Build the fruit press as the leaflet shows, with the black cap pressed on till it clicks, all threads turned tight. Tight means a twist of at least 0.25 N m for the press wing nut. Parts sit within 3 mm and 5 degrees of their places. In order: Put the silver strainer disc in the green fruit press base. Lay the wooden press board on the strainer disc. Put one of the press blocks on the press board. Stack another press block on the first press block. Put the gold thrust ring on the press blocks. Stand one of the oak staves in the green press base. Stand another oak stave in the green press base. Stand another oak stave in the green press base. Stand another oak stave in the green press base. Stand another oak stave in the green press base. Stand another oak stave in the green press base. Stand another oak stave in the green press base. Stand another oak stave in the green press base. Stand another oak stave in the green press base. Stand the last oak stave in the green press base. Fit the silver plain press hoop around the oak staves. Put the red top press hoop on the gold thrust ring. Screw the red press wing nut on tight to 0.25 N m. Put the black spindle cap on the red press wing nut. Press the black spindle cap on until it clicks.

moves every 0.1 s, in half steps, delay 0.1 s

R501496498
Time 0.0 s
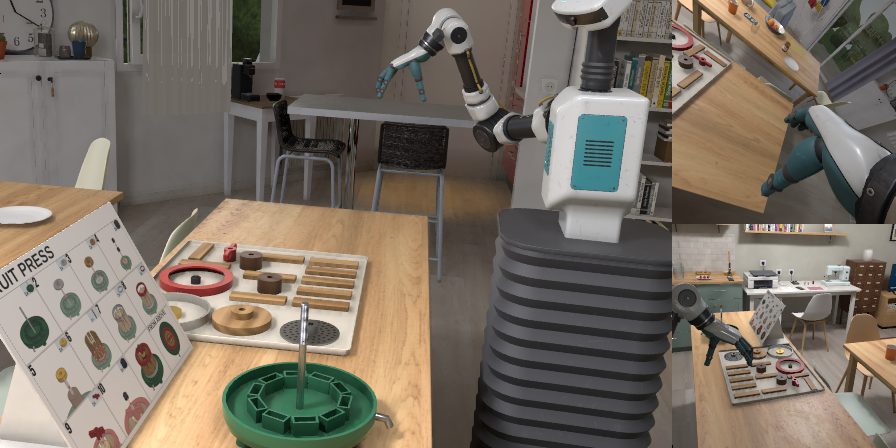C517 R550562765499600500402499517096t515488623i521606624m504606625r487607622l472604602e616580765

Rm500498500
Ri498500500m500481499r500489501l500498501
R499496496i496500500m500456485r500458494l502476507
Ri495500500m502446462r502437467l506446496
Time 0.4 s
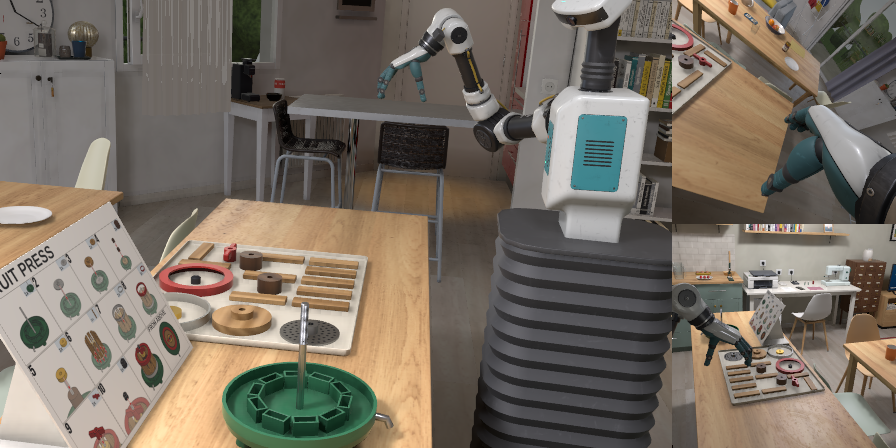C517 R550562765499600500402499517091t515488623i519605624m504582622r487588622l472597606e617580765

Rm502461457r503451448l507440468
Ri498500500m502484470l505463455
Rl501490466
Rm500499494
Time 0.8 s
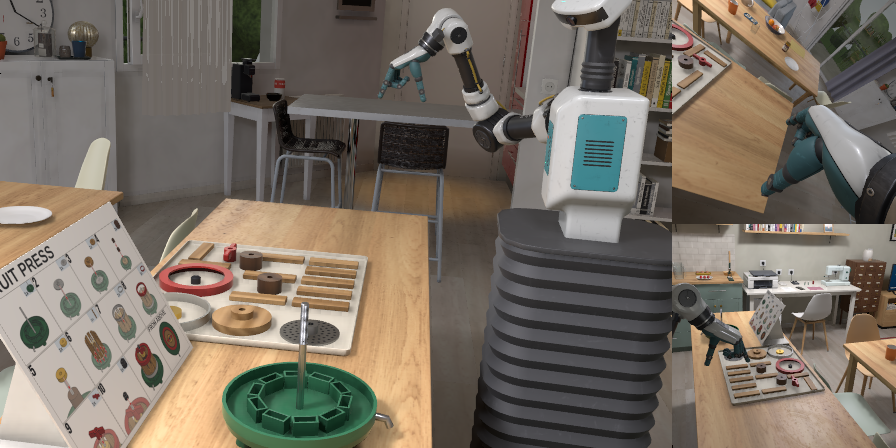C517 R550562765499600500402499517072t515488623i515605624m506544579r490540571l479538566e616580765

Rm500500496r500500498l500502495
Rm500500497r500501496l501501497
R498502499498506501500
R490510501496512501500r500500498l500500499
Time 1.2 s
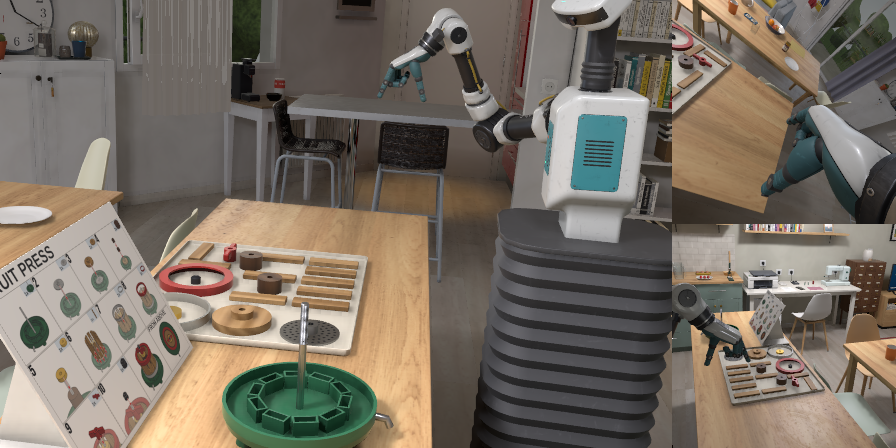C517 R549562765499600499402499519072t515488623i515606624m506544575r490540567l479539560e617581765

R482520503494520502500r500500499
R476530504490528503500
R473542507486536504500
R471552509486544504500
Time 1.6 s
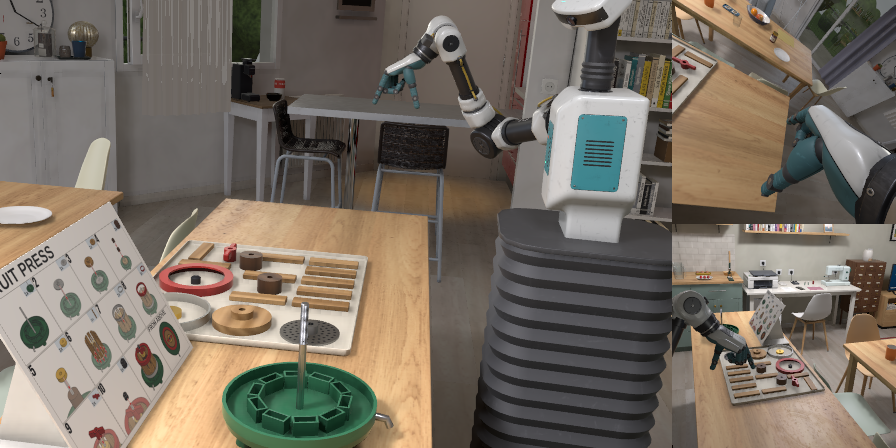C517 R545569766497600492407500538072t515488623i515606624m506544574r490540566l479539560e615586762

R472560511485550506500
R472566511486556508500
R477574514486560508500
R483580513486562510500
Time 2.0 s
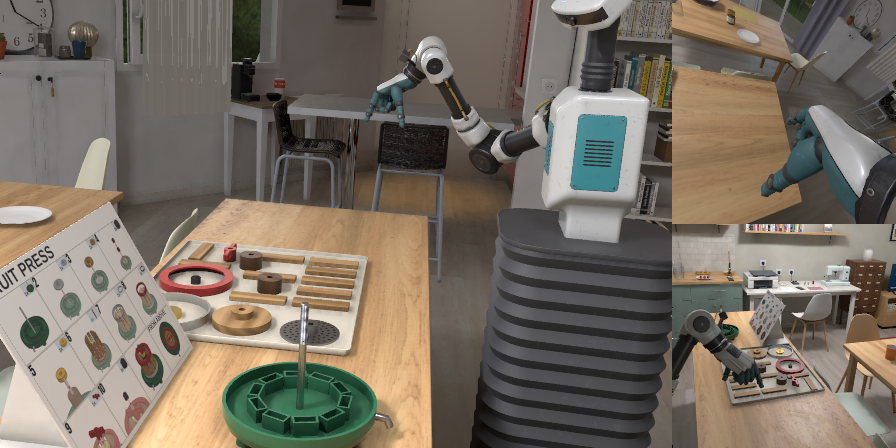C517 R538584770487598484430502571072t515488623i515606624m506544574r490540566l479539560e614598756

R489582513488564511500
R497582513491566513500
R507582513493564514500
R516580512496562516500
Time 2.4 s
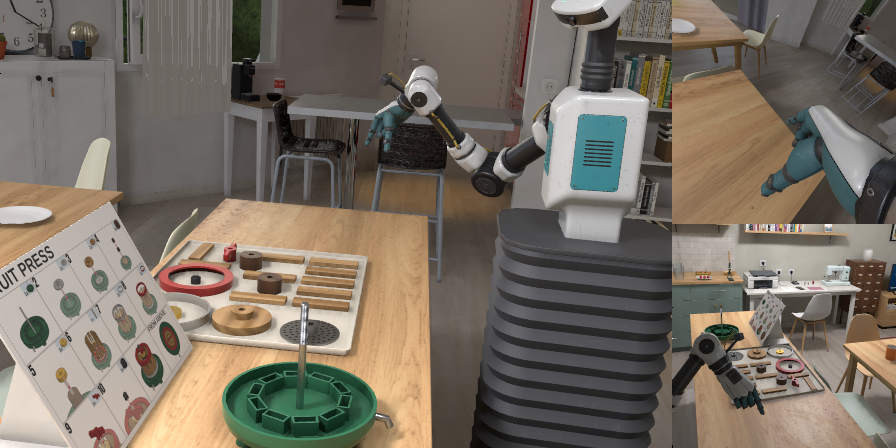C517 R537602773470594486470504595072t515488623i515606624m506544574r490540566l479539560e617612748

R523572510500560515500
R529568507502556516500
R532560504504550515500
R532550502505544513500
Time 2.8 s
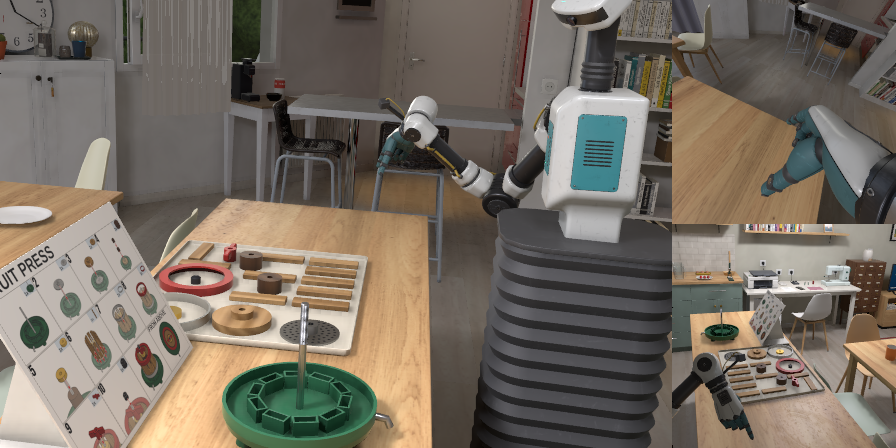C517 R542617776456590502510503599072t515488623i515606624m506544574r490540566l479539560e623623738

R531540500505538511500
R529532499507532511500
R524524498506524509500
R520516497503518505500
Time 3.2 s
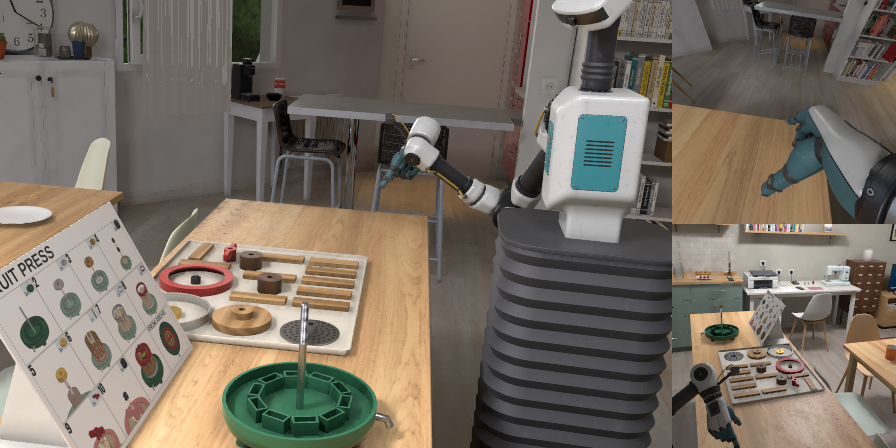C517 R548625777451586517534501594072t515488623i515606624m506544574r490540566l479539560e628629731

R512508497503510503500
R506502498
R501498498
R499496498500500500500
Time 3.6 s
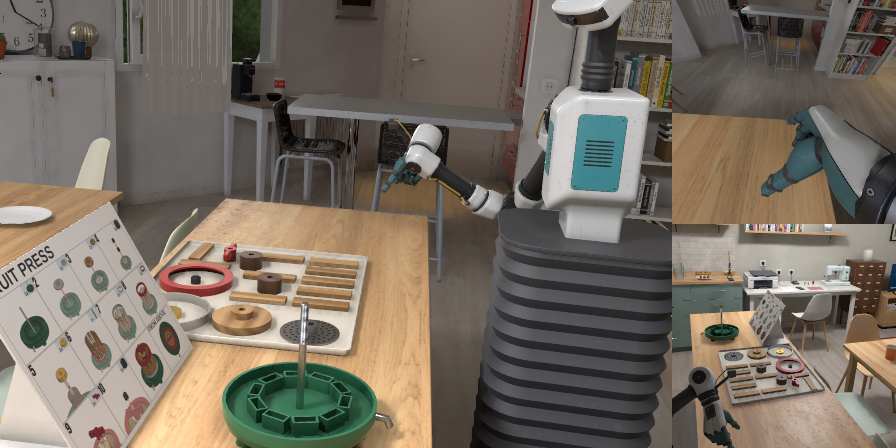C517 R549626777451585520538500593072t515488623i515606624m506544574r490540566l479539560e629630730

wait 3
R501494496
R500492494
hold
hold
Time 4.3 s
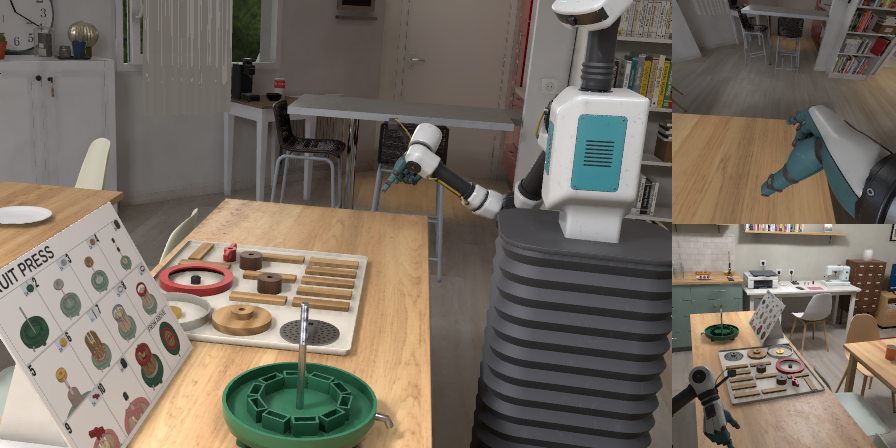C517 R549626776451585520538500593072t515488623i515606624m506544574r490540566l479539560e628630729

hold
R501498498
Re508492500
R501498498e512486497
Re513478493
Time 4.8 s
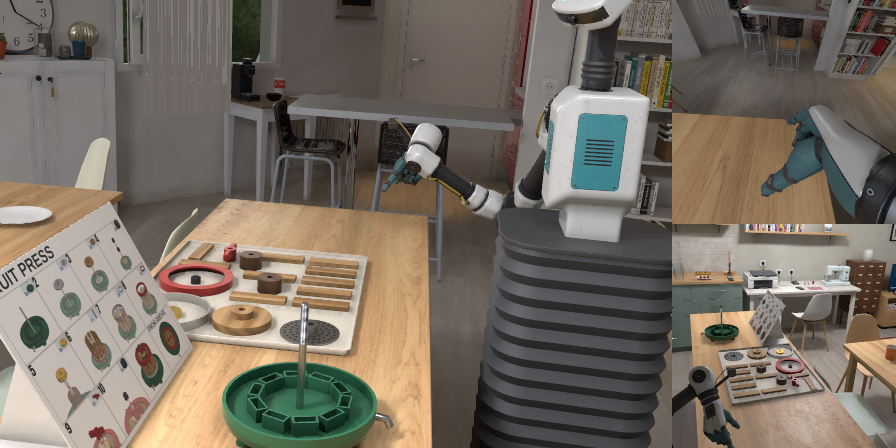C517 R549626777451585520538500593072t515488623i515606624m506544574r490540566l479539560e629629729

Re516476490
Re518470489
R499500498e517468487
Re517466487
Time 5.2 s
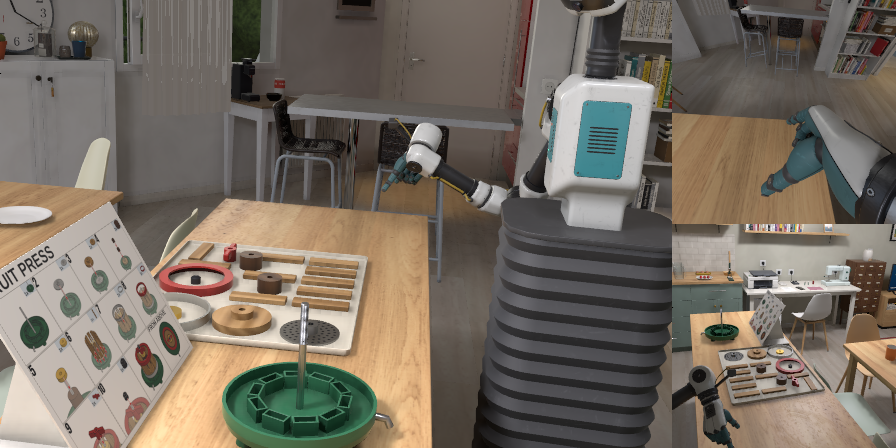C517 R549626776451585520538500593072t515488623i515606624m506544574r490540566l479539560e632623726

Re517466487
R501498498e515466488
R501498498e514468490
Re511474493
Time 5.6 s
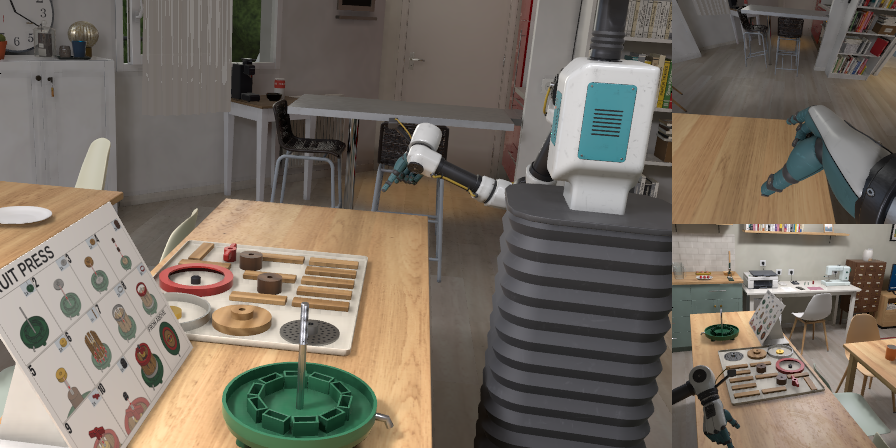C517 R549626776451585520538500593072t515488623i515606624m506544574r490540566l479539560e634616722

R499496498e507480496
Re506486498
hold
hold
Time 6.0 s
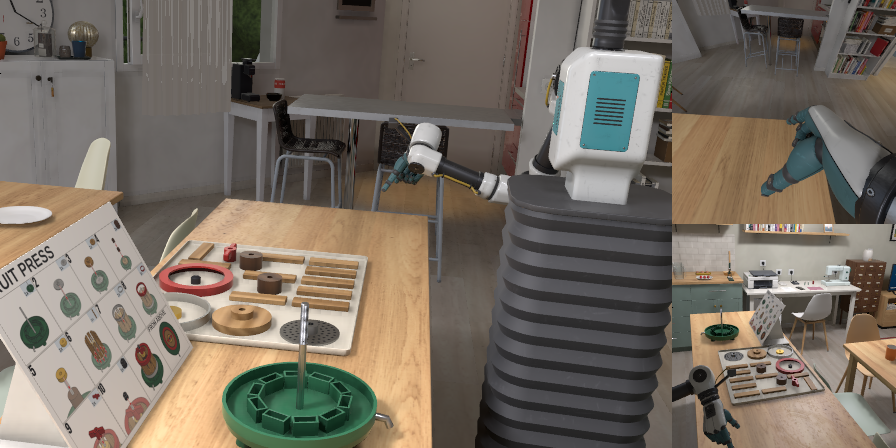C517 R549626777451585520538500593072t515488623i515606624m506544574r490540566l479539560e635613721

hold
hold
hold
R498516492500516500500t500502501i500498501
R494536485500534500500t500512502i500489502
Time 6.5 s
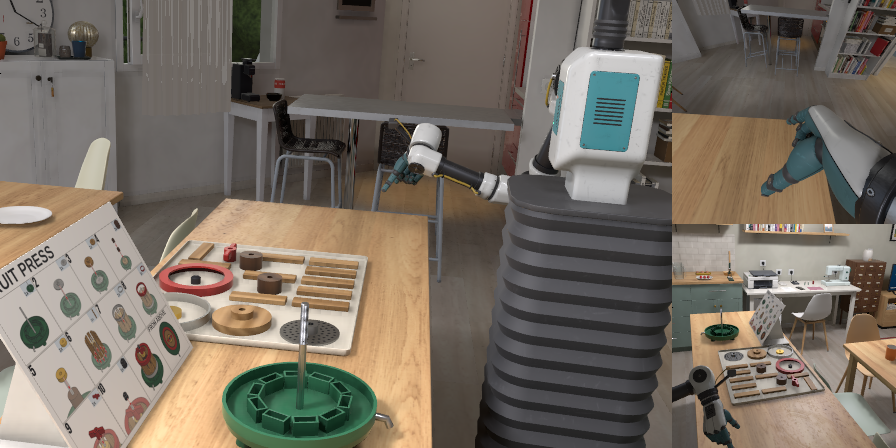C517 R549626777451585521539500592072t515488623i515606624m506544574r490540566l479539560e634614719

R489548480500546500500t500512501i500488501
R489546480502548499500t500512501i500490500
R492540484502540499500t500507500i500494499
R495530487500528500500i500491499
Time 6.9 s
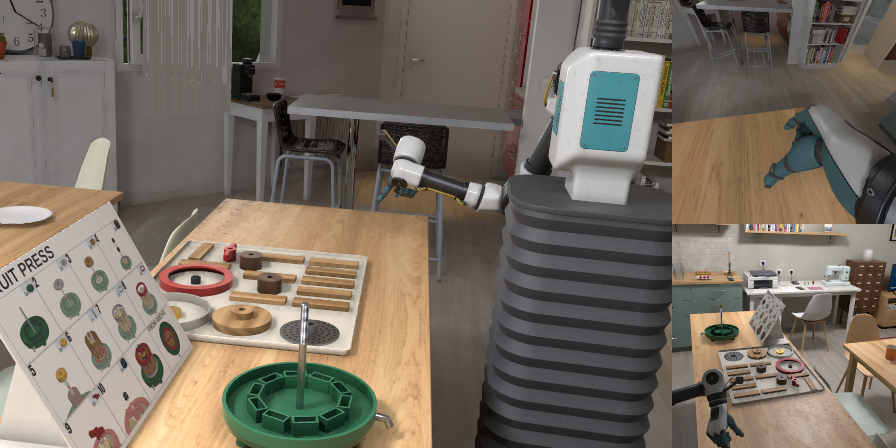C517 R547637773460585535566500575050t515502627i515591626m506544574r490540566l479539560e621615708

R498514494500514500500t500503498i500489500
Rt500509500i500496500
R501496498t500503500i500499500
Rt500509500i500490499m500500499r500500499l500500499
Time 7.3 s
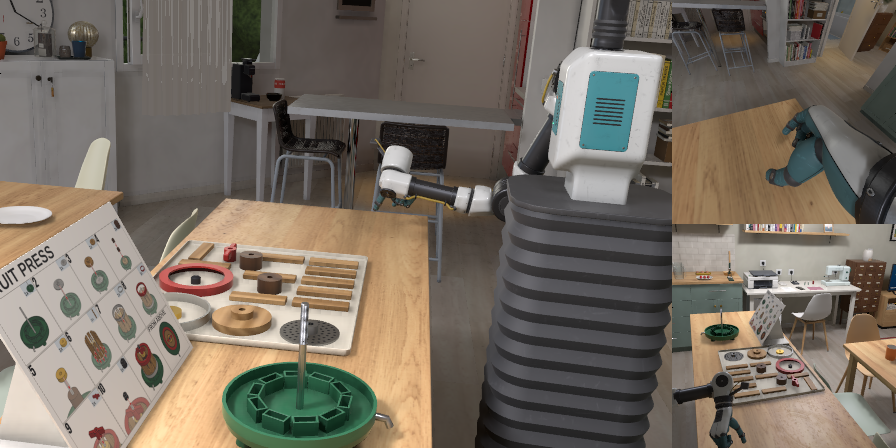C517 R547640773464585539573500568039t515509625i515582626m506544574r490540566l479539560e619615707

Rt500502500i500497500m500499500
Rt500503500m500499500 B500501502
Rt500502500 B500504509
Rr500500501l500500501 B501510519
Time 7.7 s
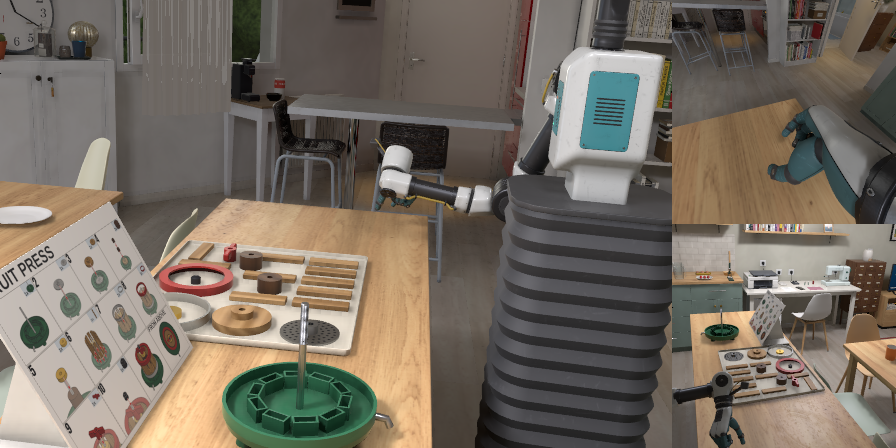C517 R546640772464585538572500569033t515513625i515579626m506543574r490540566l478539559e618615706

Rm500501500 B501515529
B501519538
B501524547
B501528554
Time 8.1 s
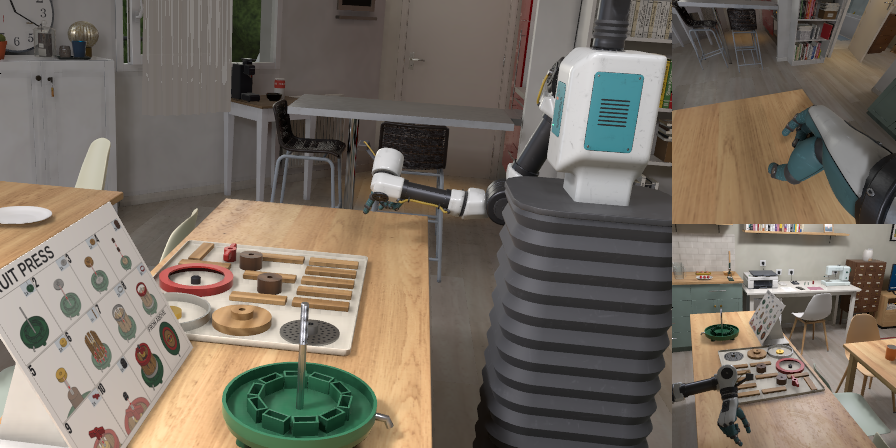C517 R533640755460585535565500576032t515514625i515579626m506544574r490540566l478539560e609615695

B500531561
B500534567
B500537573
B500539576
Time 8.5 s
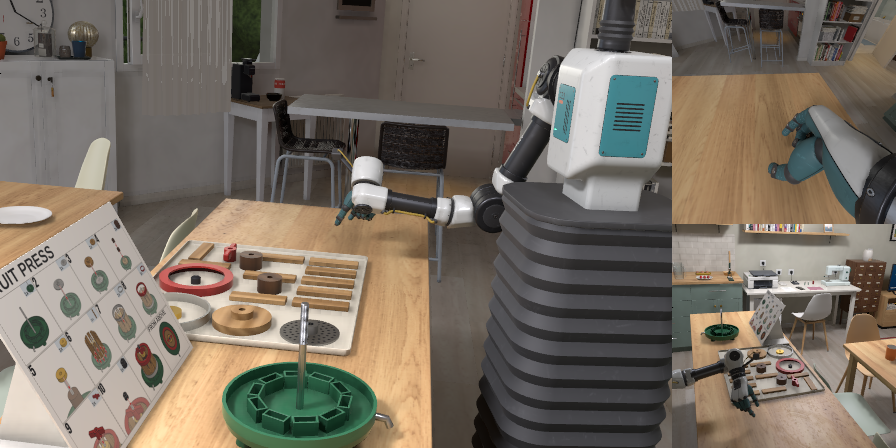C517 R511640719454585526550500587032t515514625i515579626m506544574r490540566l478539560e597615674

B500539578
B500540580
B500541581
B500540578
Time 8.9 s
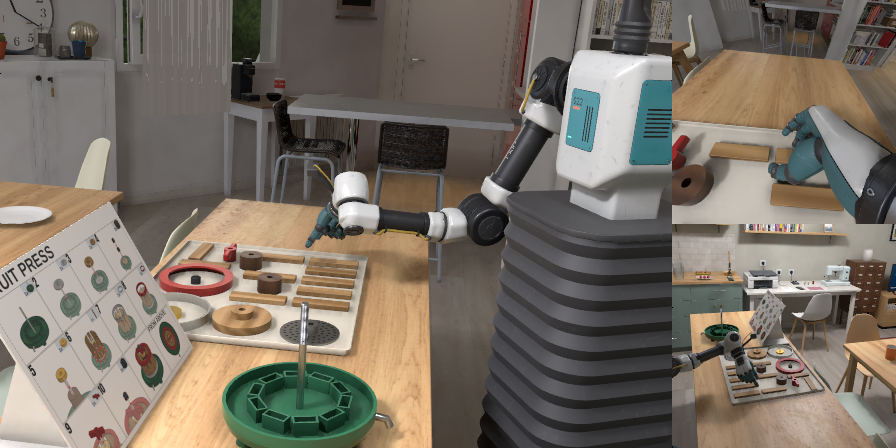C517 R494640669449585515527500596032t515514625i515579626m506544574r490540566l478539560e589615646

B500539576
B500536572
B501533567
B501530561
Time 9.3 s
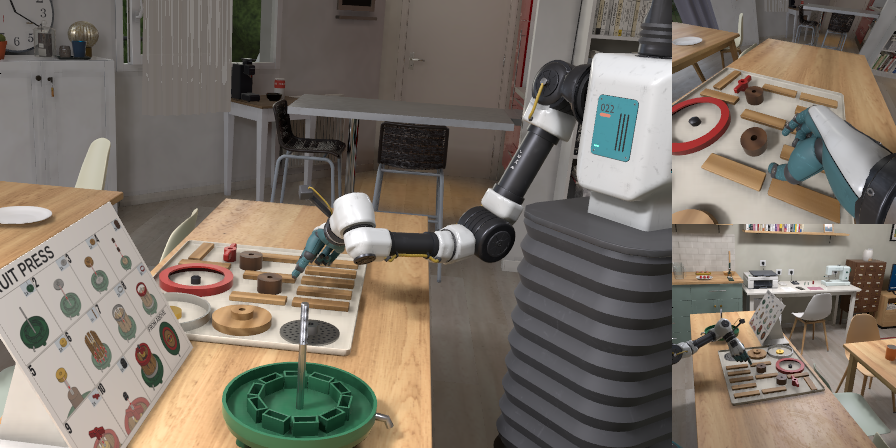C517 R490640619447585503505500600032t515514625i515579626m506544574r490540566l478539560e587615619

B501528555
B500524546
B500520538
B501514529
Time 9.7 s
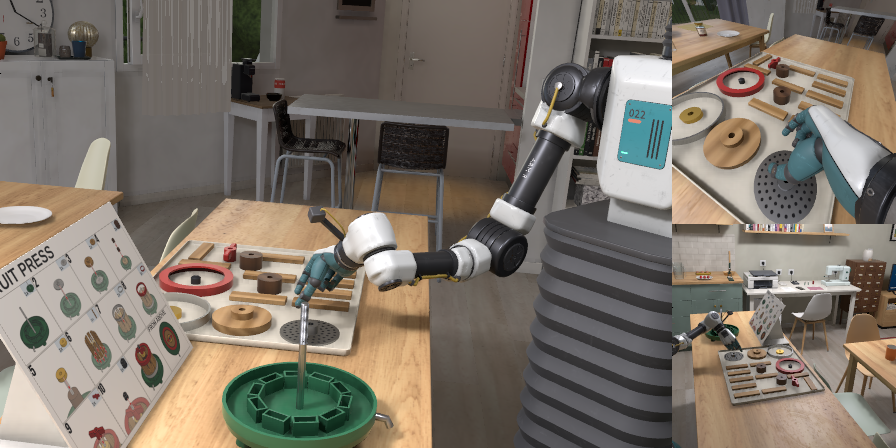C517 R494640585447585495489500599032t515514625i515579626m506544574r490540566l478539560e589615601

B501509519
B500504509
hold
hold
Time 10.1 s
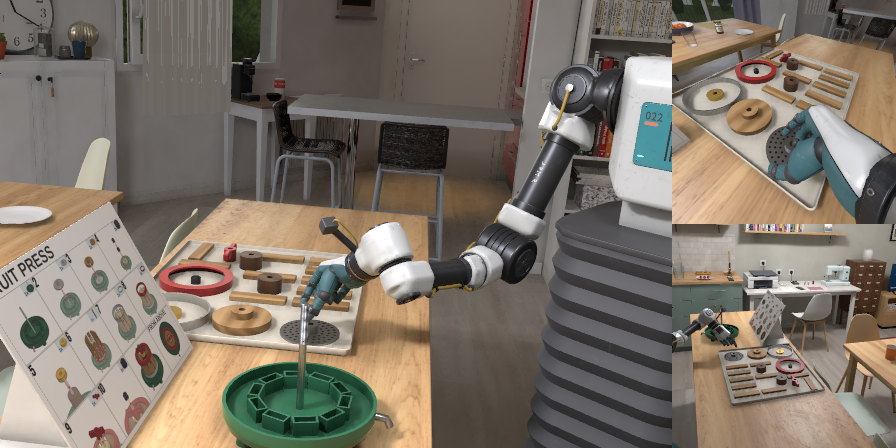C517 R496640574448585492484500599032t515514625i515579626m506544574r490540566l478539560e590615597

hold
hold
hold
hold
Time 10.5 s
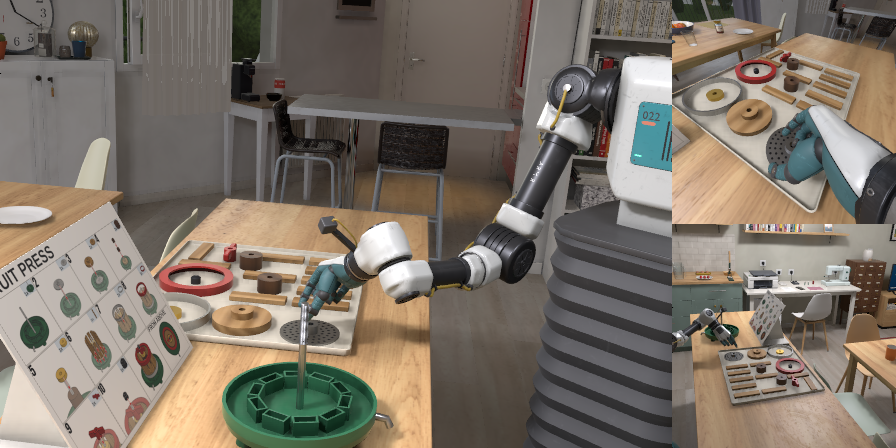C517 R496640575448585492484500599032t515514625i515579626m506544574r490540566l478539560e590615597

hold
hold
R507494519
R512492536500502500500
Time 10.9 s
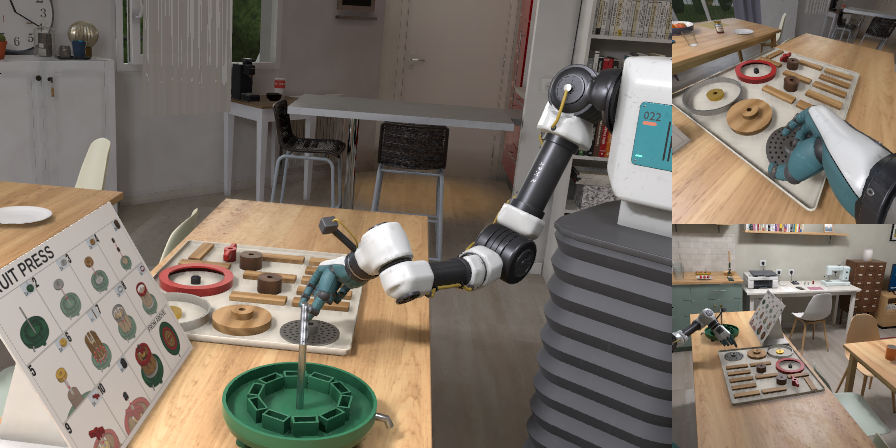C517 R496640575448585492484500599032t515514625i515579626m506544574r490540566l478539560e591615598

R513492542
R511492534
R507494519
R505496505
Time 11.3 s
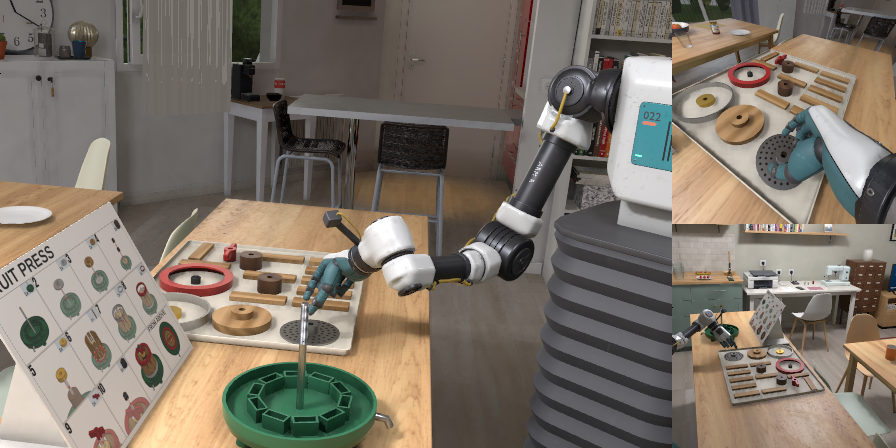C517 R498639583448585492485500599032t515514625i515579626m506544574r490540566l478539560e592616606

hold
hold
R498482492502474493500
R495470487503448487500
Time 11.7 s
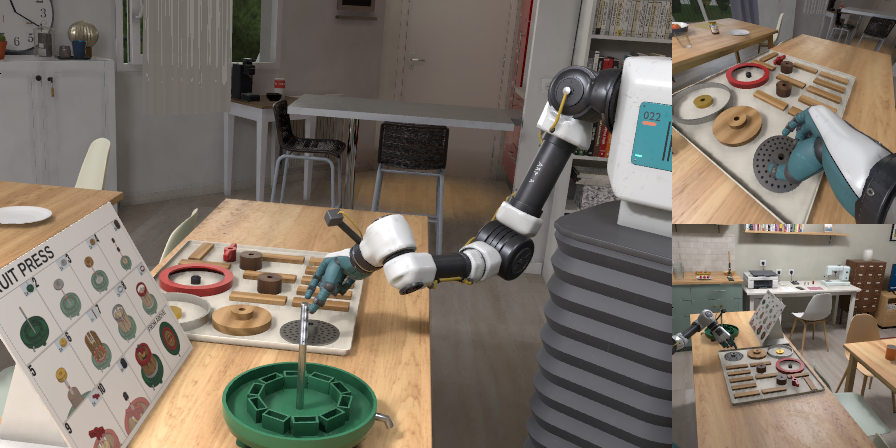C517 R498639583449585491483500599032t515514625i515579626m506544574r490540566l478539560e592616607

R496466486507434486500
R496468486509432485500
R496468485509432485500
R494470483511432487500
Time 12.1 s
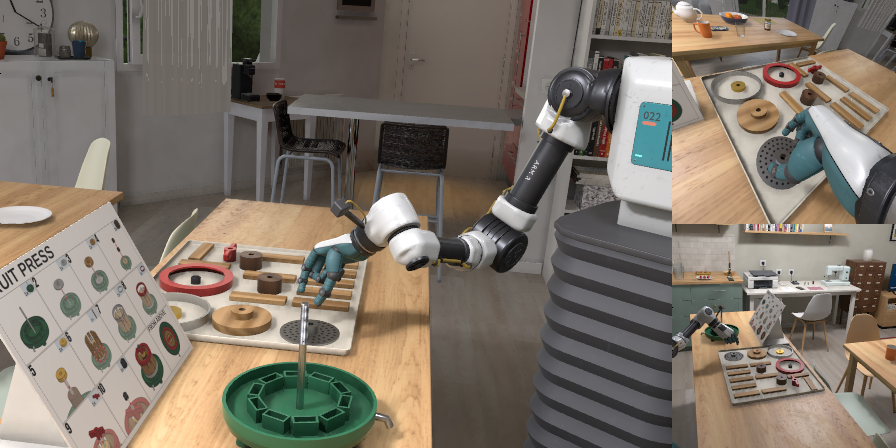C517 R497633580466591475440500580032t515514625i515579626m506544574r490540566l478539560e589614620

R495472483513430488500
R496474485514432490500
R496474485515432494500
R496474485517432495500
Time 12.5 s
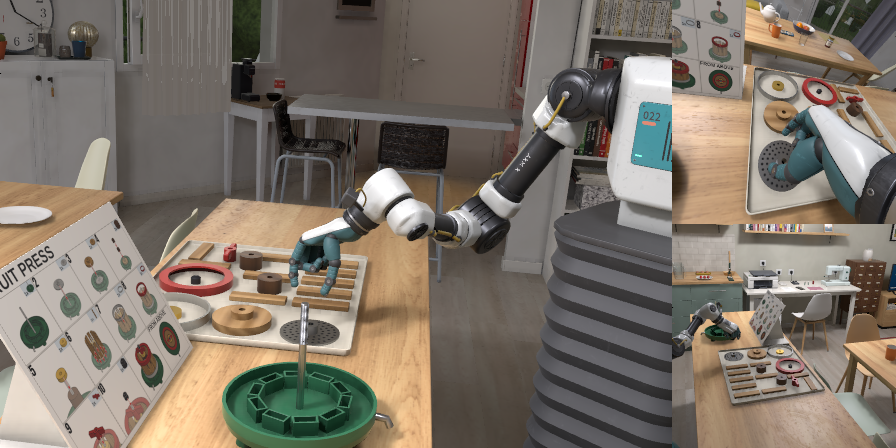C517 R497628576488595473409500541032t515514625i515579626m506544574r490540566l478539560e581607633

R497474482517432495500
R497474480516432498500
R497474480516432500500
R497472480516432504500
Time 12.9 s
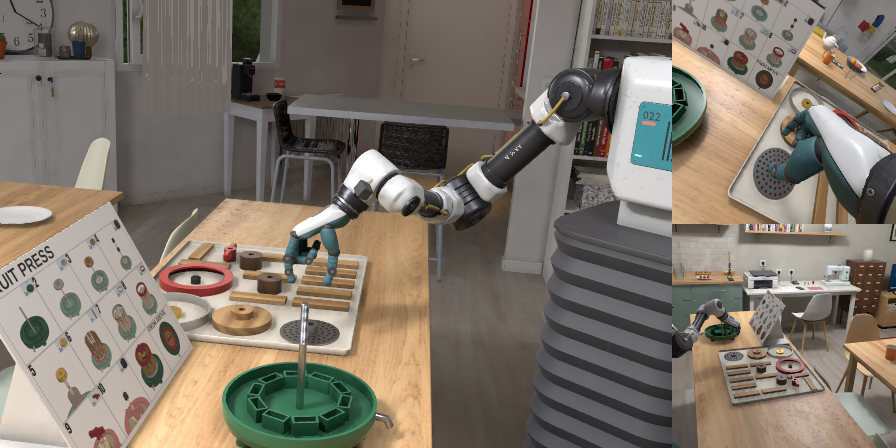C517 R496623573502599483400500491032t515514625i515579626m506544574r490540566l478539560e573598641

R499470480516432506500
R501470479516432506500
R501470479512436507500
R499472482510446508500
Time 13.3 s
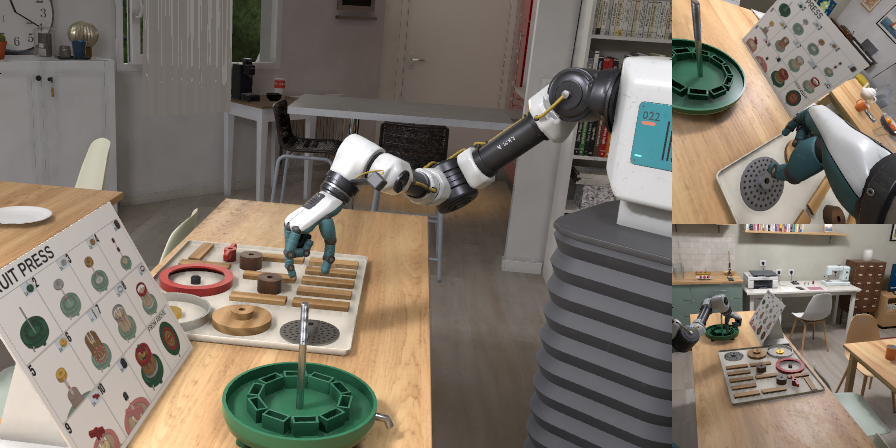C517 R496617569503600496417500444032t515514625i515579626m506544574r490540566l478539560e566591642

R501480487506468507500
hold
hold
hold
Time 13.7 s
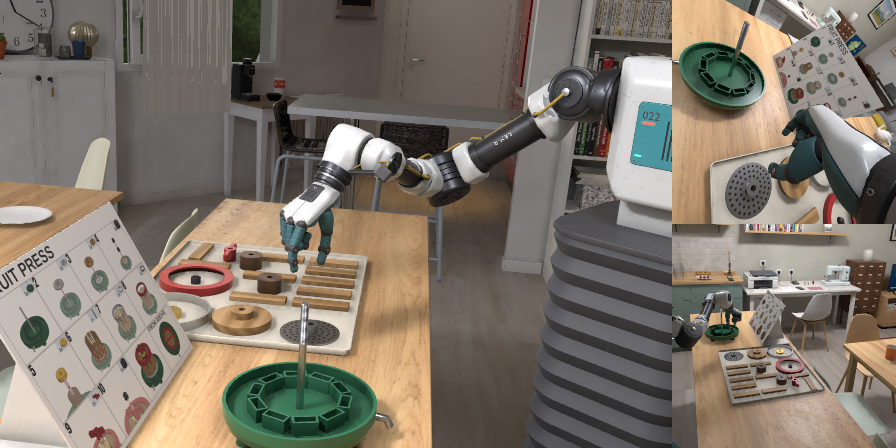C517 R495615568500600500430500429032t515514625i515579626m506544574r490540566l478539560e565590642

hold
R499512519494502493500
R498530542489504488500
R496544565483506482500
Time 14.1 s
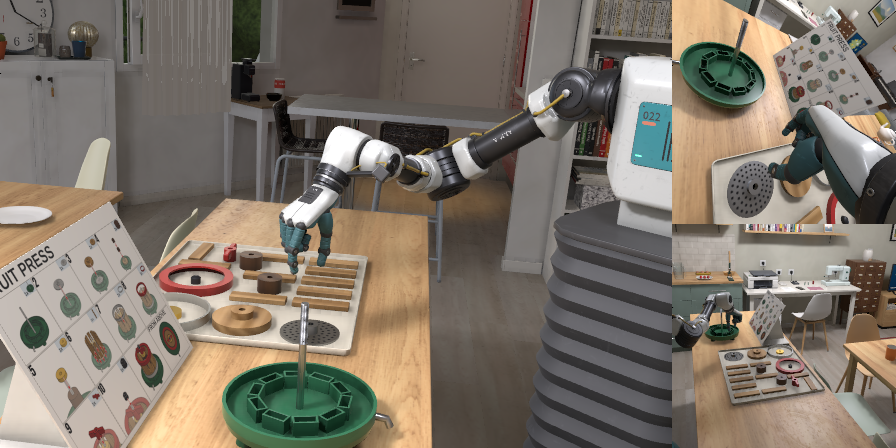C517 R495618572504600496429500430032t515514625i515579626m506544574r490540566l478539560e564583650

R497550575475506476500
R496546573473508474500
R496540563473508476500
R496536555476508479500
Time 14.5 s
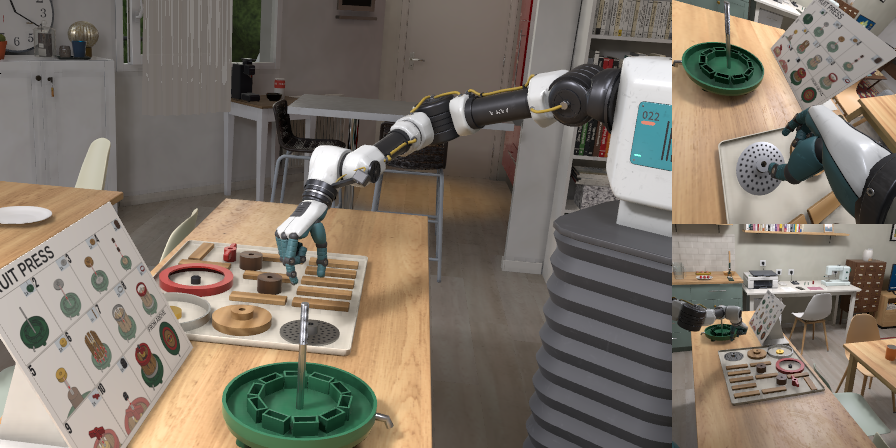C517 R495629587521595477425500433032t515514625i515579626m506544574r490540566l478539560e561556663

R496536555478508481500
R498538556478506481500
R501534551481504484500
R502526539485504489500
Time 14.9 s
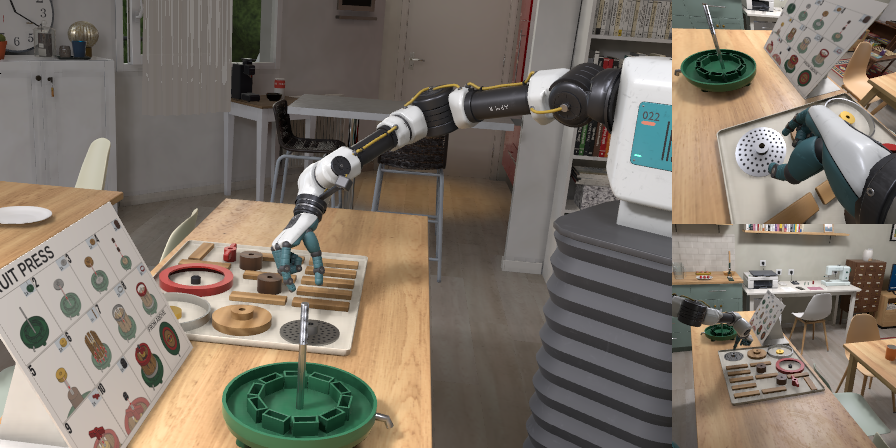C517 R494637598531587462422500437032t515514625i515579626m506544574r490540566l478539560e562559663

R503516526492502494500
R505506511497500497500
hold
hold
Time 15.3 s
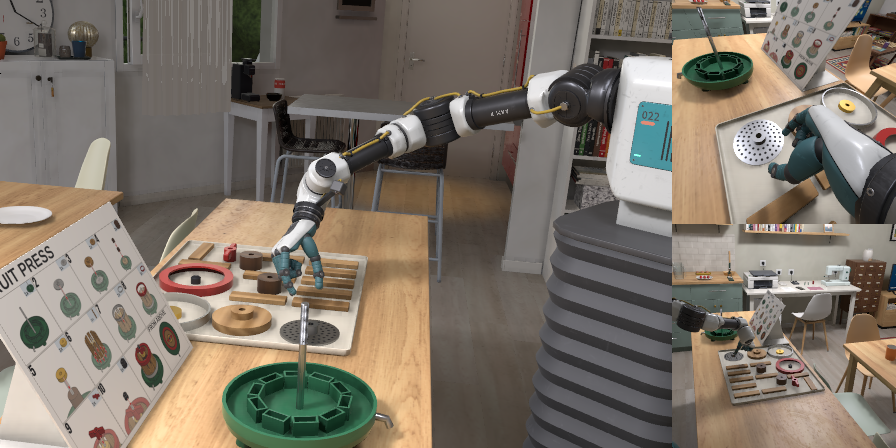C517 R494639601533585458422500438032t515514625i515579626m506544574r490540566l478539560e563562663

hold
R505500478t500503500i500497500r500500499
R509506456t500510499i500490499m500500498r500500498l501500498
R516512434t500505499i500495499m500499500r500500499l501500499
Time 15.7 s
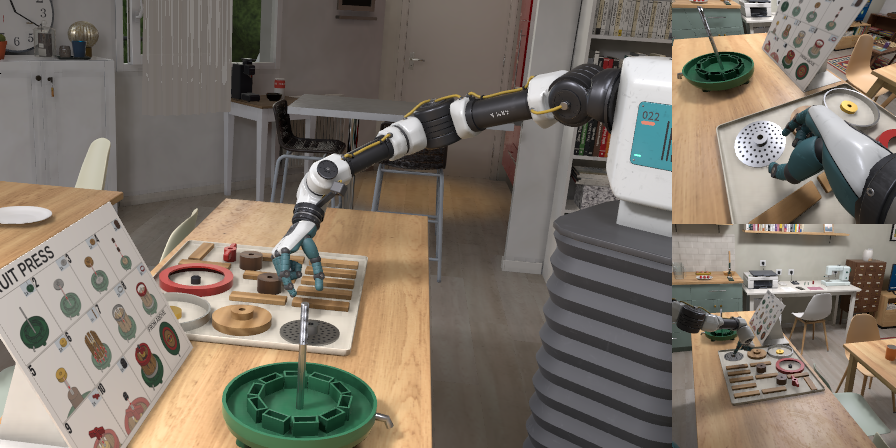C517 R495640597533585459422500438026t515518625i515575625m506544574r490540566l479539559e564565662

R518518425t500498500i500502500m500500501r500500501
R515532438m500500501r500500501l500500501
R509544463
R506544482
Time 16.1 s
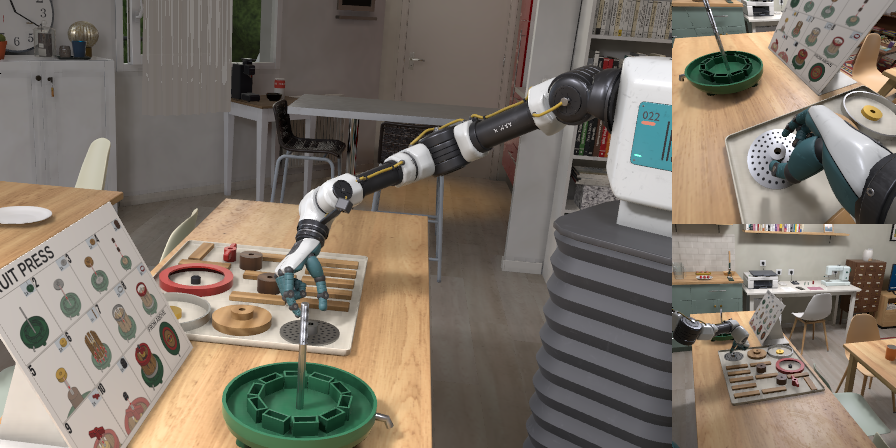C517 R497647585534585459422501438028t515517624i515577625m506544574r490540566l479539559e568581655

R503534495
R502516499
hold
hold
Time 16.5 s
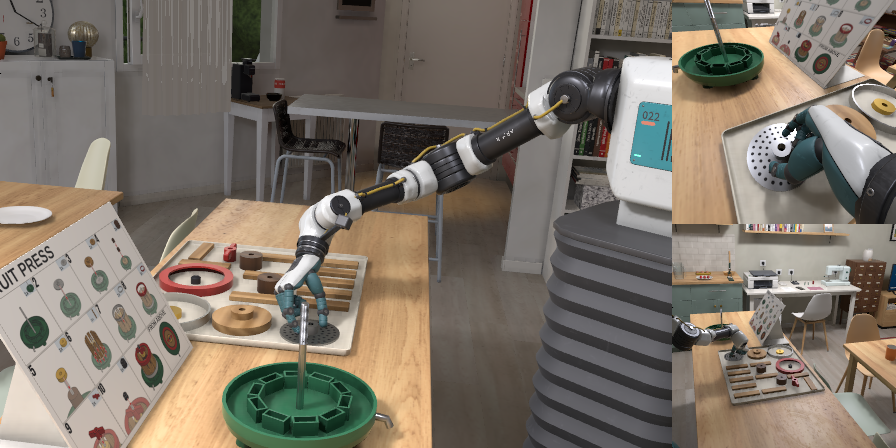C517 R498652584533585458422500438029t515516625i515577625m506544574r490540566l479539560e569586652

hold
hold
R500496500
hold
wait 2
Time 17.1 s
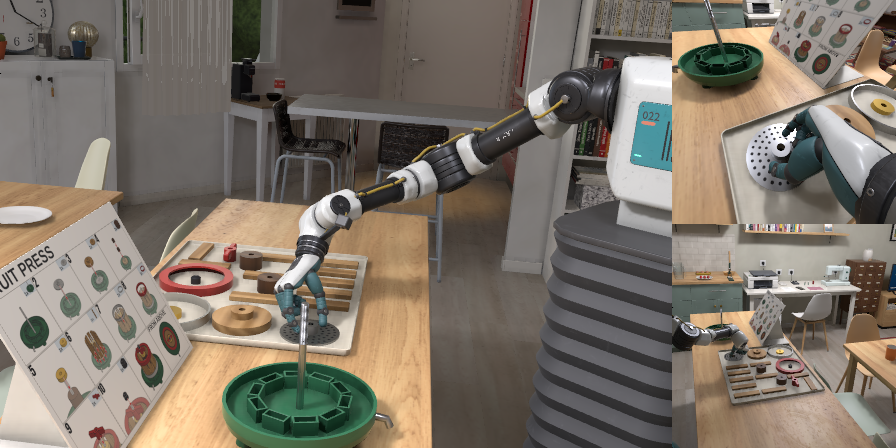C517 R497652585533585459422500438029t515516625i515577625m506544574r490540566l479539560e569586652

Rt500507500i500495500
hold
Rt500506500i500495500
Rt500505500i500495500
Rt500504500i500495500
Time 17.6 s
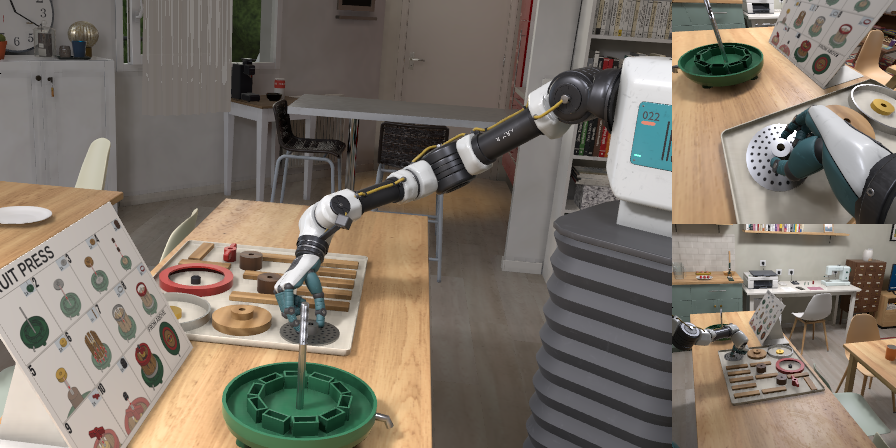C517 R497652585533585459422500438019t515524625i516571625m506543574r490540566l479539560e569586652

Rt500501500i500495500
Ri500499500
Rt500508498i500493498m500500499r500500499l500500499
Rt501514497i501488497m500500497r500500497l500500497
Rt501511498i501491498m500500497l501500497
R501482498i501491498m500500497r500500497
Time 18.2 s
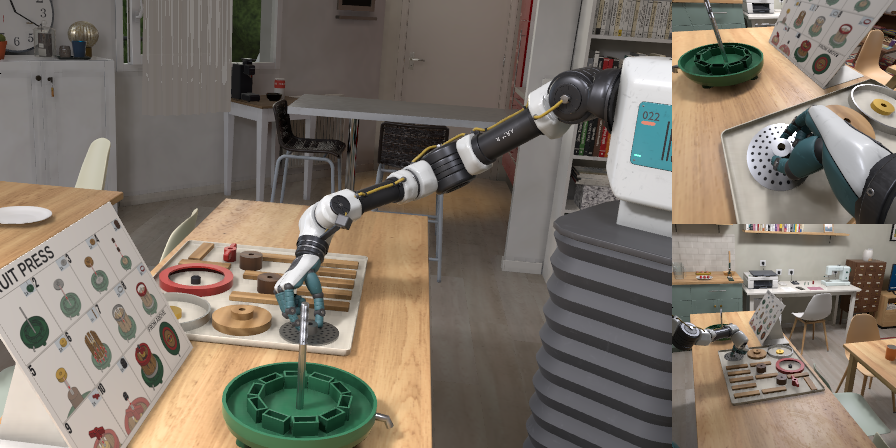C517 R497652585533585459422500438014t515526624i515568625m506544572r490540564l479539557e569586652

R501458498m500500497r500500497l501501498
R497432482501504502500t501511497i501490497m500500497r500500497l500500498
R493412456501512502500t501509498i501491498m500500497r500500497l500500498
R487406433500518500500t501512497i501489497m500500497r500500497l500500498
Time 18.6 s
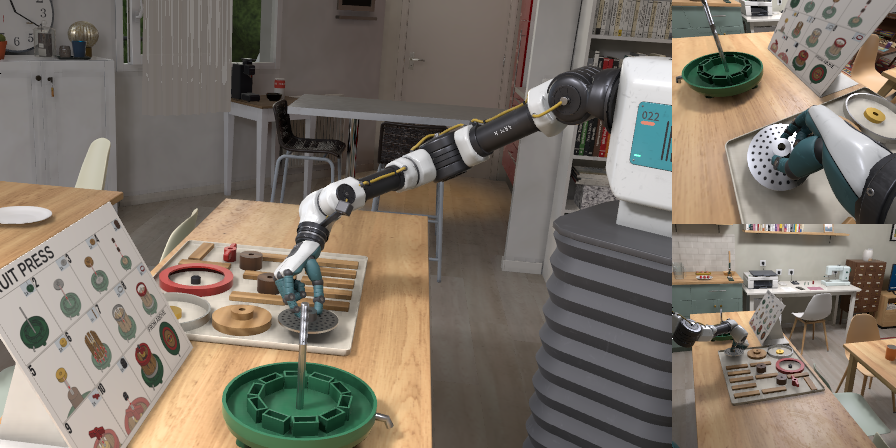C517 R496640581531585458419500441014t515526624i515568625m506544568r491540560l479540555e567578657

R480410416500522500500t501514497i502487497m500500497l500501498
R476416407500528500500t501516496i502484496m500500497r500501498l500501498
R475418405500532500500t502518495i503482495l500501498
R475418403500532500500t502519494i503480494m500501498r499501499
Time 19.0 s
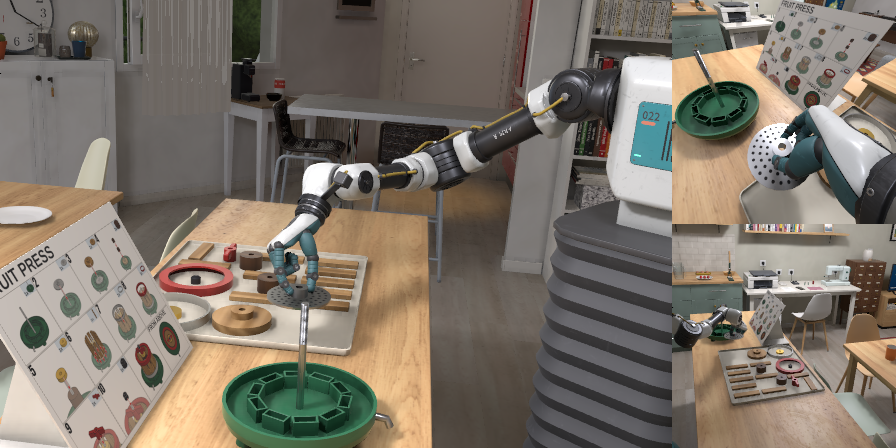C517 R491622562522585453409500457013t515527624i515568625m506544564r491541558l479541552e566588646

R477420405500532500500t503521493r499501499l500501499
R479422404498534501500t502520494i502481494m500501499
R484426399501536502500r500501499
R495438394501534502500t501508498i501492498r500502499
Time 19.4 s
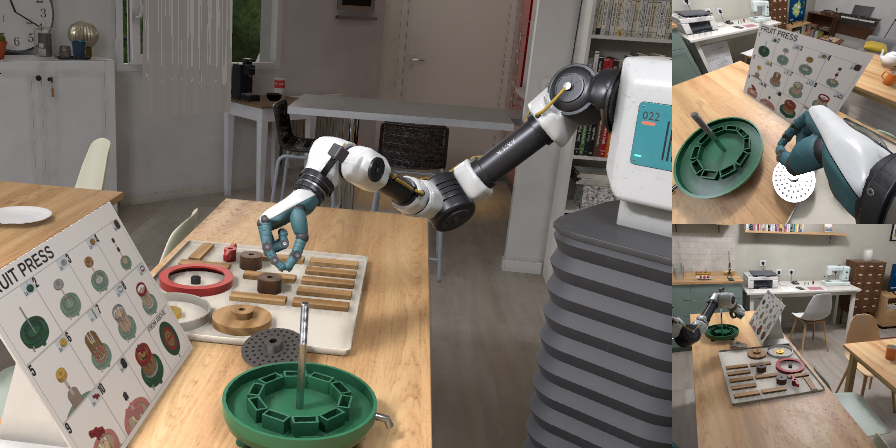C517 R485606541510585448402500481000t516542620i517553621m506545563r490541557l478542551e564599614

R507456409500526500500t499493504i499507504m500499512r500499510l501497509
R510480452t499495504i499506504r500498510
Rt499498503i499503503
Rt500503501i500497501
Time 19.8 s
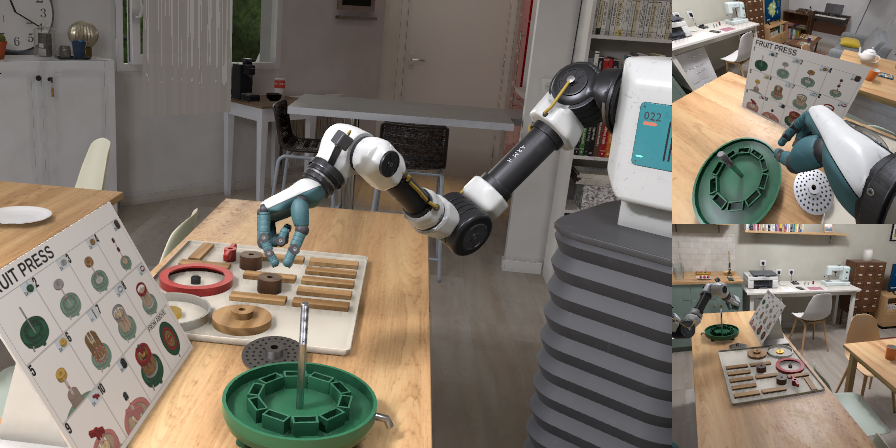C517 R486600529504585447400500492000t515537625i516558626m506544574r490540566l479539560e567600596

R503496503t500499500i500499500
R502508508502502499500t500483499i499515499
R502526516t500476499i499522499
R500550533506506500500t500481500
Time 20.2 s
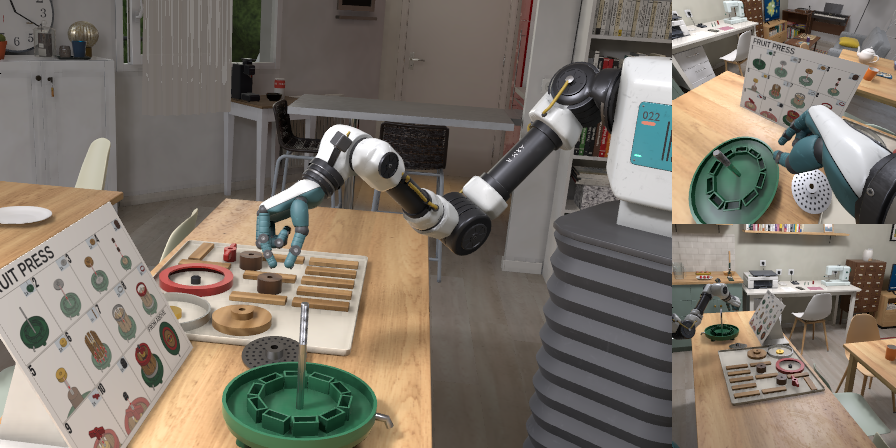C517 R485603531504585448400501493016t515525624i515569626m506544575r490540566l479539560e567601598

R498566548509510502500
R496576557511512501500i500503500
R497580559513514501500
R498578554512514499500
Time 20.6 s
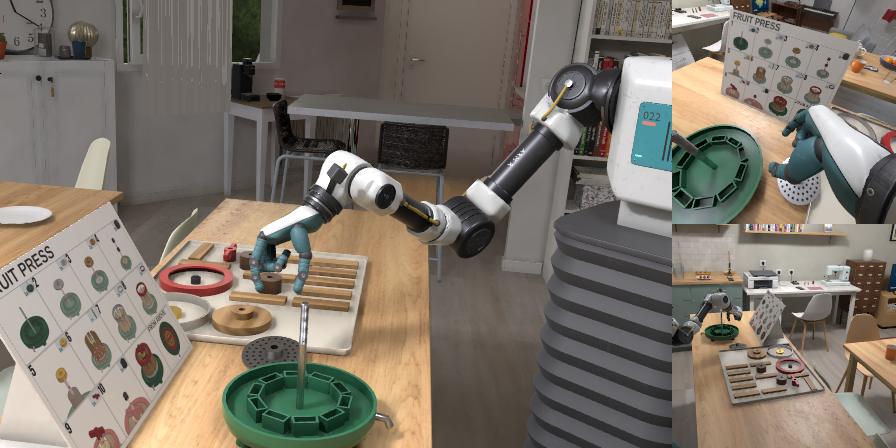C517 R484620542500589454400501502030t515515625i515578625m506544575r490540566l479539560e572606607

R499570550510512499500
R499560544510510499500
R499548535508508500500
R499538527
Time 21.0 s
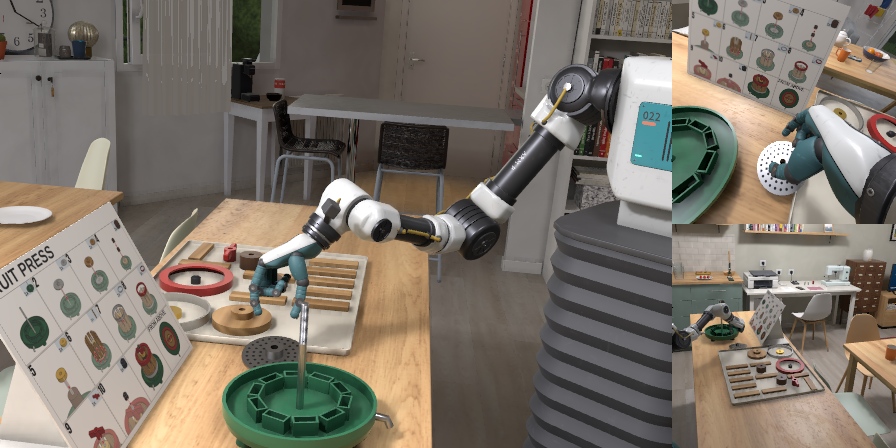C517 R483634552497592461400501509031t515515625i515578625m506544575r490540566l479539560e576608612

R499528521502502501500
R501514512502502499500
hold
R502498499
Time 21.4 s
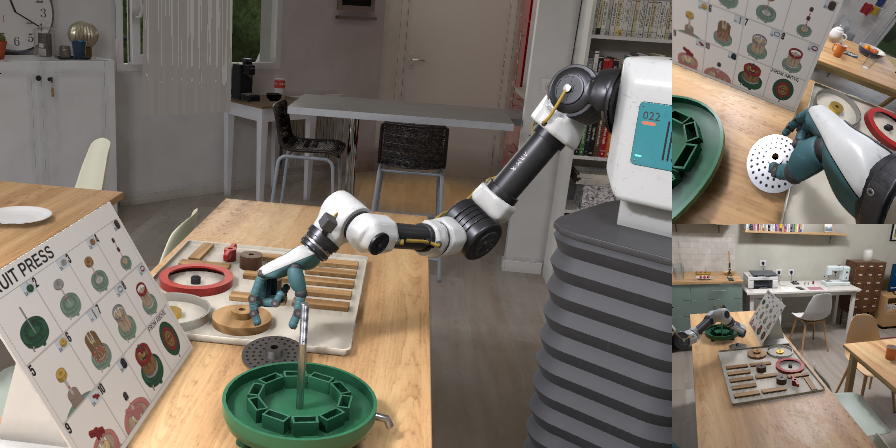C517 R483638555497592462401501511031t515515625i515578625m506544575r490540566l479539560e577608614

hold
hold
R504508499501500502500
R505526497503500503500
R505540497503500503500
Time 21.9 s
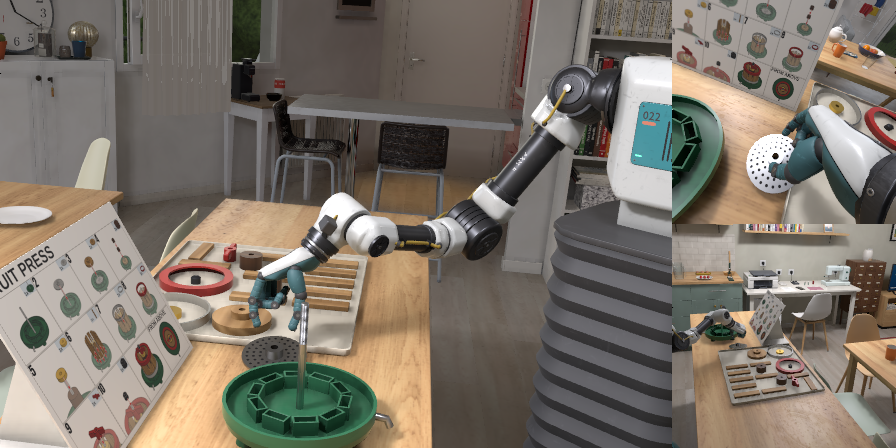C517 R483641555496593463401500511031t515515625i515578625m506544575r490540566l479539560e578609613

R503544497
R504538499501500502500
R502528499
R502514499
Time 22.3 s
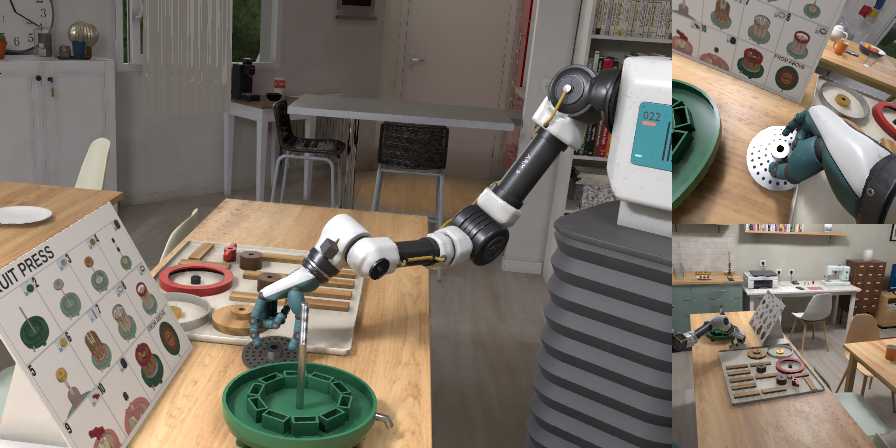C517 R483650555495593463401499511031t515515625i515578625m506544575r490540566l479539560e580611611

hold
hold
Rt500505500i500497500
Rt500506500i500495500
Rt500506500
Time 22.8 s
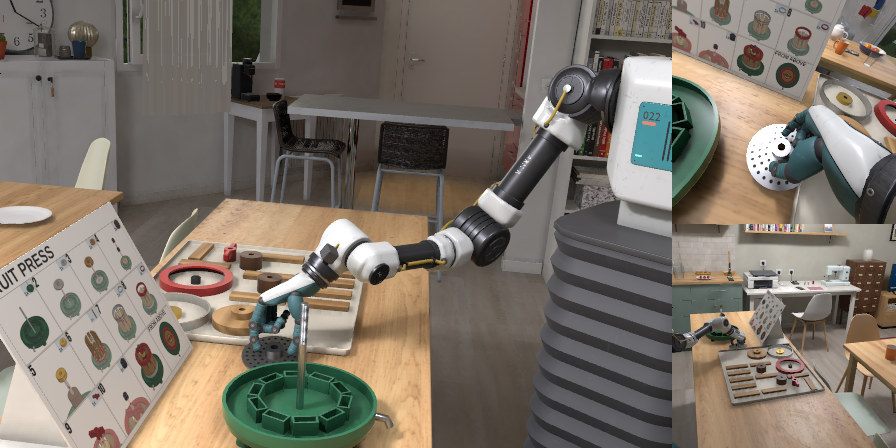C517 R483651555495593463401499511026t515519625i515576625m506544575r490540566l479539560e580611611

Rt500505500i500496500
Rt500505500i500496500
Rt500505500i500496500
Rt500505500i500496500
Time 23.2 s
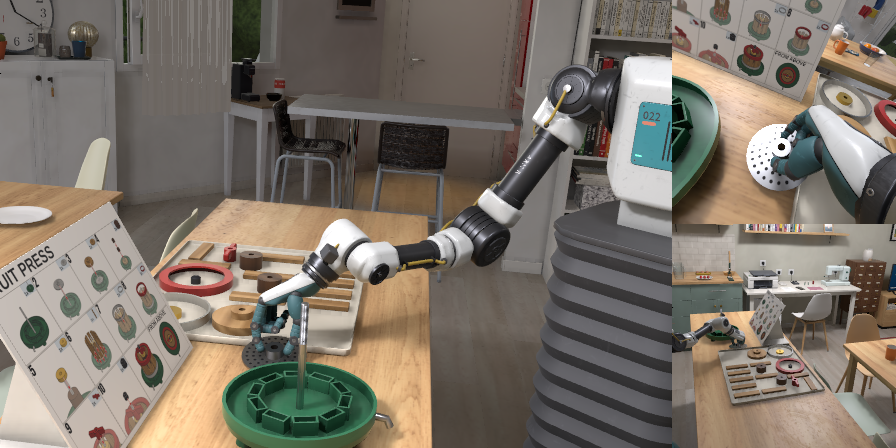C517 R483651555495593463401499511017t515525625i515571625m506544575r490540566l479539560e580611611

Rt500505500i500496500
Rt500500499i500496500
Rt500506498i500495499m500500499l500500499
Rt501514496i502487497m500500497r500500497l500500498
Rt502522493i503481494l501500497
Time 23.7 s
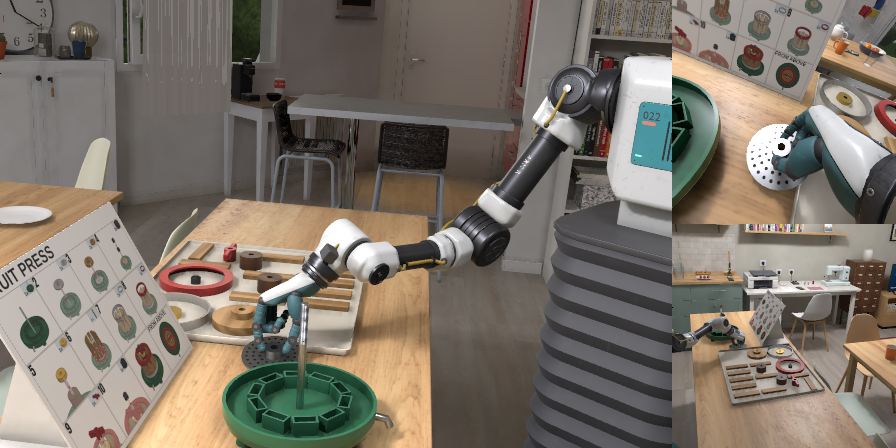C517 R483651555495593463401499511013t515528624i515568625m506544573r490540565l479539559e580611611

Rt502522493i503480493m500500497r500500497
R502478499m500500497r500500497l501501497
R502452499m500500497r500500497
R501424489m500500497r500500497l500500498
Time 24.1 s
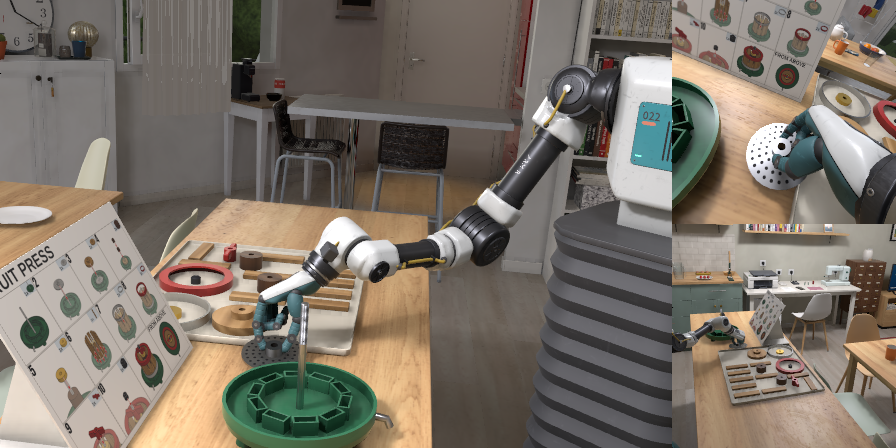C517 R483647555495593463401499511012t515529624i516567625m506544569r490540561l479540555e580610612

R500404477498500501500m500500497r500500497l500500498
R501392463496500501500
R501392454494500500500m500500497r500501497l500501498
R501394448494500500500
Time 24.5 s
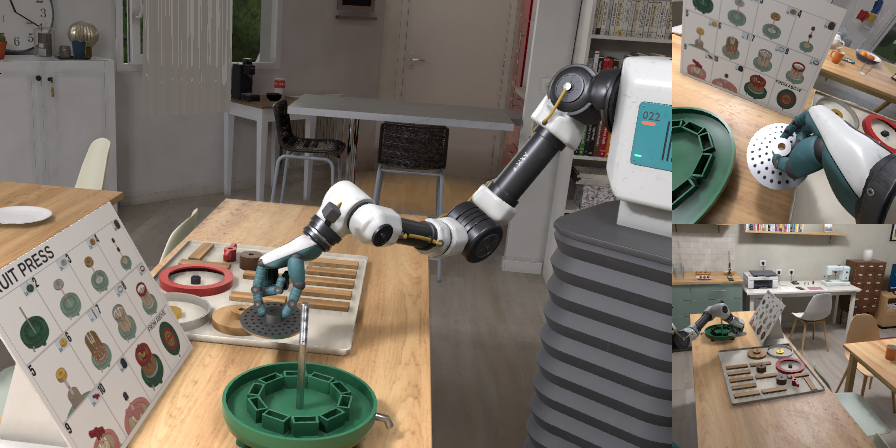C517 R483626548495592461401499511012t515529624i516567625m506544566r490540558l479540553e575607606

R500394444494500500500t503521493m500500497l500501498
R505398439492500500500
R512404429492500500500m500501498r500501499l500501499
R524426417492500500500
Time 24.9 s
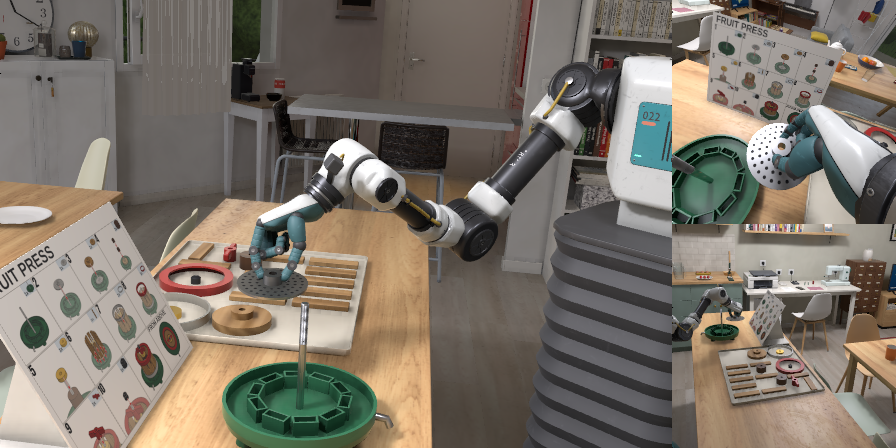C517 R483605534495590456401500511012t515529624i516567625m507544563r490541557l478541551e570602591

R535446406492500502500
R543468404494500502500r499502499
R545484410494502502500
R540496423
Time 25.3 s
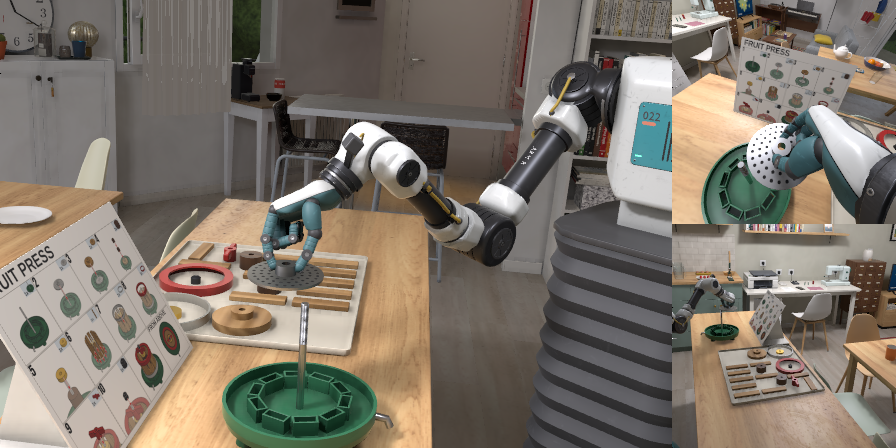C517 R491598514494587452401499512012t515529624i516567625m506545562r490543556l478541551e576599572

R535504437496500499500
R524510459
R514516476
R508512490
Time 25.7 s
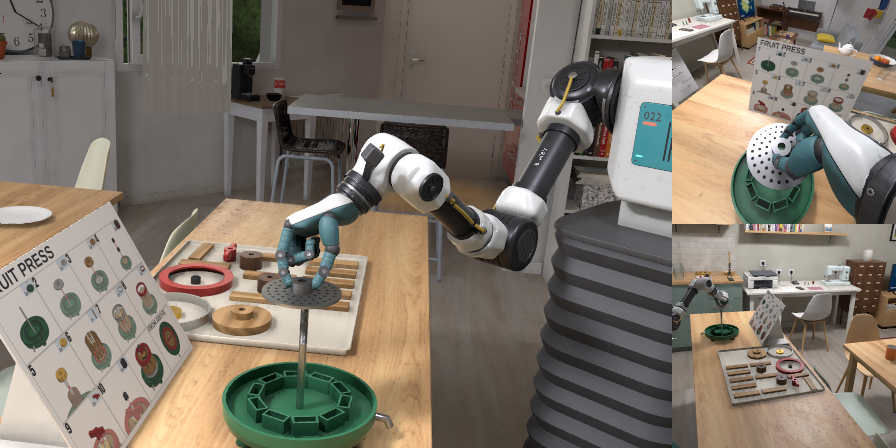C517 R495601504494586450401500512012t515529624i516567625m506545562r490543556l478542551e582598565

hold
hold
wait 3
R506494500
hold
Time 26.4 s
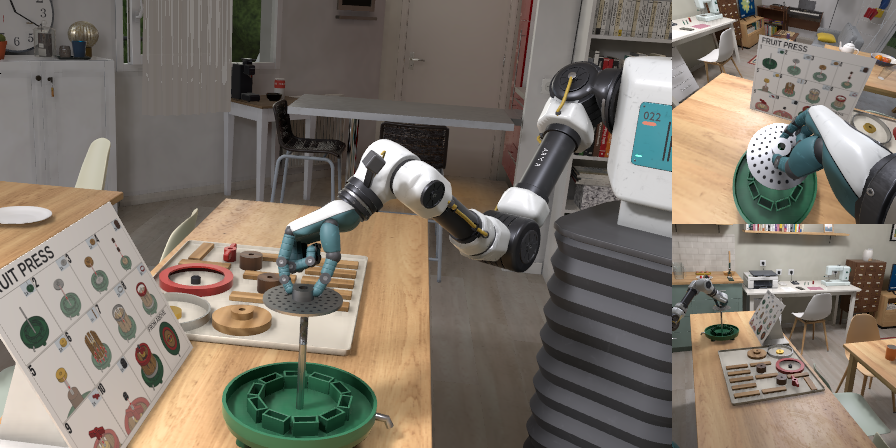C517 R496602504494586450401500512012t515529624i516567625m506545562r490543556l478542551e582599565

hold
hold
R504496499
R506498498502500501500
R508502498
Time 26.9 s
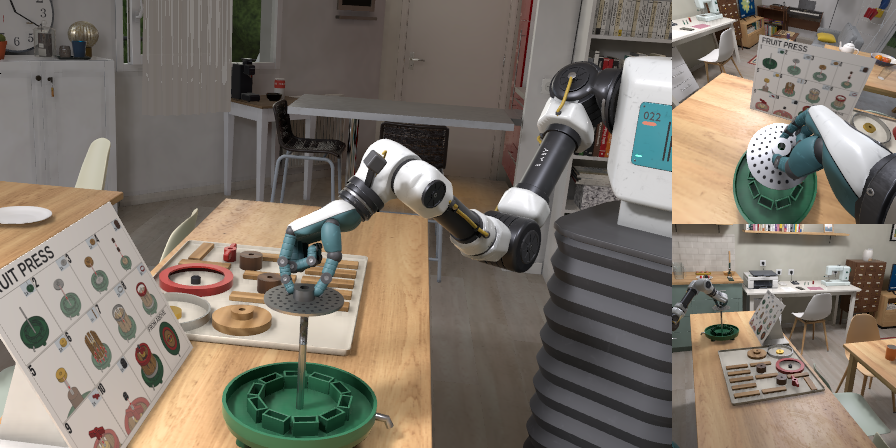C517 R496602504494587450401500512012t515529624i516567625m506545562r490543556l478542551e583599565

R506504498502500499500
R502504501
R502502501
R502504501t504521494
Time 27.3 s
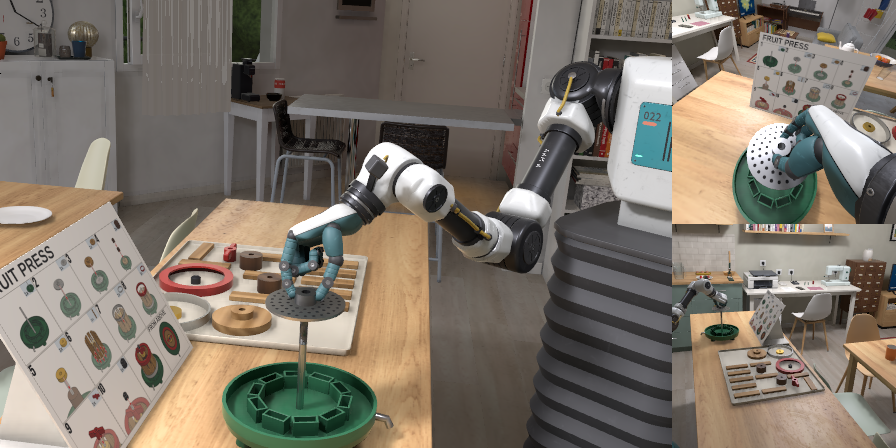C517 R497604503494587451401500512012t515529624i516567625m506545562r490543556l478542551e583599565

R504504501
R504502501
hold
R502496499
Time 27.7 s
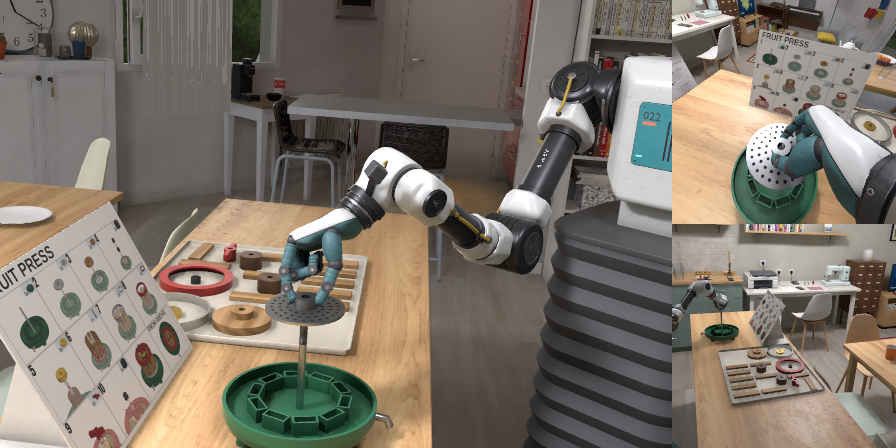C517 R497605503494587451401500512012t517529624i516567625m506545562r490543556l478542551e584600565

hold
hold
R504518501
R504542501
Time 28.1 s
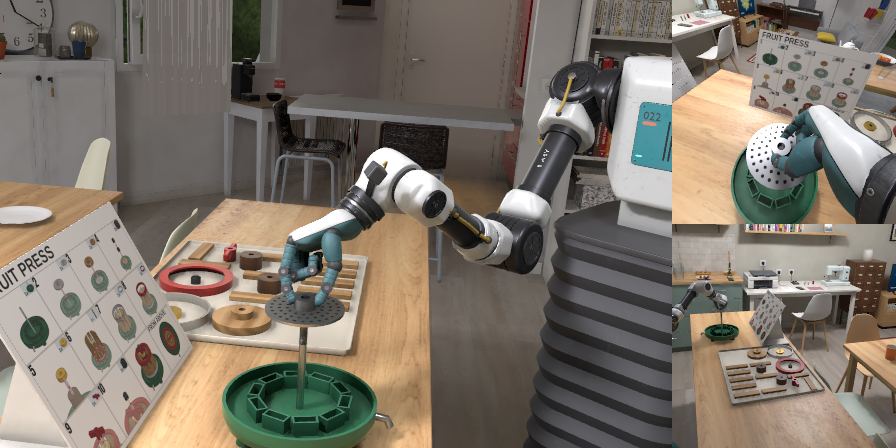C517 R496605503494587451401500512012t517529624i516567625m506545562r490543556l478542551e584600566

R504566499
R502574499
R502580501
R502578499
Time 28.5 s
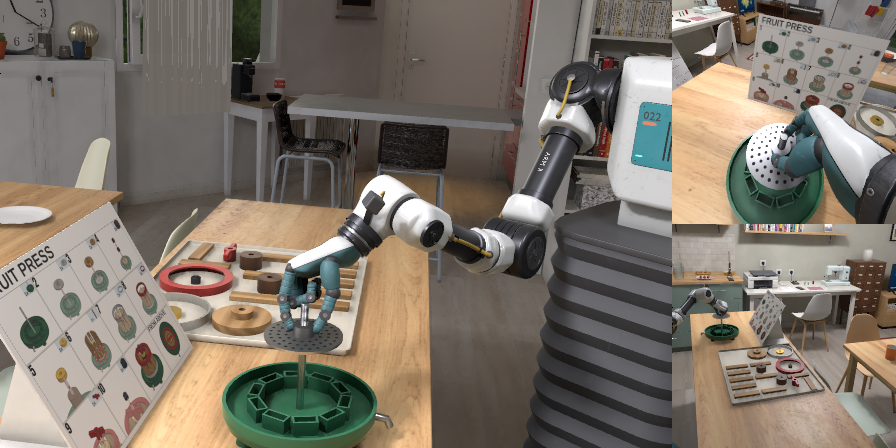C517 R497621503495587451401500512012t517529624i516567625m506545562r490543556l478542551e587604569

R502568499t501521493
R504558499
R504544501
R502530501
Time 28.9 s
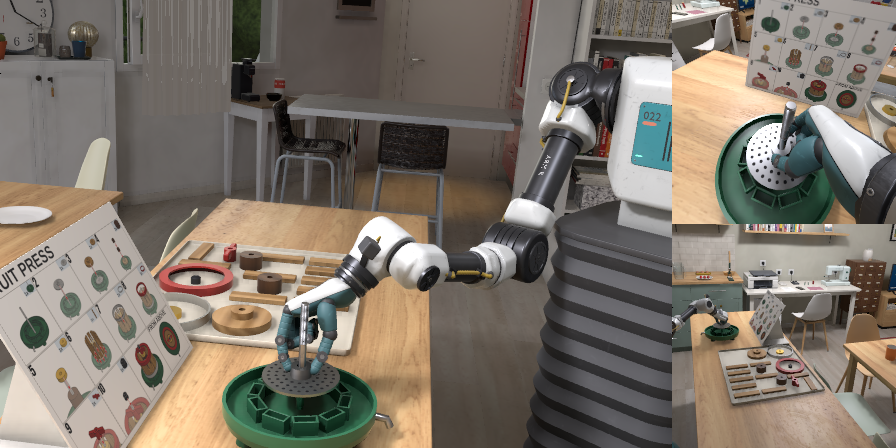C517 R497636503495587451401500512012t516529624i516567625m506545562r490543556l478542551e589606571

R502512499
hold
hold
hold
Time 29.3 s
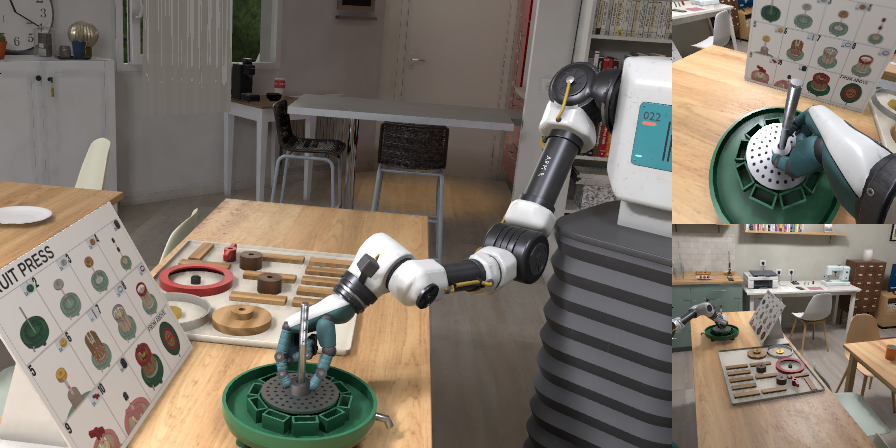C517 R497639503494587451401500512012t516529624i516567625m506545562r490543556l478542551e589606572

R502494501
R502496501
R501498502
R502502501
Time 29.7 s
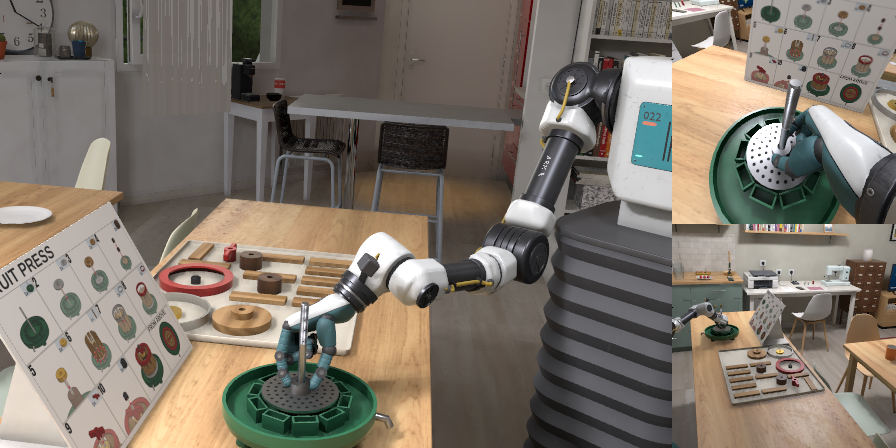C517 R497639503494587451401500512012t516529624i516567625m506545562r490543556l478542551e589606572

R502502501
R502504501
R502506499
R502506499
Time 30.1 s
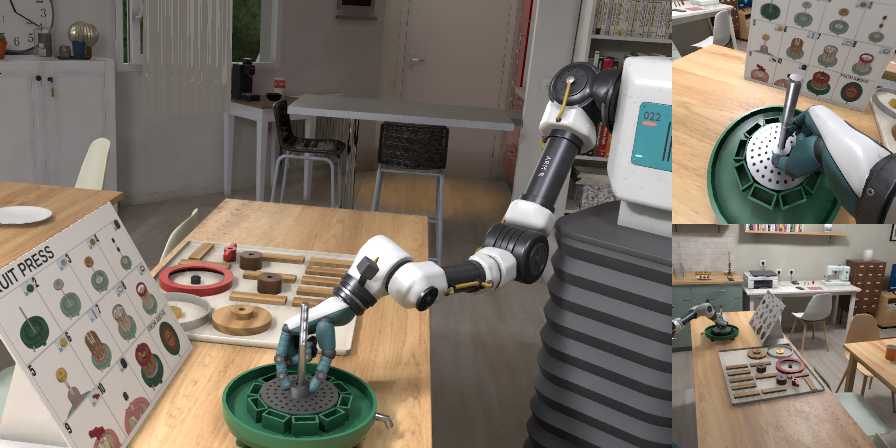C517 R496641504494587451401500512012t516529624i516567625m506545562r490543556l478542551e589606572

R502504499
R502504501
R502506501
R502508499
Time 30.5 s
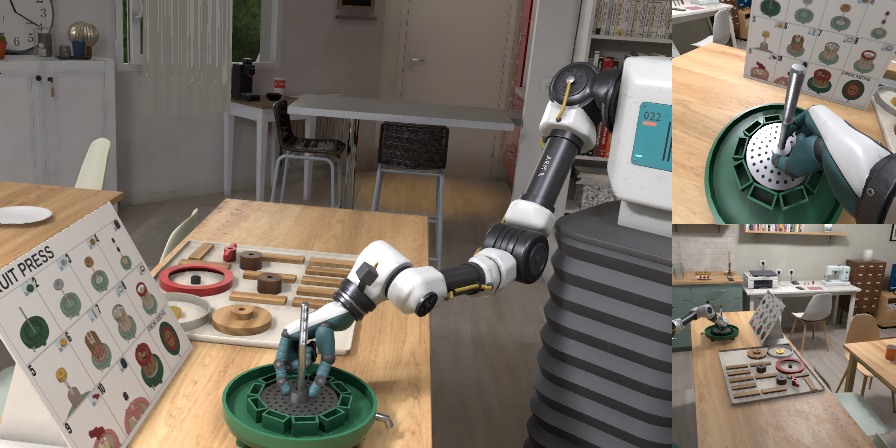C517 R496643504494587451401500512012t516529624i516567625m506545562r490543556l478542551e589606572

R502506499
R504504499
R502504501
R502502501
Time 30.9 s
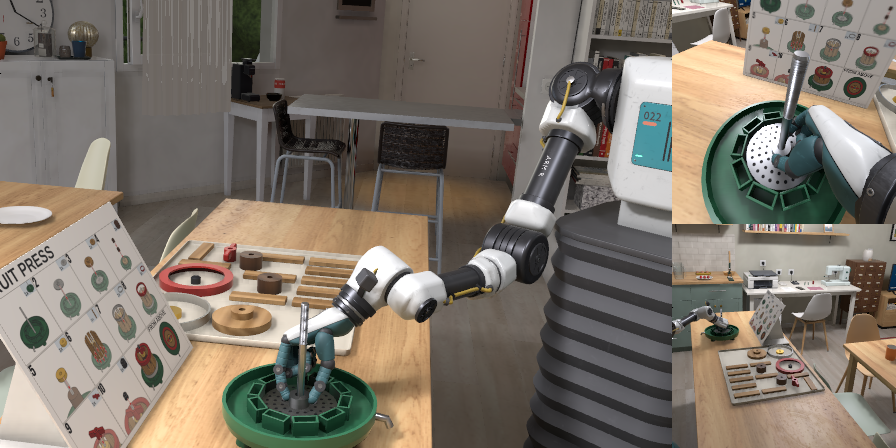C517 R496645504494587451401500512012t516529624i516567625m506545562r490543556l478542551e589606572

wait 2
Rt501511497i501490497
Rt499500500i500499500
Rt500498500i500502500
R504498499t500496500i500504500
Rt500489500i500509500m500499503r500499502l500499501
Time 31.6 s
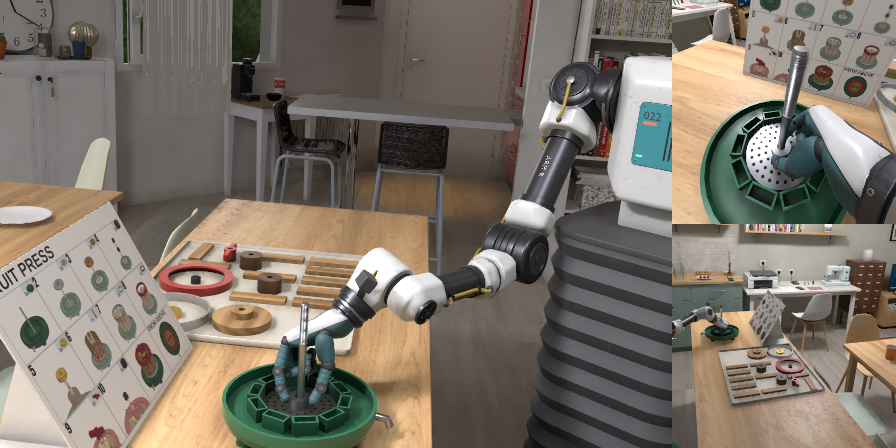C517 R496646504494587451401500512017t516526625i516570625m506545562r490543556l478542551e589606572

Ri500509501m500499506r501496503l501497503
R502496499t499494500i499503501r500499505l501498505
Ri499499500m500500506r500499504
Rm500500506r500501505l500500502
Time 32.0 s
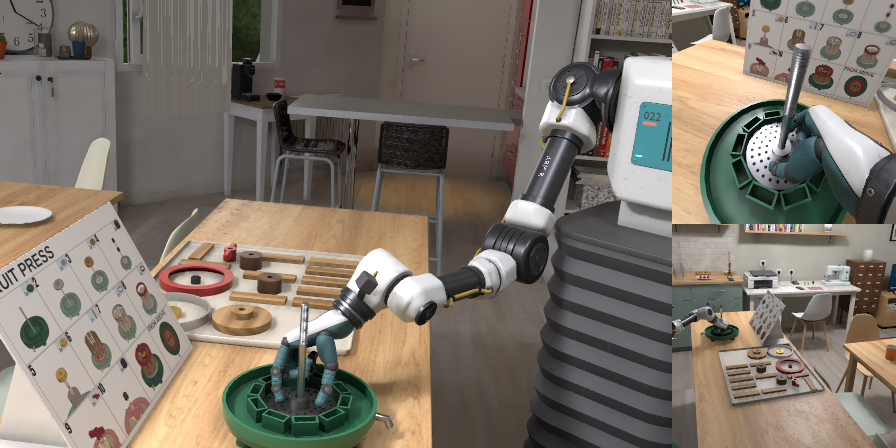C517 R496646504494587451401500512028t515517625i515577626m506544569r490541561l479539555e589606572

Rm500500505l500501503
R503488512r500500503
R506474531t500501500i500501500l500500502
R501466560502506501500r500500502l500500501
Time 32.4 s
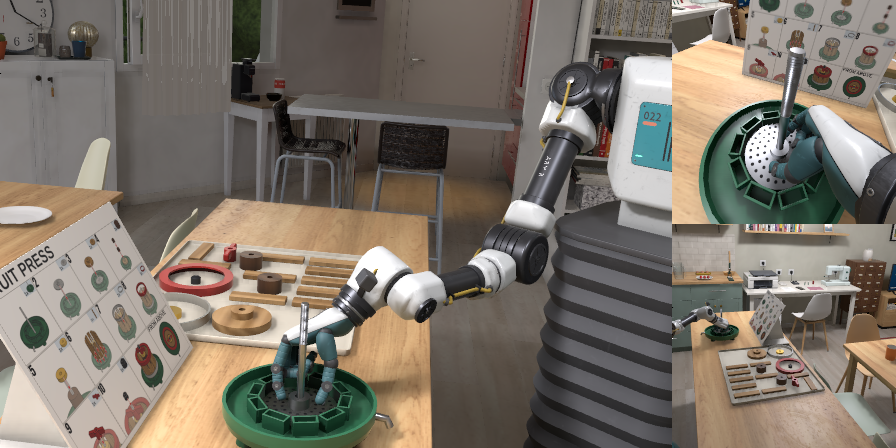C517 R497644506494587451401500512028t515517625i515576625m506544574r490541565l478540558e589608575

R489464585501518502500r500499501
R477472603500532500500l501500501
R467482610500544500500
R461490611500552500500
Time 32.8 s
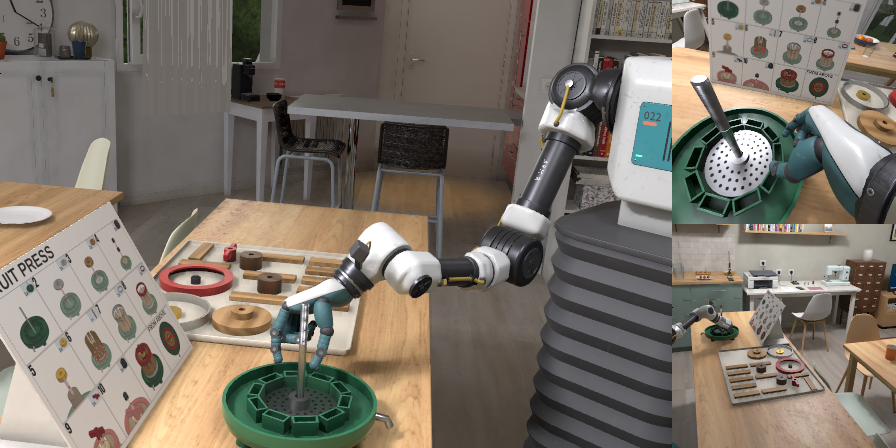C517 R492638527484587454406500533028t515517625i515576625m506544574r490540566l479539559e589612586

R458494610500558500500
R456492611501562502500
R456492611501564502500
R458494610501564502500
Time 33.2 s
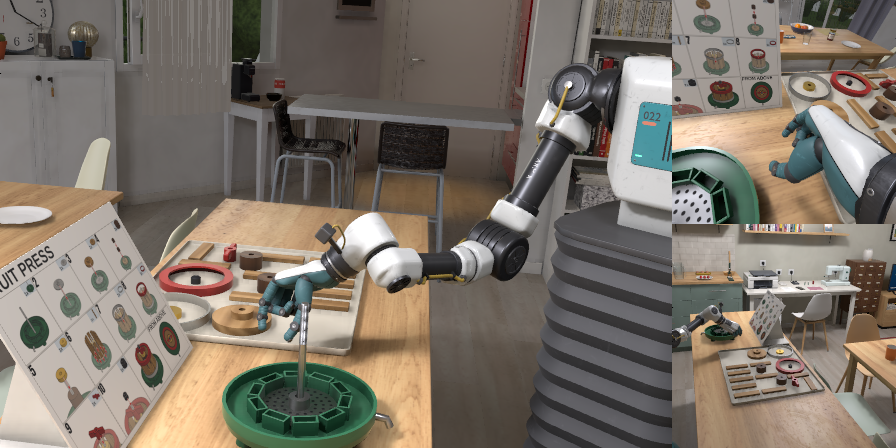C517 R481638552465587465429500570028t515517625i515577625m506544574r490540566l479539559e583611594

R458494608500562500500
R457492606500558500500
R458492600501552502500
R464494590502544501500
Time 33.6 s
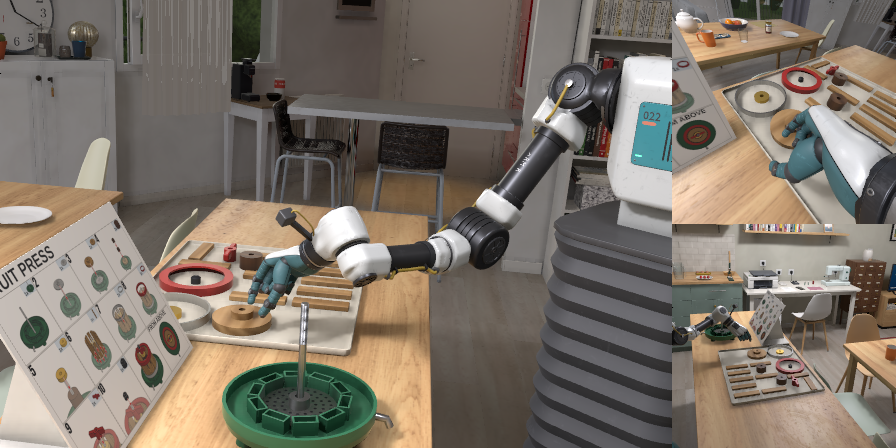C517 R471637575453586482464500593028t515517625i515577625m506544574r490540566l479539559e574606598

R471494578502534499500
R477492562500524500500
R482494544500516500500
R491496529500510500500
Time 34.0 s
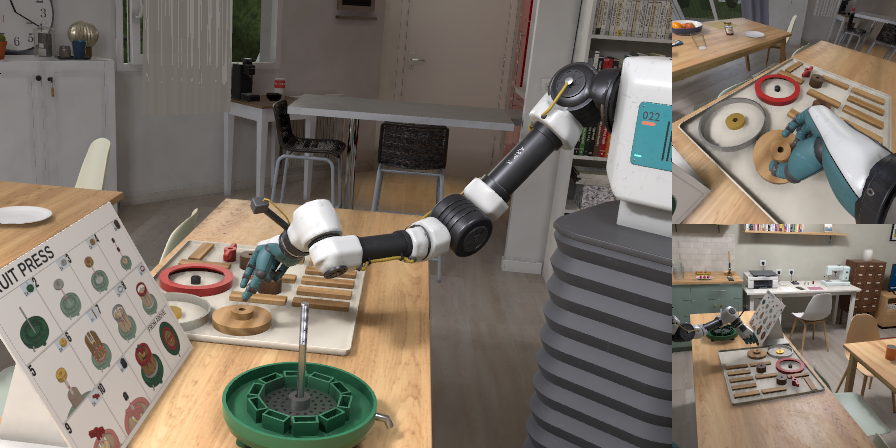C517 R465637589451587492483500599028t515517625i515577625m506544574r490540566l479539559e567602600

hold
R502494501
hold
R502496499
R502506499t500493500i500507500
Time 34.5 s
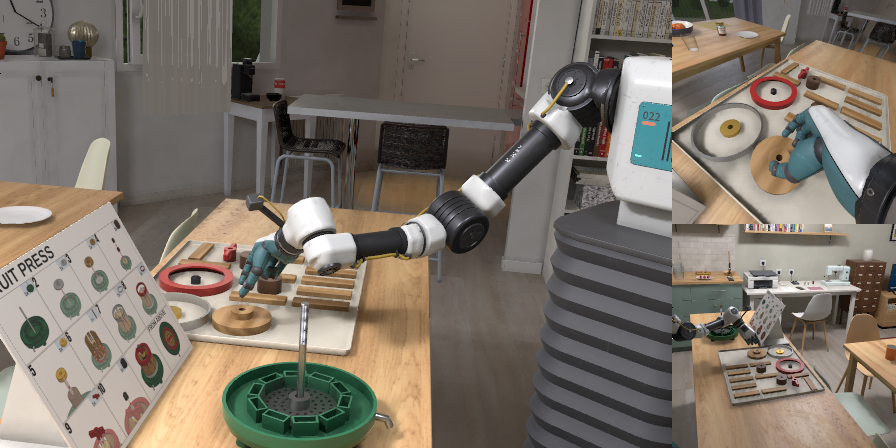C517 R465637591451587493485500599028t515517625i515577625m506544574r490540566l479539559e567601601

R504522499
R504536501
R504544501
R504542501
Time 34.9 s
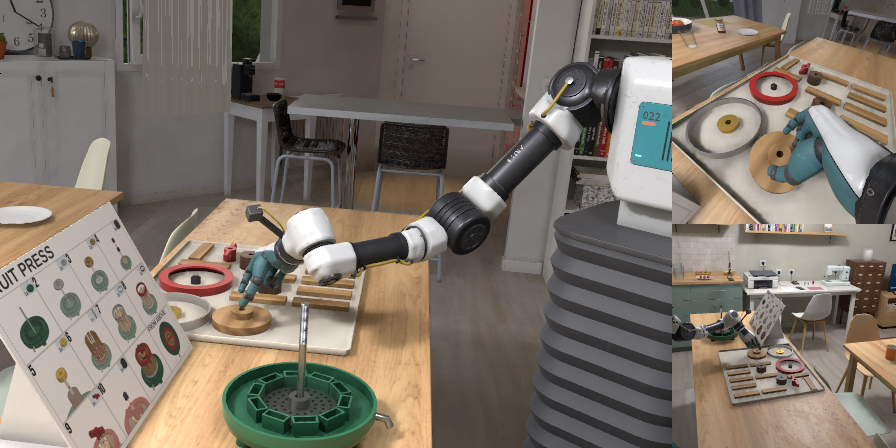C517 R465644591451587493485500599037t515511625i515583625m506544574r490540566l479539559e568602599

R504532499500502500500
R504518499
hold
hold
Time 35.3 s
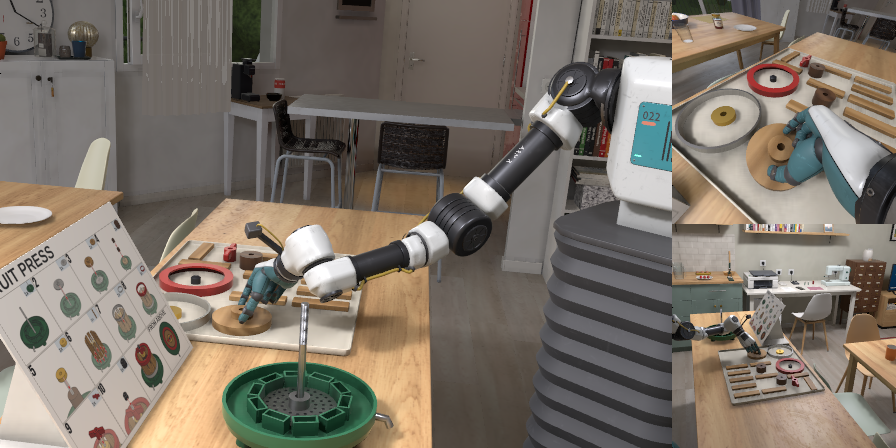C517 R465649591451587493486500599038t515511625i515583625m506544574r490540566l479539559e568602598

R502498501
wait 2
Rt499506500i500495500
hold
Rt499506500i500495500
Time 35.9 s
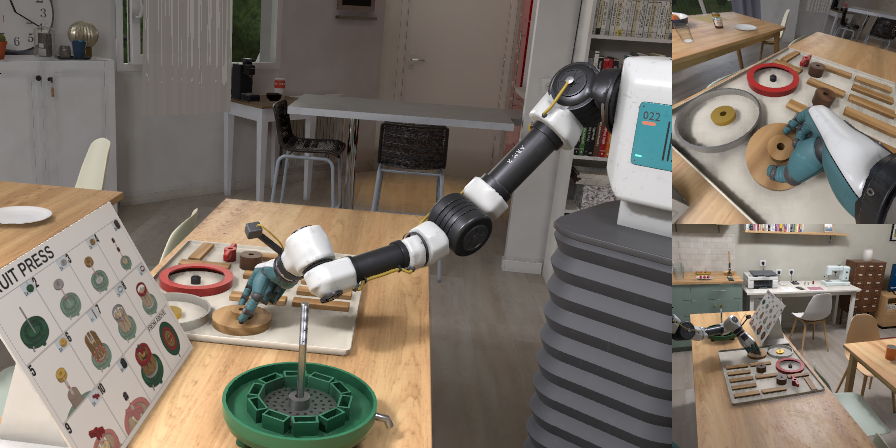C517 R465649591451587493486500599035t516512625i515581625m506544574r490540566l479539559e568602598

Rt499504500i500495500
Rt499504500i500495500
Ri501500500
Rt499505500i500501500
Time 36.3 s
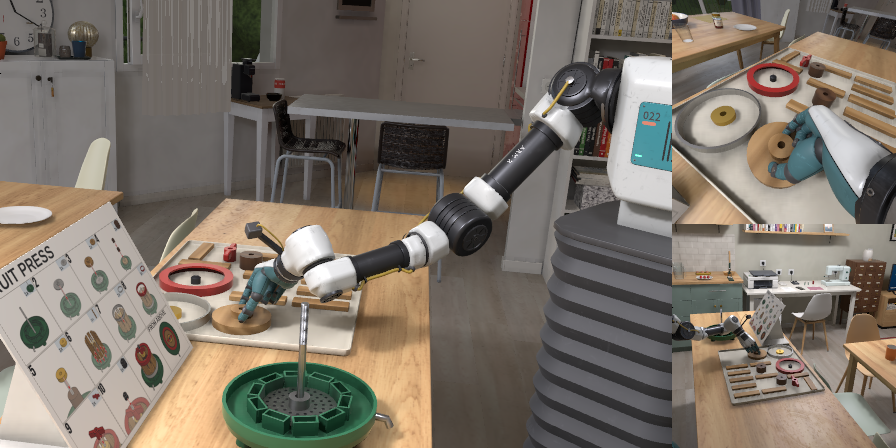C517 R465649591451587493486500599029t516516625i515577626m506544574r490540566l479539559e568602598

Ri500501500
Rt499505500
Rt499505500
Rt499506500
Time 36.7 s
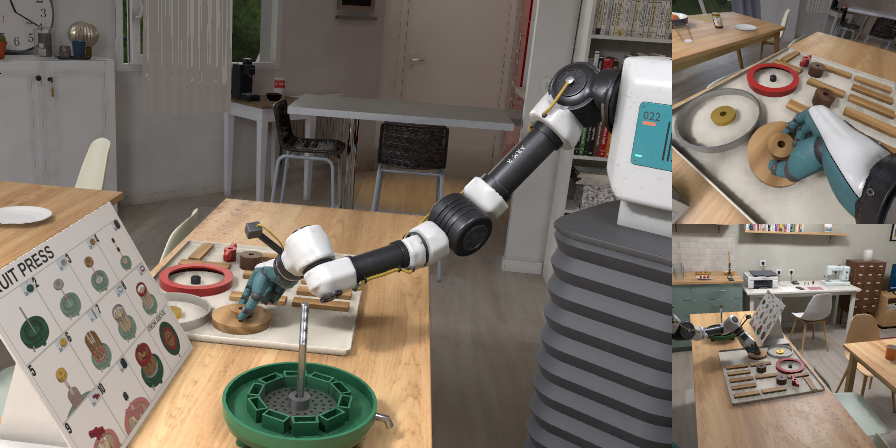C517 R465649591451587493486500599027t516520625i515579626m506544574r490540566l479539559e568602598

Rt498506499i500499500
Rt498506499
Rt498506500
Rt499504500
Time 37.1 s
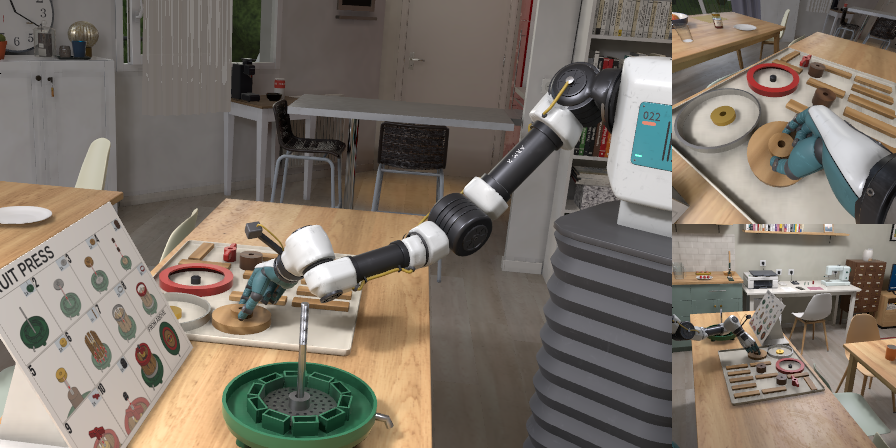C517 R465649591451587493486500599021t516525625i515580626m506544574r490540566l479539559e568602598

Rt499502499i500496499
Rt500509497i502487498m500500498r500501498l500500498
Rt500517494i502479496m500500497r500500497
R502492499i502481497m500500497r500500497l500500497
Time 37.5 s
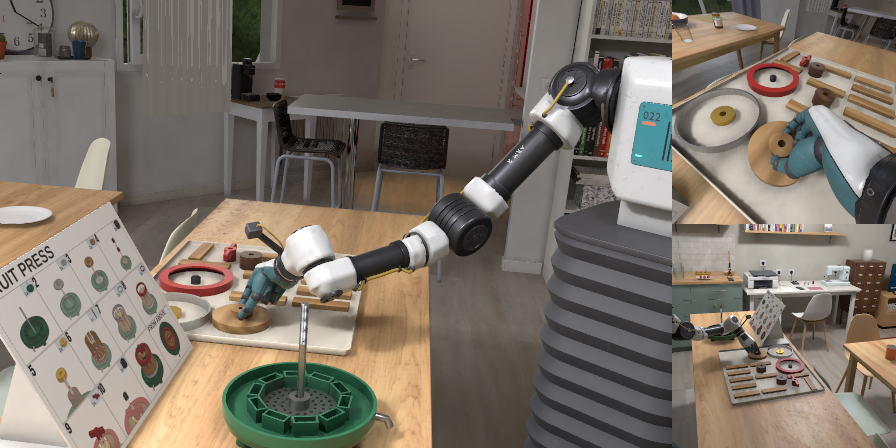C517 R465650591451587493486500599019t516527624i515578625m506544573r490540565l479540558e568602598

R504472499t500510498i501489499m500500497r500500497
R505446495501498502500t500508498i501491499m500500497r500500497l501501498
R512424474501488502500t501509498i501490499m500500497r500500497l501501498
R518412452500476500500m500500497r500500497l500501498
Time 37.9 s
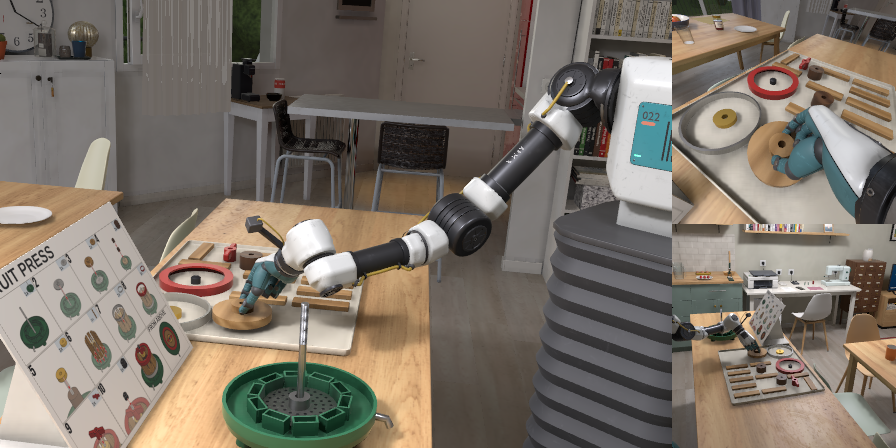C517 R465643590451587493484499599019t515526624i515578625m507544569r490540561l479540555e568603600

R526412431500464500500t501512497i501488498m500500497l500500498
R530418418500456500500t501514496i501486498m500500497r500501497l500500498
R533426411500452500500t502516496i502483498m500500497l500501498
R531428411500448500500t502518495i502482497m500501498
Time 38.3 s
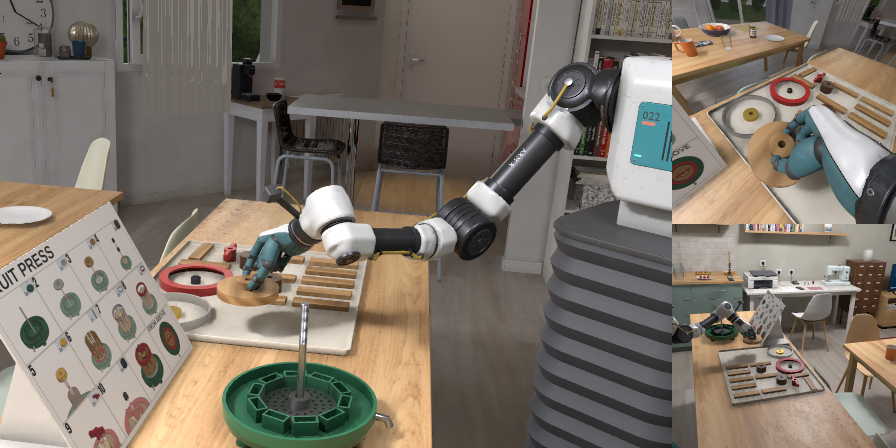C517 R471626574455587479458500591019t515527624i514578625m507544565r491541558l479541553e572605599

R529428412500444500500t502520494i503479496r499501499l500501499
R529428412500440500500m500501499
R530428409498440501500r499502499l500500499
R530430409498440501500i502480496
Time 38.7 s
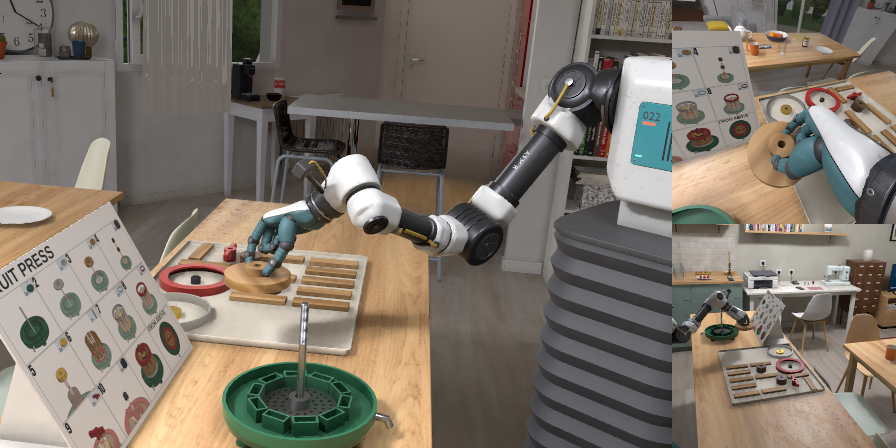C517 R477611554467587463425500566019t516527624i515577625m507545563r490542556l478542551e573605594

R531432405500440500500
R534440402500440500500
R538452399500442500500
R541466396500446500500
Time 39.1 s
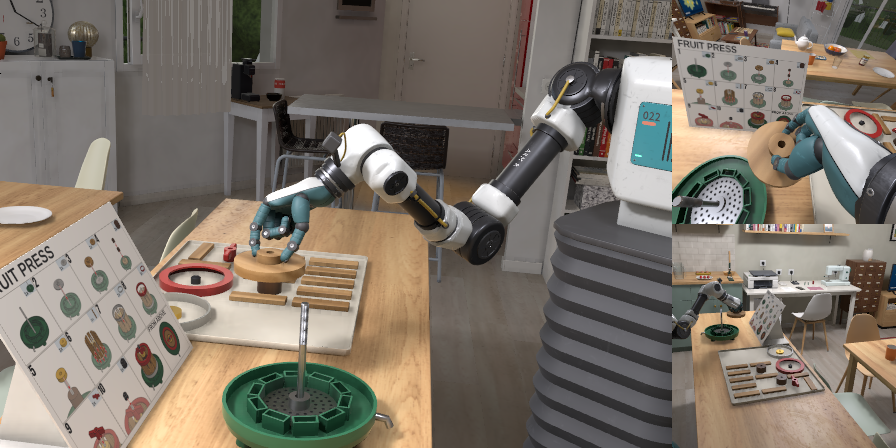C517 R484599533486587452404500527019t516527624i515577625m507545563r490543556l478542551e571601585

R542480400500454500500
R540492407498460501500
R535498421498468501500
R530502434498476501500
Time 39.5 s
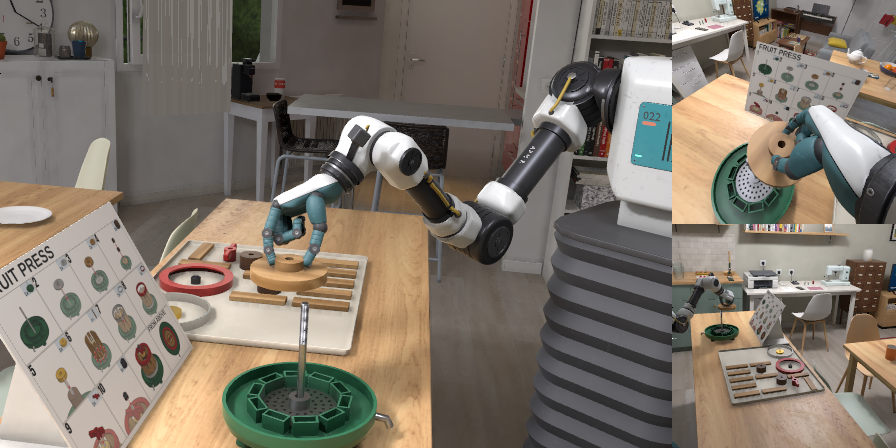C517 R493596512503587450400500495019t516527624i515577625m507545563r490543556l478542551e574598573

R522510457500486500500
R514516476500494500500
R508510490
hold
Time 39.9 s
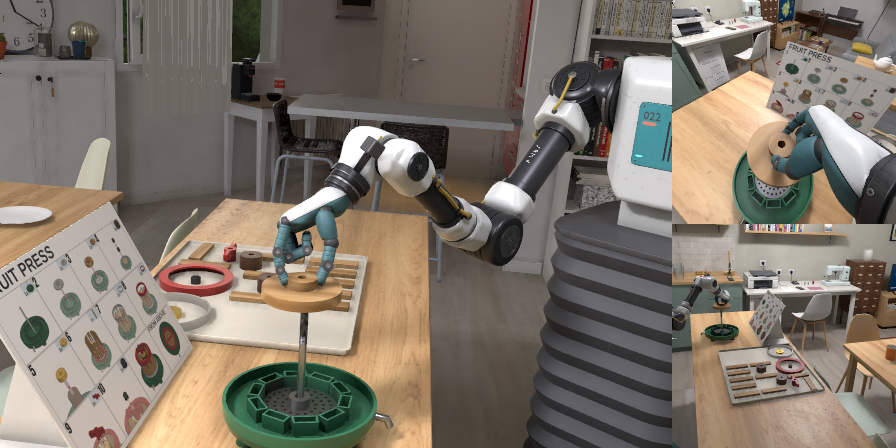C517 R496599504507587451401500485019t516527624i515577625m507545563r490543556l478542551e576597570

hold
hold
R508496500501500502500
R513498501501500504500
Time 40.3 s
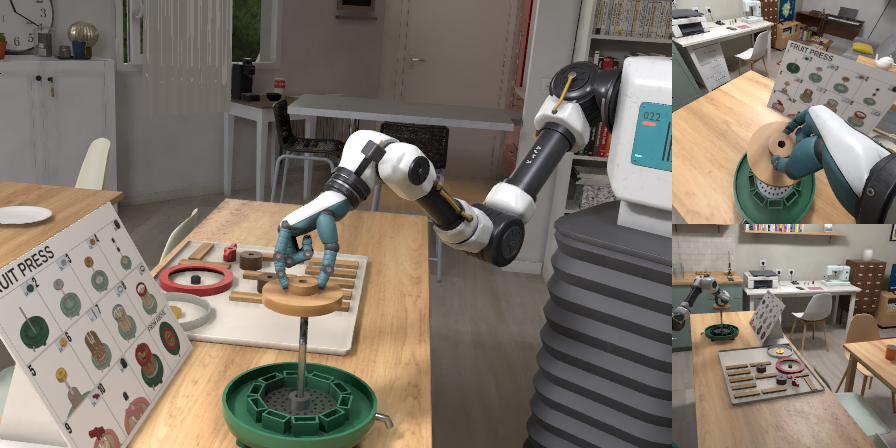C517 R496599504507587451401499486019t516527624i515577625m507545563r490543556l478542551e576598570

R511502501t503520494
R504504501
R502504501
R502504501
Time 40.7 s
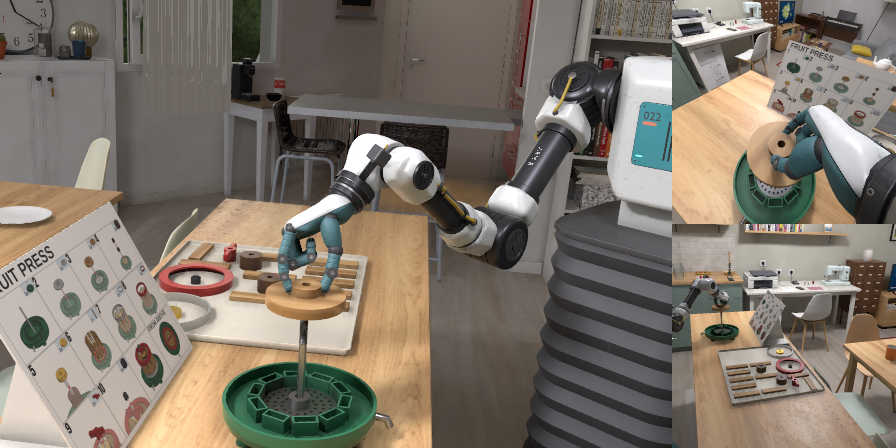C517 R497601504506587451401498486019t517527624i515577625m507545563r490543556l478542551e578599570

R502504501
R504504499
R504502499
hold
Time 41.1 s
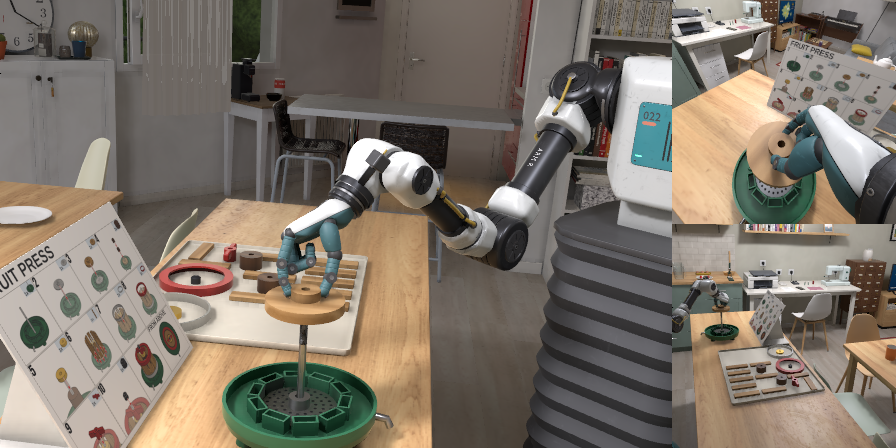C517 R497603504506587451401498486019t517527624i515577625m507545563r490543556l478542551e578600571

hold
hold
R502518501
R502542501
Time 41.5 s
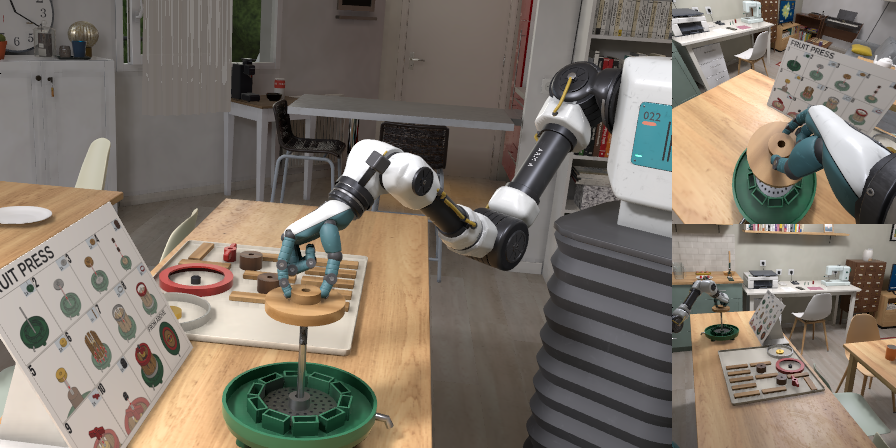C517 R497604504506587451401498486019t517527624i515577625m507545563r490543556l478542551e579600571

R504566501
R504574499
R504580499
R502578499
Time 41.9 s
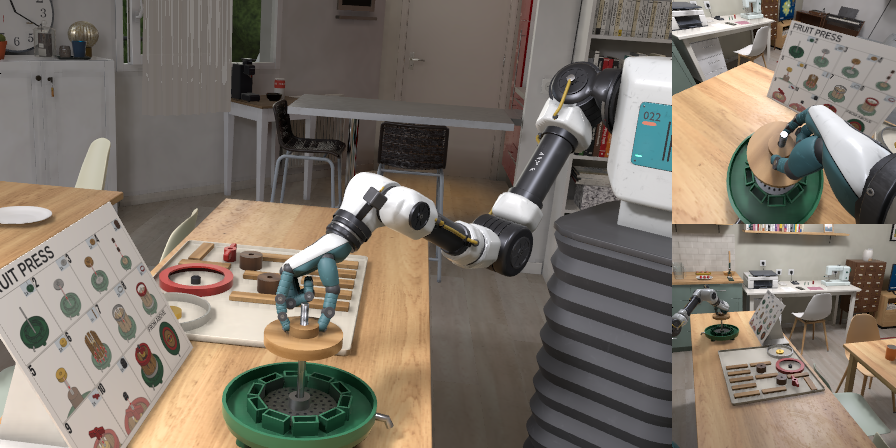C517 R497620504506587451401499485019t517527624i515577625m507545563r490543556l478542551e582604575

R504570499
R504558499
R502544499
R502530499
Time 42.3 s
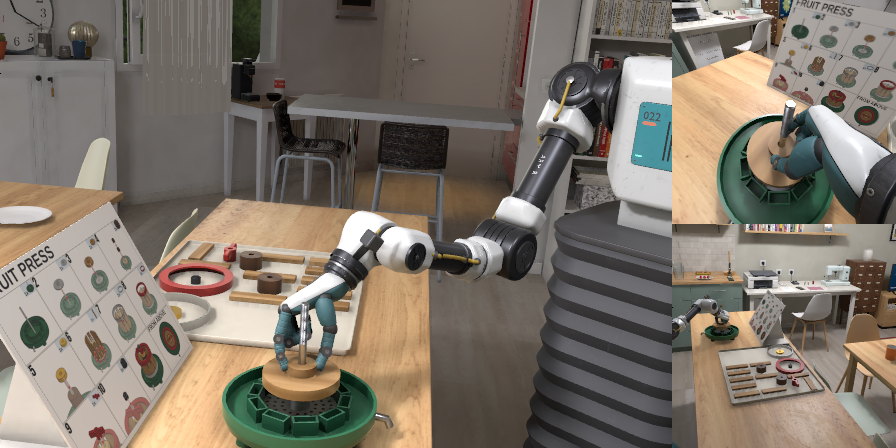C517 R497634504506587451401499485019t517527624i515577625m507545563r490543556l478542551e585606576

R504514499
hold
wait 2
R502498501
R502500501
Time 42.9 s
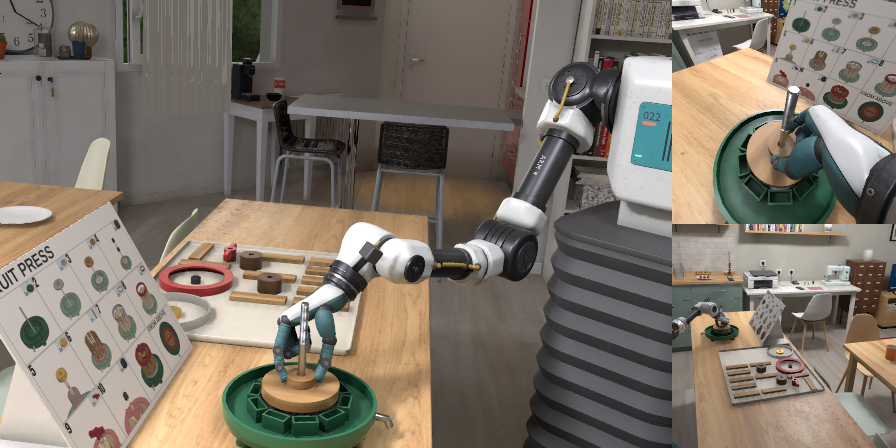C517 R497636504506587451401498486019t517527624i515577625m507545563r490543556l478542551e585607577

R502502501
R502502501
R502502501
R502502501
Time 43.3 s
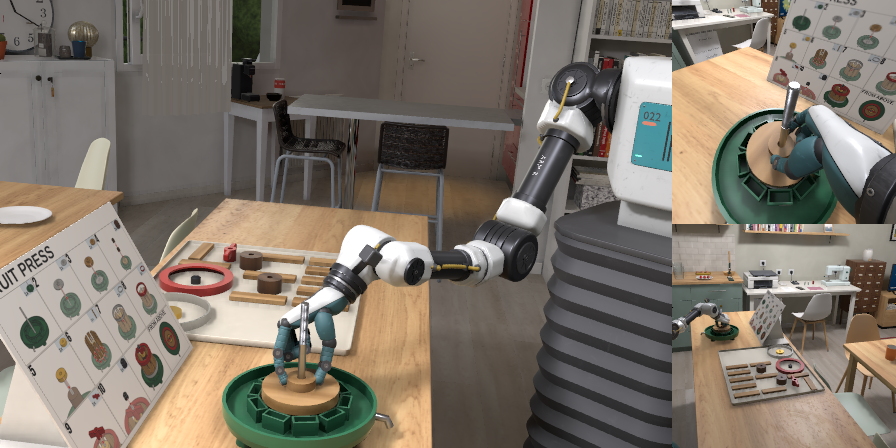C517 R497638504506587451401498486019t517527624i515577625m507545563r490543556l478542551e585607577

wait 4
Rt500510498i501490499
Rt499500500i500499500
Rt500498500i500502500
R504498499t500496500i500504500
Rt499487500i500508500m500499503r500499502l500499501
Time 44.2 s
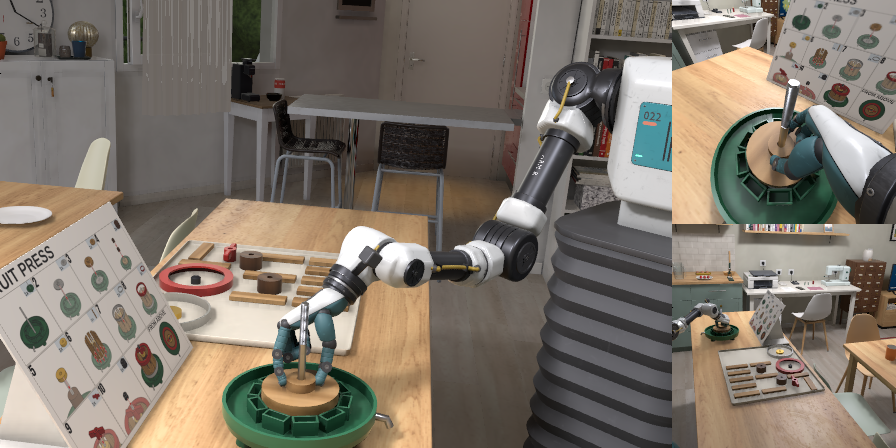C517 R497638504506587451401498486023t518524624i515580625m507545563r490543556l478542551e585607577

Rt498484500m500499506r501497503l501497503
Rt497484500r500498506l500499504
Rt497489499i500502500m500500506r500499504l501499503
Rm500500505l500501504
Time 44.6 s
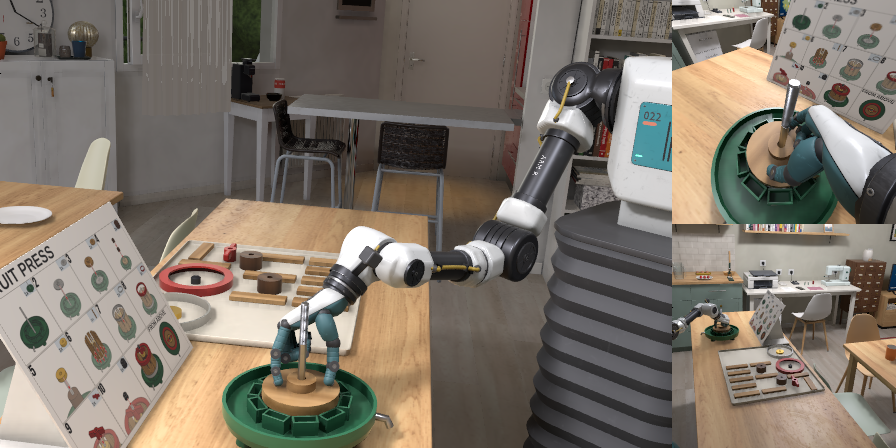C517 R497638504506587451401498486042t516508624i515586625m507544569r490540561l478540555e585607577

Rt499504500i500497500m500499505r500500505l501499505
R501490512t500515500i500489500m500499501r500500503l501500502
R498476532t501524498i501481498m500500497r500501499l501500498
R490466558500506500500t501523497i502479497m500500497r500500497
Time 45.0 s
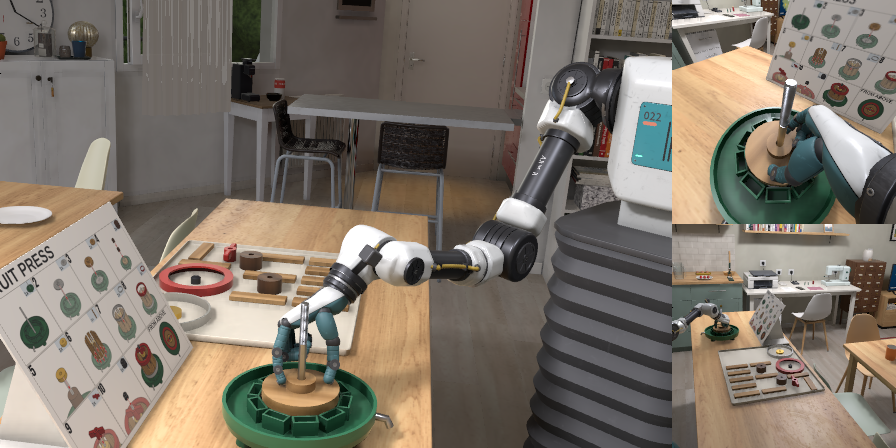C517 R497636507506587451401498486025t515520624i515577625m507543572r490541564l479540557e585608579

R488466588500518500500t500491501i500506500m500500502r500500502l500500502
R487476609502530499500r500500502l500499503
R485488618502538499500r500500502
R484498620500544500500r500500502l500500501
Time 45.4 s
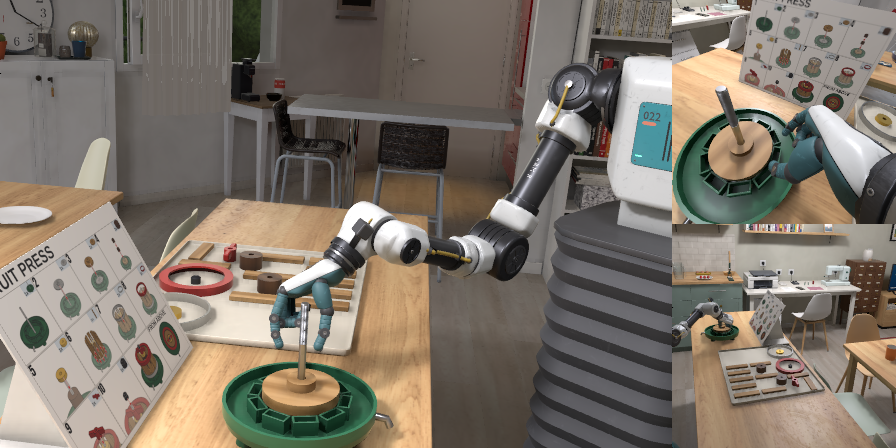C517 R493632529497587452400499505034t515513625i515582625m507543574r490540565l479539559e585612594

R484502620500550500500
R486502619502554499500r500500501
R485502618502558499500
R483504618502560501500
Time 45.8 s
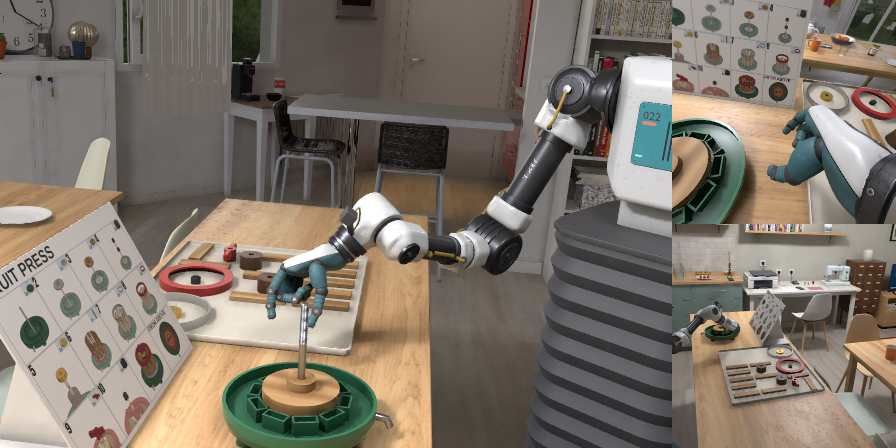C517 R489633555479588457410499543037t515511625i515582625m507543574r490540566l479539560e586613610

R483504618502560499500
R483502618502560499500
R481502619502562499500
R481504619502562499500
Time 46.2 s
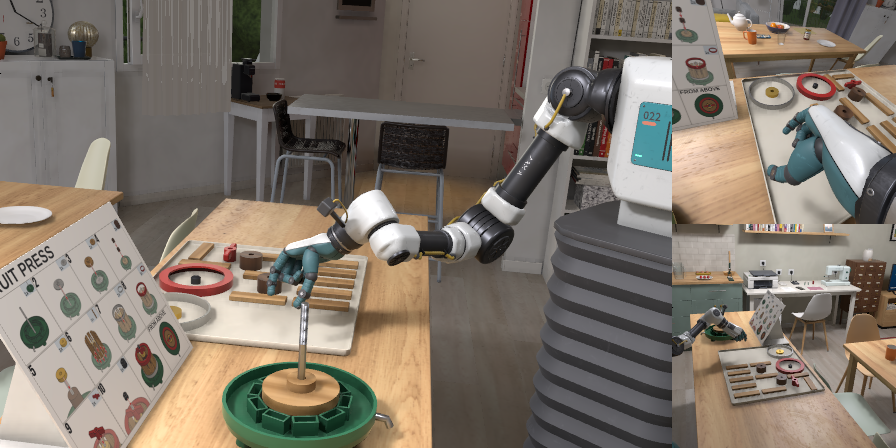C517 R485634581462588471437499578037t515511625i515582625m507543574r490540566l479539560e583611621

R481504617502562499500
R483504616500558500500
R481504617500556500500
R481504617501552498500
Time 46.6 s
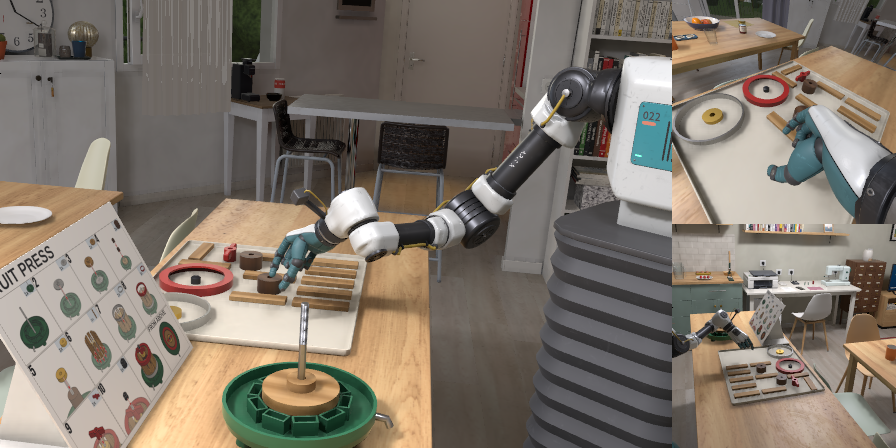C517 R480636607454588489475499597037t515511625i515583625m507543574r490540566l479539560e577605630

R481502608501546498500
R485500595500538500500
R488500582500530500500
R490498567500522500500
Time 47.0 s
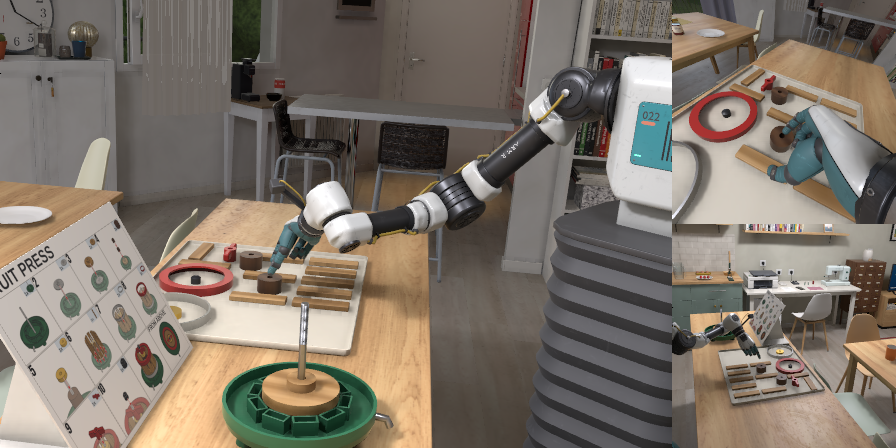C517 R476637629453588502504500600037t515511625i515583625m507543574r490540566l479539560e571598636

R492498550502514499500
R495498530502510499500
hold
R502496501
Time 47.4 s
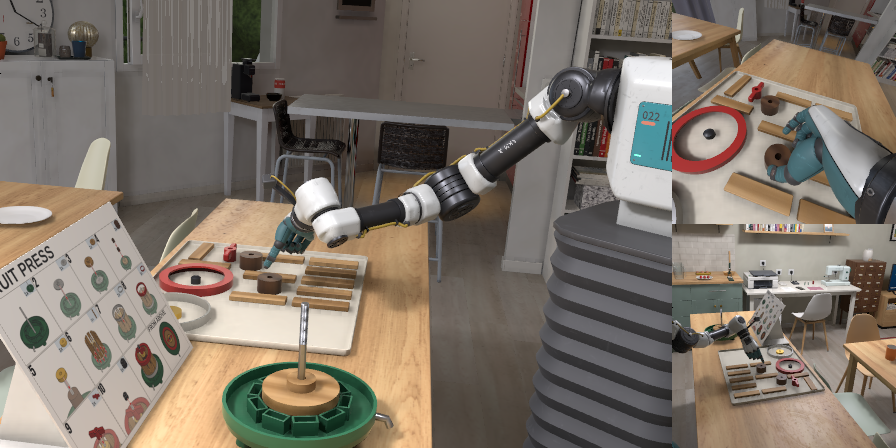C517 R475637636454588506512499599037t515511625i515583625m507543574r490540566l479539560e569596638

hold
hold
R501514498t500494500i500506500
R501532498
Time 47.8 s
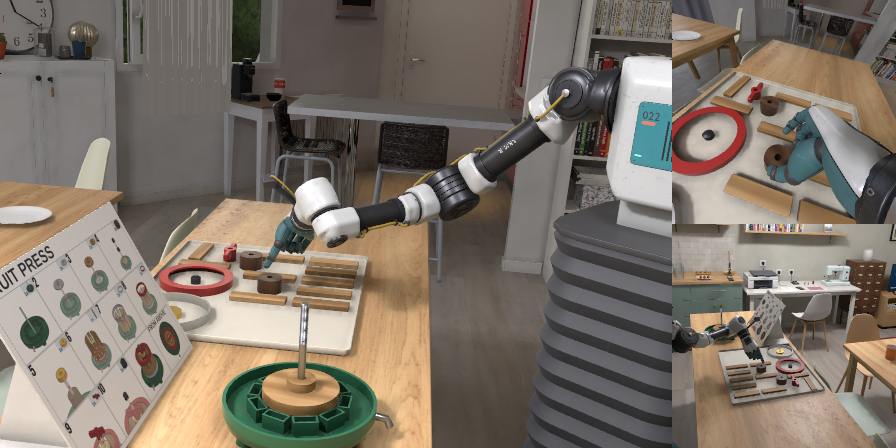C517 R475639636454588506512499599039t515510625i515584625m507543574r490540566l479539560e569596638

R503544497498498501500
R501546498
R502540499
R503528497
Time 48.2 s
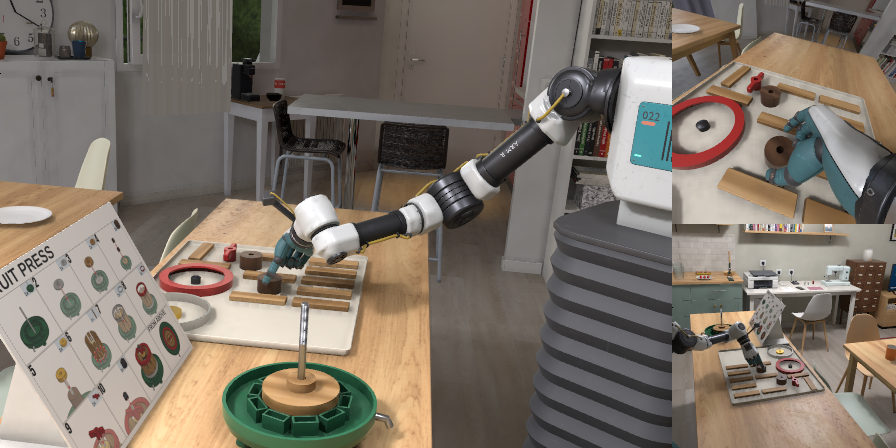C517 R475649636454588505511500599045t515505625i515588625m507543574r490540566l479539560e571600633

R503512497
hold
hold
R502496499
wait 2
R500496500
hold
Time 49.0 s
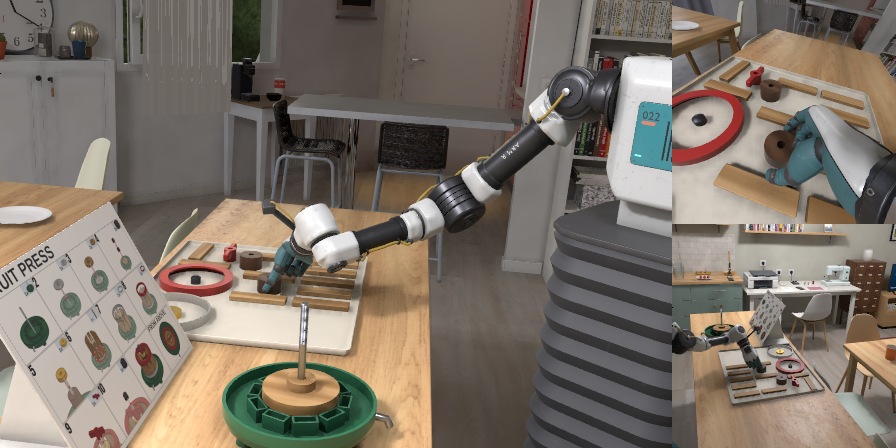C517 R475651636453588505511500599045t515505625i515588625m507543574r490540566l479539560e571600632

hold
hold
Rt500504500i500494500
hold
Rt500504500i500495500
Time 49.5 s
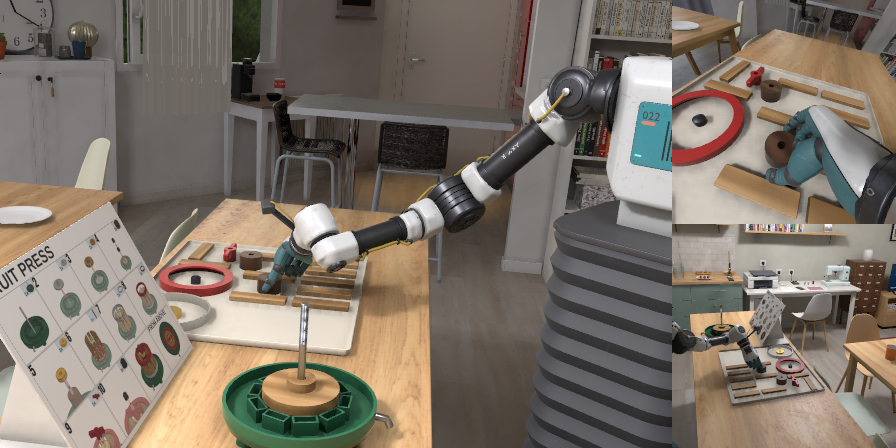C517 R475651636453588505511500599040t515508625i515584625m507543574r490540566l479539560e571600632

Rt500503500i500495500
Rt500503500i500495500
Rt500503500i500495500
Rt500503500i500495500
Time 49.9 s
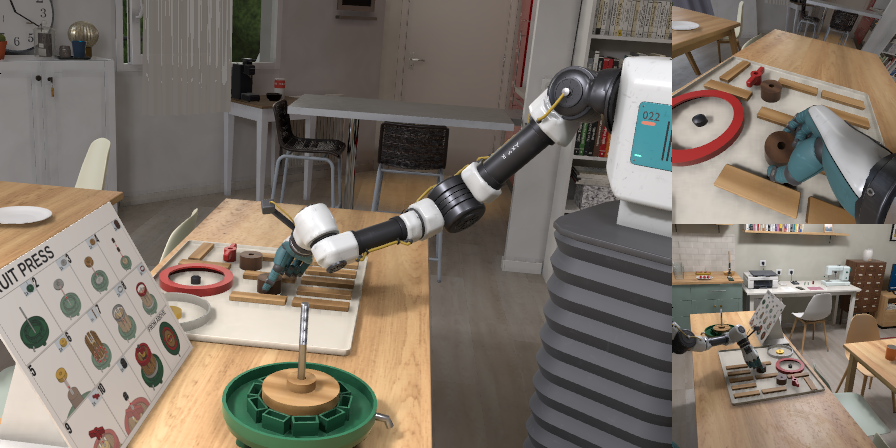C517 R475651636453588505511500599034t515511625i515578625m507543574r490540566l479539560e571600632

Rt500504500i500495500
Rt500504500i500499500
Rt500507499i500493499r500500499
Rt501515498i502485497m500500497r500500497l501500497
Rt501521496i502478495
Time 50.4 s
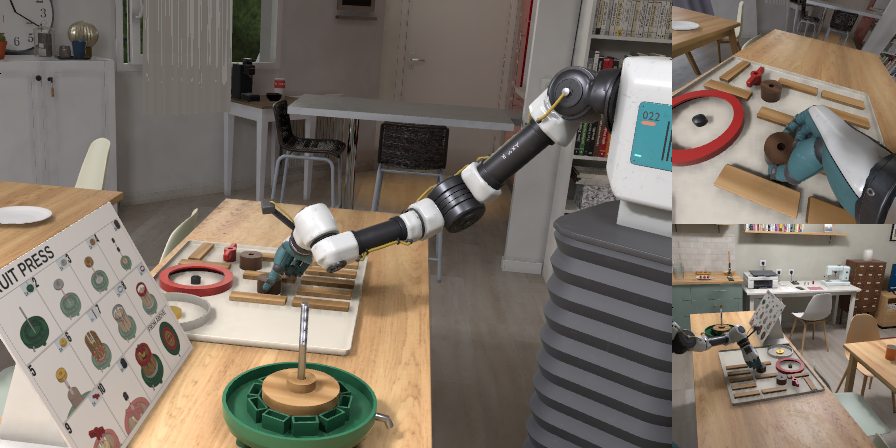C517 R475651636453588505511500599030t515514624i515576625m507543574r490540566l479539559e571600632

R501482498m500500497r500500497
R503458497t502522496i503477495m500500497r500500497l501500497
R507436478500496500500i503477495m500500497
R513428445500486500500m500500497r500500497l500500498
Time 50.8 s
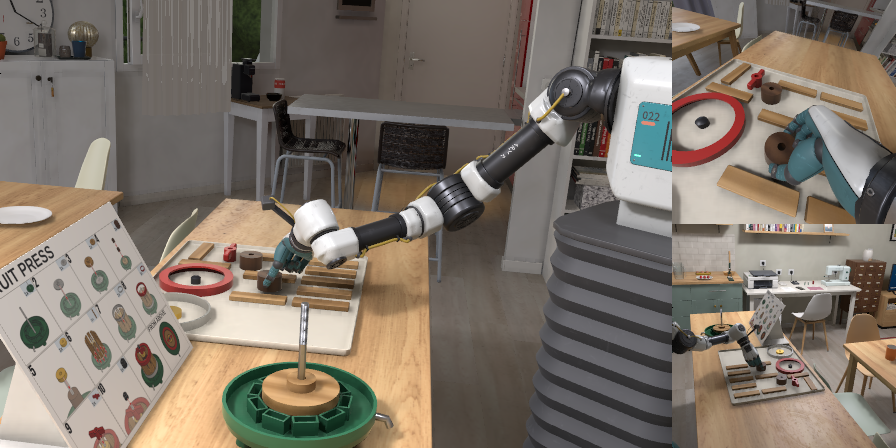C517 R475645635453588505511500599029t515515624i515574625m507543569r490540562l479539555e571599635

R517432413500476500500m500500497r500500497l500500498
R520446394500470500500
R520454385500466500500m500500497r500501498l500501498
R521458383500462500500
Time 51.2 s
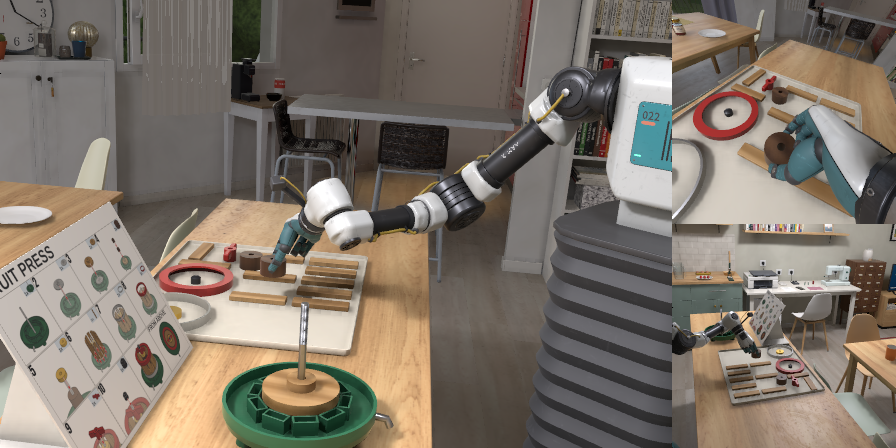C517 R478633616453588496492500600029t515515624i515574625m507543566r490540559l479539553e573602630

R522460385500458500500
R519460383500456500500m500501499r499501499l500501499
R518460386500454500500
R519458383498452501500
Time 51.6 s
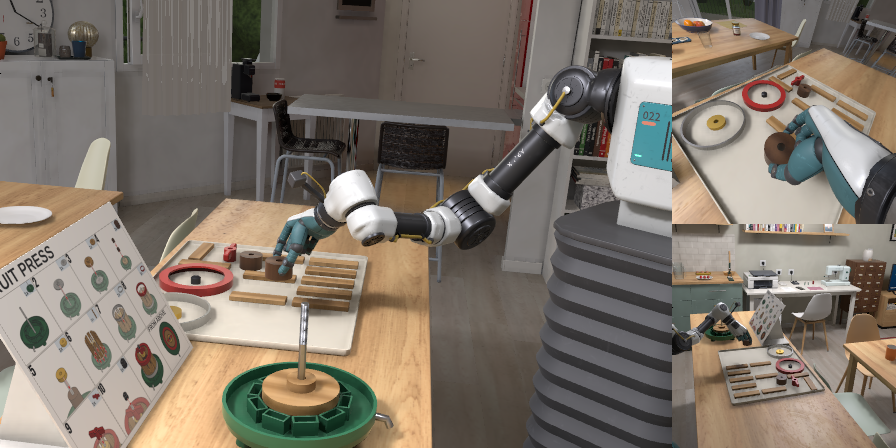C517 R482625591457588483462500593029t515515624i515574625m507544564r490541557l478541552e576608617

R522458385498452501500t501522496m500501499r500501499l500501499
R519458383500452500500
R519460383500452500500
R520460385498452501500
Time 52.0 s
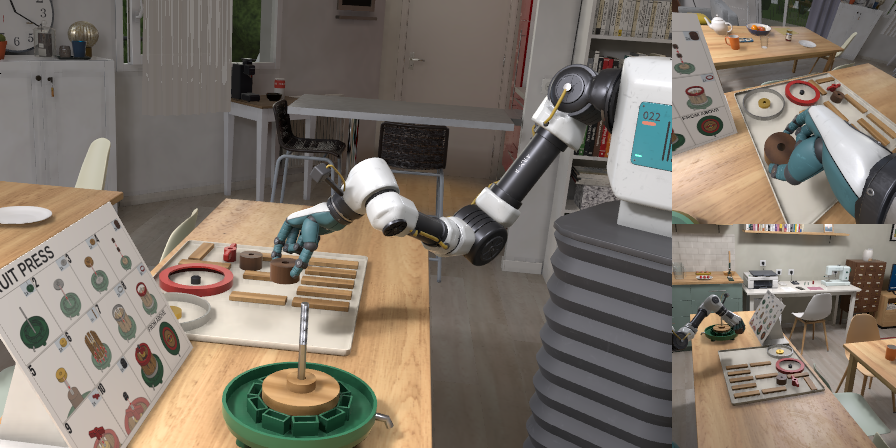C517 R486616566466589469433500574030t515515624i515574625m507545563r490542556l478542551e579610602

R520458385498452501500
R519458383500454500500
R519458383500456500500
R519458383500458500500
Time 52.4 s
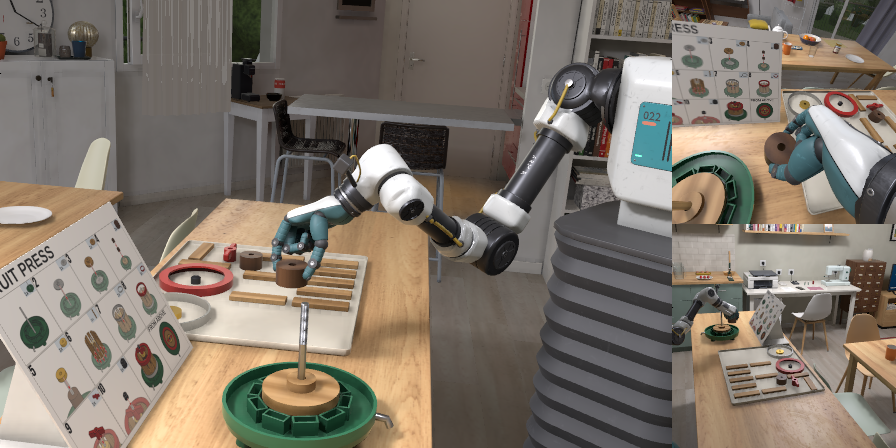C517 R490608540478589459412500547030t515515624i515574625m507545563r490542556l478542551e580607585

R518460388498462501500
R520462394498466501500
R518466402499472502500
R516472417499478502500
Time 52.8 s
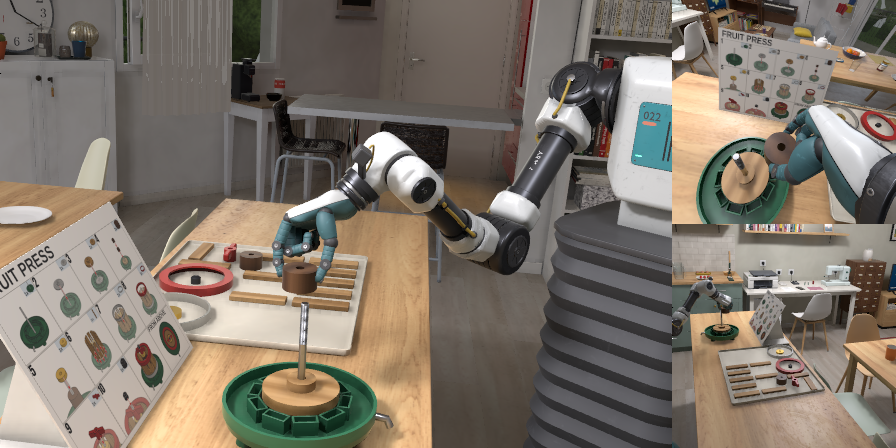C517 R494601516490588454402500521030t515515624i515574625m507545563r490542556l478542551e580600569

R513486439500486500500
R510500460500492500500
R507506480
R504502493
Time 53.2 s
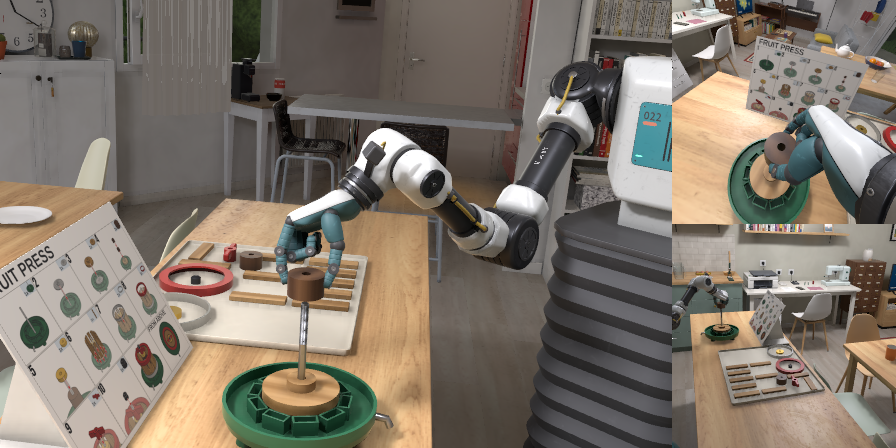C517 R496599504494589454401500512030t515515624i515574625m507545563r490542556l478542551e581597563

hold
hold
R502500499
R501504498499500502500
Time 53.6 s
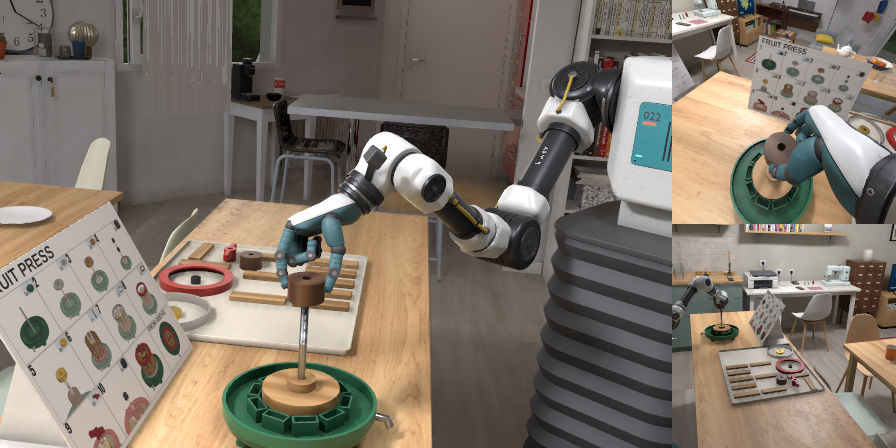C517 R496600504494588453401500512030t515515624i515574625m507545563r490542556l478542551e582597563

R501506496
R503504497
R504504499
R502506499
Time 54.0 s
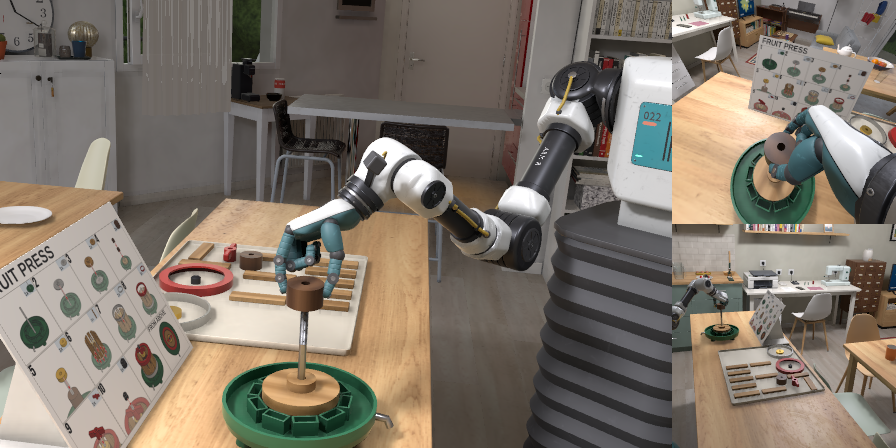C517 R496602503493588453401499512030t514515624i515574625m507545563r490542556l478542551e582598564

R502504499
R502504499
R504504499
hold
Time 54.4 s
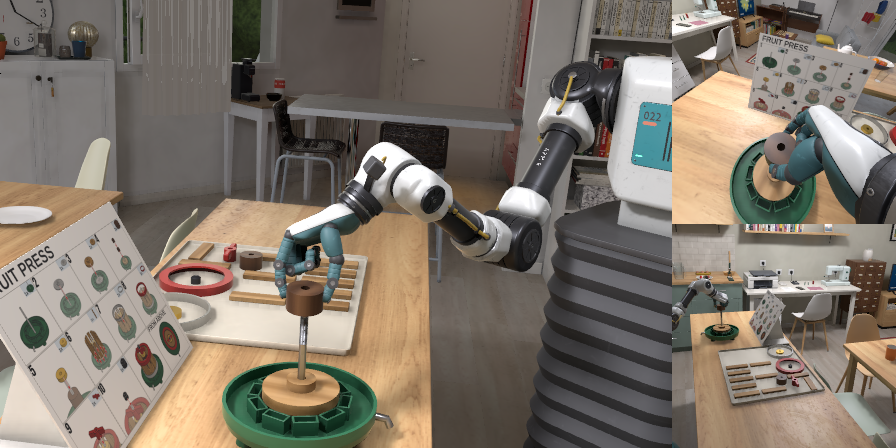C517 R495604503493588453401499512030t514515624i515574625m507545563r490542556l478542551e583598564

hold
hold
hold
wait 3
R504524499
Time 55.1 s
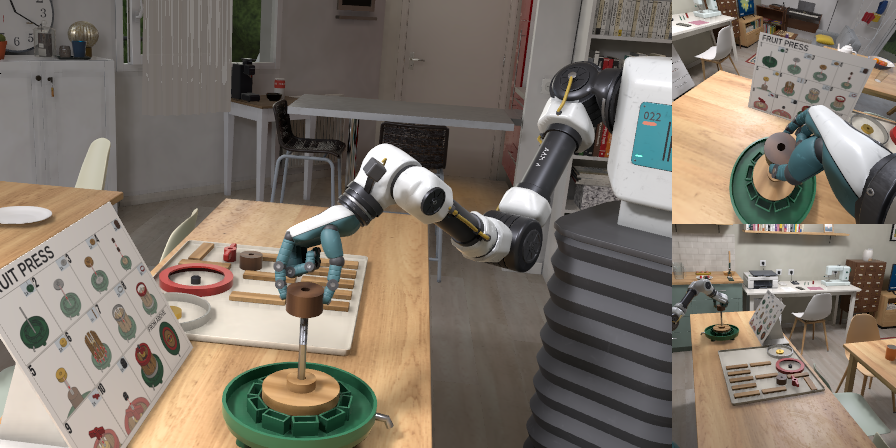C517 R496604503493588453401499512030t514515624i515574625m507545563r490542556l478542551e583598564

R504552499t503522496r500501500
R504576499
R502580499
R502580499
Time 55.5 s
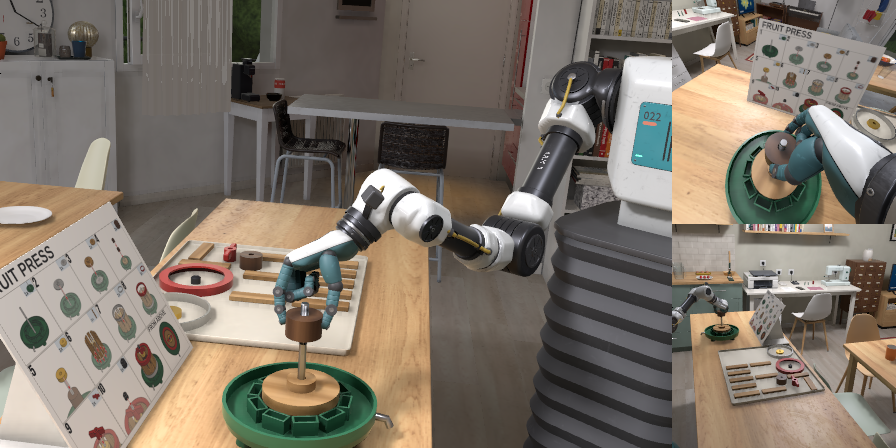C517 R496618503493588453401499512030t514515624i514574625m507545563r490543556l478542551e586602568

R502568499
R504552499
R504536499
R504516499
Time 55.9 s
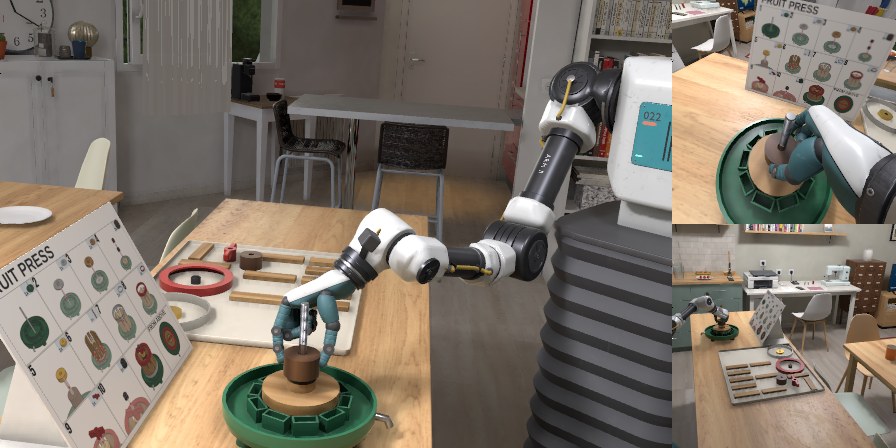C517 R496631503493588453401499512030t514515624i514574625m507545563r490543556l478542551e588604570

R502502499
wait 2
Rt502517497i502483496
Rt501506499i501494499
Rt500499500i500501500
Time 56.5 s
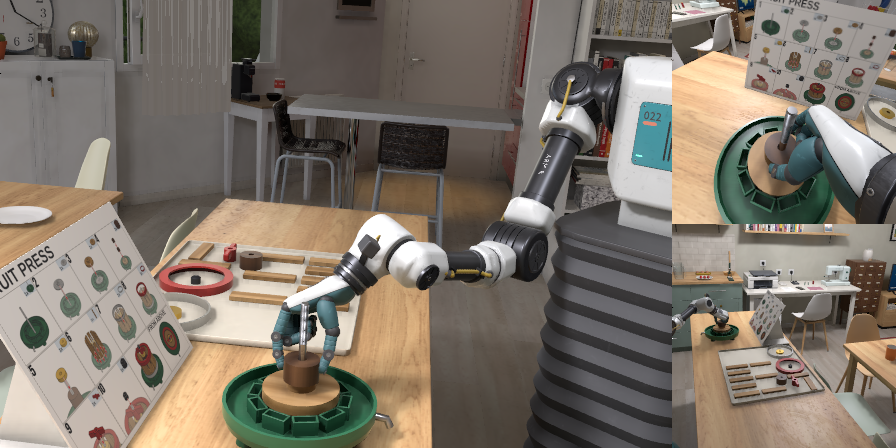C517 R496631503493588453401499512031t515514624i514574625m507545563r490543556l478542551e588605570

Rt500497500i500503500
Rt500496500i500505500
Rt500490500i500513500m500499505r500498503l500498504
Rt500494500i500511500m500498507r500497504l500499503
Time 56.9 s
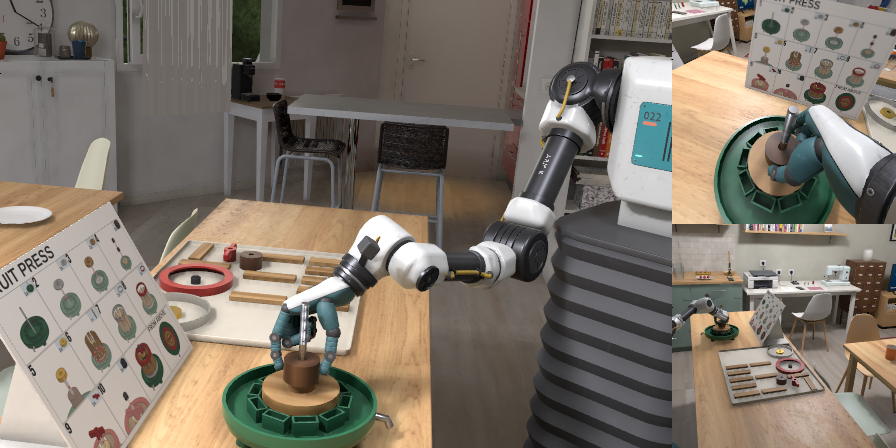C517 R496632503493588453401499512040t515508624i514582625m507545564r490542557l478541551e588605570

Rt500497500i500506500m500498507r500498507l501498505
Ri501500500m500500506l501499503
Rt501501500m500500505r500500504
R502494501t500501500l500500502
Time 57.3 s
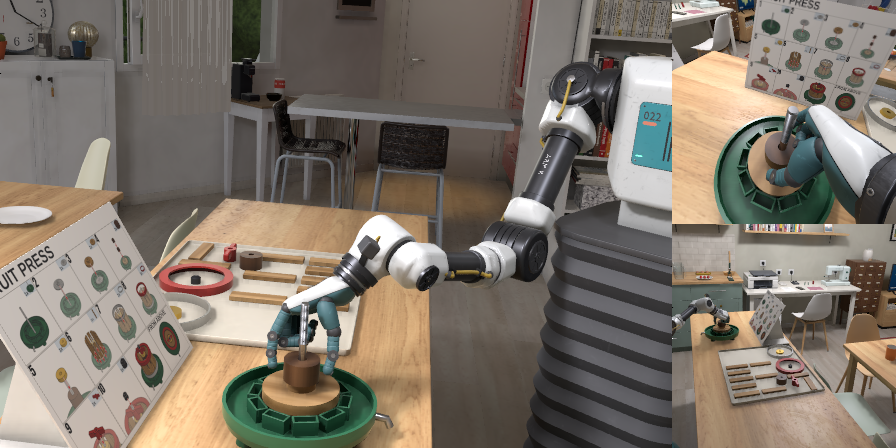C517 R496632503493588453401499512045t515505624i515587625m507543573r490540564l479539556e588605570

R505486513r500500502
R507478527l500500502
R507472533
R507470533l501500501
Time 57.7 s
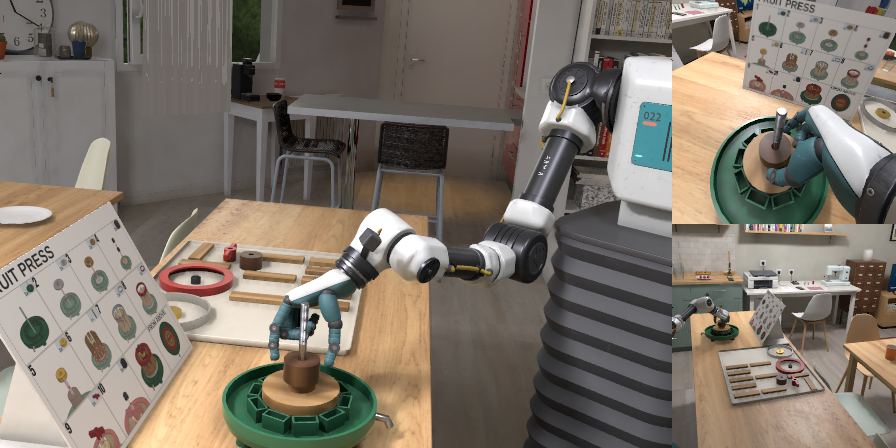C517 R496628508493588453401499512044t515506624i515587625m507543574r490540566l478539558e588606573

R506474530l501500501
R506480521
R503486512
hold
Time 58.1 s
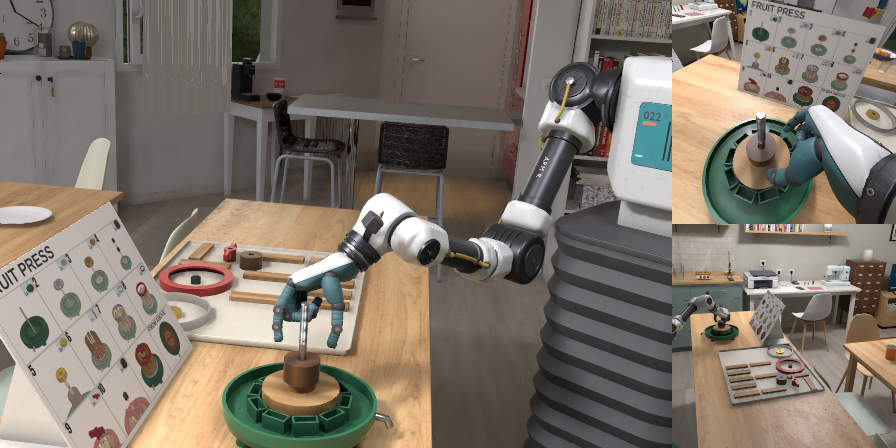C517 R497624512493588453401499512044t515506624i515587625m507543574r490540566l479539559e588608576

hold
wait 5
B500499497
R502496501 B501496489
B501492477
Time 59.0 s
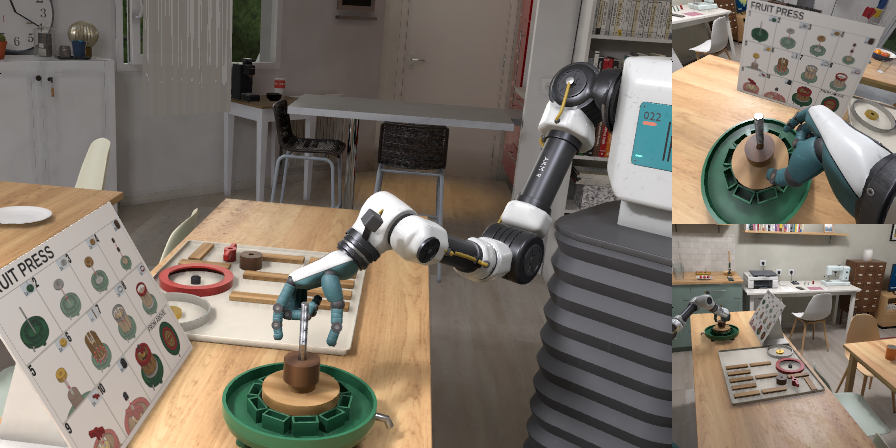C517 R496624514493588453401499513044t515506624i515587625m507543574r490540566l479539559e587608578

B502488464
B502485453
B502482444
B502479437
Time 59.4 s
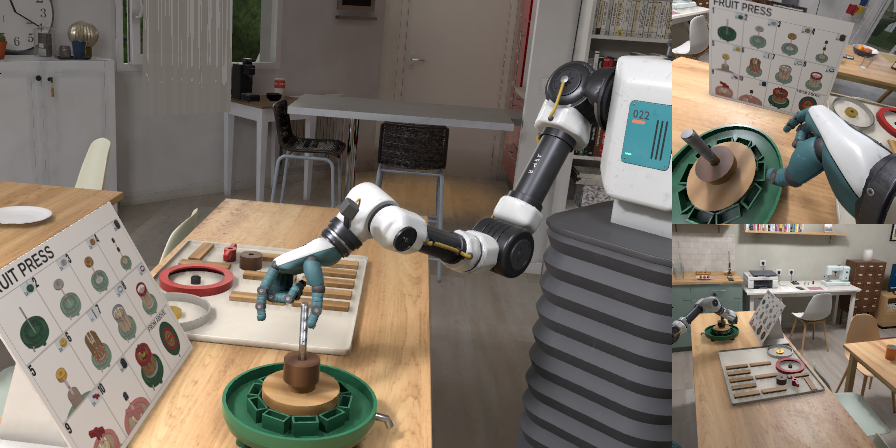C517 R485625536487588454403499524044t515506624i515587625m507543574r490540566l479539559e583608591

B503476430
B503475425
B503475425
R503496497 B503475424
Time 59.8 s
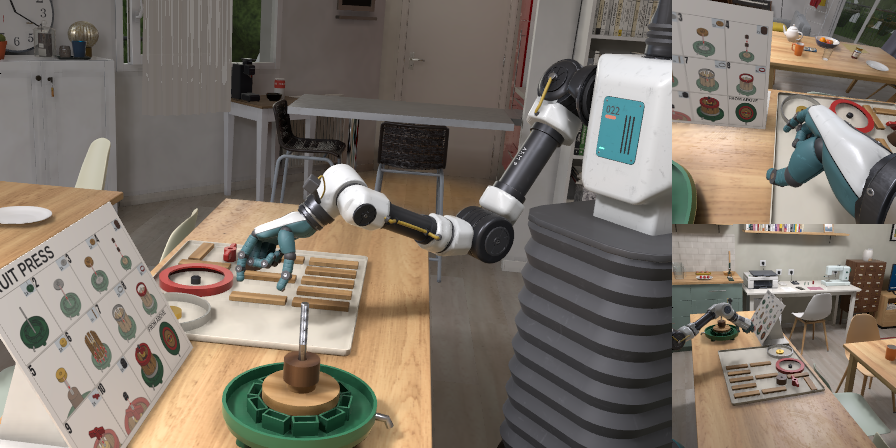C517 R472625581478588458411499545044t515506624i515587625m507543574r490540566l479539559e579608613

B502476427
B502477429
B502479435
B502482444
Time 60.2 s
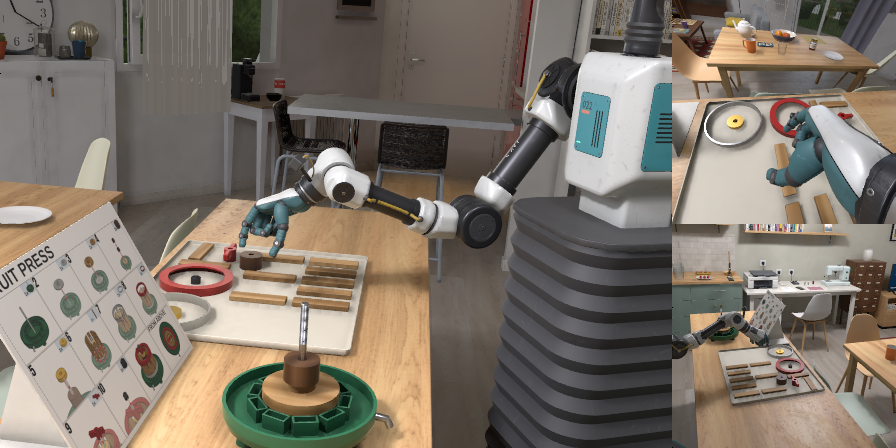C517 R469624627469588464422499563044t515506624i515587625m507543574r490540566l479539559e581608635

B502485454
B502488464
B502492477
B501496489
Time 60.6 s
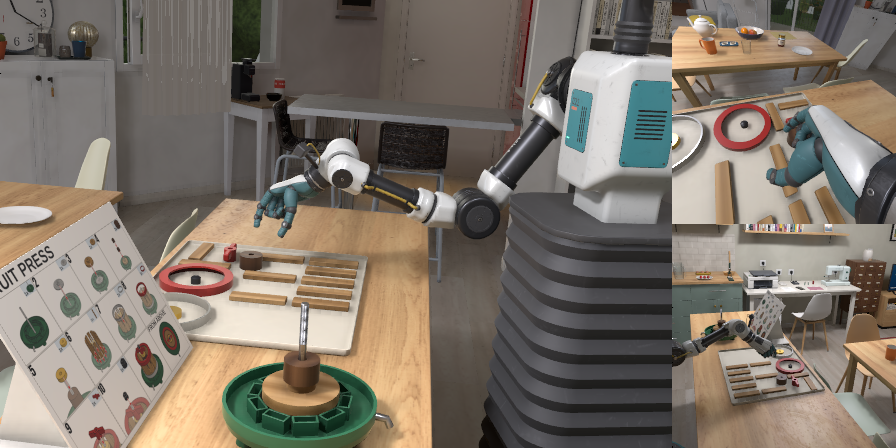C517 R473625655465588468431499573044t515506624i515587625m507543574r490540566l479539559e583608646

hold
hold
hold
hold
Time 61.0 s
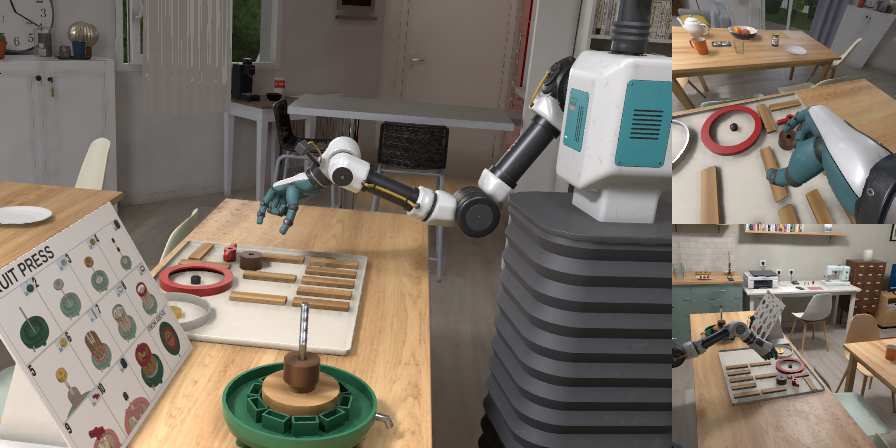C517 R473624656464588469432499573044t515506624i515587625m507543574r490540566l479539559e584608646

hold
R491508515500502500500t501499500i500501500
R480520528500504500500
R469532541500506500500t500499500
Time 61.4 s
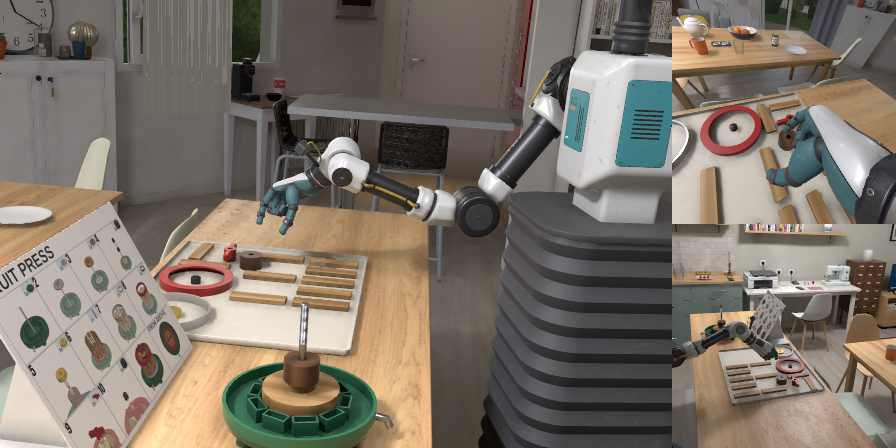C517 R472626659464588469433499574044t515506624i515588625m507543574r490540566l479539559e582607648

R463538547499508498500
R465536546499508498500
R469530541500506500500
R479524530500504500500
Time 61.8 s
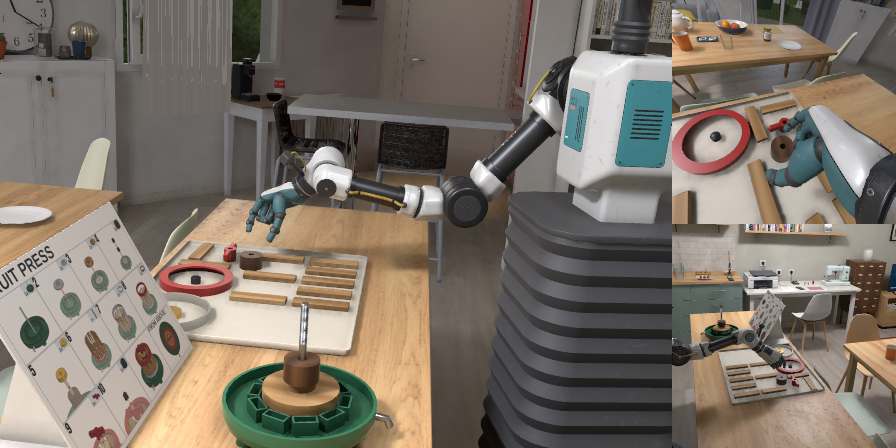C517 R464635669464588470436500577045t515505624i515588625m507543574r490540566l479539559e576602654

R487514522500504500500
R494506510
hold
R501496498
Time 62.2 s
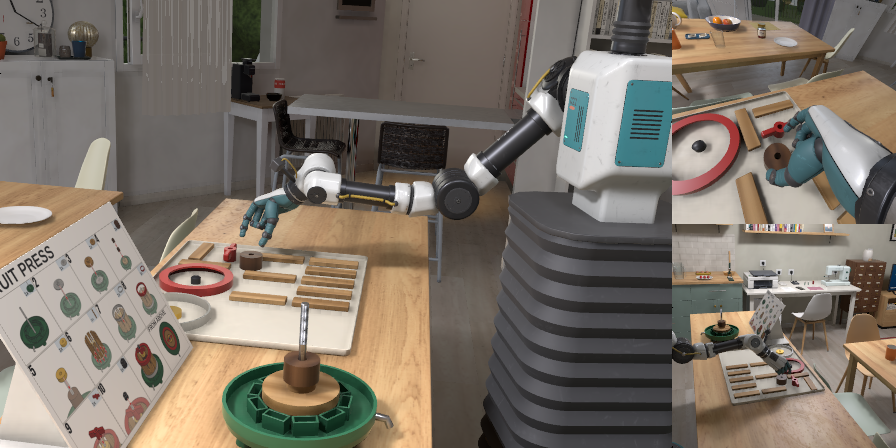C517 R461638673464588471438501578045t515505624i515588625m507543574r490540566l479539559e574600655

hold
R501498498
R501512498
R501528498
R503540497
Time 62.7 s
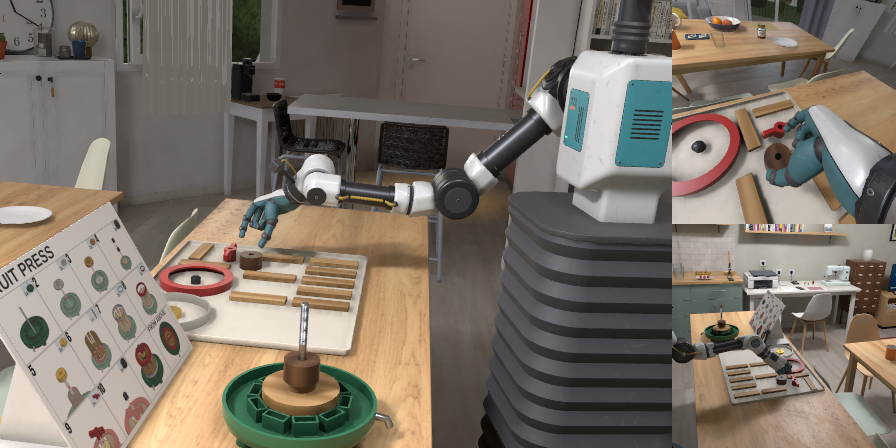C517 R460640673464588471438501579045t515505624i515588625m507543574r490540566l479539559e574600655

R503542497501500502500
R503536497
R503526497
R501512498
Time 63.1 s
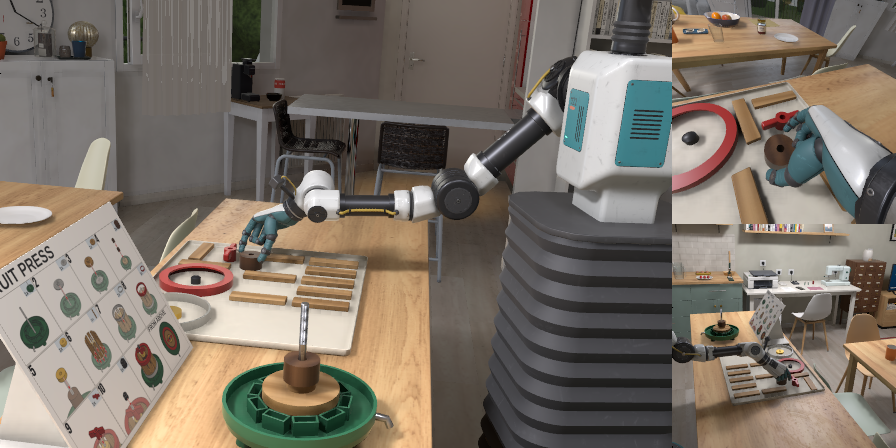C517 R461649673463588471438500578045t515505624i515588625m507543574r490540566l479539559e573600654

hold
hold
hold
Rt500505500i500495500
hold
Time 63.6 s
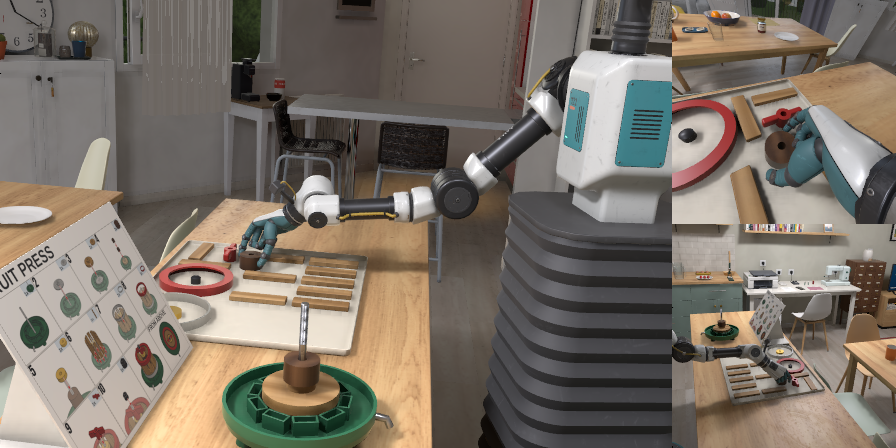C517 R460651672463588471438500578044t515506624i515587625m507543574r490540566l479539559e573600654

Rt500505500i500495500
Rt500504500i500495500
Rt500504500i500495500
Rt500504500i500495500
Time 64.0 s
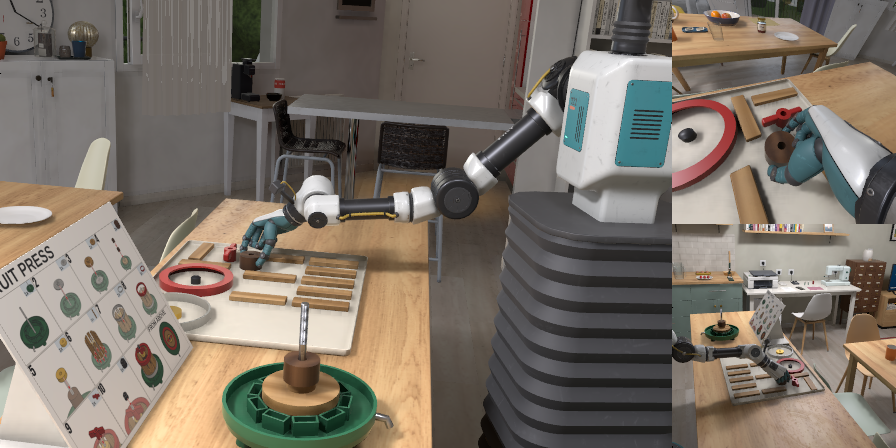C517 R460651672463588471438500578034t515512624i515580625m507543574r490540566l479539559e573600654

Rt500504500i500495500
Rt500504500i500495500
Rt500501500i500499500
Rt501508499i501492499m500500499r500500499l500500499
Rt501517498i501484497m500500497r500500497l500500497
Rt501522496i502479495
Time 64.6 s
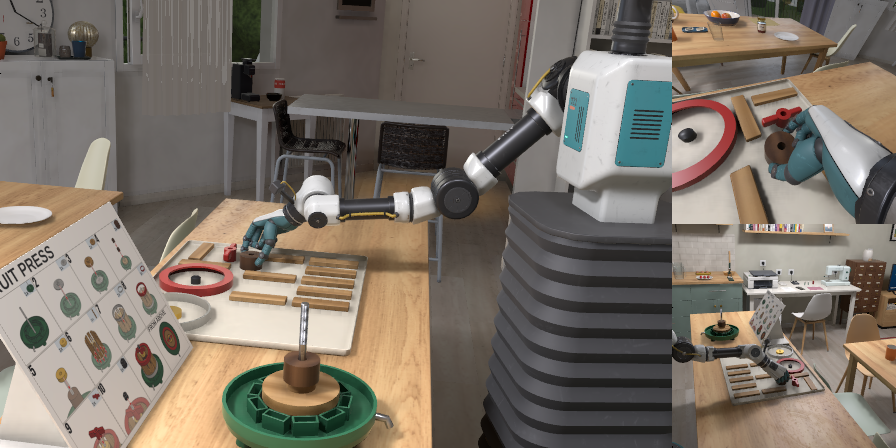C517 R460651673463588471438500579029t515515624i515576625m507543573r490540565l479539558e573600654

R503492497m500500497r500500497l501500497
R503474497t501523496i503477495m500500497r500500497
R504452499502498499500m500500497l501501498
R508430500502486499500i503478495m500500497r500500497l500500498
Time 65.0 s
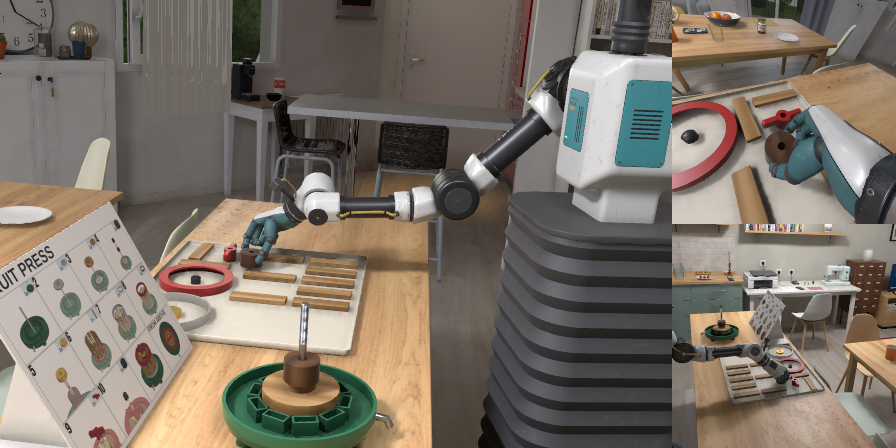C517 R461646672463588471438500578028t515516624i515575625m507543569r490540561l479540555e574601654

R512416499500474500500
R516410498500462500500m500500497r500501497l500500498
R520414497500454500500
R520424497500456500500t502523495m500500497
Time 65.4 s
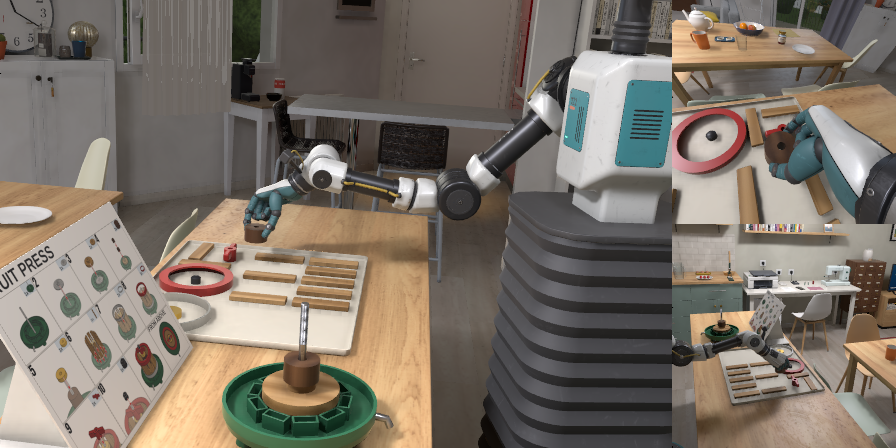C517 R464629672471588463420499560028t515516624i516575625m507543565r490541558l479540552e576601662

R518436497500464500500m500501498r499501499l500501499
R514450496500474500500
R511462495498484501500
R507478496498492499500m500501499r500501499l500501499
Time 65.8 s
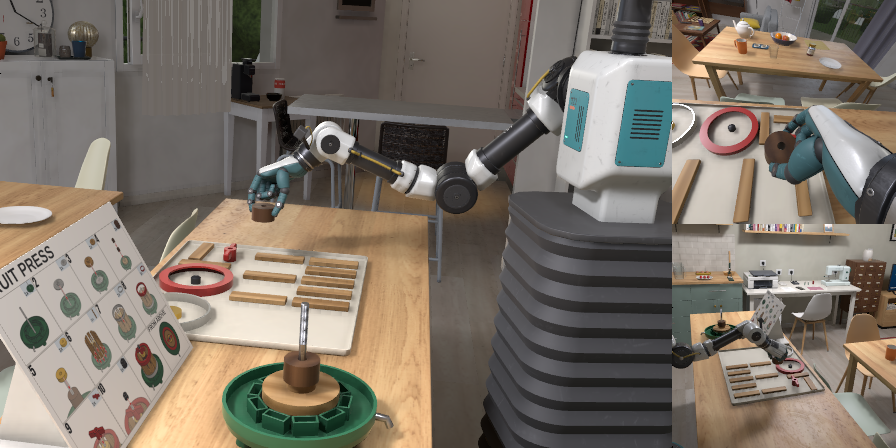C517 R467619672479588458410499543028t515516624i516575625m507544563r490541557l478541552e576599668

hold
hold
hold
B500500502
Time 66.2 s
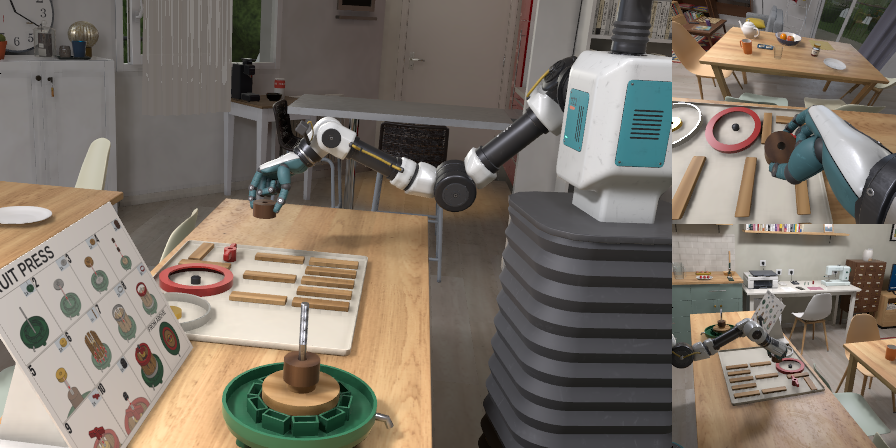C517 R467618671481588457409500542029t515516624i516575625m507545563r490542556l478542551e576599669

B500500509
B500500520
B500500531
B500500540
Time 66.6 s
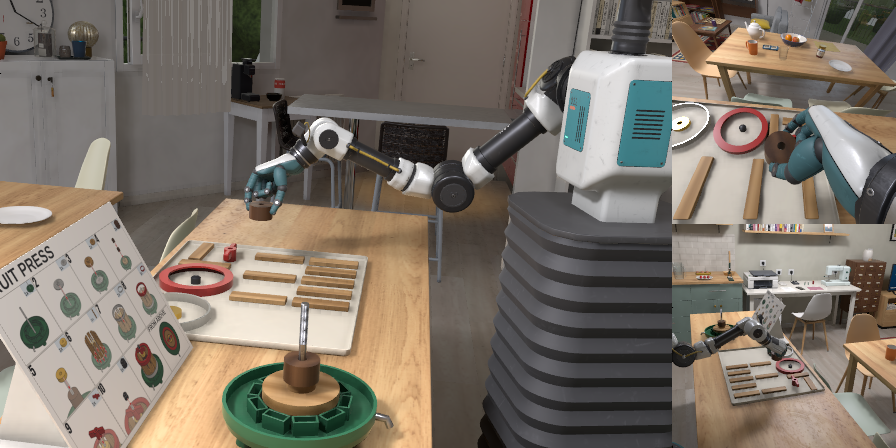C517 R464618662483588456407500537029t515516624i516575625m507545563r490542556l478542551e572599665

B500500549
B500500558
B500500564
B500500570
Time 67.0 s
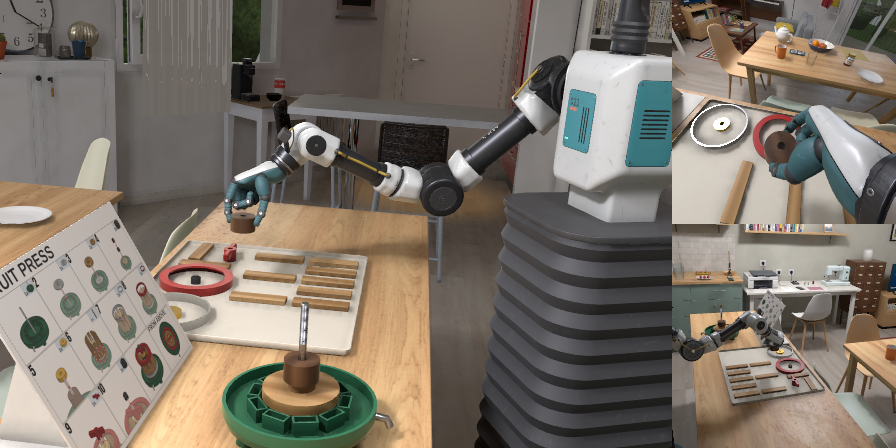C517 R457618632491588454402500521029t515516624i516575625m507545563r490542556l478542551e563599654

B500500574
R504496499501500502500 B500500577
B500500579
Rt503522496r500501499 B500500578
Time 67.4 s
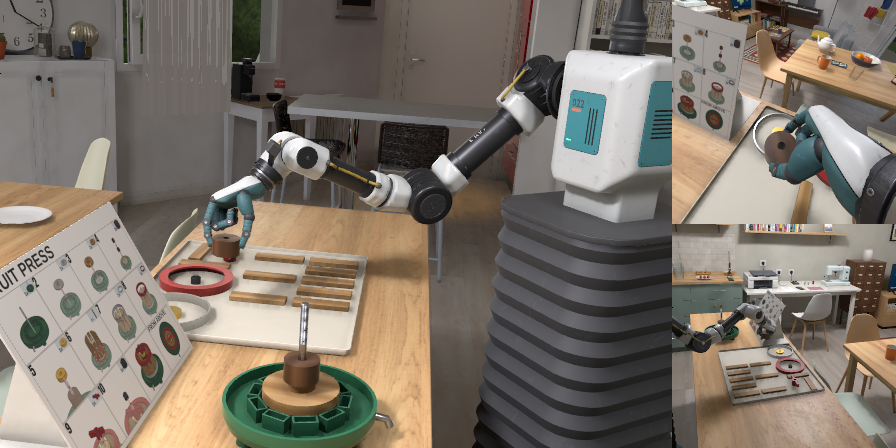C517 R455618590501588453400500497029t515516624i516575625m507545563r490542556l478542551e553599636

R502494499 B500500576
B500500574
B500500571
B500500566
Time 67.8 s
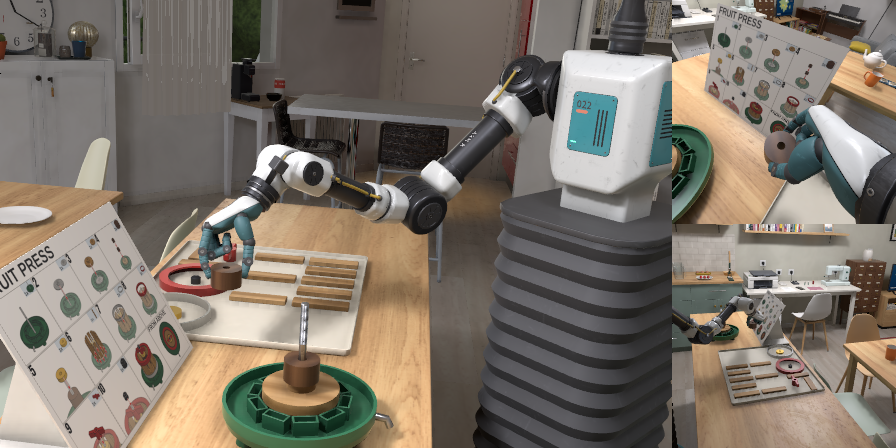C517 R463618550512588455403500475029t516516624i516575625m507545563r490543556l478542551e548599617

B500500559
B500500550
B500500541
B500500533
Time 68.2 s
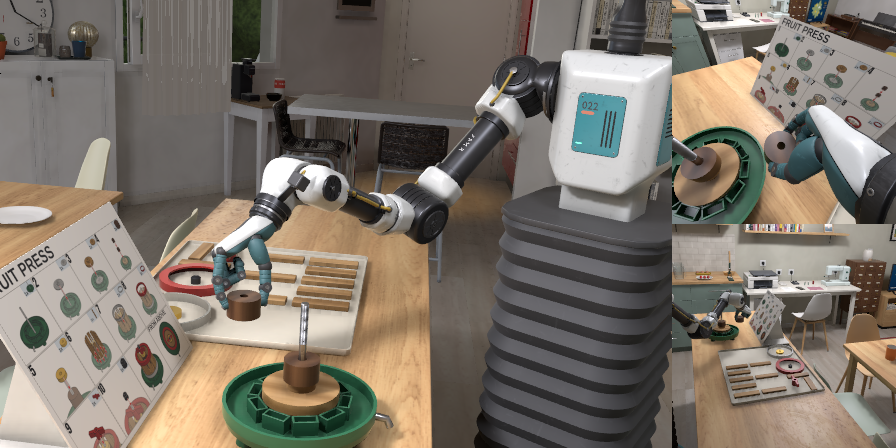C517 R473618523519588457408500460029t516516624i516575625m507545563r490543556l478542551e548599603

B500500523
B500500512
hold
hold
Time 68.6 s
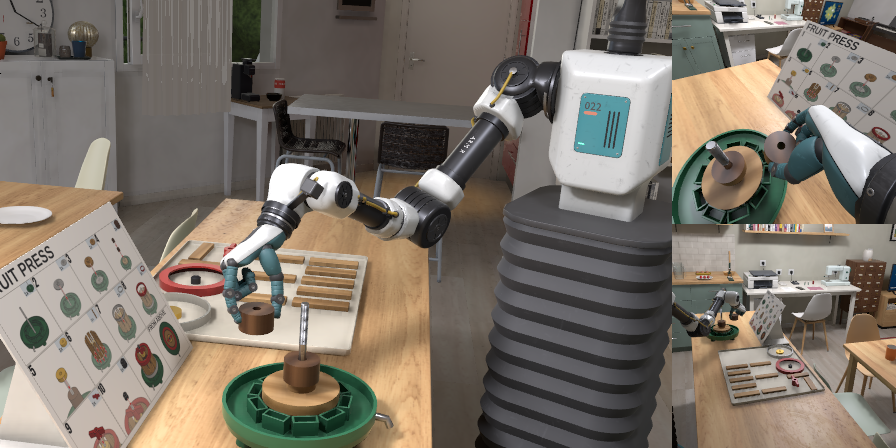C517 R477618516521588458410500456029t516516624i516575625m507545563r490543556l478542551e548599599

hold
hold
hold
R511474495500494500500
R520450489500484500500
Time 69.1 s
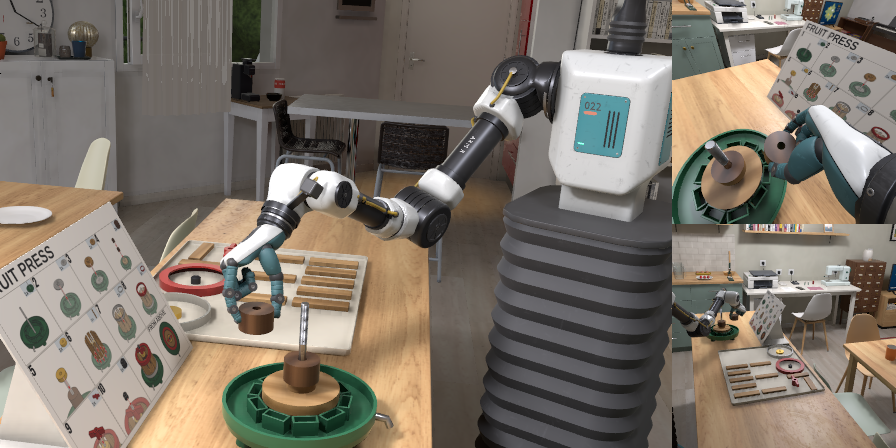C517 R477618516521588458410500455029t516516624i516575625m507545563r490543556l478542551e547599599

R528424480500472500500
R537410474500462500500
R545410468500458500500
R553426464500458500500
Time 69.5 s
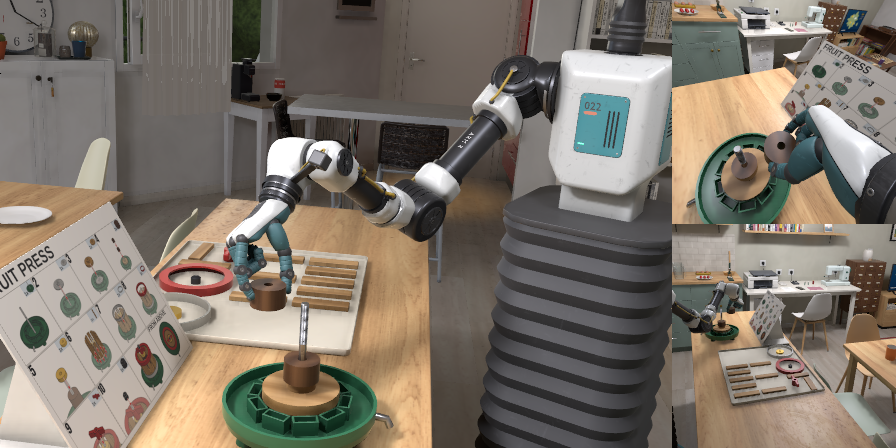C517 R484602512529588463422499437029t516516624i516575625m507545563r490543556l478542551e543592593

R556462461499464498500
R553496464499474498500
R539520475500486500500
R522524488500494500500
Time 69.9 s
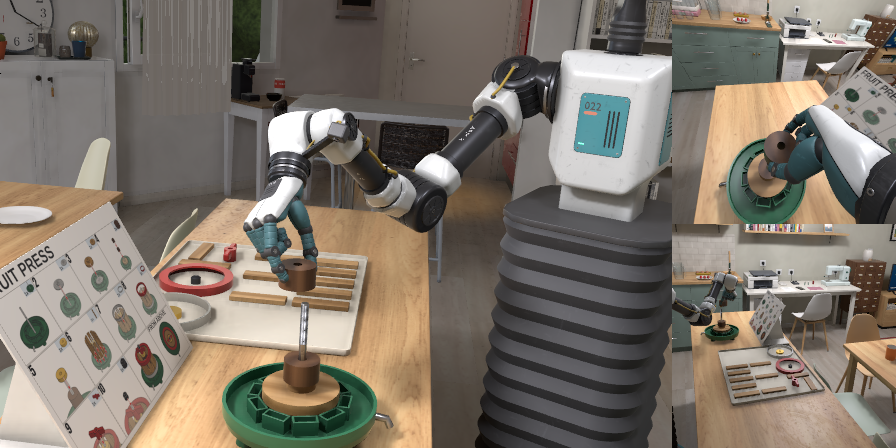C517 R494597504538588471439500421029t516516624i516575625m507545563r490543556l478542551e545589587

R510516497
Rt501523495
hold
hold
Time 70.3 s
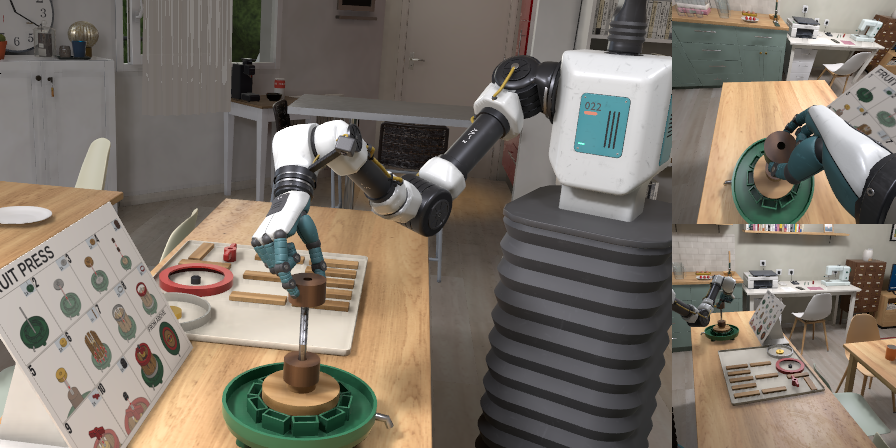C517 R496600503538588472440500420029t516516624i516575625m507545563r490543556l478542551e546590587

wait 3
R504494499
hold
R504496501
hold
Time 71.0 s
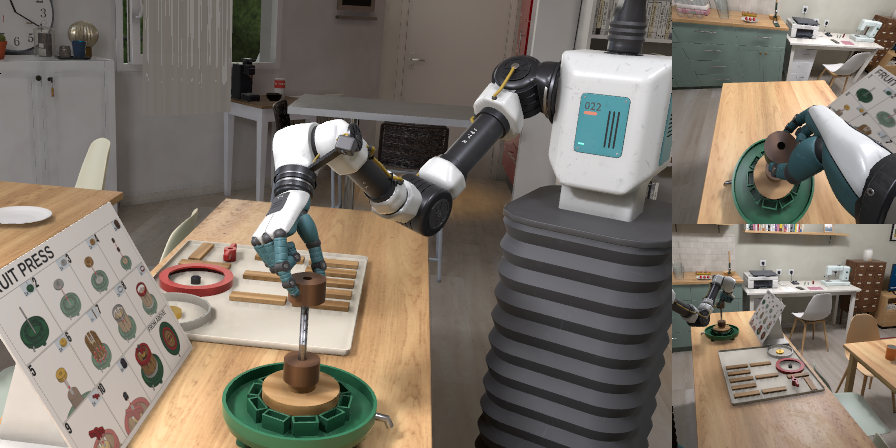C517 R496600503538588472440500420029t516516624i516575625m507545563r490543556l478542551e546590586

hold
R502498501501500502500
R501502502501500504500
R501504502
R501506502
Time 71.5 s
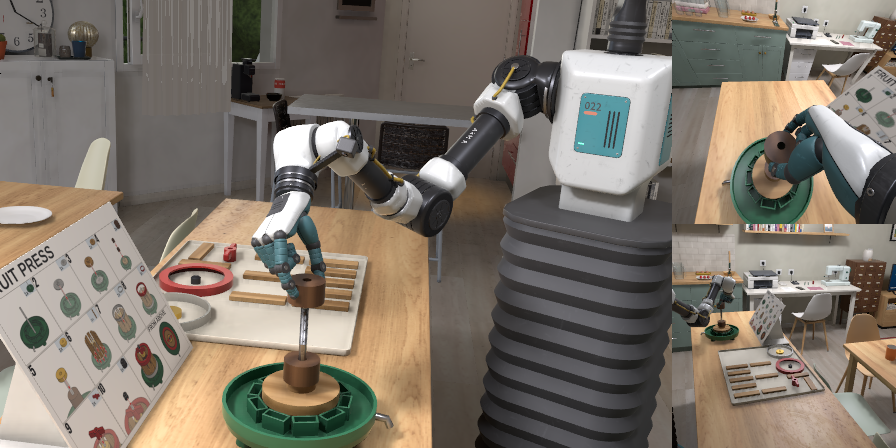C517 R496601503537589472440500420029t516516624i516575625m507545563r490543556l478542551e546590587

R502506501
R502506501
R504504501
R504504501
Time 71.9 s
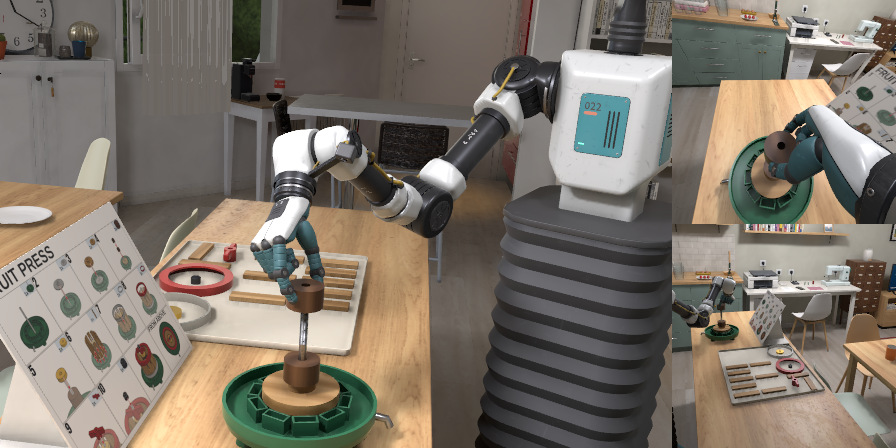C517 R496603503537589472440500420029t516516624i516575625m507545563r490543556l478542551e546591587

R504502501
R502500499
hold
hold
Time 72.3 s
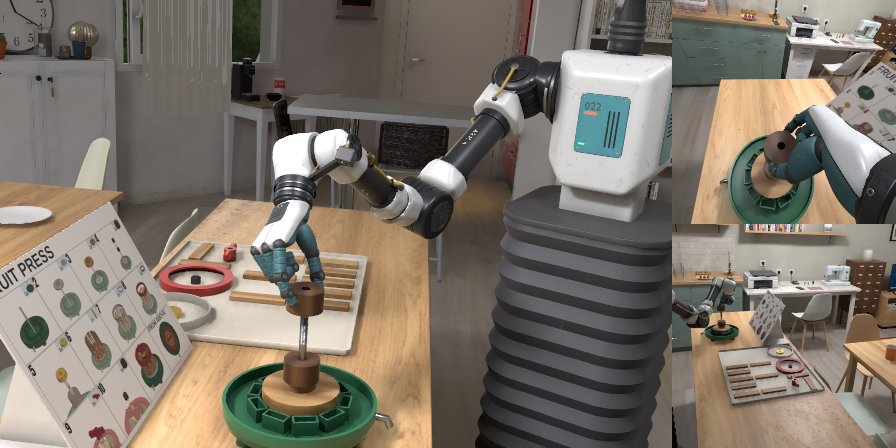C517 R495604503537589472440500420029t516516624i516575625m507545563r490543556l478542551e546591587

R504496501
R504506501
R504524501
R502544501
R502556501
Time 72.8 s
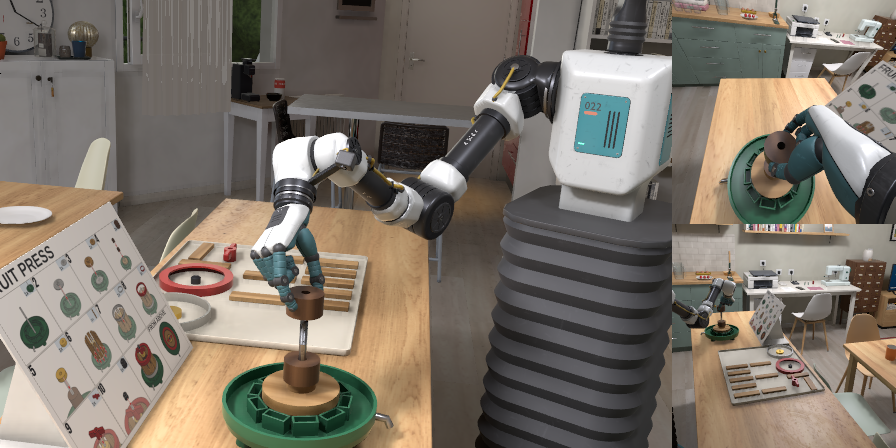C517 R496608503537589472440500420029t516516624i516575625m507545563r490543556l478542551e548593588

R502556501
R504552501
R502540501
R504530501
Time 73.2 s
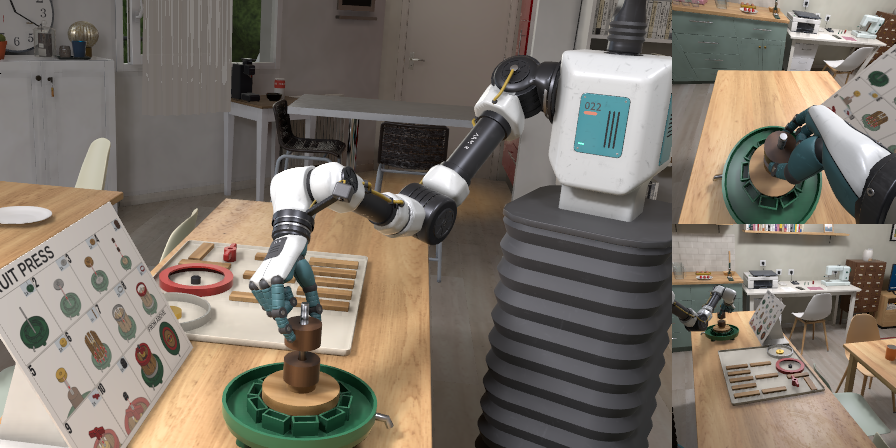C517 R496620503537589472440500420029t516516624i516575625m507545563r490543556l478542551e549596590

R502516501
hold
hold
hold
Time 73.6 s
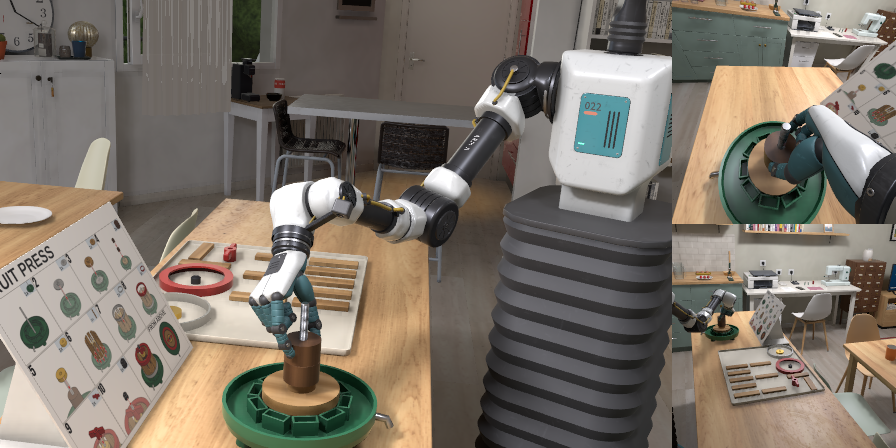C517 R495624503537589472440500420029t516516624i516575625m507545563r490543556l478542551e550596590

Rt500512498i501489498
Rt501500500i500499500
Rt500498500i500502500
Rt500496500i500504500
Rt500491500i500510500m500499503r500499502l500499501
Rt500491500i500510500m500499506r500498506l501498505
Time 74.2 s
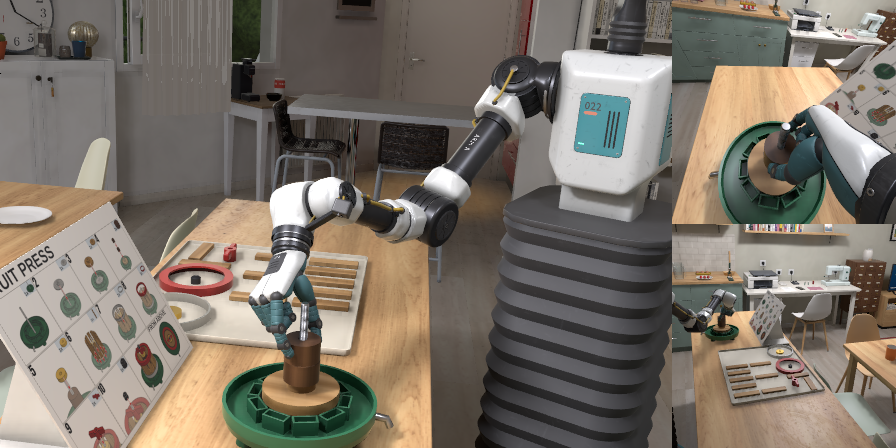C517 R495624503537589472440500420034t516513624i516579626m507545563r490543556l478542551e550596590

Rt500495500r500499504l500499504
Rt499499500i499502500m500500506r500497504l501498504
Rm500500506r500498504l500499504
Rl501499504
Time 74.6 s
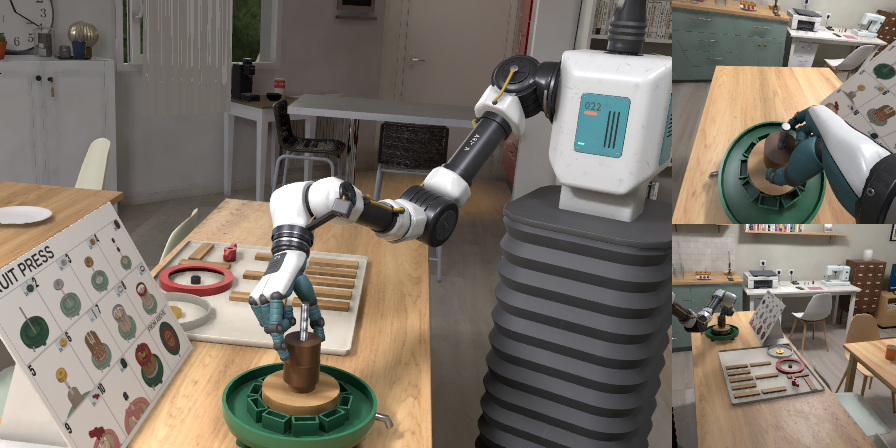C517 R495624503537589472440500420045t515506624i515588626m507544570r490540561l479539556e550596590

R496488507
R480476518r500501502
R461470539500504500500
R444476564502512501500
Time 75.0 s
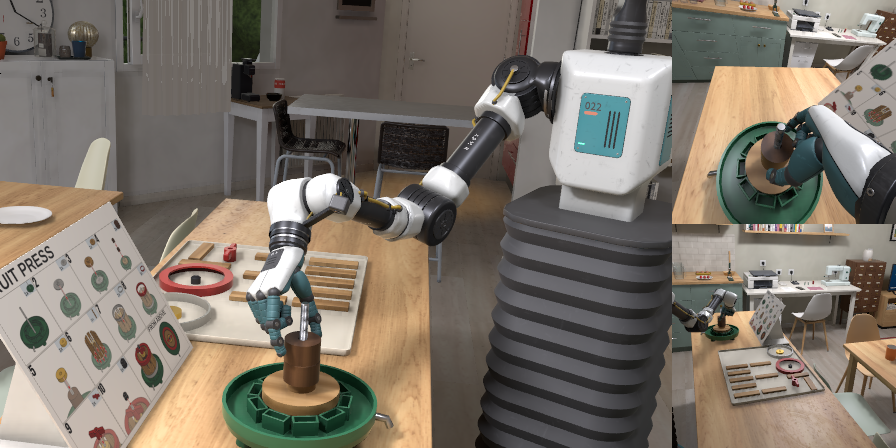C517 R492621506537589472440499420045t515506625i515588626m507544574r490540565l479539559e546595593

R435492583502524501500m500500501
R433506594501532502500r500500501
R436516597501538502500
R438520597501542502500
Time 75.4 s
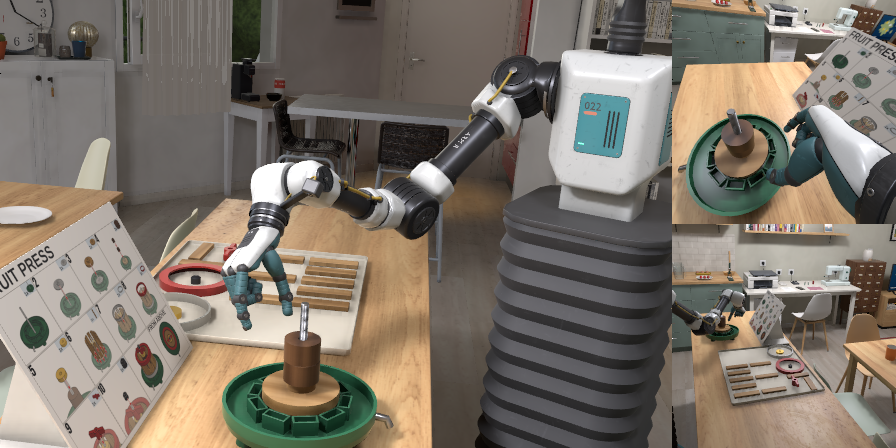C517 R478621524530589467426500433045t515506625i515588626m507544574r490540566l479539559e541598609

R438522597502544501500
R438524597502546501500
R438522597502548501500
R439524599502550501500
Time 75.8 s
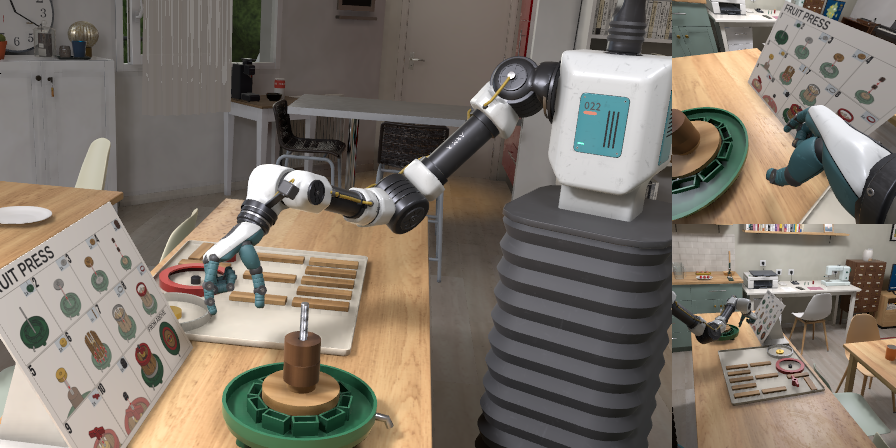C517 R464626544517590460408500461045t515506625i515588626m506544575r490540566l479539559e540599626

R438522597502550501500
R438524597502548501500
R438522597502548501500
R438522595502546499500
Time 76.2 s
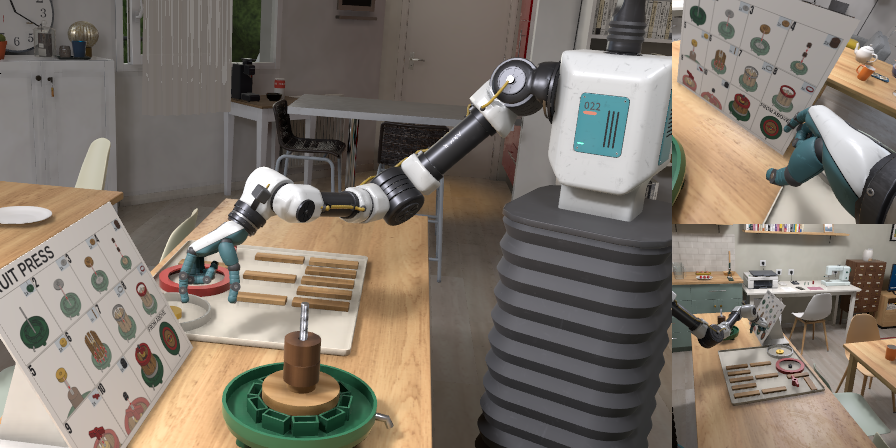C517 R449632565502591458400500495045t515506625i515588626m507544575r490540566l479539559e538597635

R439522592502542499500
R444520587502538501500
R450518577502530501500
R458514562502524499500
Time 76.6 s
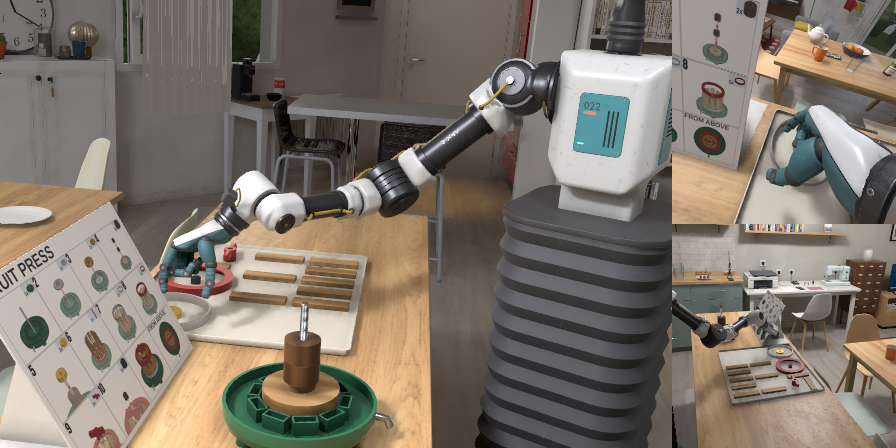C517 R436637585490591460403500525045t515506625i515588626m506544575r490540566l479539559e536594638

R467510550502518499500
R477506537501512502500
R486502526501508502500
R497498511
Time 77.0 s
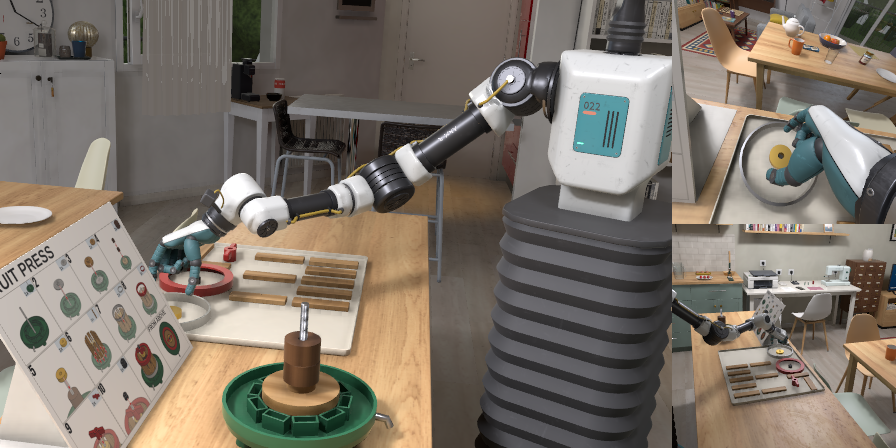C517 R428640595485591462407500536045t515506625i515588626m507544575r490540566l479539559e534593637

hold
hold
hold
hold
R504514499t500502500i500498500
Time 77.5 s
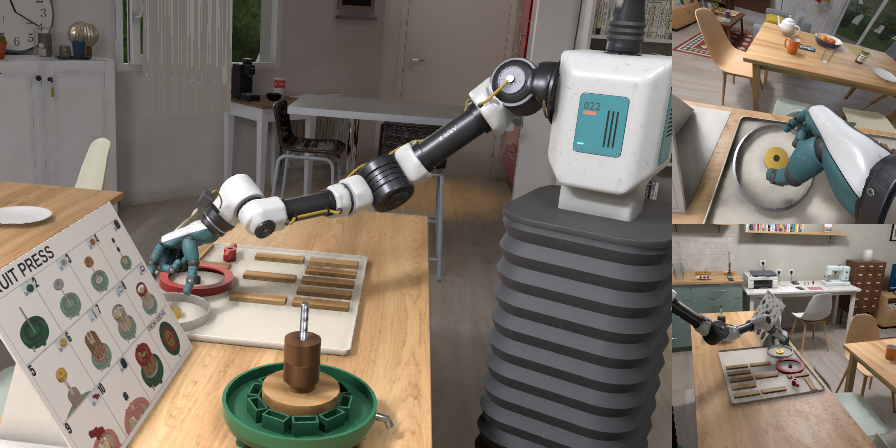C517 R428640595485591462407500537045t515506625i515588626m506544575r490540566l479539559e534593637

R504532499t501509500i501491500m500500498r500500498l500501499
R504544501t500503500i500497500m500500499r500500499l500501500
R504546501500500500500t501512499i501489499m500500498r500501498l500500499
R504540501t500497500i500504500m500500501r500500501l500500501
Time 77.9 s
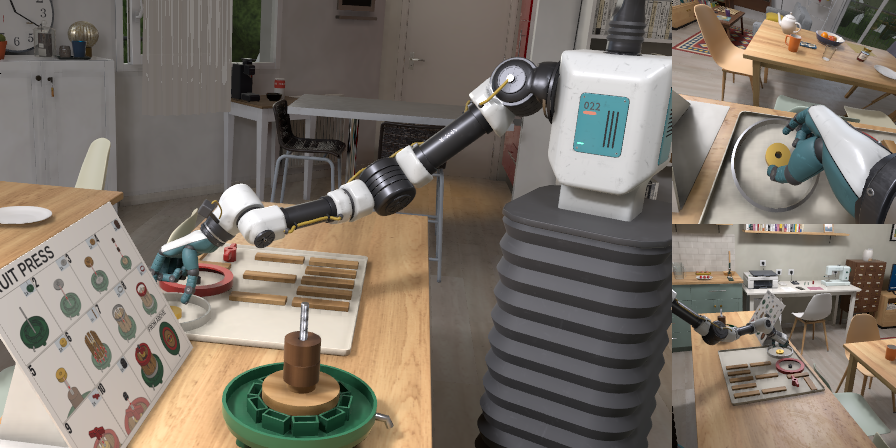C517 R428648596485591462407500537036t515511625i515582626m507544573r490540565l479539559e535594632

R504526501500500500500i500505500
R504512501
hold
hold
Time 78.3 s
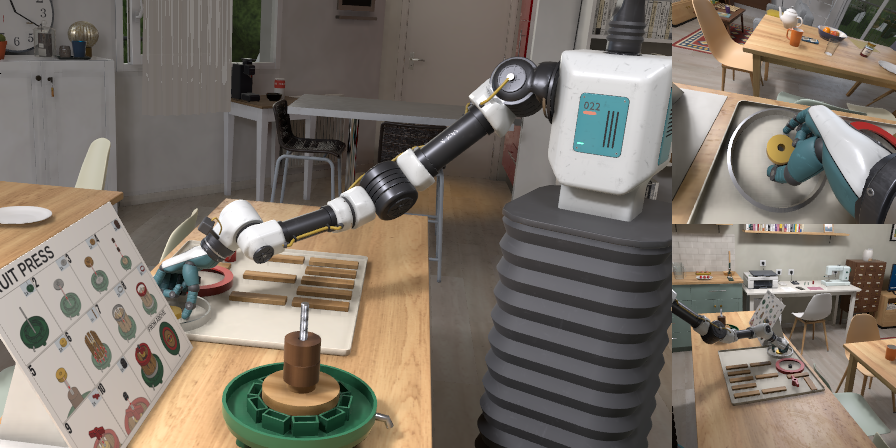C517 R428653596485591462407500537040t516510625i515585626m507544574r490540566l479539559e535594629

Rt499498500
Rt499505500i500495500
hold
Rt499504500
Rt499503500i500495500
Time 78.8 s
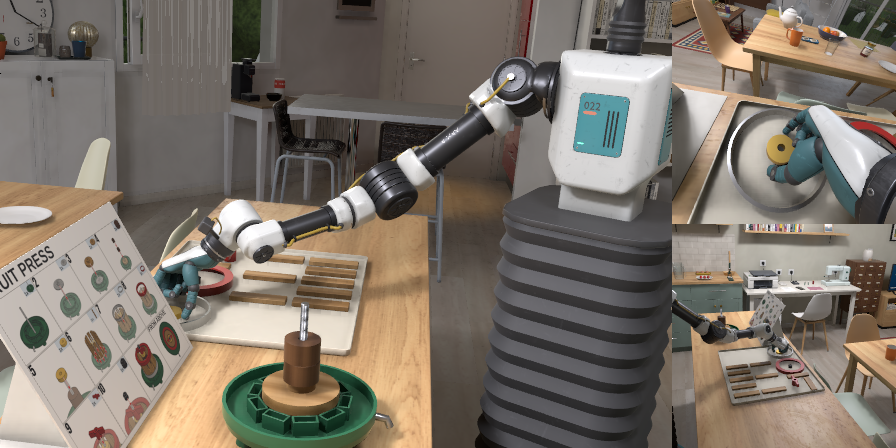C517 R428653595485591462407500537035t516512625i515581626m507544574r490540566l479539559e535594629

Rt499503500i500495500
Ri500495500
Rt500504500i500495500
Rt500504500i500499500
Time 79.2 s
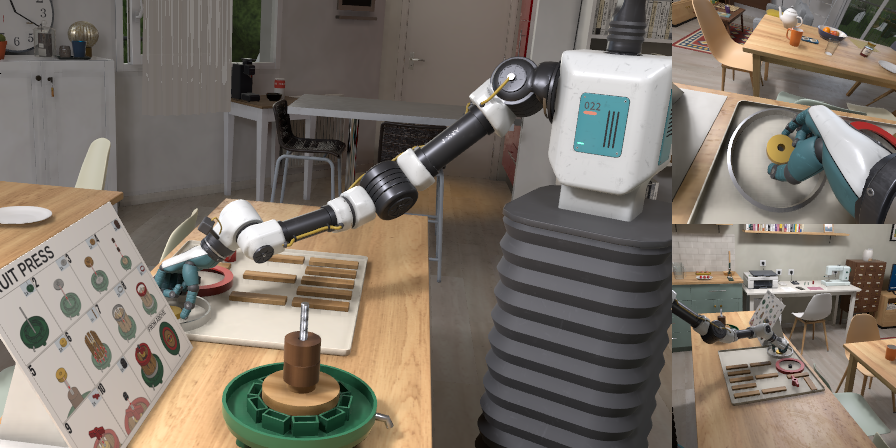C517 R428653595485591462407500537031t516514625i515575626m507544574r490540566l479539559e535594629

Rt499505500
Rt499505500
Rt499505500
Rt499505500
Rt499505499i500495499
Rt500513497i501486497m500500497r500501498l500500498
Rt500521495i502479495r500500497
Rt501523495i503479495m500500497l501500497
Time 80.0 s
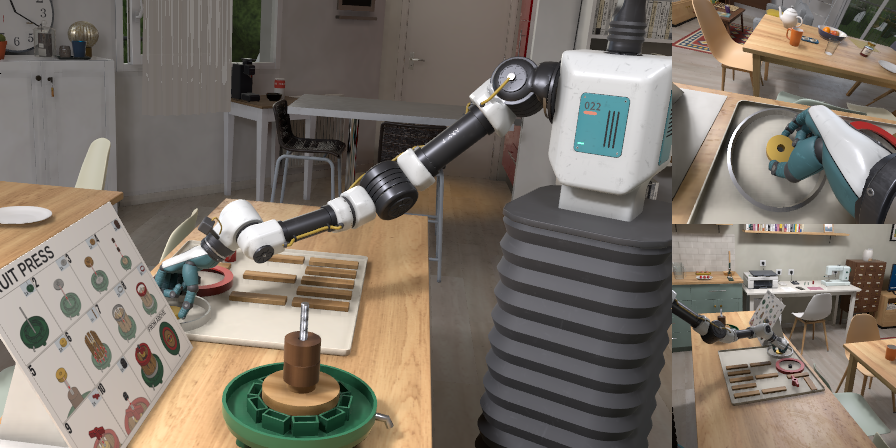C517 R428653596485591462407500537025t516519624i515573625m507544572r490541565l478539558e535594629

R504492499t501523495m500500497r500500497
R504472499m500500497r500500497l501501498
R506446492t501519496i502482496m500500497r500500497l501500498
R518428466500496500500t501517497i501484497m500500497r500500497l500500498
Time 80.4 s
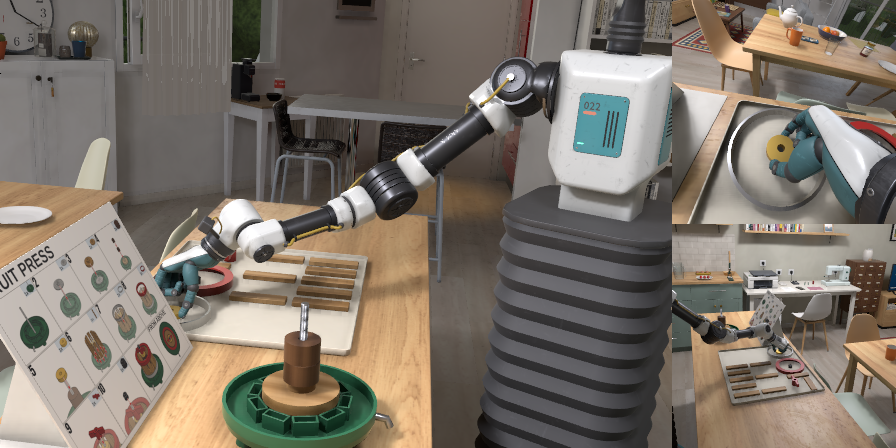C517 R428650595485592462407500537024t515519624i516573625m507544569r490540561l479540555e535594633

R533424436500492500500t501515497i501486497m500500497l500500498
R541432413500490500500t502517497i502484497m500500497r500501497l500500498
R548444399500488500500t502519496i502482496m500500497l500501498
R549452394500486500500t502521495i502479495m500501498r499501498
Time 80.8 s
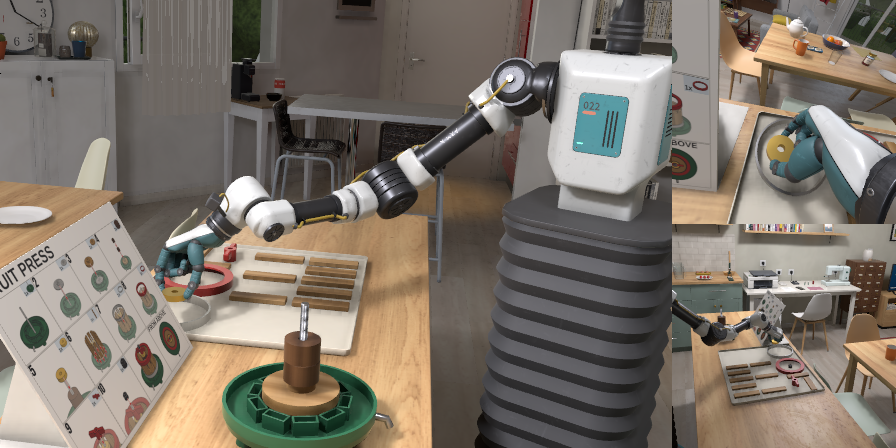C517 R435637581487592462405500532024t515520624i515574625m507544565r491541558l479540553e537596630

R549452394500484500500t502522495m500501498r499501499l500501499
R549452394500482500500t503522495l500501499
R551454396500482500500r500502499
R554454399500482500500
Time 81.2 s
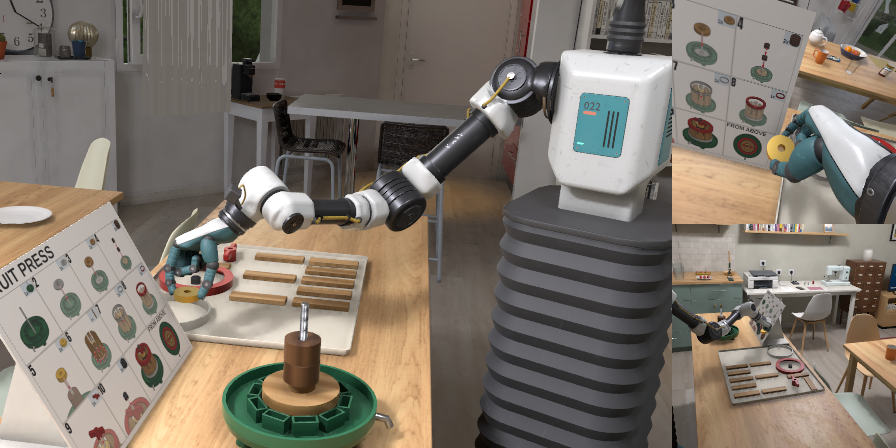C517 R445628558492592461402500520024t515520624i514573625m507545562r490542557l478541551e540598616

R562452403498482501500
R569452408498482501500
R576452412499482498500
R582452419499482498500
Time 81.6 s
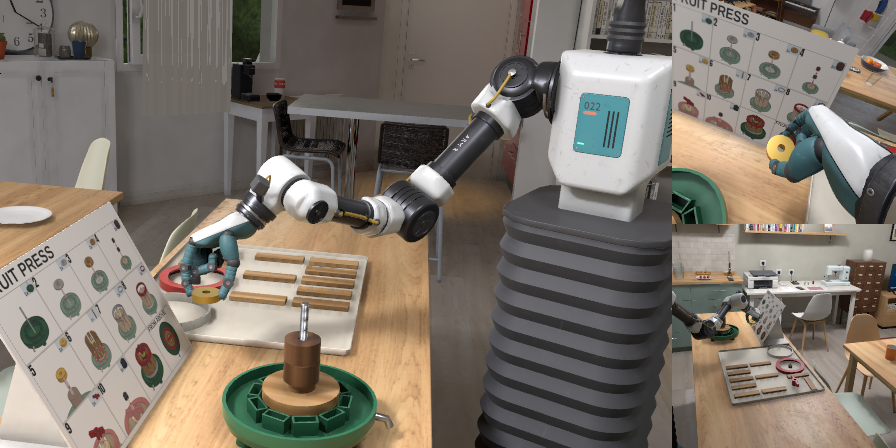C517 R458619537497592460400500507024t516520624i514573625m507545562r490543556l478542551e546599602

R585454422500482500500
R588454425500484500500
R588454425500484500500
R585456428500486500500
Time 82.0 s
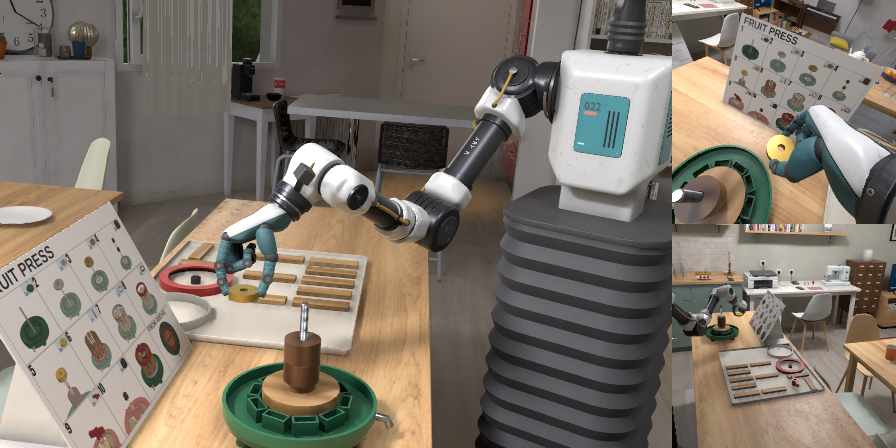C517 R476609520502592460400500495024t516520624i514573625m507545562r490543556l478542551e555600589

R578460434500488500500
R568468443498490501500
R558476454
R541492469499496498500t501522495
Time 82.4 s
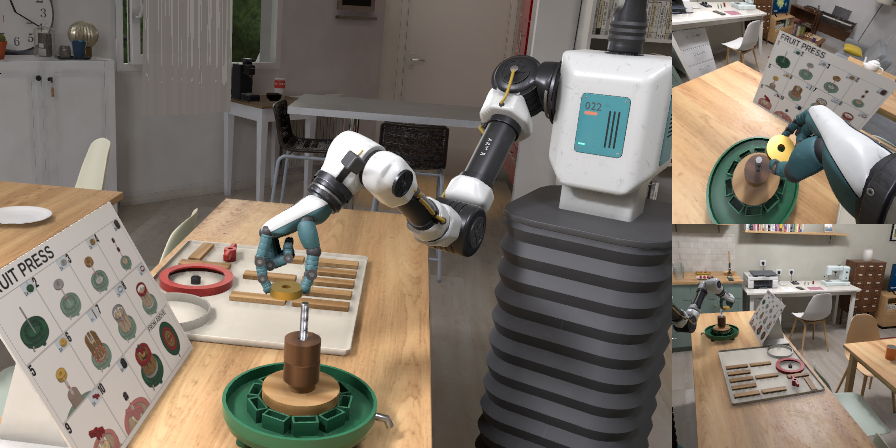C517 R492603507505592460401500487024t516520624i514573625m507545562r490543556l478542551e565597578

R526504481
R512506491
hold
hold
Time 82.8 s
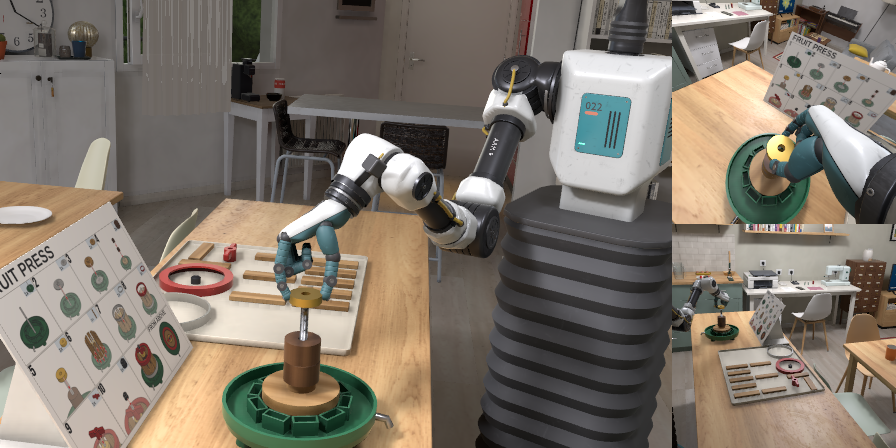C517 R496604503507592460401501486024t515520624i514573625m507545562r490543556l478542551e567597577

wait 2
R503496503501500502500
R501498504502500501500
R503500503502500501500
R502502501
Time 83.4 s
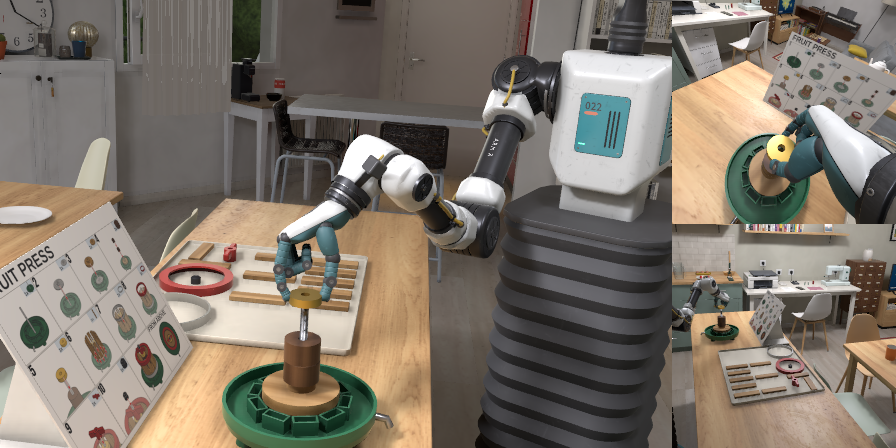C517 R496604503506592461401500485024t515520624i514573625m507545562r490543556l478542551e567597577

R504504501
R502504501
R502504501
R502504501
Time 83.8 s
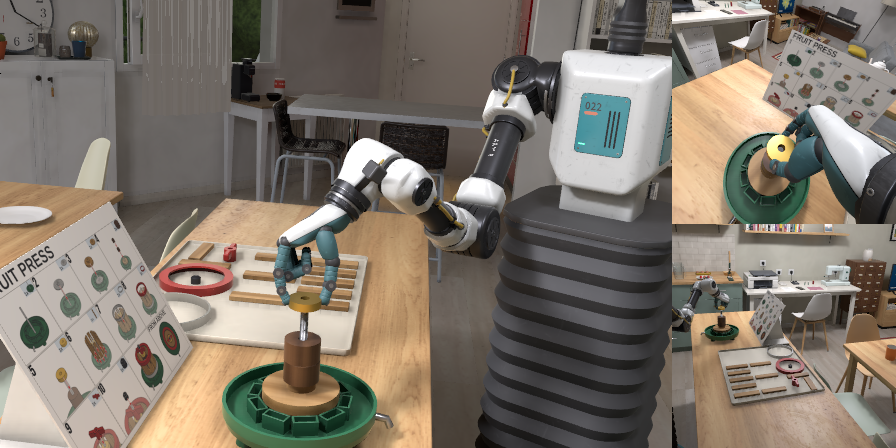C517 R496606503506592461401500485024t515520624i514573625m507545562r490543556l478542551e568598577

hold
hold
hold
R504514501
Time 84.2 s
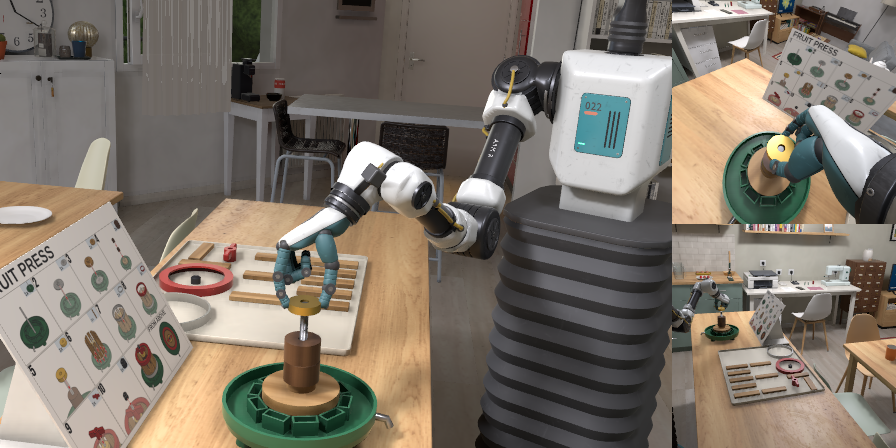C517 R496606503506592461401500486024t515520624i514573625m507545562r490543556l478542551e568598578

R504532501
R502542501
R502538501
R502532501
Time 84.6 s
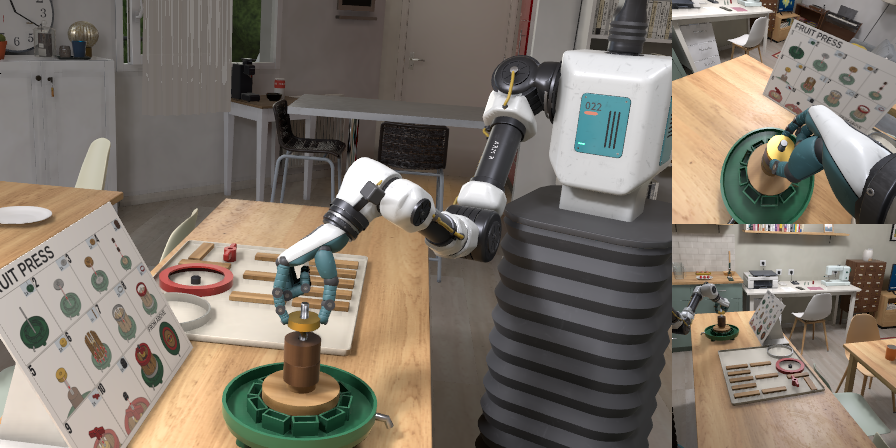C517 R496615504506592461401500485024t515520624i514573625m507545562r490543556l478542551e569601580

R502522501
R502508501
hold
hold
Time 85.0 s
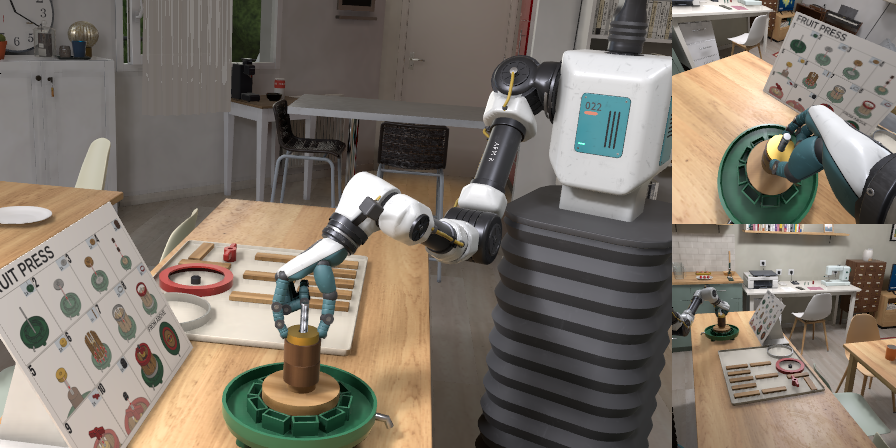C517 R496618504506592461401500486025t515520624i515574625m507545562r490543556l478542551e570602581

R504498499t501511498i502489498
Rt500499500i500499500
Rt500498500i500502500
Rt500496500i500504500
Rt500491500i500510500m500499503r500499502l500499501
Rt500491500m500499506r500497503l501497503
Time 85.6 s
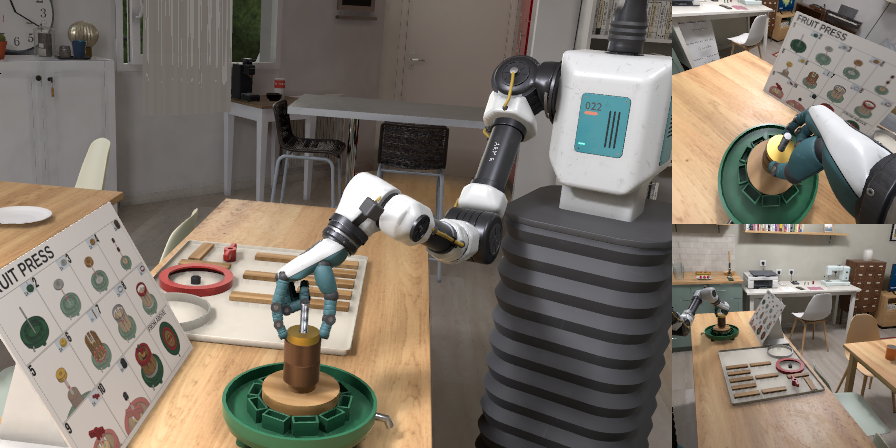C517 R496618503506592461401500486033t515514625i515579625m507545563r490543556l478541551e570602581

R502496501t500495500r500498506l500498505
Rm500500506r500499504l500499503
Rm500500506l500500502
Rr500500502l501500502
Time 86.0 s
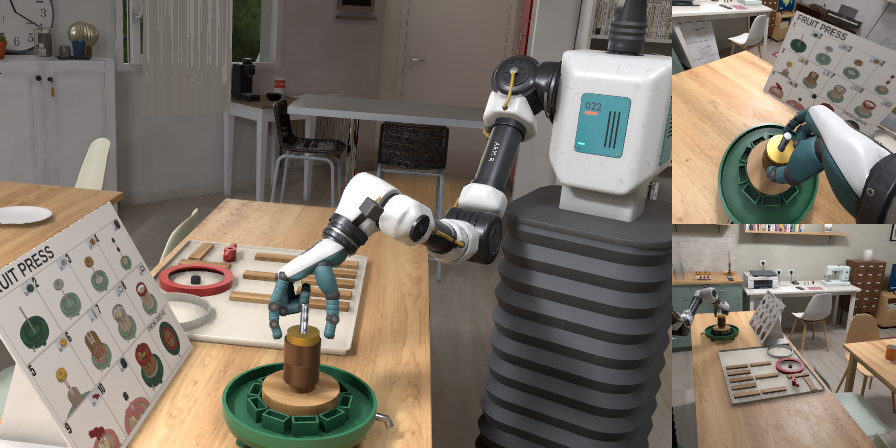C517 R496618503506592461401500485040t515509625i514585625m507544571r490540562l478539556e570602581

R501488512
R496474534m500500501r500500502
R489474563502490501500r500500502l500500502
R478488590507468502500r500500502
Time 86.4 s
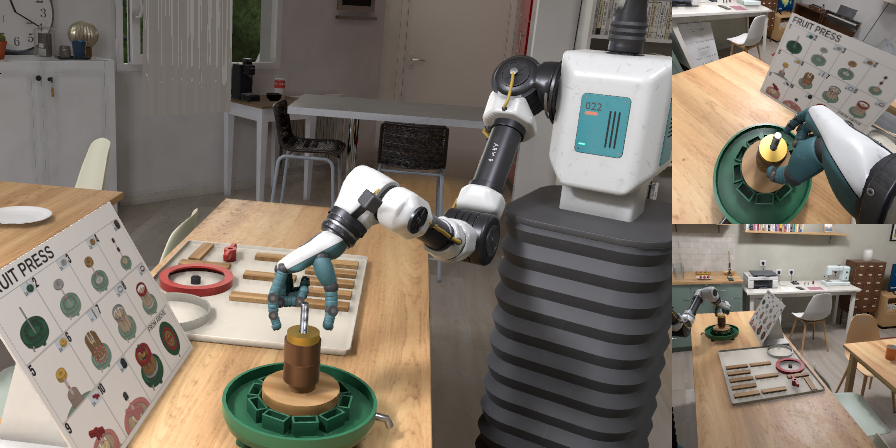C517 R495615510506592462401500483040t515509625i514585625m507544574r490540564l479539558e568604586

R471510605511450503500r500500502l500500502
R468526606514436507500
R469536597515428509500
R473534588513428511500
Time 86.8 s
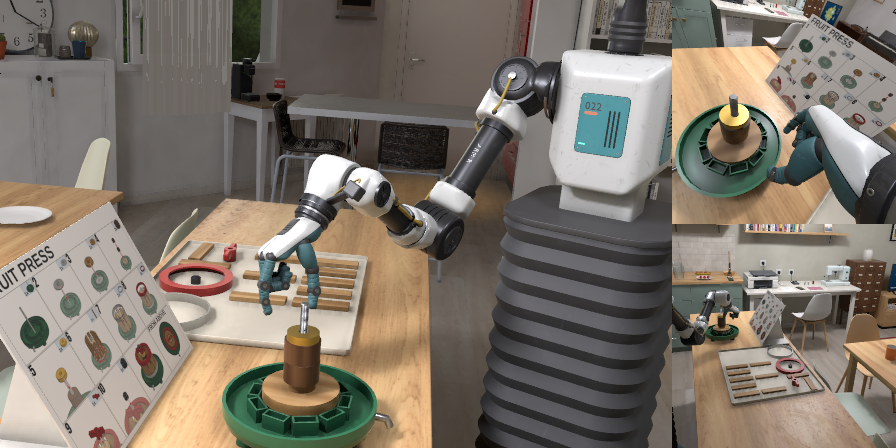C517 R488621533516596476418499443040t515509625i514585625m507544574r490540566l479539560e552606612

R476534583509428512500
R477534580507428513500
R476536583506428515500
R476536583504428515500
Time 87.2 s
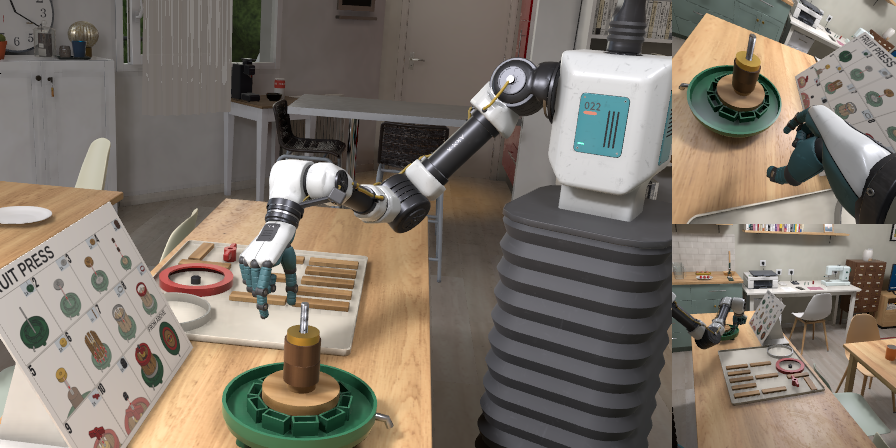C517 R483629551514599491459498409040t515509625i514585625m507544574r490540566l479539560e539598633

R475536587504430515500
R474538590500430516500
R477536585498438515500
R480530575497450511500
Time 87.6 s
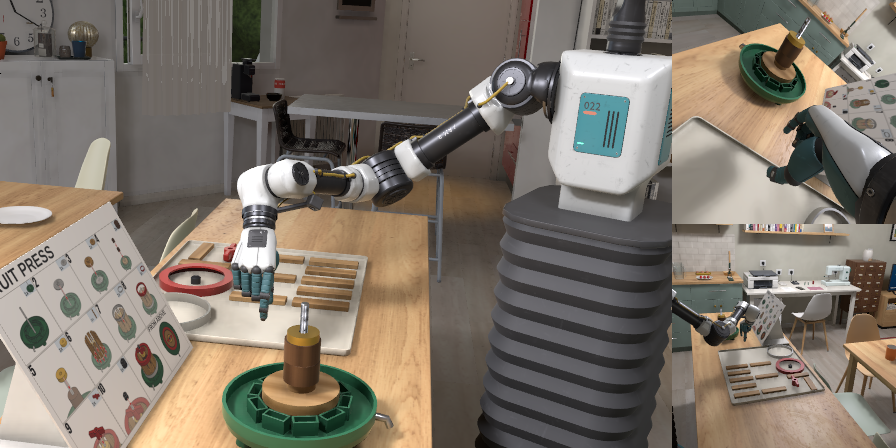C517 R476638570505600497507497400040t515509625i514585625m507544574r490540566l479539560e533589644

R486524564498462509500
R489518546500474506500
R493510529501484504500
R499502513
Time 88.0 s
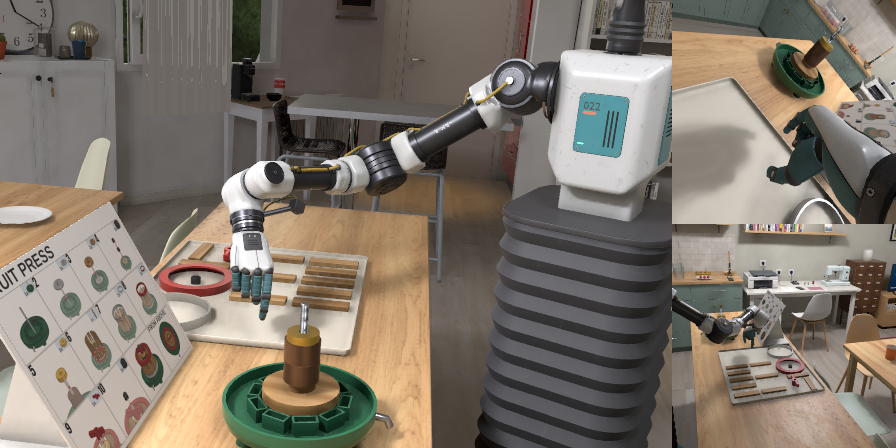C517 R473643581501600497528497404040t515509625i514585625m507544574r490540566l479539560e531586645

R502498501500498500500
hold
hold
B501501496
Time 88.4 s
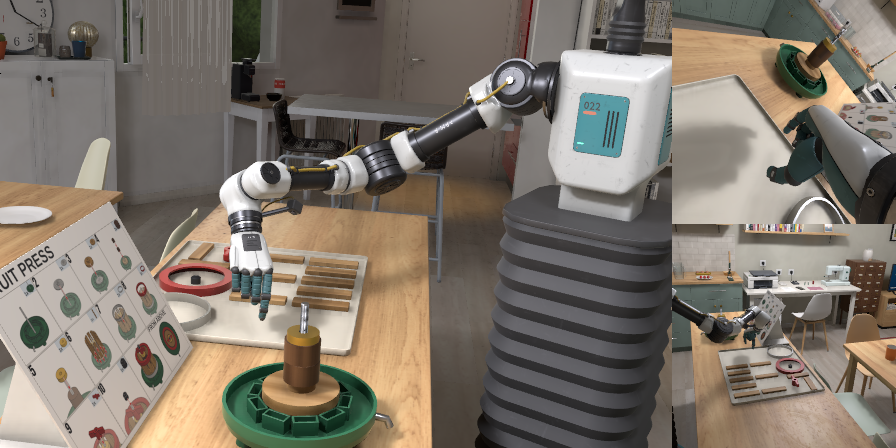C517 R473643581501600497529497404040t515509625i514585625m507544574r490540566l479539560e531586645

B504506485
B508512469
B512518454
B515522442
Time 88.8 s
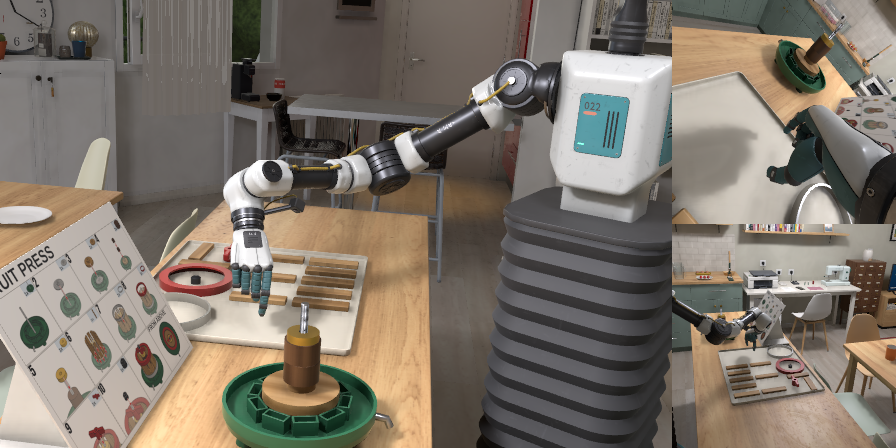C517 R474643590501600497520497402040t515509625i514585625m507544574r490540566l479539560e537586649

B517524436
B518525432
B518524434
B516522438
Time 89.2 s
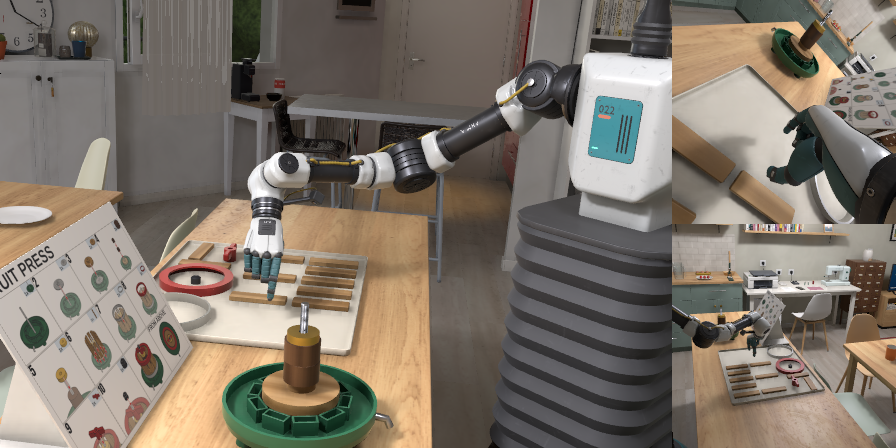C517 R478643609500600497500497400040t515509625i514585625m507544574r490540566l479539560e552586655

B513519448
B510514462
B506508478
hold
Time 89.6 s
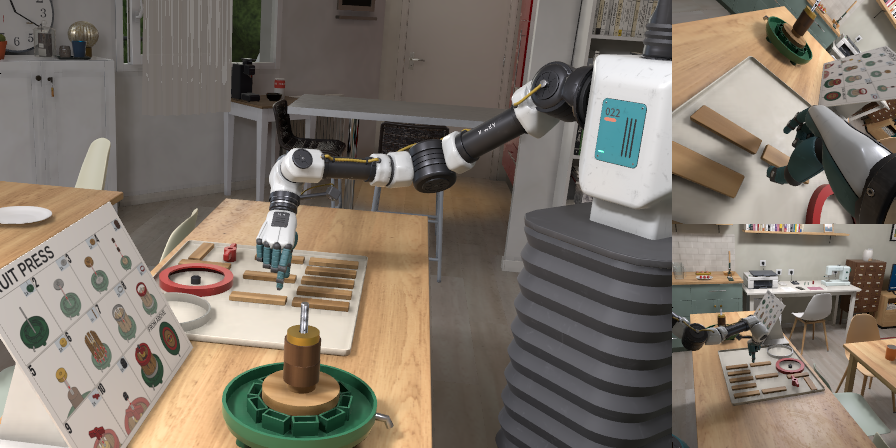C517 R483643621500600497488497401040t515509625i514585625m507544574r490540566l479539560e561586657

hold
hold
hold
hold
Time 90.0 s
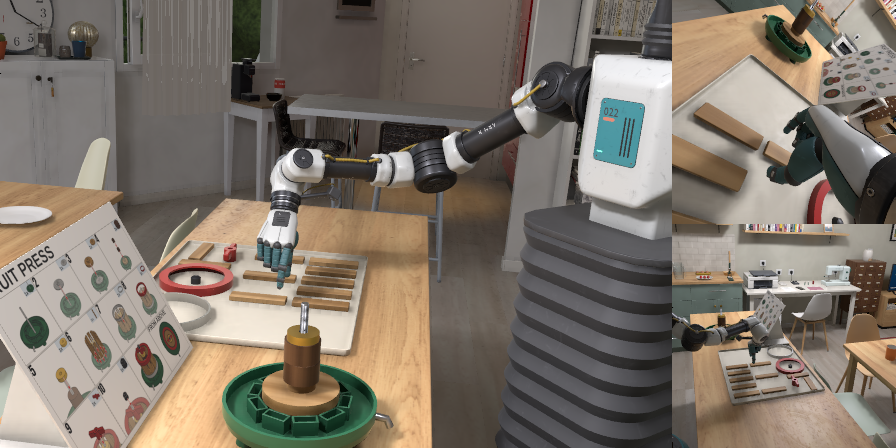C517 R482643622500600497488497401040t515509625i514585625m507544574r490540566l479539560e561586657

hold
hold
hold
R500510494t500503500i501496500
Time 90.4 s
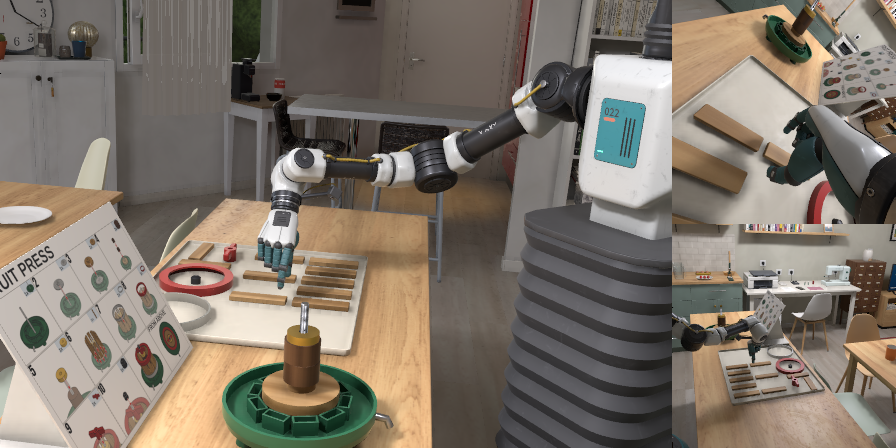C517 R483643621500600497488497401040t515509625i514585625m507544574r490540566l479539560e561586657

R501522487t500510500i501495500
R501532487500498500500i500495500
R500536494t500503500i500495500
R501532498t500502500i500495500
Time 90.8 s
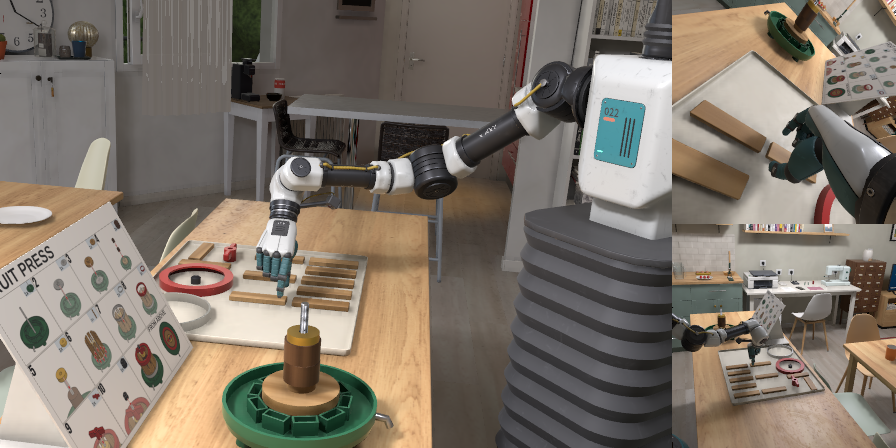C517 R482650619500600497489497401029t515518625i515579625m507544574r490540566l479539560e560590652

R504524499
R502510499t500510499i501490499m500500498r500500498l500500498
Rt500504499i500495499m499500500r499500500l501500500
R504498499t500499500i500502500m500500501r500500501
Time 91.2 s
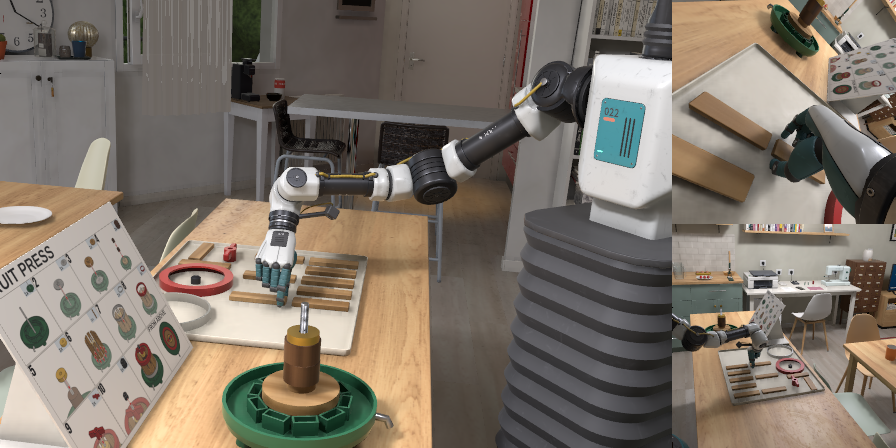C517 R482653619500600497489497401018t515523624i516570625m506544573r490540565l479539559e560591650

Ri499505501r500500501l500500501
Rt500502501i500498501
Rt500504500i500496500
Rt500505500i500494500
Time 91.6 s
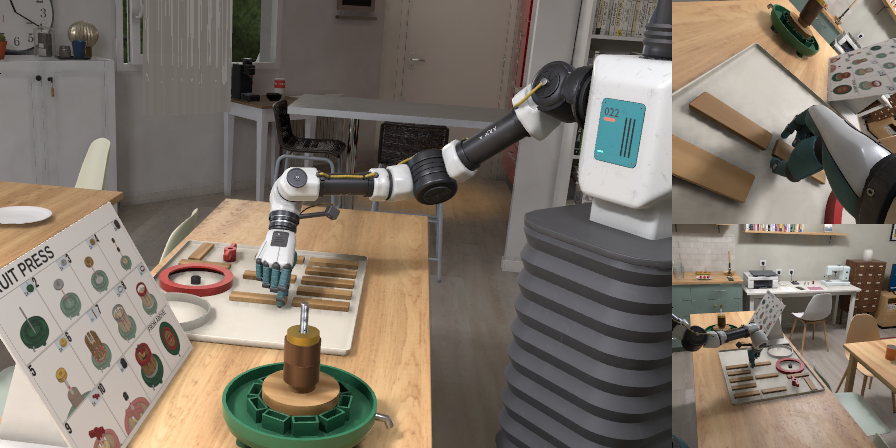C517 R482653620500600497489497401020t515523625i515571626m507544574r490540566l478539560e560591650

Rt500506500i500495500
Ri500495500
Rt500501500i500499500
R501494498t500503499i500497499m500500499r500500499l501500499
R498476499m500500498r500500498l501500498
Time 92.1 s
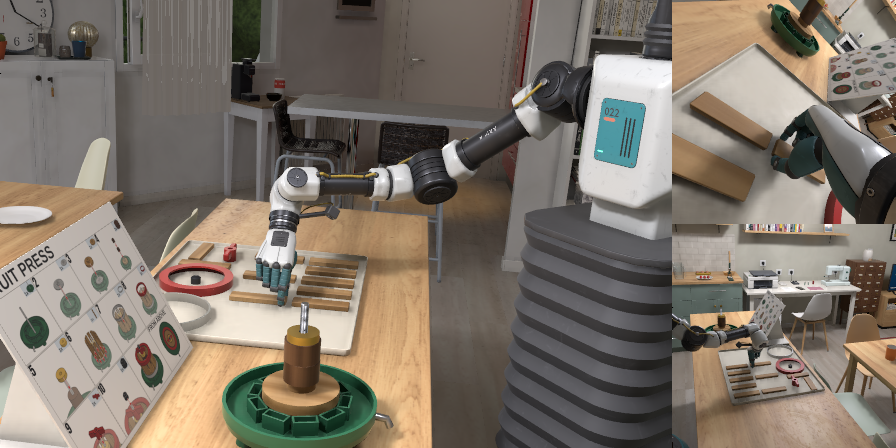C517 R482653620500600497489497401016t515525625i515568626m507544574r490540566l478539560e560591650

R494452500501500502500t500505499i500495499m500500497r500500497
R490424501501500512500l500501498
R490410503502502524500
R492406502504502532500m500500499
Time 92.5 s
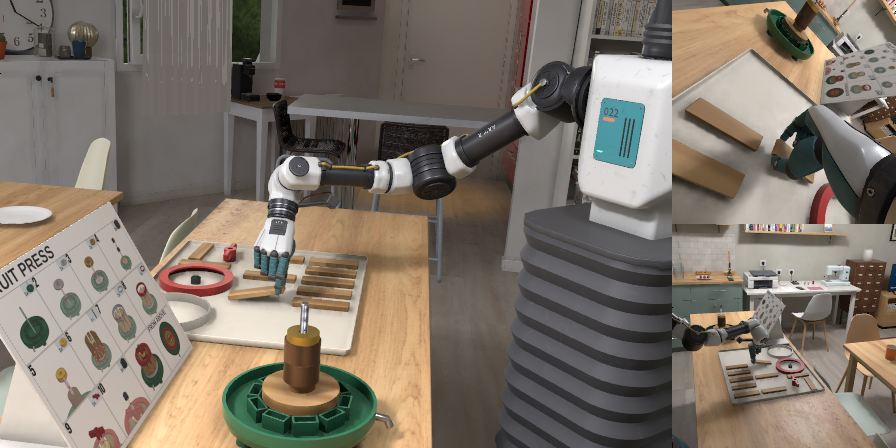C517 R480642620494600498489497401015t515526625i515567626m507544571r490540563l479540557e562586659

R492408500503500534500
R491420498501500529500
R491434498502502522500
R491450498502500516500
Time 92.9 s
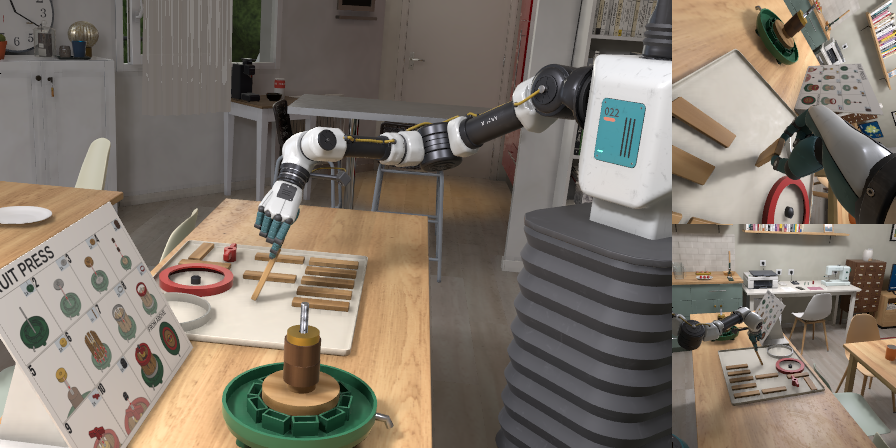C517 R477624620472596500489497401015t515526625i515567626m507544571r490540563l479540557e565573673

R493464498501500510500
R498478499500500506500
hold
R501496498
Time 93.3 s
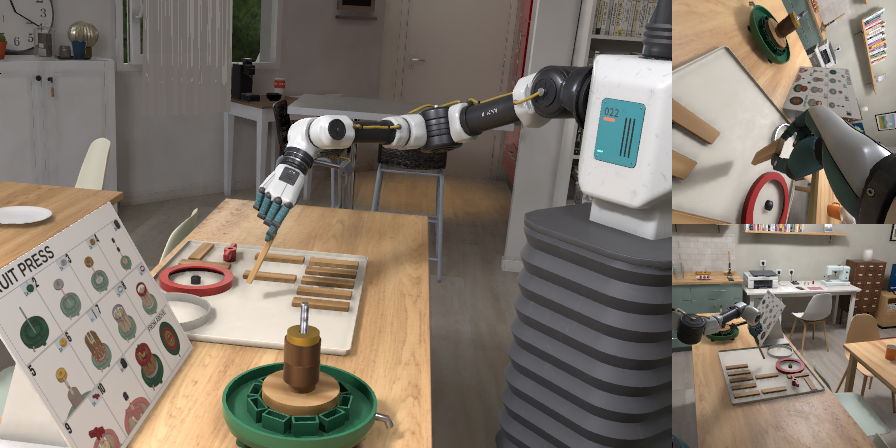C517 R475618620465594501489497401015t515526625i515567626m507544571r490540563l479540557e565567676

hold
hold
hold
hold
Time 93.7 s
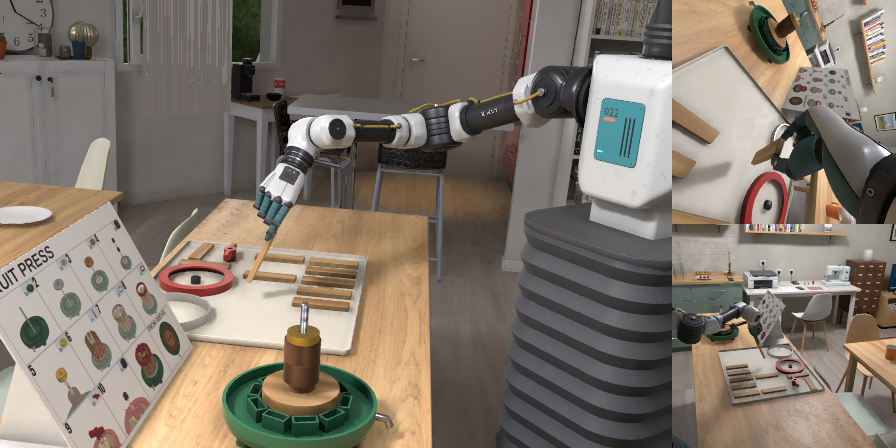C517 R475618620465594501489497401015t515526625i515567626m507544571r490540563l479540557e565568675

hold
R502498499
hold
hold
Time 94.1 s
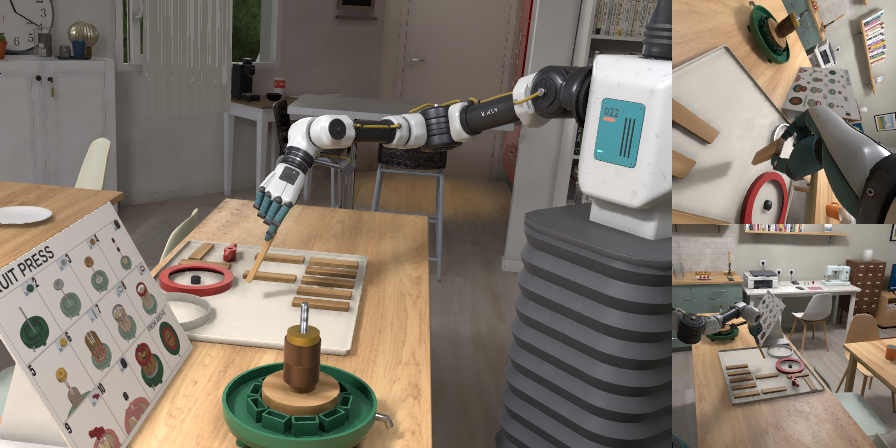C517 R475618620465594501489497401015t515526625i515567626m507544571r490540563l479540557e565568675

hold
R499494473499502498500t499509498i501491498
R496490445500502494500t500515496i502485496m500500498r500501498l500500498
R493486417499504488500t501520494i503480494m500500497r500500497
R488484398498506486500t502520494m500500497r500500497l501501498
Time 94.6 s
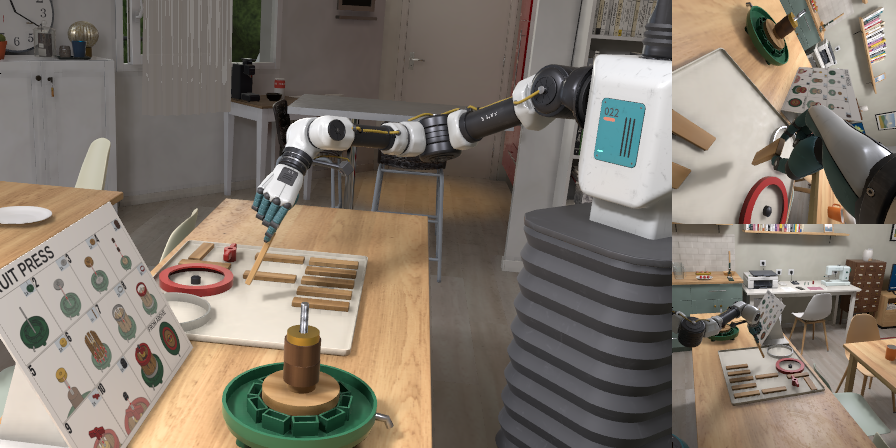C517 R474618613468595501488497401014t514527624i515566625m507544569r490541562l479540556e562580665

R488484390500506484500m500500497r500500497l501501498
R489484393500504484500m500500497l500501498
R492484407498504486500m500500497r500501497l500500498
R495486425499504490500
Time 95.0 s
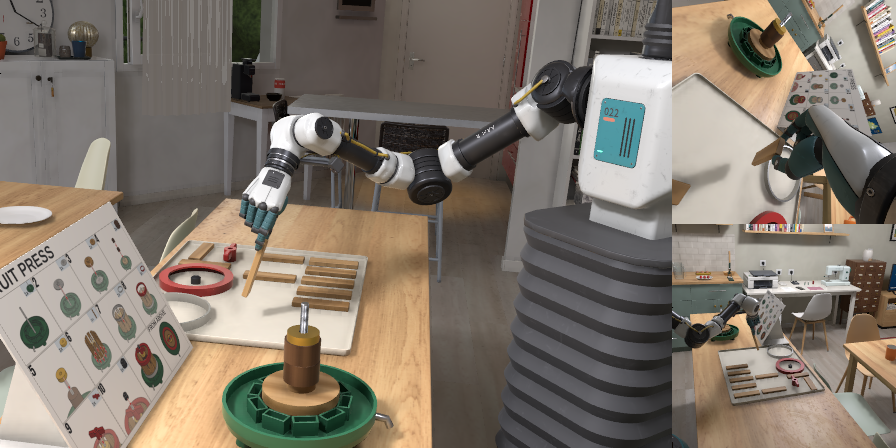C517 R472615591480598500484497401013t514527624i515566625m507544565r490541558l479541553e554591636

R498490445500502494500m500501498l500501498
R500492461499502496500r499501499
R501494479
R502494493
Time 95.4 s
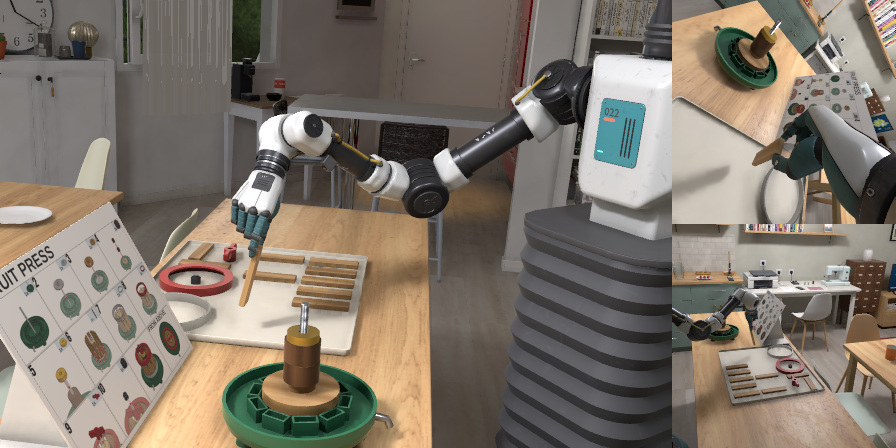C517 R471614580485599500482498402014t514527624i515566625m507545563r490542556l478542551e551592625

hold
hold
hold
hold
B503503505
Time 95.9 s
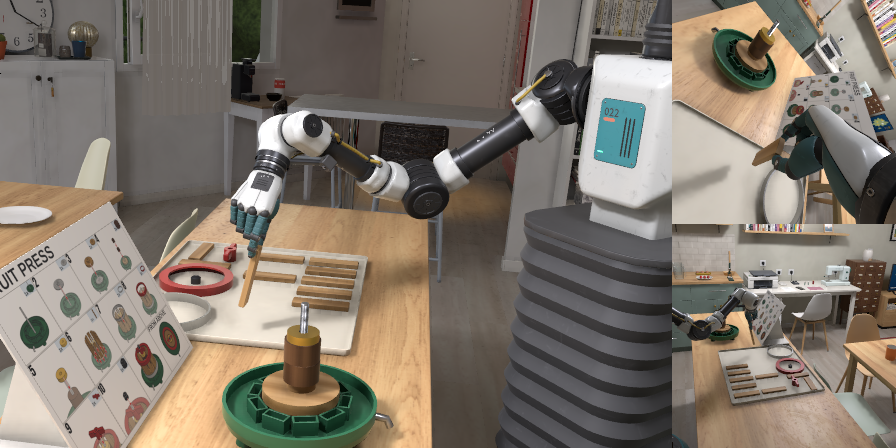C517 R471614580485599500482497402014t514527624i515566625m507545563r490542556l478542551e551592625

B510510519
B519519534
B522523540
B519519533
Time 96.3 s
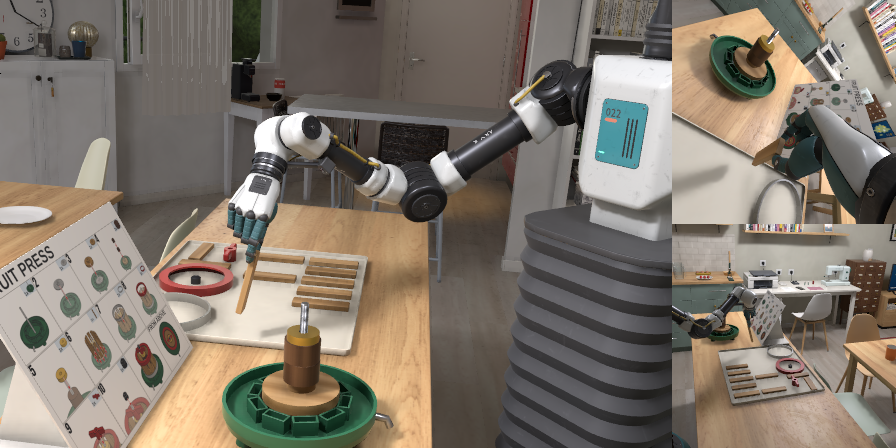C517 R470613562485599499489497401014t514527624i515566625m507545563r490542556l478542551e546592607

B509509516
hold
hold
hold
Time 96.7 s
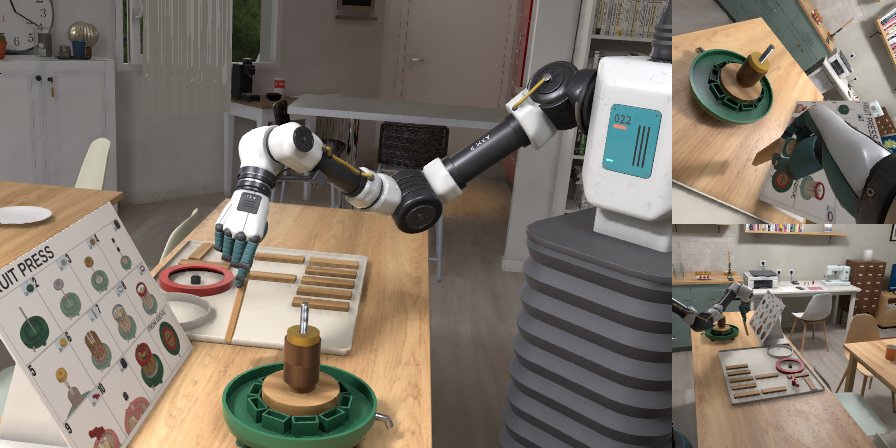C517 R470613546485599499493498400014t514527624i515566625m507545563r490542556l478542551e545592604

hold
hold
R502498483
hold
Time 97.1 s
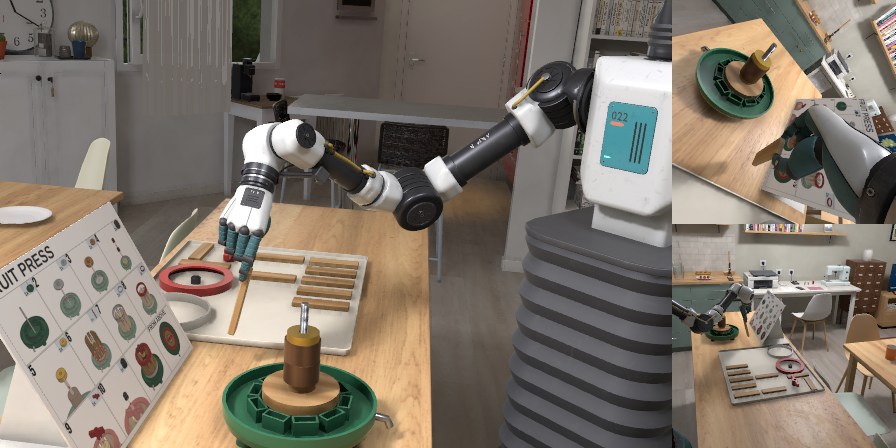C517 R470614548485599499493497400014t514527624i515566625m507545563r490542556l478542551e545592602

hold
hold
hold
R503492472499500498500
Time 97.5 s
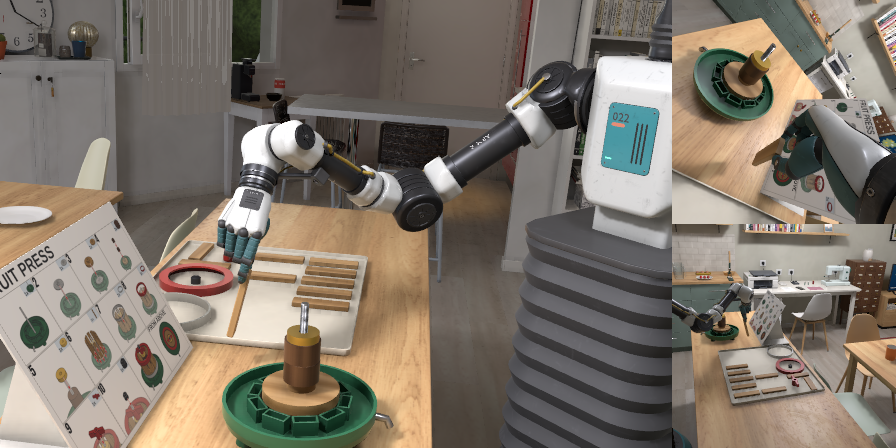C517 R470614548485599498493497400014t514527624i515566625m507545563r490542556l478542551e545592602

R503488439500502494500
R502484406501504487500
R504484389500506484500
R505482383497506482500
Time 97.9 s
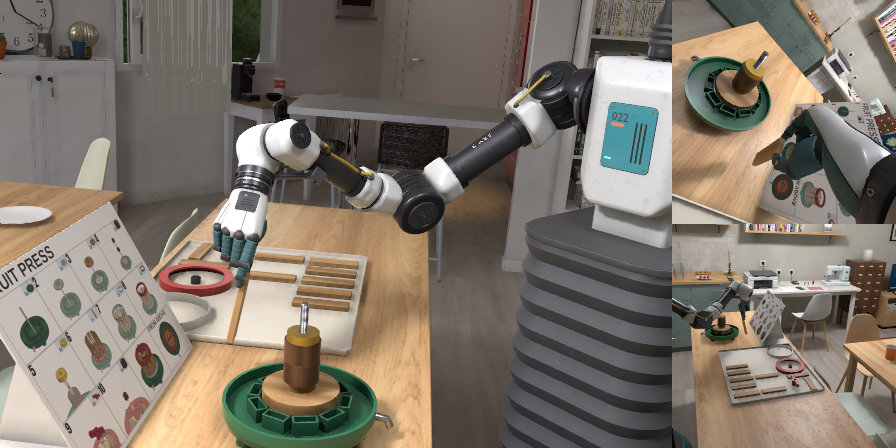C517 R470612534492600498491498400014t514527624i515566625m507545563r490542556l478542551e543587584

R506484389497506482500
R512490404498506486500
R519498423500504492500
R525508454499502496500
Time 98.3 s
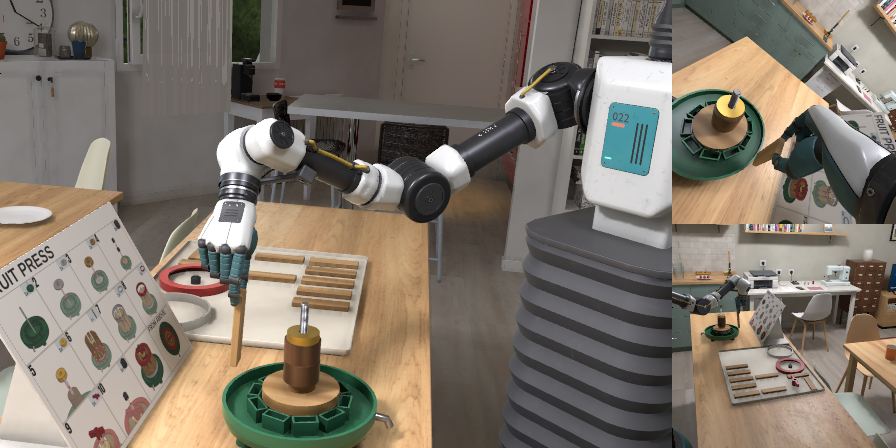C517 R471610511504600497487498401014t514527624i515566625m507545563r490542556l478542551e542576566

R527514478
R519510495
R508502500t503519495r500501499
hold
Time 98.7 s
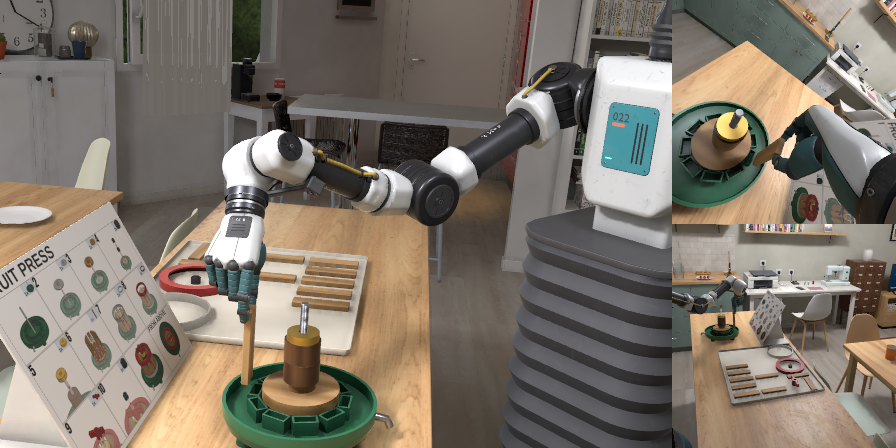C517 R475613507505600497486498401014t514527624i515566625m507545563r490542556l478542551e544579565

hold
R504496499
R508498498
R512500499
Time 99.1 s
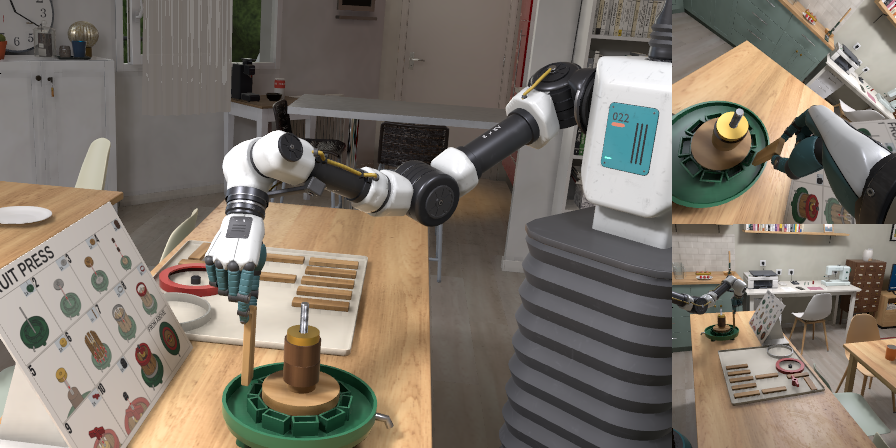C517 R475613507505600497486498401014t516527624i515566625m507545563r490543556l478542551e544579565

R514500498499502498500
R514500498
R514500496499502498500
R512500497499502498500
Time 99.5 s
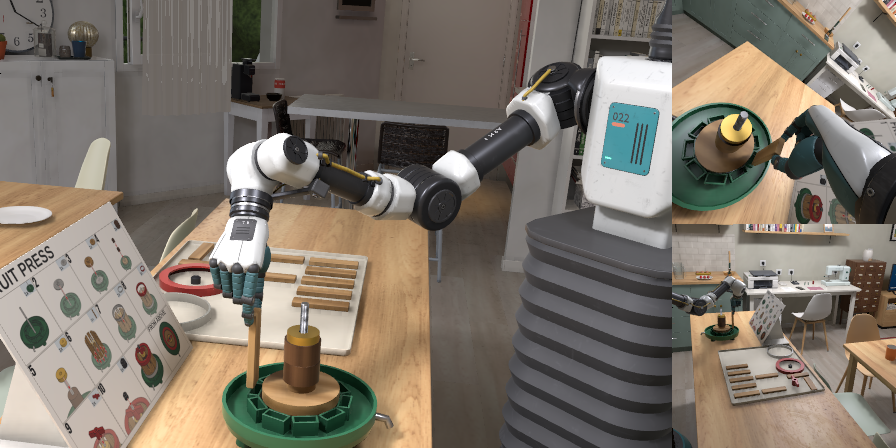C517 R477614506506600497485498401014t516527624i515566625m507545563r490543556l478542551e546582565

R508500498
R504502501
R502502501
R502502501
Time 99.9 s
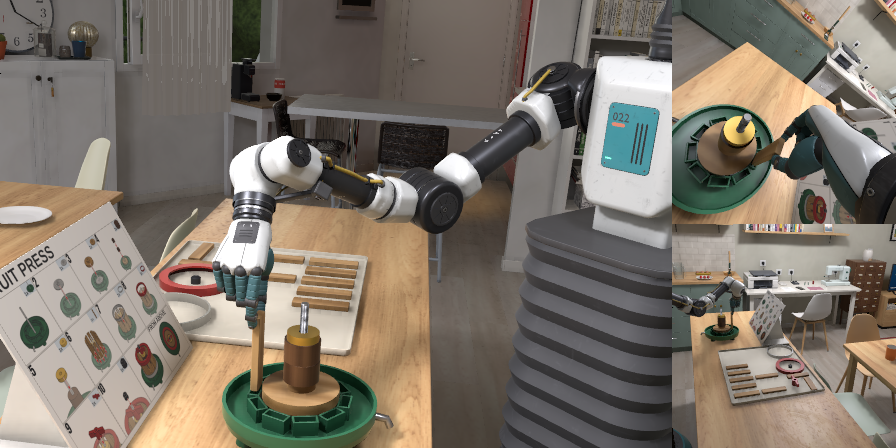C517 R478615506507600496484497401014t516527624i515566625m507545563r490543556l478542551e546582566

R504502499
R504502499
R504504499
R502506499
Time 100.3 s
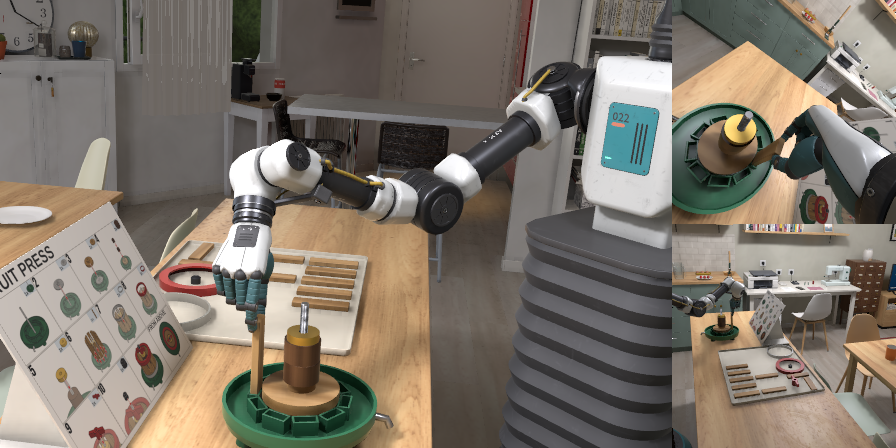C517 R478616506507600496484497401014t516527624i515566625m507545563r490543556l478542551e546583566

R502508501
R504506501
R504508501
R504506499
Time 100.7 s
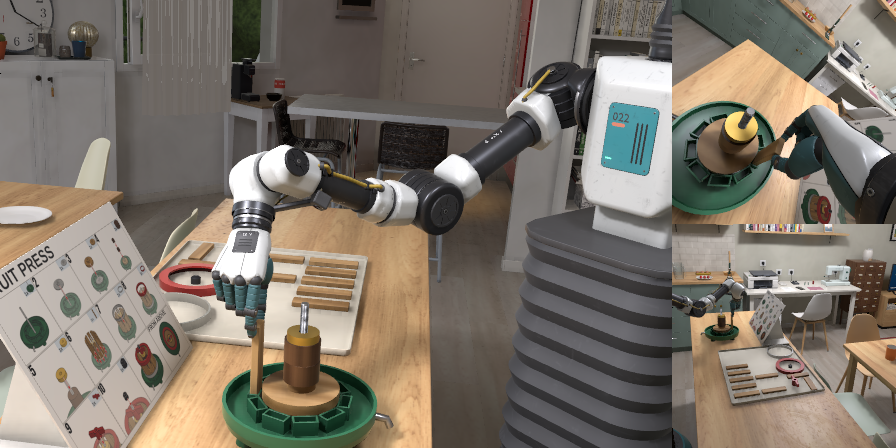C517 R478619506507600496484497401014t516527624i515566625m507545563r490543556l478542551e547583566

R502506499
R502504499
R504504499
Rt500519494
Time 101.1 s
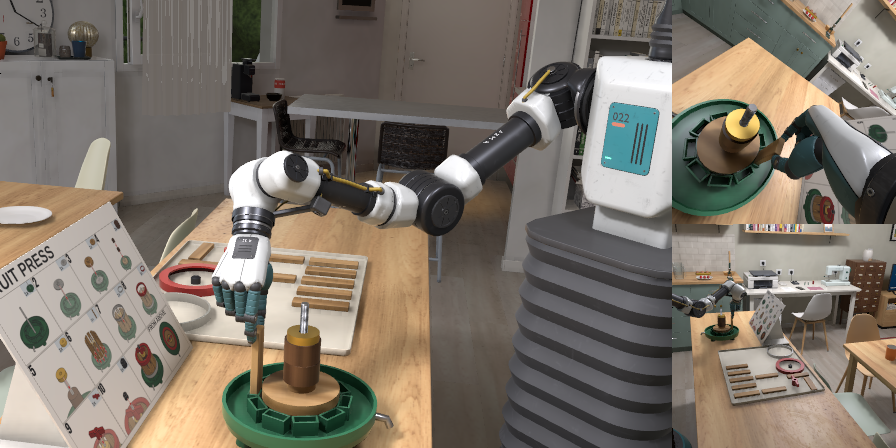C517 R478621506507600496484497401014t516527624i515566625m507545563r490543556l478542551e547583566

hold
hold
Rt501510498i502490498
Rt501500500i500499500
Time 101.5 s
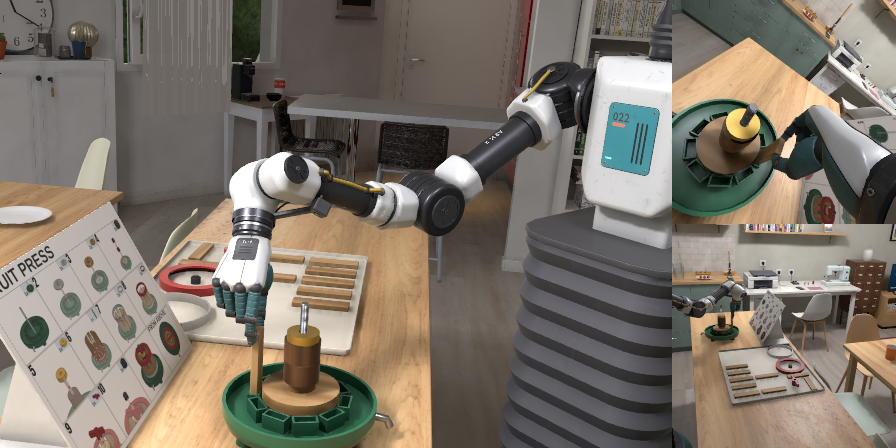C517 R478621506507600496484497401015t515526624i515567626m507545563r490543556l478542551e547583566

Rt501498500i500502500
Rt500496500i500504500
Rt500495500i500505500m500499503r500499502l500499501
Rm500499506r501497503l501497503
Rt500499500m499498507r500498506l500499504
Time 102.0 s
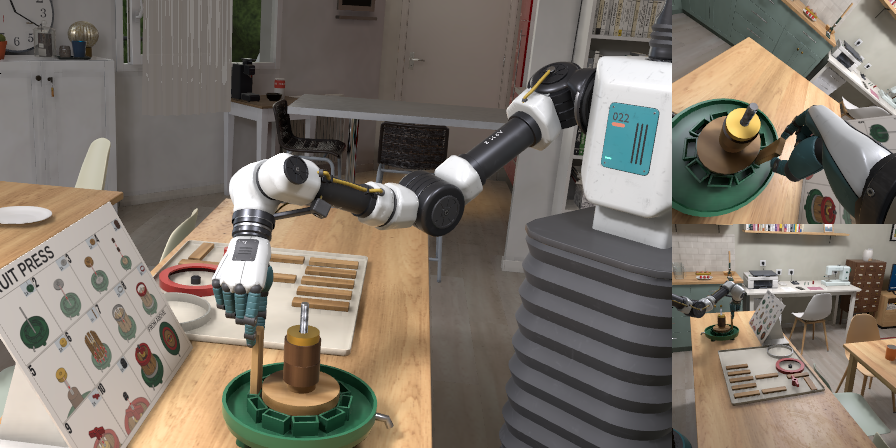C517 R478621506507600496484498401022t515521624i515572626m507544566r490541557l478541552e547584566

R502496501m499500506r500499504l500499503
Rm500500505l500501504
Rm500500502r500500502l501499504
R505484505m500500502r500500502l501499504
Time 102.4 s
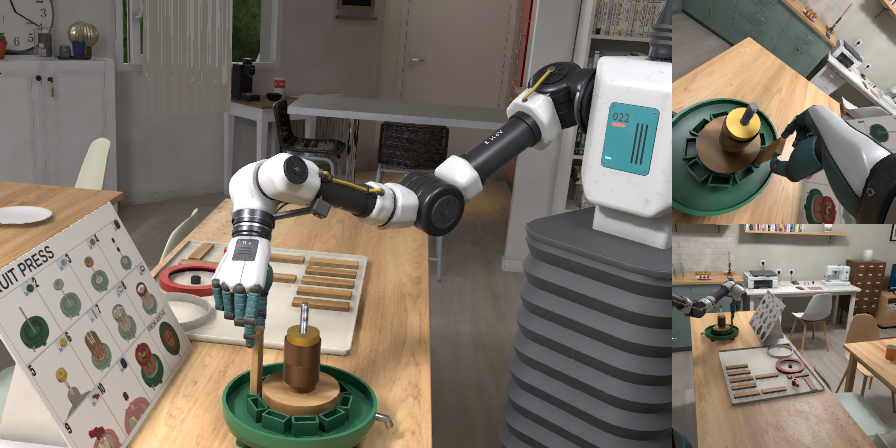C517 R478621506507600496484497401022t515521624i515573626m506543573r490540562l478540557e547584566

R511466512500496500500r500500502
R525460533501490502500r500500502
R547470562499480502500r500500502
R560498579499474502500r500500502
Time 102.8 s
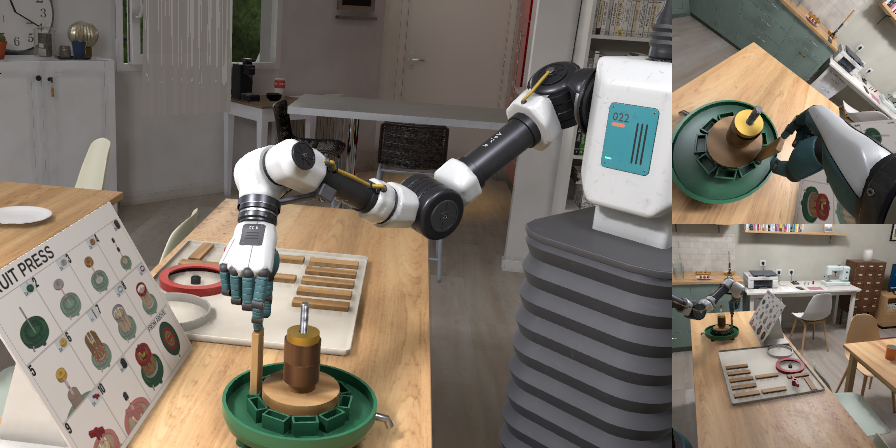C517 R483615513506600496492497400022t515521624i515573626m506543574r490540565l479539560e548589572

R562530579501470502500
R552550565501470502500
R542552549501476502500
R530546536500482500500
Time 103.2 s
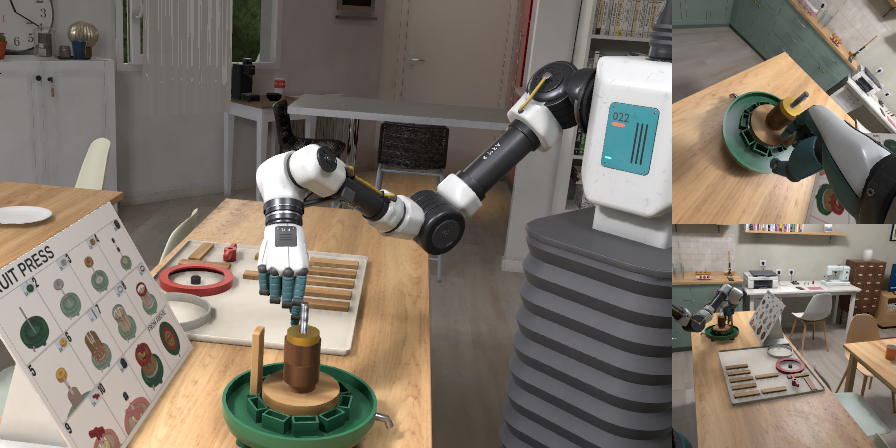C517 R494624527504600497512497401022t515521624i515573626m506543574r490540566l479539560e553599587

R524534527500488500500
R515522517500494500500
R508506508
hold
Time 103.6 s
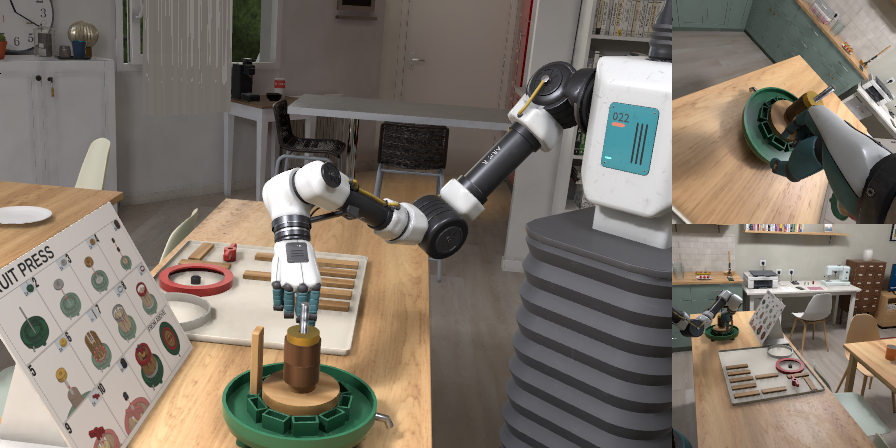C517 R497630531504600497517497402022t515521624i515573626m506543574r490540566l479539560e555602592

hold
hold
hold
B499501493
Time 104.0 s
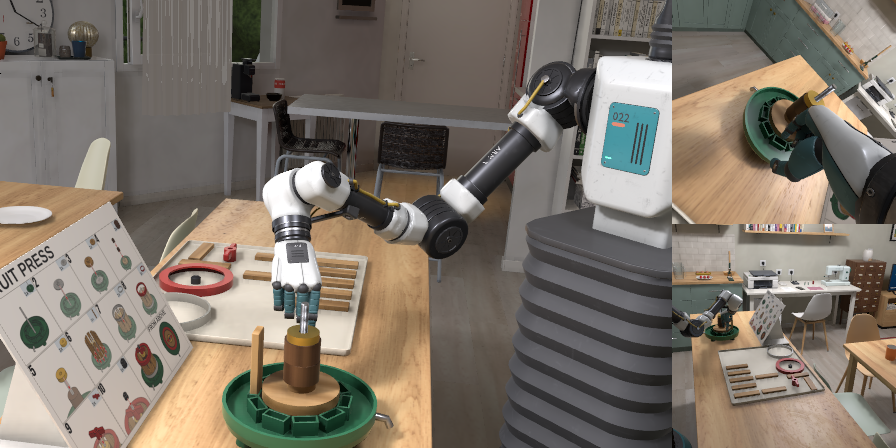C517 R497630531504600498517497402022t515521624i515573626m506543574r490540566l479539560e555602592

B498502481
B496502468
B494503456
R504496501 B493504446
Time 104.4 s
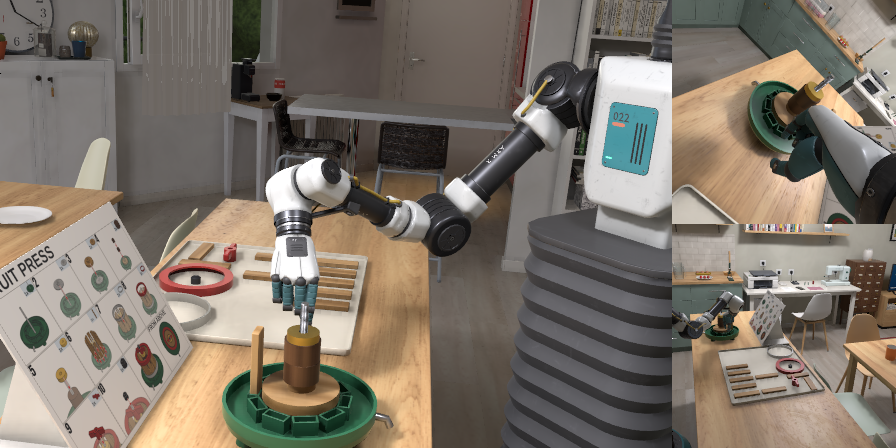C517 R496630544504600497508497400022t515521624i515573626m506543574r490540566l479539560e560602599

B492505438
B491506431
B491506427
B491506426
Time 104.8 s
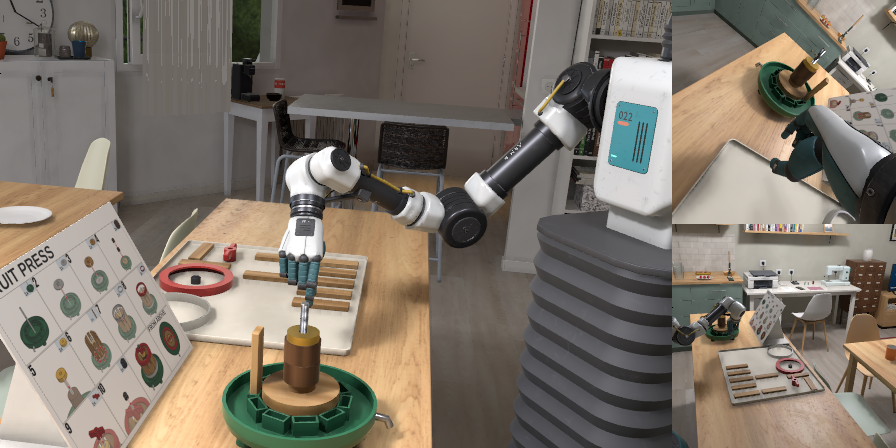C517 R499630574504600496488497401022t515521624i515573626m506543574r490540566l479539560e572602615

B490506426
B491506430
B492505435
B493505444
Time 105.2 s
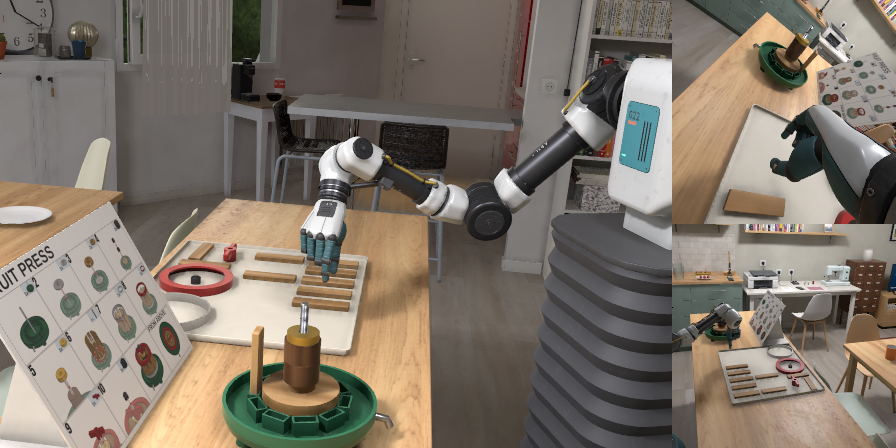C517 R509629604503600496467497406022t515521624i515573626m506543574r490540566l479539560e589602628

B494504454
B495503466
B497501478
B499500491
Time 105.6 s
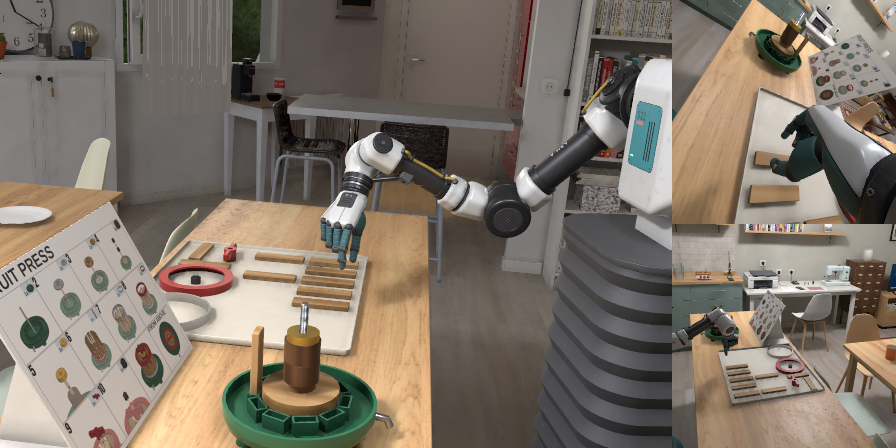C517 R516629618502600495457497410022t515521624i515573626m506543574r490540566l479539560e598602633

hold
hold
hold
hold
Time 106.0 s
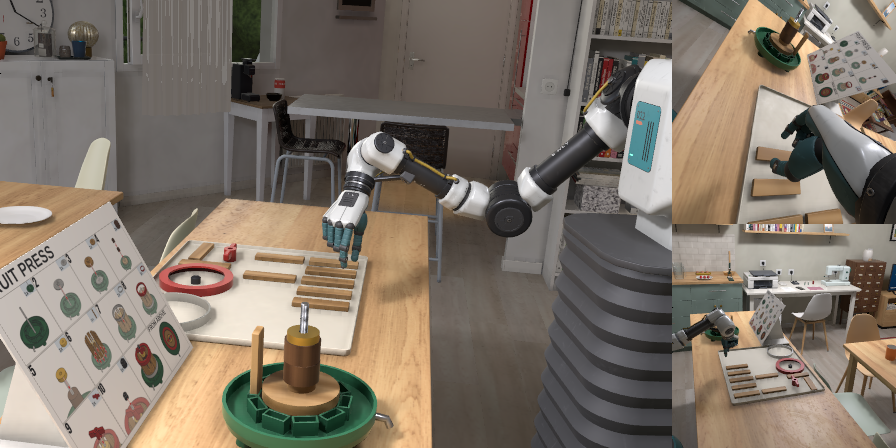C517 R516630619502600495456497410022t515521624i515573626m506543574r490540566l479539560e599602634

hold
hold
hold
hold
R500514494501488502500t500497500i500502500
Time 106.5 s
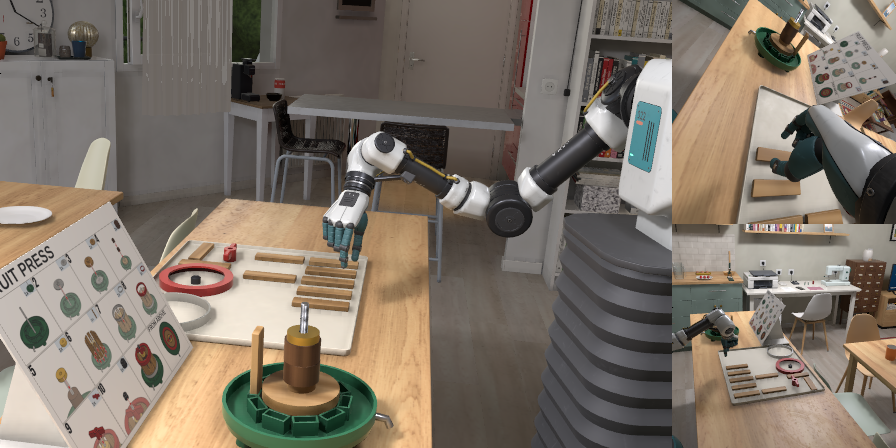C517 R516630619502600495456497410022t515521624i515573626m506543574r490540566l479539560e599602634

R501532489501474504500
R501544489501462504500
R499544490501460504500
R499538490501466504500
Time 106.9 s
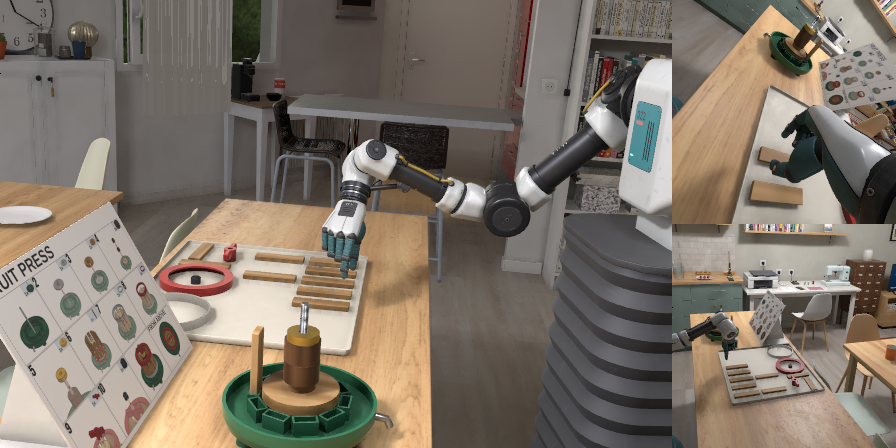C517 R516637617501600496476497403025t515519624i515575626m506543574r490540566l479539560e594600630

R500528492501478504500
R503512495501490502500
hold
hold
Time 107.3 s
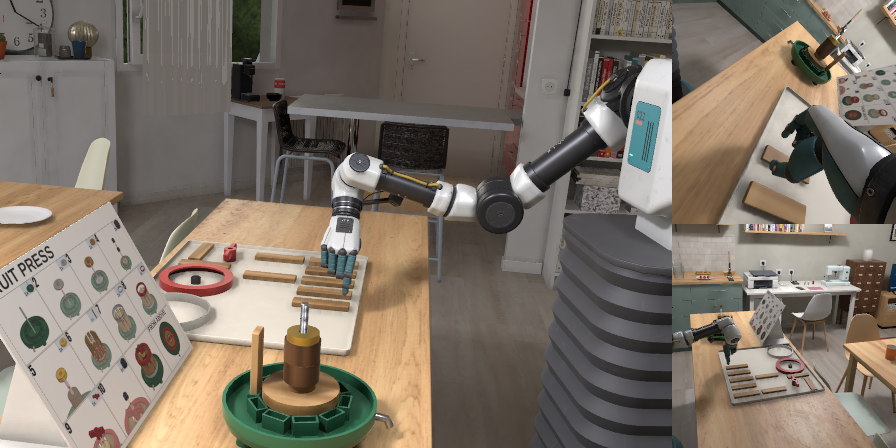C517 R515643616500600497490497401025t515519624i515575626m506543574r490540566l479539560e592598628

hold
R502512499
R499526498
R499536498
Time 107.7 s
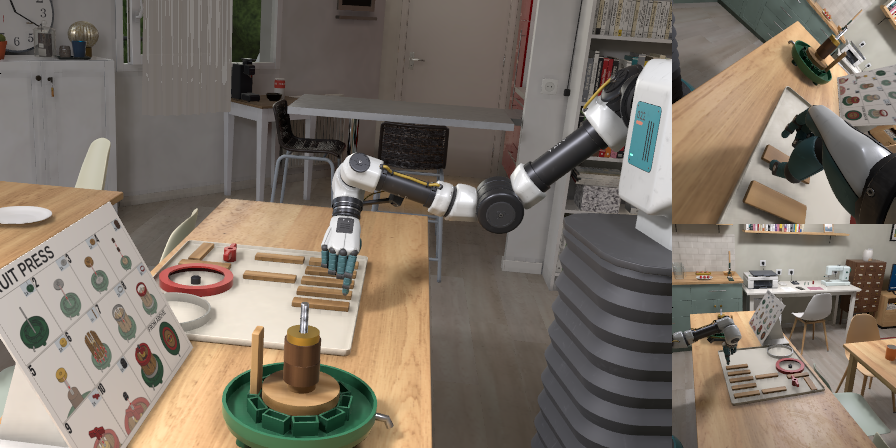C517 R515645616500600497489497401025t515519624i515575626m506543574r490540566l479539560e592598627

R501536498
R501530498
R501522498502498501500
hold
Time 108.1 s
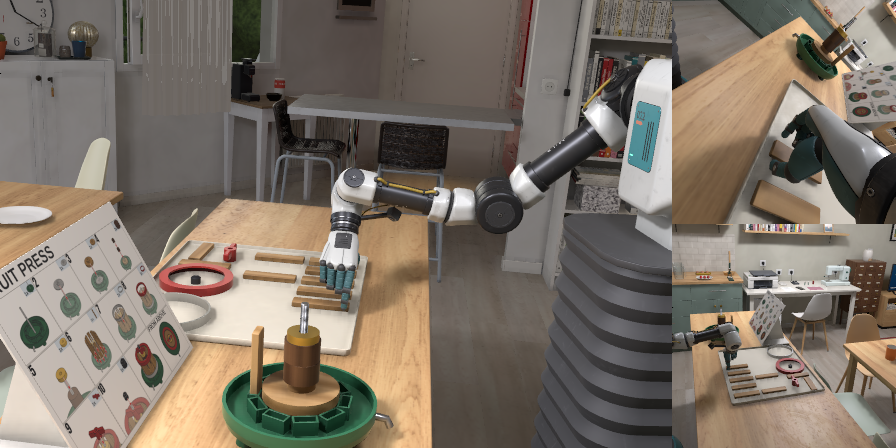C517 R515652616500600497489497401025t515519624i515575626m506543574r490540566l479539560e591598626

R504500499500500500500
R504498499
hold
Rt500506500i500493500
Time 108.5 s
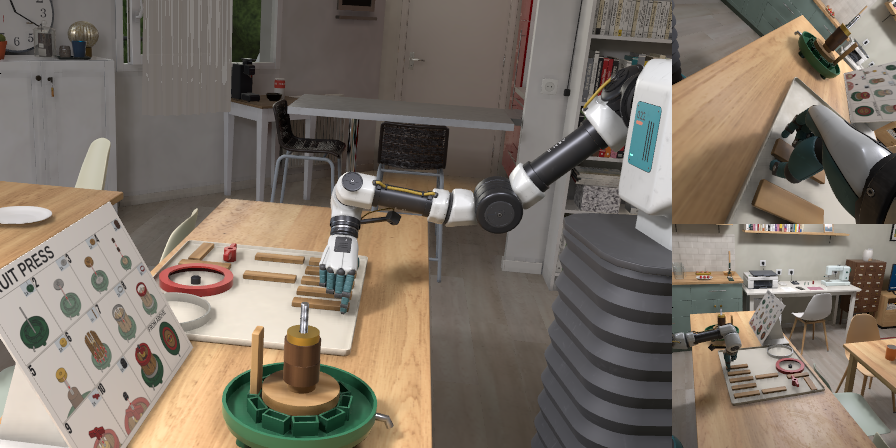C517 R515653616500600497490497401025t515519624i515575626m506543574r490540566l479539560e591598626

hold
Ri500493500
Rt500505500i500493500
Ri500493500
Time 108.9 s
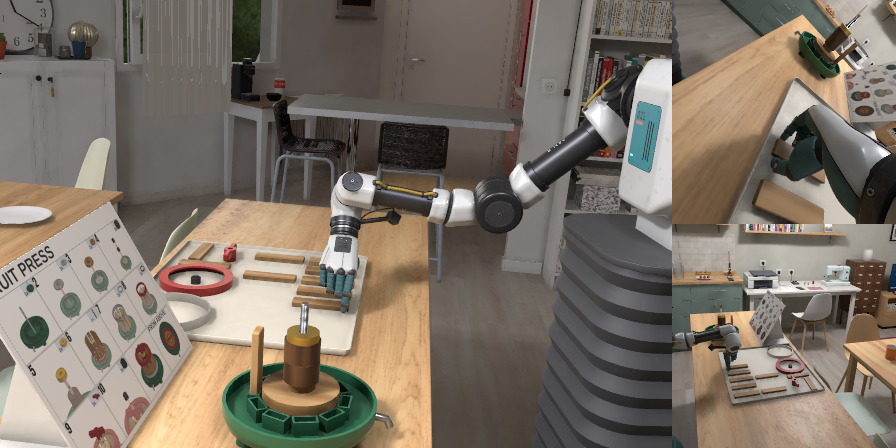C517 R515653616500600497490497401017t515523624i515568626m506543574r490540566l479539560e591598626

Rt500501500i500497499
Rt501505499i501494498m500500499r500500499l500500499
Rt501508498i501492497m500500497r500500497l500500497
Ri501492498l501500497
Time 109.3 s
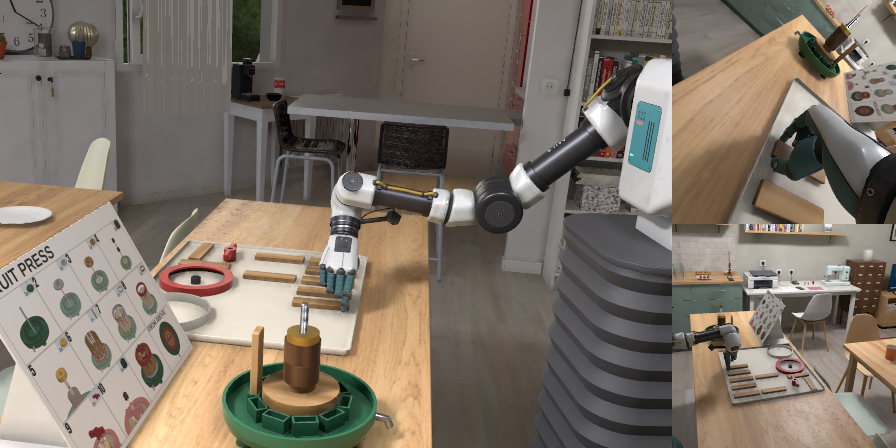C517 R515653616500600497490497401016t515523625i515565626m506544573r490540565l479539559e591598626

Ri501493499m500500497r500500497
Ri501494499m500500497r500500497l501501498
Rm500500497l500500498
hold
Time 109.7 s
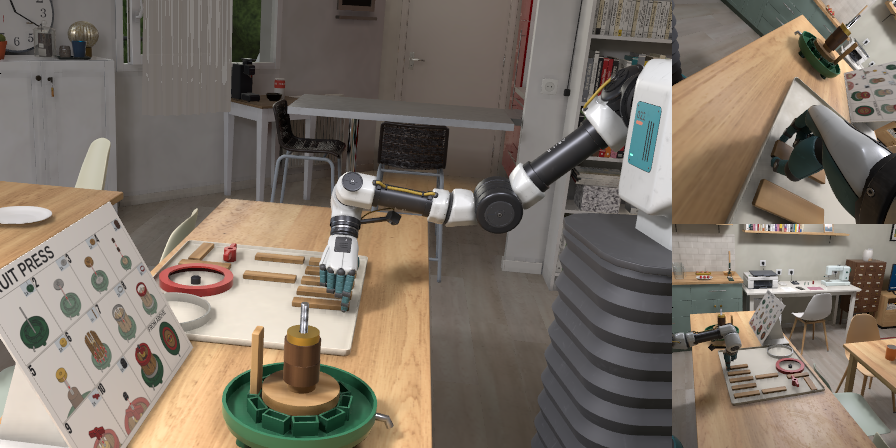C517 R515653616500600497490497401015t515524624i515564626m506544569r490540561l479540556e591598626

R501494498t501507499m500500497r500501498l500501498
R498476499t501506499i501494498l500501499
R493452498501500504500i500495498m500500499
R492426500503500518500t500505499i500496499m500500501r500501500
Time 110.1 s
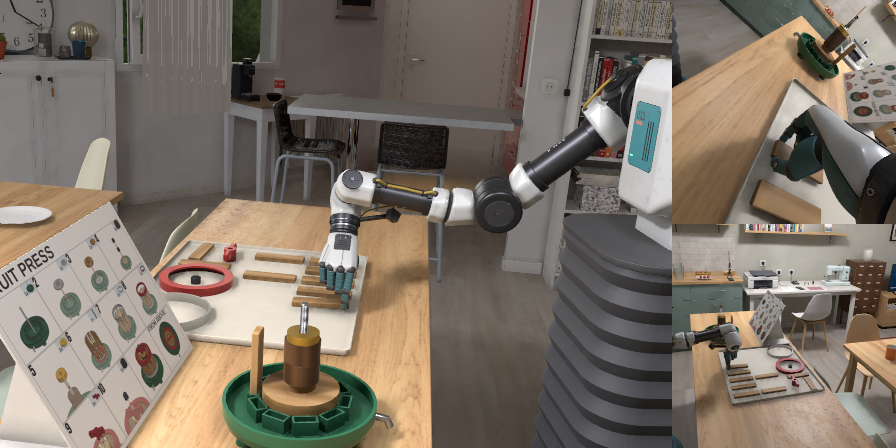C517 R514649616499600497490497401016t515523624i515564625m507544566r490541559l479540554e591598626

R492410500502502532500m500500502r500500501l500500501
R494406500503502543500
R491410498504500547500m500500502r500500502l500500501
R491422496502500541500t500504500
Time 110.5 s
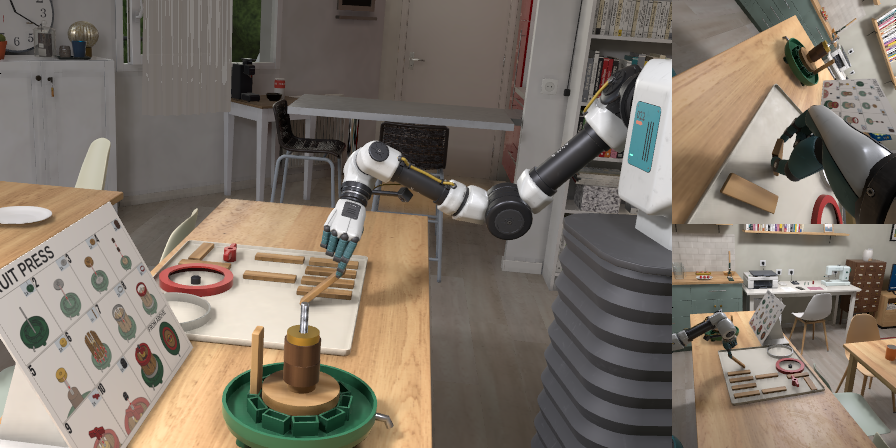C517 R511630617471596500490497401015t515524624i515565626m507544568r490541561l478540555e600603632

R489434499502502532500l501500501
R491450498502502524500
R494464500502500516500
R498478499t500504499m500500501
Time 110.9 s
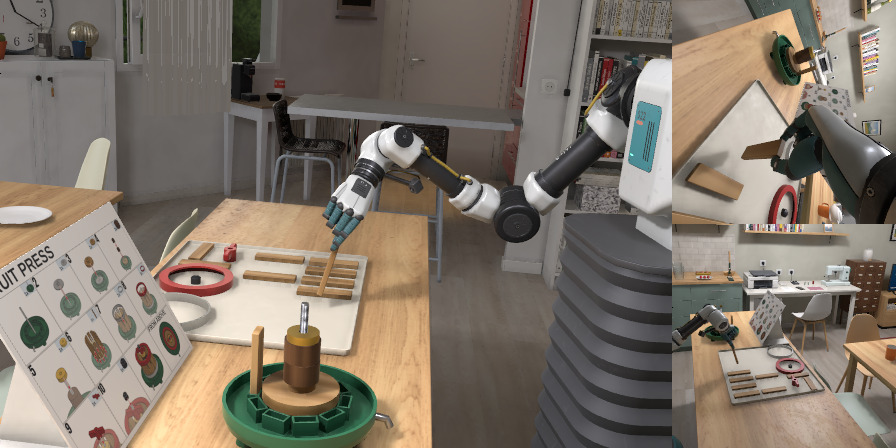C517 R508619617453588502490497401016t515523625i515565626m507544569r490541562l479540556e603604635

hold
hold
hold
R482488488499498498500t500506499i501494499r500500501l500499501
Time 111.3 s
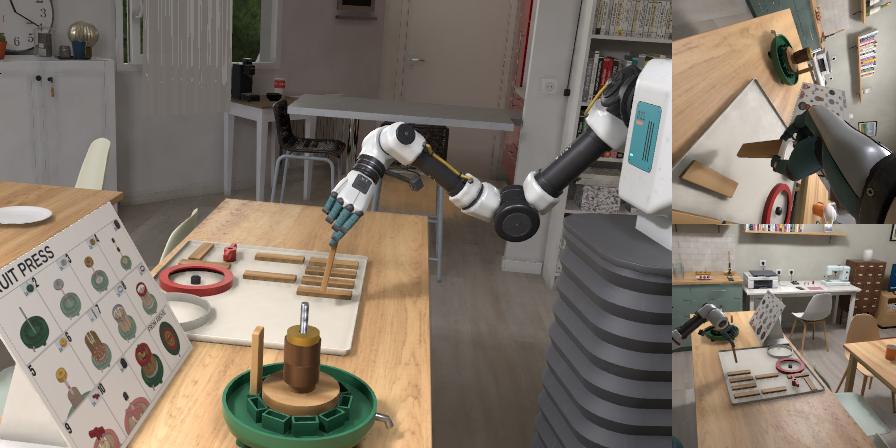C517 R508618617453588502490497401016t515523625i515565626m507543570r490541562l479540556e603604635

R461478479501496496500t501512497i502489497r499500500
R442468468500494492500t501519495i503482494m500501498r499500498l500500498
R432464462501494487500t501520494i503480493m500500497
R434464461501492487500t501520495m500500497r500500497
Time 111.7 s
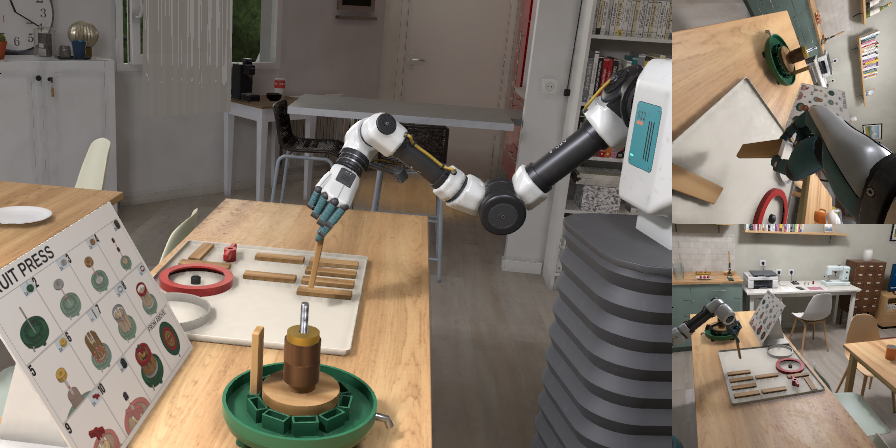C517 R497613611458591500493497400014t515525624i515564626m507544568r490541560l479540555e588595625

R446468467501494489500m500500497r500501497l500501498
R461474477500496494500m500500497l500501498
R473478484
R487488491500498500500m500501498r500501498l500501498
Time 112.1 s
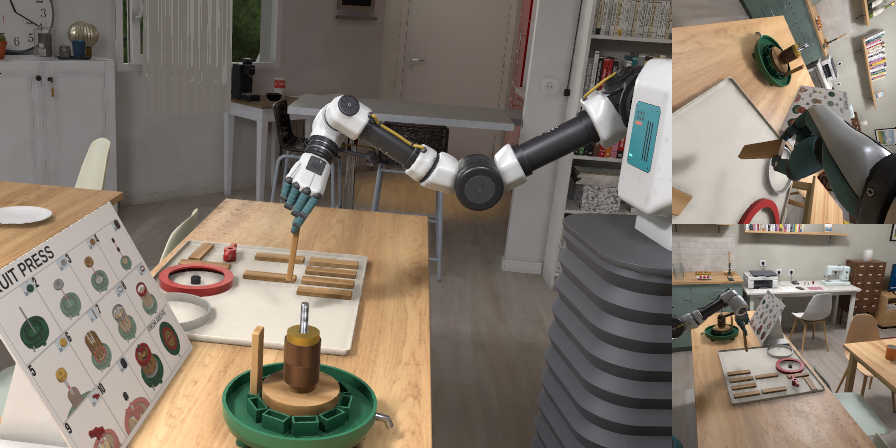C517 R487609606464593499497498400014t514525624i515564625m507544564r490542558l478541552e577583619

R497494495
R501496498
hold
B500500501
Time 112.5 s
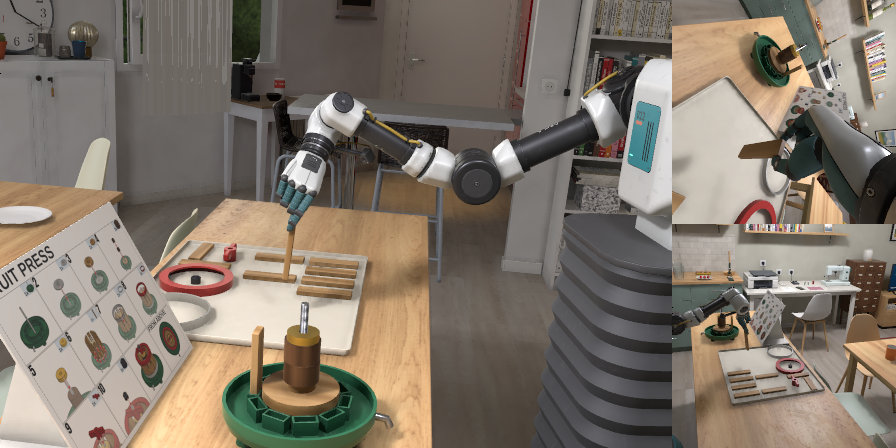C517 R486608606464593499498498400015t514525624i515564625m507545563r490543556l478542551e576582618

B503503508
B508507522
B513512538
B517516552
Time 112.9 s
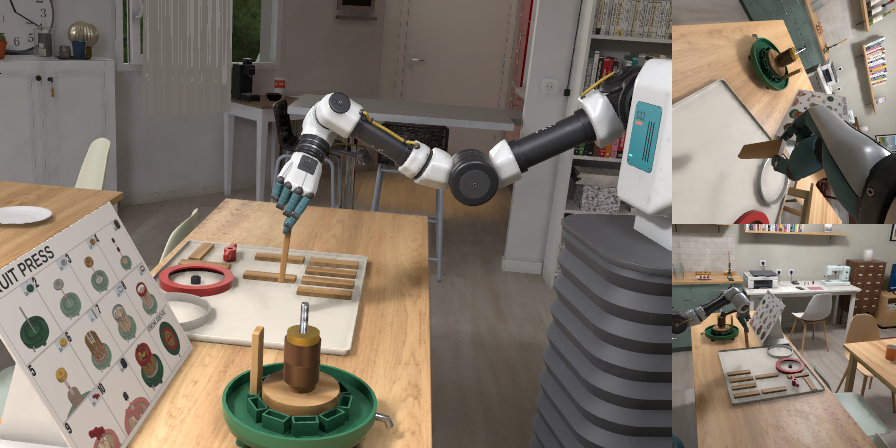C517 R482608593464593496504497400015t514525624i515564625m507545563r490543556l478542551e570582610

B521520562
B522522567
B523523569
B522522567
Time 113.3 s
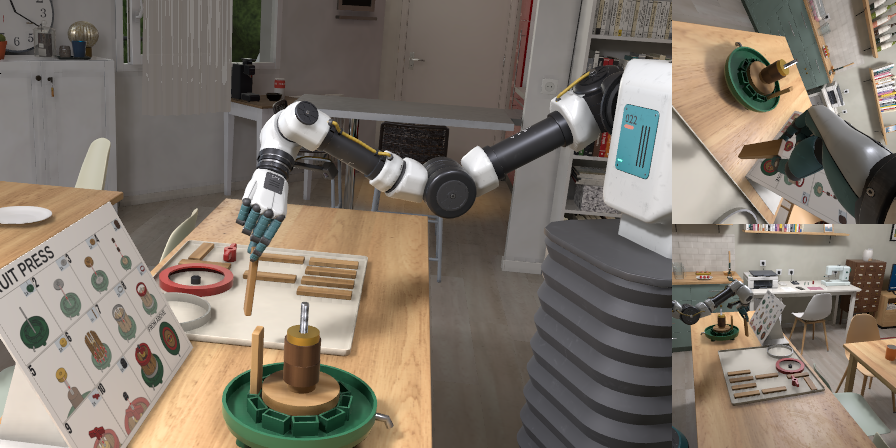C517 R470608547465593489524498403014t514525624i515564625m507545563r490543556l478542551e554582583

B519519560
B516516549
B512511535
B507506521
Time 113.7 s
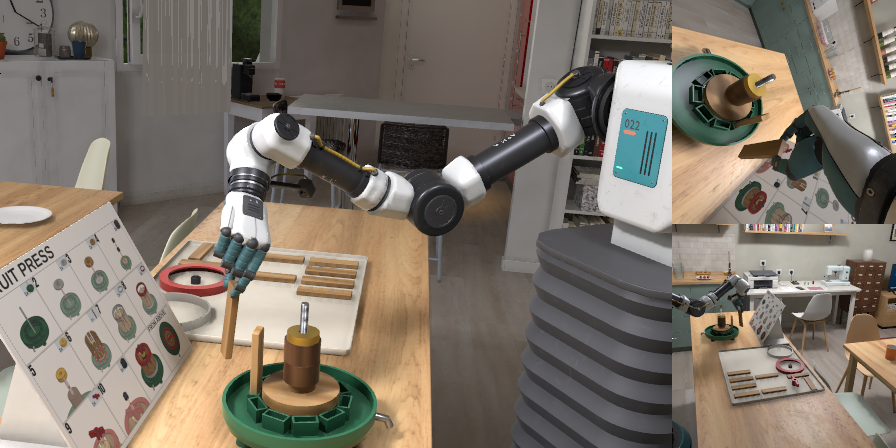C517 R469608512467593484538498408014t514525624i515564625m507545563r490543556l478542551e546583561

hold
hold
hold
hold
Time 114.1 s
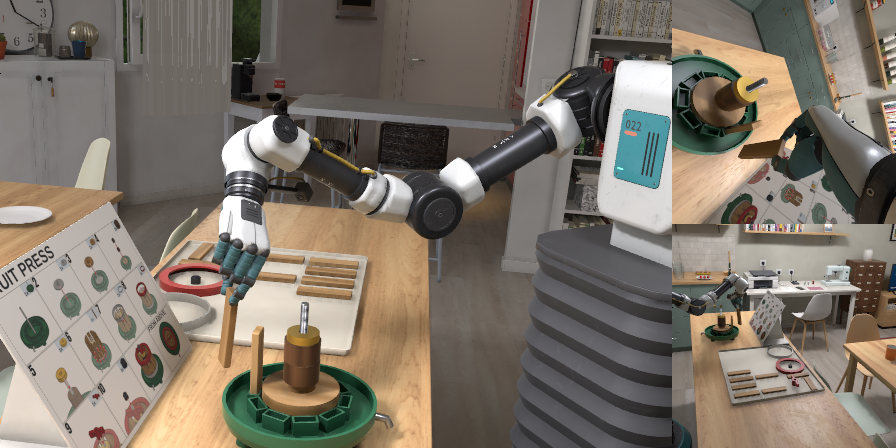C517 R469608511467593484539498408014t514525624i515564625m507545563r490543556l478542551e546582559

hold
hold
hold
hold
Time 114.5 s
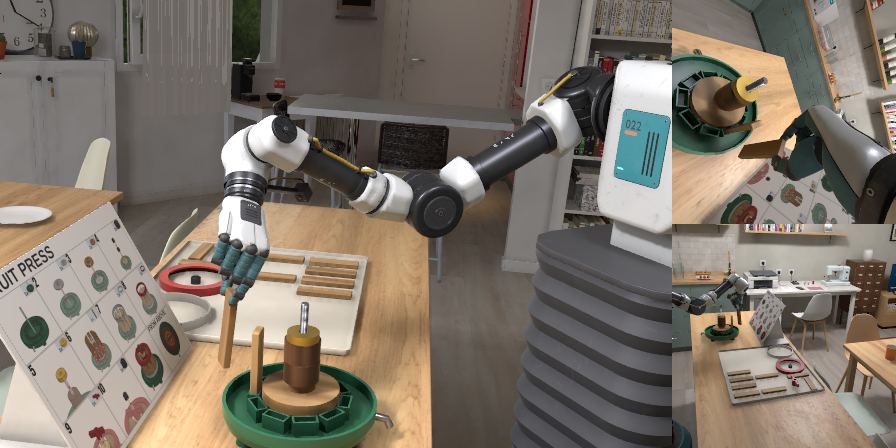C517 R469608510467593484539498408014t514525624i515564625m507545563r490543556l478542551e545582559

hold
R495496474501498498500
R492494444503496495500
R510492421506494492500
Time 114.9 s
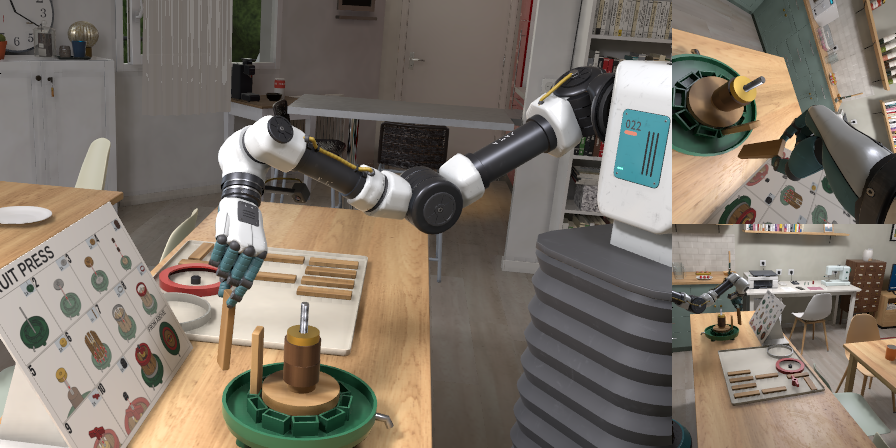C517 R467608505470594484541497409014t514525624i515564625m507545563r490543556l478542551e544576554

R535496419507492488500
R556500436508492490500
R563506463506494492500
R547520484
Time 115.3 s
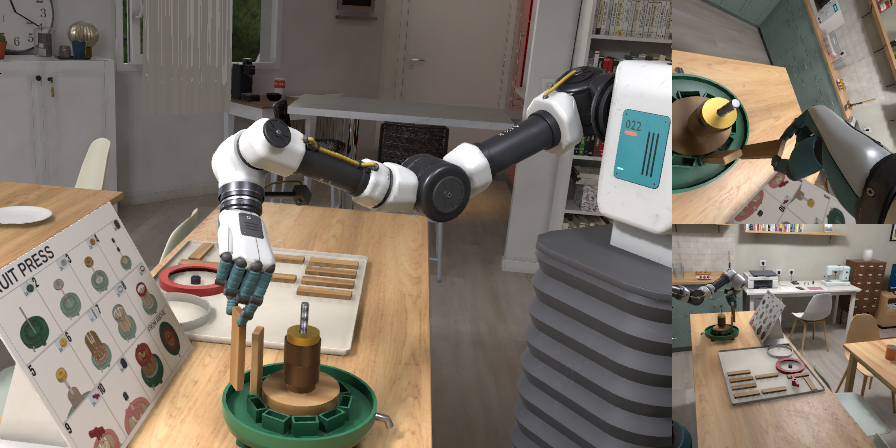C517 R477609491478597488545499411014t514525624i515564625m507545563r490543556l478542551e547574544

R521526494
R506518498
hold
R504496499
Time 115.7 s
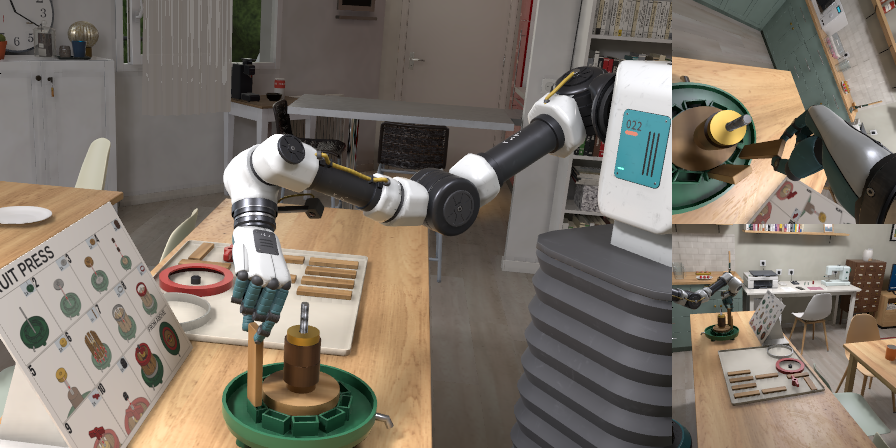C517 R479613491478597488545499411014t514525624i515564625m507545563r490543556l478542551e549577544

hold
hold
hold
hold
hold
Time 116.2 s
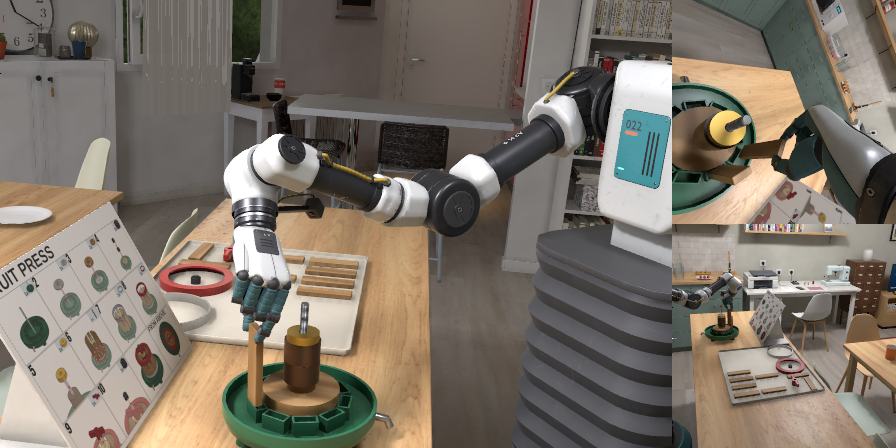C517 R480613491478597488545499411014t514525624i515564625m507545563r490543556l478542551e549577544

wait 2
R505498503
R506498507
R507500511
R505500511498502501500
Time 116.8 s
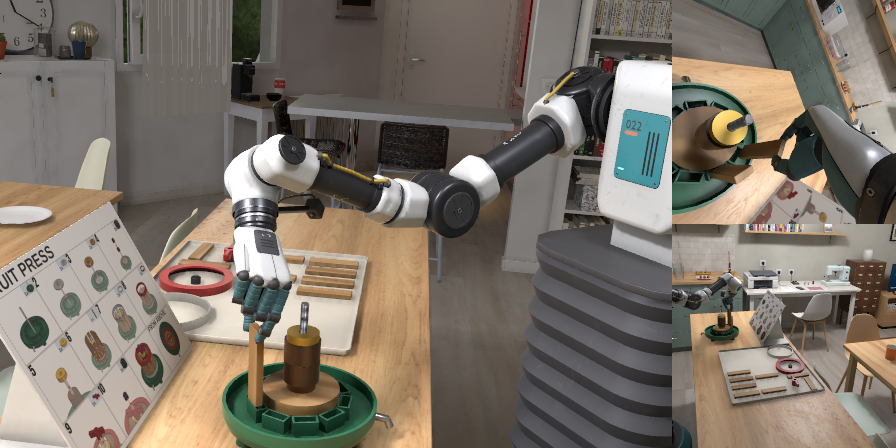C517 R480614492478597488545499411014t514525624i515564625m507545563r490543556l478542551e549579545

R507500511t503520494i503481494
R507500511
R509500510498500501500
R506500507
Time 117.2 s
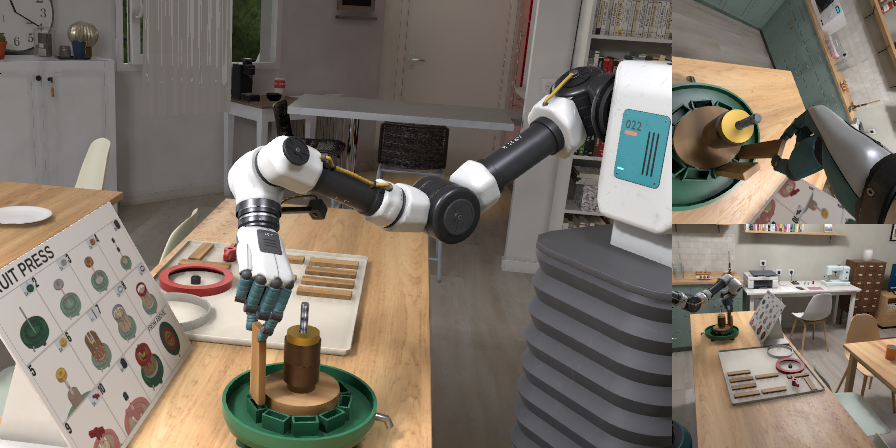C517 R481615494478597487545498411014t515525624i515565626m507545563r490543556l478542551e550582547

R503500503
R502500501
R502500499
R504502499501502502500
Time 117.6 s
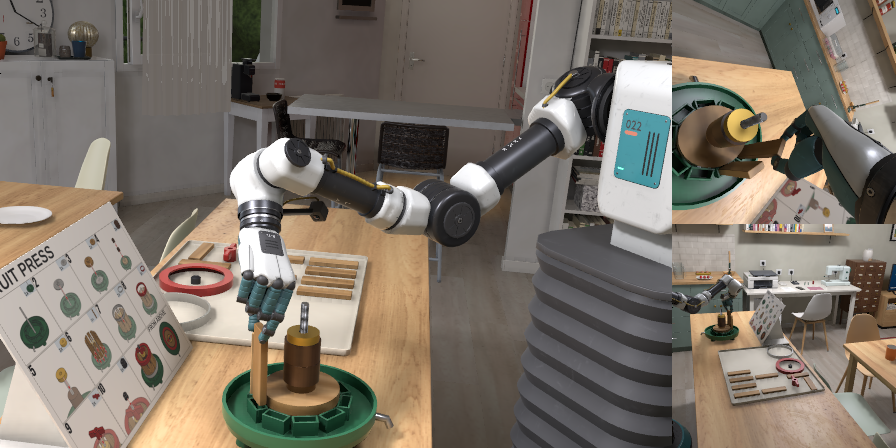C517 R481615495478597486545497411014t515526624i515565626m507545563r490543556l478542551e550583548

R504502499
R504504499t501519495
R502504499
R502508499
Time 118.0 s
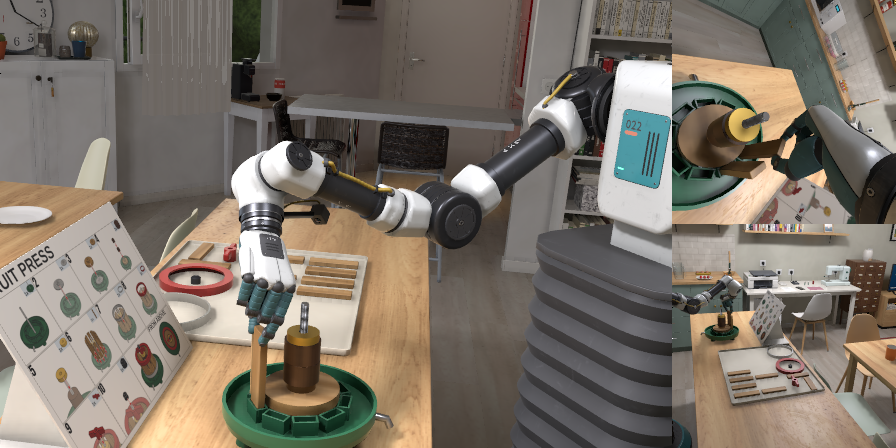C517 R481617495477596487544498410014t515526624i515565626m507545563r490543556l478542551e551584548

R504508499
R504508499
R504506499
R504506499
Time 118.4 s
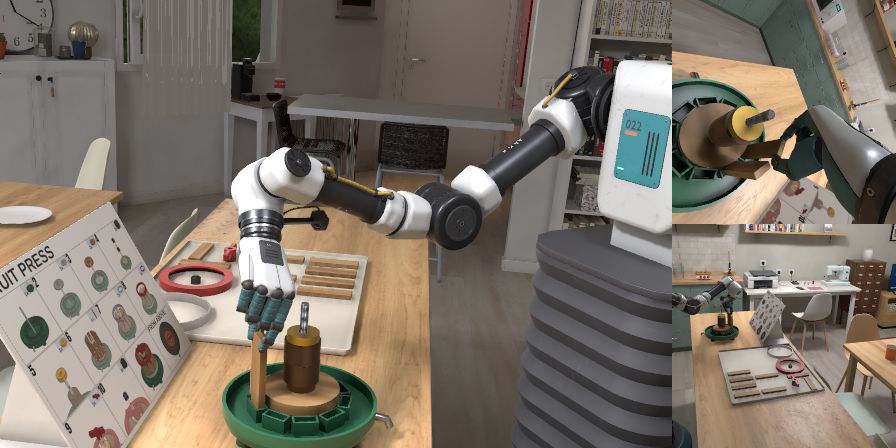C517 R481619495477596487544498410014t515525624i515565626m507545563r490543556l478542551e551584548

R502506499
R502506499
R502504499
R504502501
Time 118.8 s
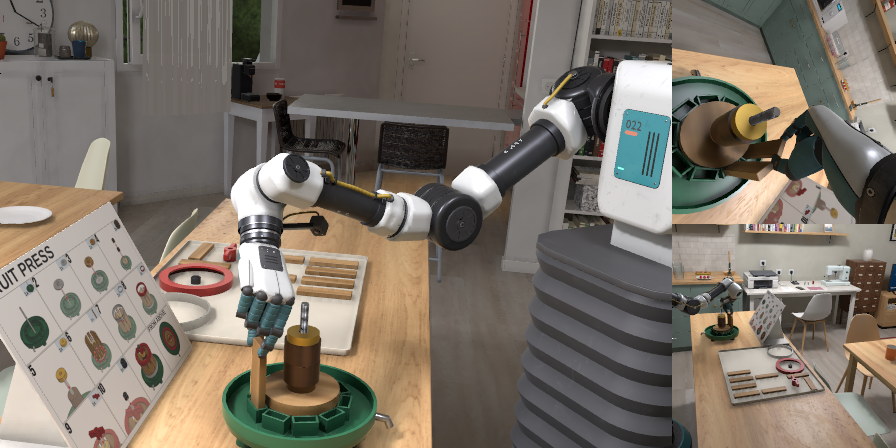C517 R481621495477596487544498410014t515525624i515565626m507545563r490543556l478542551e551584548

hold
hold
hold
Rt501511498i502489497
Rt500501500i500499500
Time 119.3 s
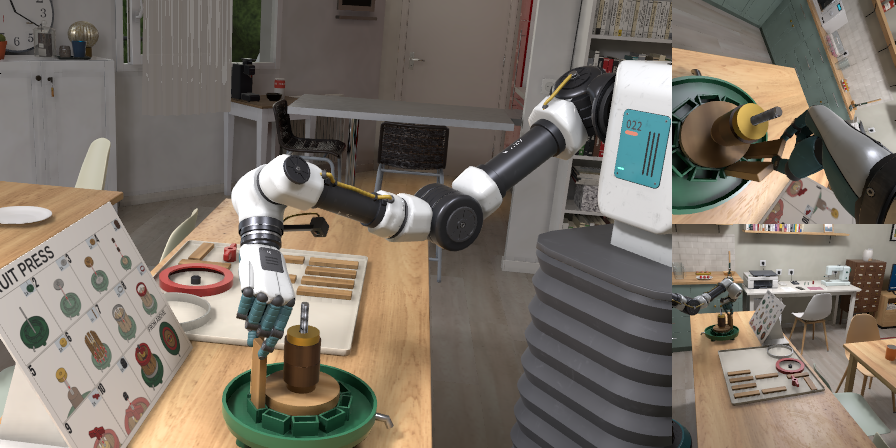C517 R481621495477596486544498410014t515525624i515565626m507545563r490543556l478542551e552584548

Rt500498500i500502500
Rt500497500i500504500
Rt500495500i500508500m500500502r500499502l500499501
Rt501495500m500499506r500499504l500499504
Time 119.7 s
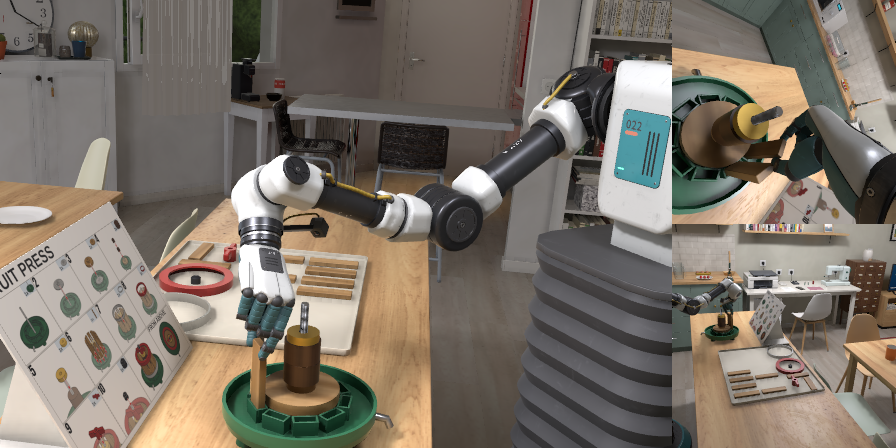C517 R481622495477596487544498410019t514523624i515568626m507545563r490543556l478542551e552585548

Rt501495500i500503500m500498507l501497504
Rt501495500m499499507r500499506l501499505
Rm499500505
Rt502496500m500500502r500499505l500500503
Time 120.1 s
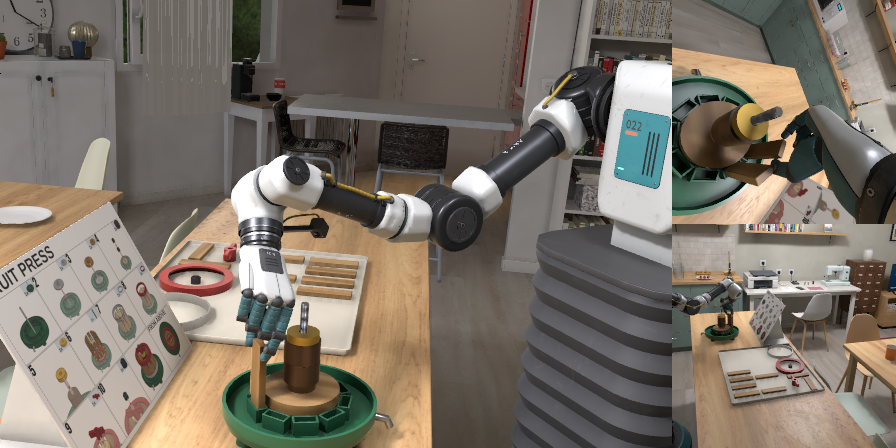C517 R481622495477596487544498410023t514520624i515573626m506543571r490541562l478539556e552585548

R502488508m500500502r500500502
R503472518r500500502l500500502
R503464545501502498500t502496501l501500501
R507468581501506496500l501500501
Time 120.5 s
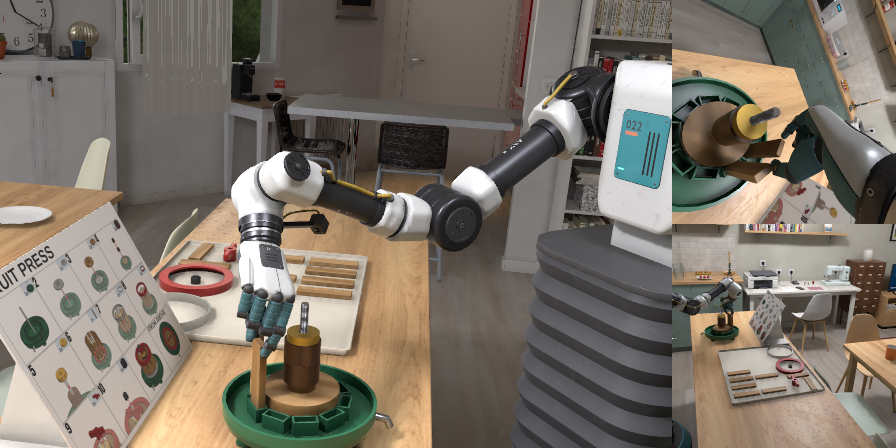C517 R481618497477596486544498410022t514521624i515573626m506543574r490540566l478539559e551585551

R512480609502510493500t503495501
R512482619502510491500t500503500
R512486619504510491500t499505500
R512492619504512491500
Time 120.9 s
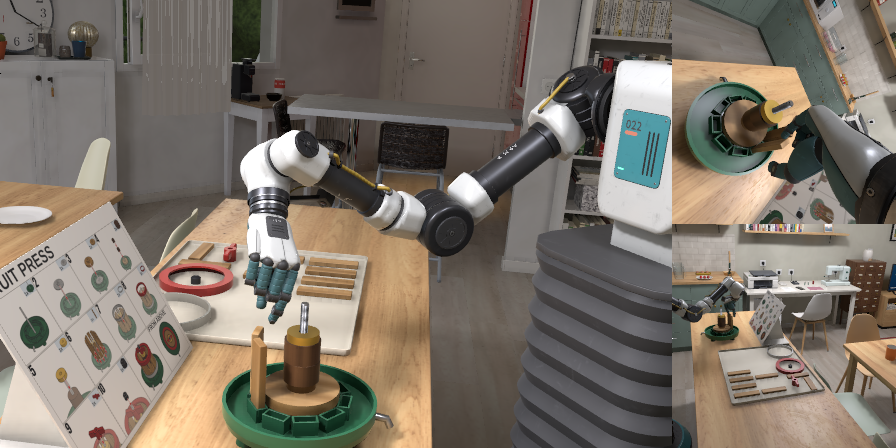C517 R483614520481598489538497407025t516518625i515573626m506543574r490540566l479539559e551593570

R514502618503514489500
R514514618503514489500
R513528614503512489500
R512542610503512489500
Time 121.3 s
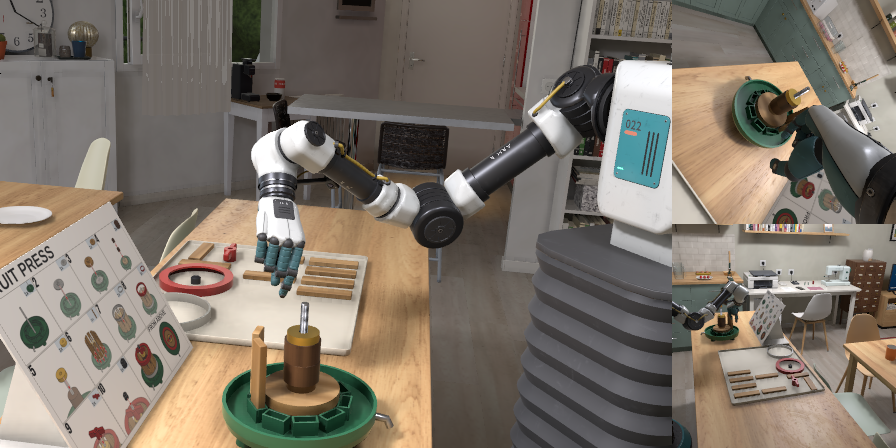C517 R485617546488599493528497404022t515521625i515573626m506543574r490540566l479539559e554594595

R511552605503514489500
R511560605501514489500
R510560601502512491500
R510556594502510493500
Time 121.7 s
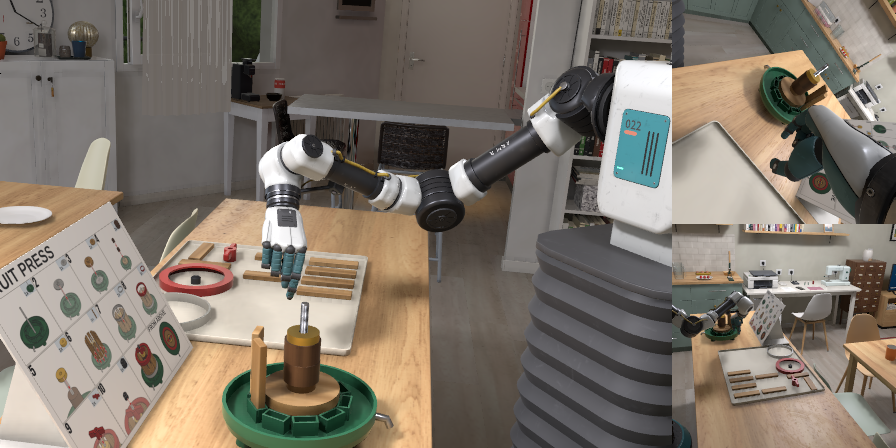C517 R488629569495600496519497402022t515521625i515573626m506543574r490540566l479539559e559592614

R510550584502508493500
R508542572500508494500
R507534558
R507524544501504498500
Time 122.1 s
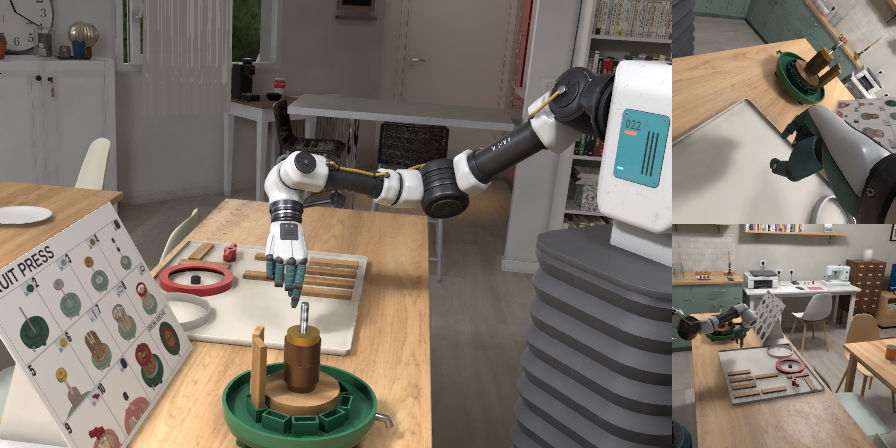C517 R489640587500600496512496401022t515521625i515573626m506543574r490540566l479539559e562589621

R505514526
R505504511
R502498501
hold
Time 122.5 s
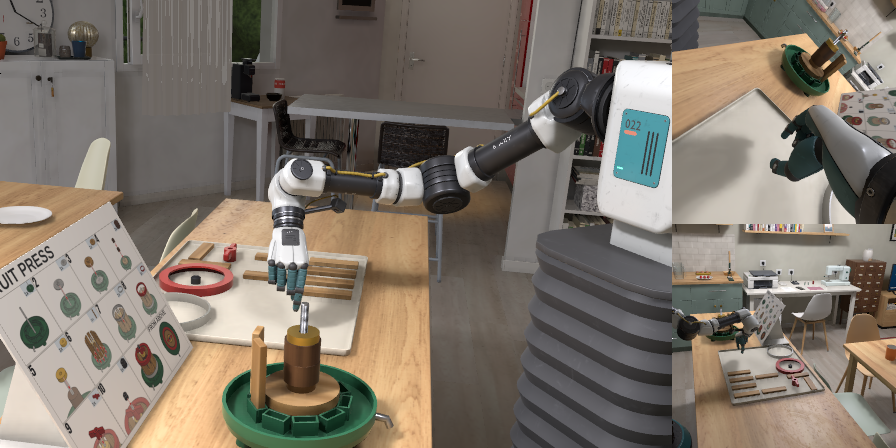C517 R490643592501600497511497401022t515521625i515573626m506543574r490540566l479539559e562588623

hold
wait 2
R503496497
hold
hold
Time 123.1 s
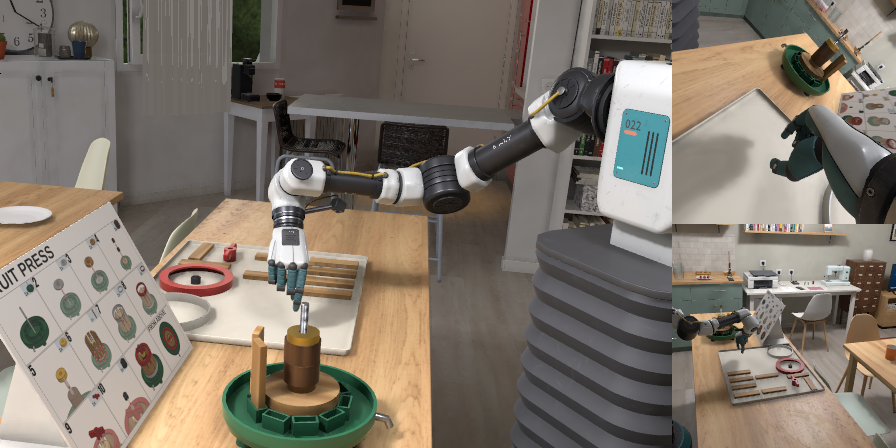C517 R490643592501600497511497401022t515521625i515573626m506543574r490540566l479539559e562588622

R501496498
hold
B500500499
B495498490
B486496474
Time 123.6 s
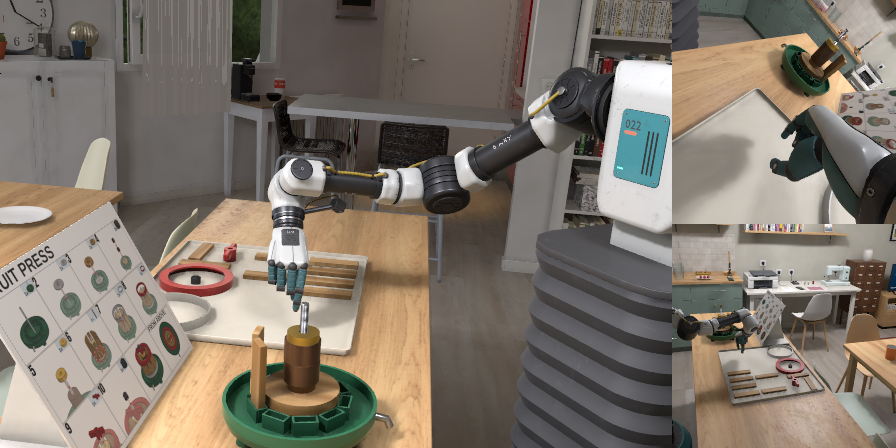C517 R490643592501600497511497401022t515521625i515573626m506543574r490540566l479539559e564588624

B476493457
B471492447
B471492446
B475493454
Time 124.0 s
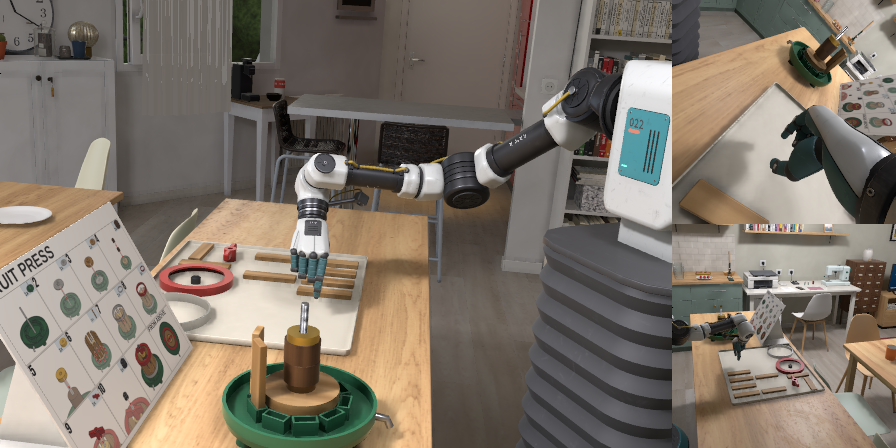C517 R506643619500600497498497400022t515521625i515573626m506543574r490540566l479539559e586588642

B483495470
B494498488
hold
hold
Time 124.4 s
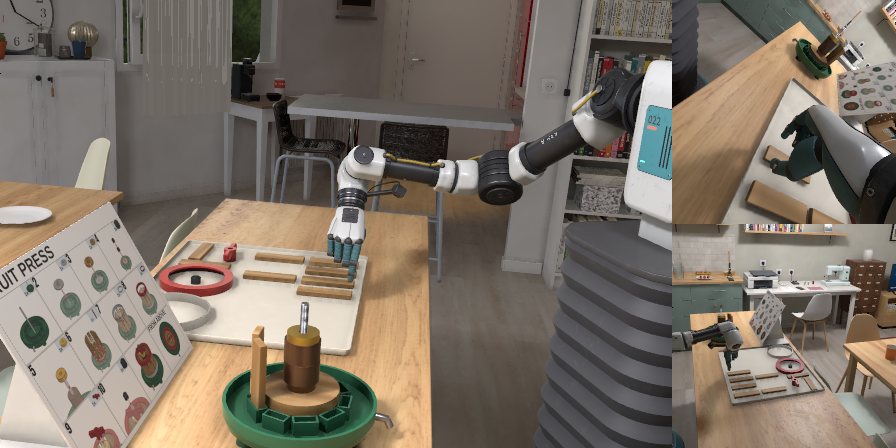C517 R518642632500600497490497401022t515521625i515573626m506543574r490540566l479539559e593589646

hold
hold
hold
hold
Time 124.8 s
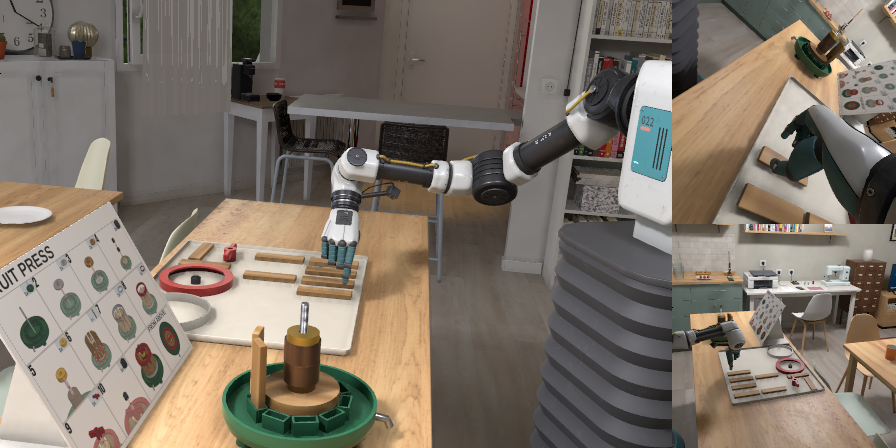C517 R516643632500600497490497401022t515521625i515573626m506543574r490540566l479539559e594588647

hold
hold
hold
R502510499t500499500i500501500
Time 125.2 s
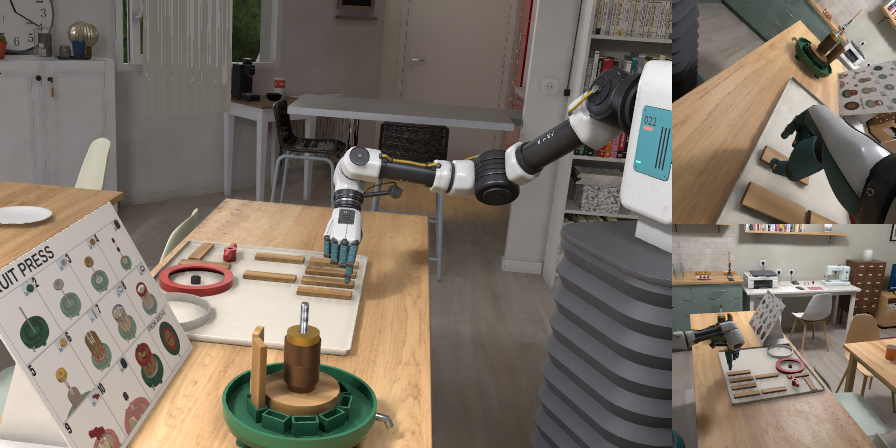C517 R516643632500600497490497401022t515521625i515573626m506543574r490540566l479539559e594588647

R504526501t500498500i500502500
R504536499
R504534499
R504528499501502502500
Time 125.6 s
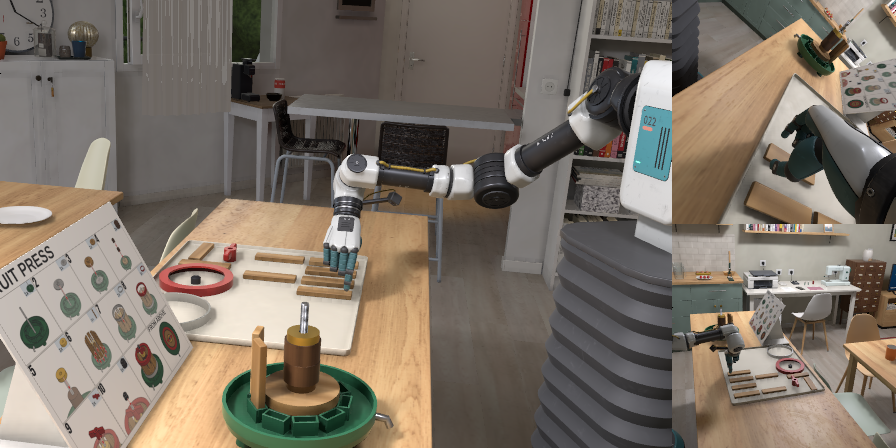C517 R517649632500600497490497401024t515519625i515575626m506543574r490540566l479539559e593591644

R502522499
hold
R501500498
Rt500499500
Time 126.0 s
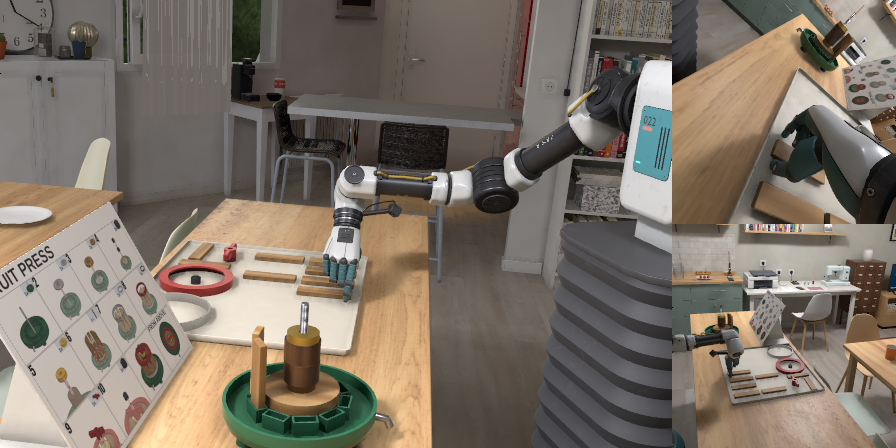C517 R517653632500600497489497401025t515519625i515575626m506543574r490540566l479539559e593592643

hold
Rt500506500i500493500
hold
Ri500492499
Rt500505499i500492499
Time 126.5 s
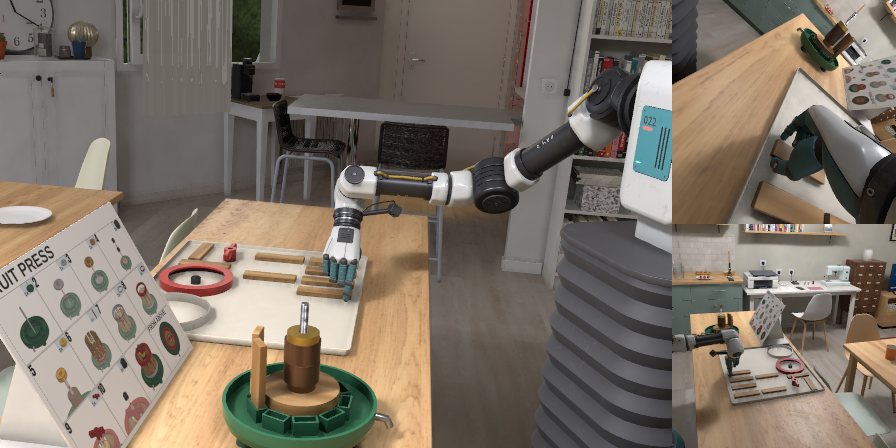C517 R517653632500600497489497401017t515524625i515568626m506543574r490540566l479539559e593592643

Rt500505500
Rt500502499i500498499
R502494499t500503499i500498499m500500499r500500498l500500499
R500476500m500500498r500500497l500500498
R494452500m500500497
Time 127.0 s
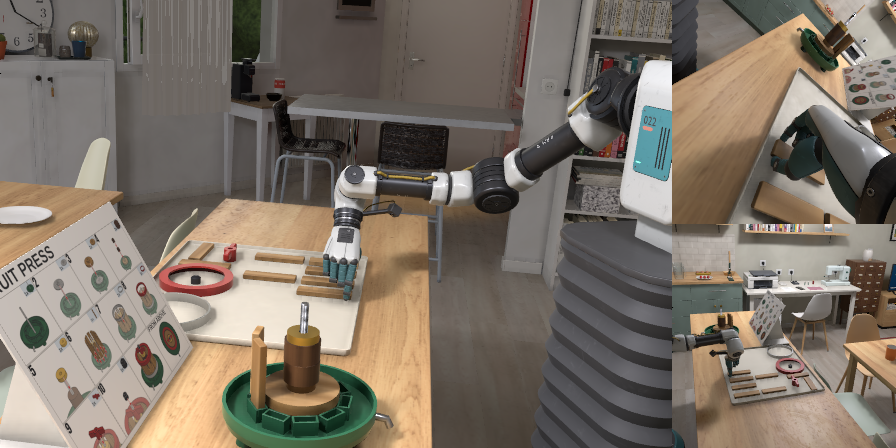C517 R517653632500600497489497401015t515524624i515566625m506543573r490540565l479539559e593591643

R489426499r500500498l500500498
R485408500
R484404500
R484408500
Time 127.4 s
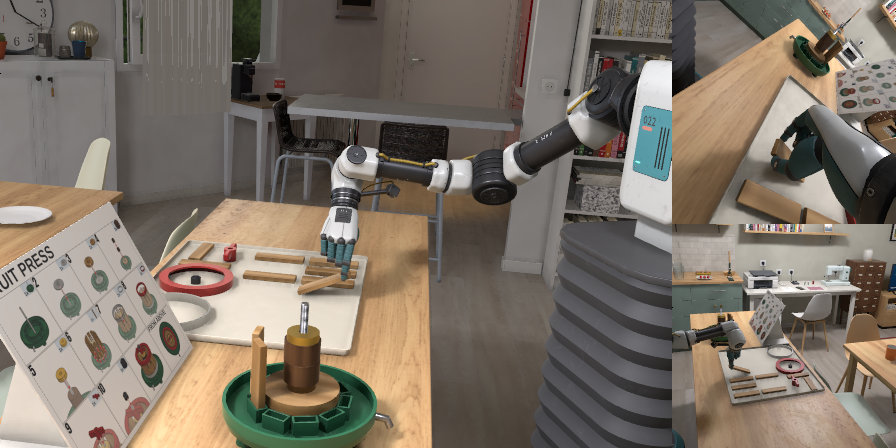C517 R514637633499600497489497401015t515524624i515566625m506543571r490540563l478539557e591585648

R485420500
R485432500
R489448499
R494462500
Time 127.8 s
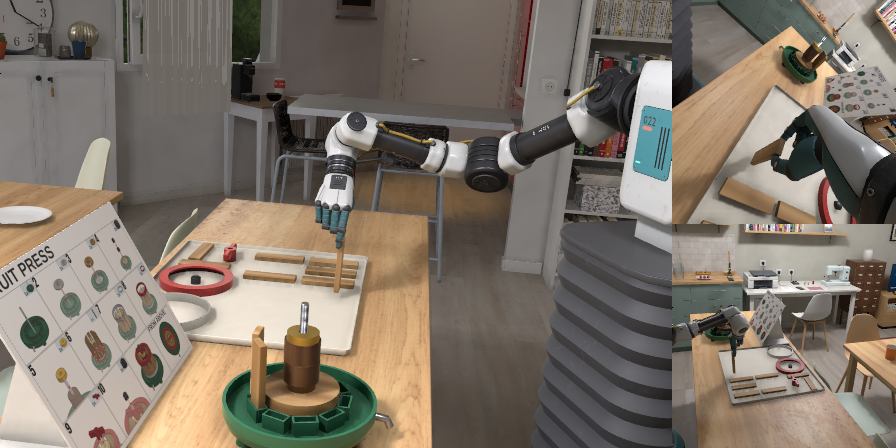C517 R510622633499600497489497401015t515524624i515566625m506543571r490540563l478539557e588581649

R498478499
hold
hold
hold
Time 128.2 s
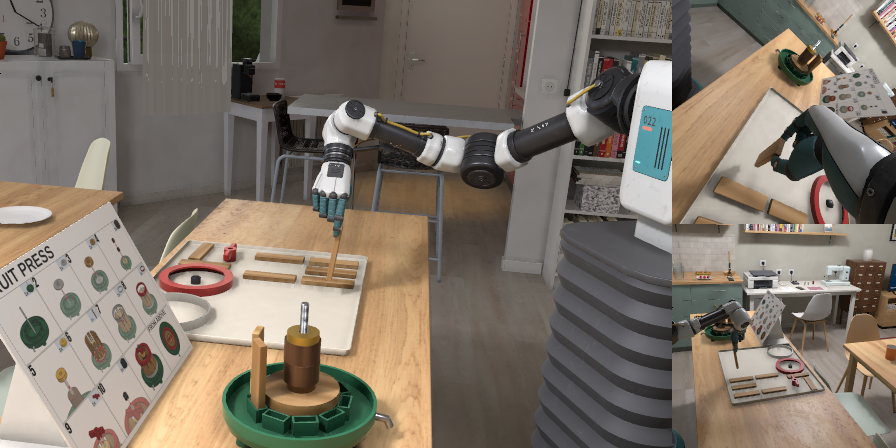C517 R509618633500600497489497401015t515524624i515566625m506543571r490540563l478539557e587580649

R497494474499502498500t500505499i501495499
R488492445499504498500t501510498i502490498m500500498r500501499
R480490416501510498500t501517496i502484495m500500497r500501498l501501498
R475490397501514498500t501519495i502482494m500500497r500500497
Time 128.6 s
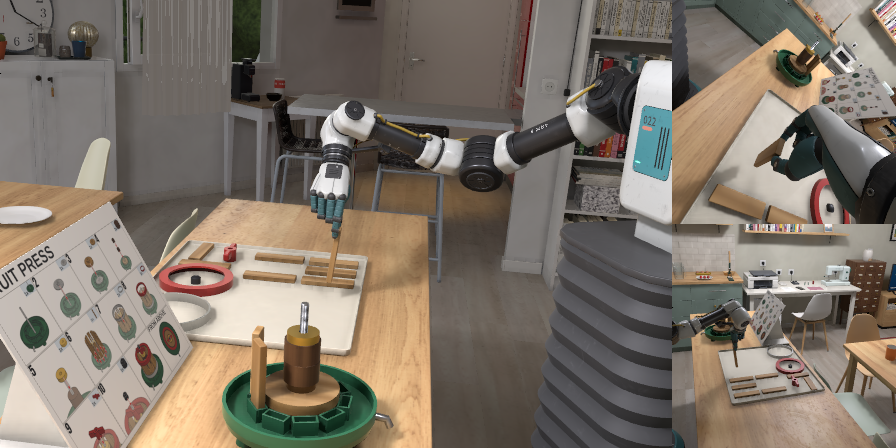C517 R507618626501600497487497401014t515525624i516565625m506543570r490541562l478539556e584583643

R472488385499516498500m500500497r500500497l501501498
R469486382499520498500t502519495m500500497r500500497l500500498
R469486382499522498500m500500497l500500498
R469488380499522496500r500501498l500500498
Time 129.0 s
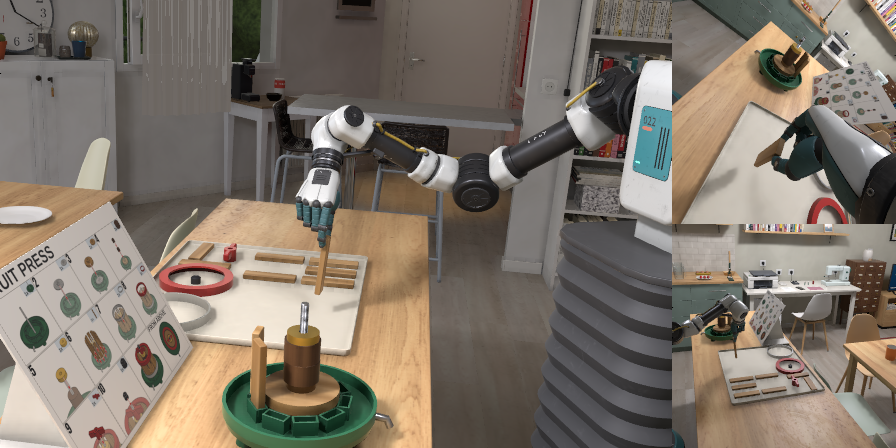C517 R500616602502600497474497404013t515526624i515565625m506543566r490541559l479540553e578591625

R471488379499522496500m500501498l500501498
R471486379499524498500
R471486381499524498500r499501499l500501499
R469486382499524496500
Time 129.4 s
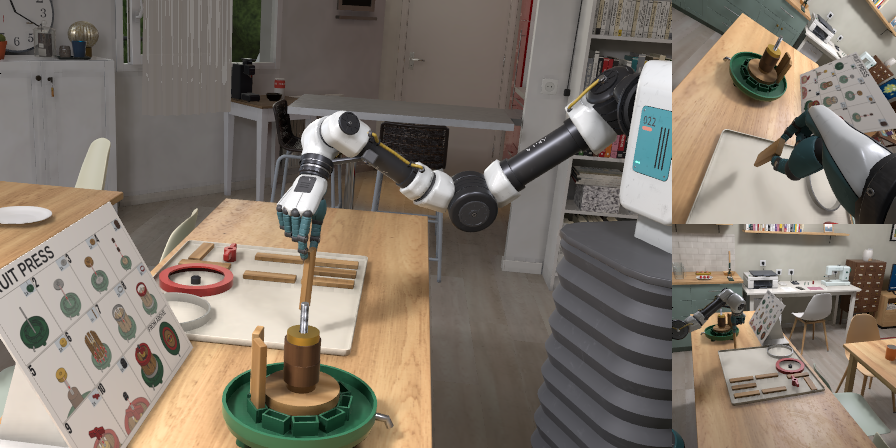C517 R493614576505600495458498409014t515526624i515565625m506544563r490542557l478541551e572593602

R469488382499524496500
R471488379499522498500
R471488381498520499500
R472486383498520499500
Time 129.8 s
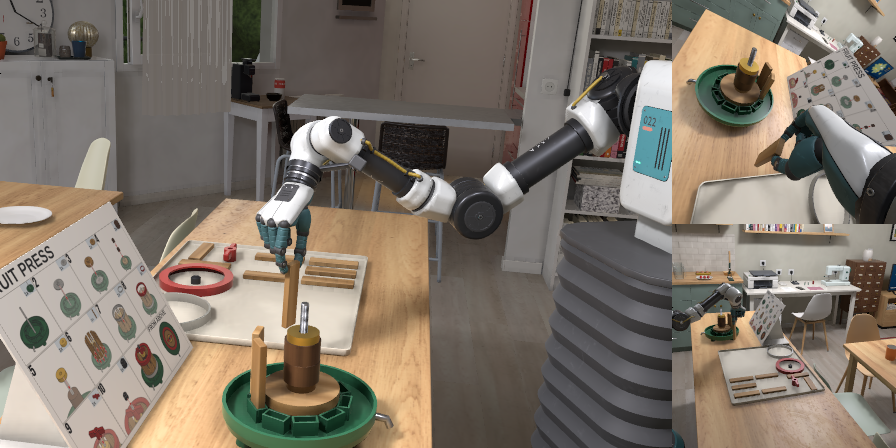C517 R486612551507599493443498418014t515526624i515565625m506544563r490542557l478542551e569588580

R473488387500518500500
R477492394500516500500
R487498410498512501500
R495504425498508501500
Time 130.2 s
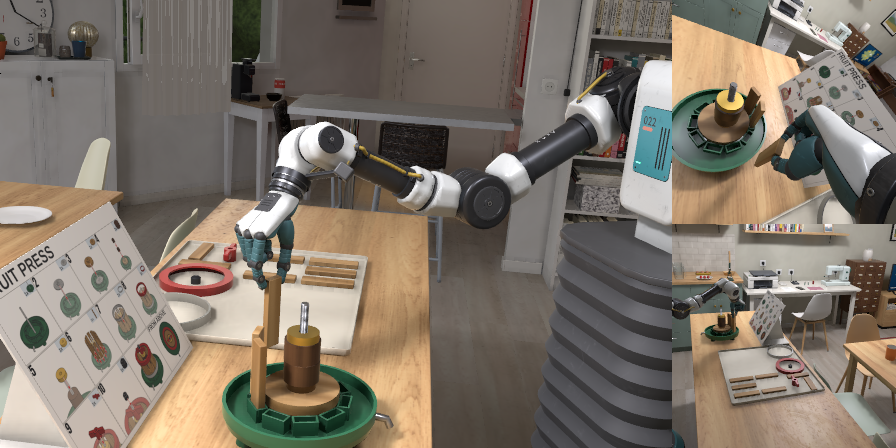C517 R480610528508599491433499425014t515526624i515565625m506544563r490542557l478542551e567577565

R505514449
R515516469501502502500
R513512486
R507500496
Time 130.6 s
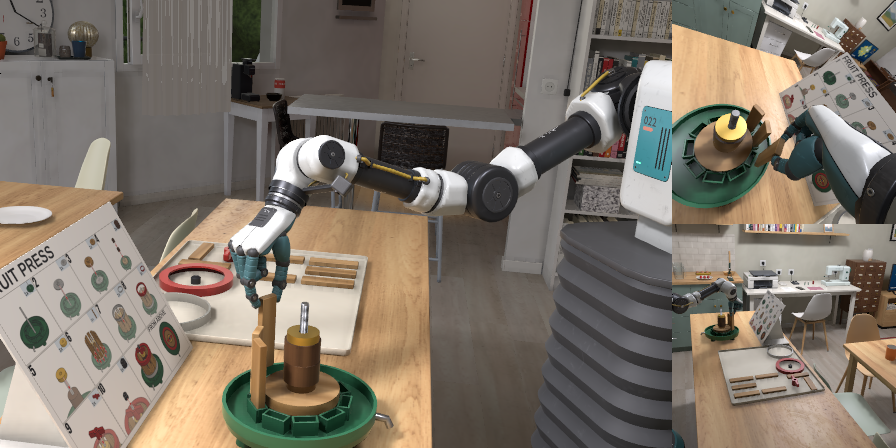C517 R481614518507599491431498427014t515526624i515565625m506544563r490542557l478542551e569577561

hold
hold
hold
hold
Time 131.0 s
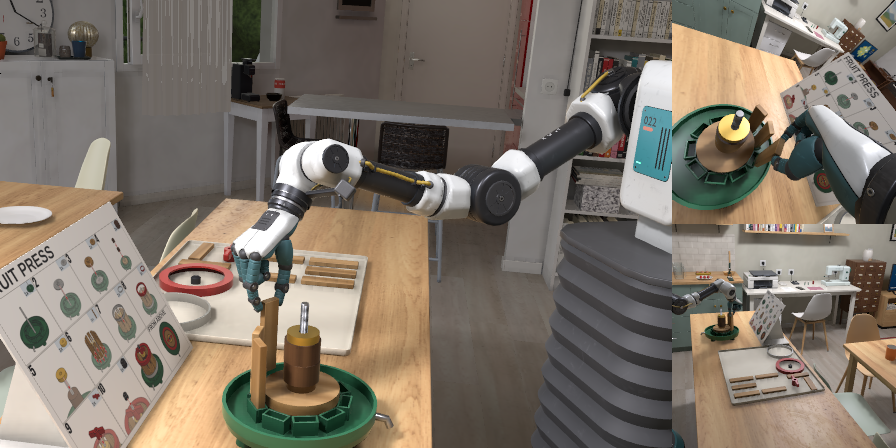C517 R481614518507599491431498427014t515526624i515565625m506544563r490542557l478542551e569577561

R504498499
R504498501
hold
hold
hold
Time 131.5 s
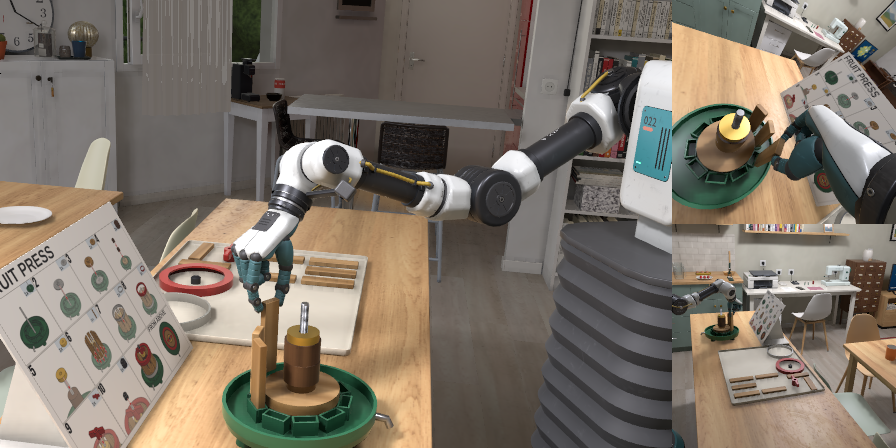C517 R482614518507599491431498427014t515526624i515565625m506544563r490542557l478542551e569577561

R505496497500502500500
R506498492500504500500
R510500489500504500500
R510498489500504500500
R508498490
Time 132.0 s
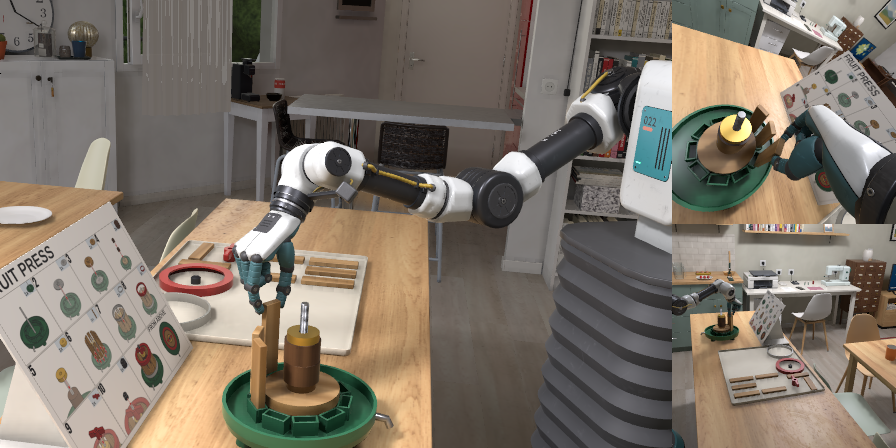C517 R483615517507599490429498429014t515526624i515565625m506544563r490542557l478542551e571579559

R505500495500502500500
R504502499
R504502499
R504502499
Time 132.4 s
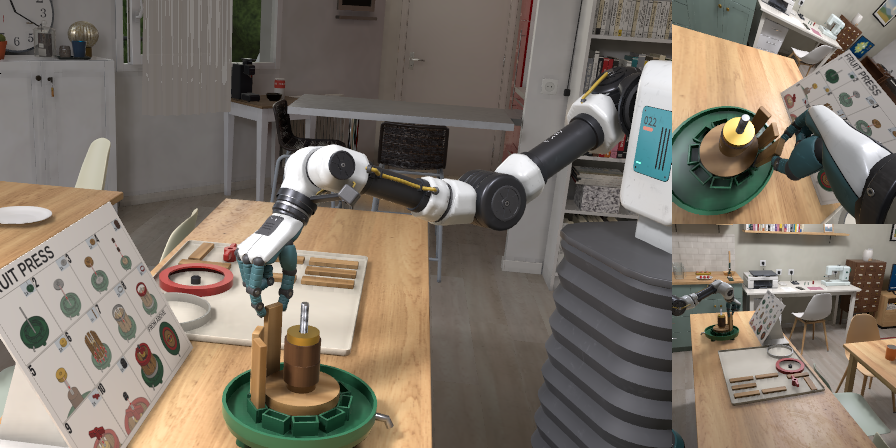C517 R483615516507599490429498430014t515526624i515565625m506544563r490542557l478542551e571579559

R504502499
R502504499
R502506499
R502506499
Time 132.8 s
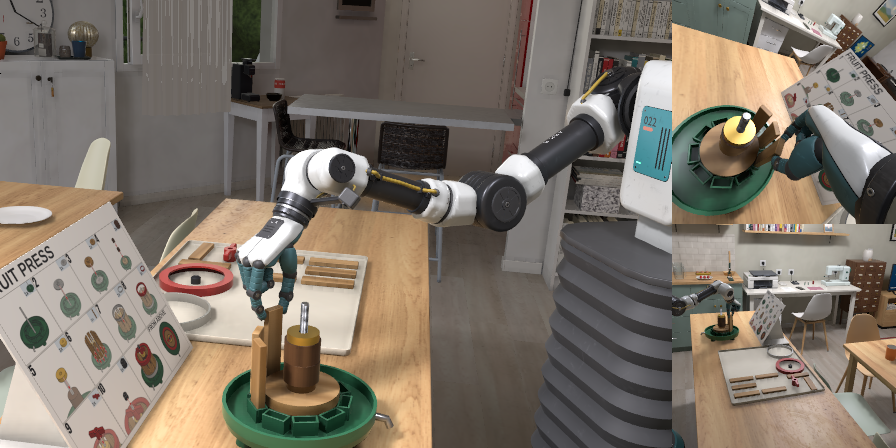C517 R483617516507599490429498430014t515526624i515565625m506544563r490542557l478542551e571579559

R504506499
R504508499
R503508497
R501508498
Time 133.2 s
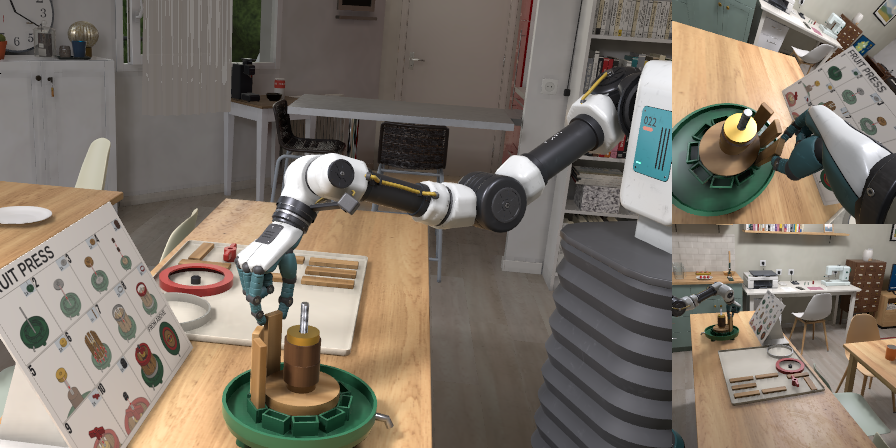C517 R483619516507599490429498430014t515526624i515565625m506544563r490542557l478542551e572580559

R502506499
R504504499
R504504499
hold
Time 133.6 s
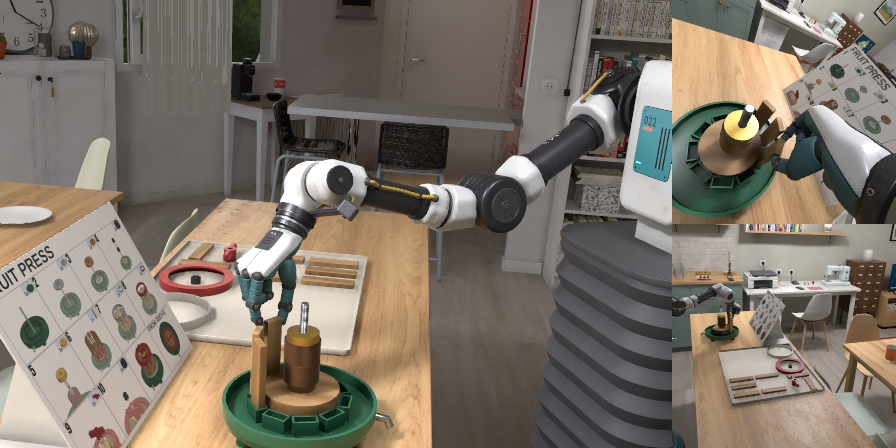C517 R483621516507599490429498430014t515526624i515565625m506544563r490542557l478542551e572580560

R502500499
hold
hold
Rt502517495i503484495m500501499r500501499
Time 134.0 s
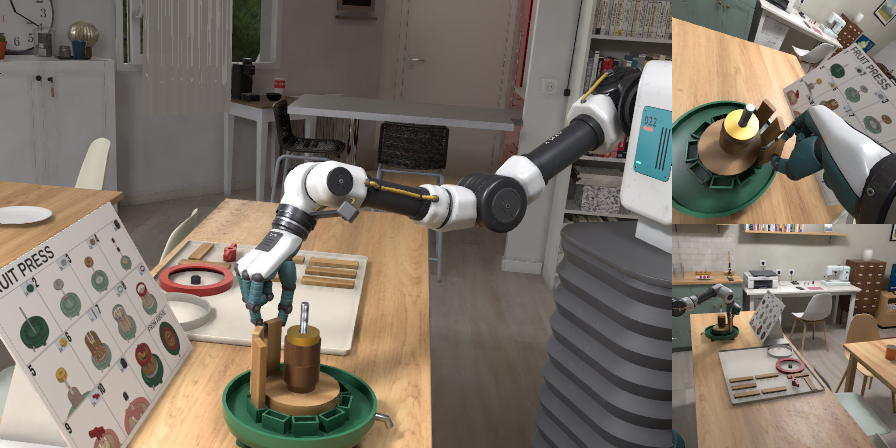C517 R483621516507599490429498430014t515526624i515565625m506544563r490542557l478542551e572580560

Rt501508498i501493498
Rt500499500i500501500m500499500r500499500
Rt500497500i500503500m500499501r500499500
Rt500496500i500504500
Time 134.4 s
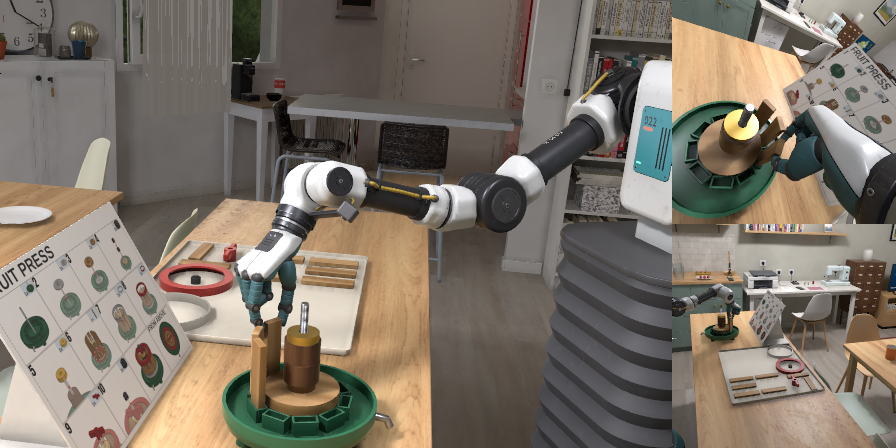C517 R483621516507599490429498430016t515524624i515566625m507544563r490542556l478542551e572580560

hold
Rt500499500
hold
Ri500501500m500500503r500499502l500499501
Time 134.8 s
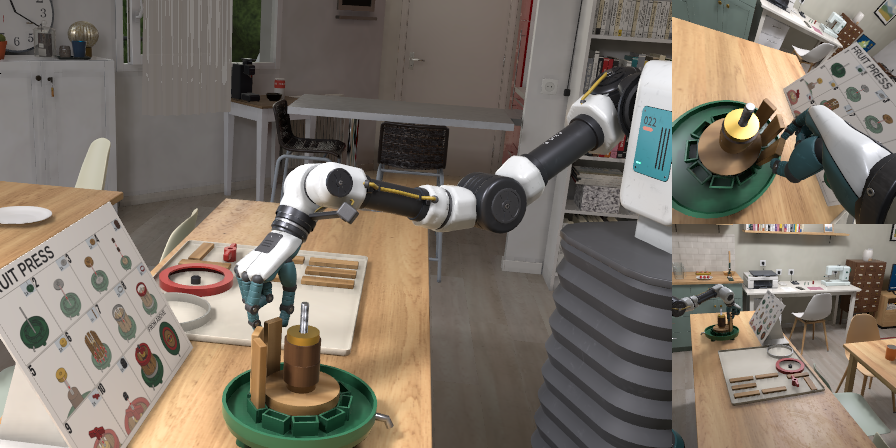C517 R483622516507599490429498430021t515521624i515570625m506544564r490542556l478542551e572580560

Ri500502500m500500506r500499504l501498505
Rm500500506l501498505
R506484509500502500500m500500506r500499506l501498504
R508472523500506500500m500500502l500500504
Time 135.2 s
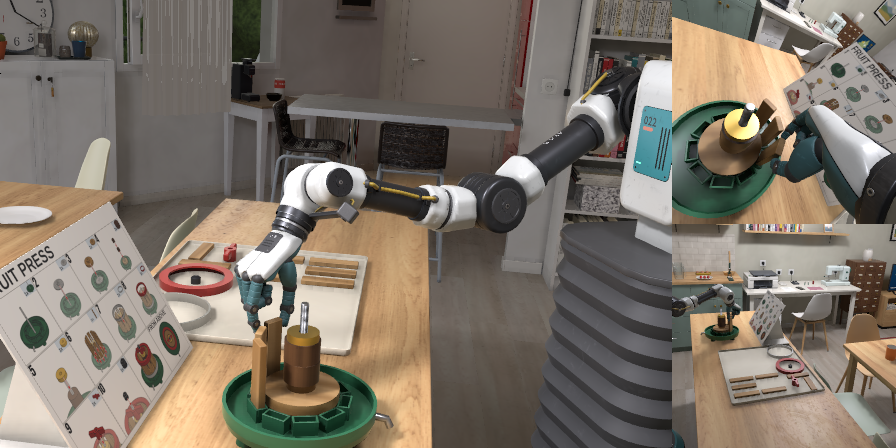C517 R483622516507599490429498430021t515521624i515572625m506544570r490541560l479539555e572581560

R514476552501518502500m500500502r500500504
R524494583501530502500m500500502r500500502l500500502
R534510605502542499500r500500502
R536518613502552499500m500500502
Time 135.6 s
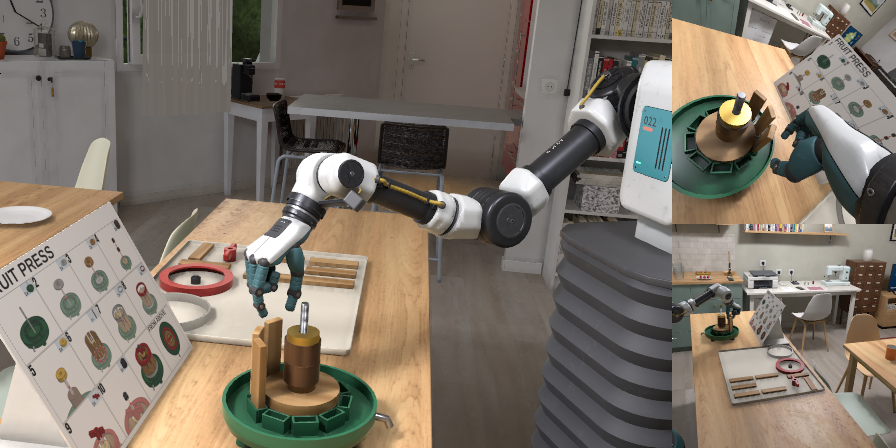C517 R486619529504599489418497443021t515521624i515572625m507544573r490540565l478539559e580594566

R534520613504558501500
R534522613504562501500l500500501
R534522613504566501500
R533522611504568499500
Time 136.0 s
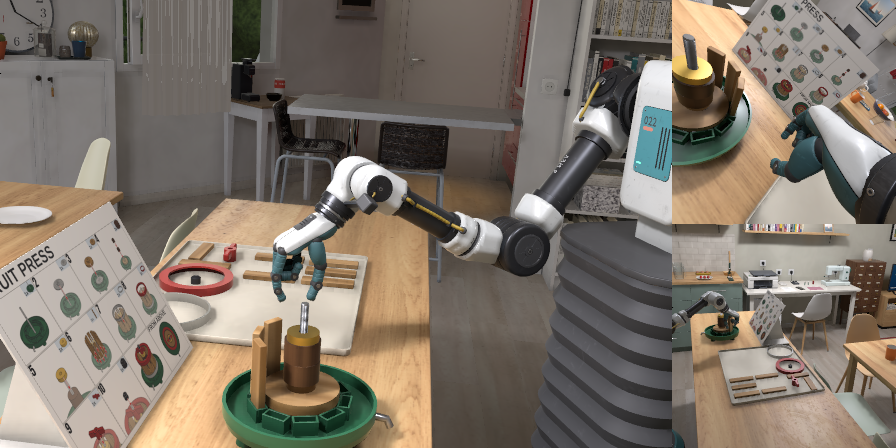C517 R493624554499600490402498483021t515521624i515572625m507544574r490540566l478539560e592606574

R533520609504570499500
R532520607506570498500
R530520608506570498500
R530518608506570498500
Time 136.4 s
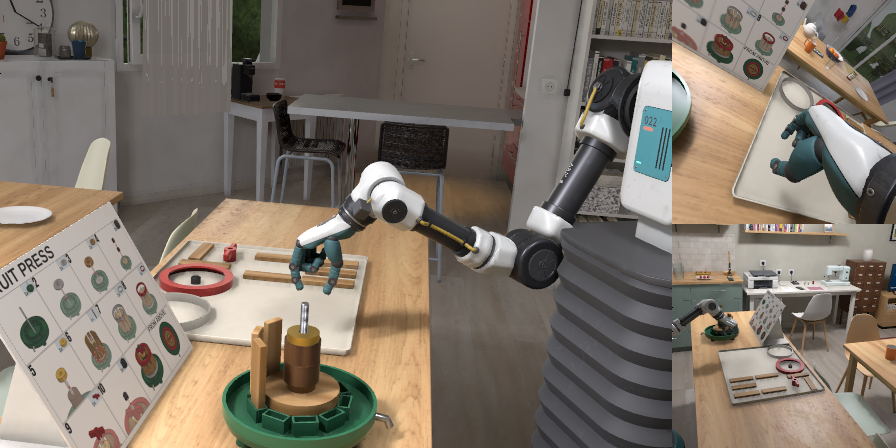C517 R500629578496600494406498533021t515521624i515572625m507544574r490540566l478539560e599612582

R530520608506570498500
R531520610505572497500
R531520610503570497500
R530520614503570497500
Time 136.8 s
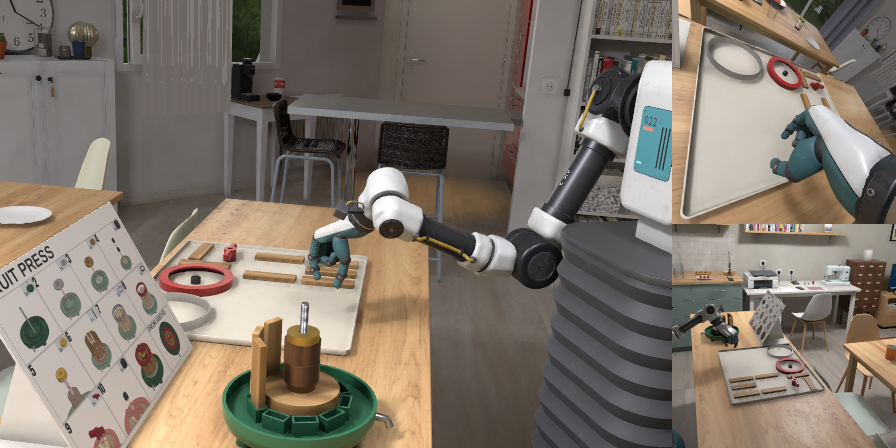C517 R506633601495600499434498575021t515521624i515572625m507544574r490540566l478539560e600614593

R529522612503568497500
R532520614503566495500
R531518610503558495500
R529516602501550498500
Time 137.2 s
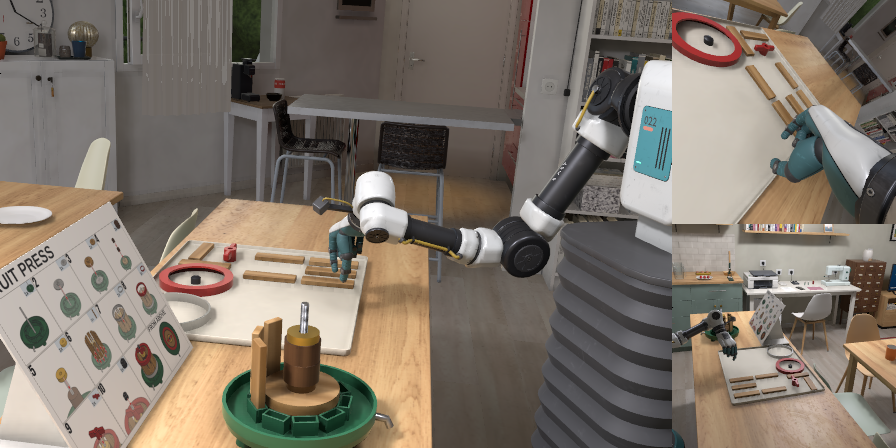C517 R513638626498600502477498597021t515521624i515572625m507544574r490540566l478539560e597611608

R525514589501540498500
R523510573501532498500
R518508555502524499500
R513506542502516499500
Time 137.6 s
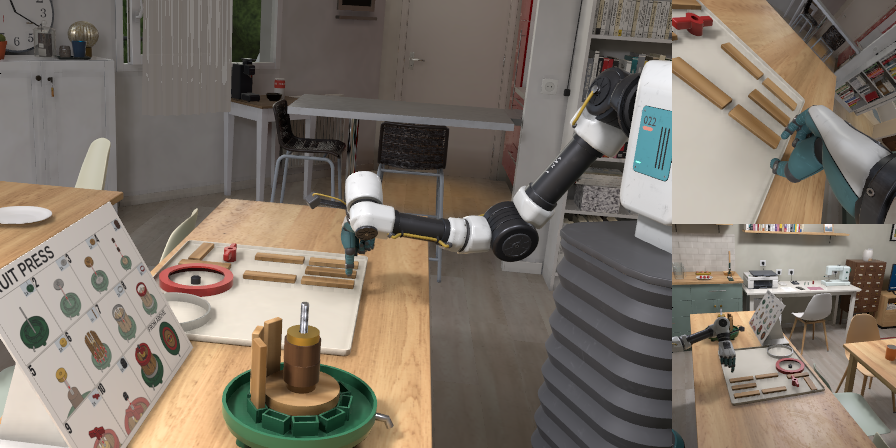C517 R518642644500600503505497600021t515521624i515572625m507544574r490540566l478539560e597608619

R508502525500508500500
hold
hold
hold
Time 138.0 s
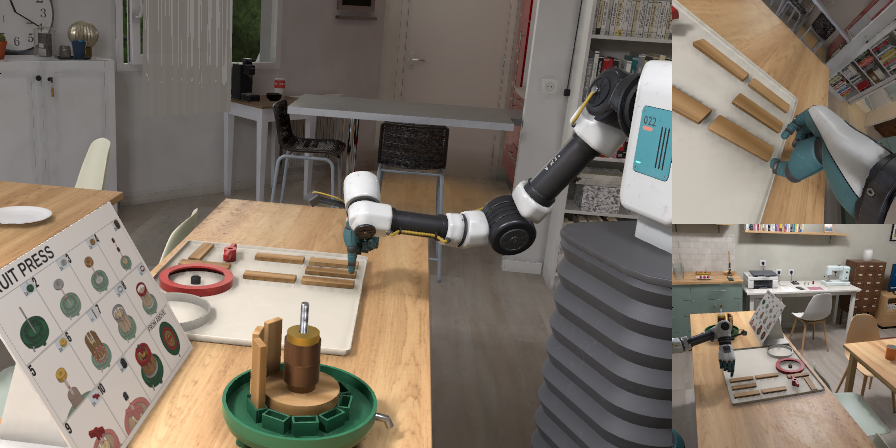C517 R519643649500600503511497599021t515521624i515572625m507544574r490540566l478539560e597607621

hold
R499496498
hold
hold
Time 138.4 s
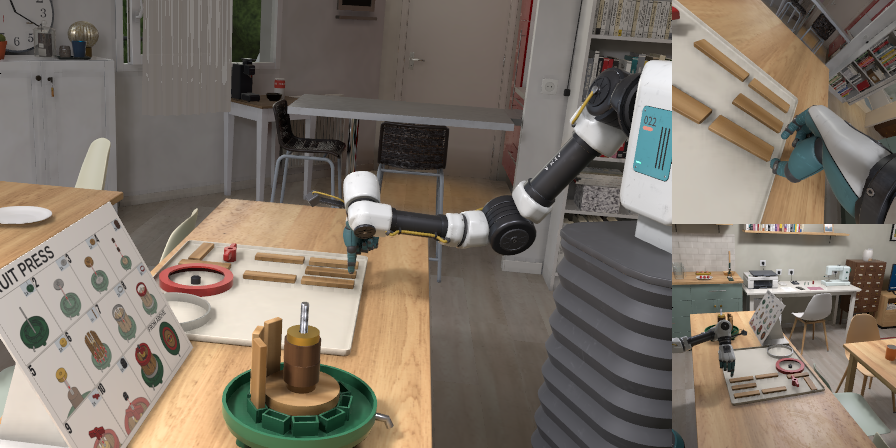C517 R519643649500600503511497599021t515521624i515572625m507544574r490540566l478539560e596607621

R501510498t500497500i500503500
R499524498
R499534498
R499534498502500499500
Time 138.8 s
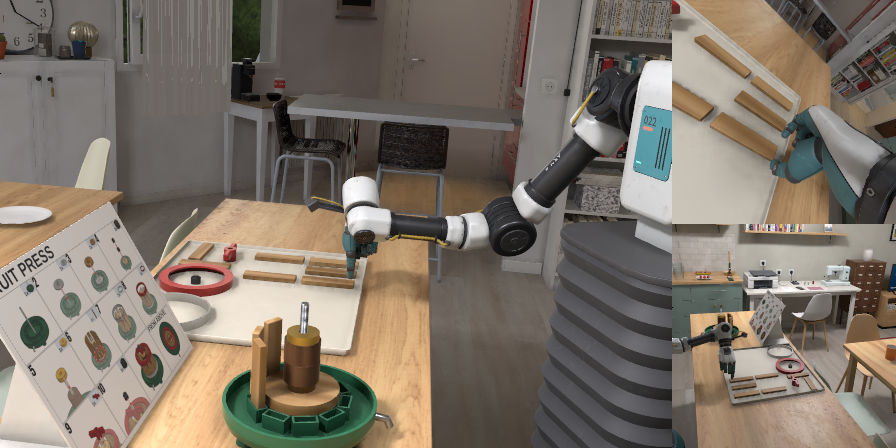C517 R519648649500600503510497599025t515519624i515575625m507544574r490540566l478539560e597608619

R499528498
R499520498
hold
R502500499
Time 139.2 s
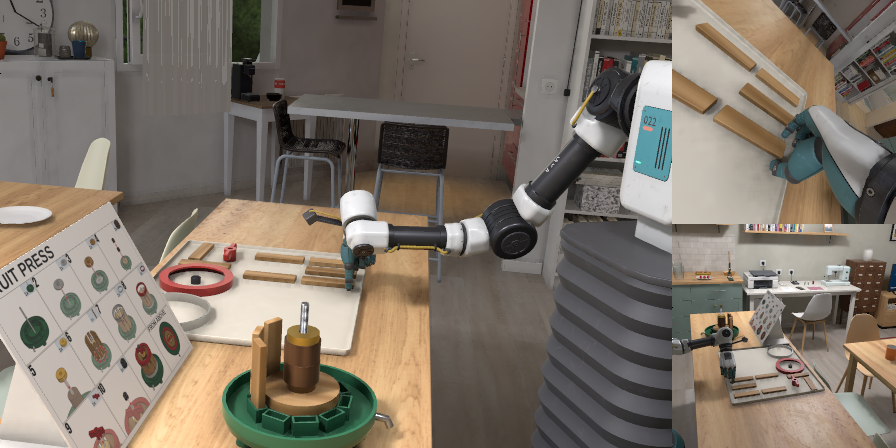C517 R518653649501600504510496599026t515519624i515575625m507544574r490540566l478539560e597608618

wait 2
Rt500505500i500496500
hold
Rt500505500i500496500
Rt500504500i500496500
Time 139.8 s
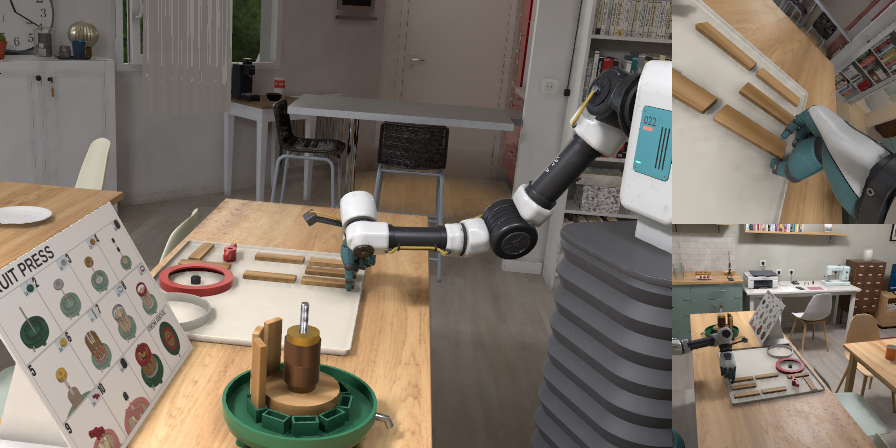C517 R518653649501600503510496599020t515523624i515572625m507544574r490540566l478539560e597608618

Rt500503500i500496500
Rt500503500i500496500
Rt500504500i500496500
Rt500502500i500498500m500500499r500500499l501500499
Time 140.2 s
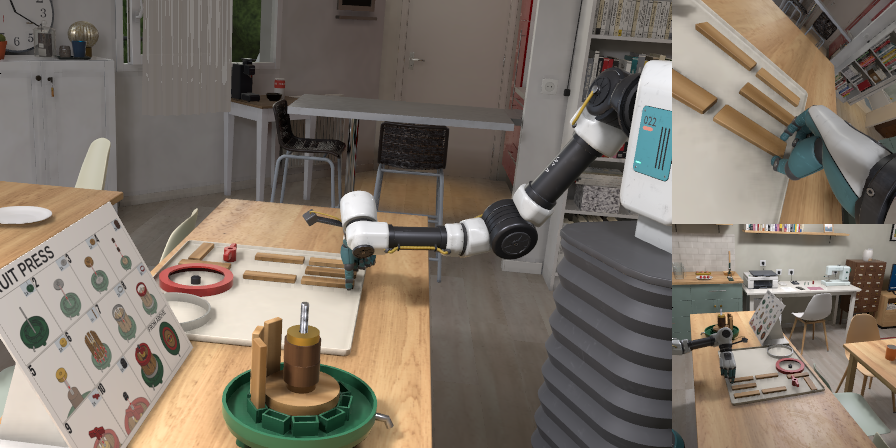C517 R518653649501600504510496599015t515526625i515568626m507544574r490540566l478539560e597608618

R501494498m500500498r500500498l501501498
R498476499m500500497r500500497
R494452500501500502500t500504499i500496499l500501498
R492426500502500514500
R492410500502500531500
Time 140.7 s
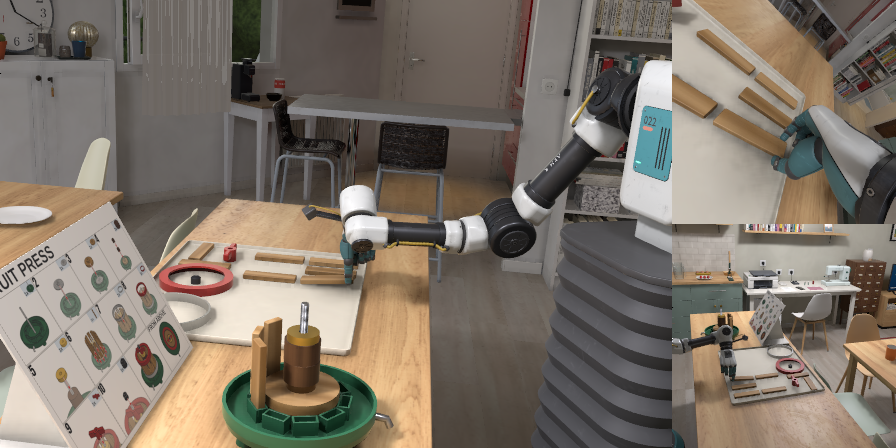C517 R517647649499600504510497599015t515526624i515568625m507544571r490540563l479540557e596607620

R492406500504498540500
R490410501505498542500
R489424499503498536500
R489436499502498531500
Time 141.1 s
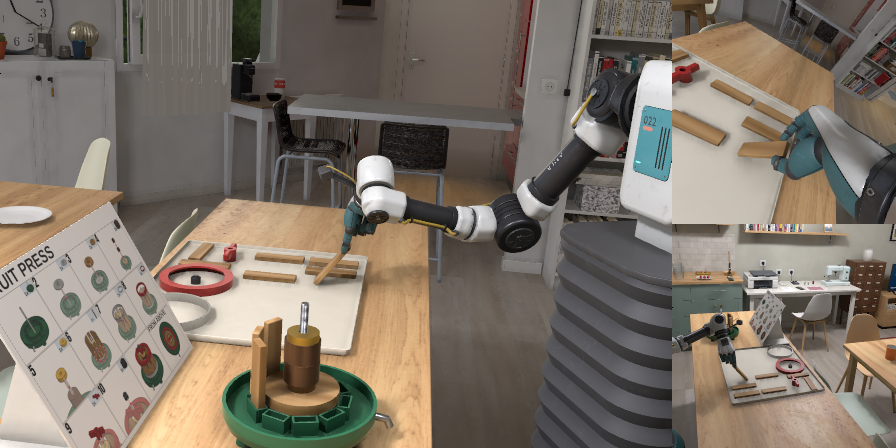C517 R514628649471595506510497599015t515526624i515568625m507544571r490540563l479540557e602607629

R491450498502500522500
R493462498502500514500
R496478499
R499490498501500502500
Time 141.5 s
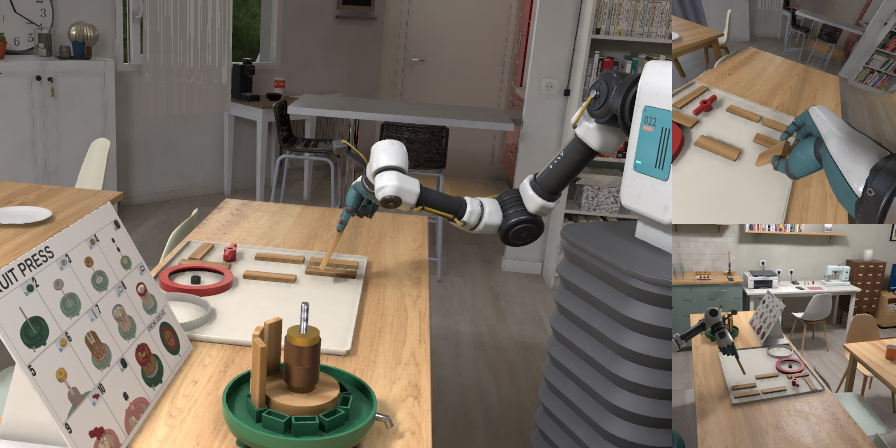C517 R511618650458590507510497599015t515526624i515568625m507544571r490540563l479540557e603605632

hold
hold
B500500501
B501502509
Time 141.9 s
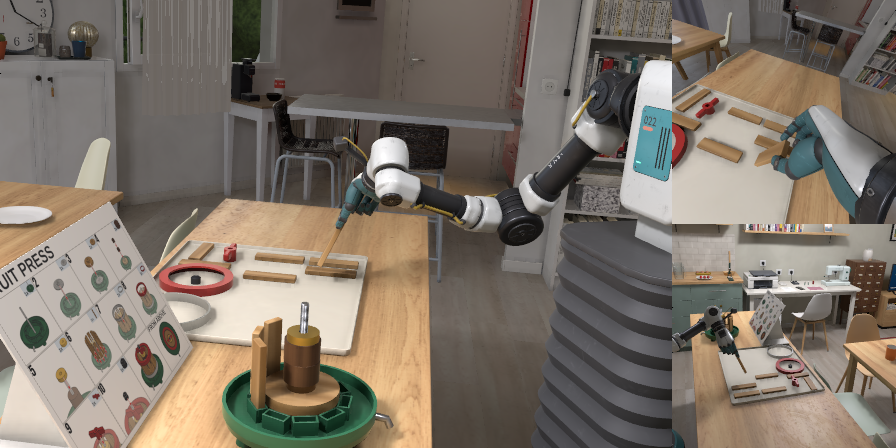C517 R511618650457590507510497599015t515526624i515568625m507544571r490540563l479540557e603605632

B502505523
B503508539
B505511553
B506513562
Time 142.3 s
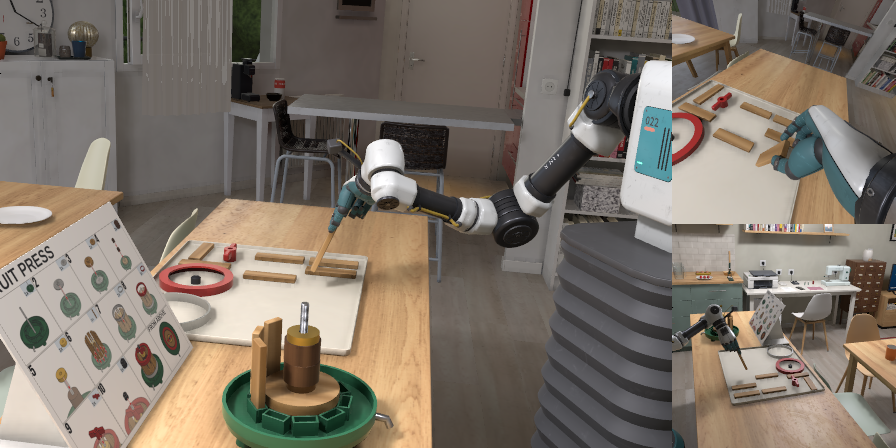C517 R503618635457590503502497600015t515526624i515568625m507544571r490540563l479540557e594606623

B506514566
R500498500 B506514568
B505513563
B504511555
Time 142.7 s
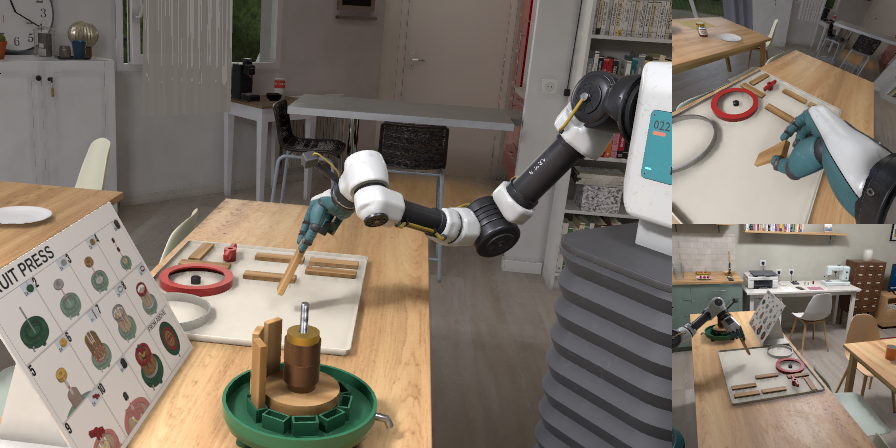C517 R489618597457590495482497598015t515526624i515568625m507544571r490540563l479540557e581605604

B504508542
B503505527
B501502512
hold
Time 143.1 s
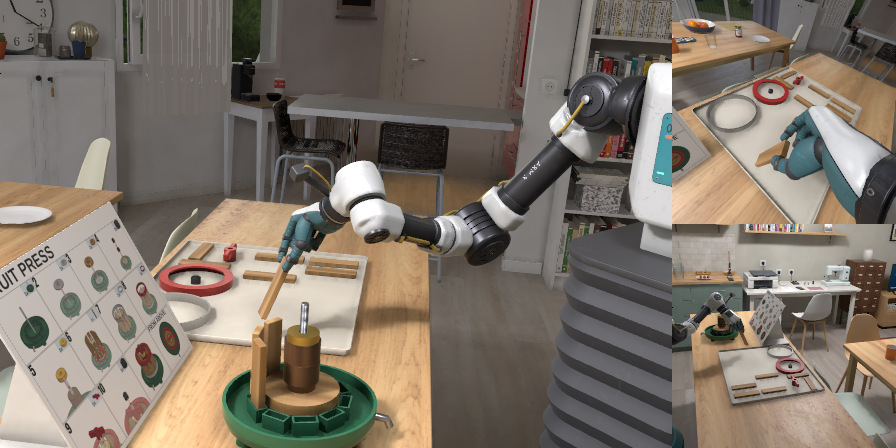C517 R484618575458590490471497596015t515526624i515568625m507544571r490540563l479540557e576605595

hold
hold
hold
hold
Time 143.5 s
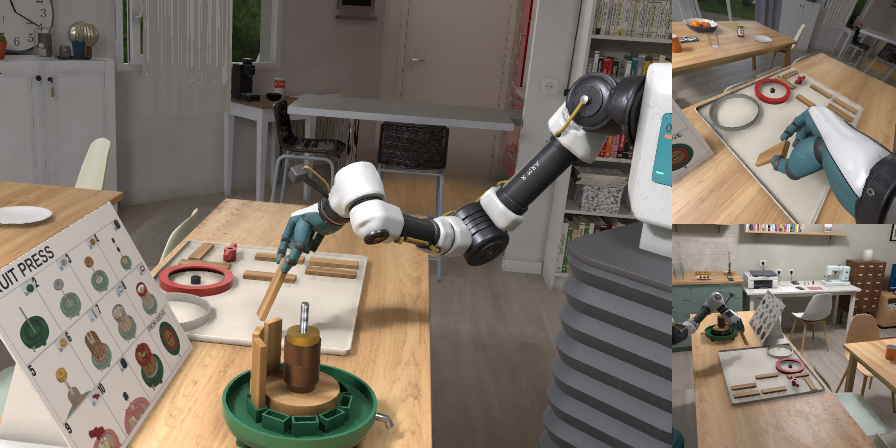C517 R484618576458590490471497596015t515526624i515568625m507544571r490540563l479540557e576605595

hold
hold
hold
R495492474501496498500t500505499i501495499m500500499
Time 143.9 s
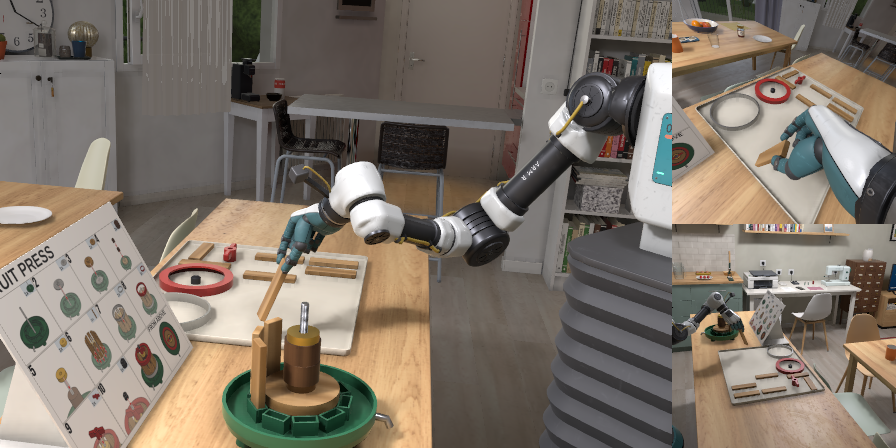C517 R484618576458590490471497596015t515526624i515568625m507544571r490540563l479540557e576605595

R488488445501492496500t501511498i502489498m500500498r500501498l500500499
R477482413502486493500t501517495i503483495m500500497r500500497l500500498
R470480394504480491500t502519494i503481494m500500497r500500497
R467478382505474488500m500500497r500500497l501501498
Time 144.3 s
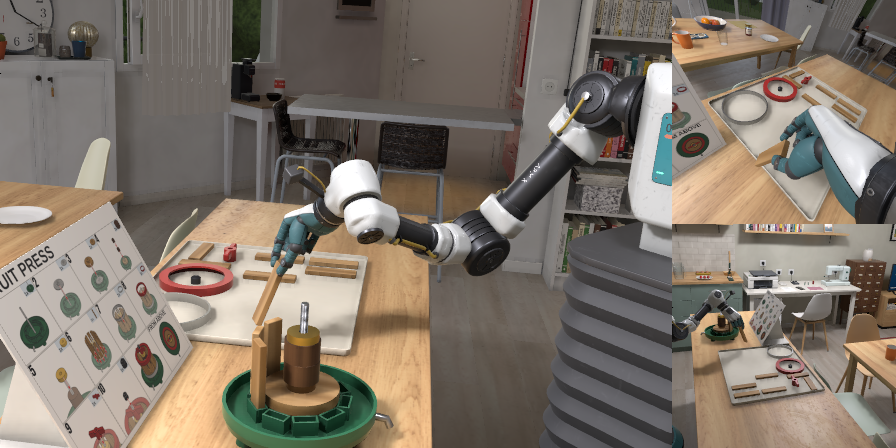C517 R481616562463592488463497593013t515527624i516567625m507544569r490541561l478540556e572606575

R467478381507472488500t502519495m500500497l501501498
R466476379507468488500m500500497r500501497l500501498
R469476380507468488500m500500497l500500498
R471478379509468487500
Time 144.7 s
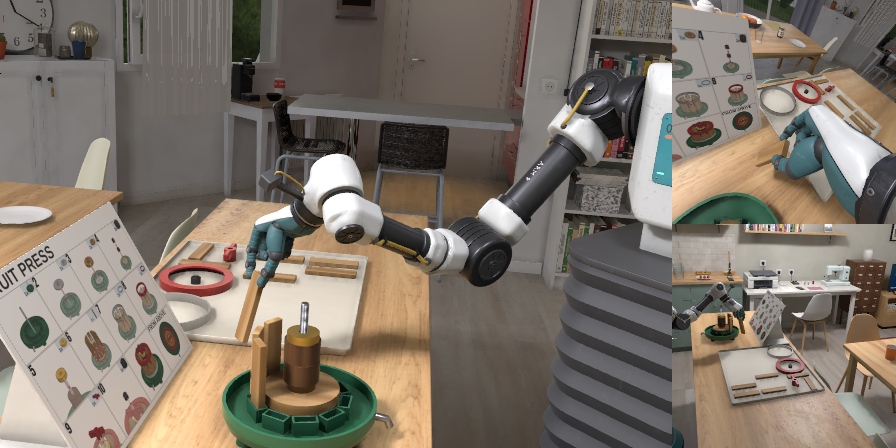C517 R473612537475596486444497583013t515527624i516567625m507544565r490541558l479541553e566598551

R473482379512466489500m500501498r500501499l500501498
R476486376512466489500
R484490374510468489500
R505494377510470491500r499501499
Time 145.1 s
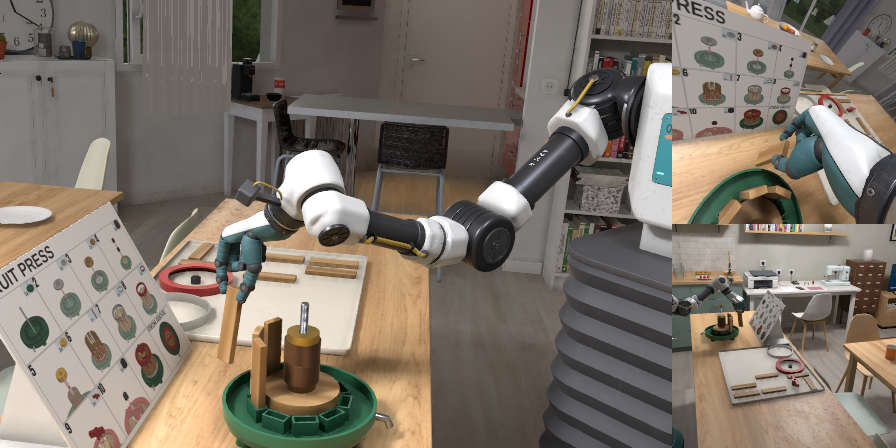C517 R467609510487599490425497566013t515527624i516567625m507545562r490542557l478542551e562582532

R532496384511470493500
R562496403511474493500
R582498427509478494500
R581504462505484497500
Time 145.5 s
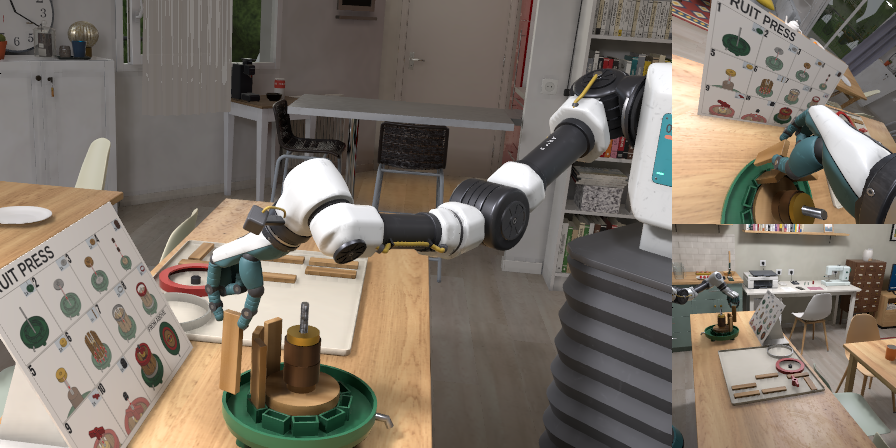C517 R476609487495600496413497549013t515527624i516567625m507545562r490543556l478542551e568577521

R568510491504490499500
R544518509
R521524517
R509516512
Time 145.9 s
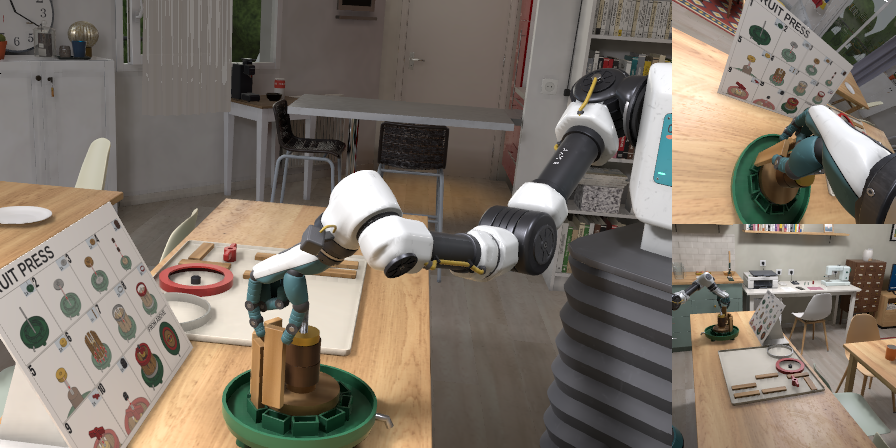C517 R488613486496600499410497544013t515527624i516567625m507545562r490543556l478542551e576586521

R503504503t503519494
hold
hold
hold
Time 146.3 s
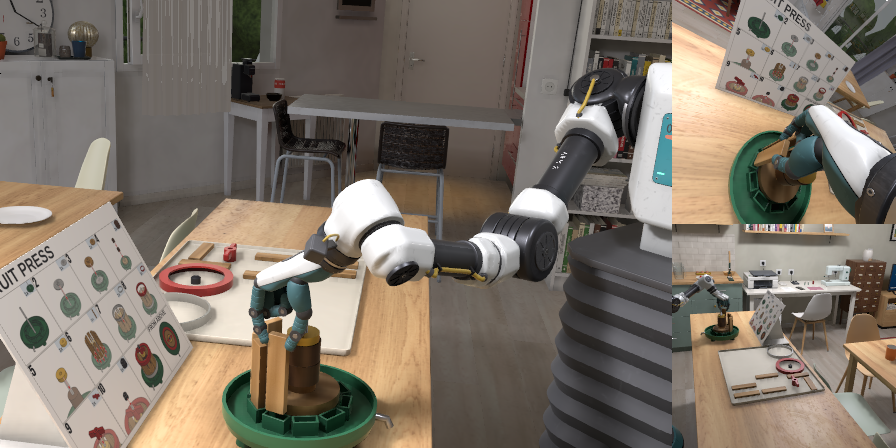C517 R488614487496600499410497544013t515528624i516567625m507545562r490543556l478542551e576587522

hold
hold
R504496501
hold
R504496501
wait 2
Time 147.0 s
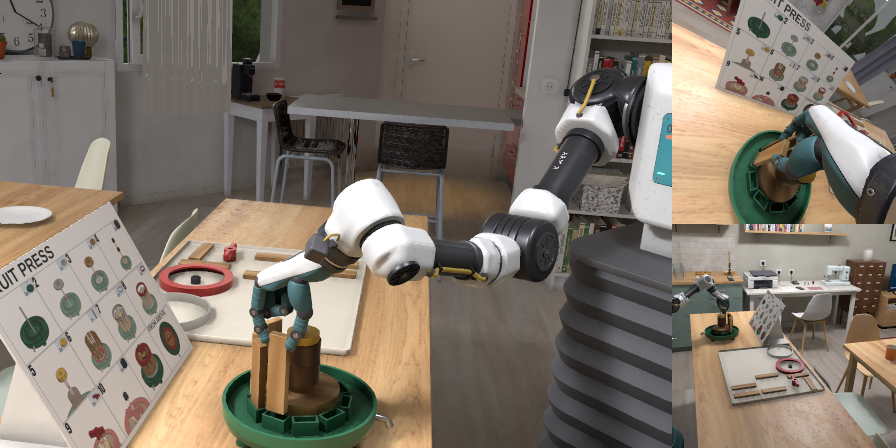C517 R488614487496600498410497544013t515528624i516567625m507545562r490543556l478542551e576587522

R502498501
R501502502501502498500
R501504502501504498500
R502504499
R504504501
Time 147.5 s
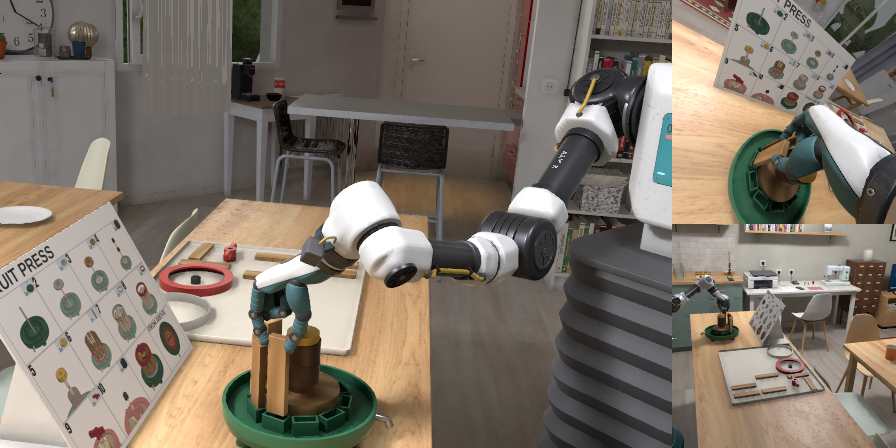C517 R488616487497600499411498545013t515528624i516567625m507545562r490543556l478542551e575587522

R504502501
R504502499
R502504499
R502506499
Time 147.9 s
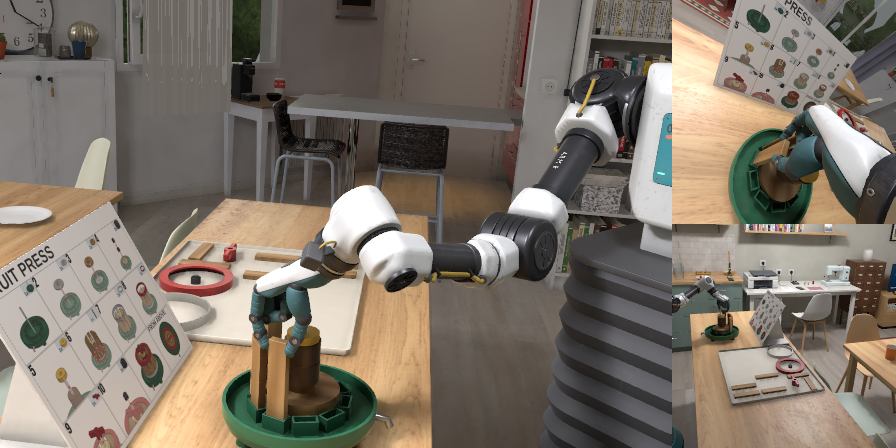C517 R488617487497600499411498545013t515528624i516567625m507545562r490543556l478542551e576587522

R502508499
R504508501
R504508501
R504506499
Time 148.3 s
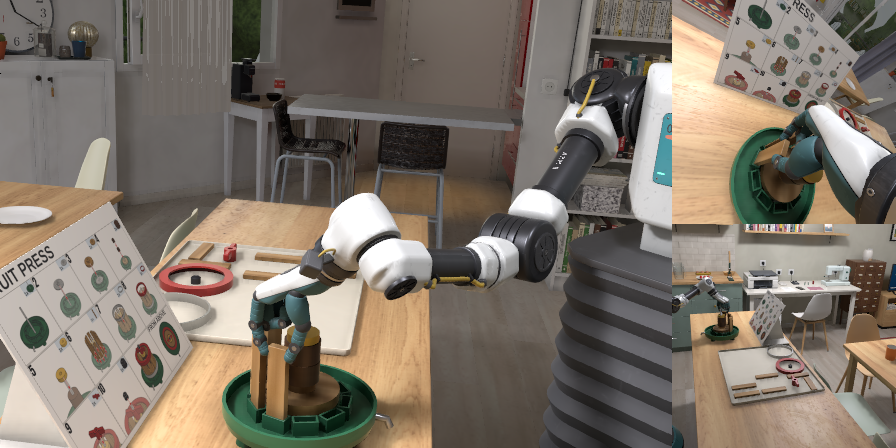C517 R488620487497600499411498545013t515528624i516567625m507545562r490543556l478542551e576588522

R502506499
R502504499
R504504501
R504502501
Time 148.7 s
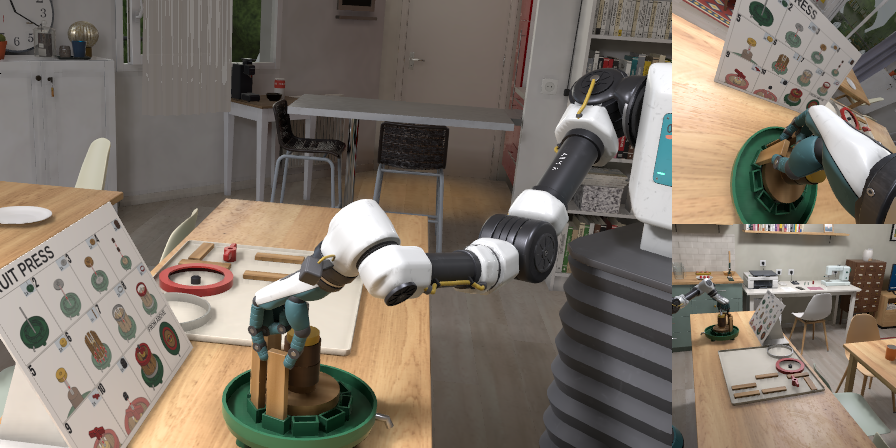C517 R488621487497600499411498545013t516528624i516567625m507545562r490543556l478542551e576588523

hold
hold
Rt502510498i501490498
Rt499500500i500499500
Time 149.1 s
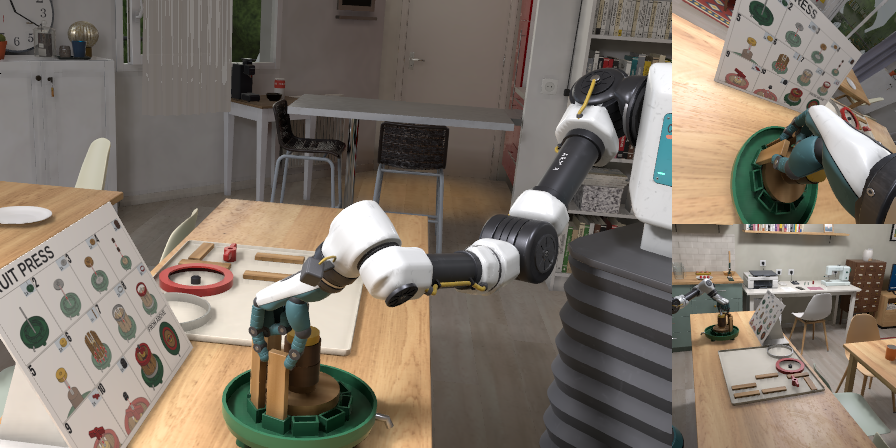C517 R488621487497600499411498545013t516527624i516567625m507545562r490543556l478542551e576588523

Rt500498500i500502500
Rt499496500i500504500
Rt500497500i500504500
hold
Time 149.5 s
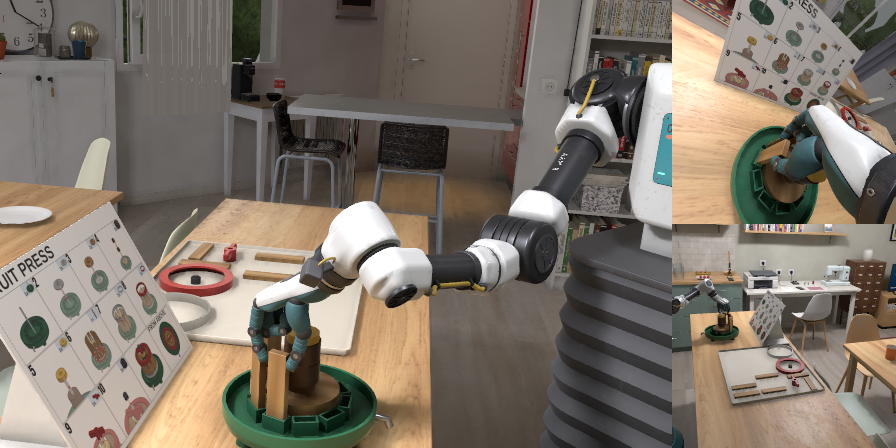C517 R488622487497600499411498545019t515523624i516571626m507545562r490543556l478542551e576588523

hold
Rt500498500m500499504r500499502l500499501
Rm500498507r500498506l501497503
Rt500499500m500498507r500499505l501498505
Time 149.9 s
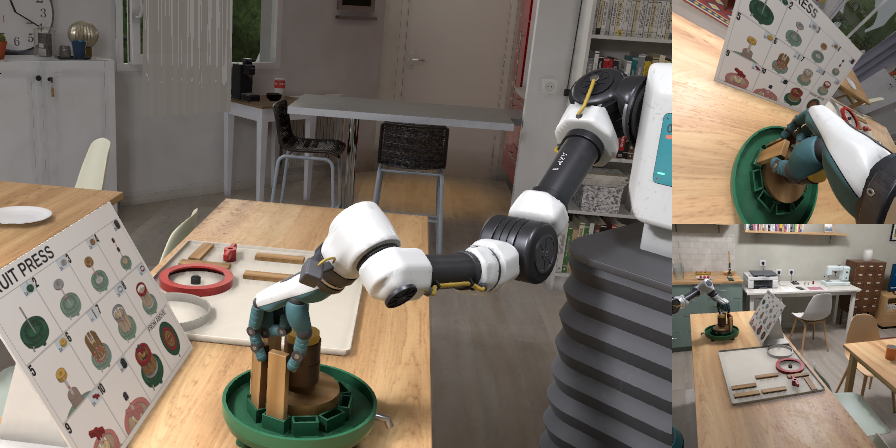C517 R488622487497600499411498545021t515522624i516572626m507543566r490541558l478541552e576588523

R498484501i499500500m499500506
R488464503m499501505r500500502l500500502
R466450513501504502500r500500502l500500502
R437448529501508502500r500500502
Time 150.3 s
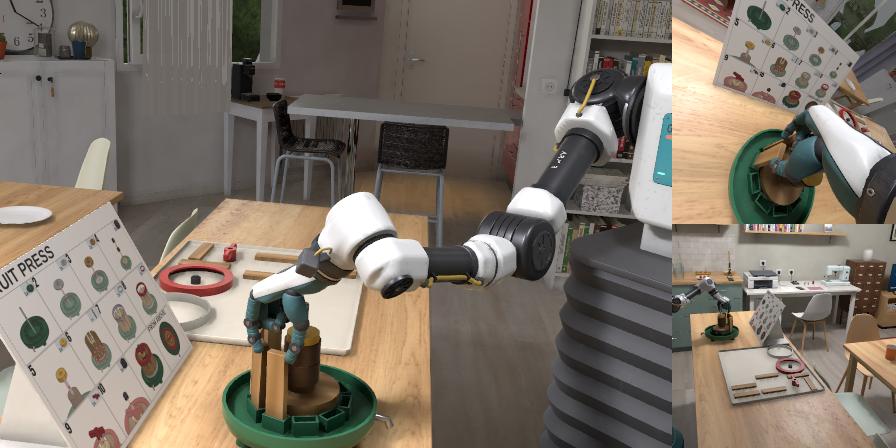C517 R484616488497600499411498546021t515521624i515572626m506543573r490541562l478540556e573585522

R419460548500512500500r500500502l500500502
R414476568500514500500m500500501r500500502
R433502584500516500500l501500502
R463528596500516500500r500499501
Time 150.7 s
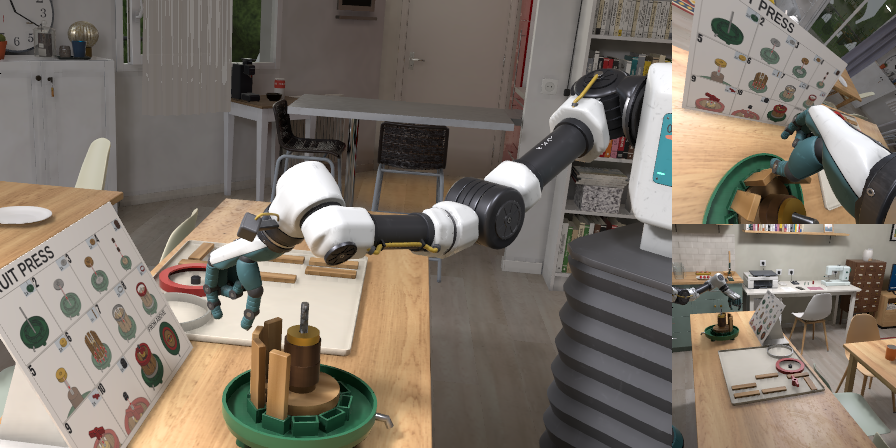C517 R467612502497600500416498555021t515521624i515572626m506543574r490541565l478540558e560575527

R489546600501516502500
R502552595501514502500r500499501
R507550581500512500500
R507542568500510500500
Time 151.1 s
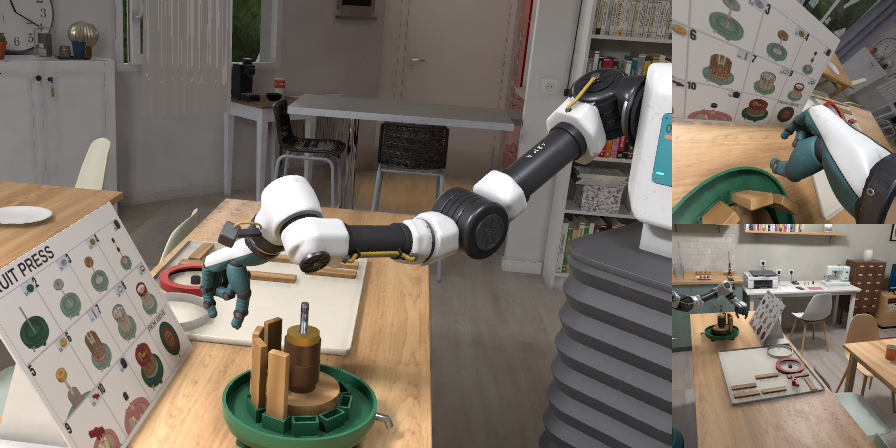C517 R466623522497600500423498563021t515521624i515572626m506543574r490540566l479540559e560586539

R508532554
R506524540502504499500
R504514524
R503502512
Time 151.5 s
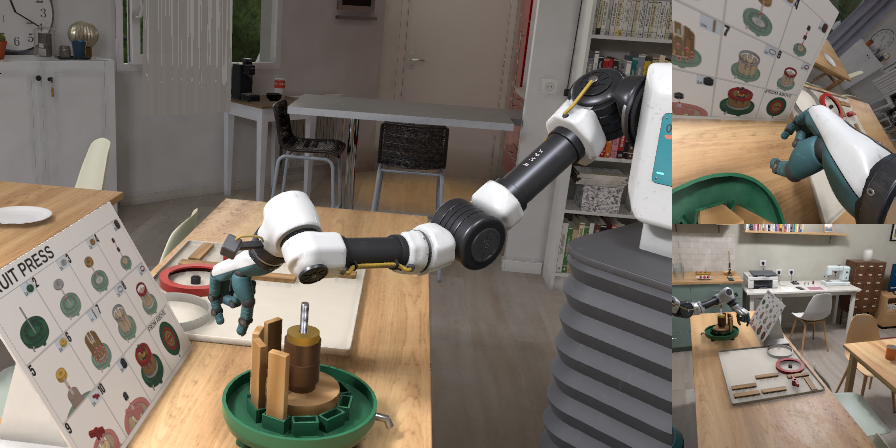C517 R466630531498600501425498566021t515521624i515572626m506543574r490540566l479540559e561590545

hold
hold
R504496499
hold
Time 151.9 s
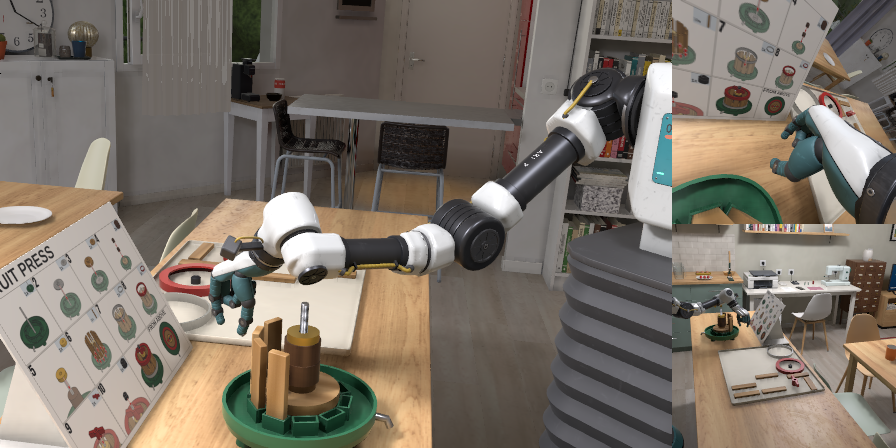C517 R466630532498600501425498566021t515521624i515572626m506543574r490540566l479540559e561591546

B501499494
B502496483
B504494470
B506491458
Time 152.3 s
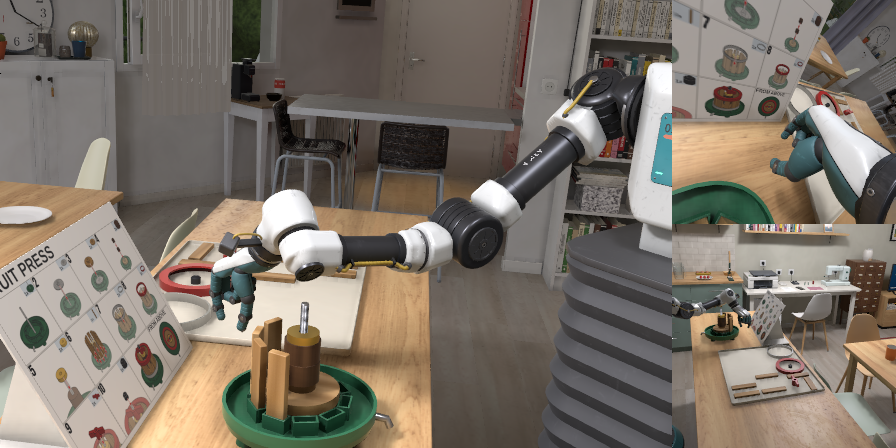C517 R465630541498600501428497570021t515521624i515572626m506543574r490540566l479540559e560591550

B507489448
B508487439
R504496499 B508485432
B509484427
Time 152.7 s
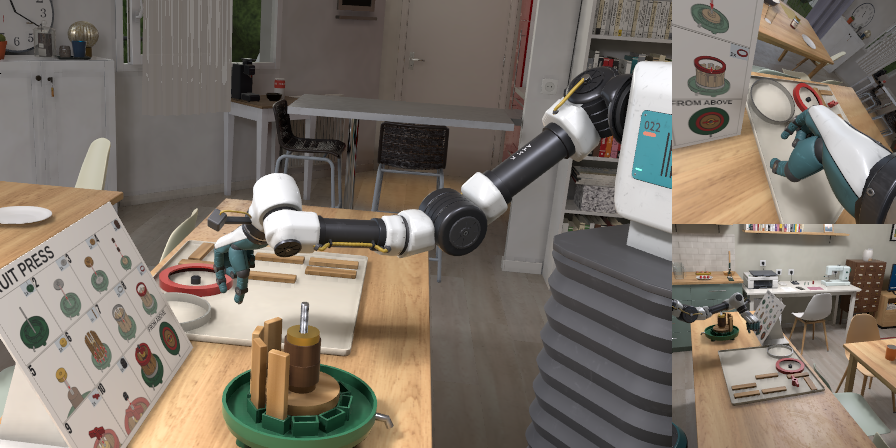C517 R462630576498600501442498581021t515521624i515572626m506543574r490540566l479540559e557591569

B509484425
B509484424
B509484425
B509484427
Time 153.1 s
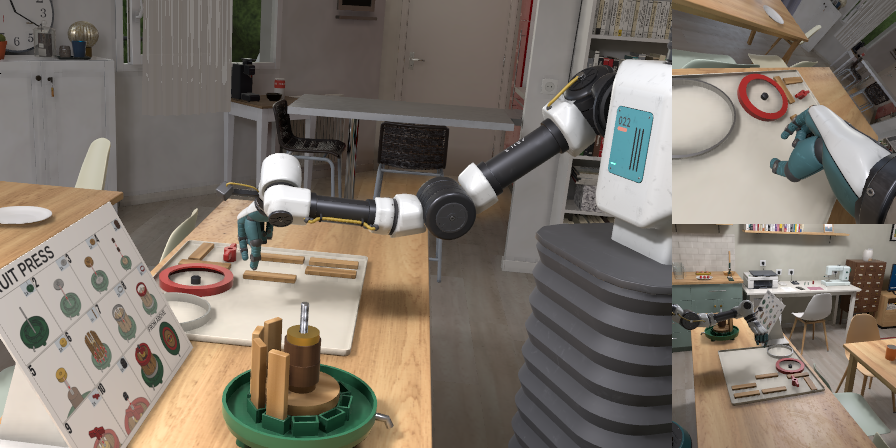C517 R468630622498600502462498592021t515521624i515572626m506543574r490540566l479540559e559591592

B509486433
B508488441
B506489450
B505491460
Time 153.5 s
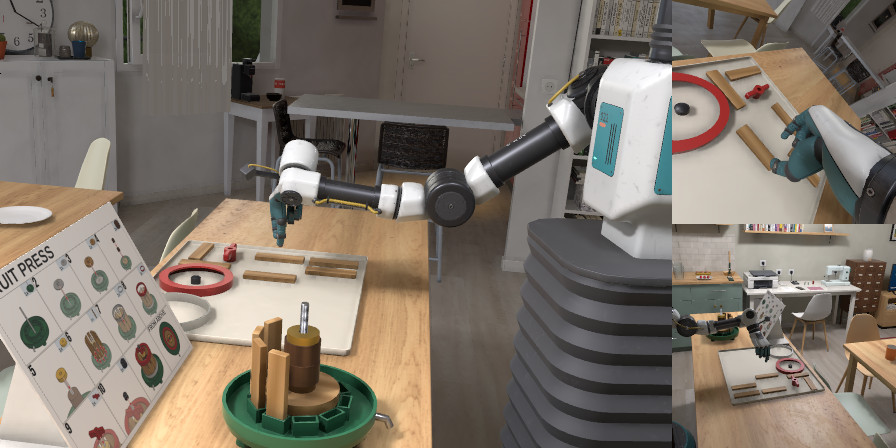C517 R480630656499600502480498598021t515521624i515572626m506543574r490540566l479540559e564591610

B504494470
B502497484
hold
hold
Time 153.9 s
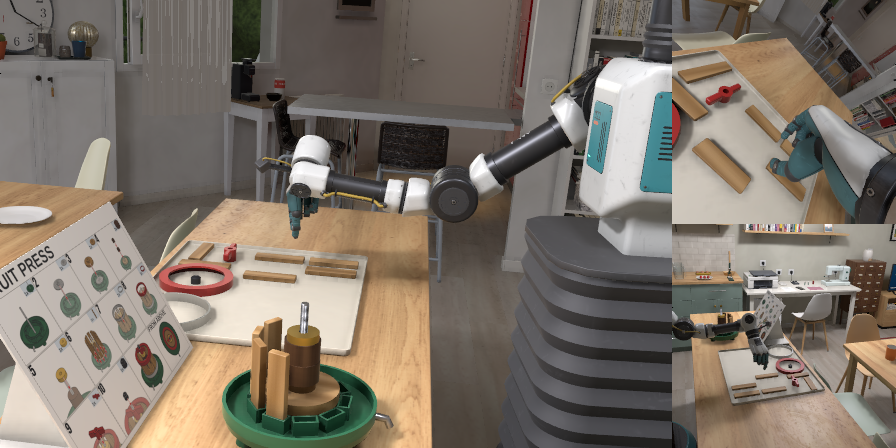C517 R485630666499600502485498599021t515521624i515572626m506543574r490540566l479540559e566591616

hold
hold
hold
hold
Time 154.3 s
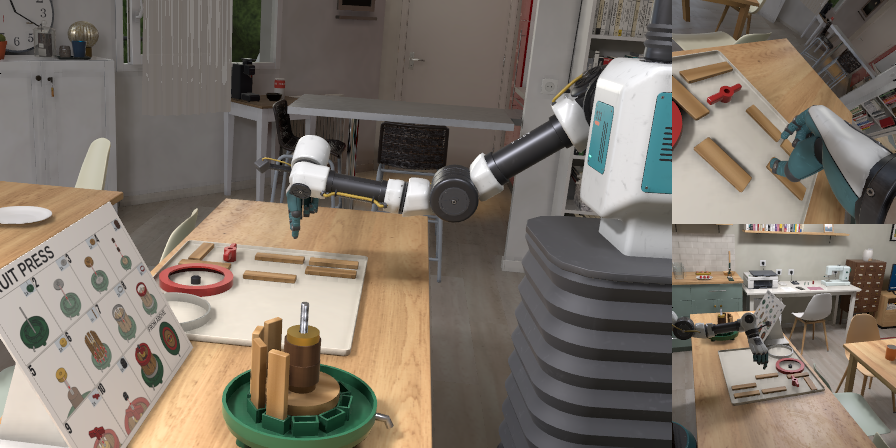C517 R485630666499600502485498599021t515521624i515572626m506543574r490540566l479540559e566591616

hold
hold
R516514500500510500500t500497500i500503500
R532532502502520499500
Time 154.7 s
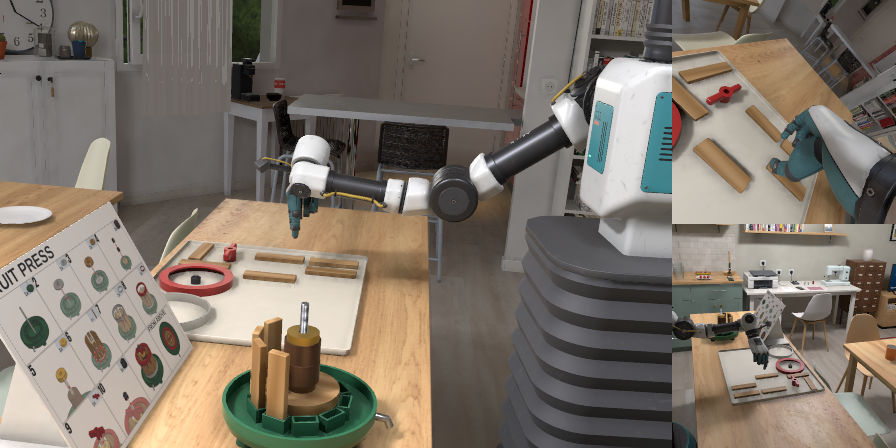C517 R486631666499600502488498599022t515521624i515573626m506543574r490540566l479540559e567591616

R538542504502526499500t500498500
R538542504502528499500
R534536505499524498500
R528528503499516498500
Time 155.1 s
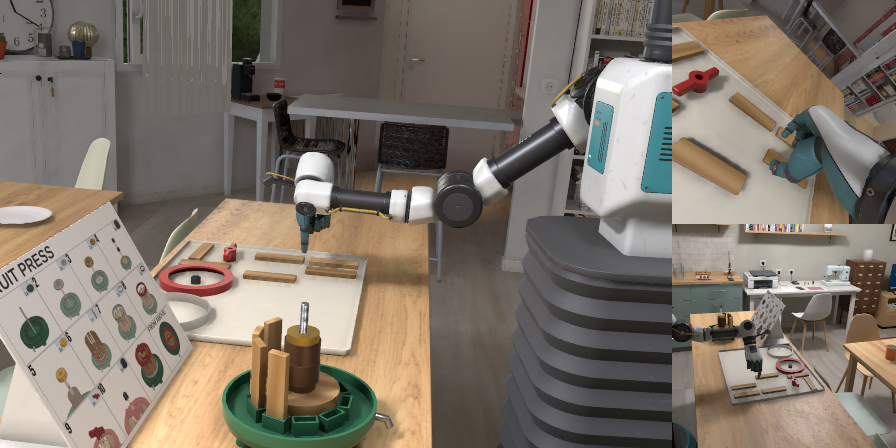C517 R493640668500600503507497600025t515519624i515575626m506543574r490540566l479540559e569594616

R515512500500508500500
hold
R501494498
hold
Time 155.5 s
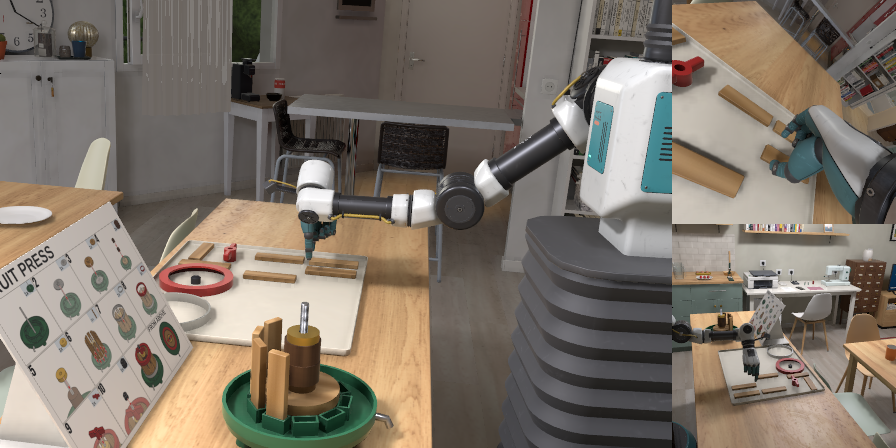C517 R495642668500600503510497599025t515519624i515575626m506543574r490540566l479540559e570594616

R503498497
R501510498
R501524498502500499500
R501534498
R502536499
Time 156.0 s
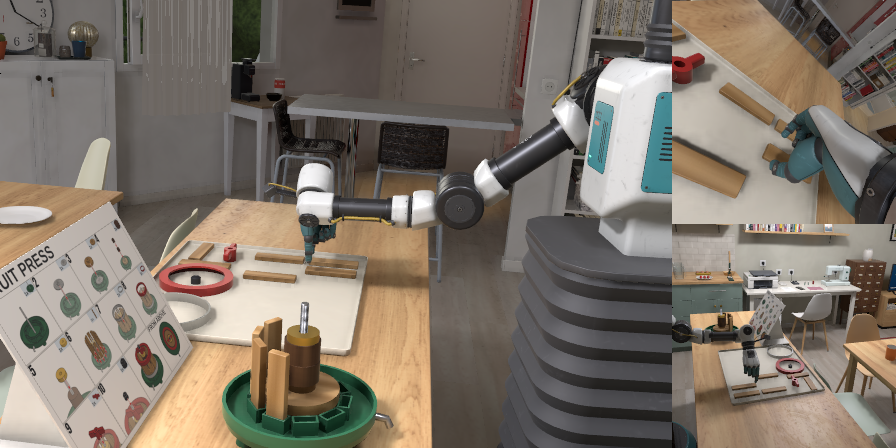C517 R495646668501600503510497599025t515519624i515575626m506543574r490540566l479540559e569594615

R502530499
R502520499
R503508497
R503500497
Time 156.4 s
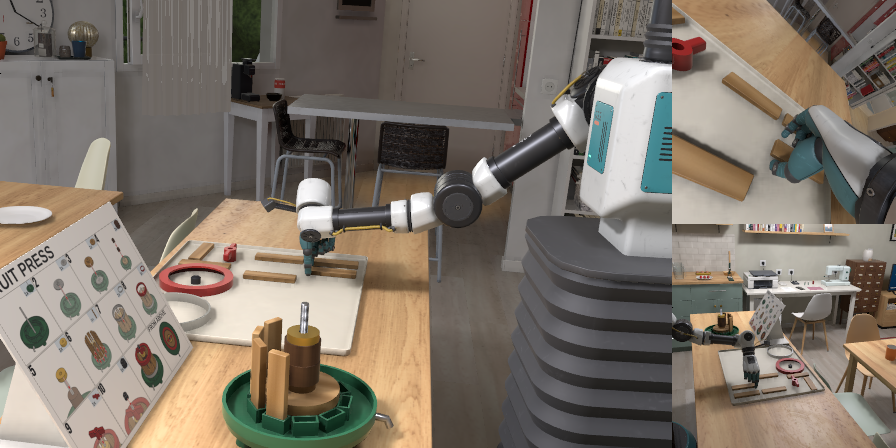C517 R495653668501600504510496599025t515519624i515575626m506543574r490540566l479540559e568593615

hold
hold
Rt500505500i500494500
hold
Rt500505500i500494500
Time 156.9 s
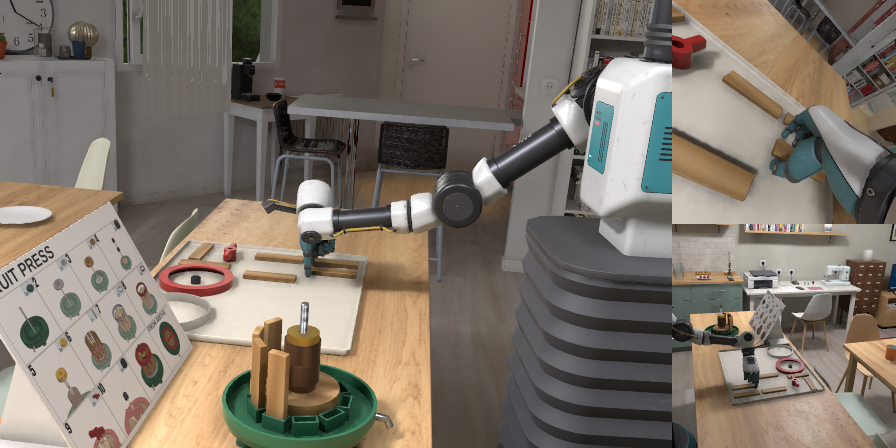C517 R495653668500600503510497599022t515521624i515572626m506543574r490540566l479540559e568593615

Rt500505500i500493500
Ri500493500
Rt500505500i500493500
Rt500504499i500495498r500500499
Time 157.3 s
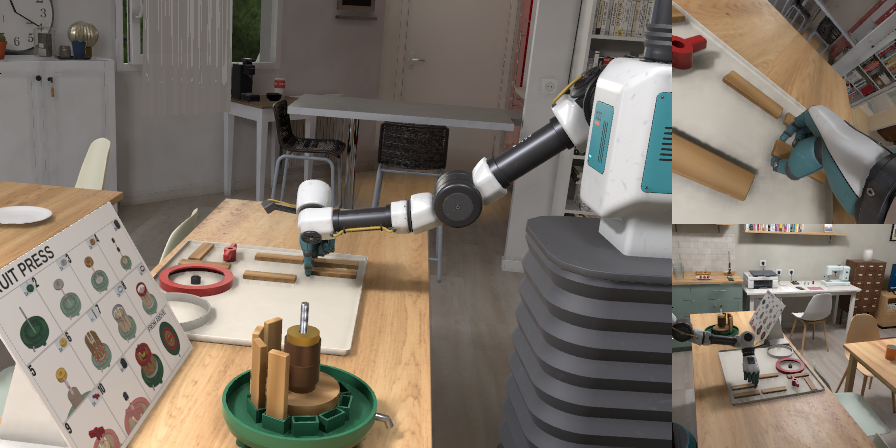C517 R495653668500600503510497599016t515524625i515566626m506543574r490540566l479540559e568593615

Rt501507498i501493497m500500497r500500497l500500498
Rt500507498i501494498
Rt500506499m500500497r500500497l500500497
Rm500500497r500500497
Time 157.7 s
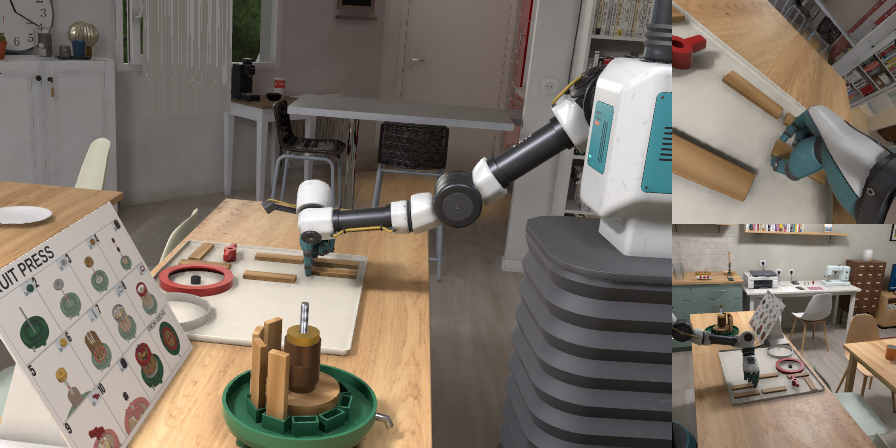C517 R495653668501600503510497599015t515524624i515566625m506544572r490540563l479540557e568593615

Rm500500497l501501498
Rm500500497r500501498l501501498
R504484499t500505499i500495499m500500497r500501498l500501498
R508464498i500496499m500500499r500501499l500500499
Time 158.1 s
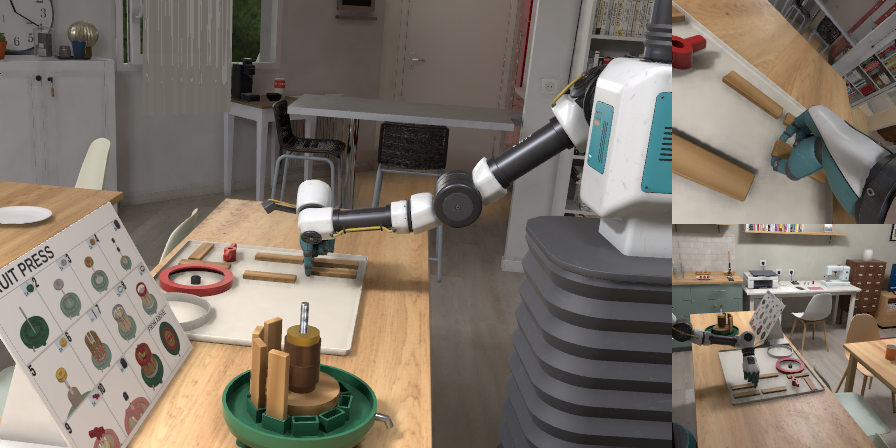C517 R495653668501600503510497599015t515524624i515566626m506544568r490541560l479541555e569593615

R512438497501500498500t500504499
R515416496500500492500m500500501l500499501
R517404495498500486500i500497499m500500501r500500501
R519404495498500484500t500503499m500500501
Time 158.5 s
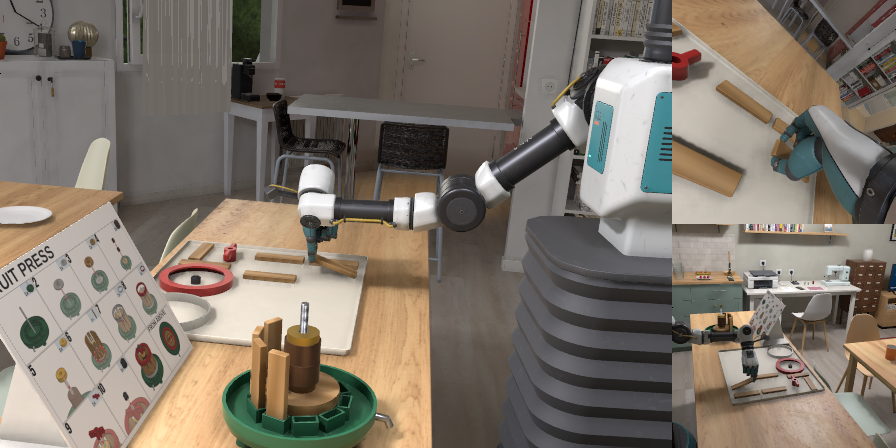C517 R497639668504600503510496599015t515524624i515566626m506544568r490541560l478540555e570595616

R517414495498500484500m500500501r500500501l501500501
R516426498498500486500m500500501r500500501
R514440498499500490500t500503500m500500501
R512454497498502492500m500500501
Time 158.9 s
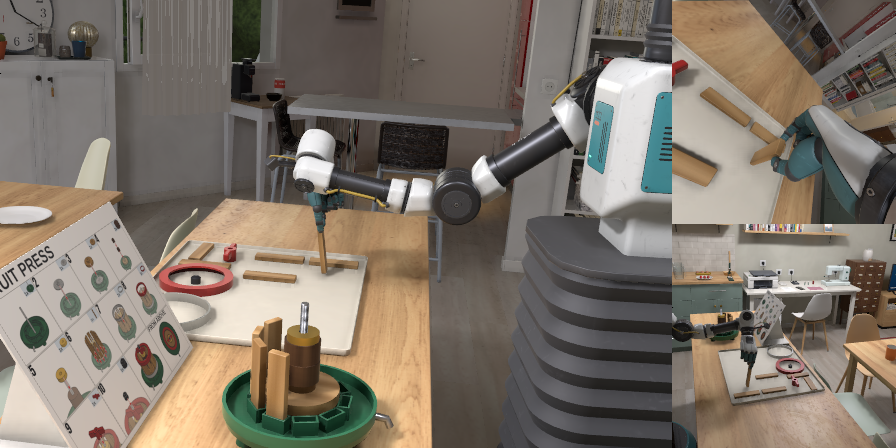C517 R501623667515599502510497599016t515524624i515566625m506544569r490541561l479540556e567591617

R510470497
hold
R503494497
hold
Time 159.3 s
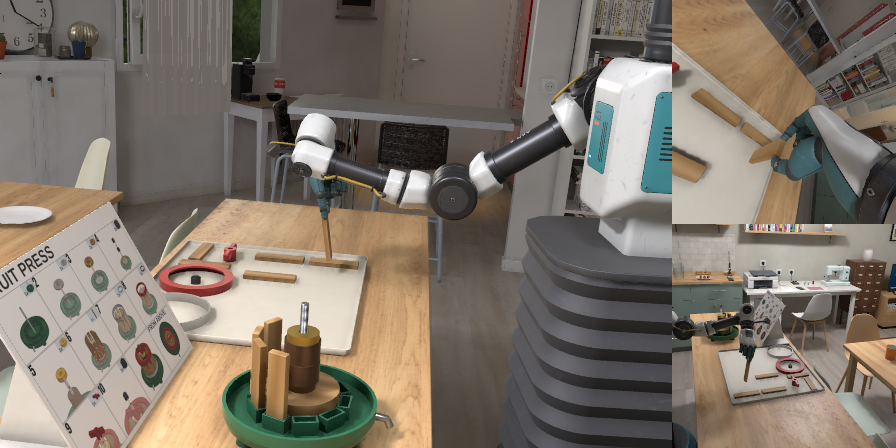C517 R502618667517599501510497599016t515524624i515566625m506543569r490541561l479540556e566590618

hold
R495490474501478504500t500508498i501493498m500500501r500500501l500500501
R487482452500456506500t501515497i502487497m500500499r500500499l500500499
R486478439498442509500t502520495i503482495m500500497r500501497l500500498
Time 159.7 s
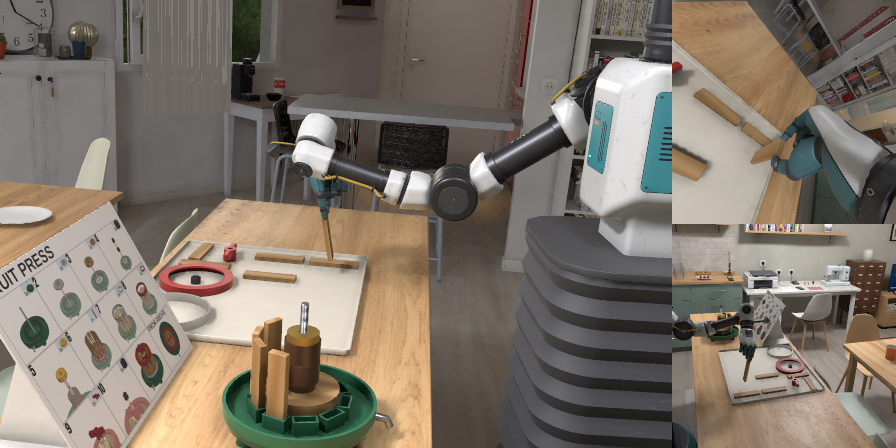C517 R501617664515599503500497600015t515525624i515566625m506543569r490541562l479540556e569594615

R486476439498436509500
R486480448498446509500i503481494m500500497r500501497l501501498
R490486461497462505500i503481494m500500497r500501497l501501498
R494492479497480503500l500501498
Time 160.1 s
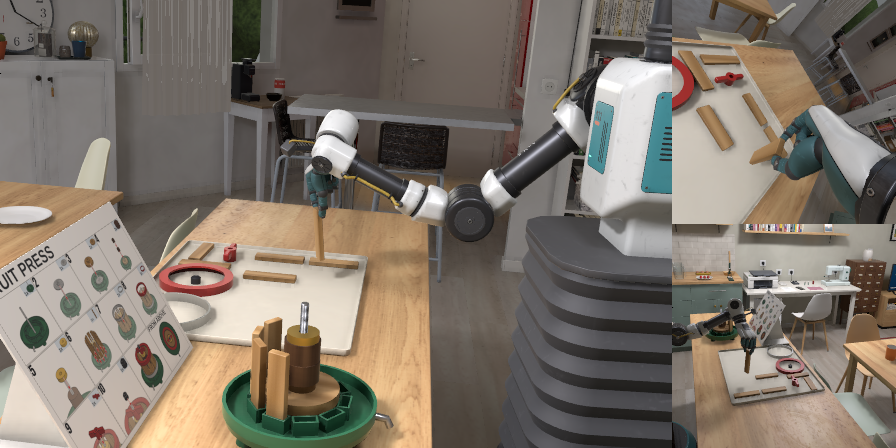C517 R498613653508600506461497592013t515526624i515565625m506543566r490542558l479541553e575600611

hold
Rm500501499r499501499l500501499
hold
R503494497
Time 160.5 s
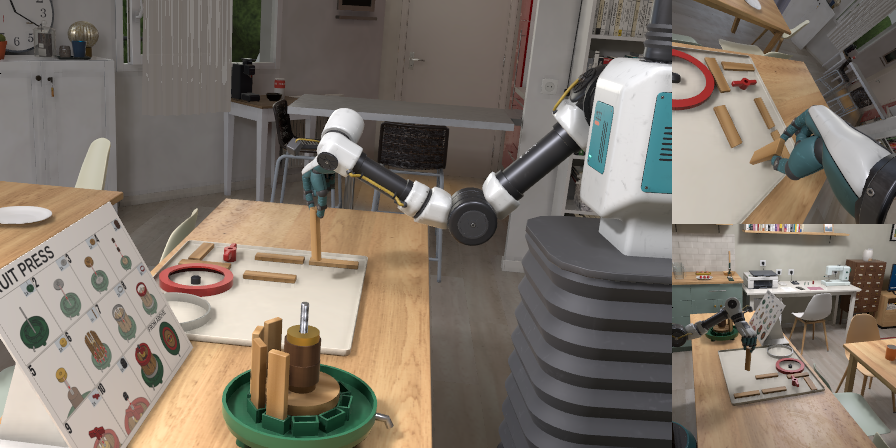C517 R497613651507600505455498589014t515526624i516565625m506544563r490543556l478542551e575601611

B499501506
B497502518
B494502531
B492503542
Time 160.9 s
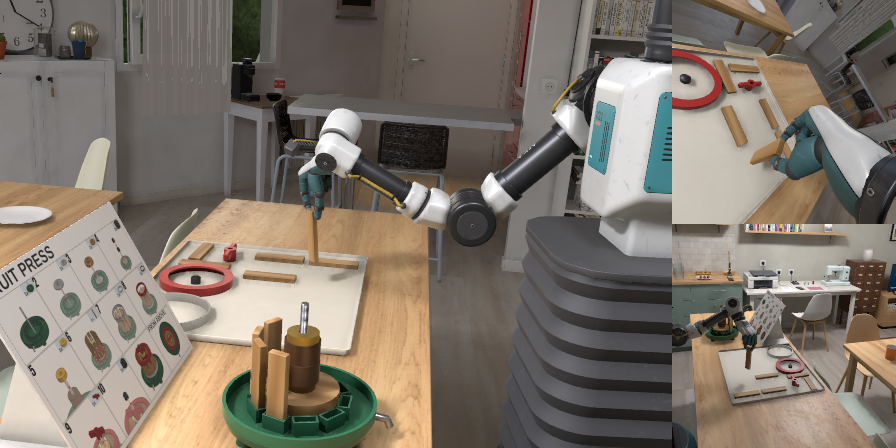C517 R493613644506600506451498587014t515526624i516565625m506544563r490543556l478542551e574601607

B490504552
B488505560
B487506567
B486506573
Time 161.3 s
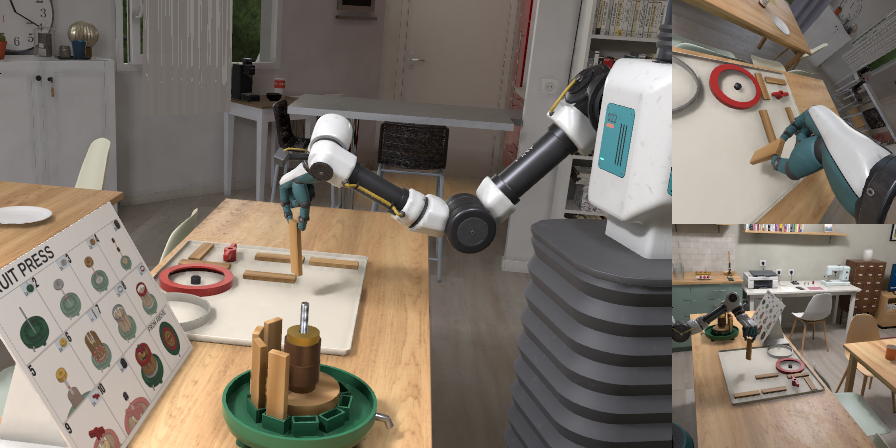C517 R485613616505600507436498577014t515526624i516565625m506544563r490543556l478542551e570601594

B486506576
B486506577
B486506575
B487506571
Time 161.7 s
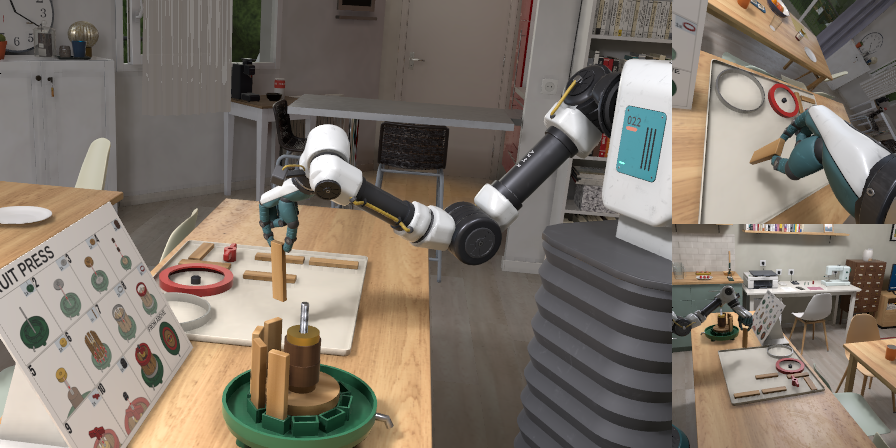C517 R481613579504600508420498560014t515526624i516565625m506544563r490543556l478542551e569601577

B488505565
B489504558
B490504549
B493504538
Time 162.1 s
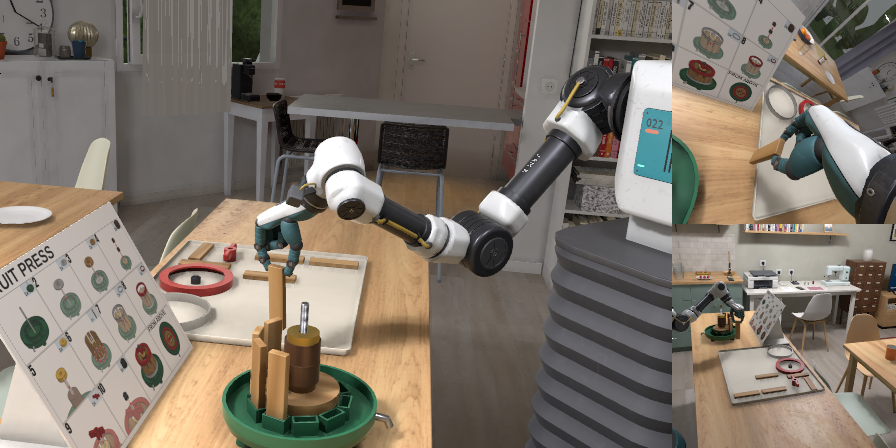C517 R484613550502600508411498545014t515526624i516565625m506544563r490543556l478542551e570601564

B495503526
B497501514
hold
hold
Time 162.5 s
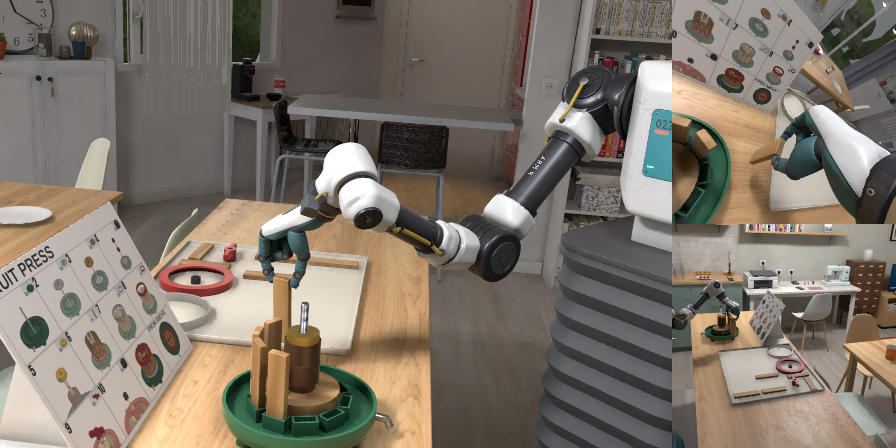C517 R486613541502600508409498540014t515526624i516565625m506544563r490543556l478542551e571601560

hold
hold
hold
R513490480498482501500
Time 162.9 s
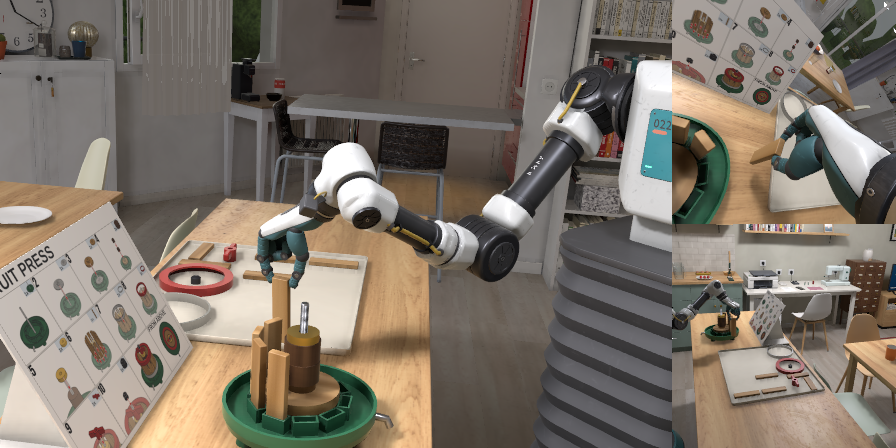C517 R485613541502600508409498541014t515526624i516565625m506544563r490543556l478542551e572601560

R521484461494464502500
R524482450492450500500
R525482446490442501500
R527486445490442501500
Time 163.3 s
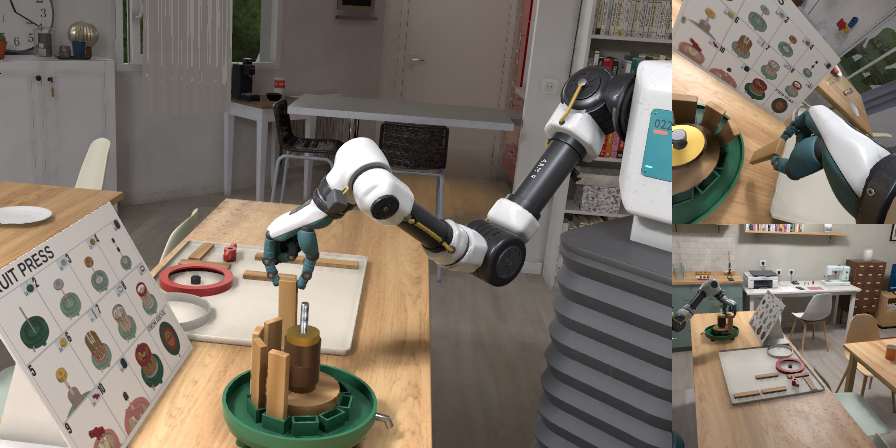C517 R490610532499600503400499508014t515526624i516565625m506544563r490543556l478542551e575603560

R526494448492450500500
R518510464496472499500
R508520483498490499500
R505516497t503519494m500501499
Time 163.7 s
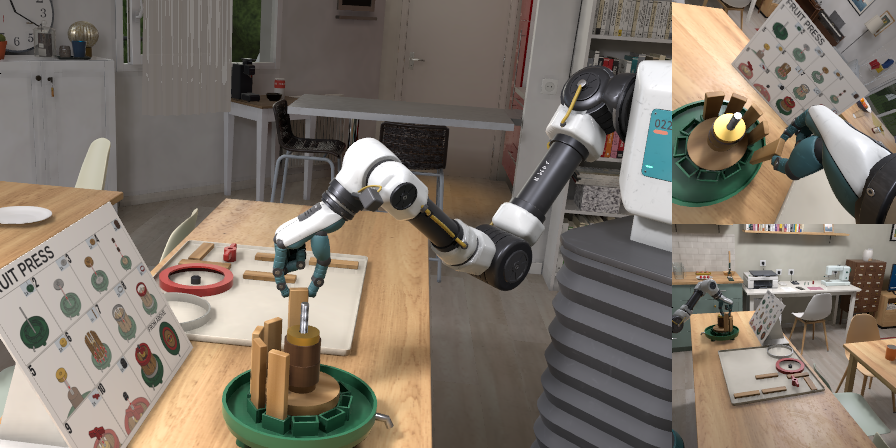C517 R493612524500600499401500484014t515526624i516565625m506544563r490543556l478542551e578605560

hold
R502496501
hold
hold
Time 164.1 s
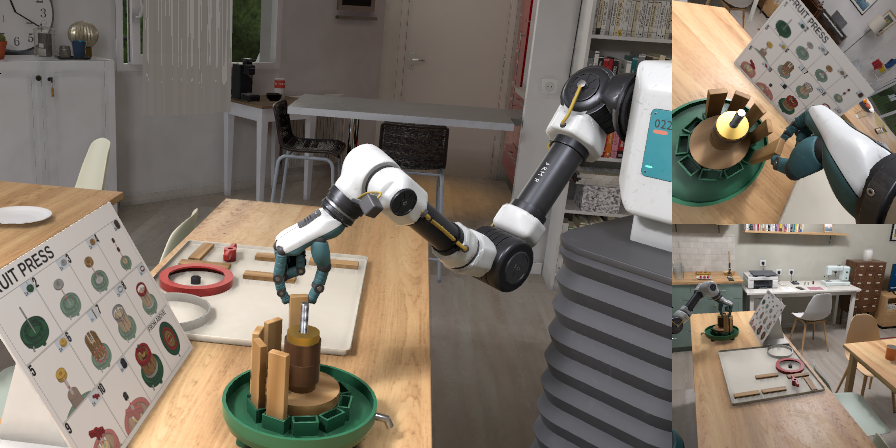C517 R493613524500600499401500484014t516526624i516565625m506545562r490543556l478542551e578605560

R503498495
R504500491
R503502489499498502500
R503502489
R504502491
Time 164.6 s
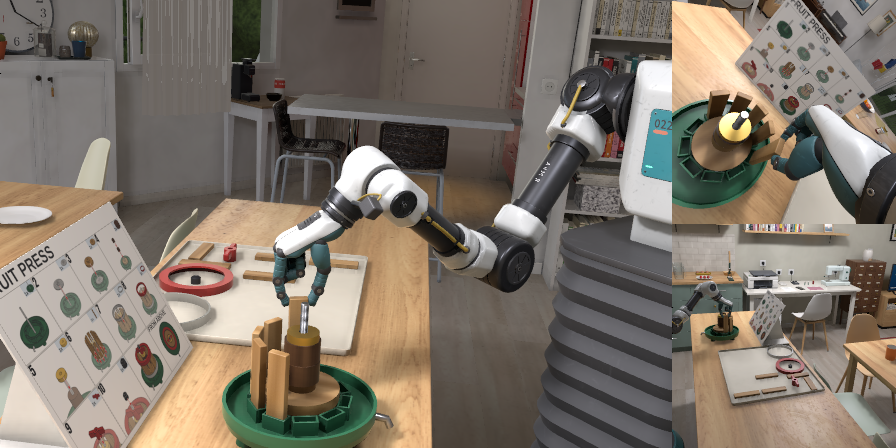C517 R493614522499600499401499483014t516526624i516565625m506545562r490543556l478542551e579605559

hold
R503500497
hold
R502502499
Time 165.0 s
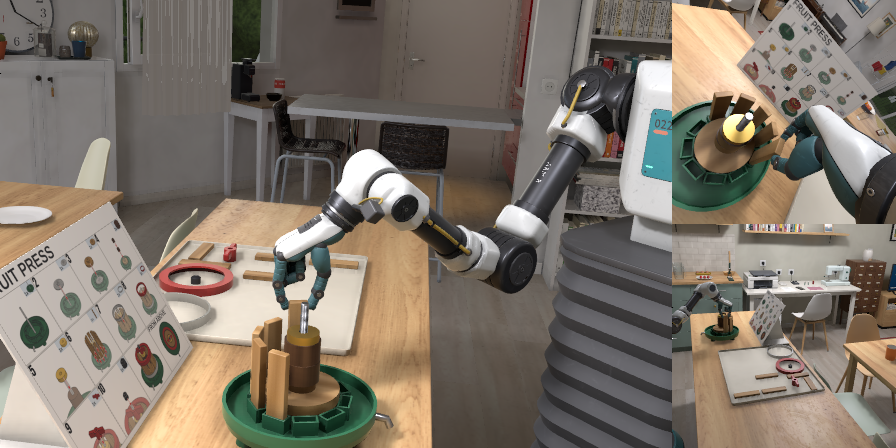C517 R493615521499600498401499483014t516526624i516565625m506545562r490543556l478542551e579605558

R502502499
R502504499t501519495
R504504499
R504506501
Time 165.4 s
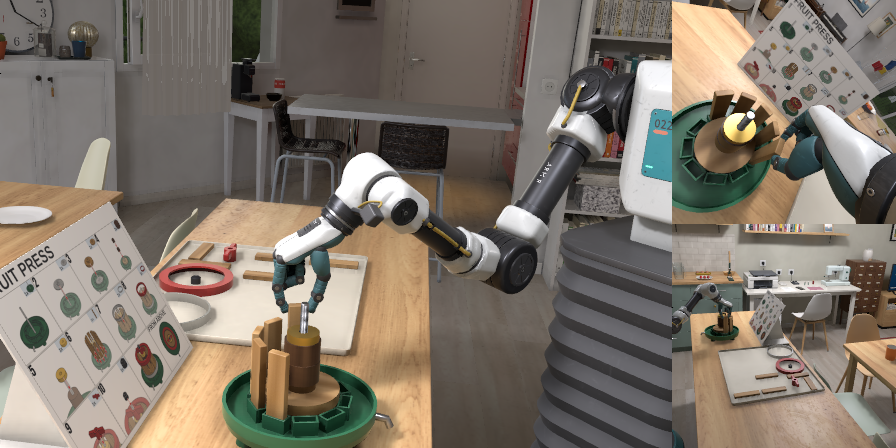C517 R493616521499600498401499483014t516526624i516565625m506545562r490543556l478542551e580606559

R504506501
R502506499
R502508499
R502508499
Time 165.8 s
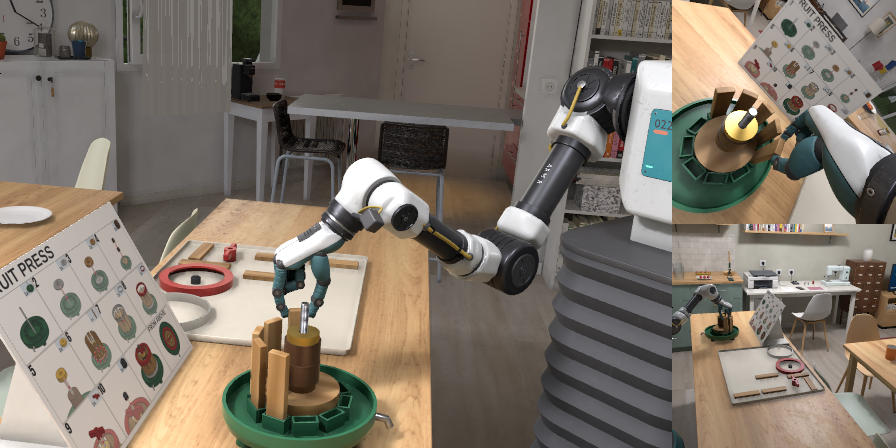C517 R493619521499600498401499483014t516526624i516565625m506545562r490543556l478542551e580606559

R504506499
R504506499
R504504501
R502502501
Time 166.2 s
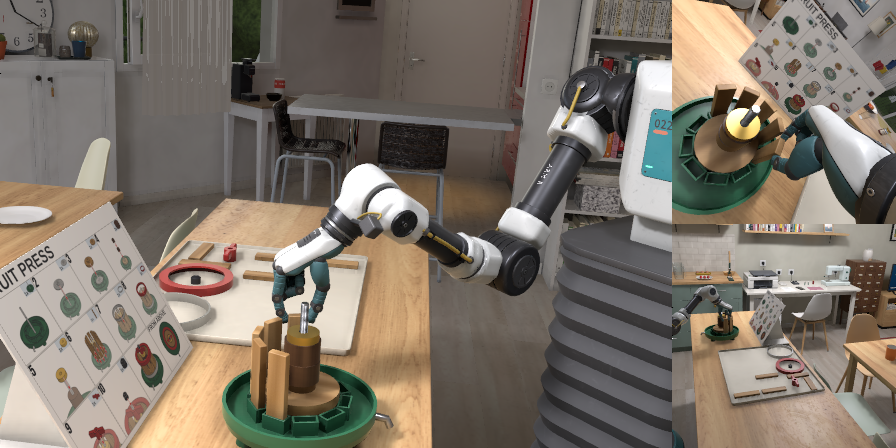C517 R493621521499600498401499483014t516526624i516565625m506545562r490543556l478542551e581607560

R502500499
hold
hold
Rt501518495i502482495
Rt500509498i501491498
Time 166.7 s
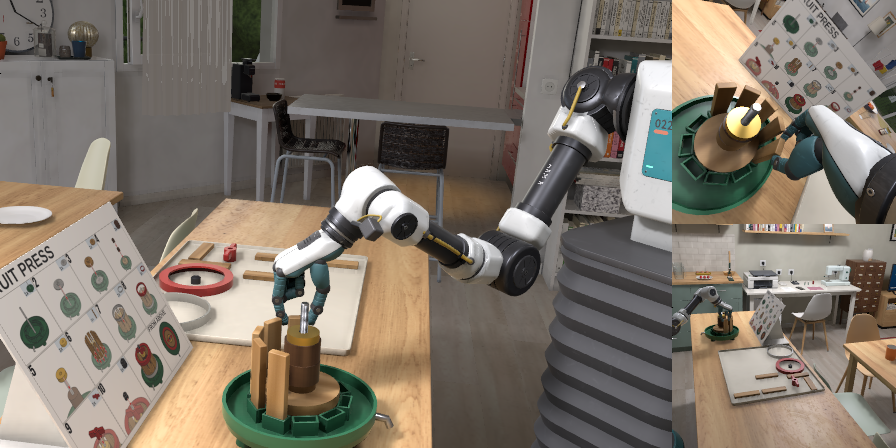C517 R493621521499600498401499483014t516526624i515565625m506545562r490543556l478542551e581607560

Rt500499500i501500500
Rt500498500i501502500
Rt500496500i500504500
Rt500496500i500506500m500499503r500499502l500499502
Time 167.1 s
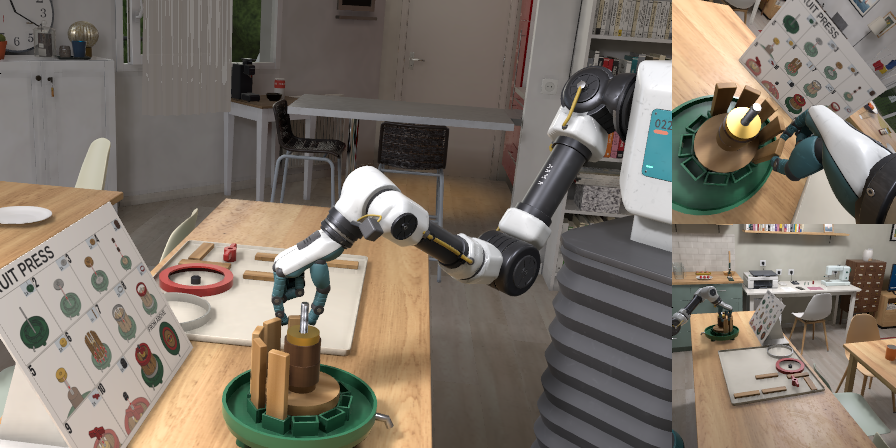C517 R493621521499600498401499483018t515524624i516567626m507545562r490543556l478542551e581607560

Ri499506500m500498507r500498504
Rt500499500i499506499m500498507r501497504l501498505
Rt500501500m500499507r500499505l500499503
Ri500505500m500500505r500500504l500500503
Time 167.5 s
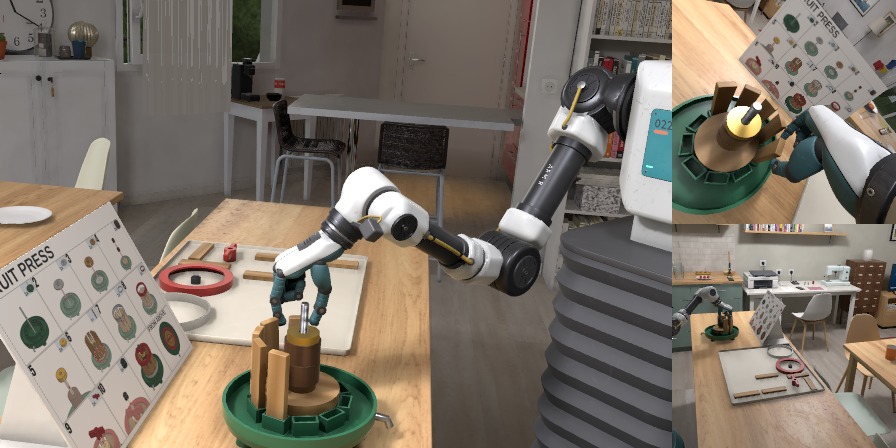C517 R493621521499600498401499483022t515520624i515572625m507543569r490540560l478540555e581607560

R502496499i500501500r500500504l500500503
R501486510i500498500m500501502r500500502l500500502
R501474527500504500500i500497500r500500502
R500478556500514500500l501500501
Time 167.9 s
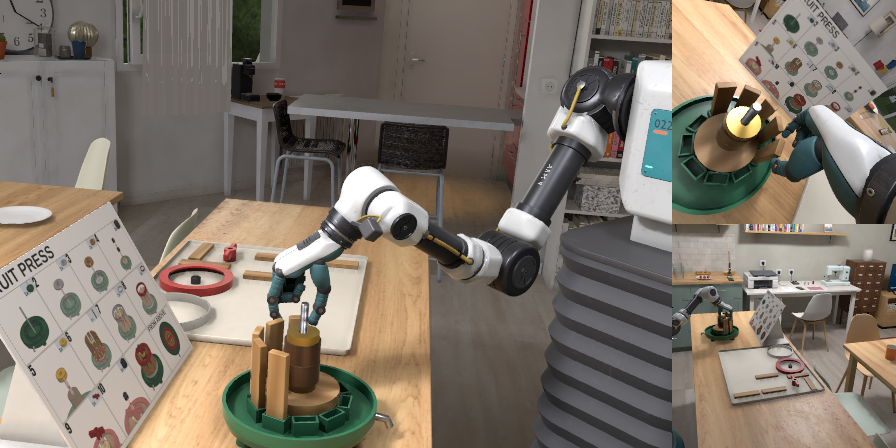C517 R493620522499600498401499484022t515521624i515574625m507543574r490540565l478540558e580607562

R498494587500526500500
R496510611500536500500l501499501
R494518621500542500500
R495520623501548502500
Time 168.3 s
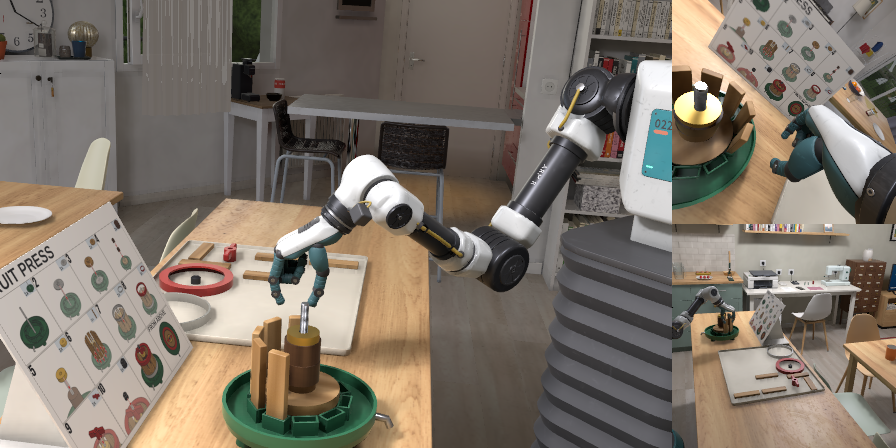C517 R492620542499600498400499504022t515521624i515573625m507544574r490541566l479539559e579610579

R496522621502552501500
R496522619502554499500
R494520619502556499500
R494520619502558499500
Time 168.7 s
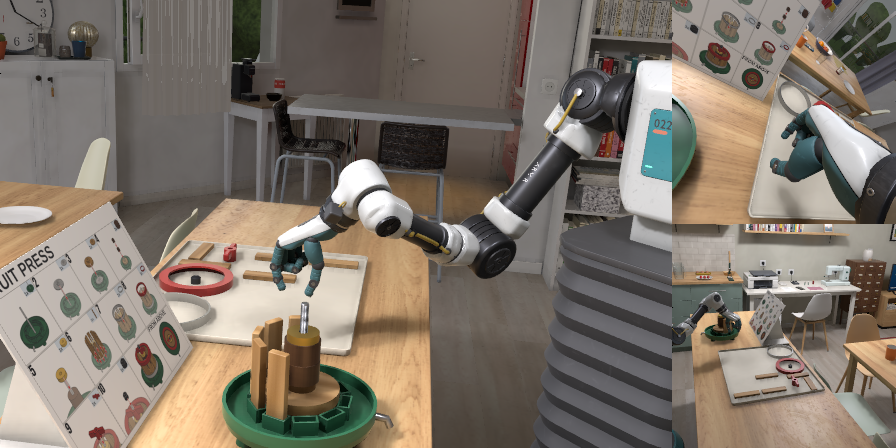C517 R490626568498600499409499542022t515521624i515573625m507544574r490540566l479539559e578608598

R494522619502558499500
R494522621502560499500
R494522621502560501500
R494520619502558501500
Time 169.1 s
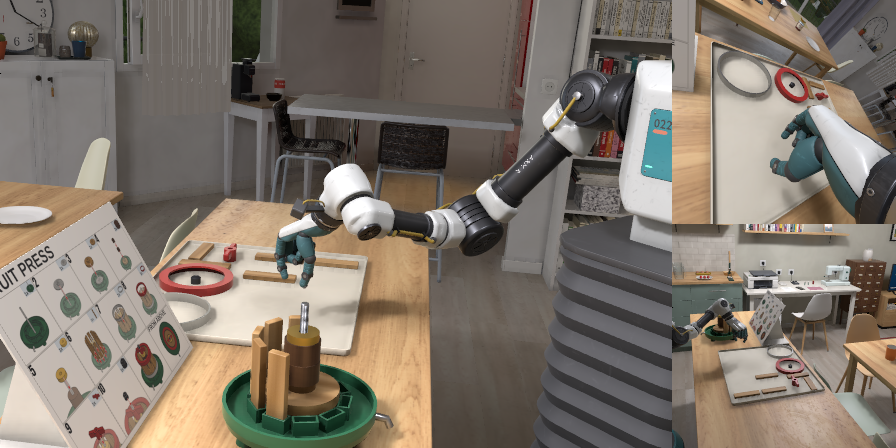C517 R489631594499600501435498576022t515521624i515573625m507544574r490540566l479539559e575602614

R494520619502556499500
R494520619502556499500
R494522619502554499500
R495520615500548500500
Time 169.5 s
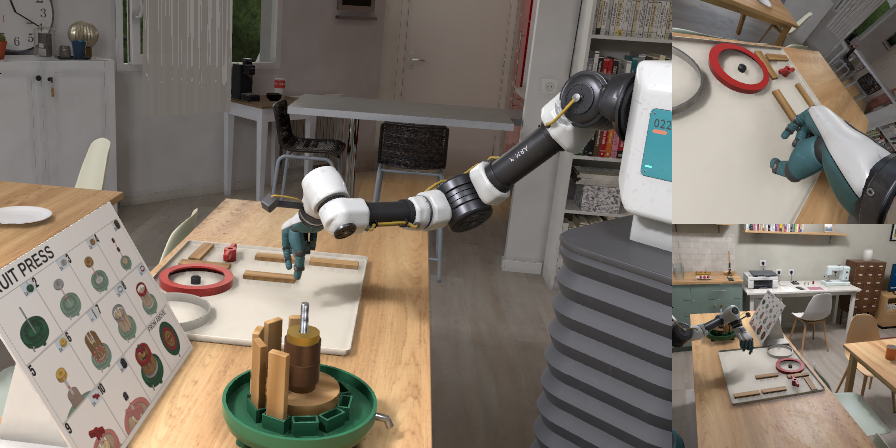C517 R487637621499600502472498596022t515521624i515573625m507544574r490540566l479539559e571594623

R496518611500542500500
R497516598502534499500
R496514582502528499500
R498508563502520501500
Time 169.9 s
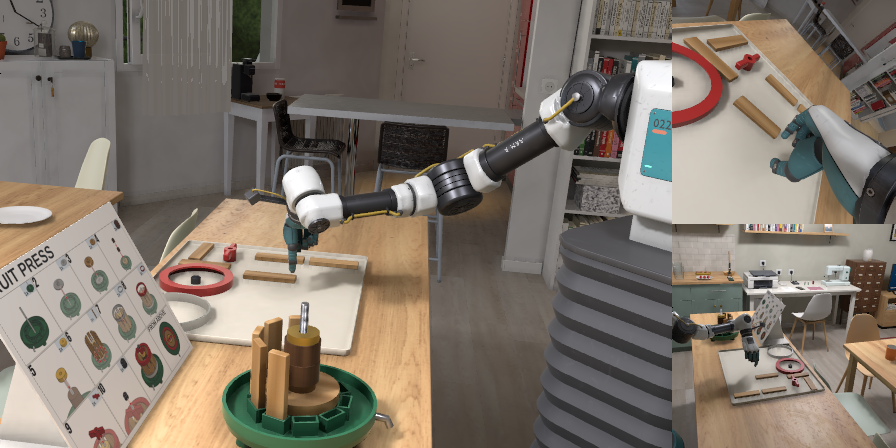C517 R486641643501600502501498600022t515521624i515573625m507544574r490540566l479539559e566588624

R499506546502514501500
R501502529
R503498510500502500500
hold
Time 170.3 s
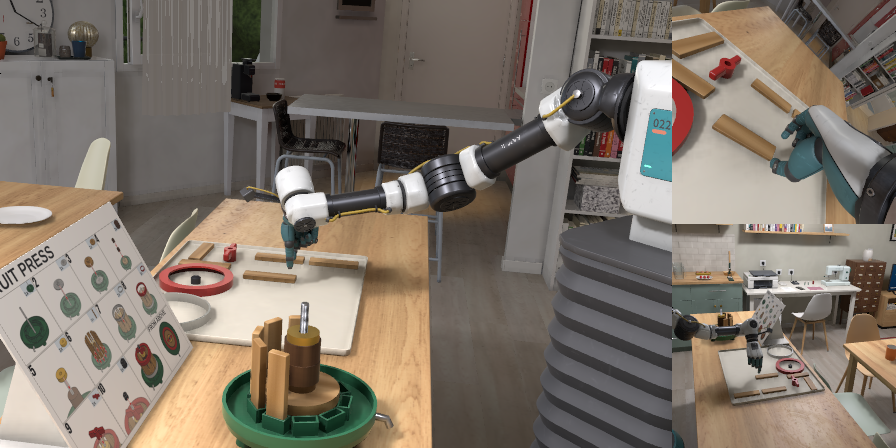C517 R485643652501600503510497600022t515521624i515573625m507544574r490540566l479539559e564587623

hold
hold
hold
hold
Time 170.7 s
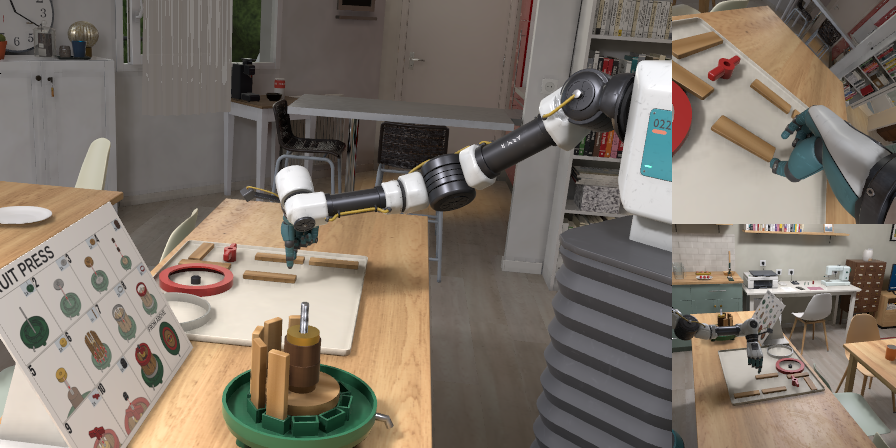C517 R485643652501600503510497599022t515521624i515573625m507544574r490540566l479539559e564587623

R501496498
hold
hold
hold
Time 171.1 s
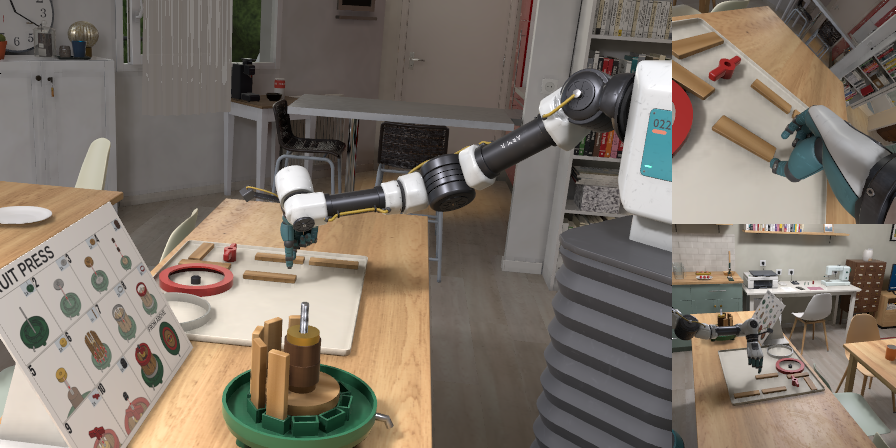C517 R485643652501600503510497599022t515521624i515573625m507544574r490540566l479539559e564587623

R506518498t500497500i500502500
R506540498502502501500
R506546498
R505536497
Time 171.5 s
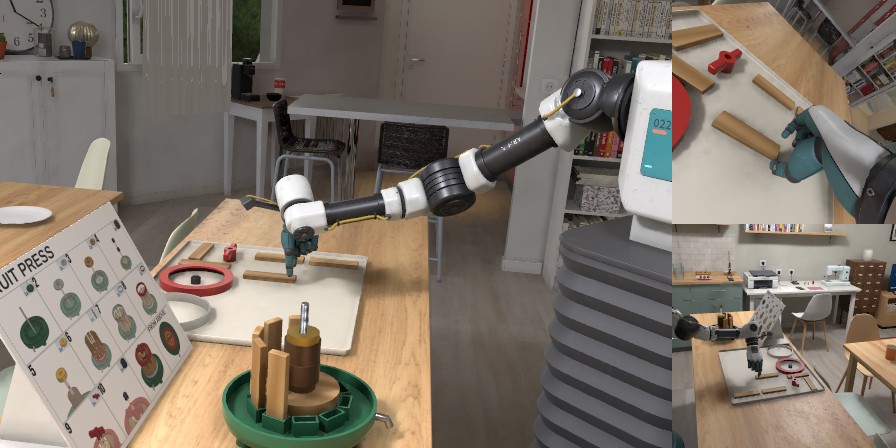C517 R485650652500600503511497599025t515519624i515574625m507544574r490540566l479539559e564590618

R506518498
R504504499
hold
hold
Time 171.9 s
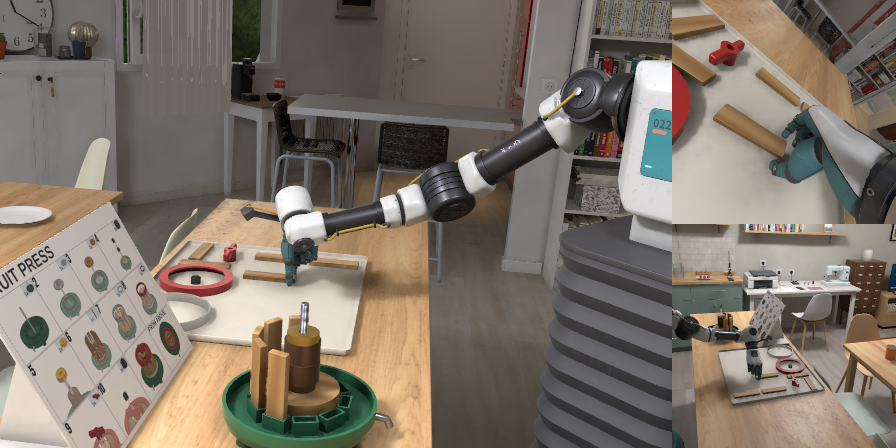C517 R485653652500600504510496599025t515519624i515574625m507544574r490540566l479539559e563590616

hold
hold
hold
R504494501
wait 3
Rt500506500i500496500
hold
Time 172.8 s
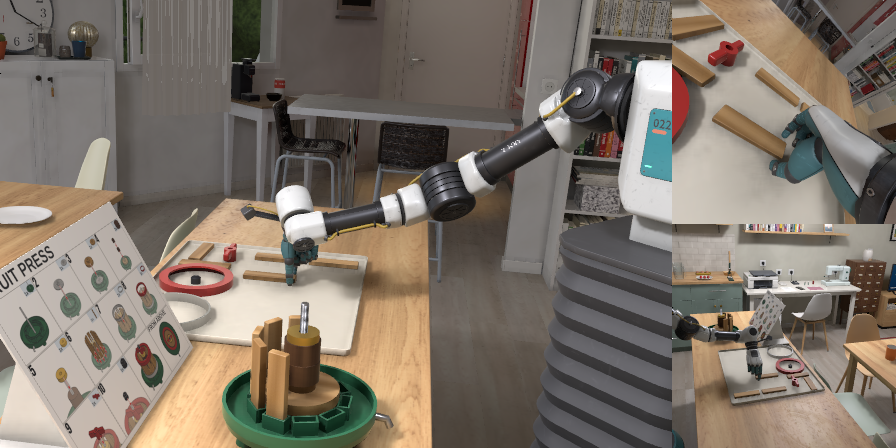C517 R486653653500600504511496599025t515519624i515574625m507544574r490540566l479539559e563590617

Rt500505500i500496500
Rt500504500i500496500
Rt500504500i500496500
Rt500504500i500496500
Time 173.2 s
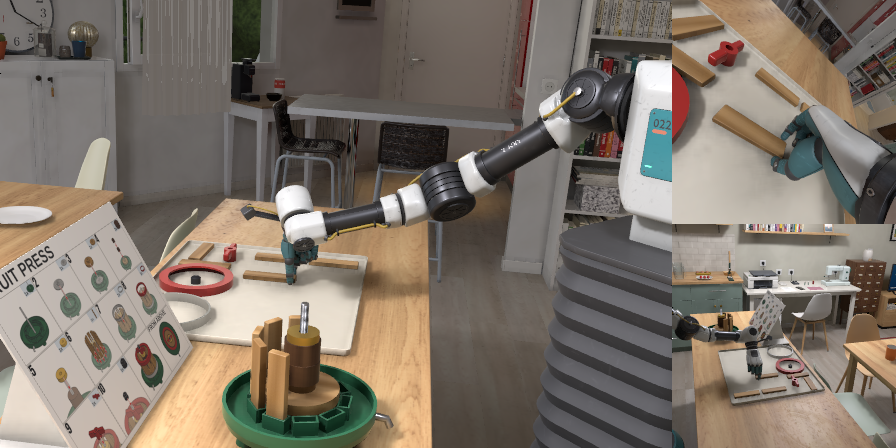C517 R486653652500600504511496599016t515525624i515569625m507544574r490540566l479539559e563590617

Rt500501500i500499500
Rt500502499i500498499m500500498r500500499l500500499
R501484498t500503499i500496499r500500498l500500498
R498464499m500500497r500500497
R494438502499500504500l500500498
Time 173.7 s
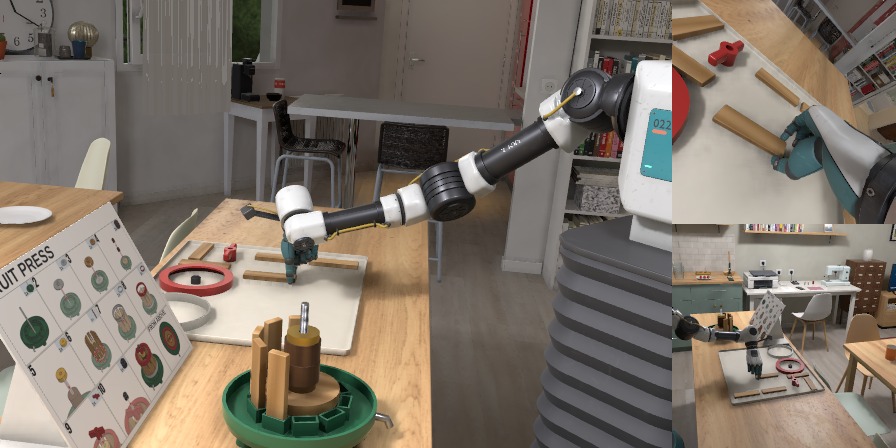C517 R485651652500600504511496599015t515526624i515568625m507544572r490540564l479539558e563589618

R492416502501500512500
R490404503503500520500i501497500
R490404501502500524500
R489412499502498522500
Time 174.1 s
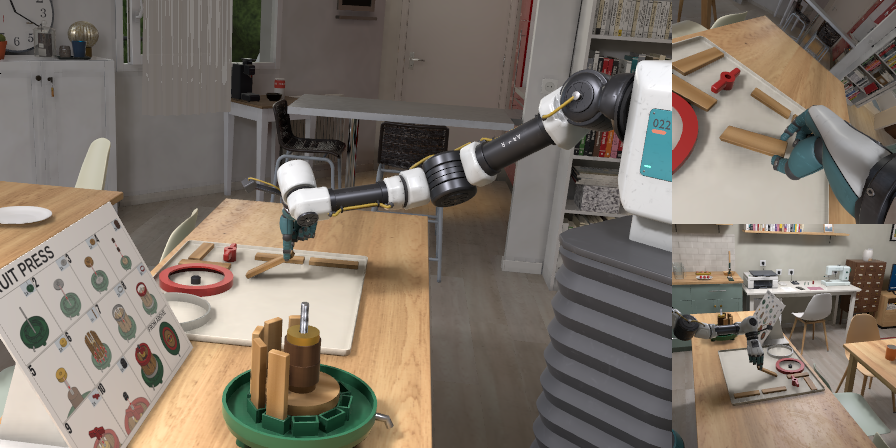C517 R482635653490599505511496599015t515526624i515568625m507544571r490540563l479539557e567581633

R489426499501498518500
R489440499499500513500
R491454498500500508500
R496470499499500504500
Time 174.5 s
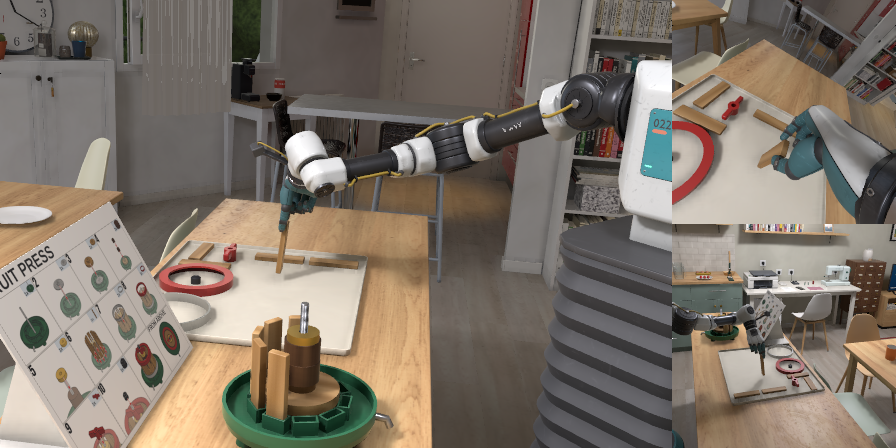C517 R479620653478597506511497599015t515526624i515568626m507544571r490540563l479539557e567569642

R500484500
hold
hold
hold
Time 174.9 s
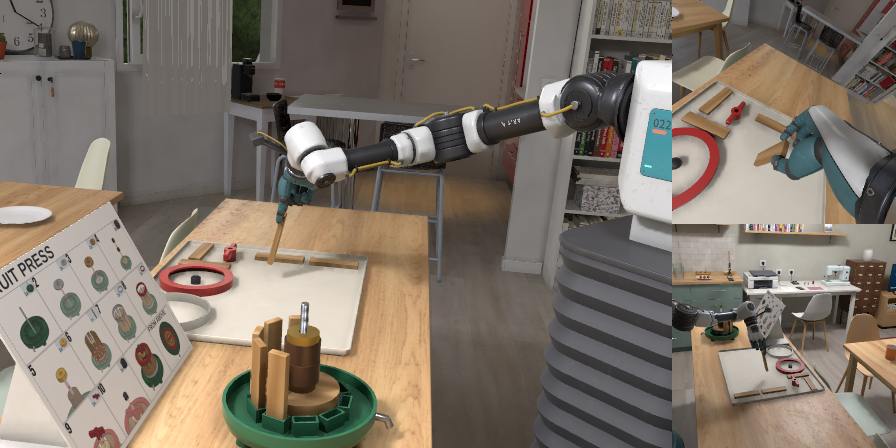C517 R478618653476597505511497599015t515526624i515568626m507544571r490540563l479539557e567567643

B500500503
B500500512
B500500525
B500500538
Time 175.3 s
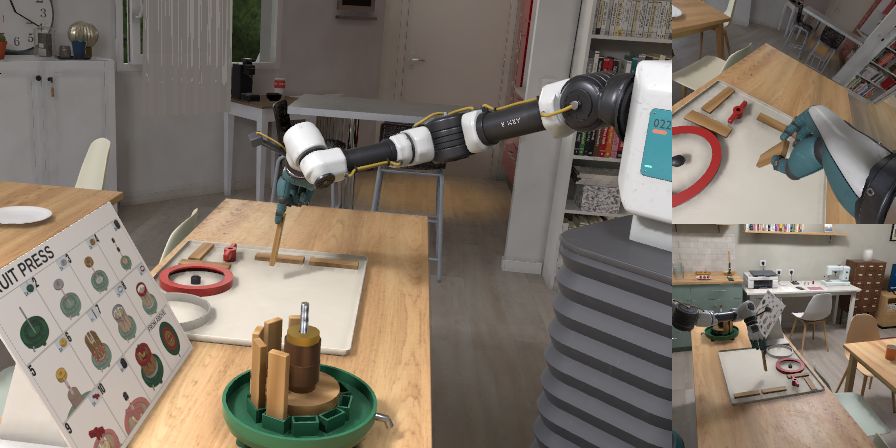C517 R476618649476597504508498600015t515526624i515568626m507544571r490540563l479539557e564567640

B500501550
B500501559
B499501567
B499500572
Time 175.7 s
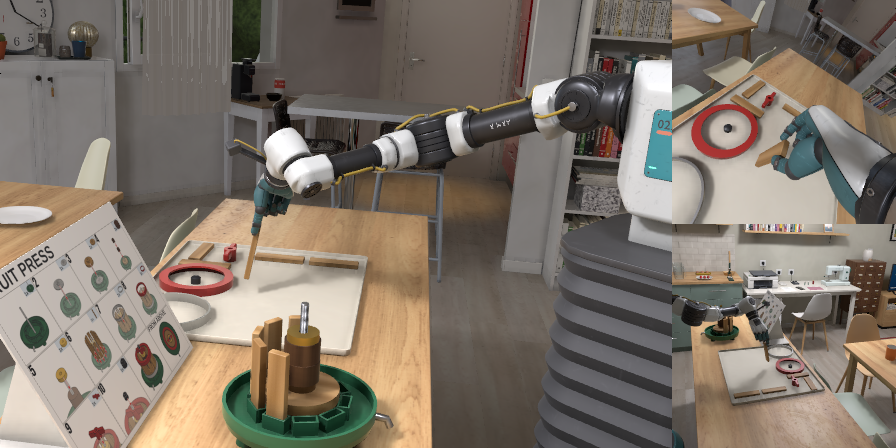C517 R463618620476597501493497600015t515526624i515568626m507544571r490540563l479539557e550567623

R504496499501500502500 B500500575
B500501574
R504496499 B500501572
B500500566
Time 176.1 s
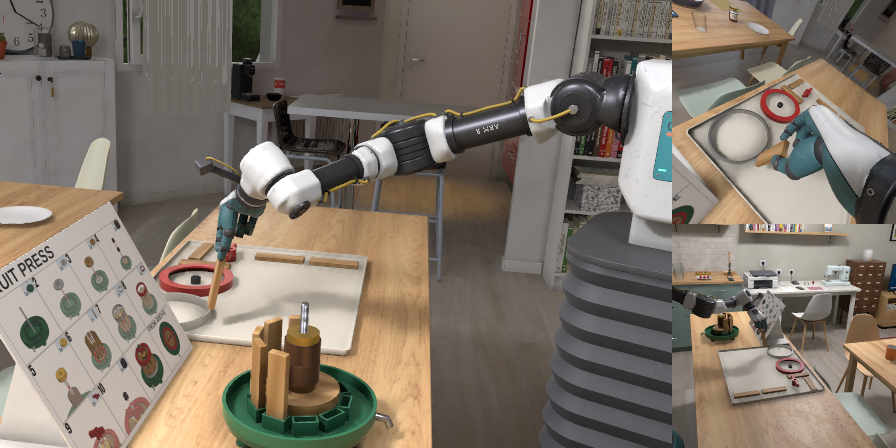C517 R452618576476597495470497596015t515526624i515568626m507544571r490540563l479539557e537567599

B500500560
B499501551
B499501540
B500500527
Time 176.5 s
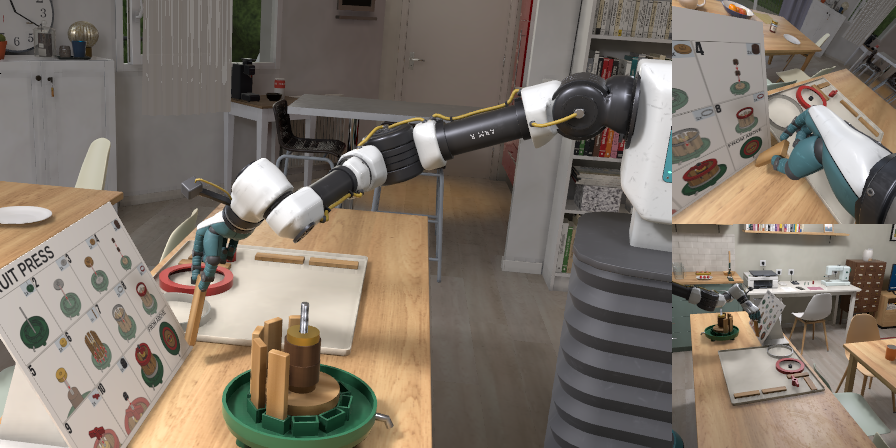C517 R451618542477597491454497589015t515526624i515568626m507544571r490540563l479539557e531567581

B500500514
hold
hold
hold
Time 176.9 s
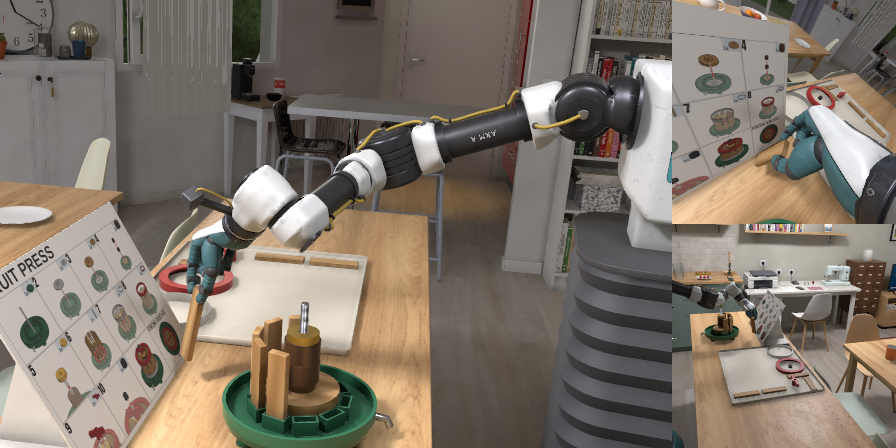C517 R452618534477597490451497587015t515526624i515568626m507544571r490540563l479539557e530567578

hold
hold
R511490479500494500500t501505499i500495499
R519484454501484498500t502511498i501490498m500500499r500501499l500501499
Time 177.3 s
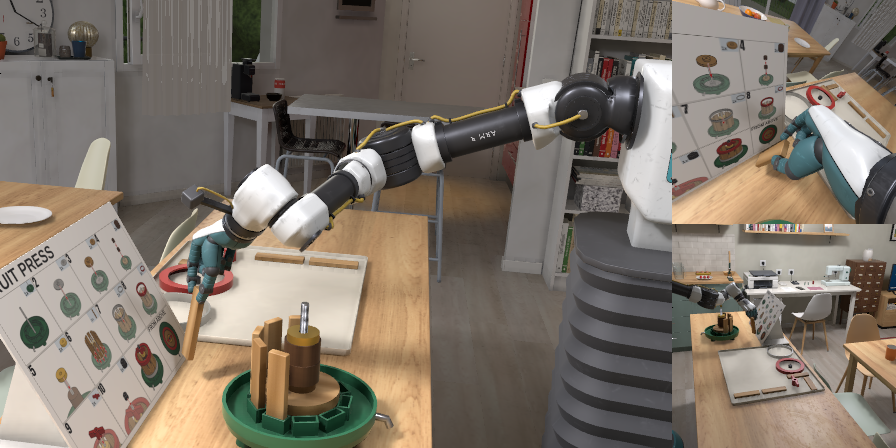C517 R452618534477597490451497587015t515526624i515568626m507544571r490540563l479539557e531568577

R528478426503474497500t502517496i502483495m500500497r500501498l500501498
R534474408503464495500t502519495i503482494r500500497l501501498
R537472395505456495500i503481494m500500497r500500497l501501498
R538472393505450495500m500500497l500501498
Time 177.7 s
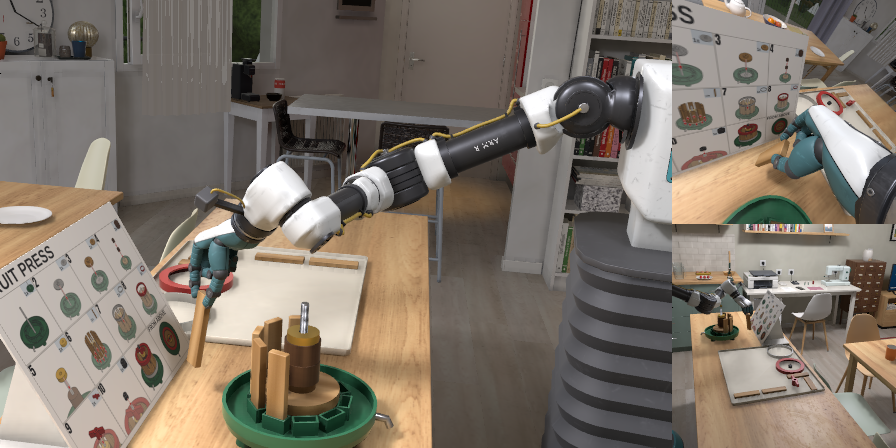C517 R458614518483598488433497574013t516528624i516567625m507544568r490541560l479540554e535579566

R544478389507444496500m500500497r500501497l500500498
R548480390507442496500m500500497l500500498
R555486395507442496500
R563490401508442498500t502519494m500501498r499501498l500501499
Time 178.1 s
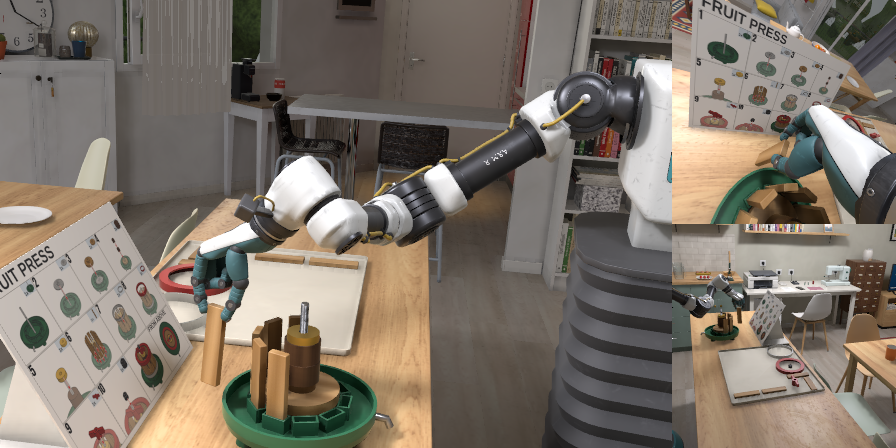C517 R467610494491599488409497542013t516527624i516567625m507544564r490542557l478541552e541588551

R580496419508444498500
R595496442508448498500
R605498473506454498500
R599500501504462499500
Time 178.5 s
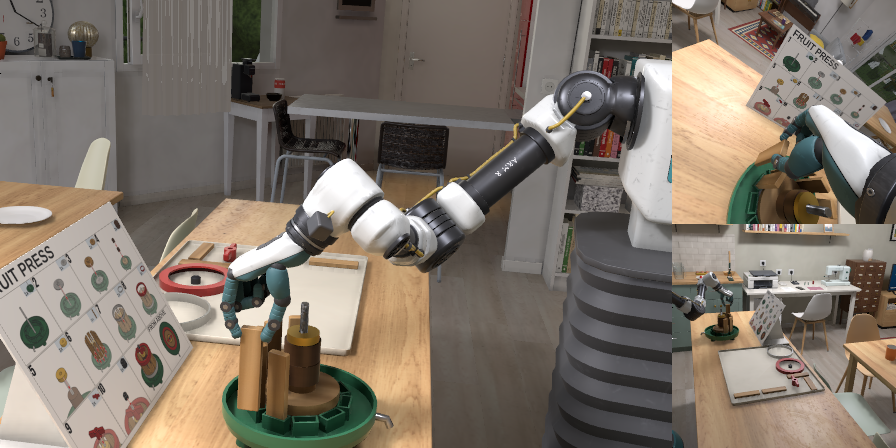C517 R485609478497600492400497503013t516528624i516567625m507545563r490542556l478542551e547595549

R577504525504472499500
R549510537504482499500
R523520533
R508522523
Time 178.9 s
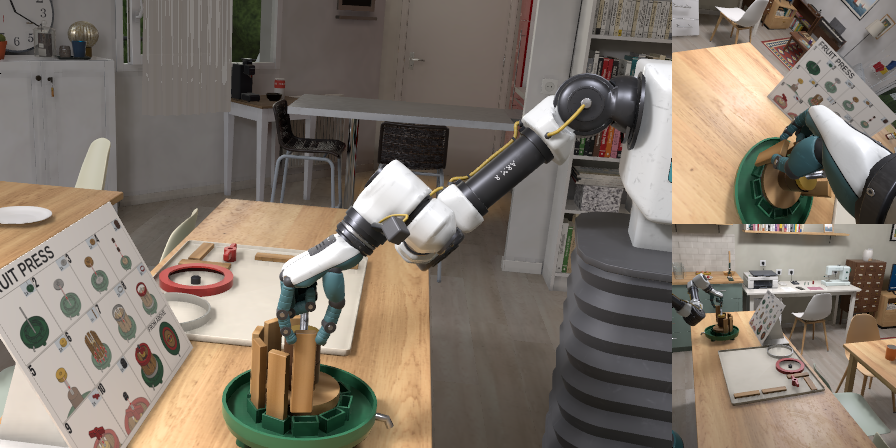C517 R499611483498600494401497484013t516528624i516567625m507545563r489542556l478542551e546595563

R503514510
hold
R502498499
hold
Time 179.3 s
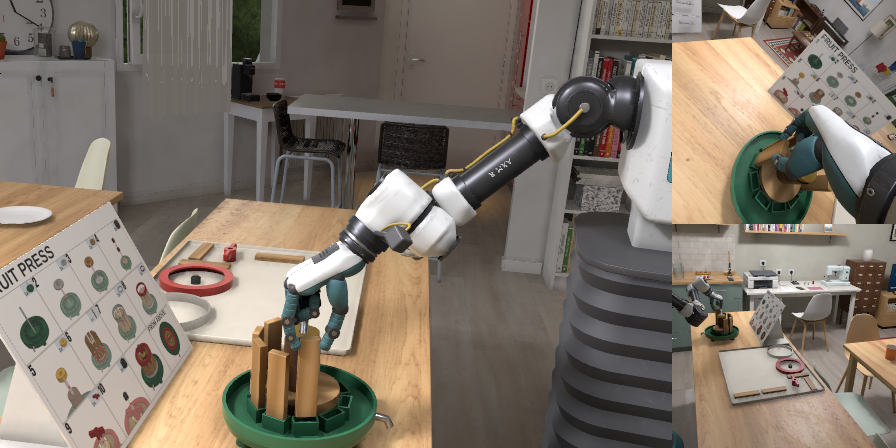C517 R499614485499600494401498484013t516528624i516567625m507545563r489542556l478542551e545594566

hold
R502500499502498499500
R502504499502496499500
R502506499
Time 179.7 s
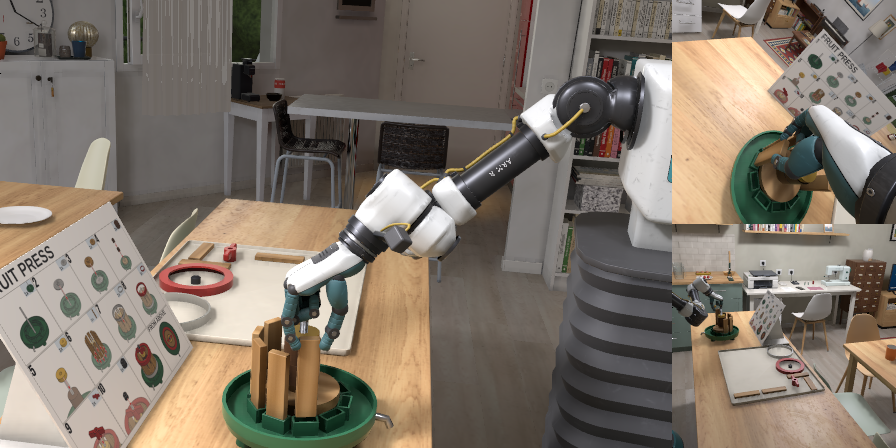C517 R499615485499600495401498484013t516528624i516567625m507545563r489542556l478542551e545594566

R502504499
R502502499
R502502499
R502504499
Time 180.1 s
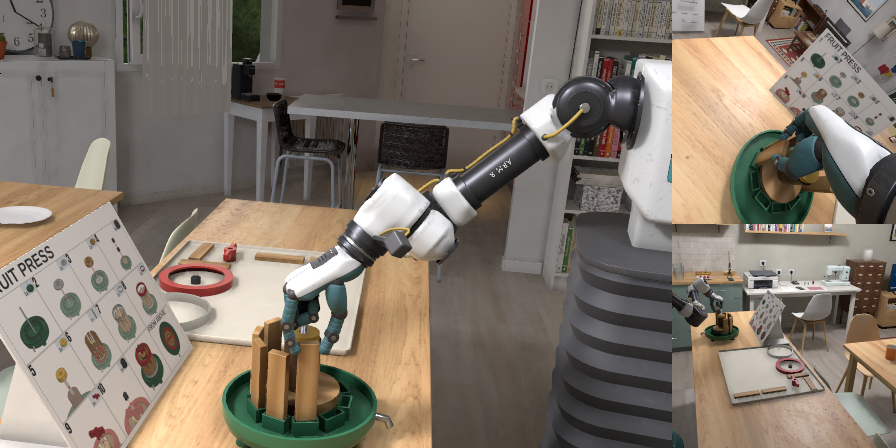C517 R499616485499600495402498483013t516528624i516567625m507545563r489542556l478542551e546594567

R504508499
R502508499
R502508499
R502508499
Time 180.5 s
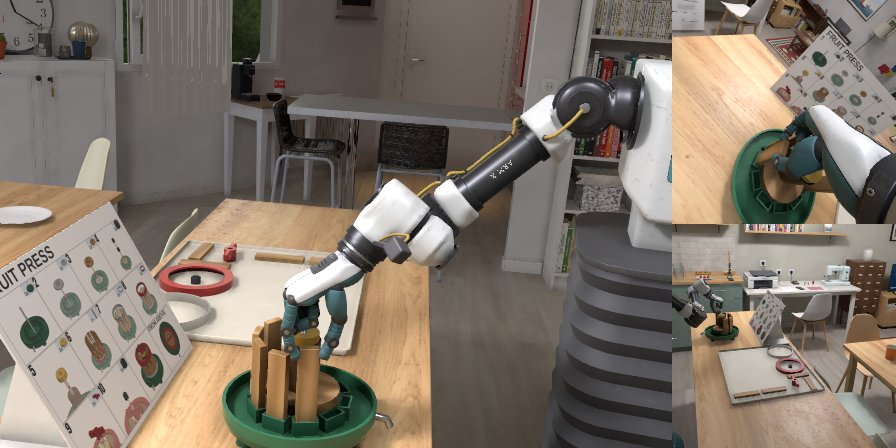C517 R499618485499600495402498483013t516528624i516567625m507545563r489542556l478542551e547595566

R504508499
R504508499
R502506499
R502504499
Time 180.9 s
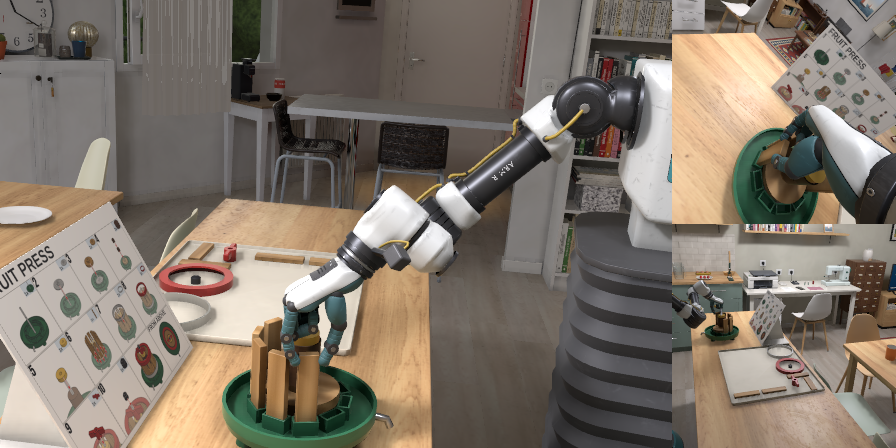C517 R499621485499600495402498483013t516528624i516567625m507545563r489542556l478542551e548597566

R502502499
R502500499
hold
hold
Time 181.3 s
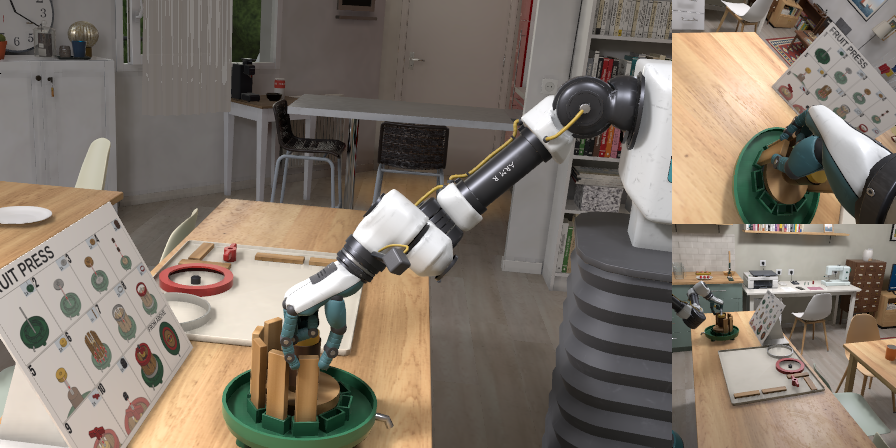C517 R499621485499600495402498483014t516527624i516567625m507545563r489542556l478542551e548597566

R502500499t501509498i501491498
Rt500500501i500499500
Rt500498500i500502500
Rt500497500i500504500
Rt500497499i500504500
hold
Rt500498500i500501500m500499503r500499502l500499502
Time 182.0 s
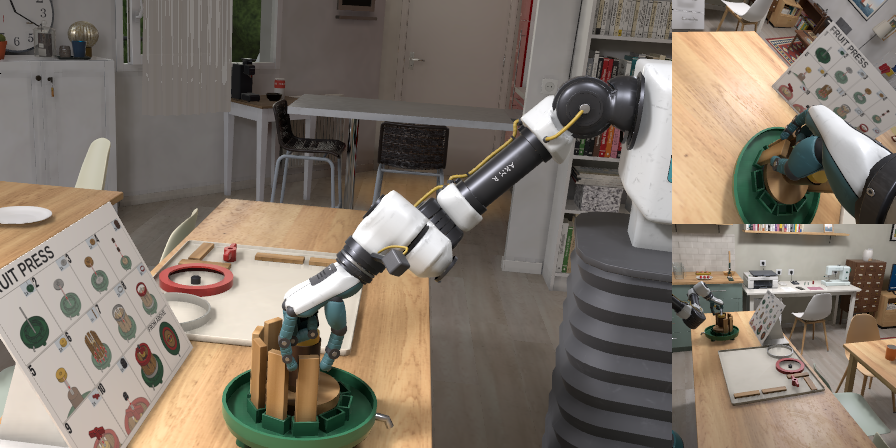C517 R499622485499600495402498483020t516523624i516572625m507545563r489542556l478542551e548597566

Rm500499506r500499504
Rt499499500i499500500m500500506r501497505l501498505
Rm500500506r500499506l500499504
R498484501m500500505l500500503
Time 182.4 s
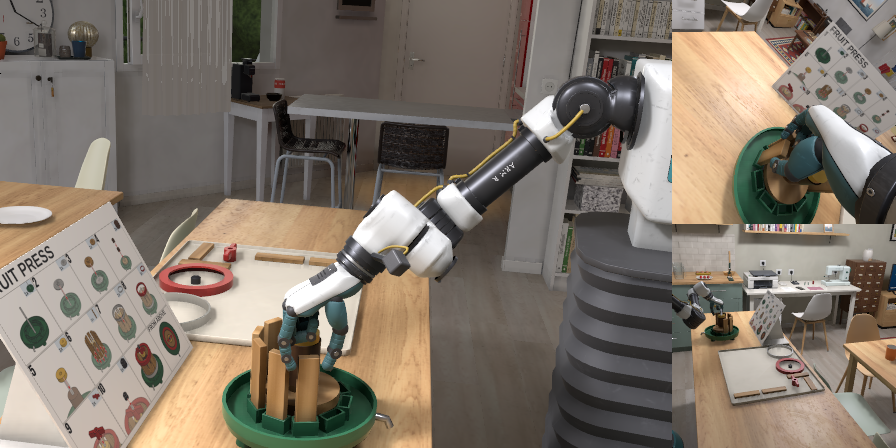C517 R499622485499600495402498483021t515522624i515572625m507544569r490540561l478540555e548597566

R490464501m499499504r500501503l500500502
R469452506m499500502r500500502
R442452515m500500502r500500502l501500501
R427456521m500500501l501500501
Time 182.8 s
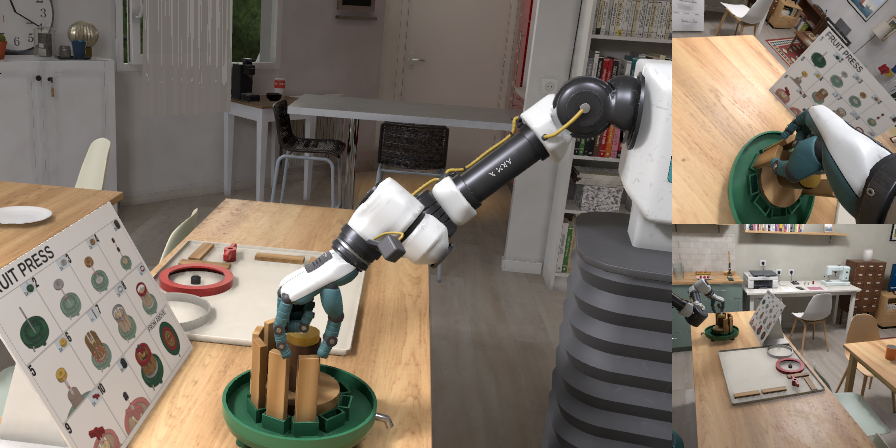C517 R494615486499600495402498483021t515522624i515572625m506543573r490540565l478540558e540588569

R431462520
R444470517l500499501
R459476511
R475484507
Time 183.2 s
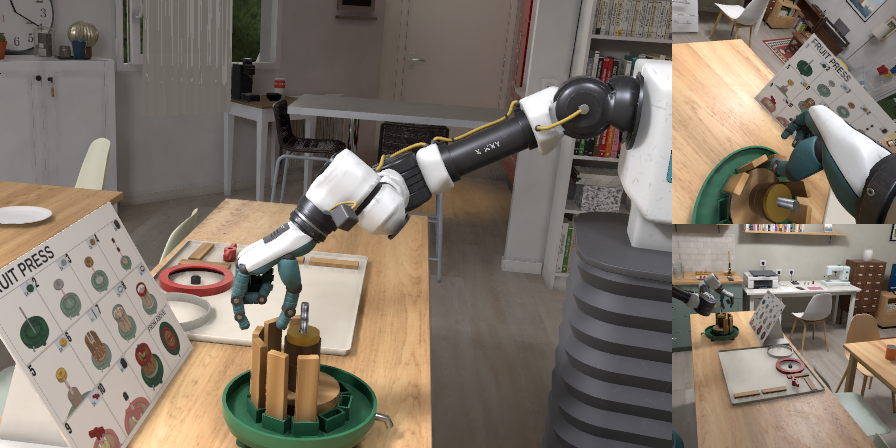C517 R480608490499600495402498483021t515522624i515572625m506543574r490540566l478539559e533574573

R490490503
hold
hold
R502498499
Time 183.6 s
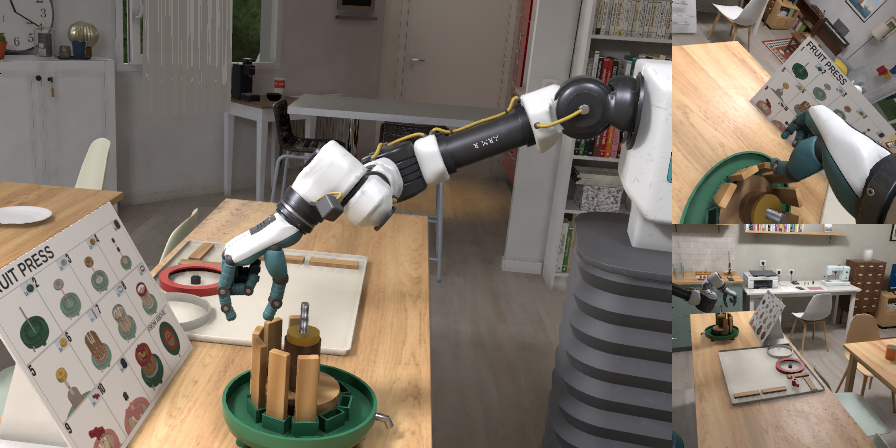C517 R477607491499600495402498483021t515522624i515572625m506543574r490540566l478539559e532573573

hold
B500500498
B500500491
B500500482
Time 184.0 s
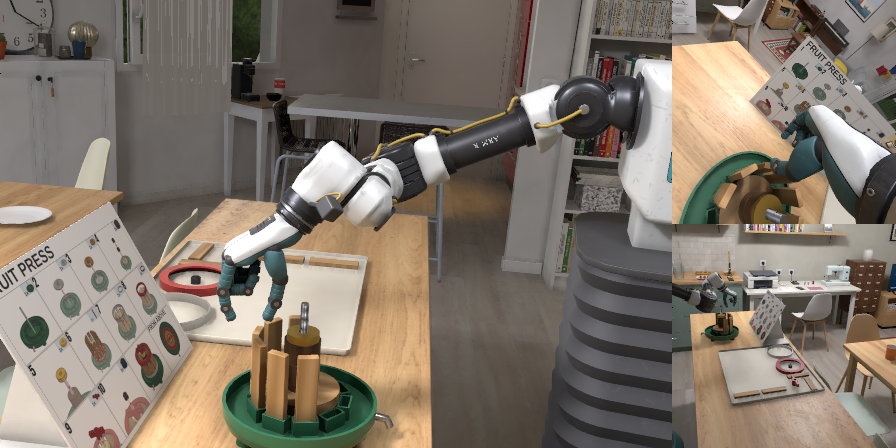C517 R477607492499600495401498483021t515522624i515572625m506543574r490540566l478539559e532573574

B500500472
B500500463
B500500455
B500500447
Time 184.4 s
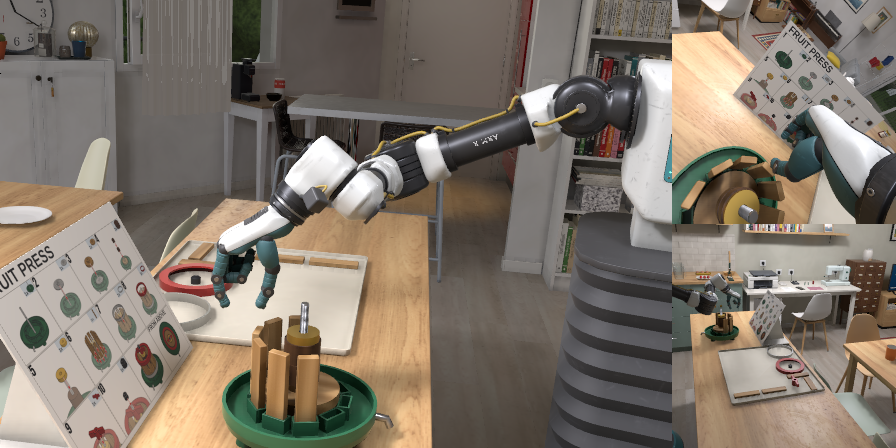C517 R472607508498600495400498493021t515522624i515572625m506543574r490540566l478539559e536573587

B500500439
B500500434
B500500429
B500500425
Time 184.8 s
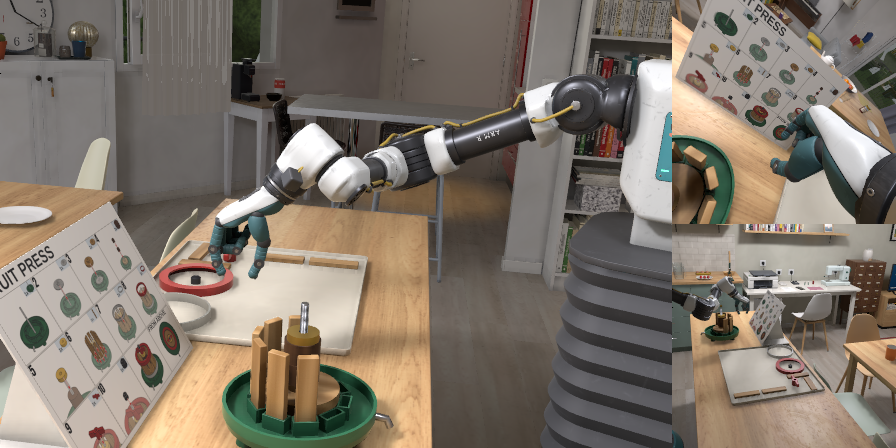C517 R467607543498600495401498512021t515522624i515572625m506543574r490540566l478539559e545573609

B500500422
B500500420
B500500420
B500500419
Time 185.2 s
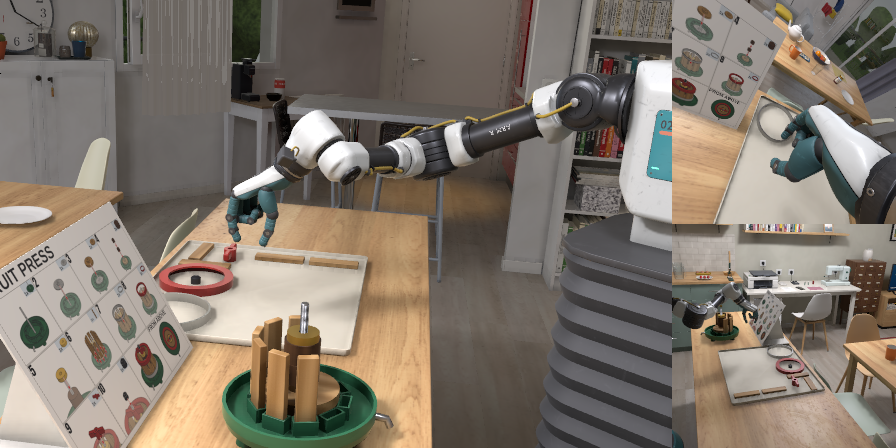C517 R471607587496600496406498535021t515522624i515572625m506543574r490540566l478539559e562573633

B500500421
B500500426
B500500430
B500500435
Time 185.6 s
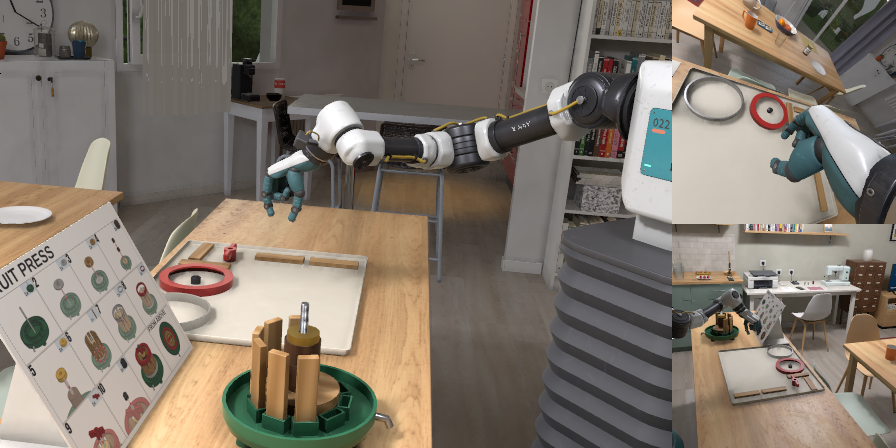C517 R484607628496600497417498556021t515522624i515572625m506543574r490540566l478539559e583573651

B500500441
B500500447
B500500455
B500500464
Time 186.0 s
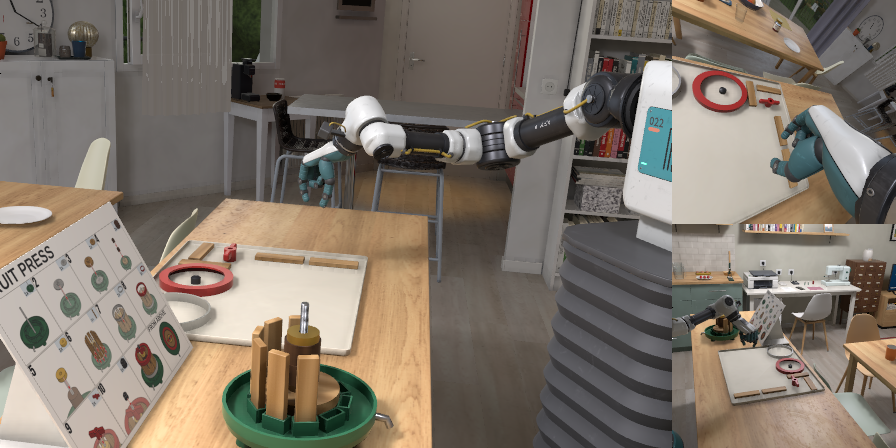C517 R500607656495600498428498569021t515522624i515572625m506543574r490540566l478539559e600573661

B500500472
B500500482
B500500492
hold
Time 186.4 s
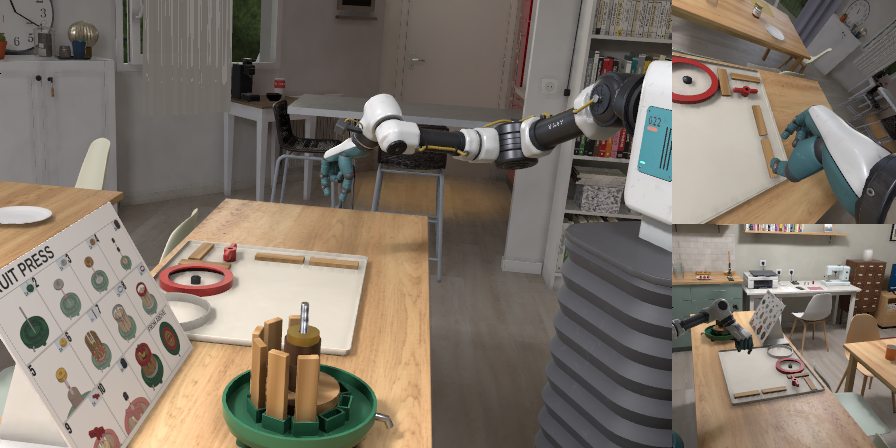C517 R508607667495600498433498574021t515522624i515572625m506543574r490540566l478539559e607573664

hold
hold
R510518508500512500500t500497500i500503500
R519544518502526499500
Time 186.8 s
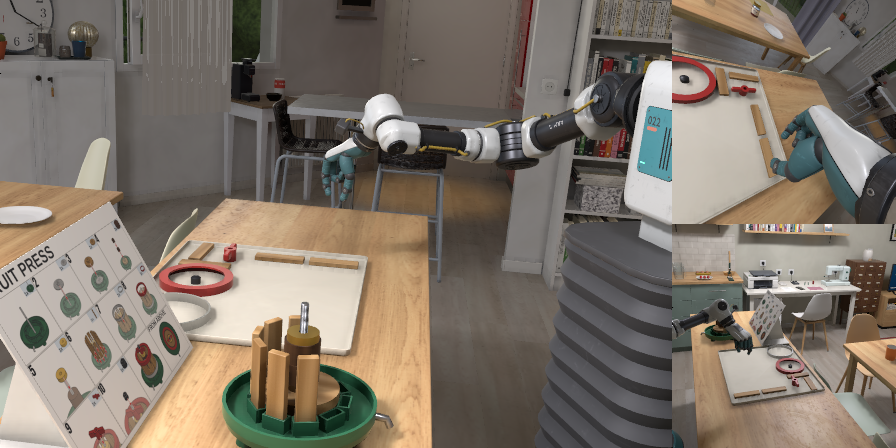C517 R508608667495600498434498575021t515522624i515572625m506543574r490540566l478539559e607574663

R528568530501544498500i500502500
R534580535503560497500
R536586536503568497500
R535586532503568497500
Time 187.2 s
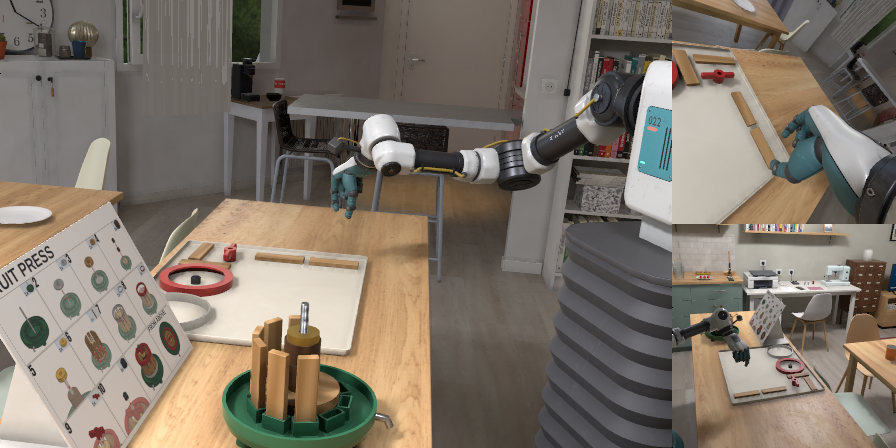C517 R514623674496600501464498593025t515519624i515575625m506543574r490540566l478539559e605589652

R530574529503558497500
R527564526503548495500
R524548521501534498500
R518534514502520499500
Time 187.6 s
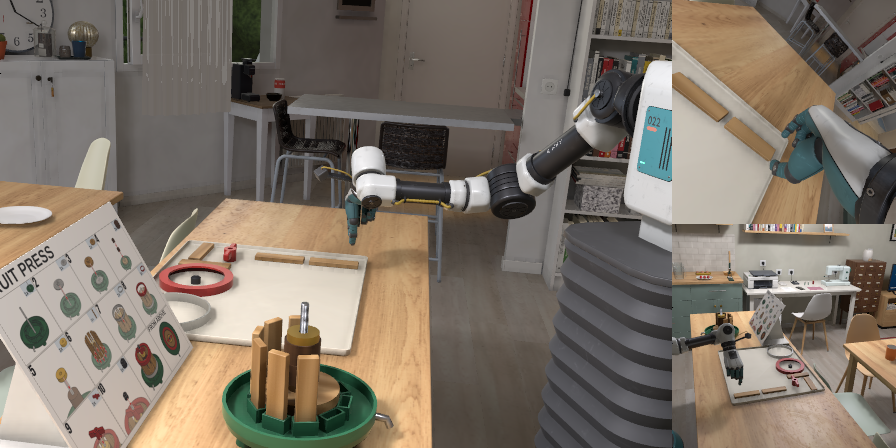C517 R520639680500600503504497600025t515519624i515575625m506543574r490540566l478539559e600596642

R510516508502510499500
hold
hold
hold
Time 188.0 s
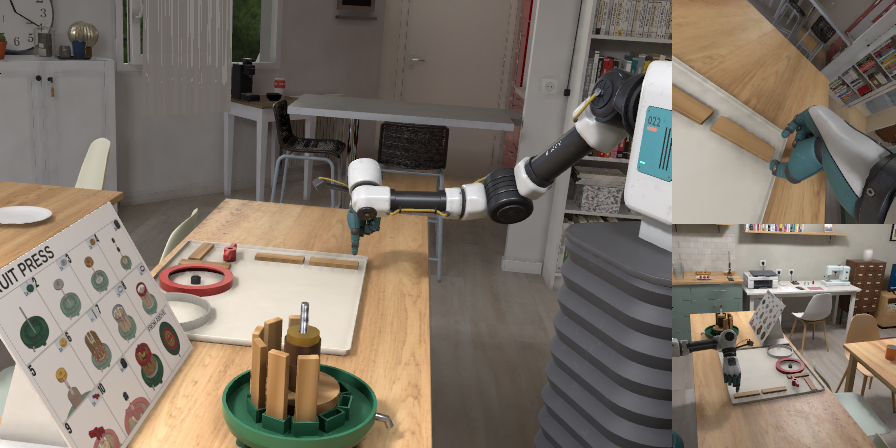C517 R522643682500600503510497599025t515519624i515575625m506543574r490540566l478539559e600597641

R502510499
R502524499
R502534499
R502534499
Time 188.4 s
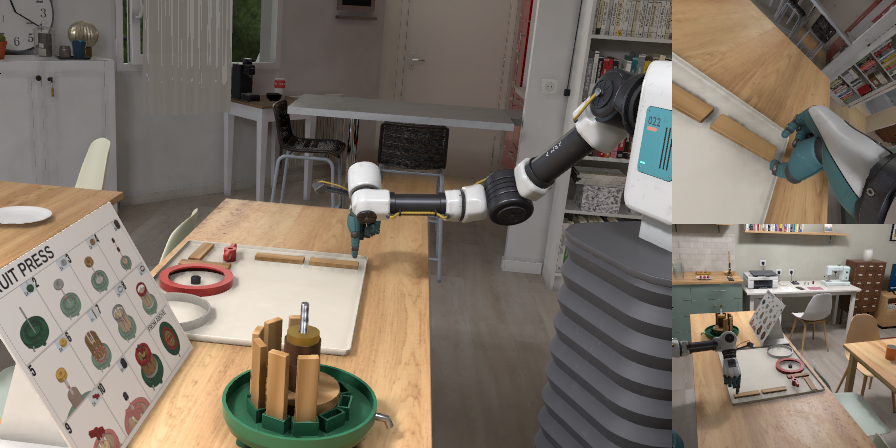C517 R522647682500600503510497599025t515519624i515575625m506543574r490540566l478539559e599598639

R501530498
R501520498
R501510498
hold
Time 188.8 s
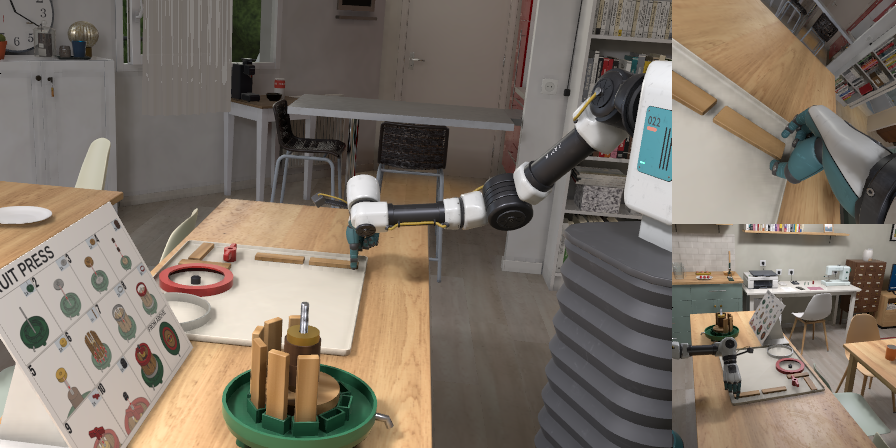C517 R522653682501600503510497599025t515519624i515575625m506543574r490540566l478539559e599599636

hold
hold
Rt500505500i500495500
hold
Rt500505500i500495500
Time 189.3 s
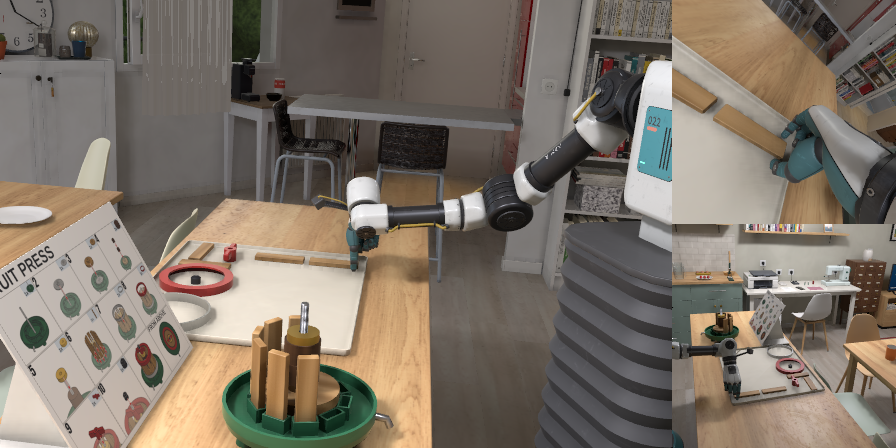C517 R522653682500600503510497599020t515522624i515572626m506543574r490540566l478539559e599599636

Rt500504500i500495500
Rt500503500i500495500
Rt500503500i500494500
Rt500501500i500497499
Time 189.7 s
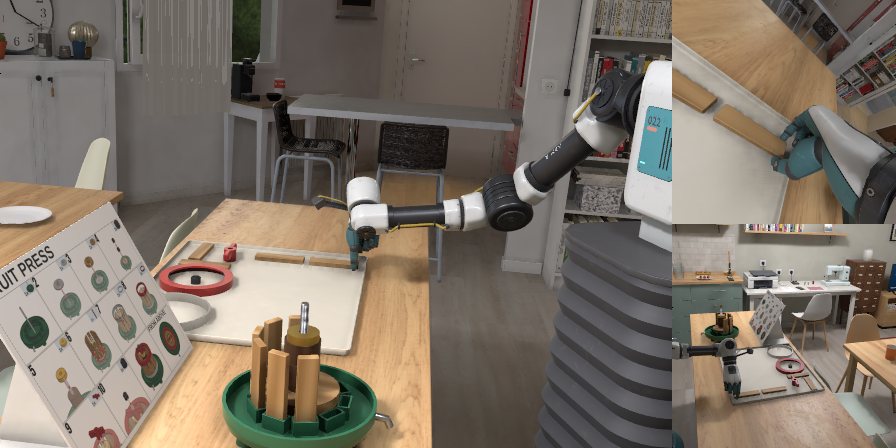C517 R522653682500600503510497599015t515525624i515568626m506543574r490540566l478539559e599599636

Rt500502499m500500498r500500498l501500499
R501484498l501500498
R498464499m500500497r500500498
R492438500498502494500r500501498
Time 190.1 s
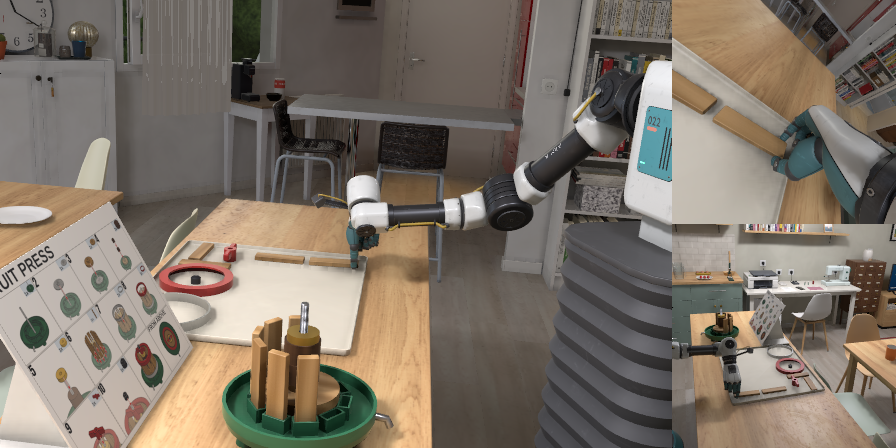C517 R522650682500600503510497599015t515525624i515567625m506543572r490540564l479539557e599598637

R484416502498502486500
R480404501498502478500
R477406500497502472500
R479414499497502472500
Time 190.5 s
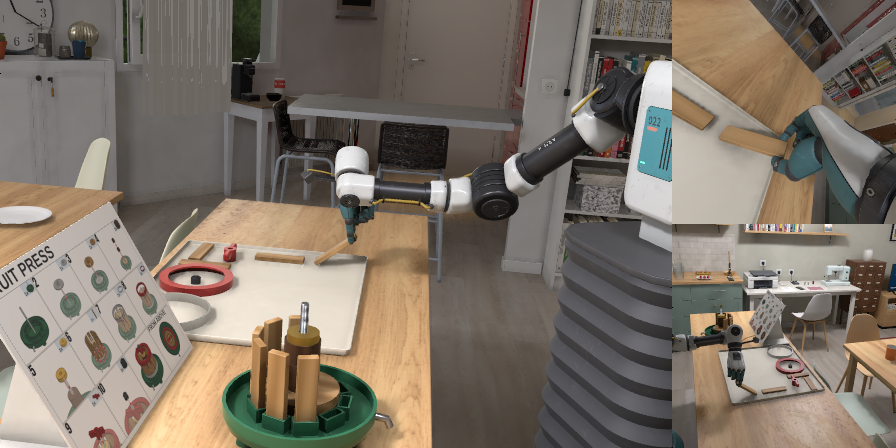C517 R518632682515599501511497599015t515525624i515567625m506543571r490541563l479539557e586591635

R481428499498500476500
R487442499499500482500
R492454500499500488500
R496470499
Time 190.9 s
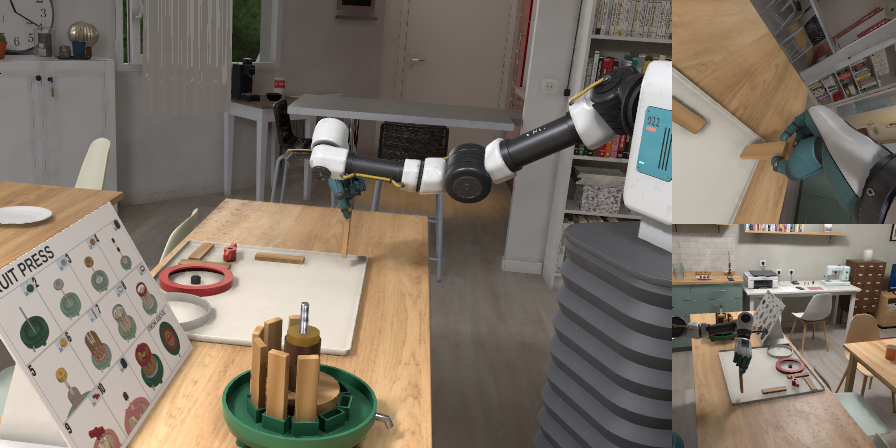C517 R515620683529596499511497599015t515525624i515567625m506543571r490541563l479539557e574581629

R499484498
R503494497502500499500
hold
hold
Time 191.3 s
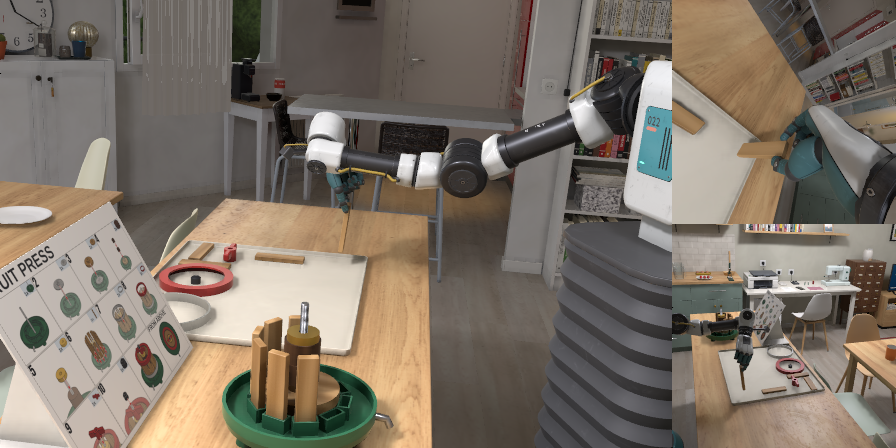C517 R514618683530595500511497599015t515525624i515567625m506543571r490541563l479539557e573580628

R499492473500484500500t501507499i501494499l500501499
R495492448500466500500t501513497i502487497m500500498r500500498l500501498
R493492427500450500500t501518496i502482495m500500497r500500497l500500498
R491490420500438500500m500500497l500501498
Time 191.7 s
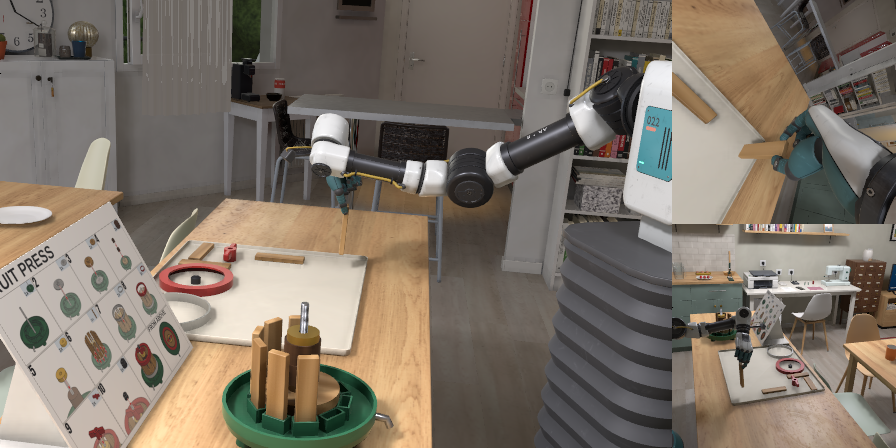C517 R513617674529595507489496599013t515526624i515566625m506543569r490541561l479540555e579588628

R491490418498430501500t501518495m500500497r500500497l501501498
R491490424498430501500t502518495m500500497l501501498
R492492428500430500500m500500497r500501497l500501498
R492494430500430500500
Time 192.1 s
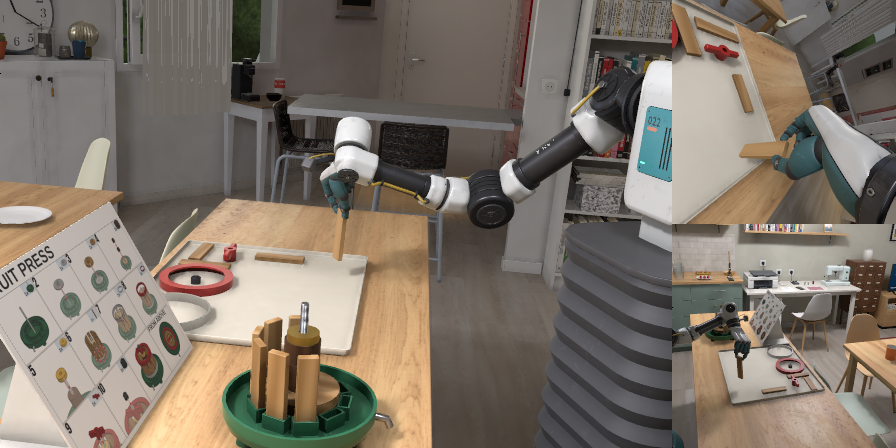C517 R510616658522595520442497581013t515527624i515566625m506543565r490541558l479541553e590598629

R493492432500430500500i503482495m500501498l500501498
R493490434498430499500r500501499
R495490433498430499500
R494492431498430501500
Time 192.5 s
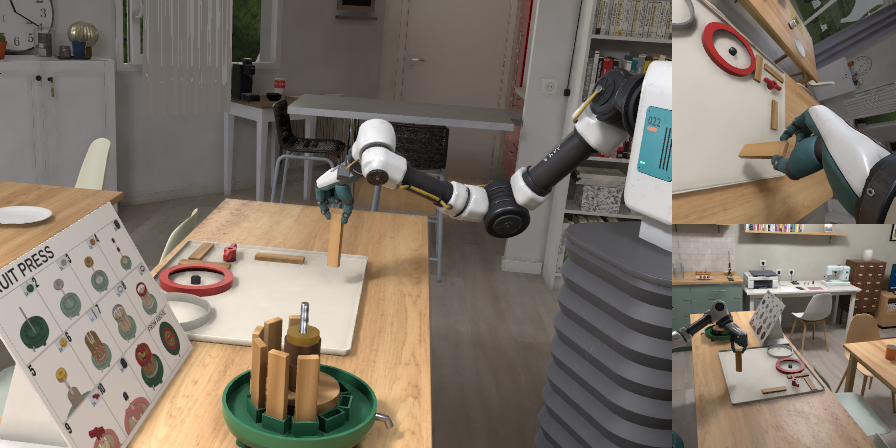C517 R508615644510595529409497541013t515527624i515566625m506544563r490543556l478542551e598601632

R492492430500430500500
R492492428500432500500
R491490426498438501500
R490492430498446501500
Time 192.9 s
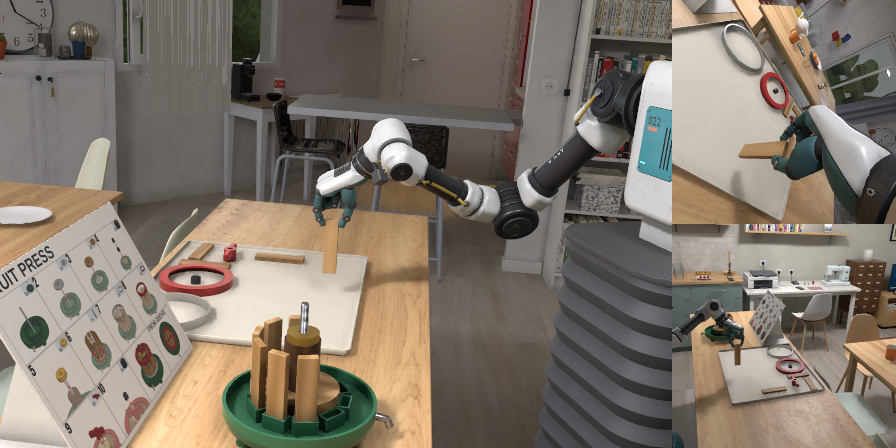C517 R505614629495595530400497493013t515527624i515566625m506544563r490543556l478542551e601603633

R492494444498458501500
R493494458498472501500
R498494478500486500500
R500496492500496500500
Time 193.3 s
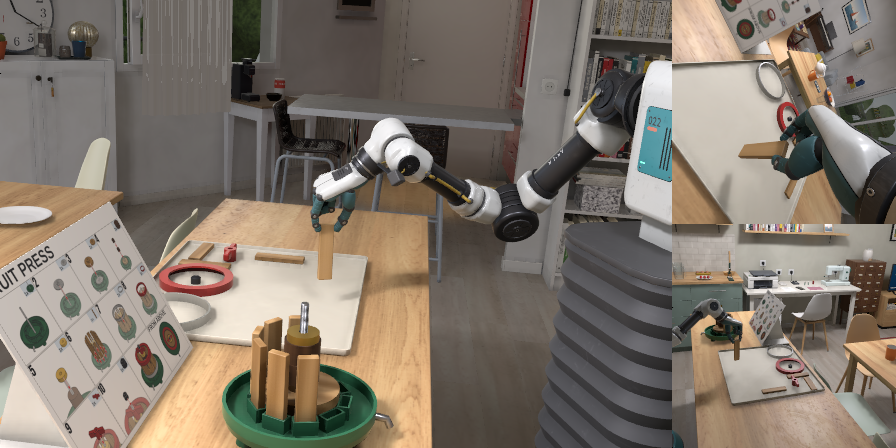C517 R503613620489595528404497471013t515527624i515566625m506544563r490543556l478542551e600603631

R501496498
hold
hold
B498497508
B495491523
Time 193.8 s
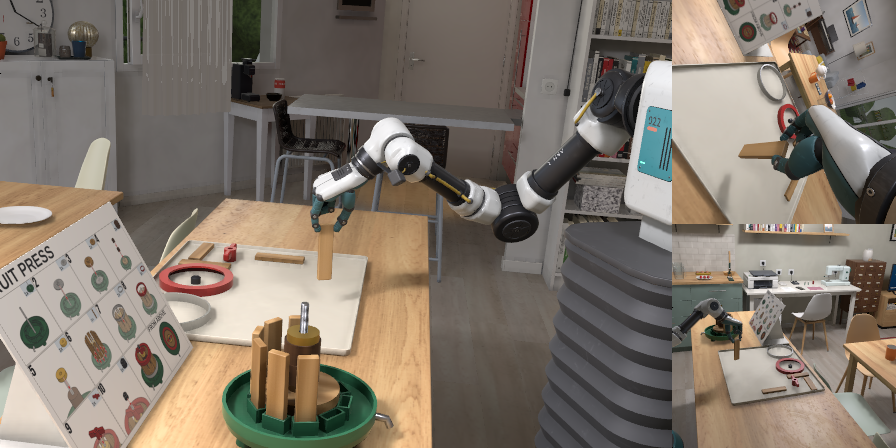C517 R503613620489595528404497471013t515527624i515566625m506544563r490543556l478542551e600603631

B492485539
B489480552
B487476562
B486474567
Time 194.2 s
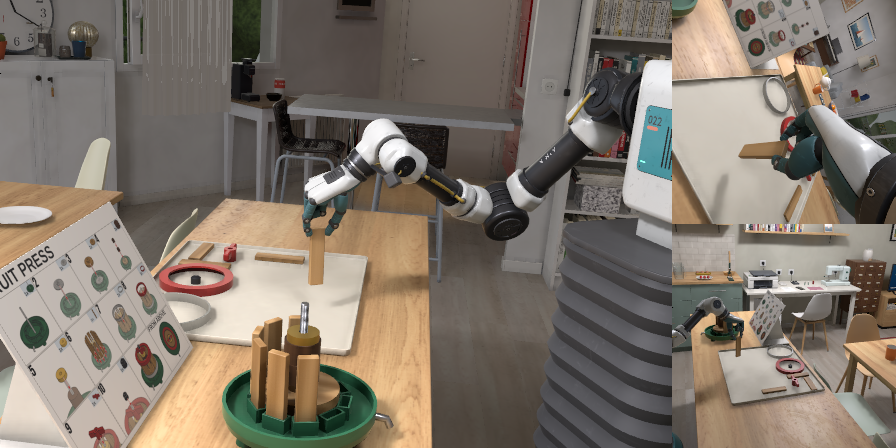C517 R497613608485595526409497458013t515527624i515566625m506544563r490543556l478542551e590603632

B486474568
B487476564
B489479556
B491483546
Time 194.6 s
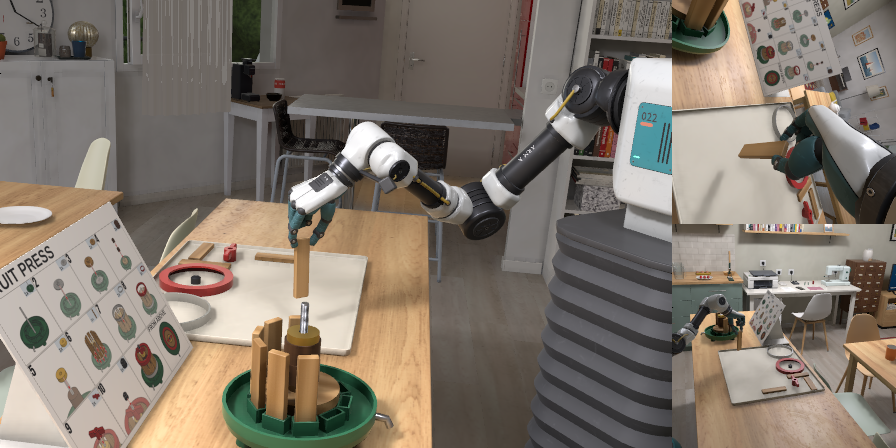C517 R491613589480595523419497441013t515527624i515566625m506544563r490543556l478542551e578603630

B494489531
B497495514
hold
hold
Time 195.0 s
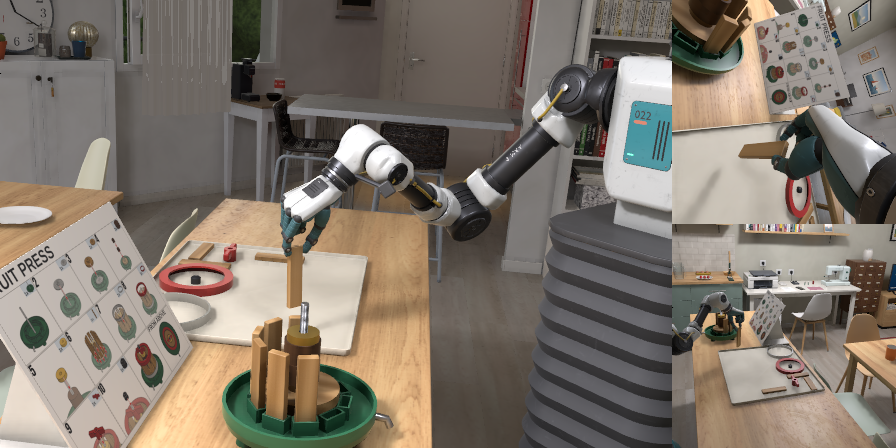C517 R490613581478595521424497435013t515527624i515566625m506544563r490543556l478542551e575604629

R509494473500484500500 B500500501
R514494451500464500500
R518494433500446500500
R522492426500432500500
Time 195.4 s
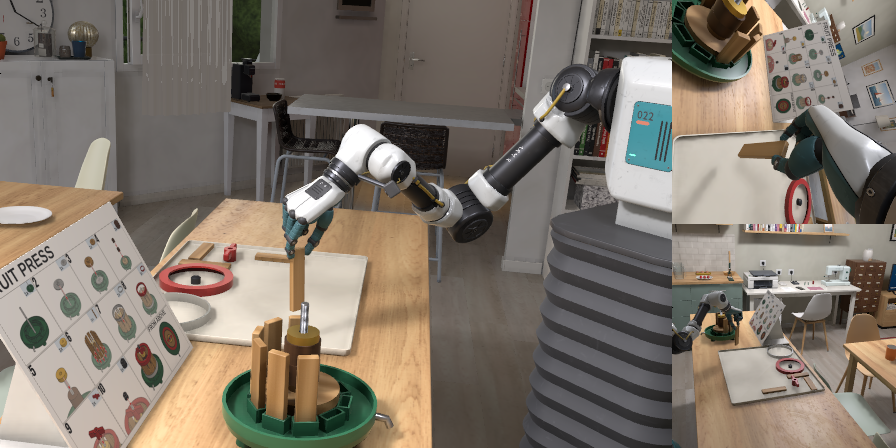C517 R492613573475595517436497423013t515527624i515566625m506544563r490543556l478542551e574604625

R524490424500428500500
R521490428500426500500
R520492433499426498500
R519492437499426498500
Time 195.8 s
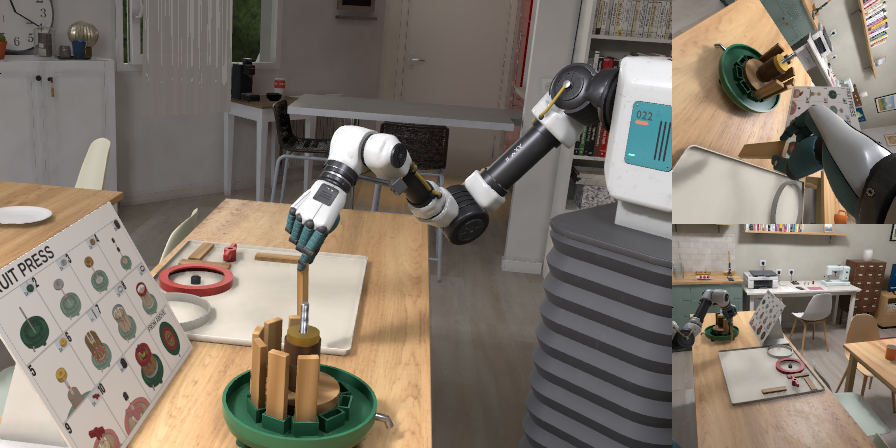C517 R495612558469595503484498401013t515527624i515566625m506544563r490543556l478542551e569602618

R519492437499426498500
R517492438500428500500t501518495i503482494
R518492433498426501500
R518490433500428500500
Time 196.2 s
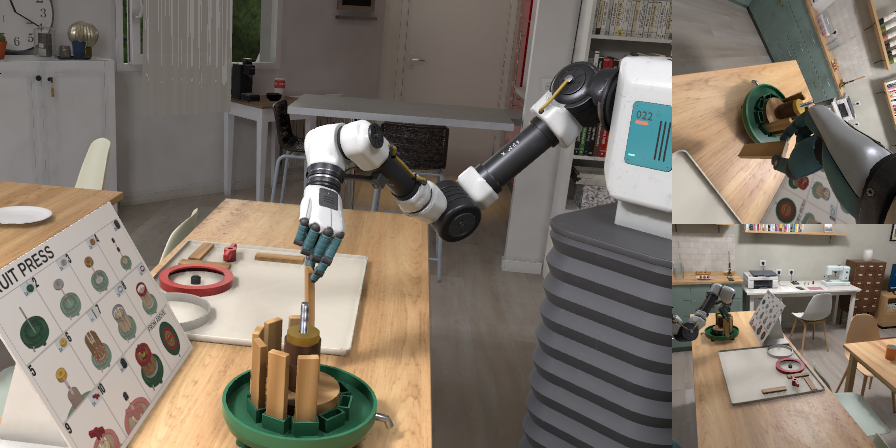C517 R499611543473595487537498407013t515527624i515566625m506544563r490543556l478542551e562596603

R519490429500426500500
R520492425500428500500
R520498425500436500500
R519504431500448500500
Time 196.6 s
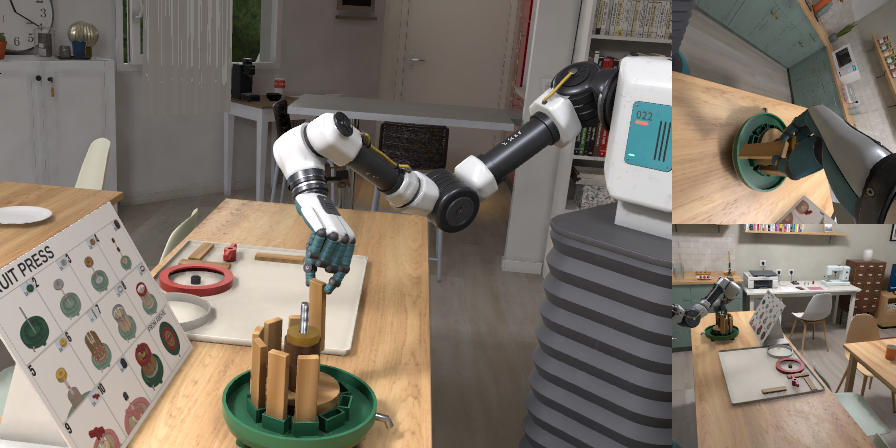C517 R503610527484595475580498439013t515526624i516566625m506544563r490543556l478542551e557582581

R515514455500468500500
R509522479501486502500
R505518497
hold
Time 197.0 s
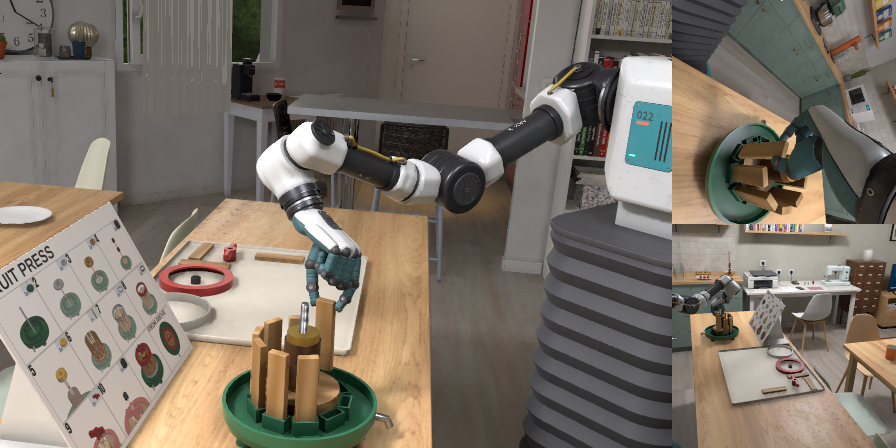C517 R505614518489595472590498457013t515527624i516566625m506544563r490543556l478542551e557575573

hold
hold
R504498499498502501500
R504500501494504502500
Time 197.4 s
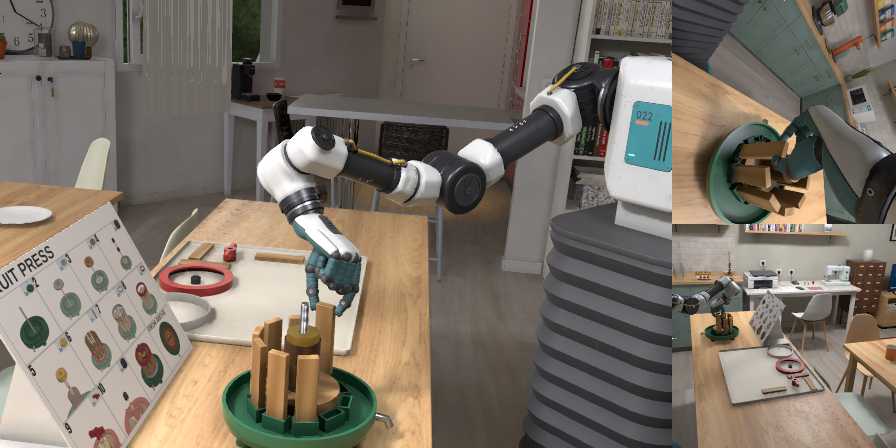C517 R505615519489595472590498457013t515527624i516566625m506544563r490543556l478542551e557576574

R503504505492506502500
R503504505
R502502501498502501500
R504502499
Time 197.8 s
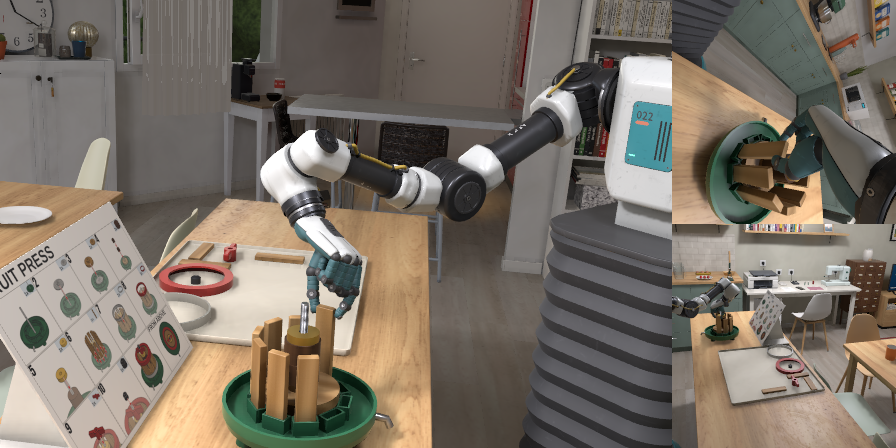C517 R505616519487594469589497454013t515527624i516566625m506544563r490543556l478542551e558579576

R504504499
R504504499
R504504501
R504506501
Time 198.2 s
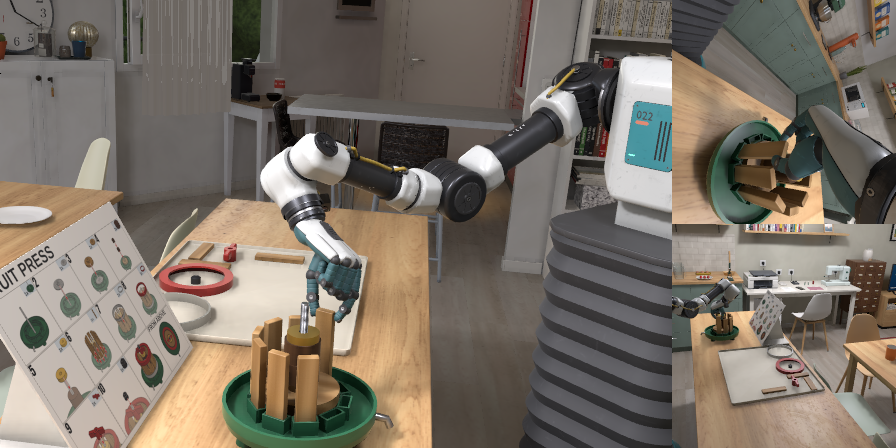C517 R505617519487594469589497454013t515527624i516566625m506544563r490543556l478542551e558580576

R502508501
R502508499
R504508499
R504506499
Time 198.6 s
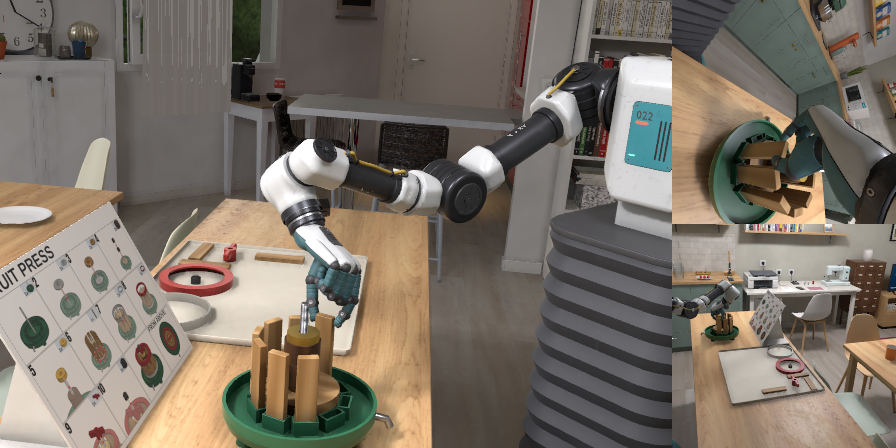C517 R505620519487594469589497454013t515527624i516566625m506544563r490543556l478542551e558580576

R504504501
R504502501
R504504501
hold
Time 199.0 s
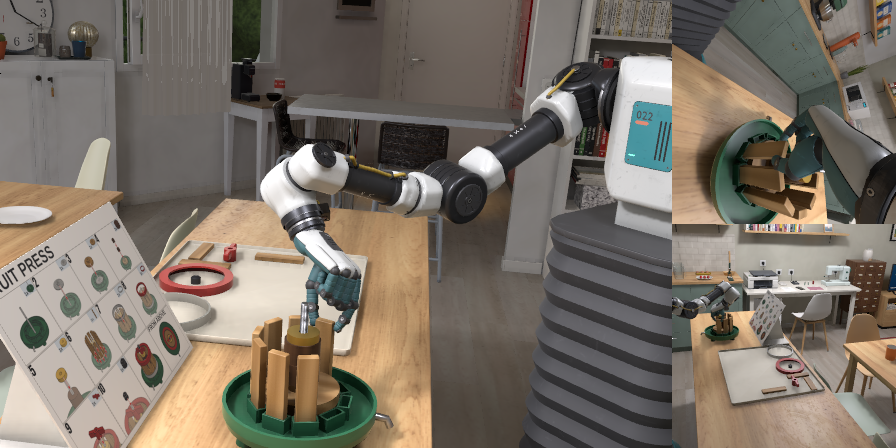C517 R505621519487594469589497454013t515526624i516566625m506544563r490543556l478542551e559580576

R504496499
R502496499
hold
Rt503518495i502483495
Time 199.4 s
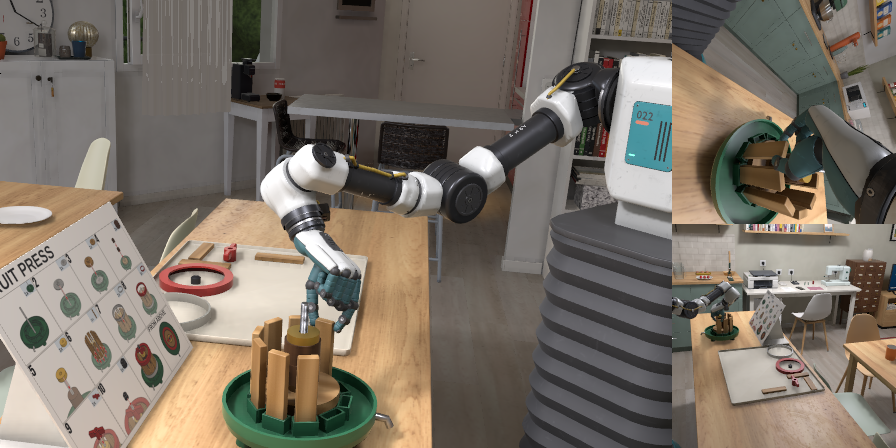C517 R505621519487594469589497454013t515526624i516566625m506544563r490543556l478542551e558580576

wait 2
Rt502517495i502485495
Rt501508498i501493498
Rt500499500i500501500
Rt500497500i500502500
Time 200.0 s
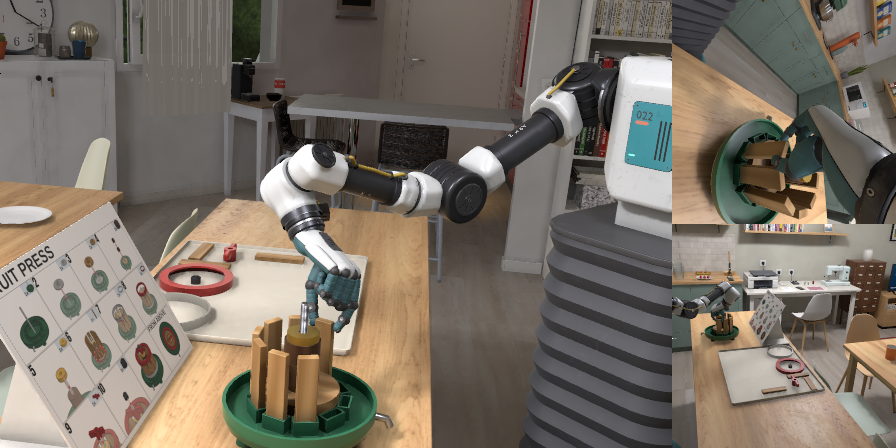C517 R505621519487594469589497454015t515526624i515567625m506544563r490543556l478542551e558580576

Rt500496500i500504500
Rt500496500
hold
hold
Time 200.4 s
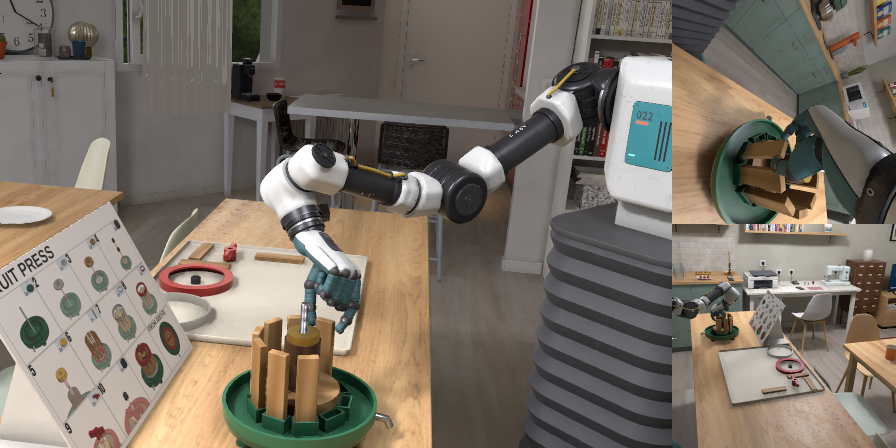C517 R505621519487594469589497454021t515521624i515571625m506544563r490543556l478542551e558580576

hold
hold
hold
R503484510501504502500
R502470524501508502500
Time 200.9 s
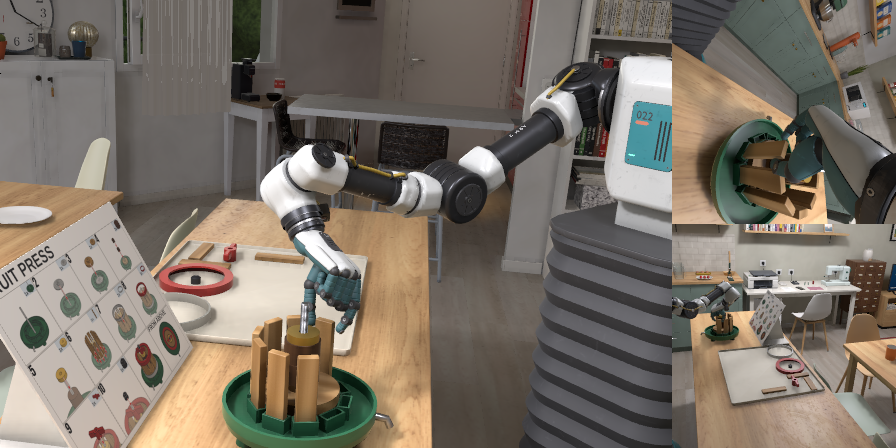C517 R505621519487594469589497454022t515521624i515571625m506544563r490543556l478542551e559581577

R500474554502522499500
R498490581501540498500t500501500i500501500m500499503r500499502l500499501
R497506600503556497500m500500506r500498504l501497503
R496512604503564495500m500499507r500499503l500499504
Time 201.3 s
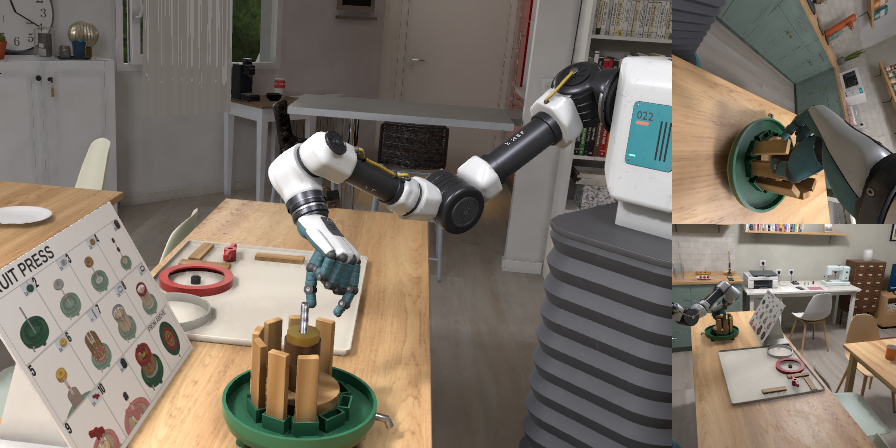C517 R504618532481595474576498436021t515521624i515571625m506544565r490542557l478541551e561593595

R496514602503568495500m500500506r500499506l500499503
R494512597503570495500m500500505l500501504
R495512590501570496500m500500502r500499504l501499504
R495512586501570496500m500500502l501499504
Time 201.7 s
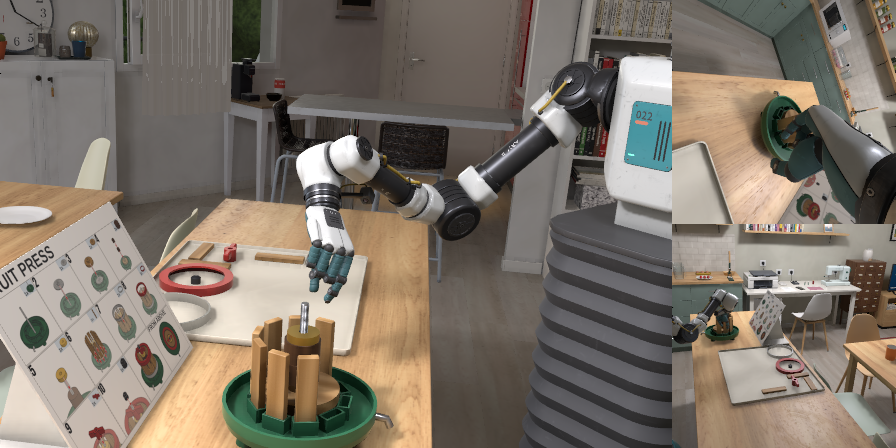C517 R502621555474596487536497407021t515522624i515572625m506543573r490540564l478540557e568600624

R495512584500570494500r500500502
R494510580500570494500l500500501
R494510580498572494500
R493510578499570496500
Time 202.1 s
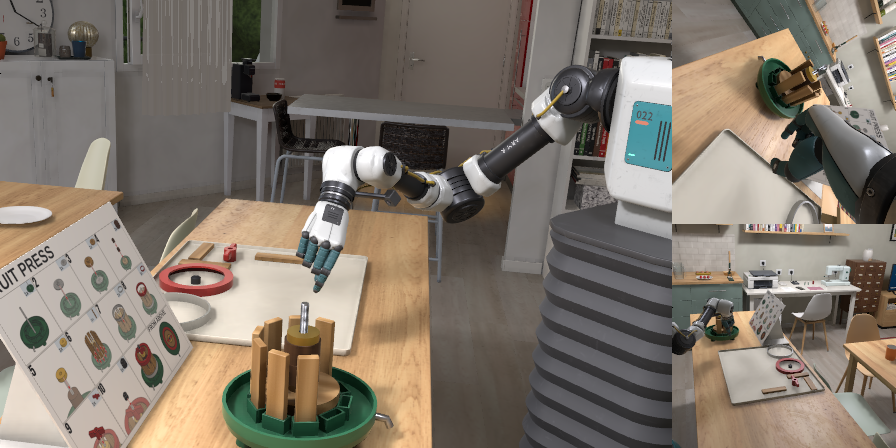C517 R500624573475597501485497401021t515522624i515572625m506543574r490540566l479539560e575595648

R493510576497570497500
R492510574497570495500
R492510572497570495500
R492510572497572497500
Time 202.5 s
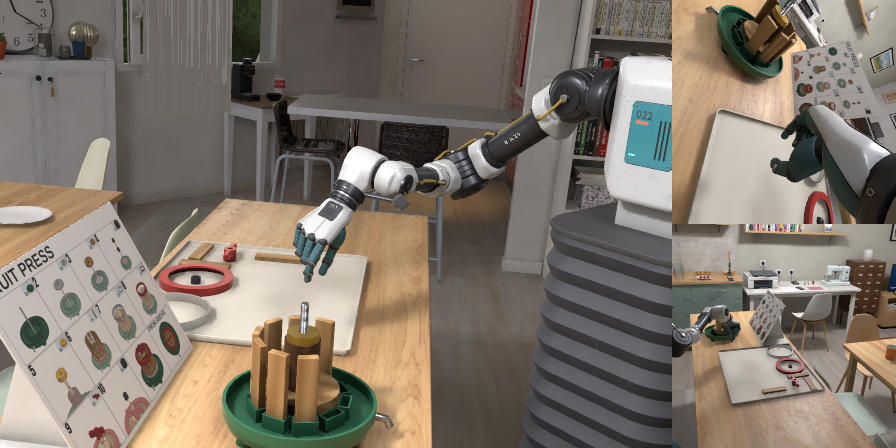C517 R499627590482598510438497422021t515522624i515572625m506543574r490540566l479539560e579586662

R492510574495572497500
R491510577495572497500
R491510575495570497500
R491510575496570499500
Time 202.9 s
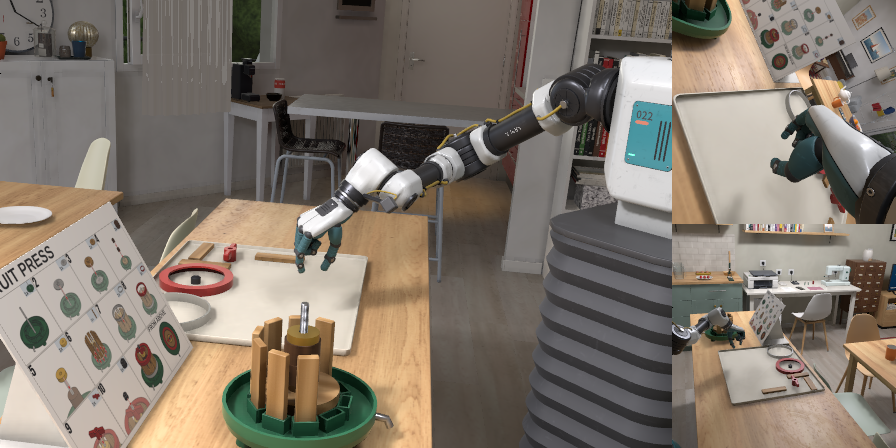C517 R497630607491599514407496463021t515522624i515572625m506543574r490540566l479539560e580579669

R491510577496570499500
R492510579494572500500
R493510576494570502500
R493510578496570501500
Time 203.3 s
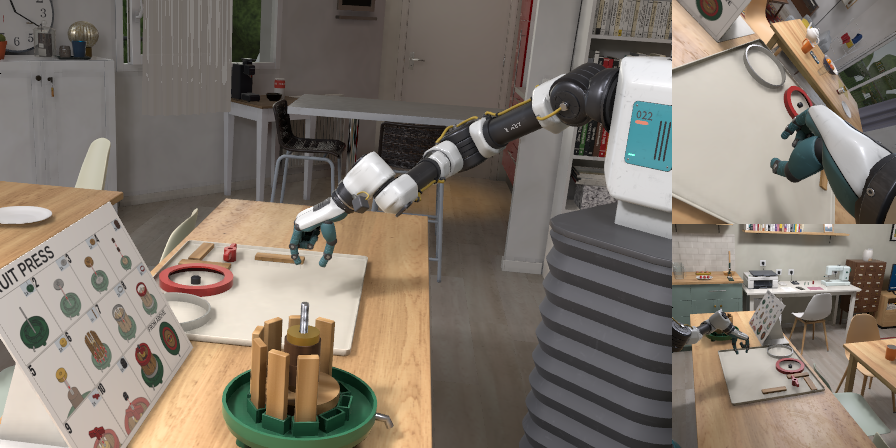C517 R496633624498599512401496514021t515522624i515572625m506543574r490540566l479539560e580576671

R492510581496572501500
R493510583495570503500
R494512586495570503500
R492510589497570503500
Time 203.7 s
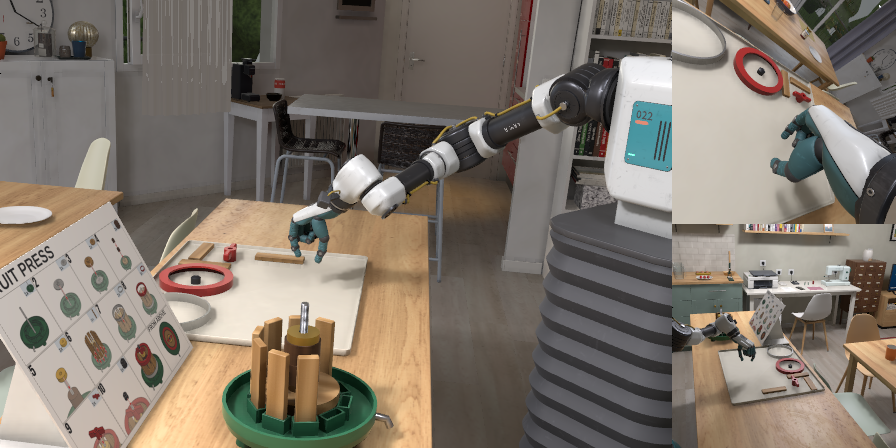C517 R494636641502600508421496562021t515522624i515572625m506543574r490540566l479539560e578576670

R492510589497570503500
R493512593499570504500
R494512597499568504500
R493512599500564506500
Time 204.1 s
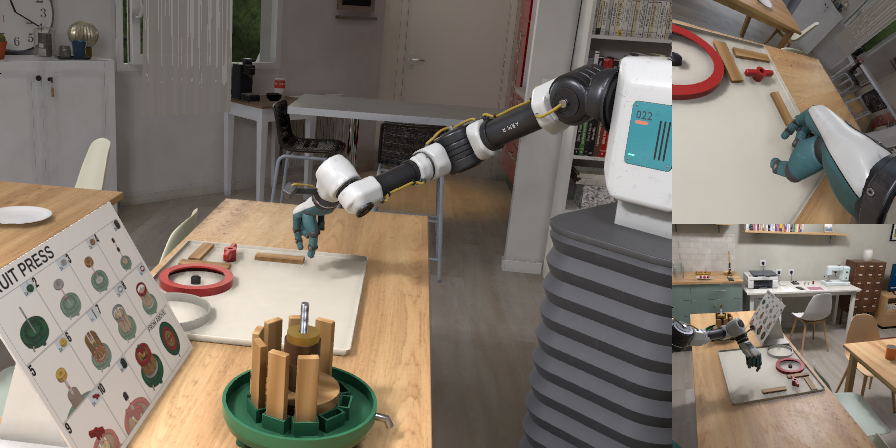C517 R492639661502600504462497593021t515522624i515572625m506543574r490540566l479539560e576579665

R492510595500558506500
R494510580501548504500
R497508561501534502500
R499504546502524501500
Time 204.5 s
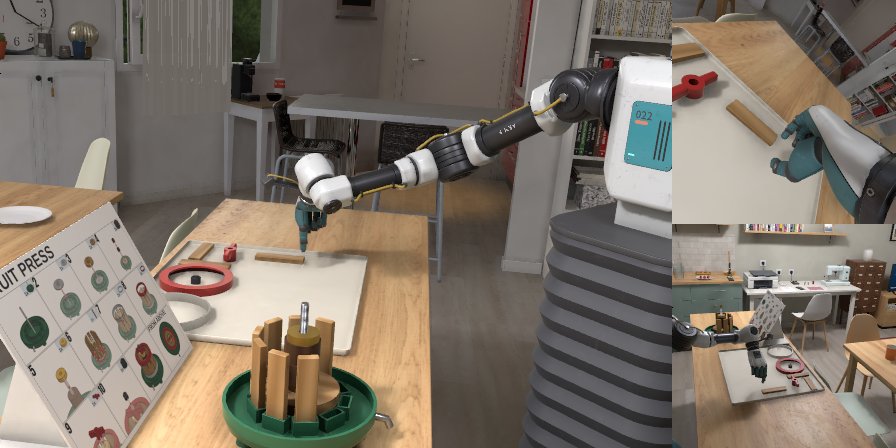C517 R490642680500600502502498600021t515522624i515572625m506543574r490540566l479539560e571582658

R501500529502514501500
hold
R502496501
hold
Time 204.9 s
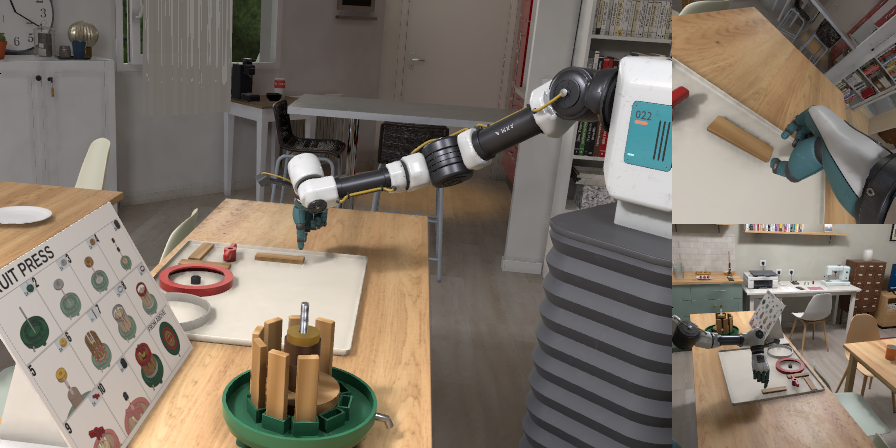C517 R490643686500600503510497599021t515522624i515572625m506543574r490540566l479539560e569583656

hold
R501508498t500497500i500503500
R501522496
R501534496i500502500
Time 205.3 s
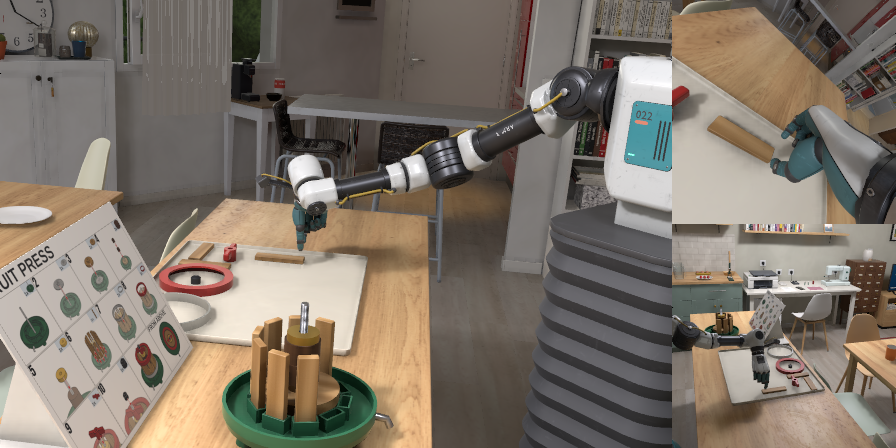C517 R490646686500600503510497599024t515520624i515574625m506543574r490540566l479539560e568585653

R499534496
R501530496
R503520497
R504506499
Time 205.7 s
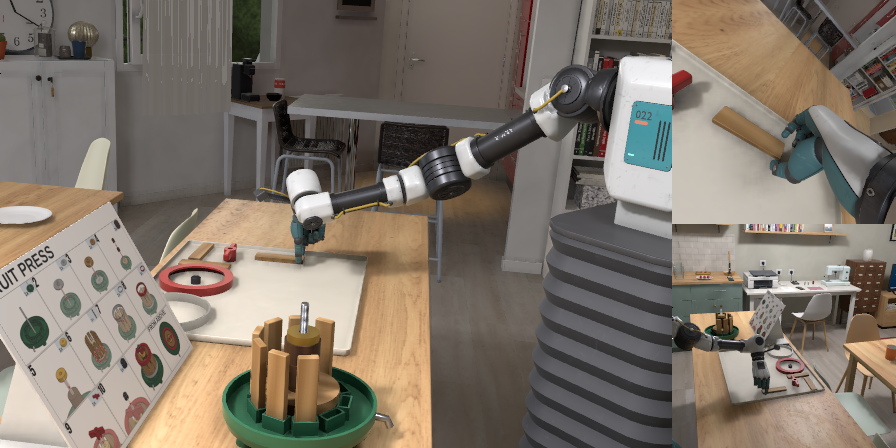C517 R489653685500600503510497599025t515519624i515575625m506543574r490540566l479539560e566588647

hold
hold
Rt500505500i500495500
hold
Ri500495500
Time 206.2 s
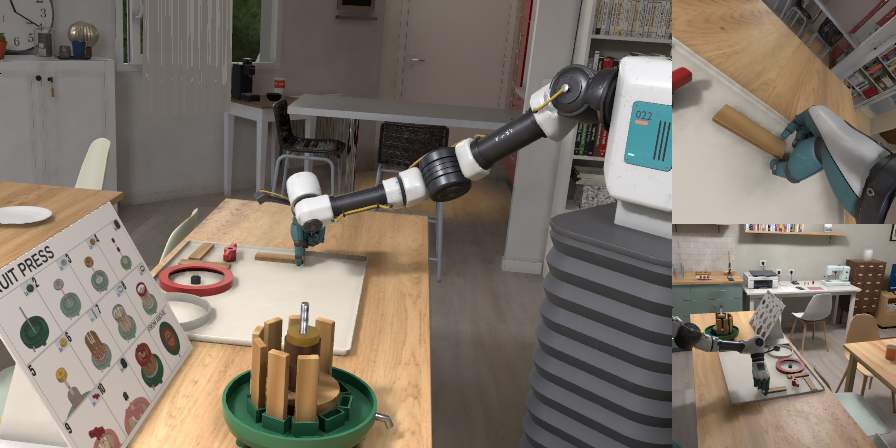C517 R489653685500600503510497599020t515522624i515571626m506543574r490540566l479539560e566588646

Rt500504500i500494500
hold
Rt500503500i500494500
Rt500502500i500496499r500500499
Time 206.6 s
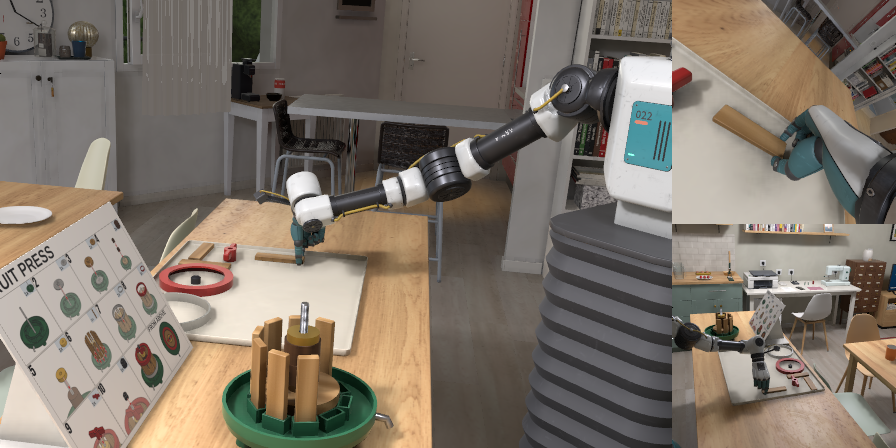C517 R489653685500600503510497599015t515525624i515567626m506543574r490540566l479539560e566588646

R503496497m500500498r500500498l500500498
R503494497i500498499
R499476498m500500497r500501498l500500498
R496450499
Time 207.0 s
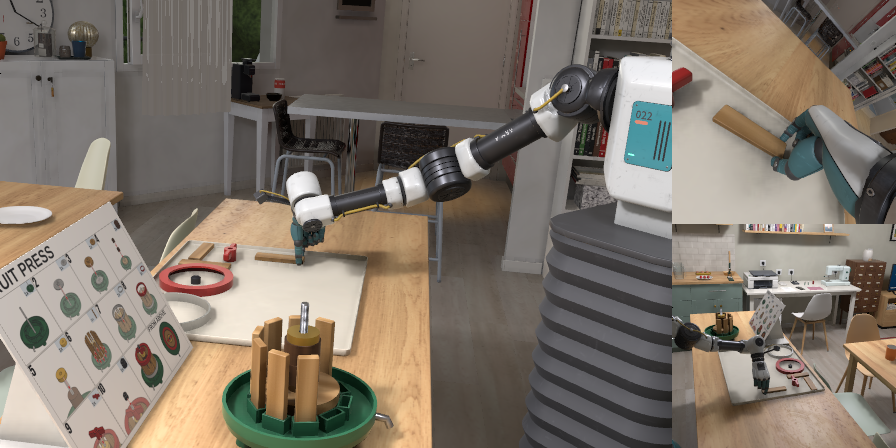C517 R489652685500600503510497599016t515524625i515567625m507543572r490540564l479539558e566588647

R492424500
R488408501
R486404502
R485408500
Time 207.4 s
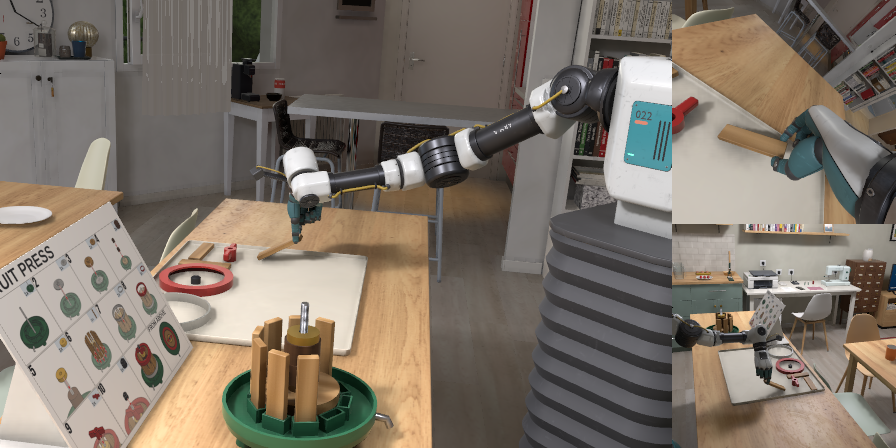C517 R485635686500600503510497599016t515524625i515567625m507543571r490541563l479539557e565580654

R485420500
R487432499
R491446498
R496460499
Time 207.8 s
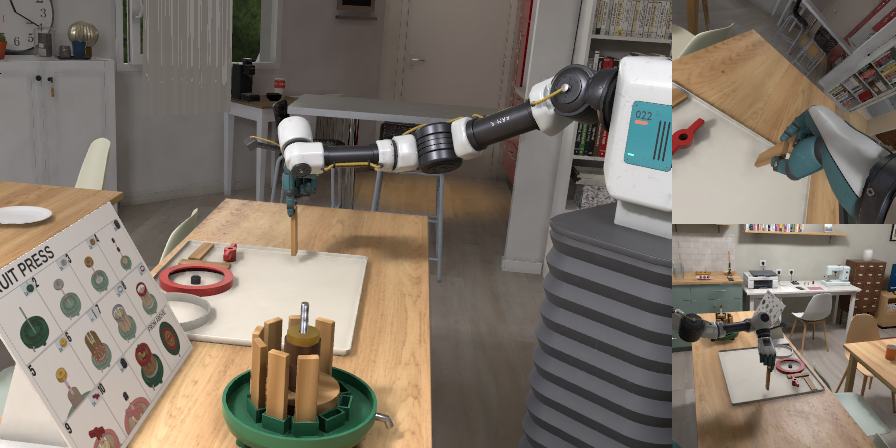C517 R482620686500600503510497599016t515524625i515567625m507543571r490541563l479539557e562575655

R500478500
R504490499
hold
hold
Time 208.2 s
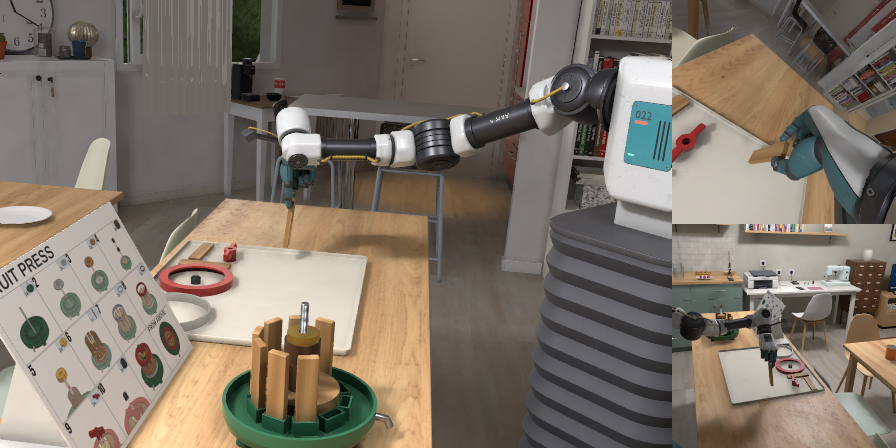C517 R481618686500600503510497599016t515524625i515567625m507543571r490541563l479539557e561574654

hold
hold
R505496497
hold
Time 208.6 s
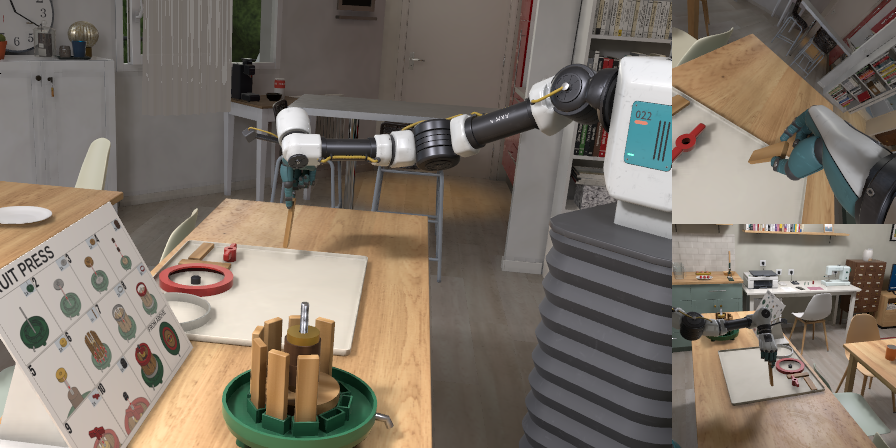C517 R481618686500600503510497599016t515524625i515567625m507543571r490541563l479539557e561574655

hold
hold
R506494476500492500500t500507498i501494499r500500499
R509492448500484500500t501514497i502488497m500500498r499500497l500501498
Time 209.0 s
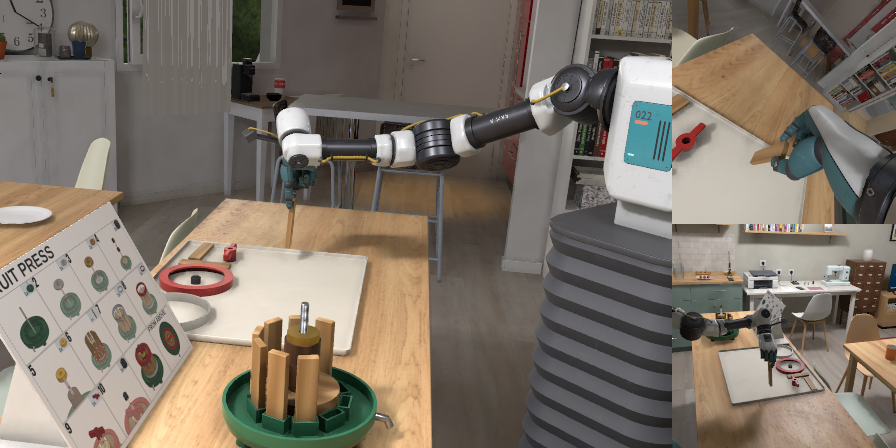C517 R482618684500600503508497600015t515525624i515567625m507543571r490541563l479539557e562574656

R512490420500470500500t501519495i503483495m500500497l501501498
R514488401500458500500m500500497r500500497l501501498
R516488388499448498500t502519495i503481494m500500497r500501497l500501498
R514488381498440499500m500500497l500500498
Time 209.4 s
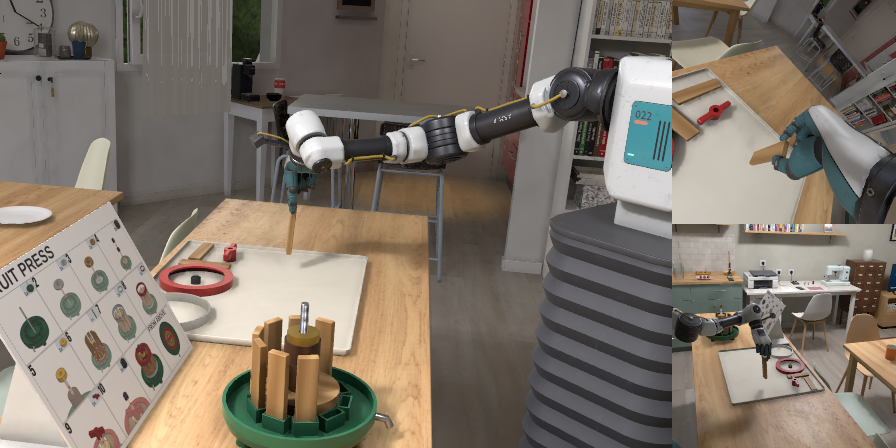C517 R484617665499600504479496598013t515527624i516566625m507544567r490541559l479541554e568571664

R514488381497436497500m500500497r500501497l500500498
R512488381499436496500
R512490387499442498500m500501498r500501498l500501498
R510490396500448500500
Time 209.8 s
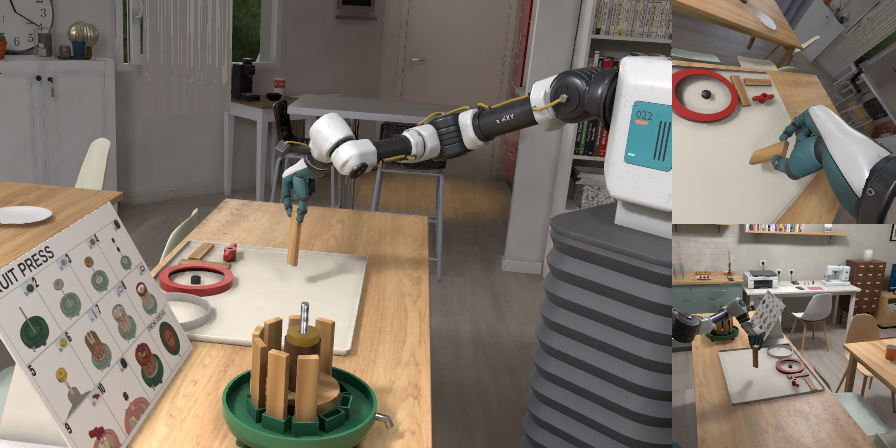C517 R486615640500600503439497579013t515527624i516566625m507544564r490542557l478541552e570574664

R508490411500460500500
R508492426499470498500
R505494441499480498500
R503494458500486500500
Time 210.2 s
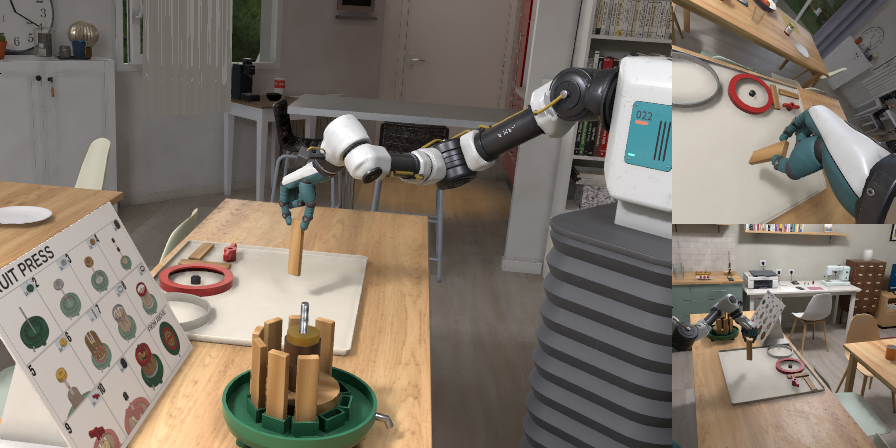C517 R488614624500600504422498562013t515527624i516566625m507545563r490543556l478542551e571587654

R502496477
hold
hold
hold
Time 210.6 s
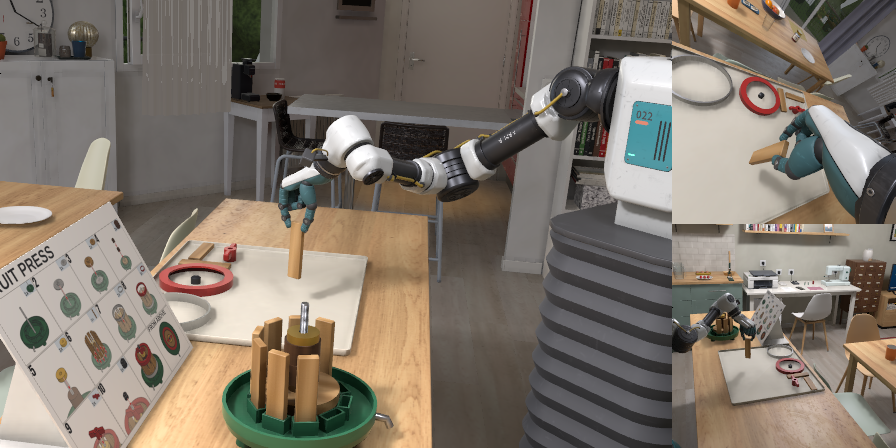C517 R488613621499600503420497560013t515527624i516566625m507545563r490543556l478542551e571589651

hold
hold
R501498498
R499498498
Rt504519494i502481494
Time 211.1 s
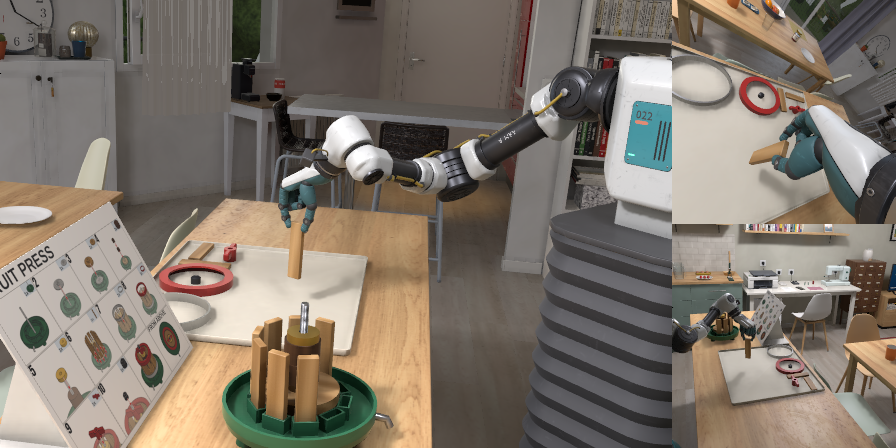C517 R488614621499600503420497560013t515527624i516566625m507545563r490543556l478542551e571589651

hold
hold
B501501504
Rt501518494 B503502515
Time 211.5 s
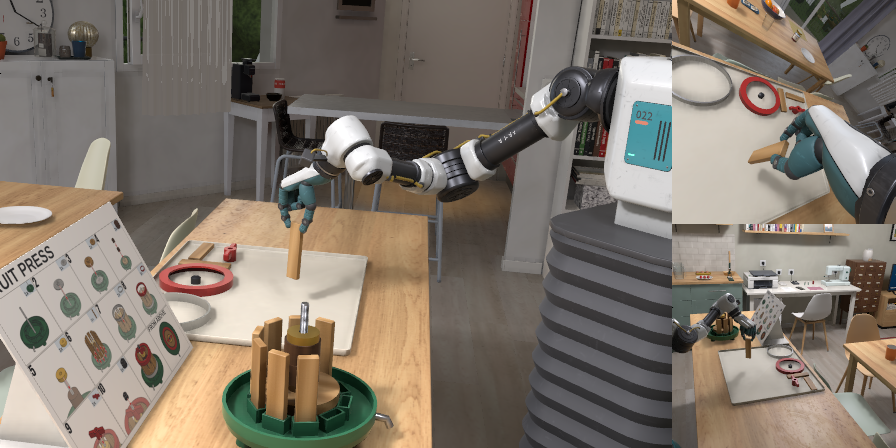C517 R487614621499600503420497559013t517527624i515566625m507545563r490543556l478542551e571589650

B505504531
B508507547
B510509559
B511510566
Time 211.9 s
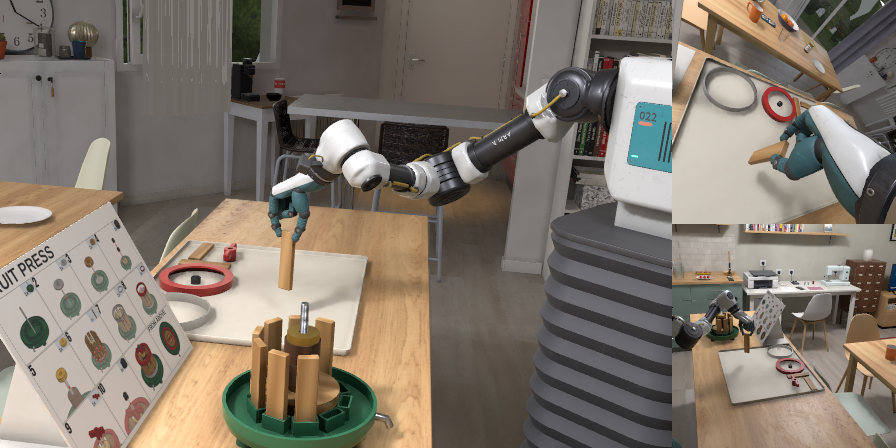C517 R483614595499600503413497548013t517527624i515566625m507545563r490543556l478542551e561589635

Rt500518495 B512510568
B512510566
B510509559
B508507548
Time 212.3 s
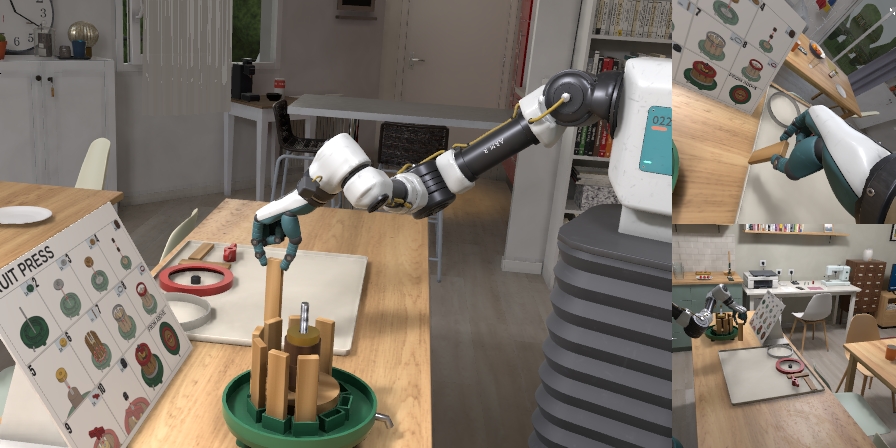C517 R481614554498600503405497531013t516527624i515566625m507545563r490543556l478542551e551589610

B505505534
B503503518
hold
hold
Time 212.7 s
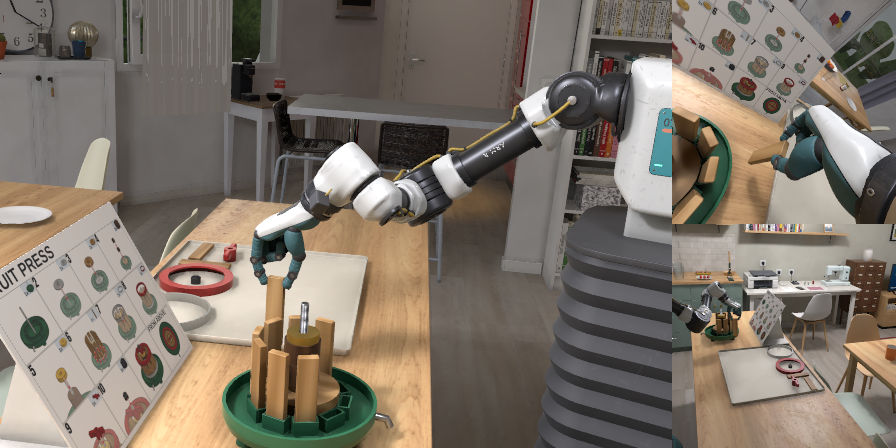C517 R483614541498600503403497524013t516527624i515566625m507545563r490543556l478542551e548589601

hold
hold
hold
R507496496
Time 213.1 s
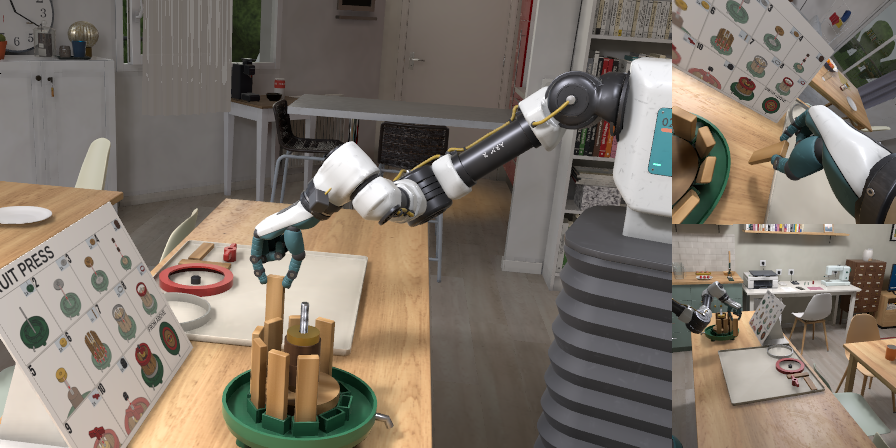C517 R483614542498600503403497524013t516527624i515566625m507545563r490543556l478542551e548589601

R526494489500494500500
R550492479500484500500
R578488467502472499500
R597486458502462499500t500518495
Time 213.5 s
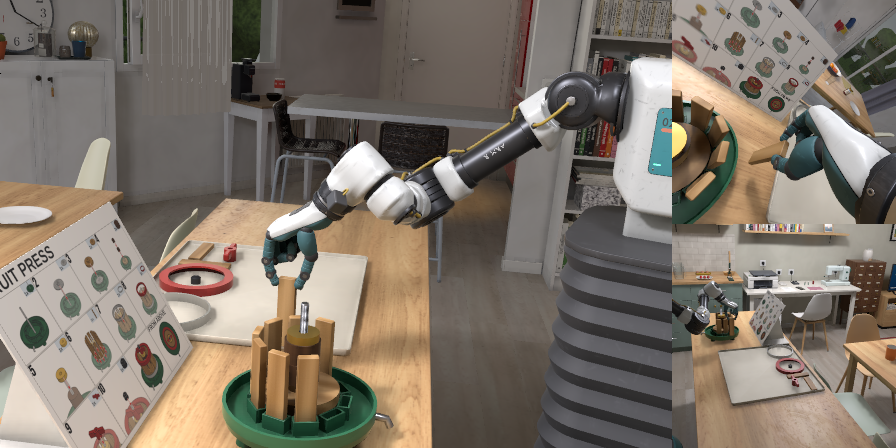C517 R492613538498600503401497513013t516527624i515566625m507545563r490543556l478542551e551592602

R606484448502454499500
R606486437501448498500
R590488417501442498500
R565490398502442499500
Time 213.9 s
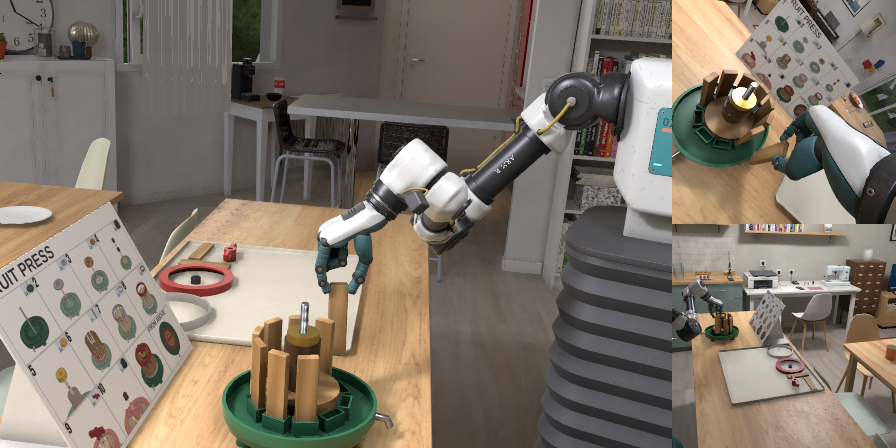C517 R513610525497600503403498476014t515527624i515566625m507545563r490543556l478542551e563605592

R532492384502442499500
R506496379502444499500
R488498383500450500500
R481500395500460500500
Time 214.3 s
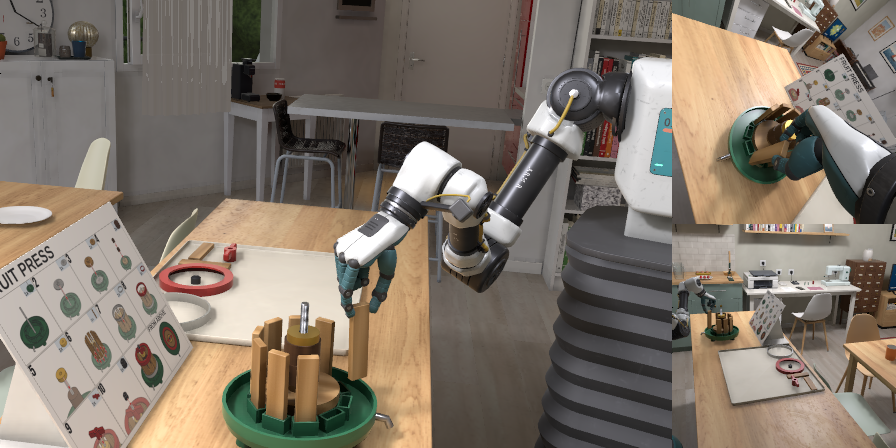C517 R516609500496600503420499440014t515527624i515566625m507545563r490543556l478542551e571609567

R474504424498472501500
R471510454498482501500
R474518488499492502500
R482522509
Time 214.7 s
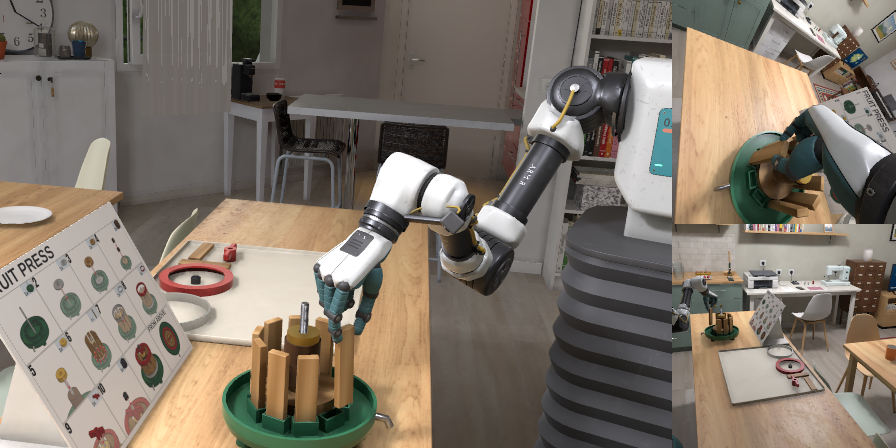C517 R510612488495600502430498429014t515527624i515566625m507545563r490543556l478542551e569606559

R493516512500500500500
hold
hold
hold
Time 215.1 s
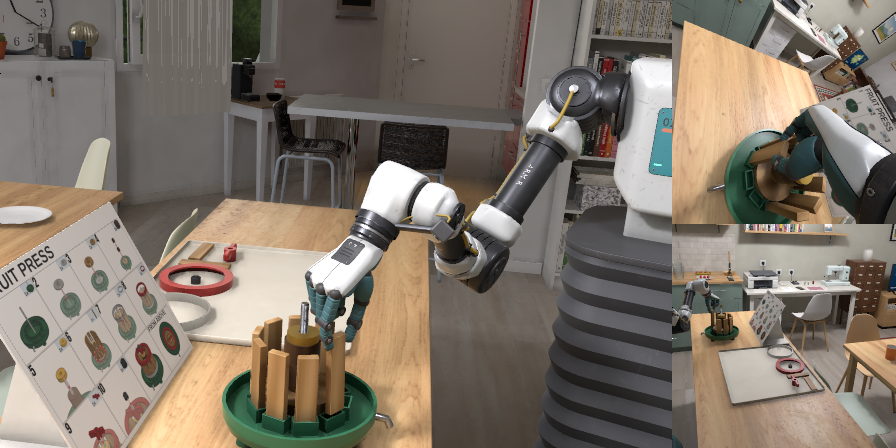C517 R509614490496600502430499429014t515527624i515566625m507545563r490543556l478542551e569606561

R502498501501500502500
R503502503499502504500
R503504503500502506500
R505502503
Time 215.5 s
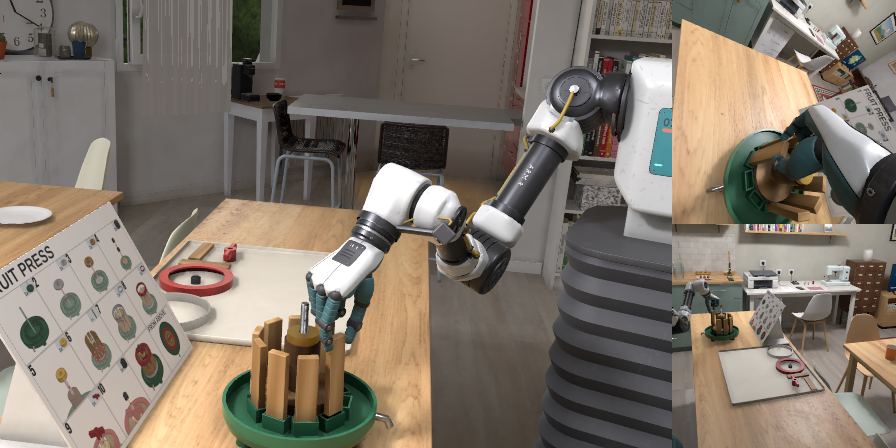C517 R509615490493600502429497429014t515527624i515566625m507545563r490543556l478542551e570607562

R504500501
R502502499
R502504499
R502506501
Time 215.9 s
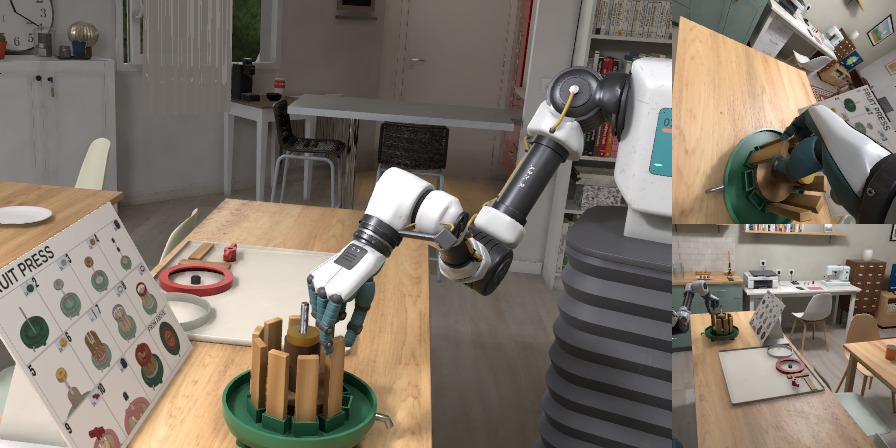C517 R509617490493600502429496429014t515527624i515566625m507545563r490543556l478542551e571608562

R502506501
R502508501
R504508499
R504508499
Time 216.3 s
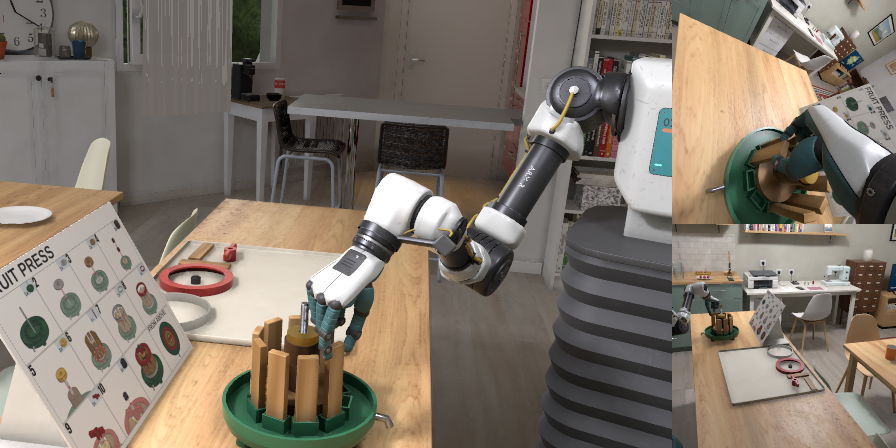C517 R509619490493600502429496429014t515527624i515566625m507545563r490543556l478542551e571608563

R502508501
R502506501
R502504501
R504502499
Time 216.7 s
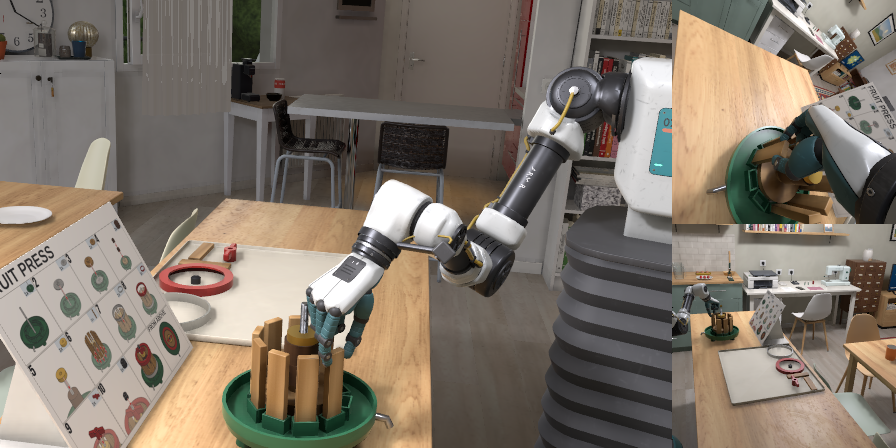C517 R509621490493600502429496429014t515527624i515566625m507545563r490543556l478542551e572609564

R504502499
hold
hold
Rt501510498i501490498
R501500502t501500500i500499500
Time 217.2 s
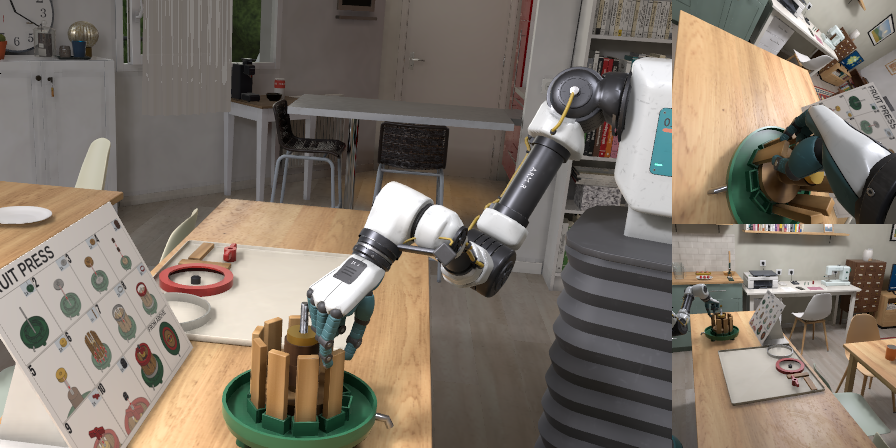C517 R509621490492600502429496429014t515526624i515566625m507545563r490543556l478542551e572609563

Rt500498500i500502500
Rt500496500i500504500
Rt500496500i501504500
Ri500503500
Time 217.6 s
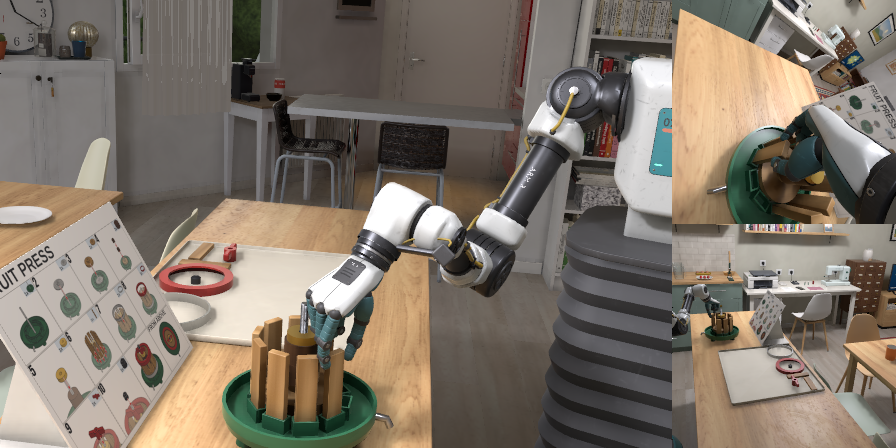C517 R509622490493600502429496429020t515522624i515570626m507545563r490543556l478542551e572609564

Rt500499500i500502500m500500501r500500501l500500501
Rm500499505r500498503l500499503
Rm500500506r500497504
Rm500500506r500499505l500500503
R501484496500502500500m500500506r500500504l501499504
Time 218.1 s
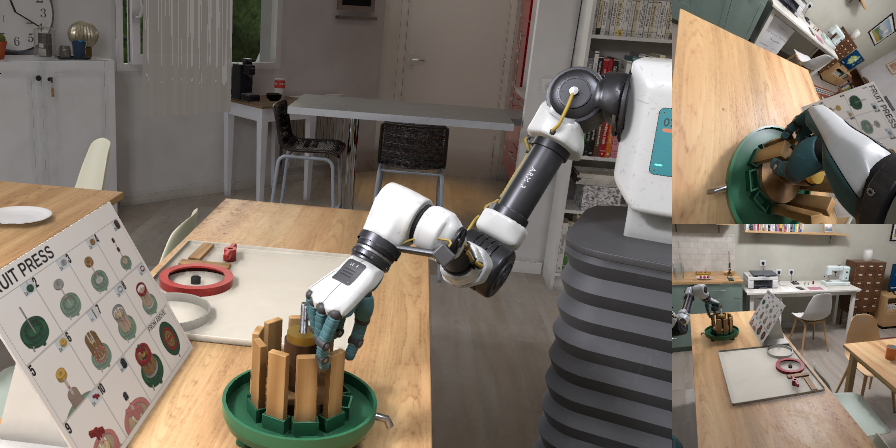C517 R509622490493600502429496429022t515521624i515572626m507544568r490540560l478541554e572609564

R496464486r500500502l501499504
R479450468500504500500r500500502l500500502
R458450443500506500500m500500501r500500502l500500502
R433454433500510500500r500500502
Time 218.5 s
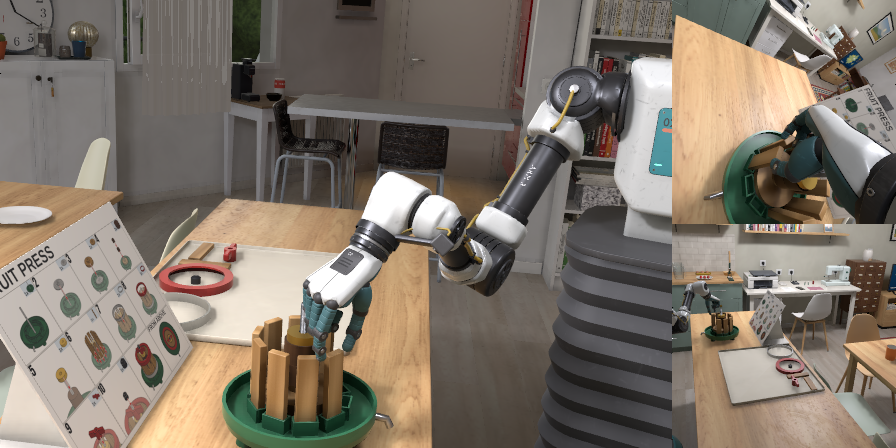C517 R505615485493600503428497431022t515521624i515572626m507544573r490541563l478540558e569603553

R412458440500512500500r500500502
R398468475500512500500l501499501
R393482519498514501500m499500501r500500501
R399490557498516501500
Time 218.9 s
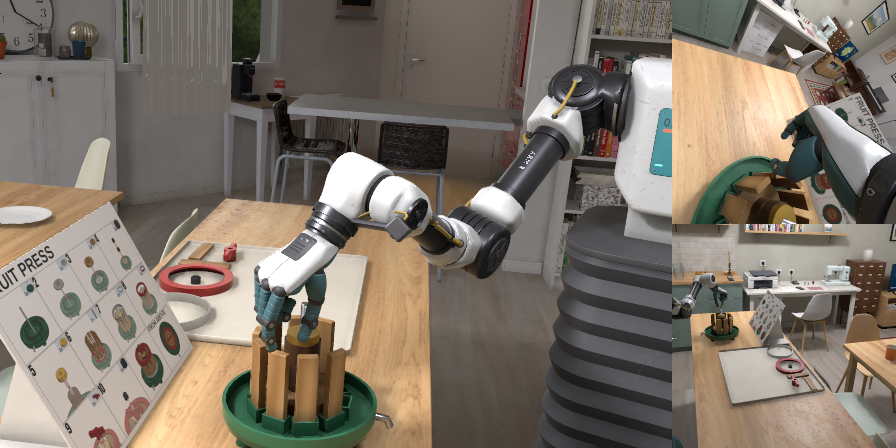C517 R486608476495600504422498437021t515521624i515572626m507544574r490540565l479539560e559588542

R412494583498516501500
R431496601499516502500
R451500612499516502500
R466504616498518501500
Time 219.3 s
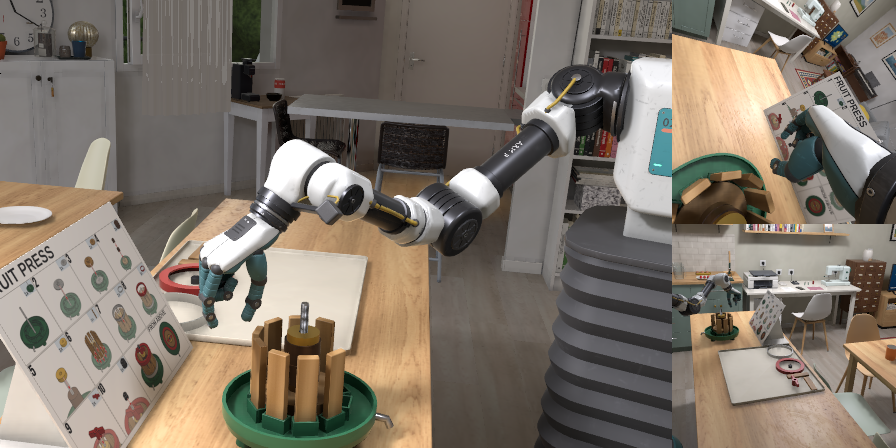C517 R468608494495600503415497447021t515521624i515572626m506544574r490540566l479539560e549587556

R475514618500518500500
R481526617500516500500
R482534614500516500500
R484538614500516500500
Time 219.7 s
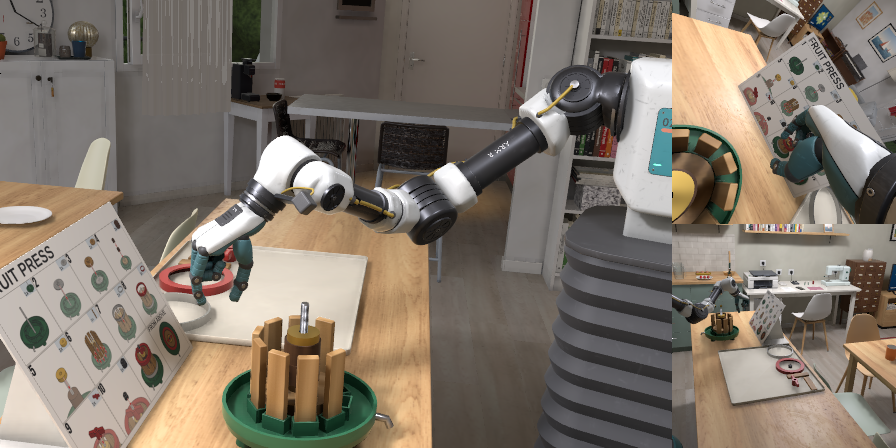C517 R462613519495600503409497458021t515521624i515572626m506544574r490540566l479539560e545588582

R486540611498514499500
R487542609498514499500
R486538605500512500500
R489534592500510500500
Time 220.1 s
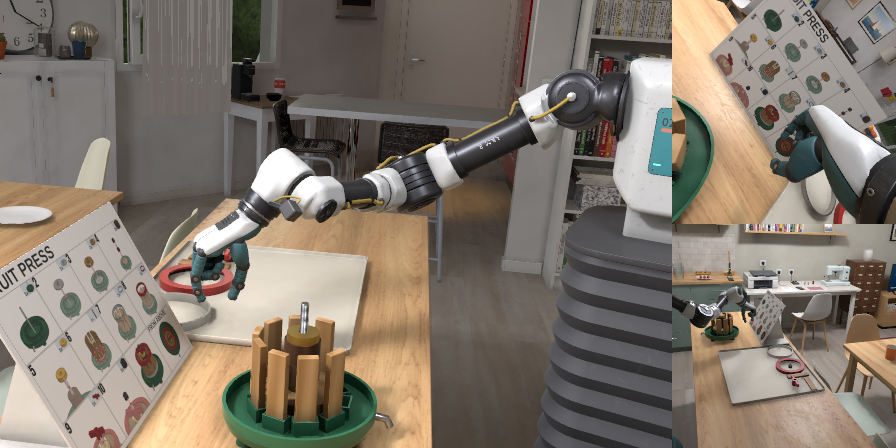C517 R459622542496600503405497468021t515521624i515572626m506544574r490540566l479539560e543578608

R491528577500508500500
R493524562500506500500
R496516547
R499508529500502500500
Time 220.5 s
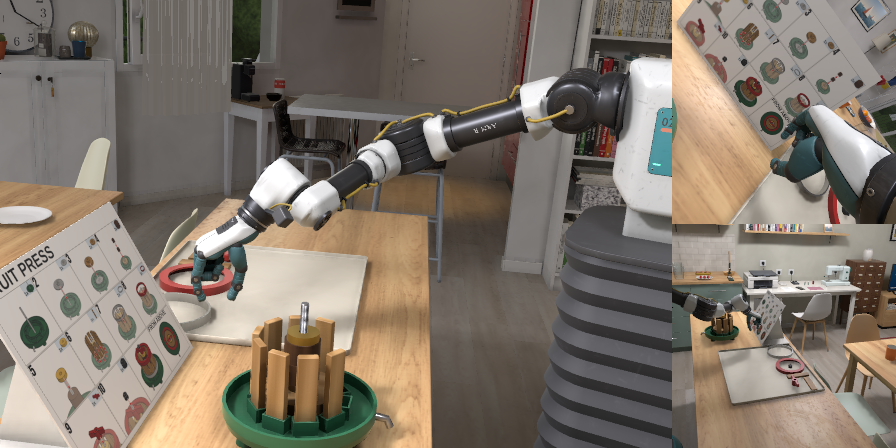C517 R456629558496600502404497473021t515521624i515572626m506544574r490540566l479539560e541565619

R501502512
hold
hold
hold
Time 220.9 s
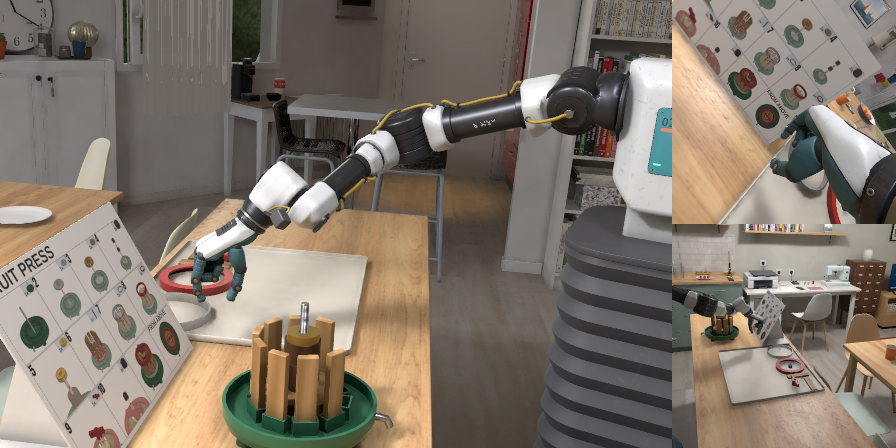C517 R456630560496600502404497473021t515521624i515572626m506544574r490540566l479539560e541563619

hold
R504494501
R505494503
hold
hold
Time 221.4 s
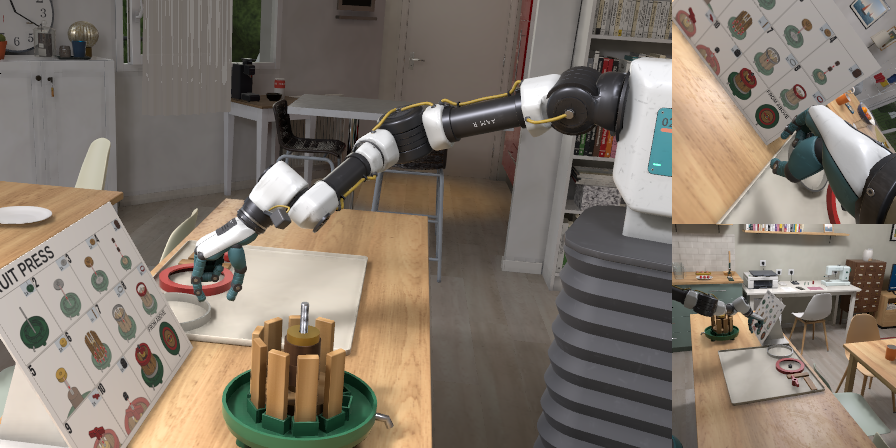C517 R456630561496600502404497473021t515521624i515572626m506544574r490540566l479539560e541562620

hold
hold
R504496501 B498499500
B494497501
B490495502
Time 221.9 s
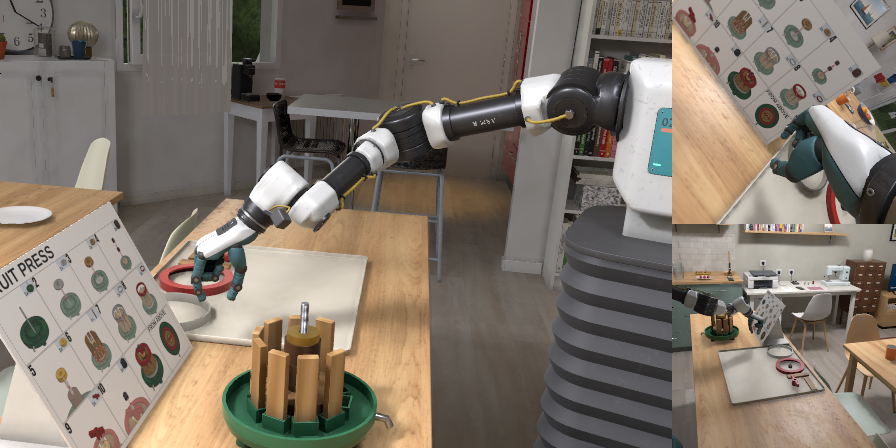C517 R456630561496600503404497473021t515521624i515572626m506544574r490540566l479539560e541562621

B487492502
B483490502
B479489503
B476487504
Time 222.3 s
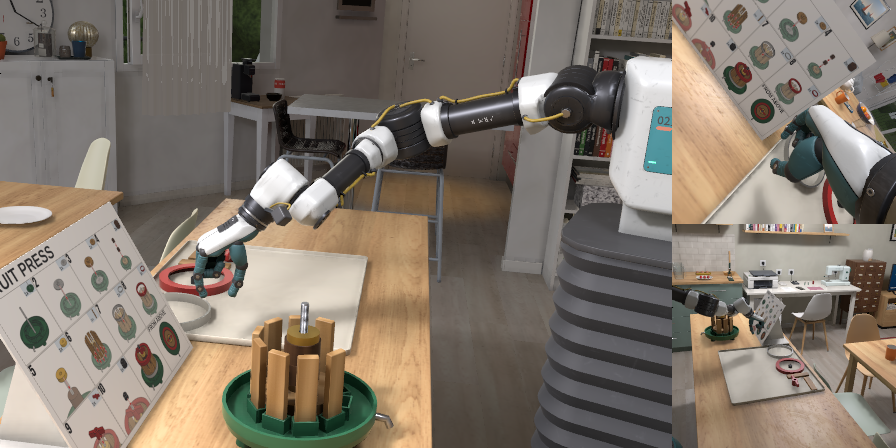C517 R456630567496600503404497473021t515521624i515572626m506544574r490540566l479539560e540562628

B474485504
B470483505
B467482505
B466481505
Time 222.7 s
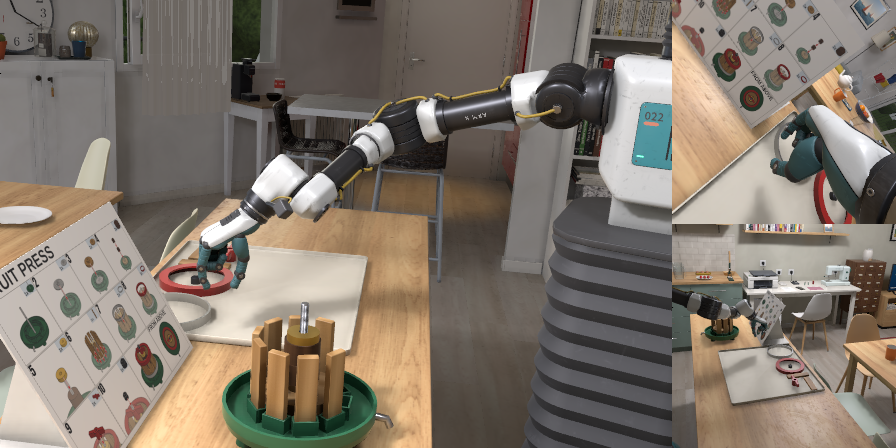C517 R456630578496600503404497471021t515521624i515572626m506544574r490540566l479539560e539562641

B464480506
B461478506
B460478506
B460477506
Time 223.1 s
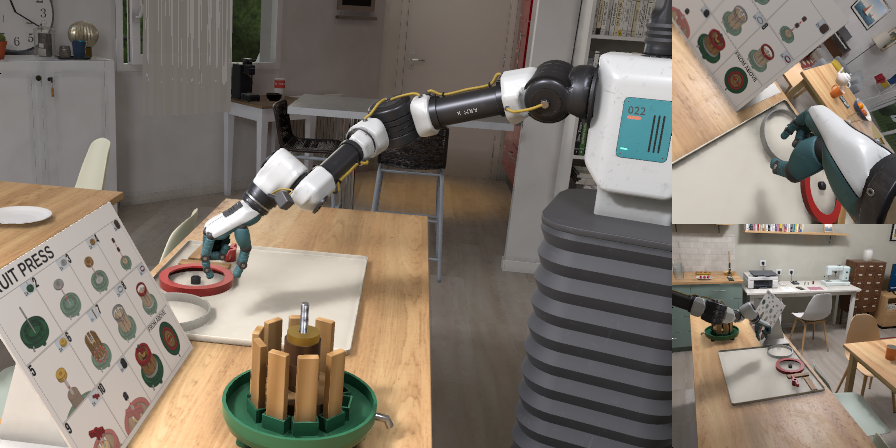C517 R455630594496600502405497470021t515521624i515572626m506544574r490540566l479539560e537562658

B459477507
B458477507
B458477506
B457476506
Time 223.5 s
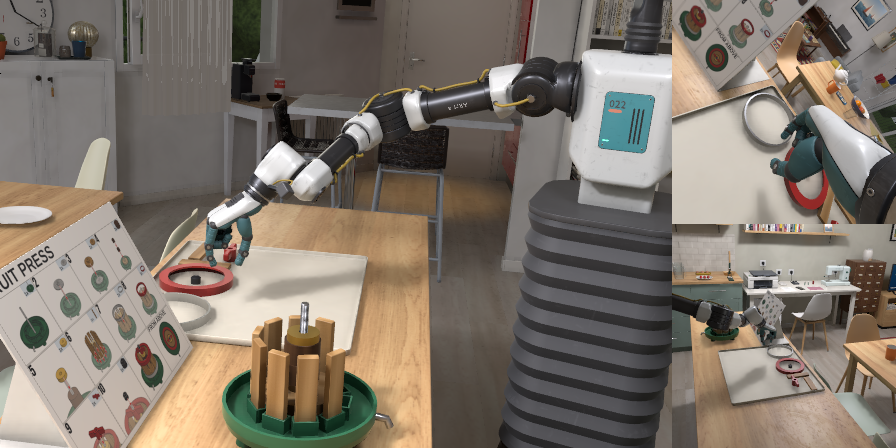C517 R454630610496600502405497468021t515521624i515572626m506544574r490540566l479539560e534562677

B458476507
B460477507
B461478506
B462479505
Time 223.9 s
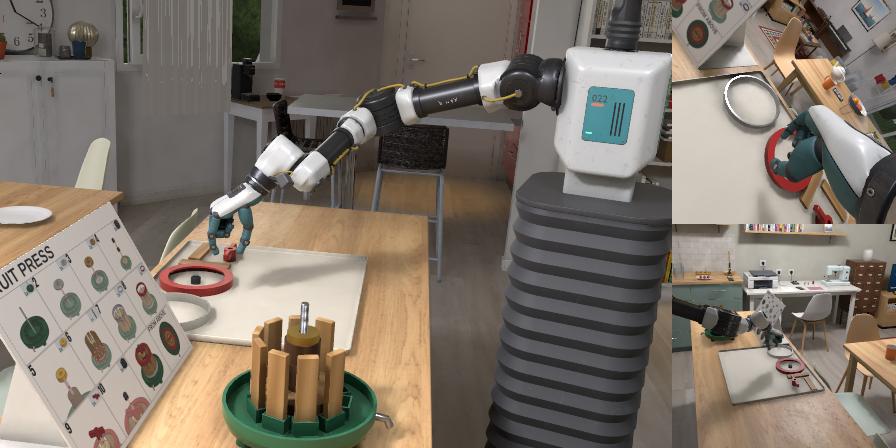C517 R452630628496600502406497466021t515521624i515572626m506544574r490540566l479539560e531562695

B464480505
B466482505
B469483505
B472484505
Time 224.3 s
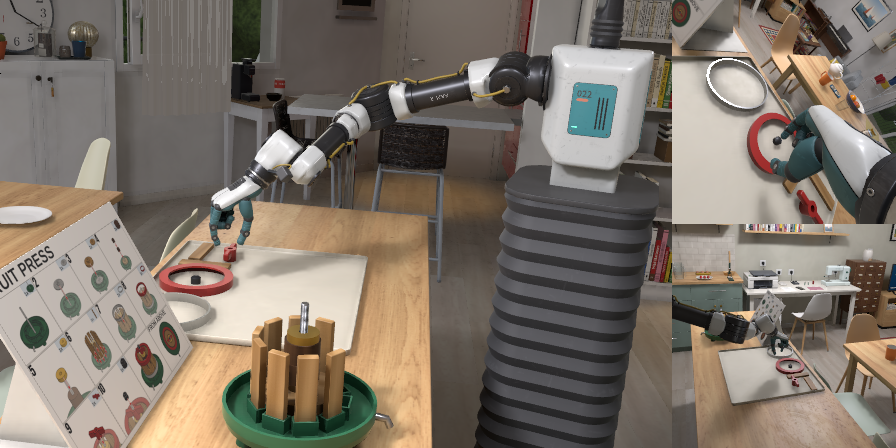C517 R451630642496600502407497464021t515521624i515572626m506544574r490540566l479539560e529562710

B475486504
B478488504
B481490503
B485491502
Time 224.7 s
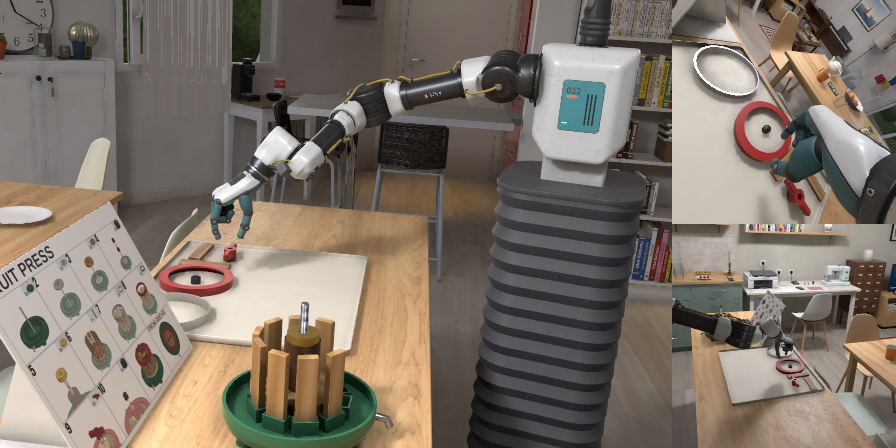C517 R450630652496600502407497463021t515521624i515572626m506544574r490540566l479539560e527562720

B488493502
B492496501
B496498501
hold
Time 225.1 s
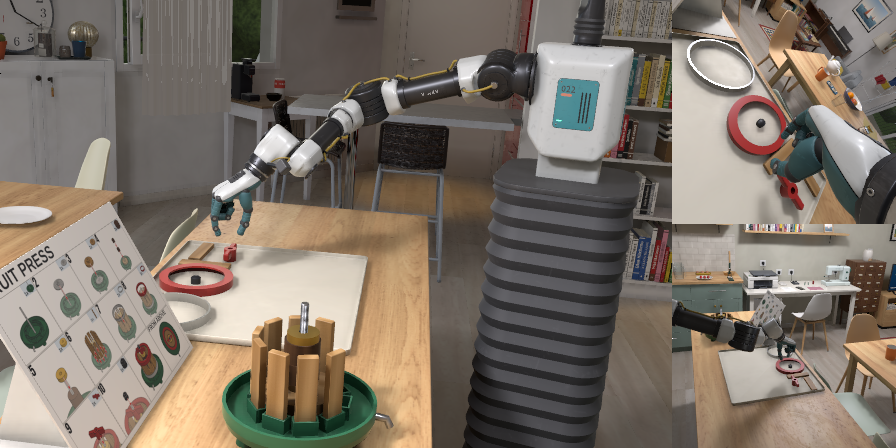C517 R449630656496600502407497463021t515521624i515572626m506544574r490540566l479539560e526562724

hold
hold
hold
hold
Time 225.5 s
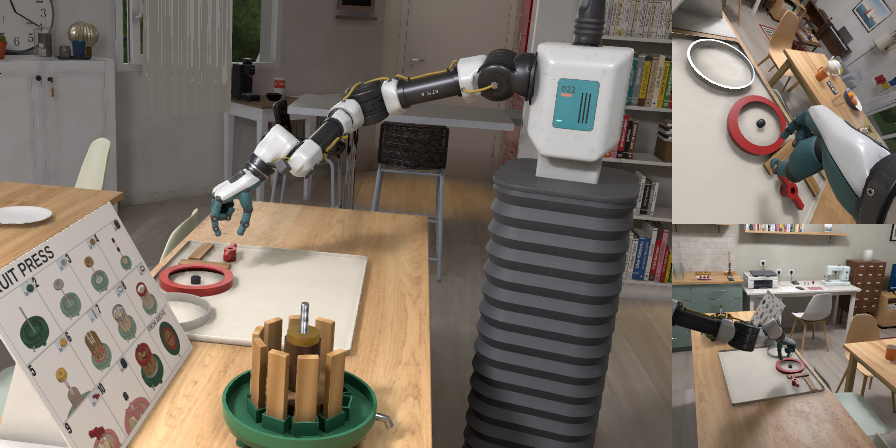C517 R449630656496600502407497463021t515521624i515572626m506544574r490540566l479539560e526562724

hold
hold
hold
R486502516500504500500t500497500i500503500
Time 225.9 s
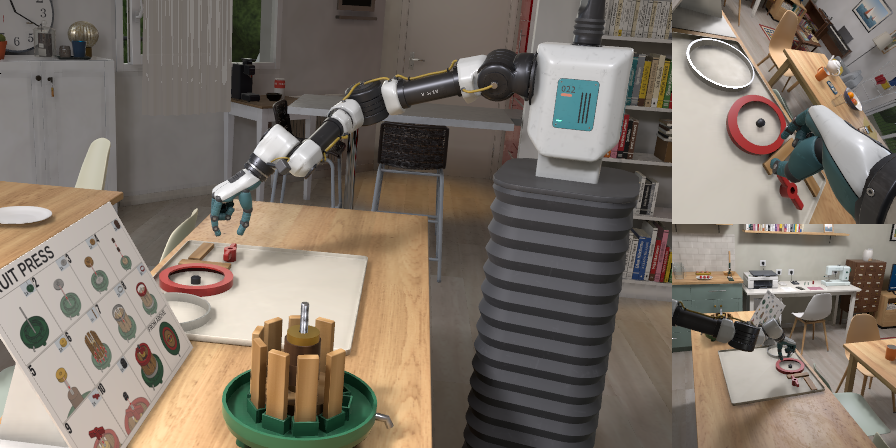C517 R449630656496600502407497463021t515521624i515572626m506544574r490540566l479539560e526562724

R464508536500512500500
R442514556498520501500t500498500
R432520571498528501500
R436526589498534501500
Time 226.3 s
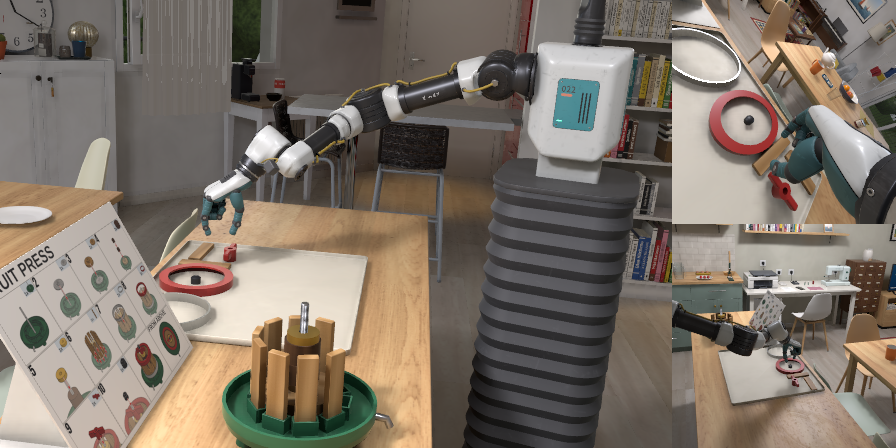C517 R439632665496600502404497473025t515519624i515575626m506544574r490540566l479539560e528570720

R449526598498538501500
R469522603498536501500
R487520602499532502500
R500516595501528502500
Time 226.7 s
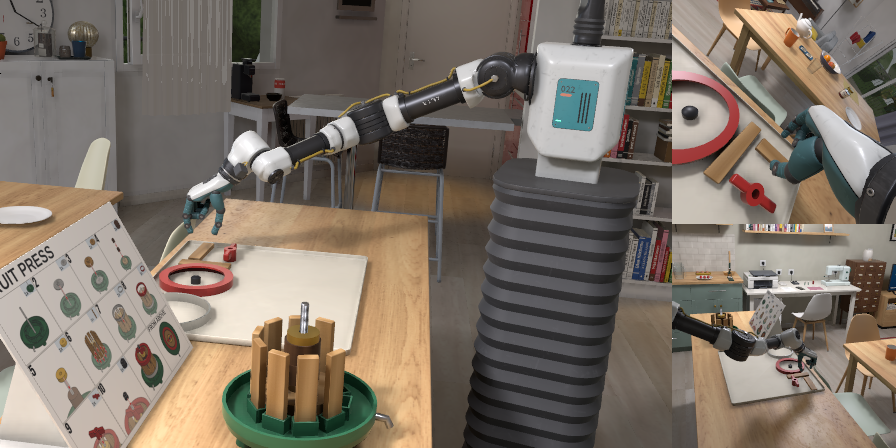C517 R430639685498600500400498499025t515519624i515575626m506544574r490540566l479539560e529572720

R506512577501522502500
R506506556500514500500
R507504542500508500500
R507500521
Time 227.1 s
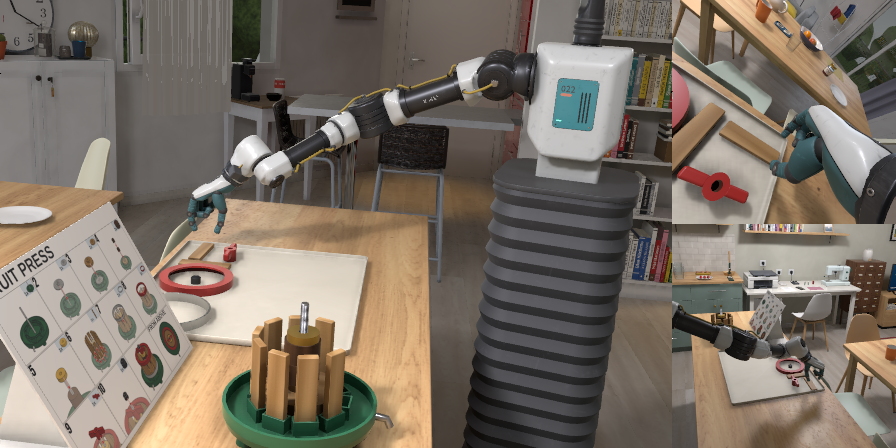C517 R429642701497600500401497513025t515519624i515575626m506544574r490540566l479539560e529568724

hold
R506492498
hold
R506496498
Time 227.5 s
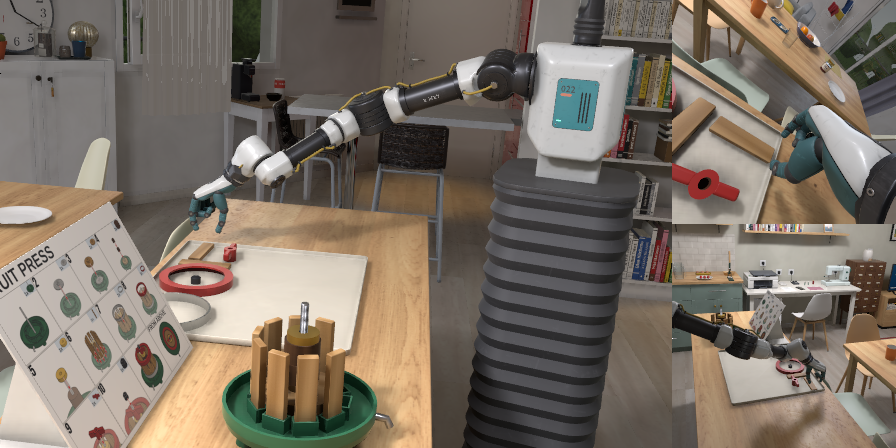C517 R430643702497600500401497513025t515519624i515575626m506544574r490540566l479539560e529568725

R506508500
R506522500
R508532500501502502500
R508534498
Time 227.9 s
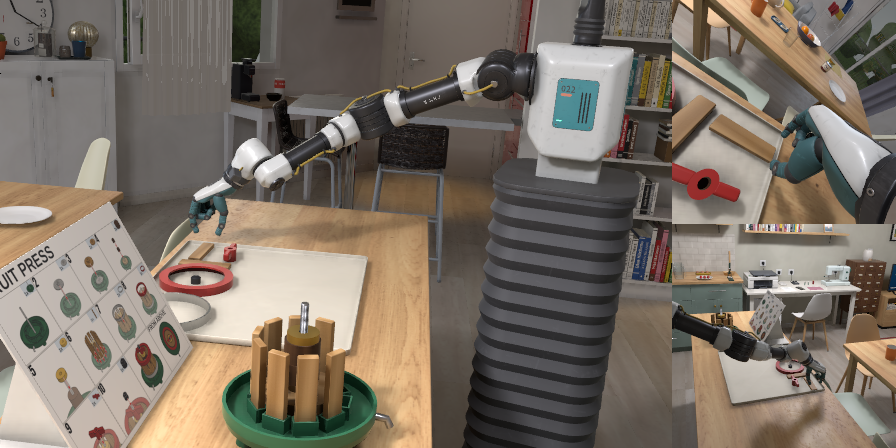C517 R430647703497600500401497513025t515519624i515575626m506544574r490540566l479539560e531574722

R506528498
R506520498
R506508498
hold
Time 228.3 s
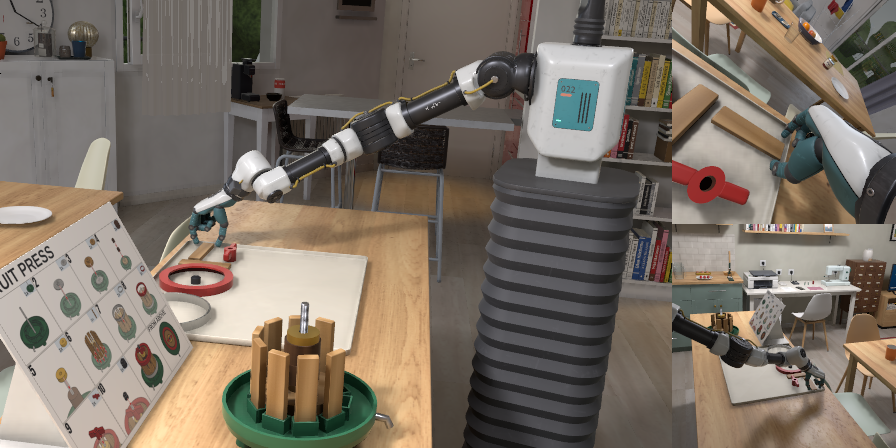C517 R430653702497600501401497514025t515519624i515575626m506544574r490540566l479539560e532580717

hold
hold
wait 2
R508492498
hold
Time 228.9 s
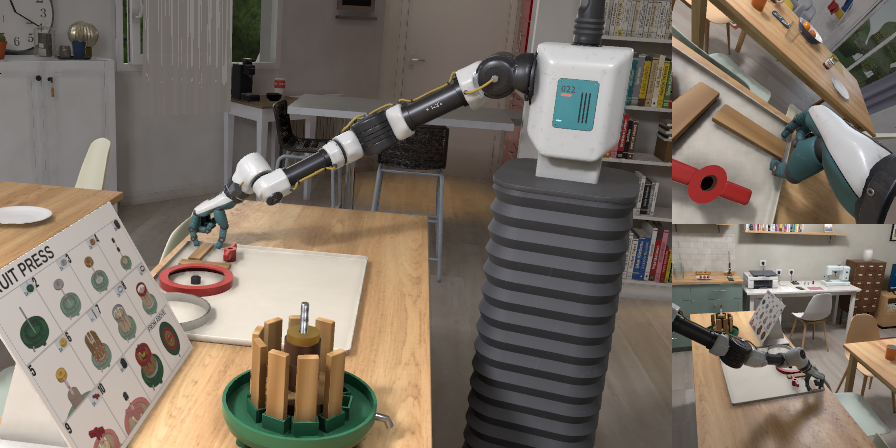C517 R430653702496600501401496514025t515519624i515575626m506544574r490540566l479539560e532580717

hold
R506494498
hold
Rt500505500i499494499
hold
Rt500505500i500495500
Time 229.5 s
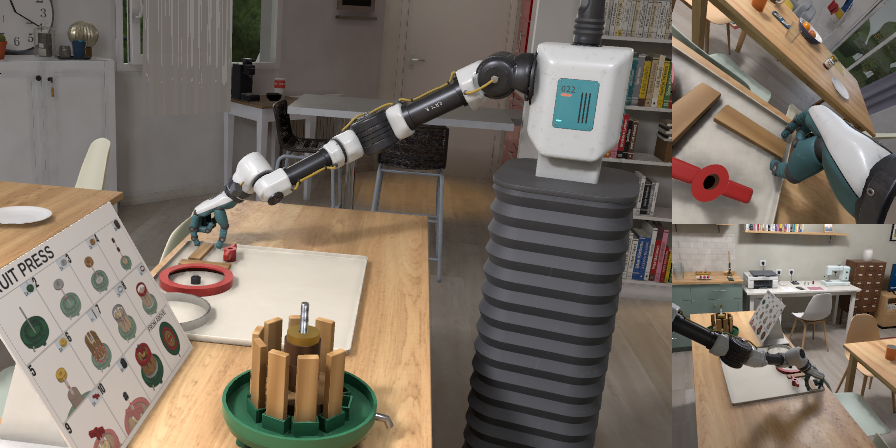C517 R430653702496600501401496514022t515521624i515572625m506544574r490540566l479539560e532579718

Rt500504500i500496500
Rt500503500i500496500
Rt500503500i500495500
Rt500501500i500499500
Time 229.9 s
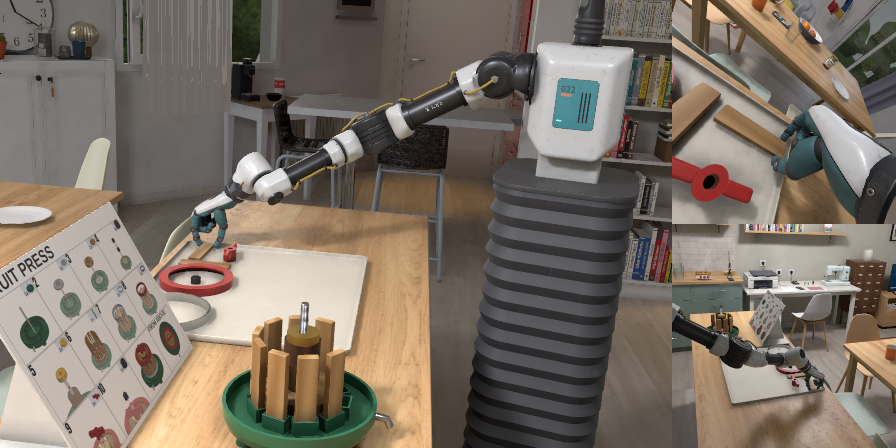C517 R430653702496600501401496514015t515525624i515568626m506543574r490540566l479539560e532579718

Rt500502499i500498499m500500499r500500499l500500499
R506492498t500504499i500496499m500500498r500500498l500500498
R505472497m500500497r500500497
R504448491502500499500l500501498
R502424485514500498500
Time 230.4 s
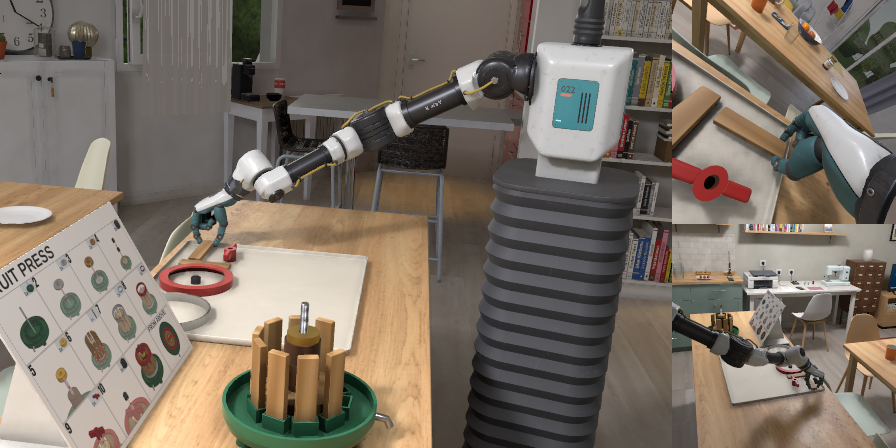C517 R430648701496600501401496514015t515526624i515567625m506544571r490540563l479539558e531575721

R503408479528502495500m500500499
R504404474538502494500
R501410473542502493500
R502422477537500492500
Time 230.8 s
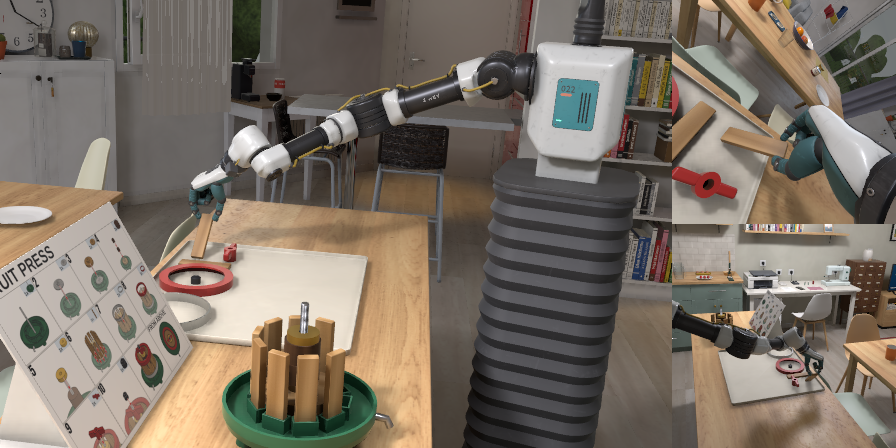C517 R430630697500597526401496514015t515526624i515567625m506544571r490540563l479540557e527571717

R505434478530500494500
R504448484522500496500
R504462491514502498500
R505476497
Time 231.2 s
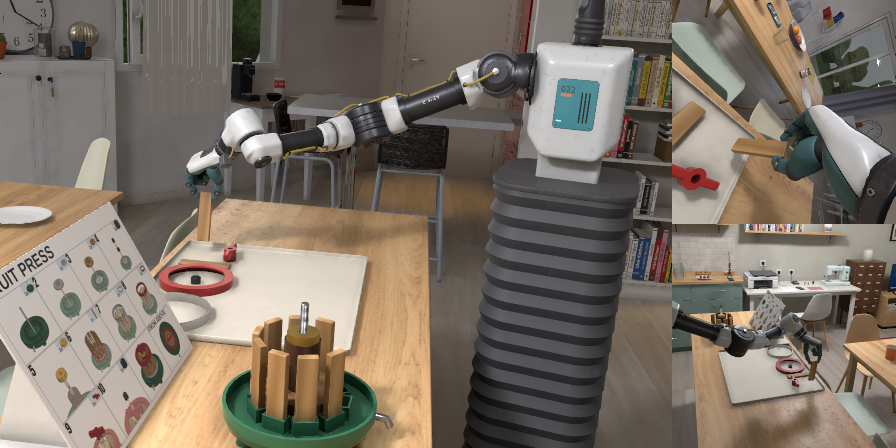C517 R429619694503591541401497514015t515526624i515567625m506544571r490540563l479540557e526574706

hold
R504494501502498499500
hold
hold
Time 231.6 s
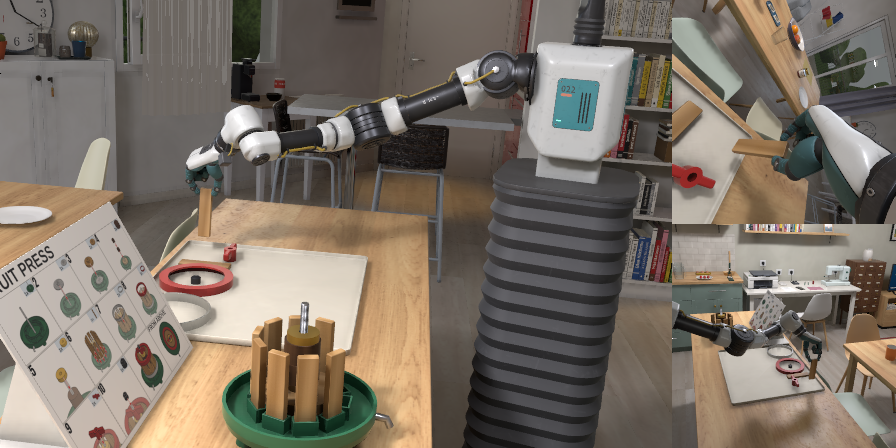C517 R429618694504590543401498514015t515526624i515567625m506544571r490540563l479540557e526574705

hold
hold
R504496501
R505498503
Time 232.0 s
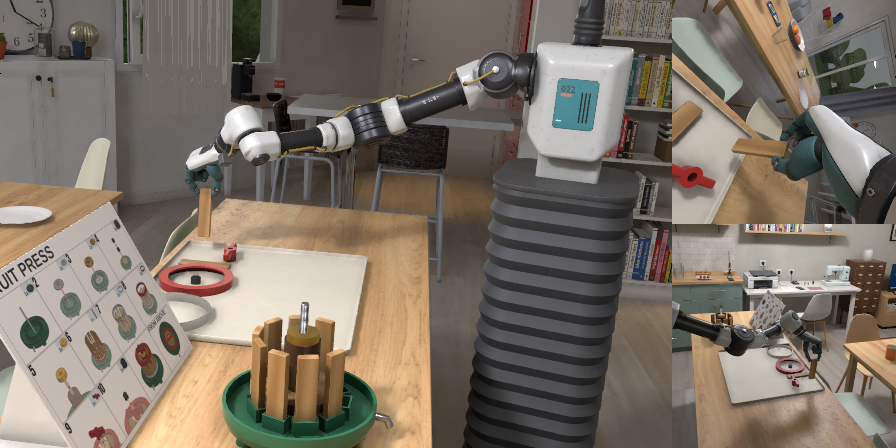C517 R429618694504590543401497514015t515526624i515567625m506544571r490540563l479540557e526574705

hold
R504496501
hold
hold
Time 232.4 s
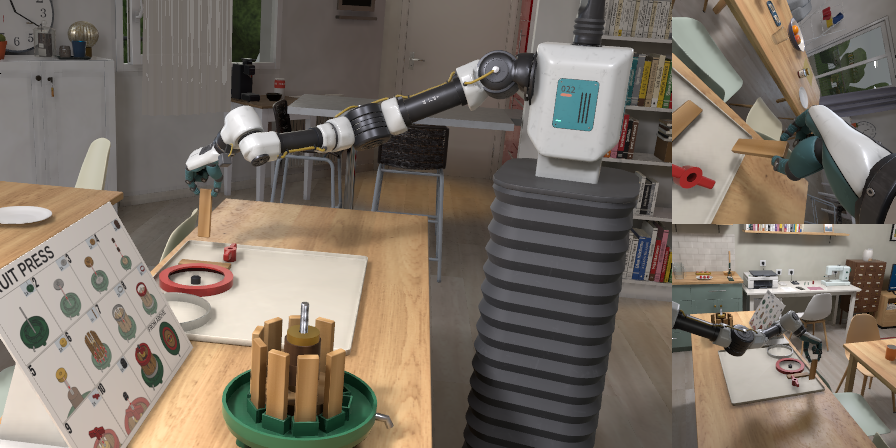C517 R429618694504590543401497514015t515526624i515567625m506544571r490540563l479540557e526574705

R514494476500492500500t501505499i501495499
R526492448500482500500t501511498i502490498m500500499r500501499l500500499
R539488418502466501500t502517496i503483495m500500497r500501498l500500498
R546486399502452501500t501519495i502482494r500500497
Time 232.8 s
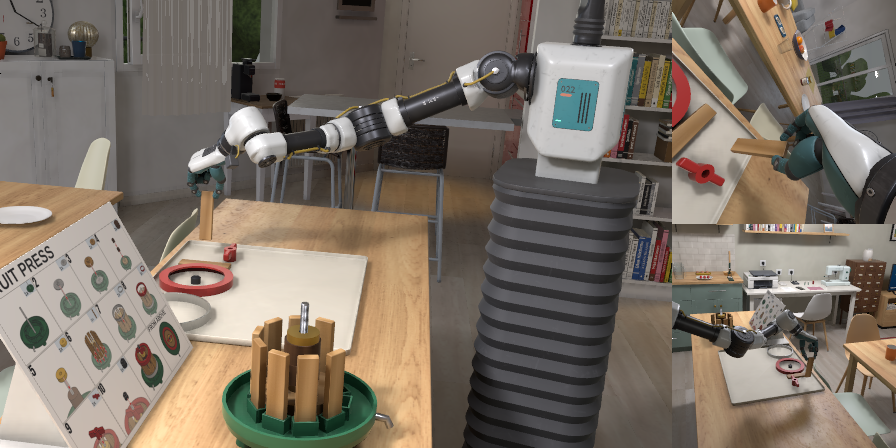C517 R433617684497590543400497500013t515527624i516567625m506544569r490541562l478540556e527575708

R553486385502440499500i502482494m500500497r500500497l501501498
R552488383504436499500m500500497l501501498
R551488386504438499500t502518495m500500497r500501497l500501498
R546488391502442499500m500500497l500500498
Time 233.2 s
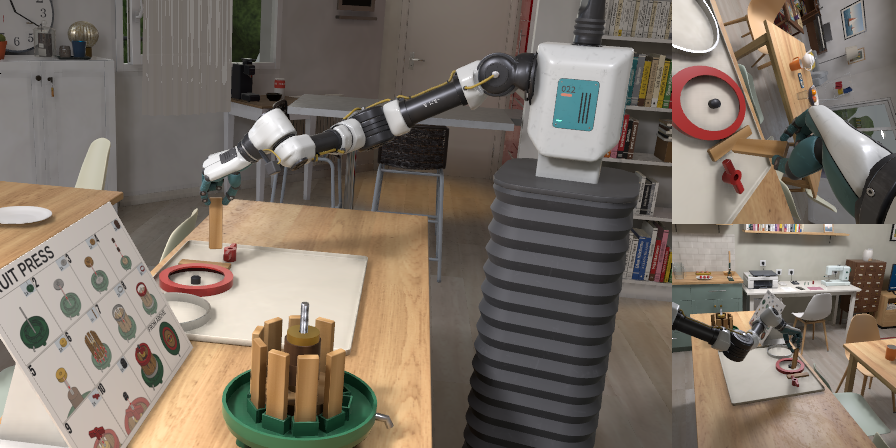C517 R443615660478589541410498457013t515527624i515566625m506544565r490541558l479541553e529577711

R539490405500452500500
R533492421500464500500m500501498r499501498l500501498
R526492442500476500500
R520492458500484500500
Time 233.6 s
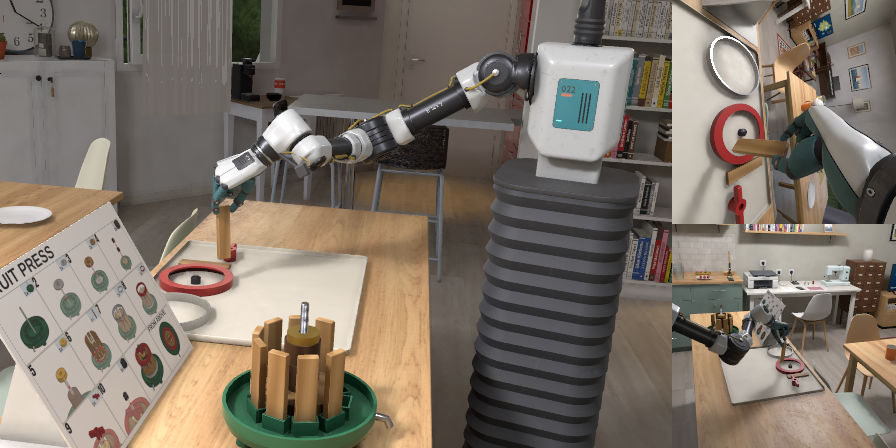C517 R449614642468588534425498434013t515527624i515566625m506545563r490542556l478542551e532583705

R511494479
hold
hold
hold
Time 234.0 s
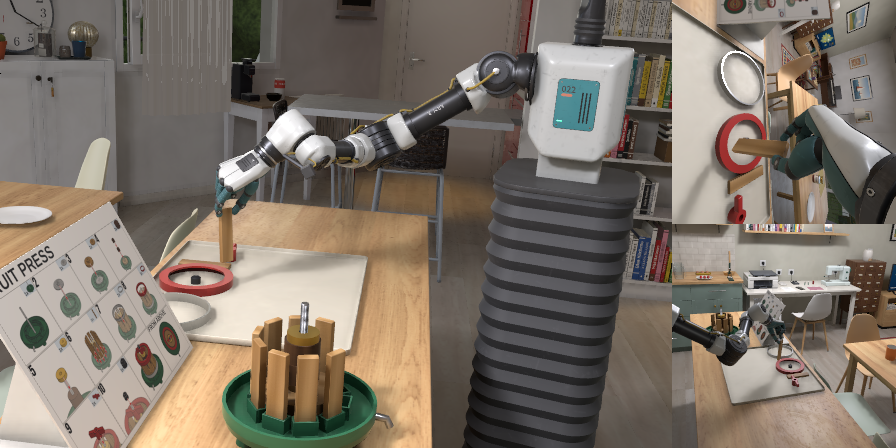C517 R450614639467588533427498431013t515527624i515566625m506545562r490542556l478542551e532585703

hold
hold
R502496499
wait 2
R502496499 B500500501
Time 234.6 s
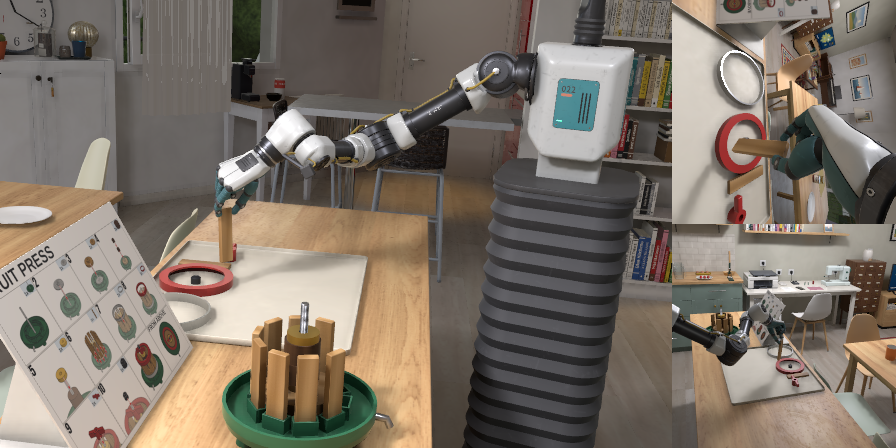C517 R450614639467588533427498431013t515527624i515566625m506545562r490542556l478542551e532585703

B502500509
B505501523
B509501539
B512501553
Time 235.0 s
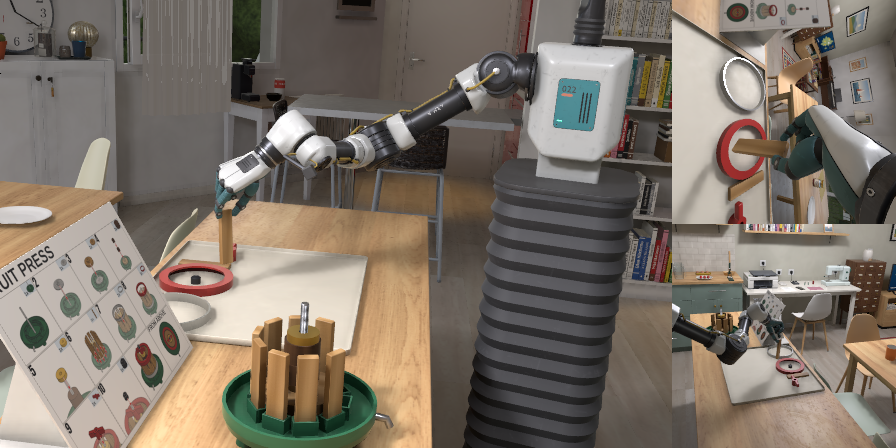C517 R452614630465589531431498428013t515527624i515566625m506545562r490542556l478542551e531585693

B515502563
B516502567
B515502566
B514502563
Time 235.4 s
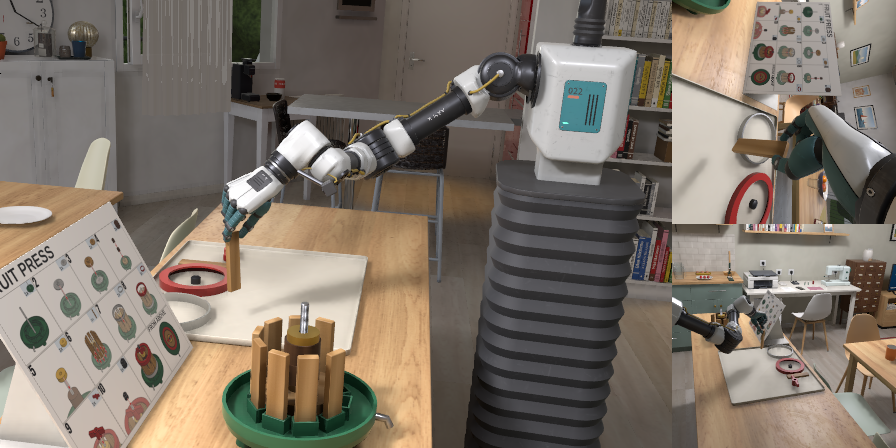C517 R463614587460588524445498416013t515527624i515566625m506545562r490542556l478542551e529585664

B512502554
B509501540
B505501524
hold
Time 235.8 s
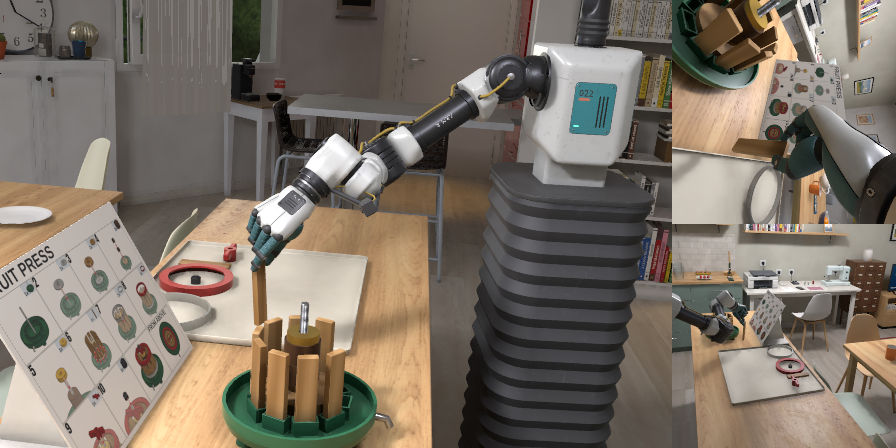C517 R478614557457588518458498409013t515527624i515566625m506545562r490542556l478542551e531585646

hold
hold
hold
hold
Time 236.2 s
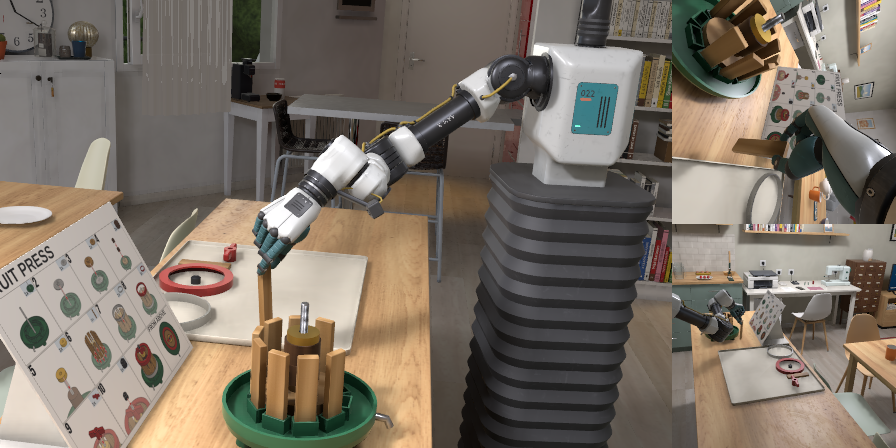C517 R479614557457588518459498409013t515527624i515566625m506545562r490542556l478542551e531585646

hold
hold
hold
hold
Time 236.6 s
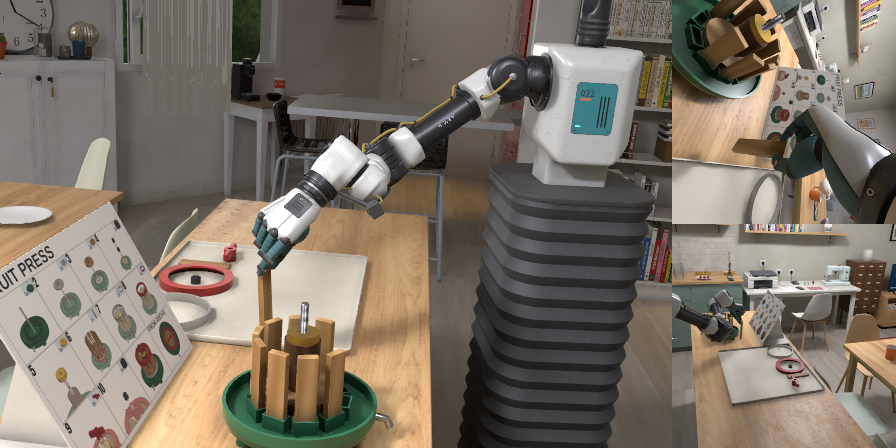C517 R479614556457588518459498409013t515527624i515566625m506545562r490542556l478542551e531585646

R522492488500492500500
R544490472501482502500
R568486453501470502500
R584486443501458502500
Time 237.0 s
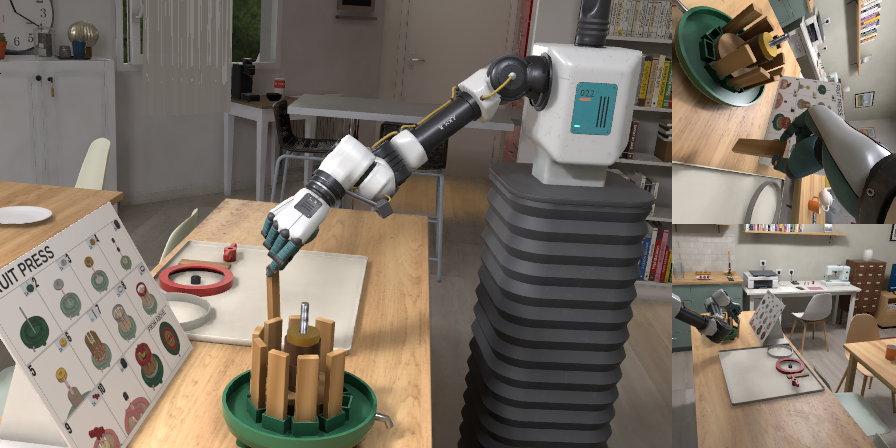C517 R486613551454588513470498405013t515527624i515566625m506545562r490542556l478542551e534588643

R593484435501448502500
R593484430501442502500
R588486425501440502500
R581488421501440504500
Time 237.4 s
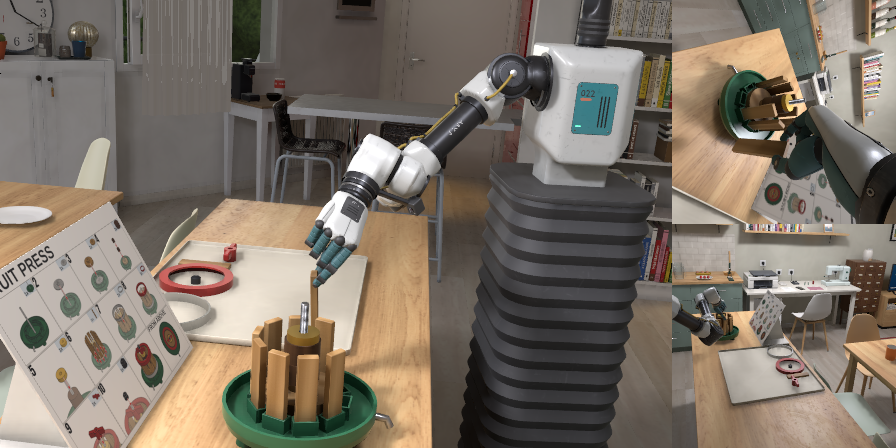C517 R505610534451587493511499401013t515527624i515566625m506545562r490542556l478542551e542593634

R567492416499446504500
R551496417499456502500
R524502426498468501500
R498508445500480500500
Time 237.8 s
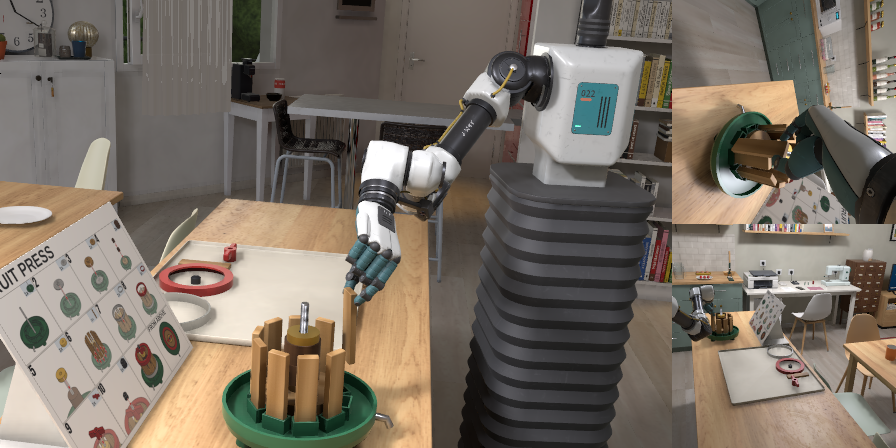C517 R516610516455586478543499409013t515527624i515566625m506545562r490542556l478542551e552590619

R486518469
R484520488
R492512500
R499500502498500501500
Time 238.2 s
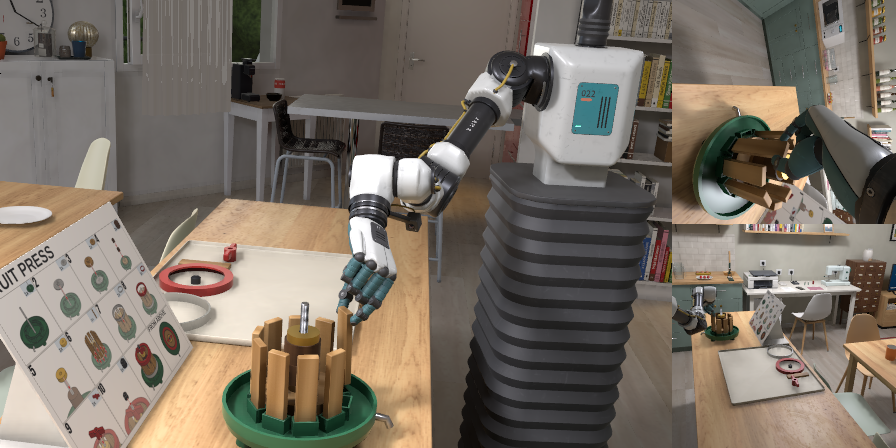C517 R513614511456586476546499411013t515527624i515566625m506545562r490542556l478542551e554587614

hold
hold
R503498503
R505502503499500502500
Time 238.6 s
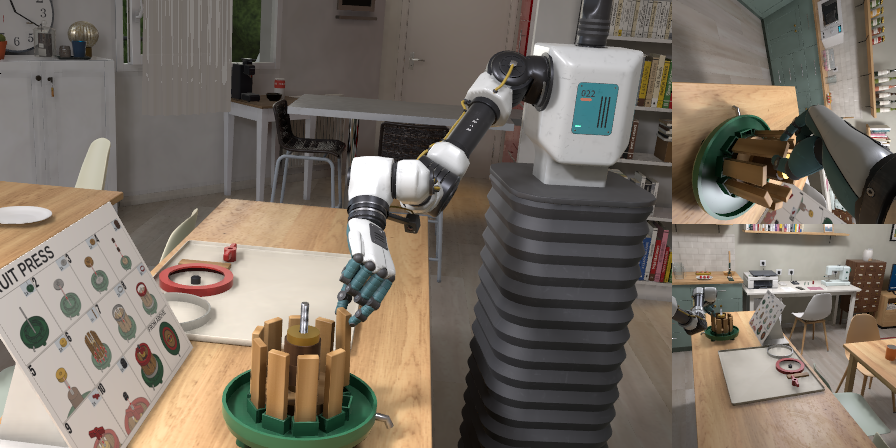C517 R513614511456586476546499411013t515527624i515566625m506545562r490542556l478542551e554587614

R505504503499500504500
R505504503
R502502501
R502502501
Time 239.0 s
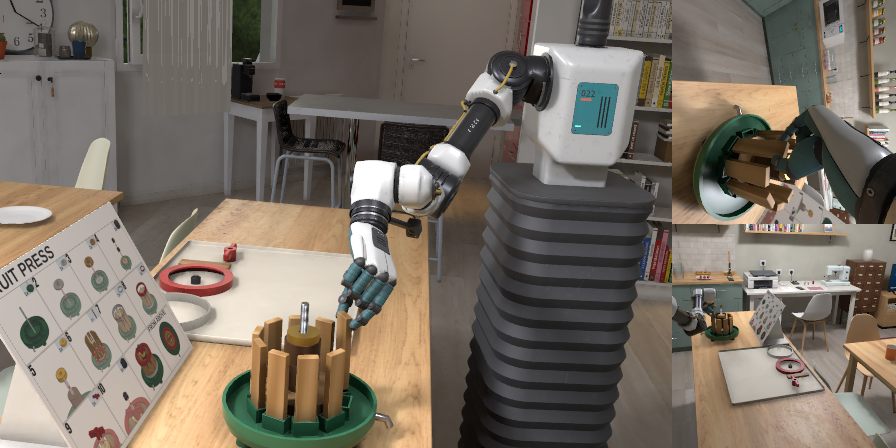C517 R513616511454585476546500411013t515527624i515566625m506545562r490542556l478542551e555588614

R502500501
R503502503
R503504503
R503506503
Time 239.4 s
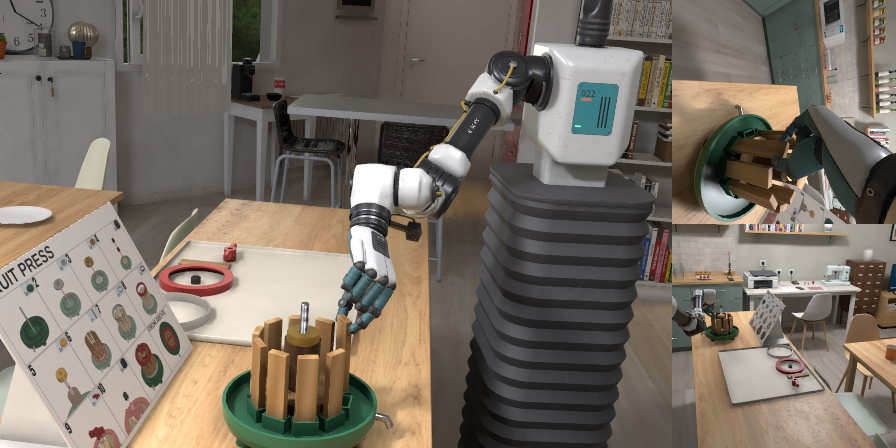C517 R513618511454585476546500411013t515527624i515566625m506545562r490542556l478542551e555589614

R501508502
R501508502
R502506501
R503506503
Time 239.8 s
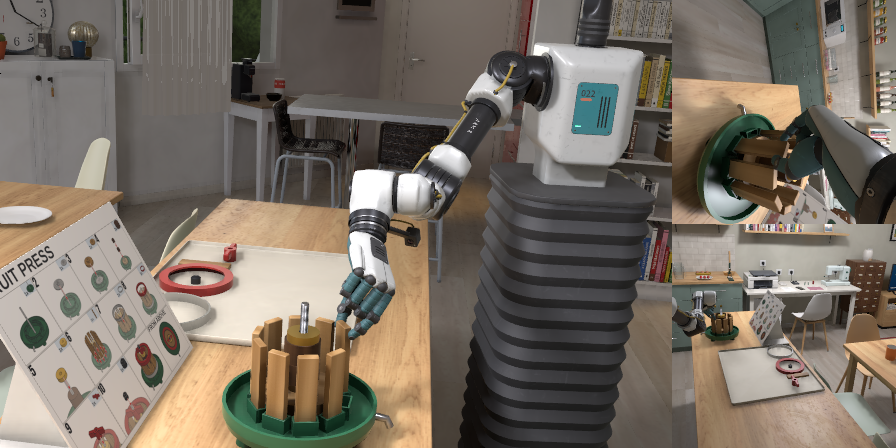C517 R513620511454585476546500411013t515527624i515566625m506545562r490542556l478542551e555589614

R503506503
R503504503
R503502503
hold
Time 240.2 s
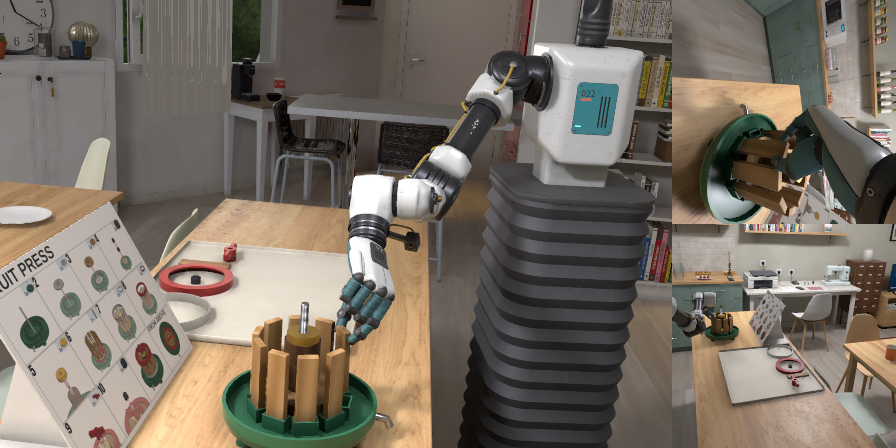C517 R513622511454585476546500411013t515527624i515566625m506545562r490542556l478542551e555590615

hold
Rt502514496i502487496
Rt501505499i501496499
R502496501t500499500i500501500
Rt500497500i500503500
Rt500496500i500503500
hold
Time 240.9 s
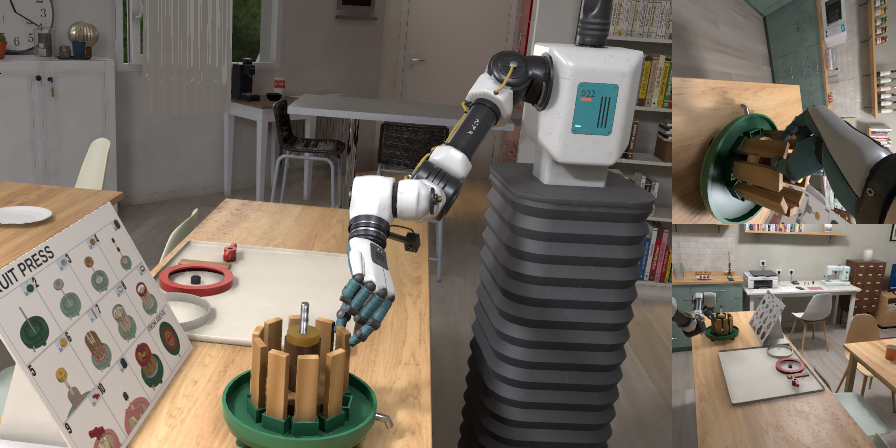C517 R513622511454585476546500411018t515524624i515569625m506545562r490542556l478542551e556590615

Rt500498500m500499502r500499502l500499501
Ri500501500
Rm500500502
Rl501500501
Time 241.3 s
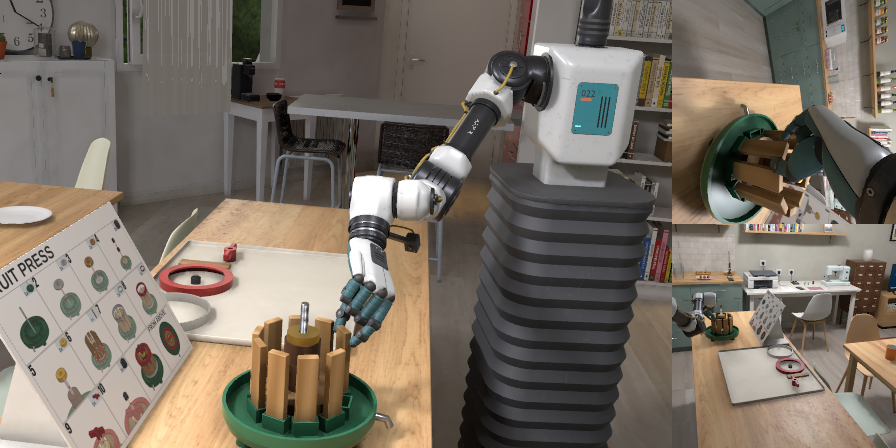C517 R513622511454585476546500411020t515522624i515571625m506544564r490541557l478541552e556590615

R501492504
R502478516500504500500
R501466535501512498500
R493468570504528493500
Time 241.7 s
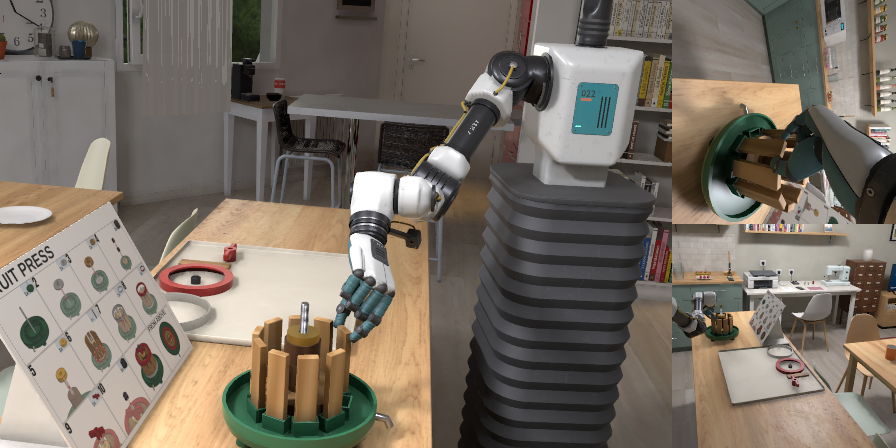C517 R513619514454586478543499410021t515522624i515571625m506544565r490541558l478541552e554591618

R484480599505544486500
R473496612503556481500m500499503r500500502l500499502
R460506608503564479500m500500506r500499504l500498503
R444520593502570477500i500501500m500500506l501498503
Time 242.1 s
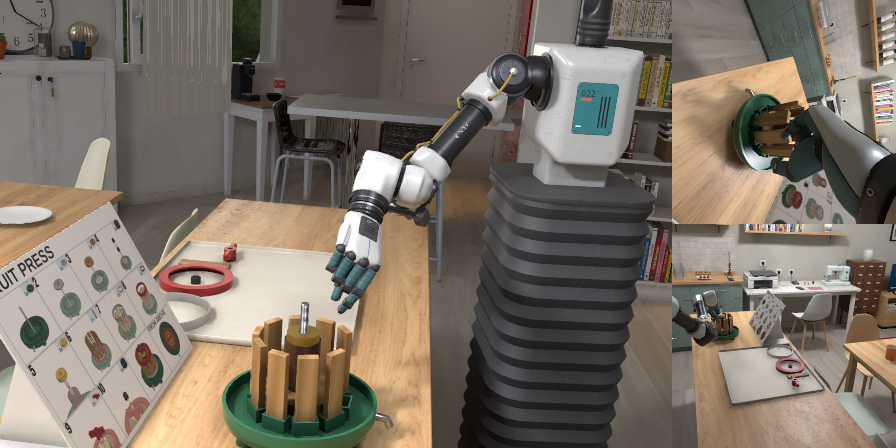C517 R508618537460592497506499400020t515522624i515571625m506544568r490541560l478540554e542594637

R431530576498570476500m500500505l501498503
R422536559496570476500r500500502
R414540551493570479500m500500502r500500502l500500502
R411544546491570480500m500500502r500500502
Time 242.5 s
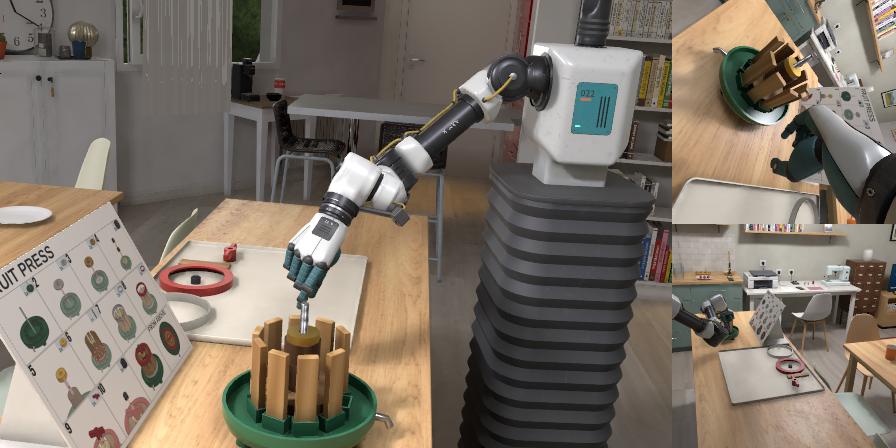C517 R492626551479597510455499410021t515522624i515573625m506543573r490540563l479538557e535590645

R409546546487568481500r500500502l500500501
R409546546485566483500r500500502l500500501
R413544545484560488500r500500502
R424538541488548493500l501501501
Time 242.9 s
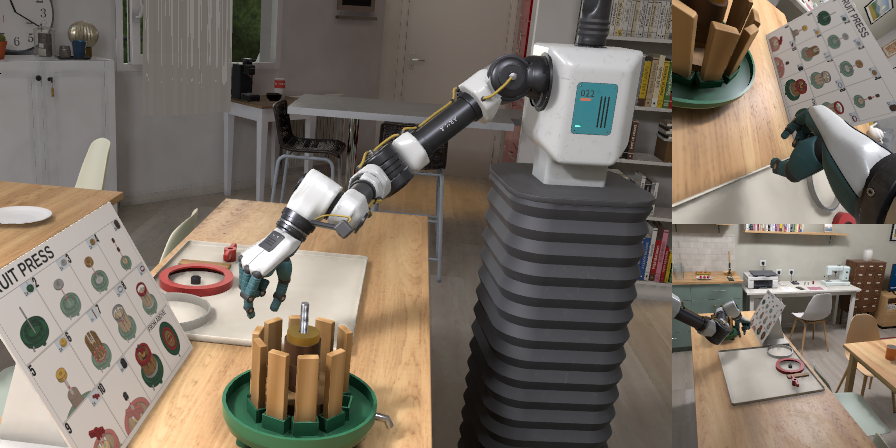C517 R473637561496600506419500441021t515522624i515573625m506543574r490540565l478538559e534588644

R437532535490536494500
R455524526493526498500
R470516518494518500500
R486508510
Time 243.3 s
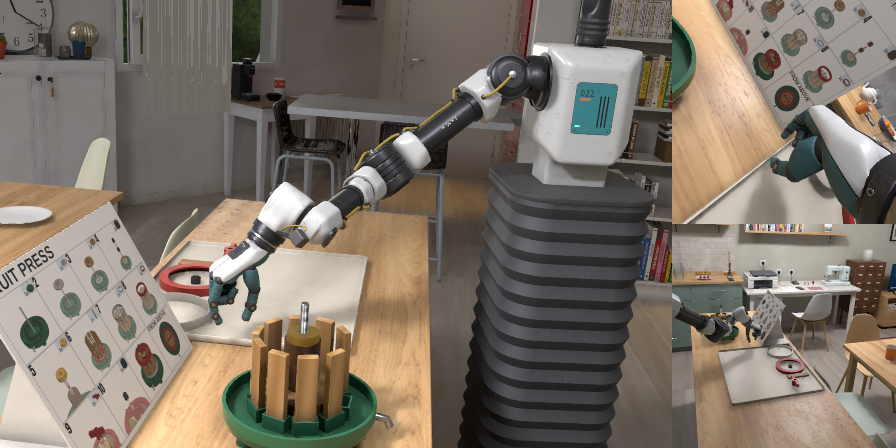C517 R462643566500600500409500459021t515522624i515573625m506543574r490540566l479539559e535587640

hold
hold
hold
hold
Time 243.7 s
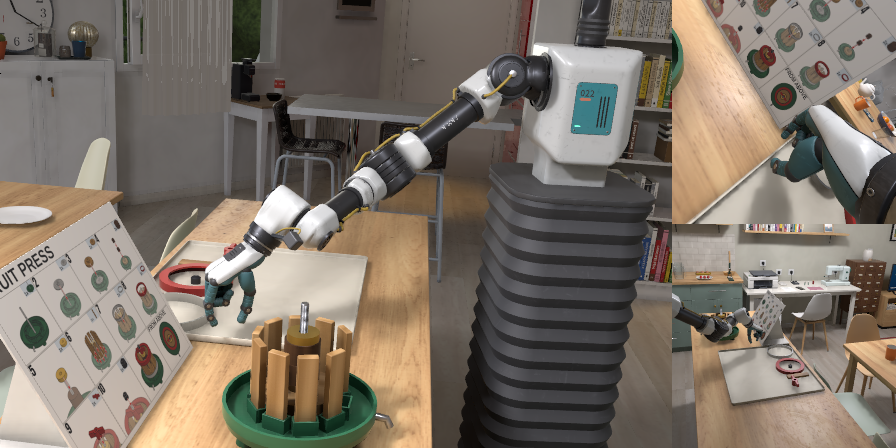C517 R461644567500600500408500460021t515522624i515573625m506543574r490540566l479539559e535587640

hold
B500500497
B500500486
B500500471
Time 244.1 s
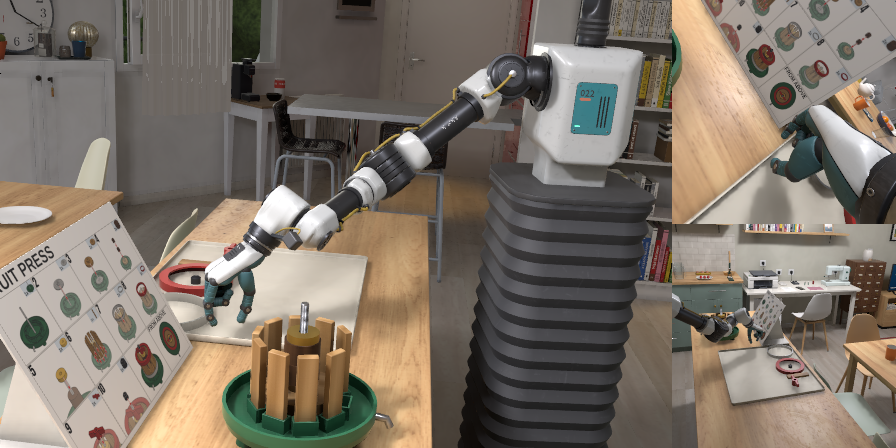C517 R459644569499600500408499461021t515522624i515573625m506543574r490540566l479539559e534587642

B500500458
B500500446
B500500437
B500500431
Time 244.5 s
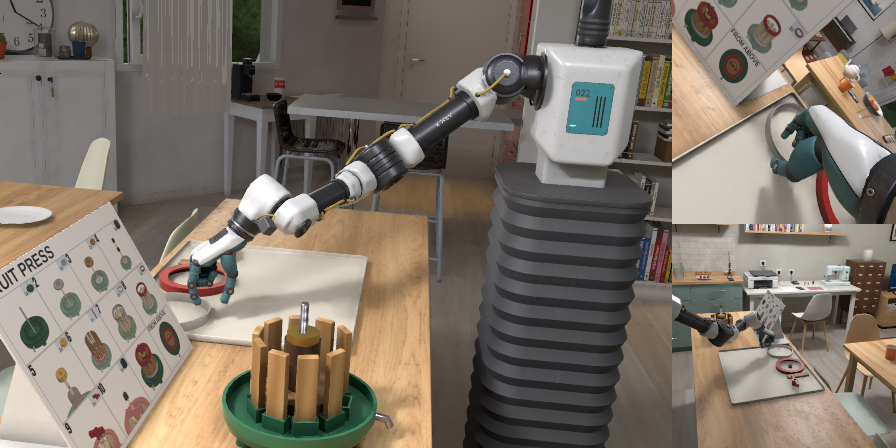C517 R446644599500600500403500476021t515522624i515573625m506543574r490540566l479539559e532587659

B500500428
B500500430
B500500433
B500500441
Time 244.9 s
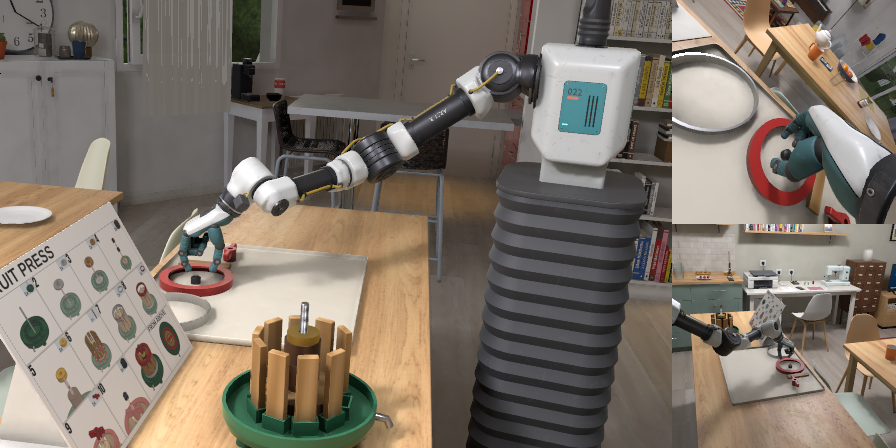C517 R436644642500600500400500497021t515522624i515573625m506543574r490540566l479539559e532587683

B500500451
B500500464
B500500478
hold
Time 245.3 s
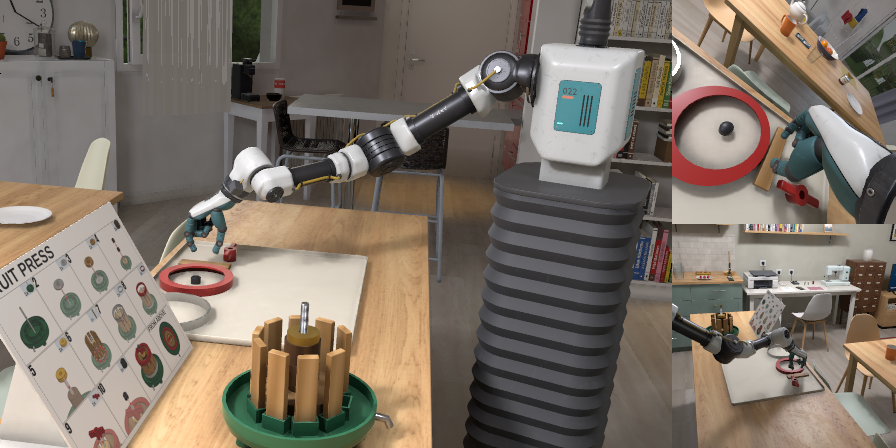C517 R434644667499600500400500509021t515522624i515573625m506543574r490540566l479539559e535587696

hold
hold
hold
hold
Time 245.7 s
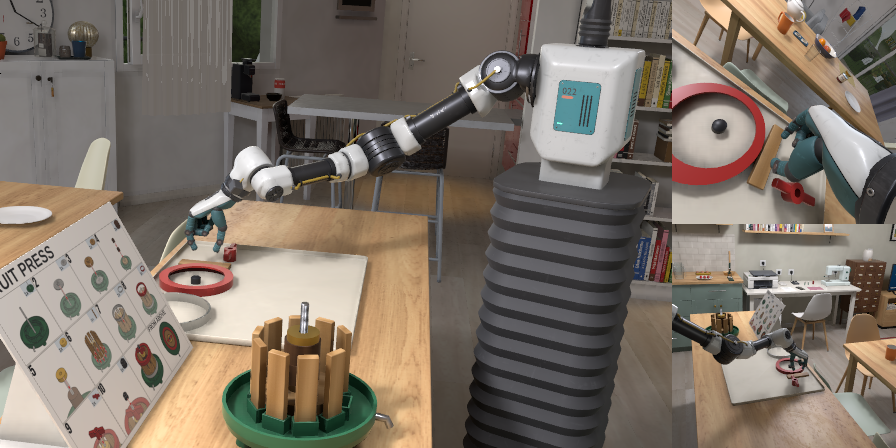C517 R434644667499600500400499509021t515522624i515573625m506543574r490540566l479539559e535587696

hold
R504514501t500497500i500502500
R502532499
R502536499
R501524498500500500500
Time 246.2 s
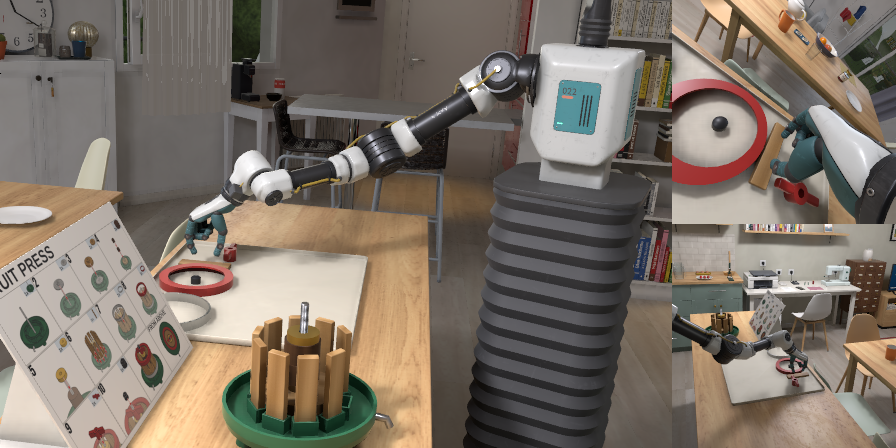C517 R434649667500600500400500509024t515519624i515574625m506543574r490540566l479539559e535588691

R504512499
R506502500
R516502500
R527502499
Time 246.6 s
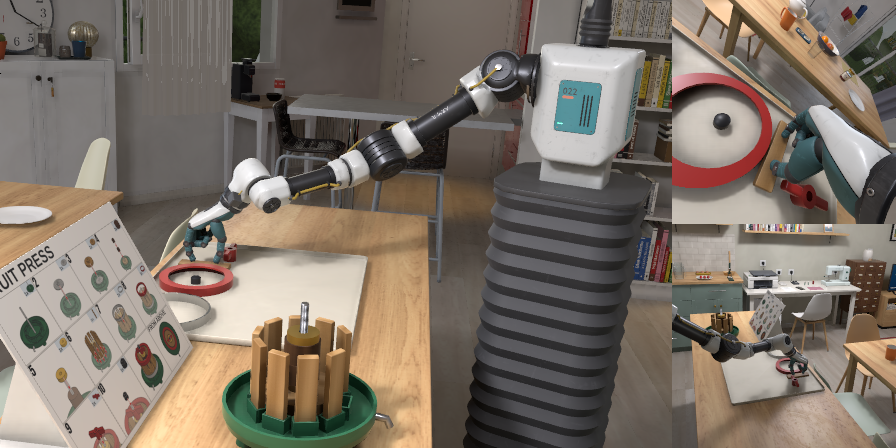C517 R434651666499600500400500509025t515519624i515575625m506543574r490540566l479539559e535589691

R533502500
R535502499t501499501
R534502497t501498501
R532502498
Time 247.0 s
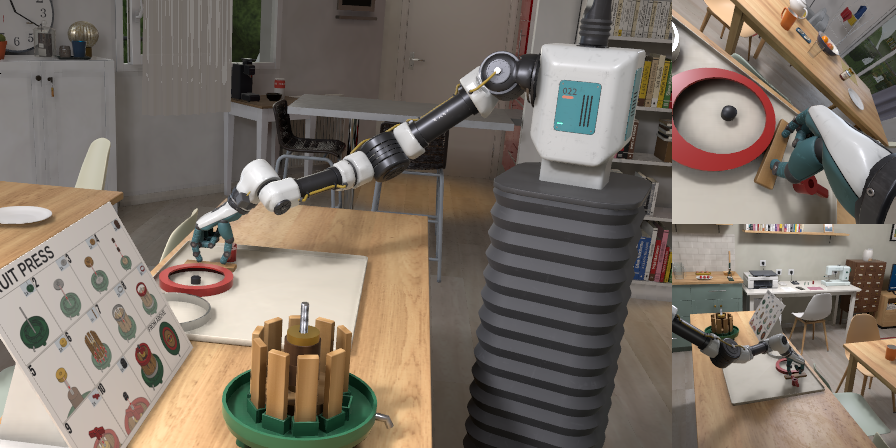C517 R440651666499600500400499509024t515520624i515575625m506543574r490540566l479539559e538591699

R532504498
R532504498t500497500
R532504498
R533504500t500497500
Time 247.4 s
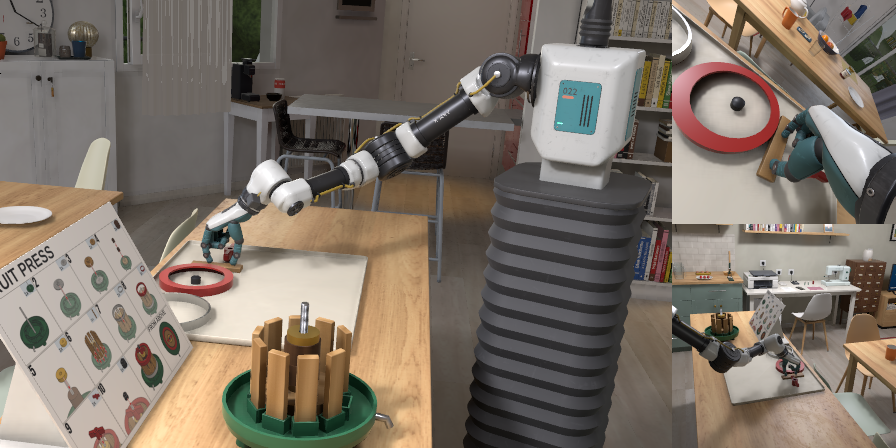C517 R446651665500600500400500509024t515520624i515575625m506543574r490540566l479539559e540591706

R533502500
R534502497
R534502497
R532502498
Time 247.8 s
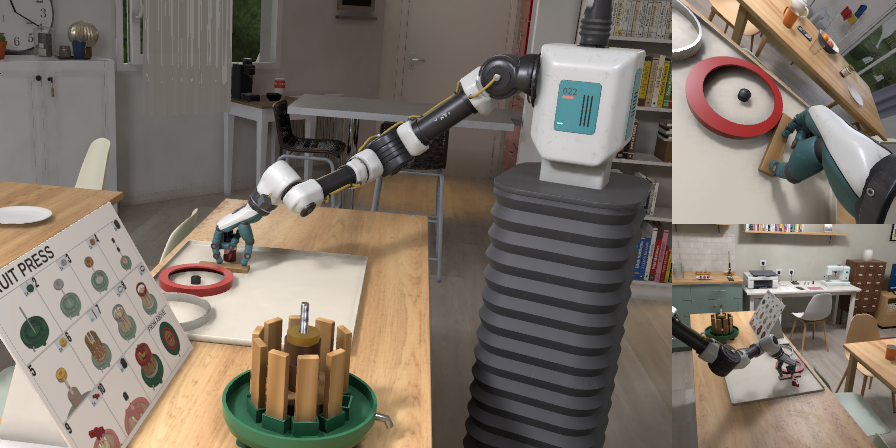C517 R452651665500600500400500509026t515518624i515575625m506543574r490540566l479539559e542591712

R532504498
R532504498
R532504498
R531502498
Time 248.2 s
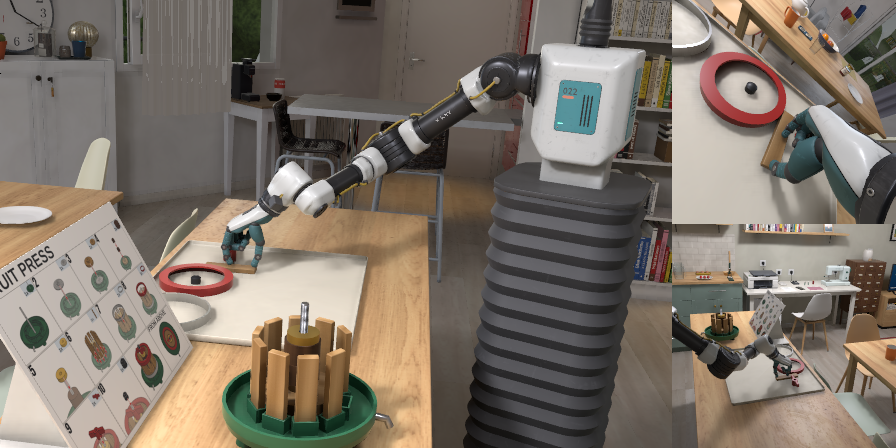C517 R457651664499600500400499509027t515518624i515576625m506543574r490540566l479539559e543590717

R522502498t500501500
Ri500498501
R506494498i500497501
R504486501
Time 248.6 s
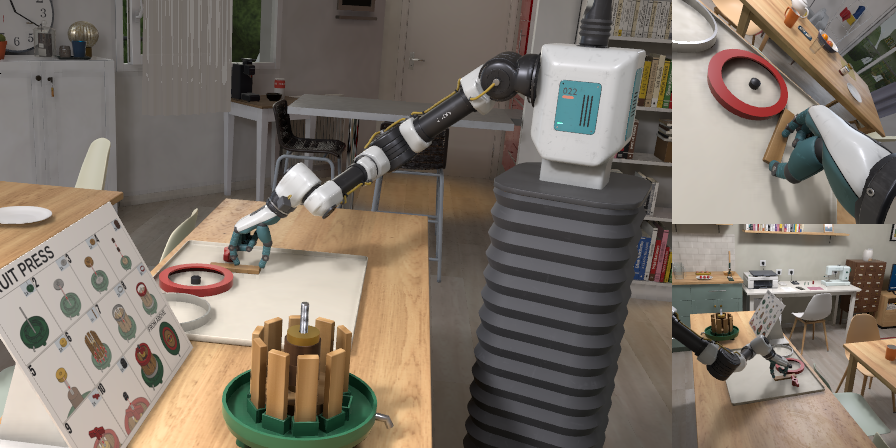C517 R460650664499600500400499509027t515518624i515576626m506543574r490540566l479539559e544589718

R502470499
R501458498i500500499
R504468499i500501499
hold
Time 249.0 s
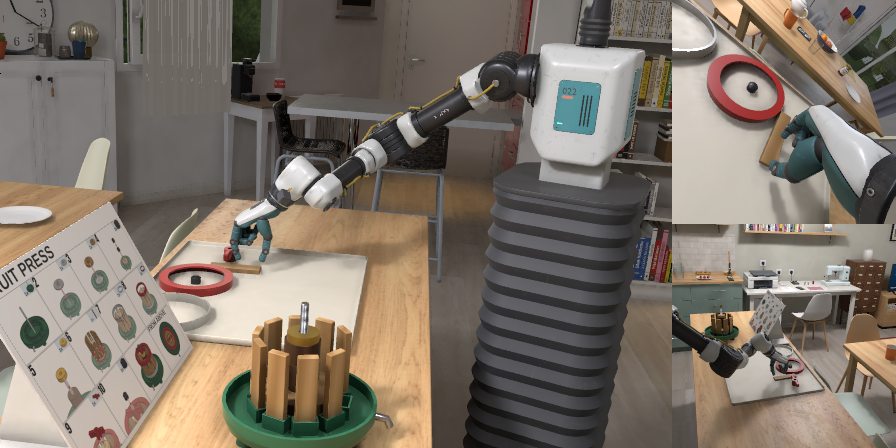C517 R460645664500600500400500509025t515518624i515574626m506543574r490540566l479539559e541583722

hold
hold
hold
R502496499
R501494512500514500500
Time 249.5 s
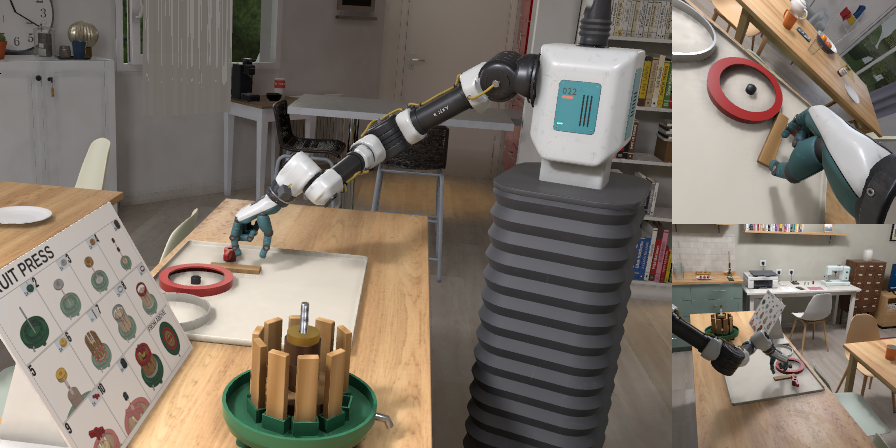C517 R461644664500600500400500509026t515518624i515575625m506543574r490540566l479539559e541583722

R498494533501536502500
R498494548501556502500
R497494552502568501500
R497494550502572501500
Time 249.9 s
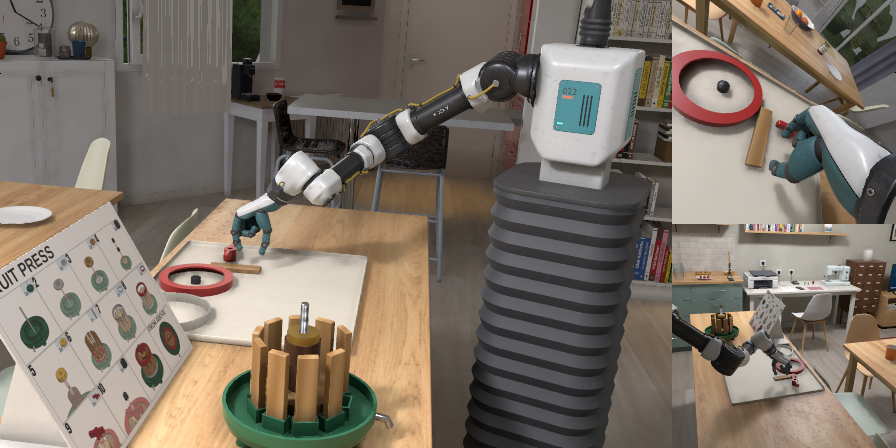C517 R460644673499600500410499544026t515518624i515575625m506543574r490540566l479539559e541585720

R498494546502572501500
R498494546502574501500
R499494544502574501500
R498494546502574501500
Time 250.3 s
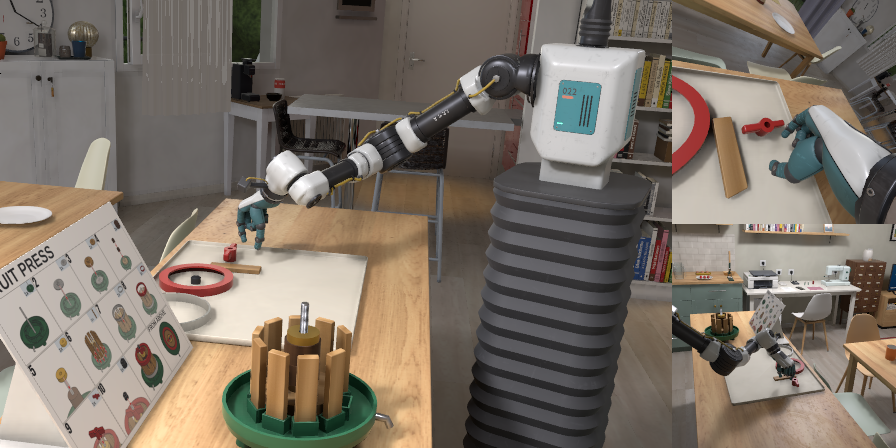C517 R459643683499600502446498584026t515518624i515575625m506543574r490540566l479539559e540589709

R497494550502574499500
R499494550502564499500
R499494544502550499500
R500494531502534501500
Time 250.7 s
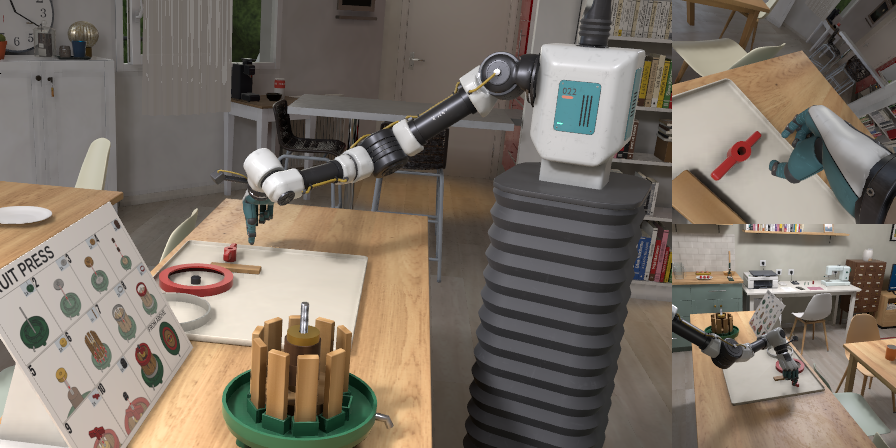C517 R458643694500600503490497599026t515518624i515575625m506543574r490540566l479539559e536588698

R504494515
hold
R504494501500500500500
hold
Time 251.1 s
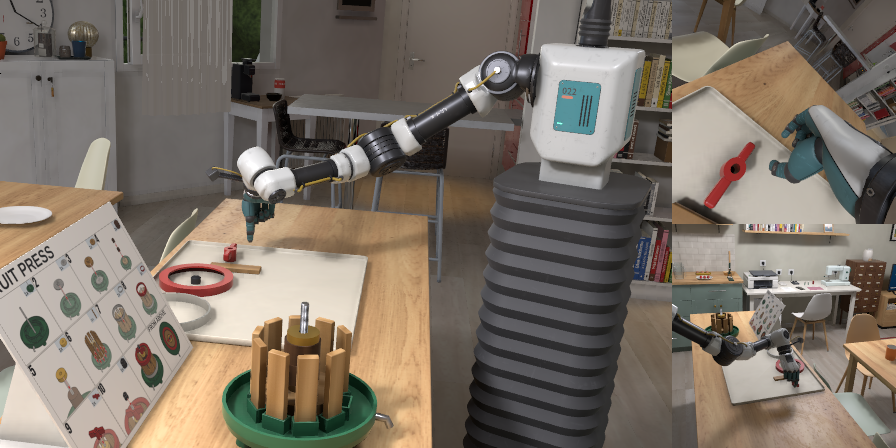C517 R458643696500600504497496600026t515518624i515575625m506543574r490540566l479539559e535587697

hold
B502502499
B509506496
B519513493
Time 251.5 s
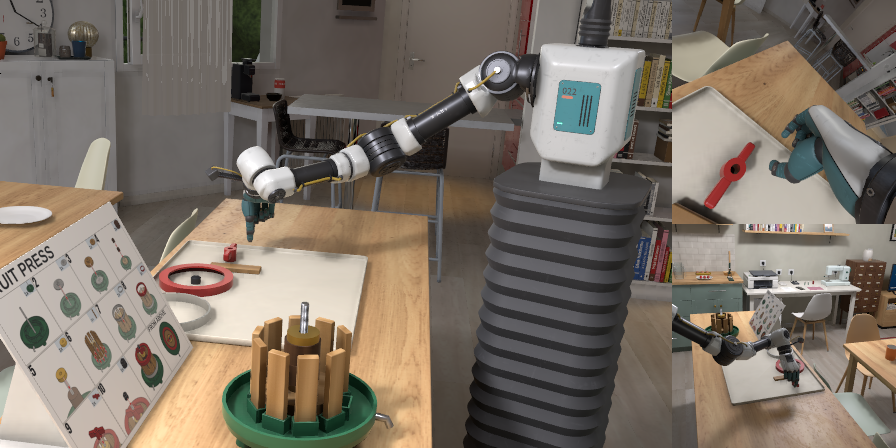C517 R458643696500600503498497600026t515518624i515575625m506543574r490540566l479539559e535587696

B529519490
B537524487
B543528485
B545530484
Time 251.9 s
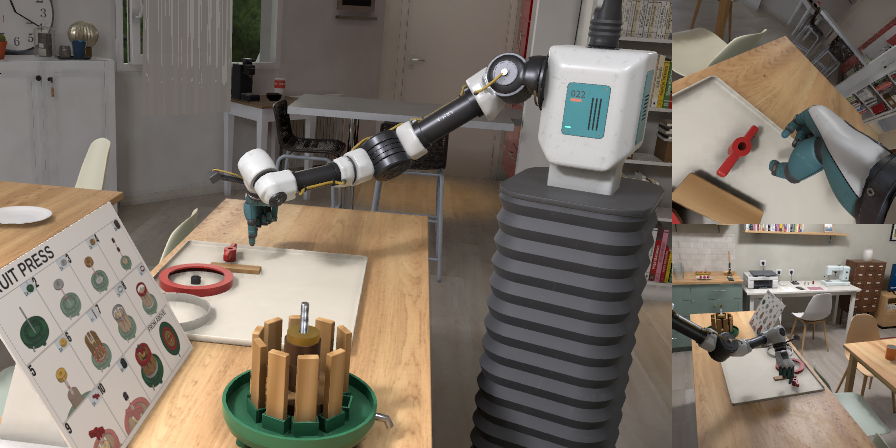C517 R461643683500600503501497600026t515518624i515575625m506543574r490540566l479539559e538588681

B545530483
B543528484
B539526486
B532522488
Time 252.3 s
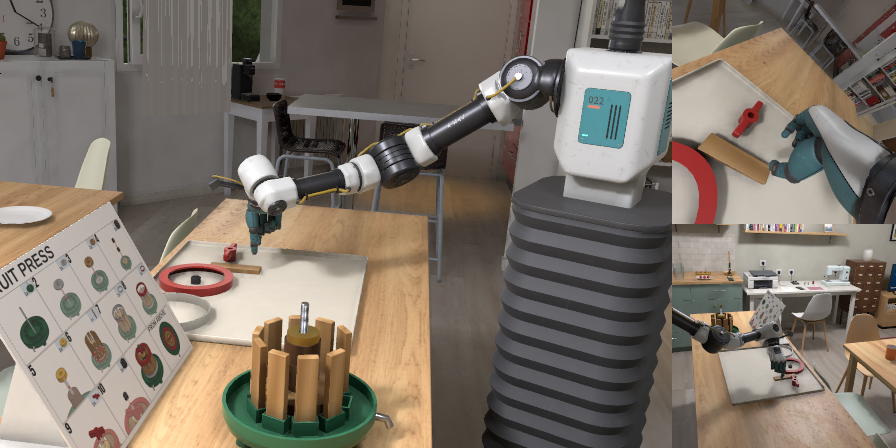C517 R464643669500600504506496600026t515518624i515575625m506543574r490540566l479539559e541587664

B524516491
B515509495
hold
hold
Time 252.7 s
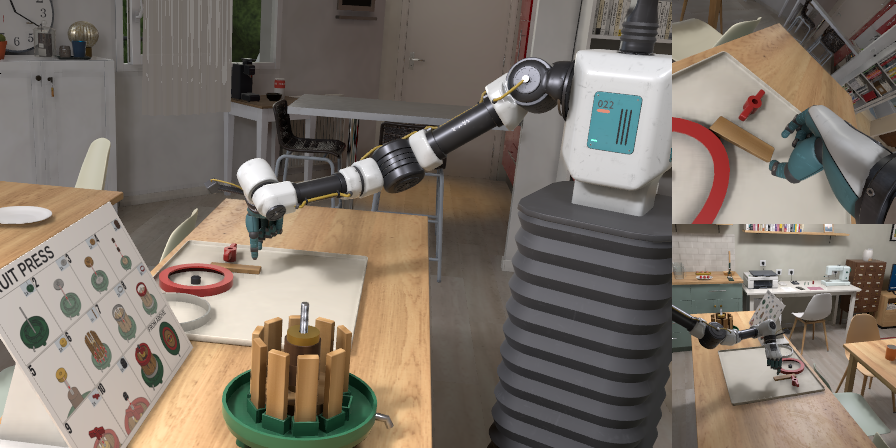C517 R464643664501600504508496600026t515518624i515575625m506543574r490540566l479539559e541587657

hold
hold
hold
hold
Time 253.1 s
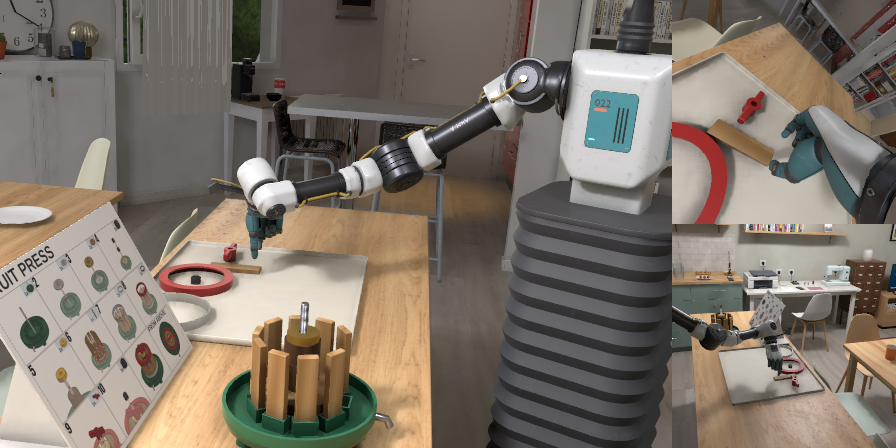C517 R464643665500600503508497600026t515518624i515575625m506543574r490540566l479539559e542587658

hold
hold
hold
R504510501
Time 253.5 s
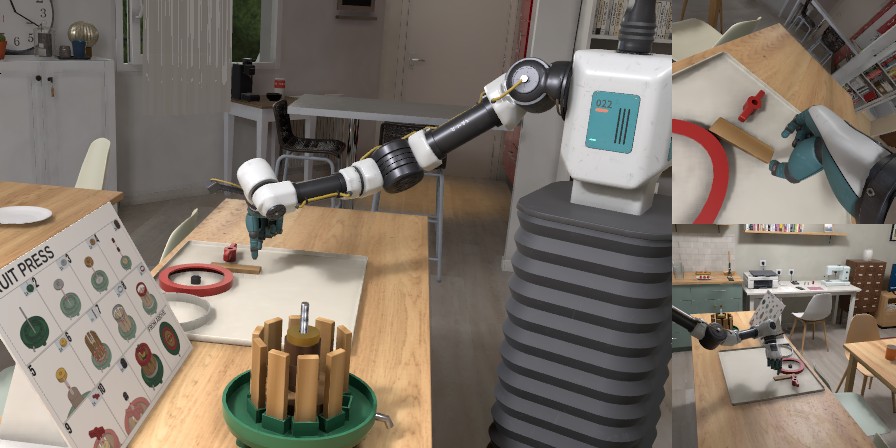C517 R464643664501600503508497600026t515518624i515575625m506543574r490540566l479539559e542587657

R504526501
R504536499
R504536499
R504530499
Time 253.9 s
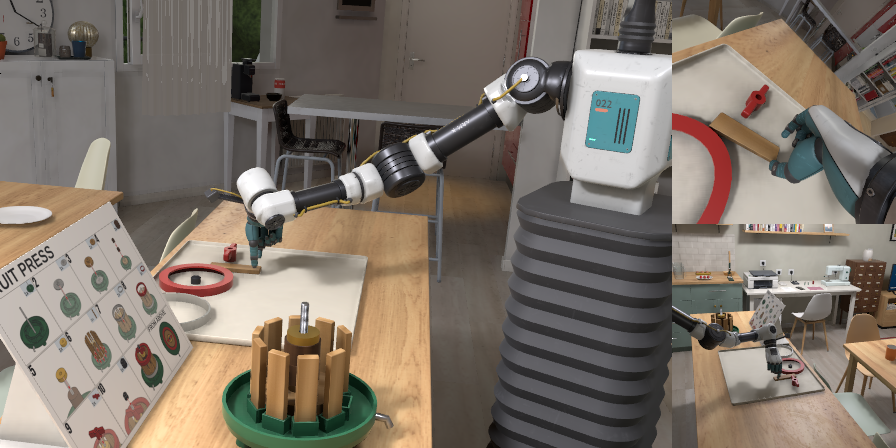C517 R465650665501600503508497600026t515518624i515575625m506543574r490540566l479539559e542589653

R504520499
R504508501
hold
hold
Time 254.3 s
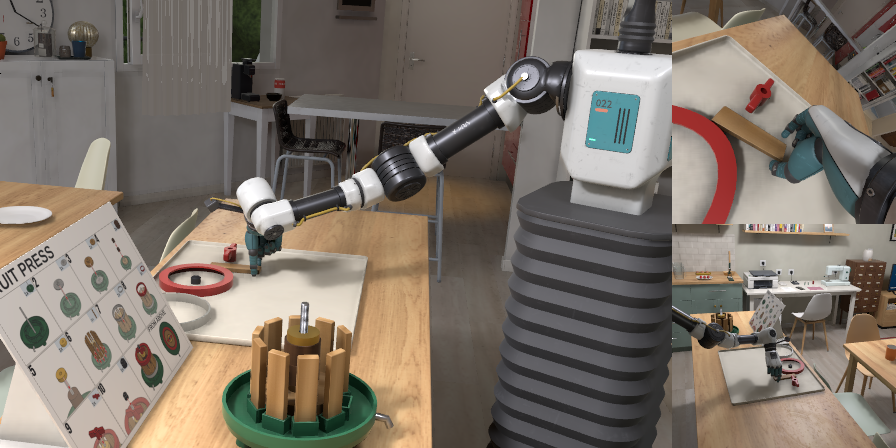C517 R464653665500600503508497600026t516518624i515575625m506543574r490540566l479539559e542590650

Rt500505500i500496500
hold
Ri500496500
Rt500505500i500496500
Ri500496500
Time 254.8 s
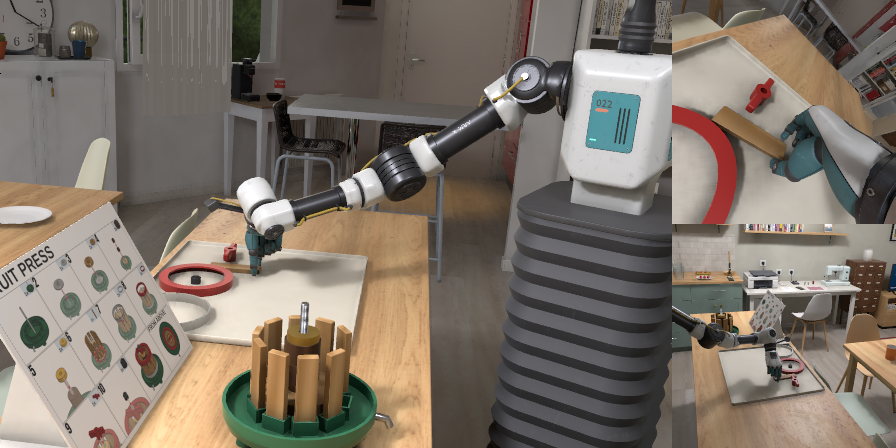C517 R464653664500600503508497600020t516521625i515571625m506543574r490540566l479539559e542590650

Rt500505500i500496500
R504498501500500500500t500505500i500496500
Rt500506500i500495500
Rt500504499i500497499
Rt501508498i501493498m500500497r500500498l500500498
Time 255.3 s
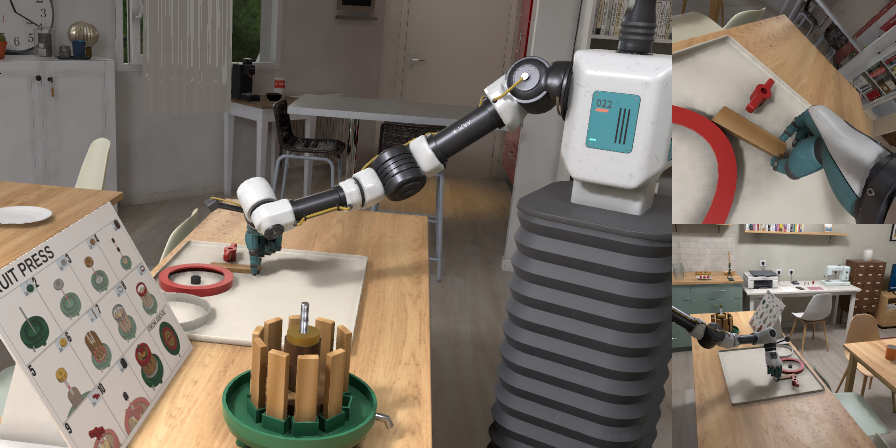C517 R464653665500600503508497600015t515525625i515567625m506543574r490540566l479539559e542590650

Rr500500497
R506498498t501510498i501492498m500500497r500500497l501500497
Rt500509498m500500497r500500497
Rm500500497r500500497l501500498
Rm500500497r500500497l500500498
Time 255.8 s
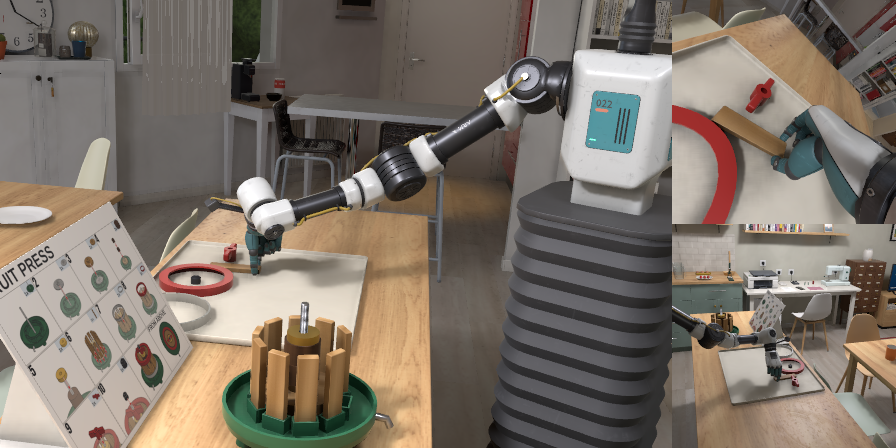C517 R464653664500600503508497600014t516526624i515566625m506544570r490540562l479539556e542590650

R504486501t500507499i500494499m500500497r500500497l500500498
R500466500t500506499i500495499m500500497r500501498l500501498
R494438502502500506500l500501499
R490414503502500514500t501505499i501495499m500501500l500501500
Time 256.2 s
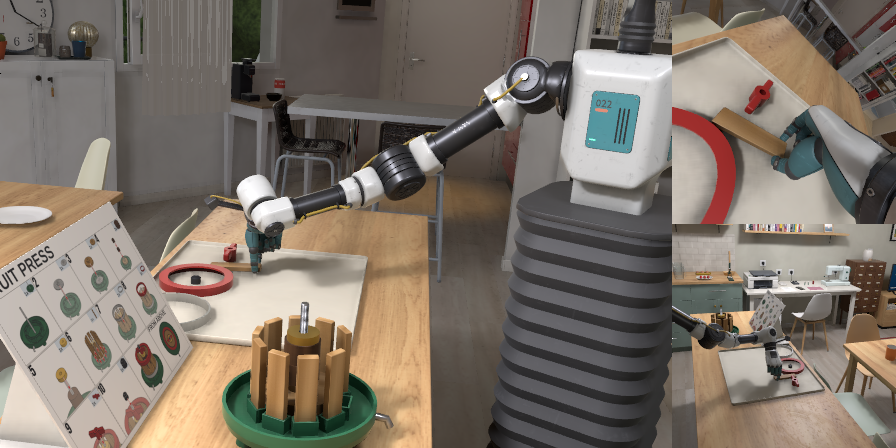C517 R464649664500600503508497600014t515526625i515567625m506544566r490541559l479540553e542589654

R490404503501498520500t500504499i501496499m500500502r500501501l500500501
R490402501502498524500
R490414501502498522500m500500502r500500502l500500502
R490426501501500518500
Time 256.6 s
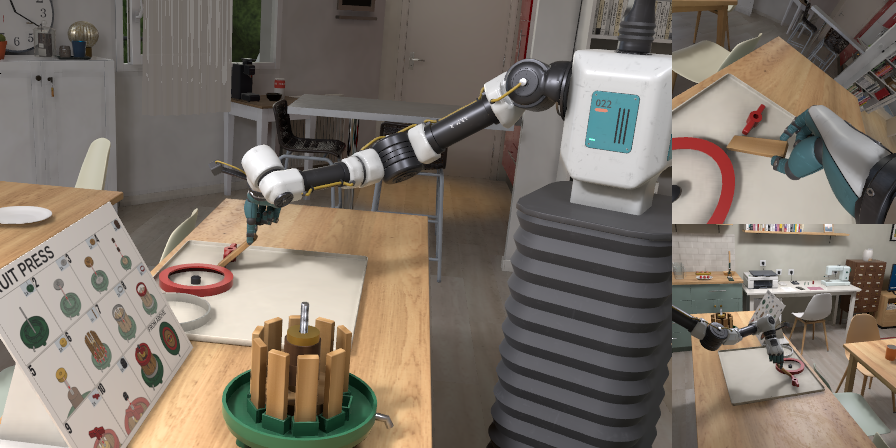C517 R460630665484599505507496600015t515525624i515567625m506544567r490541560l479540554e541580670

R491440498500500515500m500500502
R493454498501500510500
R496468499i500496499l501499501
R500484500501500502500
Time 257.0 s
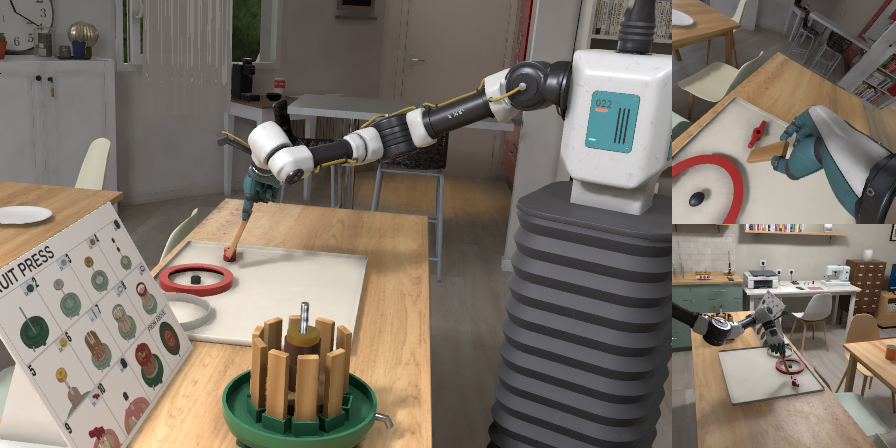C517 R458619665475597505508497600015t515525624i515567625m507544569r490541561l478540556e540573675

Rr500500501
hold
Rt501503500
Ri501497500
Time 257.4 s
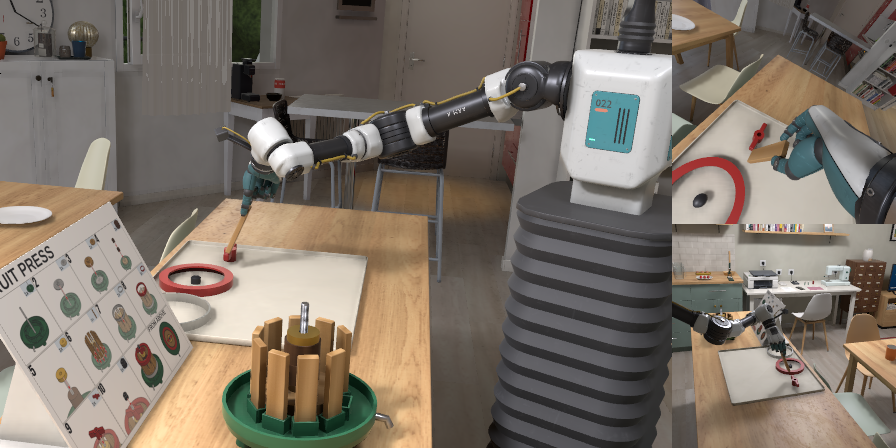C517 R457619665475597505508496600015t515525624i515567625m507544569r491541562l479539556e540573676

Ri500497500m500500501
Rt500503499
Rm500500501r499500501
Rm500500501l500500501
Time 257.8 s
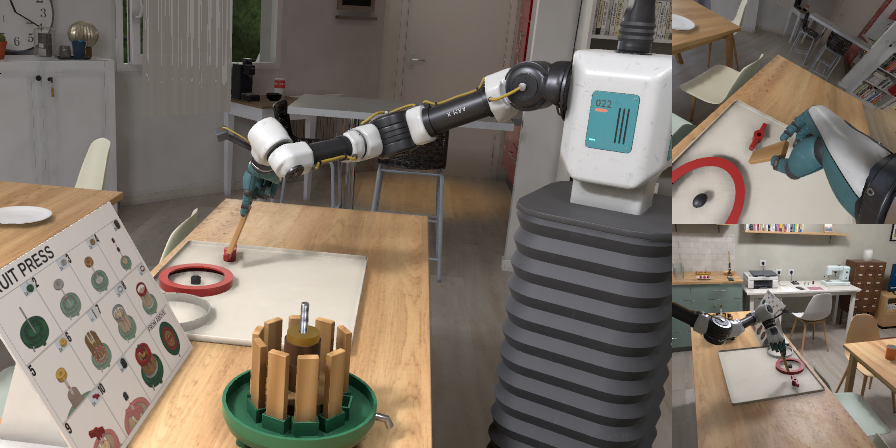C517 R457619665475597505508496600015t515525625i515567626m507543570r490541562l479539556e540573676

hold
hold
R515494478500492500500t500507499i501493498
R529492451499482498500t501513497i502487496m500500499r500500499l500500499
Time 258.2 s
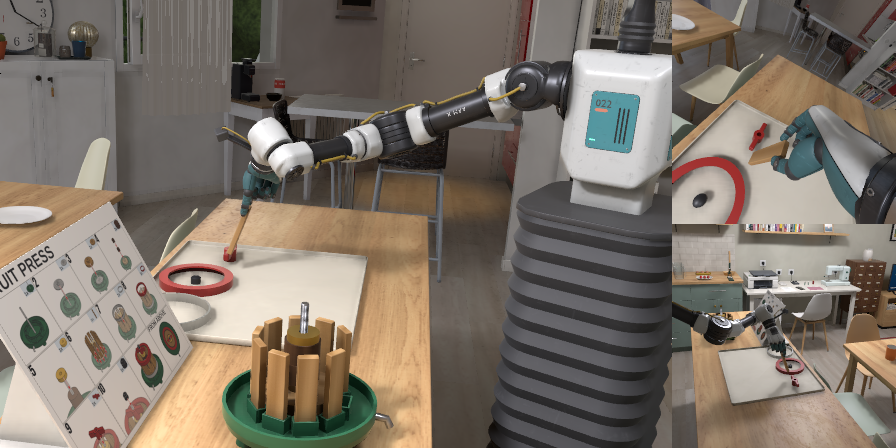C517 R458619663475597505506497600015t515525624i515567626m507543571r490541563l479539557e540573676

R543490427499470498500t501519495i503481494m500500497r500500497l501500498
R551488408501462496500t502520494
R558488396500454494500m500500497r500500497l501501498
R557490392500448494500t502519495m500500497r500501497l500501498
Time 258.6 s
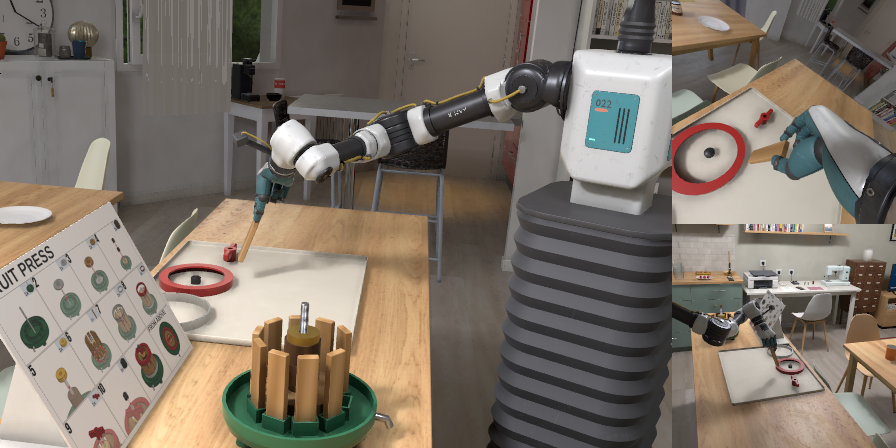C517 R468617645477597498479497598013t515527624i515566625m507543568r490541560l479540555e542575678

R557490392502444493500m500500497l500500498
R556490390502442493500m500500497r500501497l500500498
R558490388503438495500
R556490390505434495500m500501498r500501498l500501498
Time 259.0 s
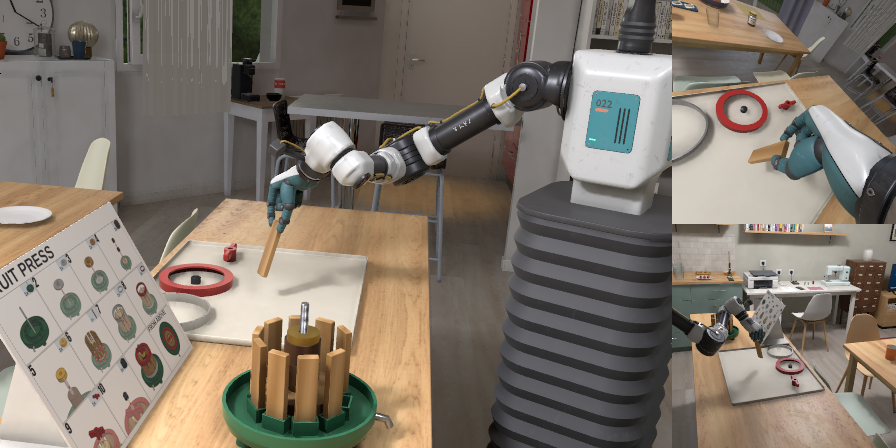C517 R480615621484598492440497580013t515527624i515566625m507543564r490542557l478540552e549591668

R556490390505432495500
R558490388507430496500
R558490388507430496500
R558490388508428498500
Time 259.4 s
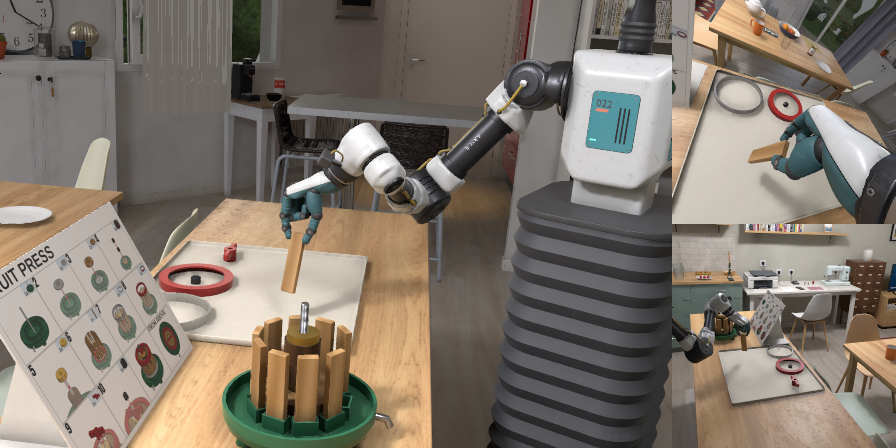C517 R492613598492599490409496541013t515527624i515566625m507544563r490543556l478541551e560606650

R556490390508428498500
R556492390508428500500
R556492390506428500500
R558490390506428500500
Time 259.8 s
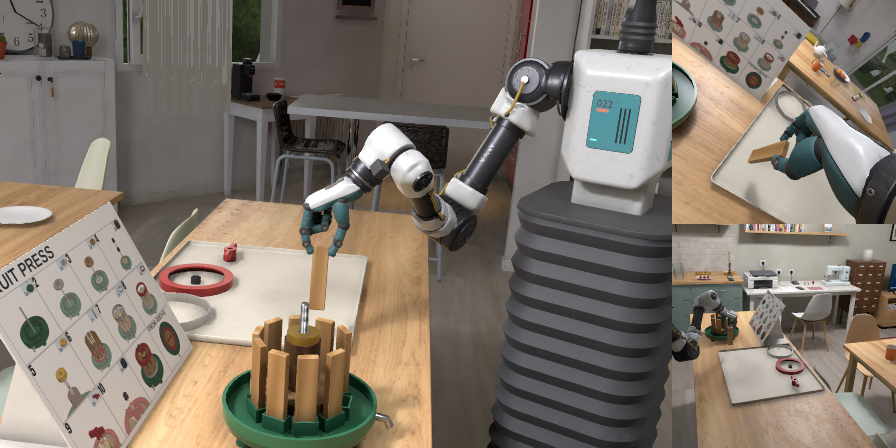C517 R504612574497600493401496488013t515527624i515566625m507544563r490543556l478541551e571612630

R559490392507430502500
R560490389507430504500
R558490390507432504500
R554490389505434505500
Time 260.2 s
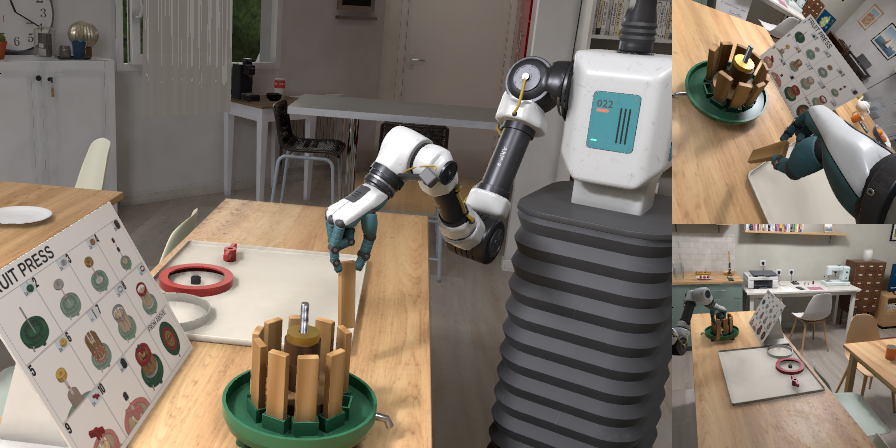C517 R516610550497600498419496441013t515527624i515566625m507544563r490543556l478541551e581611610

R545490387503438505500
R536492383503440505500
R521494381503444505500
R508494380502446506500
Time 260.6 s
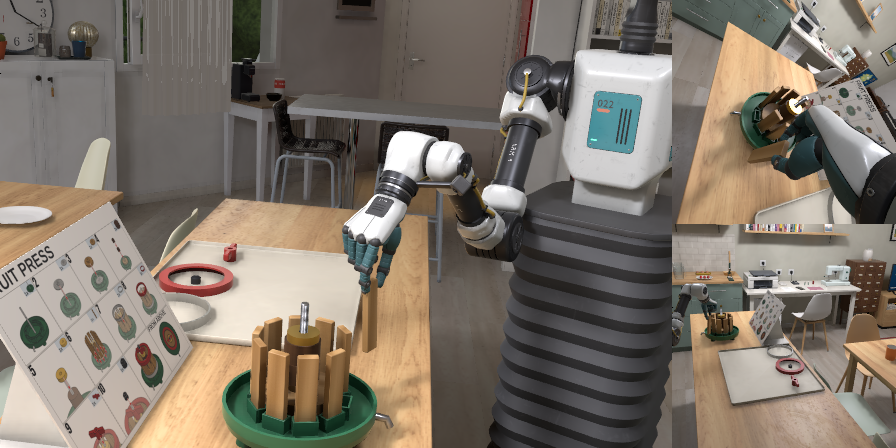C517 R523609525494600499453496412013t515527624i515566625m507544563r490543556l478541551e584603594

R495496386499452504500
R487498396499460504500
R474504422499472504500
R466510449499480502500
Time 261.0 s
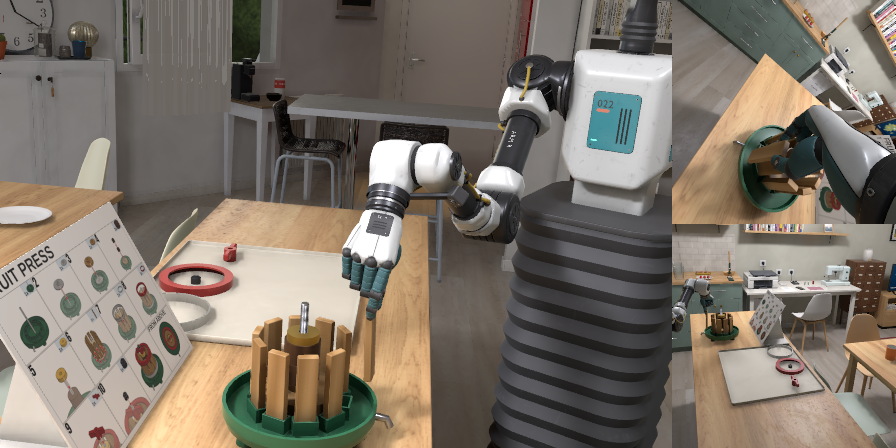C517 R520610503491600498482496402013t515527624i515566625m507544563r490543556l478541551e576590583

R468518479
R475522498
R487516505
hold
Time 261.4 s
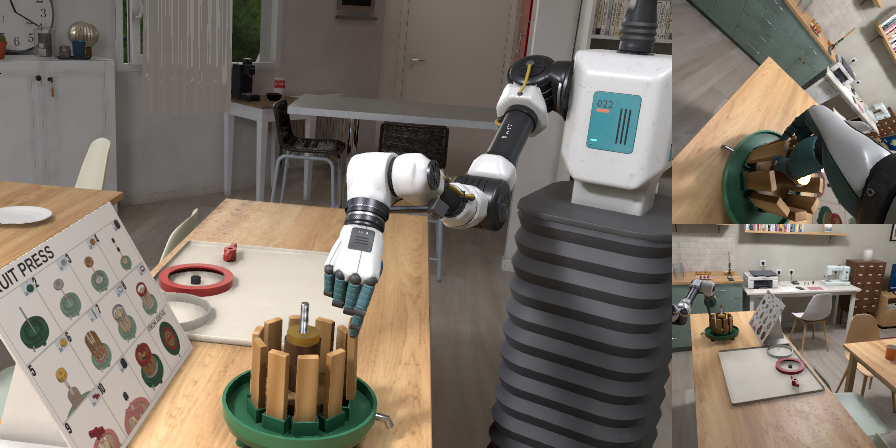C517 R514614500491600497486496401013t515527624i515566625m507544563r490543556l478541551e572586582

hold
hold
R502500501501500504500
R501504502504500507500t500518495i503481494m500501500l500501500
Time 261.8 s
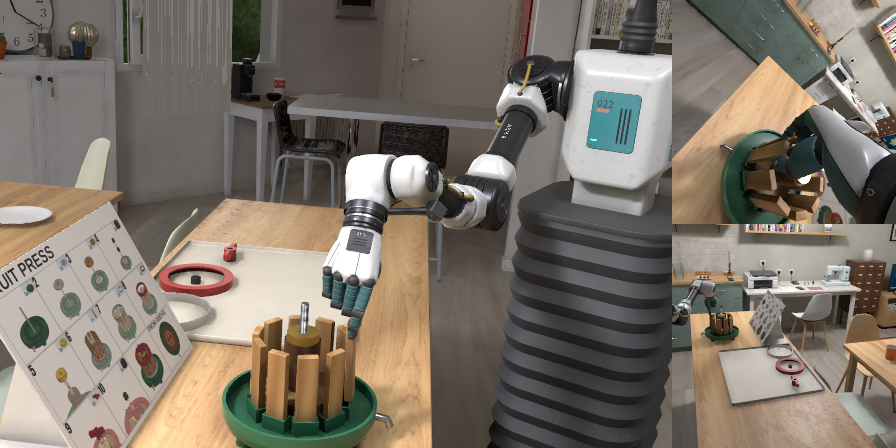C517 R514614500490599497486496401013t515527624i515566625m507544563r490543556l478541551e572586582

R502504501504500507500
R502502499
R504502499
R502502501
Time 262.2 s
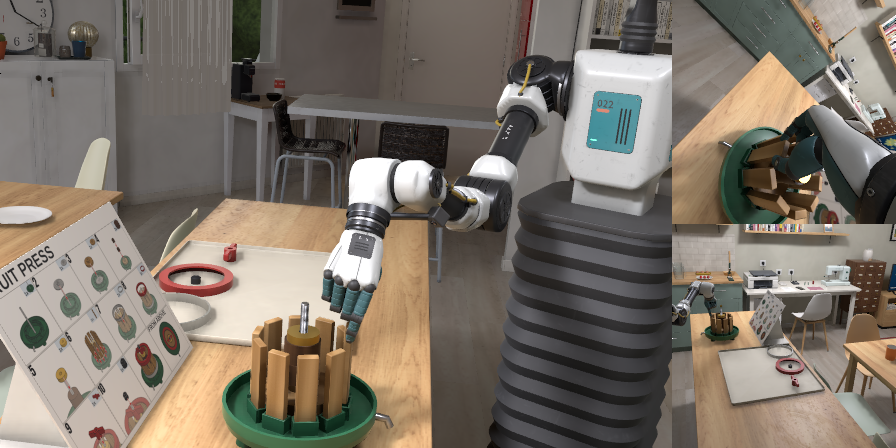C517 R514616500487599499486497401014t514527624i515566625m507545563r490543556l478542551e573586582

R502502501
R502502501
R504504501
R504508501
R502496501t502518495r500501500
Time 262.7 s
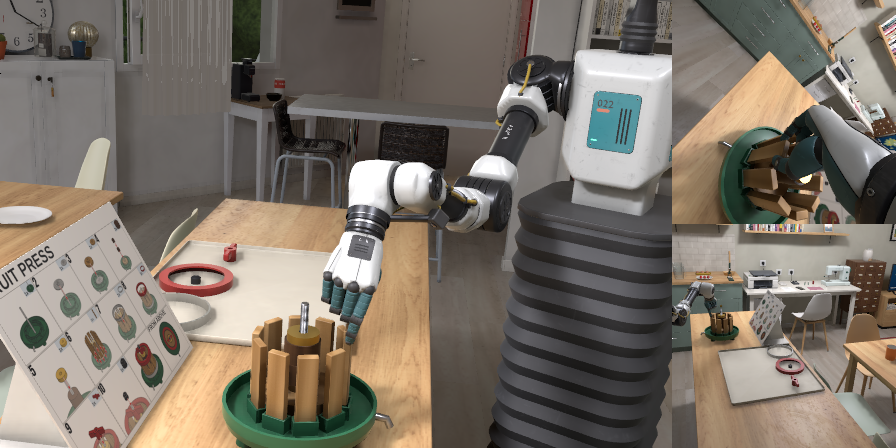C517 R514616500487599498486496401014t514527624i515566625m507545563r490543556l478542551e573587582

R502496501
hold
hold
hold
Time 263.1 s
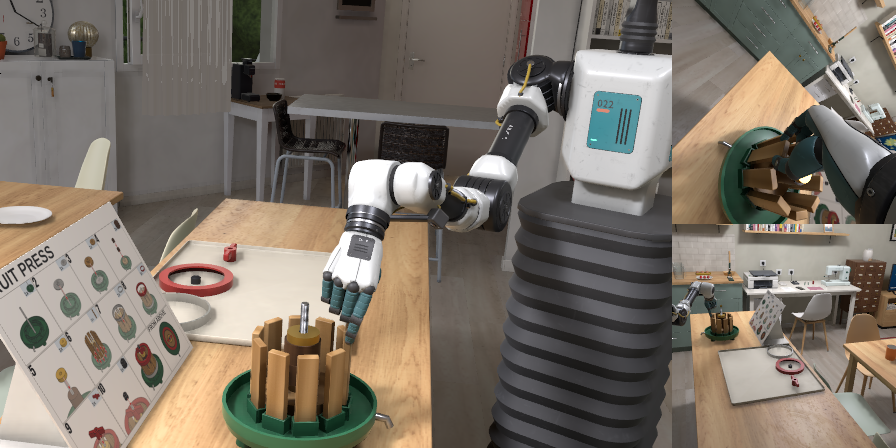C517 R514616500487599499486497401014t514527624i515566625m507545563r490543556l478542551e573586582

hold
R504494501
R504490501
R502490501
Rt503518495
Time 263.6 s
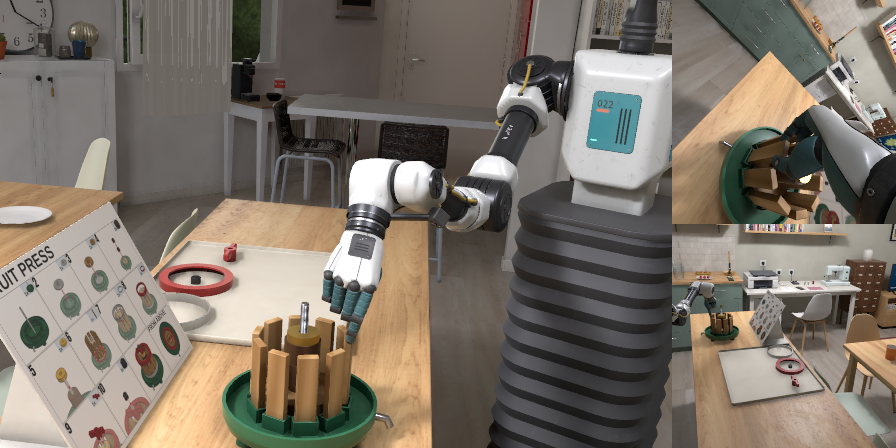C517 R514615500487599499486497401014t514527624i515566625m507545563r490543556l478542551e573587582

R502494501
hold
hold
R503498497500502500500
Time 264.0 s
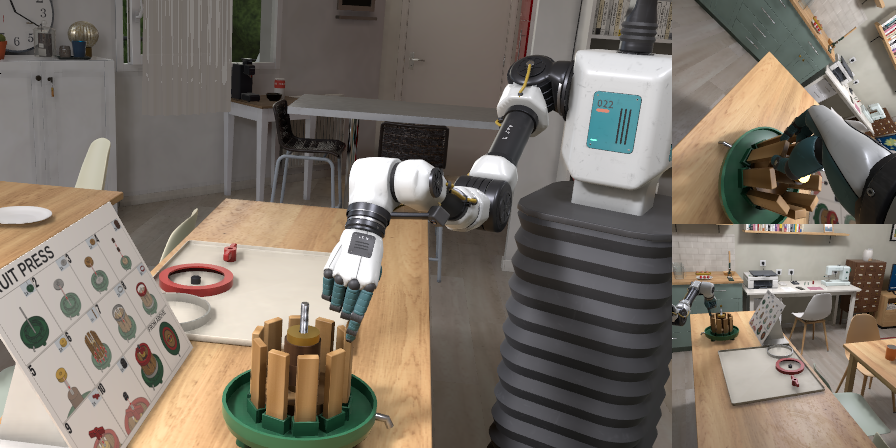C517 R514615500487599499486497401014t515526624i515566625m507545563r490543556l478542551e573587582

R503500497501504498500
R503502497
R502502499
R502502501
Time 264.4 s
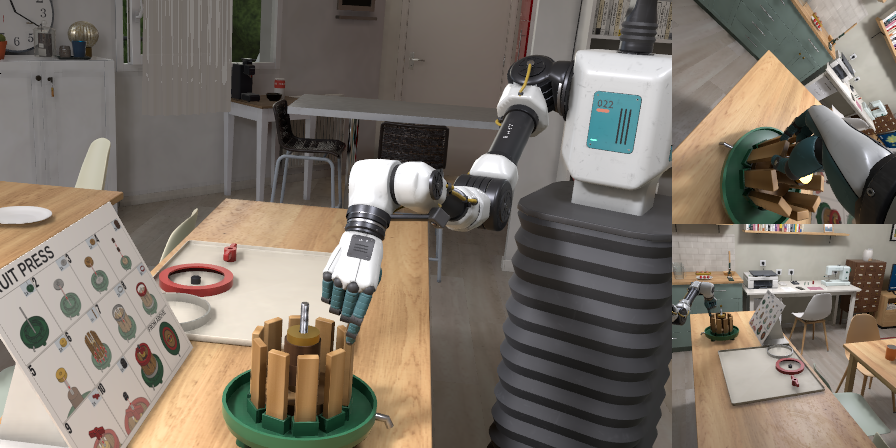C517 R514616499488599500484498401014t515526624i515566625m507545563r490543556l478542551e573586581

R502502501
R502504501
R502506501
R504508501
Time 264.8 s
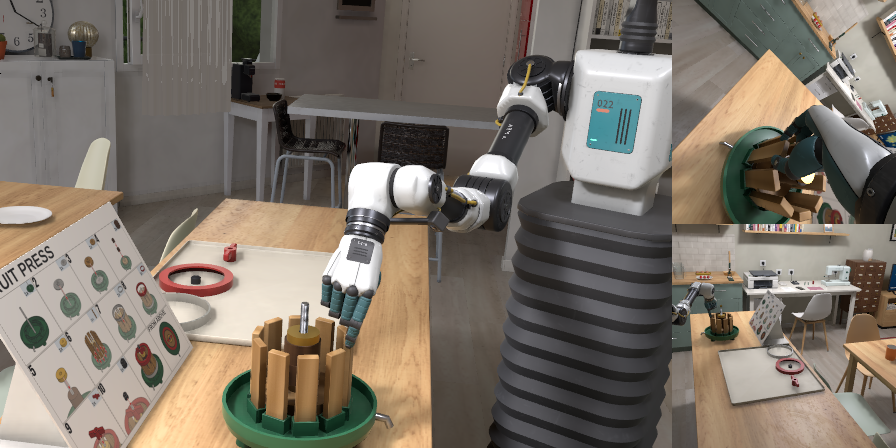C517 R514618500488599500484498401014t515526624i515566625m507545563r490543556l478542551e573586582

R504508501
R504508499
R502508499
R502506501
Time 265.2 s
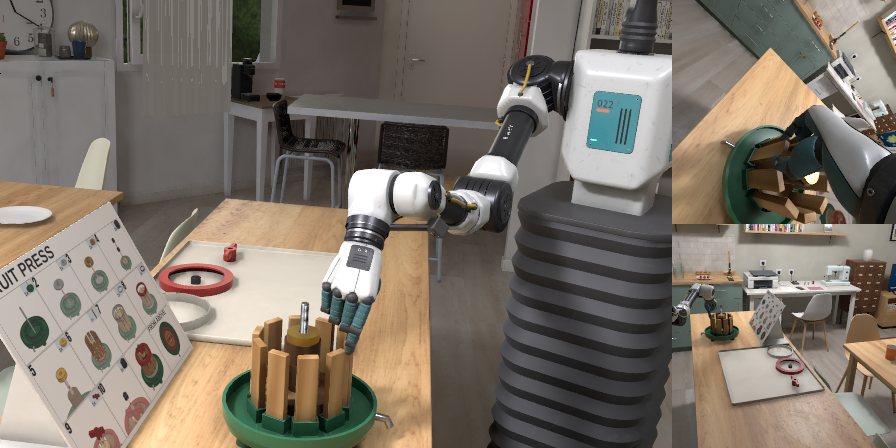C517 R514620499488599500484498401014t515526624i515566625m507545563r490543556l478542551e573587582

R502504501
R504504501
R504504501
hold
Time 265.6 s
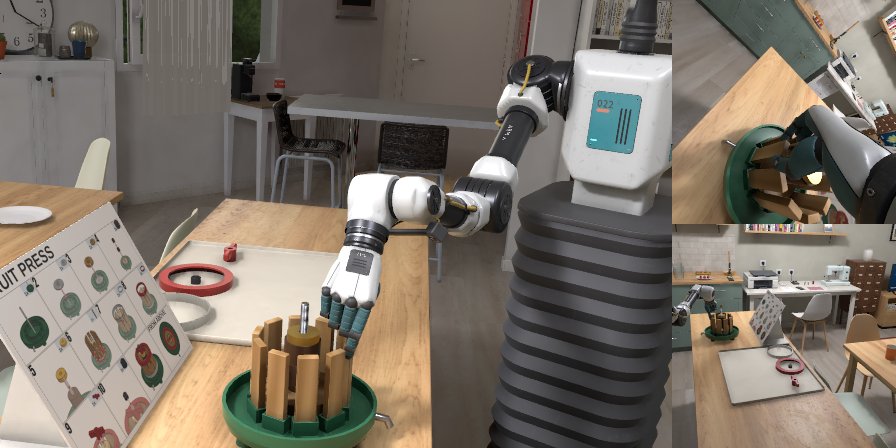C517 R514622500488599499484498401014t515526624i515566625m507545563r490543556l478542551e573587582

R502496499
R502496499
hold
hold
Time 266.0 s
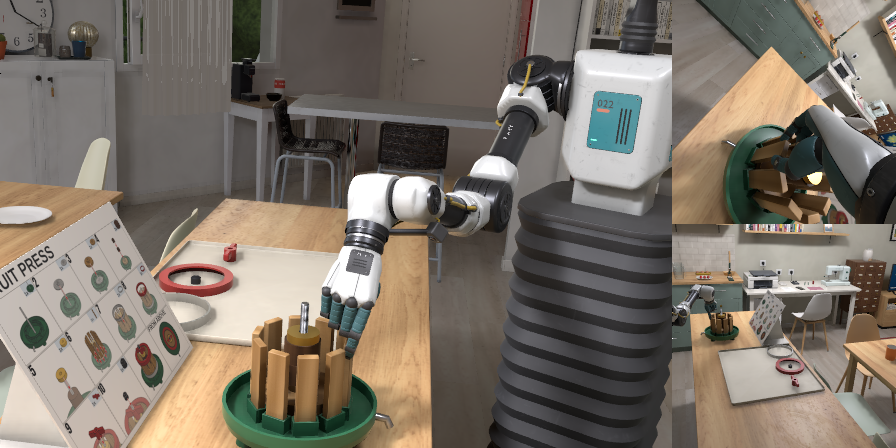C517 R514621499488599500484498401014t515526624i515566625m507545563r490543556l478542551e573587582

hold
hold
Rt501516496i503484495
Rt500507499i501493499
Rt500499500i500501500
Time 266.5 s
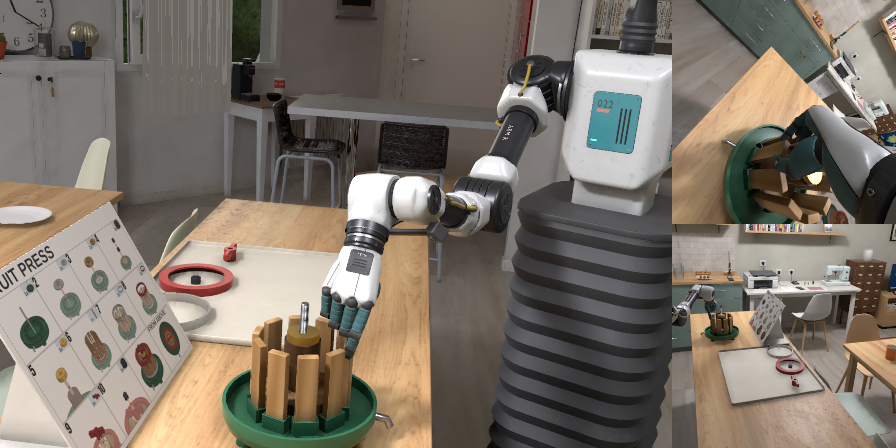C517 R514621500488599500484498401014t515526624i515566625m507545563r490543556l478542551e573587582

Rt500497500i500503500
Rt500496500i500504500
Ri500504500
Rt500498500
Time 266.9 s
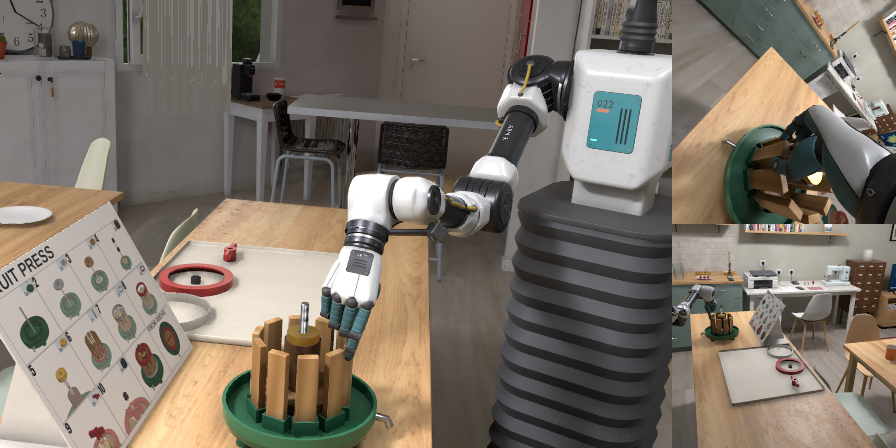C517 R514622499488599500484498401021t515522625i515570625m507545563r490543556l478542551e573587582

Ri500501500
hold
hold
R502494501
R504476501
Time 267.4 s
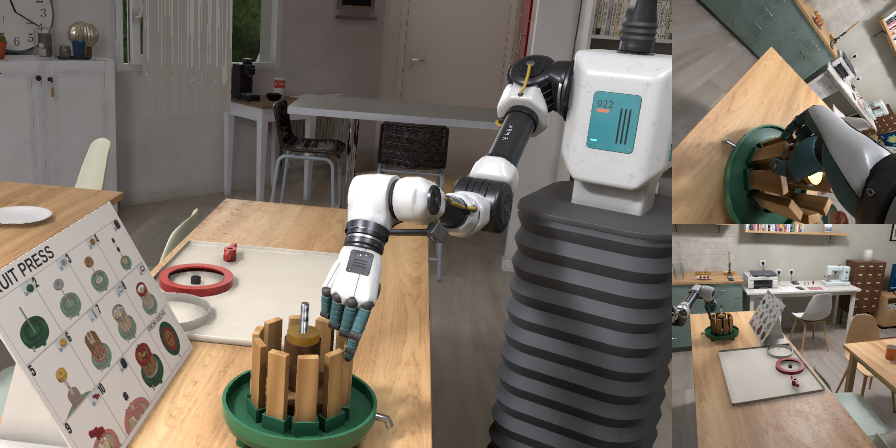C517 R514622500488599500484498401022t515521624i515571625m507545563r490543556l478542551e573587582

R506452500m500499502r500499501l500499501
R506442500m500499503r500499502
R504448501i500501500m500499505l500499501
R504466501m500500506r500498506l501498503
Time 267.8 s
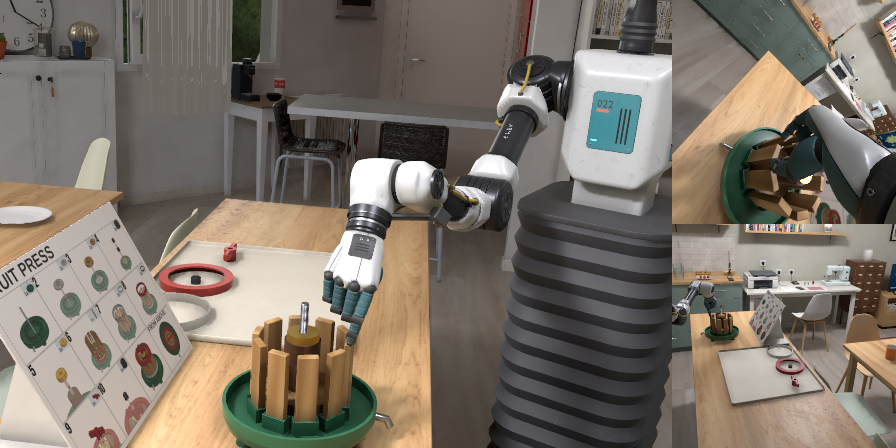C517 R515613500488599499484498401021t515521624i515571625m507544565r490542557l478541552e573585581

Rm499500506l501498504
Rm499500505r500500504l501499505
Rm500500502r500500502
Rm500500502r500500502l500500503
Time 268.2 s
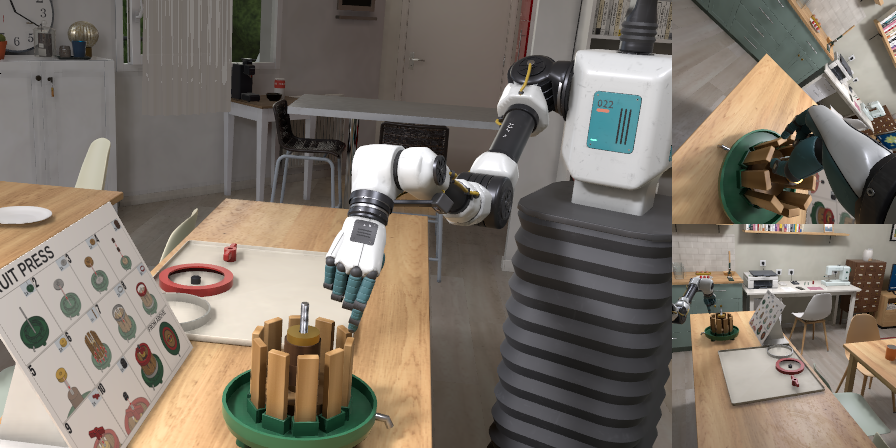C517 R515610500488599499484498401022t515521624i515573625m506544572r490541563l478539557e573584580

Rt500499500i500501500m500500502l500500501
Rt500493501i501508502m499500511r500499504
Rt500482502i502520502m499507530r499500523l502496510
Rt500473500i502523500m498535547r497522549l500506536
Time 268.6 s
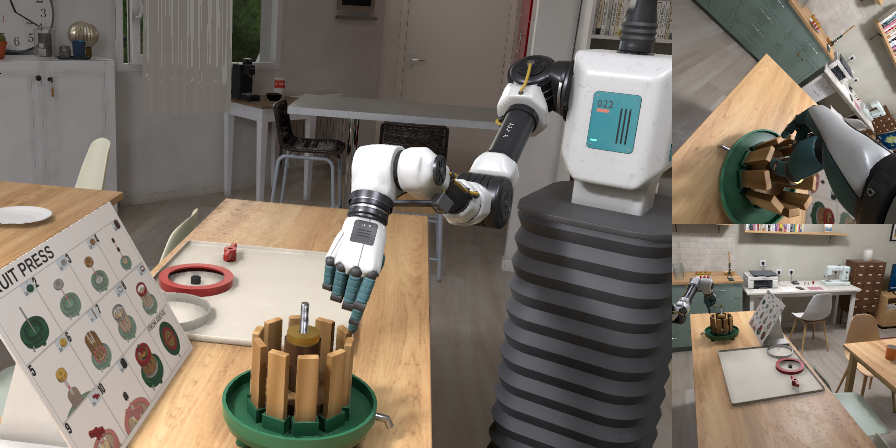C517 R515610500488599499484498401029t515517625i516579627m506543580r490540567l478539559e573584580

Rt500475497i504519497m499554538r496553551l496537548
Ri502513497m499547519r498564529l490565531
Ri503508498m500526503r500539507l493556506
Rm500514499r501518498l499525496
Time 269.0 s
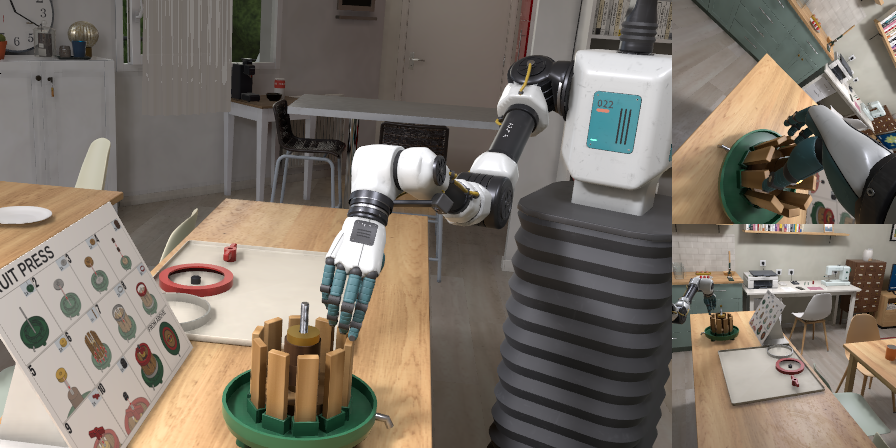C517 R515610500488599500484498401095t515489623i519604625m504596626r487596623l472587609e573584580

Rr500507499l501508496
R503496505t500510501i500495501m500494500r500496499l501498501
R512496524498506501500t500517501i500488501m500487500r500489500l500489504
R522496546498512501500t500515501i500486501m500488500r500489500l500489504
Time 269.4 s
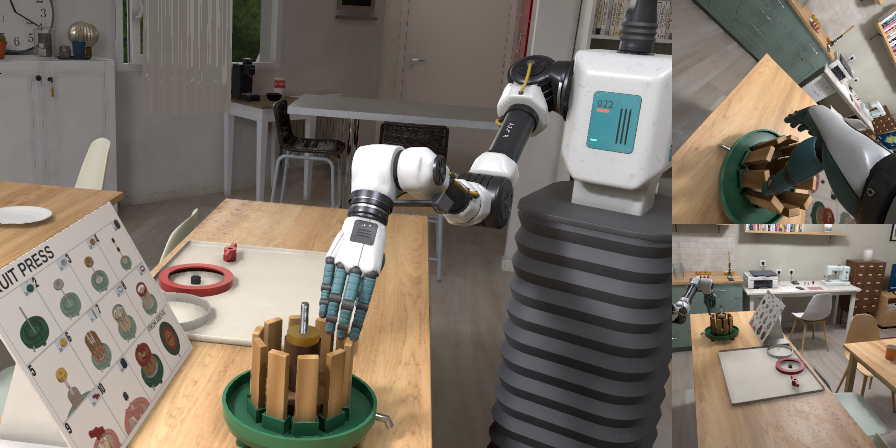C517 R515610500488599499484498401091t515494624i521602625m504600625r487601622l473598606e574587582

R529496573498520501500t500512500i500488500m500488500r500488500l500492503
R524496593498526499500t500513500i500489500m500488500r500488500l500486501
R498498602497532497500t500513500i500489500m500488500r500488500
R463498603498538499500t500511500i500489500m500488500r500488500l500491499
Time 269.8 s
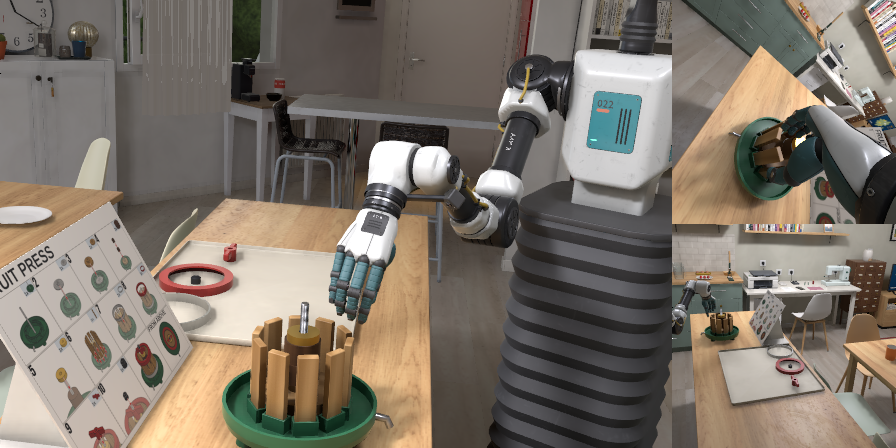C517 R519610517488599499468495405057t515512624i521585626m504583625r487585622l473580610e580600592

R432504590498542499500t500509500i500488500m500488500r500488500l500492499
R417510579498544499500t500509500i500488500m500488500r500488500l500489500
R414518576496544499500t500509500i500487500m500489500r500488500l500495500
R417526577496546499500t500503500i500494500m500495500r500494500l500496500
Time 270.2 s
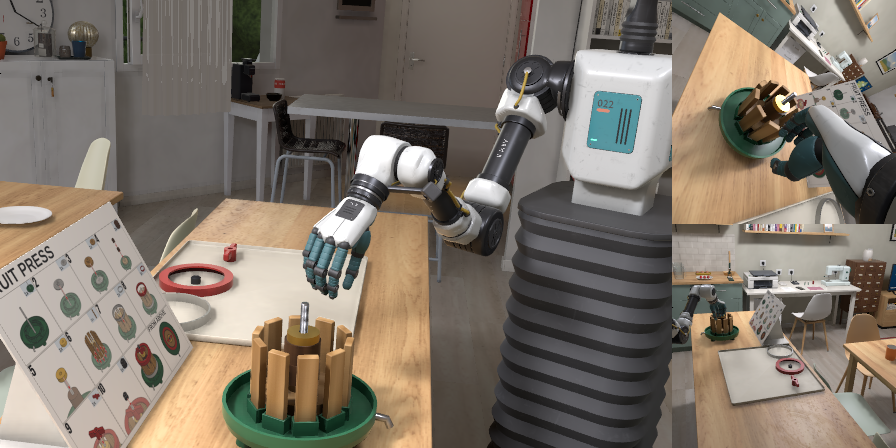C517 R504612536489599500441493420029t515525625i521570626m504568625r487570622l473568609e571605606

R421532578496548499500t500504500i500495500m500497500r500496500l500498500
R426534579494548502500t500502499i500498499
R426538579495548503500t501508498i500494498m500497499
R426538579495548503500t500503499i500498499m500499499
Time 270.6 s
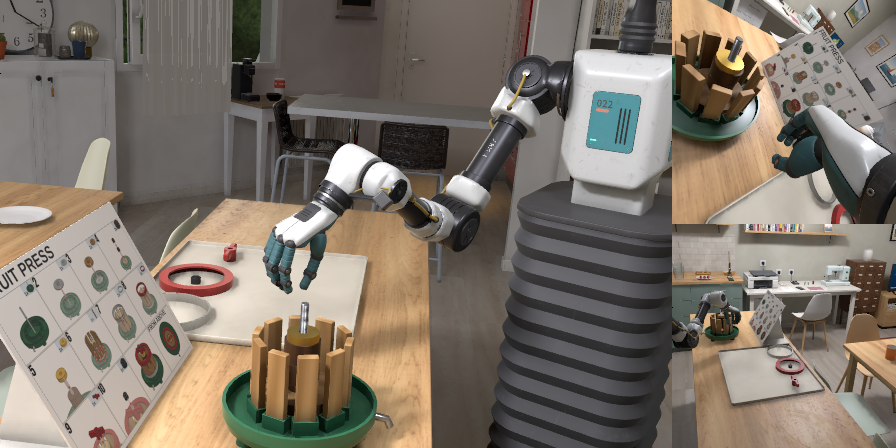C517 R487620553490599499417491446019t515529624i521563625m504564625r487564622l472566609e564606619

R426540579497546503500t501508498i500496499m500498499
R426540579497546503500t501512496i500494498m500497499
R426538579497544503500t501513496i500493498
R427538577497540503500t499495502i500504502m500501501
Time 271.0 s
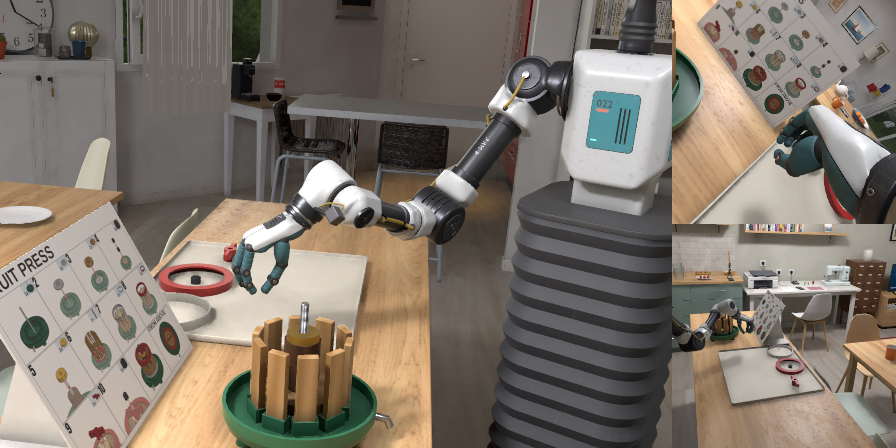C517 R470629570488599500403489477002t516541621i521556623m504560624r487564622l472566609e558604628

R432536573497536503500t499488504i500508502m500503501
R437532568497532505500i500506502
R445526560499526504500
R455522549499520502500
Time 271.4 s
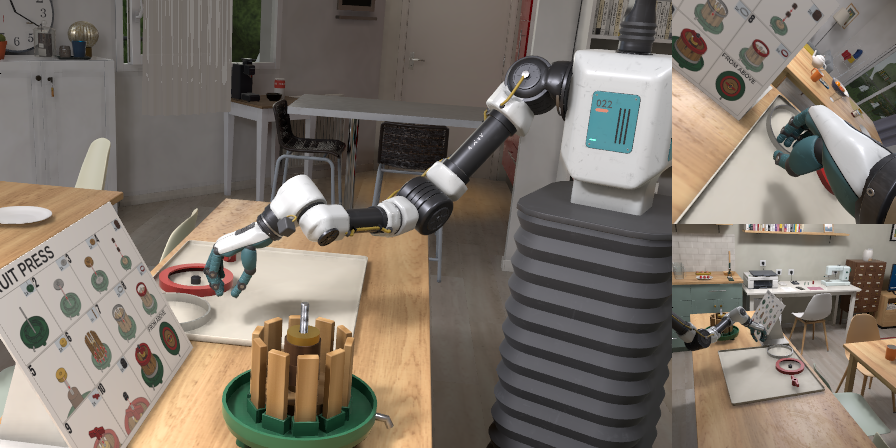C517 R455638585487599501401487503016t515532624i521563625m504563625r487564622l472566609e552600630

R466514536499514502500
R477510524501508502500
R491504515501504502500
hold
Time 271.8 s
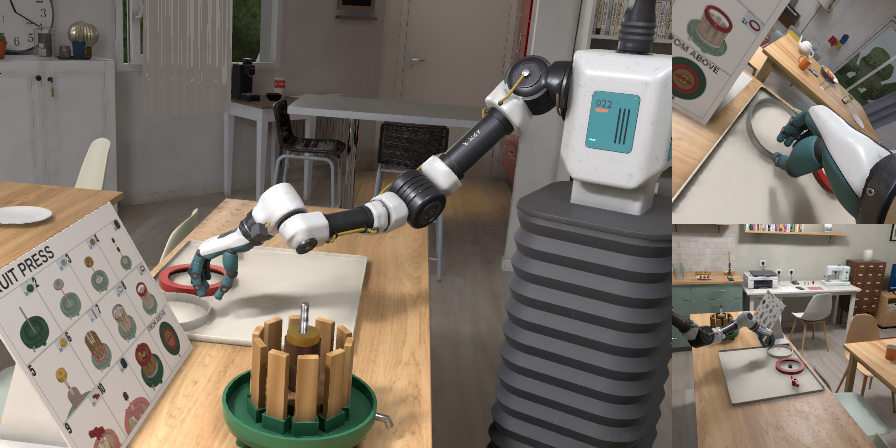C517 R448642592486599502402486512017t515531624i521562625m504563625r487564622l472566609e550598630

hold
R502494499500500500500
hold
hold
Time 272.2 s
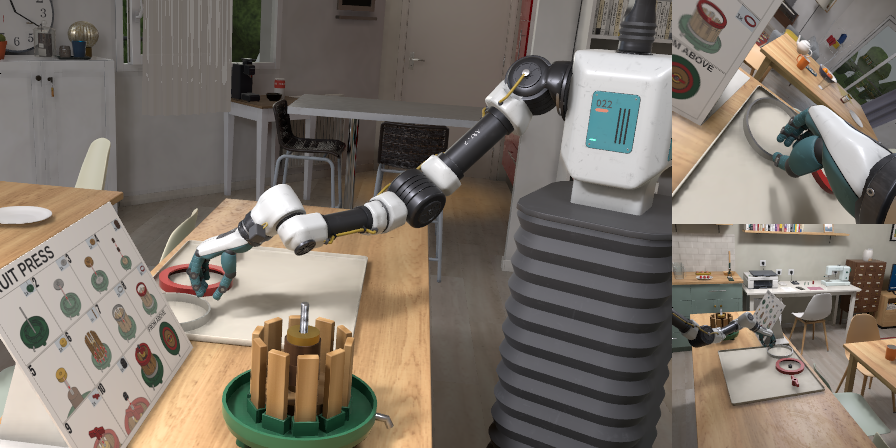C517 R448642593486599501402486512017t515531624i521562625m504563625r487564622l472566609e549598630

R504512501
R504526501
R504536499
R501536498500500500500
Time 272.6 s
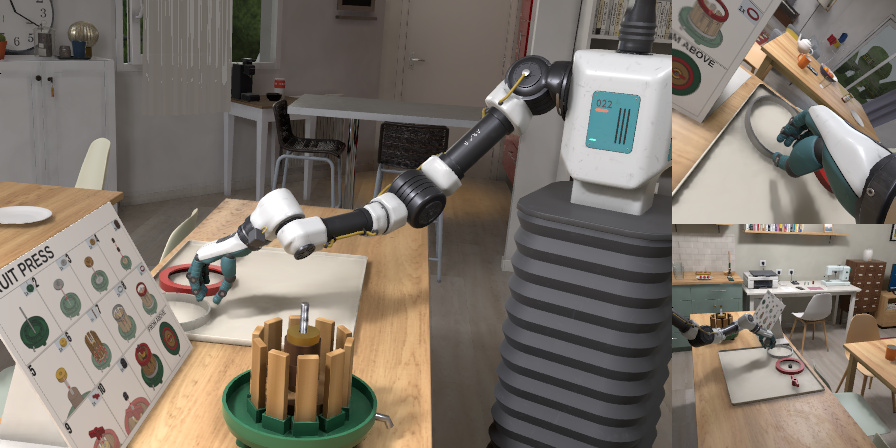C517 R448646593486599501402486512017t515531624i521562625m504563625r487564622l472566609e550598628

R502530499
R502520499502498499500
R504508499
R504500501500500500500
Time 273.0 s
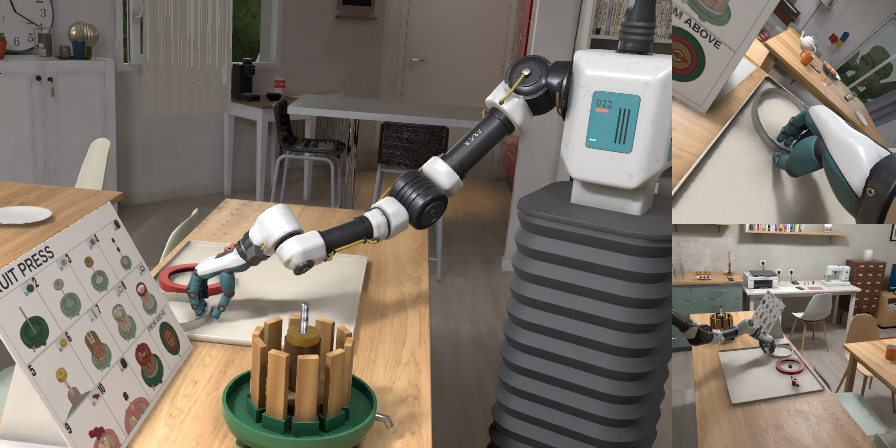C517 R448652592486599502402486511017t515531624i521562625m504563625r487564622l472566609e550597625

hold
R502496501
hold
hold
Rt500504500i500495500m500496500r500494500l500495500
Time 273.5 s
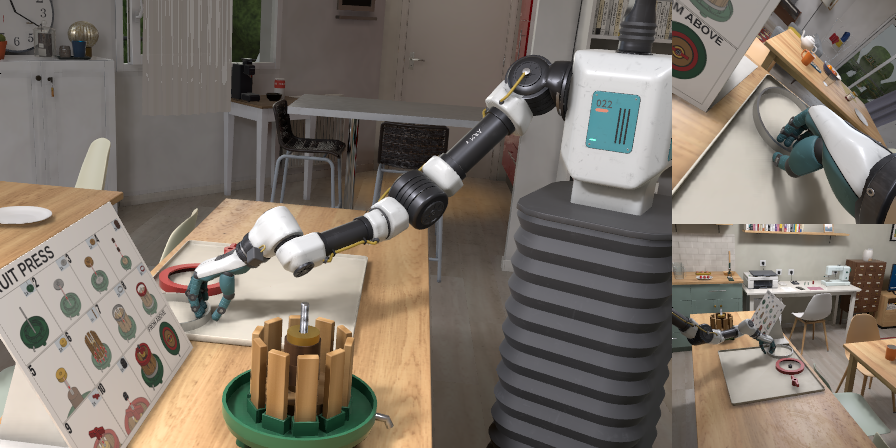C517 R448653592486599502402486511017t515531624i521562625m504563625r487564622l472566609e550597625

hold
Rt500504500i500494499m500496500r500494500l500495500
Rt500504500i500494499m500496500r500494500l500495500
Ri500495500m500496500r500499499l500495500
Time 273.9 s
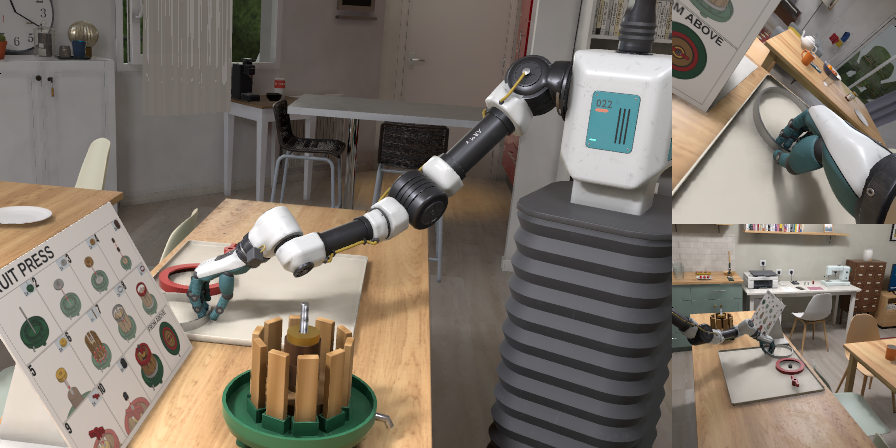C517 R448653592486599502402486511006t515536624i521555625m504558625r487557622l472559609e550597625

Rt500504500m500496500l500494500
Rt500499500i500496500m500496500
Ri500499500m500496500
Rt500507498i500496499m500499500l500497500
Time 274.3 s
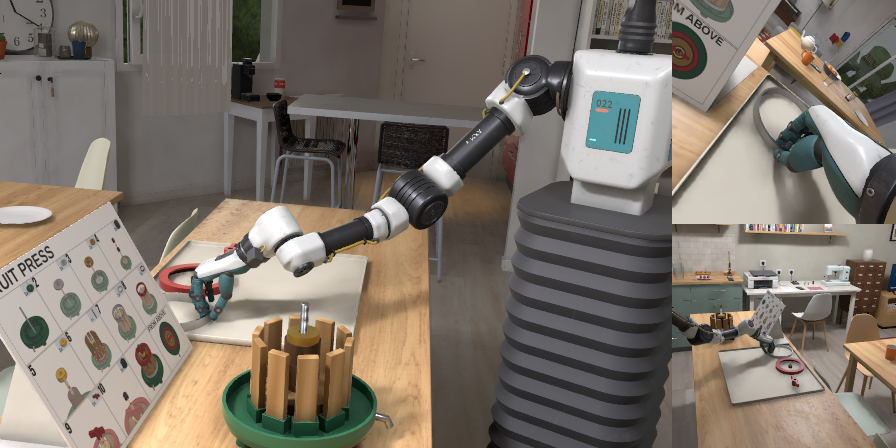C517 R448653592486599502402486511002t515535625i521553626m504553625r487558621l472553609e550597625

Rt502523492i499490496m500497498r501498499
Rt504534484i499483492m500494496r501496499
Rt505535481i498480490m500491495
R502494501501500502500t505534481i500479489m501490494l501498500
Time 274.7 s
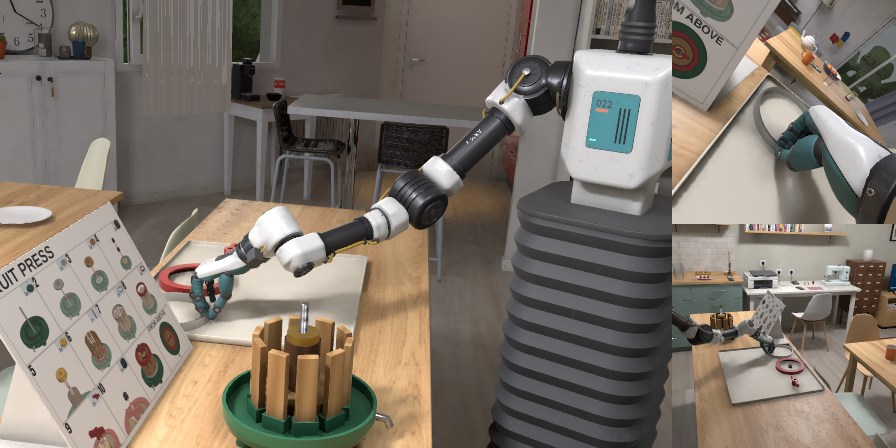C517 R448653592487599502402486511000t515540624i518553626m504553625r488557621l472551609e550597625

R504484501500500508500t505533482i501478489r500496498
R506474500500500516500
R506468500501500518500
R506468500503500520500
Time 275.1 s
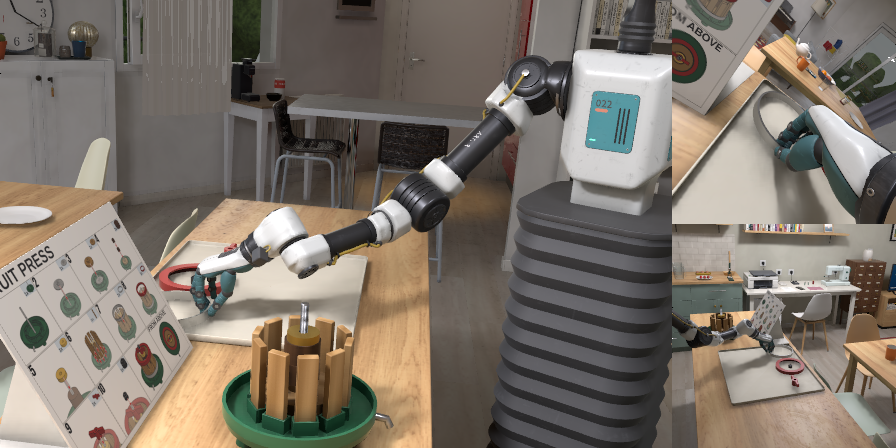C517 R448649592478597502403478511000t516541623i521553626m506553625r488557621l473549609e553600629

R506468500503500520500
R508468498501500520500
R506468498501500520500
R506470500501500518500t502531484i498475488
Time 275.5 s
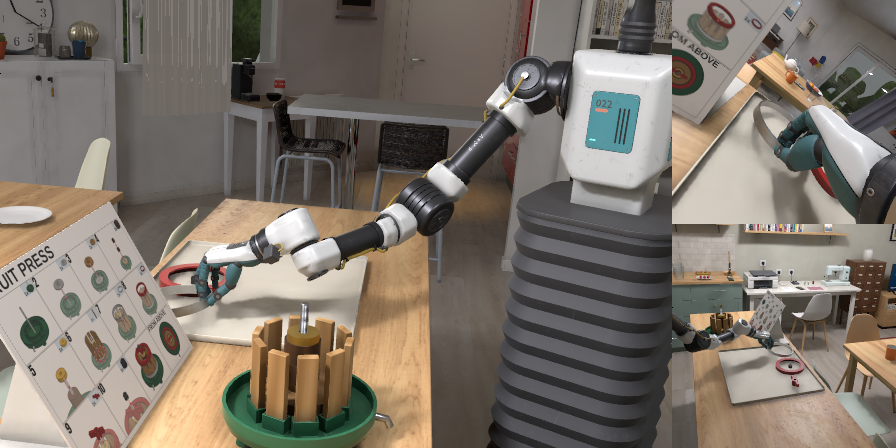C517 R448644592464593504407464511000t517542623i521555626m506553625r488557621l473549609e556603632

R506480500501500512500
R504488501
hold
R502494499
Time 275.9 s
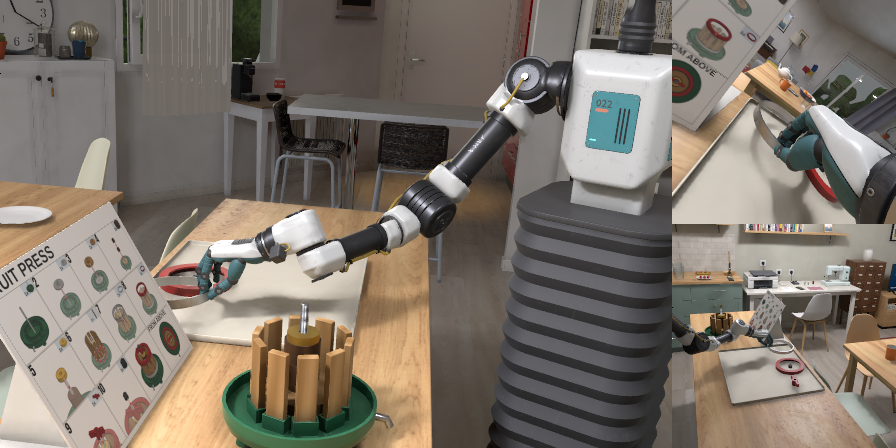C517 R448642592460592504409460510000t517542623i521555626m506554625r488557621l473549609e556604634

R504490499
R516476490501494502500t501530484i498474487m499489494
R532456479501484502500
R547434467501470502500
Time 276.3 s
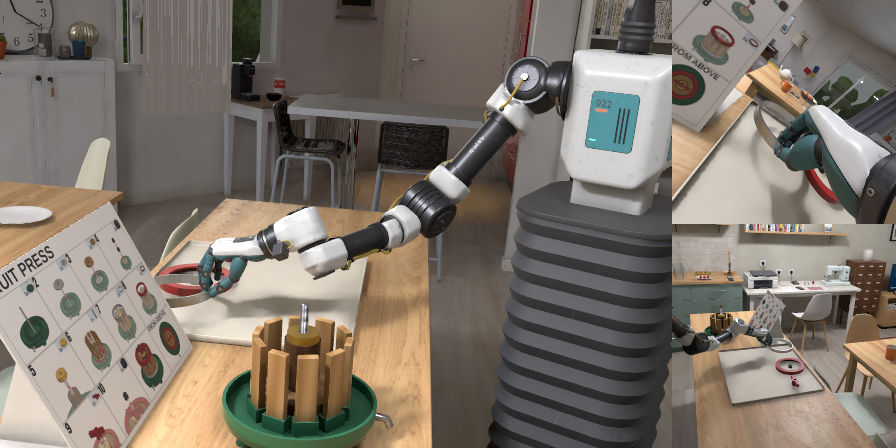C517 R451638590460592502409460506000t517542623i521555626m504554625r488557621l473549609e558605636

R558420460502460499500
R564410452501450498500
R565406450503444497500
R567406449503438497500
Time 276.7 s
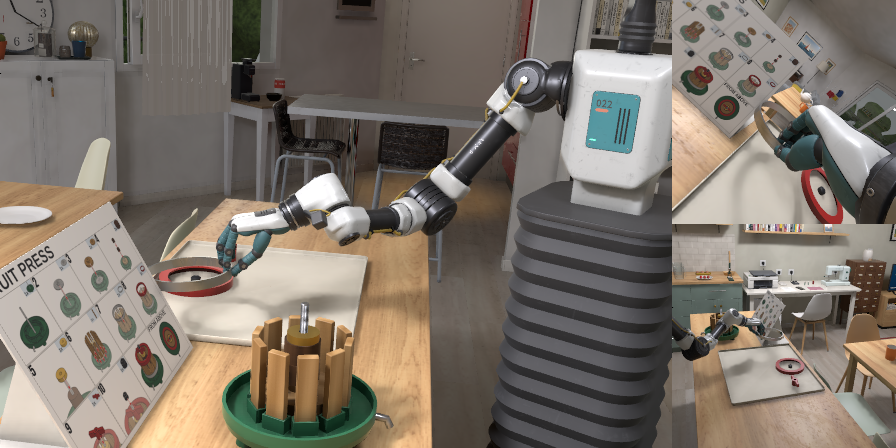C517 R463621580463592490411462474000t517542623i521555626m504553625r488556621l473549609e558605647

R567406447503434497500t500530484i498473486
R566408444503432497500
R564412438503432497500
R563422426503430497500
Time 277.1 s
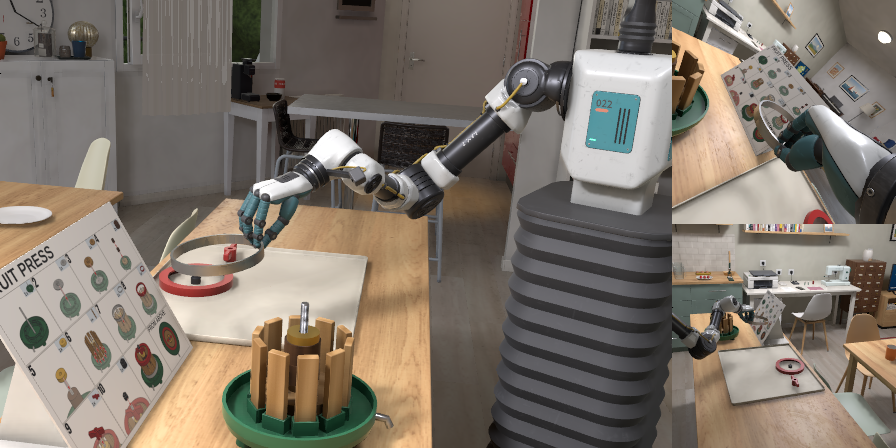C517 R477603567473594478433465434000t517542623i521555626m504553625r488556621l473549609e550598654

R558440413503432497500
R550460398504434499500t499530484
R545474387504436499500
R542486382502440499500
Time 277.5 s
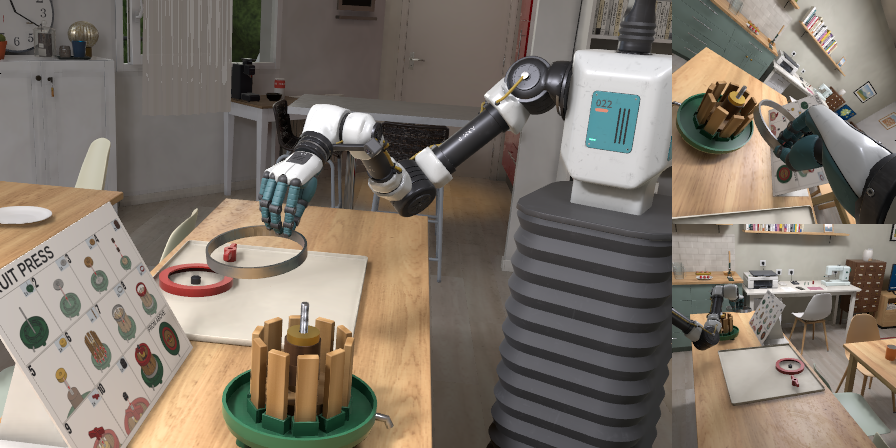C517 R488595547487595472471470409000t517542623i521555626m504553625r488556621l473549609e546595634

R540494382502444499500
R536504393500452500500
R534514408501462502500t499529485
R523534444501476502500
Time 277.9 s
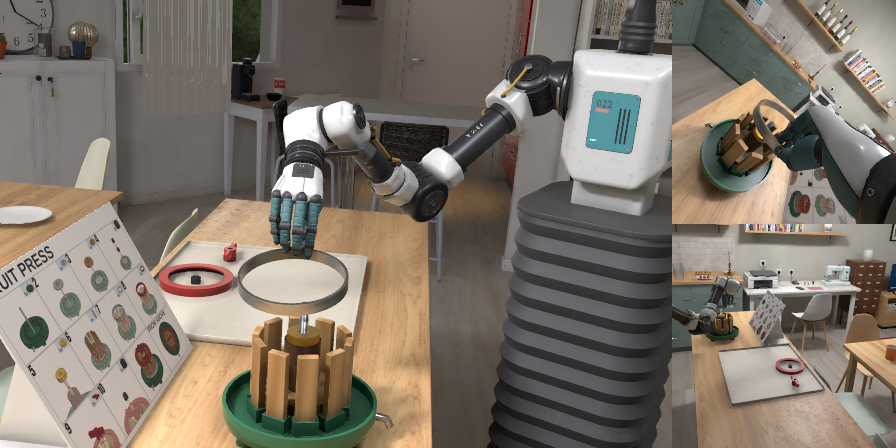C517 R496597523498596472505472404000t517542623i521555626m504553625r488557621l473549609e549588608

R511552479498488501500
R502552499
R502536506
R503516503
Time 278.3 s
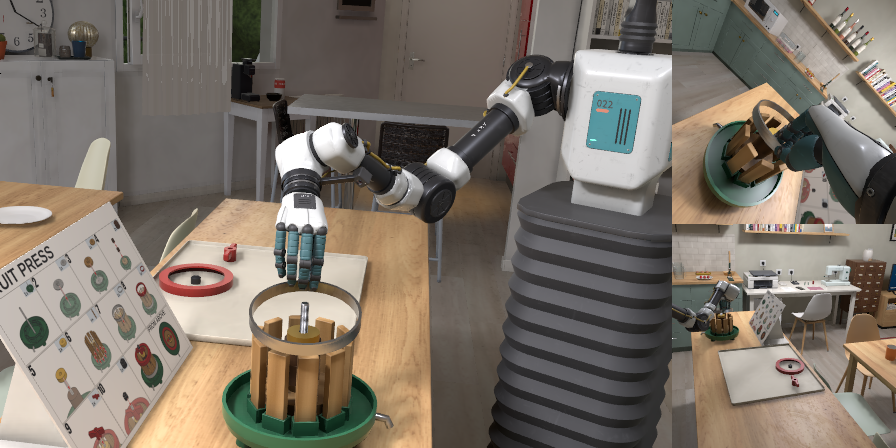C517 R497607521500596471510472405000t516541623i521554626m504554625r488557621l473549609e550589607

hold
hold
hold
Rt498529485
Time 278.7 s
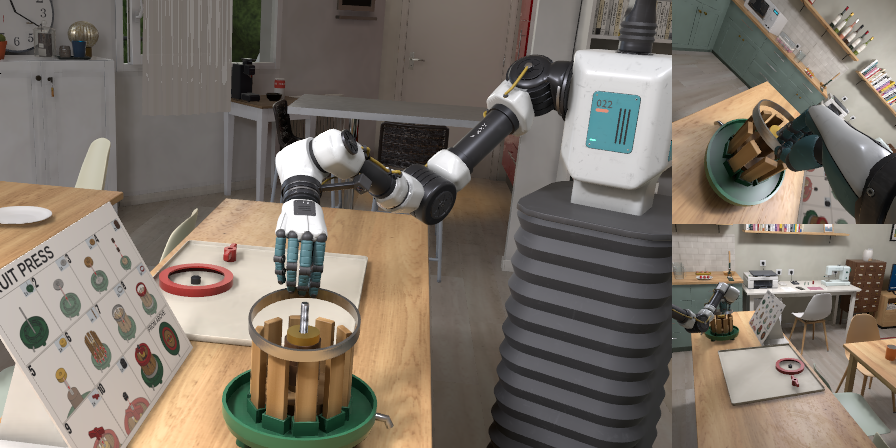C517 R497608520500596471510472405000t516541623i521554626m504554625r488557621l473549609e551590607

R502498501496502501500
R502504501
R504506501497504503500
R504504501
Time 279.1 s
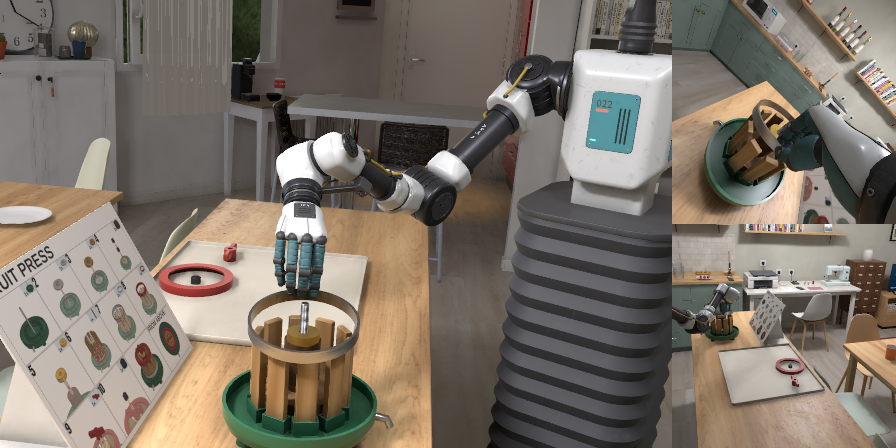C517 R497610520498595470509470405000t516541623i521554626m504554625r487557621l473549609e551591608

R504504501
R504506501
R504506501
R503502503
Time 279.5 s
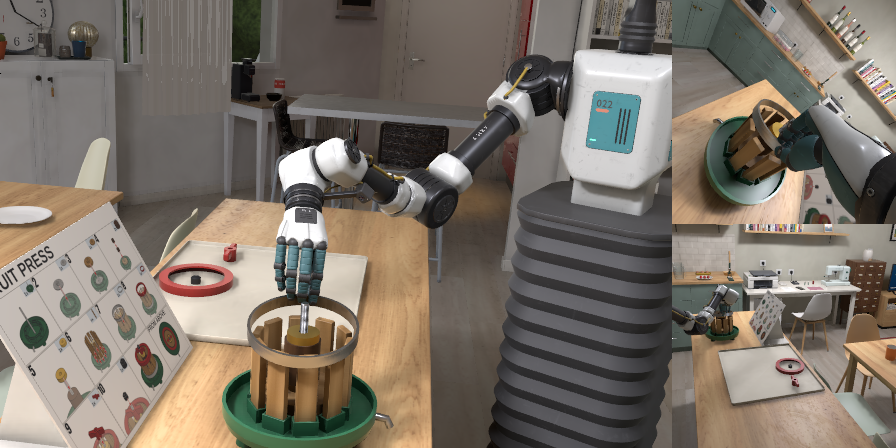C517 R497612520498595470508470405000t516541623i521554626m504554625r487557621l473549609e552592608

R502498508
R503498512t497528486i498473486
R505500513
R505498511
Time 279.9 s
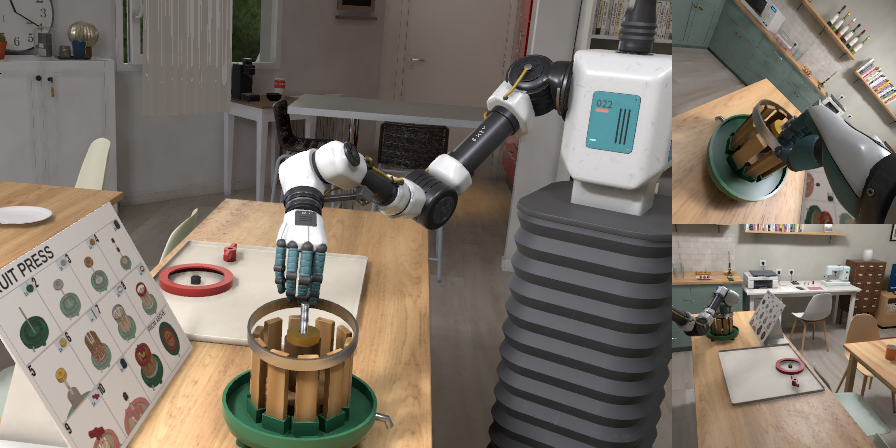C517 R497613522498595470508470405000t516541623i520554626m504554625r487557621l473549609e552593610

R504500507
R503500505
R503504503
R502504501498500501500
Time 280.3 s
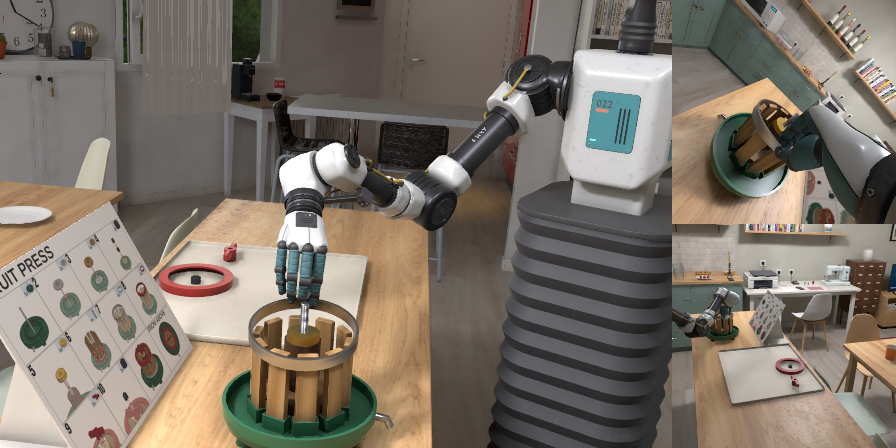C517 R497615523498595470508470405000t516541623i520554626m504554625r487557621l473549609e552594611

R504506501496500501500
R504506501494500500500
R503506503494500500500
R502502501
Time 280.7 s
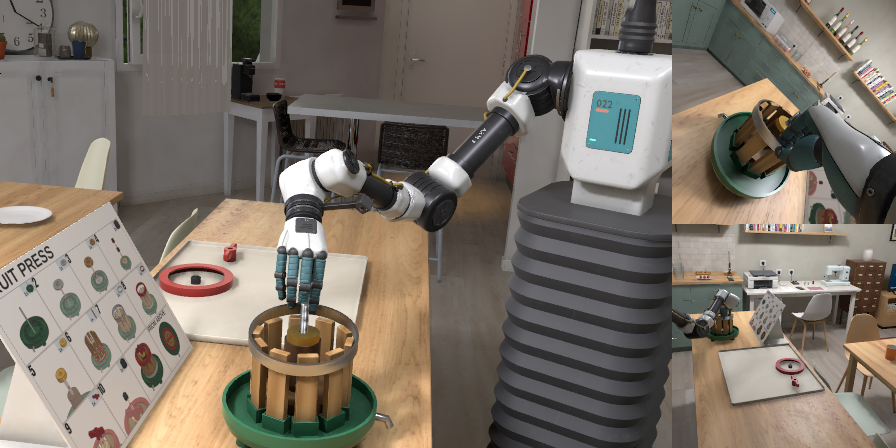C517 R497617523498595468508468406000t516541623i520554626m504554625r487557621l473549609e553595613

R504498499501500502500
R503494497504500501500
hold
hold
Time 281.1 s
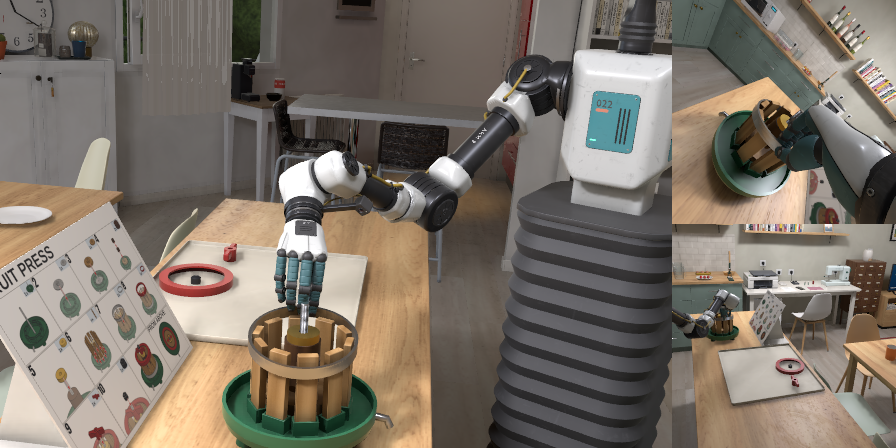C517 R497617523498595470508470405000t516541623i520554626m504554625r487557621l473549609e553595611

hold
Rt503527487m500502499r500505500l499505500
Rt504526487m500508499r501508499l499506500
Rt505526488i498472485m501508499r501512502l496513503
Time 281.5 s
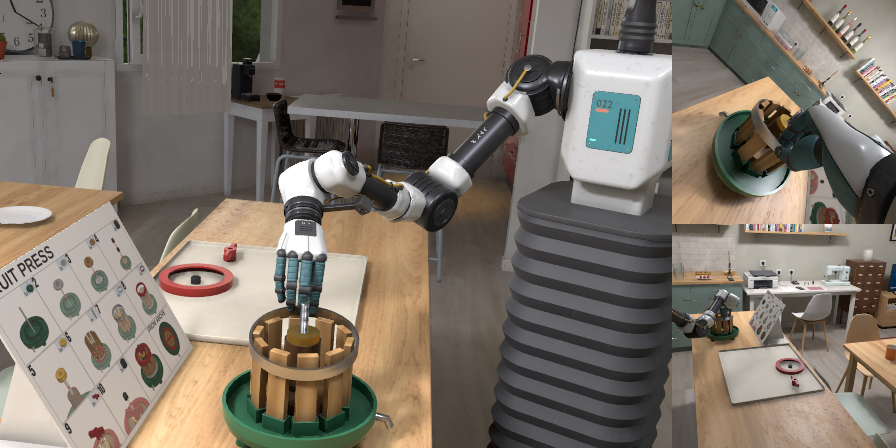C517 R497617523498595470508470405000t516542623i520555626m504558625r488562621l472553609e553595612

Rt506525489m501511502r502515503l497514502
Rt506524489m500513503r501515503l498514501
Rm500513503r500515501l499515500
Rm500512501r499513500l500515499
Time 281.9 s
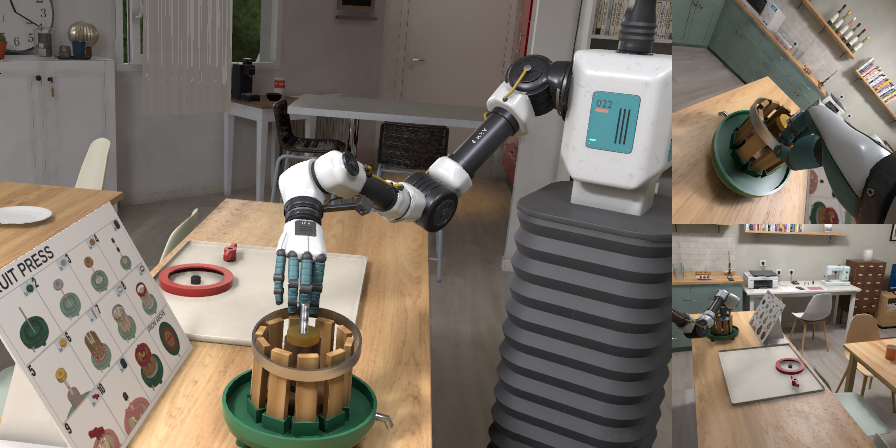C517 R497617523498595470508470405007t518542623i521555626m505573627r489580624l469571612e553595612

Rt505524488m500512500r499512499l501515498
Rm499511499r499511498l502515497
Rm499512499r499510498l503515496
Rt506523489m500512499l502513495
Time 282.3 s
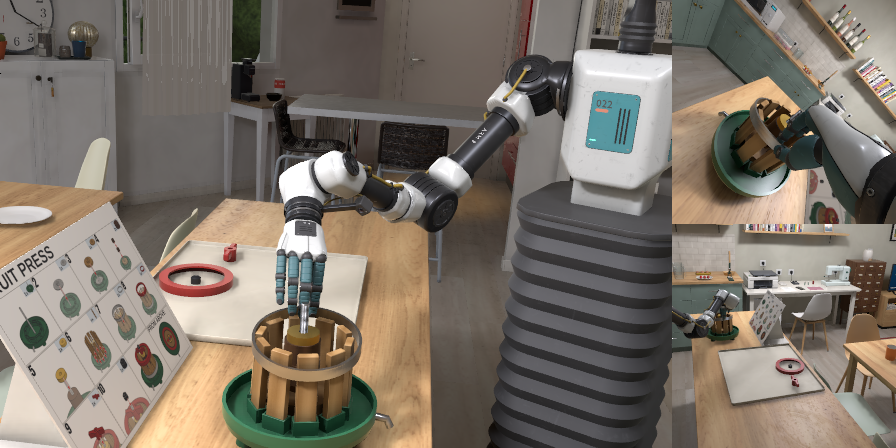C517 R497618523498595470508470405014t518542623i522555626m504587627r488596622l470592608e553595612

hold
hold
R507498502496502501500
R507504504494504502500
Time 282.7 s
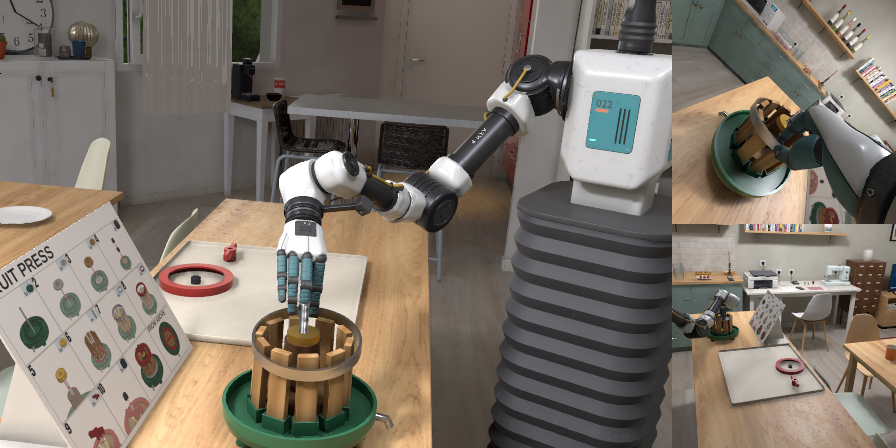C517 R497618523497595469508469405018t519542623i522554626m504596626r487598622l471599605e553595612

R508508506494506502500
R507506504494506502500
R507506502494506502500
R507506502494506500500
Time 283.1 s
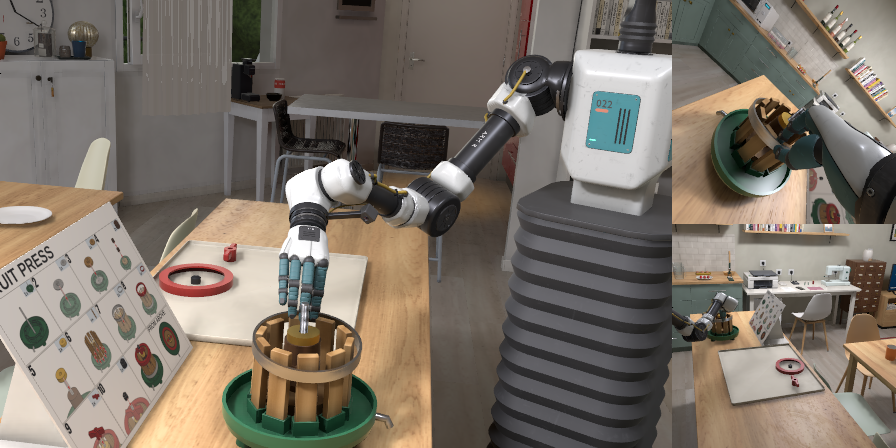C517 R498620524494594466504466406018t519542623i522554626m504596626r487598622l471599605e555599615

R505506503494506500500
R505506503494504502500
R505508503494504502500
R504506501494506500500
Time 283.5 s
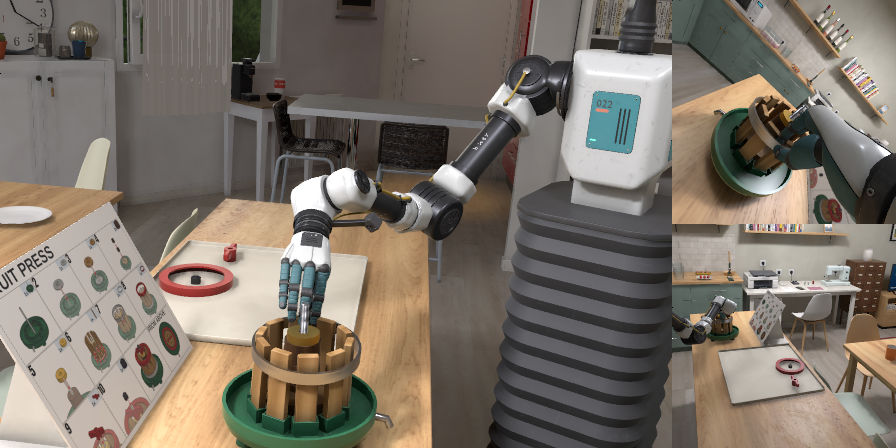C517 R498623524492592463500463407018t519542623i522554626m504596626r487598622l471599605e557601617

R502506501494506500500
R503506503494506500500
R505506503494506500500
R504506501494504500500
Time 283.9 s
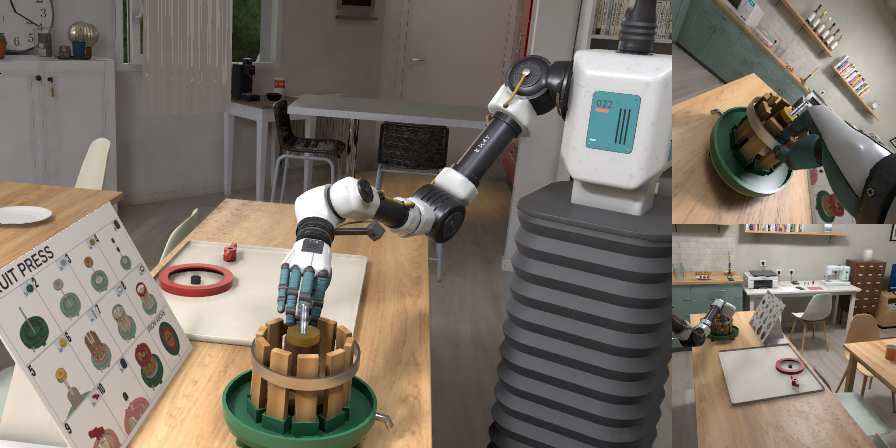C517 R498625524491591460495459409018t519542623i522554626m504596626r487598622l471599605e559603619

R504508501494504500500
R504508501494504500500
R504506501494502500500
R502506501494500500500
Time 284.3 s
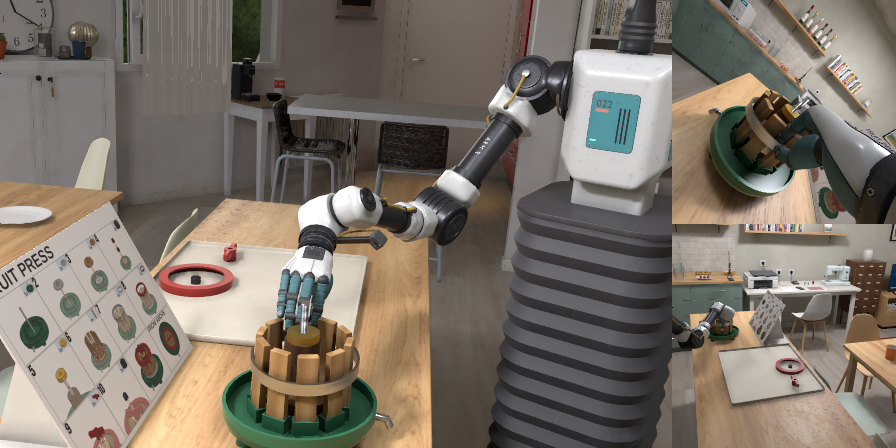C517 R498628524490589456493456411018t519542623i522554626m504596626r487598622l471599605e560604621

R502506501
R502506501498500499500
R504506499t505523489m500502499l499506496
R504510501499498498500l499505497
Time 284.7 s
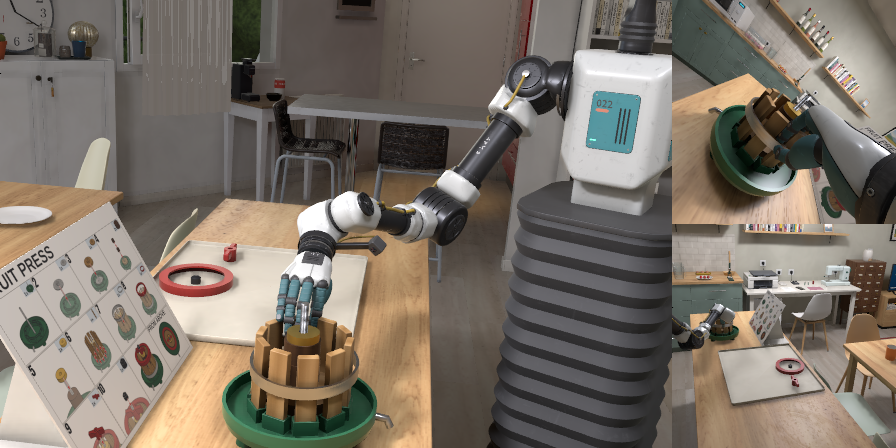C517 R498630524491589455492454411018t519542623i522554626m504596626r487598622l472602603e560605621

R504510501499498496500t504524489l498505497
R502504499l497505497
Rl497504497
Rl496504497
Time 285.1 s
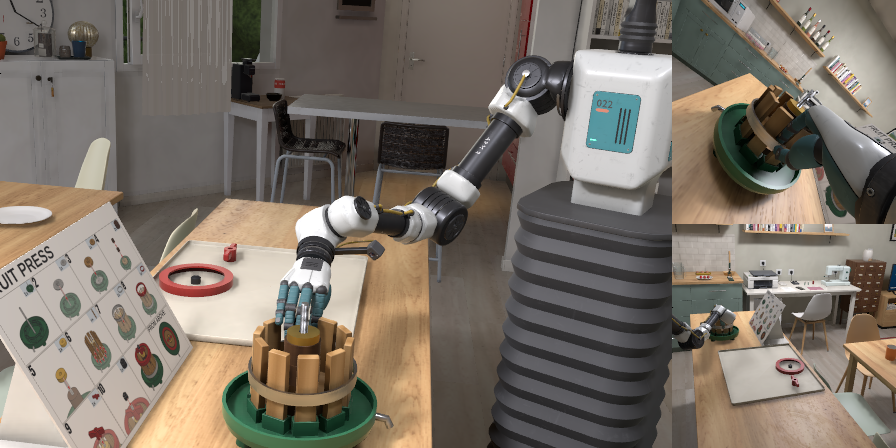C517 R498632524492589455492454411019t518542624i522554626m504598625r487599622l470609600e560604621

Rl496504497
Rt502508497i499488495l498504497
Rt501483500i500499500l500504496
Rt502485499i500499500l501505496
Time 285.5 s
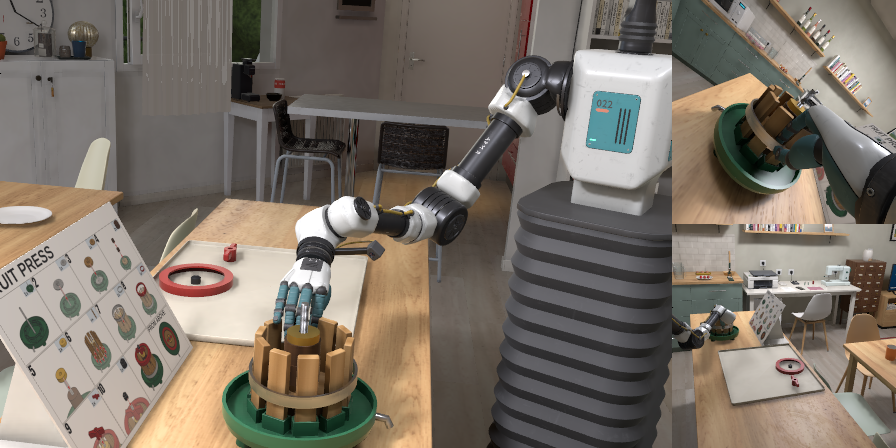C517 R498632524492589455492454411023t519538624i522555626m504598625r487599622l468612597e560604621

Rt503485499l500502498
Rt499488500i500501500m499501501l499500500
R502498501502500501500t498496501l500498501
Rt497500501
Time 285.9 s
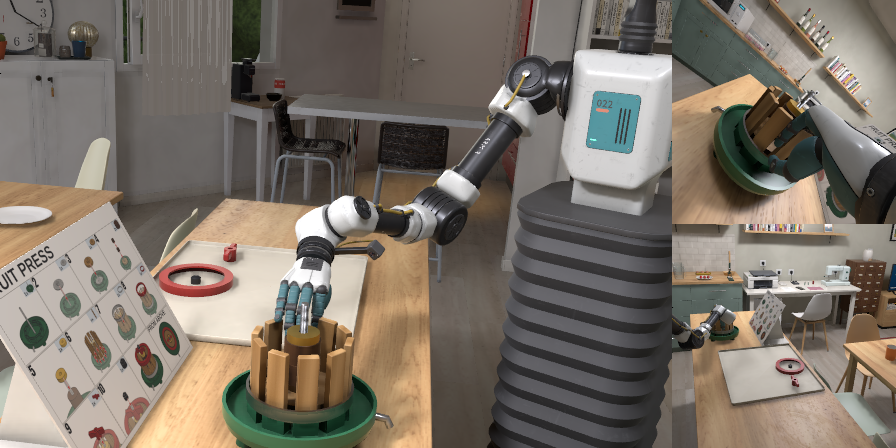C517 R498632524492589455492454411040t519521623i522554626m504598626r487598622l469611598e560604621

R504496499500500500500t498503501m500499499
hold
R502496501t500502500
Rt500501500
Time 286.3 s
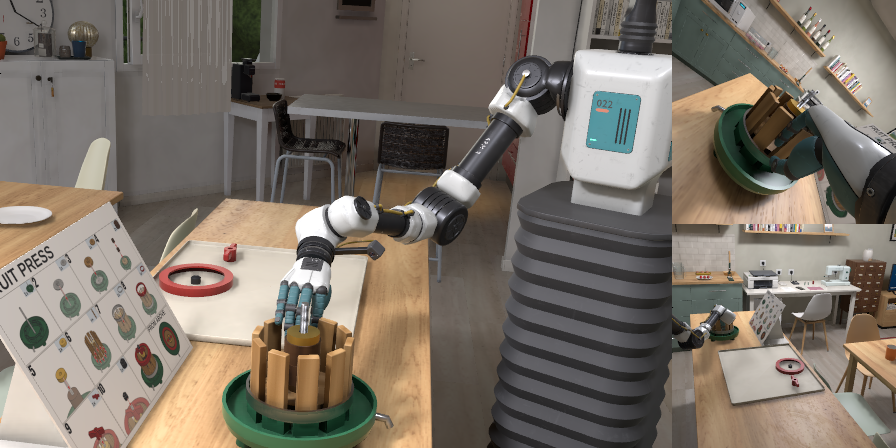C517 R498632524492589455492454411036t518524624i522554626m503597625r487599622l470609599e560604621

hold
Rt500501500m500501500
R502494501
R502476501
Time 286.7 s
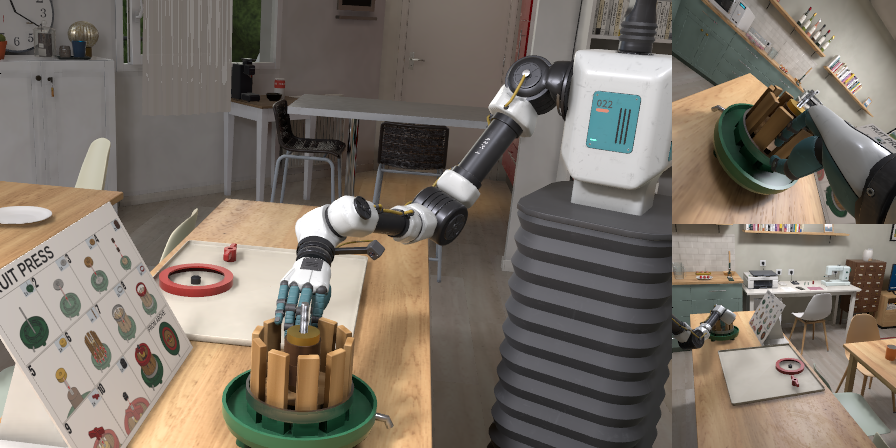C517 R498632524492589455492454411036t518525624i522554626m503598625r487599622l470609599e560604621

R505454503
R505440503
R503436503
R502444501t499501500
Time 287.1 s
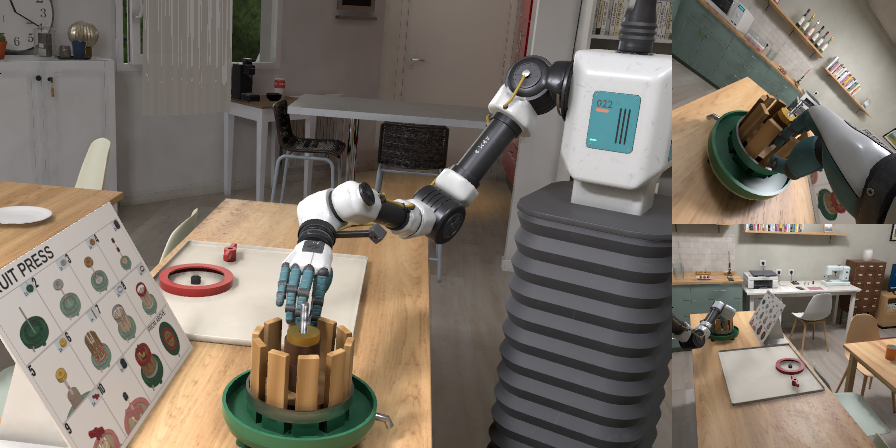C517 R498621524492589455492454411036t518525624i522554626m503598625r487599622l470609599e559603622

R502456501
R502476501
hold
hold
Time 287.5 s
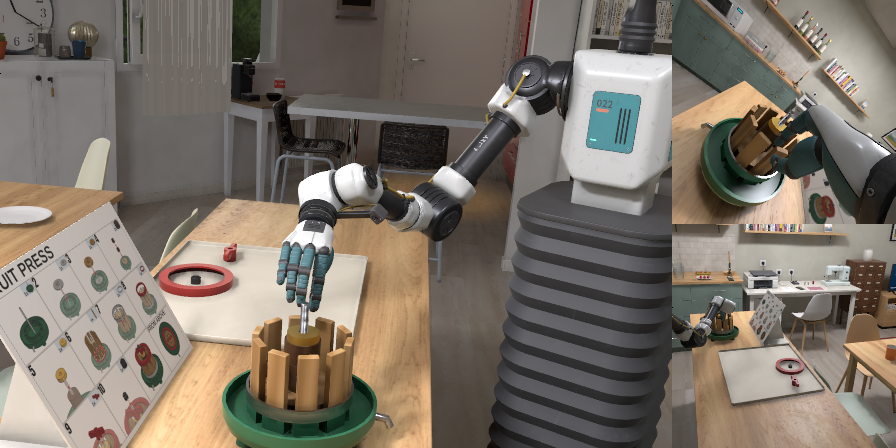C517 R498616524492589455492454411035t517526624i522554626m503598625r487599622l470609599e557602622

Rt500497500i500504500l499501499
Rt499496500i500516500l501498501
Rt499491500i500525500m500505500r500505500l502497502
Rt499480500i499525500m500508500r500508500l501498501
Rt499471500i499530500r500507500
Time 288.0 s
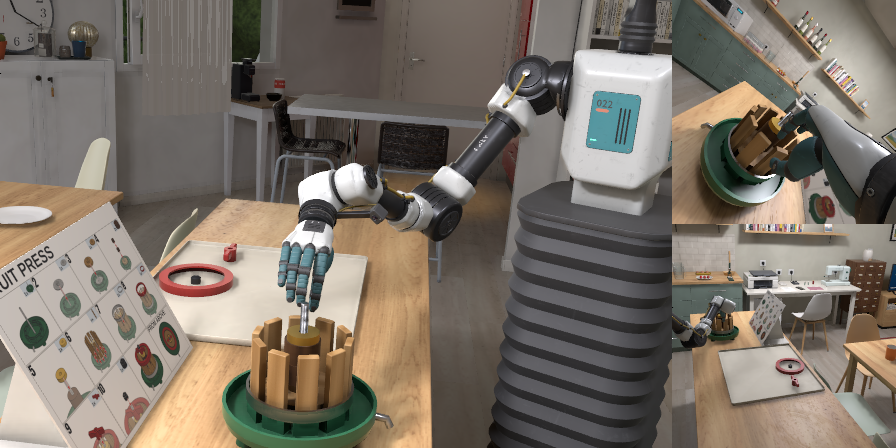C517 R498616524492589455492454411060t516516624i522578626m503603625r487603622l472604602e557602622

Rt500476500i499526499
Rm501501500l500502499
Rt500492498i500508498
hold
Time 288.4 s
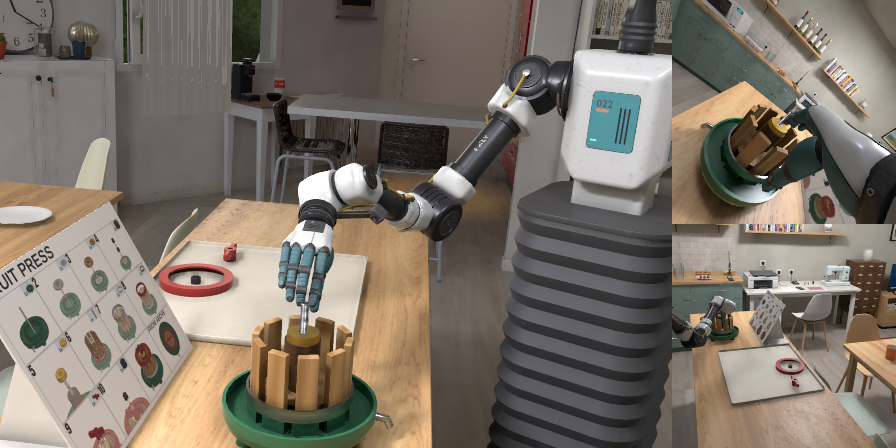C517 R498616524492589455492454411096t516491624i521603625m504606625r487607622l472604603e557602622

R503496503t499505500i500497500m500495500r500495500l500496502
R493500520502506499500t500515501i500486501m500488500r500488500l500491505
R482504542504512499500t500515501i500486501m500488500r500489500
R468512566506520498500t500512500i500489500m500488500r500489500l500493503
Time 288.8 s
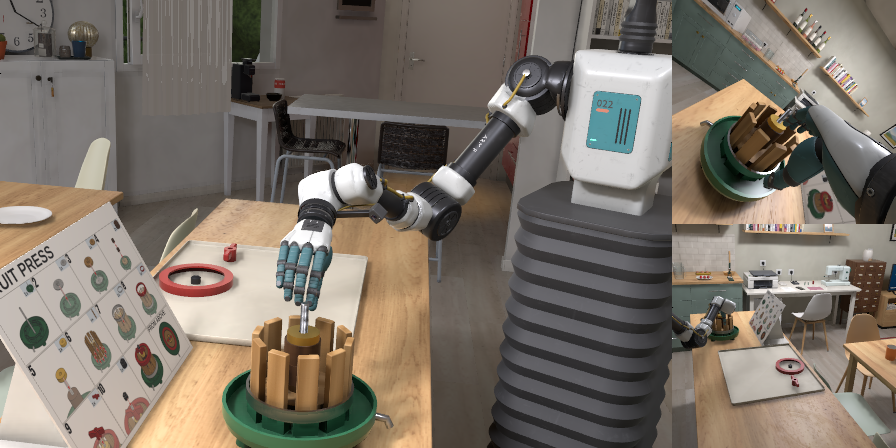C517 R496617529491590457488456411077t515502625i521592626m504596625r487596622l472597606e557603626

R456516586508526498500t500505500i500496500m500490500r500490500l500491503
R449520598510534497500t500503500i500496500m500495500r500496500
R448520602512538497500t500503500i500499500m499500500r500496500
R448520602511542495500t500511500i500496500m499500500
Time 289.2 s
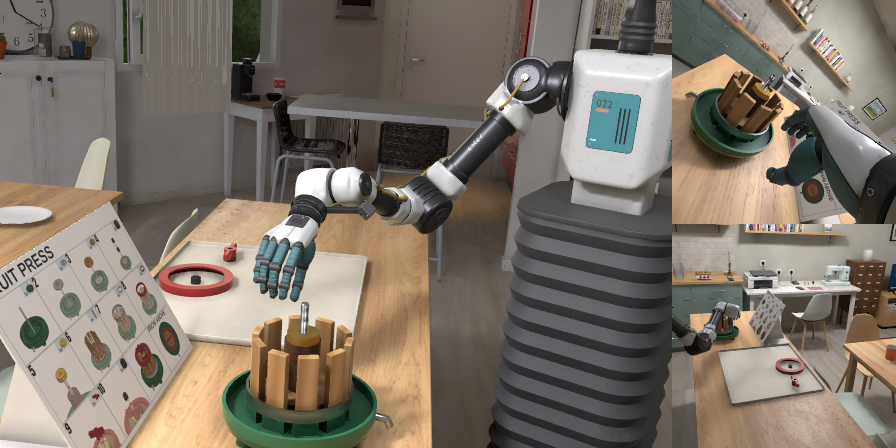C517 R485621549484593466467462414064t515508625i521587626m504587625r487588622l472588609e555603642

R448520602511544493500t500502500i500499500m500499500
R446520601511548493500t500510499i500493500m500494500
R444520601512550491500t500495500i501500500m500498500
R444520601512550489500t500494500i500501500
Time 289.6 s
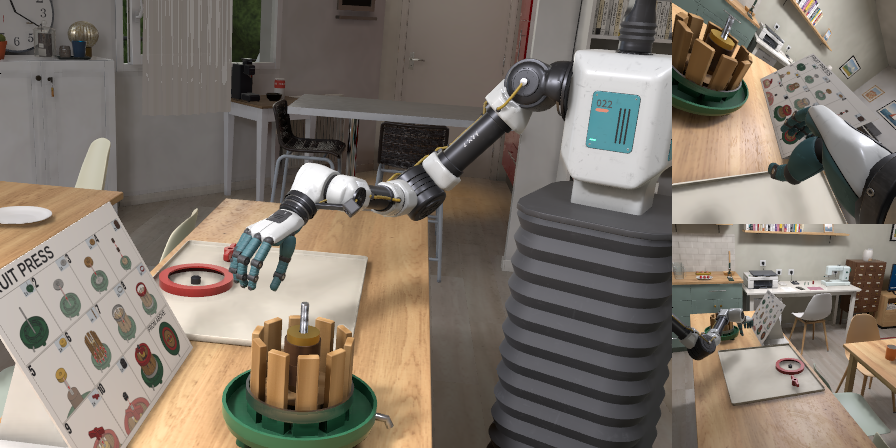C517 R473626571480596479437471428052t515516624i521582626m504584625r487586622l472588609e553600656

R446522601510550489500i500503500
R444522603509550487500
R444520601507550488500
R442520604507550488500
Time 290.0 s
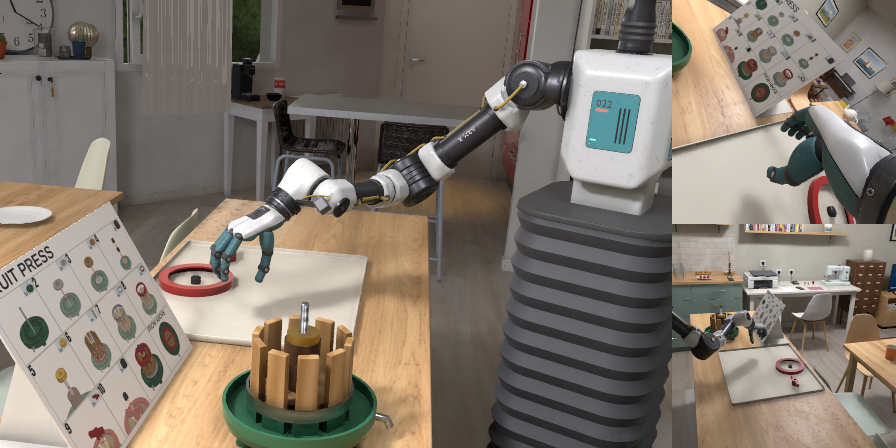C517 R461632594484598491413482454061t515508624i521585626m504585625r487586622l472588609e550594663

R444522603505548486500
R442520604503546487500
R442520604503544487500
R447518598501540489500
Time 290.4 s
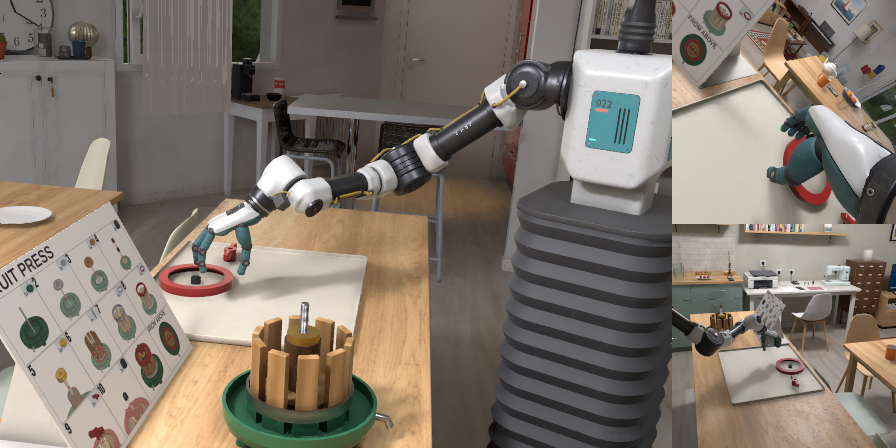C517 R449637617493600498401493486062t515508624i521585626m504585625r487586622l472588609e545589665

R451516591500534492500
R457514579500526494500
R466512567500520494500
R476508550501514496500
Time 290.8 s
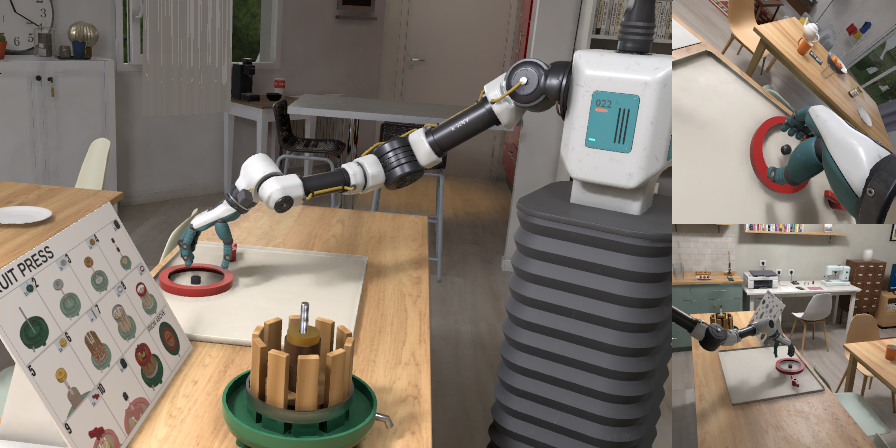C517 R439641634499600498400499507062t515508624i521585626m504585625r487586622l472588609e541586660

R482504536501510498500
R492500519500506500500
hold
hold
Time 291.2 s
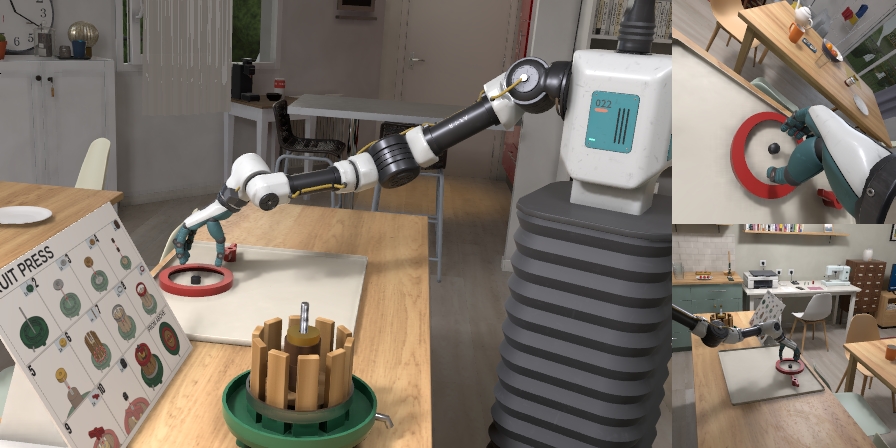C517 R436642639500600498401500512062t515508624i521585626m504585625r487586622l472588609e540585657

hold
hold
R504510499
R504526499
R504536499
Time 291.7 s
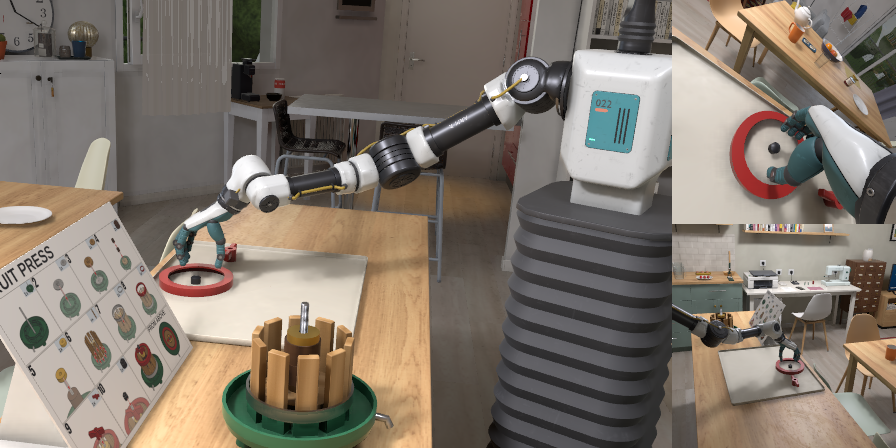C517 R436645639500600498401500512062t515508624i521585626m504585625r487586622l472588609e540586655

R502538499
R502530501502500501500
R506522498
R506508500
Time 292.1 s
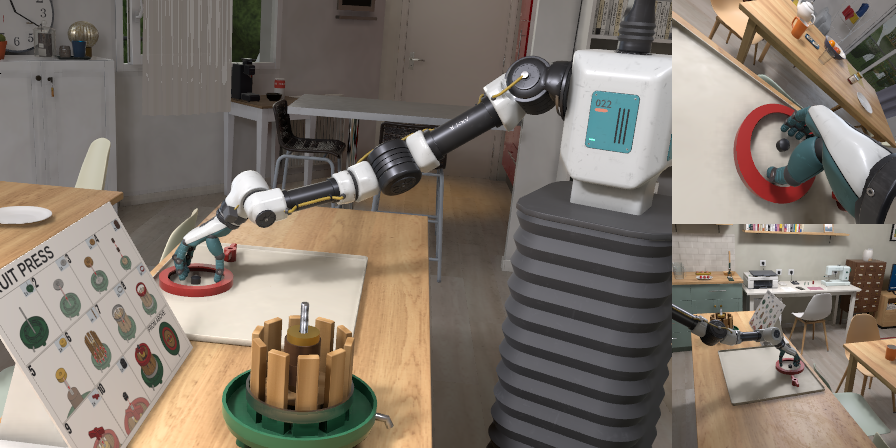C517 R436653640500600499401500512062t515508624i521585626m504585625r487586622l472588609e539587649

hold
R504494501
hold
hold
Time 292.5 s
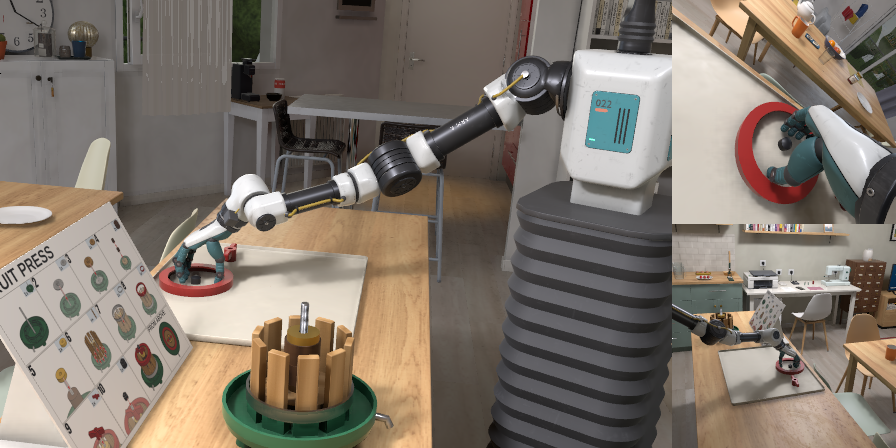C517 R436653639500600499401500512062t515508624i521585626m504585625r487586622l472588609e539587648

hold
hold
R506494500
R508494500
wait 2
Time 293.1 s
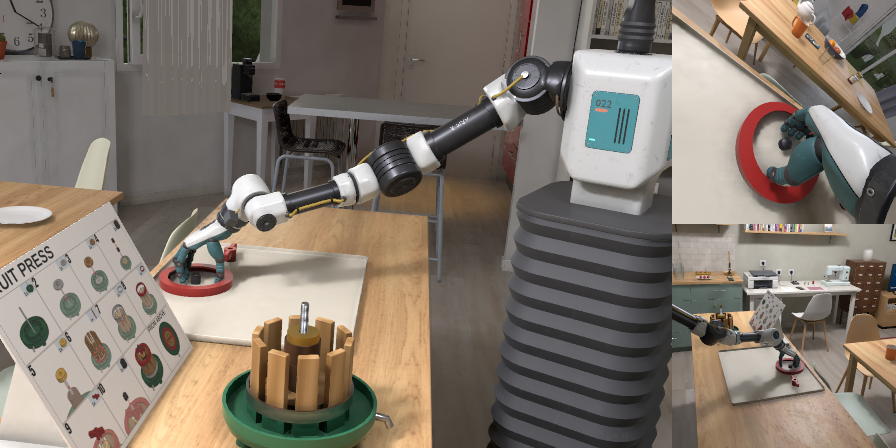C517 R436653639500600499401500512062t515508624i521585626m504585625r487586622l472588609e540587649

hold
Rt500488501i500506501m500516500r500513499l498493501
Rt501489501i501516498m501516500r500516498l498485502
Rt502488500i501516498m501516499r499516498l498485502
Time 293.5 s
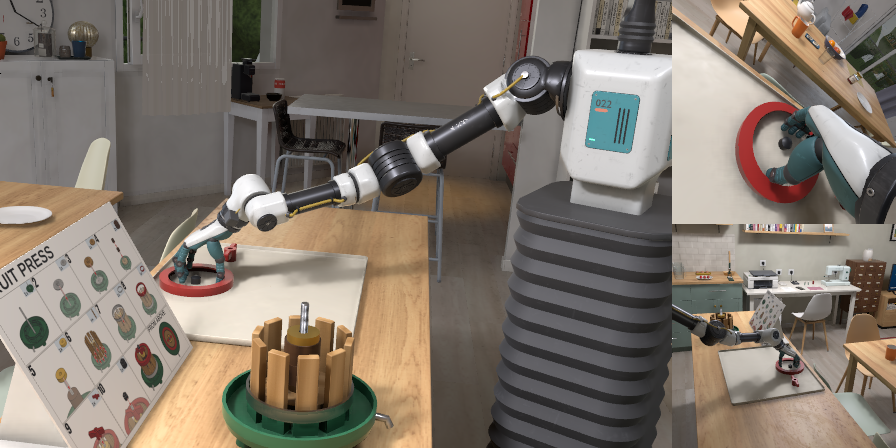C517 R436653639500600499401500512079t515501626i521592626m504598626r487597621l471580610e540587649

Rt502484495i501516496m500516497r499514497l500486500
R506494500t502480493i501515495m500515497r499511498l501491499
Rt501472488i501514495m499516496r499515495l502494499
Rt502470487i501511495m499516495r499515495l502495499
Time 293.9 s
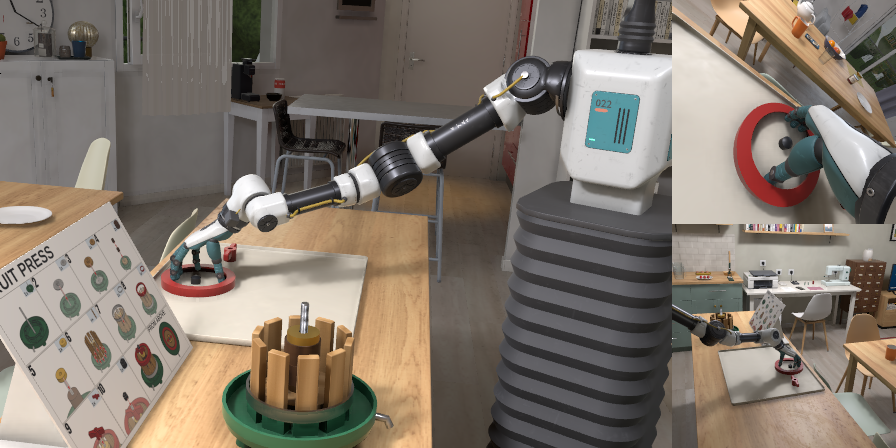C517 R436654639499600499401499512093t515499626i522608622m505606625r487605620l471566610e540587649

Rt501473489i501515493m499516495r498515494
Rt498473490m498516495r498515494
Rt495472490i501515493m498516495r497515494
Ri501514493m498516495r497515494
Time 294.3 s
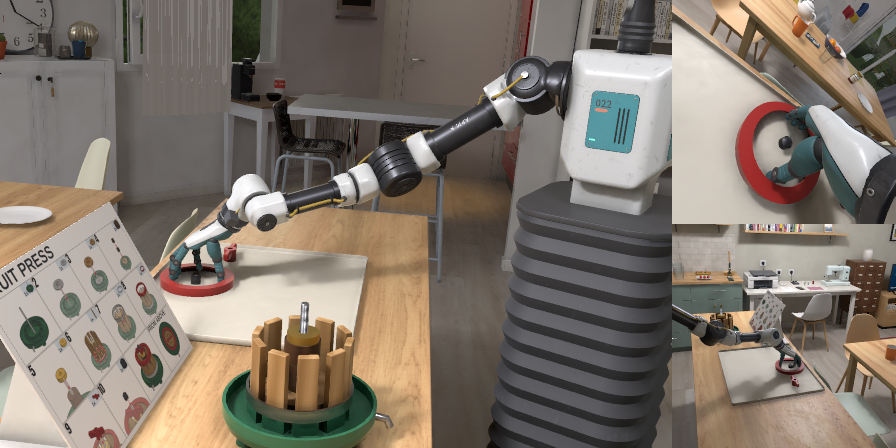C517 R436653639500600499401500512092t512504626i522612621m504610624r487609619l473562610e540587649

hold
hold
hold
hold
R502494501
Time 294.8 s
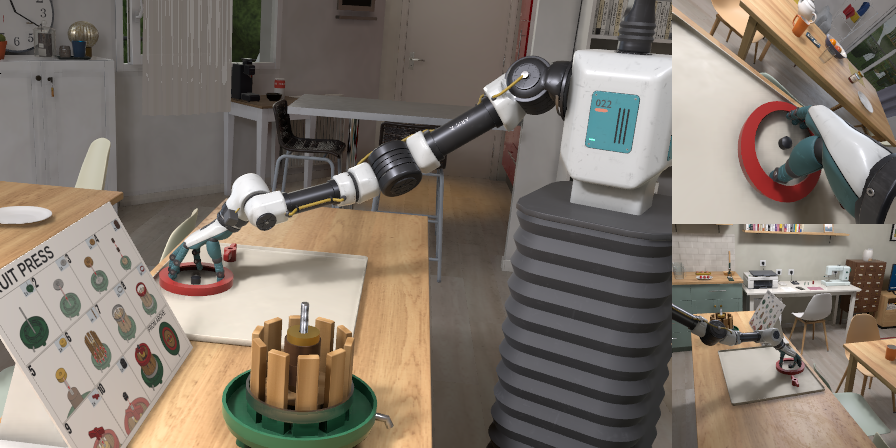C517 R436653639500600499401501512092t508506626i521614621m504613624r486611619l473562610e540587649

hold
hold
hold
R506470498
R507442496501500504500
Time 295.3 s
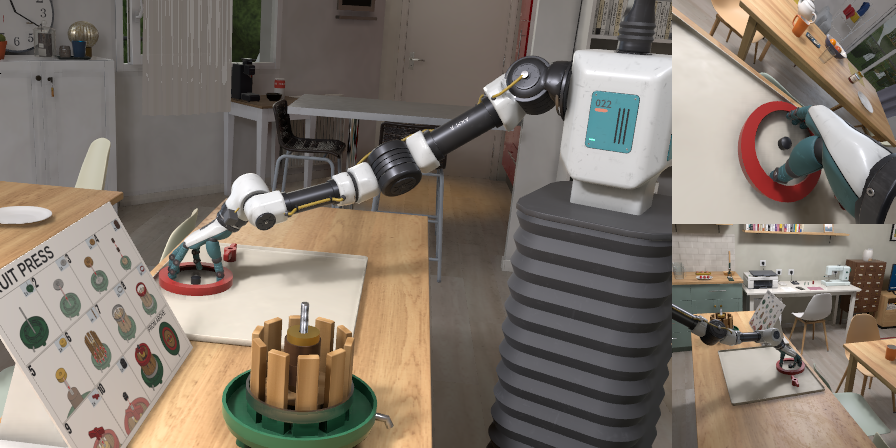C517 R436653640501600499401501512092t508506626i521614621m504613624r486612619l473562610e540587650

R509410494
R512394489
R514400482
R515416478
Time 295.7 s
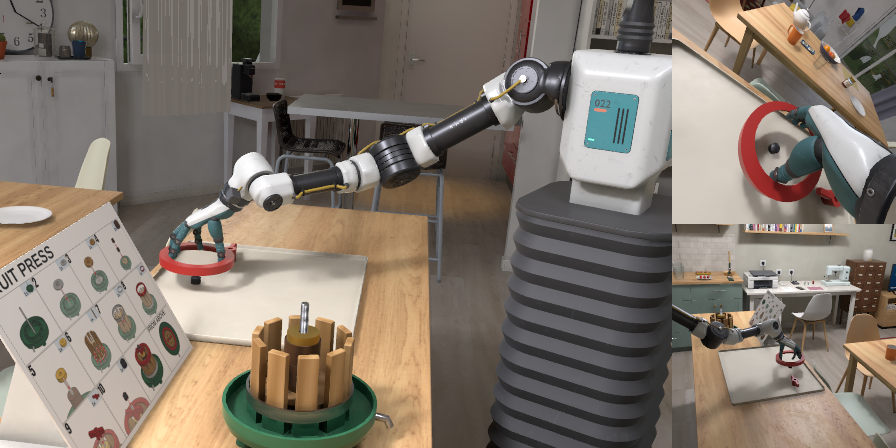C517 R437636638499600499401499512092t508506626i521614621m504613624r486612618l473562610e540583663

R513436478
R510452483
R506472492
hold
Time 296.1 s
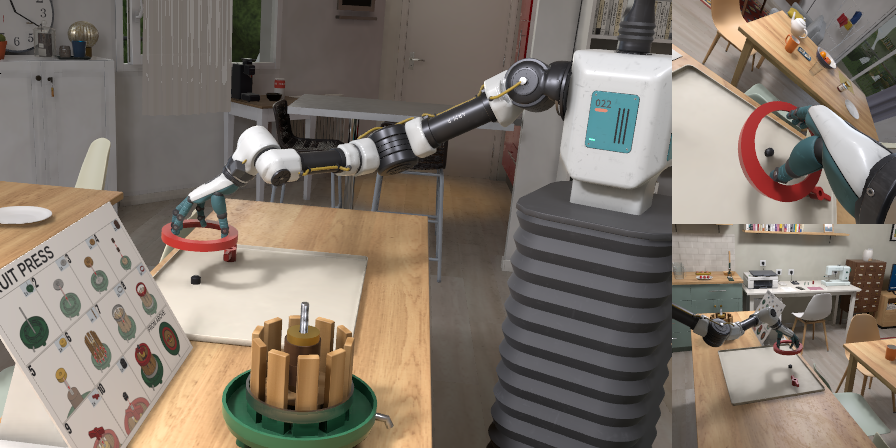C517 R439625634499600499401499512092t508506626i521614621m504613624r486612618l473562610e539579666

hold
R513482478500494500500
R525470454500490500500
R537460428501484502500
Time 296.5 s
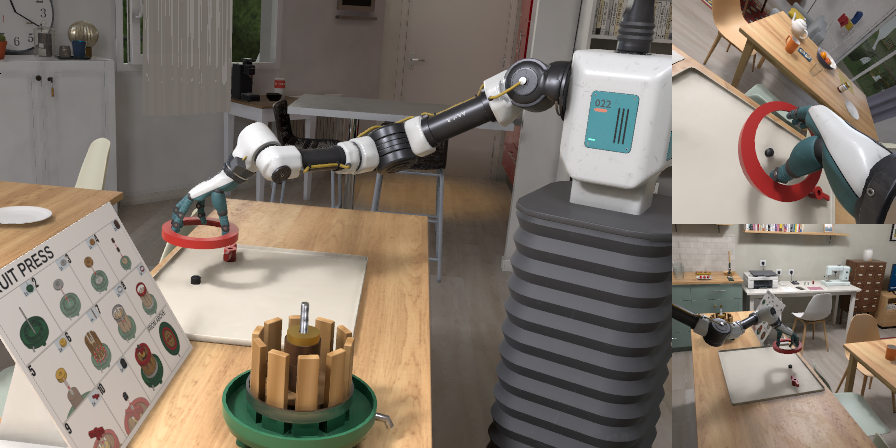C517 R441623631499600499400499509092t508506626i521614621m503613624r486612618l473562610e539579666

R546454414500480500500
R551448402500476500500
R552446400500472500500
R552446398500468500500
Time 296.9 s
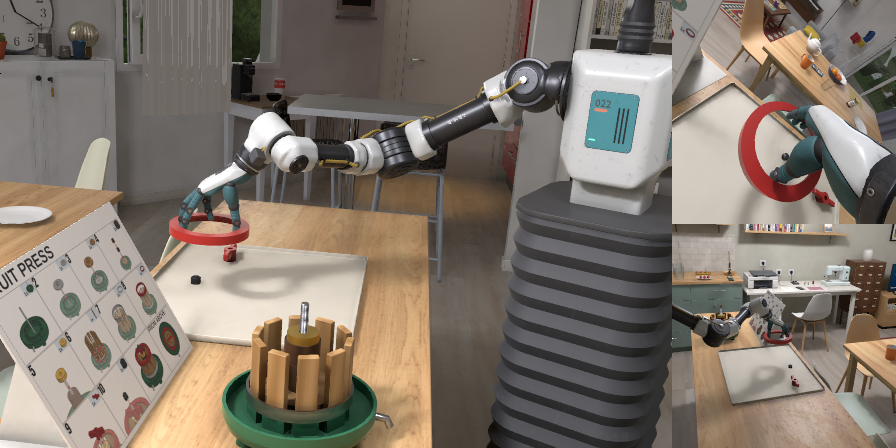C517 R450614612499600499400499494092t508506626i521614621m503613624r486612618l473562610e539583660

R552446398499468498500
R552446398499466498500
R552446398500464500500
R552448398500464500500
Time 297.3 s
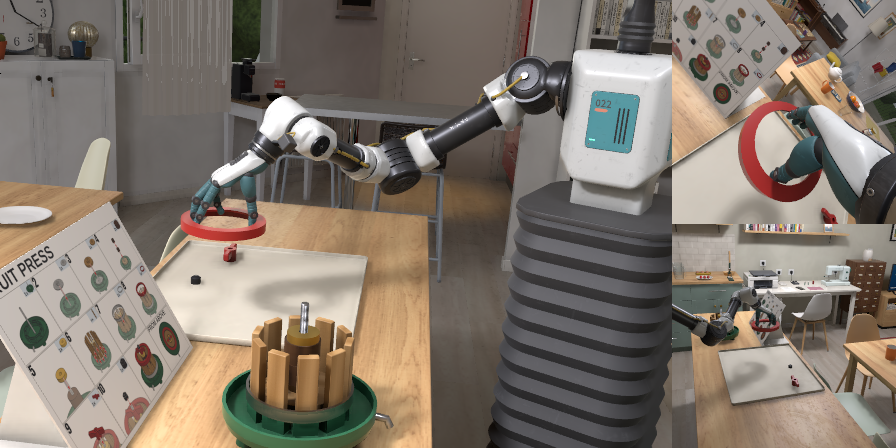C517 R460604590500600499405500470092t508506626i521614621m503613624r486612618l473562610e540588644

R553454395500464500500
R555462393500462500500
R556472390502462499500
R556484390500464500500
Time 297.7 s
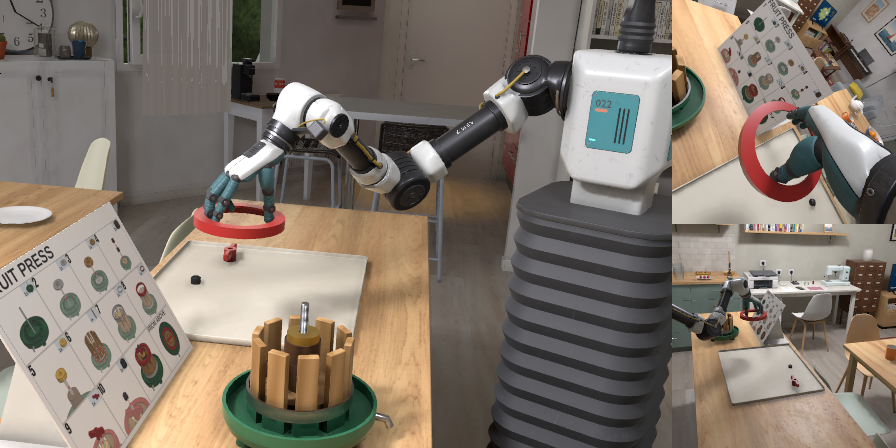C517 R471596567501600500417500445092t508506626i521614621m503613624r486612618l473562610e543589622

R556492390500464500500
R557498392500464500500
R556498390499466498500
R556500390500468500500
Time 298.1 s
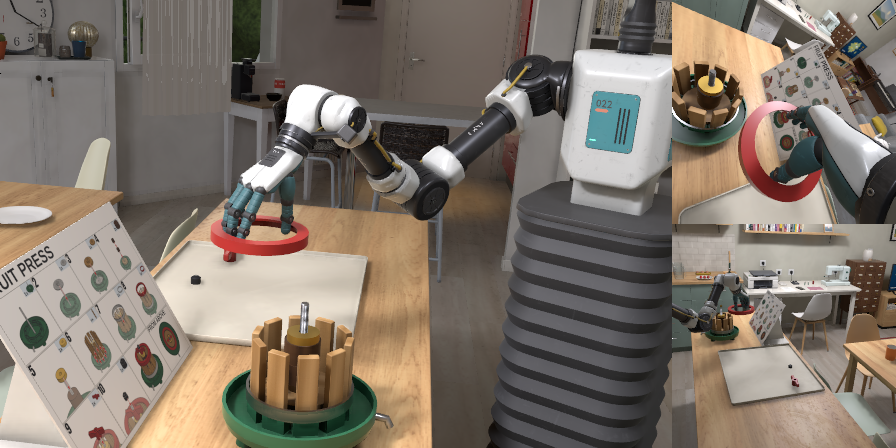C517 R482596543502600501434502425092t508506626i521614621m503613624r486612618l473562610e550587603

R556500390500468500500
R558500390500470500500
R555502393498474501500
R550514404498478501500
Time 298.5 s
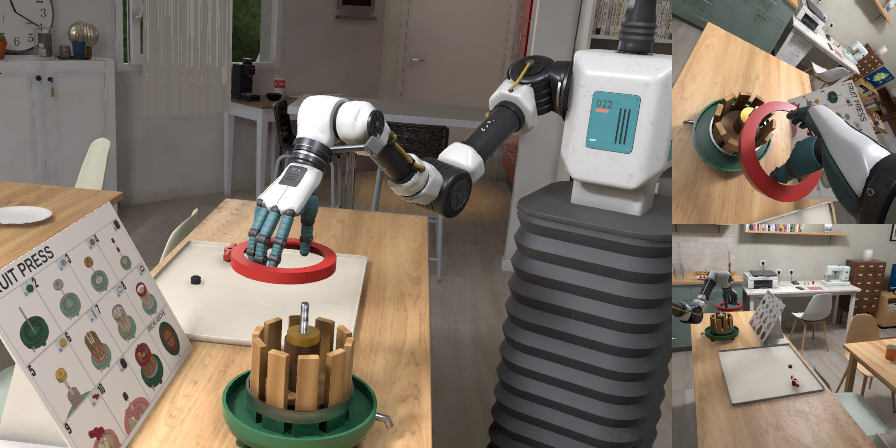C517 R493598519502600502453503412092t508506626i521614621m503613624r486612618l473562610e558579587

R542530423499482502500
R526548456499488502500
R509560487498496501500
R499556504
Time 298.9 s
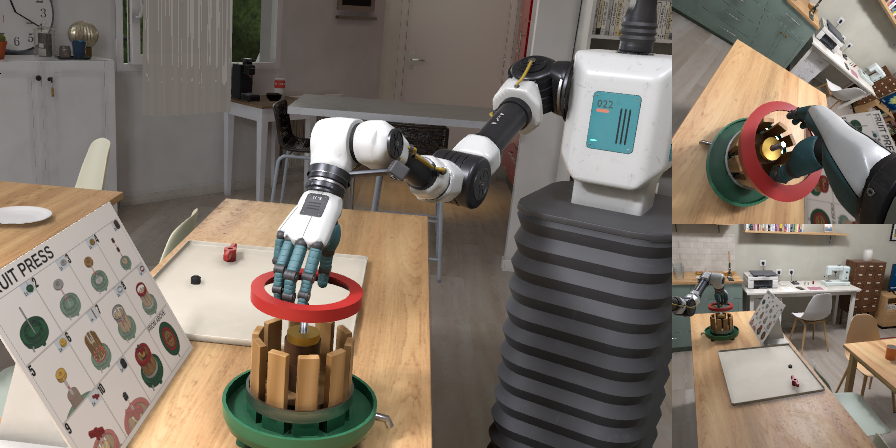C517 R500606505502600502464503407092t508506626i521614621m503613624r486612618l473562610e562576582

R499538504
R502514501
hold
R504494501
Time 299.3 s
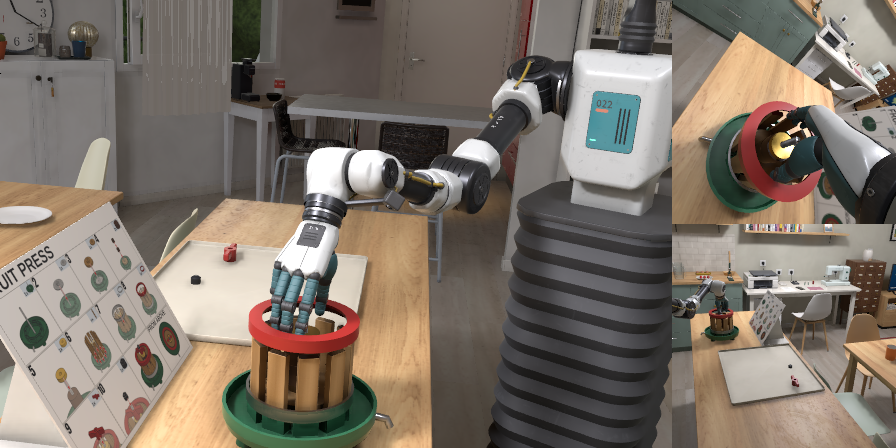C517 R500615505502600502464502407092t508506626i521614621m503613624r486612618l473562610e562578583

hold
hold
hold
hold
hold
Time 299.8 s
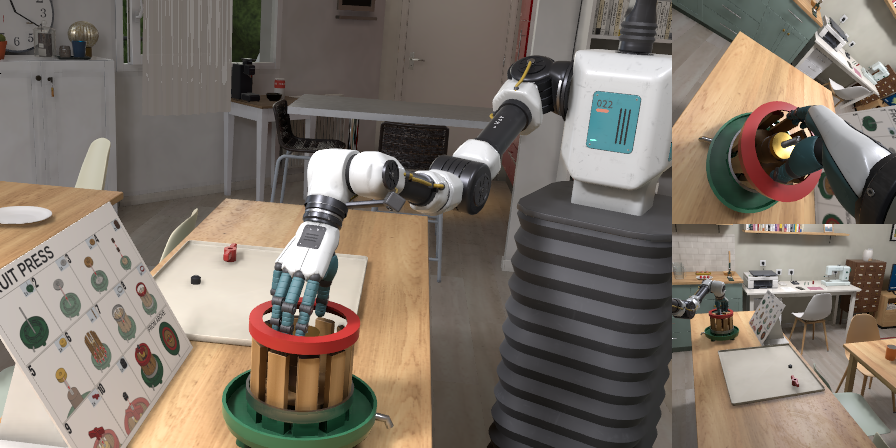C517 R500615505502600502463502407092t508506626i521614621m503613624r486612618l473562610e562578583

R503492503
hold
R502494501
hold
R504494499
R504500499501500502500
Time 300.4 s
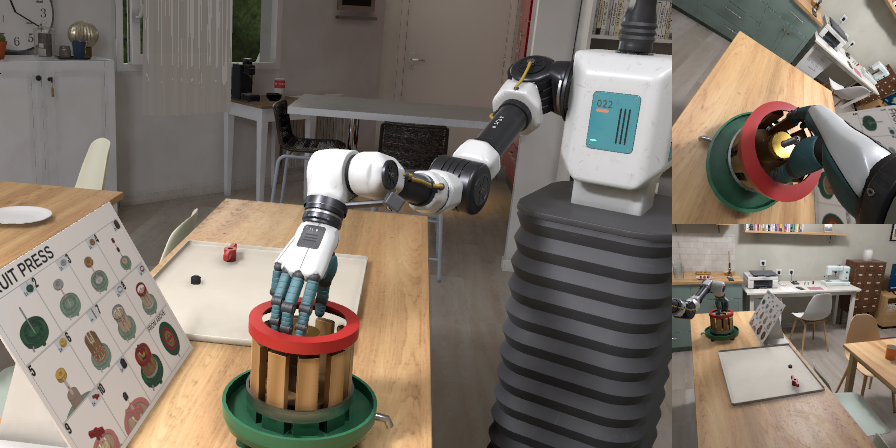C517 R500615506502600502463502407092t508506626i521614621m503613624r486612618l473562610e562578583

R502504499
R502504501
R502500501
R504502501
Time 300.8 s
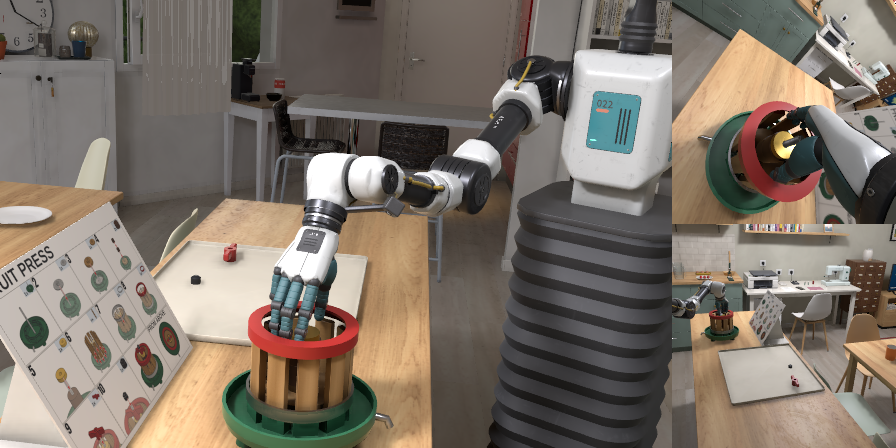C517 R499617505502600502463503407092t508506626i521614621m503613624r486612618l473562610e562578583

R504502501
R504504501
R502502501
R502502499
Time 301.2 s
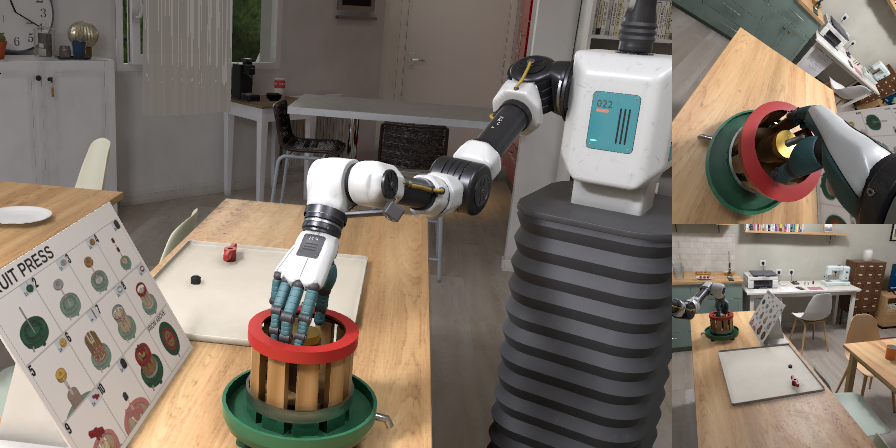C517 R500619505502600502463503407092t508506626i521614621m503613624r486612618l473562610e562579583

R499502498
R499500498
R502498499
R502498501
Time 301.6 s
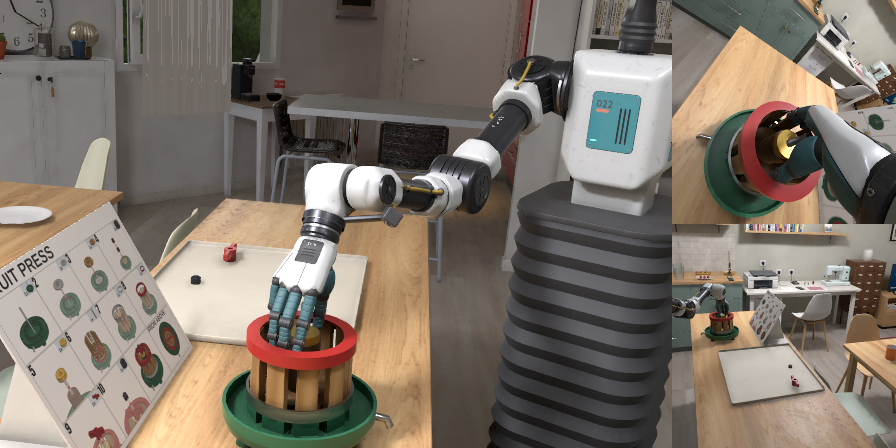C517 R499620505502600502463502407092t508506626i521614620m503613624r486612618l473562610e562578582

hold
hold
Rt511495498i500487504m501484502r501486503l500505500
Rt512495498r501484504
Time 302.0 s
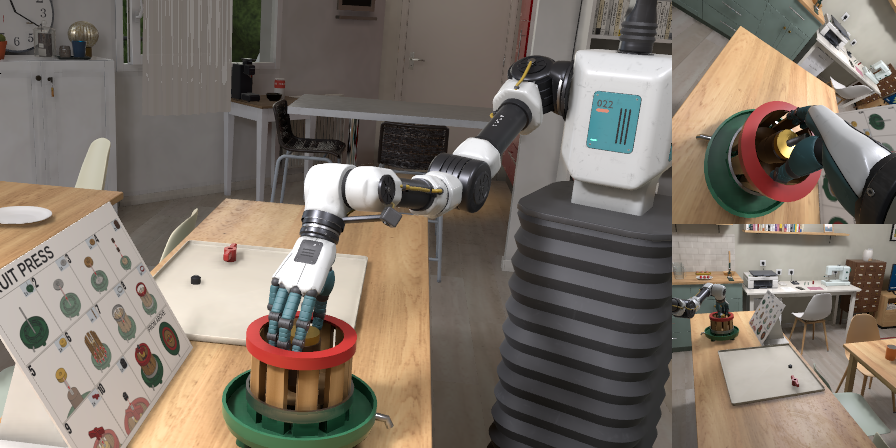C517 R499620505502600502463503407092t509506626i521614621m503613624r486612619l473562610e562577582

Rt509498499i500490504m500488502r501489503
Rt498499499i500497502m500494501r501495501
R504500501t494501499
Rt495503498
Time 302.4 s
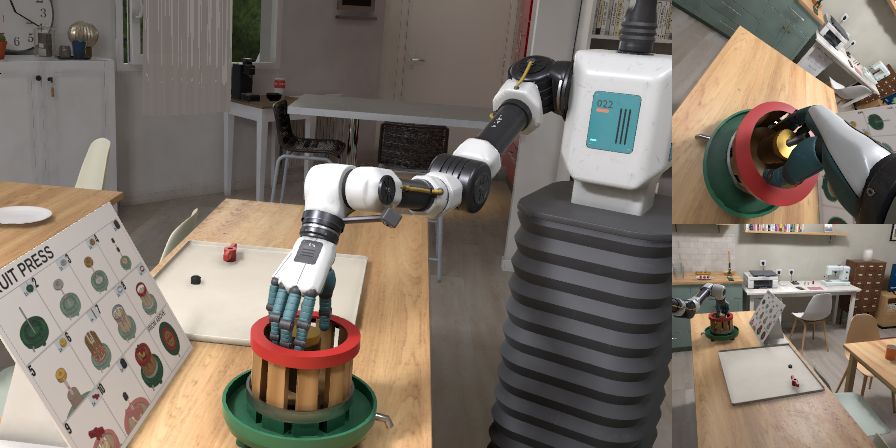C517 R499620505501600502463502407082t517503625i521603625m504597626r488597622l473567610e562578582

Rt498505499i500499500
Rt499506499
Rt499506499
hold
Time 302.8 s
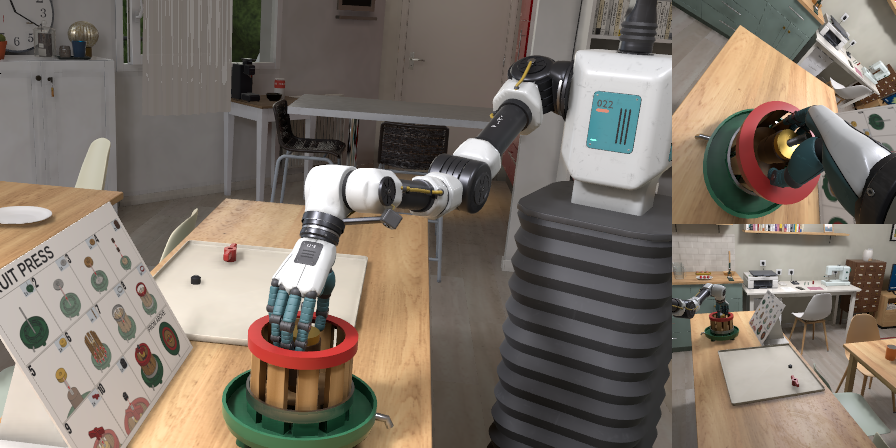C517 R499621505501600502463502407074t513509623i521601625m504596626r488596622l473567610e562578582

Rt500502499
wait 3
R504494501
hold
R504496501
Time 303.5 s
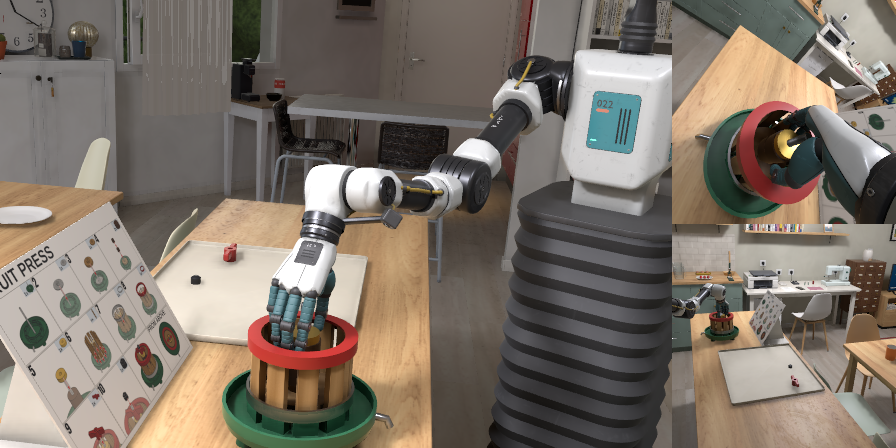C517 R499621505501600502463502407071t513512622i521601625m504596626r488596622l473567610e562578582

hold
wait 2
R504472501
R504446501
R502430499
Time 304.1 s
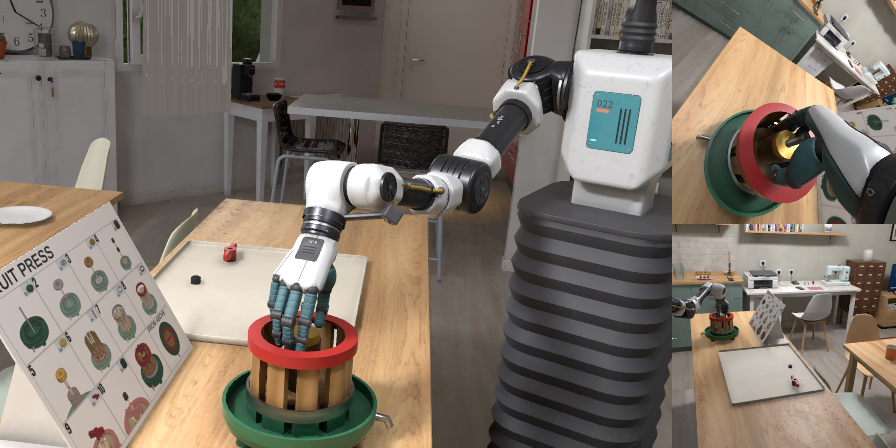C517 R499616505501600502463502407071t513512622i521601625m504596626r488596622l473567610e562577582

R502430501
R502438501
R504456501
R502474501
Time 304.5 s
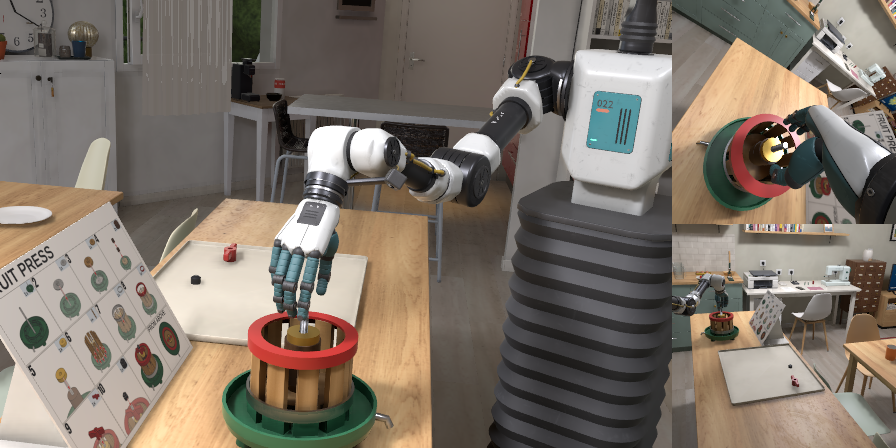C517 R499604505501600502463502407071t513512622i521601625m504596626r488596622l473567610e561574581

R502488501
hold
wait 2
Rt500497501i499501499m500494499r500498500
Rt501490502i498502499m500472491r500482498l501495498
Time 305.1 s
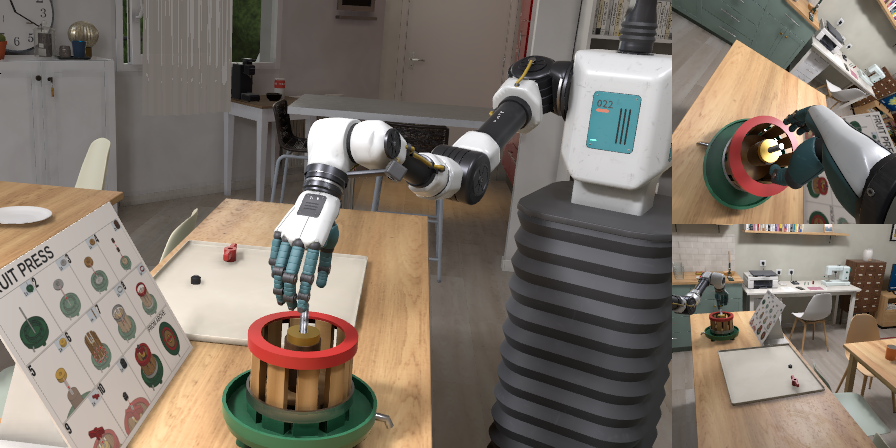C517 R499603505501600502463502407071t513512622i521601625m504594626r488596622l473567610e561573581

Rt502483502i496503499m501457473r501454481l505480487
Rt502482501i495503499m502459459r502449456l507472469
Rt501486499m501478461r502468451l504481459
Rr501490470l501493469
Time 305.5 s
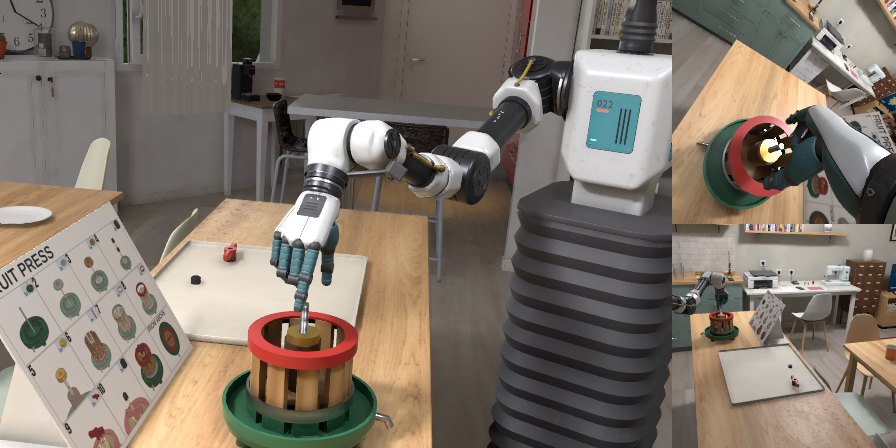C517 R499603505501600502463502407069t515491624i516605624m506545585r489540581l479538577e561573581

Rl500500483
Rm500500497r500500498
Rm500500498r500500498l500501497
Rr500500498
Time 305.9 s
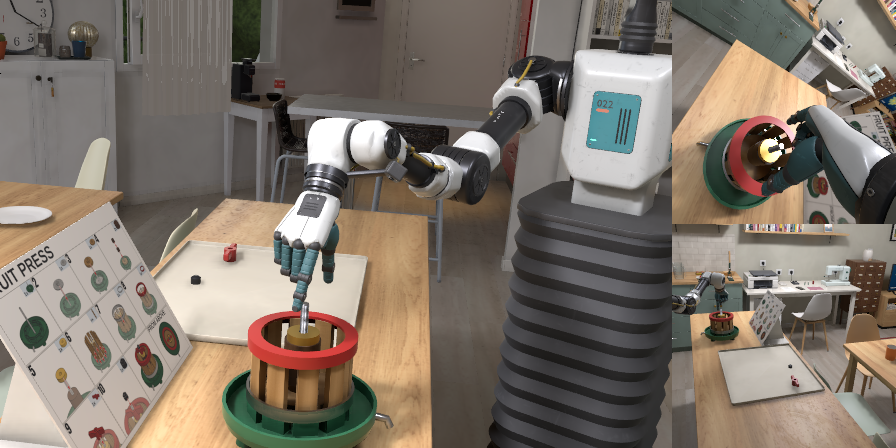C517 R499603505501600502463502407071t515488623i515605624m506544574r490539568l479539560e561573581

R504496501r500500498
Rr500500498
hold
hold
Rr500501499
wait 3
R485506514500504500500t500511502i500488502
R464516530500510500500t500516502i500482502
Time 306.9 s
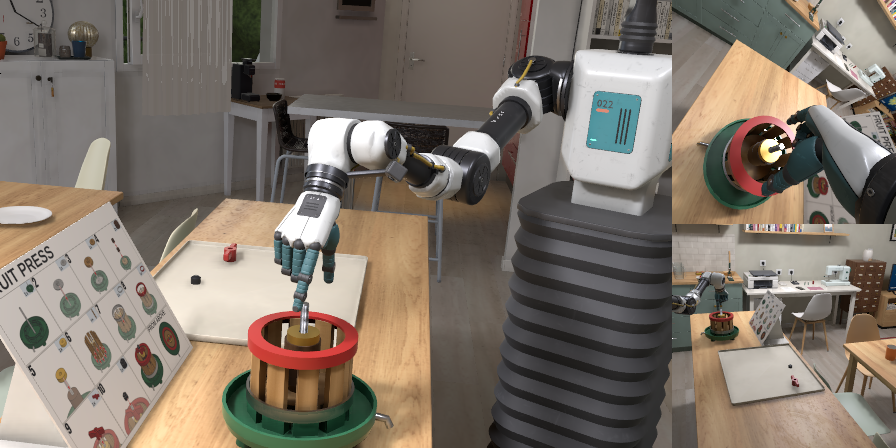C517 R498604506501600502462502407067t515491624i515602625m506544574r490540566l479539560e560574581

R445528550500516500500t500514501i500485501
R431534559498522501500t500509500i500489500
R420540566499528502500t500508499i500489499
R419544571501530502500t500510500i500490500
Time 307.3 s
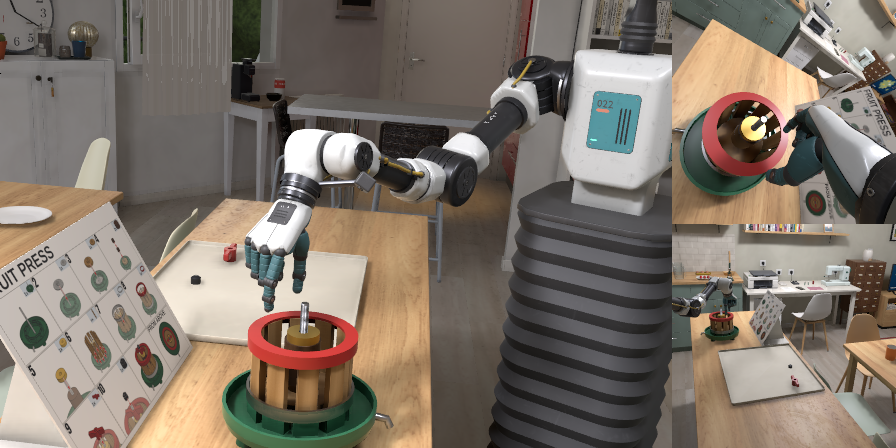C517 R483612518502600501448502414041t515507625i515582625m506544574r490540566l479539560e554576588

R425544575501534502500t500510500i500495500
R428542579499536502500t500503500i500496500r500500499l500500499
R436546587499536502500t501514498i501484497m500500498r500500497l500500498
R446544595499536502500t500501500i500497500m500499500r500500499l501500500
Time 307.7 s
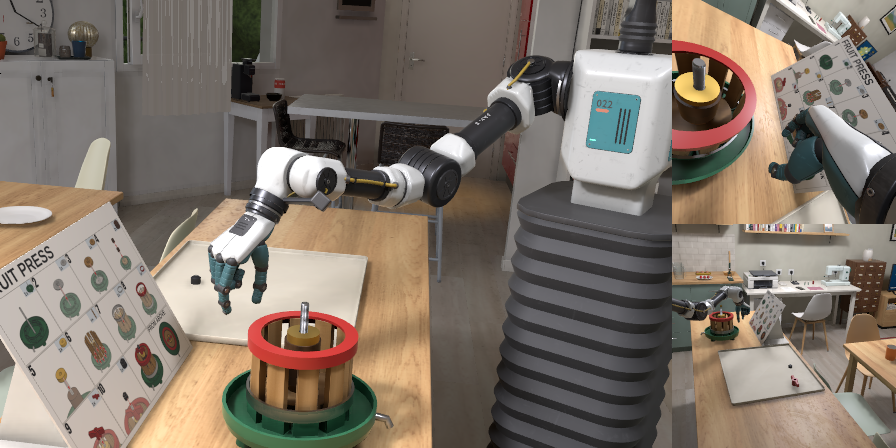C517 R467622534501600500428501430025t515517624i515572625m506544574r490540565l478539559e549579597

R458544602501534502500t500499500i500504501m500500501r500500501
R463542605501534502500t499496500m500500501l500500501
R470540599501530502500t500499500
R474536591501526502500
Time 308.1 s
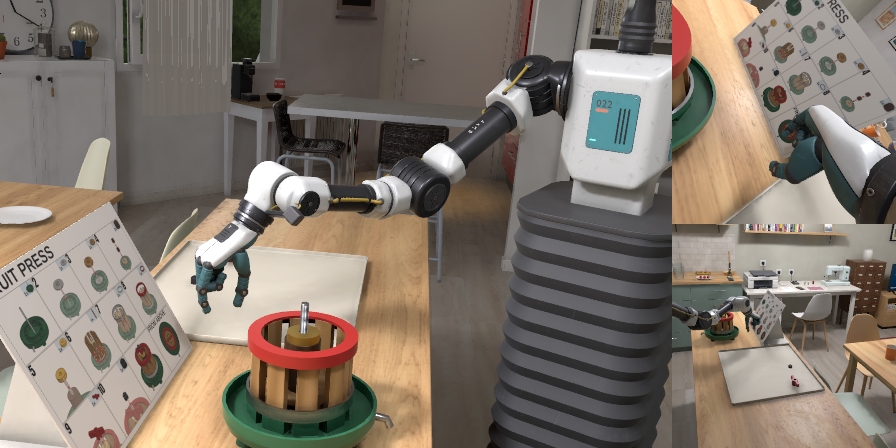C517 R458632556500600500414500450027t515517624i516575626m506543574r490540566l478539560e547588610

R479530578501520502500
R484526564500516500500
R488518549500510500500
R491510537500506500500
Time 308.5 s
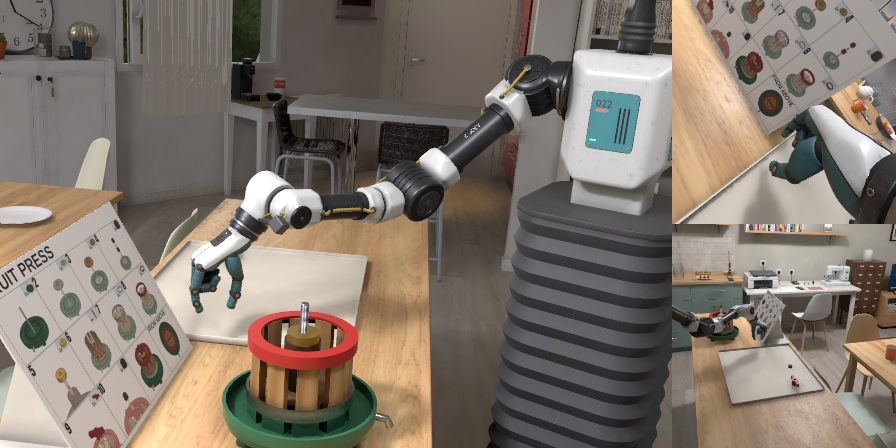C517 R454639570500600500408500461027t515517624i516576626m506543574r490540566l478539560e546591619

R499504519
R502498506
hold
hold
B500500499
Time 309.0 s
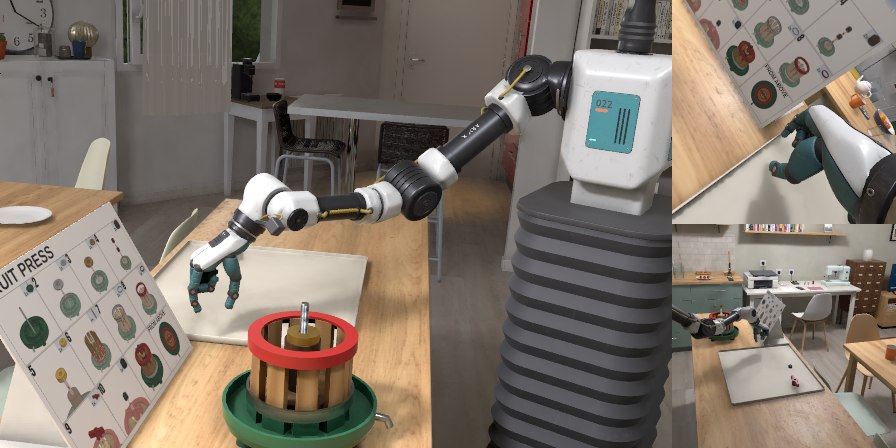C517 R453640573500600500408500462027t515517624i516576626m506543574r490540566l478539560e546592621

B500498492
B499495479
B498492464
R502496506 B497490451
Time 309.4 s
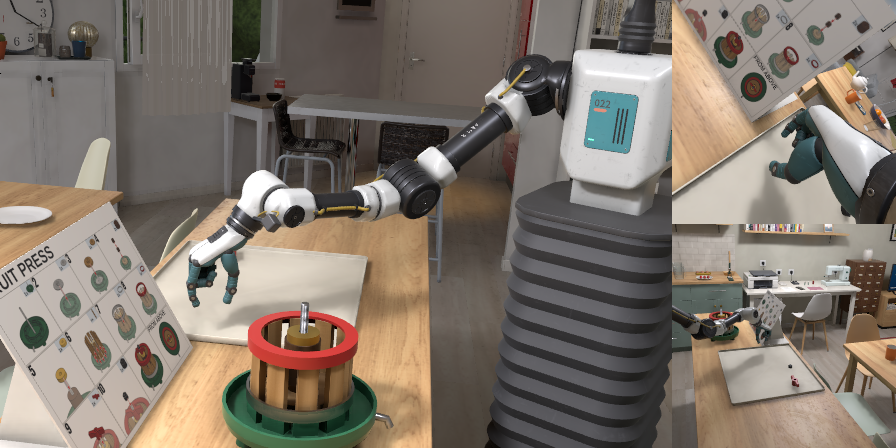C517 R449640585500600500406500467027t515517624i516576626m506543574r490540566l478539560e545592628

B497487440
B497485433
B496485430
B496485429
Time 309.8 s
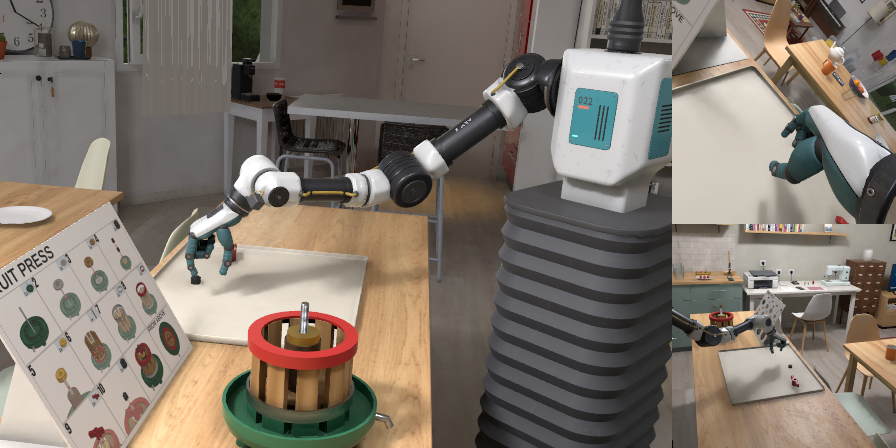C517 R443640630500600500401500486027t515517624i516576626m506543574r490540566l478539560e545592653

B496485432
B497487439
B497489448
B498492461
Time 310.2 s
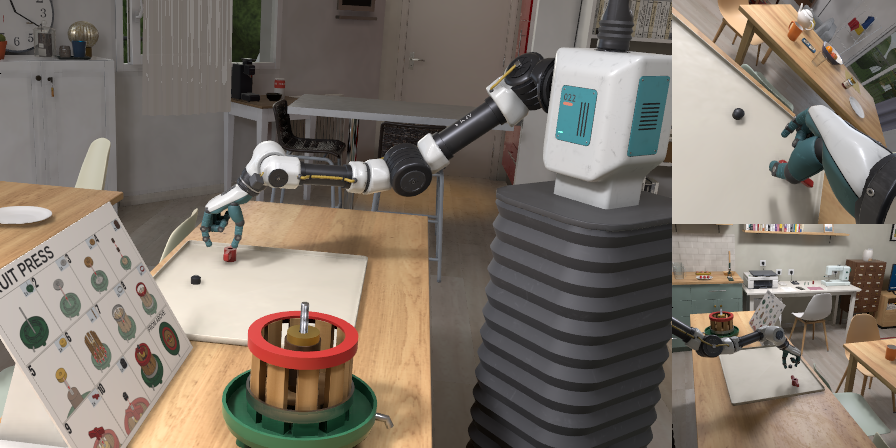C517 R445640672500600500400500505027t515517624i516576626m506543574r490540566l478539560e550592675

B499494475
B500498489
hold
hold
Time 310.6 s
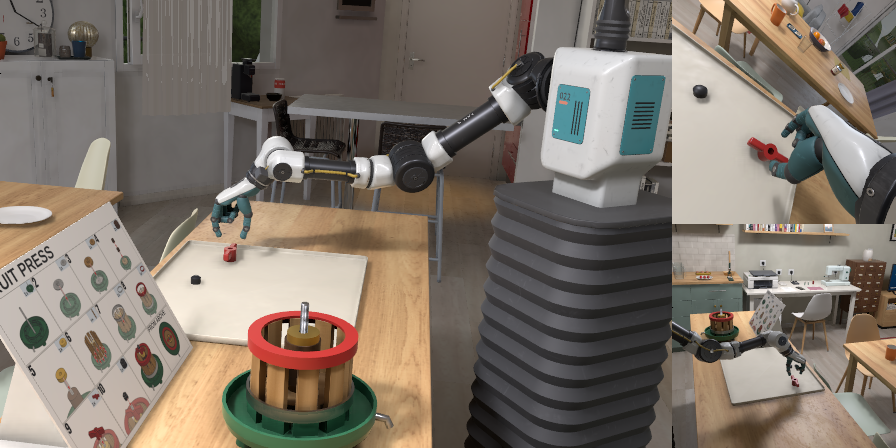C517 R447640682500600500400500510027t515517624i516576626m506543574r490540566l478539560e552592681

hold
hold
hold
hold
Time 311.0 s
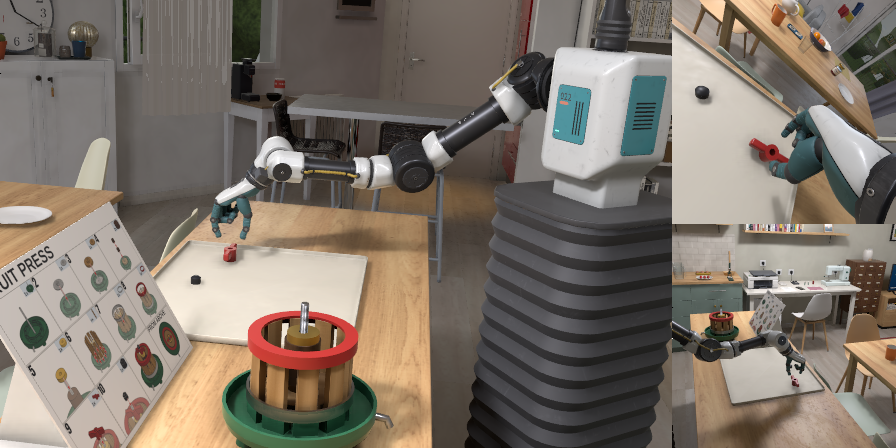C517 R447640682500600500400500510027t515517624i516576626m506543574r490540566l478539560e551592681

hold
hold
R504510499
R504524501
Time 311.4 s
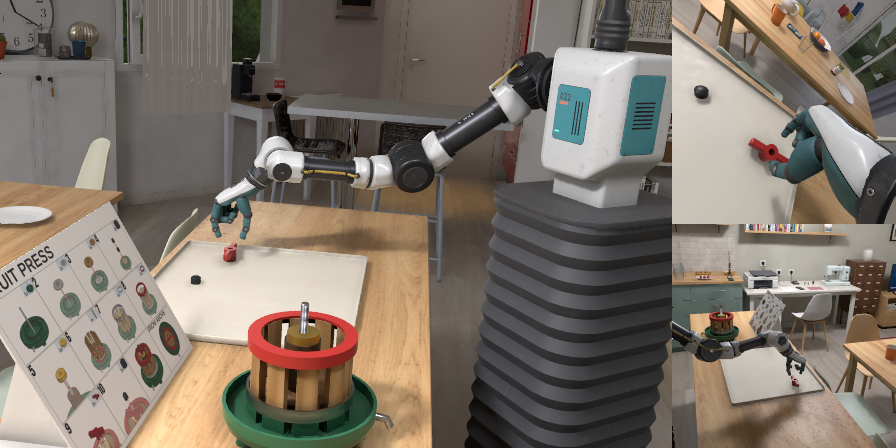C517 R447641682500600500400500510027t515517624i516576626m506543574r490540566l478539560e551592680

R502534501
R502534501
R504530499
R504522499
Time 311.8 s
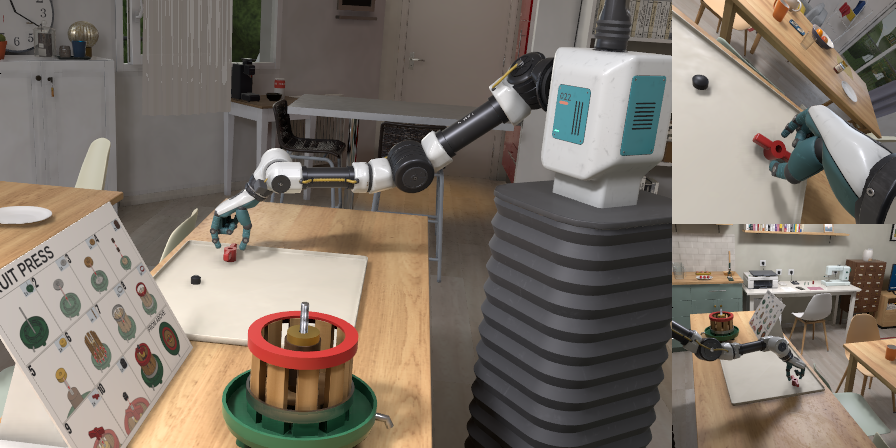C517 R447649682500600500400500510027t515517624i516576626m506543574r490540566l478539560e551592678

R504508499
hold
hold
Rt500506500i499494500
hold
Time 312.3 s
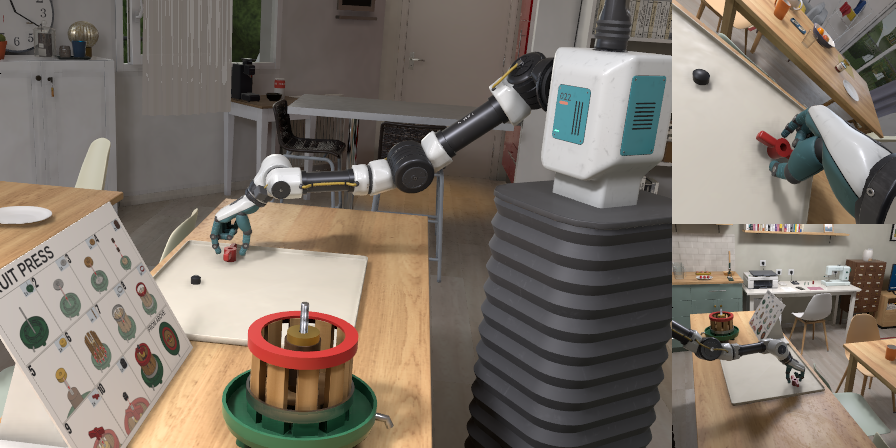C517 R447650682500600500400500510027t515518624i515575626m506543574r490540566l478539560e551592678

Rt500505500i500494500
Rt500504500i500493500
Rt500504500i500493500
Rt500504500i500495499
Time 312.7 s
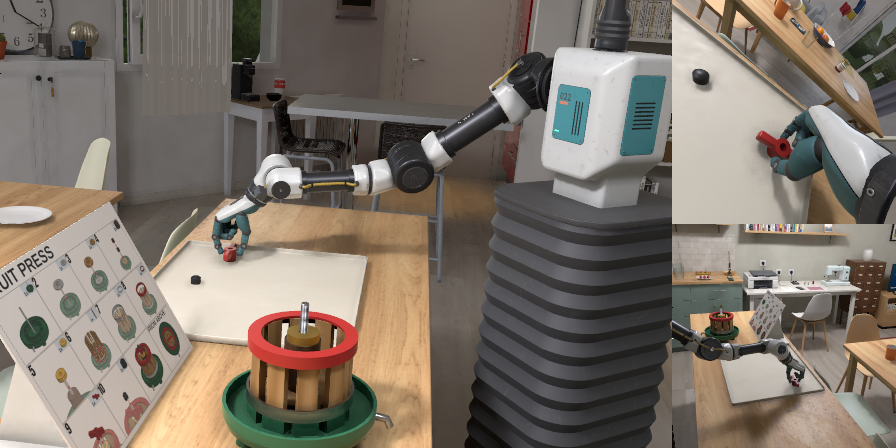C517 R447650682500600500400500510016t515524624i515568626m506543574r490540566l478539560e551592678

R504496499t500503499i501494498
Rt501511497i502487496m500500498r500500498l501500498
Rt501519495i503480494m500500497r500500497
Rt502522494i504478493m500500497r500500497l501500497
R504490499i503479493m500500497r500500497
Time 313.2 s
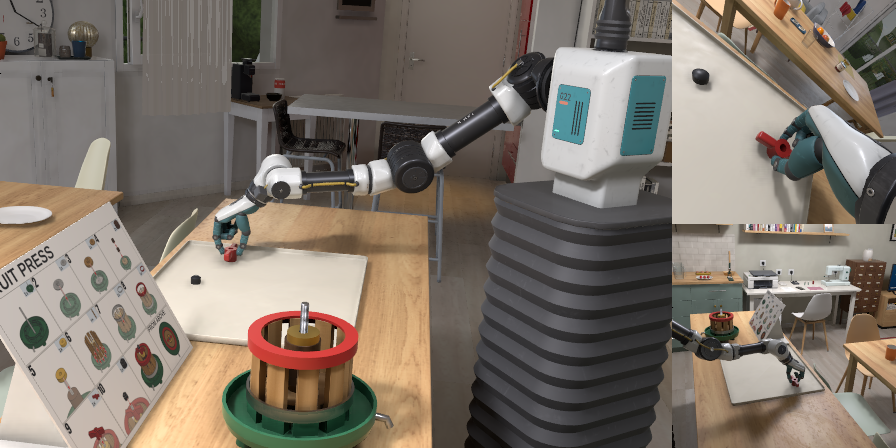C517 R447650682500600500400500510014t515525624i515565625m506543572r490540564l479539558e551592678

R502470499t502518495i502482494m500500497r500500497l501500498
R502446501t501512497i500488497m500500497r500500497l500500498
R502438501t501514496i501486496m500500497r500500497l500500498
R504448499t501516496i502484495m500500497l500500498
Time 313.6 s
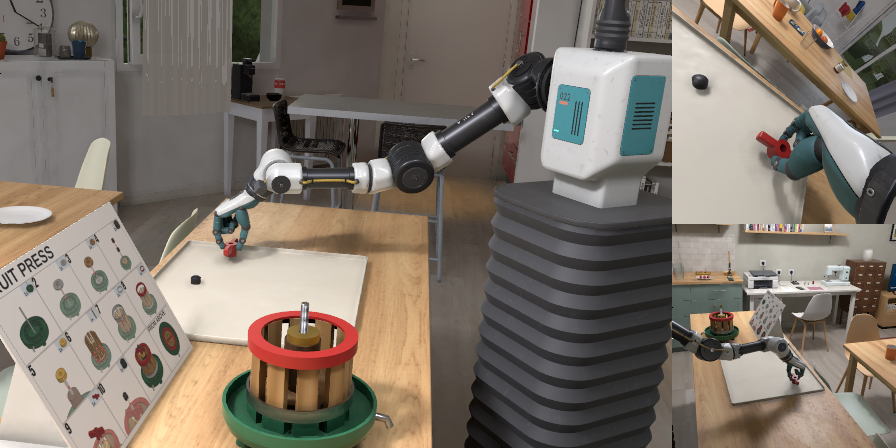C517 R447644683500600500400500510014t515526624i515565626m506544568r490540561l479540555e552592680

R504468499t501518495i503481494m500500497r500501497l500501498
R504486499t502520494i504479493m500500497l500501498
Rt502521493i504478492l500501498
Rm500501498r500501499
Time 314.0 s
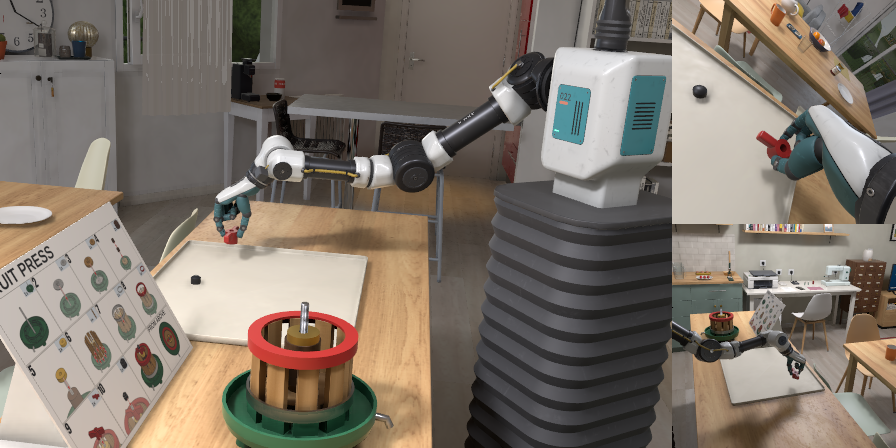C517 R447639683500600500400500510013t515526624i516565626m506544564r490541557l478541552e552592681

Rt502521494l500501499
B501501506
Rr499501499 B502501517
B503502530
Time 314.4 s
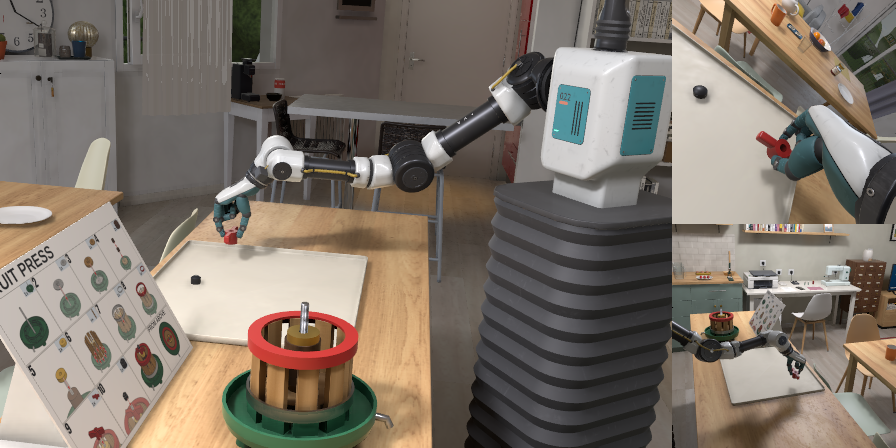C517 R446639680500600500400500508014t515526624i516564626m506545563r490541557l478542551e550592679

B504503541
B505504551
B505505559
B506506566
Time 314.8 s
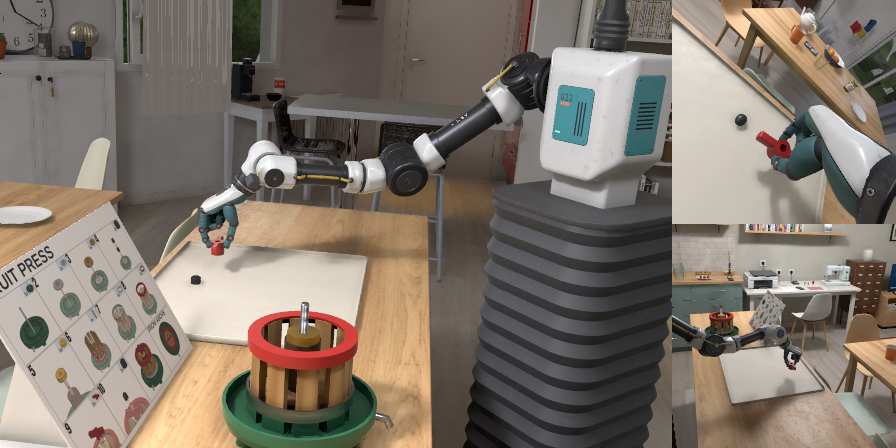C517 R440639651500600500400500495014t515526624i516564626m506545563r490542556l478542551e543592663

B507506572
B507506575
B507506576
B507506576
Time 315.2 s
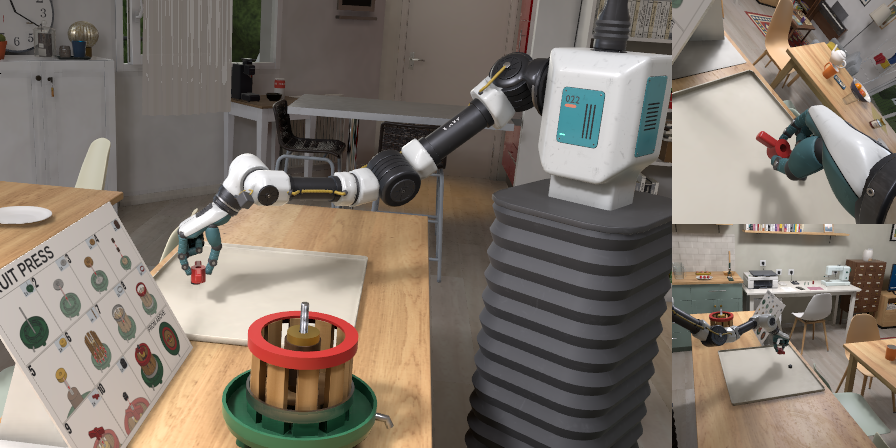C517 R439639604500600500404500473014t515526624i516564626m506545563r490542556l478542551e537592637

B507506573
B506506567
B506505561
B505505553
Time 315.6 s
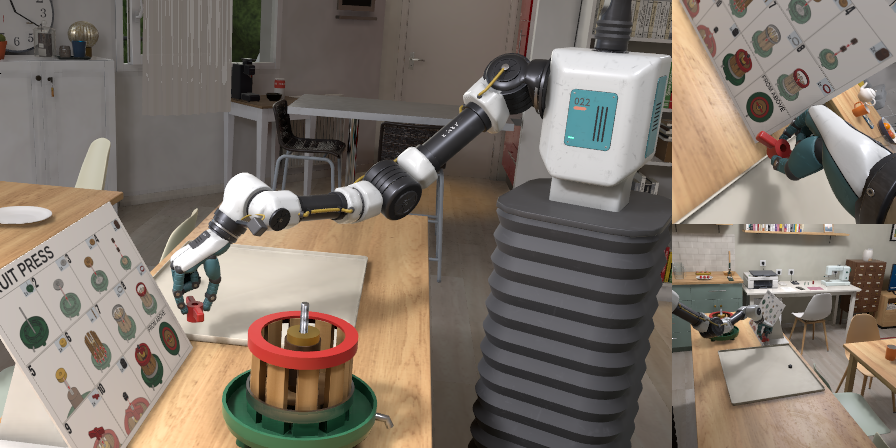C517 R448639559500600500412500453014t516526624i516564626m506545563r490542556l478542551e536592613

B504504543
B503502531
B502501520
B501501508
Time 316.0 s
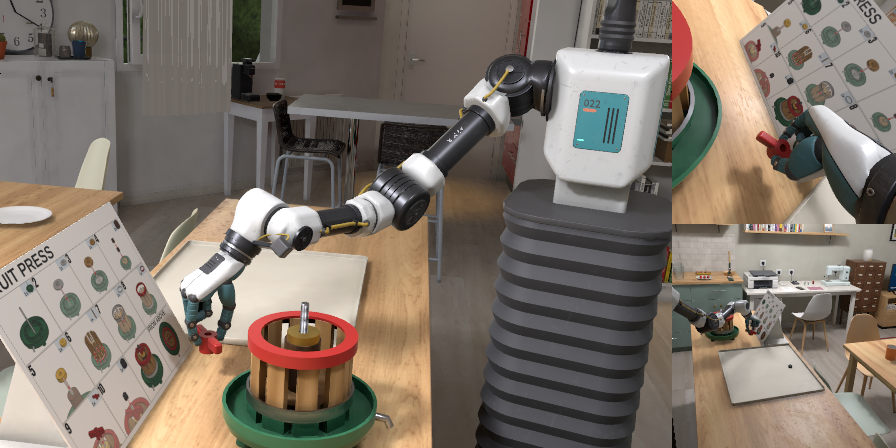C517 R457639534500600500418500443014t516526624i516564626m506545563r490542556l478542551e538592601

hold
hold
hold
R504494499
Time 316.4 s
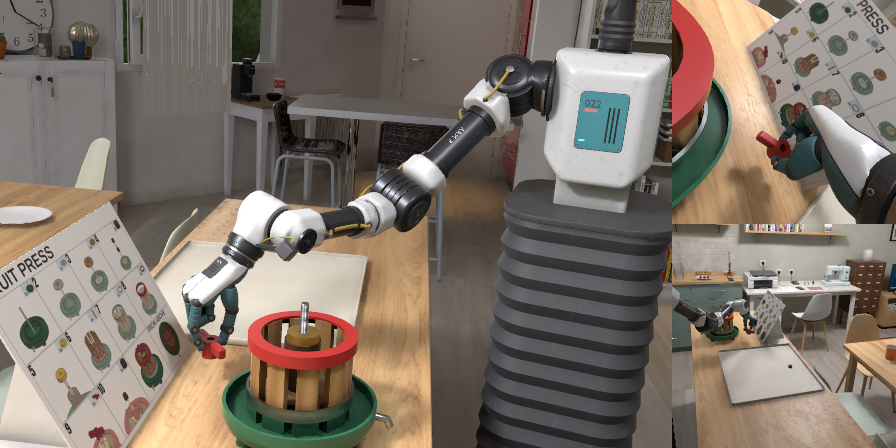C517 R458639533500600500418500442014t516526624i516564626m506545563r490542556l478542551e538592601

hold
hold
hold
R511474495500494500500
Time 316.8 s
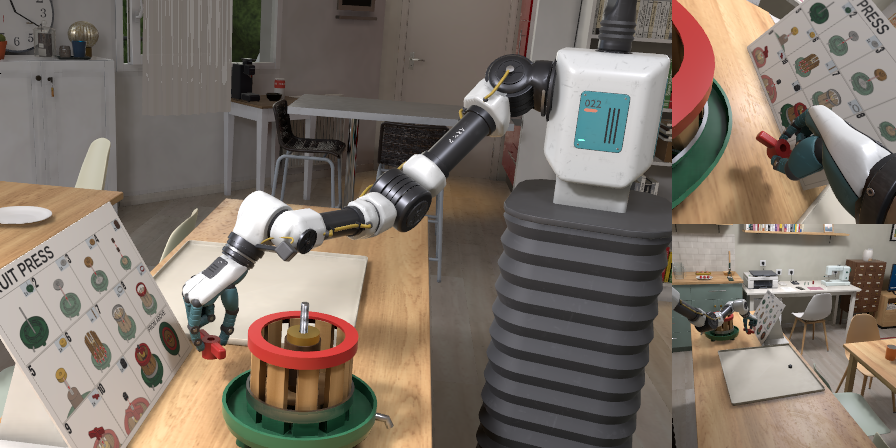C517 R458639533500600500418500442014t516526624i516564626m506545563r490542556l478542551e538592600

R522450488500488500500
R532424479500480500500
R539410475500472500500
R544396470500464500500
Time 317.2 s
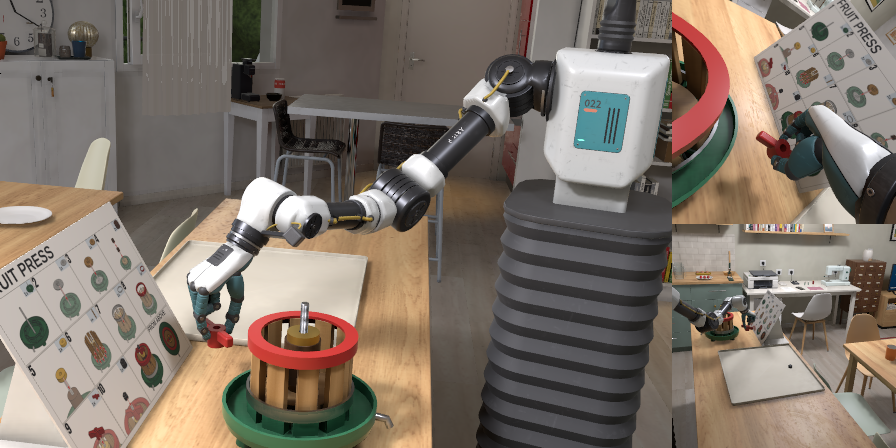C517 R462628529500600500425500434014t516526624i516564626m506545563r490542556l478542551e537591601

R546392469500460500500
R547390467500456500500
R551396464499454498500
R559406458499454498500
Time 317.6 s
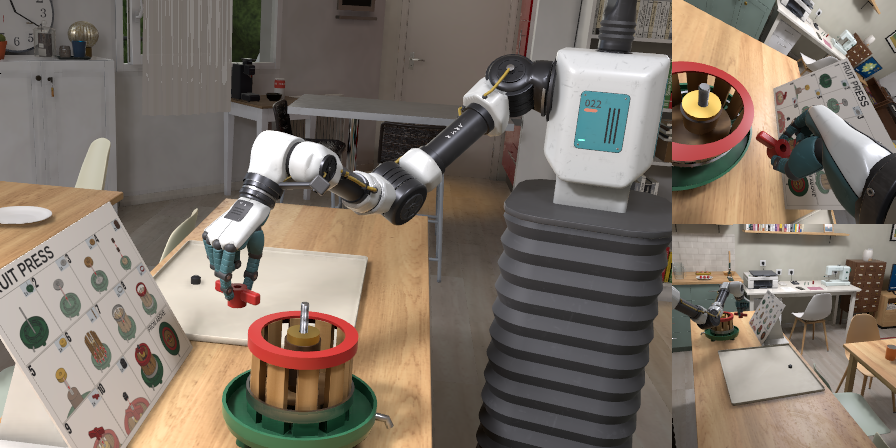C517 R472607522500600500448500414014t516526624i516564626m506545563r490542556l478542551e535585597

R571422448500456500500
R578454442500462500500
R578484442499468498500t503522494i503480493r500501500
R568504451499476498500
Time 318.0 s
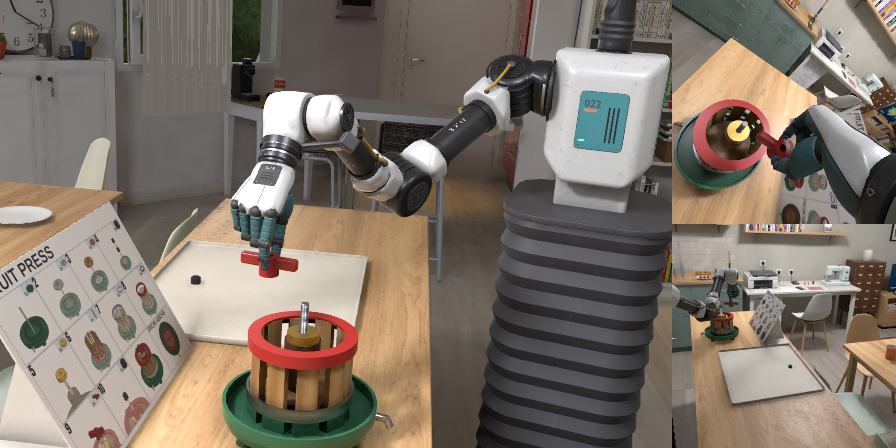C517 R486595511500600500476500403014t516526624i516564626m506545563r490542556l478542551e539581586

R556510461500482500500
R537516476500490500500
R522518488
R510512497500498500500
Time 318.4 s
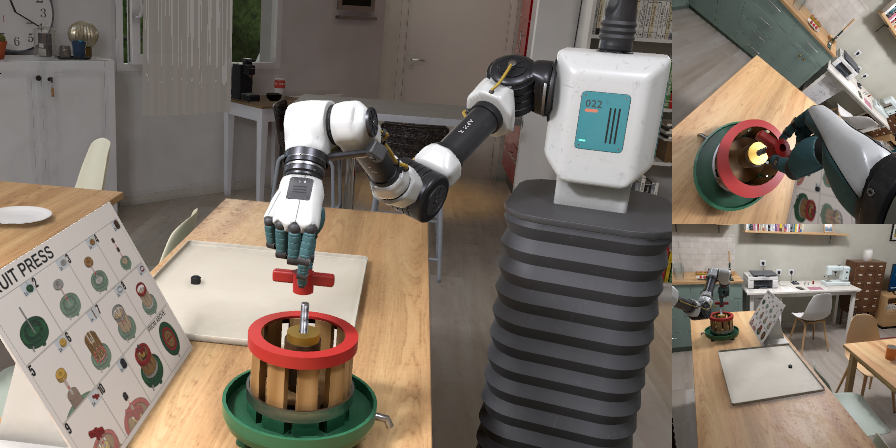C517 R496598503500600501488501401013t517526624i517565626m506545563r490543556l478542551e544583582

hold
hold
hold
R504496501498500501500
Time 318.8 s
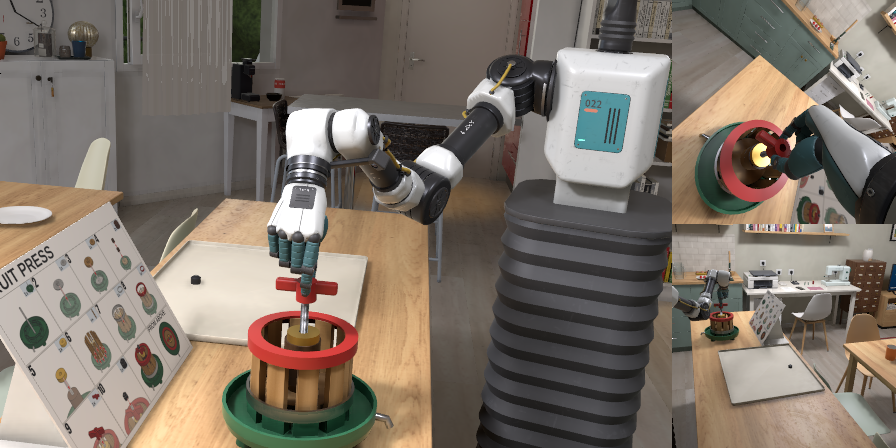C517 R496600503500600501488501401013t517526624i517565626m506545563r490543556l478542551e544583582

R502498499497500503500
R502502499495500505500
R502504499
R504508501
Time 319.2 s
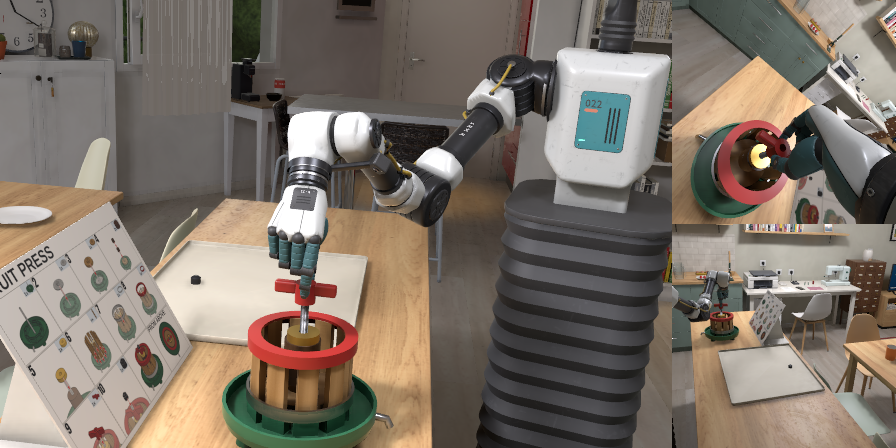C517 R496601503498600498488498401013t517526624i517565626m506545563r490543556l478542551e544585584

R502506501
R502510501
R502488499
hold
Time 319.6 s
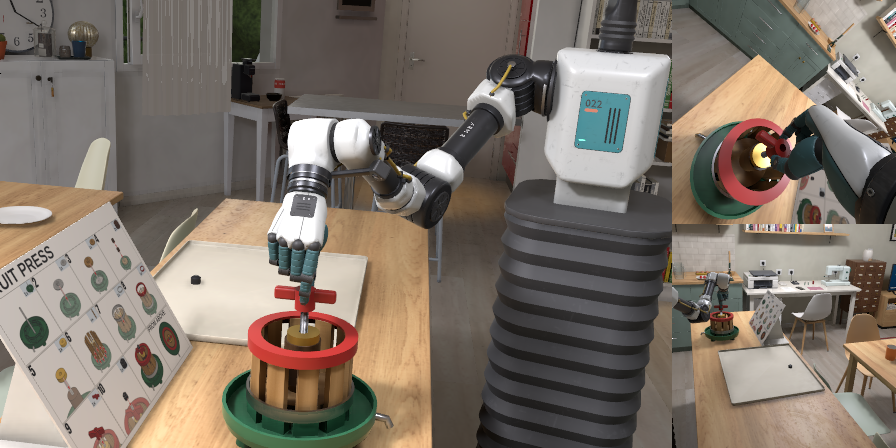C517 R496602503498600498488498401014t517526624i517564626m506545563r490543556l478542551e545585584

hold
hold
hold
hold
R504496501
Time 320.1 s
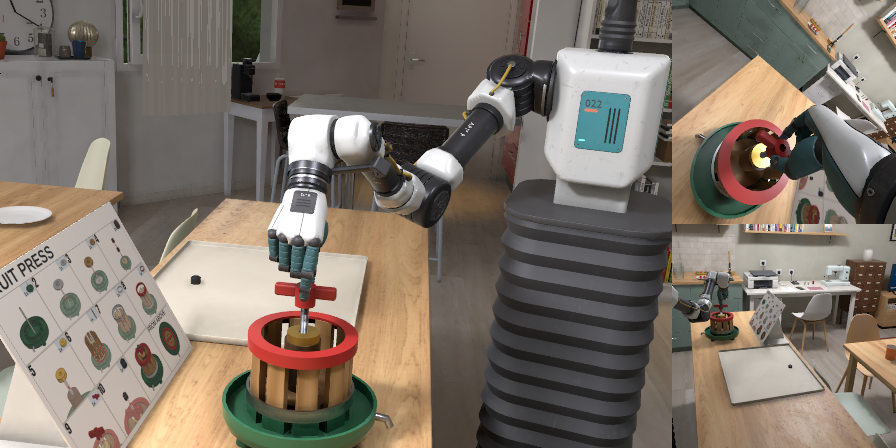C517 R496601503498600498488498401014t517526624i517564626m506545563r490543556l478542551e544585584

R504500501
R504502501
R502504501
R502506501
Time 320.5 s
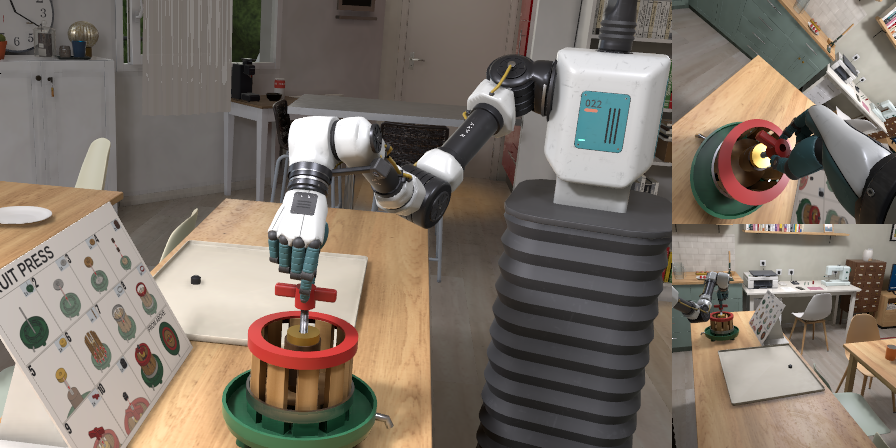C517 R496602503498600498488498401014t517526624i517564626m506545563r490543556l478542551e545585584

R502506501
R504504501
R504504501
R502504501
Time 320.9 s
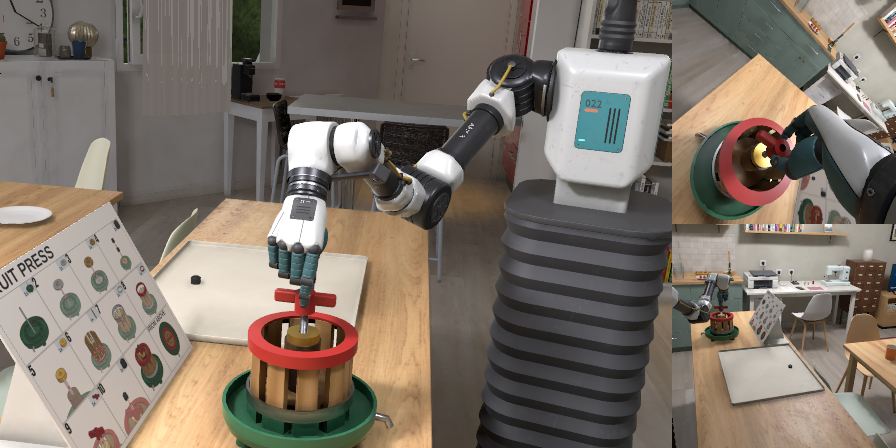C517 R496604503498600498488498401014t517526624i517564626m506545563r490543556l478542551e545586584

R502504501
R502504501
R502504501
R504504501
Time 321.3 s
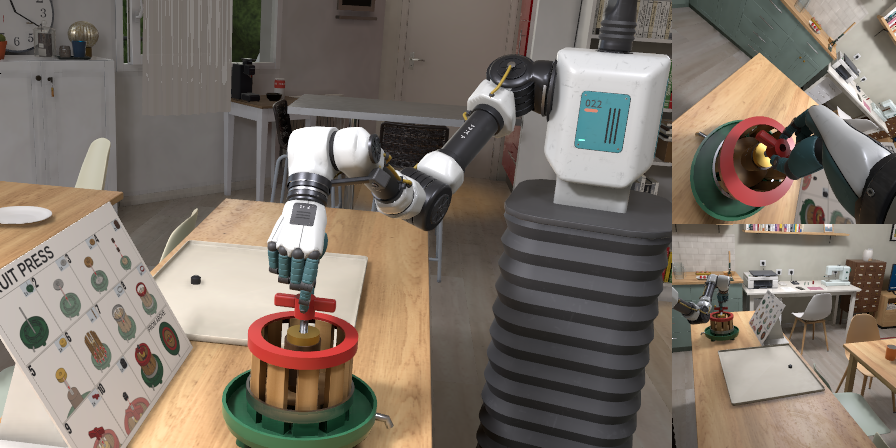C517 R496606503498600498488498401013t517526624i517564626m506545563r490543556l478542551e545587585

R504504501
R502504501
R502504501
R502504501
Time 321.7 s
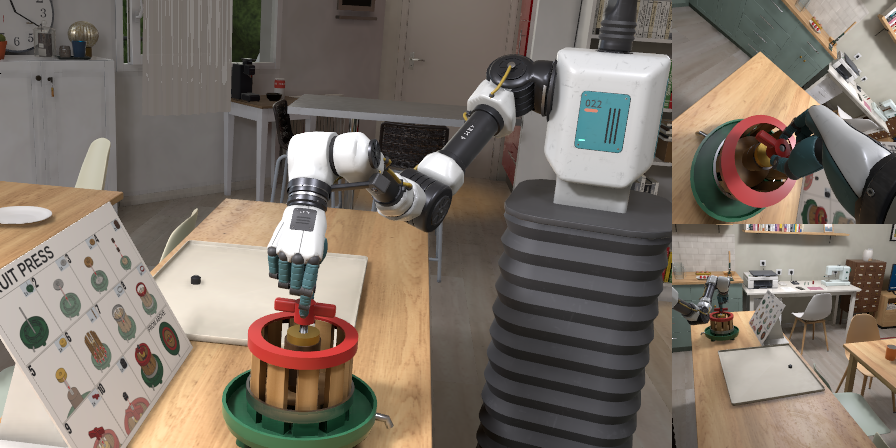C517 R496608503498600498488498401013t517526624i517564626m506545563r490543556l478542551e546588585

R504504501502500499500
R504504501
R502504501
R502502501
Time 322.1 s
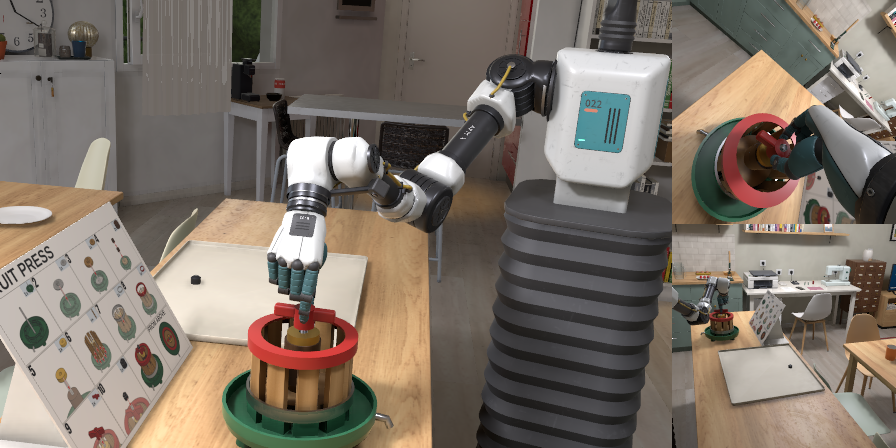C517 R496610503498600499488499401013t517526625i517564626m506545563r490543556l478542551e546588585

hold
hold
R502500499500518500500
R502500501500548500500
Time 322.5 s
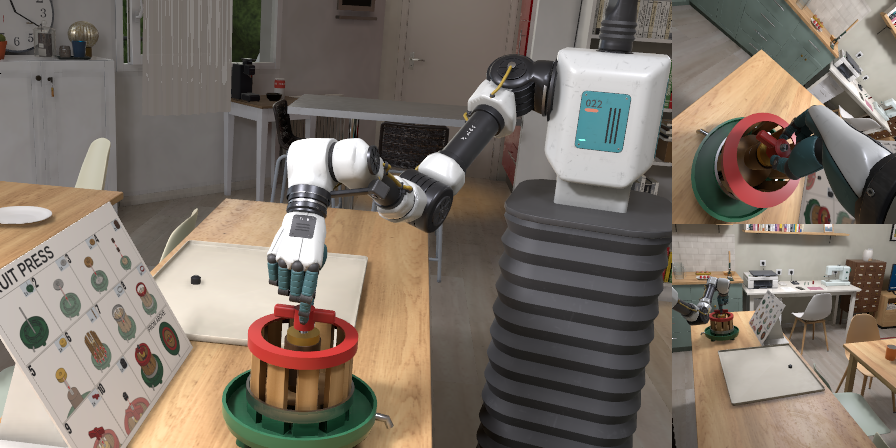C517 R496610503498600499487499401013t517526625i517564626m506545563r490543556l478542551e546588585

R502500501498572501500
R502498501498580501500
R502498501498580501500
R501498502500580500500
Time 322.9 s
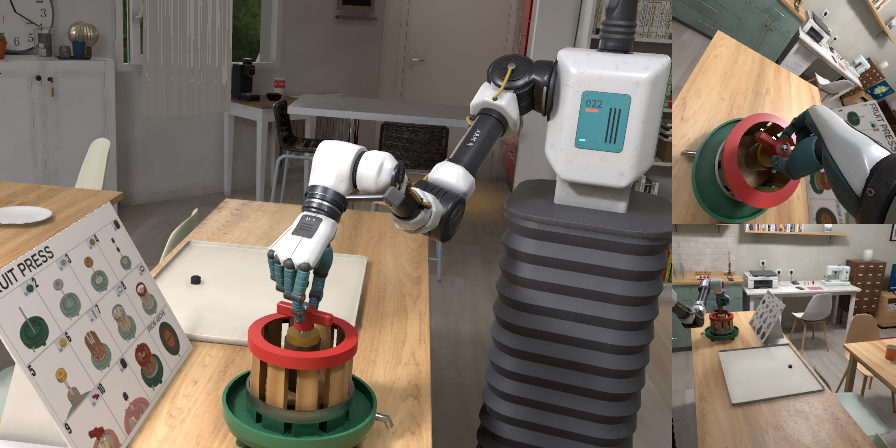C517 R496610503498600499441498419013t516526624i517564626m506545563r490543556l478542551e556593582

R501498504500564500500
R503498503501532502500
hold
hold
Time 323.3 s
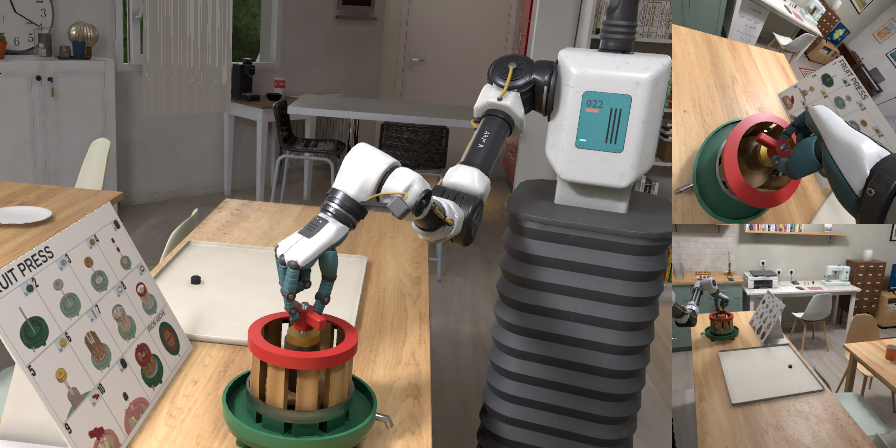C517 R496610503498600499417498445013t515526624i517564626m506545563r490543556l478542551e560592578

R493496504511500485500t503516495i501485495
R483494506519500470500t501506499i500495499
R478492512522500465500t499499500i500501500
R481488523521502468500t497499499i500504500
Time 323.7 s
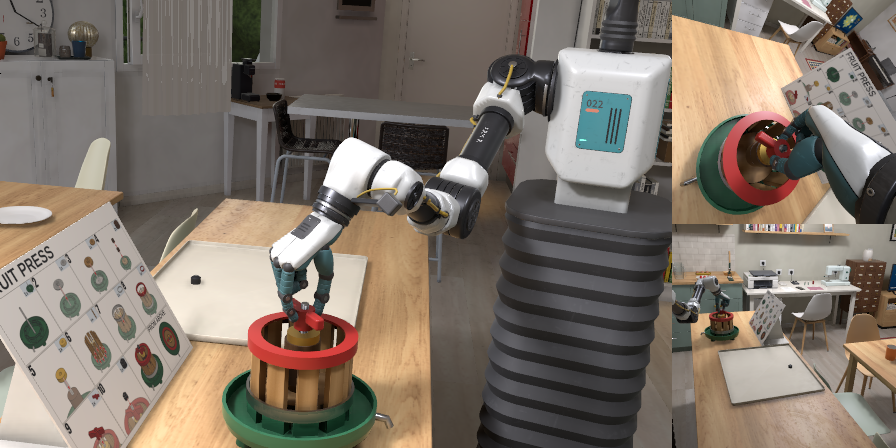C517 R495611503512599508417514445016t519523625i517564626m506545563r490543556l478542551e554582573

R496486549515500478500t497498499i500506500
R521488565507500488500t499486500i500517500m500499505r500499502l501498502
R558492555503500495500t500488500i499515500m500498507r500498506l500499503
R583492526t500492500i499510499m500499507r500500505l501498506
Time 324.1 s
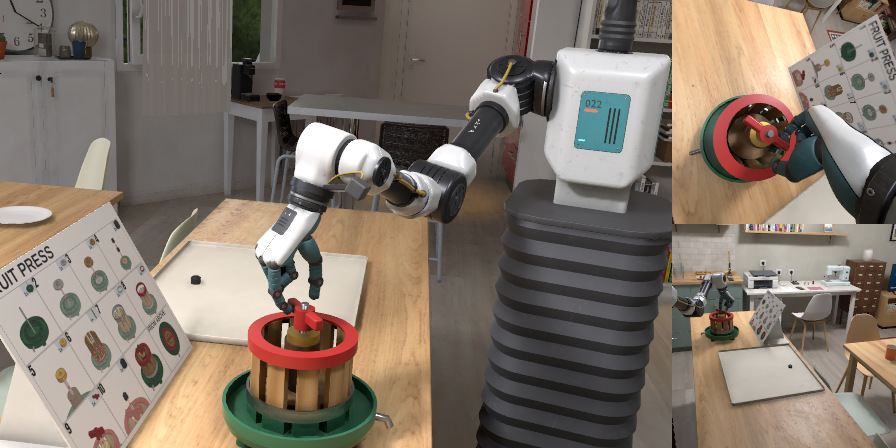C517 R496609514525595516420530448030t515516625i517578626m506544566r490542558l478540552e551585578

R587496484i498503500m500500506r500500503
R569496449i499500500m500501504r500500502l500500503
R532496425i500499500r500500502l500500502
R493496419m500500501r500500502
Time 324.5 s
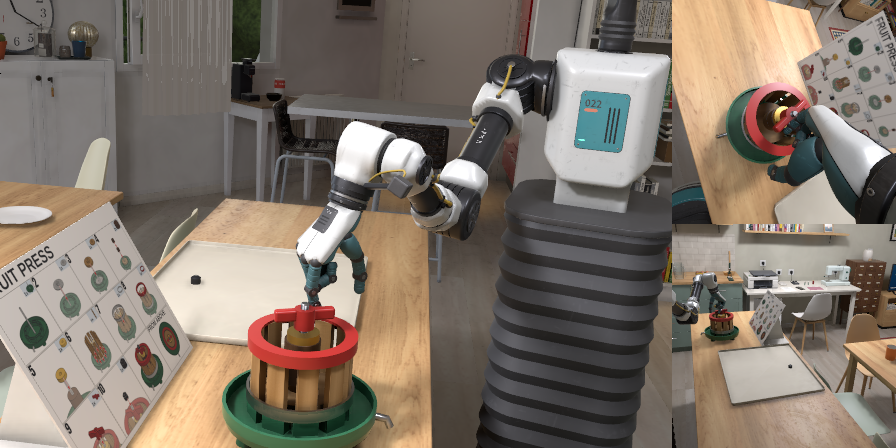C517 R511608509526595516420530448037t515511624i514583625m506543573r490541563l478539558e560585572

R451496440i501500500m500500501r500500502
R427496474i501501500l501500501
R422496516r500499501
R437496552r500499501
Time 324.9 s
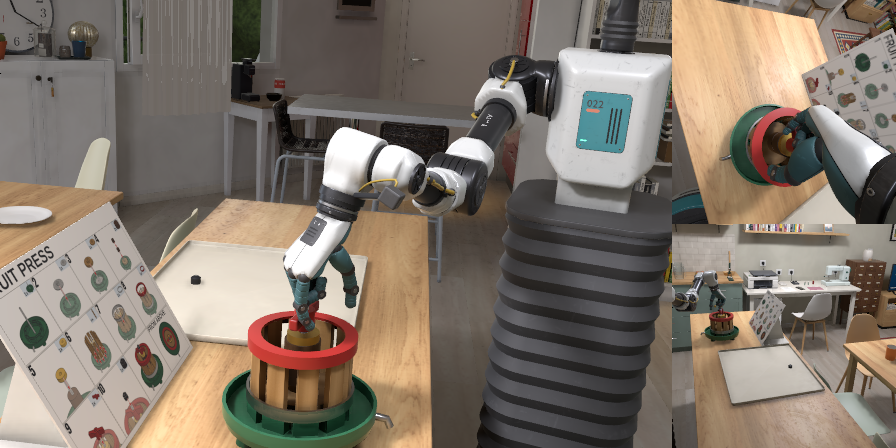C517 R500609499526595517421532448036t515511624i515582625m506544574r490541565l479539559e553571567

R471496572
R506494577
R543496563
R571498542
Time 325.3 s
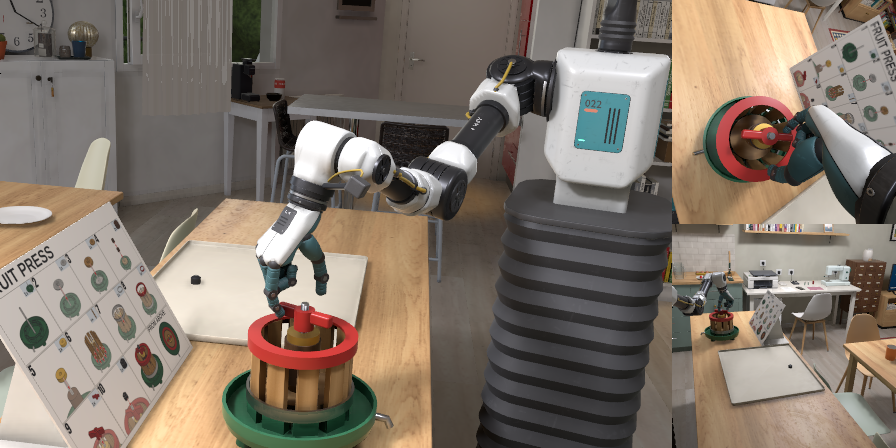C517 R496608513526595516420530448038t515511624i515584625m506544574r490540566l479539559e551585578

R582498504i500498500
R576496468i500497500
R547496436i500496500
R514498420
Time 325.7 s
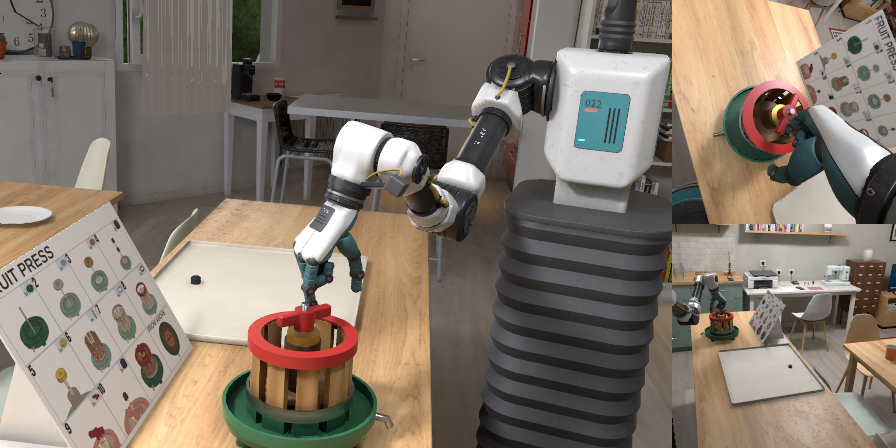C517 R511608512526595516420530448037t515511624i514583625m506544574r490540566l479539559e560588574

R475498428i501499501
R444498451
R428496486i501502500
R426494525i500503500
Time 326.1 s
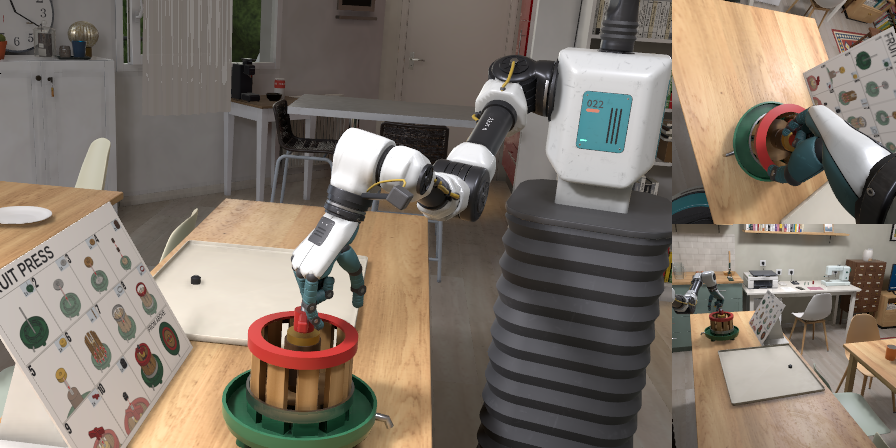C517 R504609498526595517421531448035t515511624i515579626m506544574r490540566l479539559e555572566

R446496555
R476496576i500503500
R516496576
R552496563i499501500
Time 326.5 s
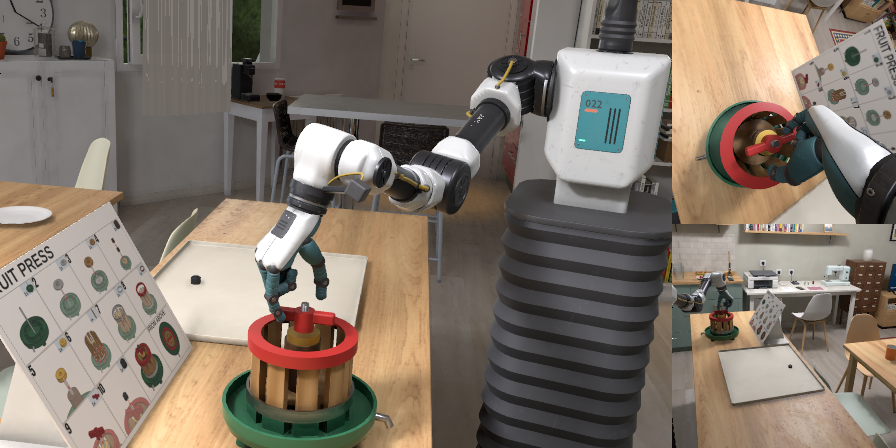C517 R494609510526595516420531448037t515511624i516583626m506544574r490540566l479539559e550582576

R575498532
R583498495i499497500
R569496455
R539496428i501496499
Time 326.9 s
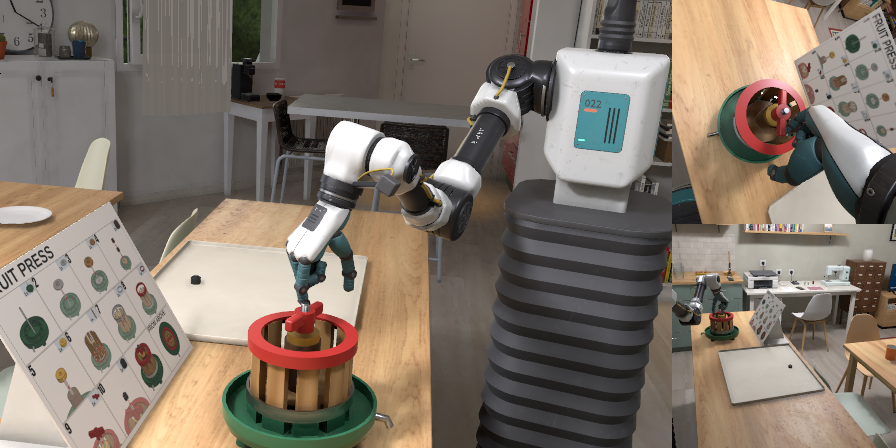C517 R509609514525595516420530448038t515511624i514585626m506544574r490540566l479539559e559589576

R503498423i502497499
R464498435i501499500
R440498460
R425496497i500503500
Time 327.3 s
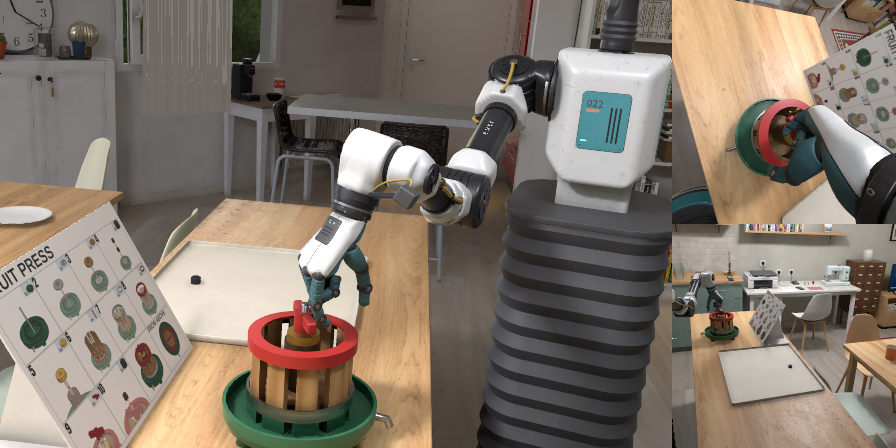C517 R507609499526595517421531448035t515511624i515579625m506544574r490540566l479539559e557574567

R430496533i500503500
R453494564i500503500
R490496579i500503500
R530496577i499502500
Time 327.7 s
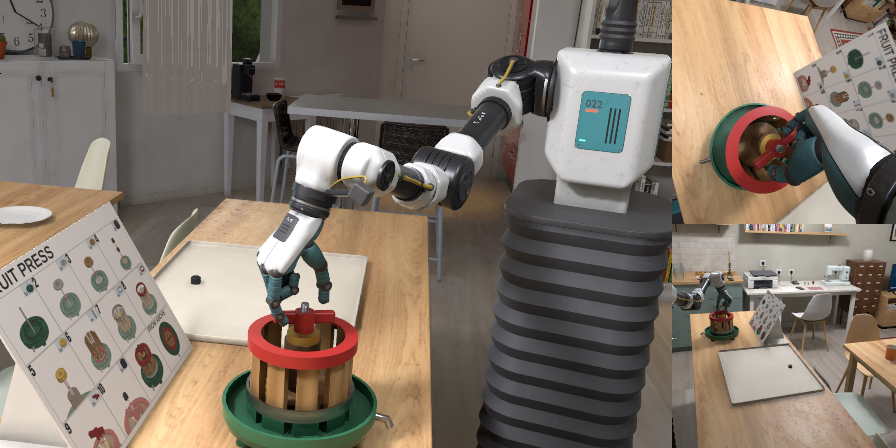C517 R494609507526595517420531448036t515511624i516582625m506544574r490540566l479539559e550579574

R562496554
R581496518
R579496479i500497500
R558498444i500496501
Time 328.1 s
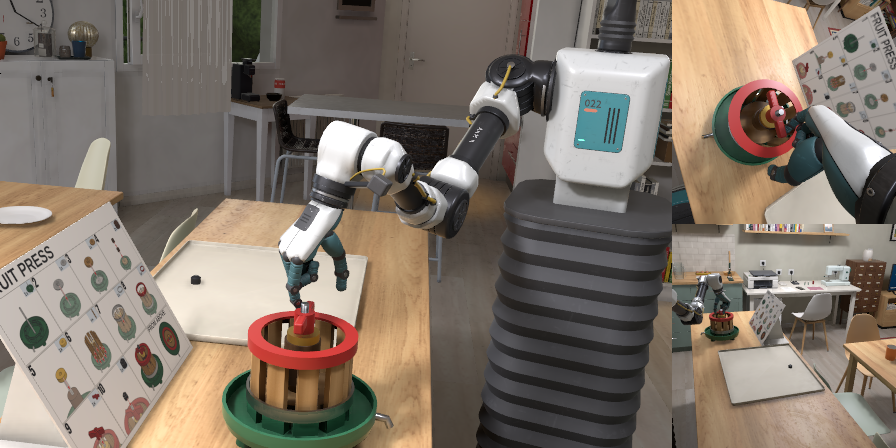C517 R506609516525595516420530448038t515511624i514586625m506544574r490540566l479539559e558590578

R530498434i501496501
R514498459i502497501
Ri501499500
R501496502
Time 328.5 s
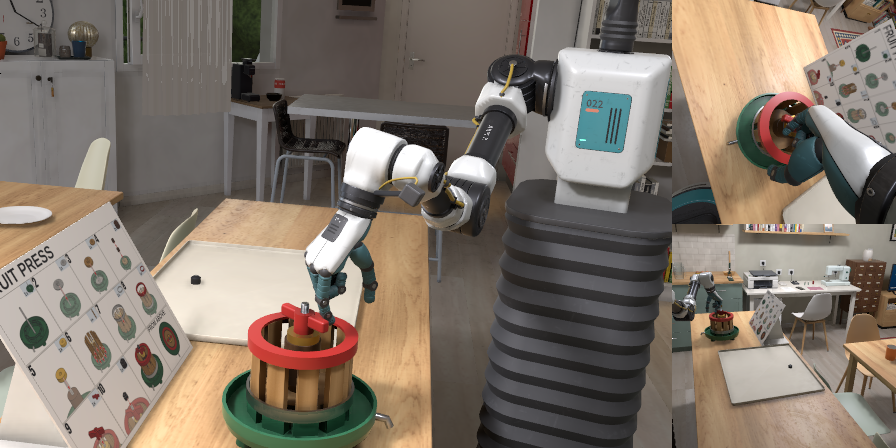C517 R512609506526595517420531448035t515511624i515580626m506544574r490540566l479539559e561585572

Ri500502499
R502496499
R500496494i500503500
R499496490i500504500
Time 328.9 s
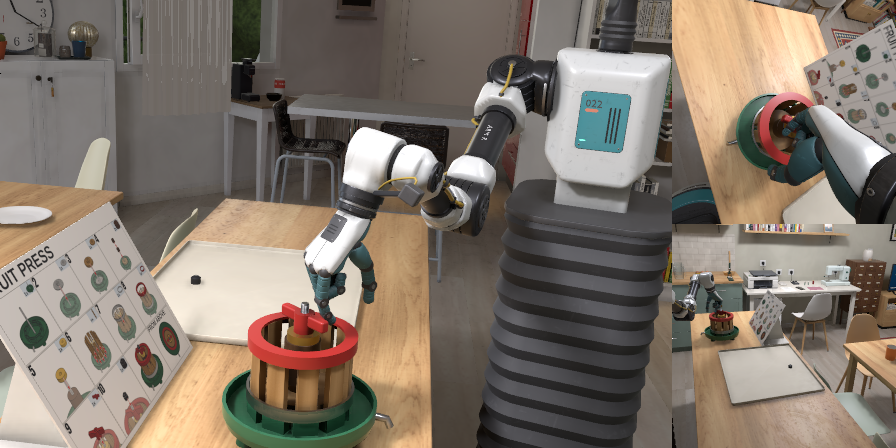C517 R512609506526595517420531448035t515511624i515579625m506544574r490540566l479539559e561585571

R499496490i500504500
R497498490
R497498490i500503500
R497496490
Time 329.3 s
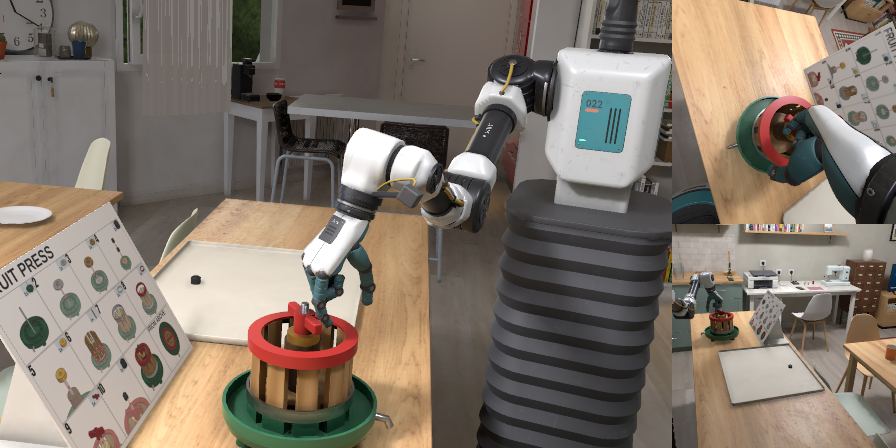C517 R511609503526595517420531448036t515511624i515582625m506544574r490540566l479539559e561582570

R496496491
R494496493
R494496493
R494496493
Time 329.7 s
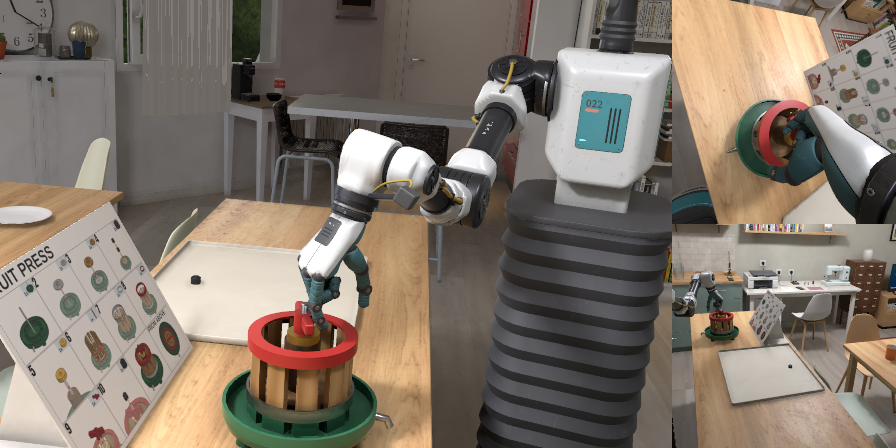C517 R509609501526595517420531448036t515511624i515582625m506544574r490540566l479539559e560580569

R494496493
R494496493
R492496494
R491498496
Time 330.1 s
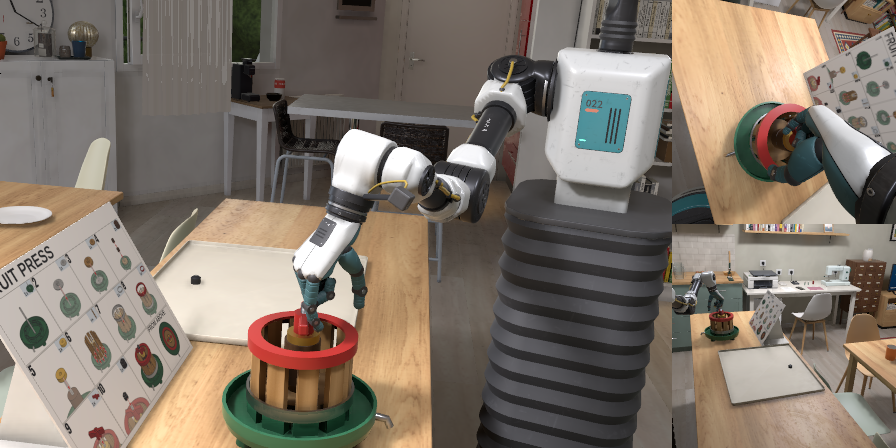C517 R508609499526595517420531448036t515511624i515582625m506544574r490540566l479539559e559577567

R491498498
R493496498
R491496498
R492496500
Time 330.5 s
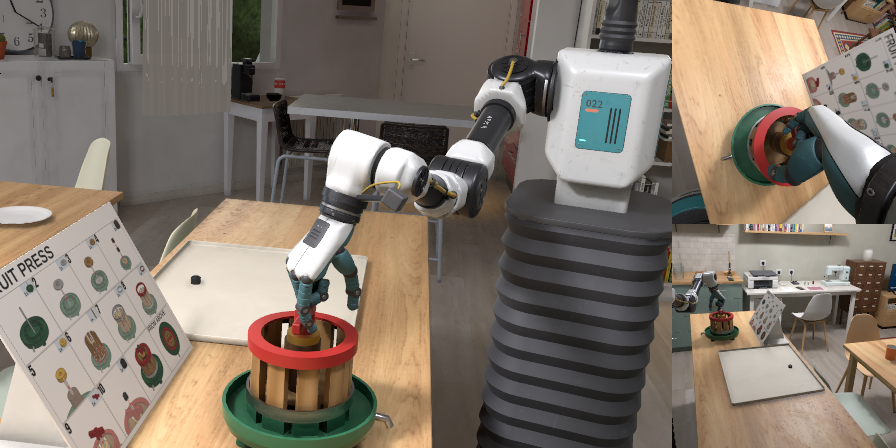C517 R505609498526595517420531448037t515511624i515583625m506544574r490540566l479539559e558575567

R490496501
R490496501
R490496501
R492496502
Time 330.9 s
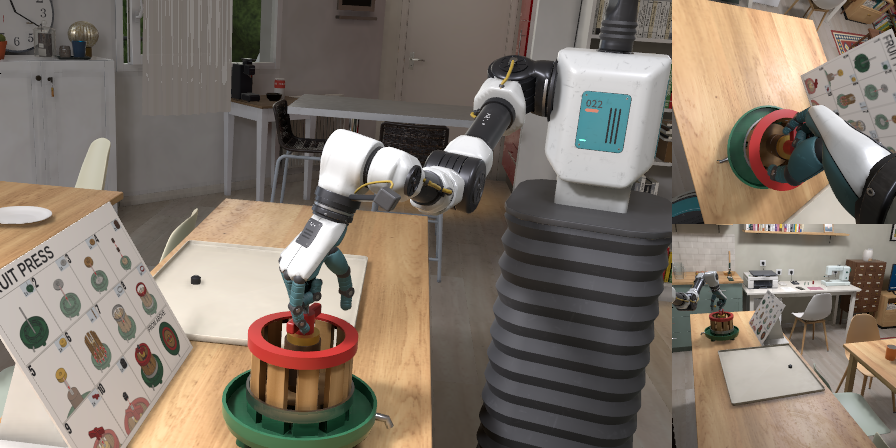C517 R503609498526595517420531448037t515511624i515583625m506544574r490540566l479539559e556573566

R492496502
R493496504
R491496504
R491498504
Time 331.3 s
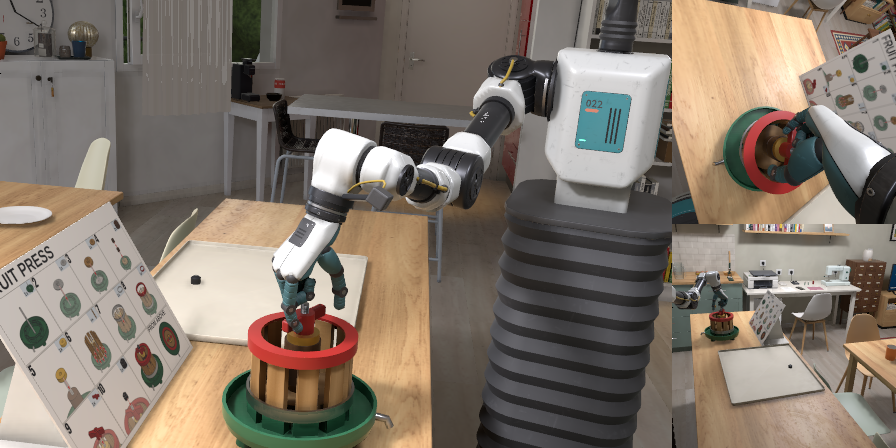C517 R500609499526595517420531448037t515511624i515583625m506544574r490540566l479539559e555571566

R491496506
R492496508i500501500
R492496508i499500500
R494496508
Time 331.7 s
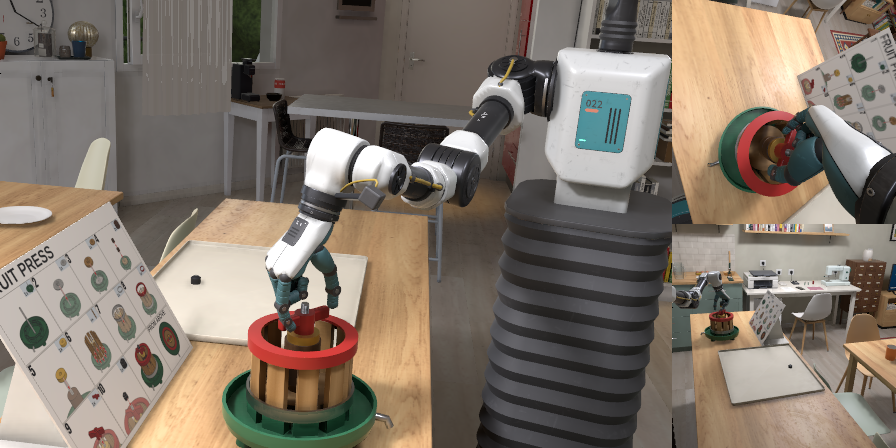C517 R498609499526595517420531448037t515511624i515583625m506544574r490540566l479539559e553571567

R494496510
R494496510
R494496510
R495496512
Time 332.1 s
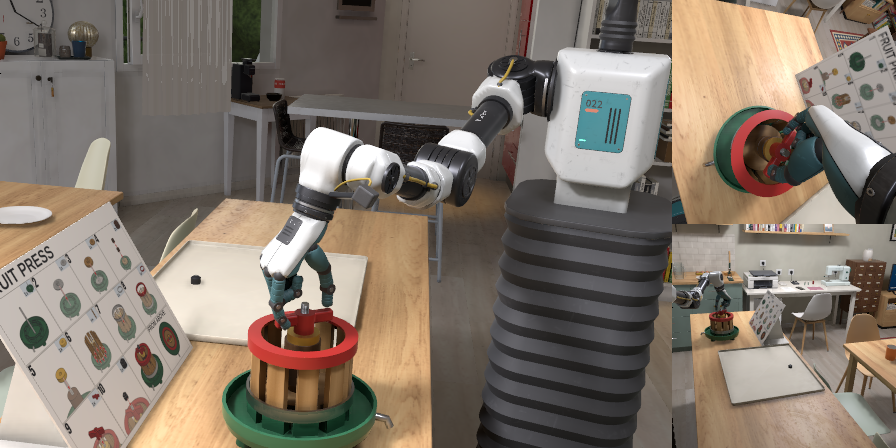C517 R496609501526595517420531448037t515511624i515582625m506544574r490540566l479539559e552571567

R495496514
R497496511
R497496511
R499496513
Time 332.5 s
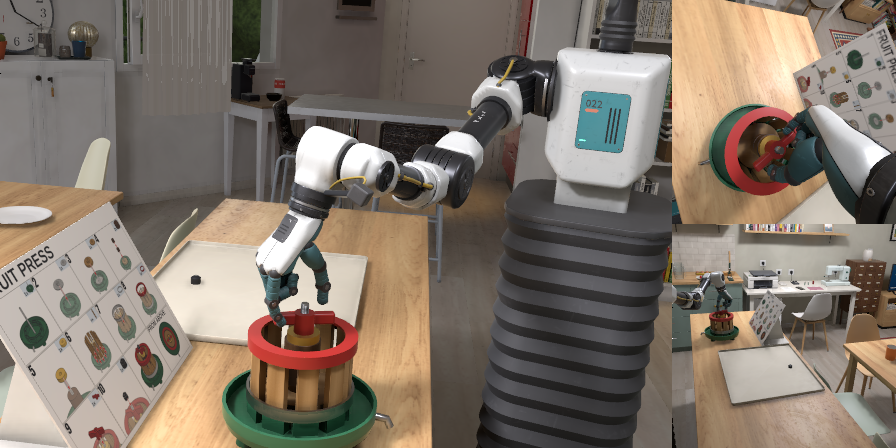C517 R495609503526595517420531448037t515511624i515582625m506544574r490540566l479539559e551572569

R499496513
R499496513
R500496515
R502496514i500499500
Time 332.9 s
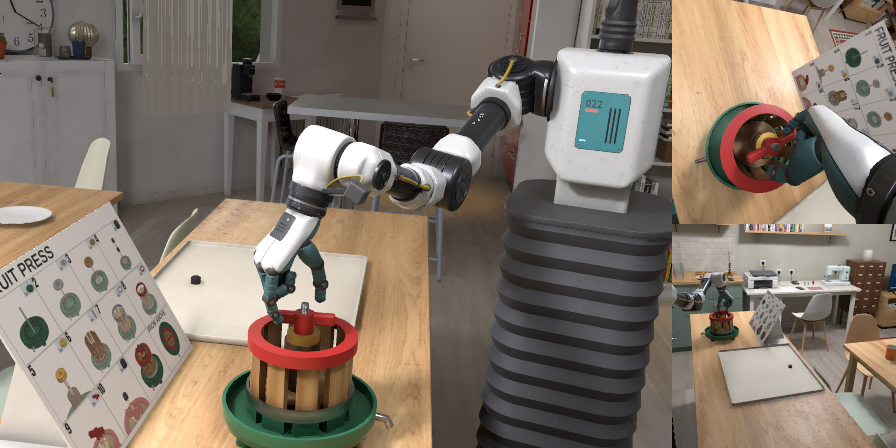C517 R494609505526595517420531448037t515511624i515583625m506544574r490540566l479539559e551574571

R502496514
R502496514
R504496514i500499500
R504496514
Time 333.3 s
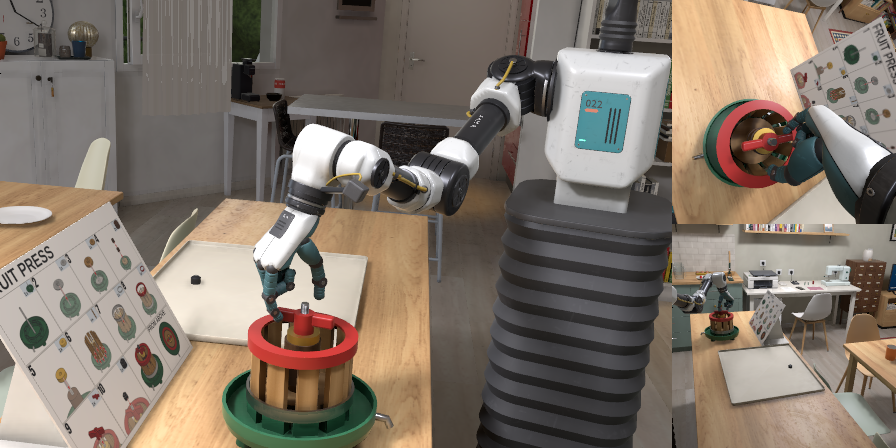C517 R493609508526595517420531448037t515511624i515583625m506544574r490540566l479539559e550577572

R506496515
R506496515
R506496515i500498500
R508496514
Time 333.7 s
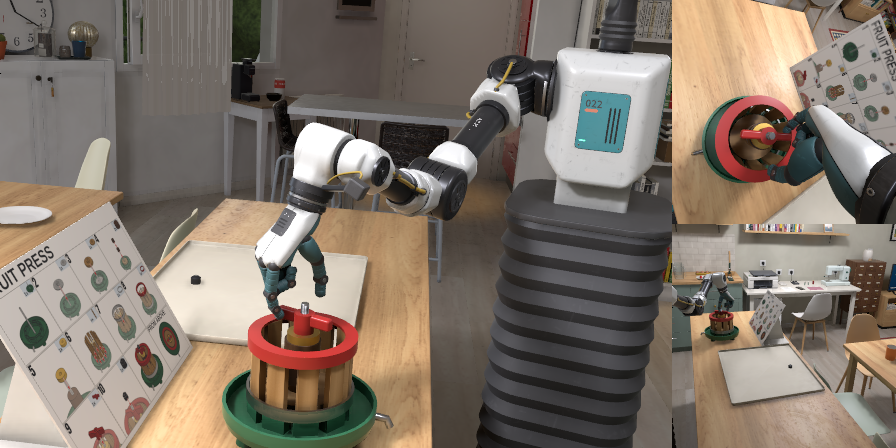C517 R494609510526595516420531448037t515511624i516584625m506544574r490540566l479539559e550580574

R508496514i499496500
R508496514
R510496514
R512498513i499494500
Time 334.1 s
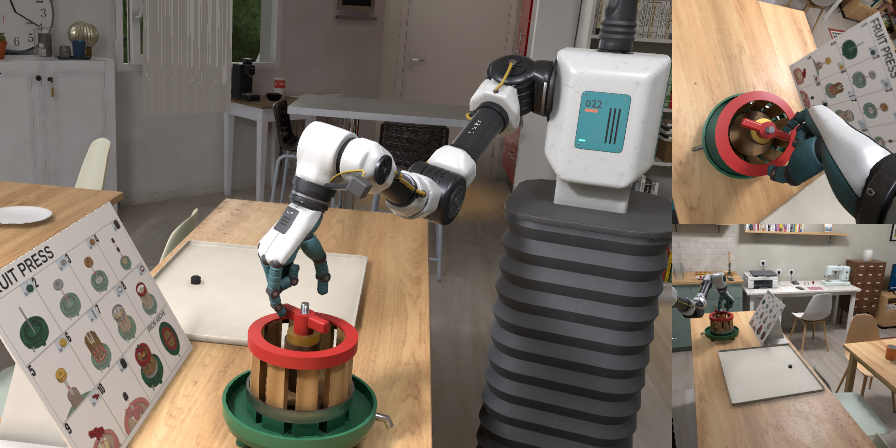C517 R495609512526595516420530448038t515511624i516585625m506544574r490540566l479539559e550582576

R512498513
R512498513i499492500
R514498513502500499500
R513498511i499490499
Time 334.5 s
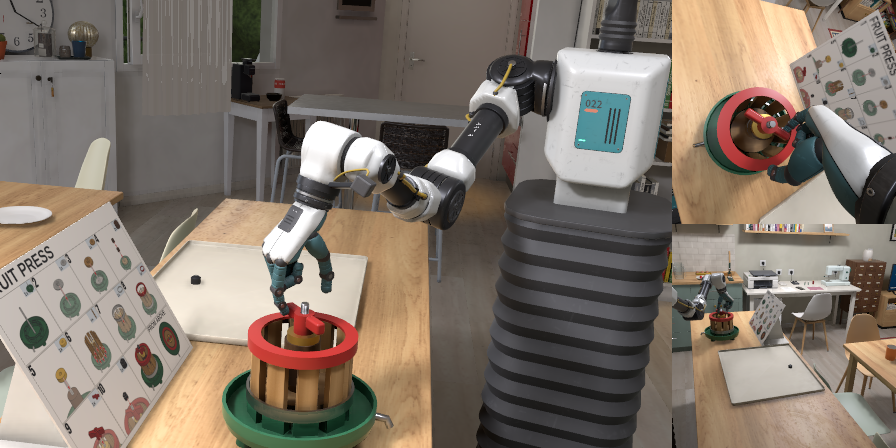C517 R496609514525595516420530447039t515511624i515586626m506544574r490540566l479539559e551585578

R515498511
R503496503500500500500i500488499
R499496502i500486500
hold
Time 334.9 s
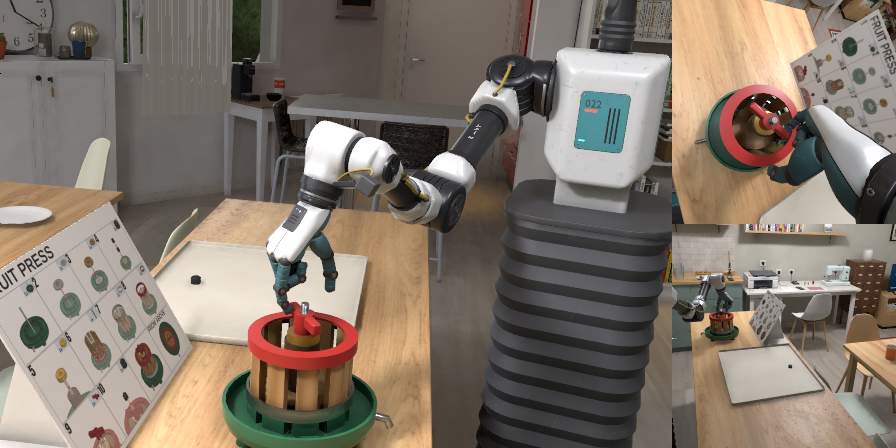C517 R497609515525595516421530447038t515511624i514584625m506544574r490540566l479539559e550585578

Ri501488500
hold
hold
R513498511502502499500
R519498516i501488499
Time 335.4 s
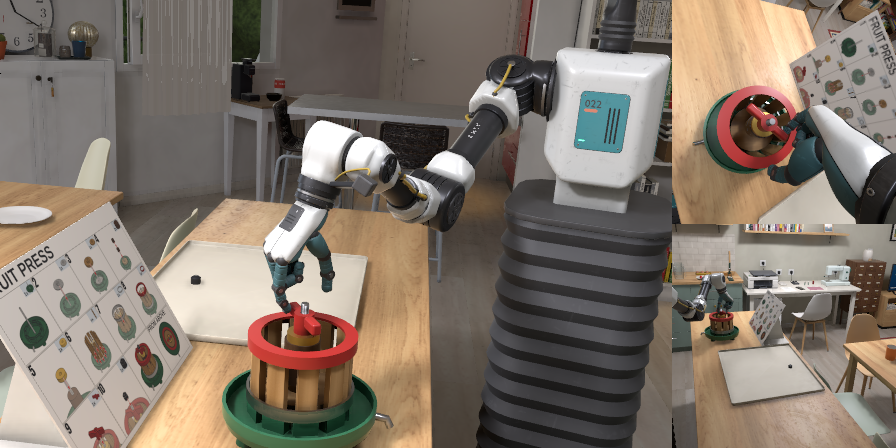C517 R497609515525595516420530447037t515511624i515584625m506544574r490540566l479539559e551585579

R518498512
hold
Ri501485499
Ri501484499
R507496504i501483499
R504486499
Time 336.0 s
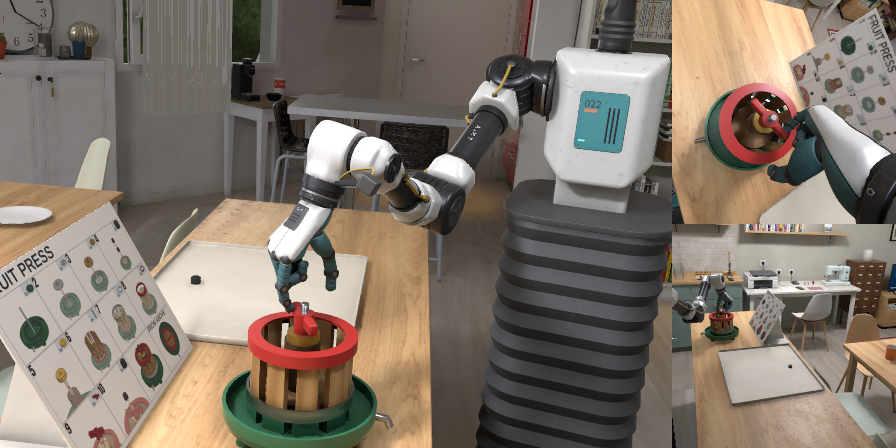C517 R498609516525596516420530448038t515511624i515586625m506544574r490540566l479539559e551587579

R500472494i501482499
R500456494
R505450497
R504456499i500503500
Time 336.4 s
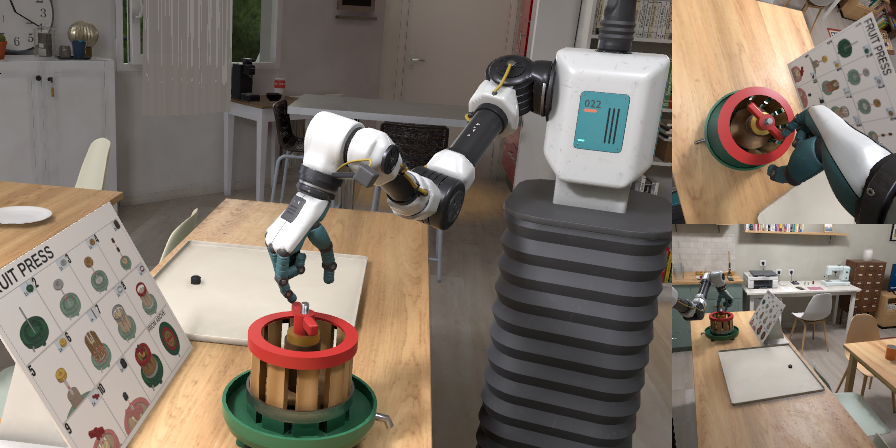C517 R497603515525595517420530448030t515511624i516570625m506544574r490540566l479539559e550582576

R502468499i499512501
R500482500i499512501
hold
Ri500503500
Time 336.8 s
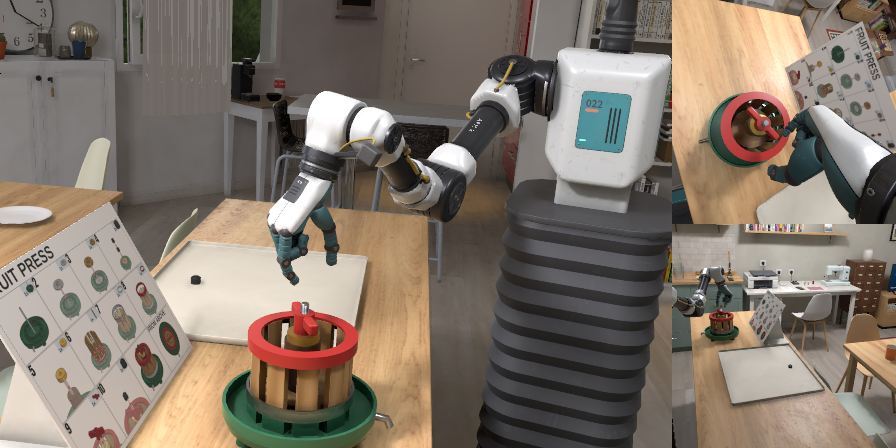C517 R497598515526595517420531448036t515511624i515580626m506544574r490540566l479539559e549580575

hold
R502496506t500506500i500495500
R491504523500504500500i500495500
R481512546499510502500i500495500
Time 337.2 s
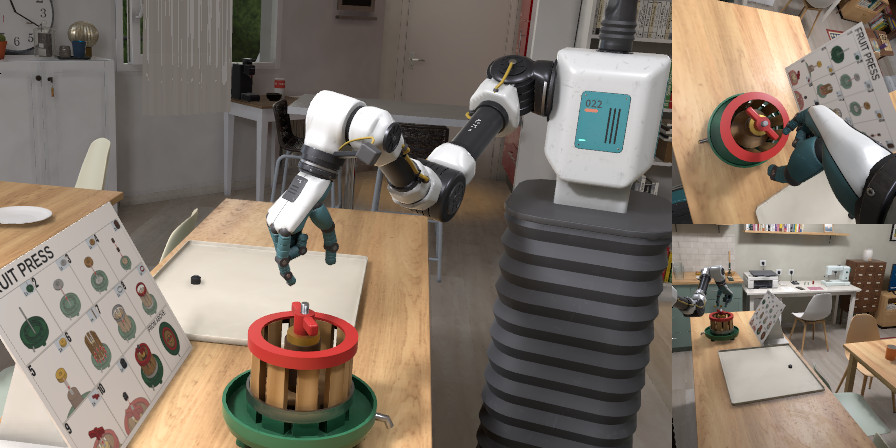C517 R497598515525595517420530448032t515514624i515579626m506544574r490540566l479539559e549581576

R467522573499518502500t500504500i500495500
R456528592497524505500t500503500i500495500
R451532604497528505500t500504500
R452532608498532507500i500496499
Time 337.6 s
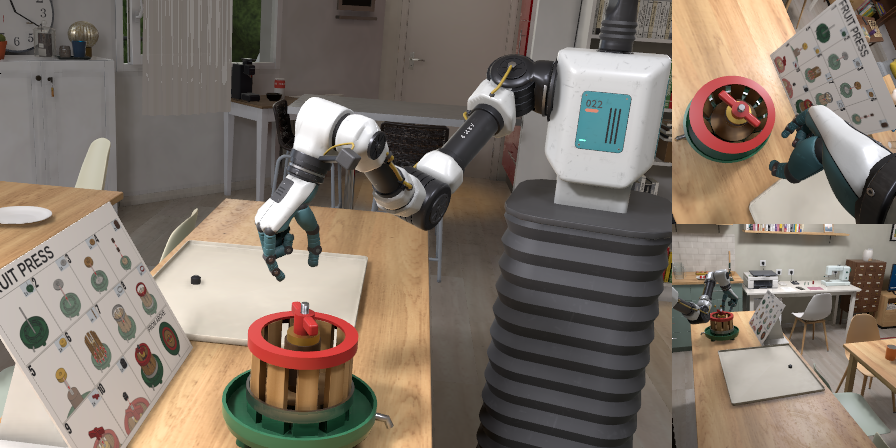C517 R489604531525596512413527460024t515519624i515573626m506544574r490540566l479539559e541590593

R450532610498536507500t500510498i501489498m500500498r500500498l500500498
R451532606498536507500t500501500i500501500m500500501r500500501l500500501
R450532608500538508500i500504501m500500501r500500501l500500501
R451532606500540508500i499505501l500500501
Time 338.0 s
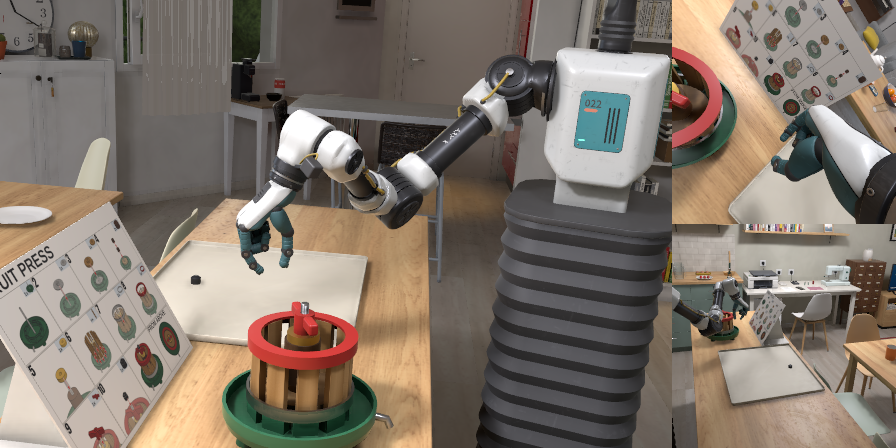C517 R477612554522597504404522483017t515524624i516569625m506543574r490540565l479539559e532593620

R450534608500542508500
R449532606500542508500
R451532606501542510500
R451532606503542510500
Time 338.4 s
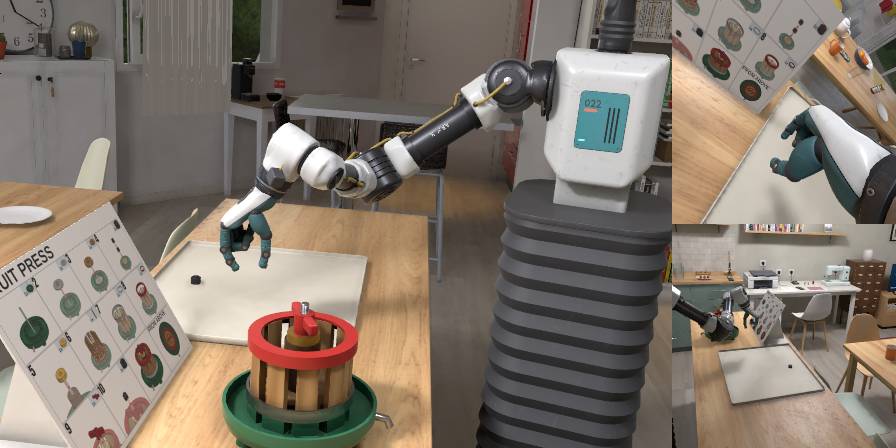C517 R466620577516599498402517514021t515522624i515572625m506544574r490540566l479539560e525584645

R451532606503542510500
R449532604503542510500
R449534604504542507500
R449534604504540507500
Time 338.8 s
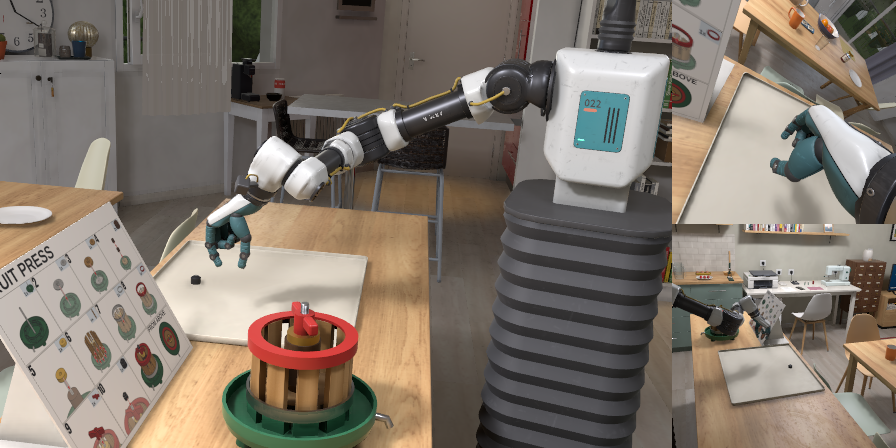C517 R455628599509600496410510543021t515522624i515572625m506544574r490540566l479539560e521570658

R451532606504538507500
R451532606506536507500
R454530601506532507500
R458530592505528505500
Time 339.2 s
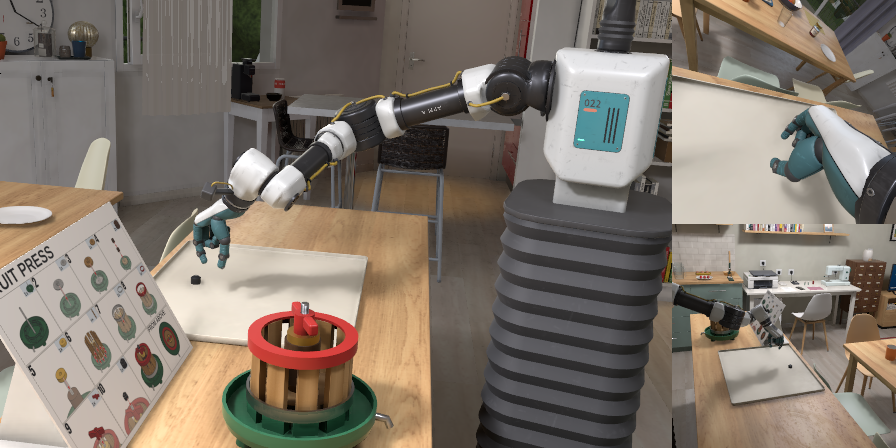C517 R443636622503600497425505566021t515522624i515572625m506544574r490540566l479539560e521569660

R463524580505522505500
R472520565503516503500
R480514551502512501500
R488510534502508501500
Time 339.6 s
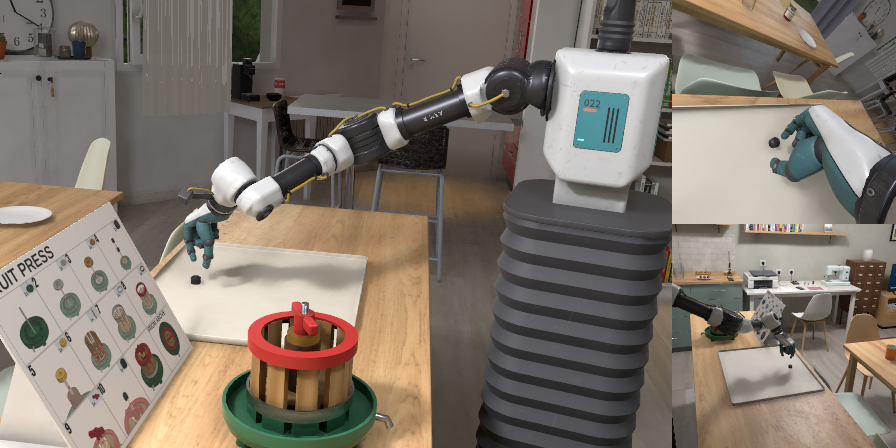C517 R435641638501600499436501577021t515522624i515572625m506544574r490540566l479539560e523575656

R496504517
hold
hold
hold
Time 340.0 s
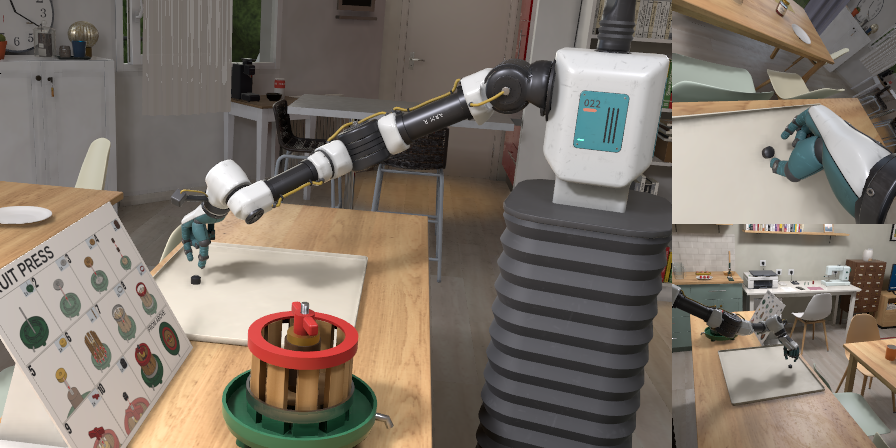C517 R433643642501600500438500578021t515522624i515572625m506544574r490540566l479539560e523576655

hold
hold
R505494497
hold
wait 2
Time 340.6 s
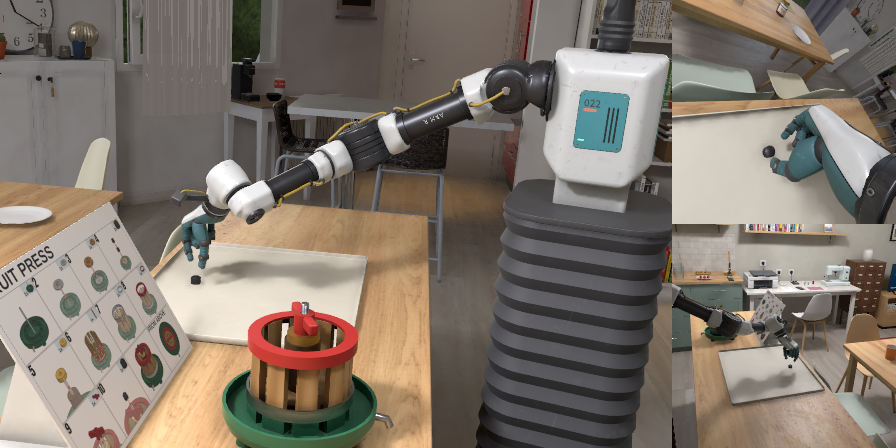C517 R433643641500600500438500578021t515522624i515572625m506544574r490540566l479539560e523576655

R502508501
R502524501500502500500
R504534499
R504534499
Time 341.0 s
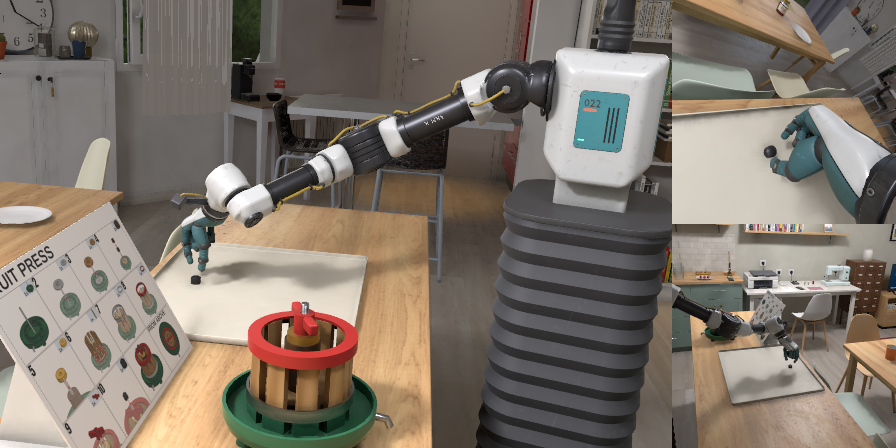C517 R433647642501600500438501579021t515522624i515572625m506544574r490540566l479539560e524581650

R504528501501500502500
R506520500
R506508500
hold
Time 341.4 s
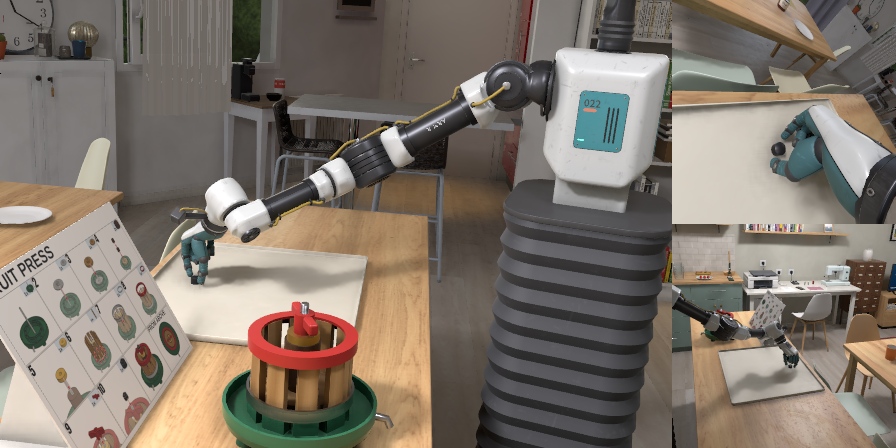C517 R433653641500600500438500579021t515522624i515572625m506544574r490540566l479539560e525584646

hold
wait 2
Rt500505500i500494500
hold
R504496499t500505500i500494500
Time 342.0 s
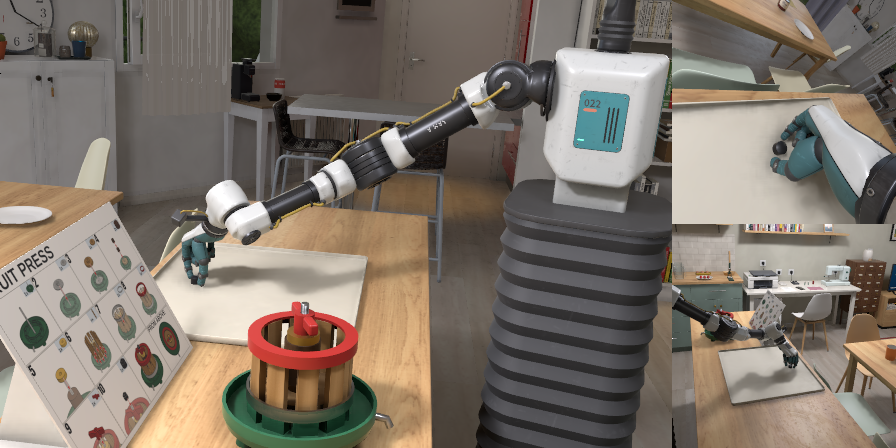C517 R433653641500600500438500579015t515525624i515568626m506544574r490540566l479539560e525584646

Rt499504500i500494500
Rt500504500i501494500
Rt500504500i501494500
Rt500501499i500497499
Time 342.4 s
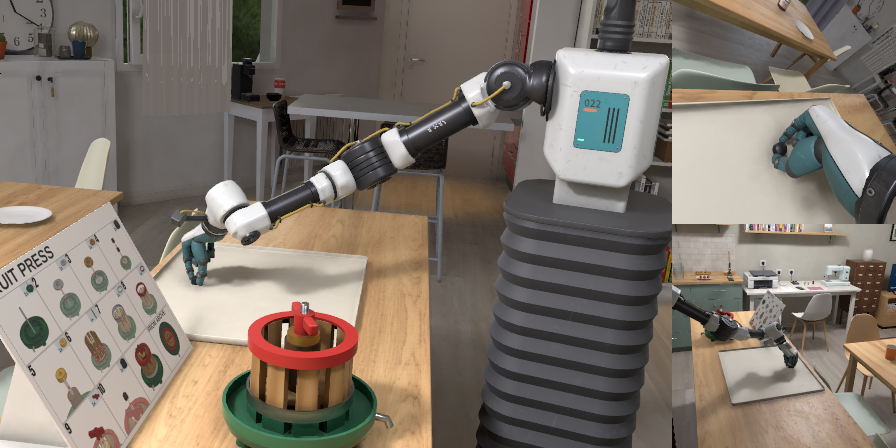C517 R433653641500600500438500579009t515529625i516563626m506544574r490540566l479539560e525584645

Rt501509498i501490497m500500498r500500499l500500499
Rt502517495i503483494m500500497r500500497l501500497
Rt502522493i503480492m500500497
R504490501i503480492m500500497r500500497l501501497
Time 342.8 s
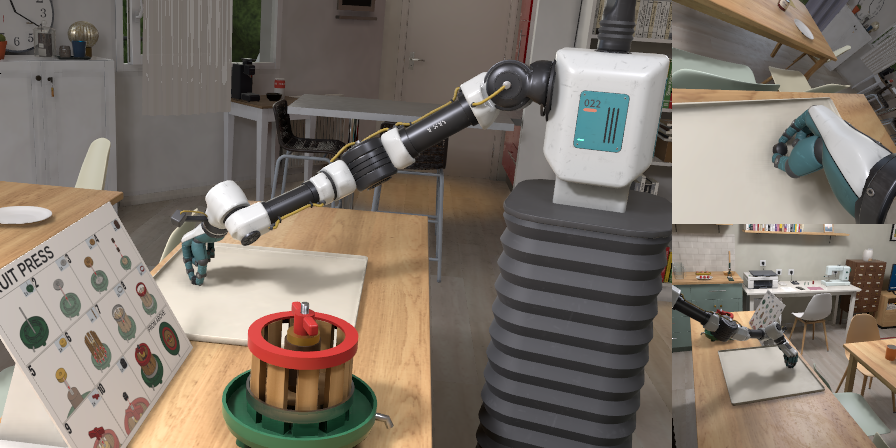C517 R433653641500600500438500579007t515530624i515560625m506544572r490540564l479539557e525584645

R504470499t501515495i502486495m500500497r500500497l501500497
R507446494t501510498i502491498m500500497l500500498
R519432468500494500500m500500497r500500497l500500498
R533432438500488500500t501511497i502489497m500500497l500500498
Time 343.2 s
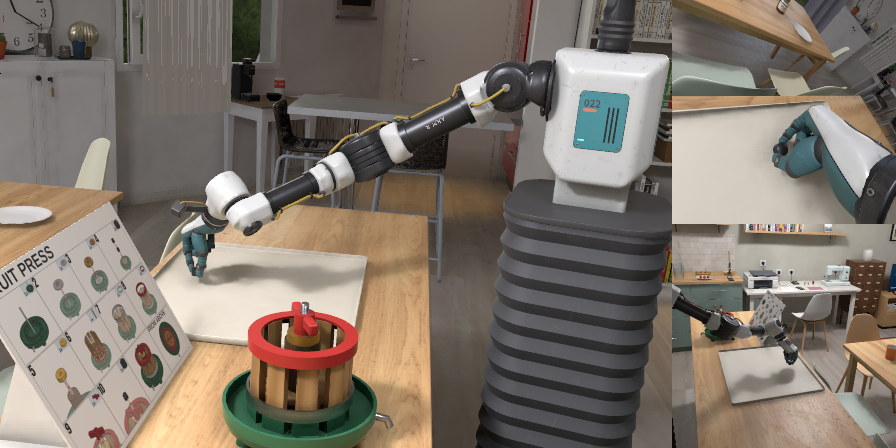C517 R434645639500600500437500578008t515530624i516561626m507544568r490540560l479540555e524579653

R546442414500482500500t501513496i501486495m500500497r500501497l500501498
R550454400500478500500t502515495i502484494m500500497l500501498
R551460394499474498500t502517495i503482494m500500497r500501498
R551464394499472498500t502520494i503481493m500501498r500501498l500501499
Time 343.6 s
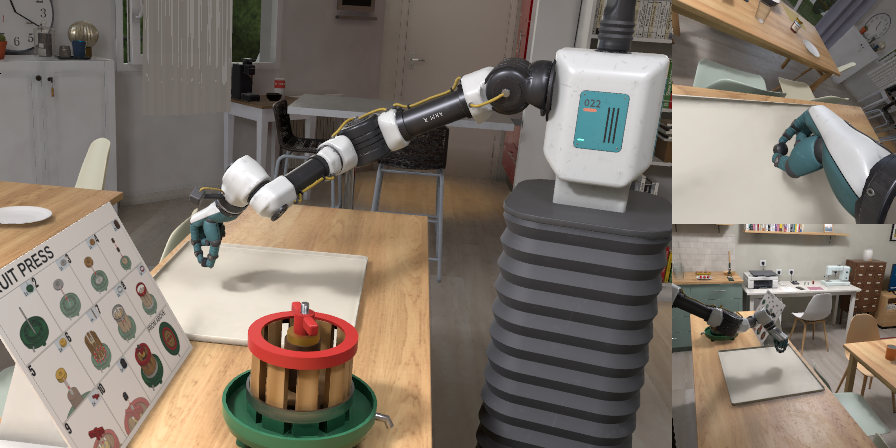C517 R444635619499600501426499567007t515530624i516560625m507544564r490541557l478541552e523575657

R551464394499472498500t502522493i503480492m500501498l500501499
R551466396499470498500r499501499
R551466394498468501500t501518494i503482493r499502499
R549466396498468501500t501511497i502489496
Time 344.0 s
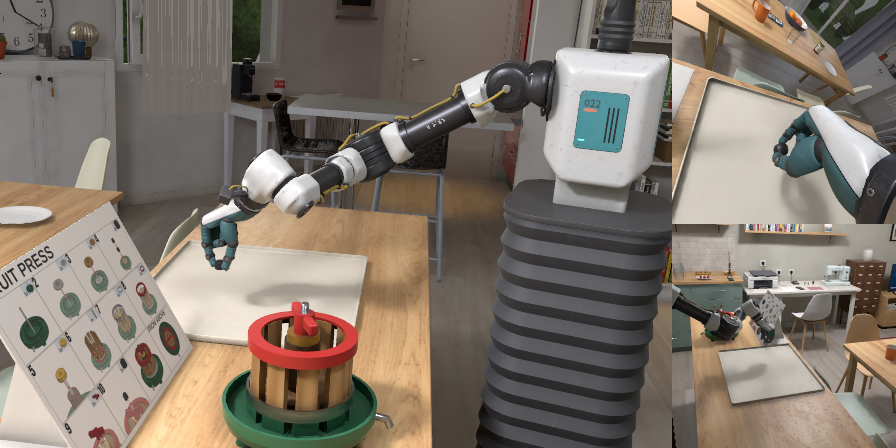C517 R454628596500600500413500549007t515531624i515560625m507545563r490542556l478542551e526584649

R549466394500466500500t501513496i502487495
R549466396500466500500t501509497i502490497
R551466394500466500500
R549466396500466500500
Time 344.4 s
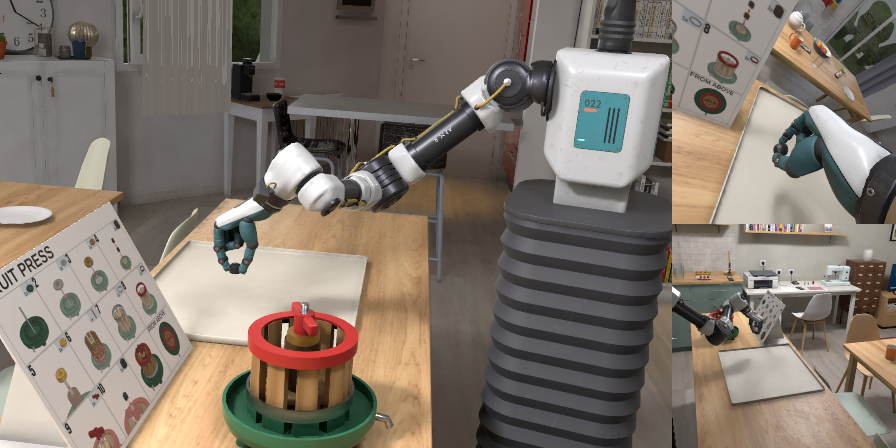C517 R464621574500600500403500526008t515530624i516561625m507545562r490543556l478542551e533595632

R549466396500466500500i501490497
R551466396500466500500
R551466396500466500500
R549466396500468500500
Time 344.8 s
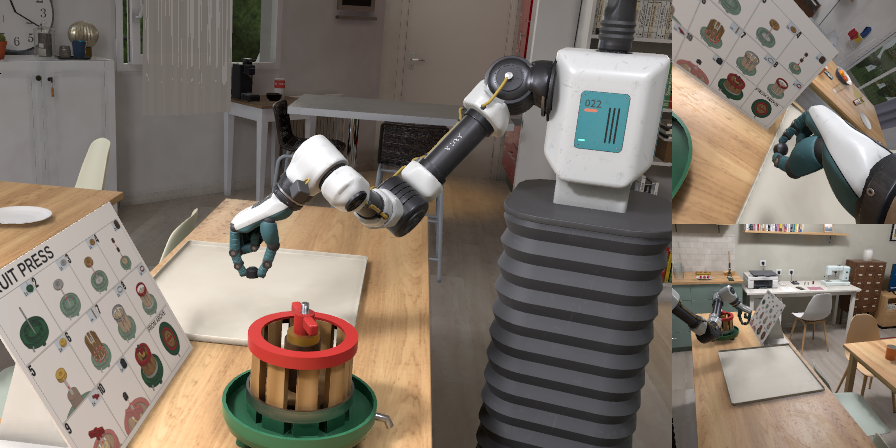C517 R474614551500600500400500501008t515530624i515561625m507545562r490543556l478542551e542600611

R550466398498470501500
R550464398498470501500
R550464398500470500500
R550464398500472500500
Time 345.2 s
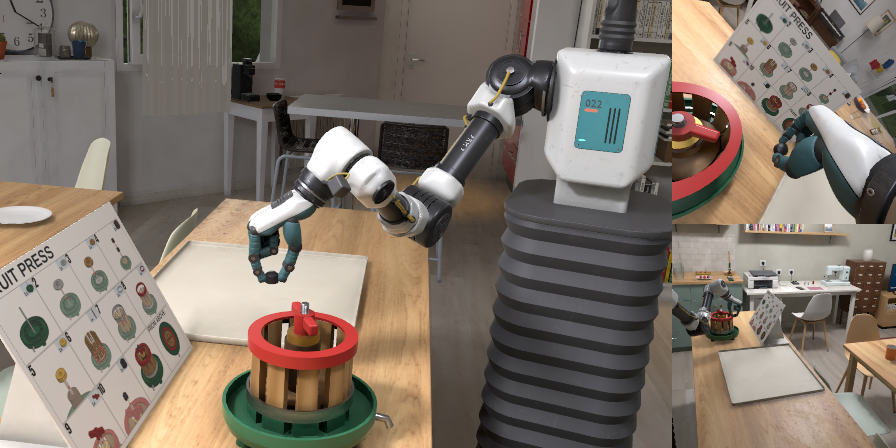C517 R484607529500600500402500479008t515530624i515561625m507545562r490543556l478542551e550597591

R549468403498476501500
R545470412498480501500
R538476424500484500500
R531484438500488500500
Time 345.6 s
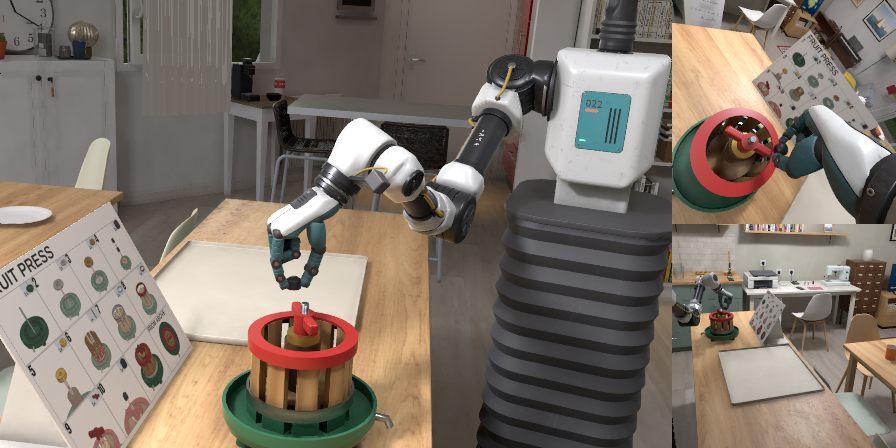C517 R493602509500600501407500464008t515530624i515561625m507545562r490543556l478542551e558589577

R522498459
R514508476498496501500
hold
R504500499
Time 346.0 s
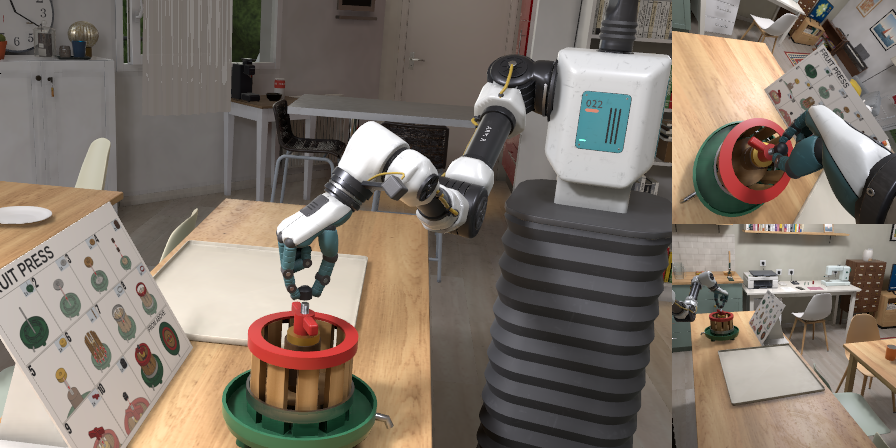C517 R496603503500600500408500460008t515530624i515561625m507545562r490543556l478542551e560587573

hold
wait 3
R503498503
hold
hold
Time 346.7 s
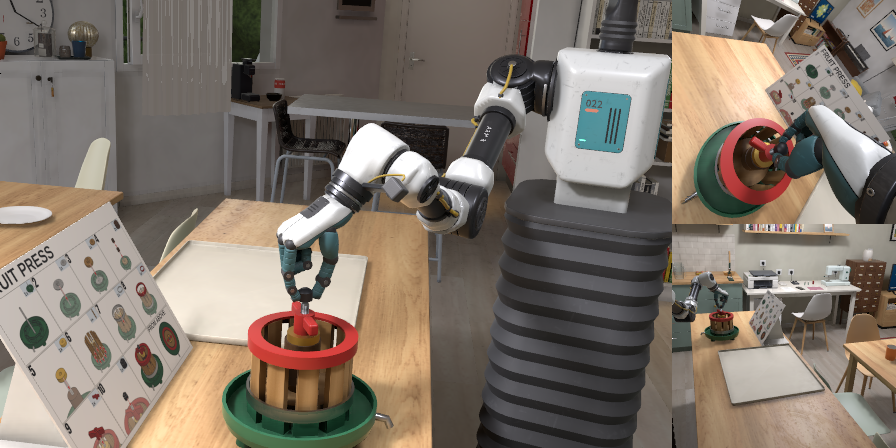C517 R496603503500600500408500460008t515530624i515561625m507545562r490543556l478542551e560587573

hold
R502496501
R502500499504502501500
R504502499
R504500499
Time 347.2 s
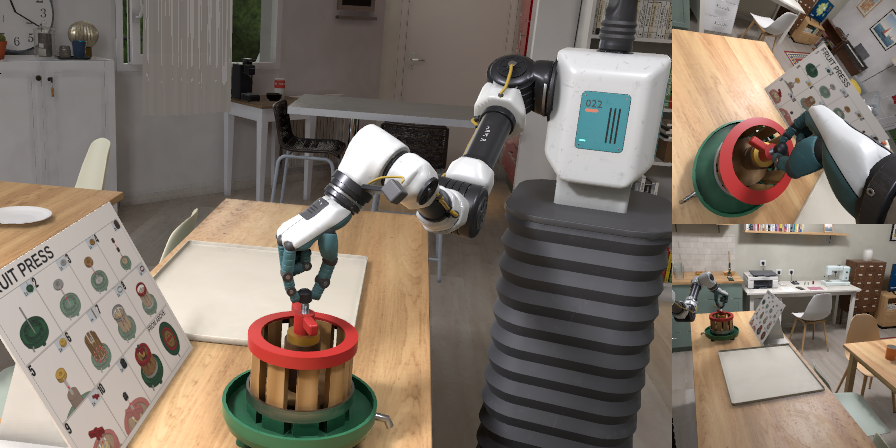C517 R496604503500600502408501461008t515530624i515561625m507545562r490543556l478542551e561586573

R502500501
R503500503
R503500503
R502500501
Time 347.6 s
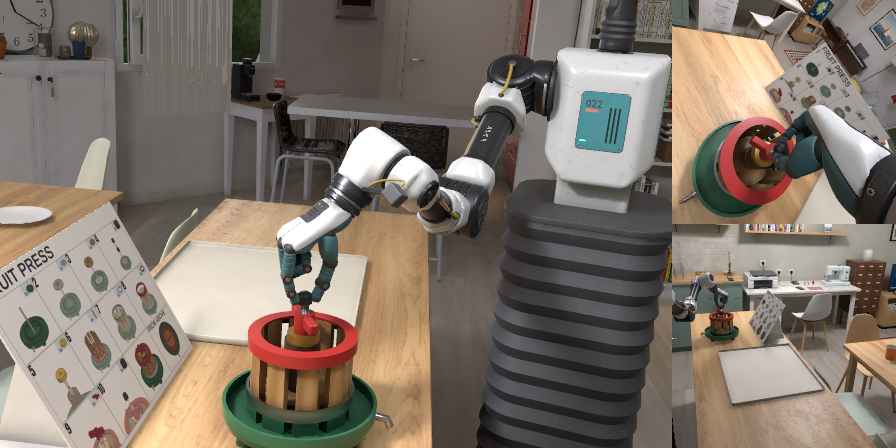C517 R496605503500600502408500461008t515530624i515561625m507545562r490543556l478542551e561587573

hold
R504502501
Rt502511497i502488496
R504504501t502514496i502486495
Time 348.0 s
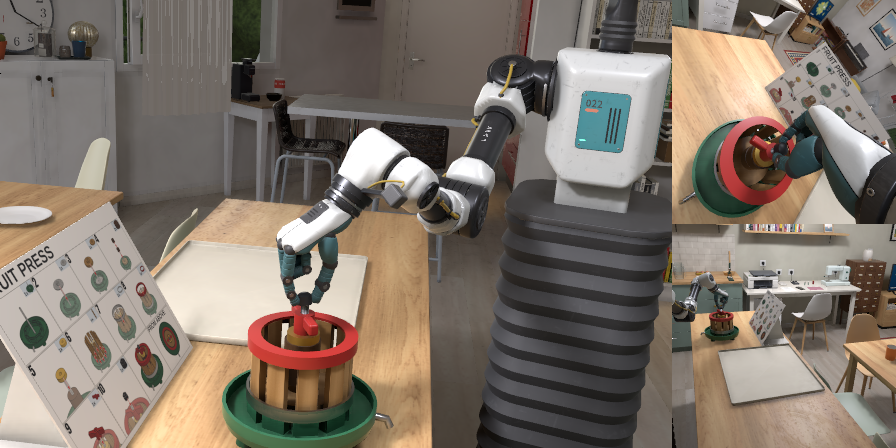C517 R496605503500600502408501461008t516530624i515561625m507545562r490543556l478542551e561587573

R502500501t501509498i502490497
R502500501
hold
R503498503
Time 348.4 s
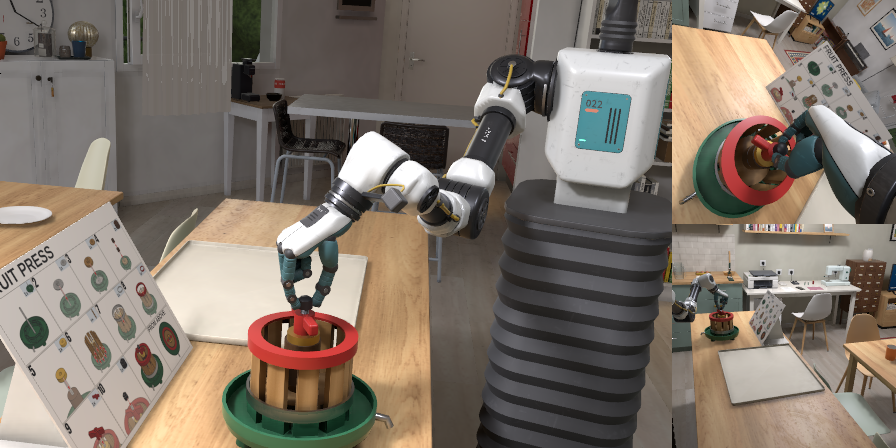C517 R496606503500600502408501461008t516530624i516561625m507545562r490543556l478542551e561587573

hold
hold
hold
Rt500505499i500495499
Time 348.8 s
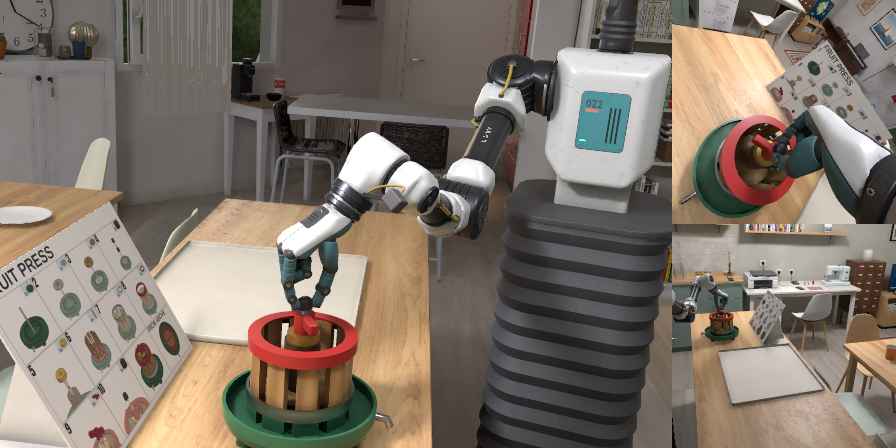C517 R496606503500600502408500461008t516530624i516561625m507545562r490543556l478542551e561587573

Rt499500500i500499500
R502496501t500498500i500502500
Rt500496500i500504500
Rt500491500i500510500m500500502r500499502l500499501
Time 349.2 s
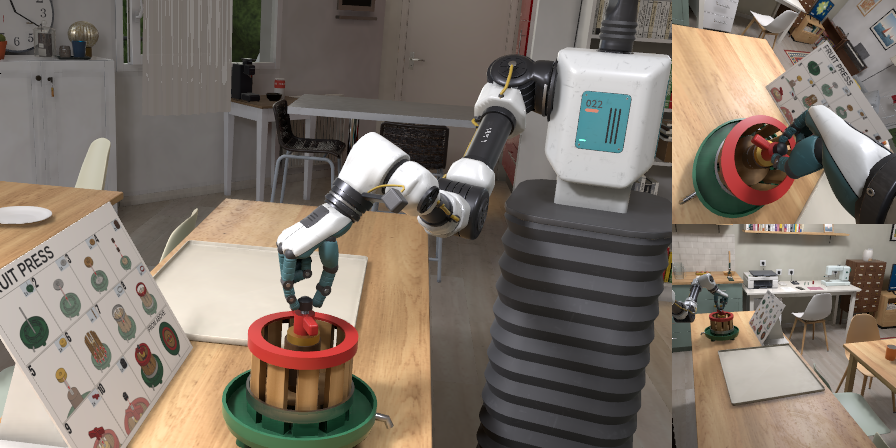C517 R496606503500600502408500461012t516527624i516563626m507545562r490543556l478542551e561587573

Rt499492500i499510500m500499506r501496503l500499503
Rt499496500i499506500m500500507r500499505
Rt499500500m500500506r500499503l501499506
Rm499500505r500501505
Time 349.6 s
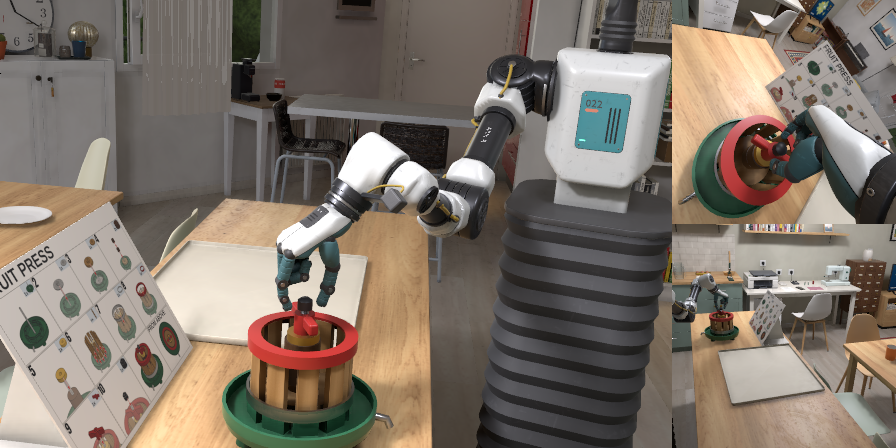C517 R496606503500600502408500461023t515521624i515573626m507545570r490541560l478540555e561587573

Rm499499504r500499505l500500503
Rm500500502r500499504l500500502
Rm500500502r500500502
R502484501r500500501
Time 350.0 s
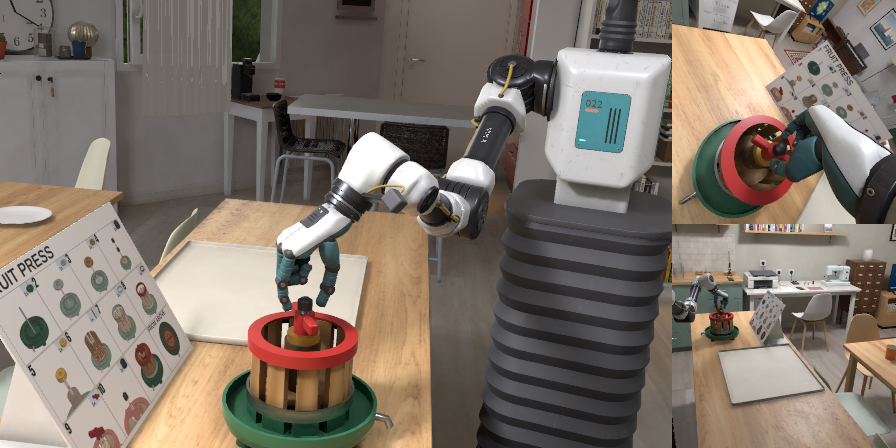C517 R496606503500600502408500461022t515521624i515573626m506544573r490540565l478540559e561587573

R502462501l501499501
R502448501
R502452501
R502464501
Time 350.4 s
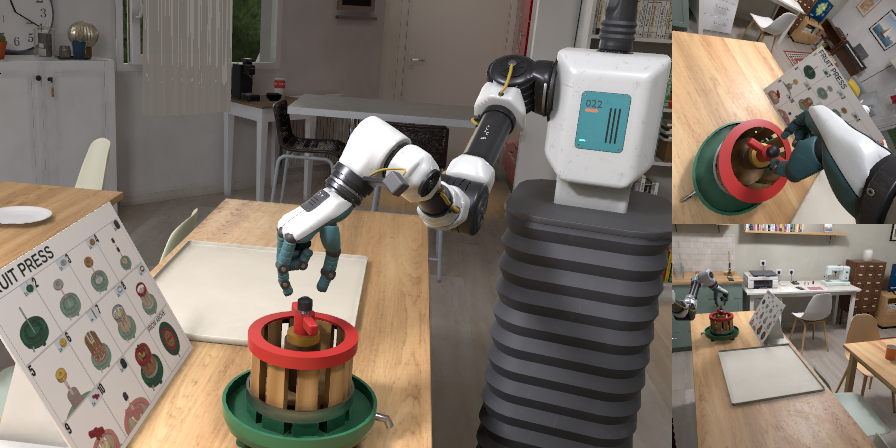C517 R496598503500600502408500461022t515521624i515573626m506544574r490540566l479539560e560584571

hold
hold
hold
Rt504502500i500503500m500500501
Rt529516498i500521498m499502517r500499505l500500501
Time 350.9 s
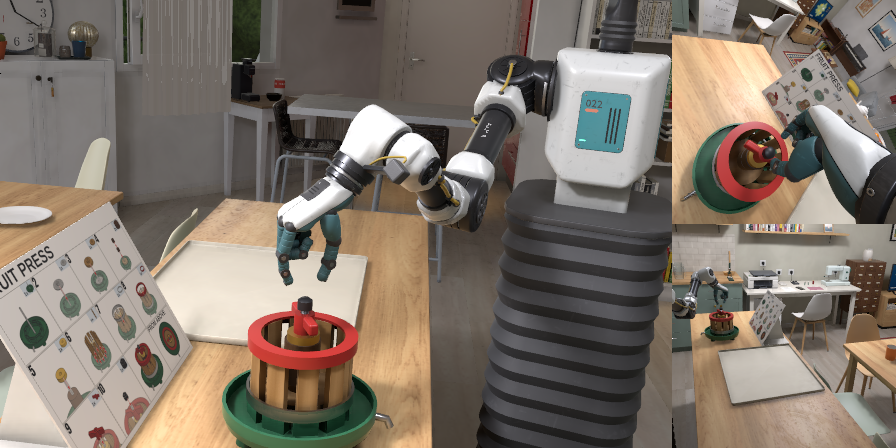C517 R496597503500600502408500461022t516522624i515573626m506544574r490540566l479539560e560583571

Rt548536485i504546490m498527545r498509535l499500514
Rt546554468i506555480m497579543r494552554l492522540
Rt518561457i510544477m499598512r493595530l483565536
Rt491550462i508520486m500578480r494587498l481579509
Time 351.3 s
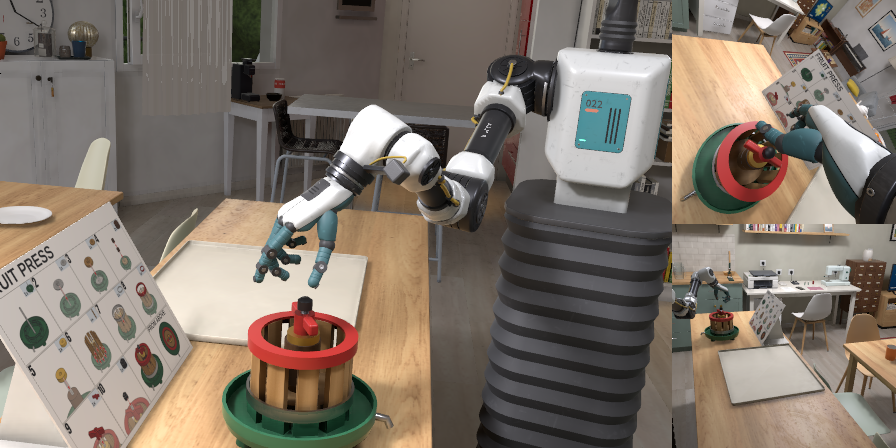C517 R496597503500600502408500461034t572576594i521632608m503617625r484592622l471564602e560583571

R504494501t489526479i505507494m501536478r499547482l487558484
Rt494507496i500498502m501509492l497522485
Rt500492507i494478517m500480514r501494504
Rt493478514i490445526m499431520r502455516l503480513
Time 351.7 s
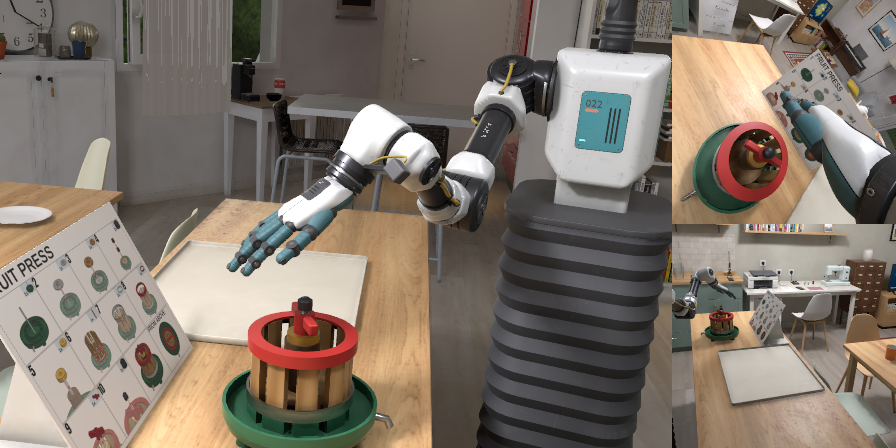C517 R496596503500600502408500461024t561599578i524632609m504646609r483636606l459620588e560583571

Rt482466512i493424518m501402487r505414496l511439511
Rt469458501i498434504m502422458r506418458l517424482
Rt472465493m503465457r506454447l513446461
Rt481479493i502484496m501493480l509482463
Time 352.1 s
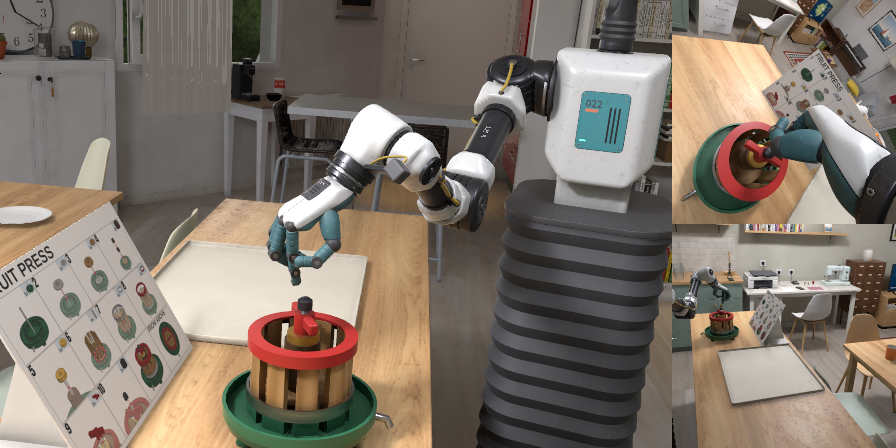C517 R496596503500600502408500461000t532555585i517552626m506545584r490541577l475541577e560583571

Rt490490496i500496499m500498493
Rt496497497i499500500m500500495
R503502503t498498498i500499500
R503510505
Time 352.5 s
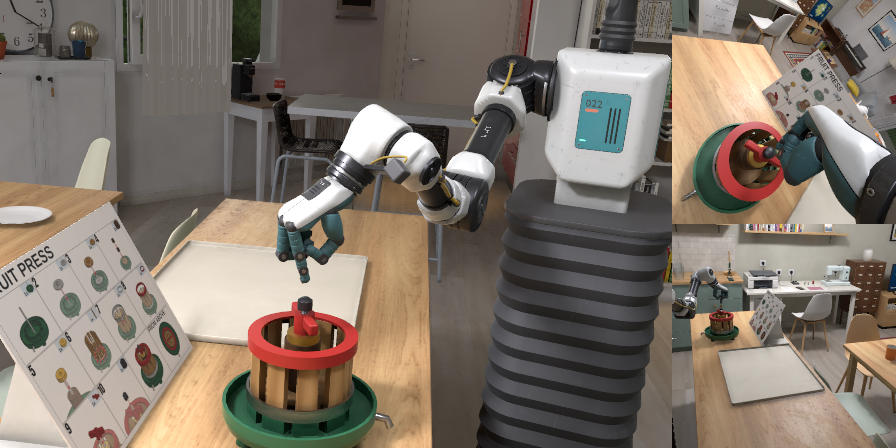C517 R496597503500600502408500461000t522545581i517549625m506544575r490540567l477539560e560583571

R503518505
R505518505
R505514505
hold
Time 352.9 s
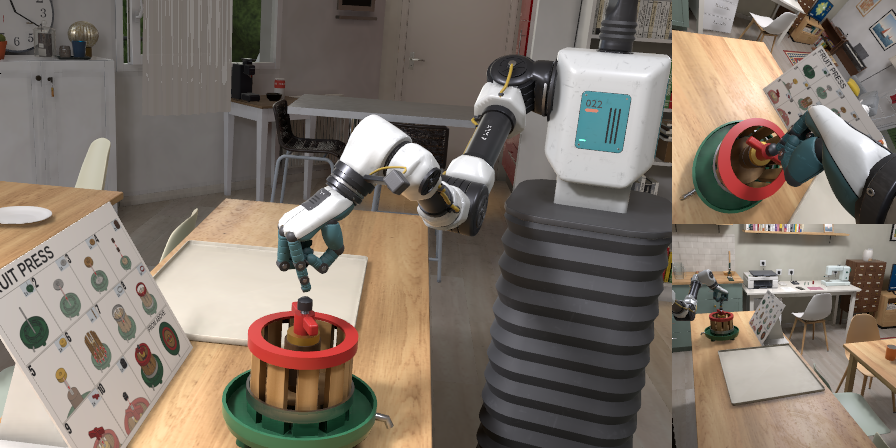C517 R496601504500600502408501461000t522544580i517548625m506544575r490540567l477539560e561586572

R502498501
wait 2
R502500501
R502504501
R502508501
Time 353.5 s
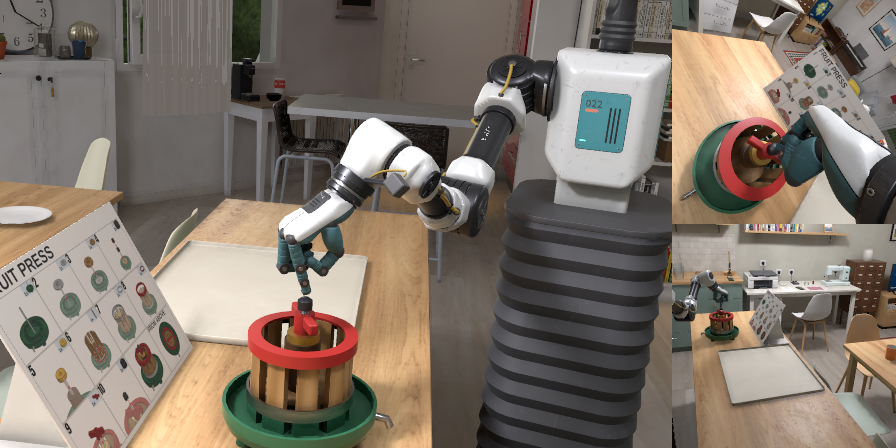C517 R496602504500600502408500461000t522544580i517548625m506544575r490540567l477539560e561586573

R504508499
R504510499
R504514499i500501500
Ri499502501
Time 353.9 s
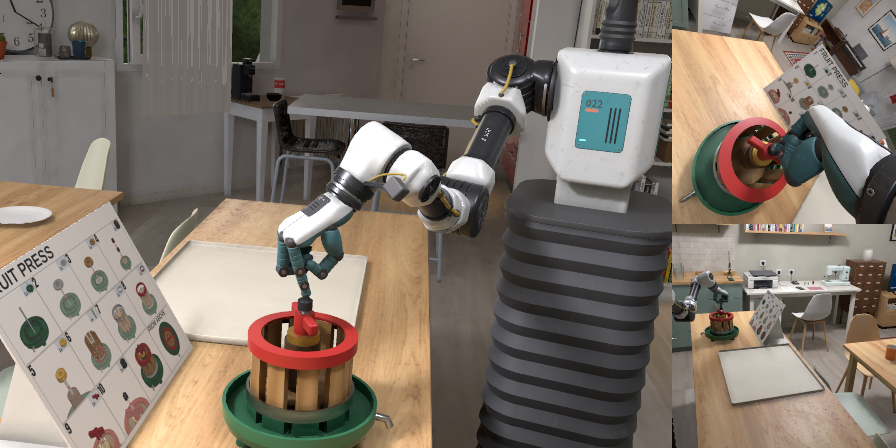C517 R496603503499600501408500461000t522544580i518546624m506544575r490540567l477539560e561586573

Ri499501501
hold
Ri499503501
Ri499504501
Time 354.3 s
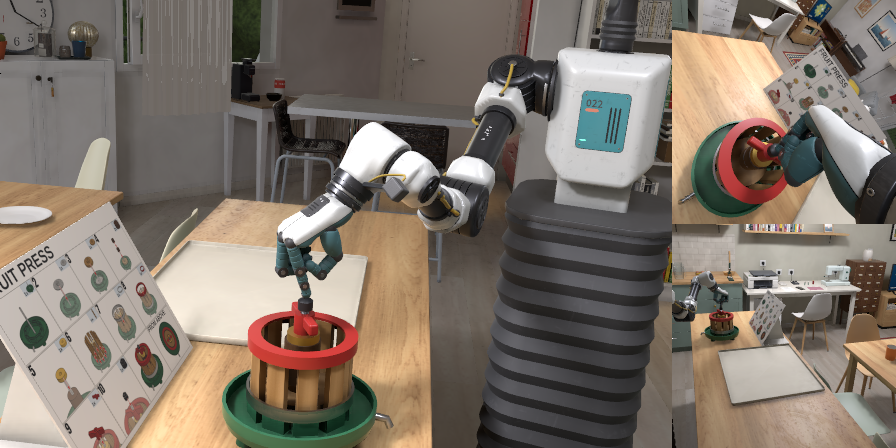C517 R496603503499600501408499461000t521544580i518545624m506544575r490540567l477539560e561586573

R507516502
R505520503503498497500
R505522503
R505528503i499506502
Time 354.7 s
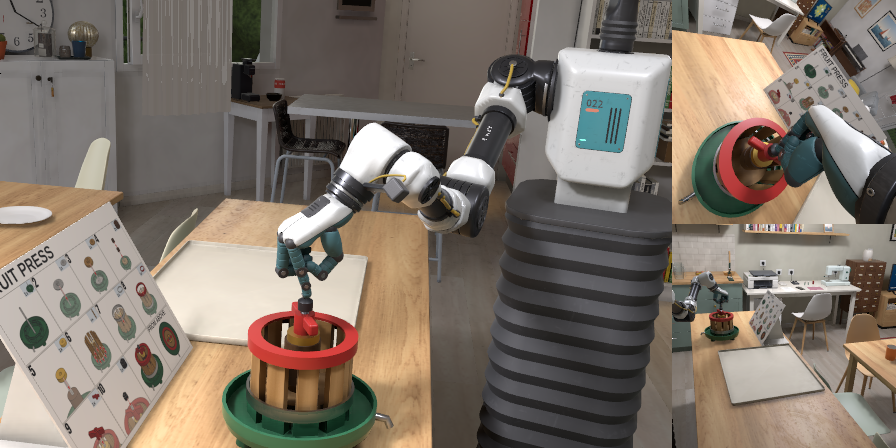C517 R496603503499600501408500461000t521544580i518545623m506544575r490540567l477539560e560586573

R505528503i499507502
Ri498508503
R505528505505500497500i499506502
Ri499507502
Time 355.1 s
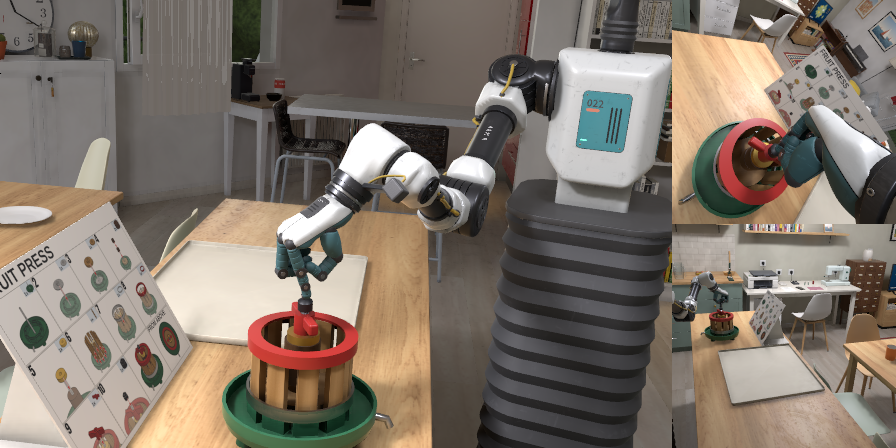C517 R496603503499600501408499461000t521544580i518545624m506544575r490540567l477539560e560586573

hold
Ri498509503
R507530504
R505534505
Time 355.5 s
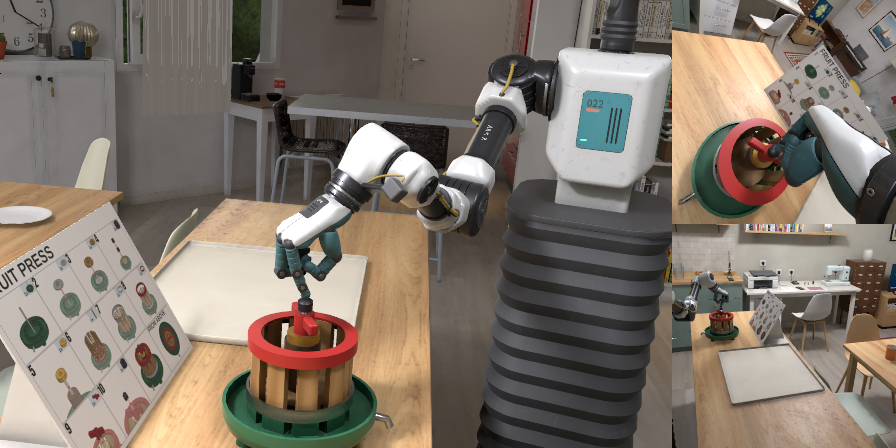C517 R496603503499600501408500461000t522544580i518545623m506544575r490540567l477539560e560586573

R505536505507500496500
R504540507
hold
R506540507i498510503
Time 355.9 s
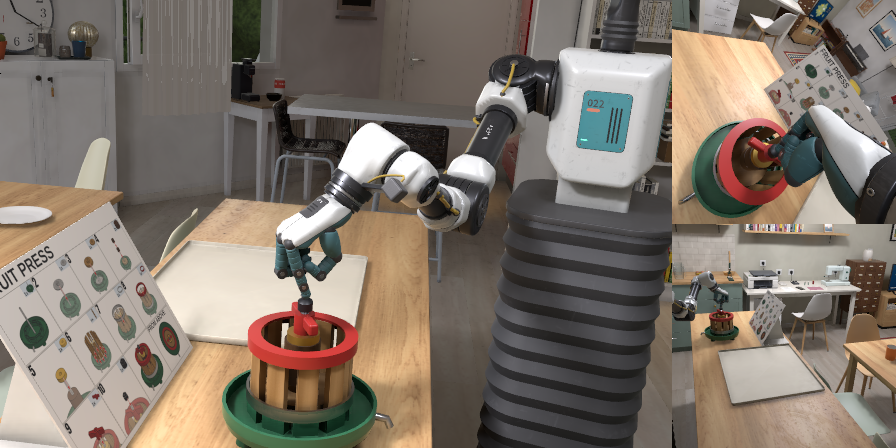C517 R496603503499600501408500461000t522544580i518544623m506544575r490540567l477539560e560586573

Ri498511503
Ri498512504
hold
Ri498512503
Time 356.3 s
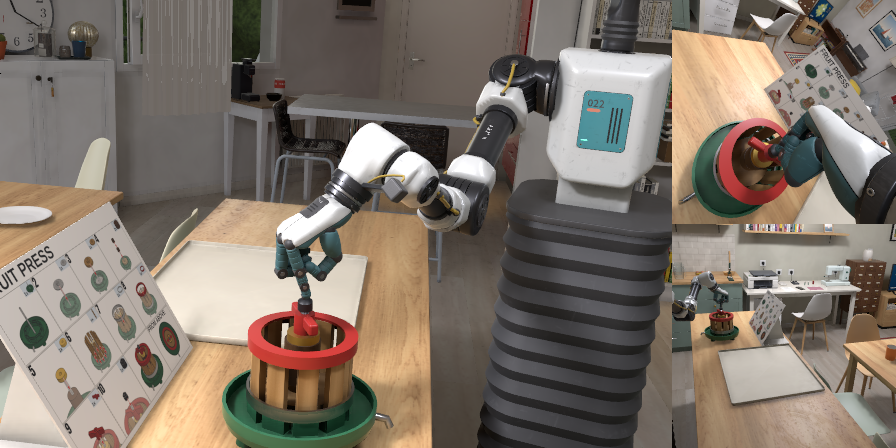C517 R496603503499600501408500461000t521544580i518545623m506544575r490540567l477539560e560586573

R504544507i497513504
R504546507507502496500i497514504
R506548509i497517505
R506550509509500496500i497516505
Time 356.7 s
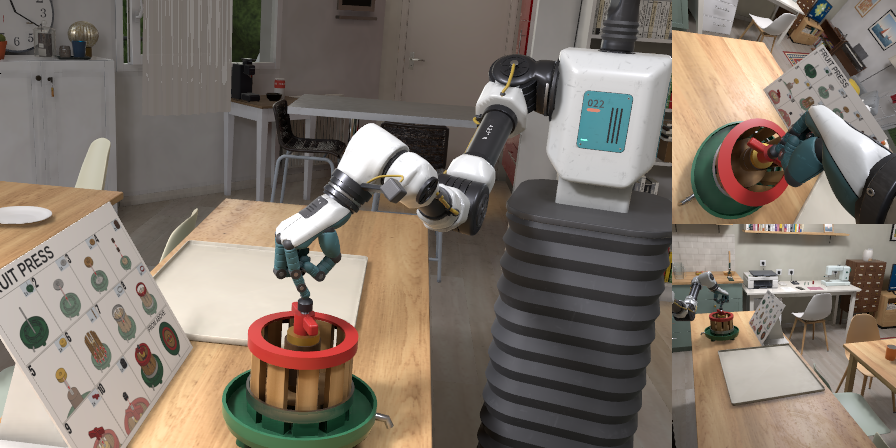C517 R495603503499600501408500462000t522544580i518545623m506544575r490540567l477539560e560586573

hold
Ri497515504
hold
hold
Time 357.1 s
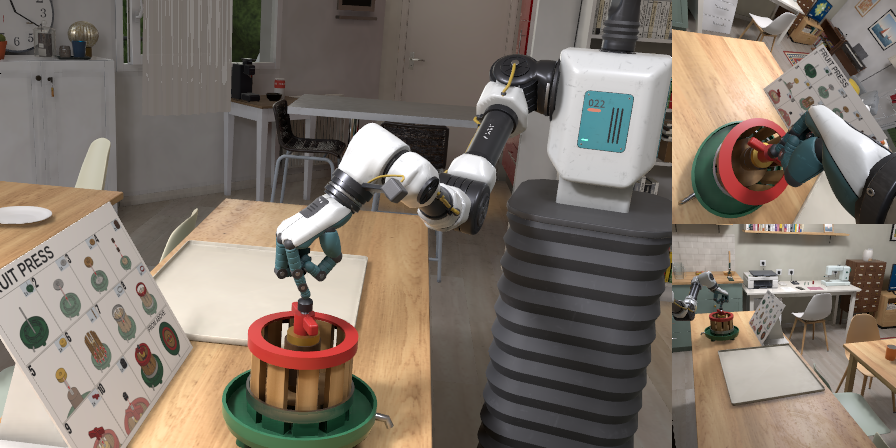C517 R495603503499600501408500461000t522544580i518545623m506544575r490540567l477539560e560585572

R505554511i497516504
R505556511509498496500
R507556511i497518505
Ri497512505
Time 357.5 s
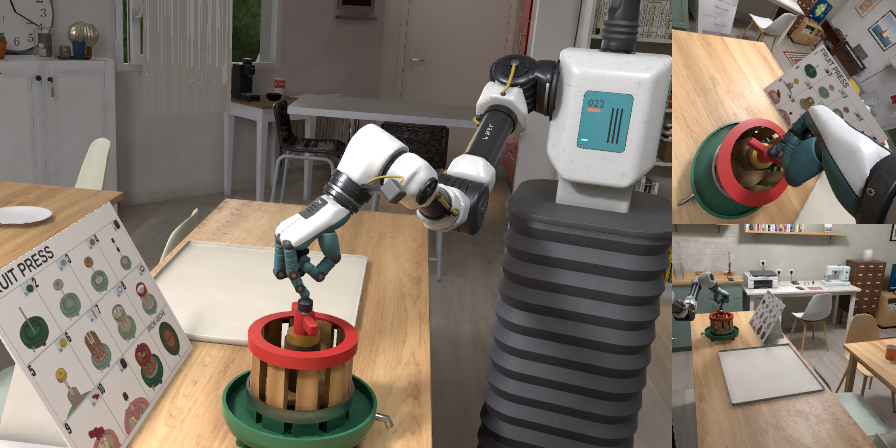C517 R495603503499600501408500461000t522544580i518545622m506544575r490540567l477539560e560585573

Ri498511505
R507556511i498510504
R507548511i498510503
R506508507i498509503
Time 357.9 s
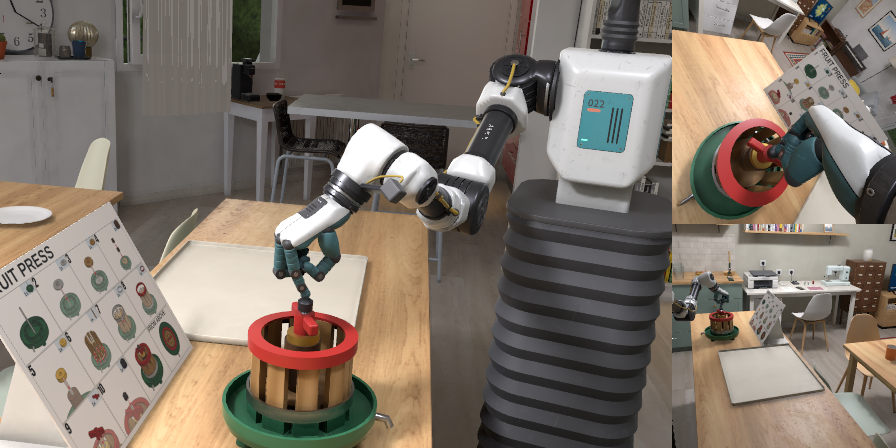C517 R495603503499600501408500461000t522544580i518544622m506544575r490540567l477539560e560585573

R505464503i498511504
R501444504i499506502
R503446503i500500501
R510468506i500497500
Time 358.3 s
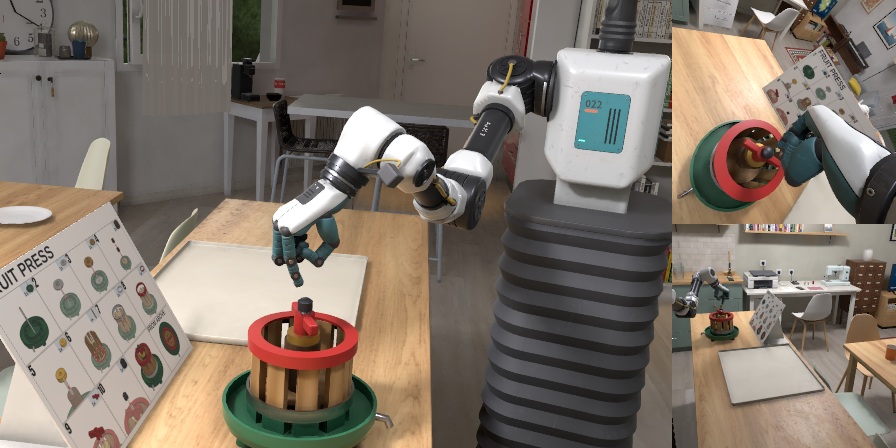C517 R495596504501600505408503461000t522544580i517552625m506544575r490540567l477539560e559581570

Ri501496499
hold
R500498500
R500500500
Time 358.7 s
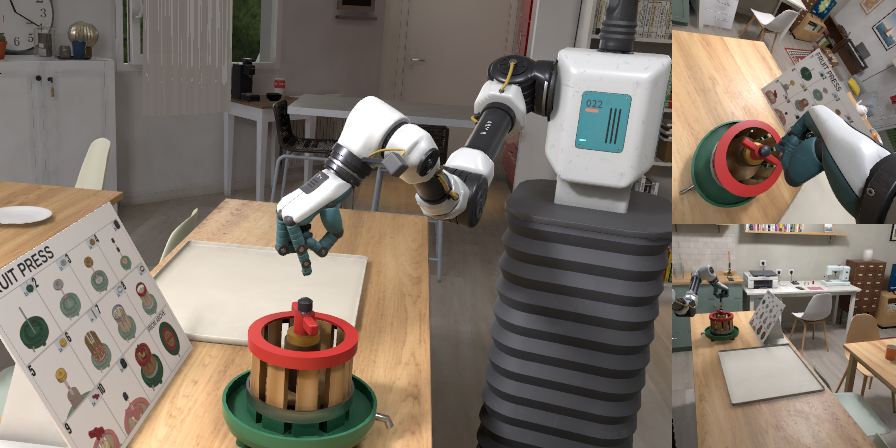C517 R496594504501600505408503461000t521544580i518546624m506544575r490540567l477539560e559581570

R502510501i499502501
R506524500
R506530500
R506528500
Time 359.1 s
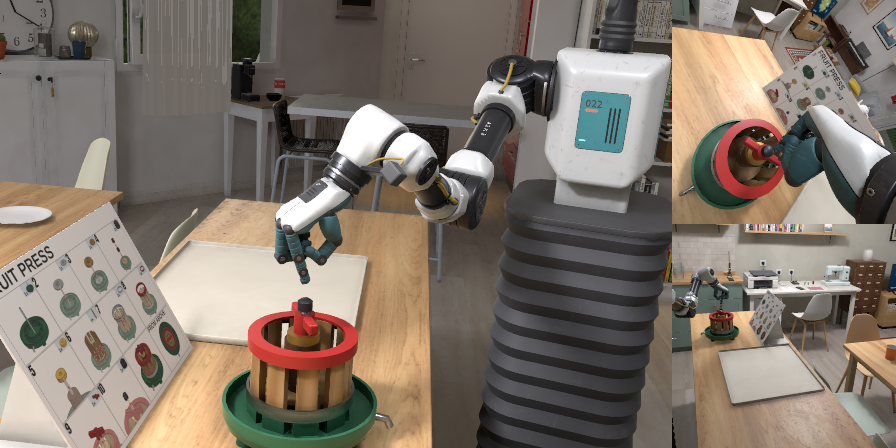C517 R496599503501600505408503461000t522544580i517548624m506544575r490540567l477539560e559583571

R504516501
R502504501
hold
hold
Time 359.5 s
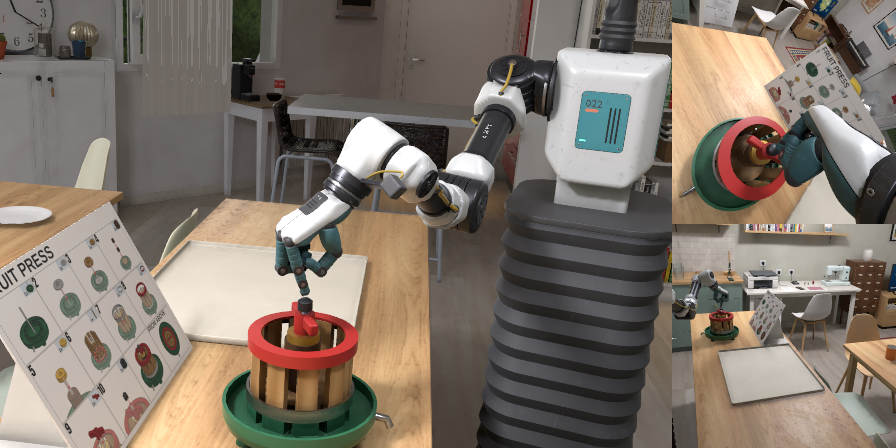C517 R496602503501600505408503461000t522544580i517548624m506544575r490540567l477539560e560584571

R505500503
R507504502
R507506502
R507506502
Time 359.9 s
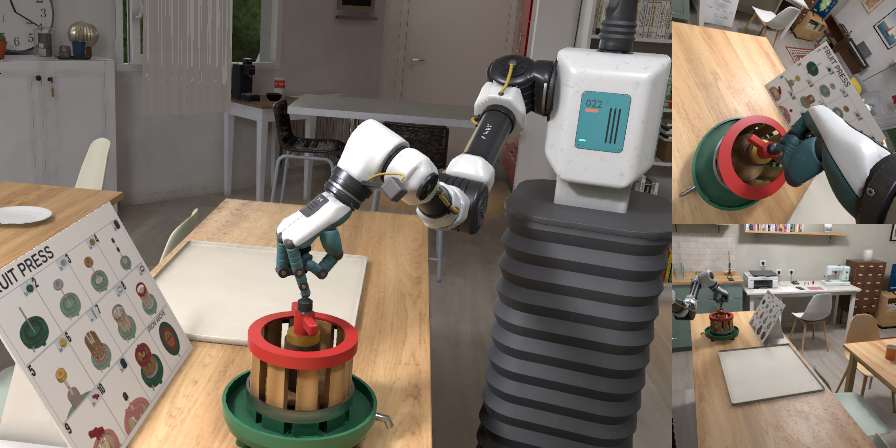C517 R496603504501600505408503461000t522544580i517548624m506544575r490540567l477539560e560585572

R507510502
R507512502
R507514502
hold
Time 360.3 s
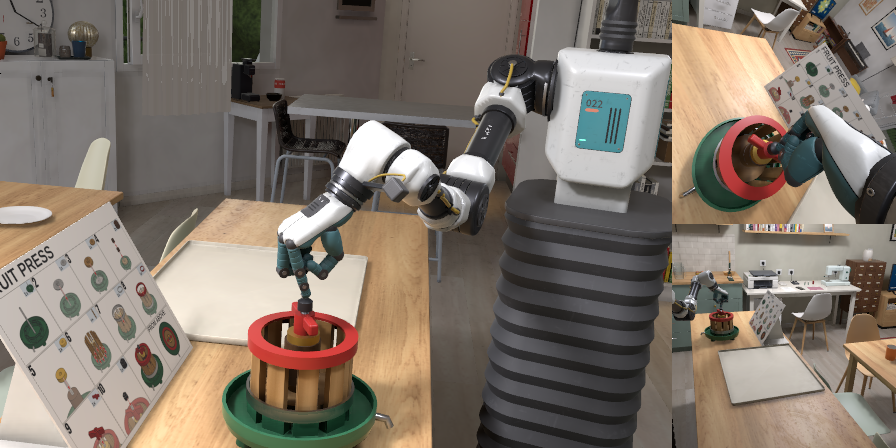C517 R496603504500600504408502461000t522544580i517548624m506544575r490540567l477539560e560585572

hold
R507480502
R505446503
R502412499
R504404501
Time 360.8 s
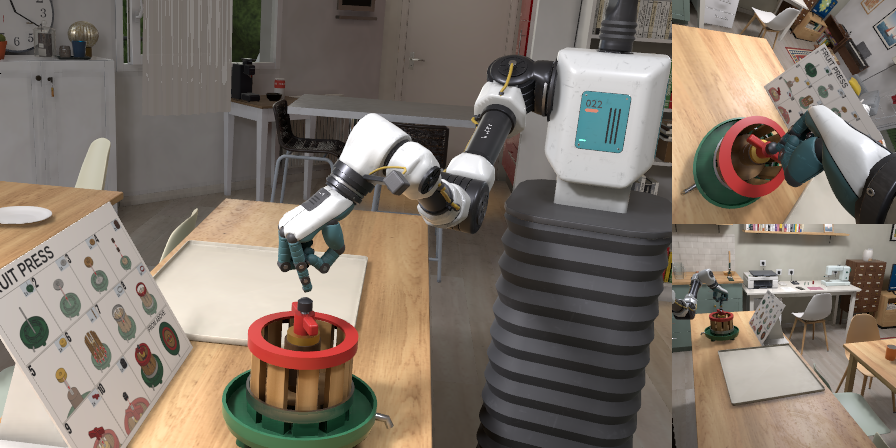C517 R496596504501600505408503461000t522544580i517548625m506544575r490540567l477539560e559581569

R504410501
R504424501
R502442501
R502456501
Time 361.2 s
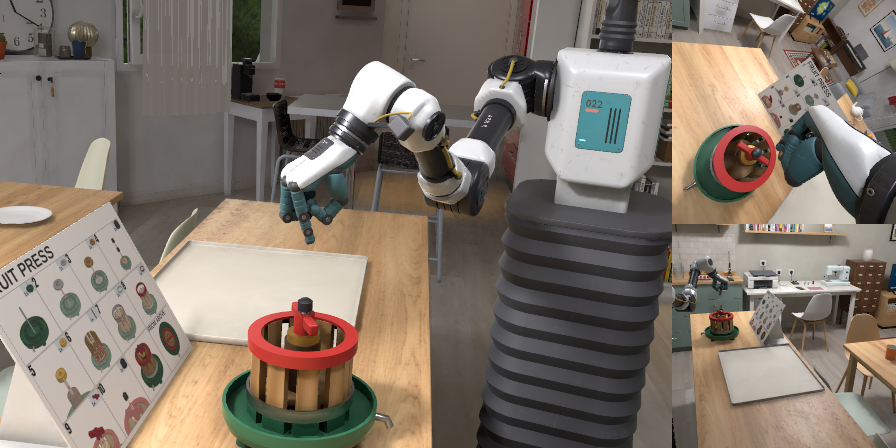C517 R497579504501600505408503461000t522544580i517548625m506544575r490540567l477539560e558572565

R502474501
hold
hold
hold
Rt499500508i499509502m500499504
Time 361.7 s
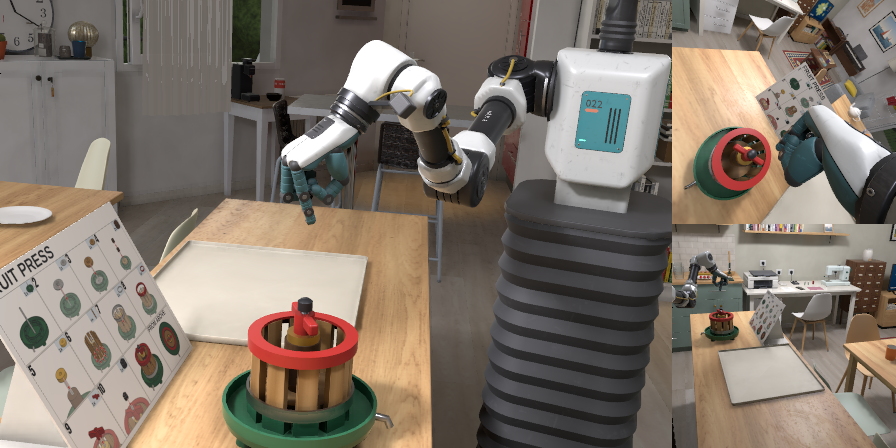C517 R497575504501600505408503461000t522544580i517548625m506544575r490540567l477539560e557570564

Rt497492529i499526504m499501520r499499513l501498505
Rt495467542i502545502m498522541r498507537l501501526
Rt495449532i504546497m498555543r497544553l497525546
Rt497456513i502529496m499552527r497561540l492554538
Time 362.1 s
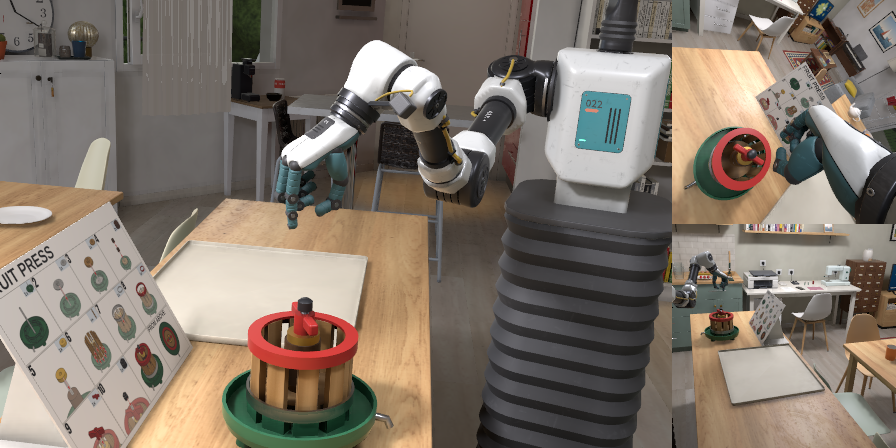C517 R497575504501600505408503461049t516515623i518591627m504567618r488550608l477541590e557570564

Rt499474500i503514497m500534507r499550515l494562513
Rt500489498i502505499m500517500r501523500l497540495
Rt500495499r501513497l501516494
Rl501505497
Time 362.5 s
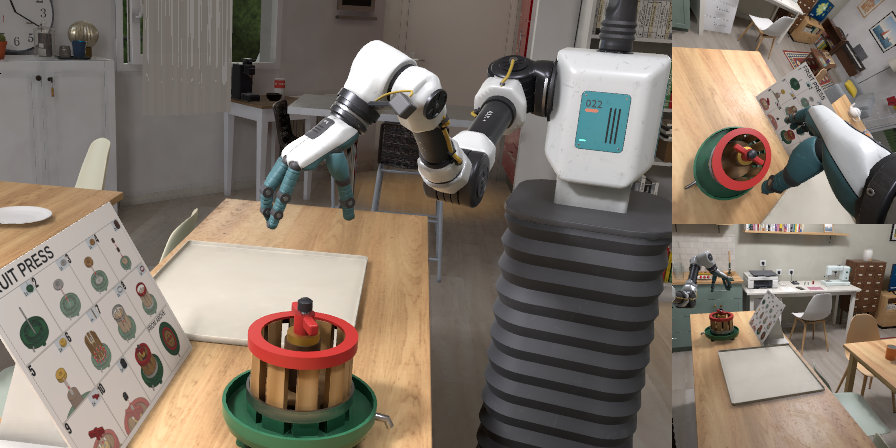C517 R497575504501600505408503461096t515489623i521606624m504605625r488602623l471602603e557570564

Rr500505499l501502499
hold
hold
hold
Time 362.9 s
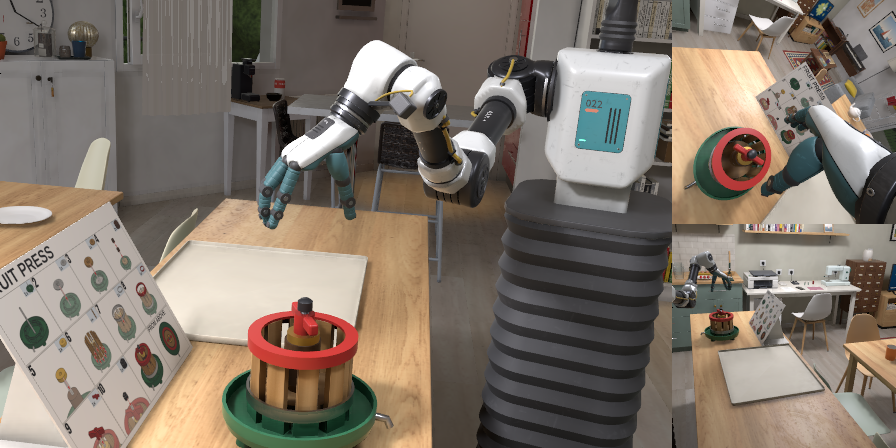C517 R497575504501600505408503461096t515488623i521606624m504606625r488607622l472604602e557570564

hold
hold
hold
hold
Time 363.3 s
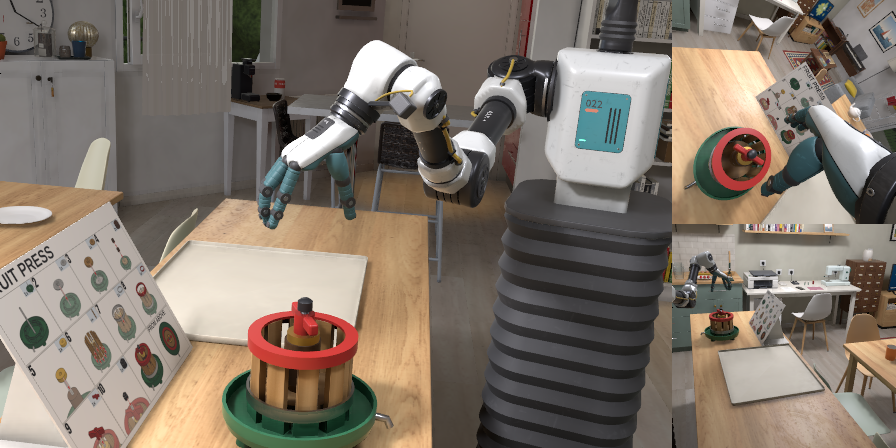C517 R497575504501600505408503461096t515488623i521606624m504606625r488607622l472604602e557570564

hold
hold
hold
hold
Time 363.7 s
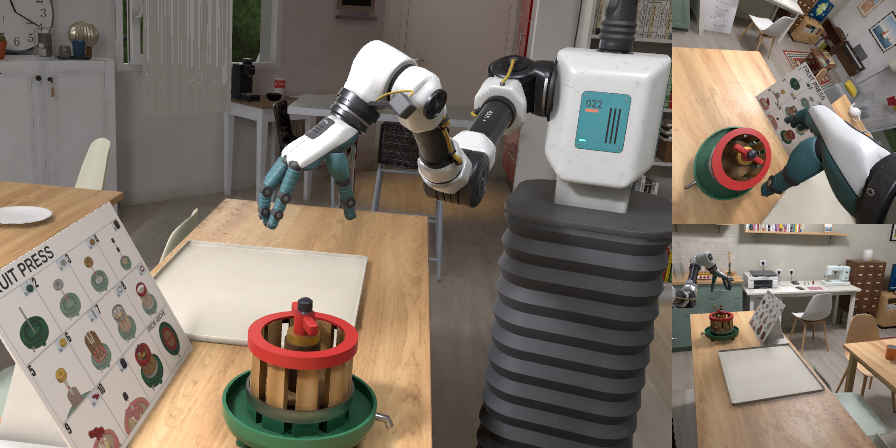C517 R497575504501600505408503461096t515488623i521606624m504606625r488607622l472604602e557570564

done
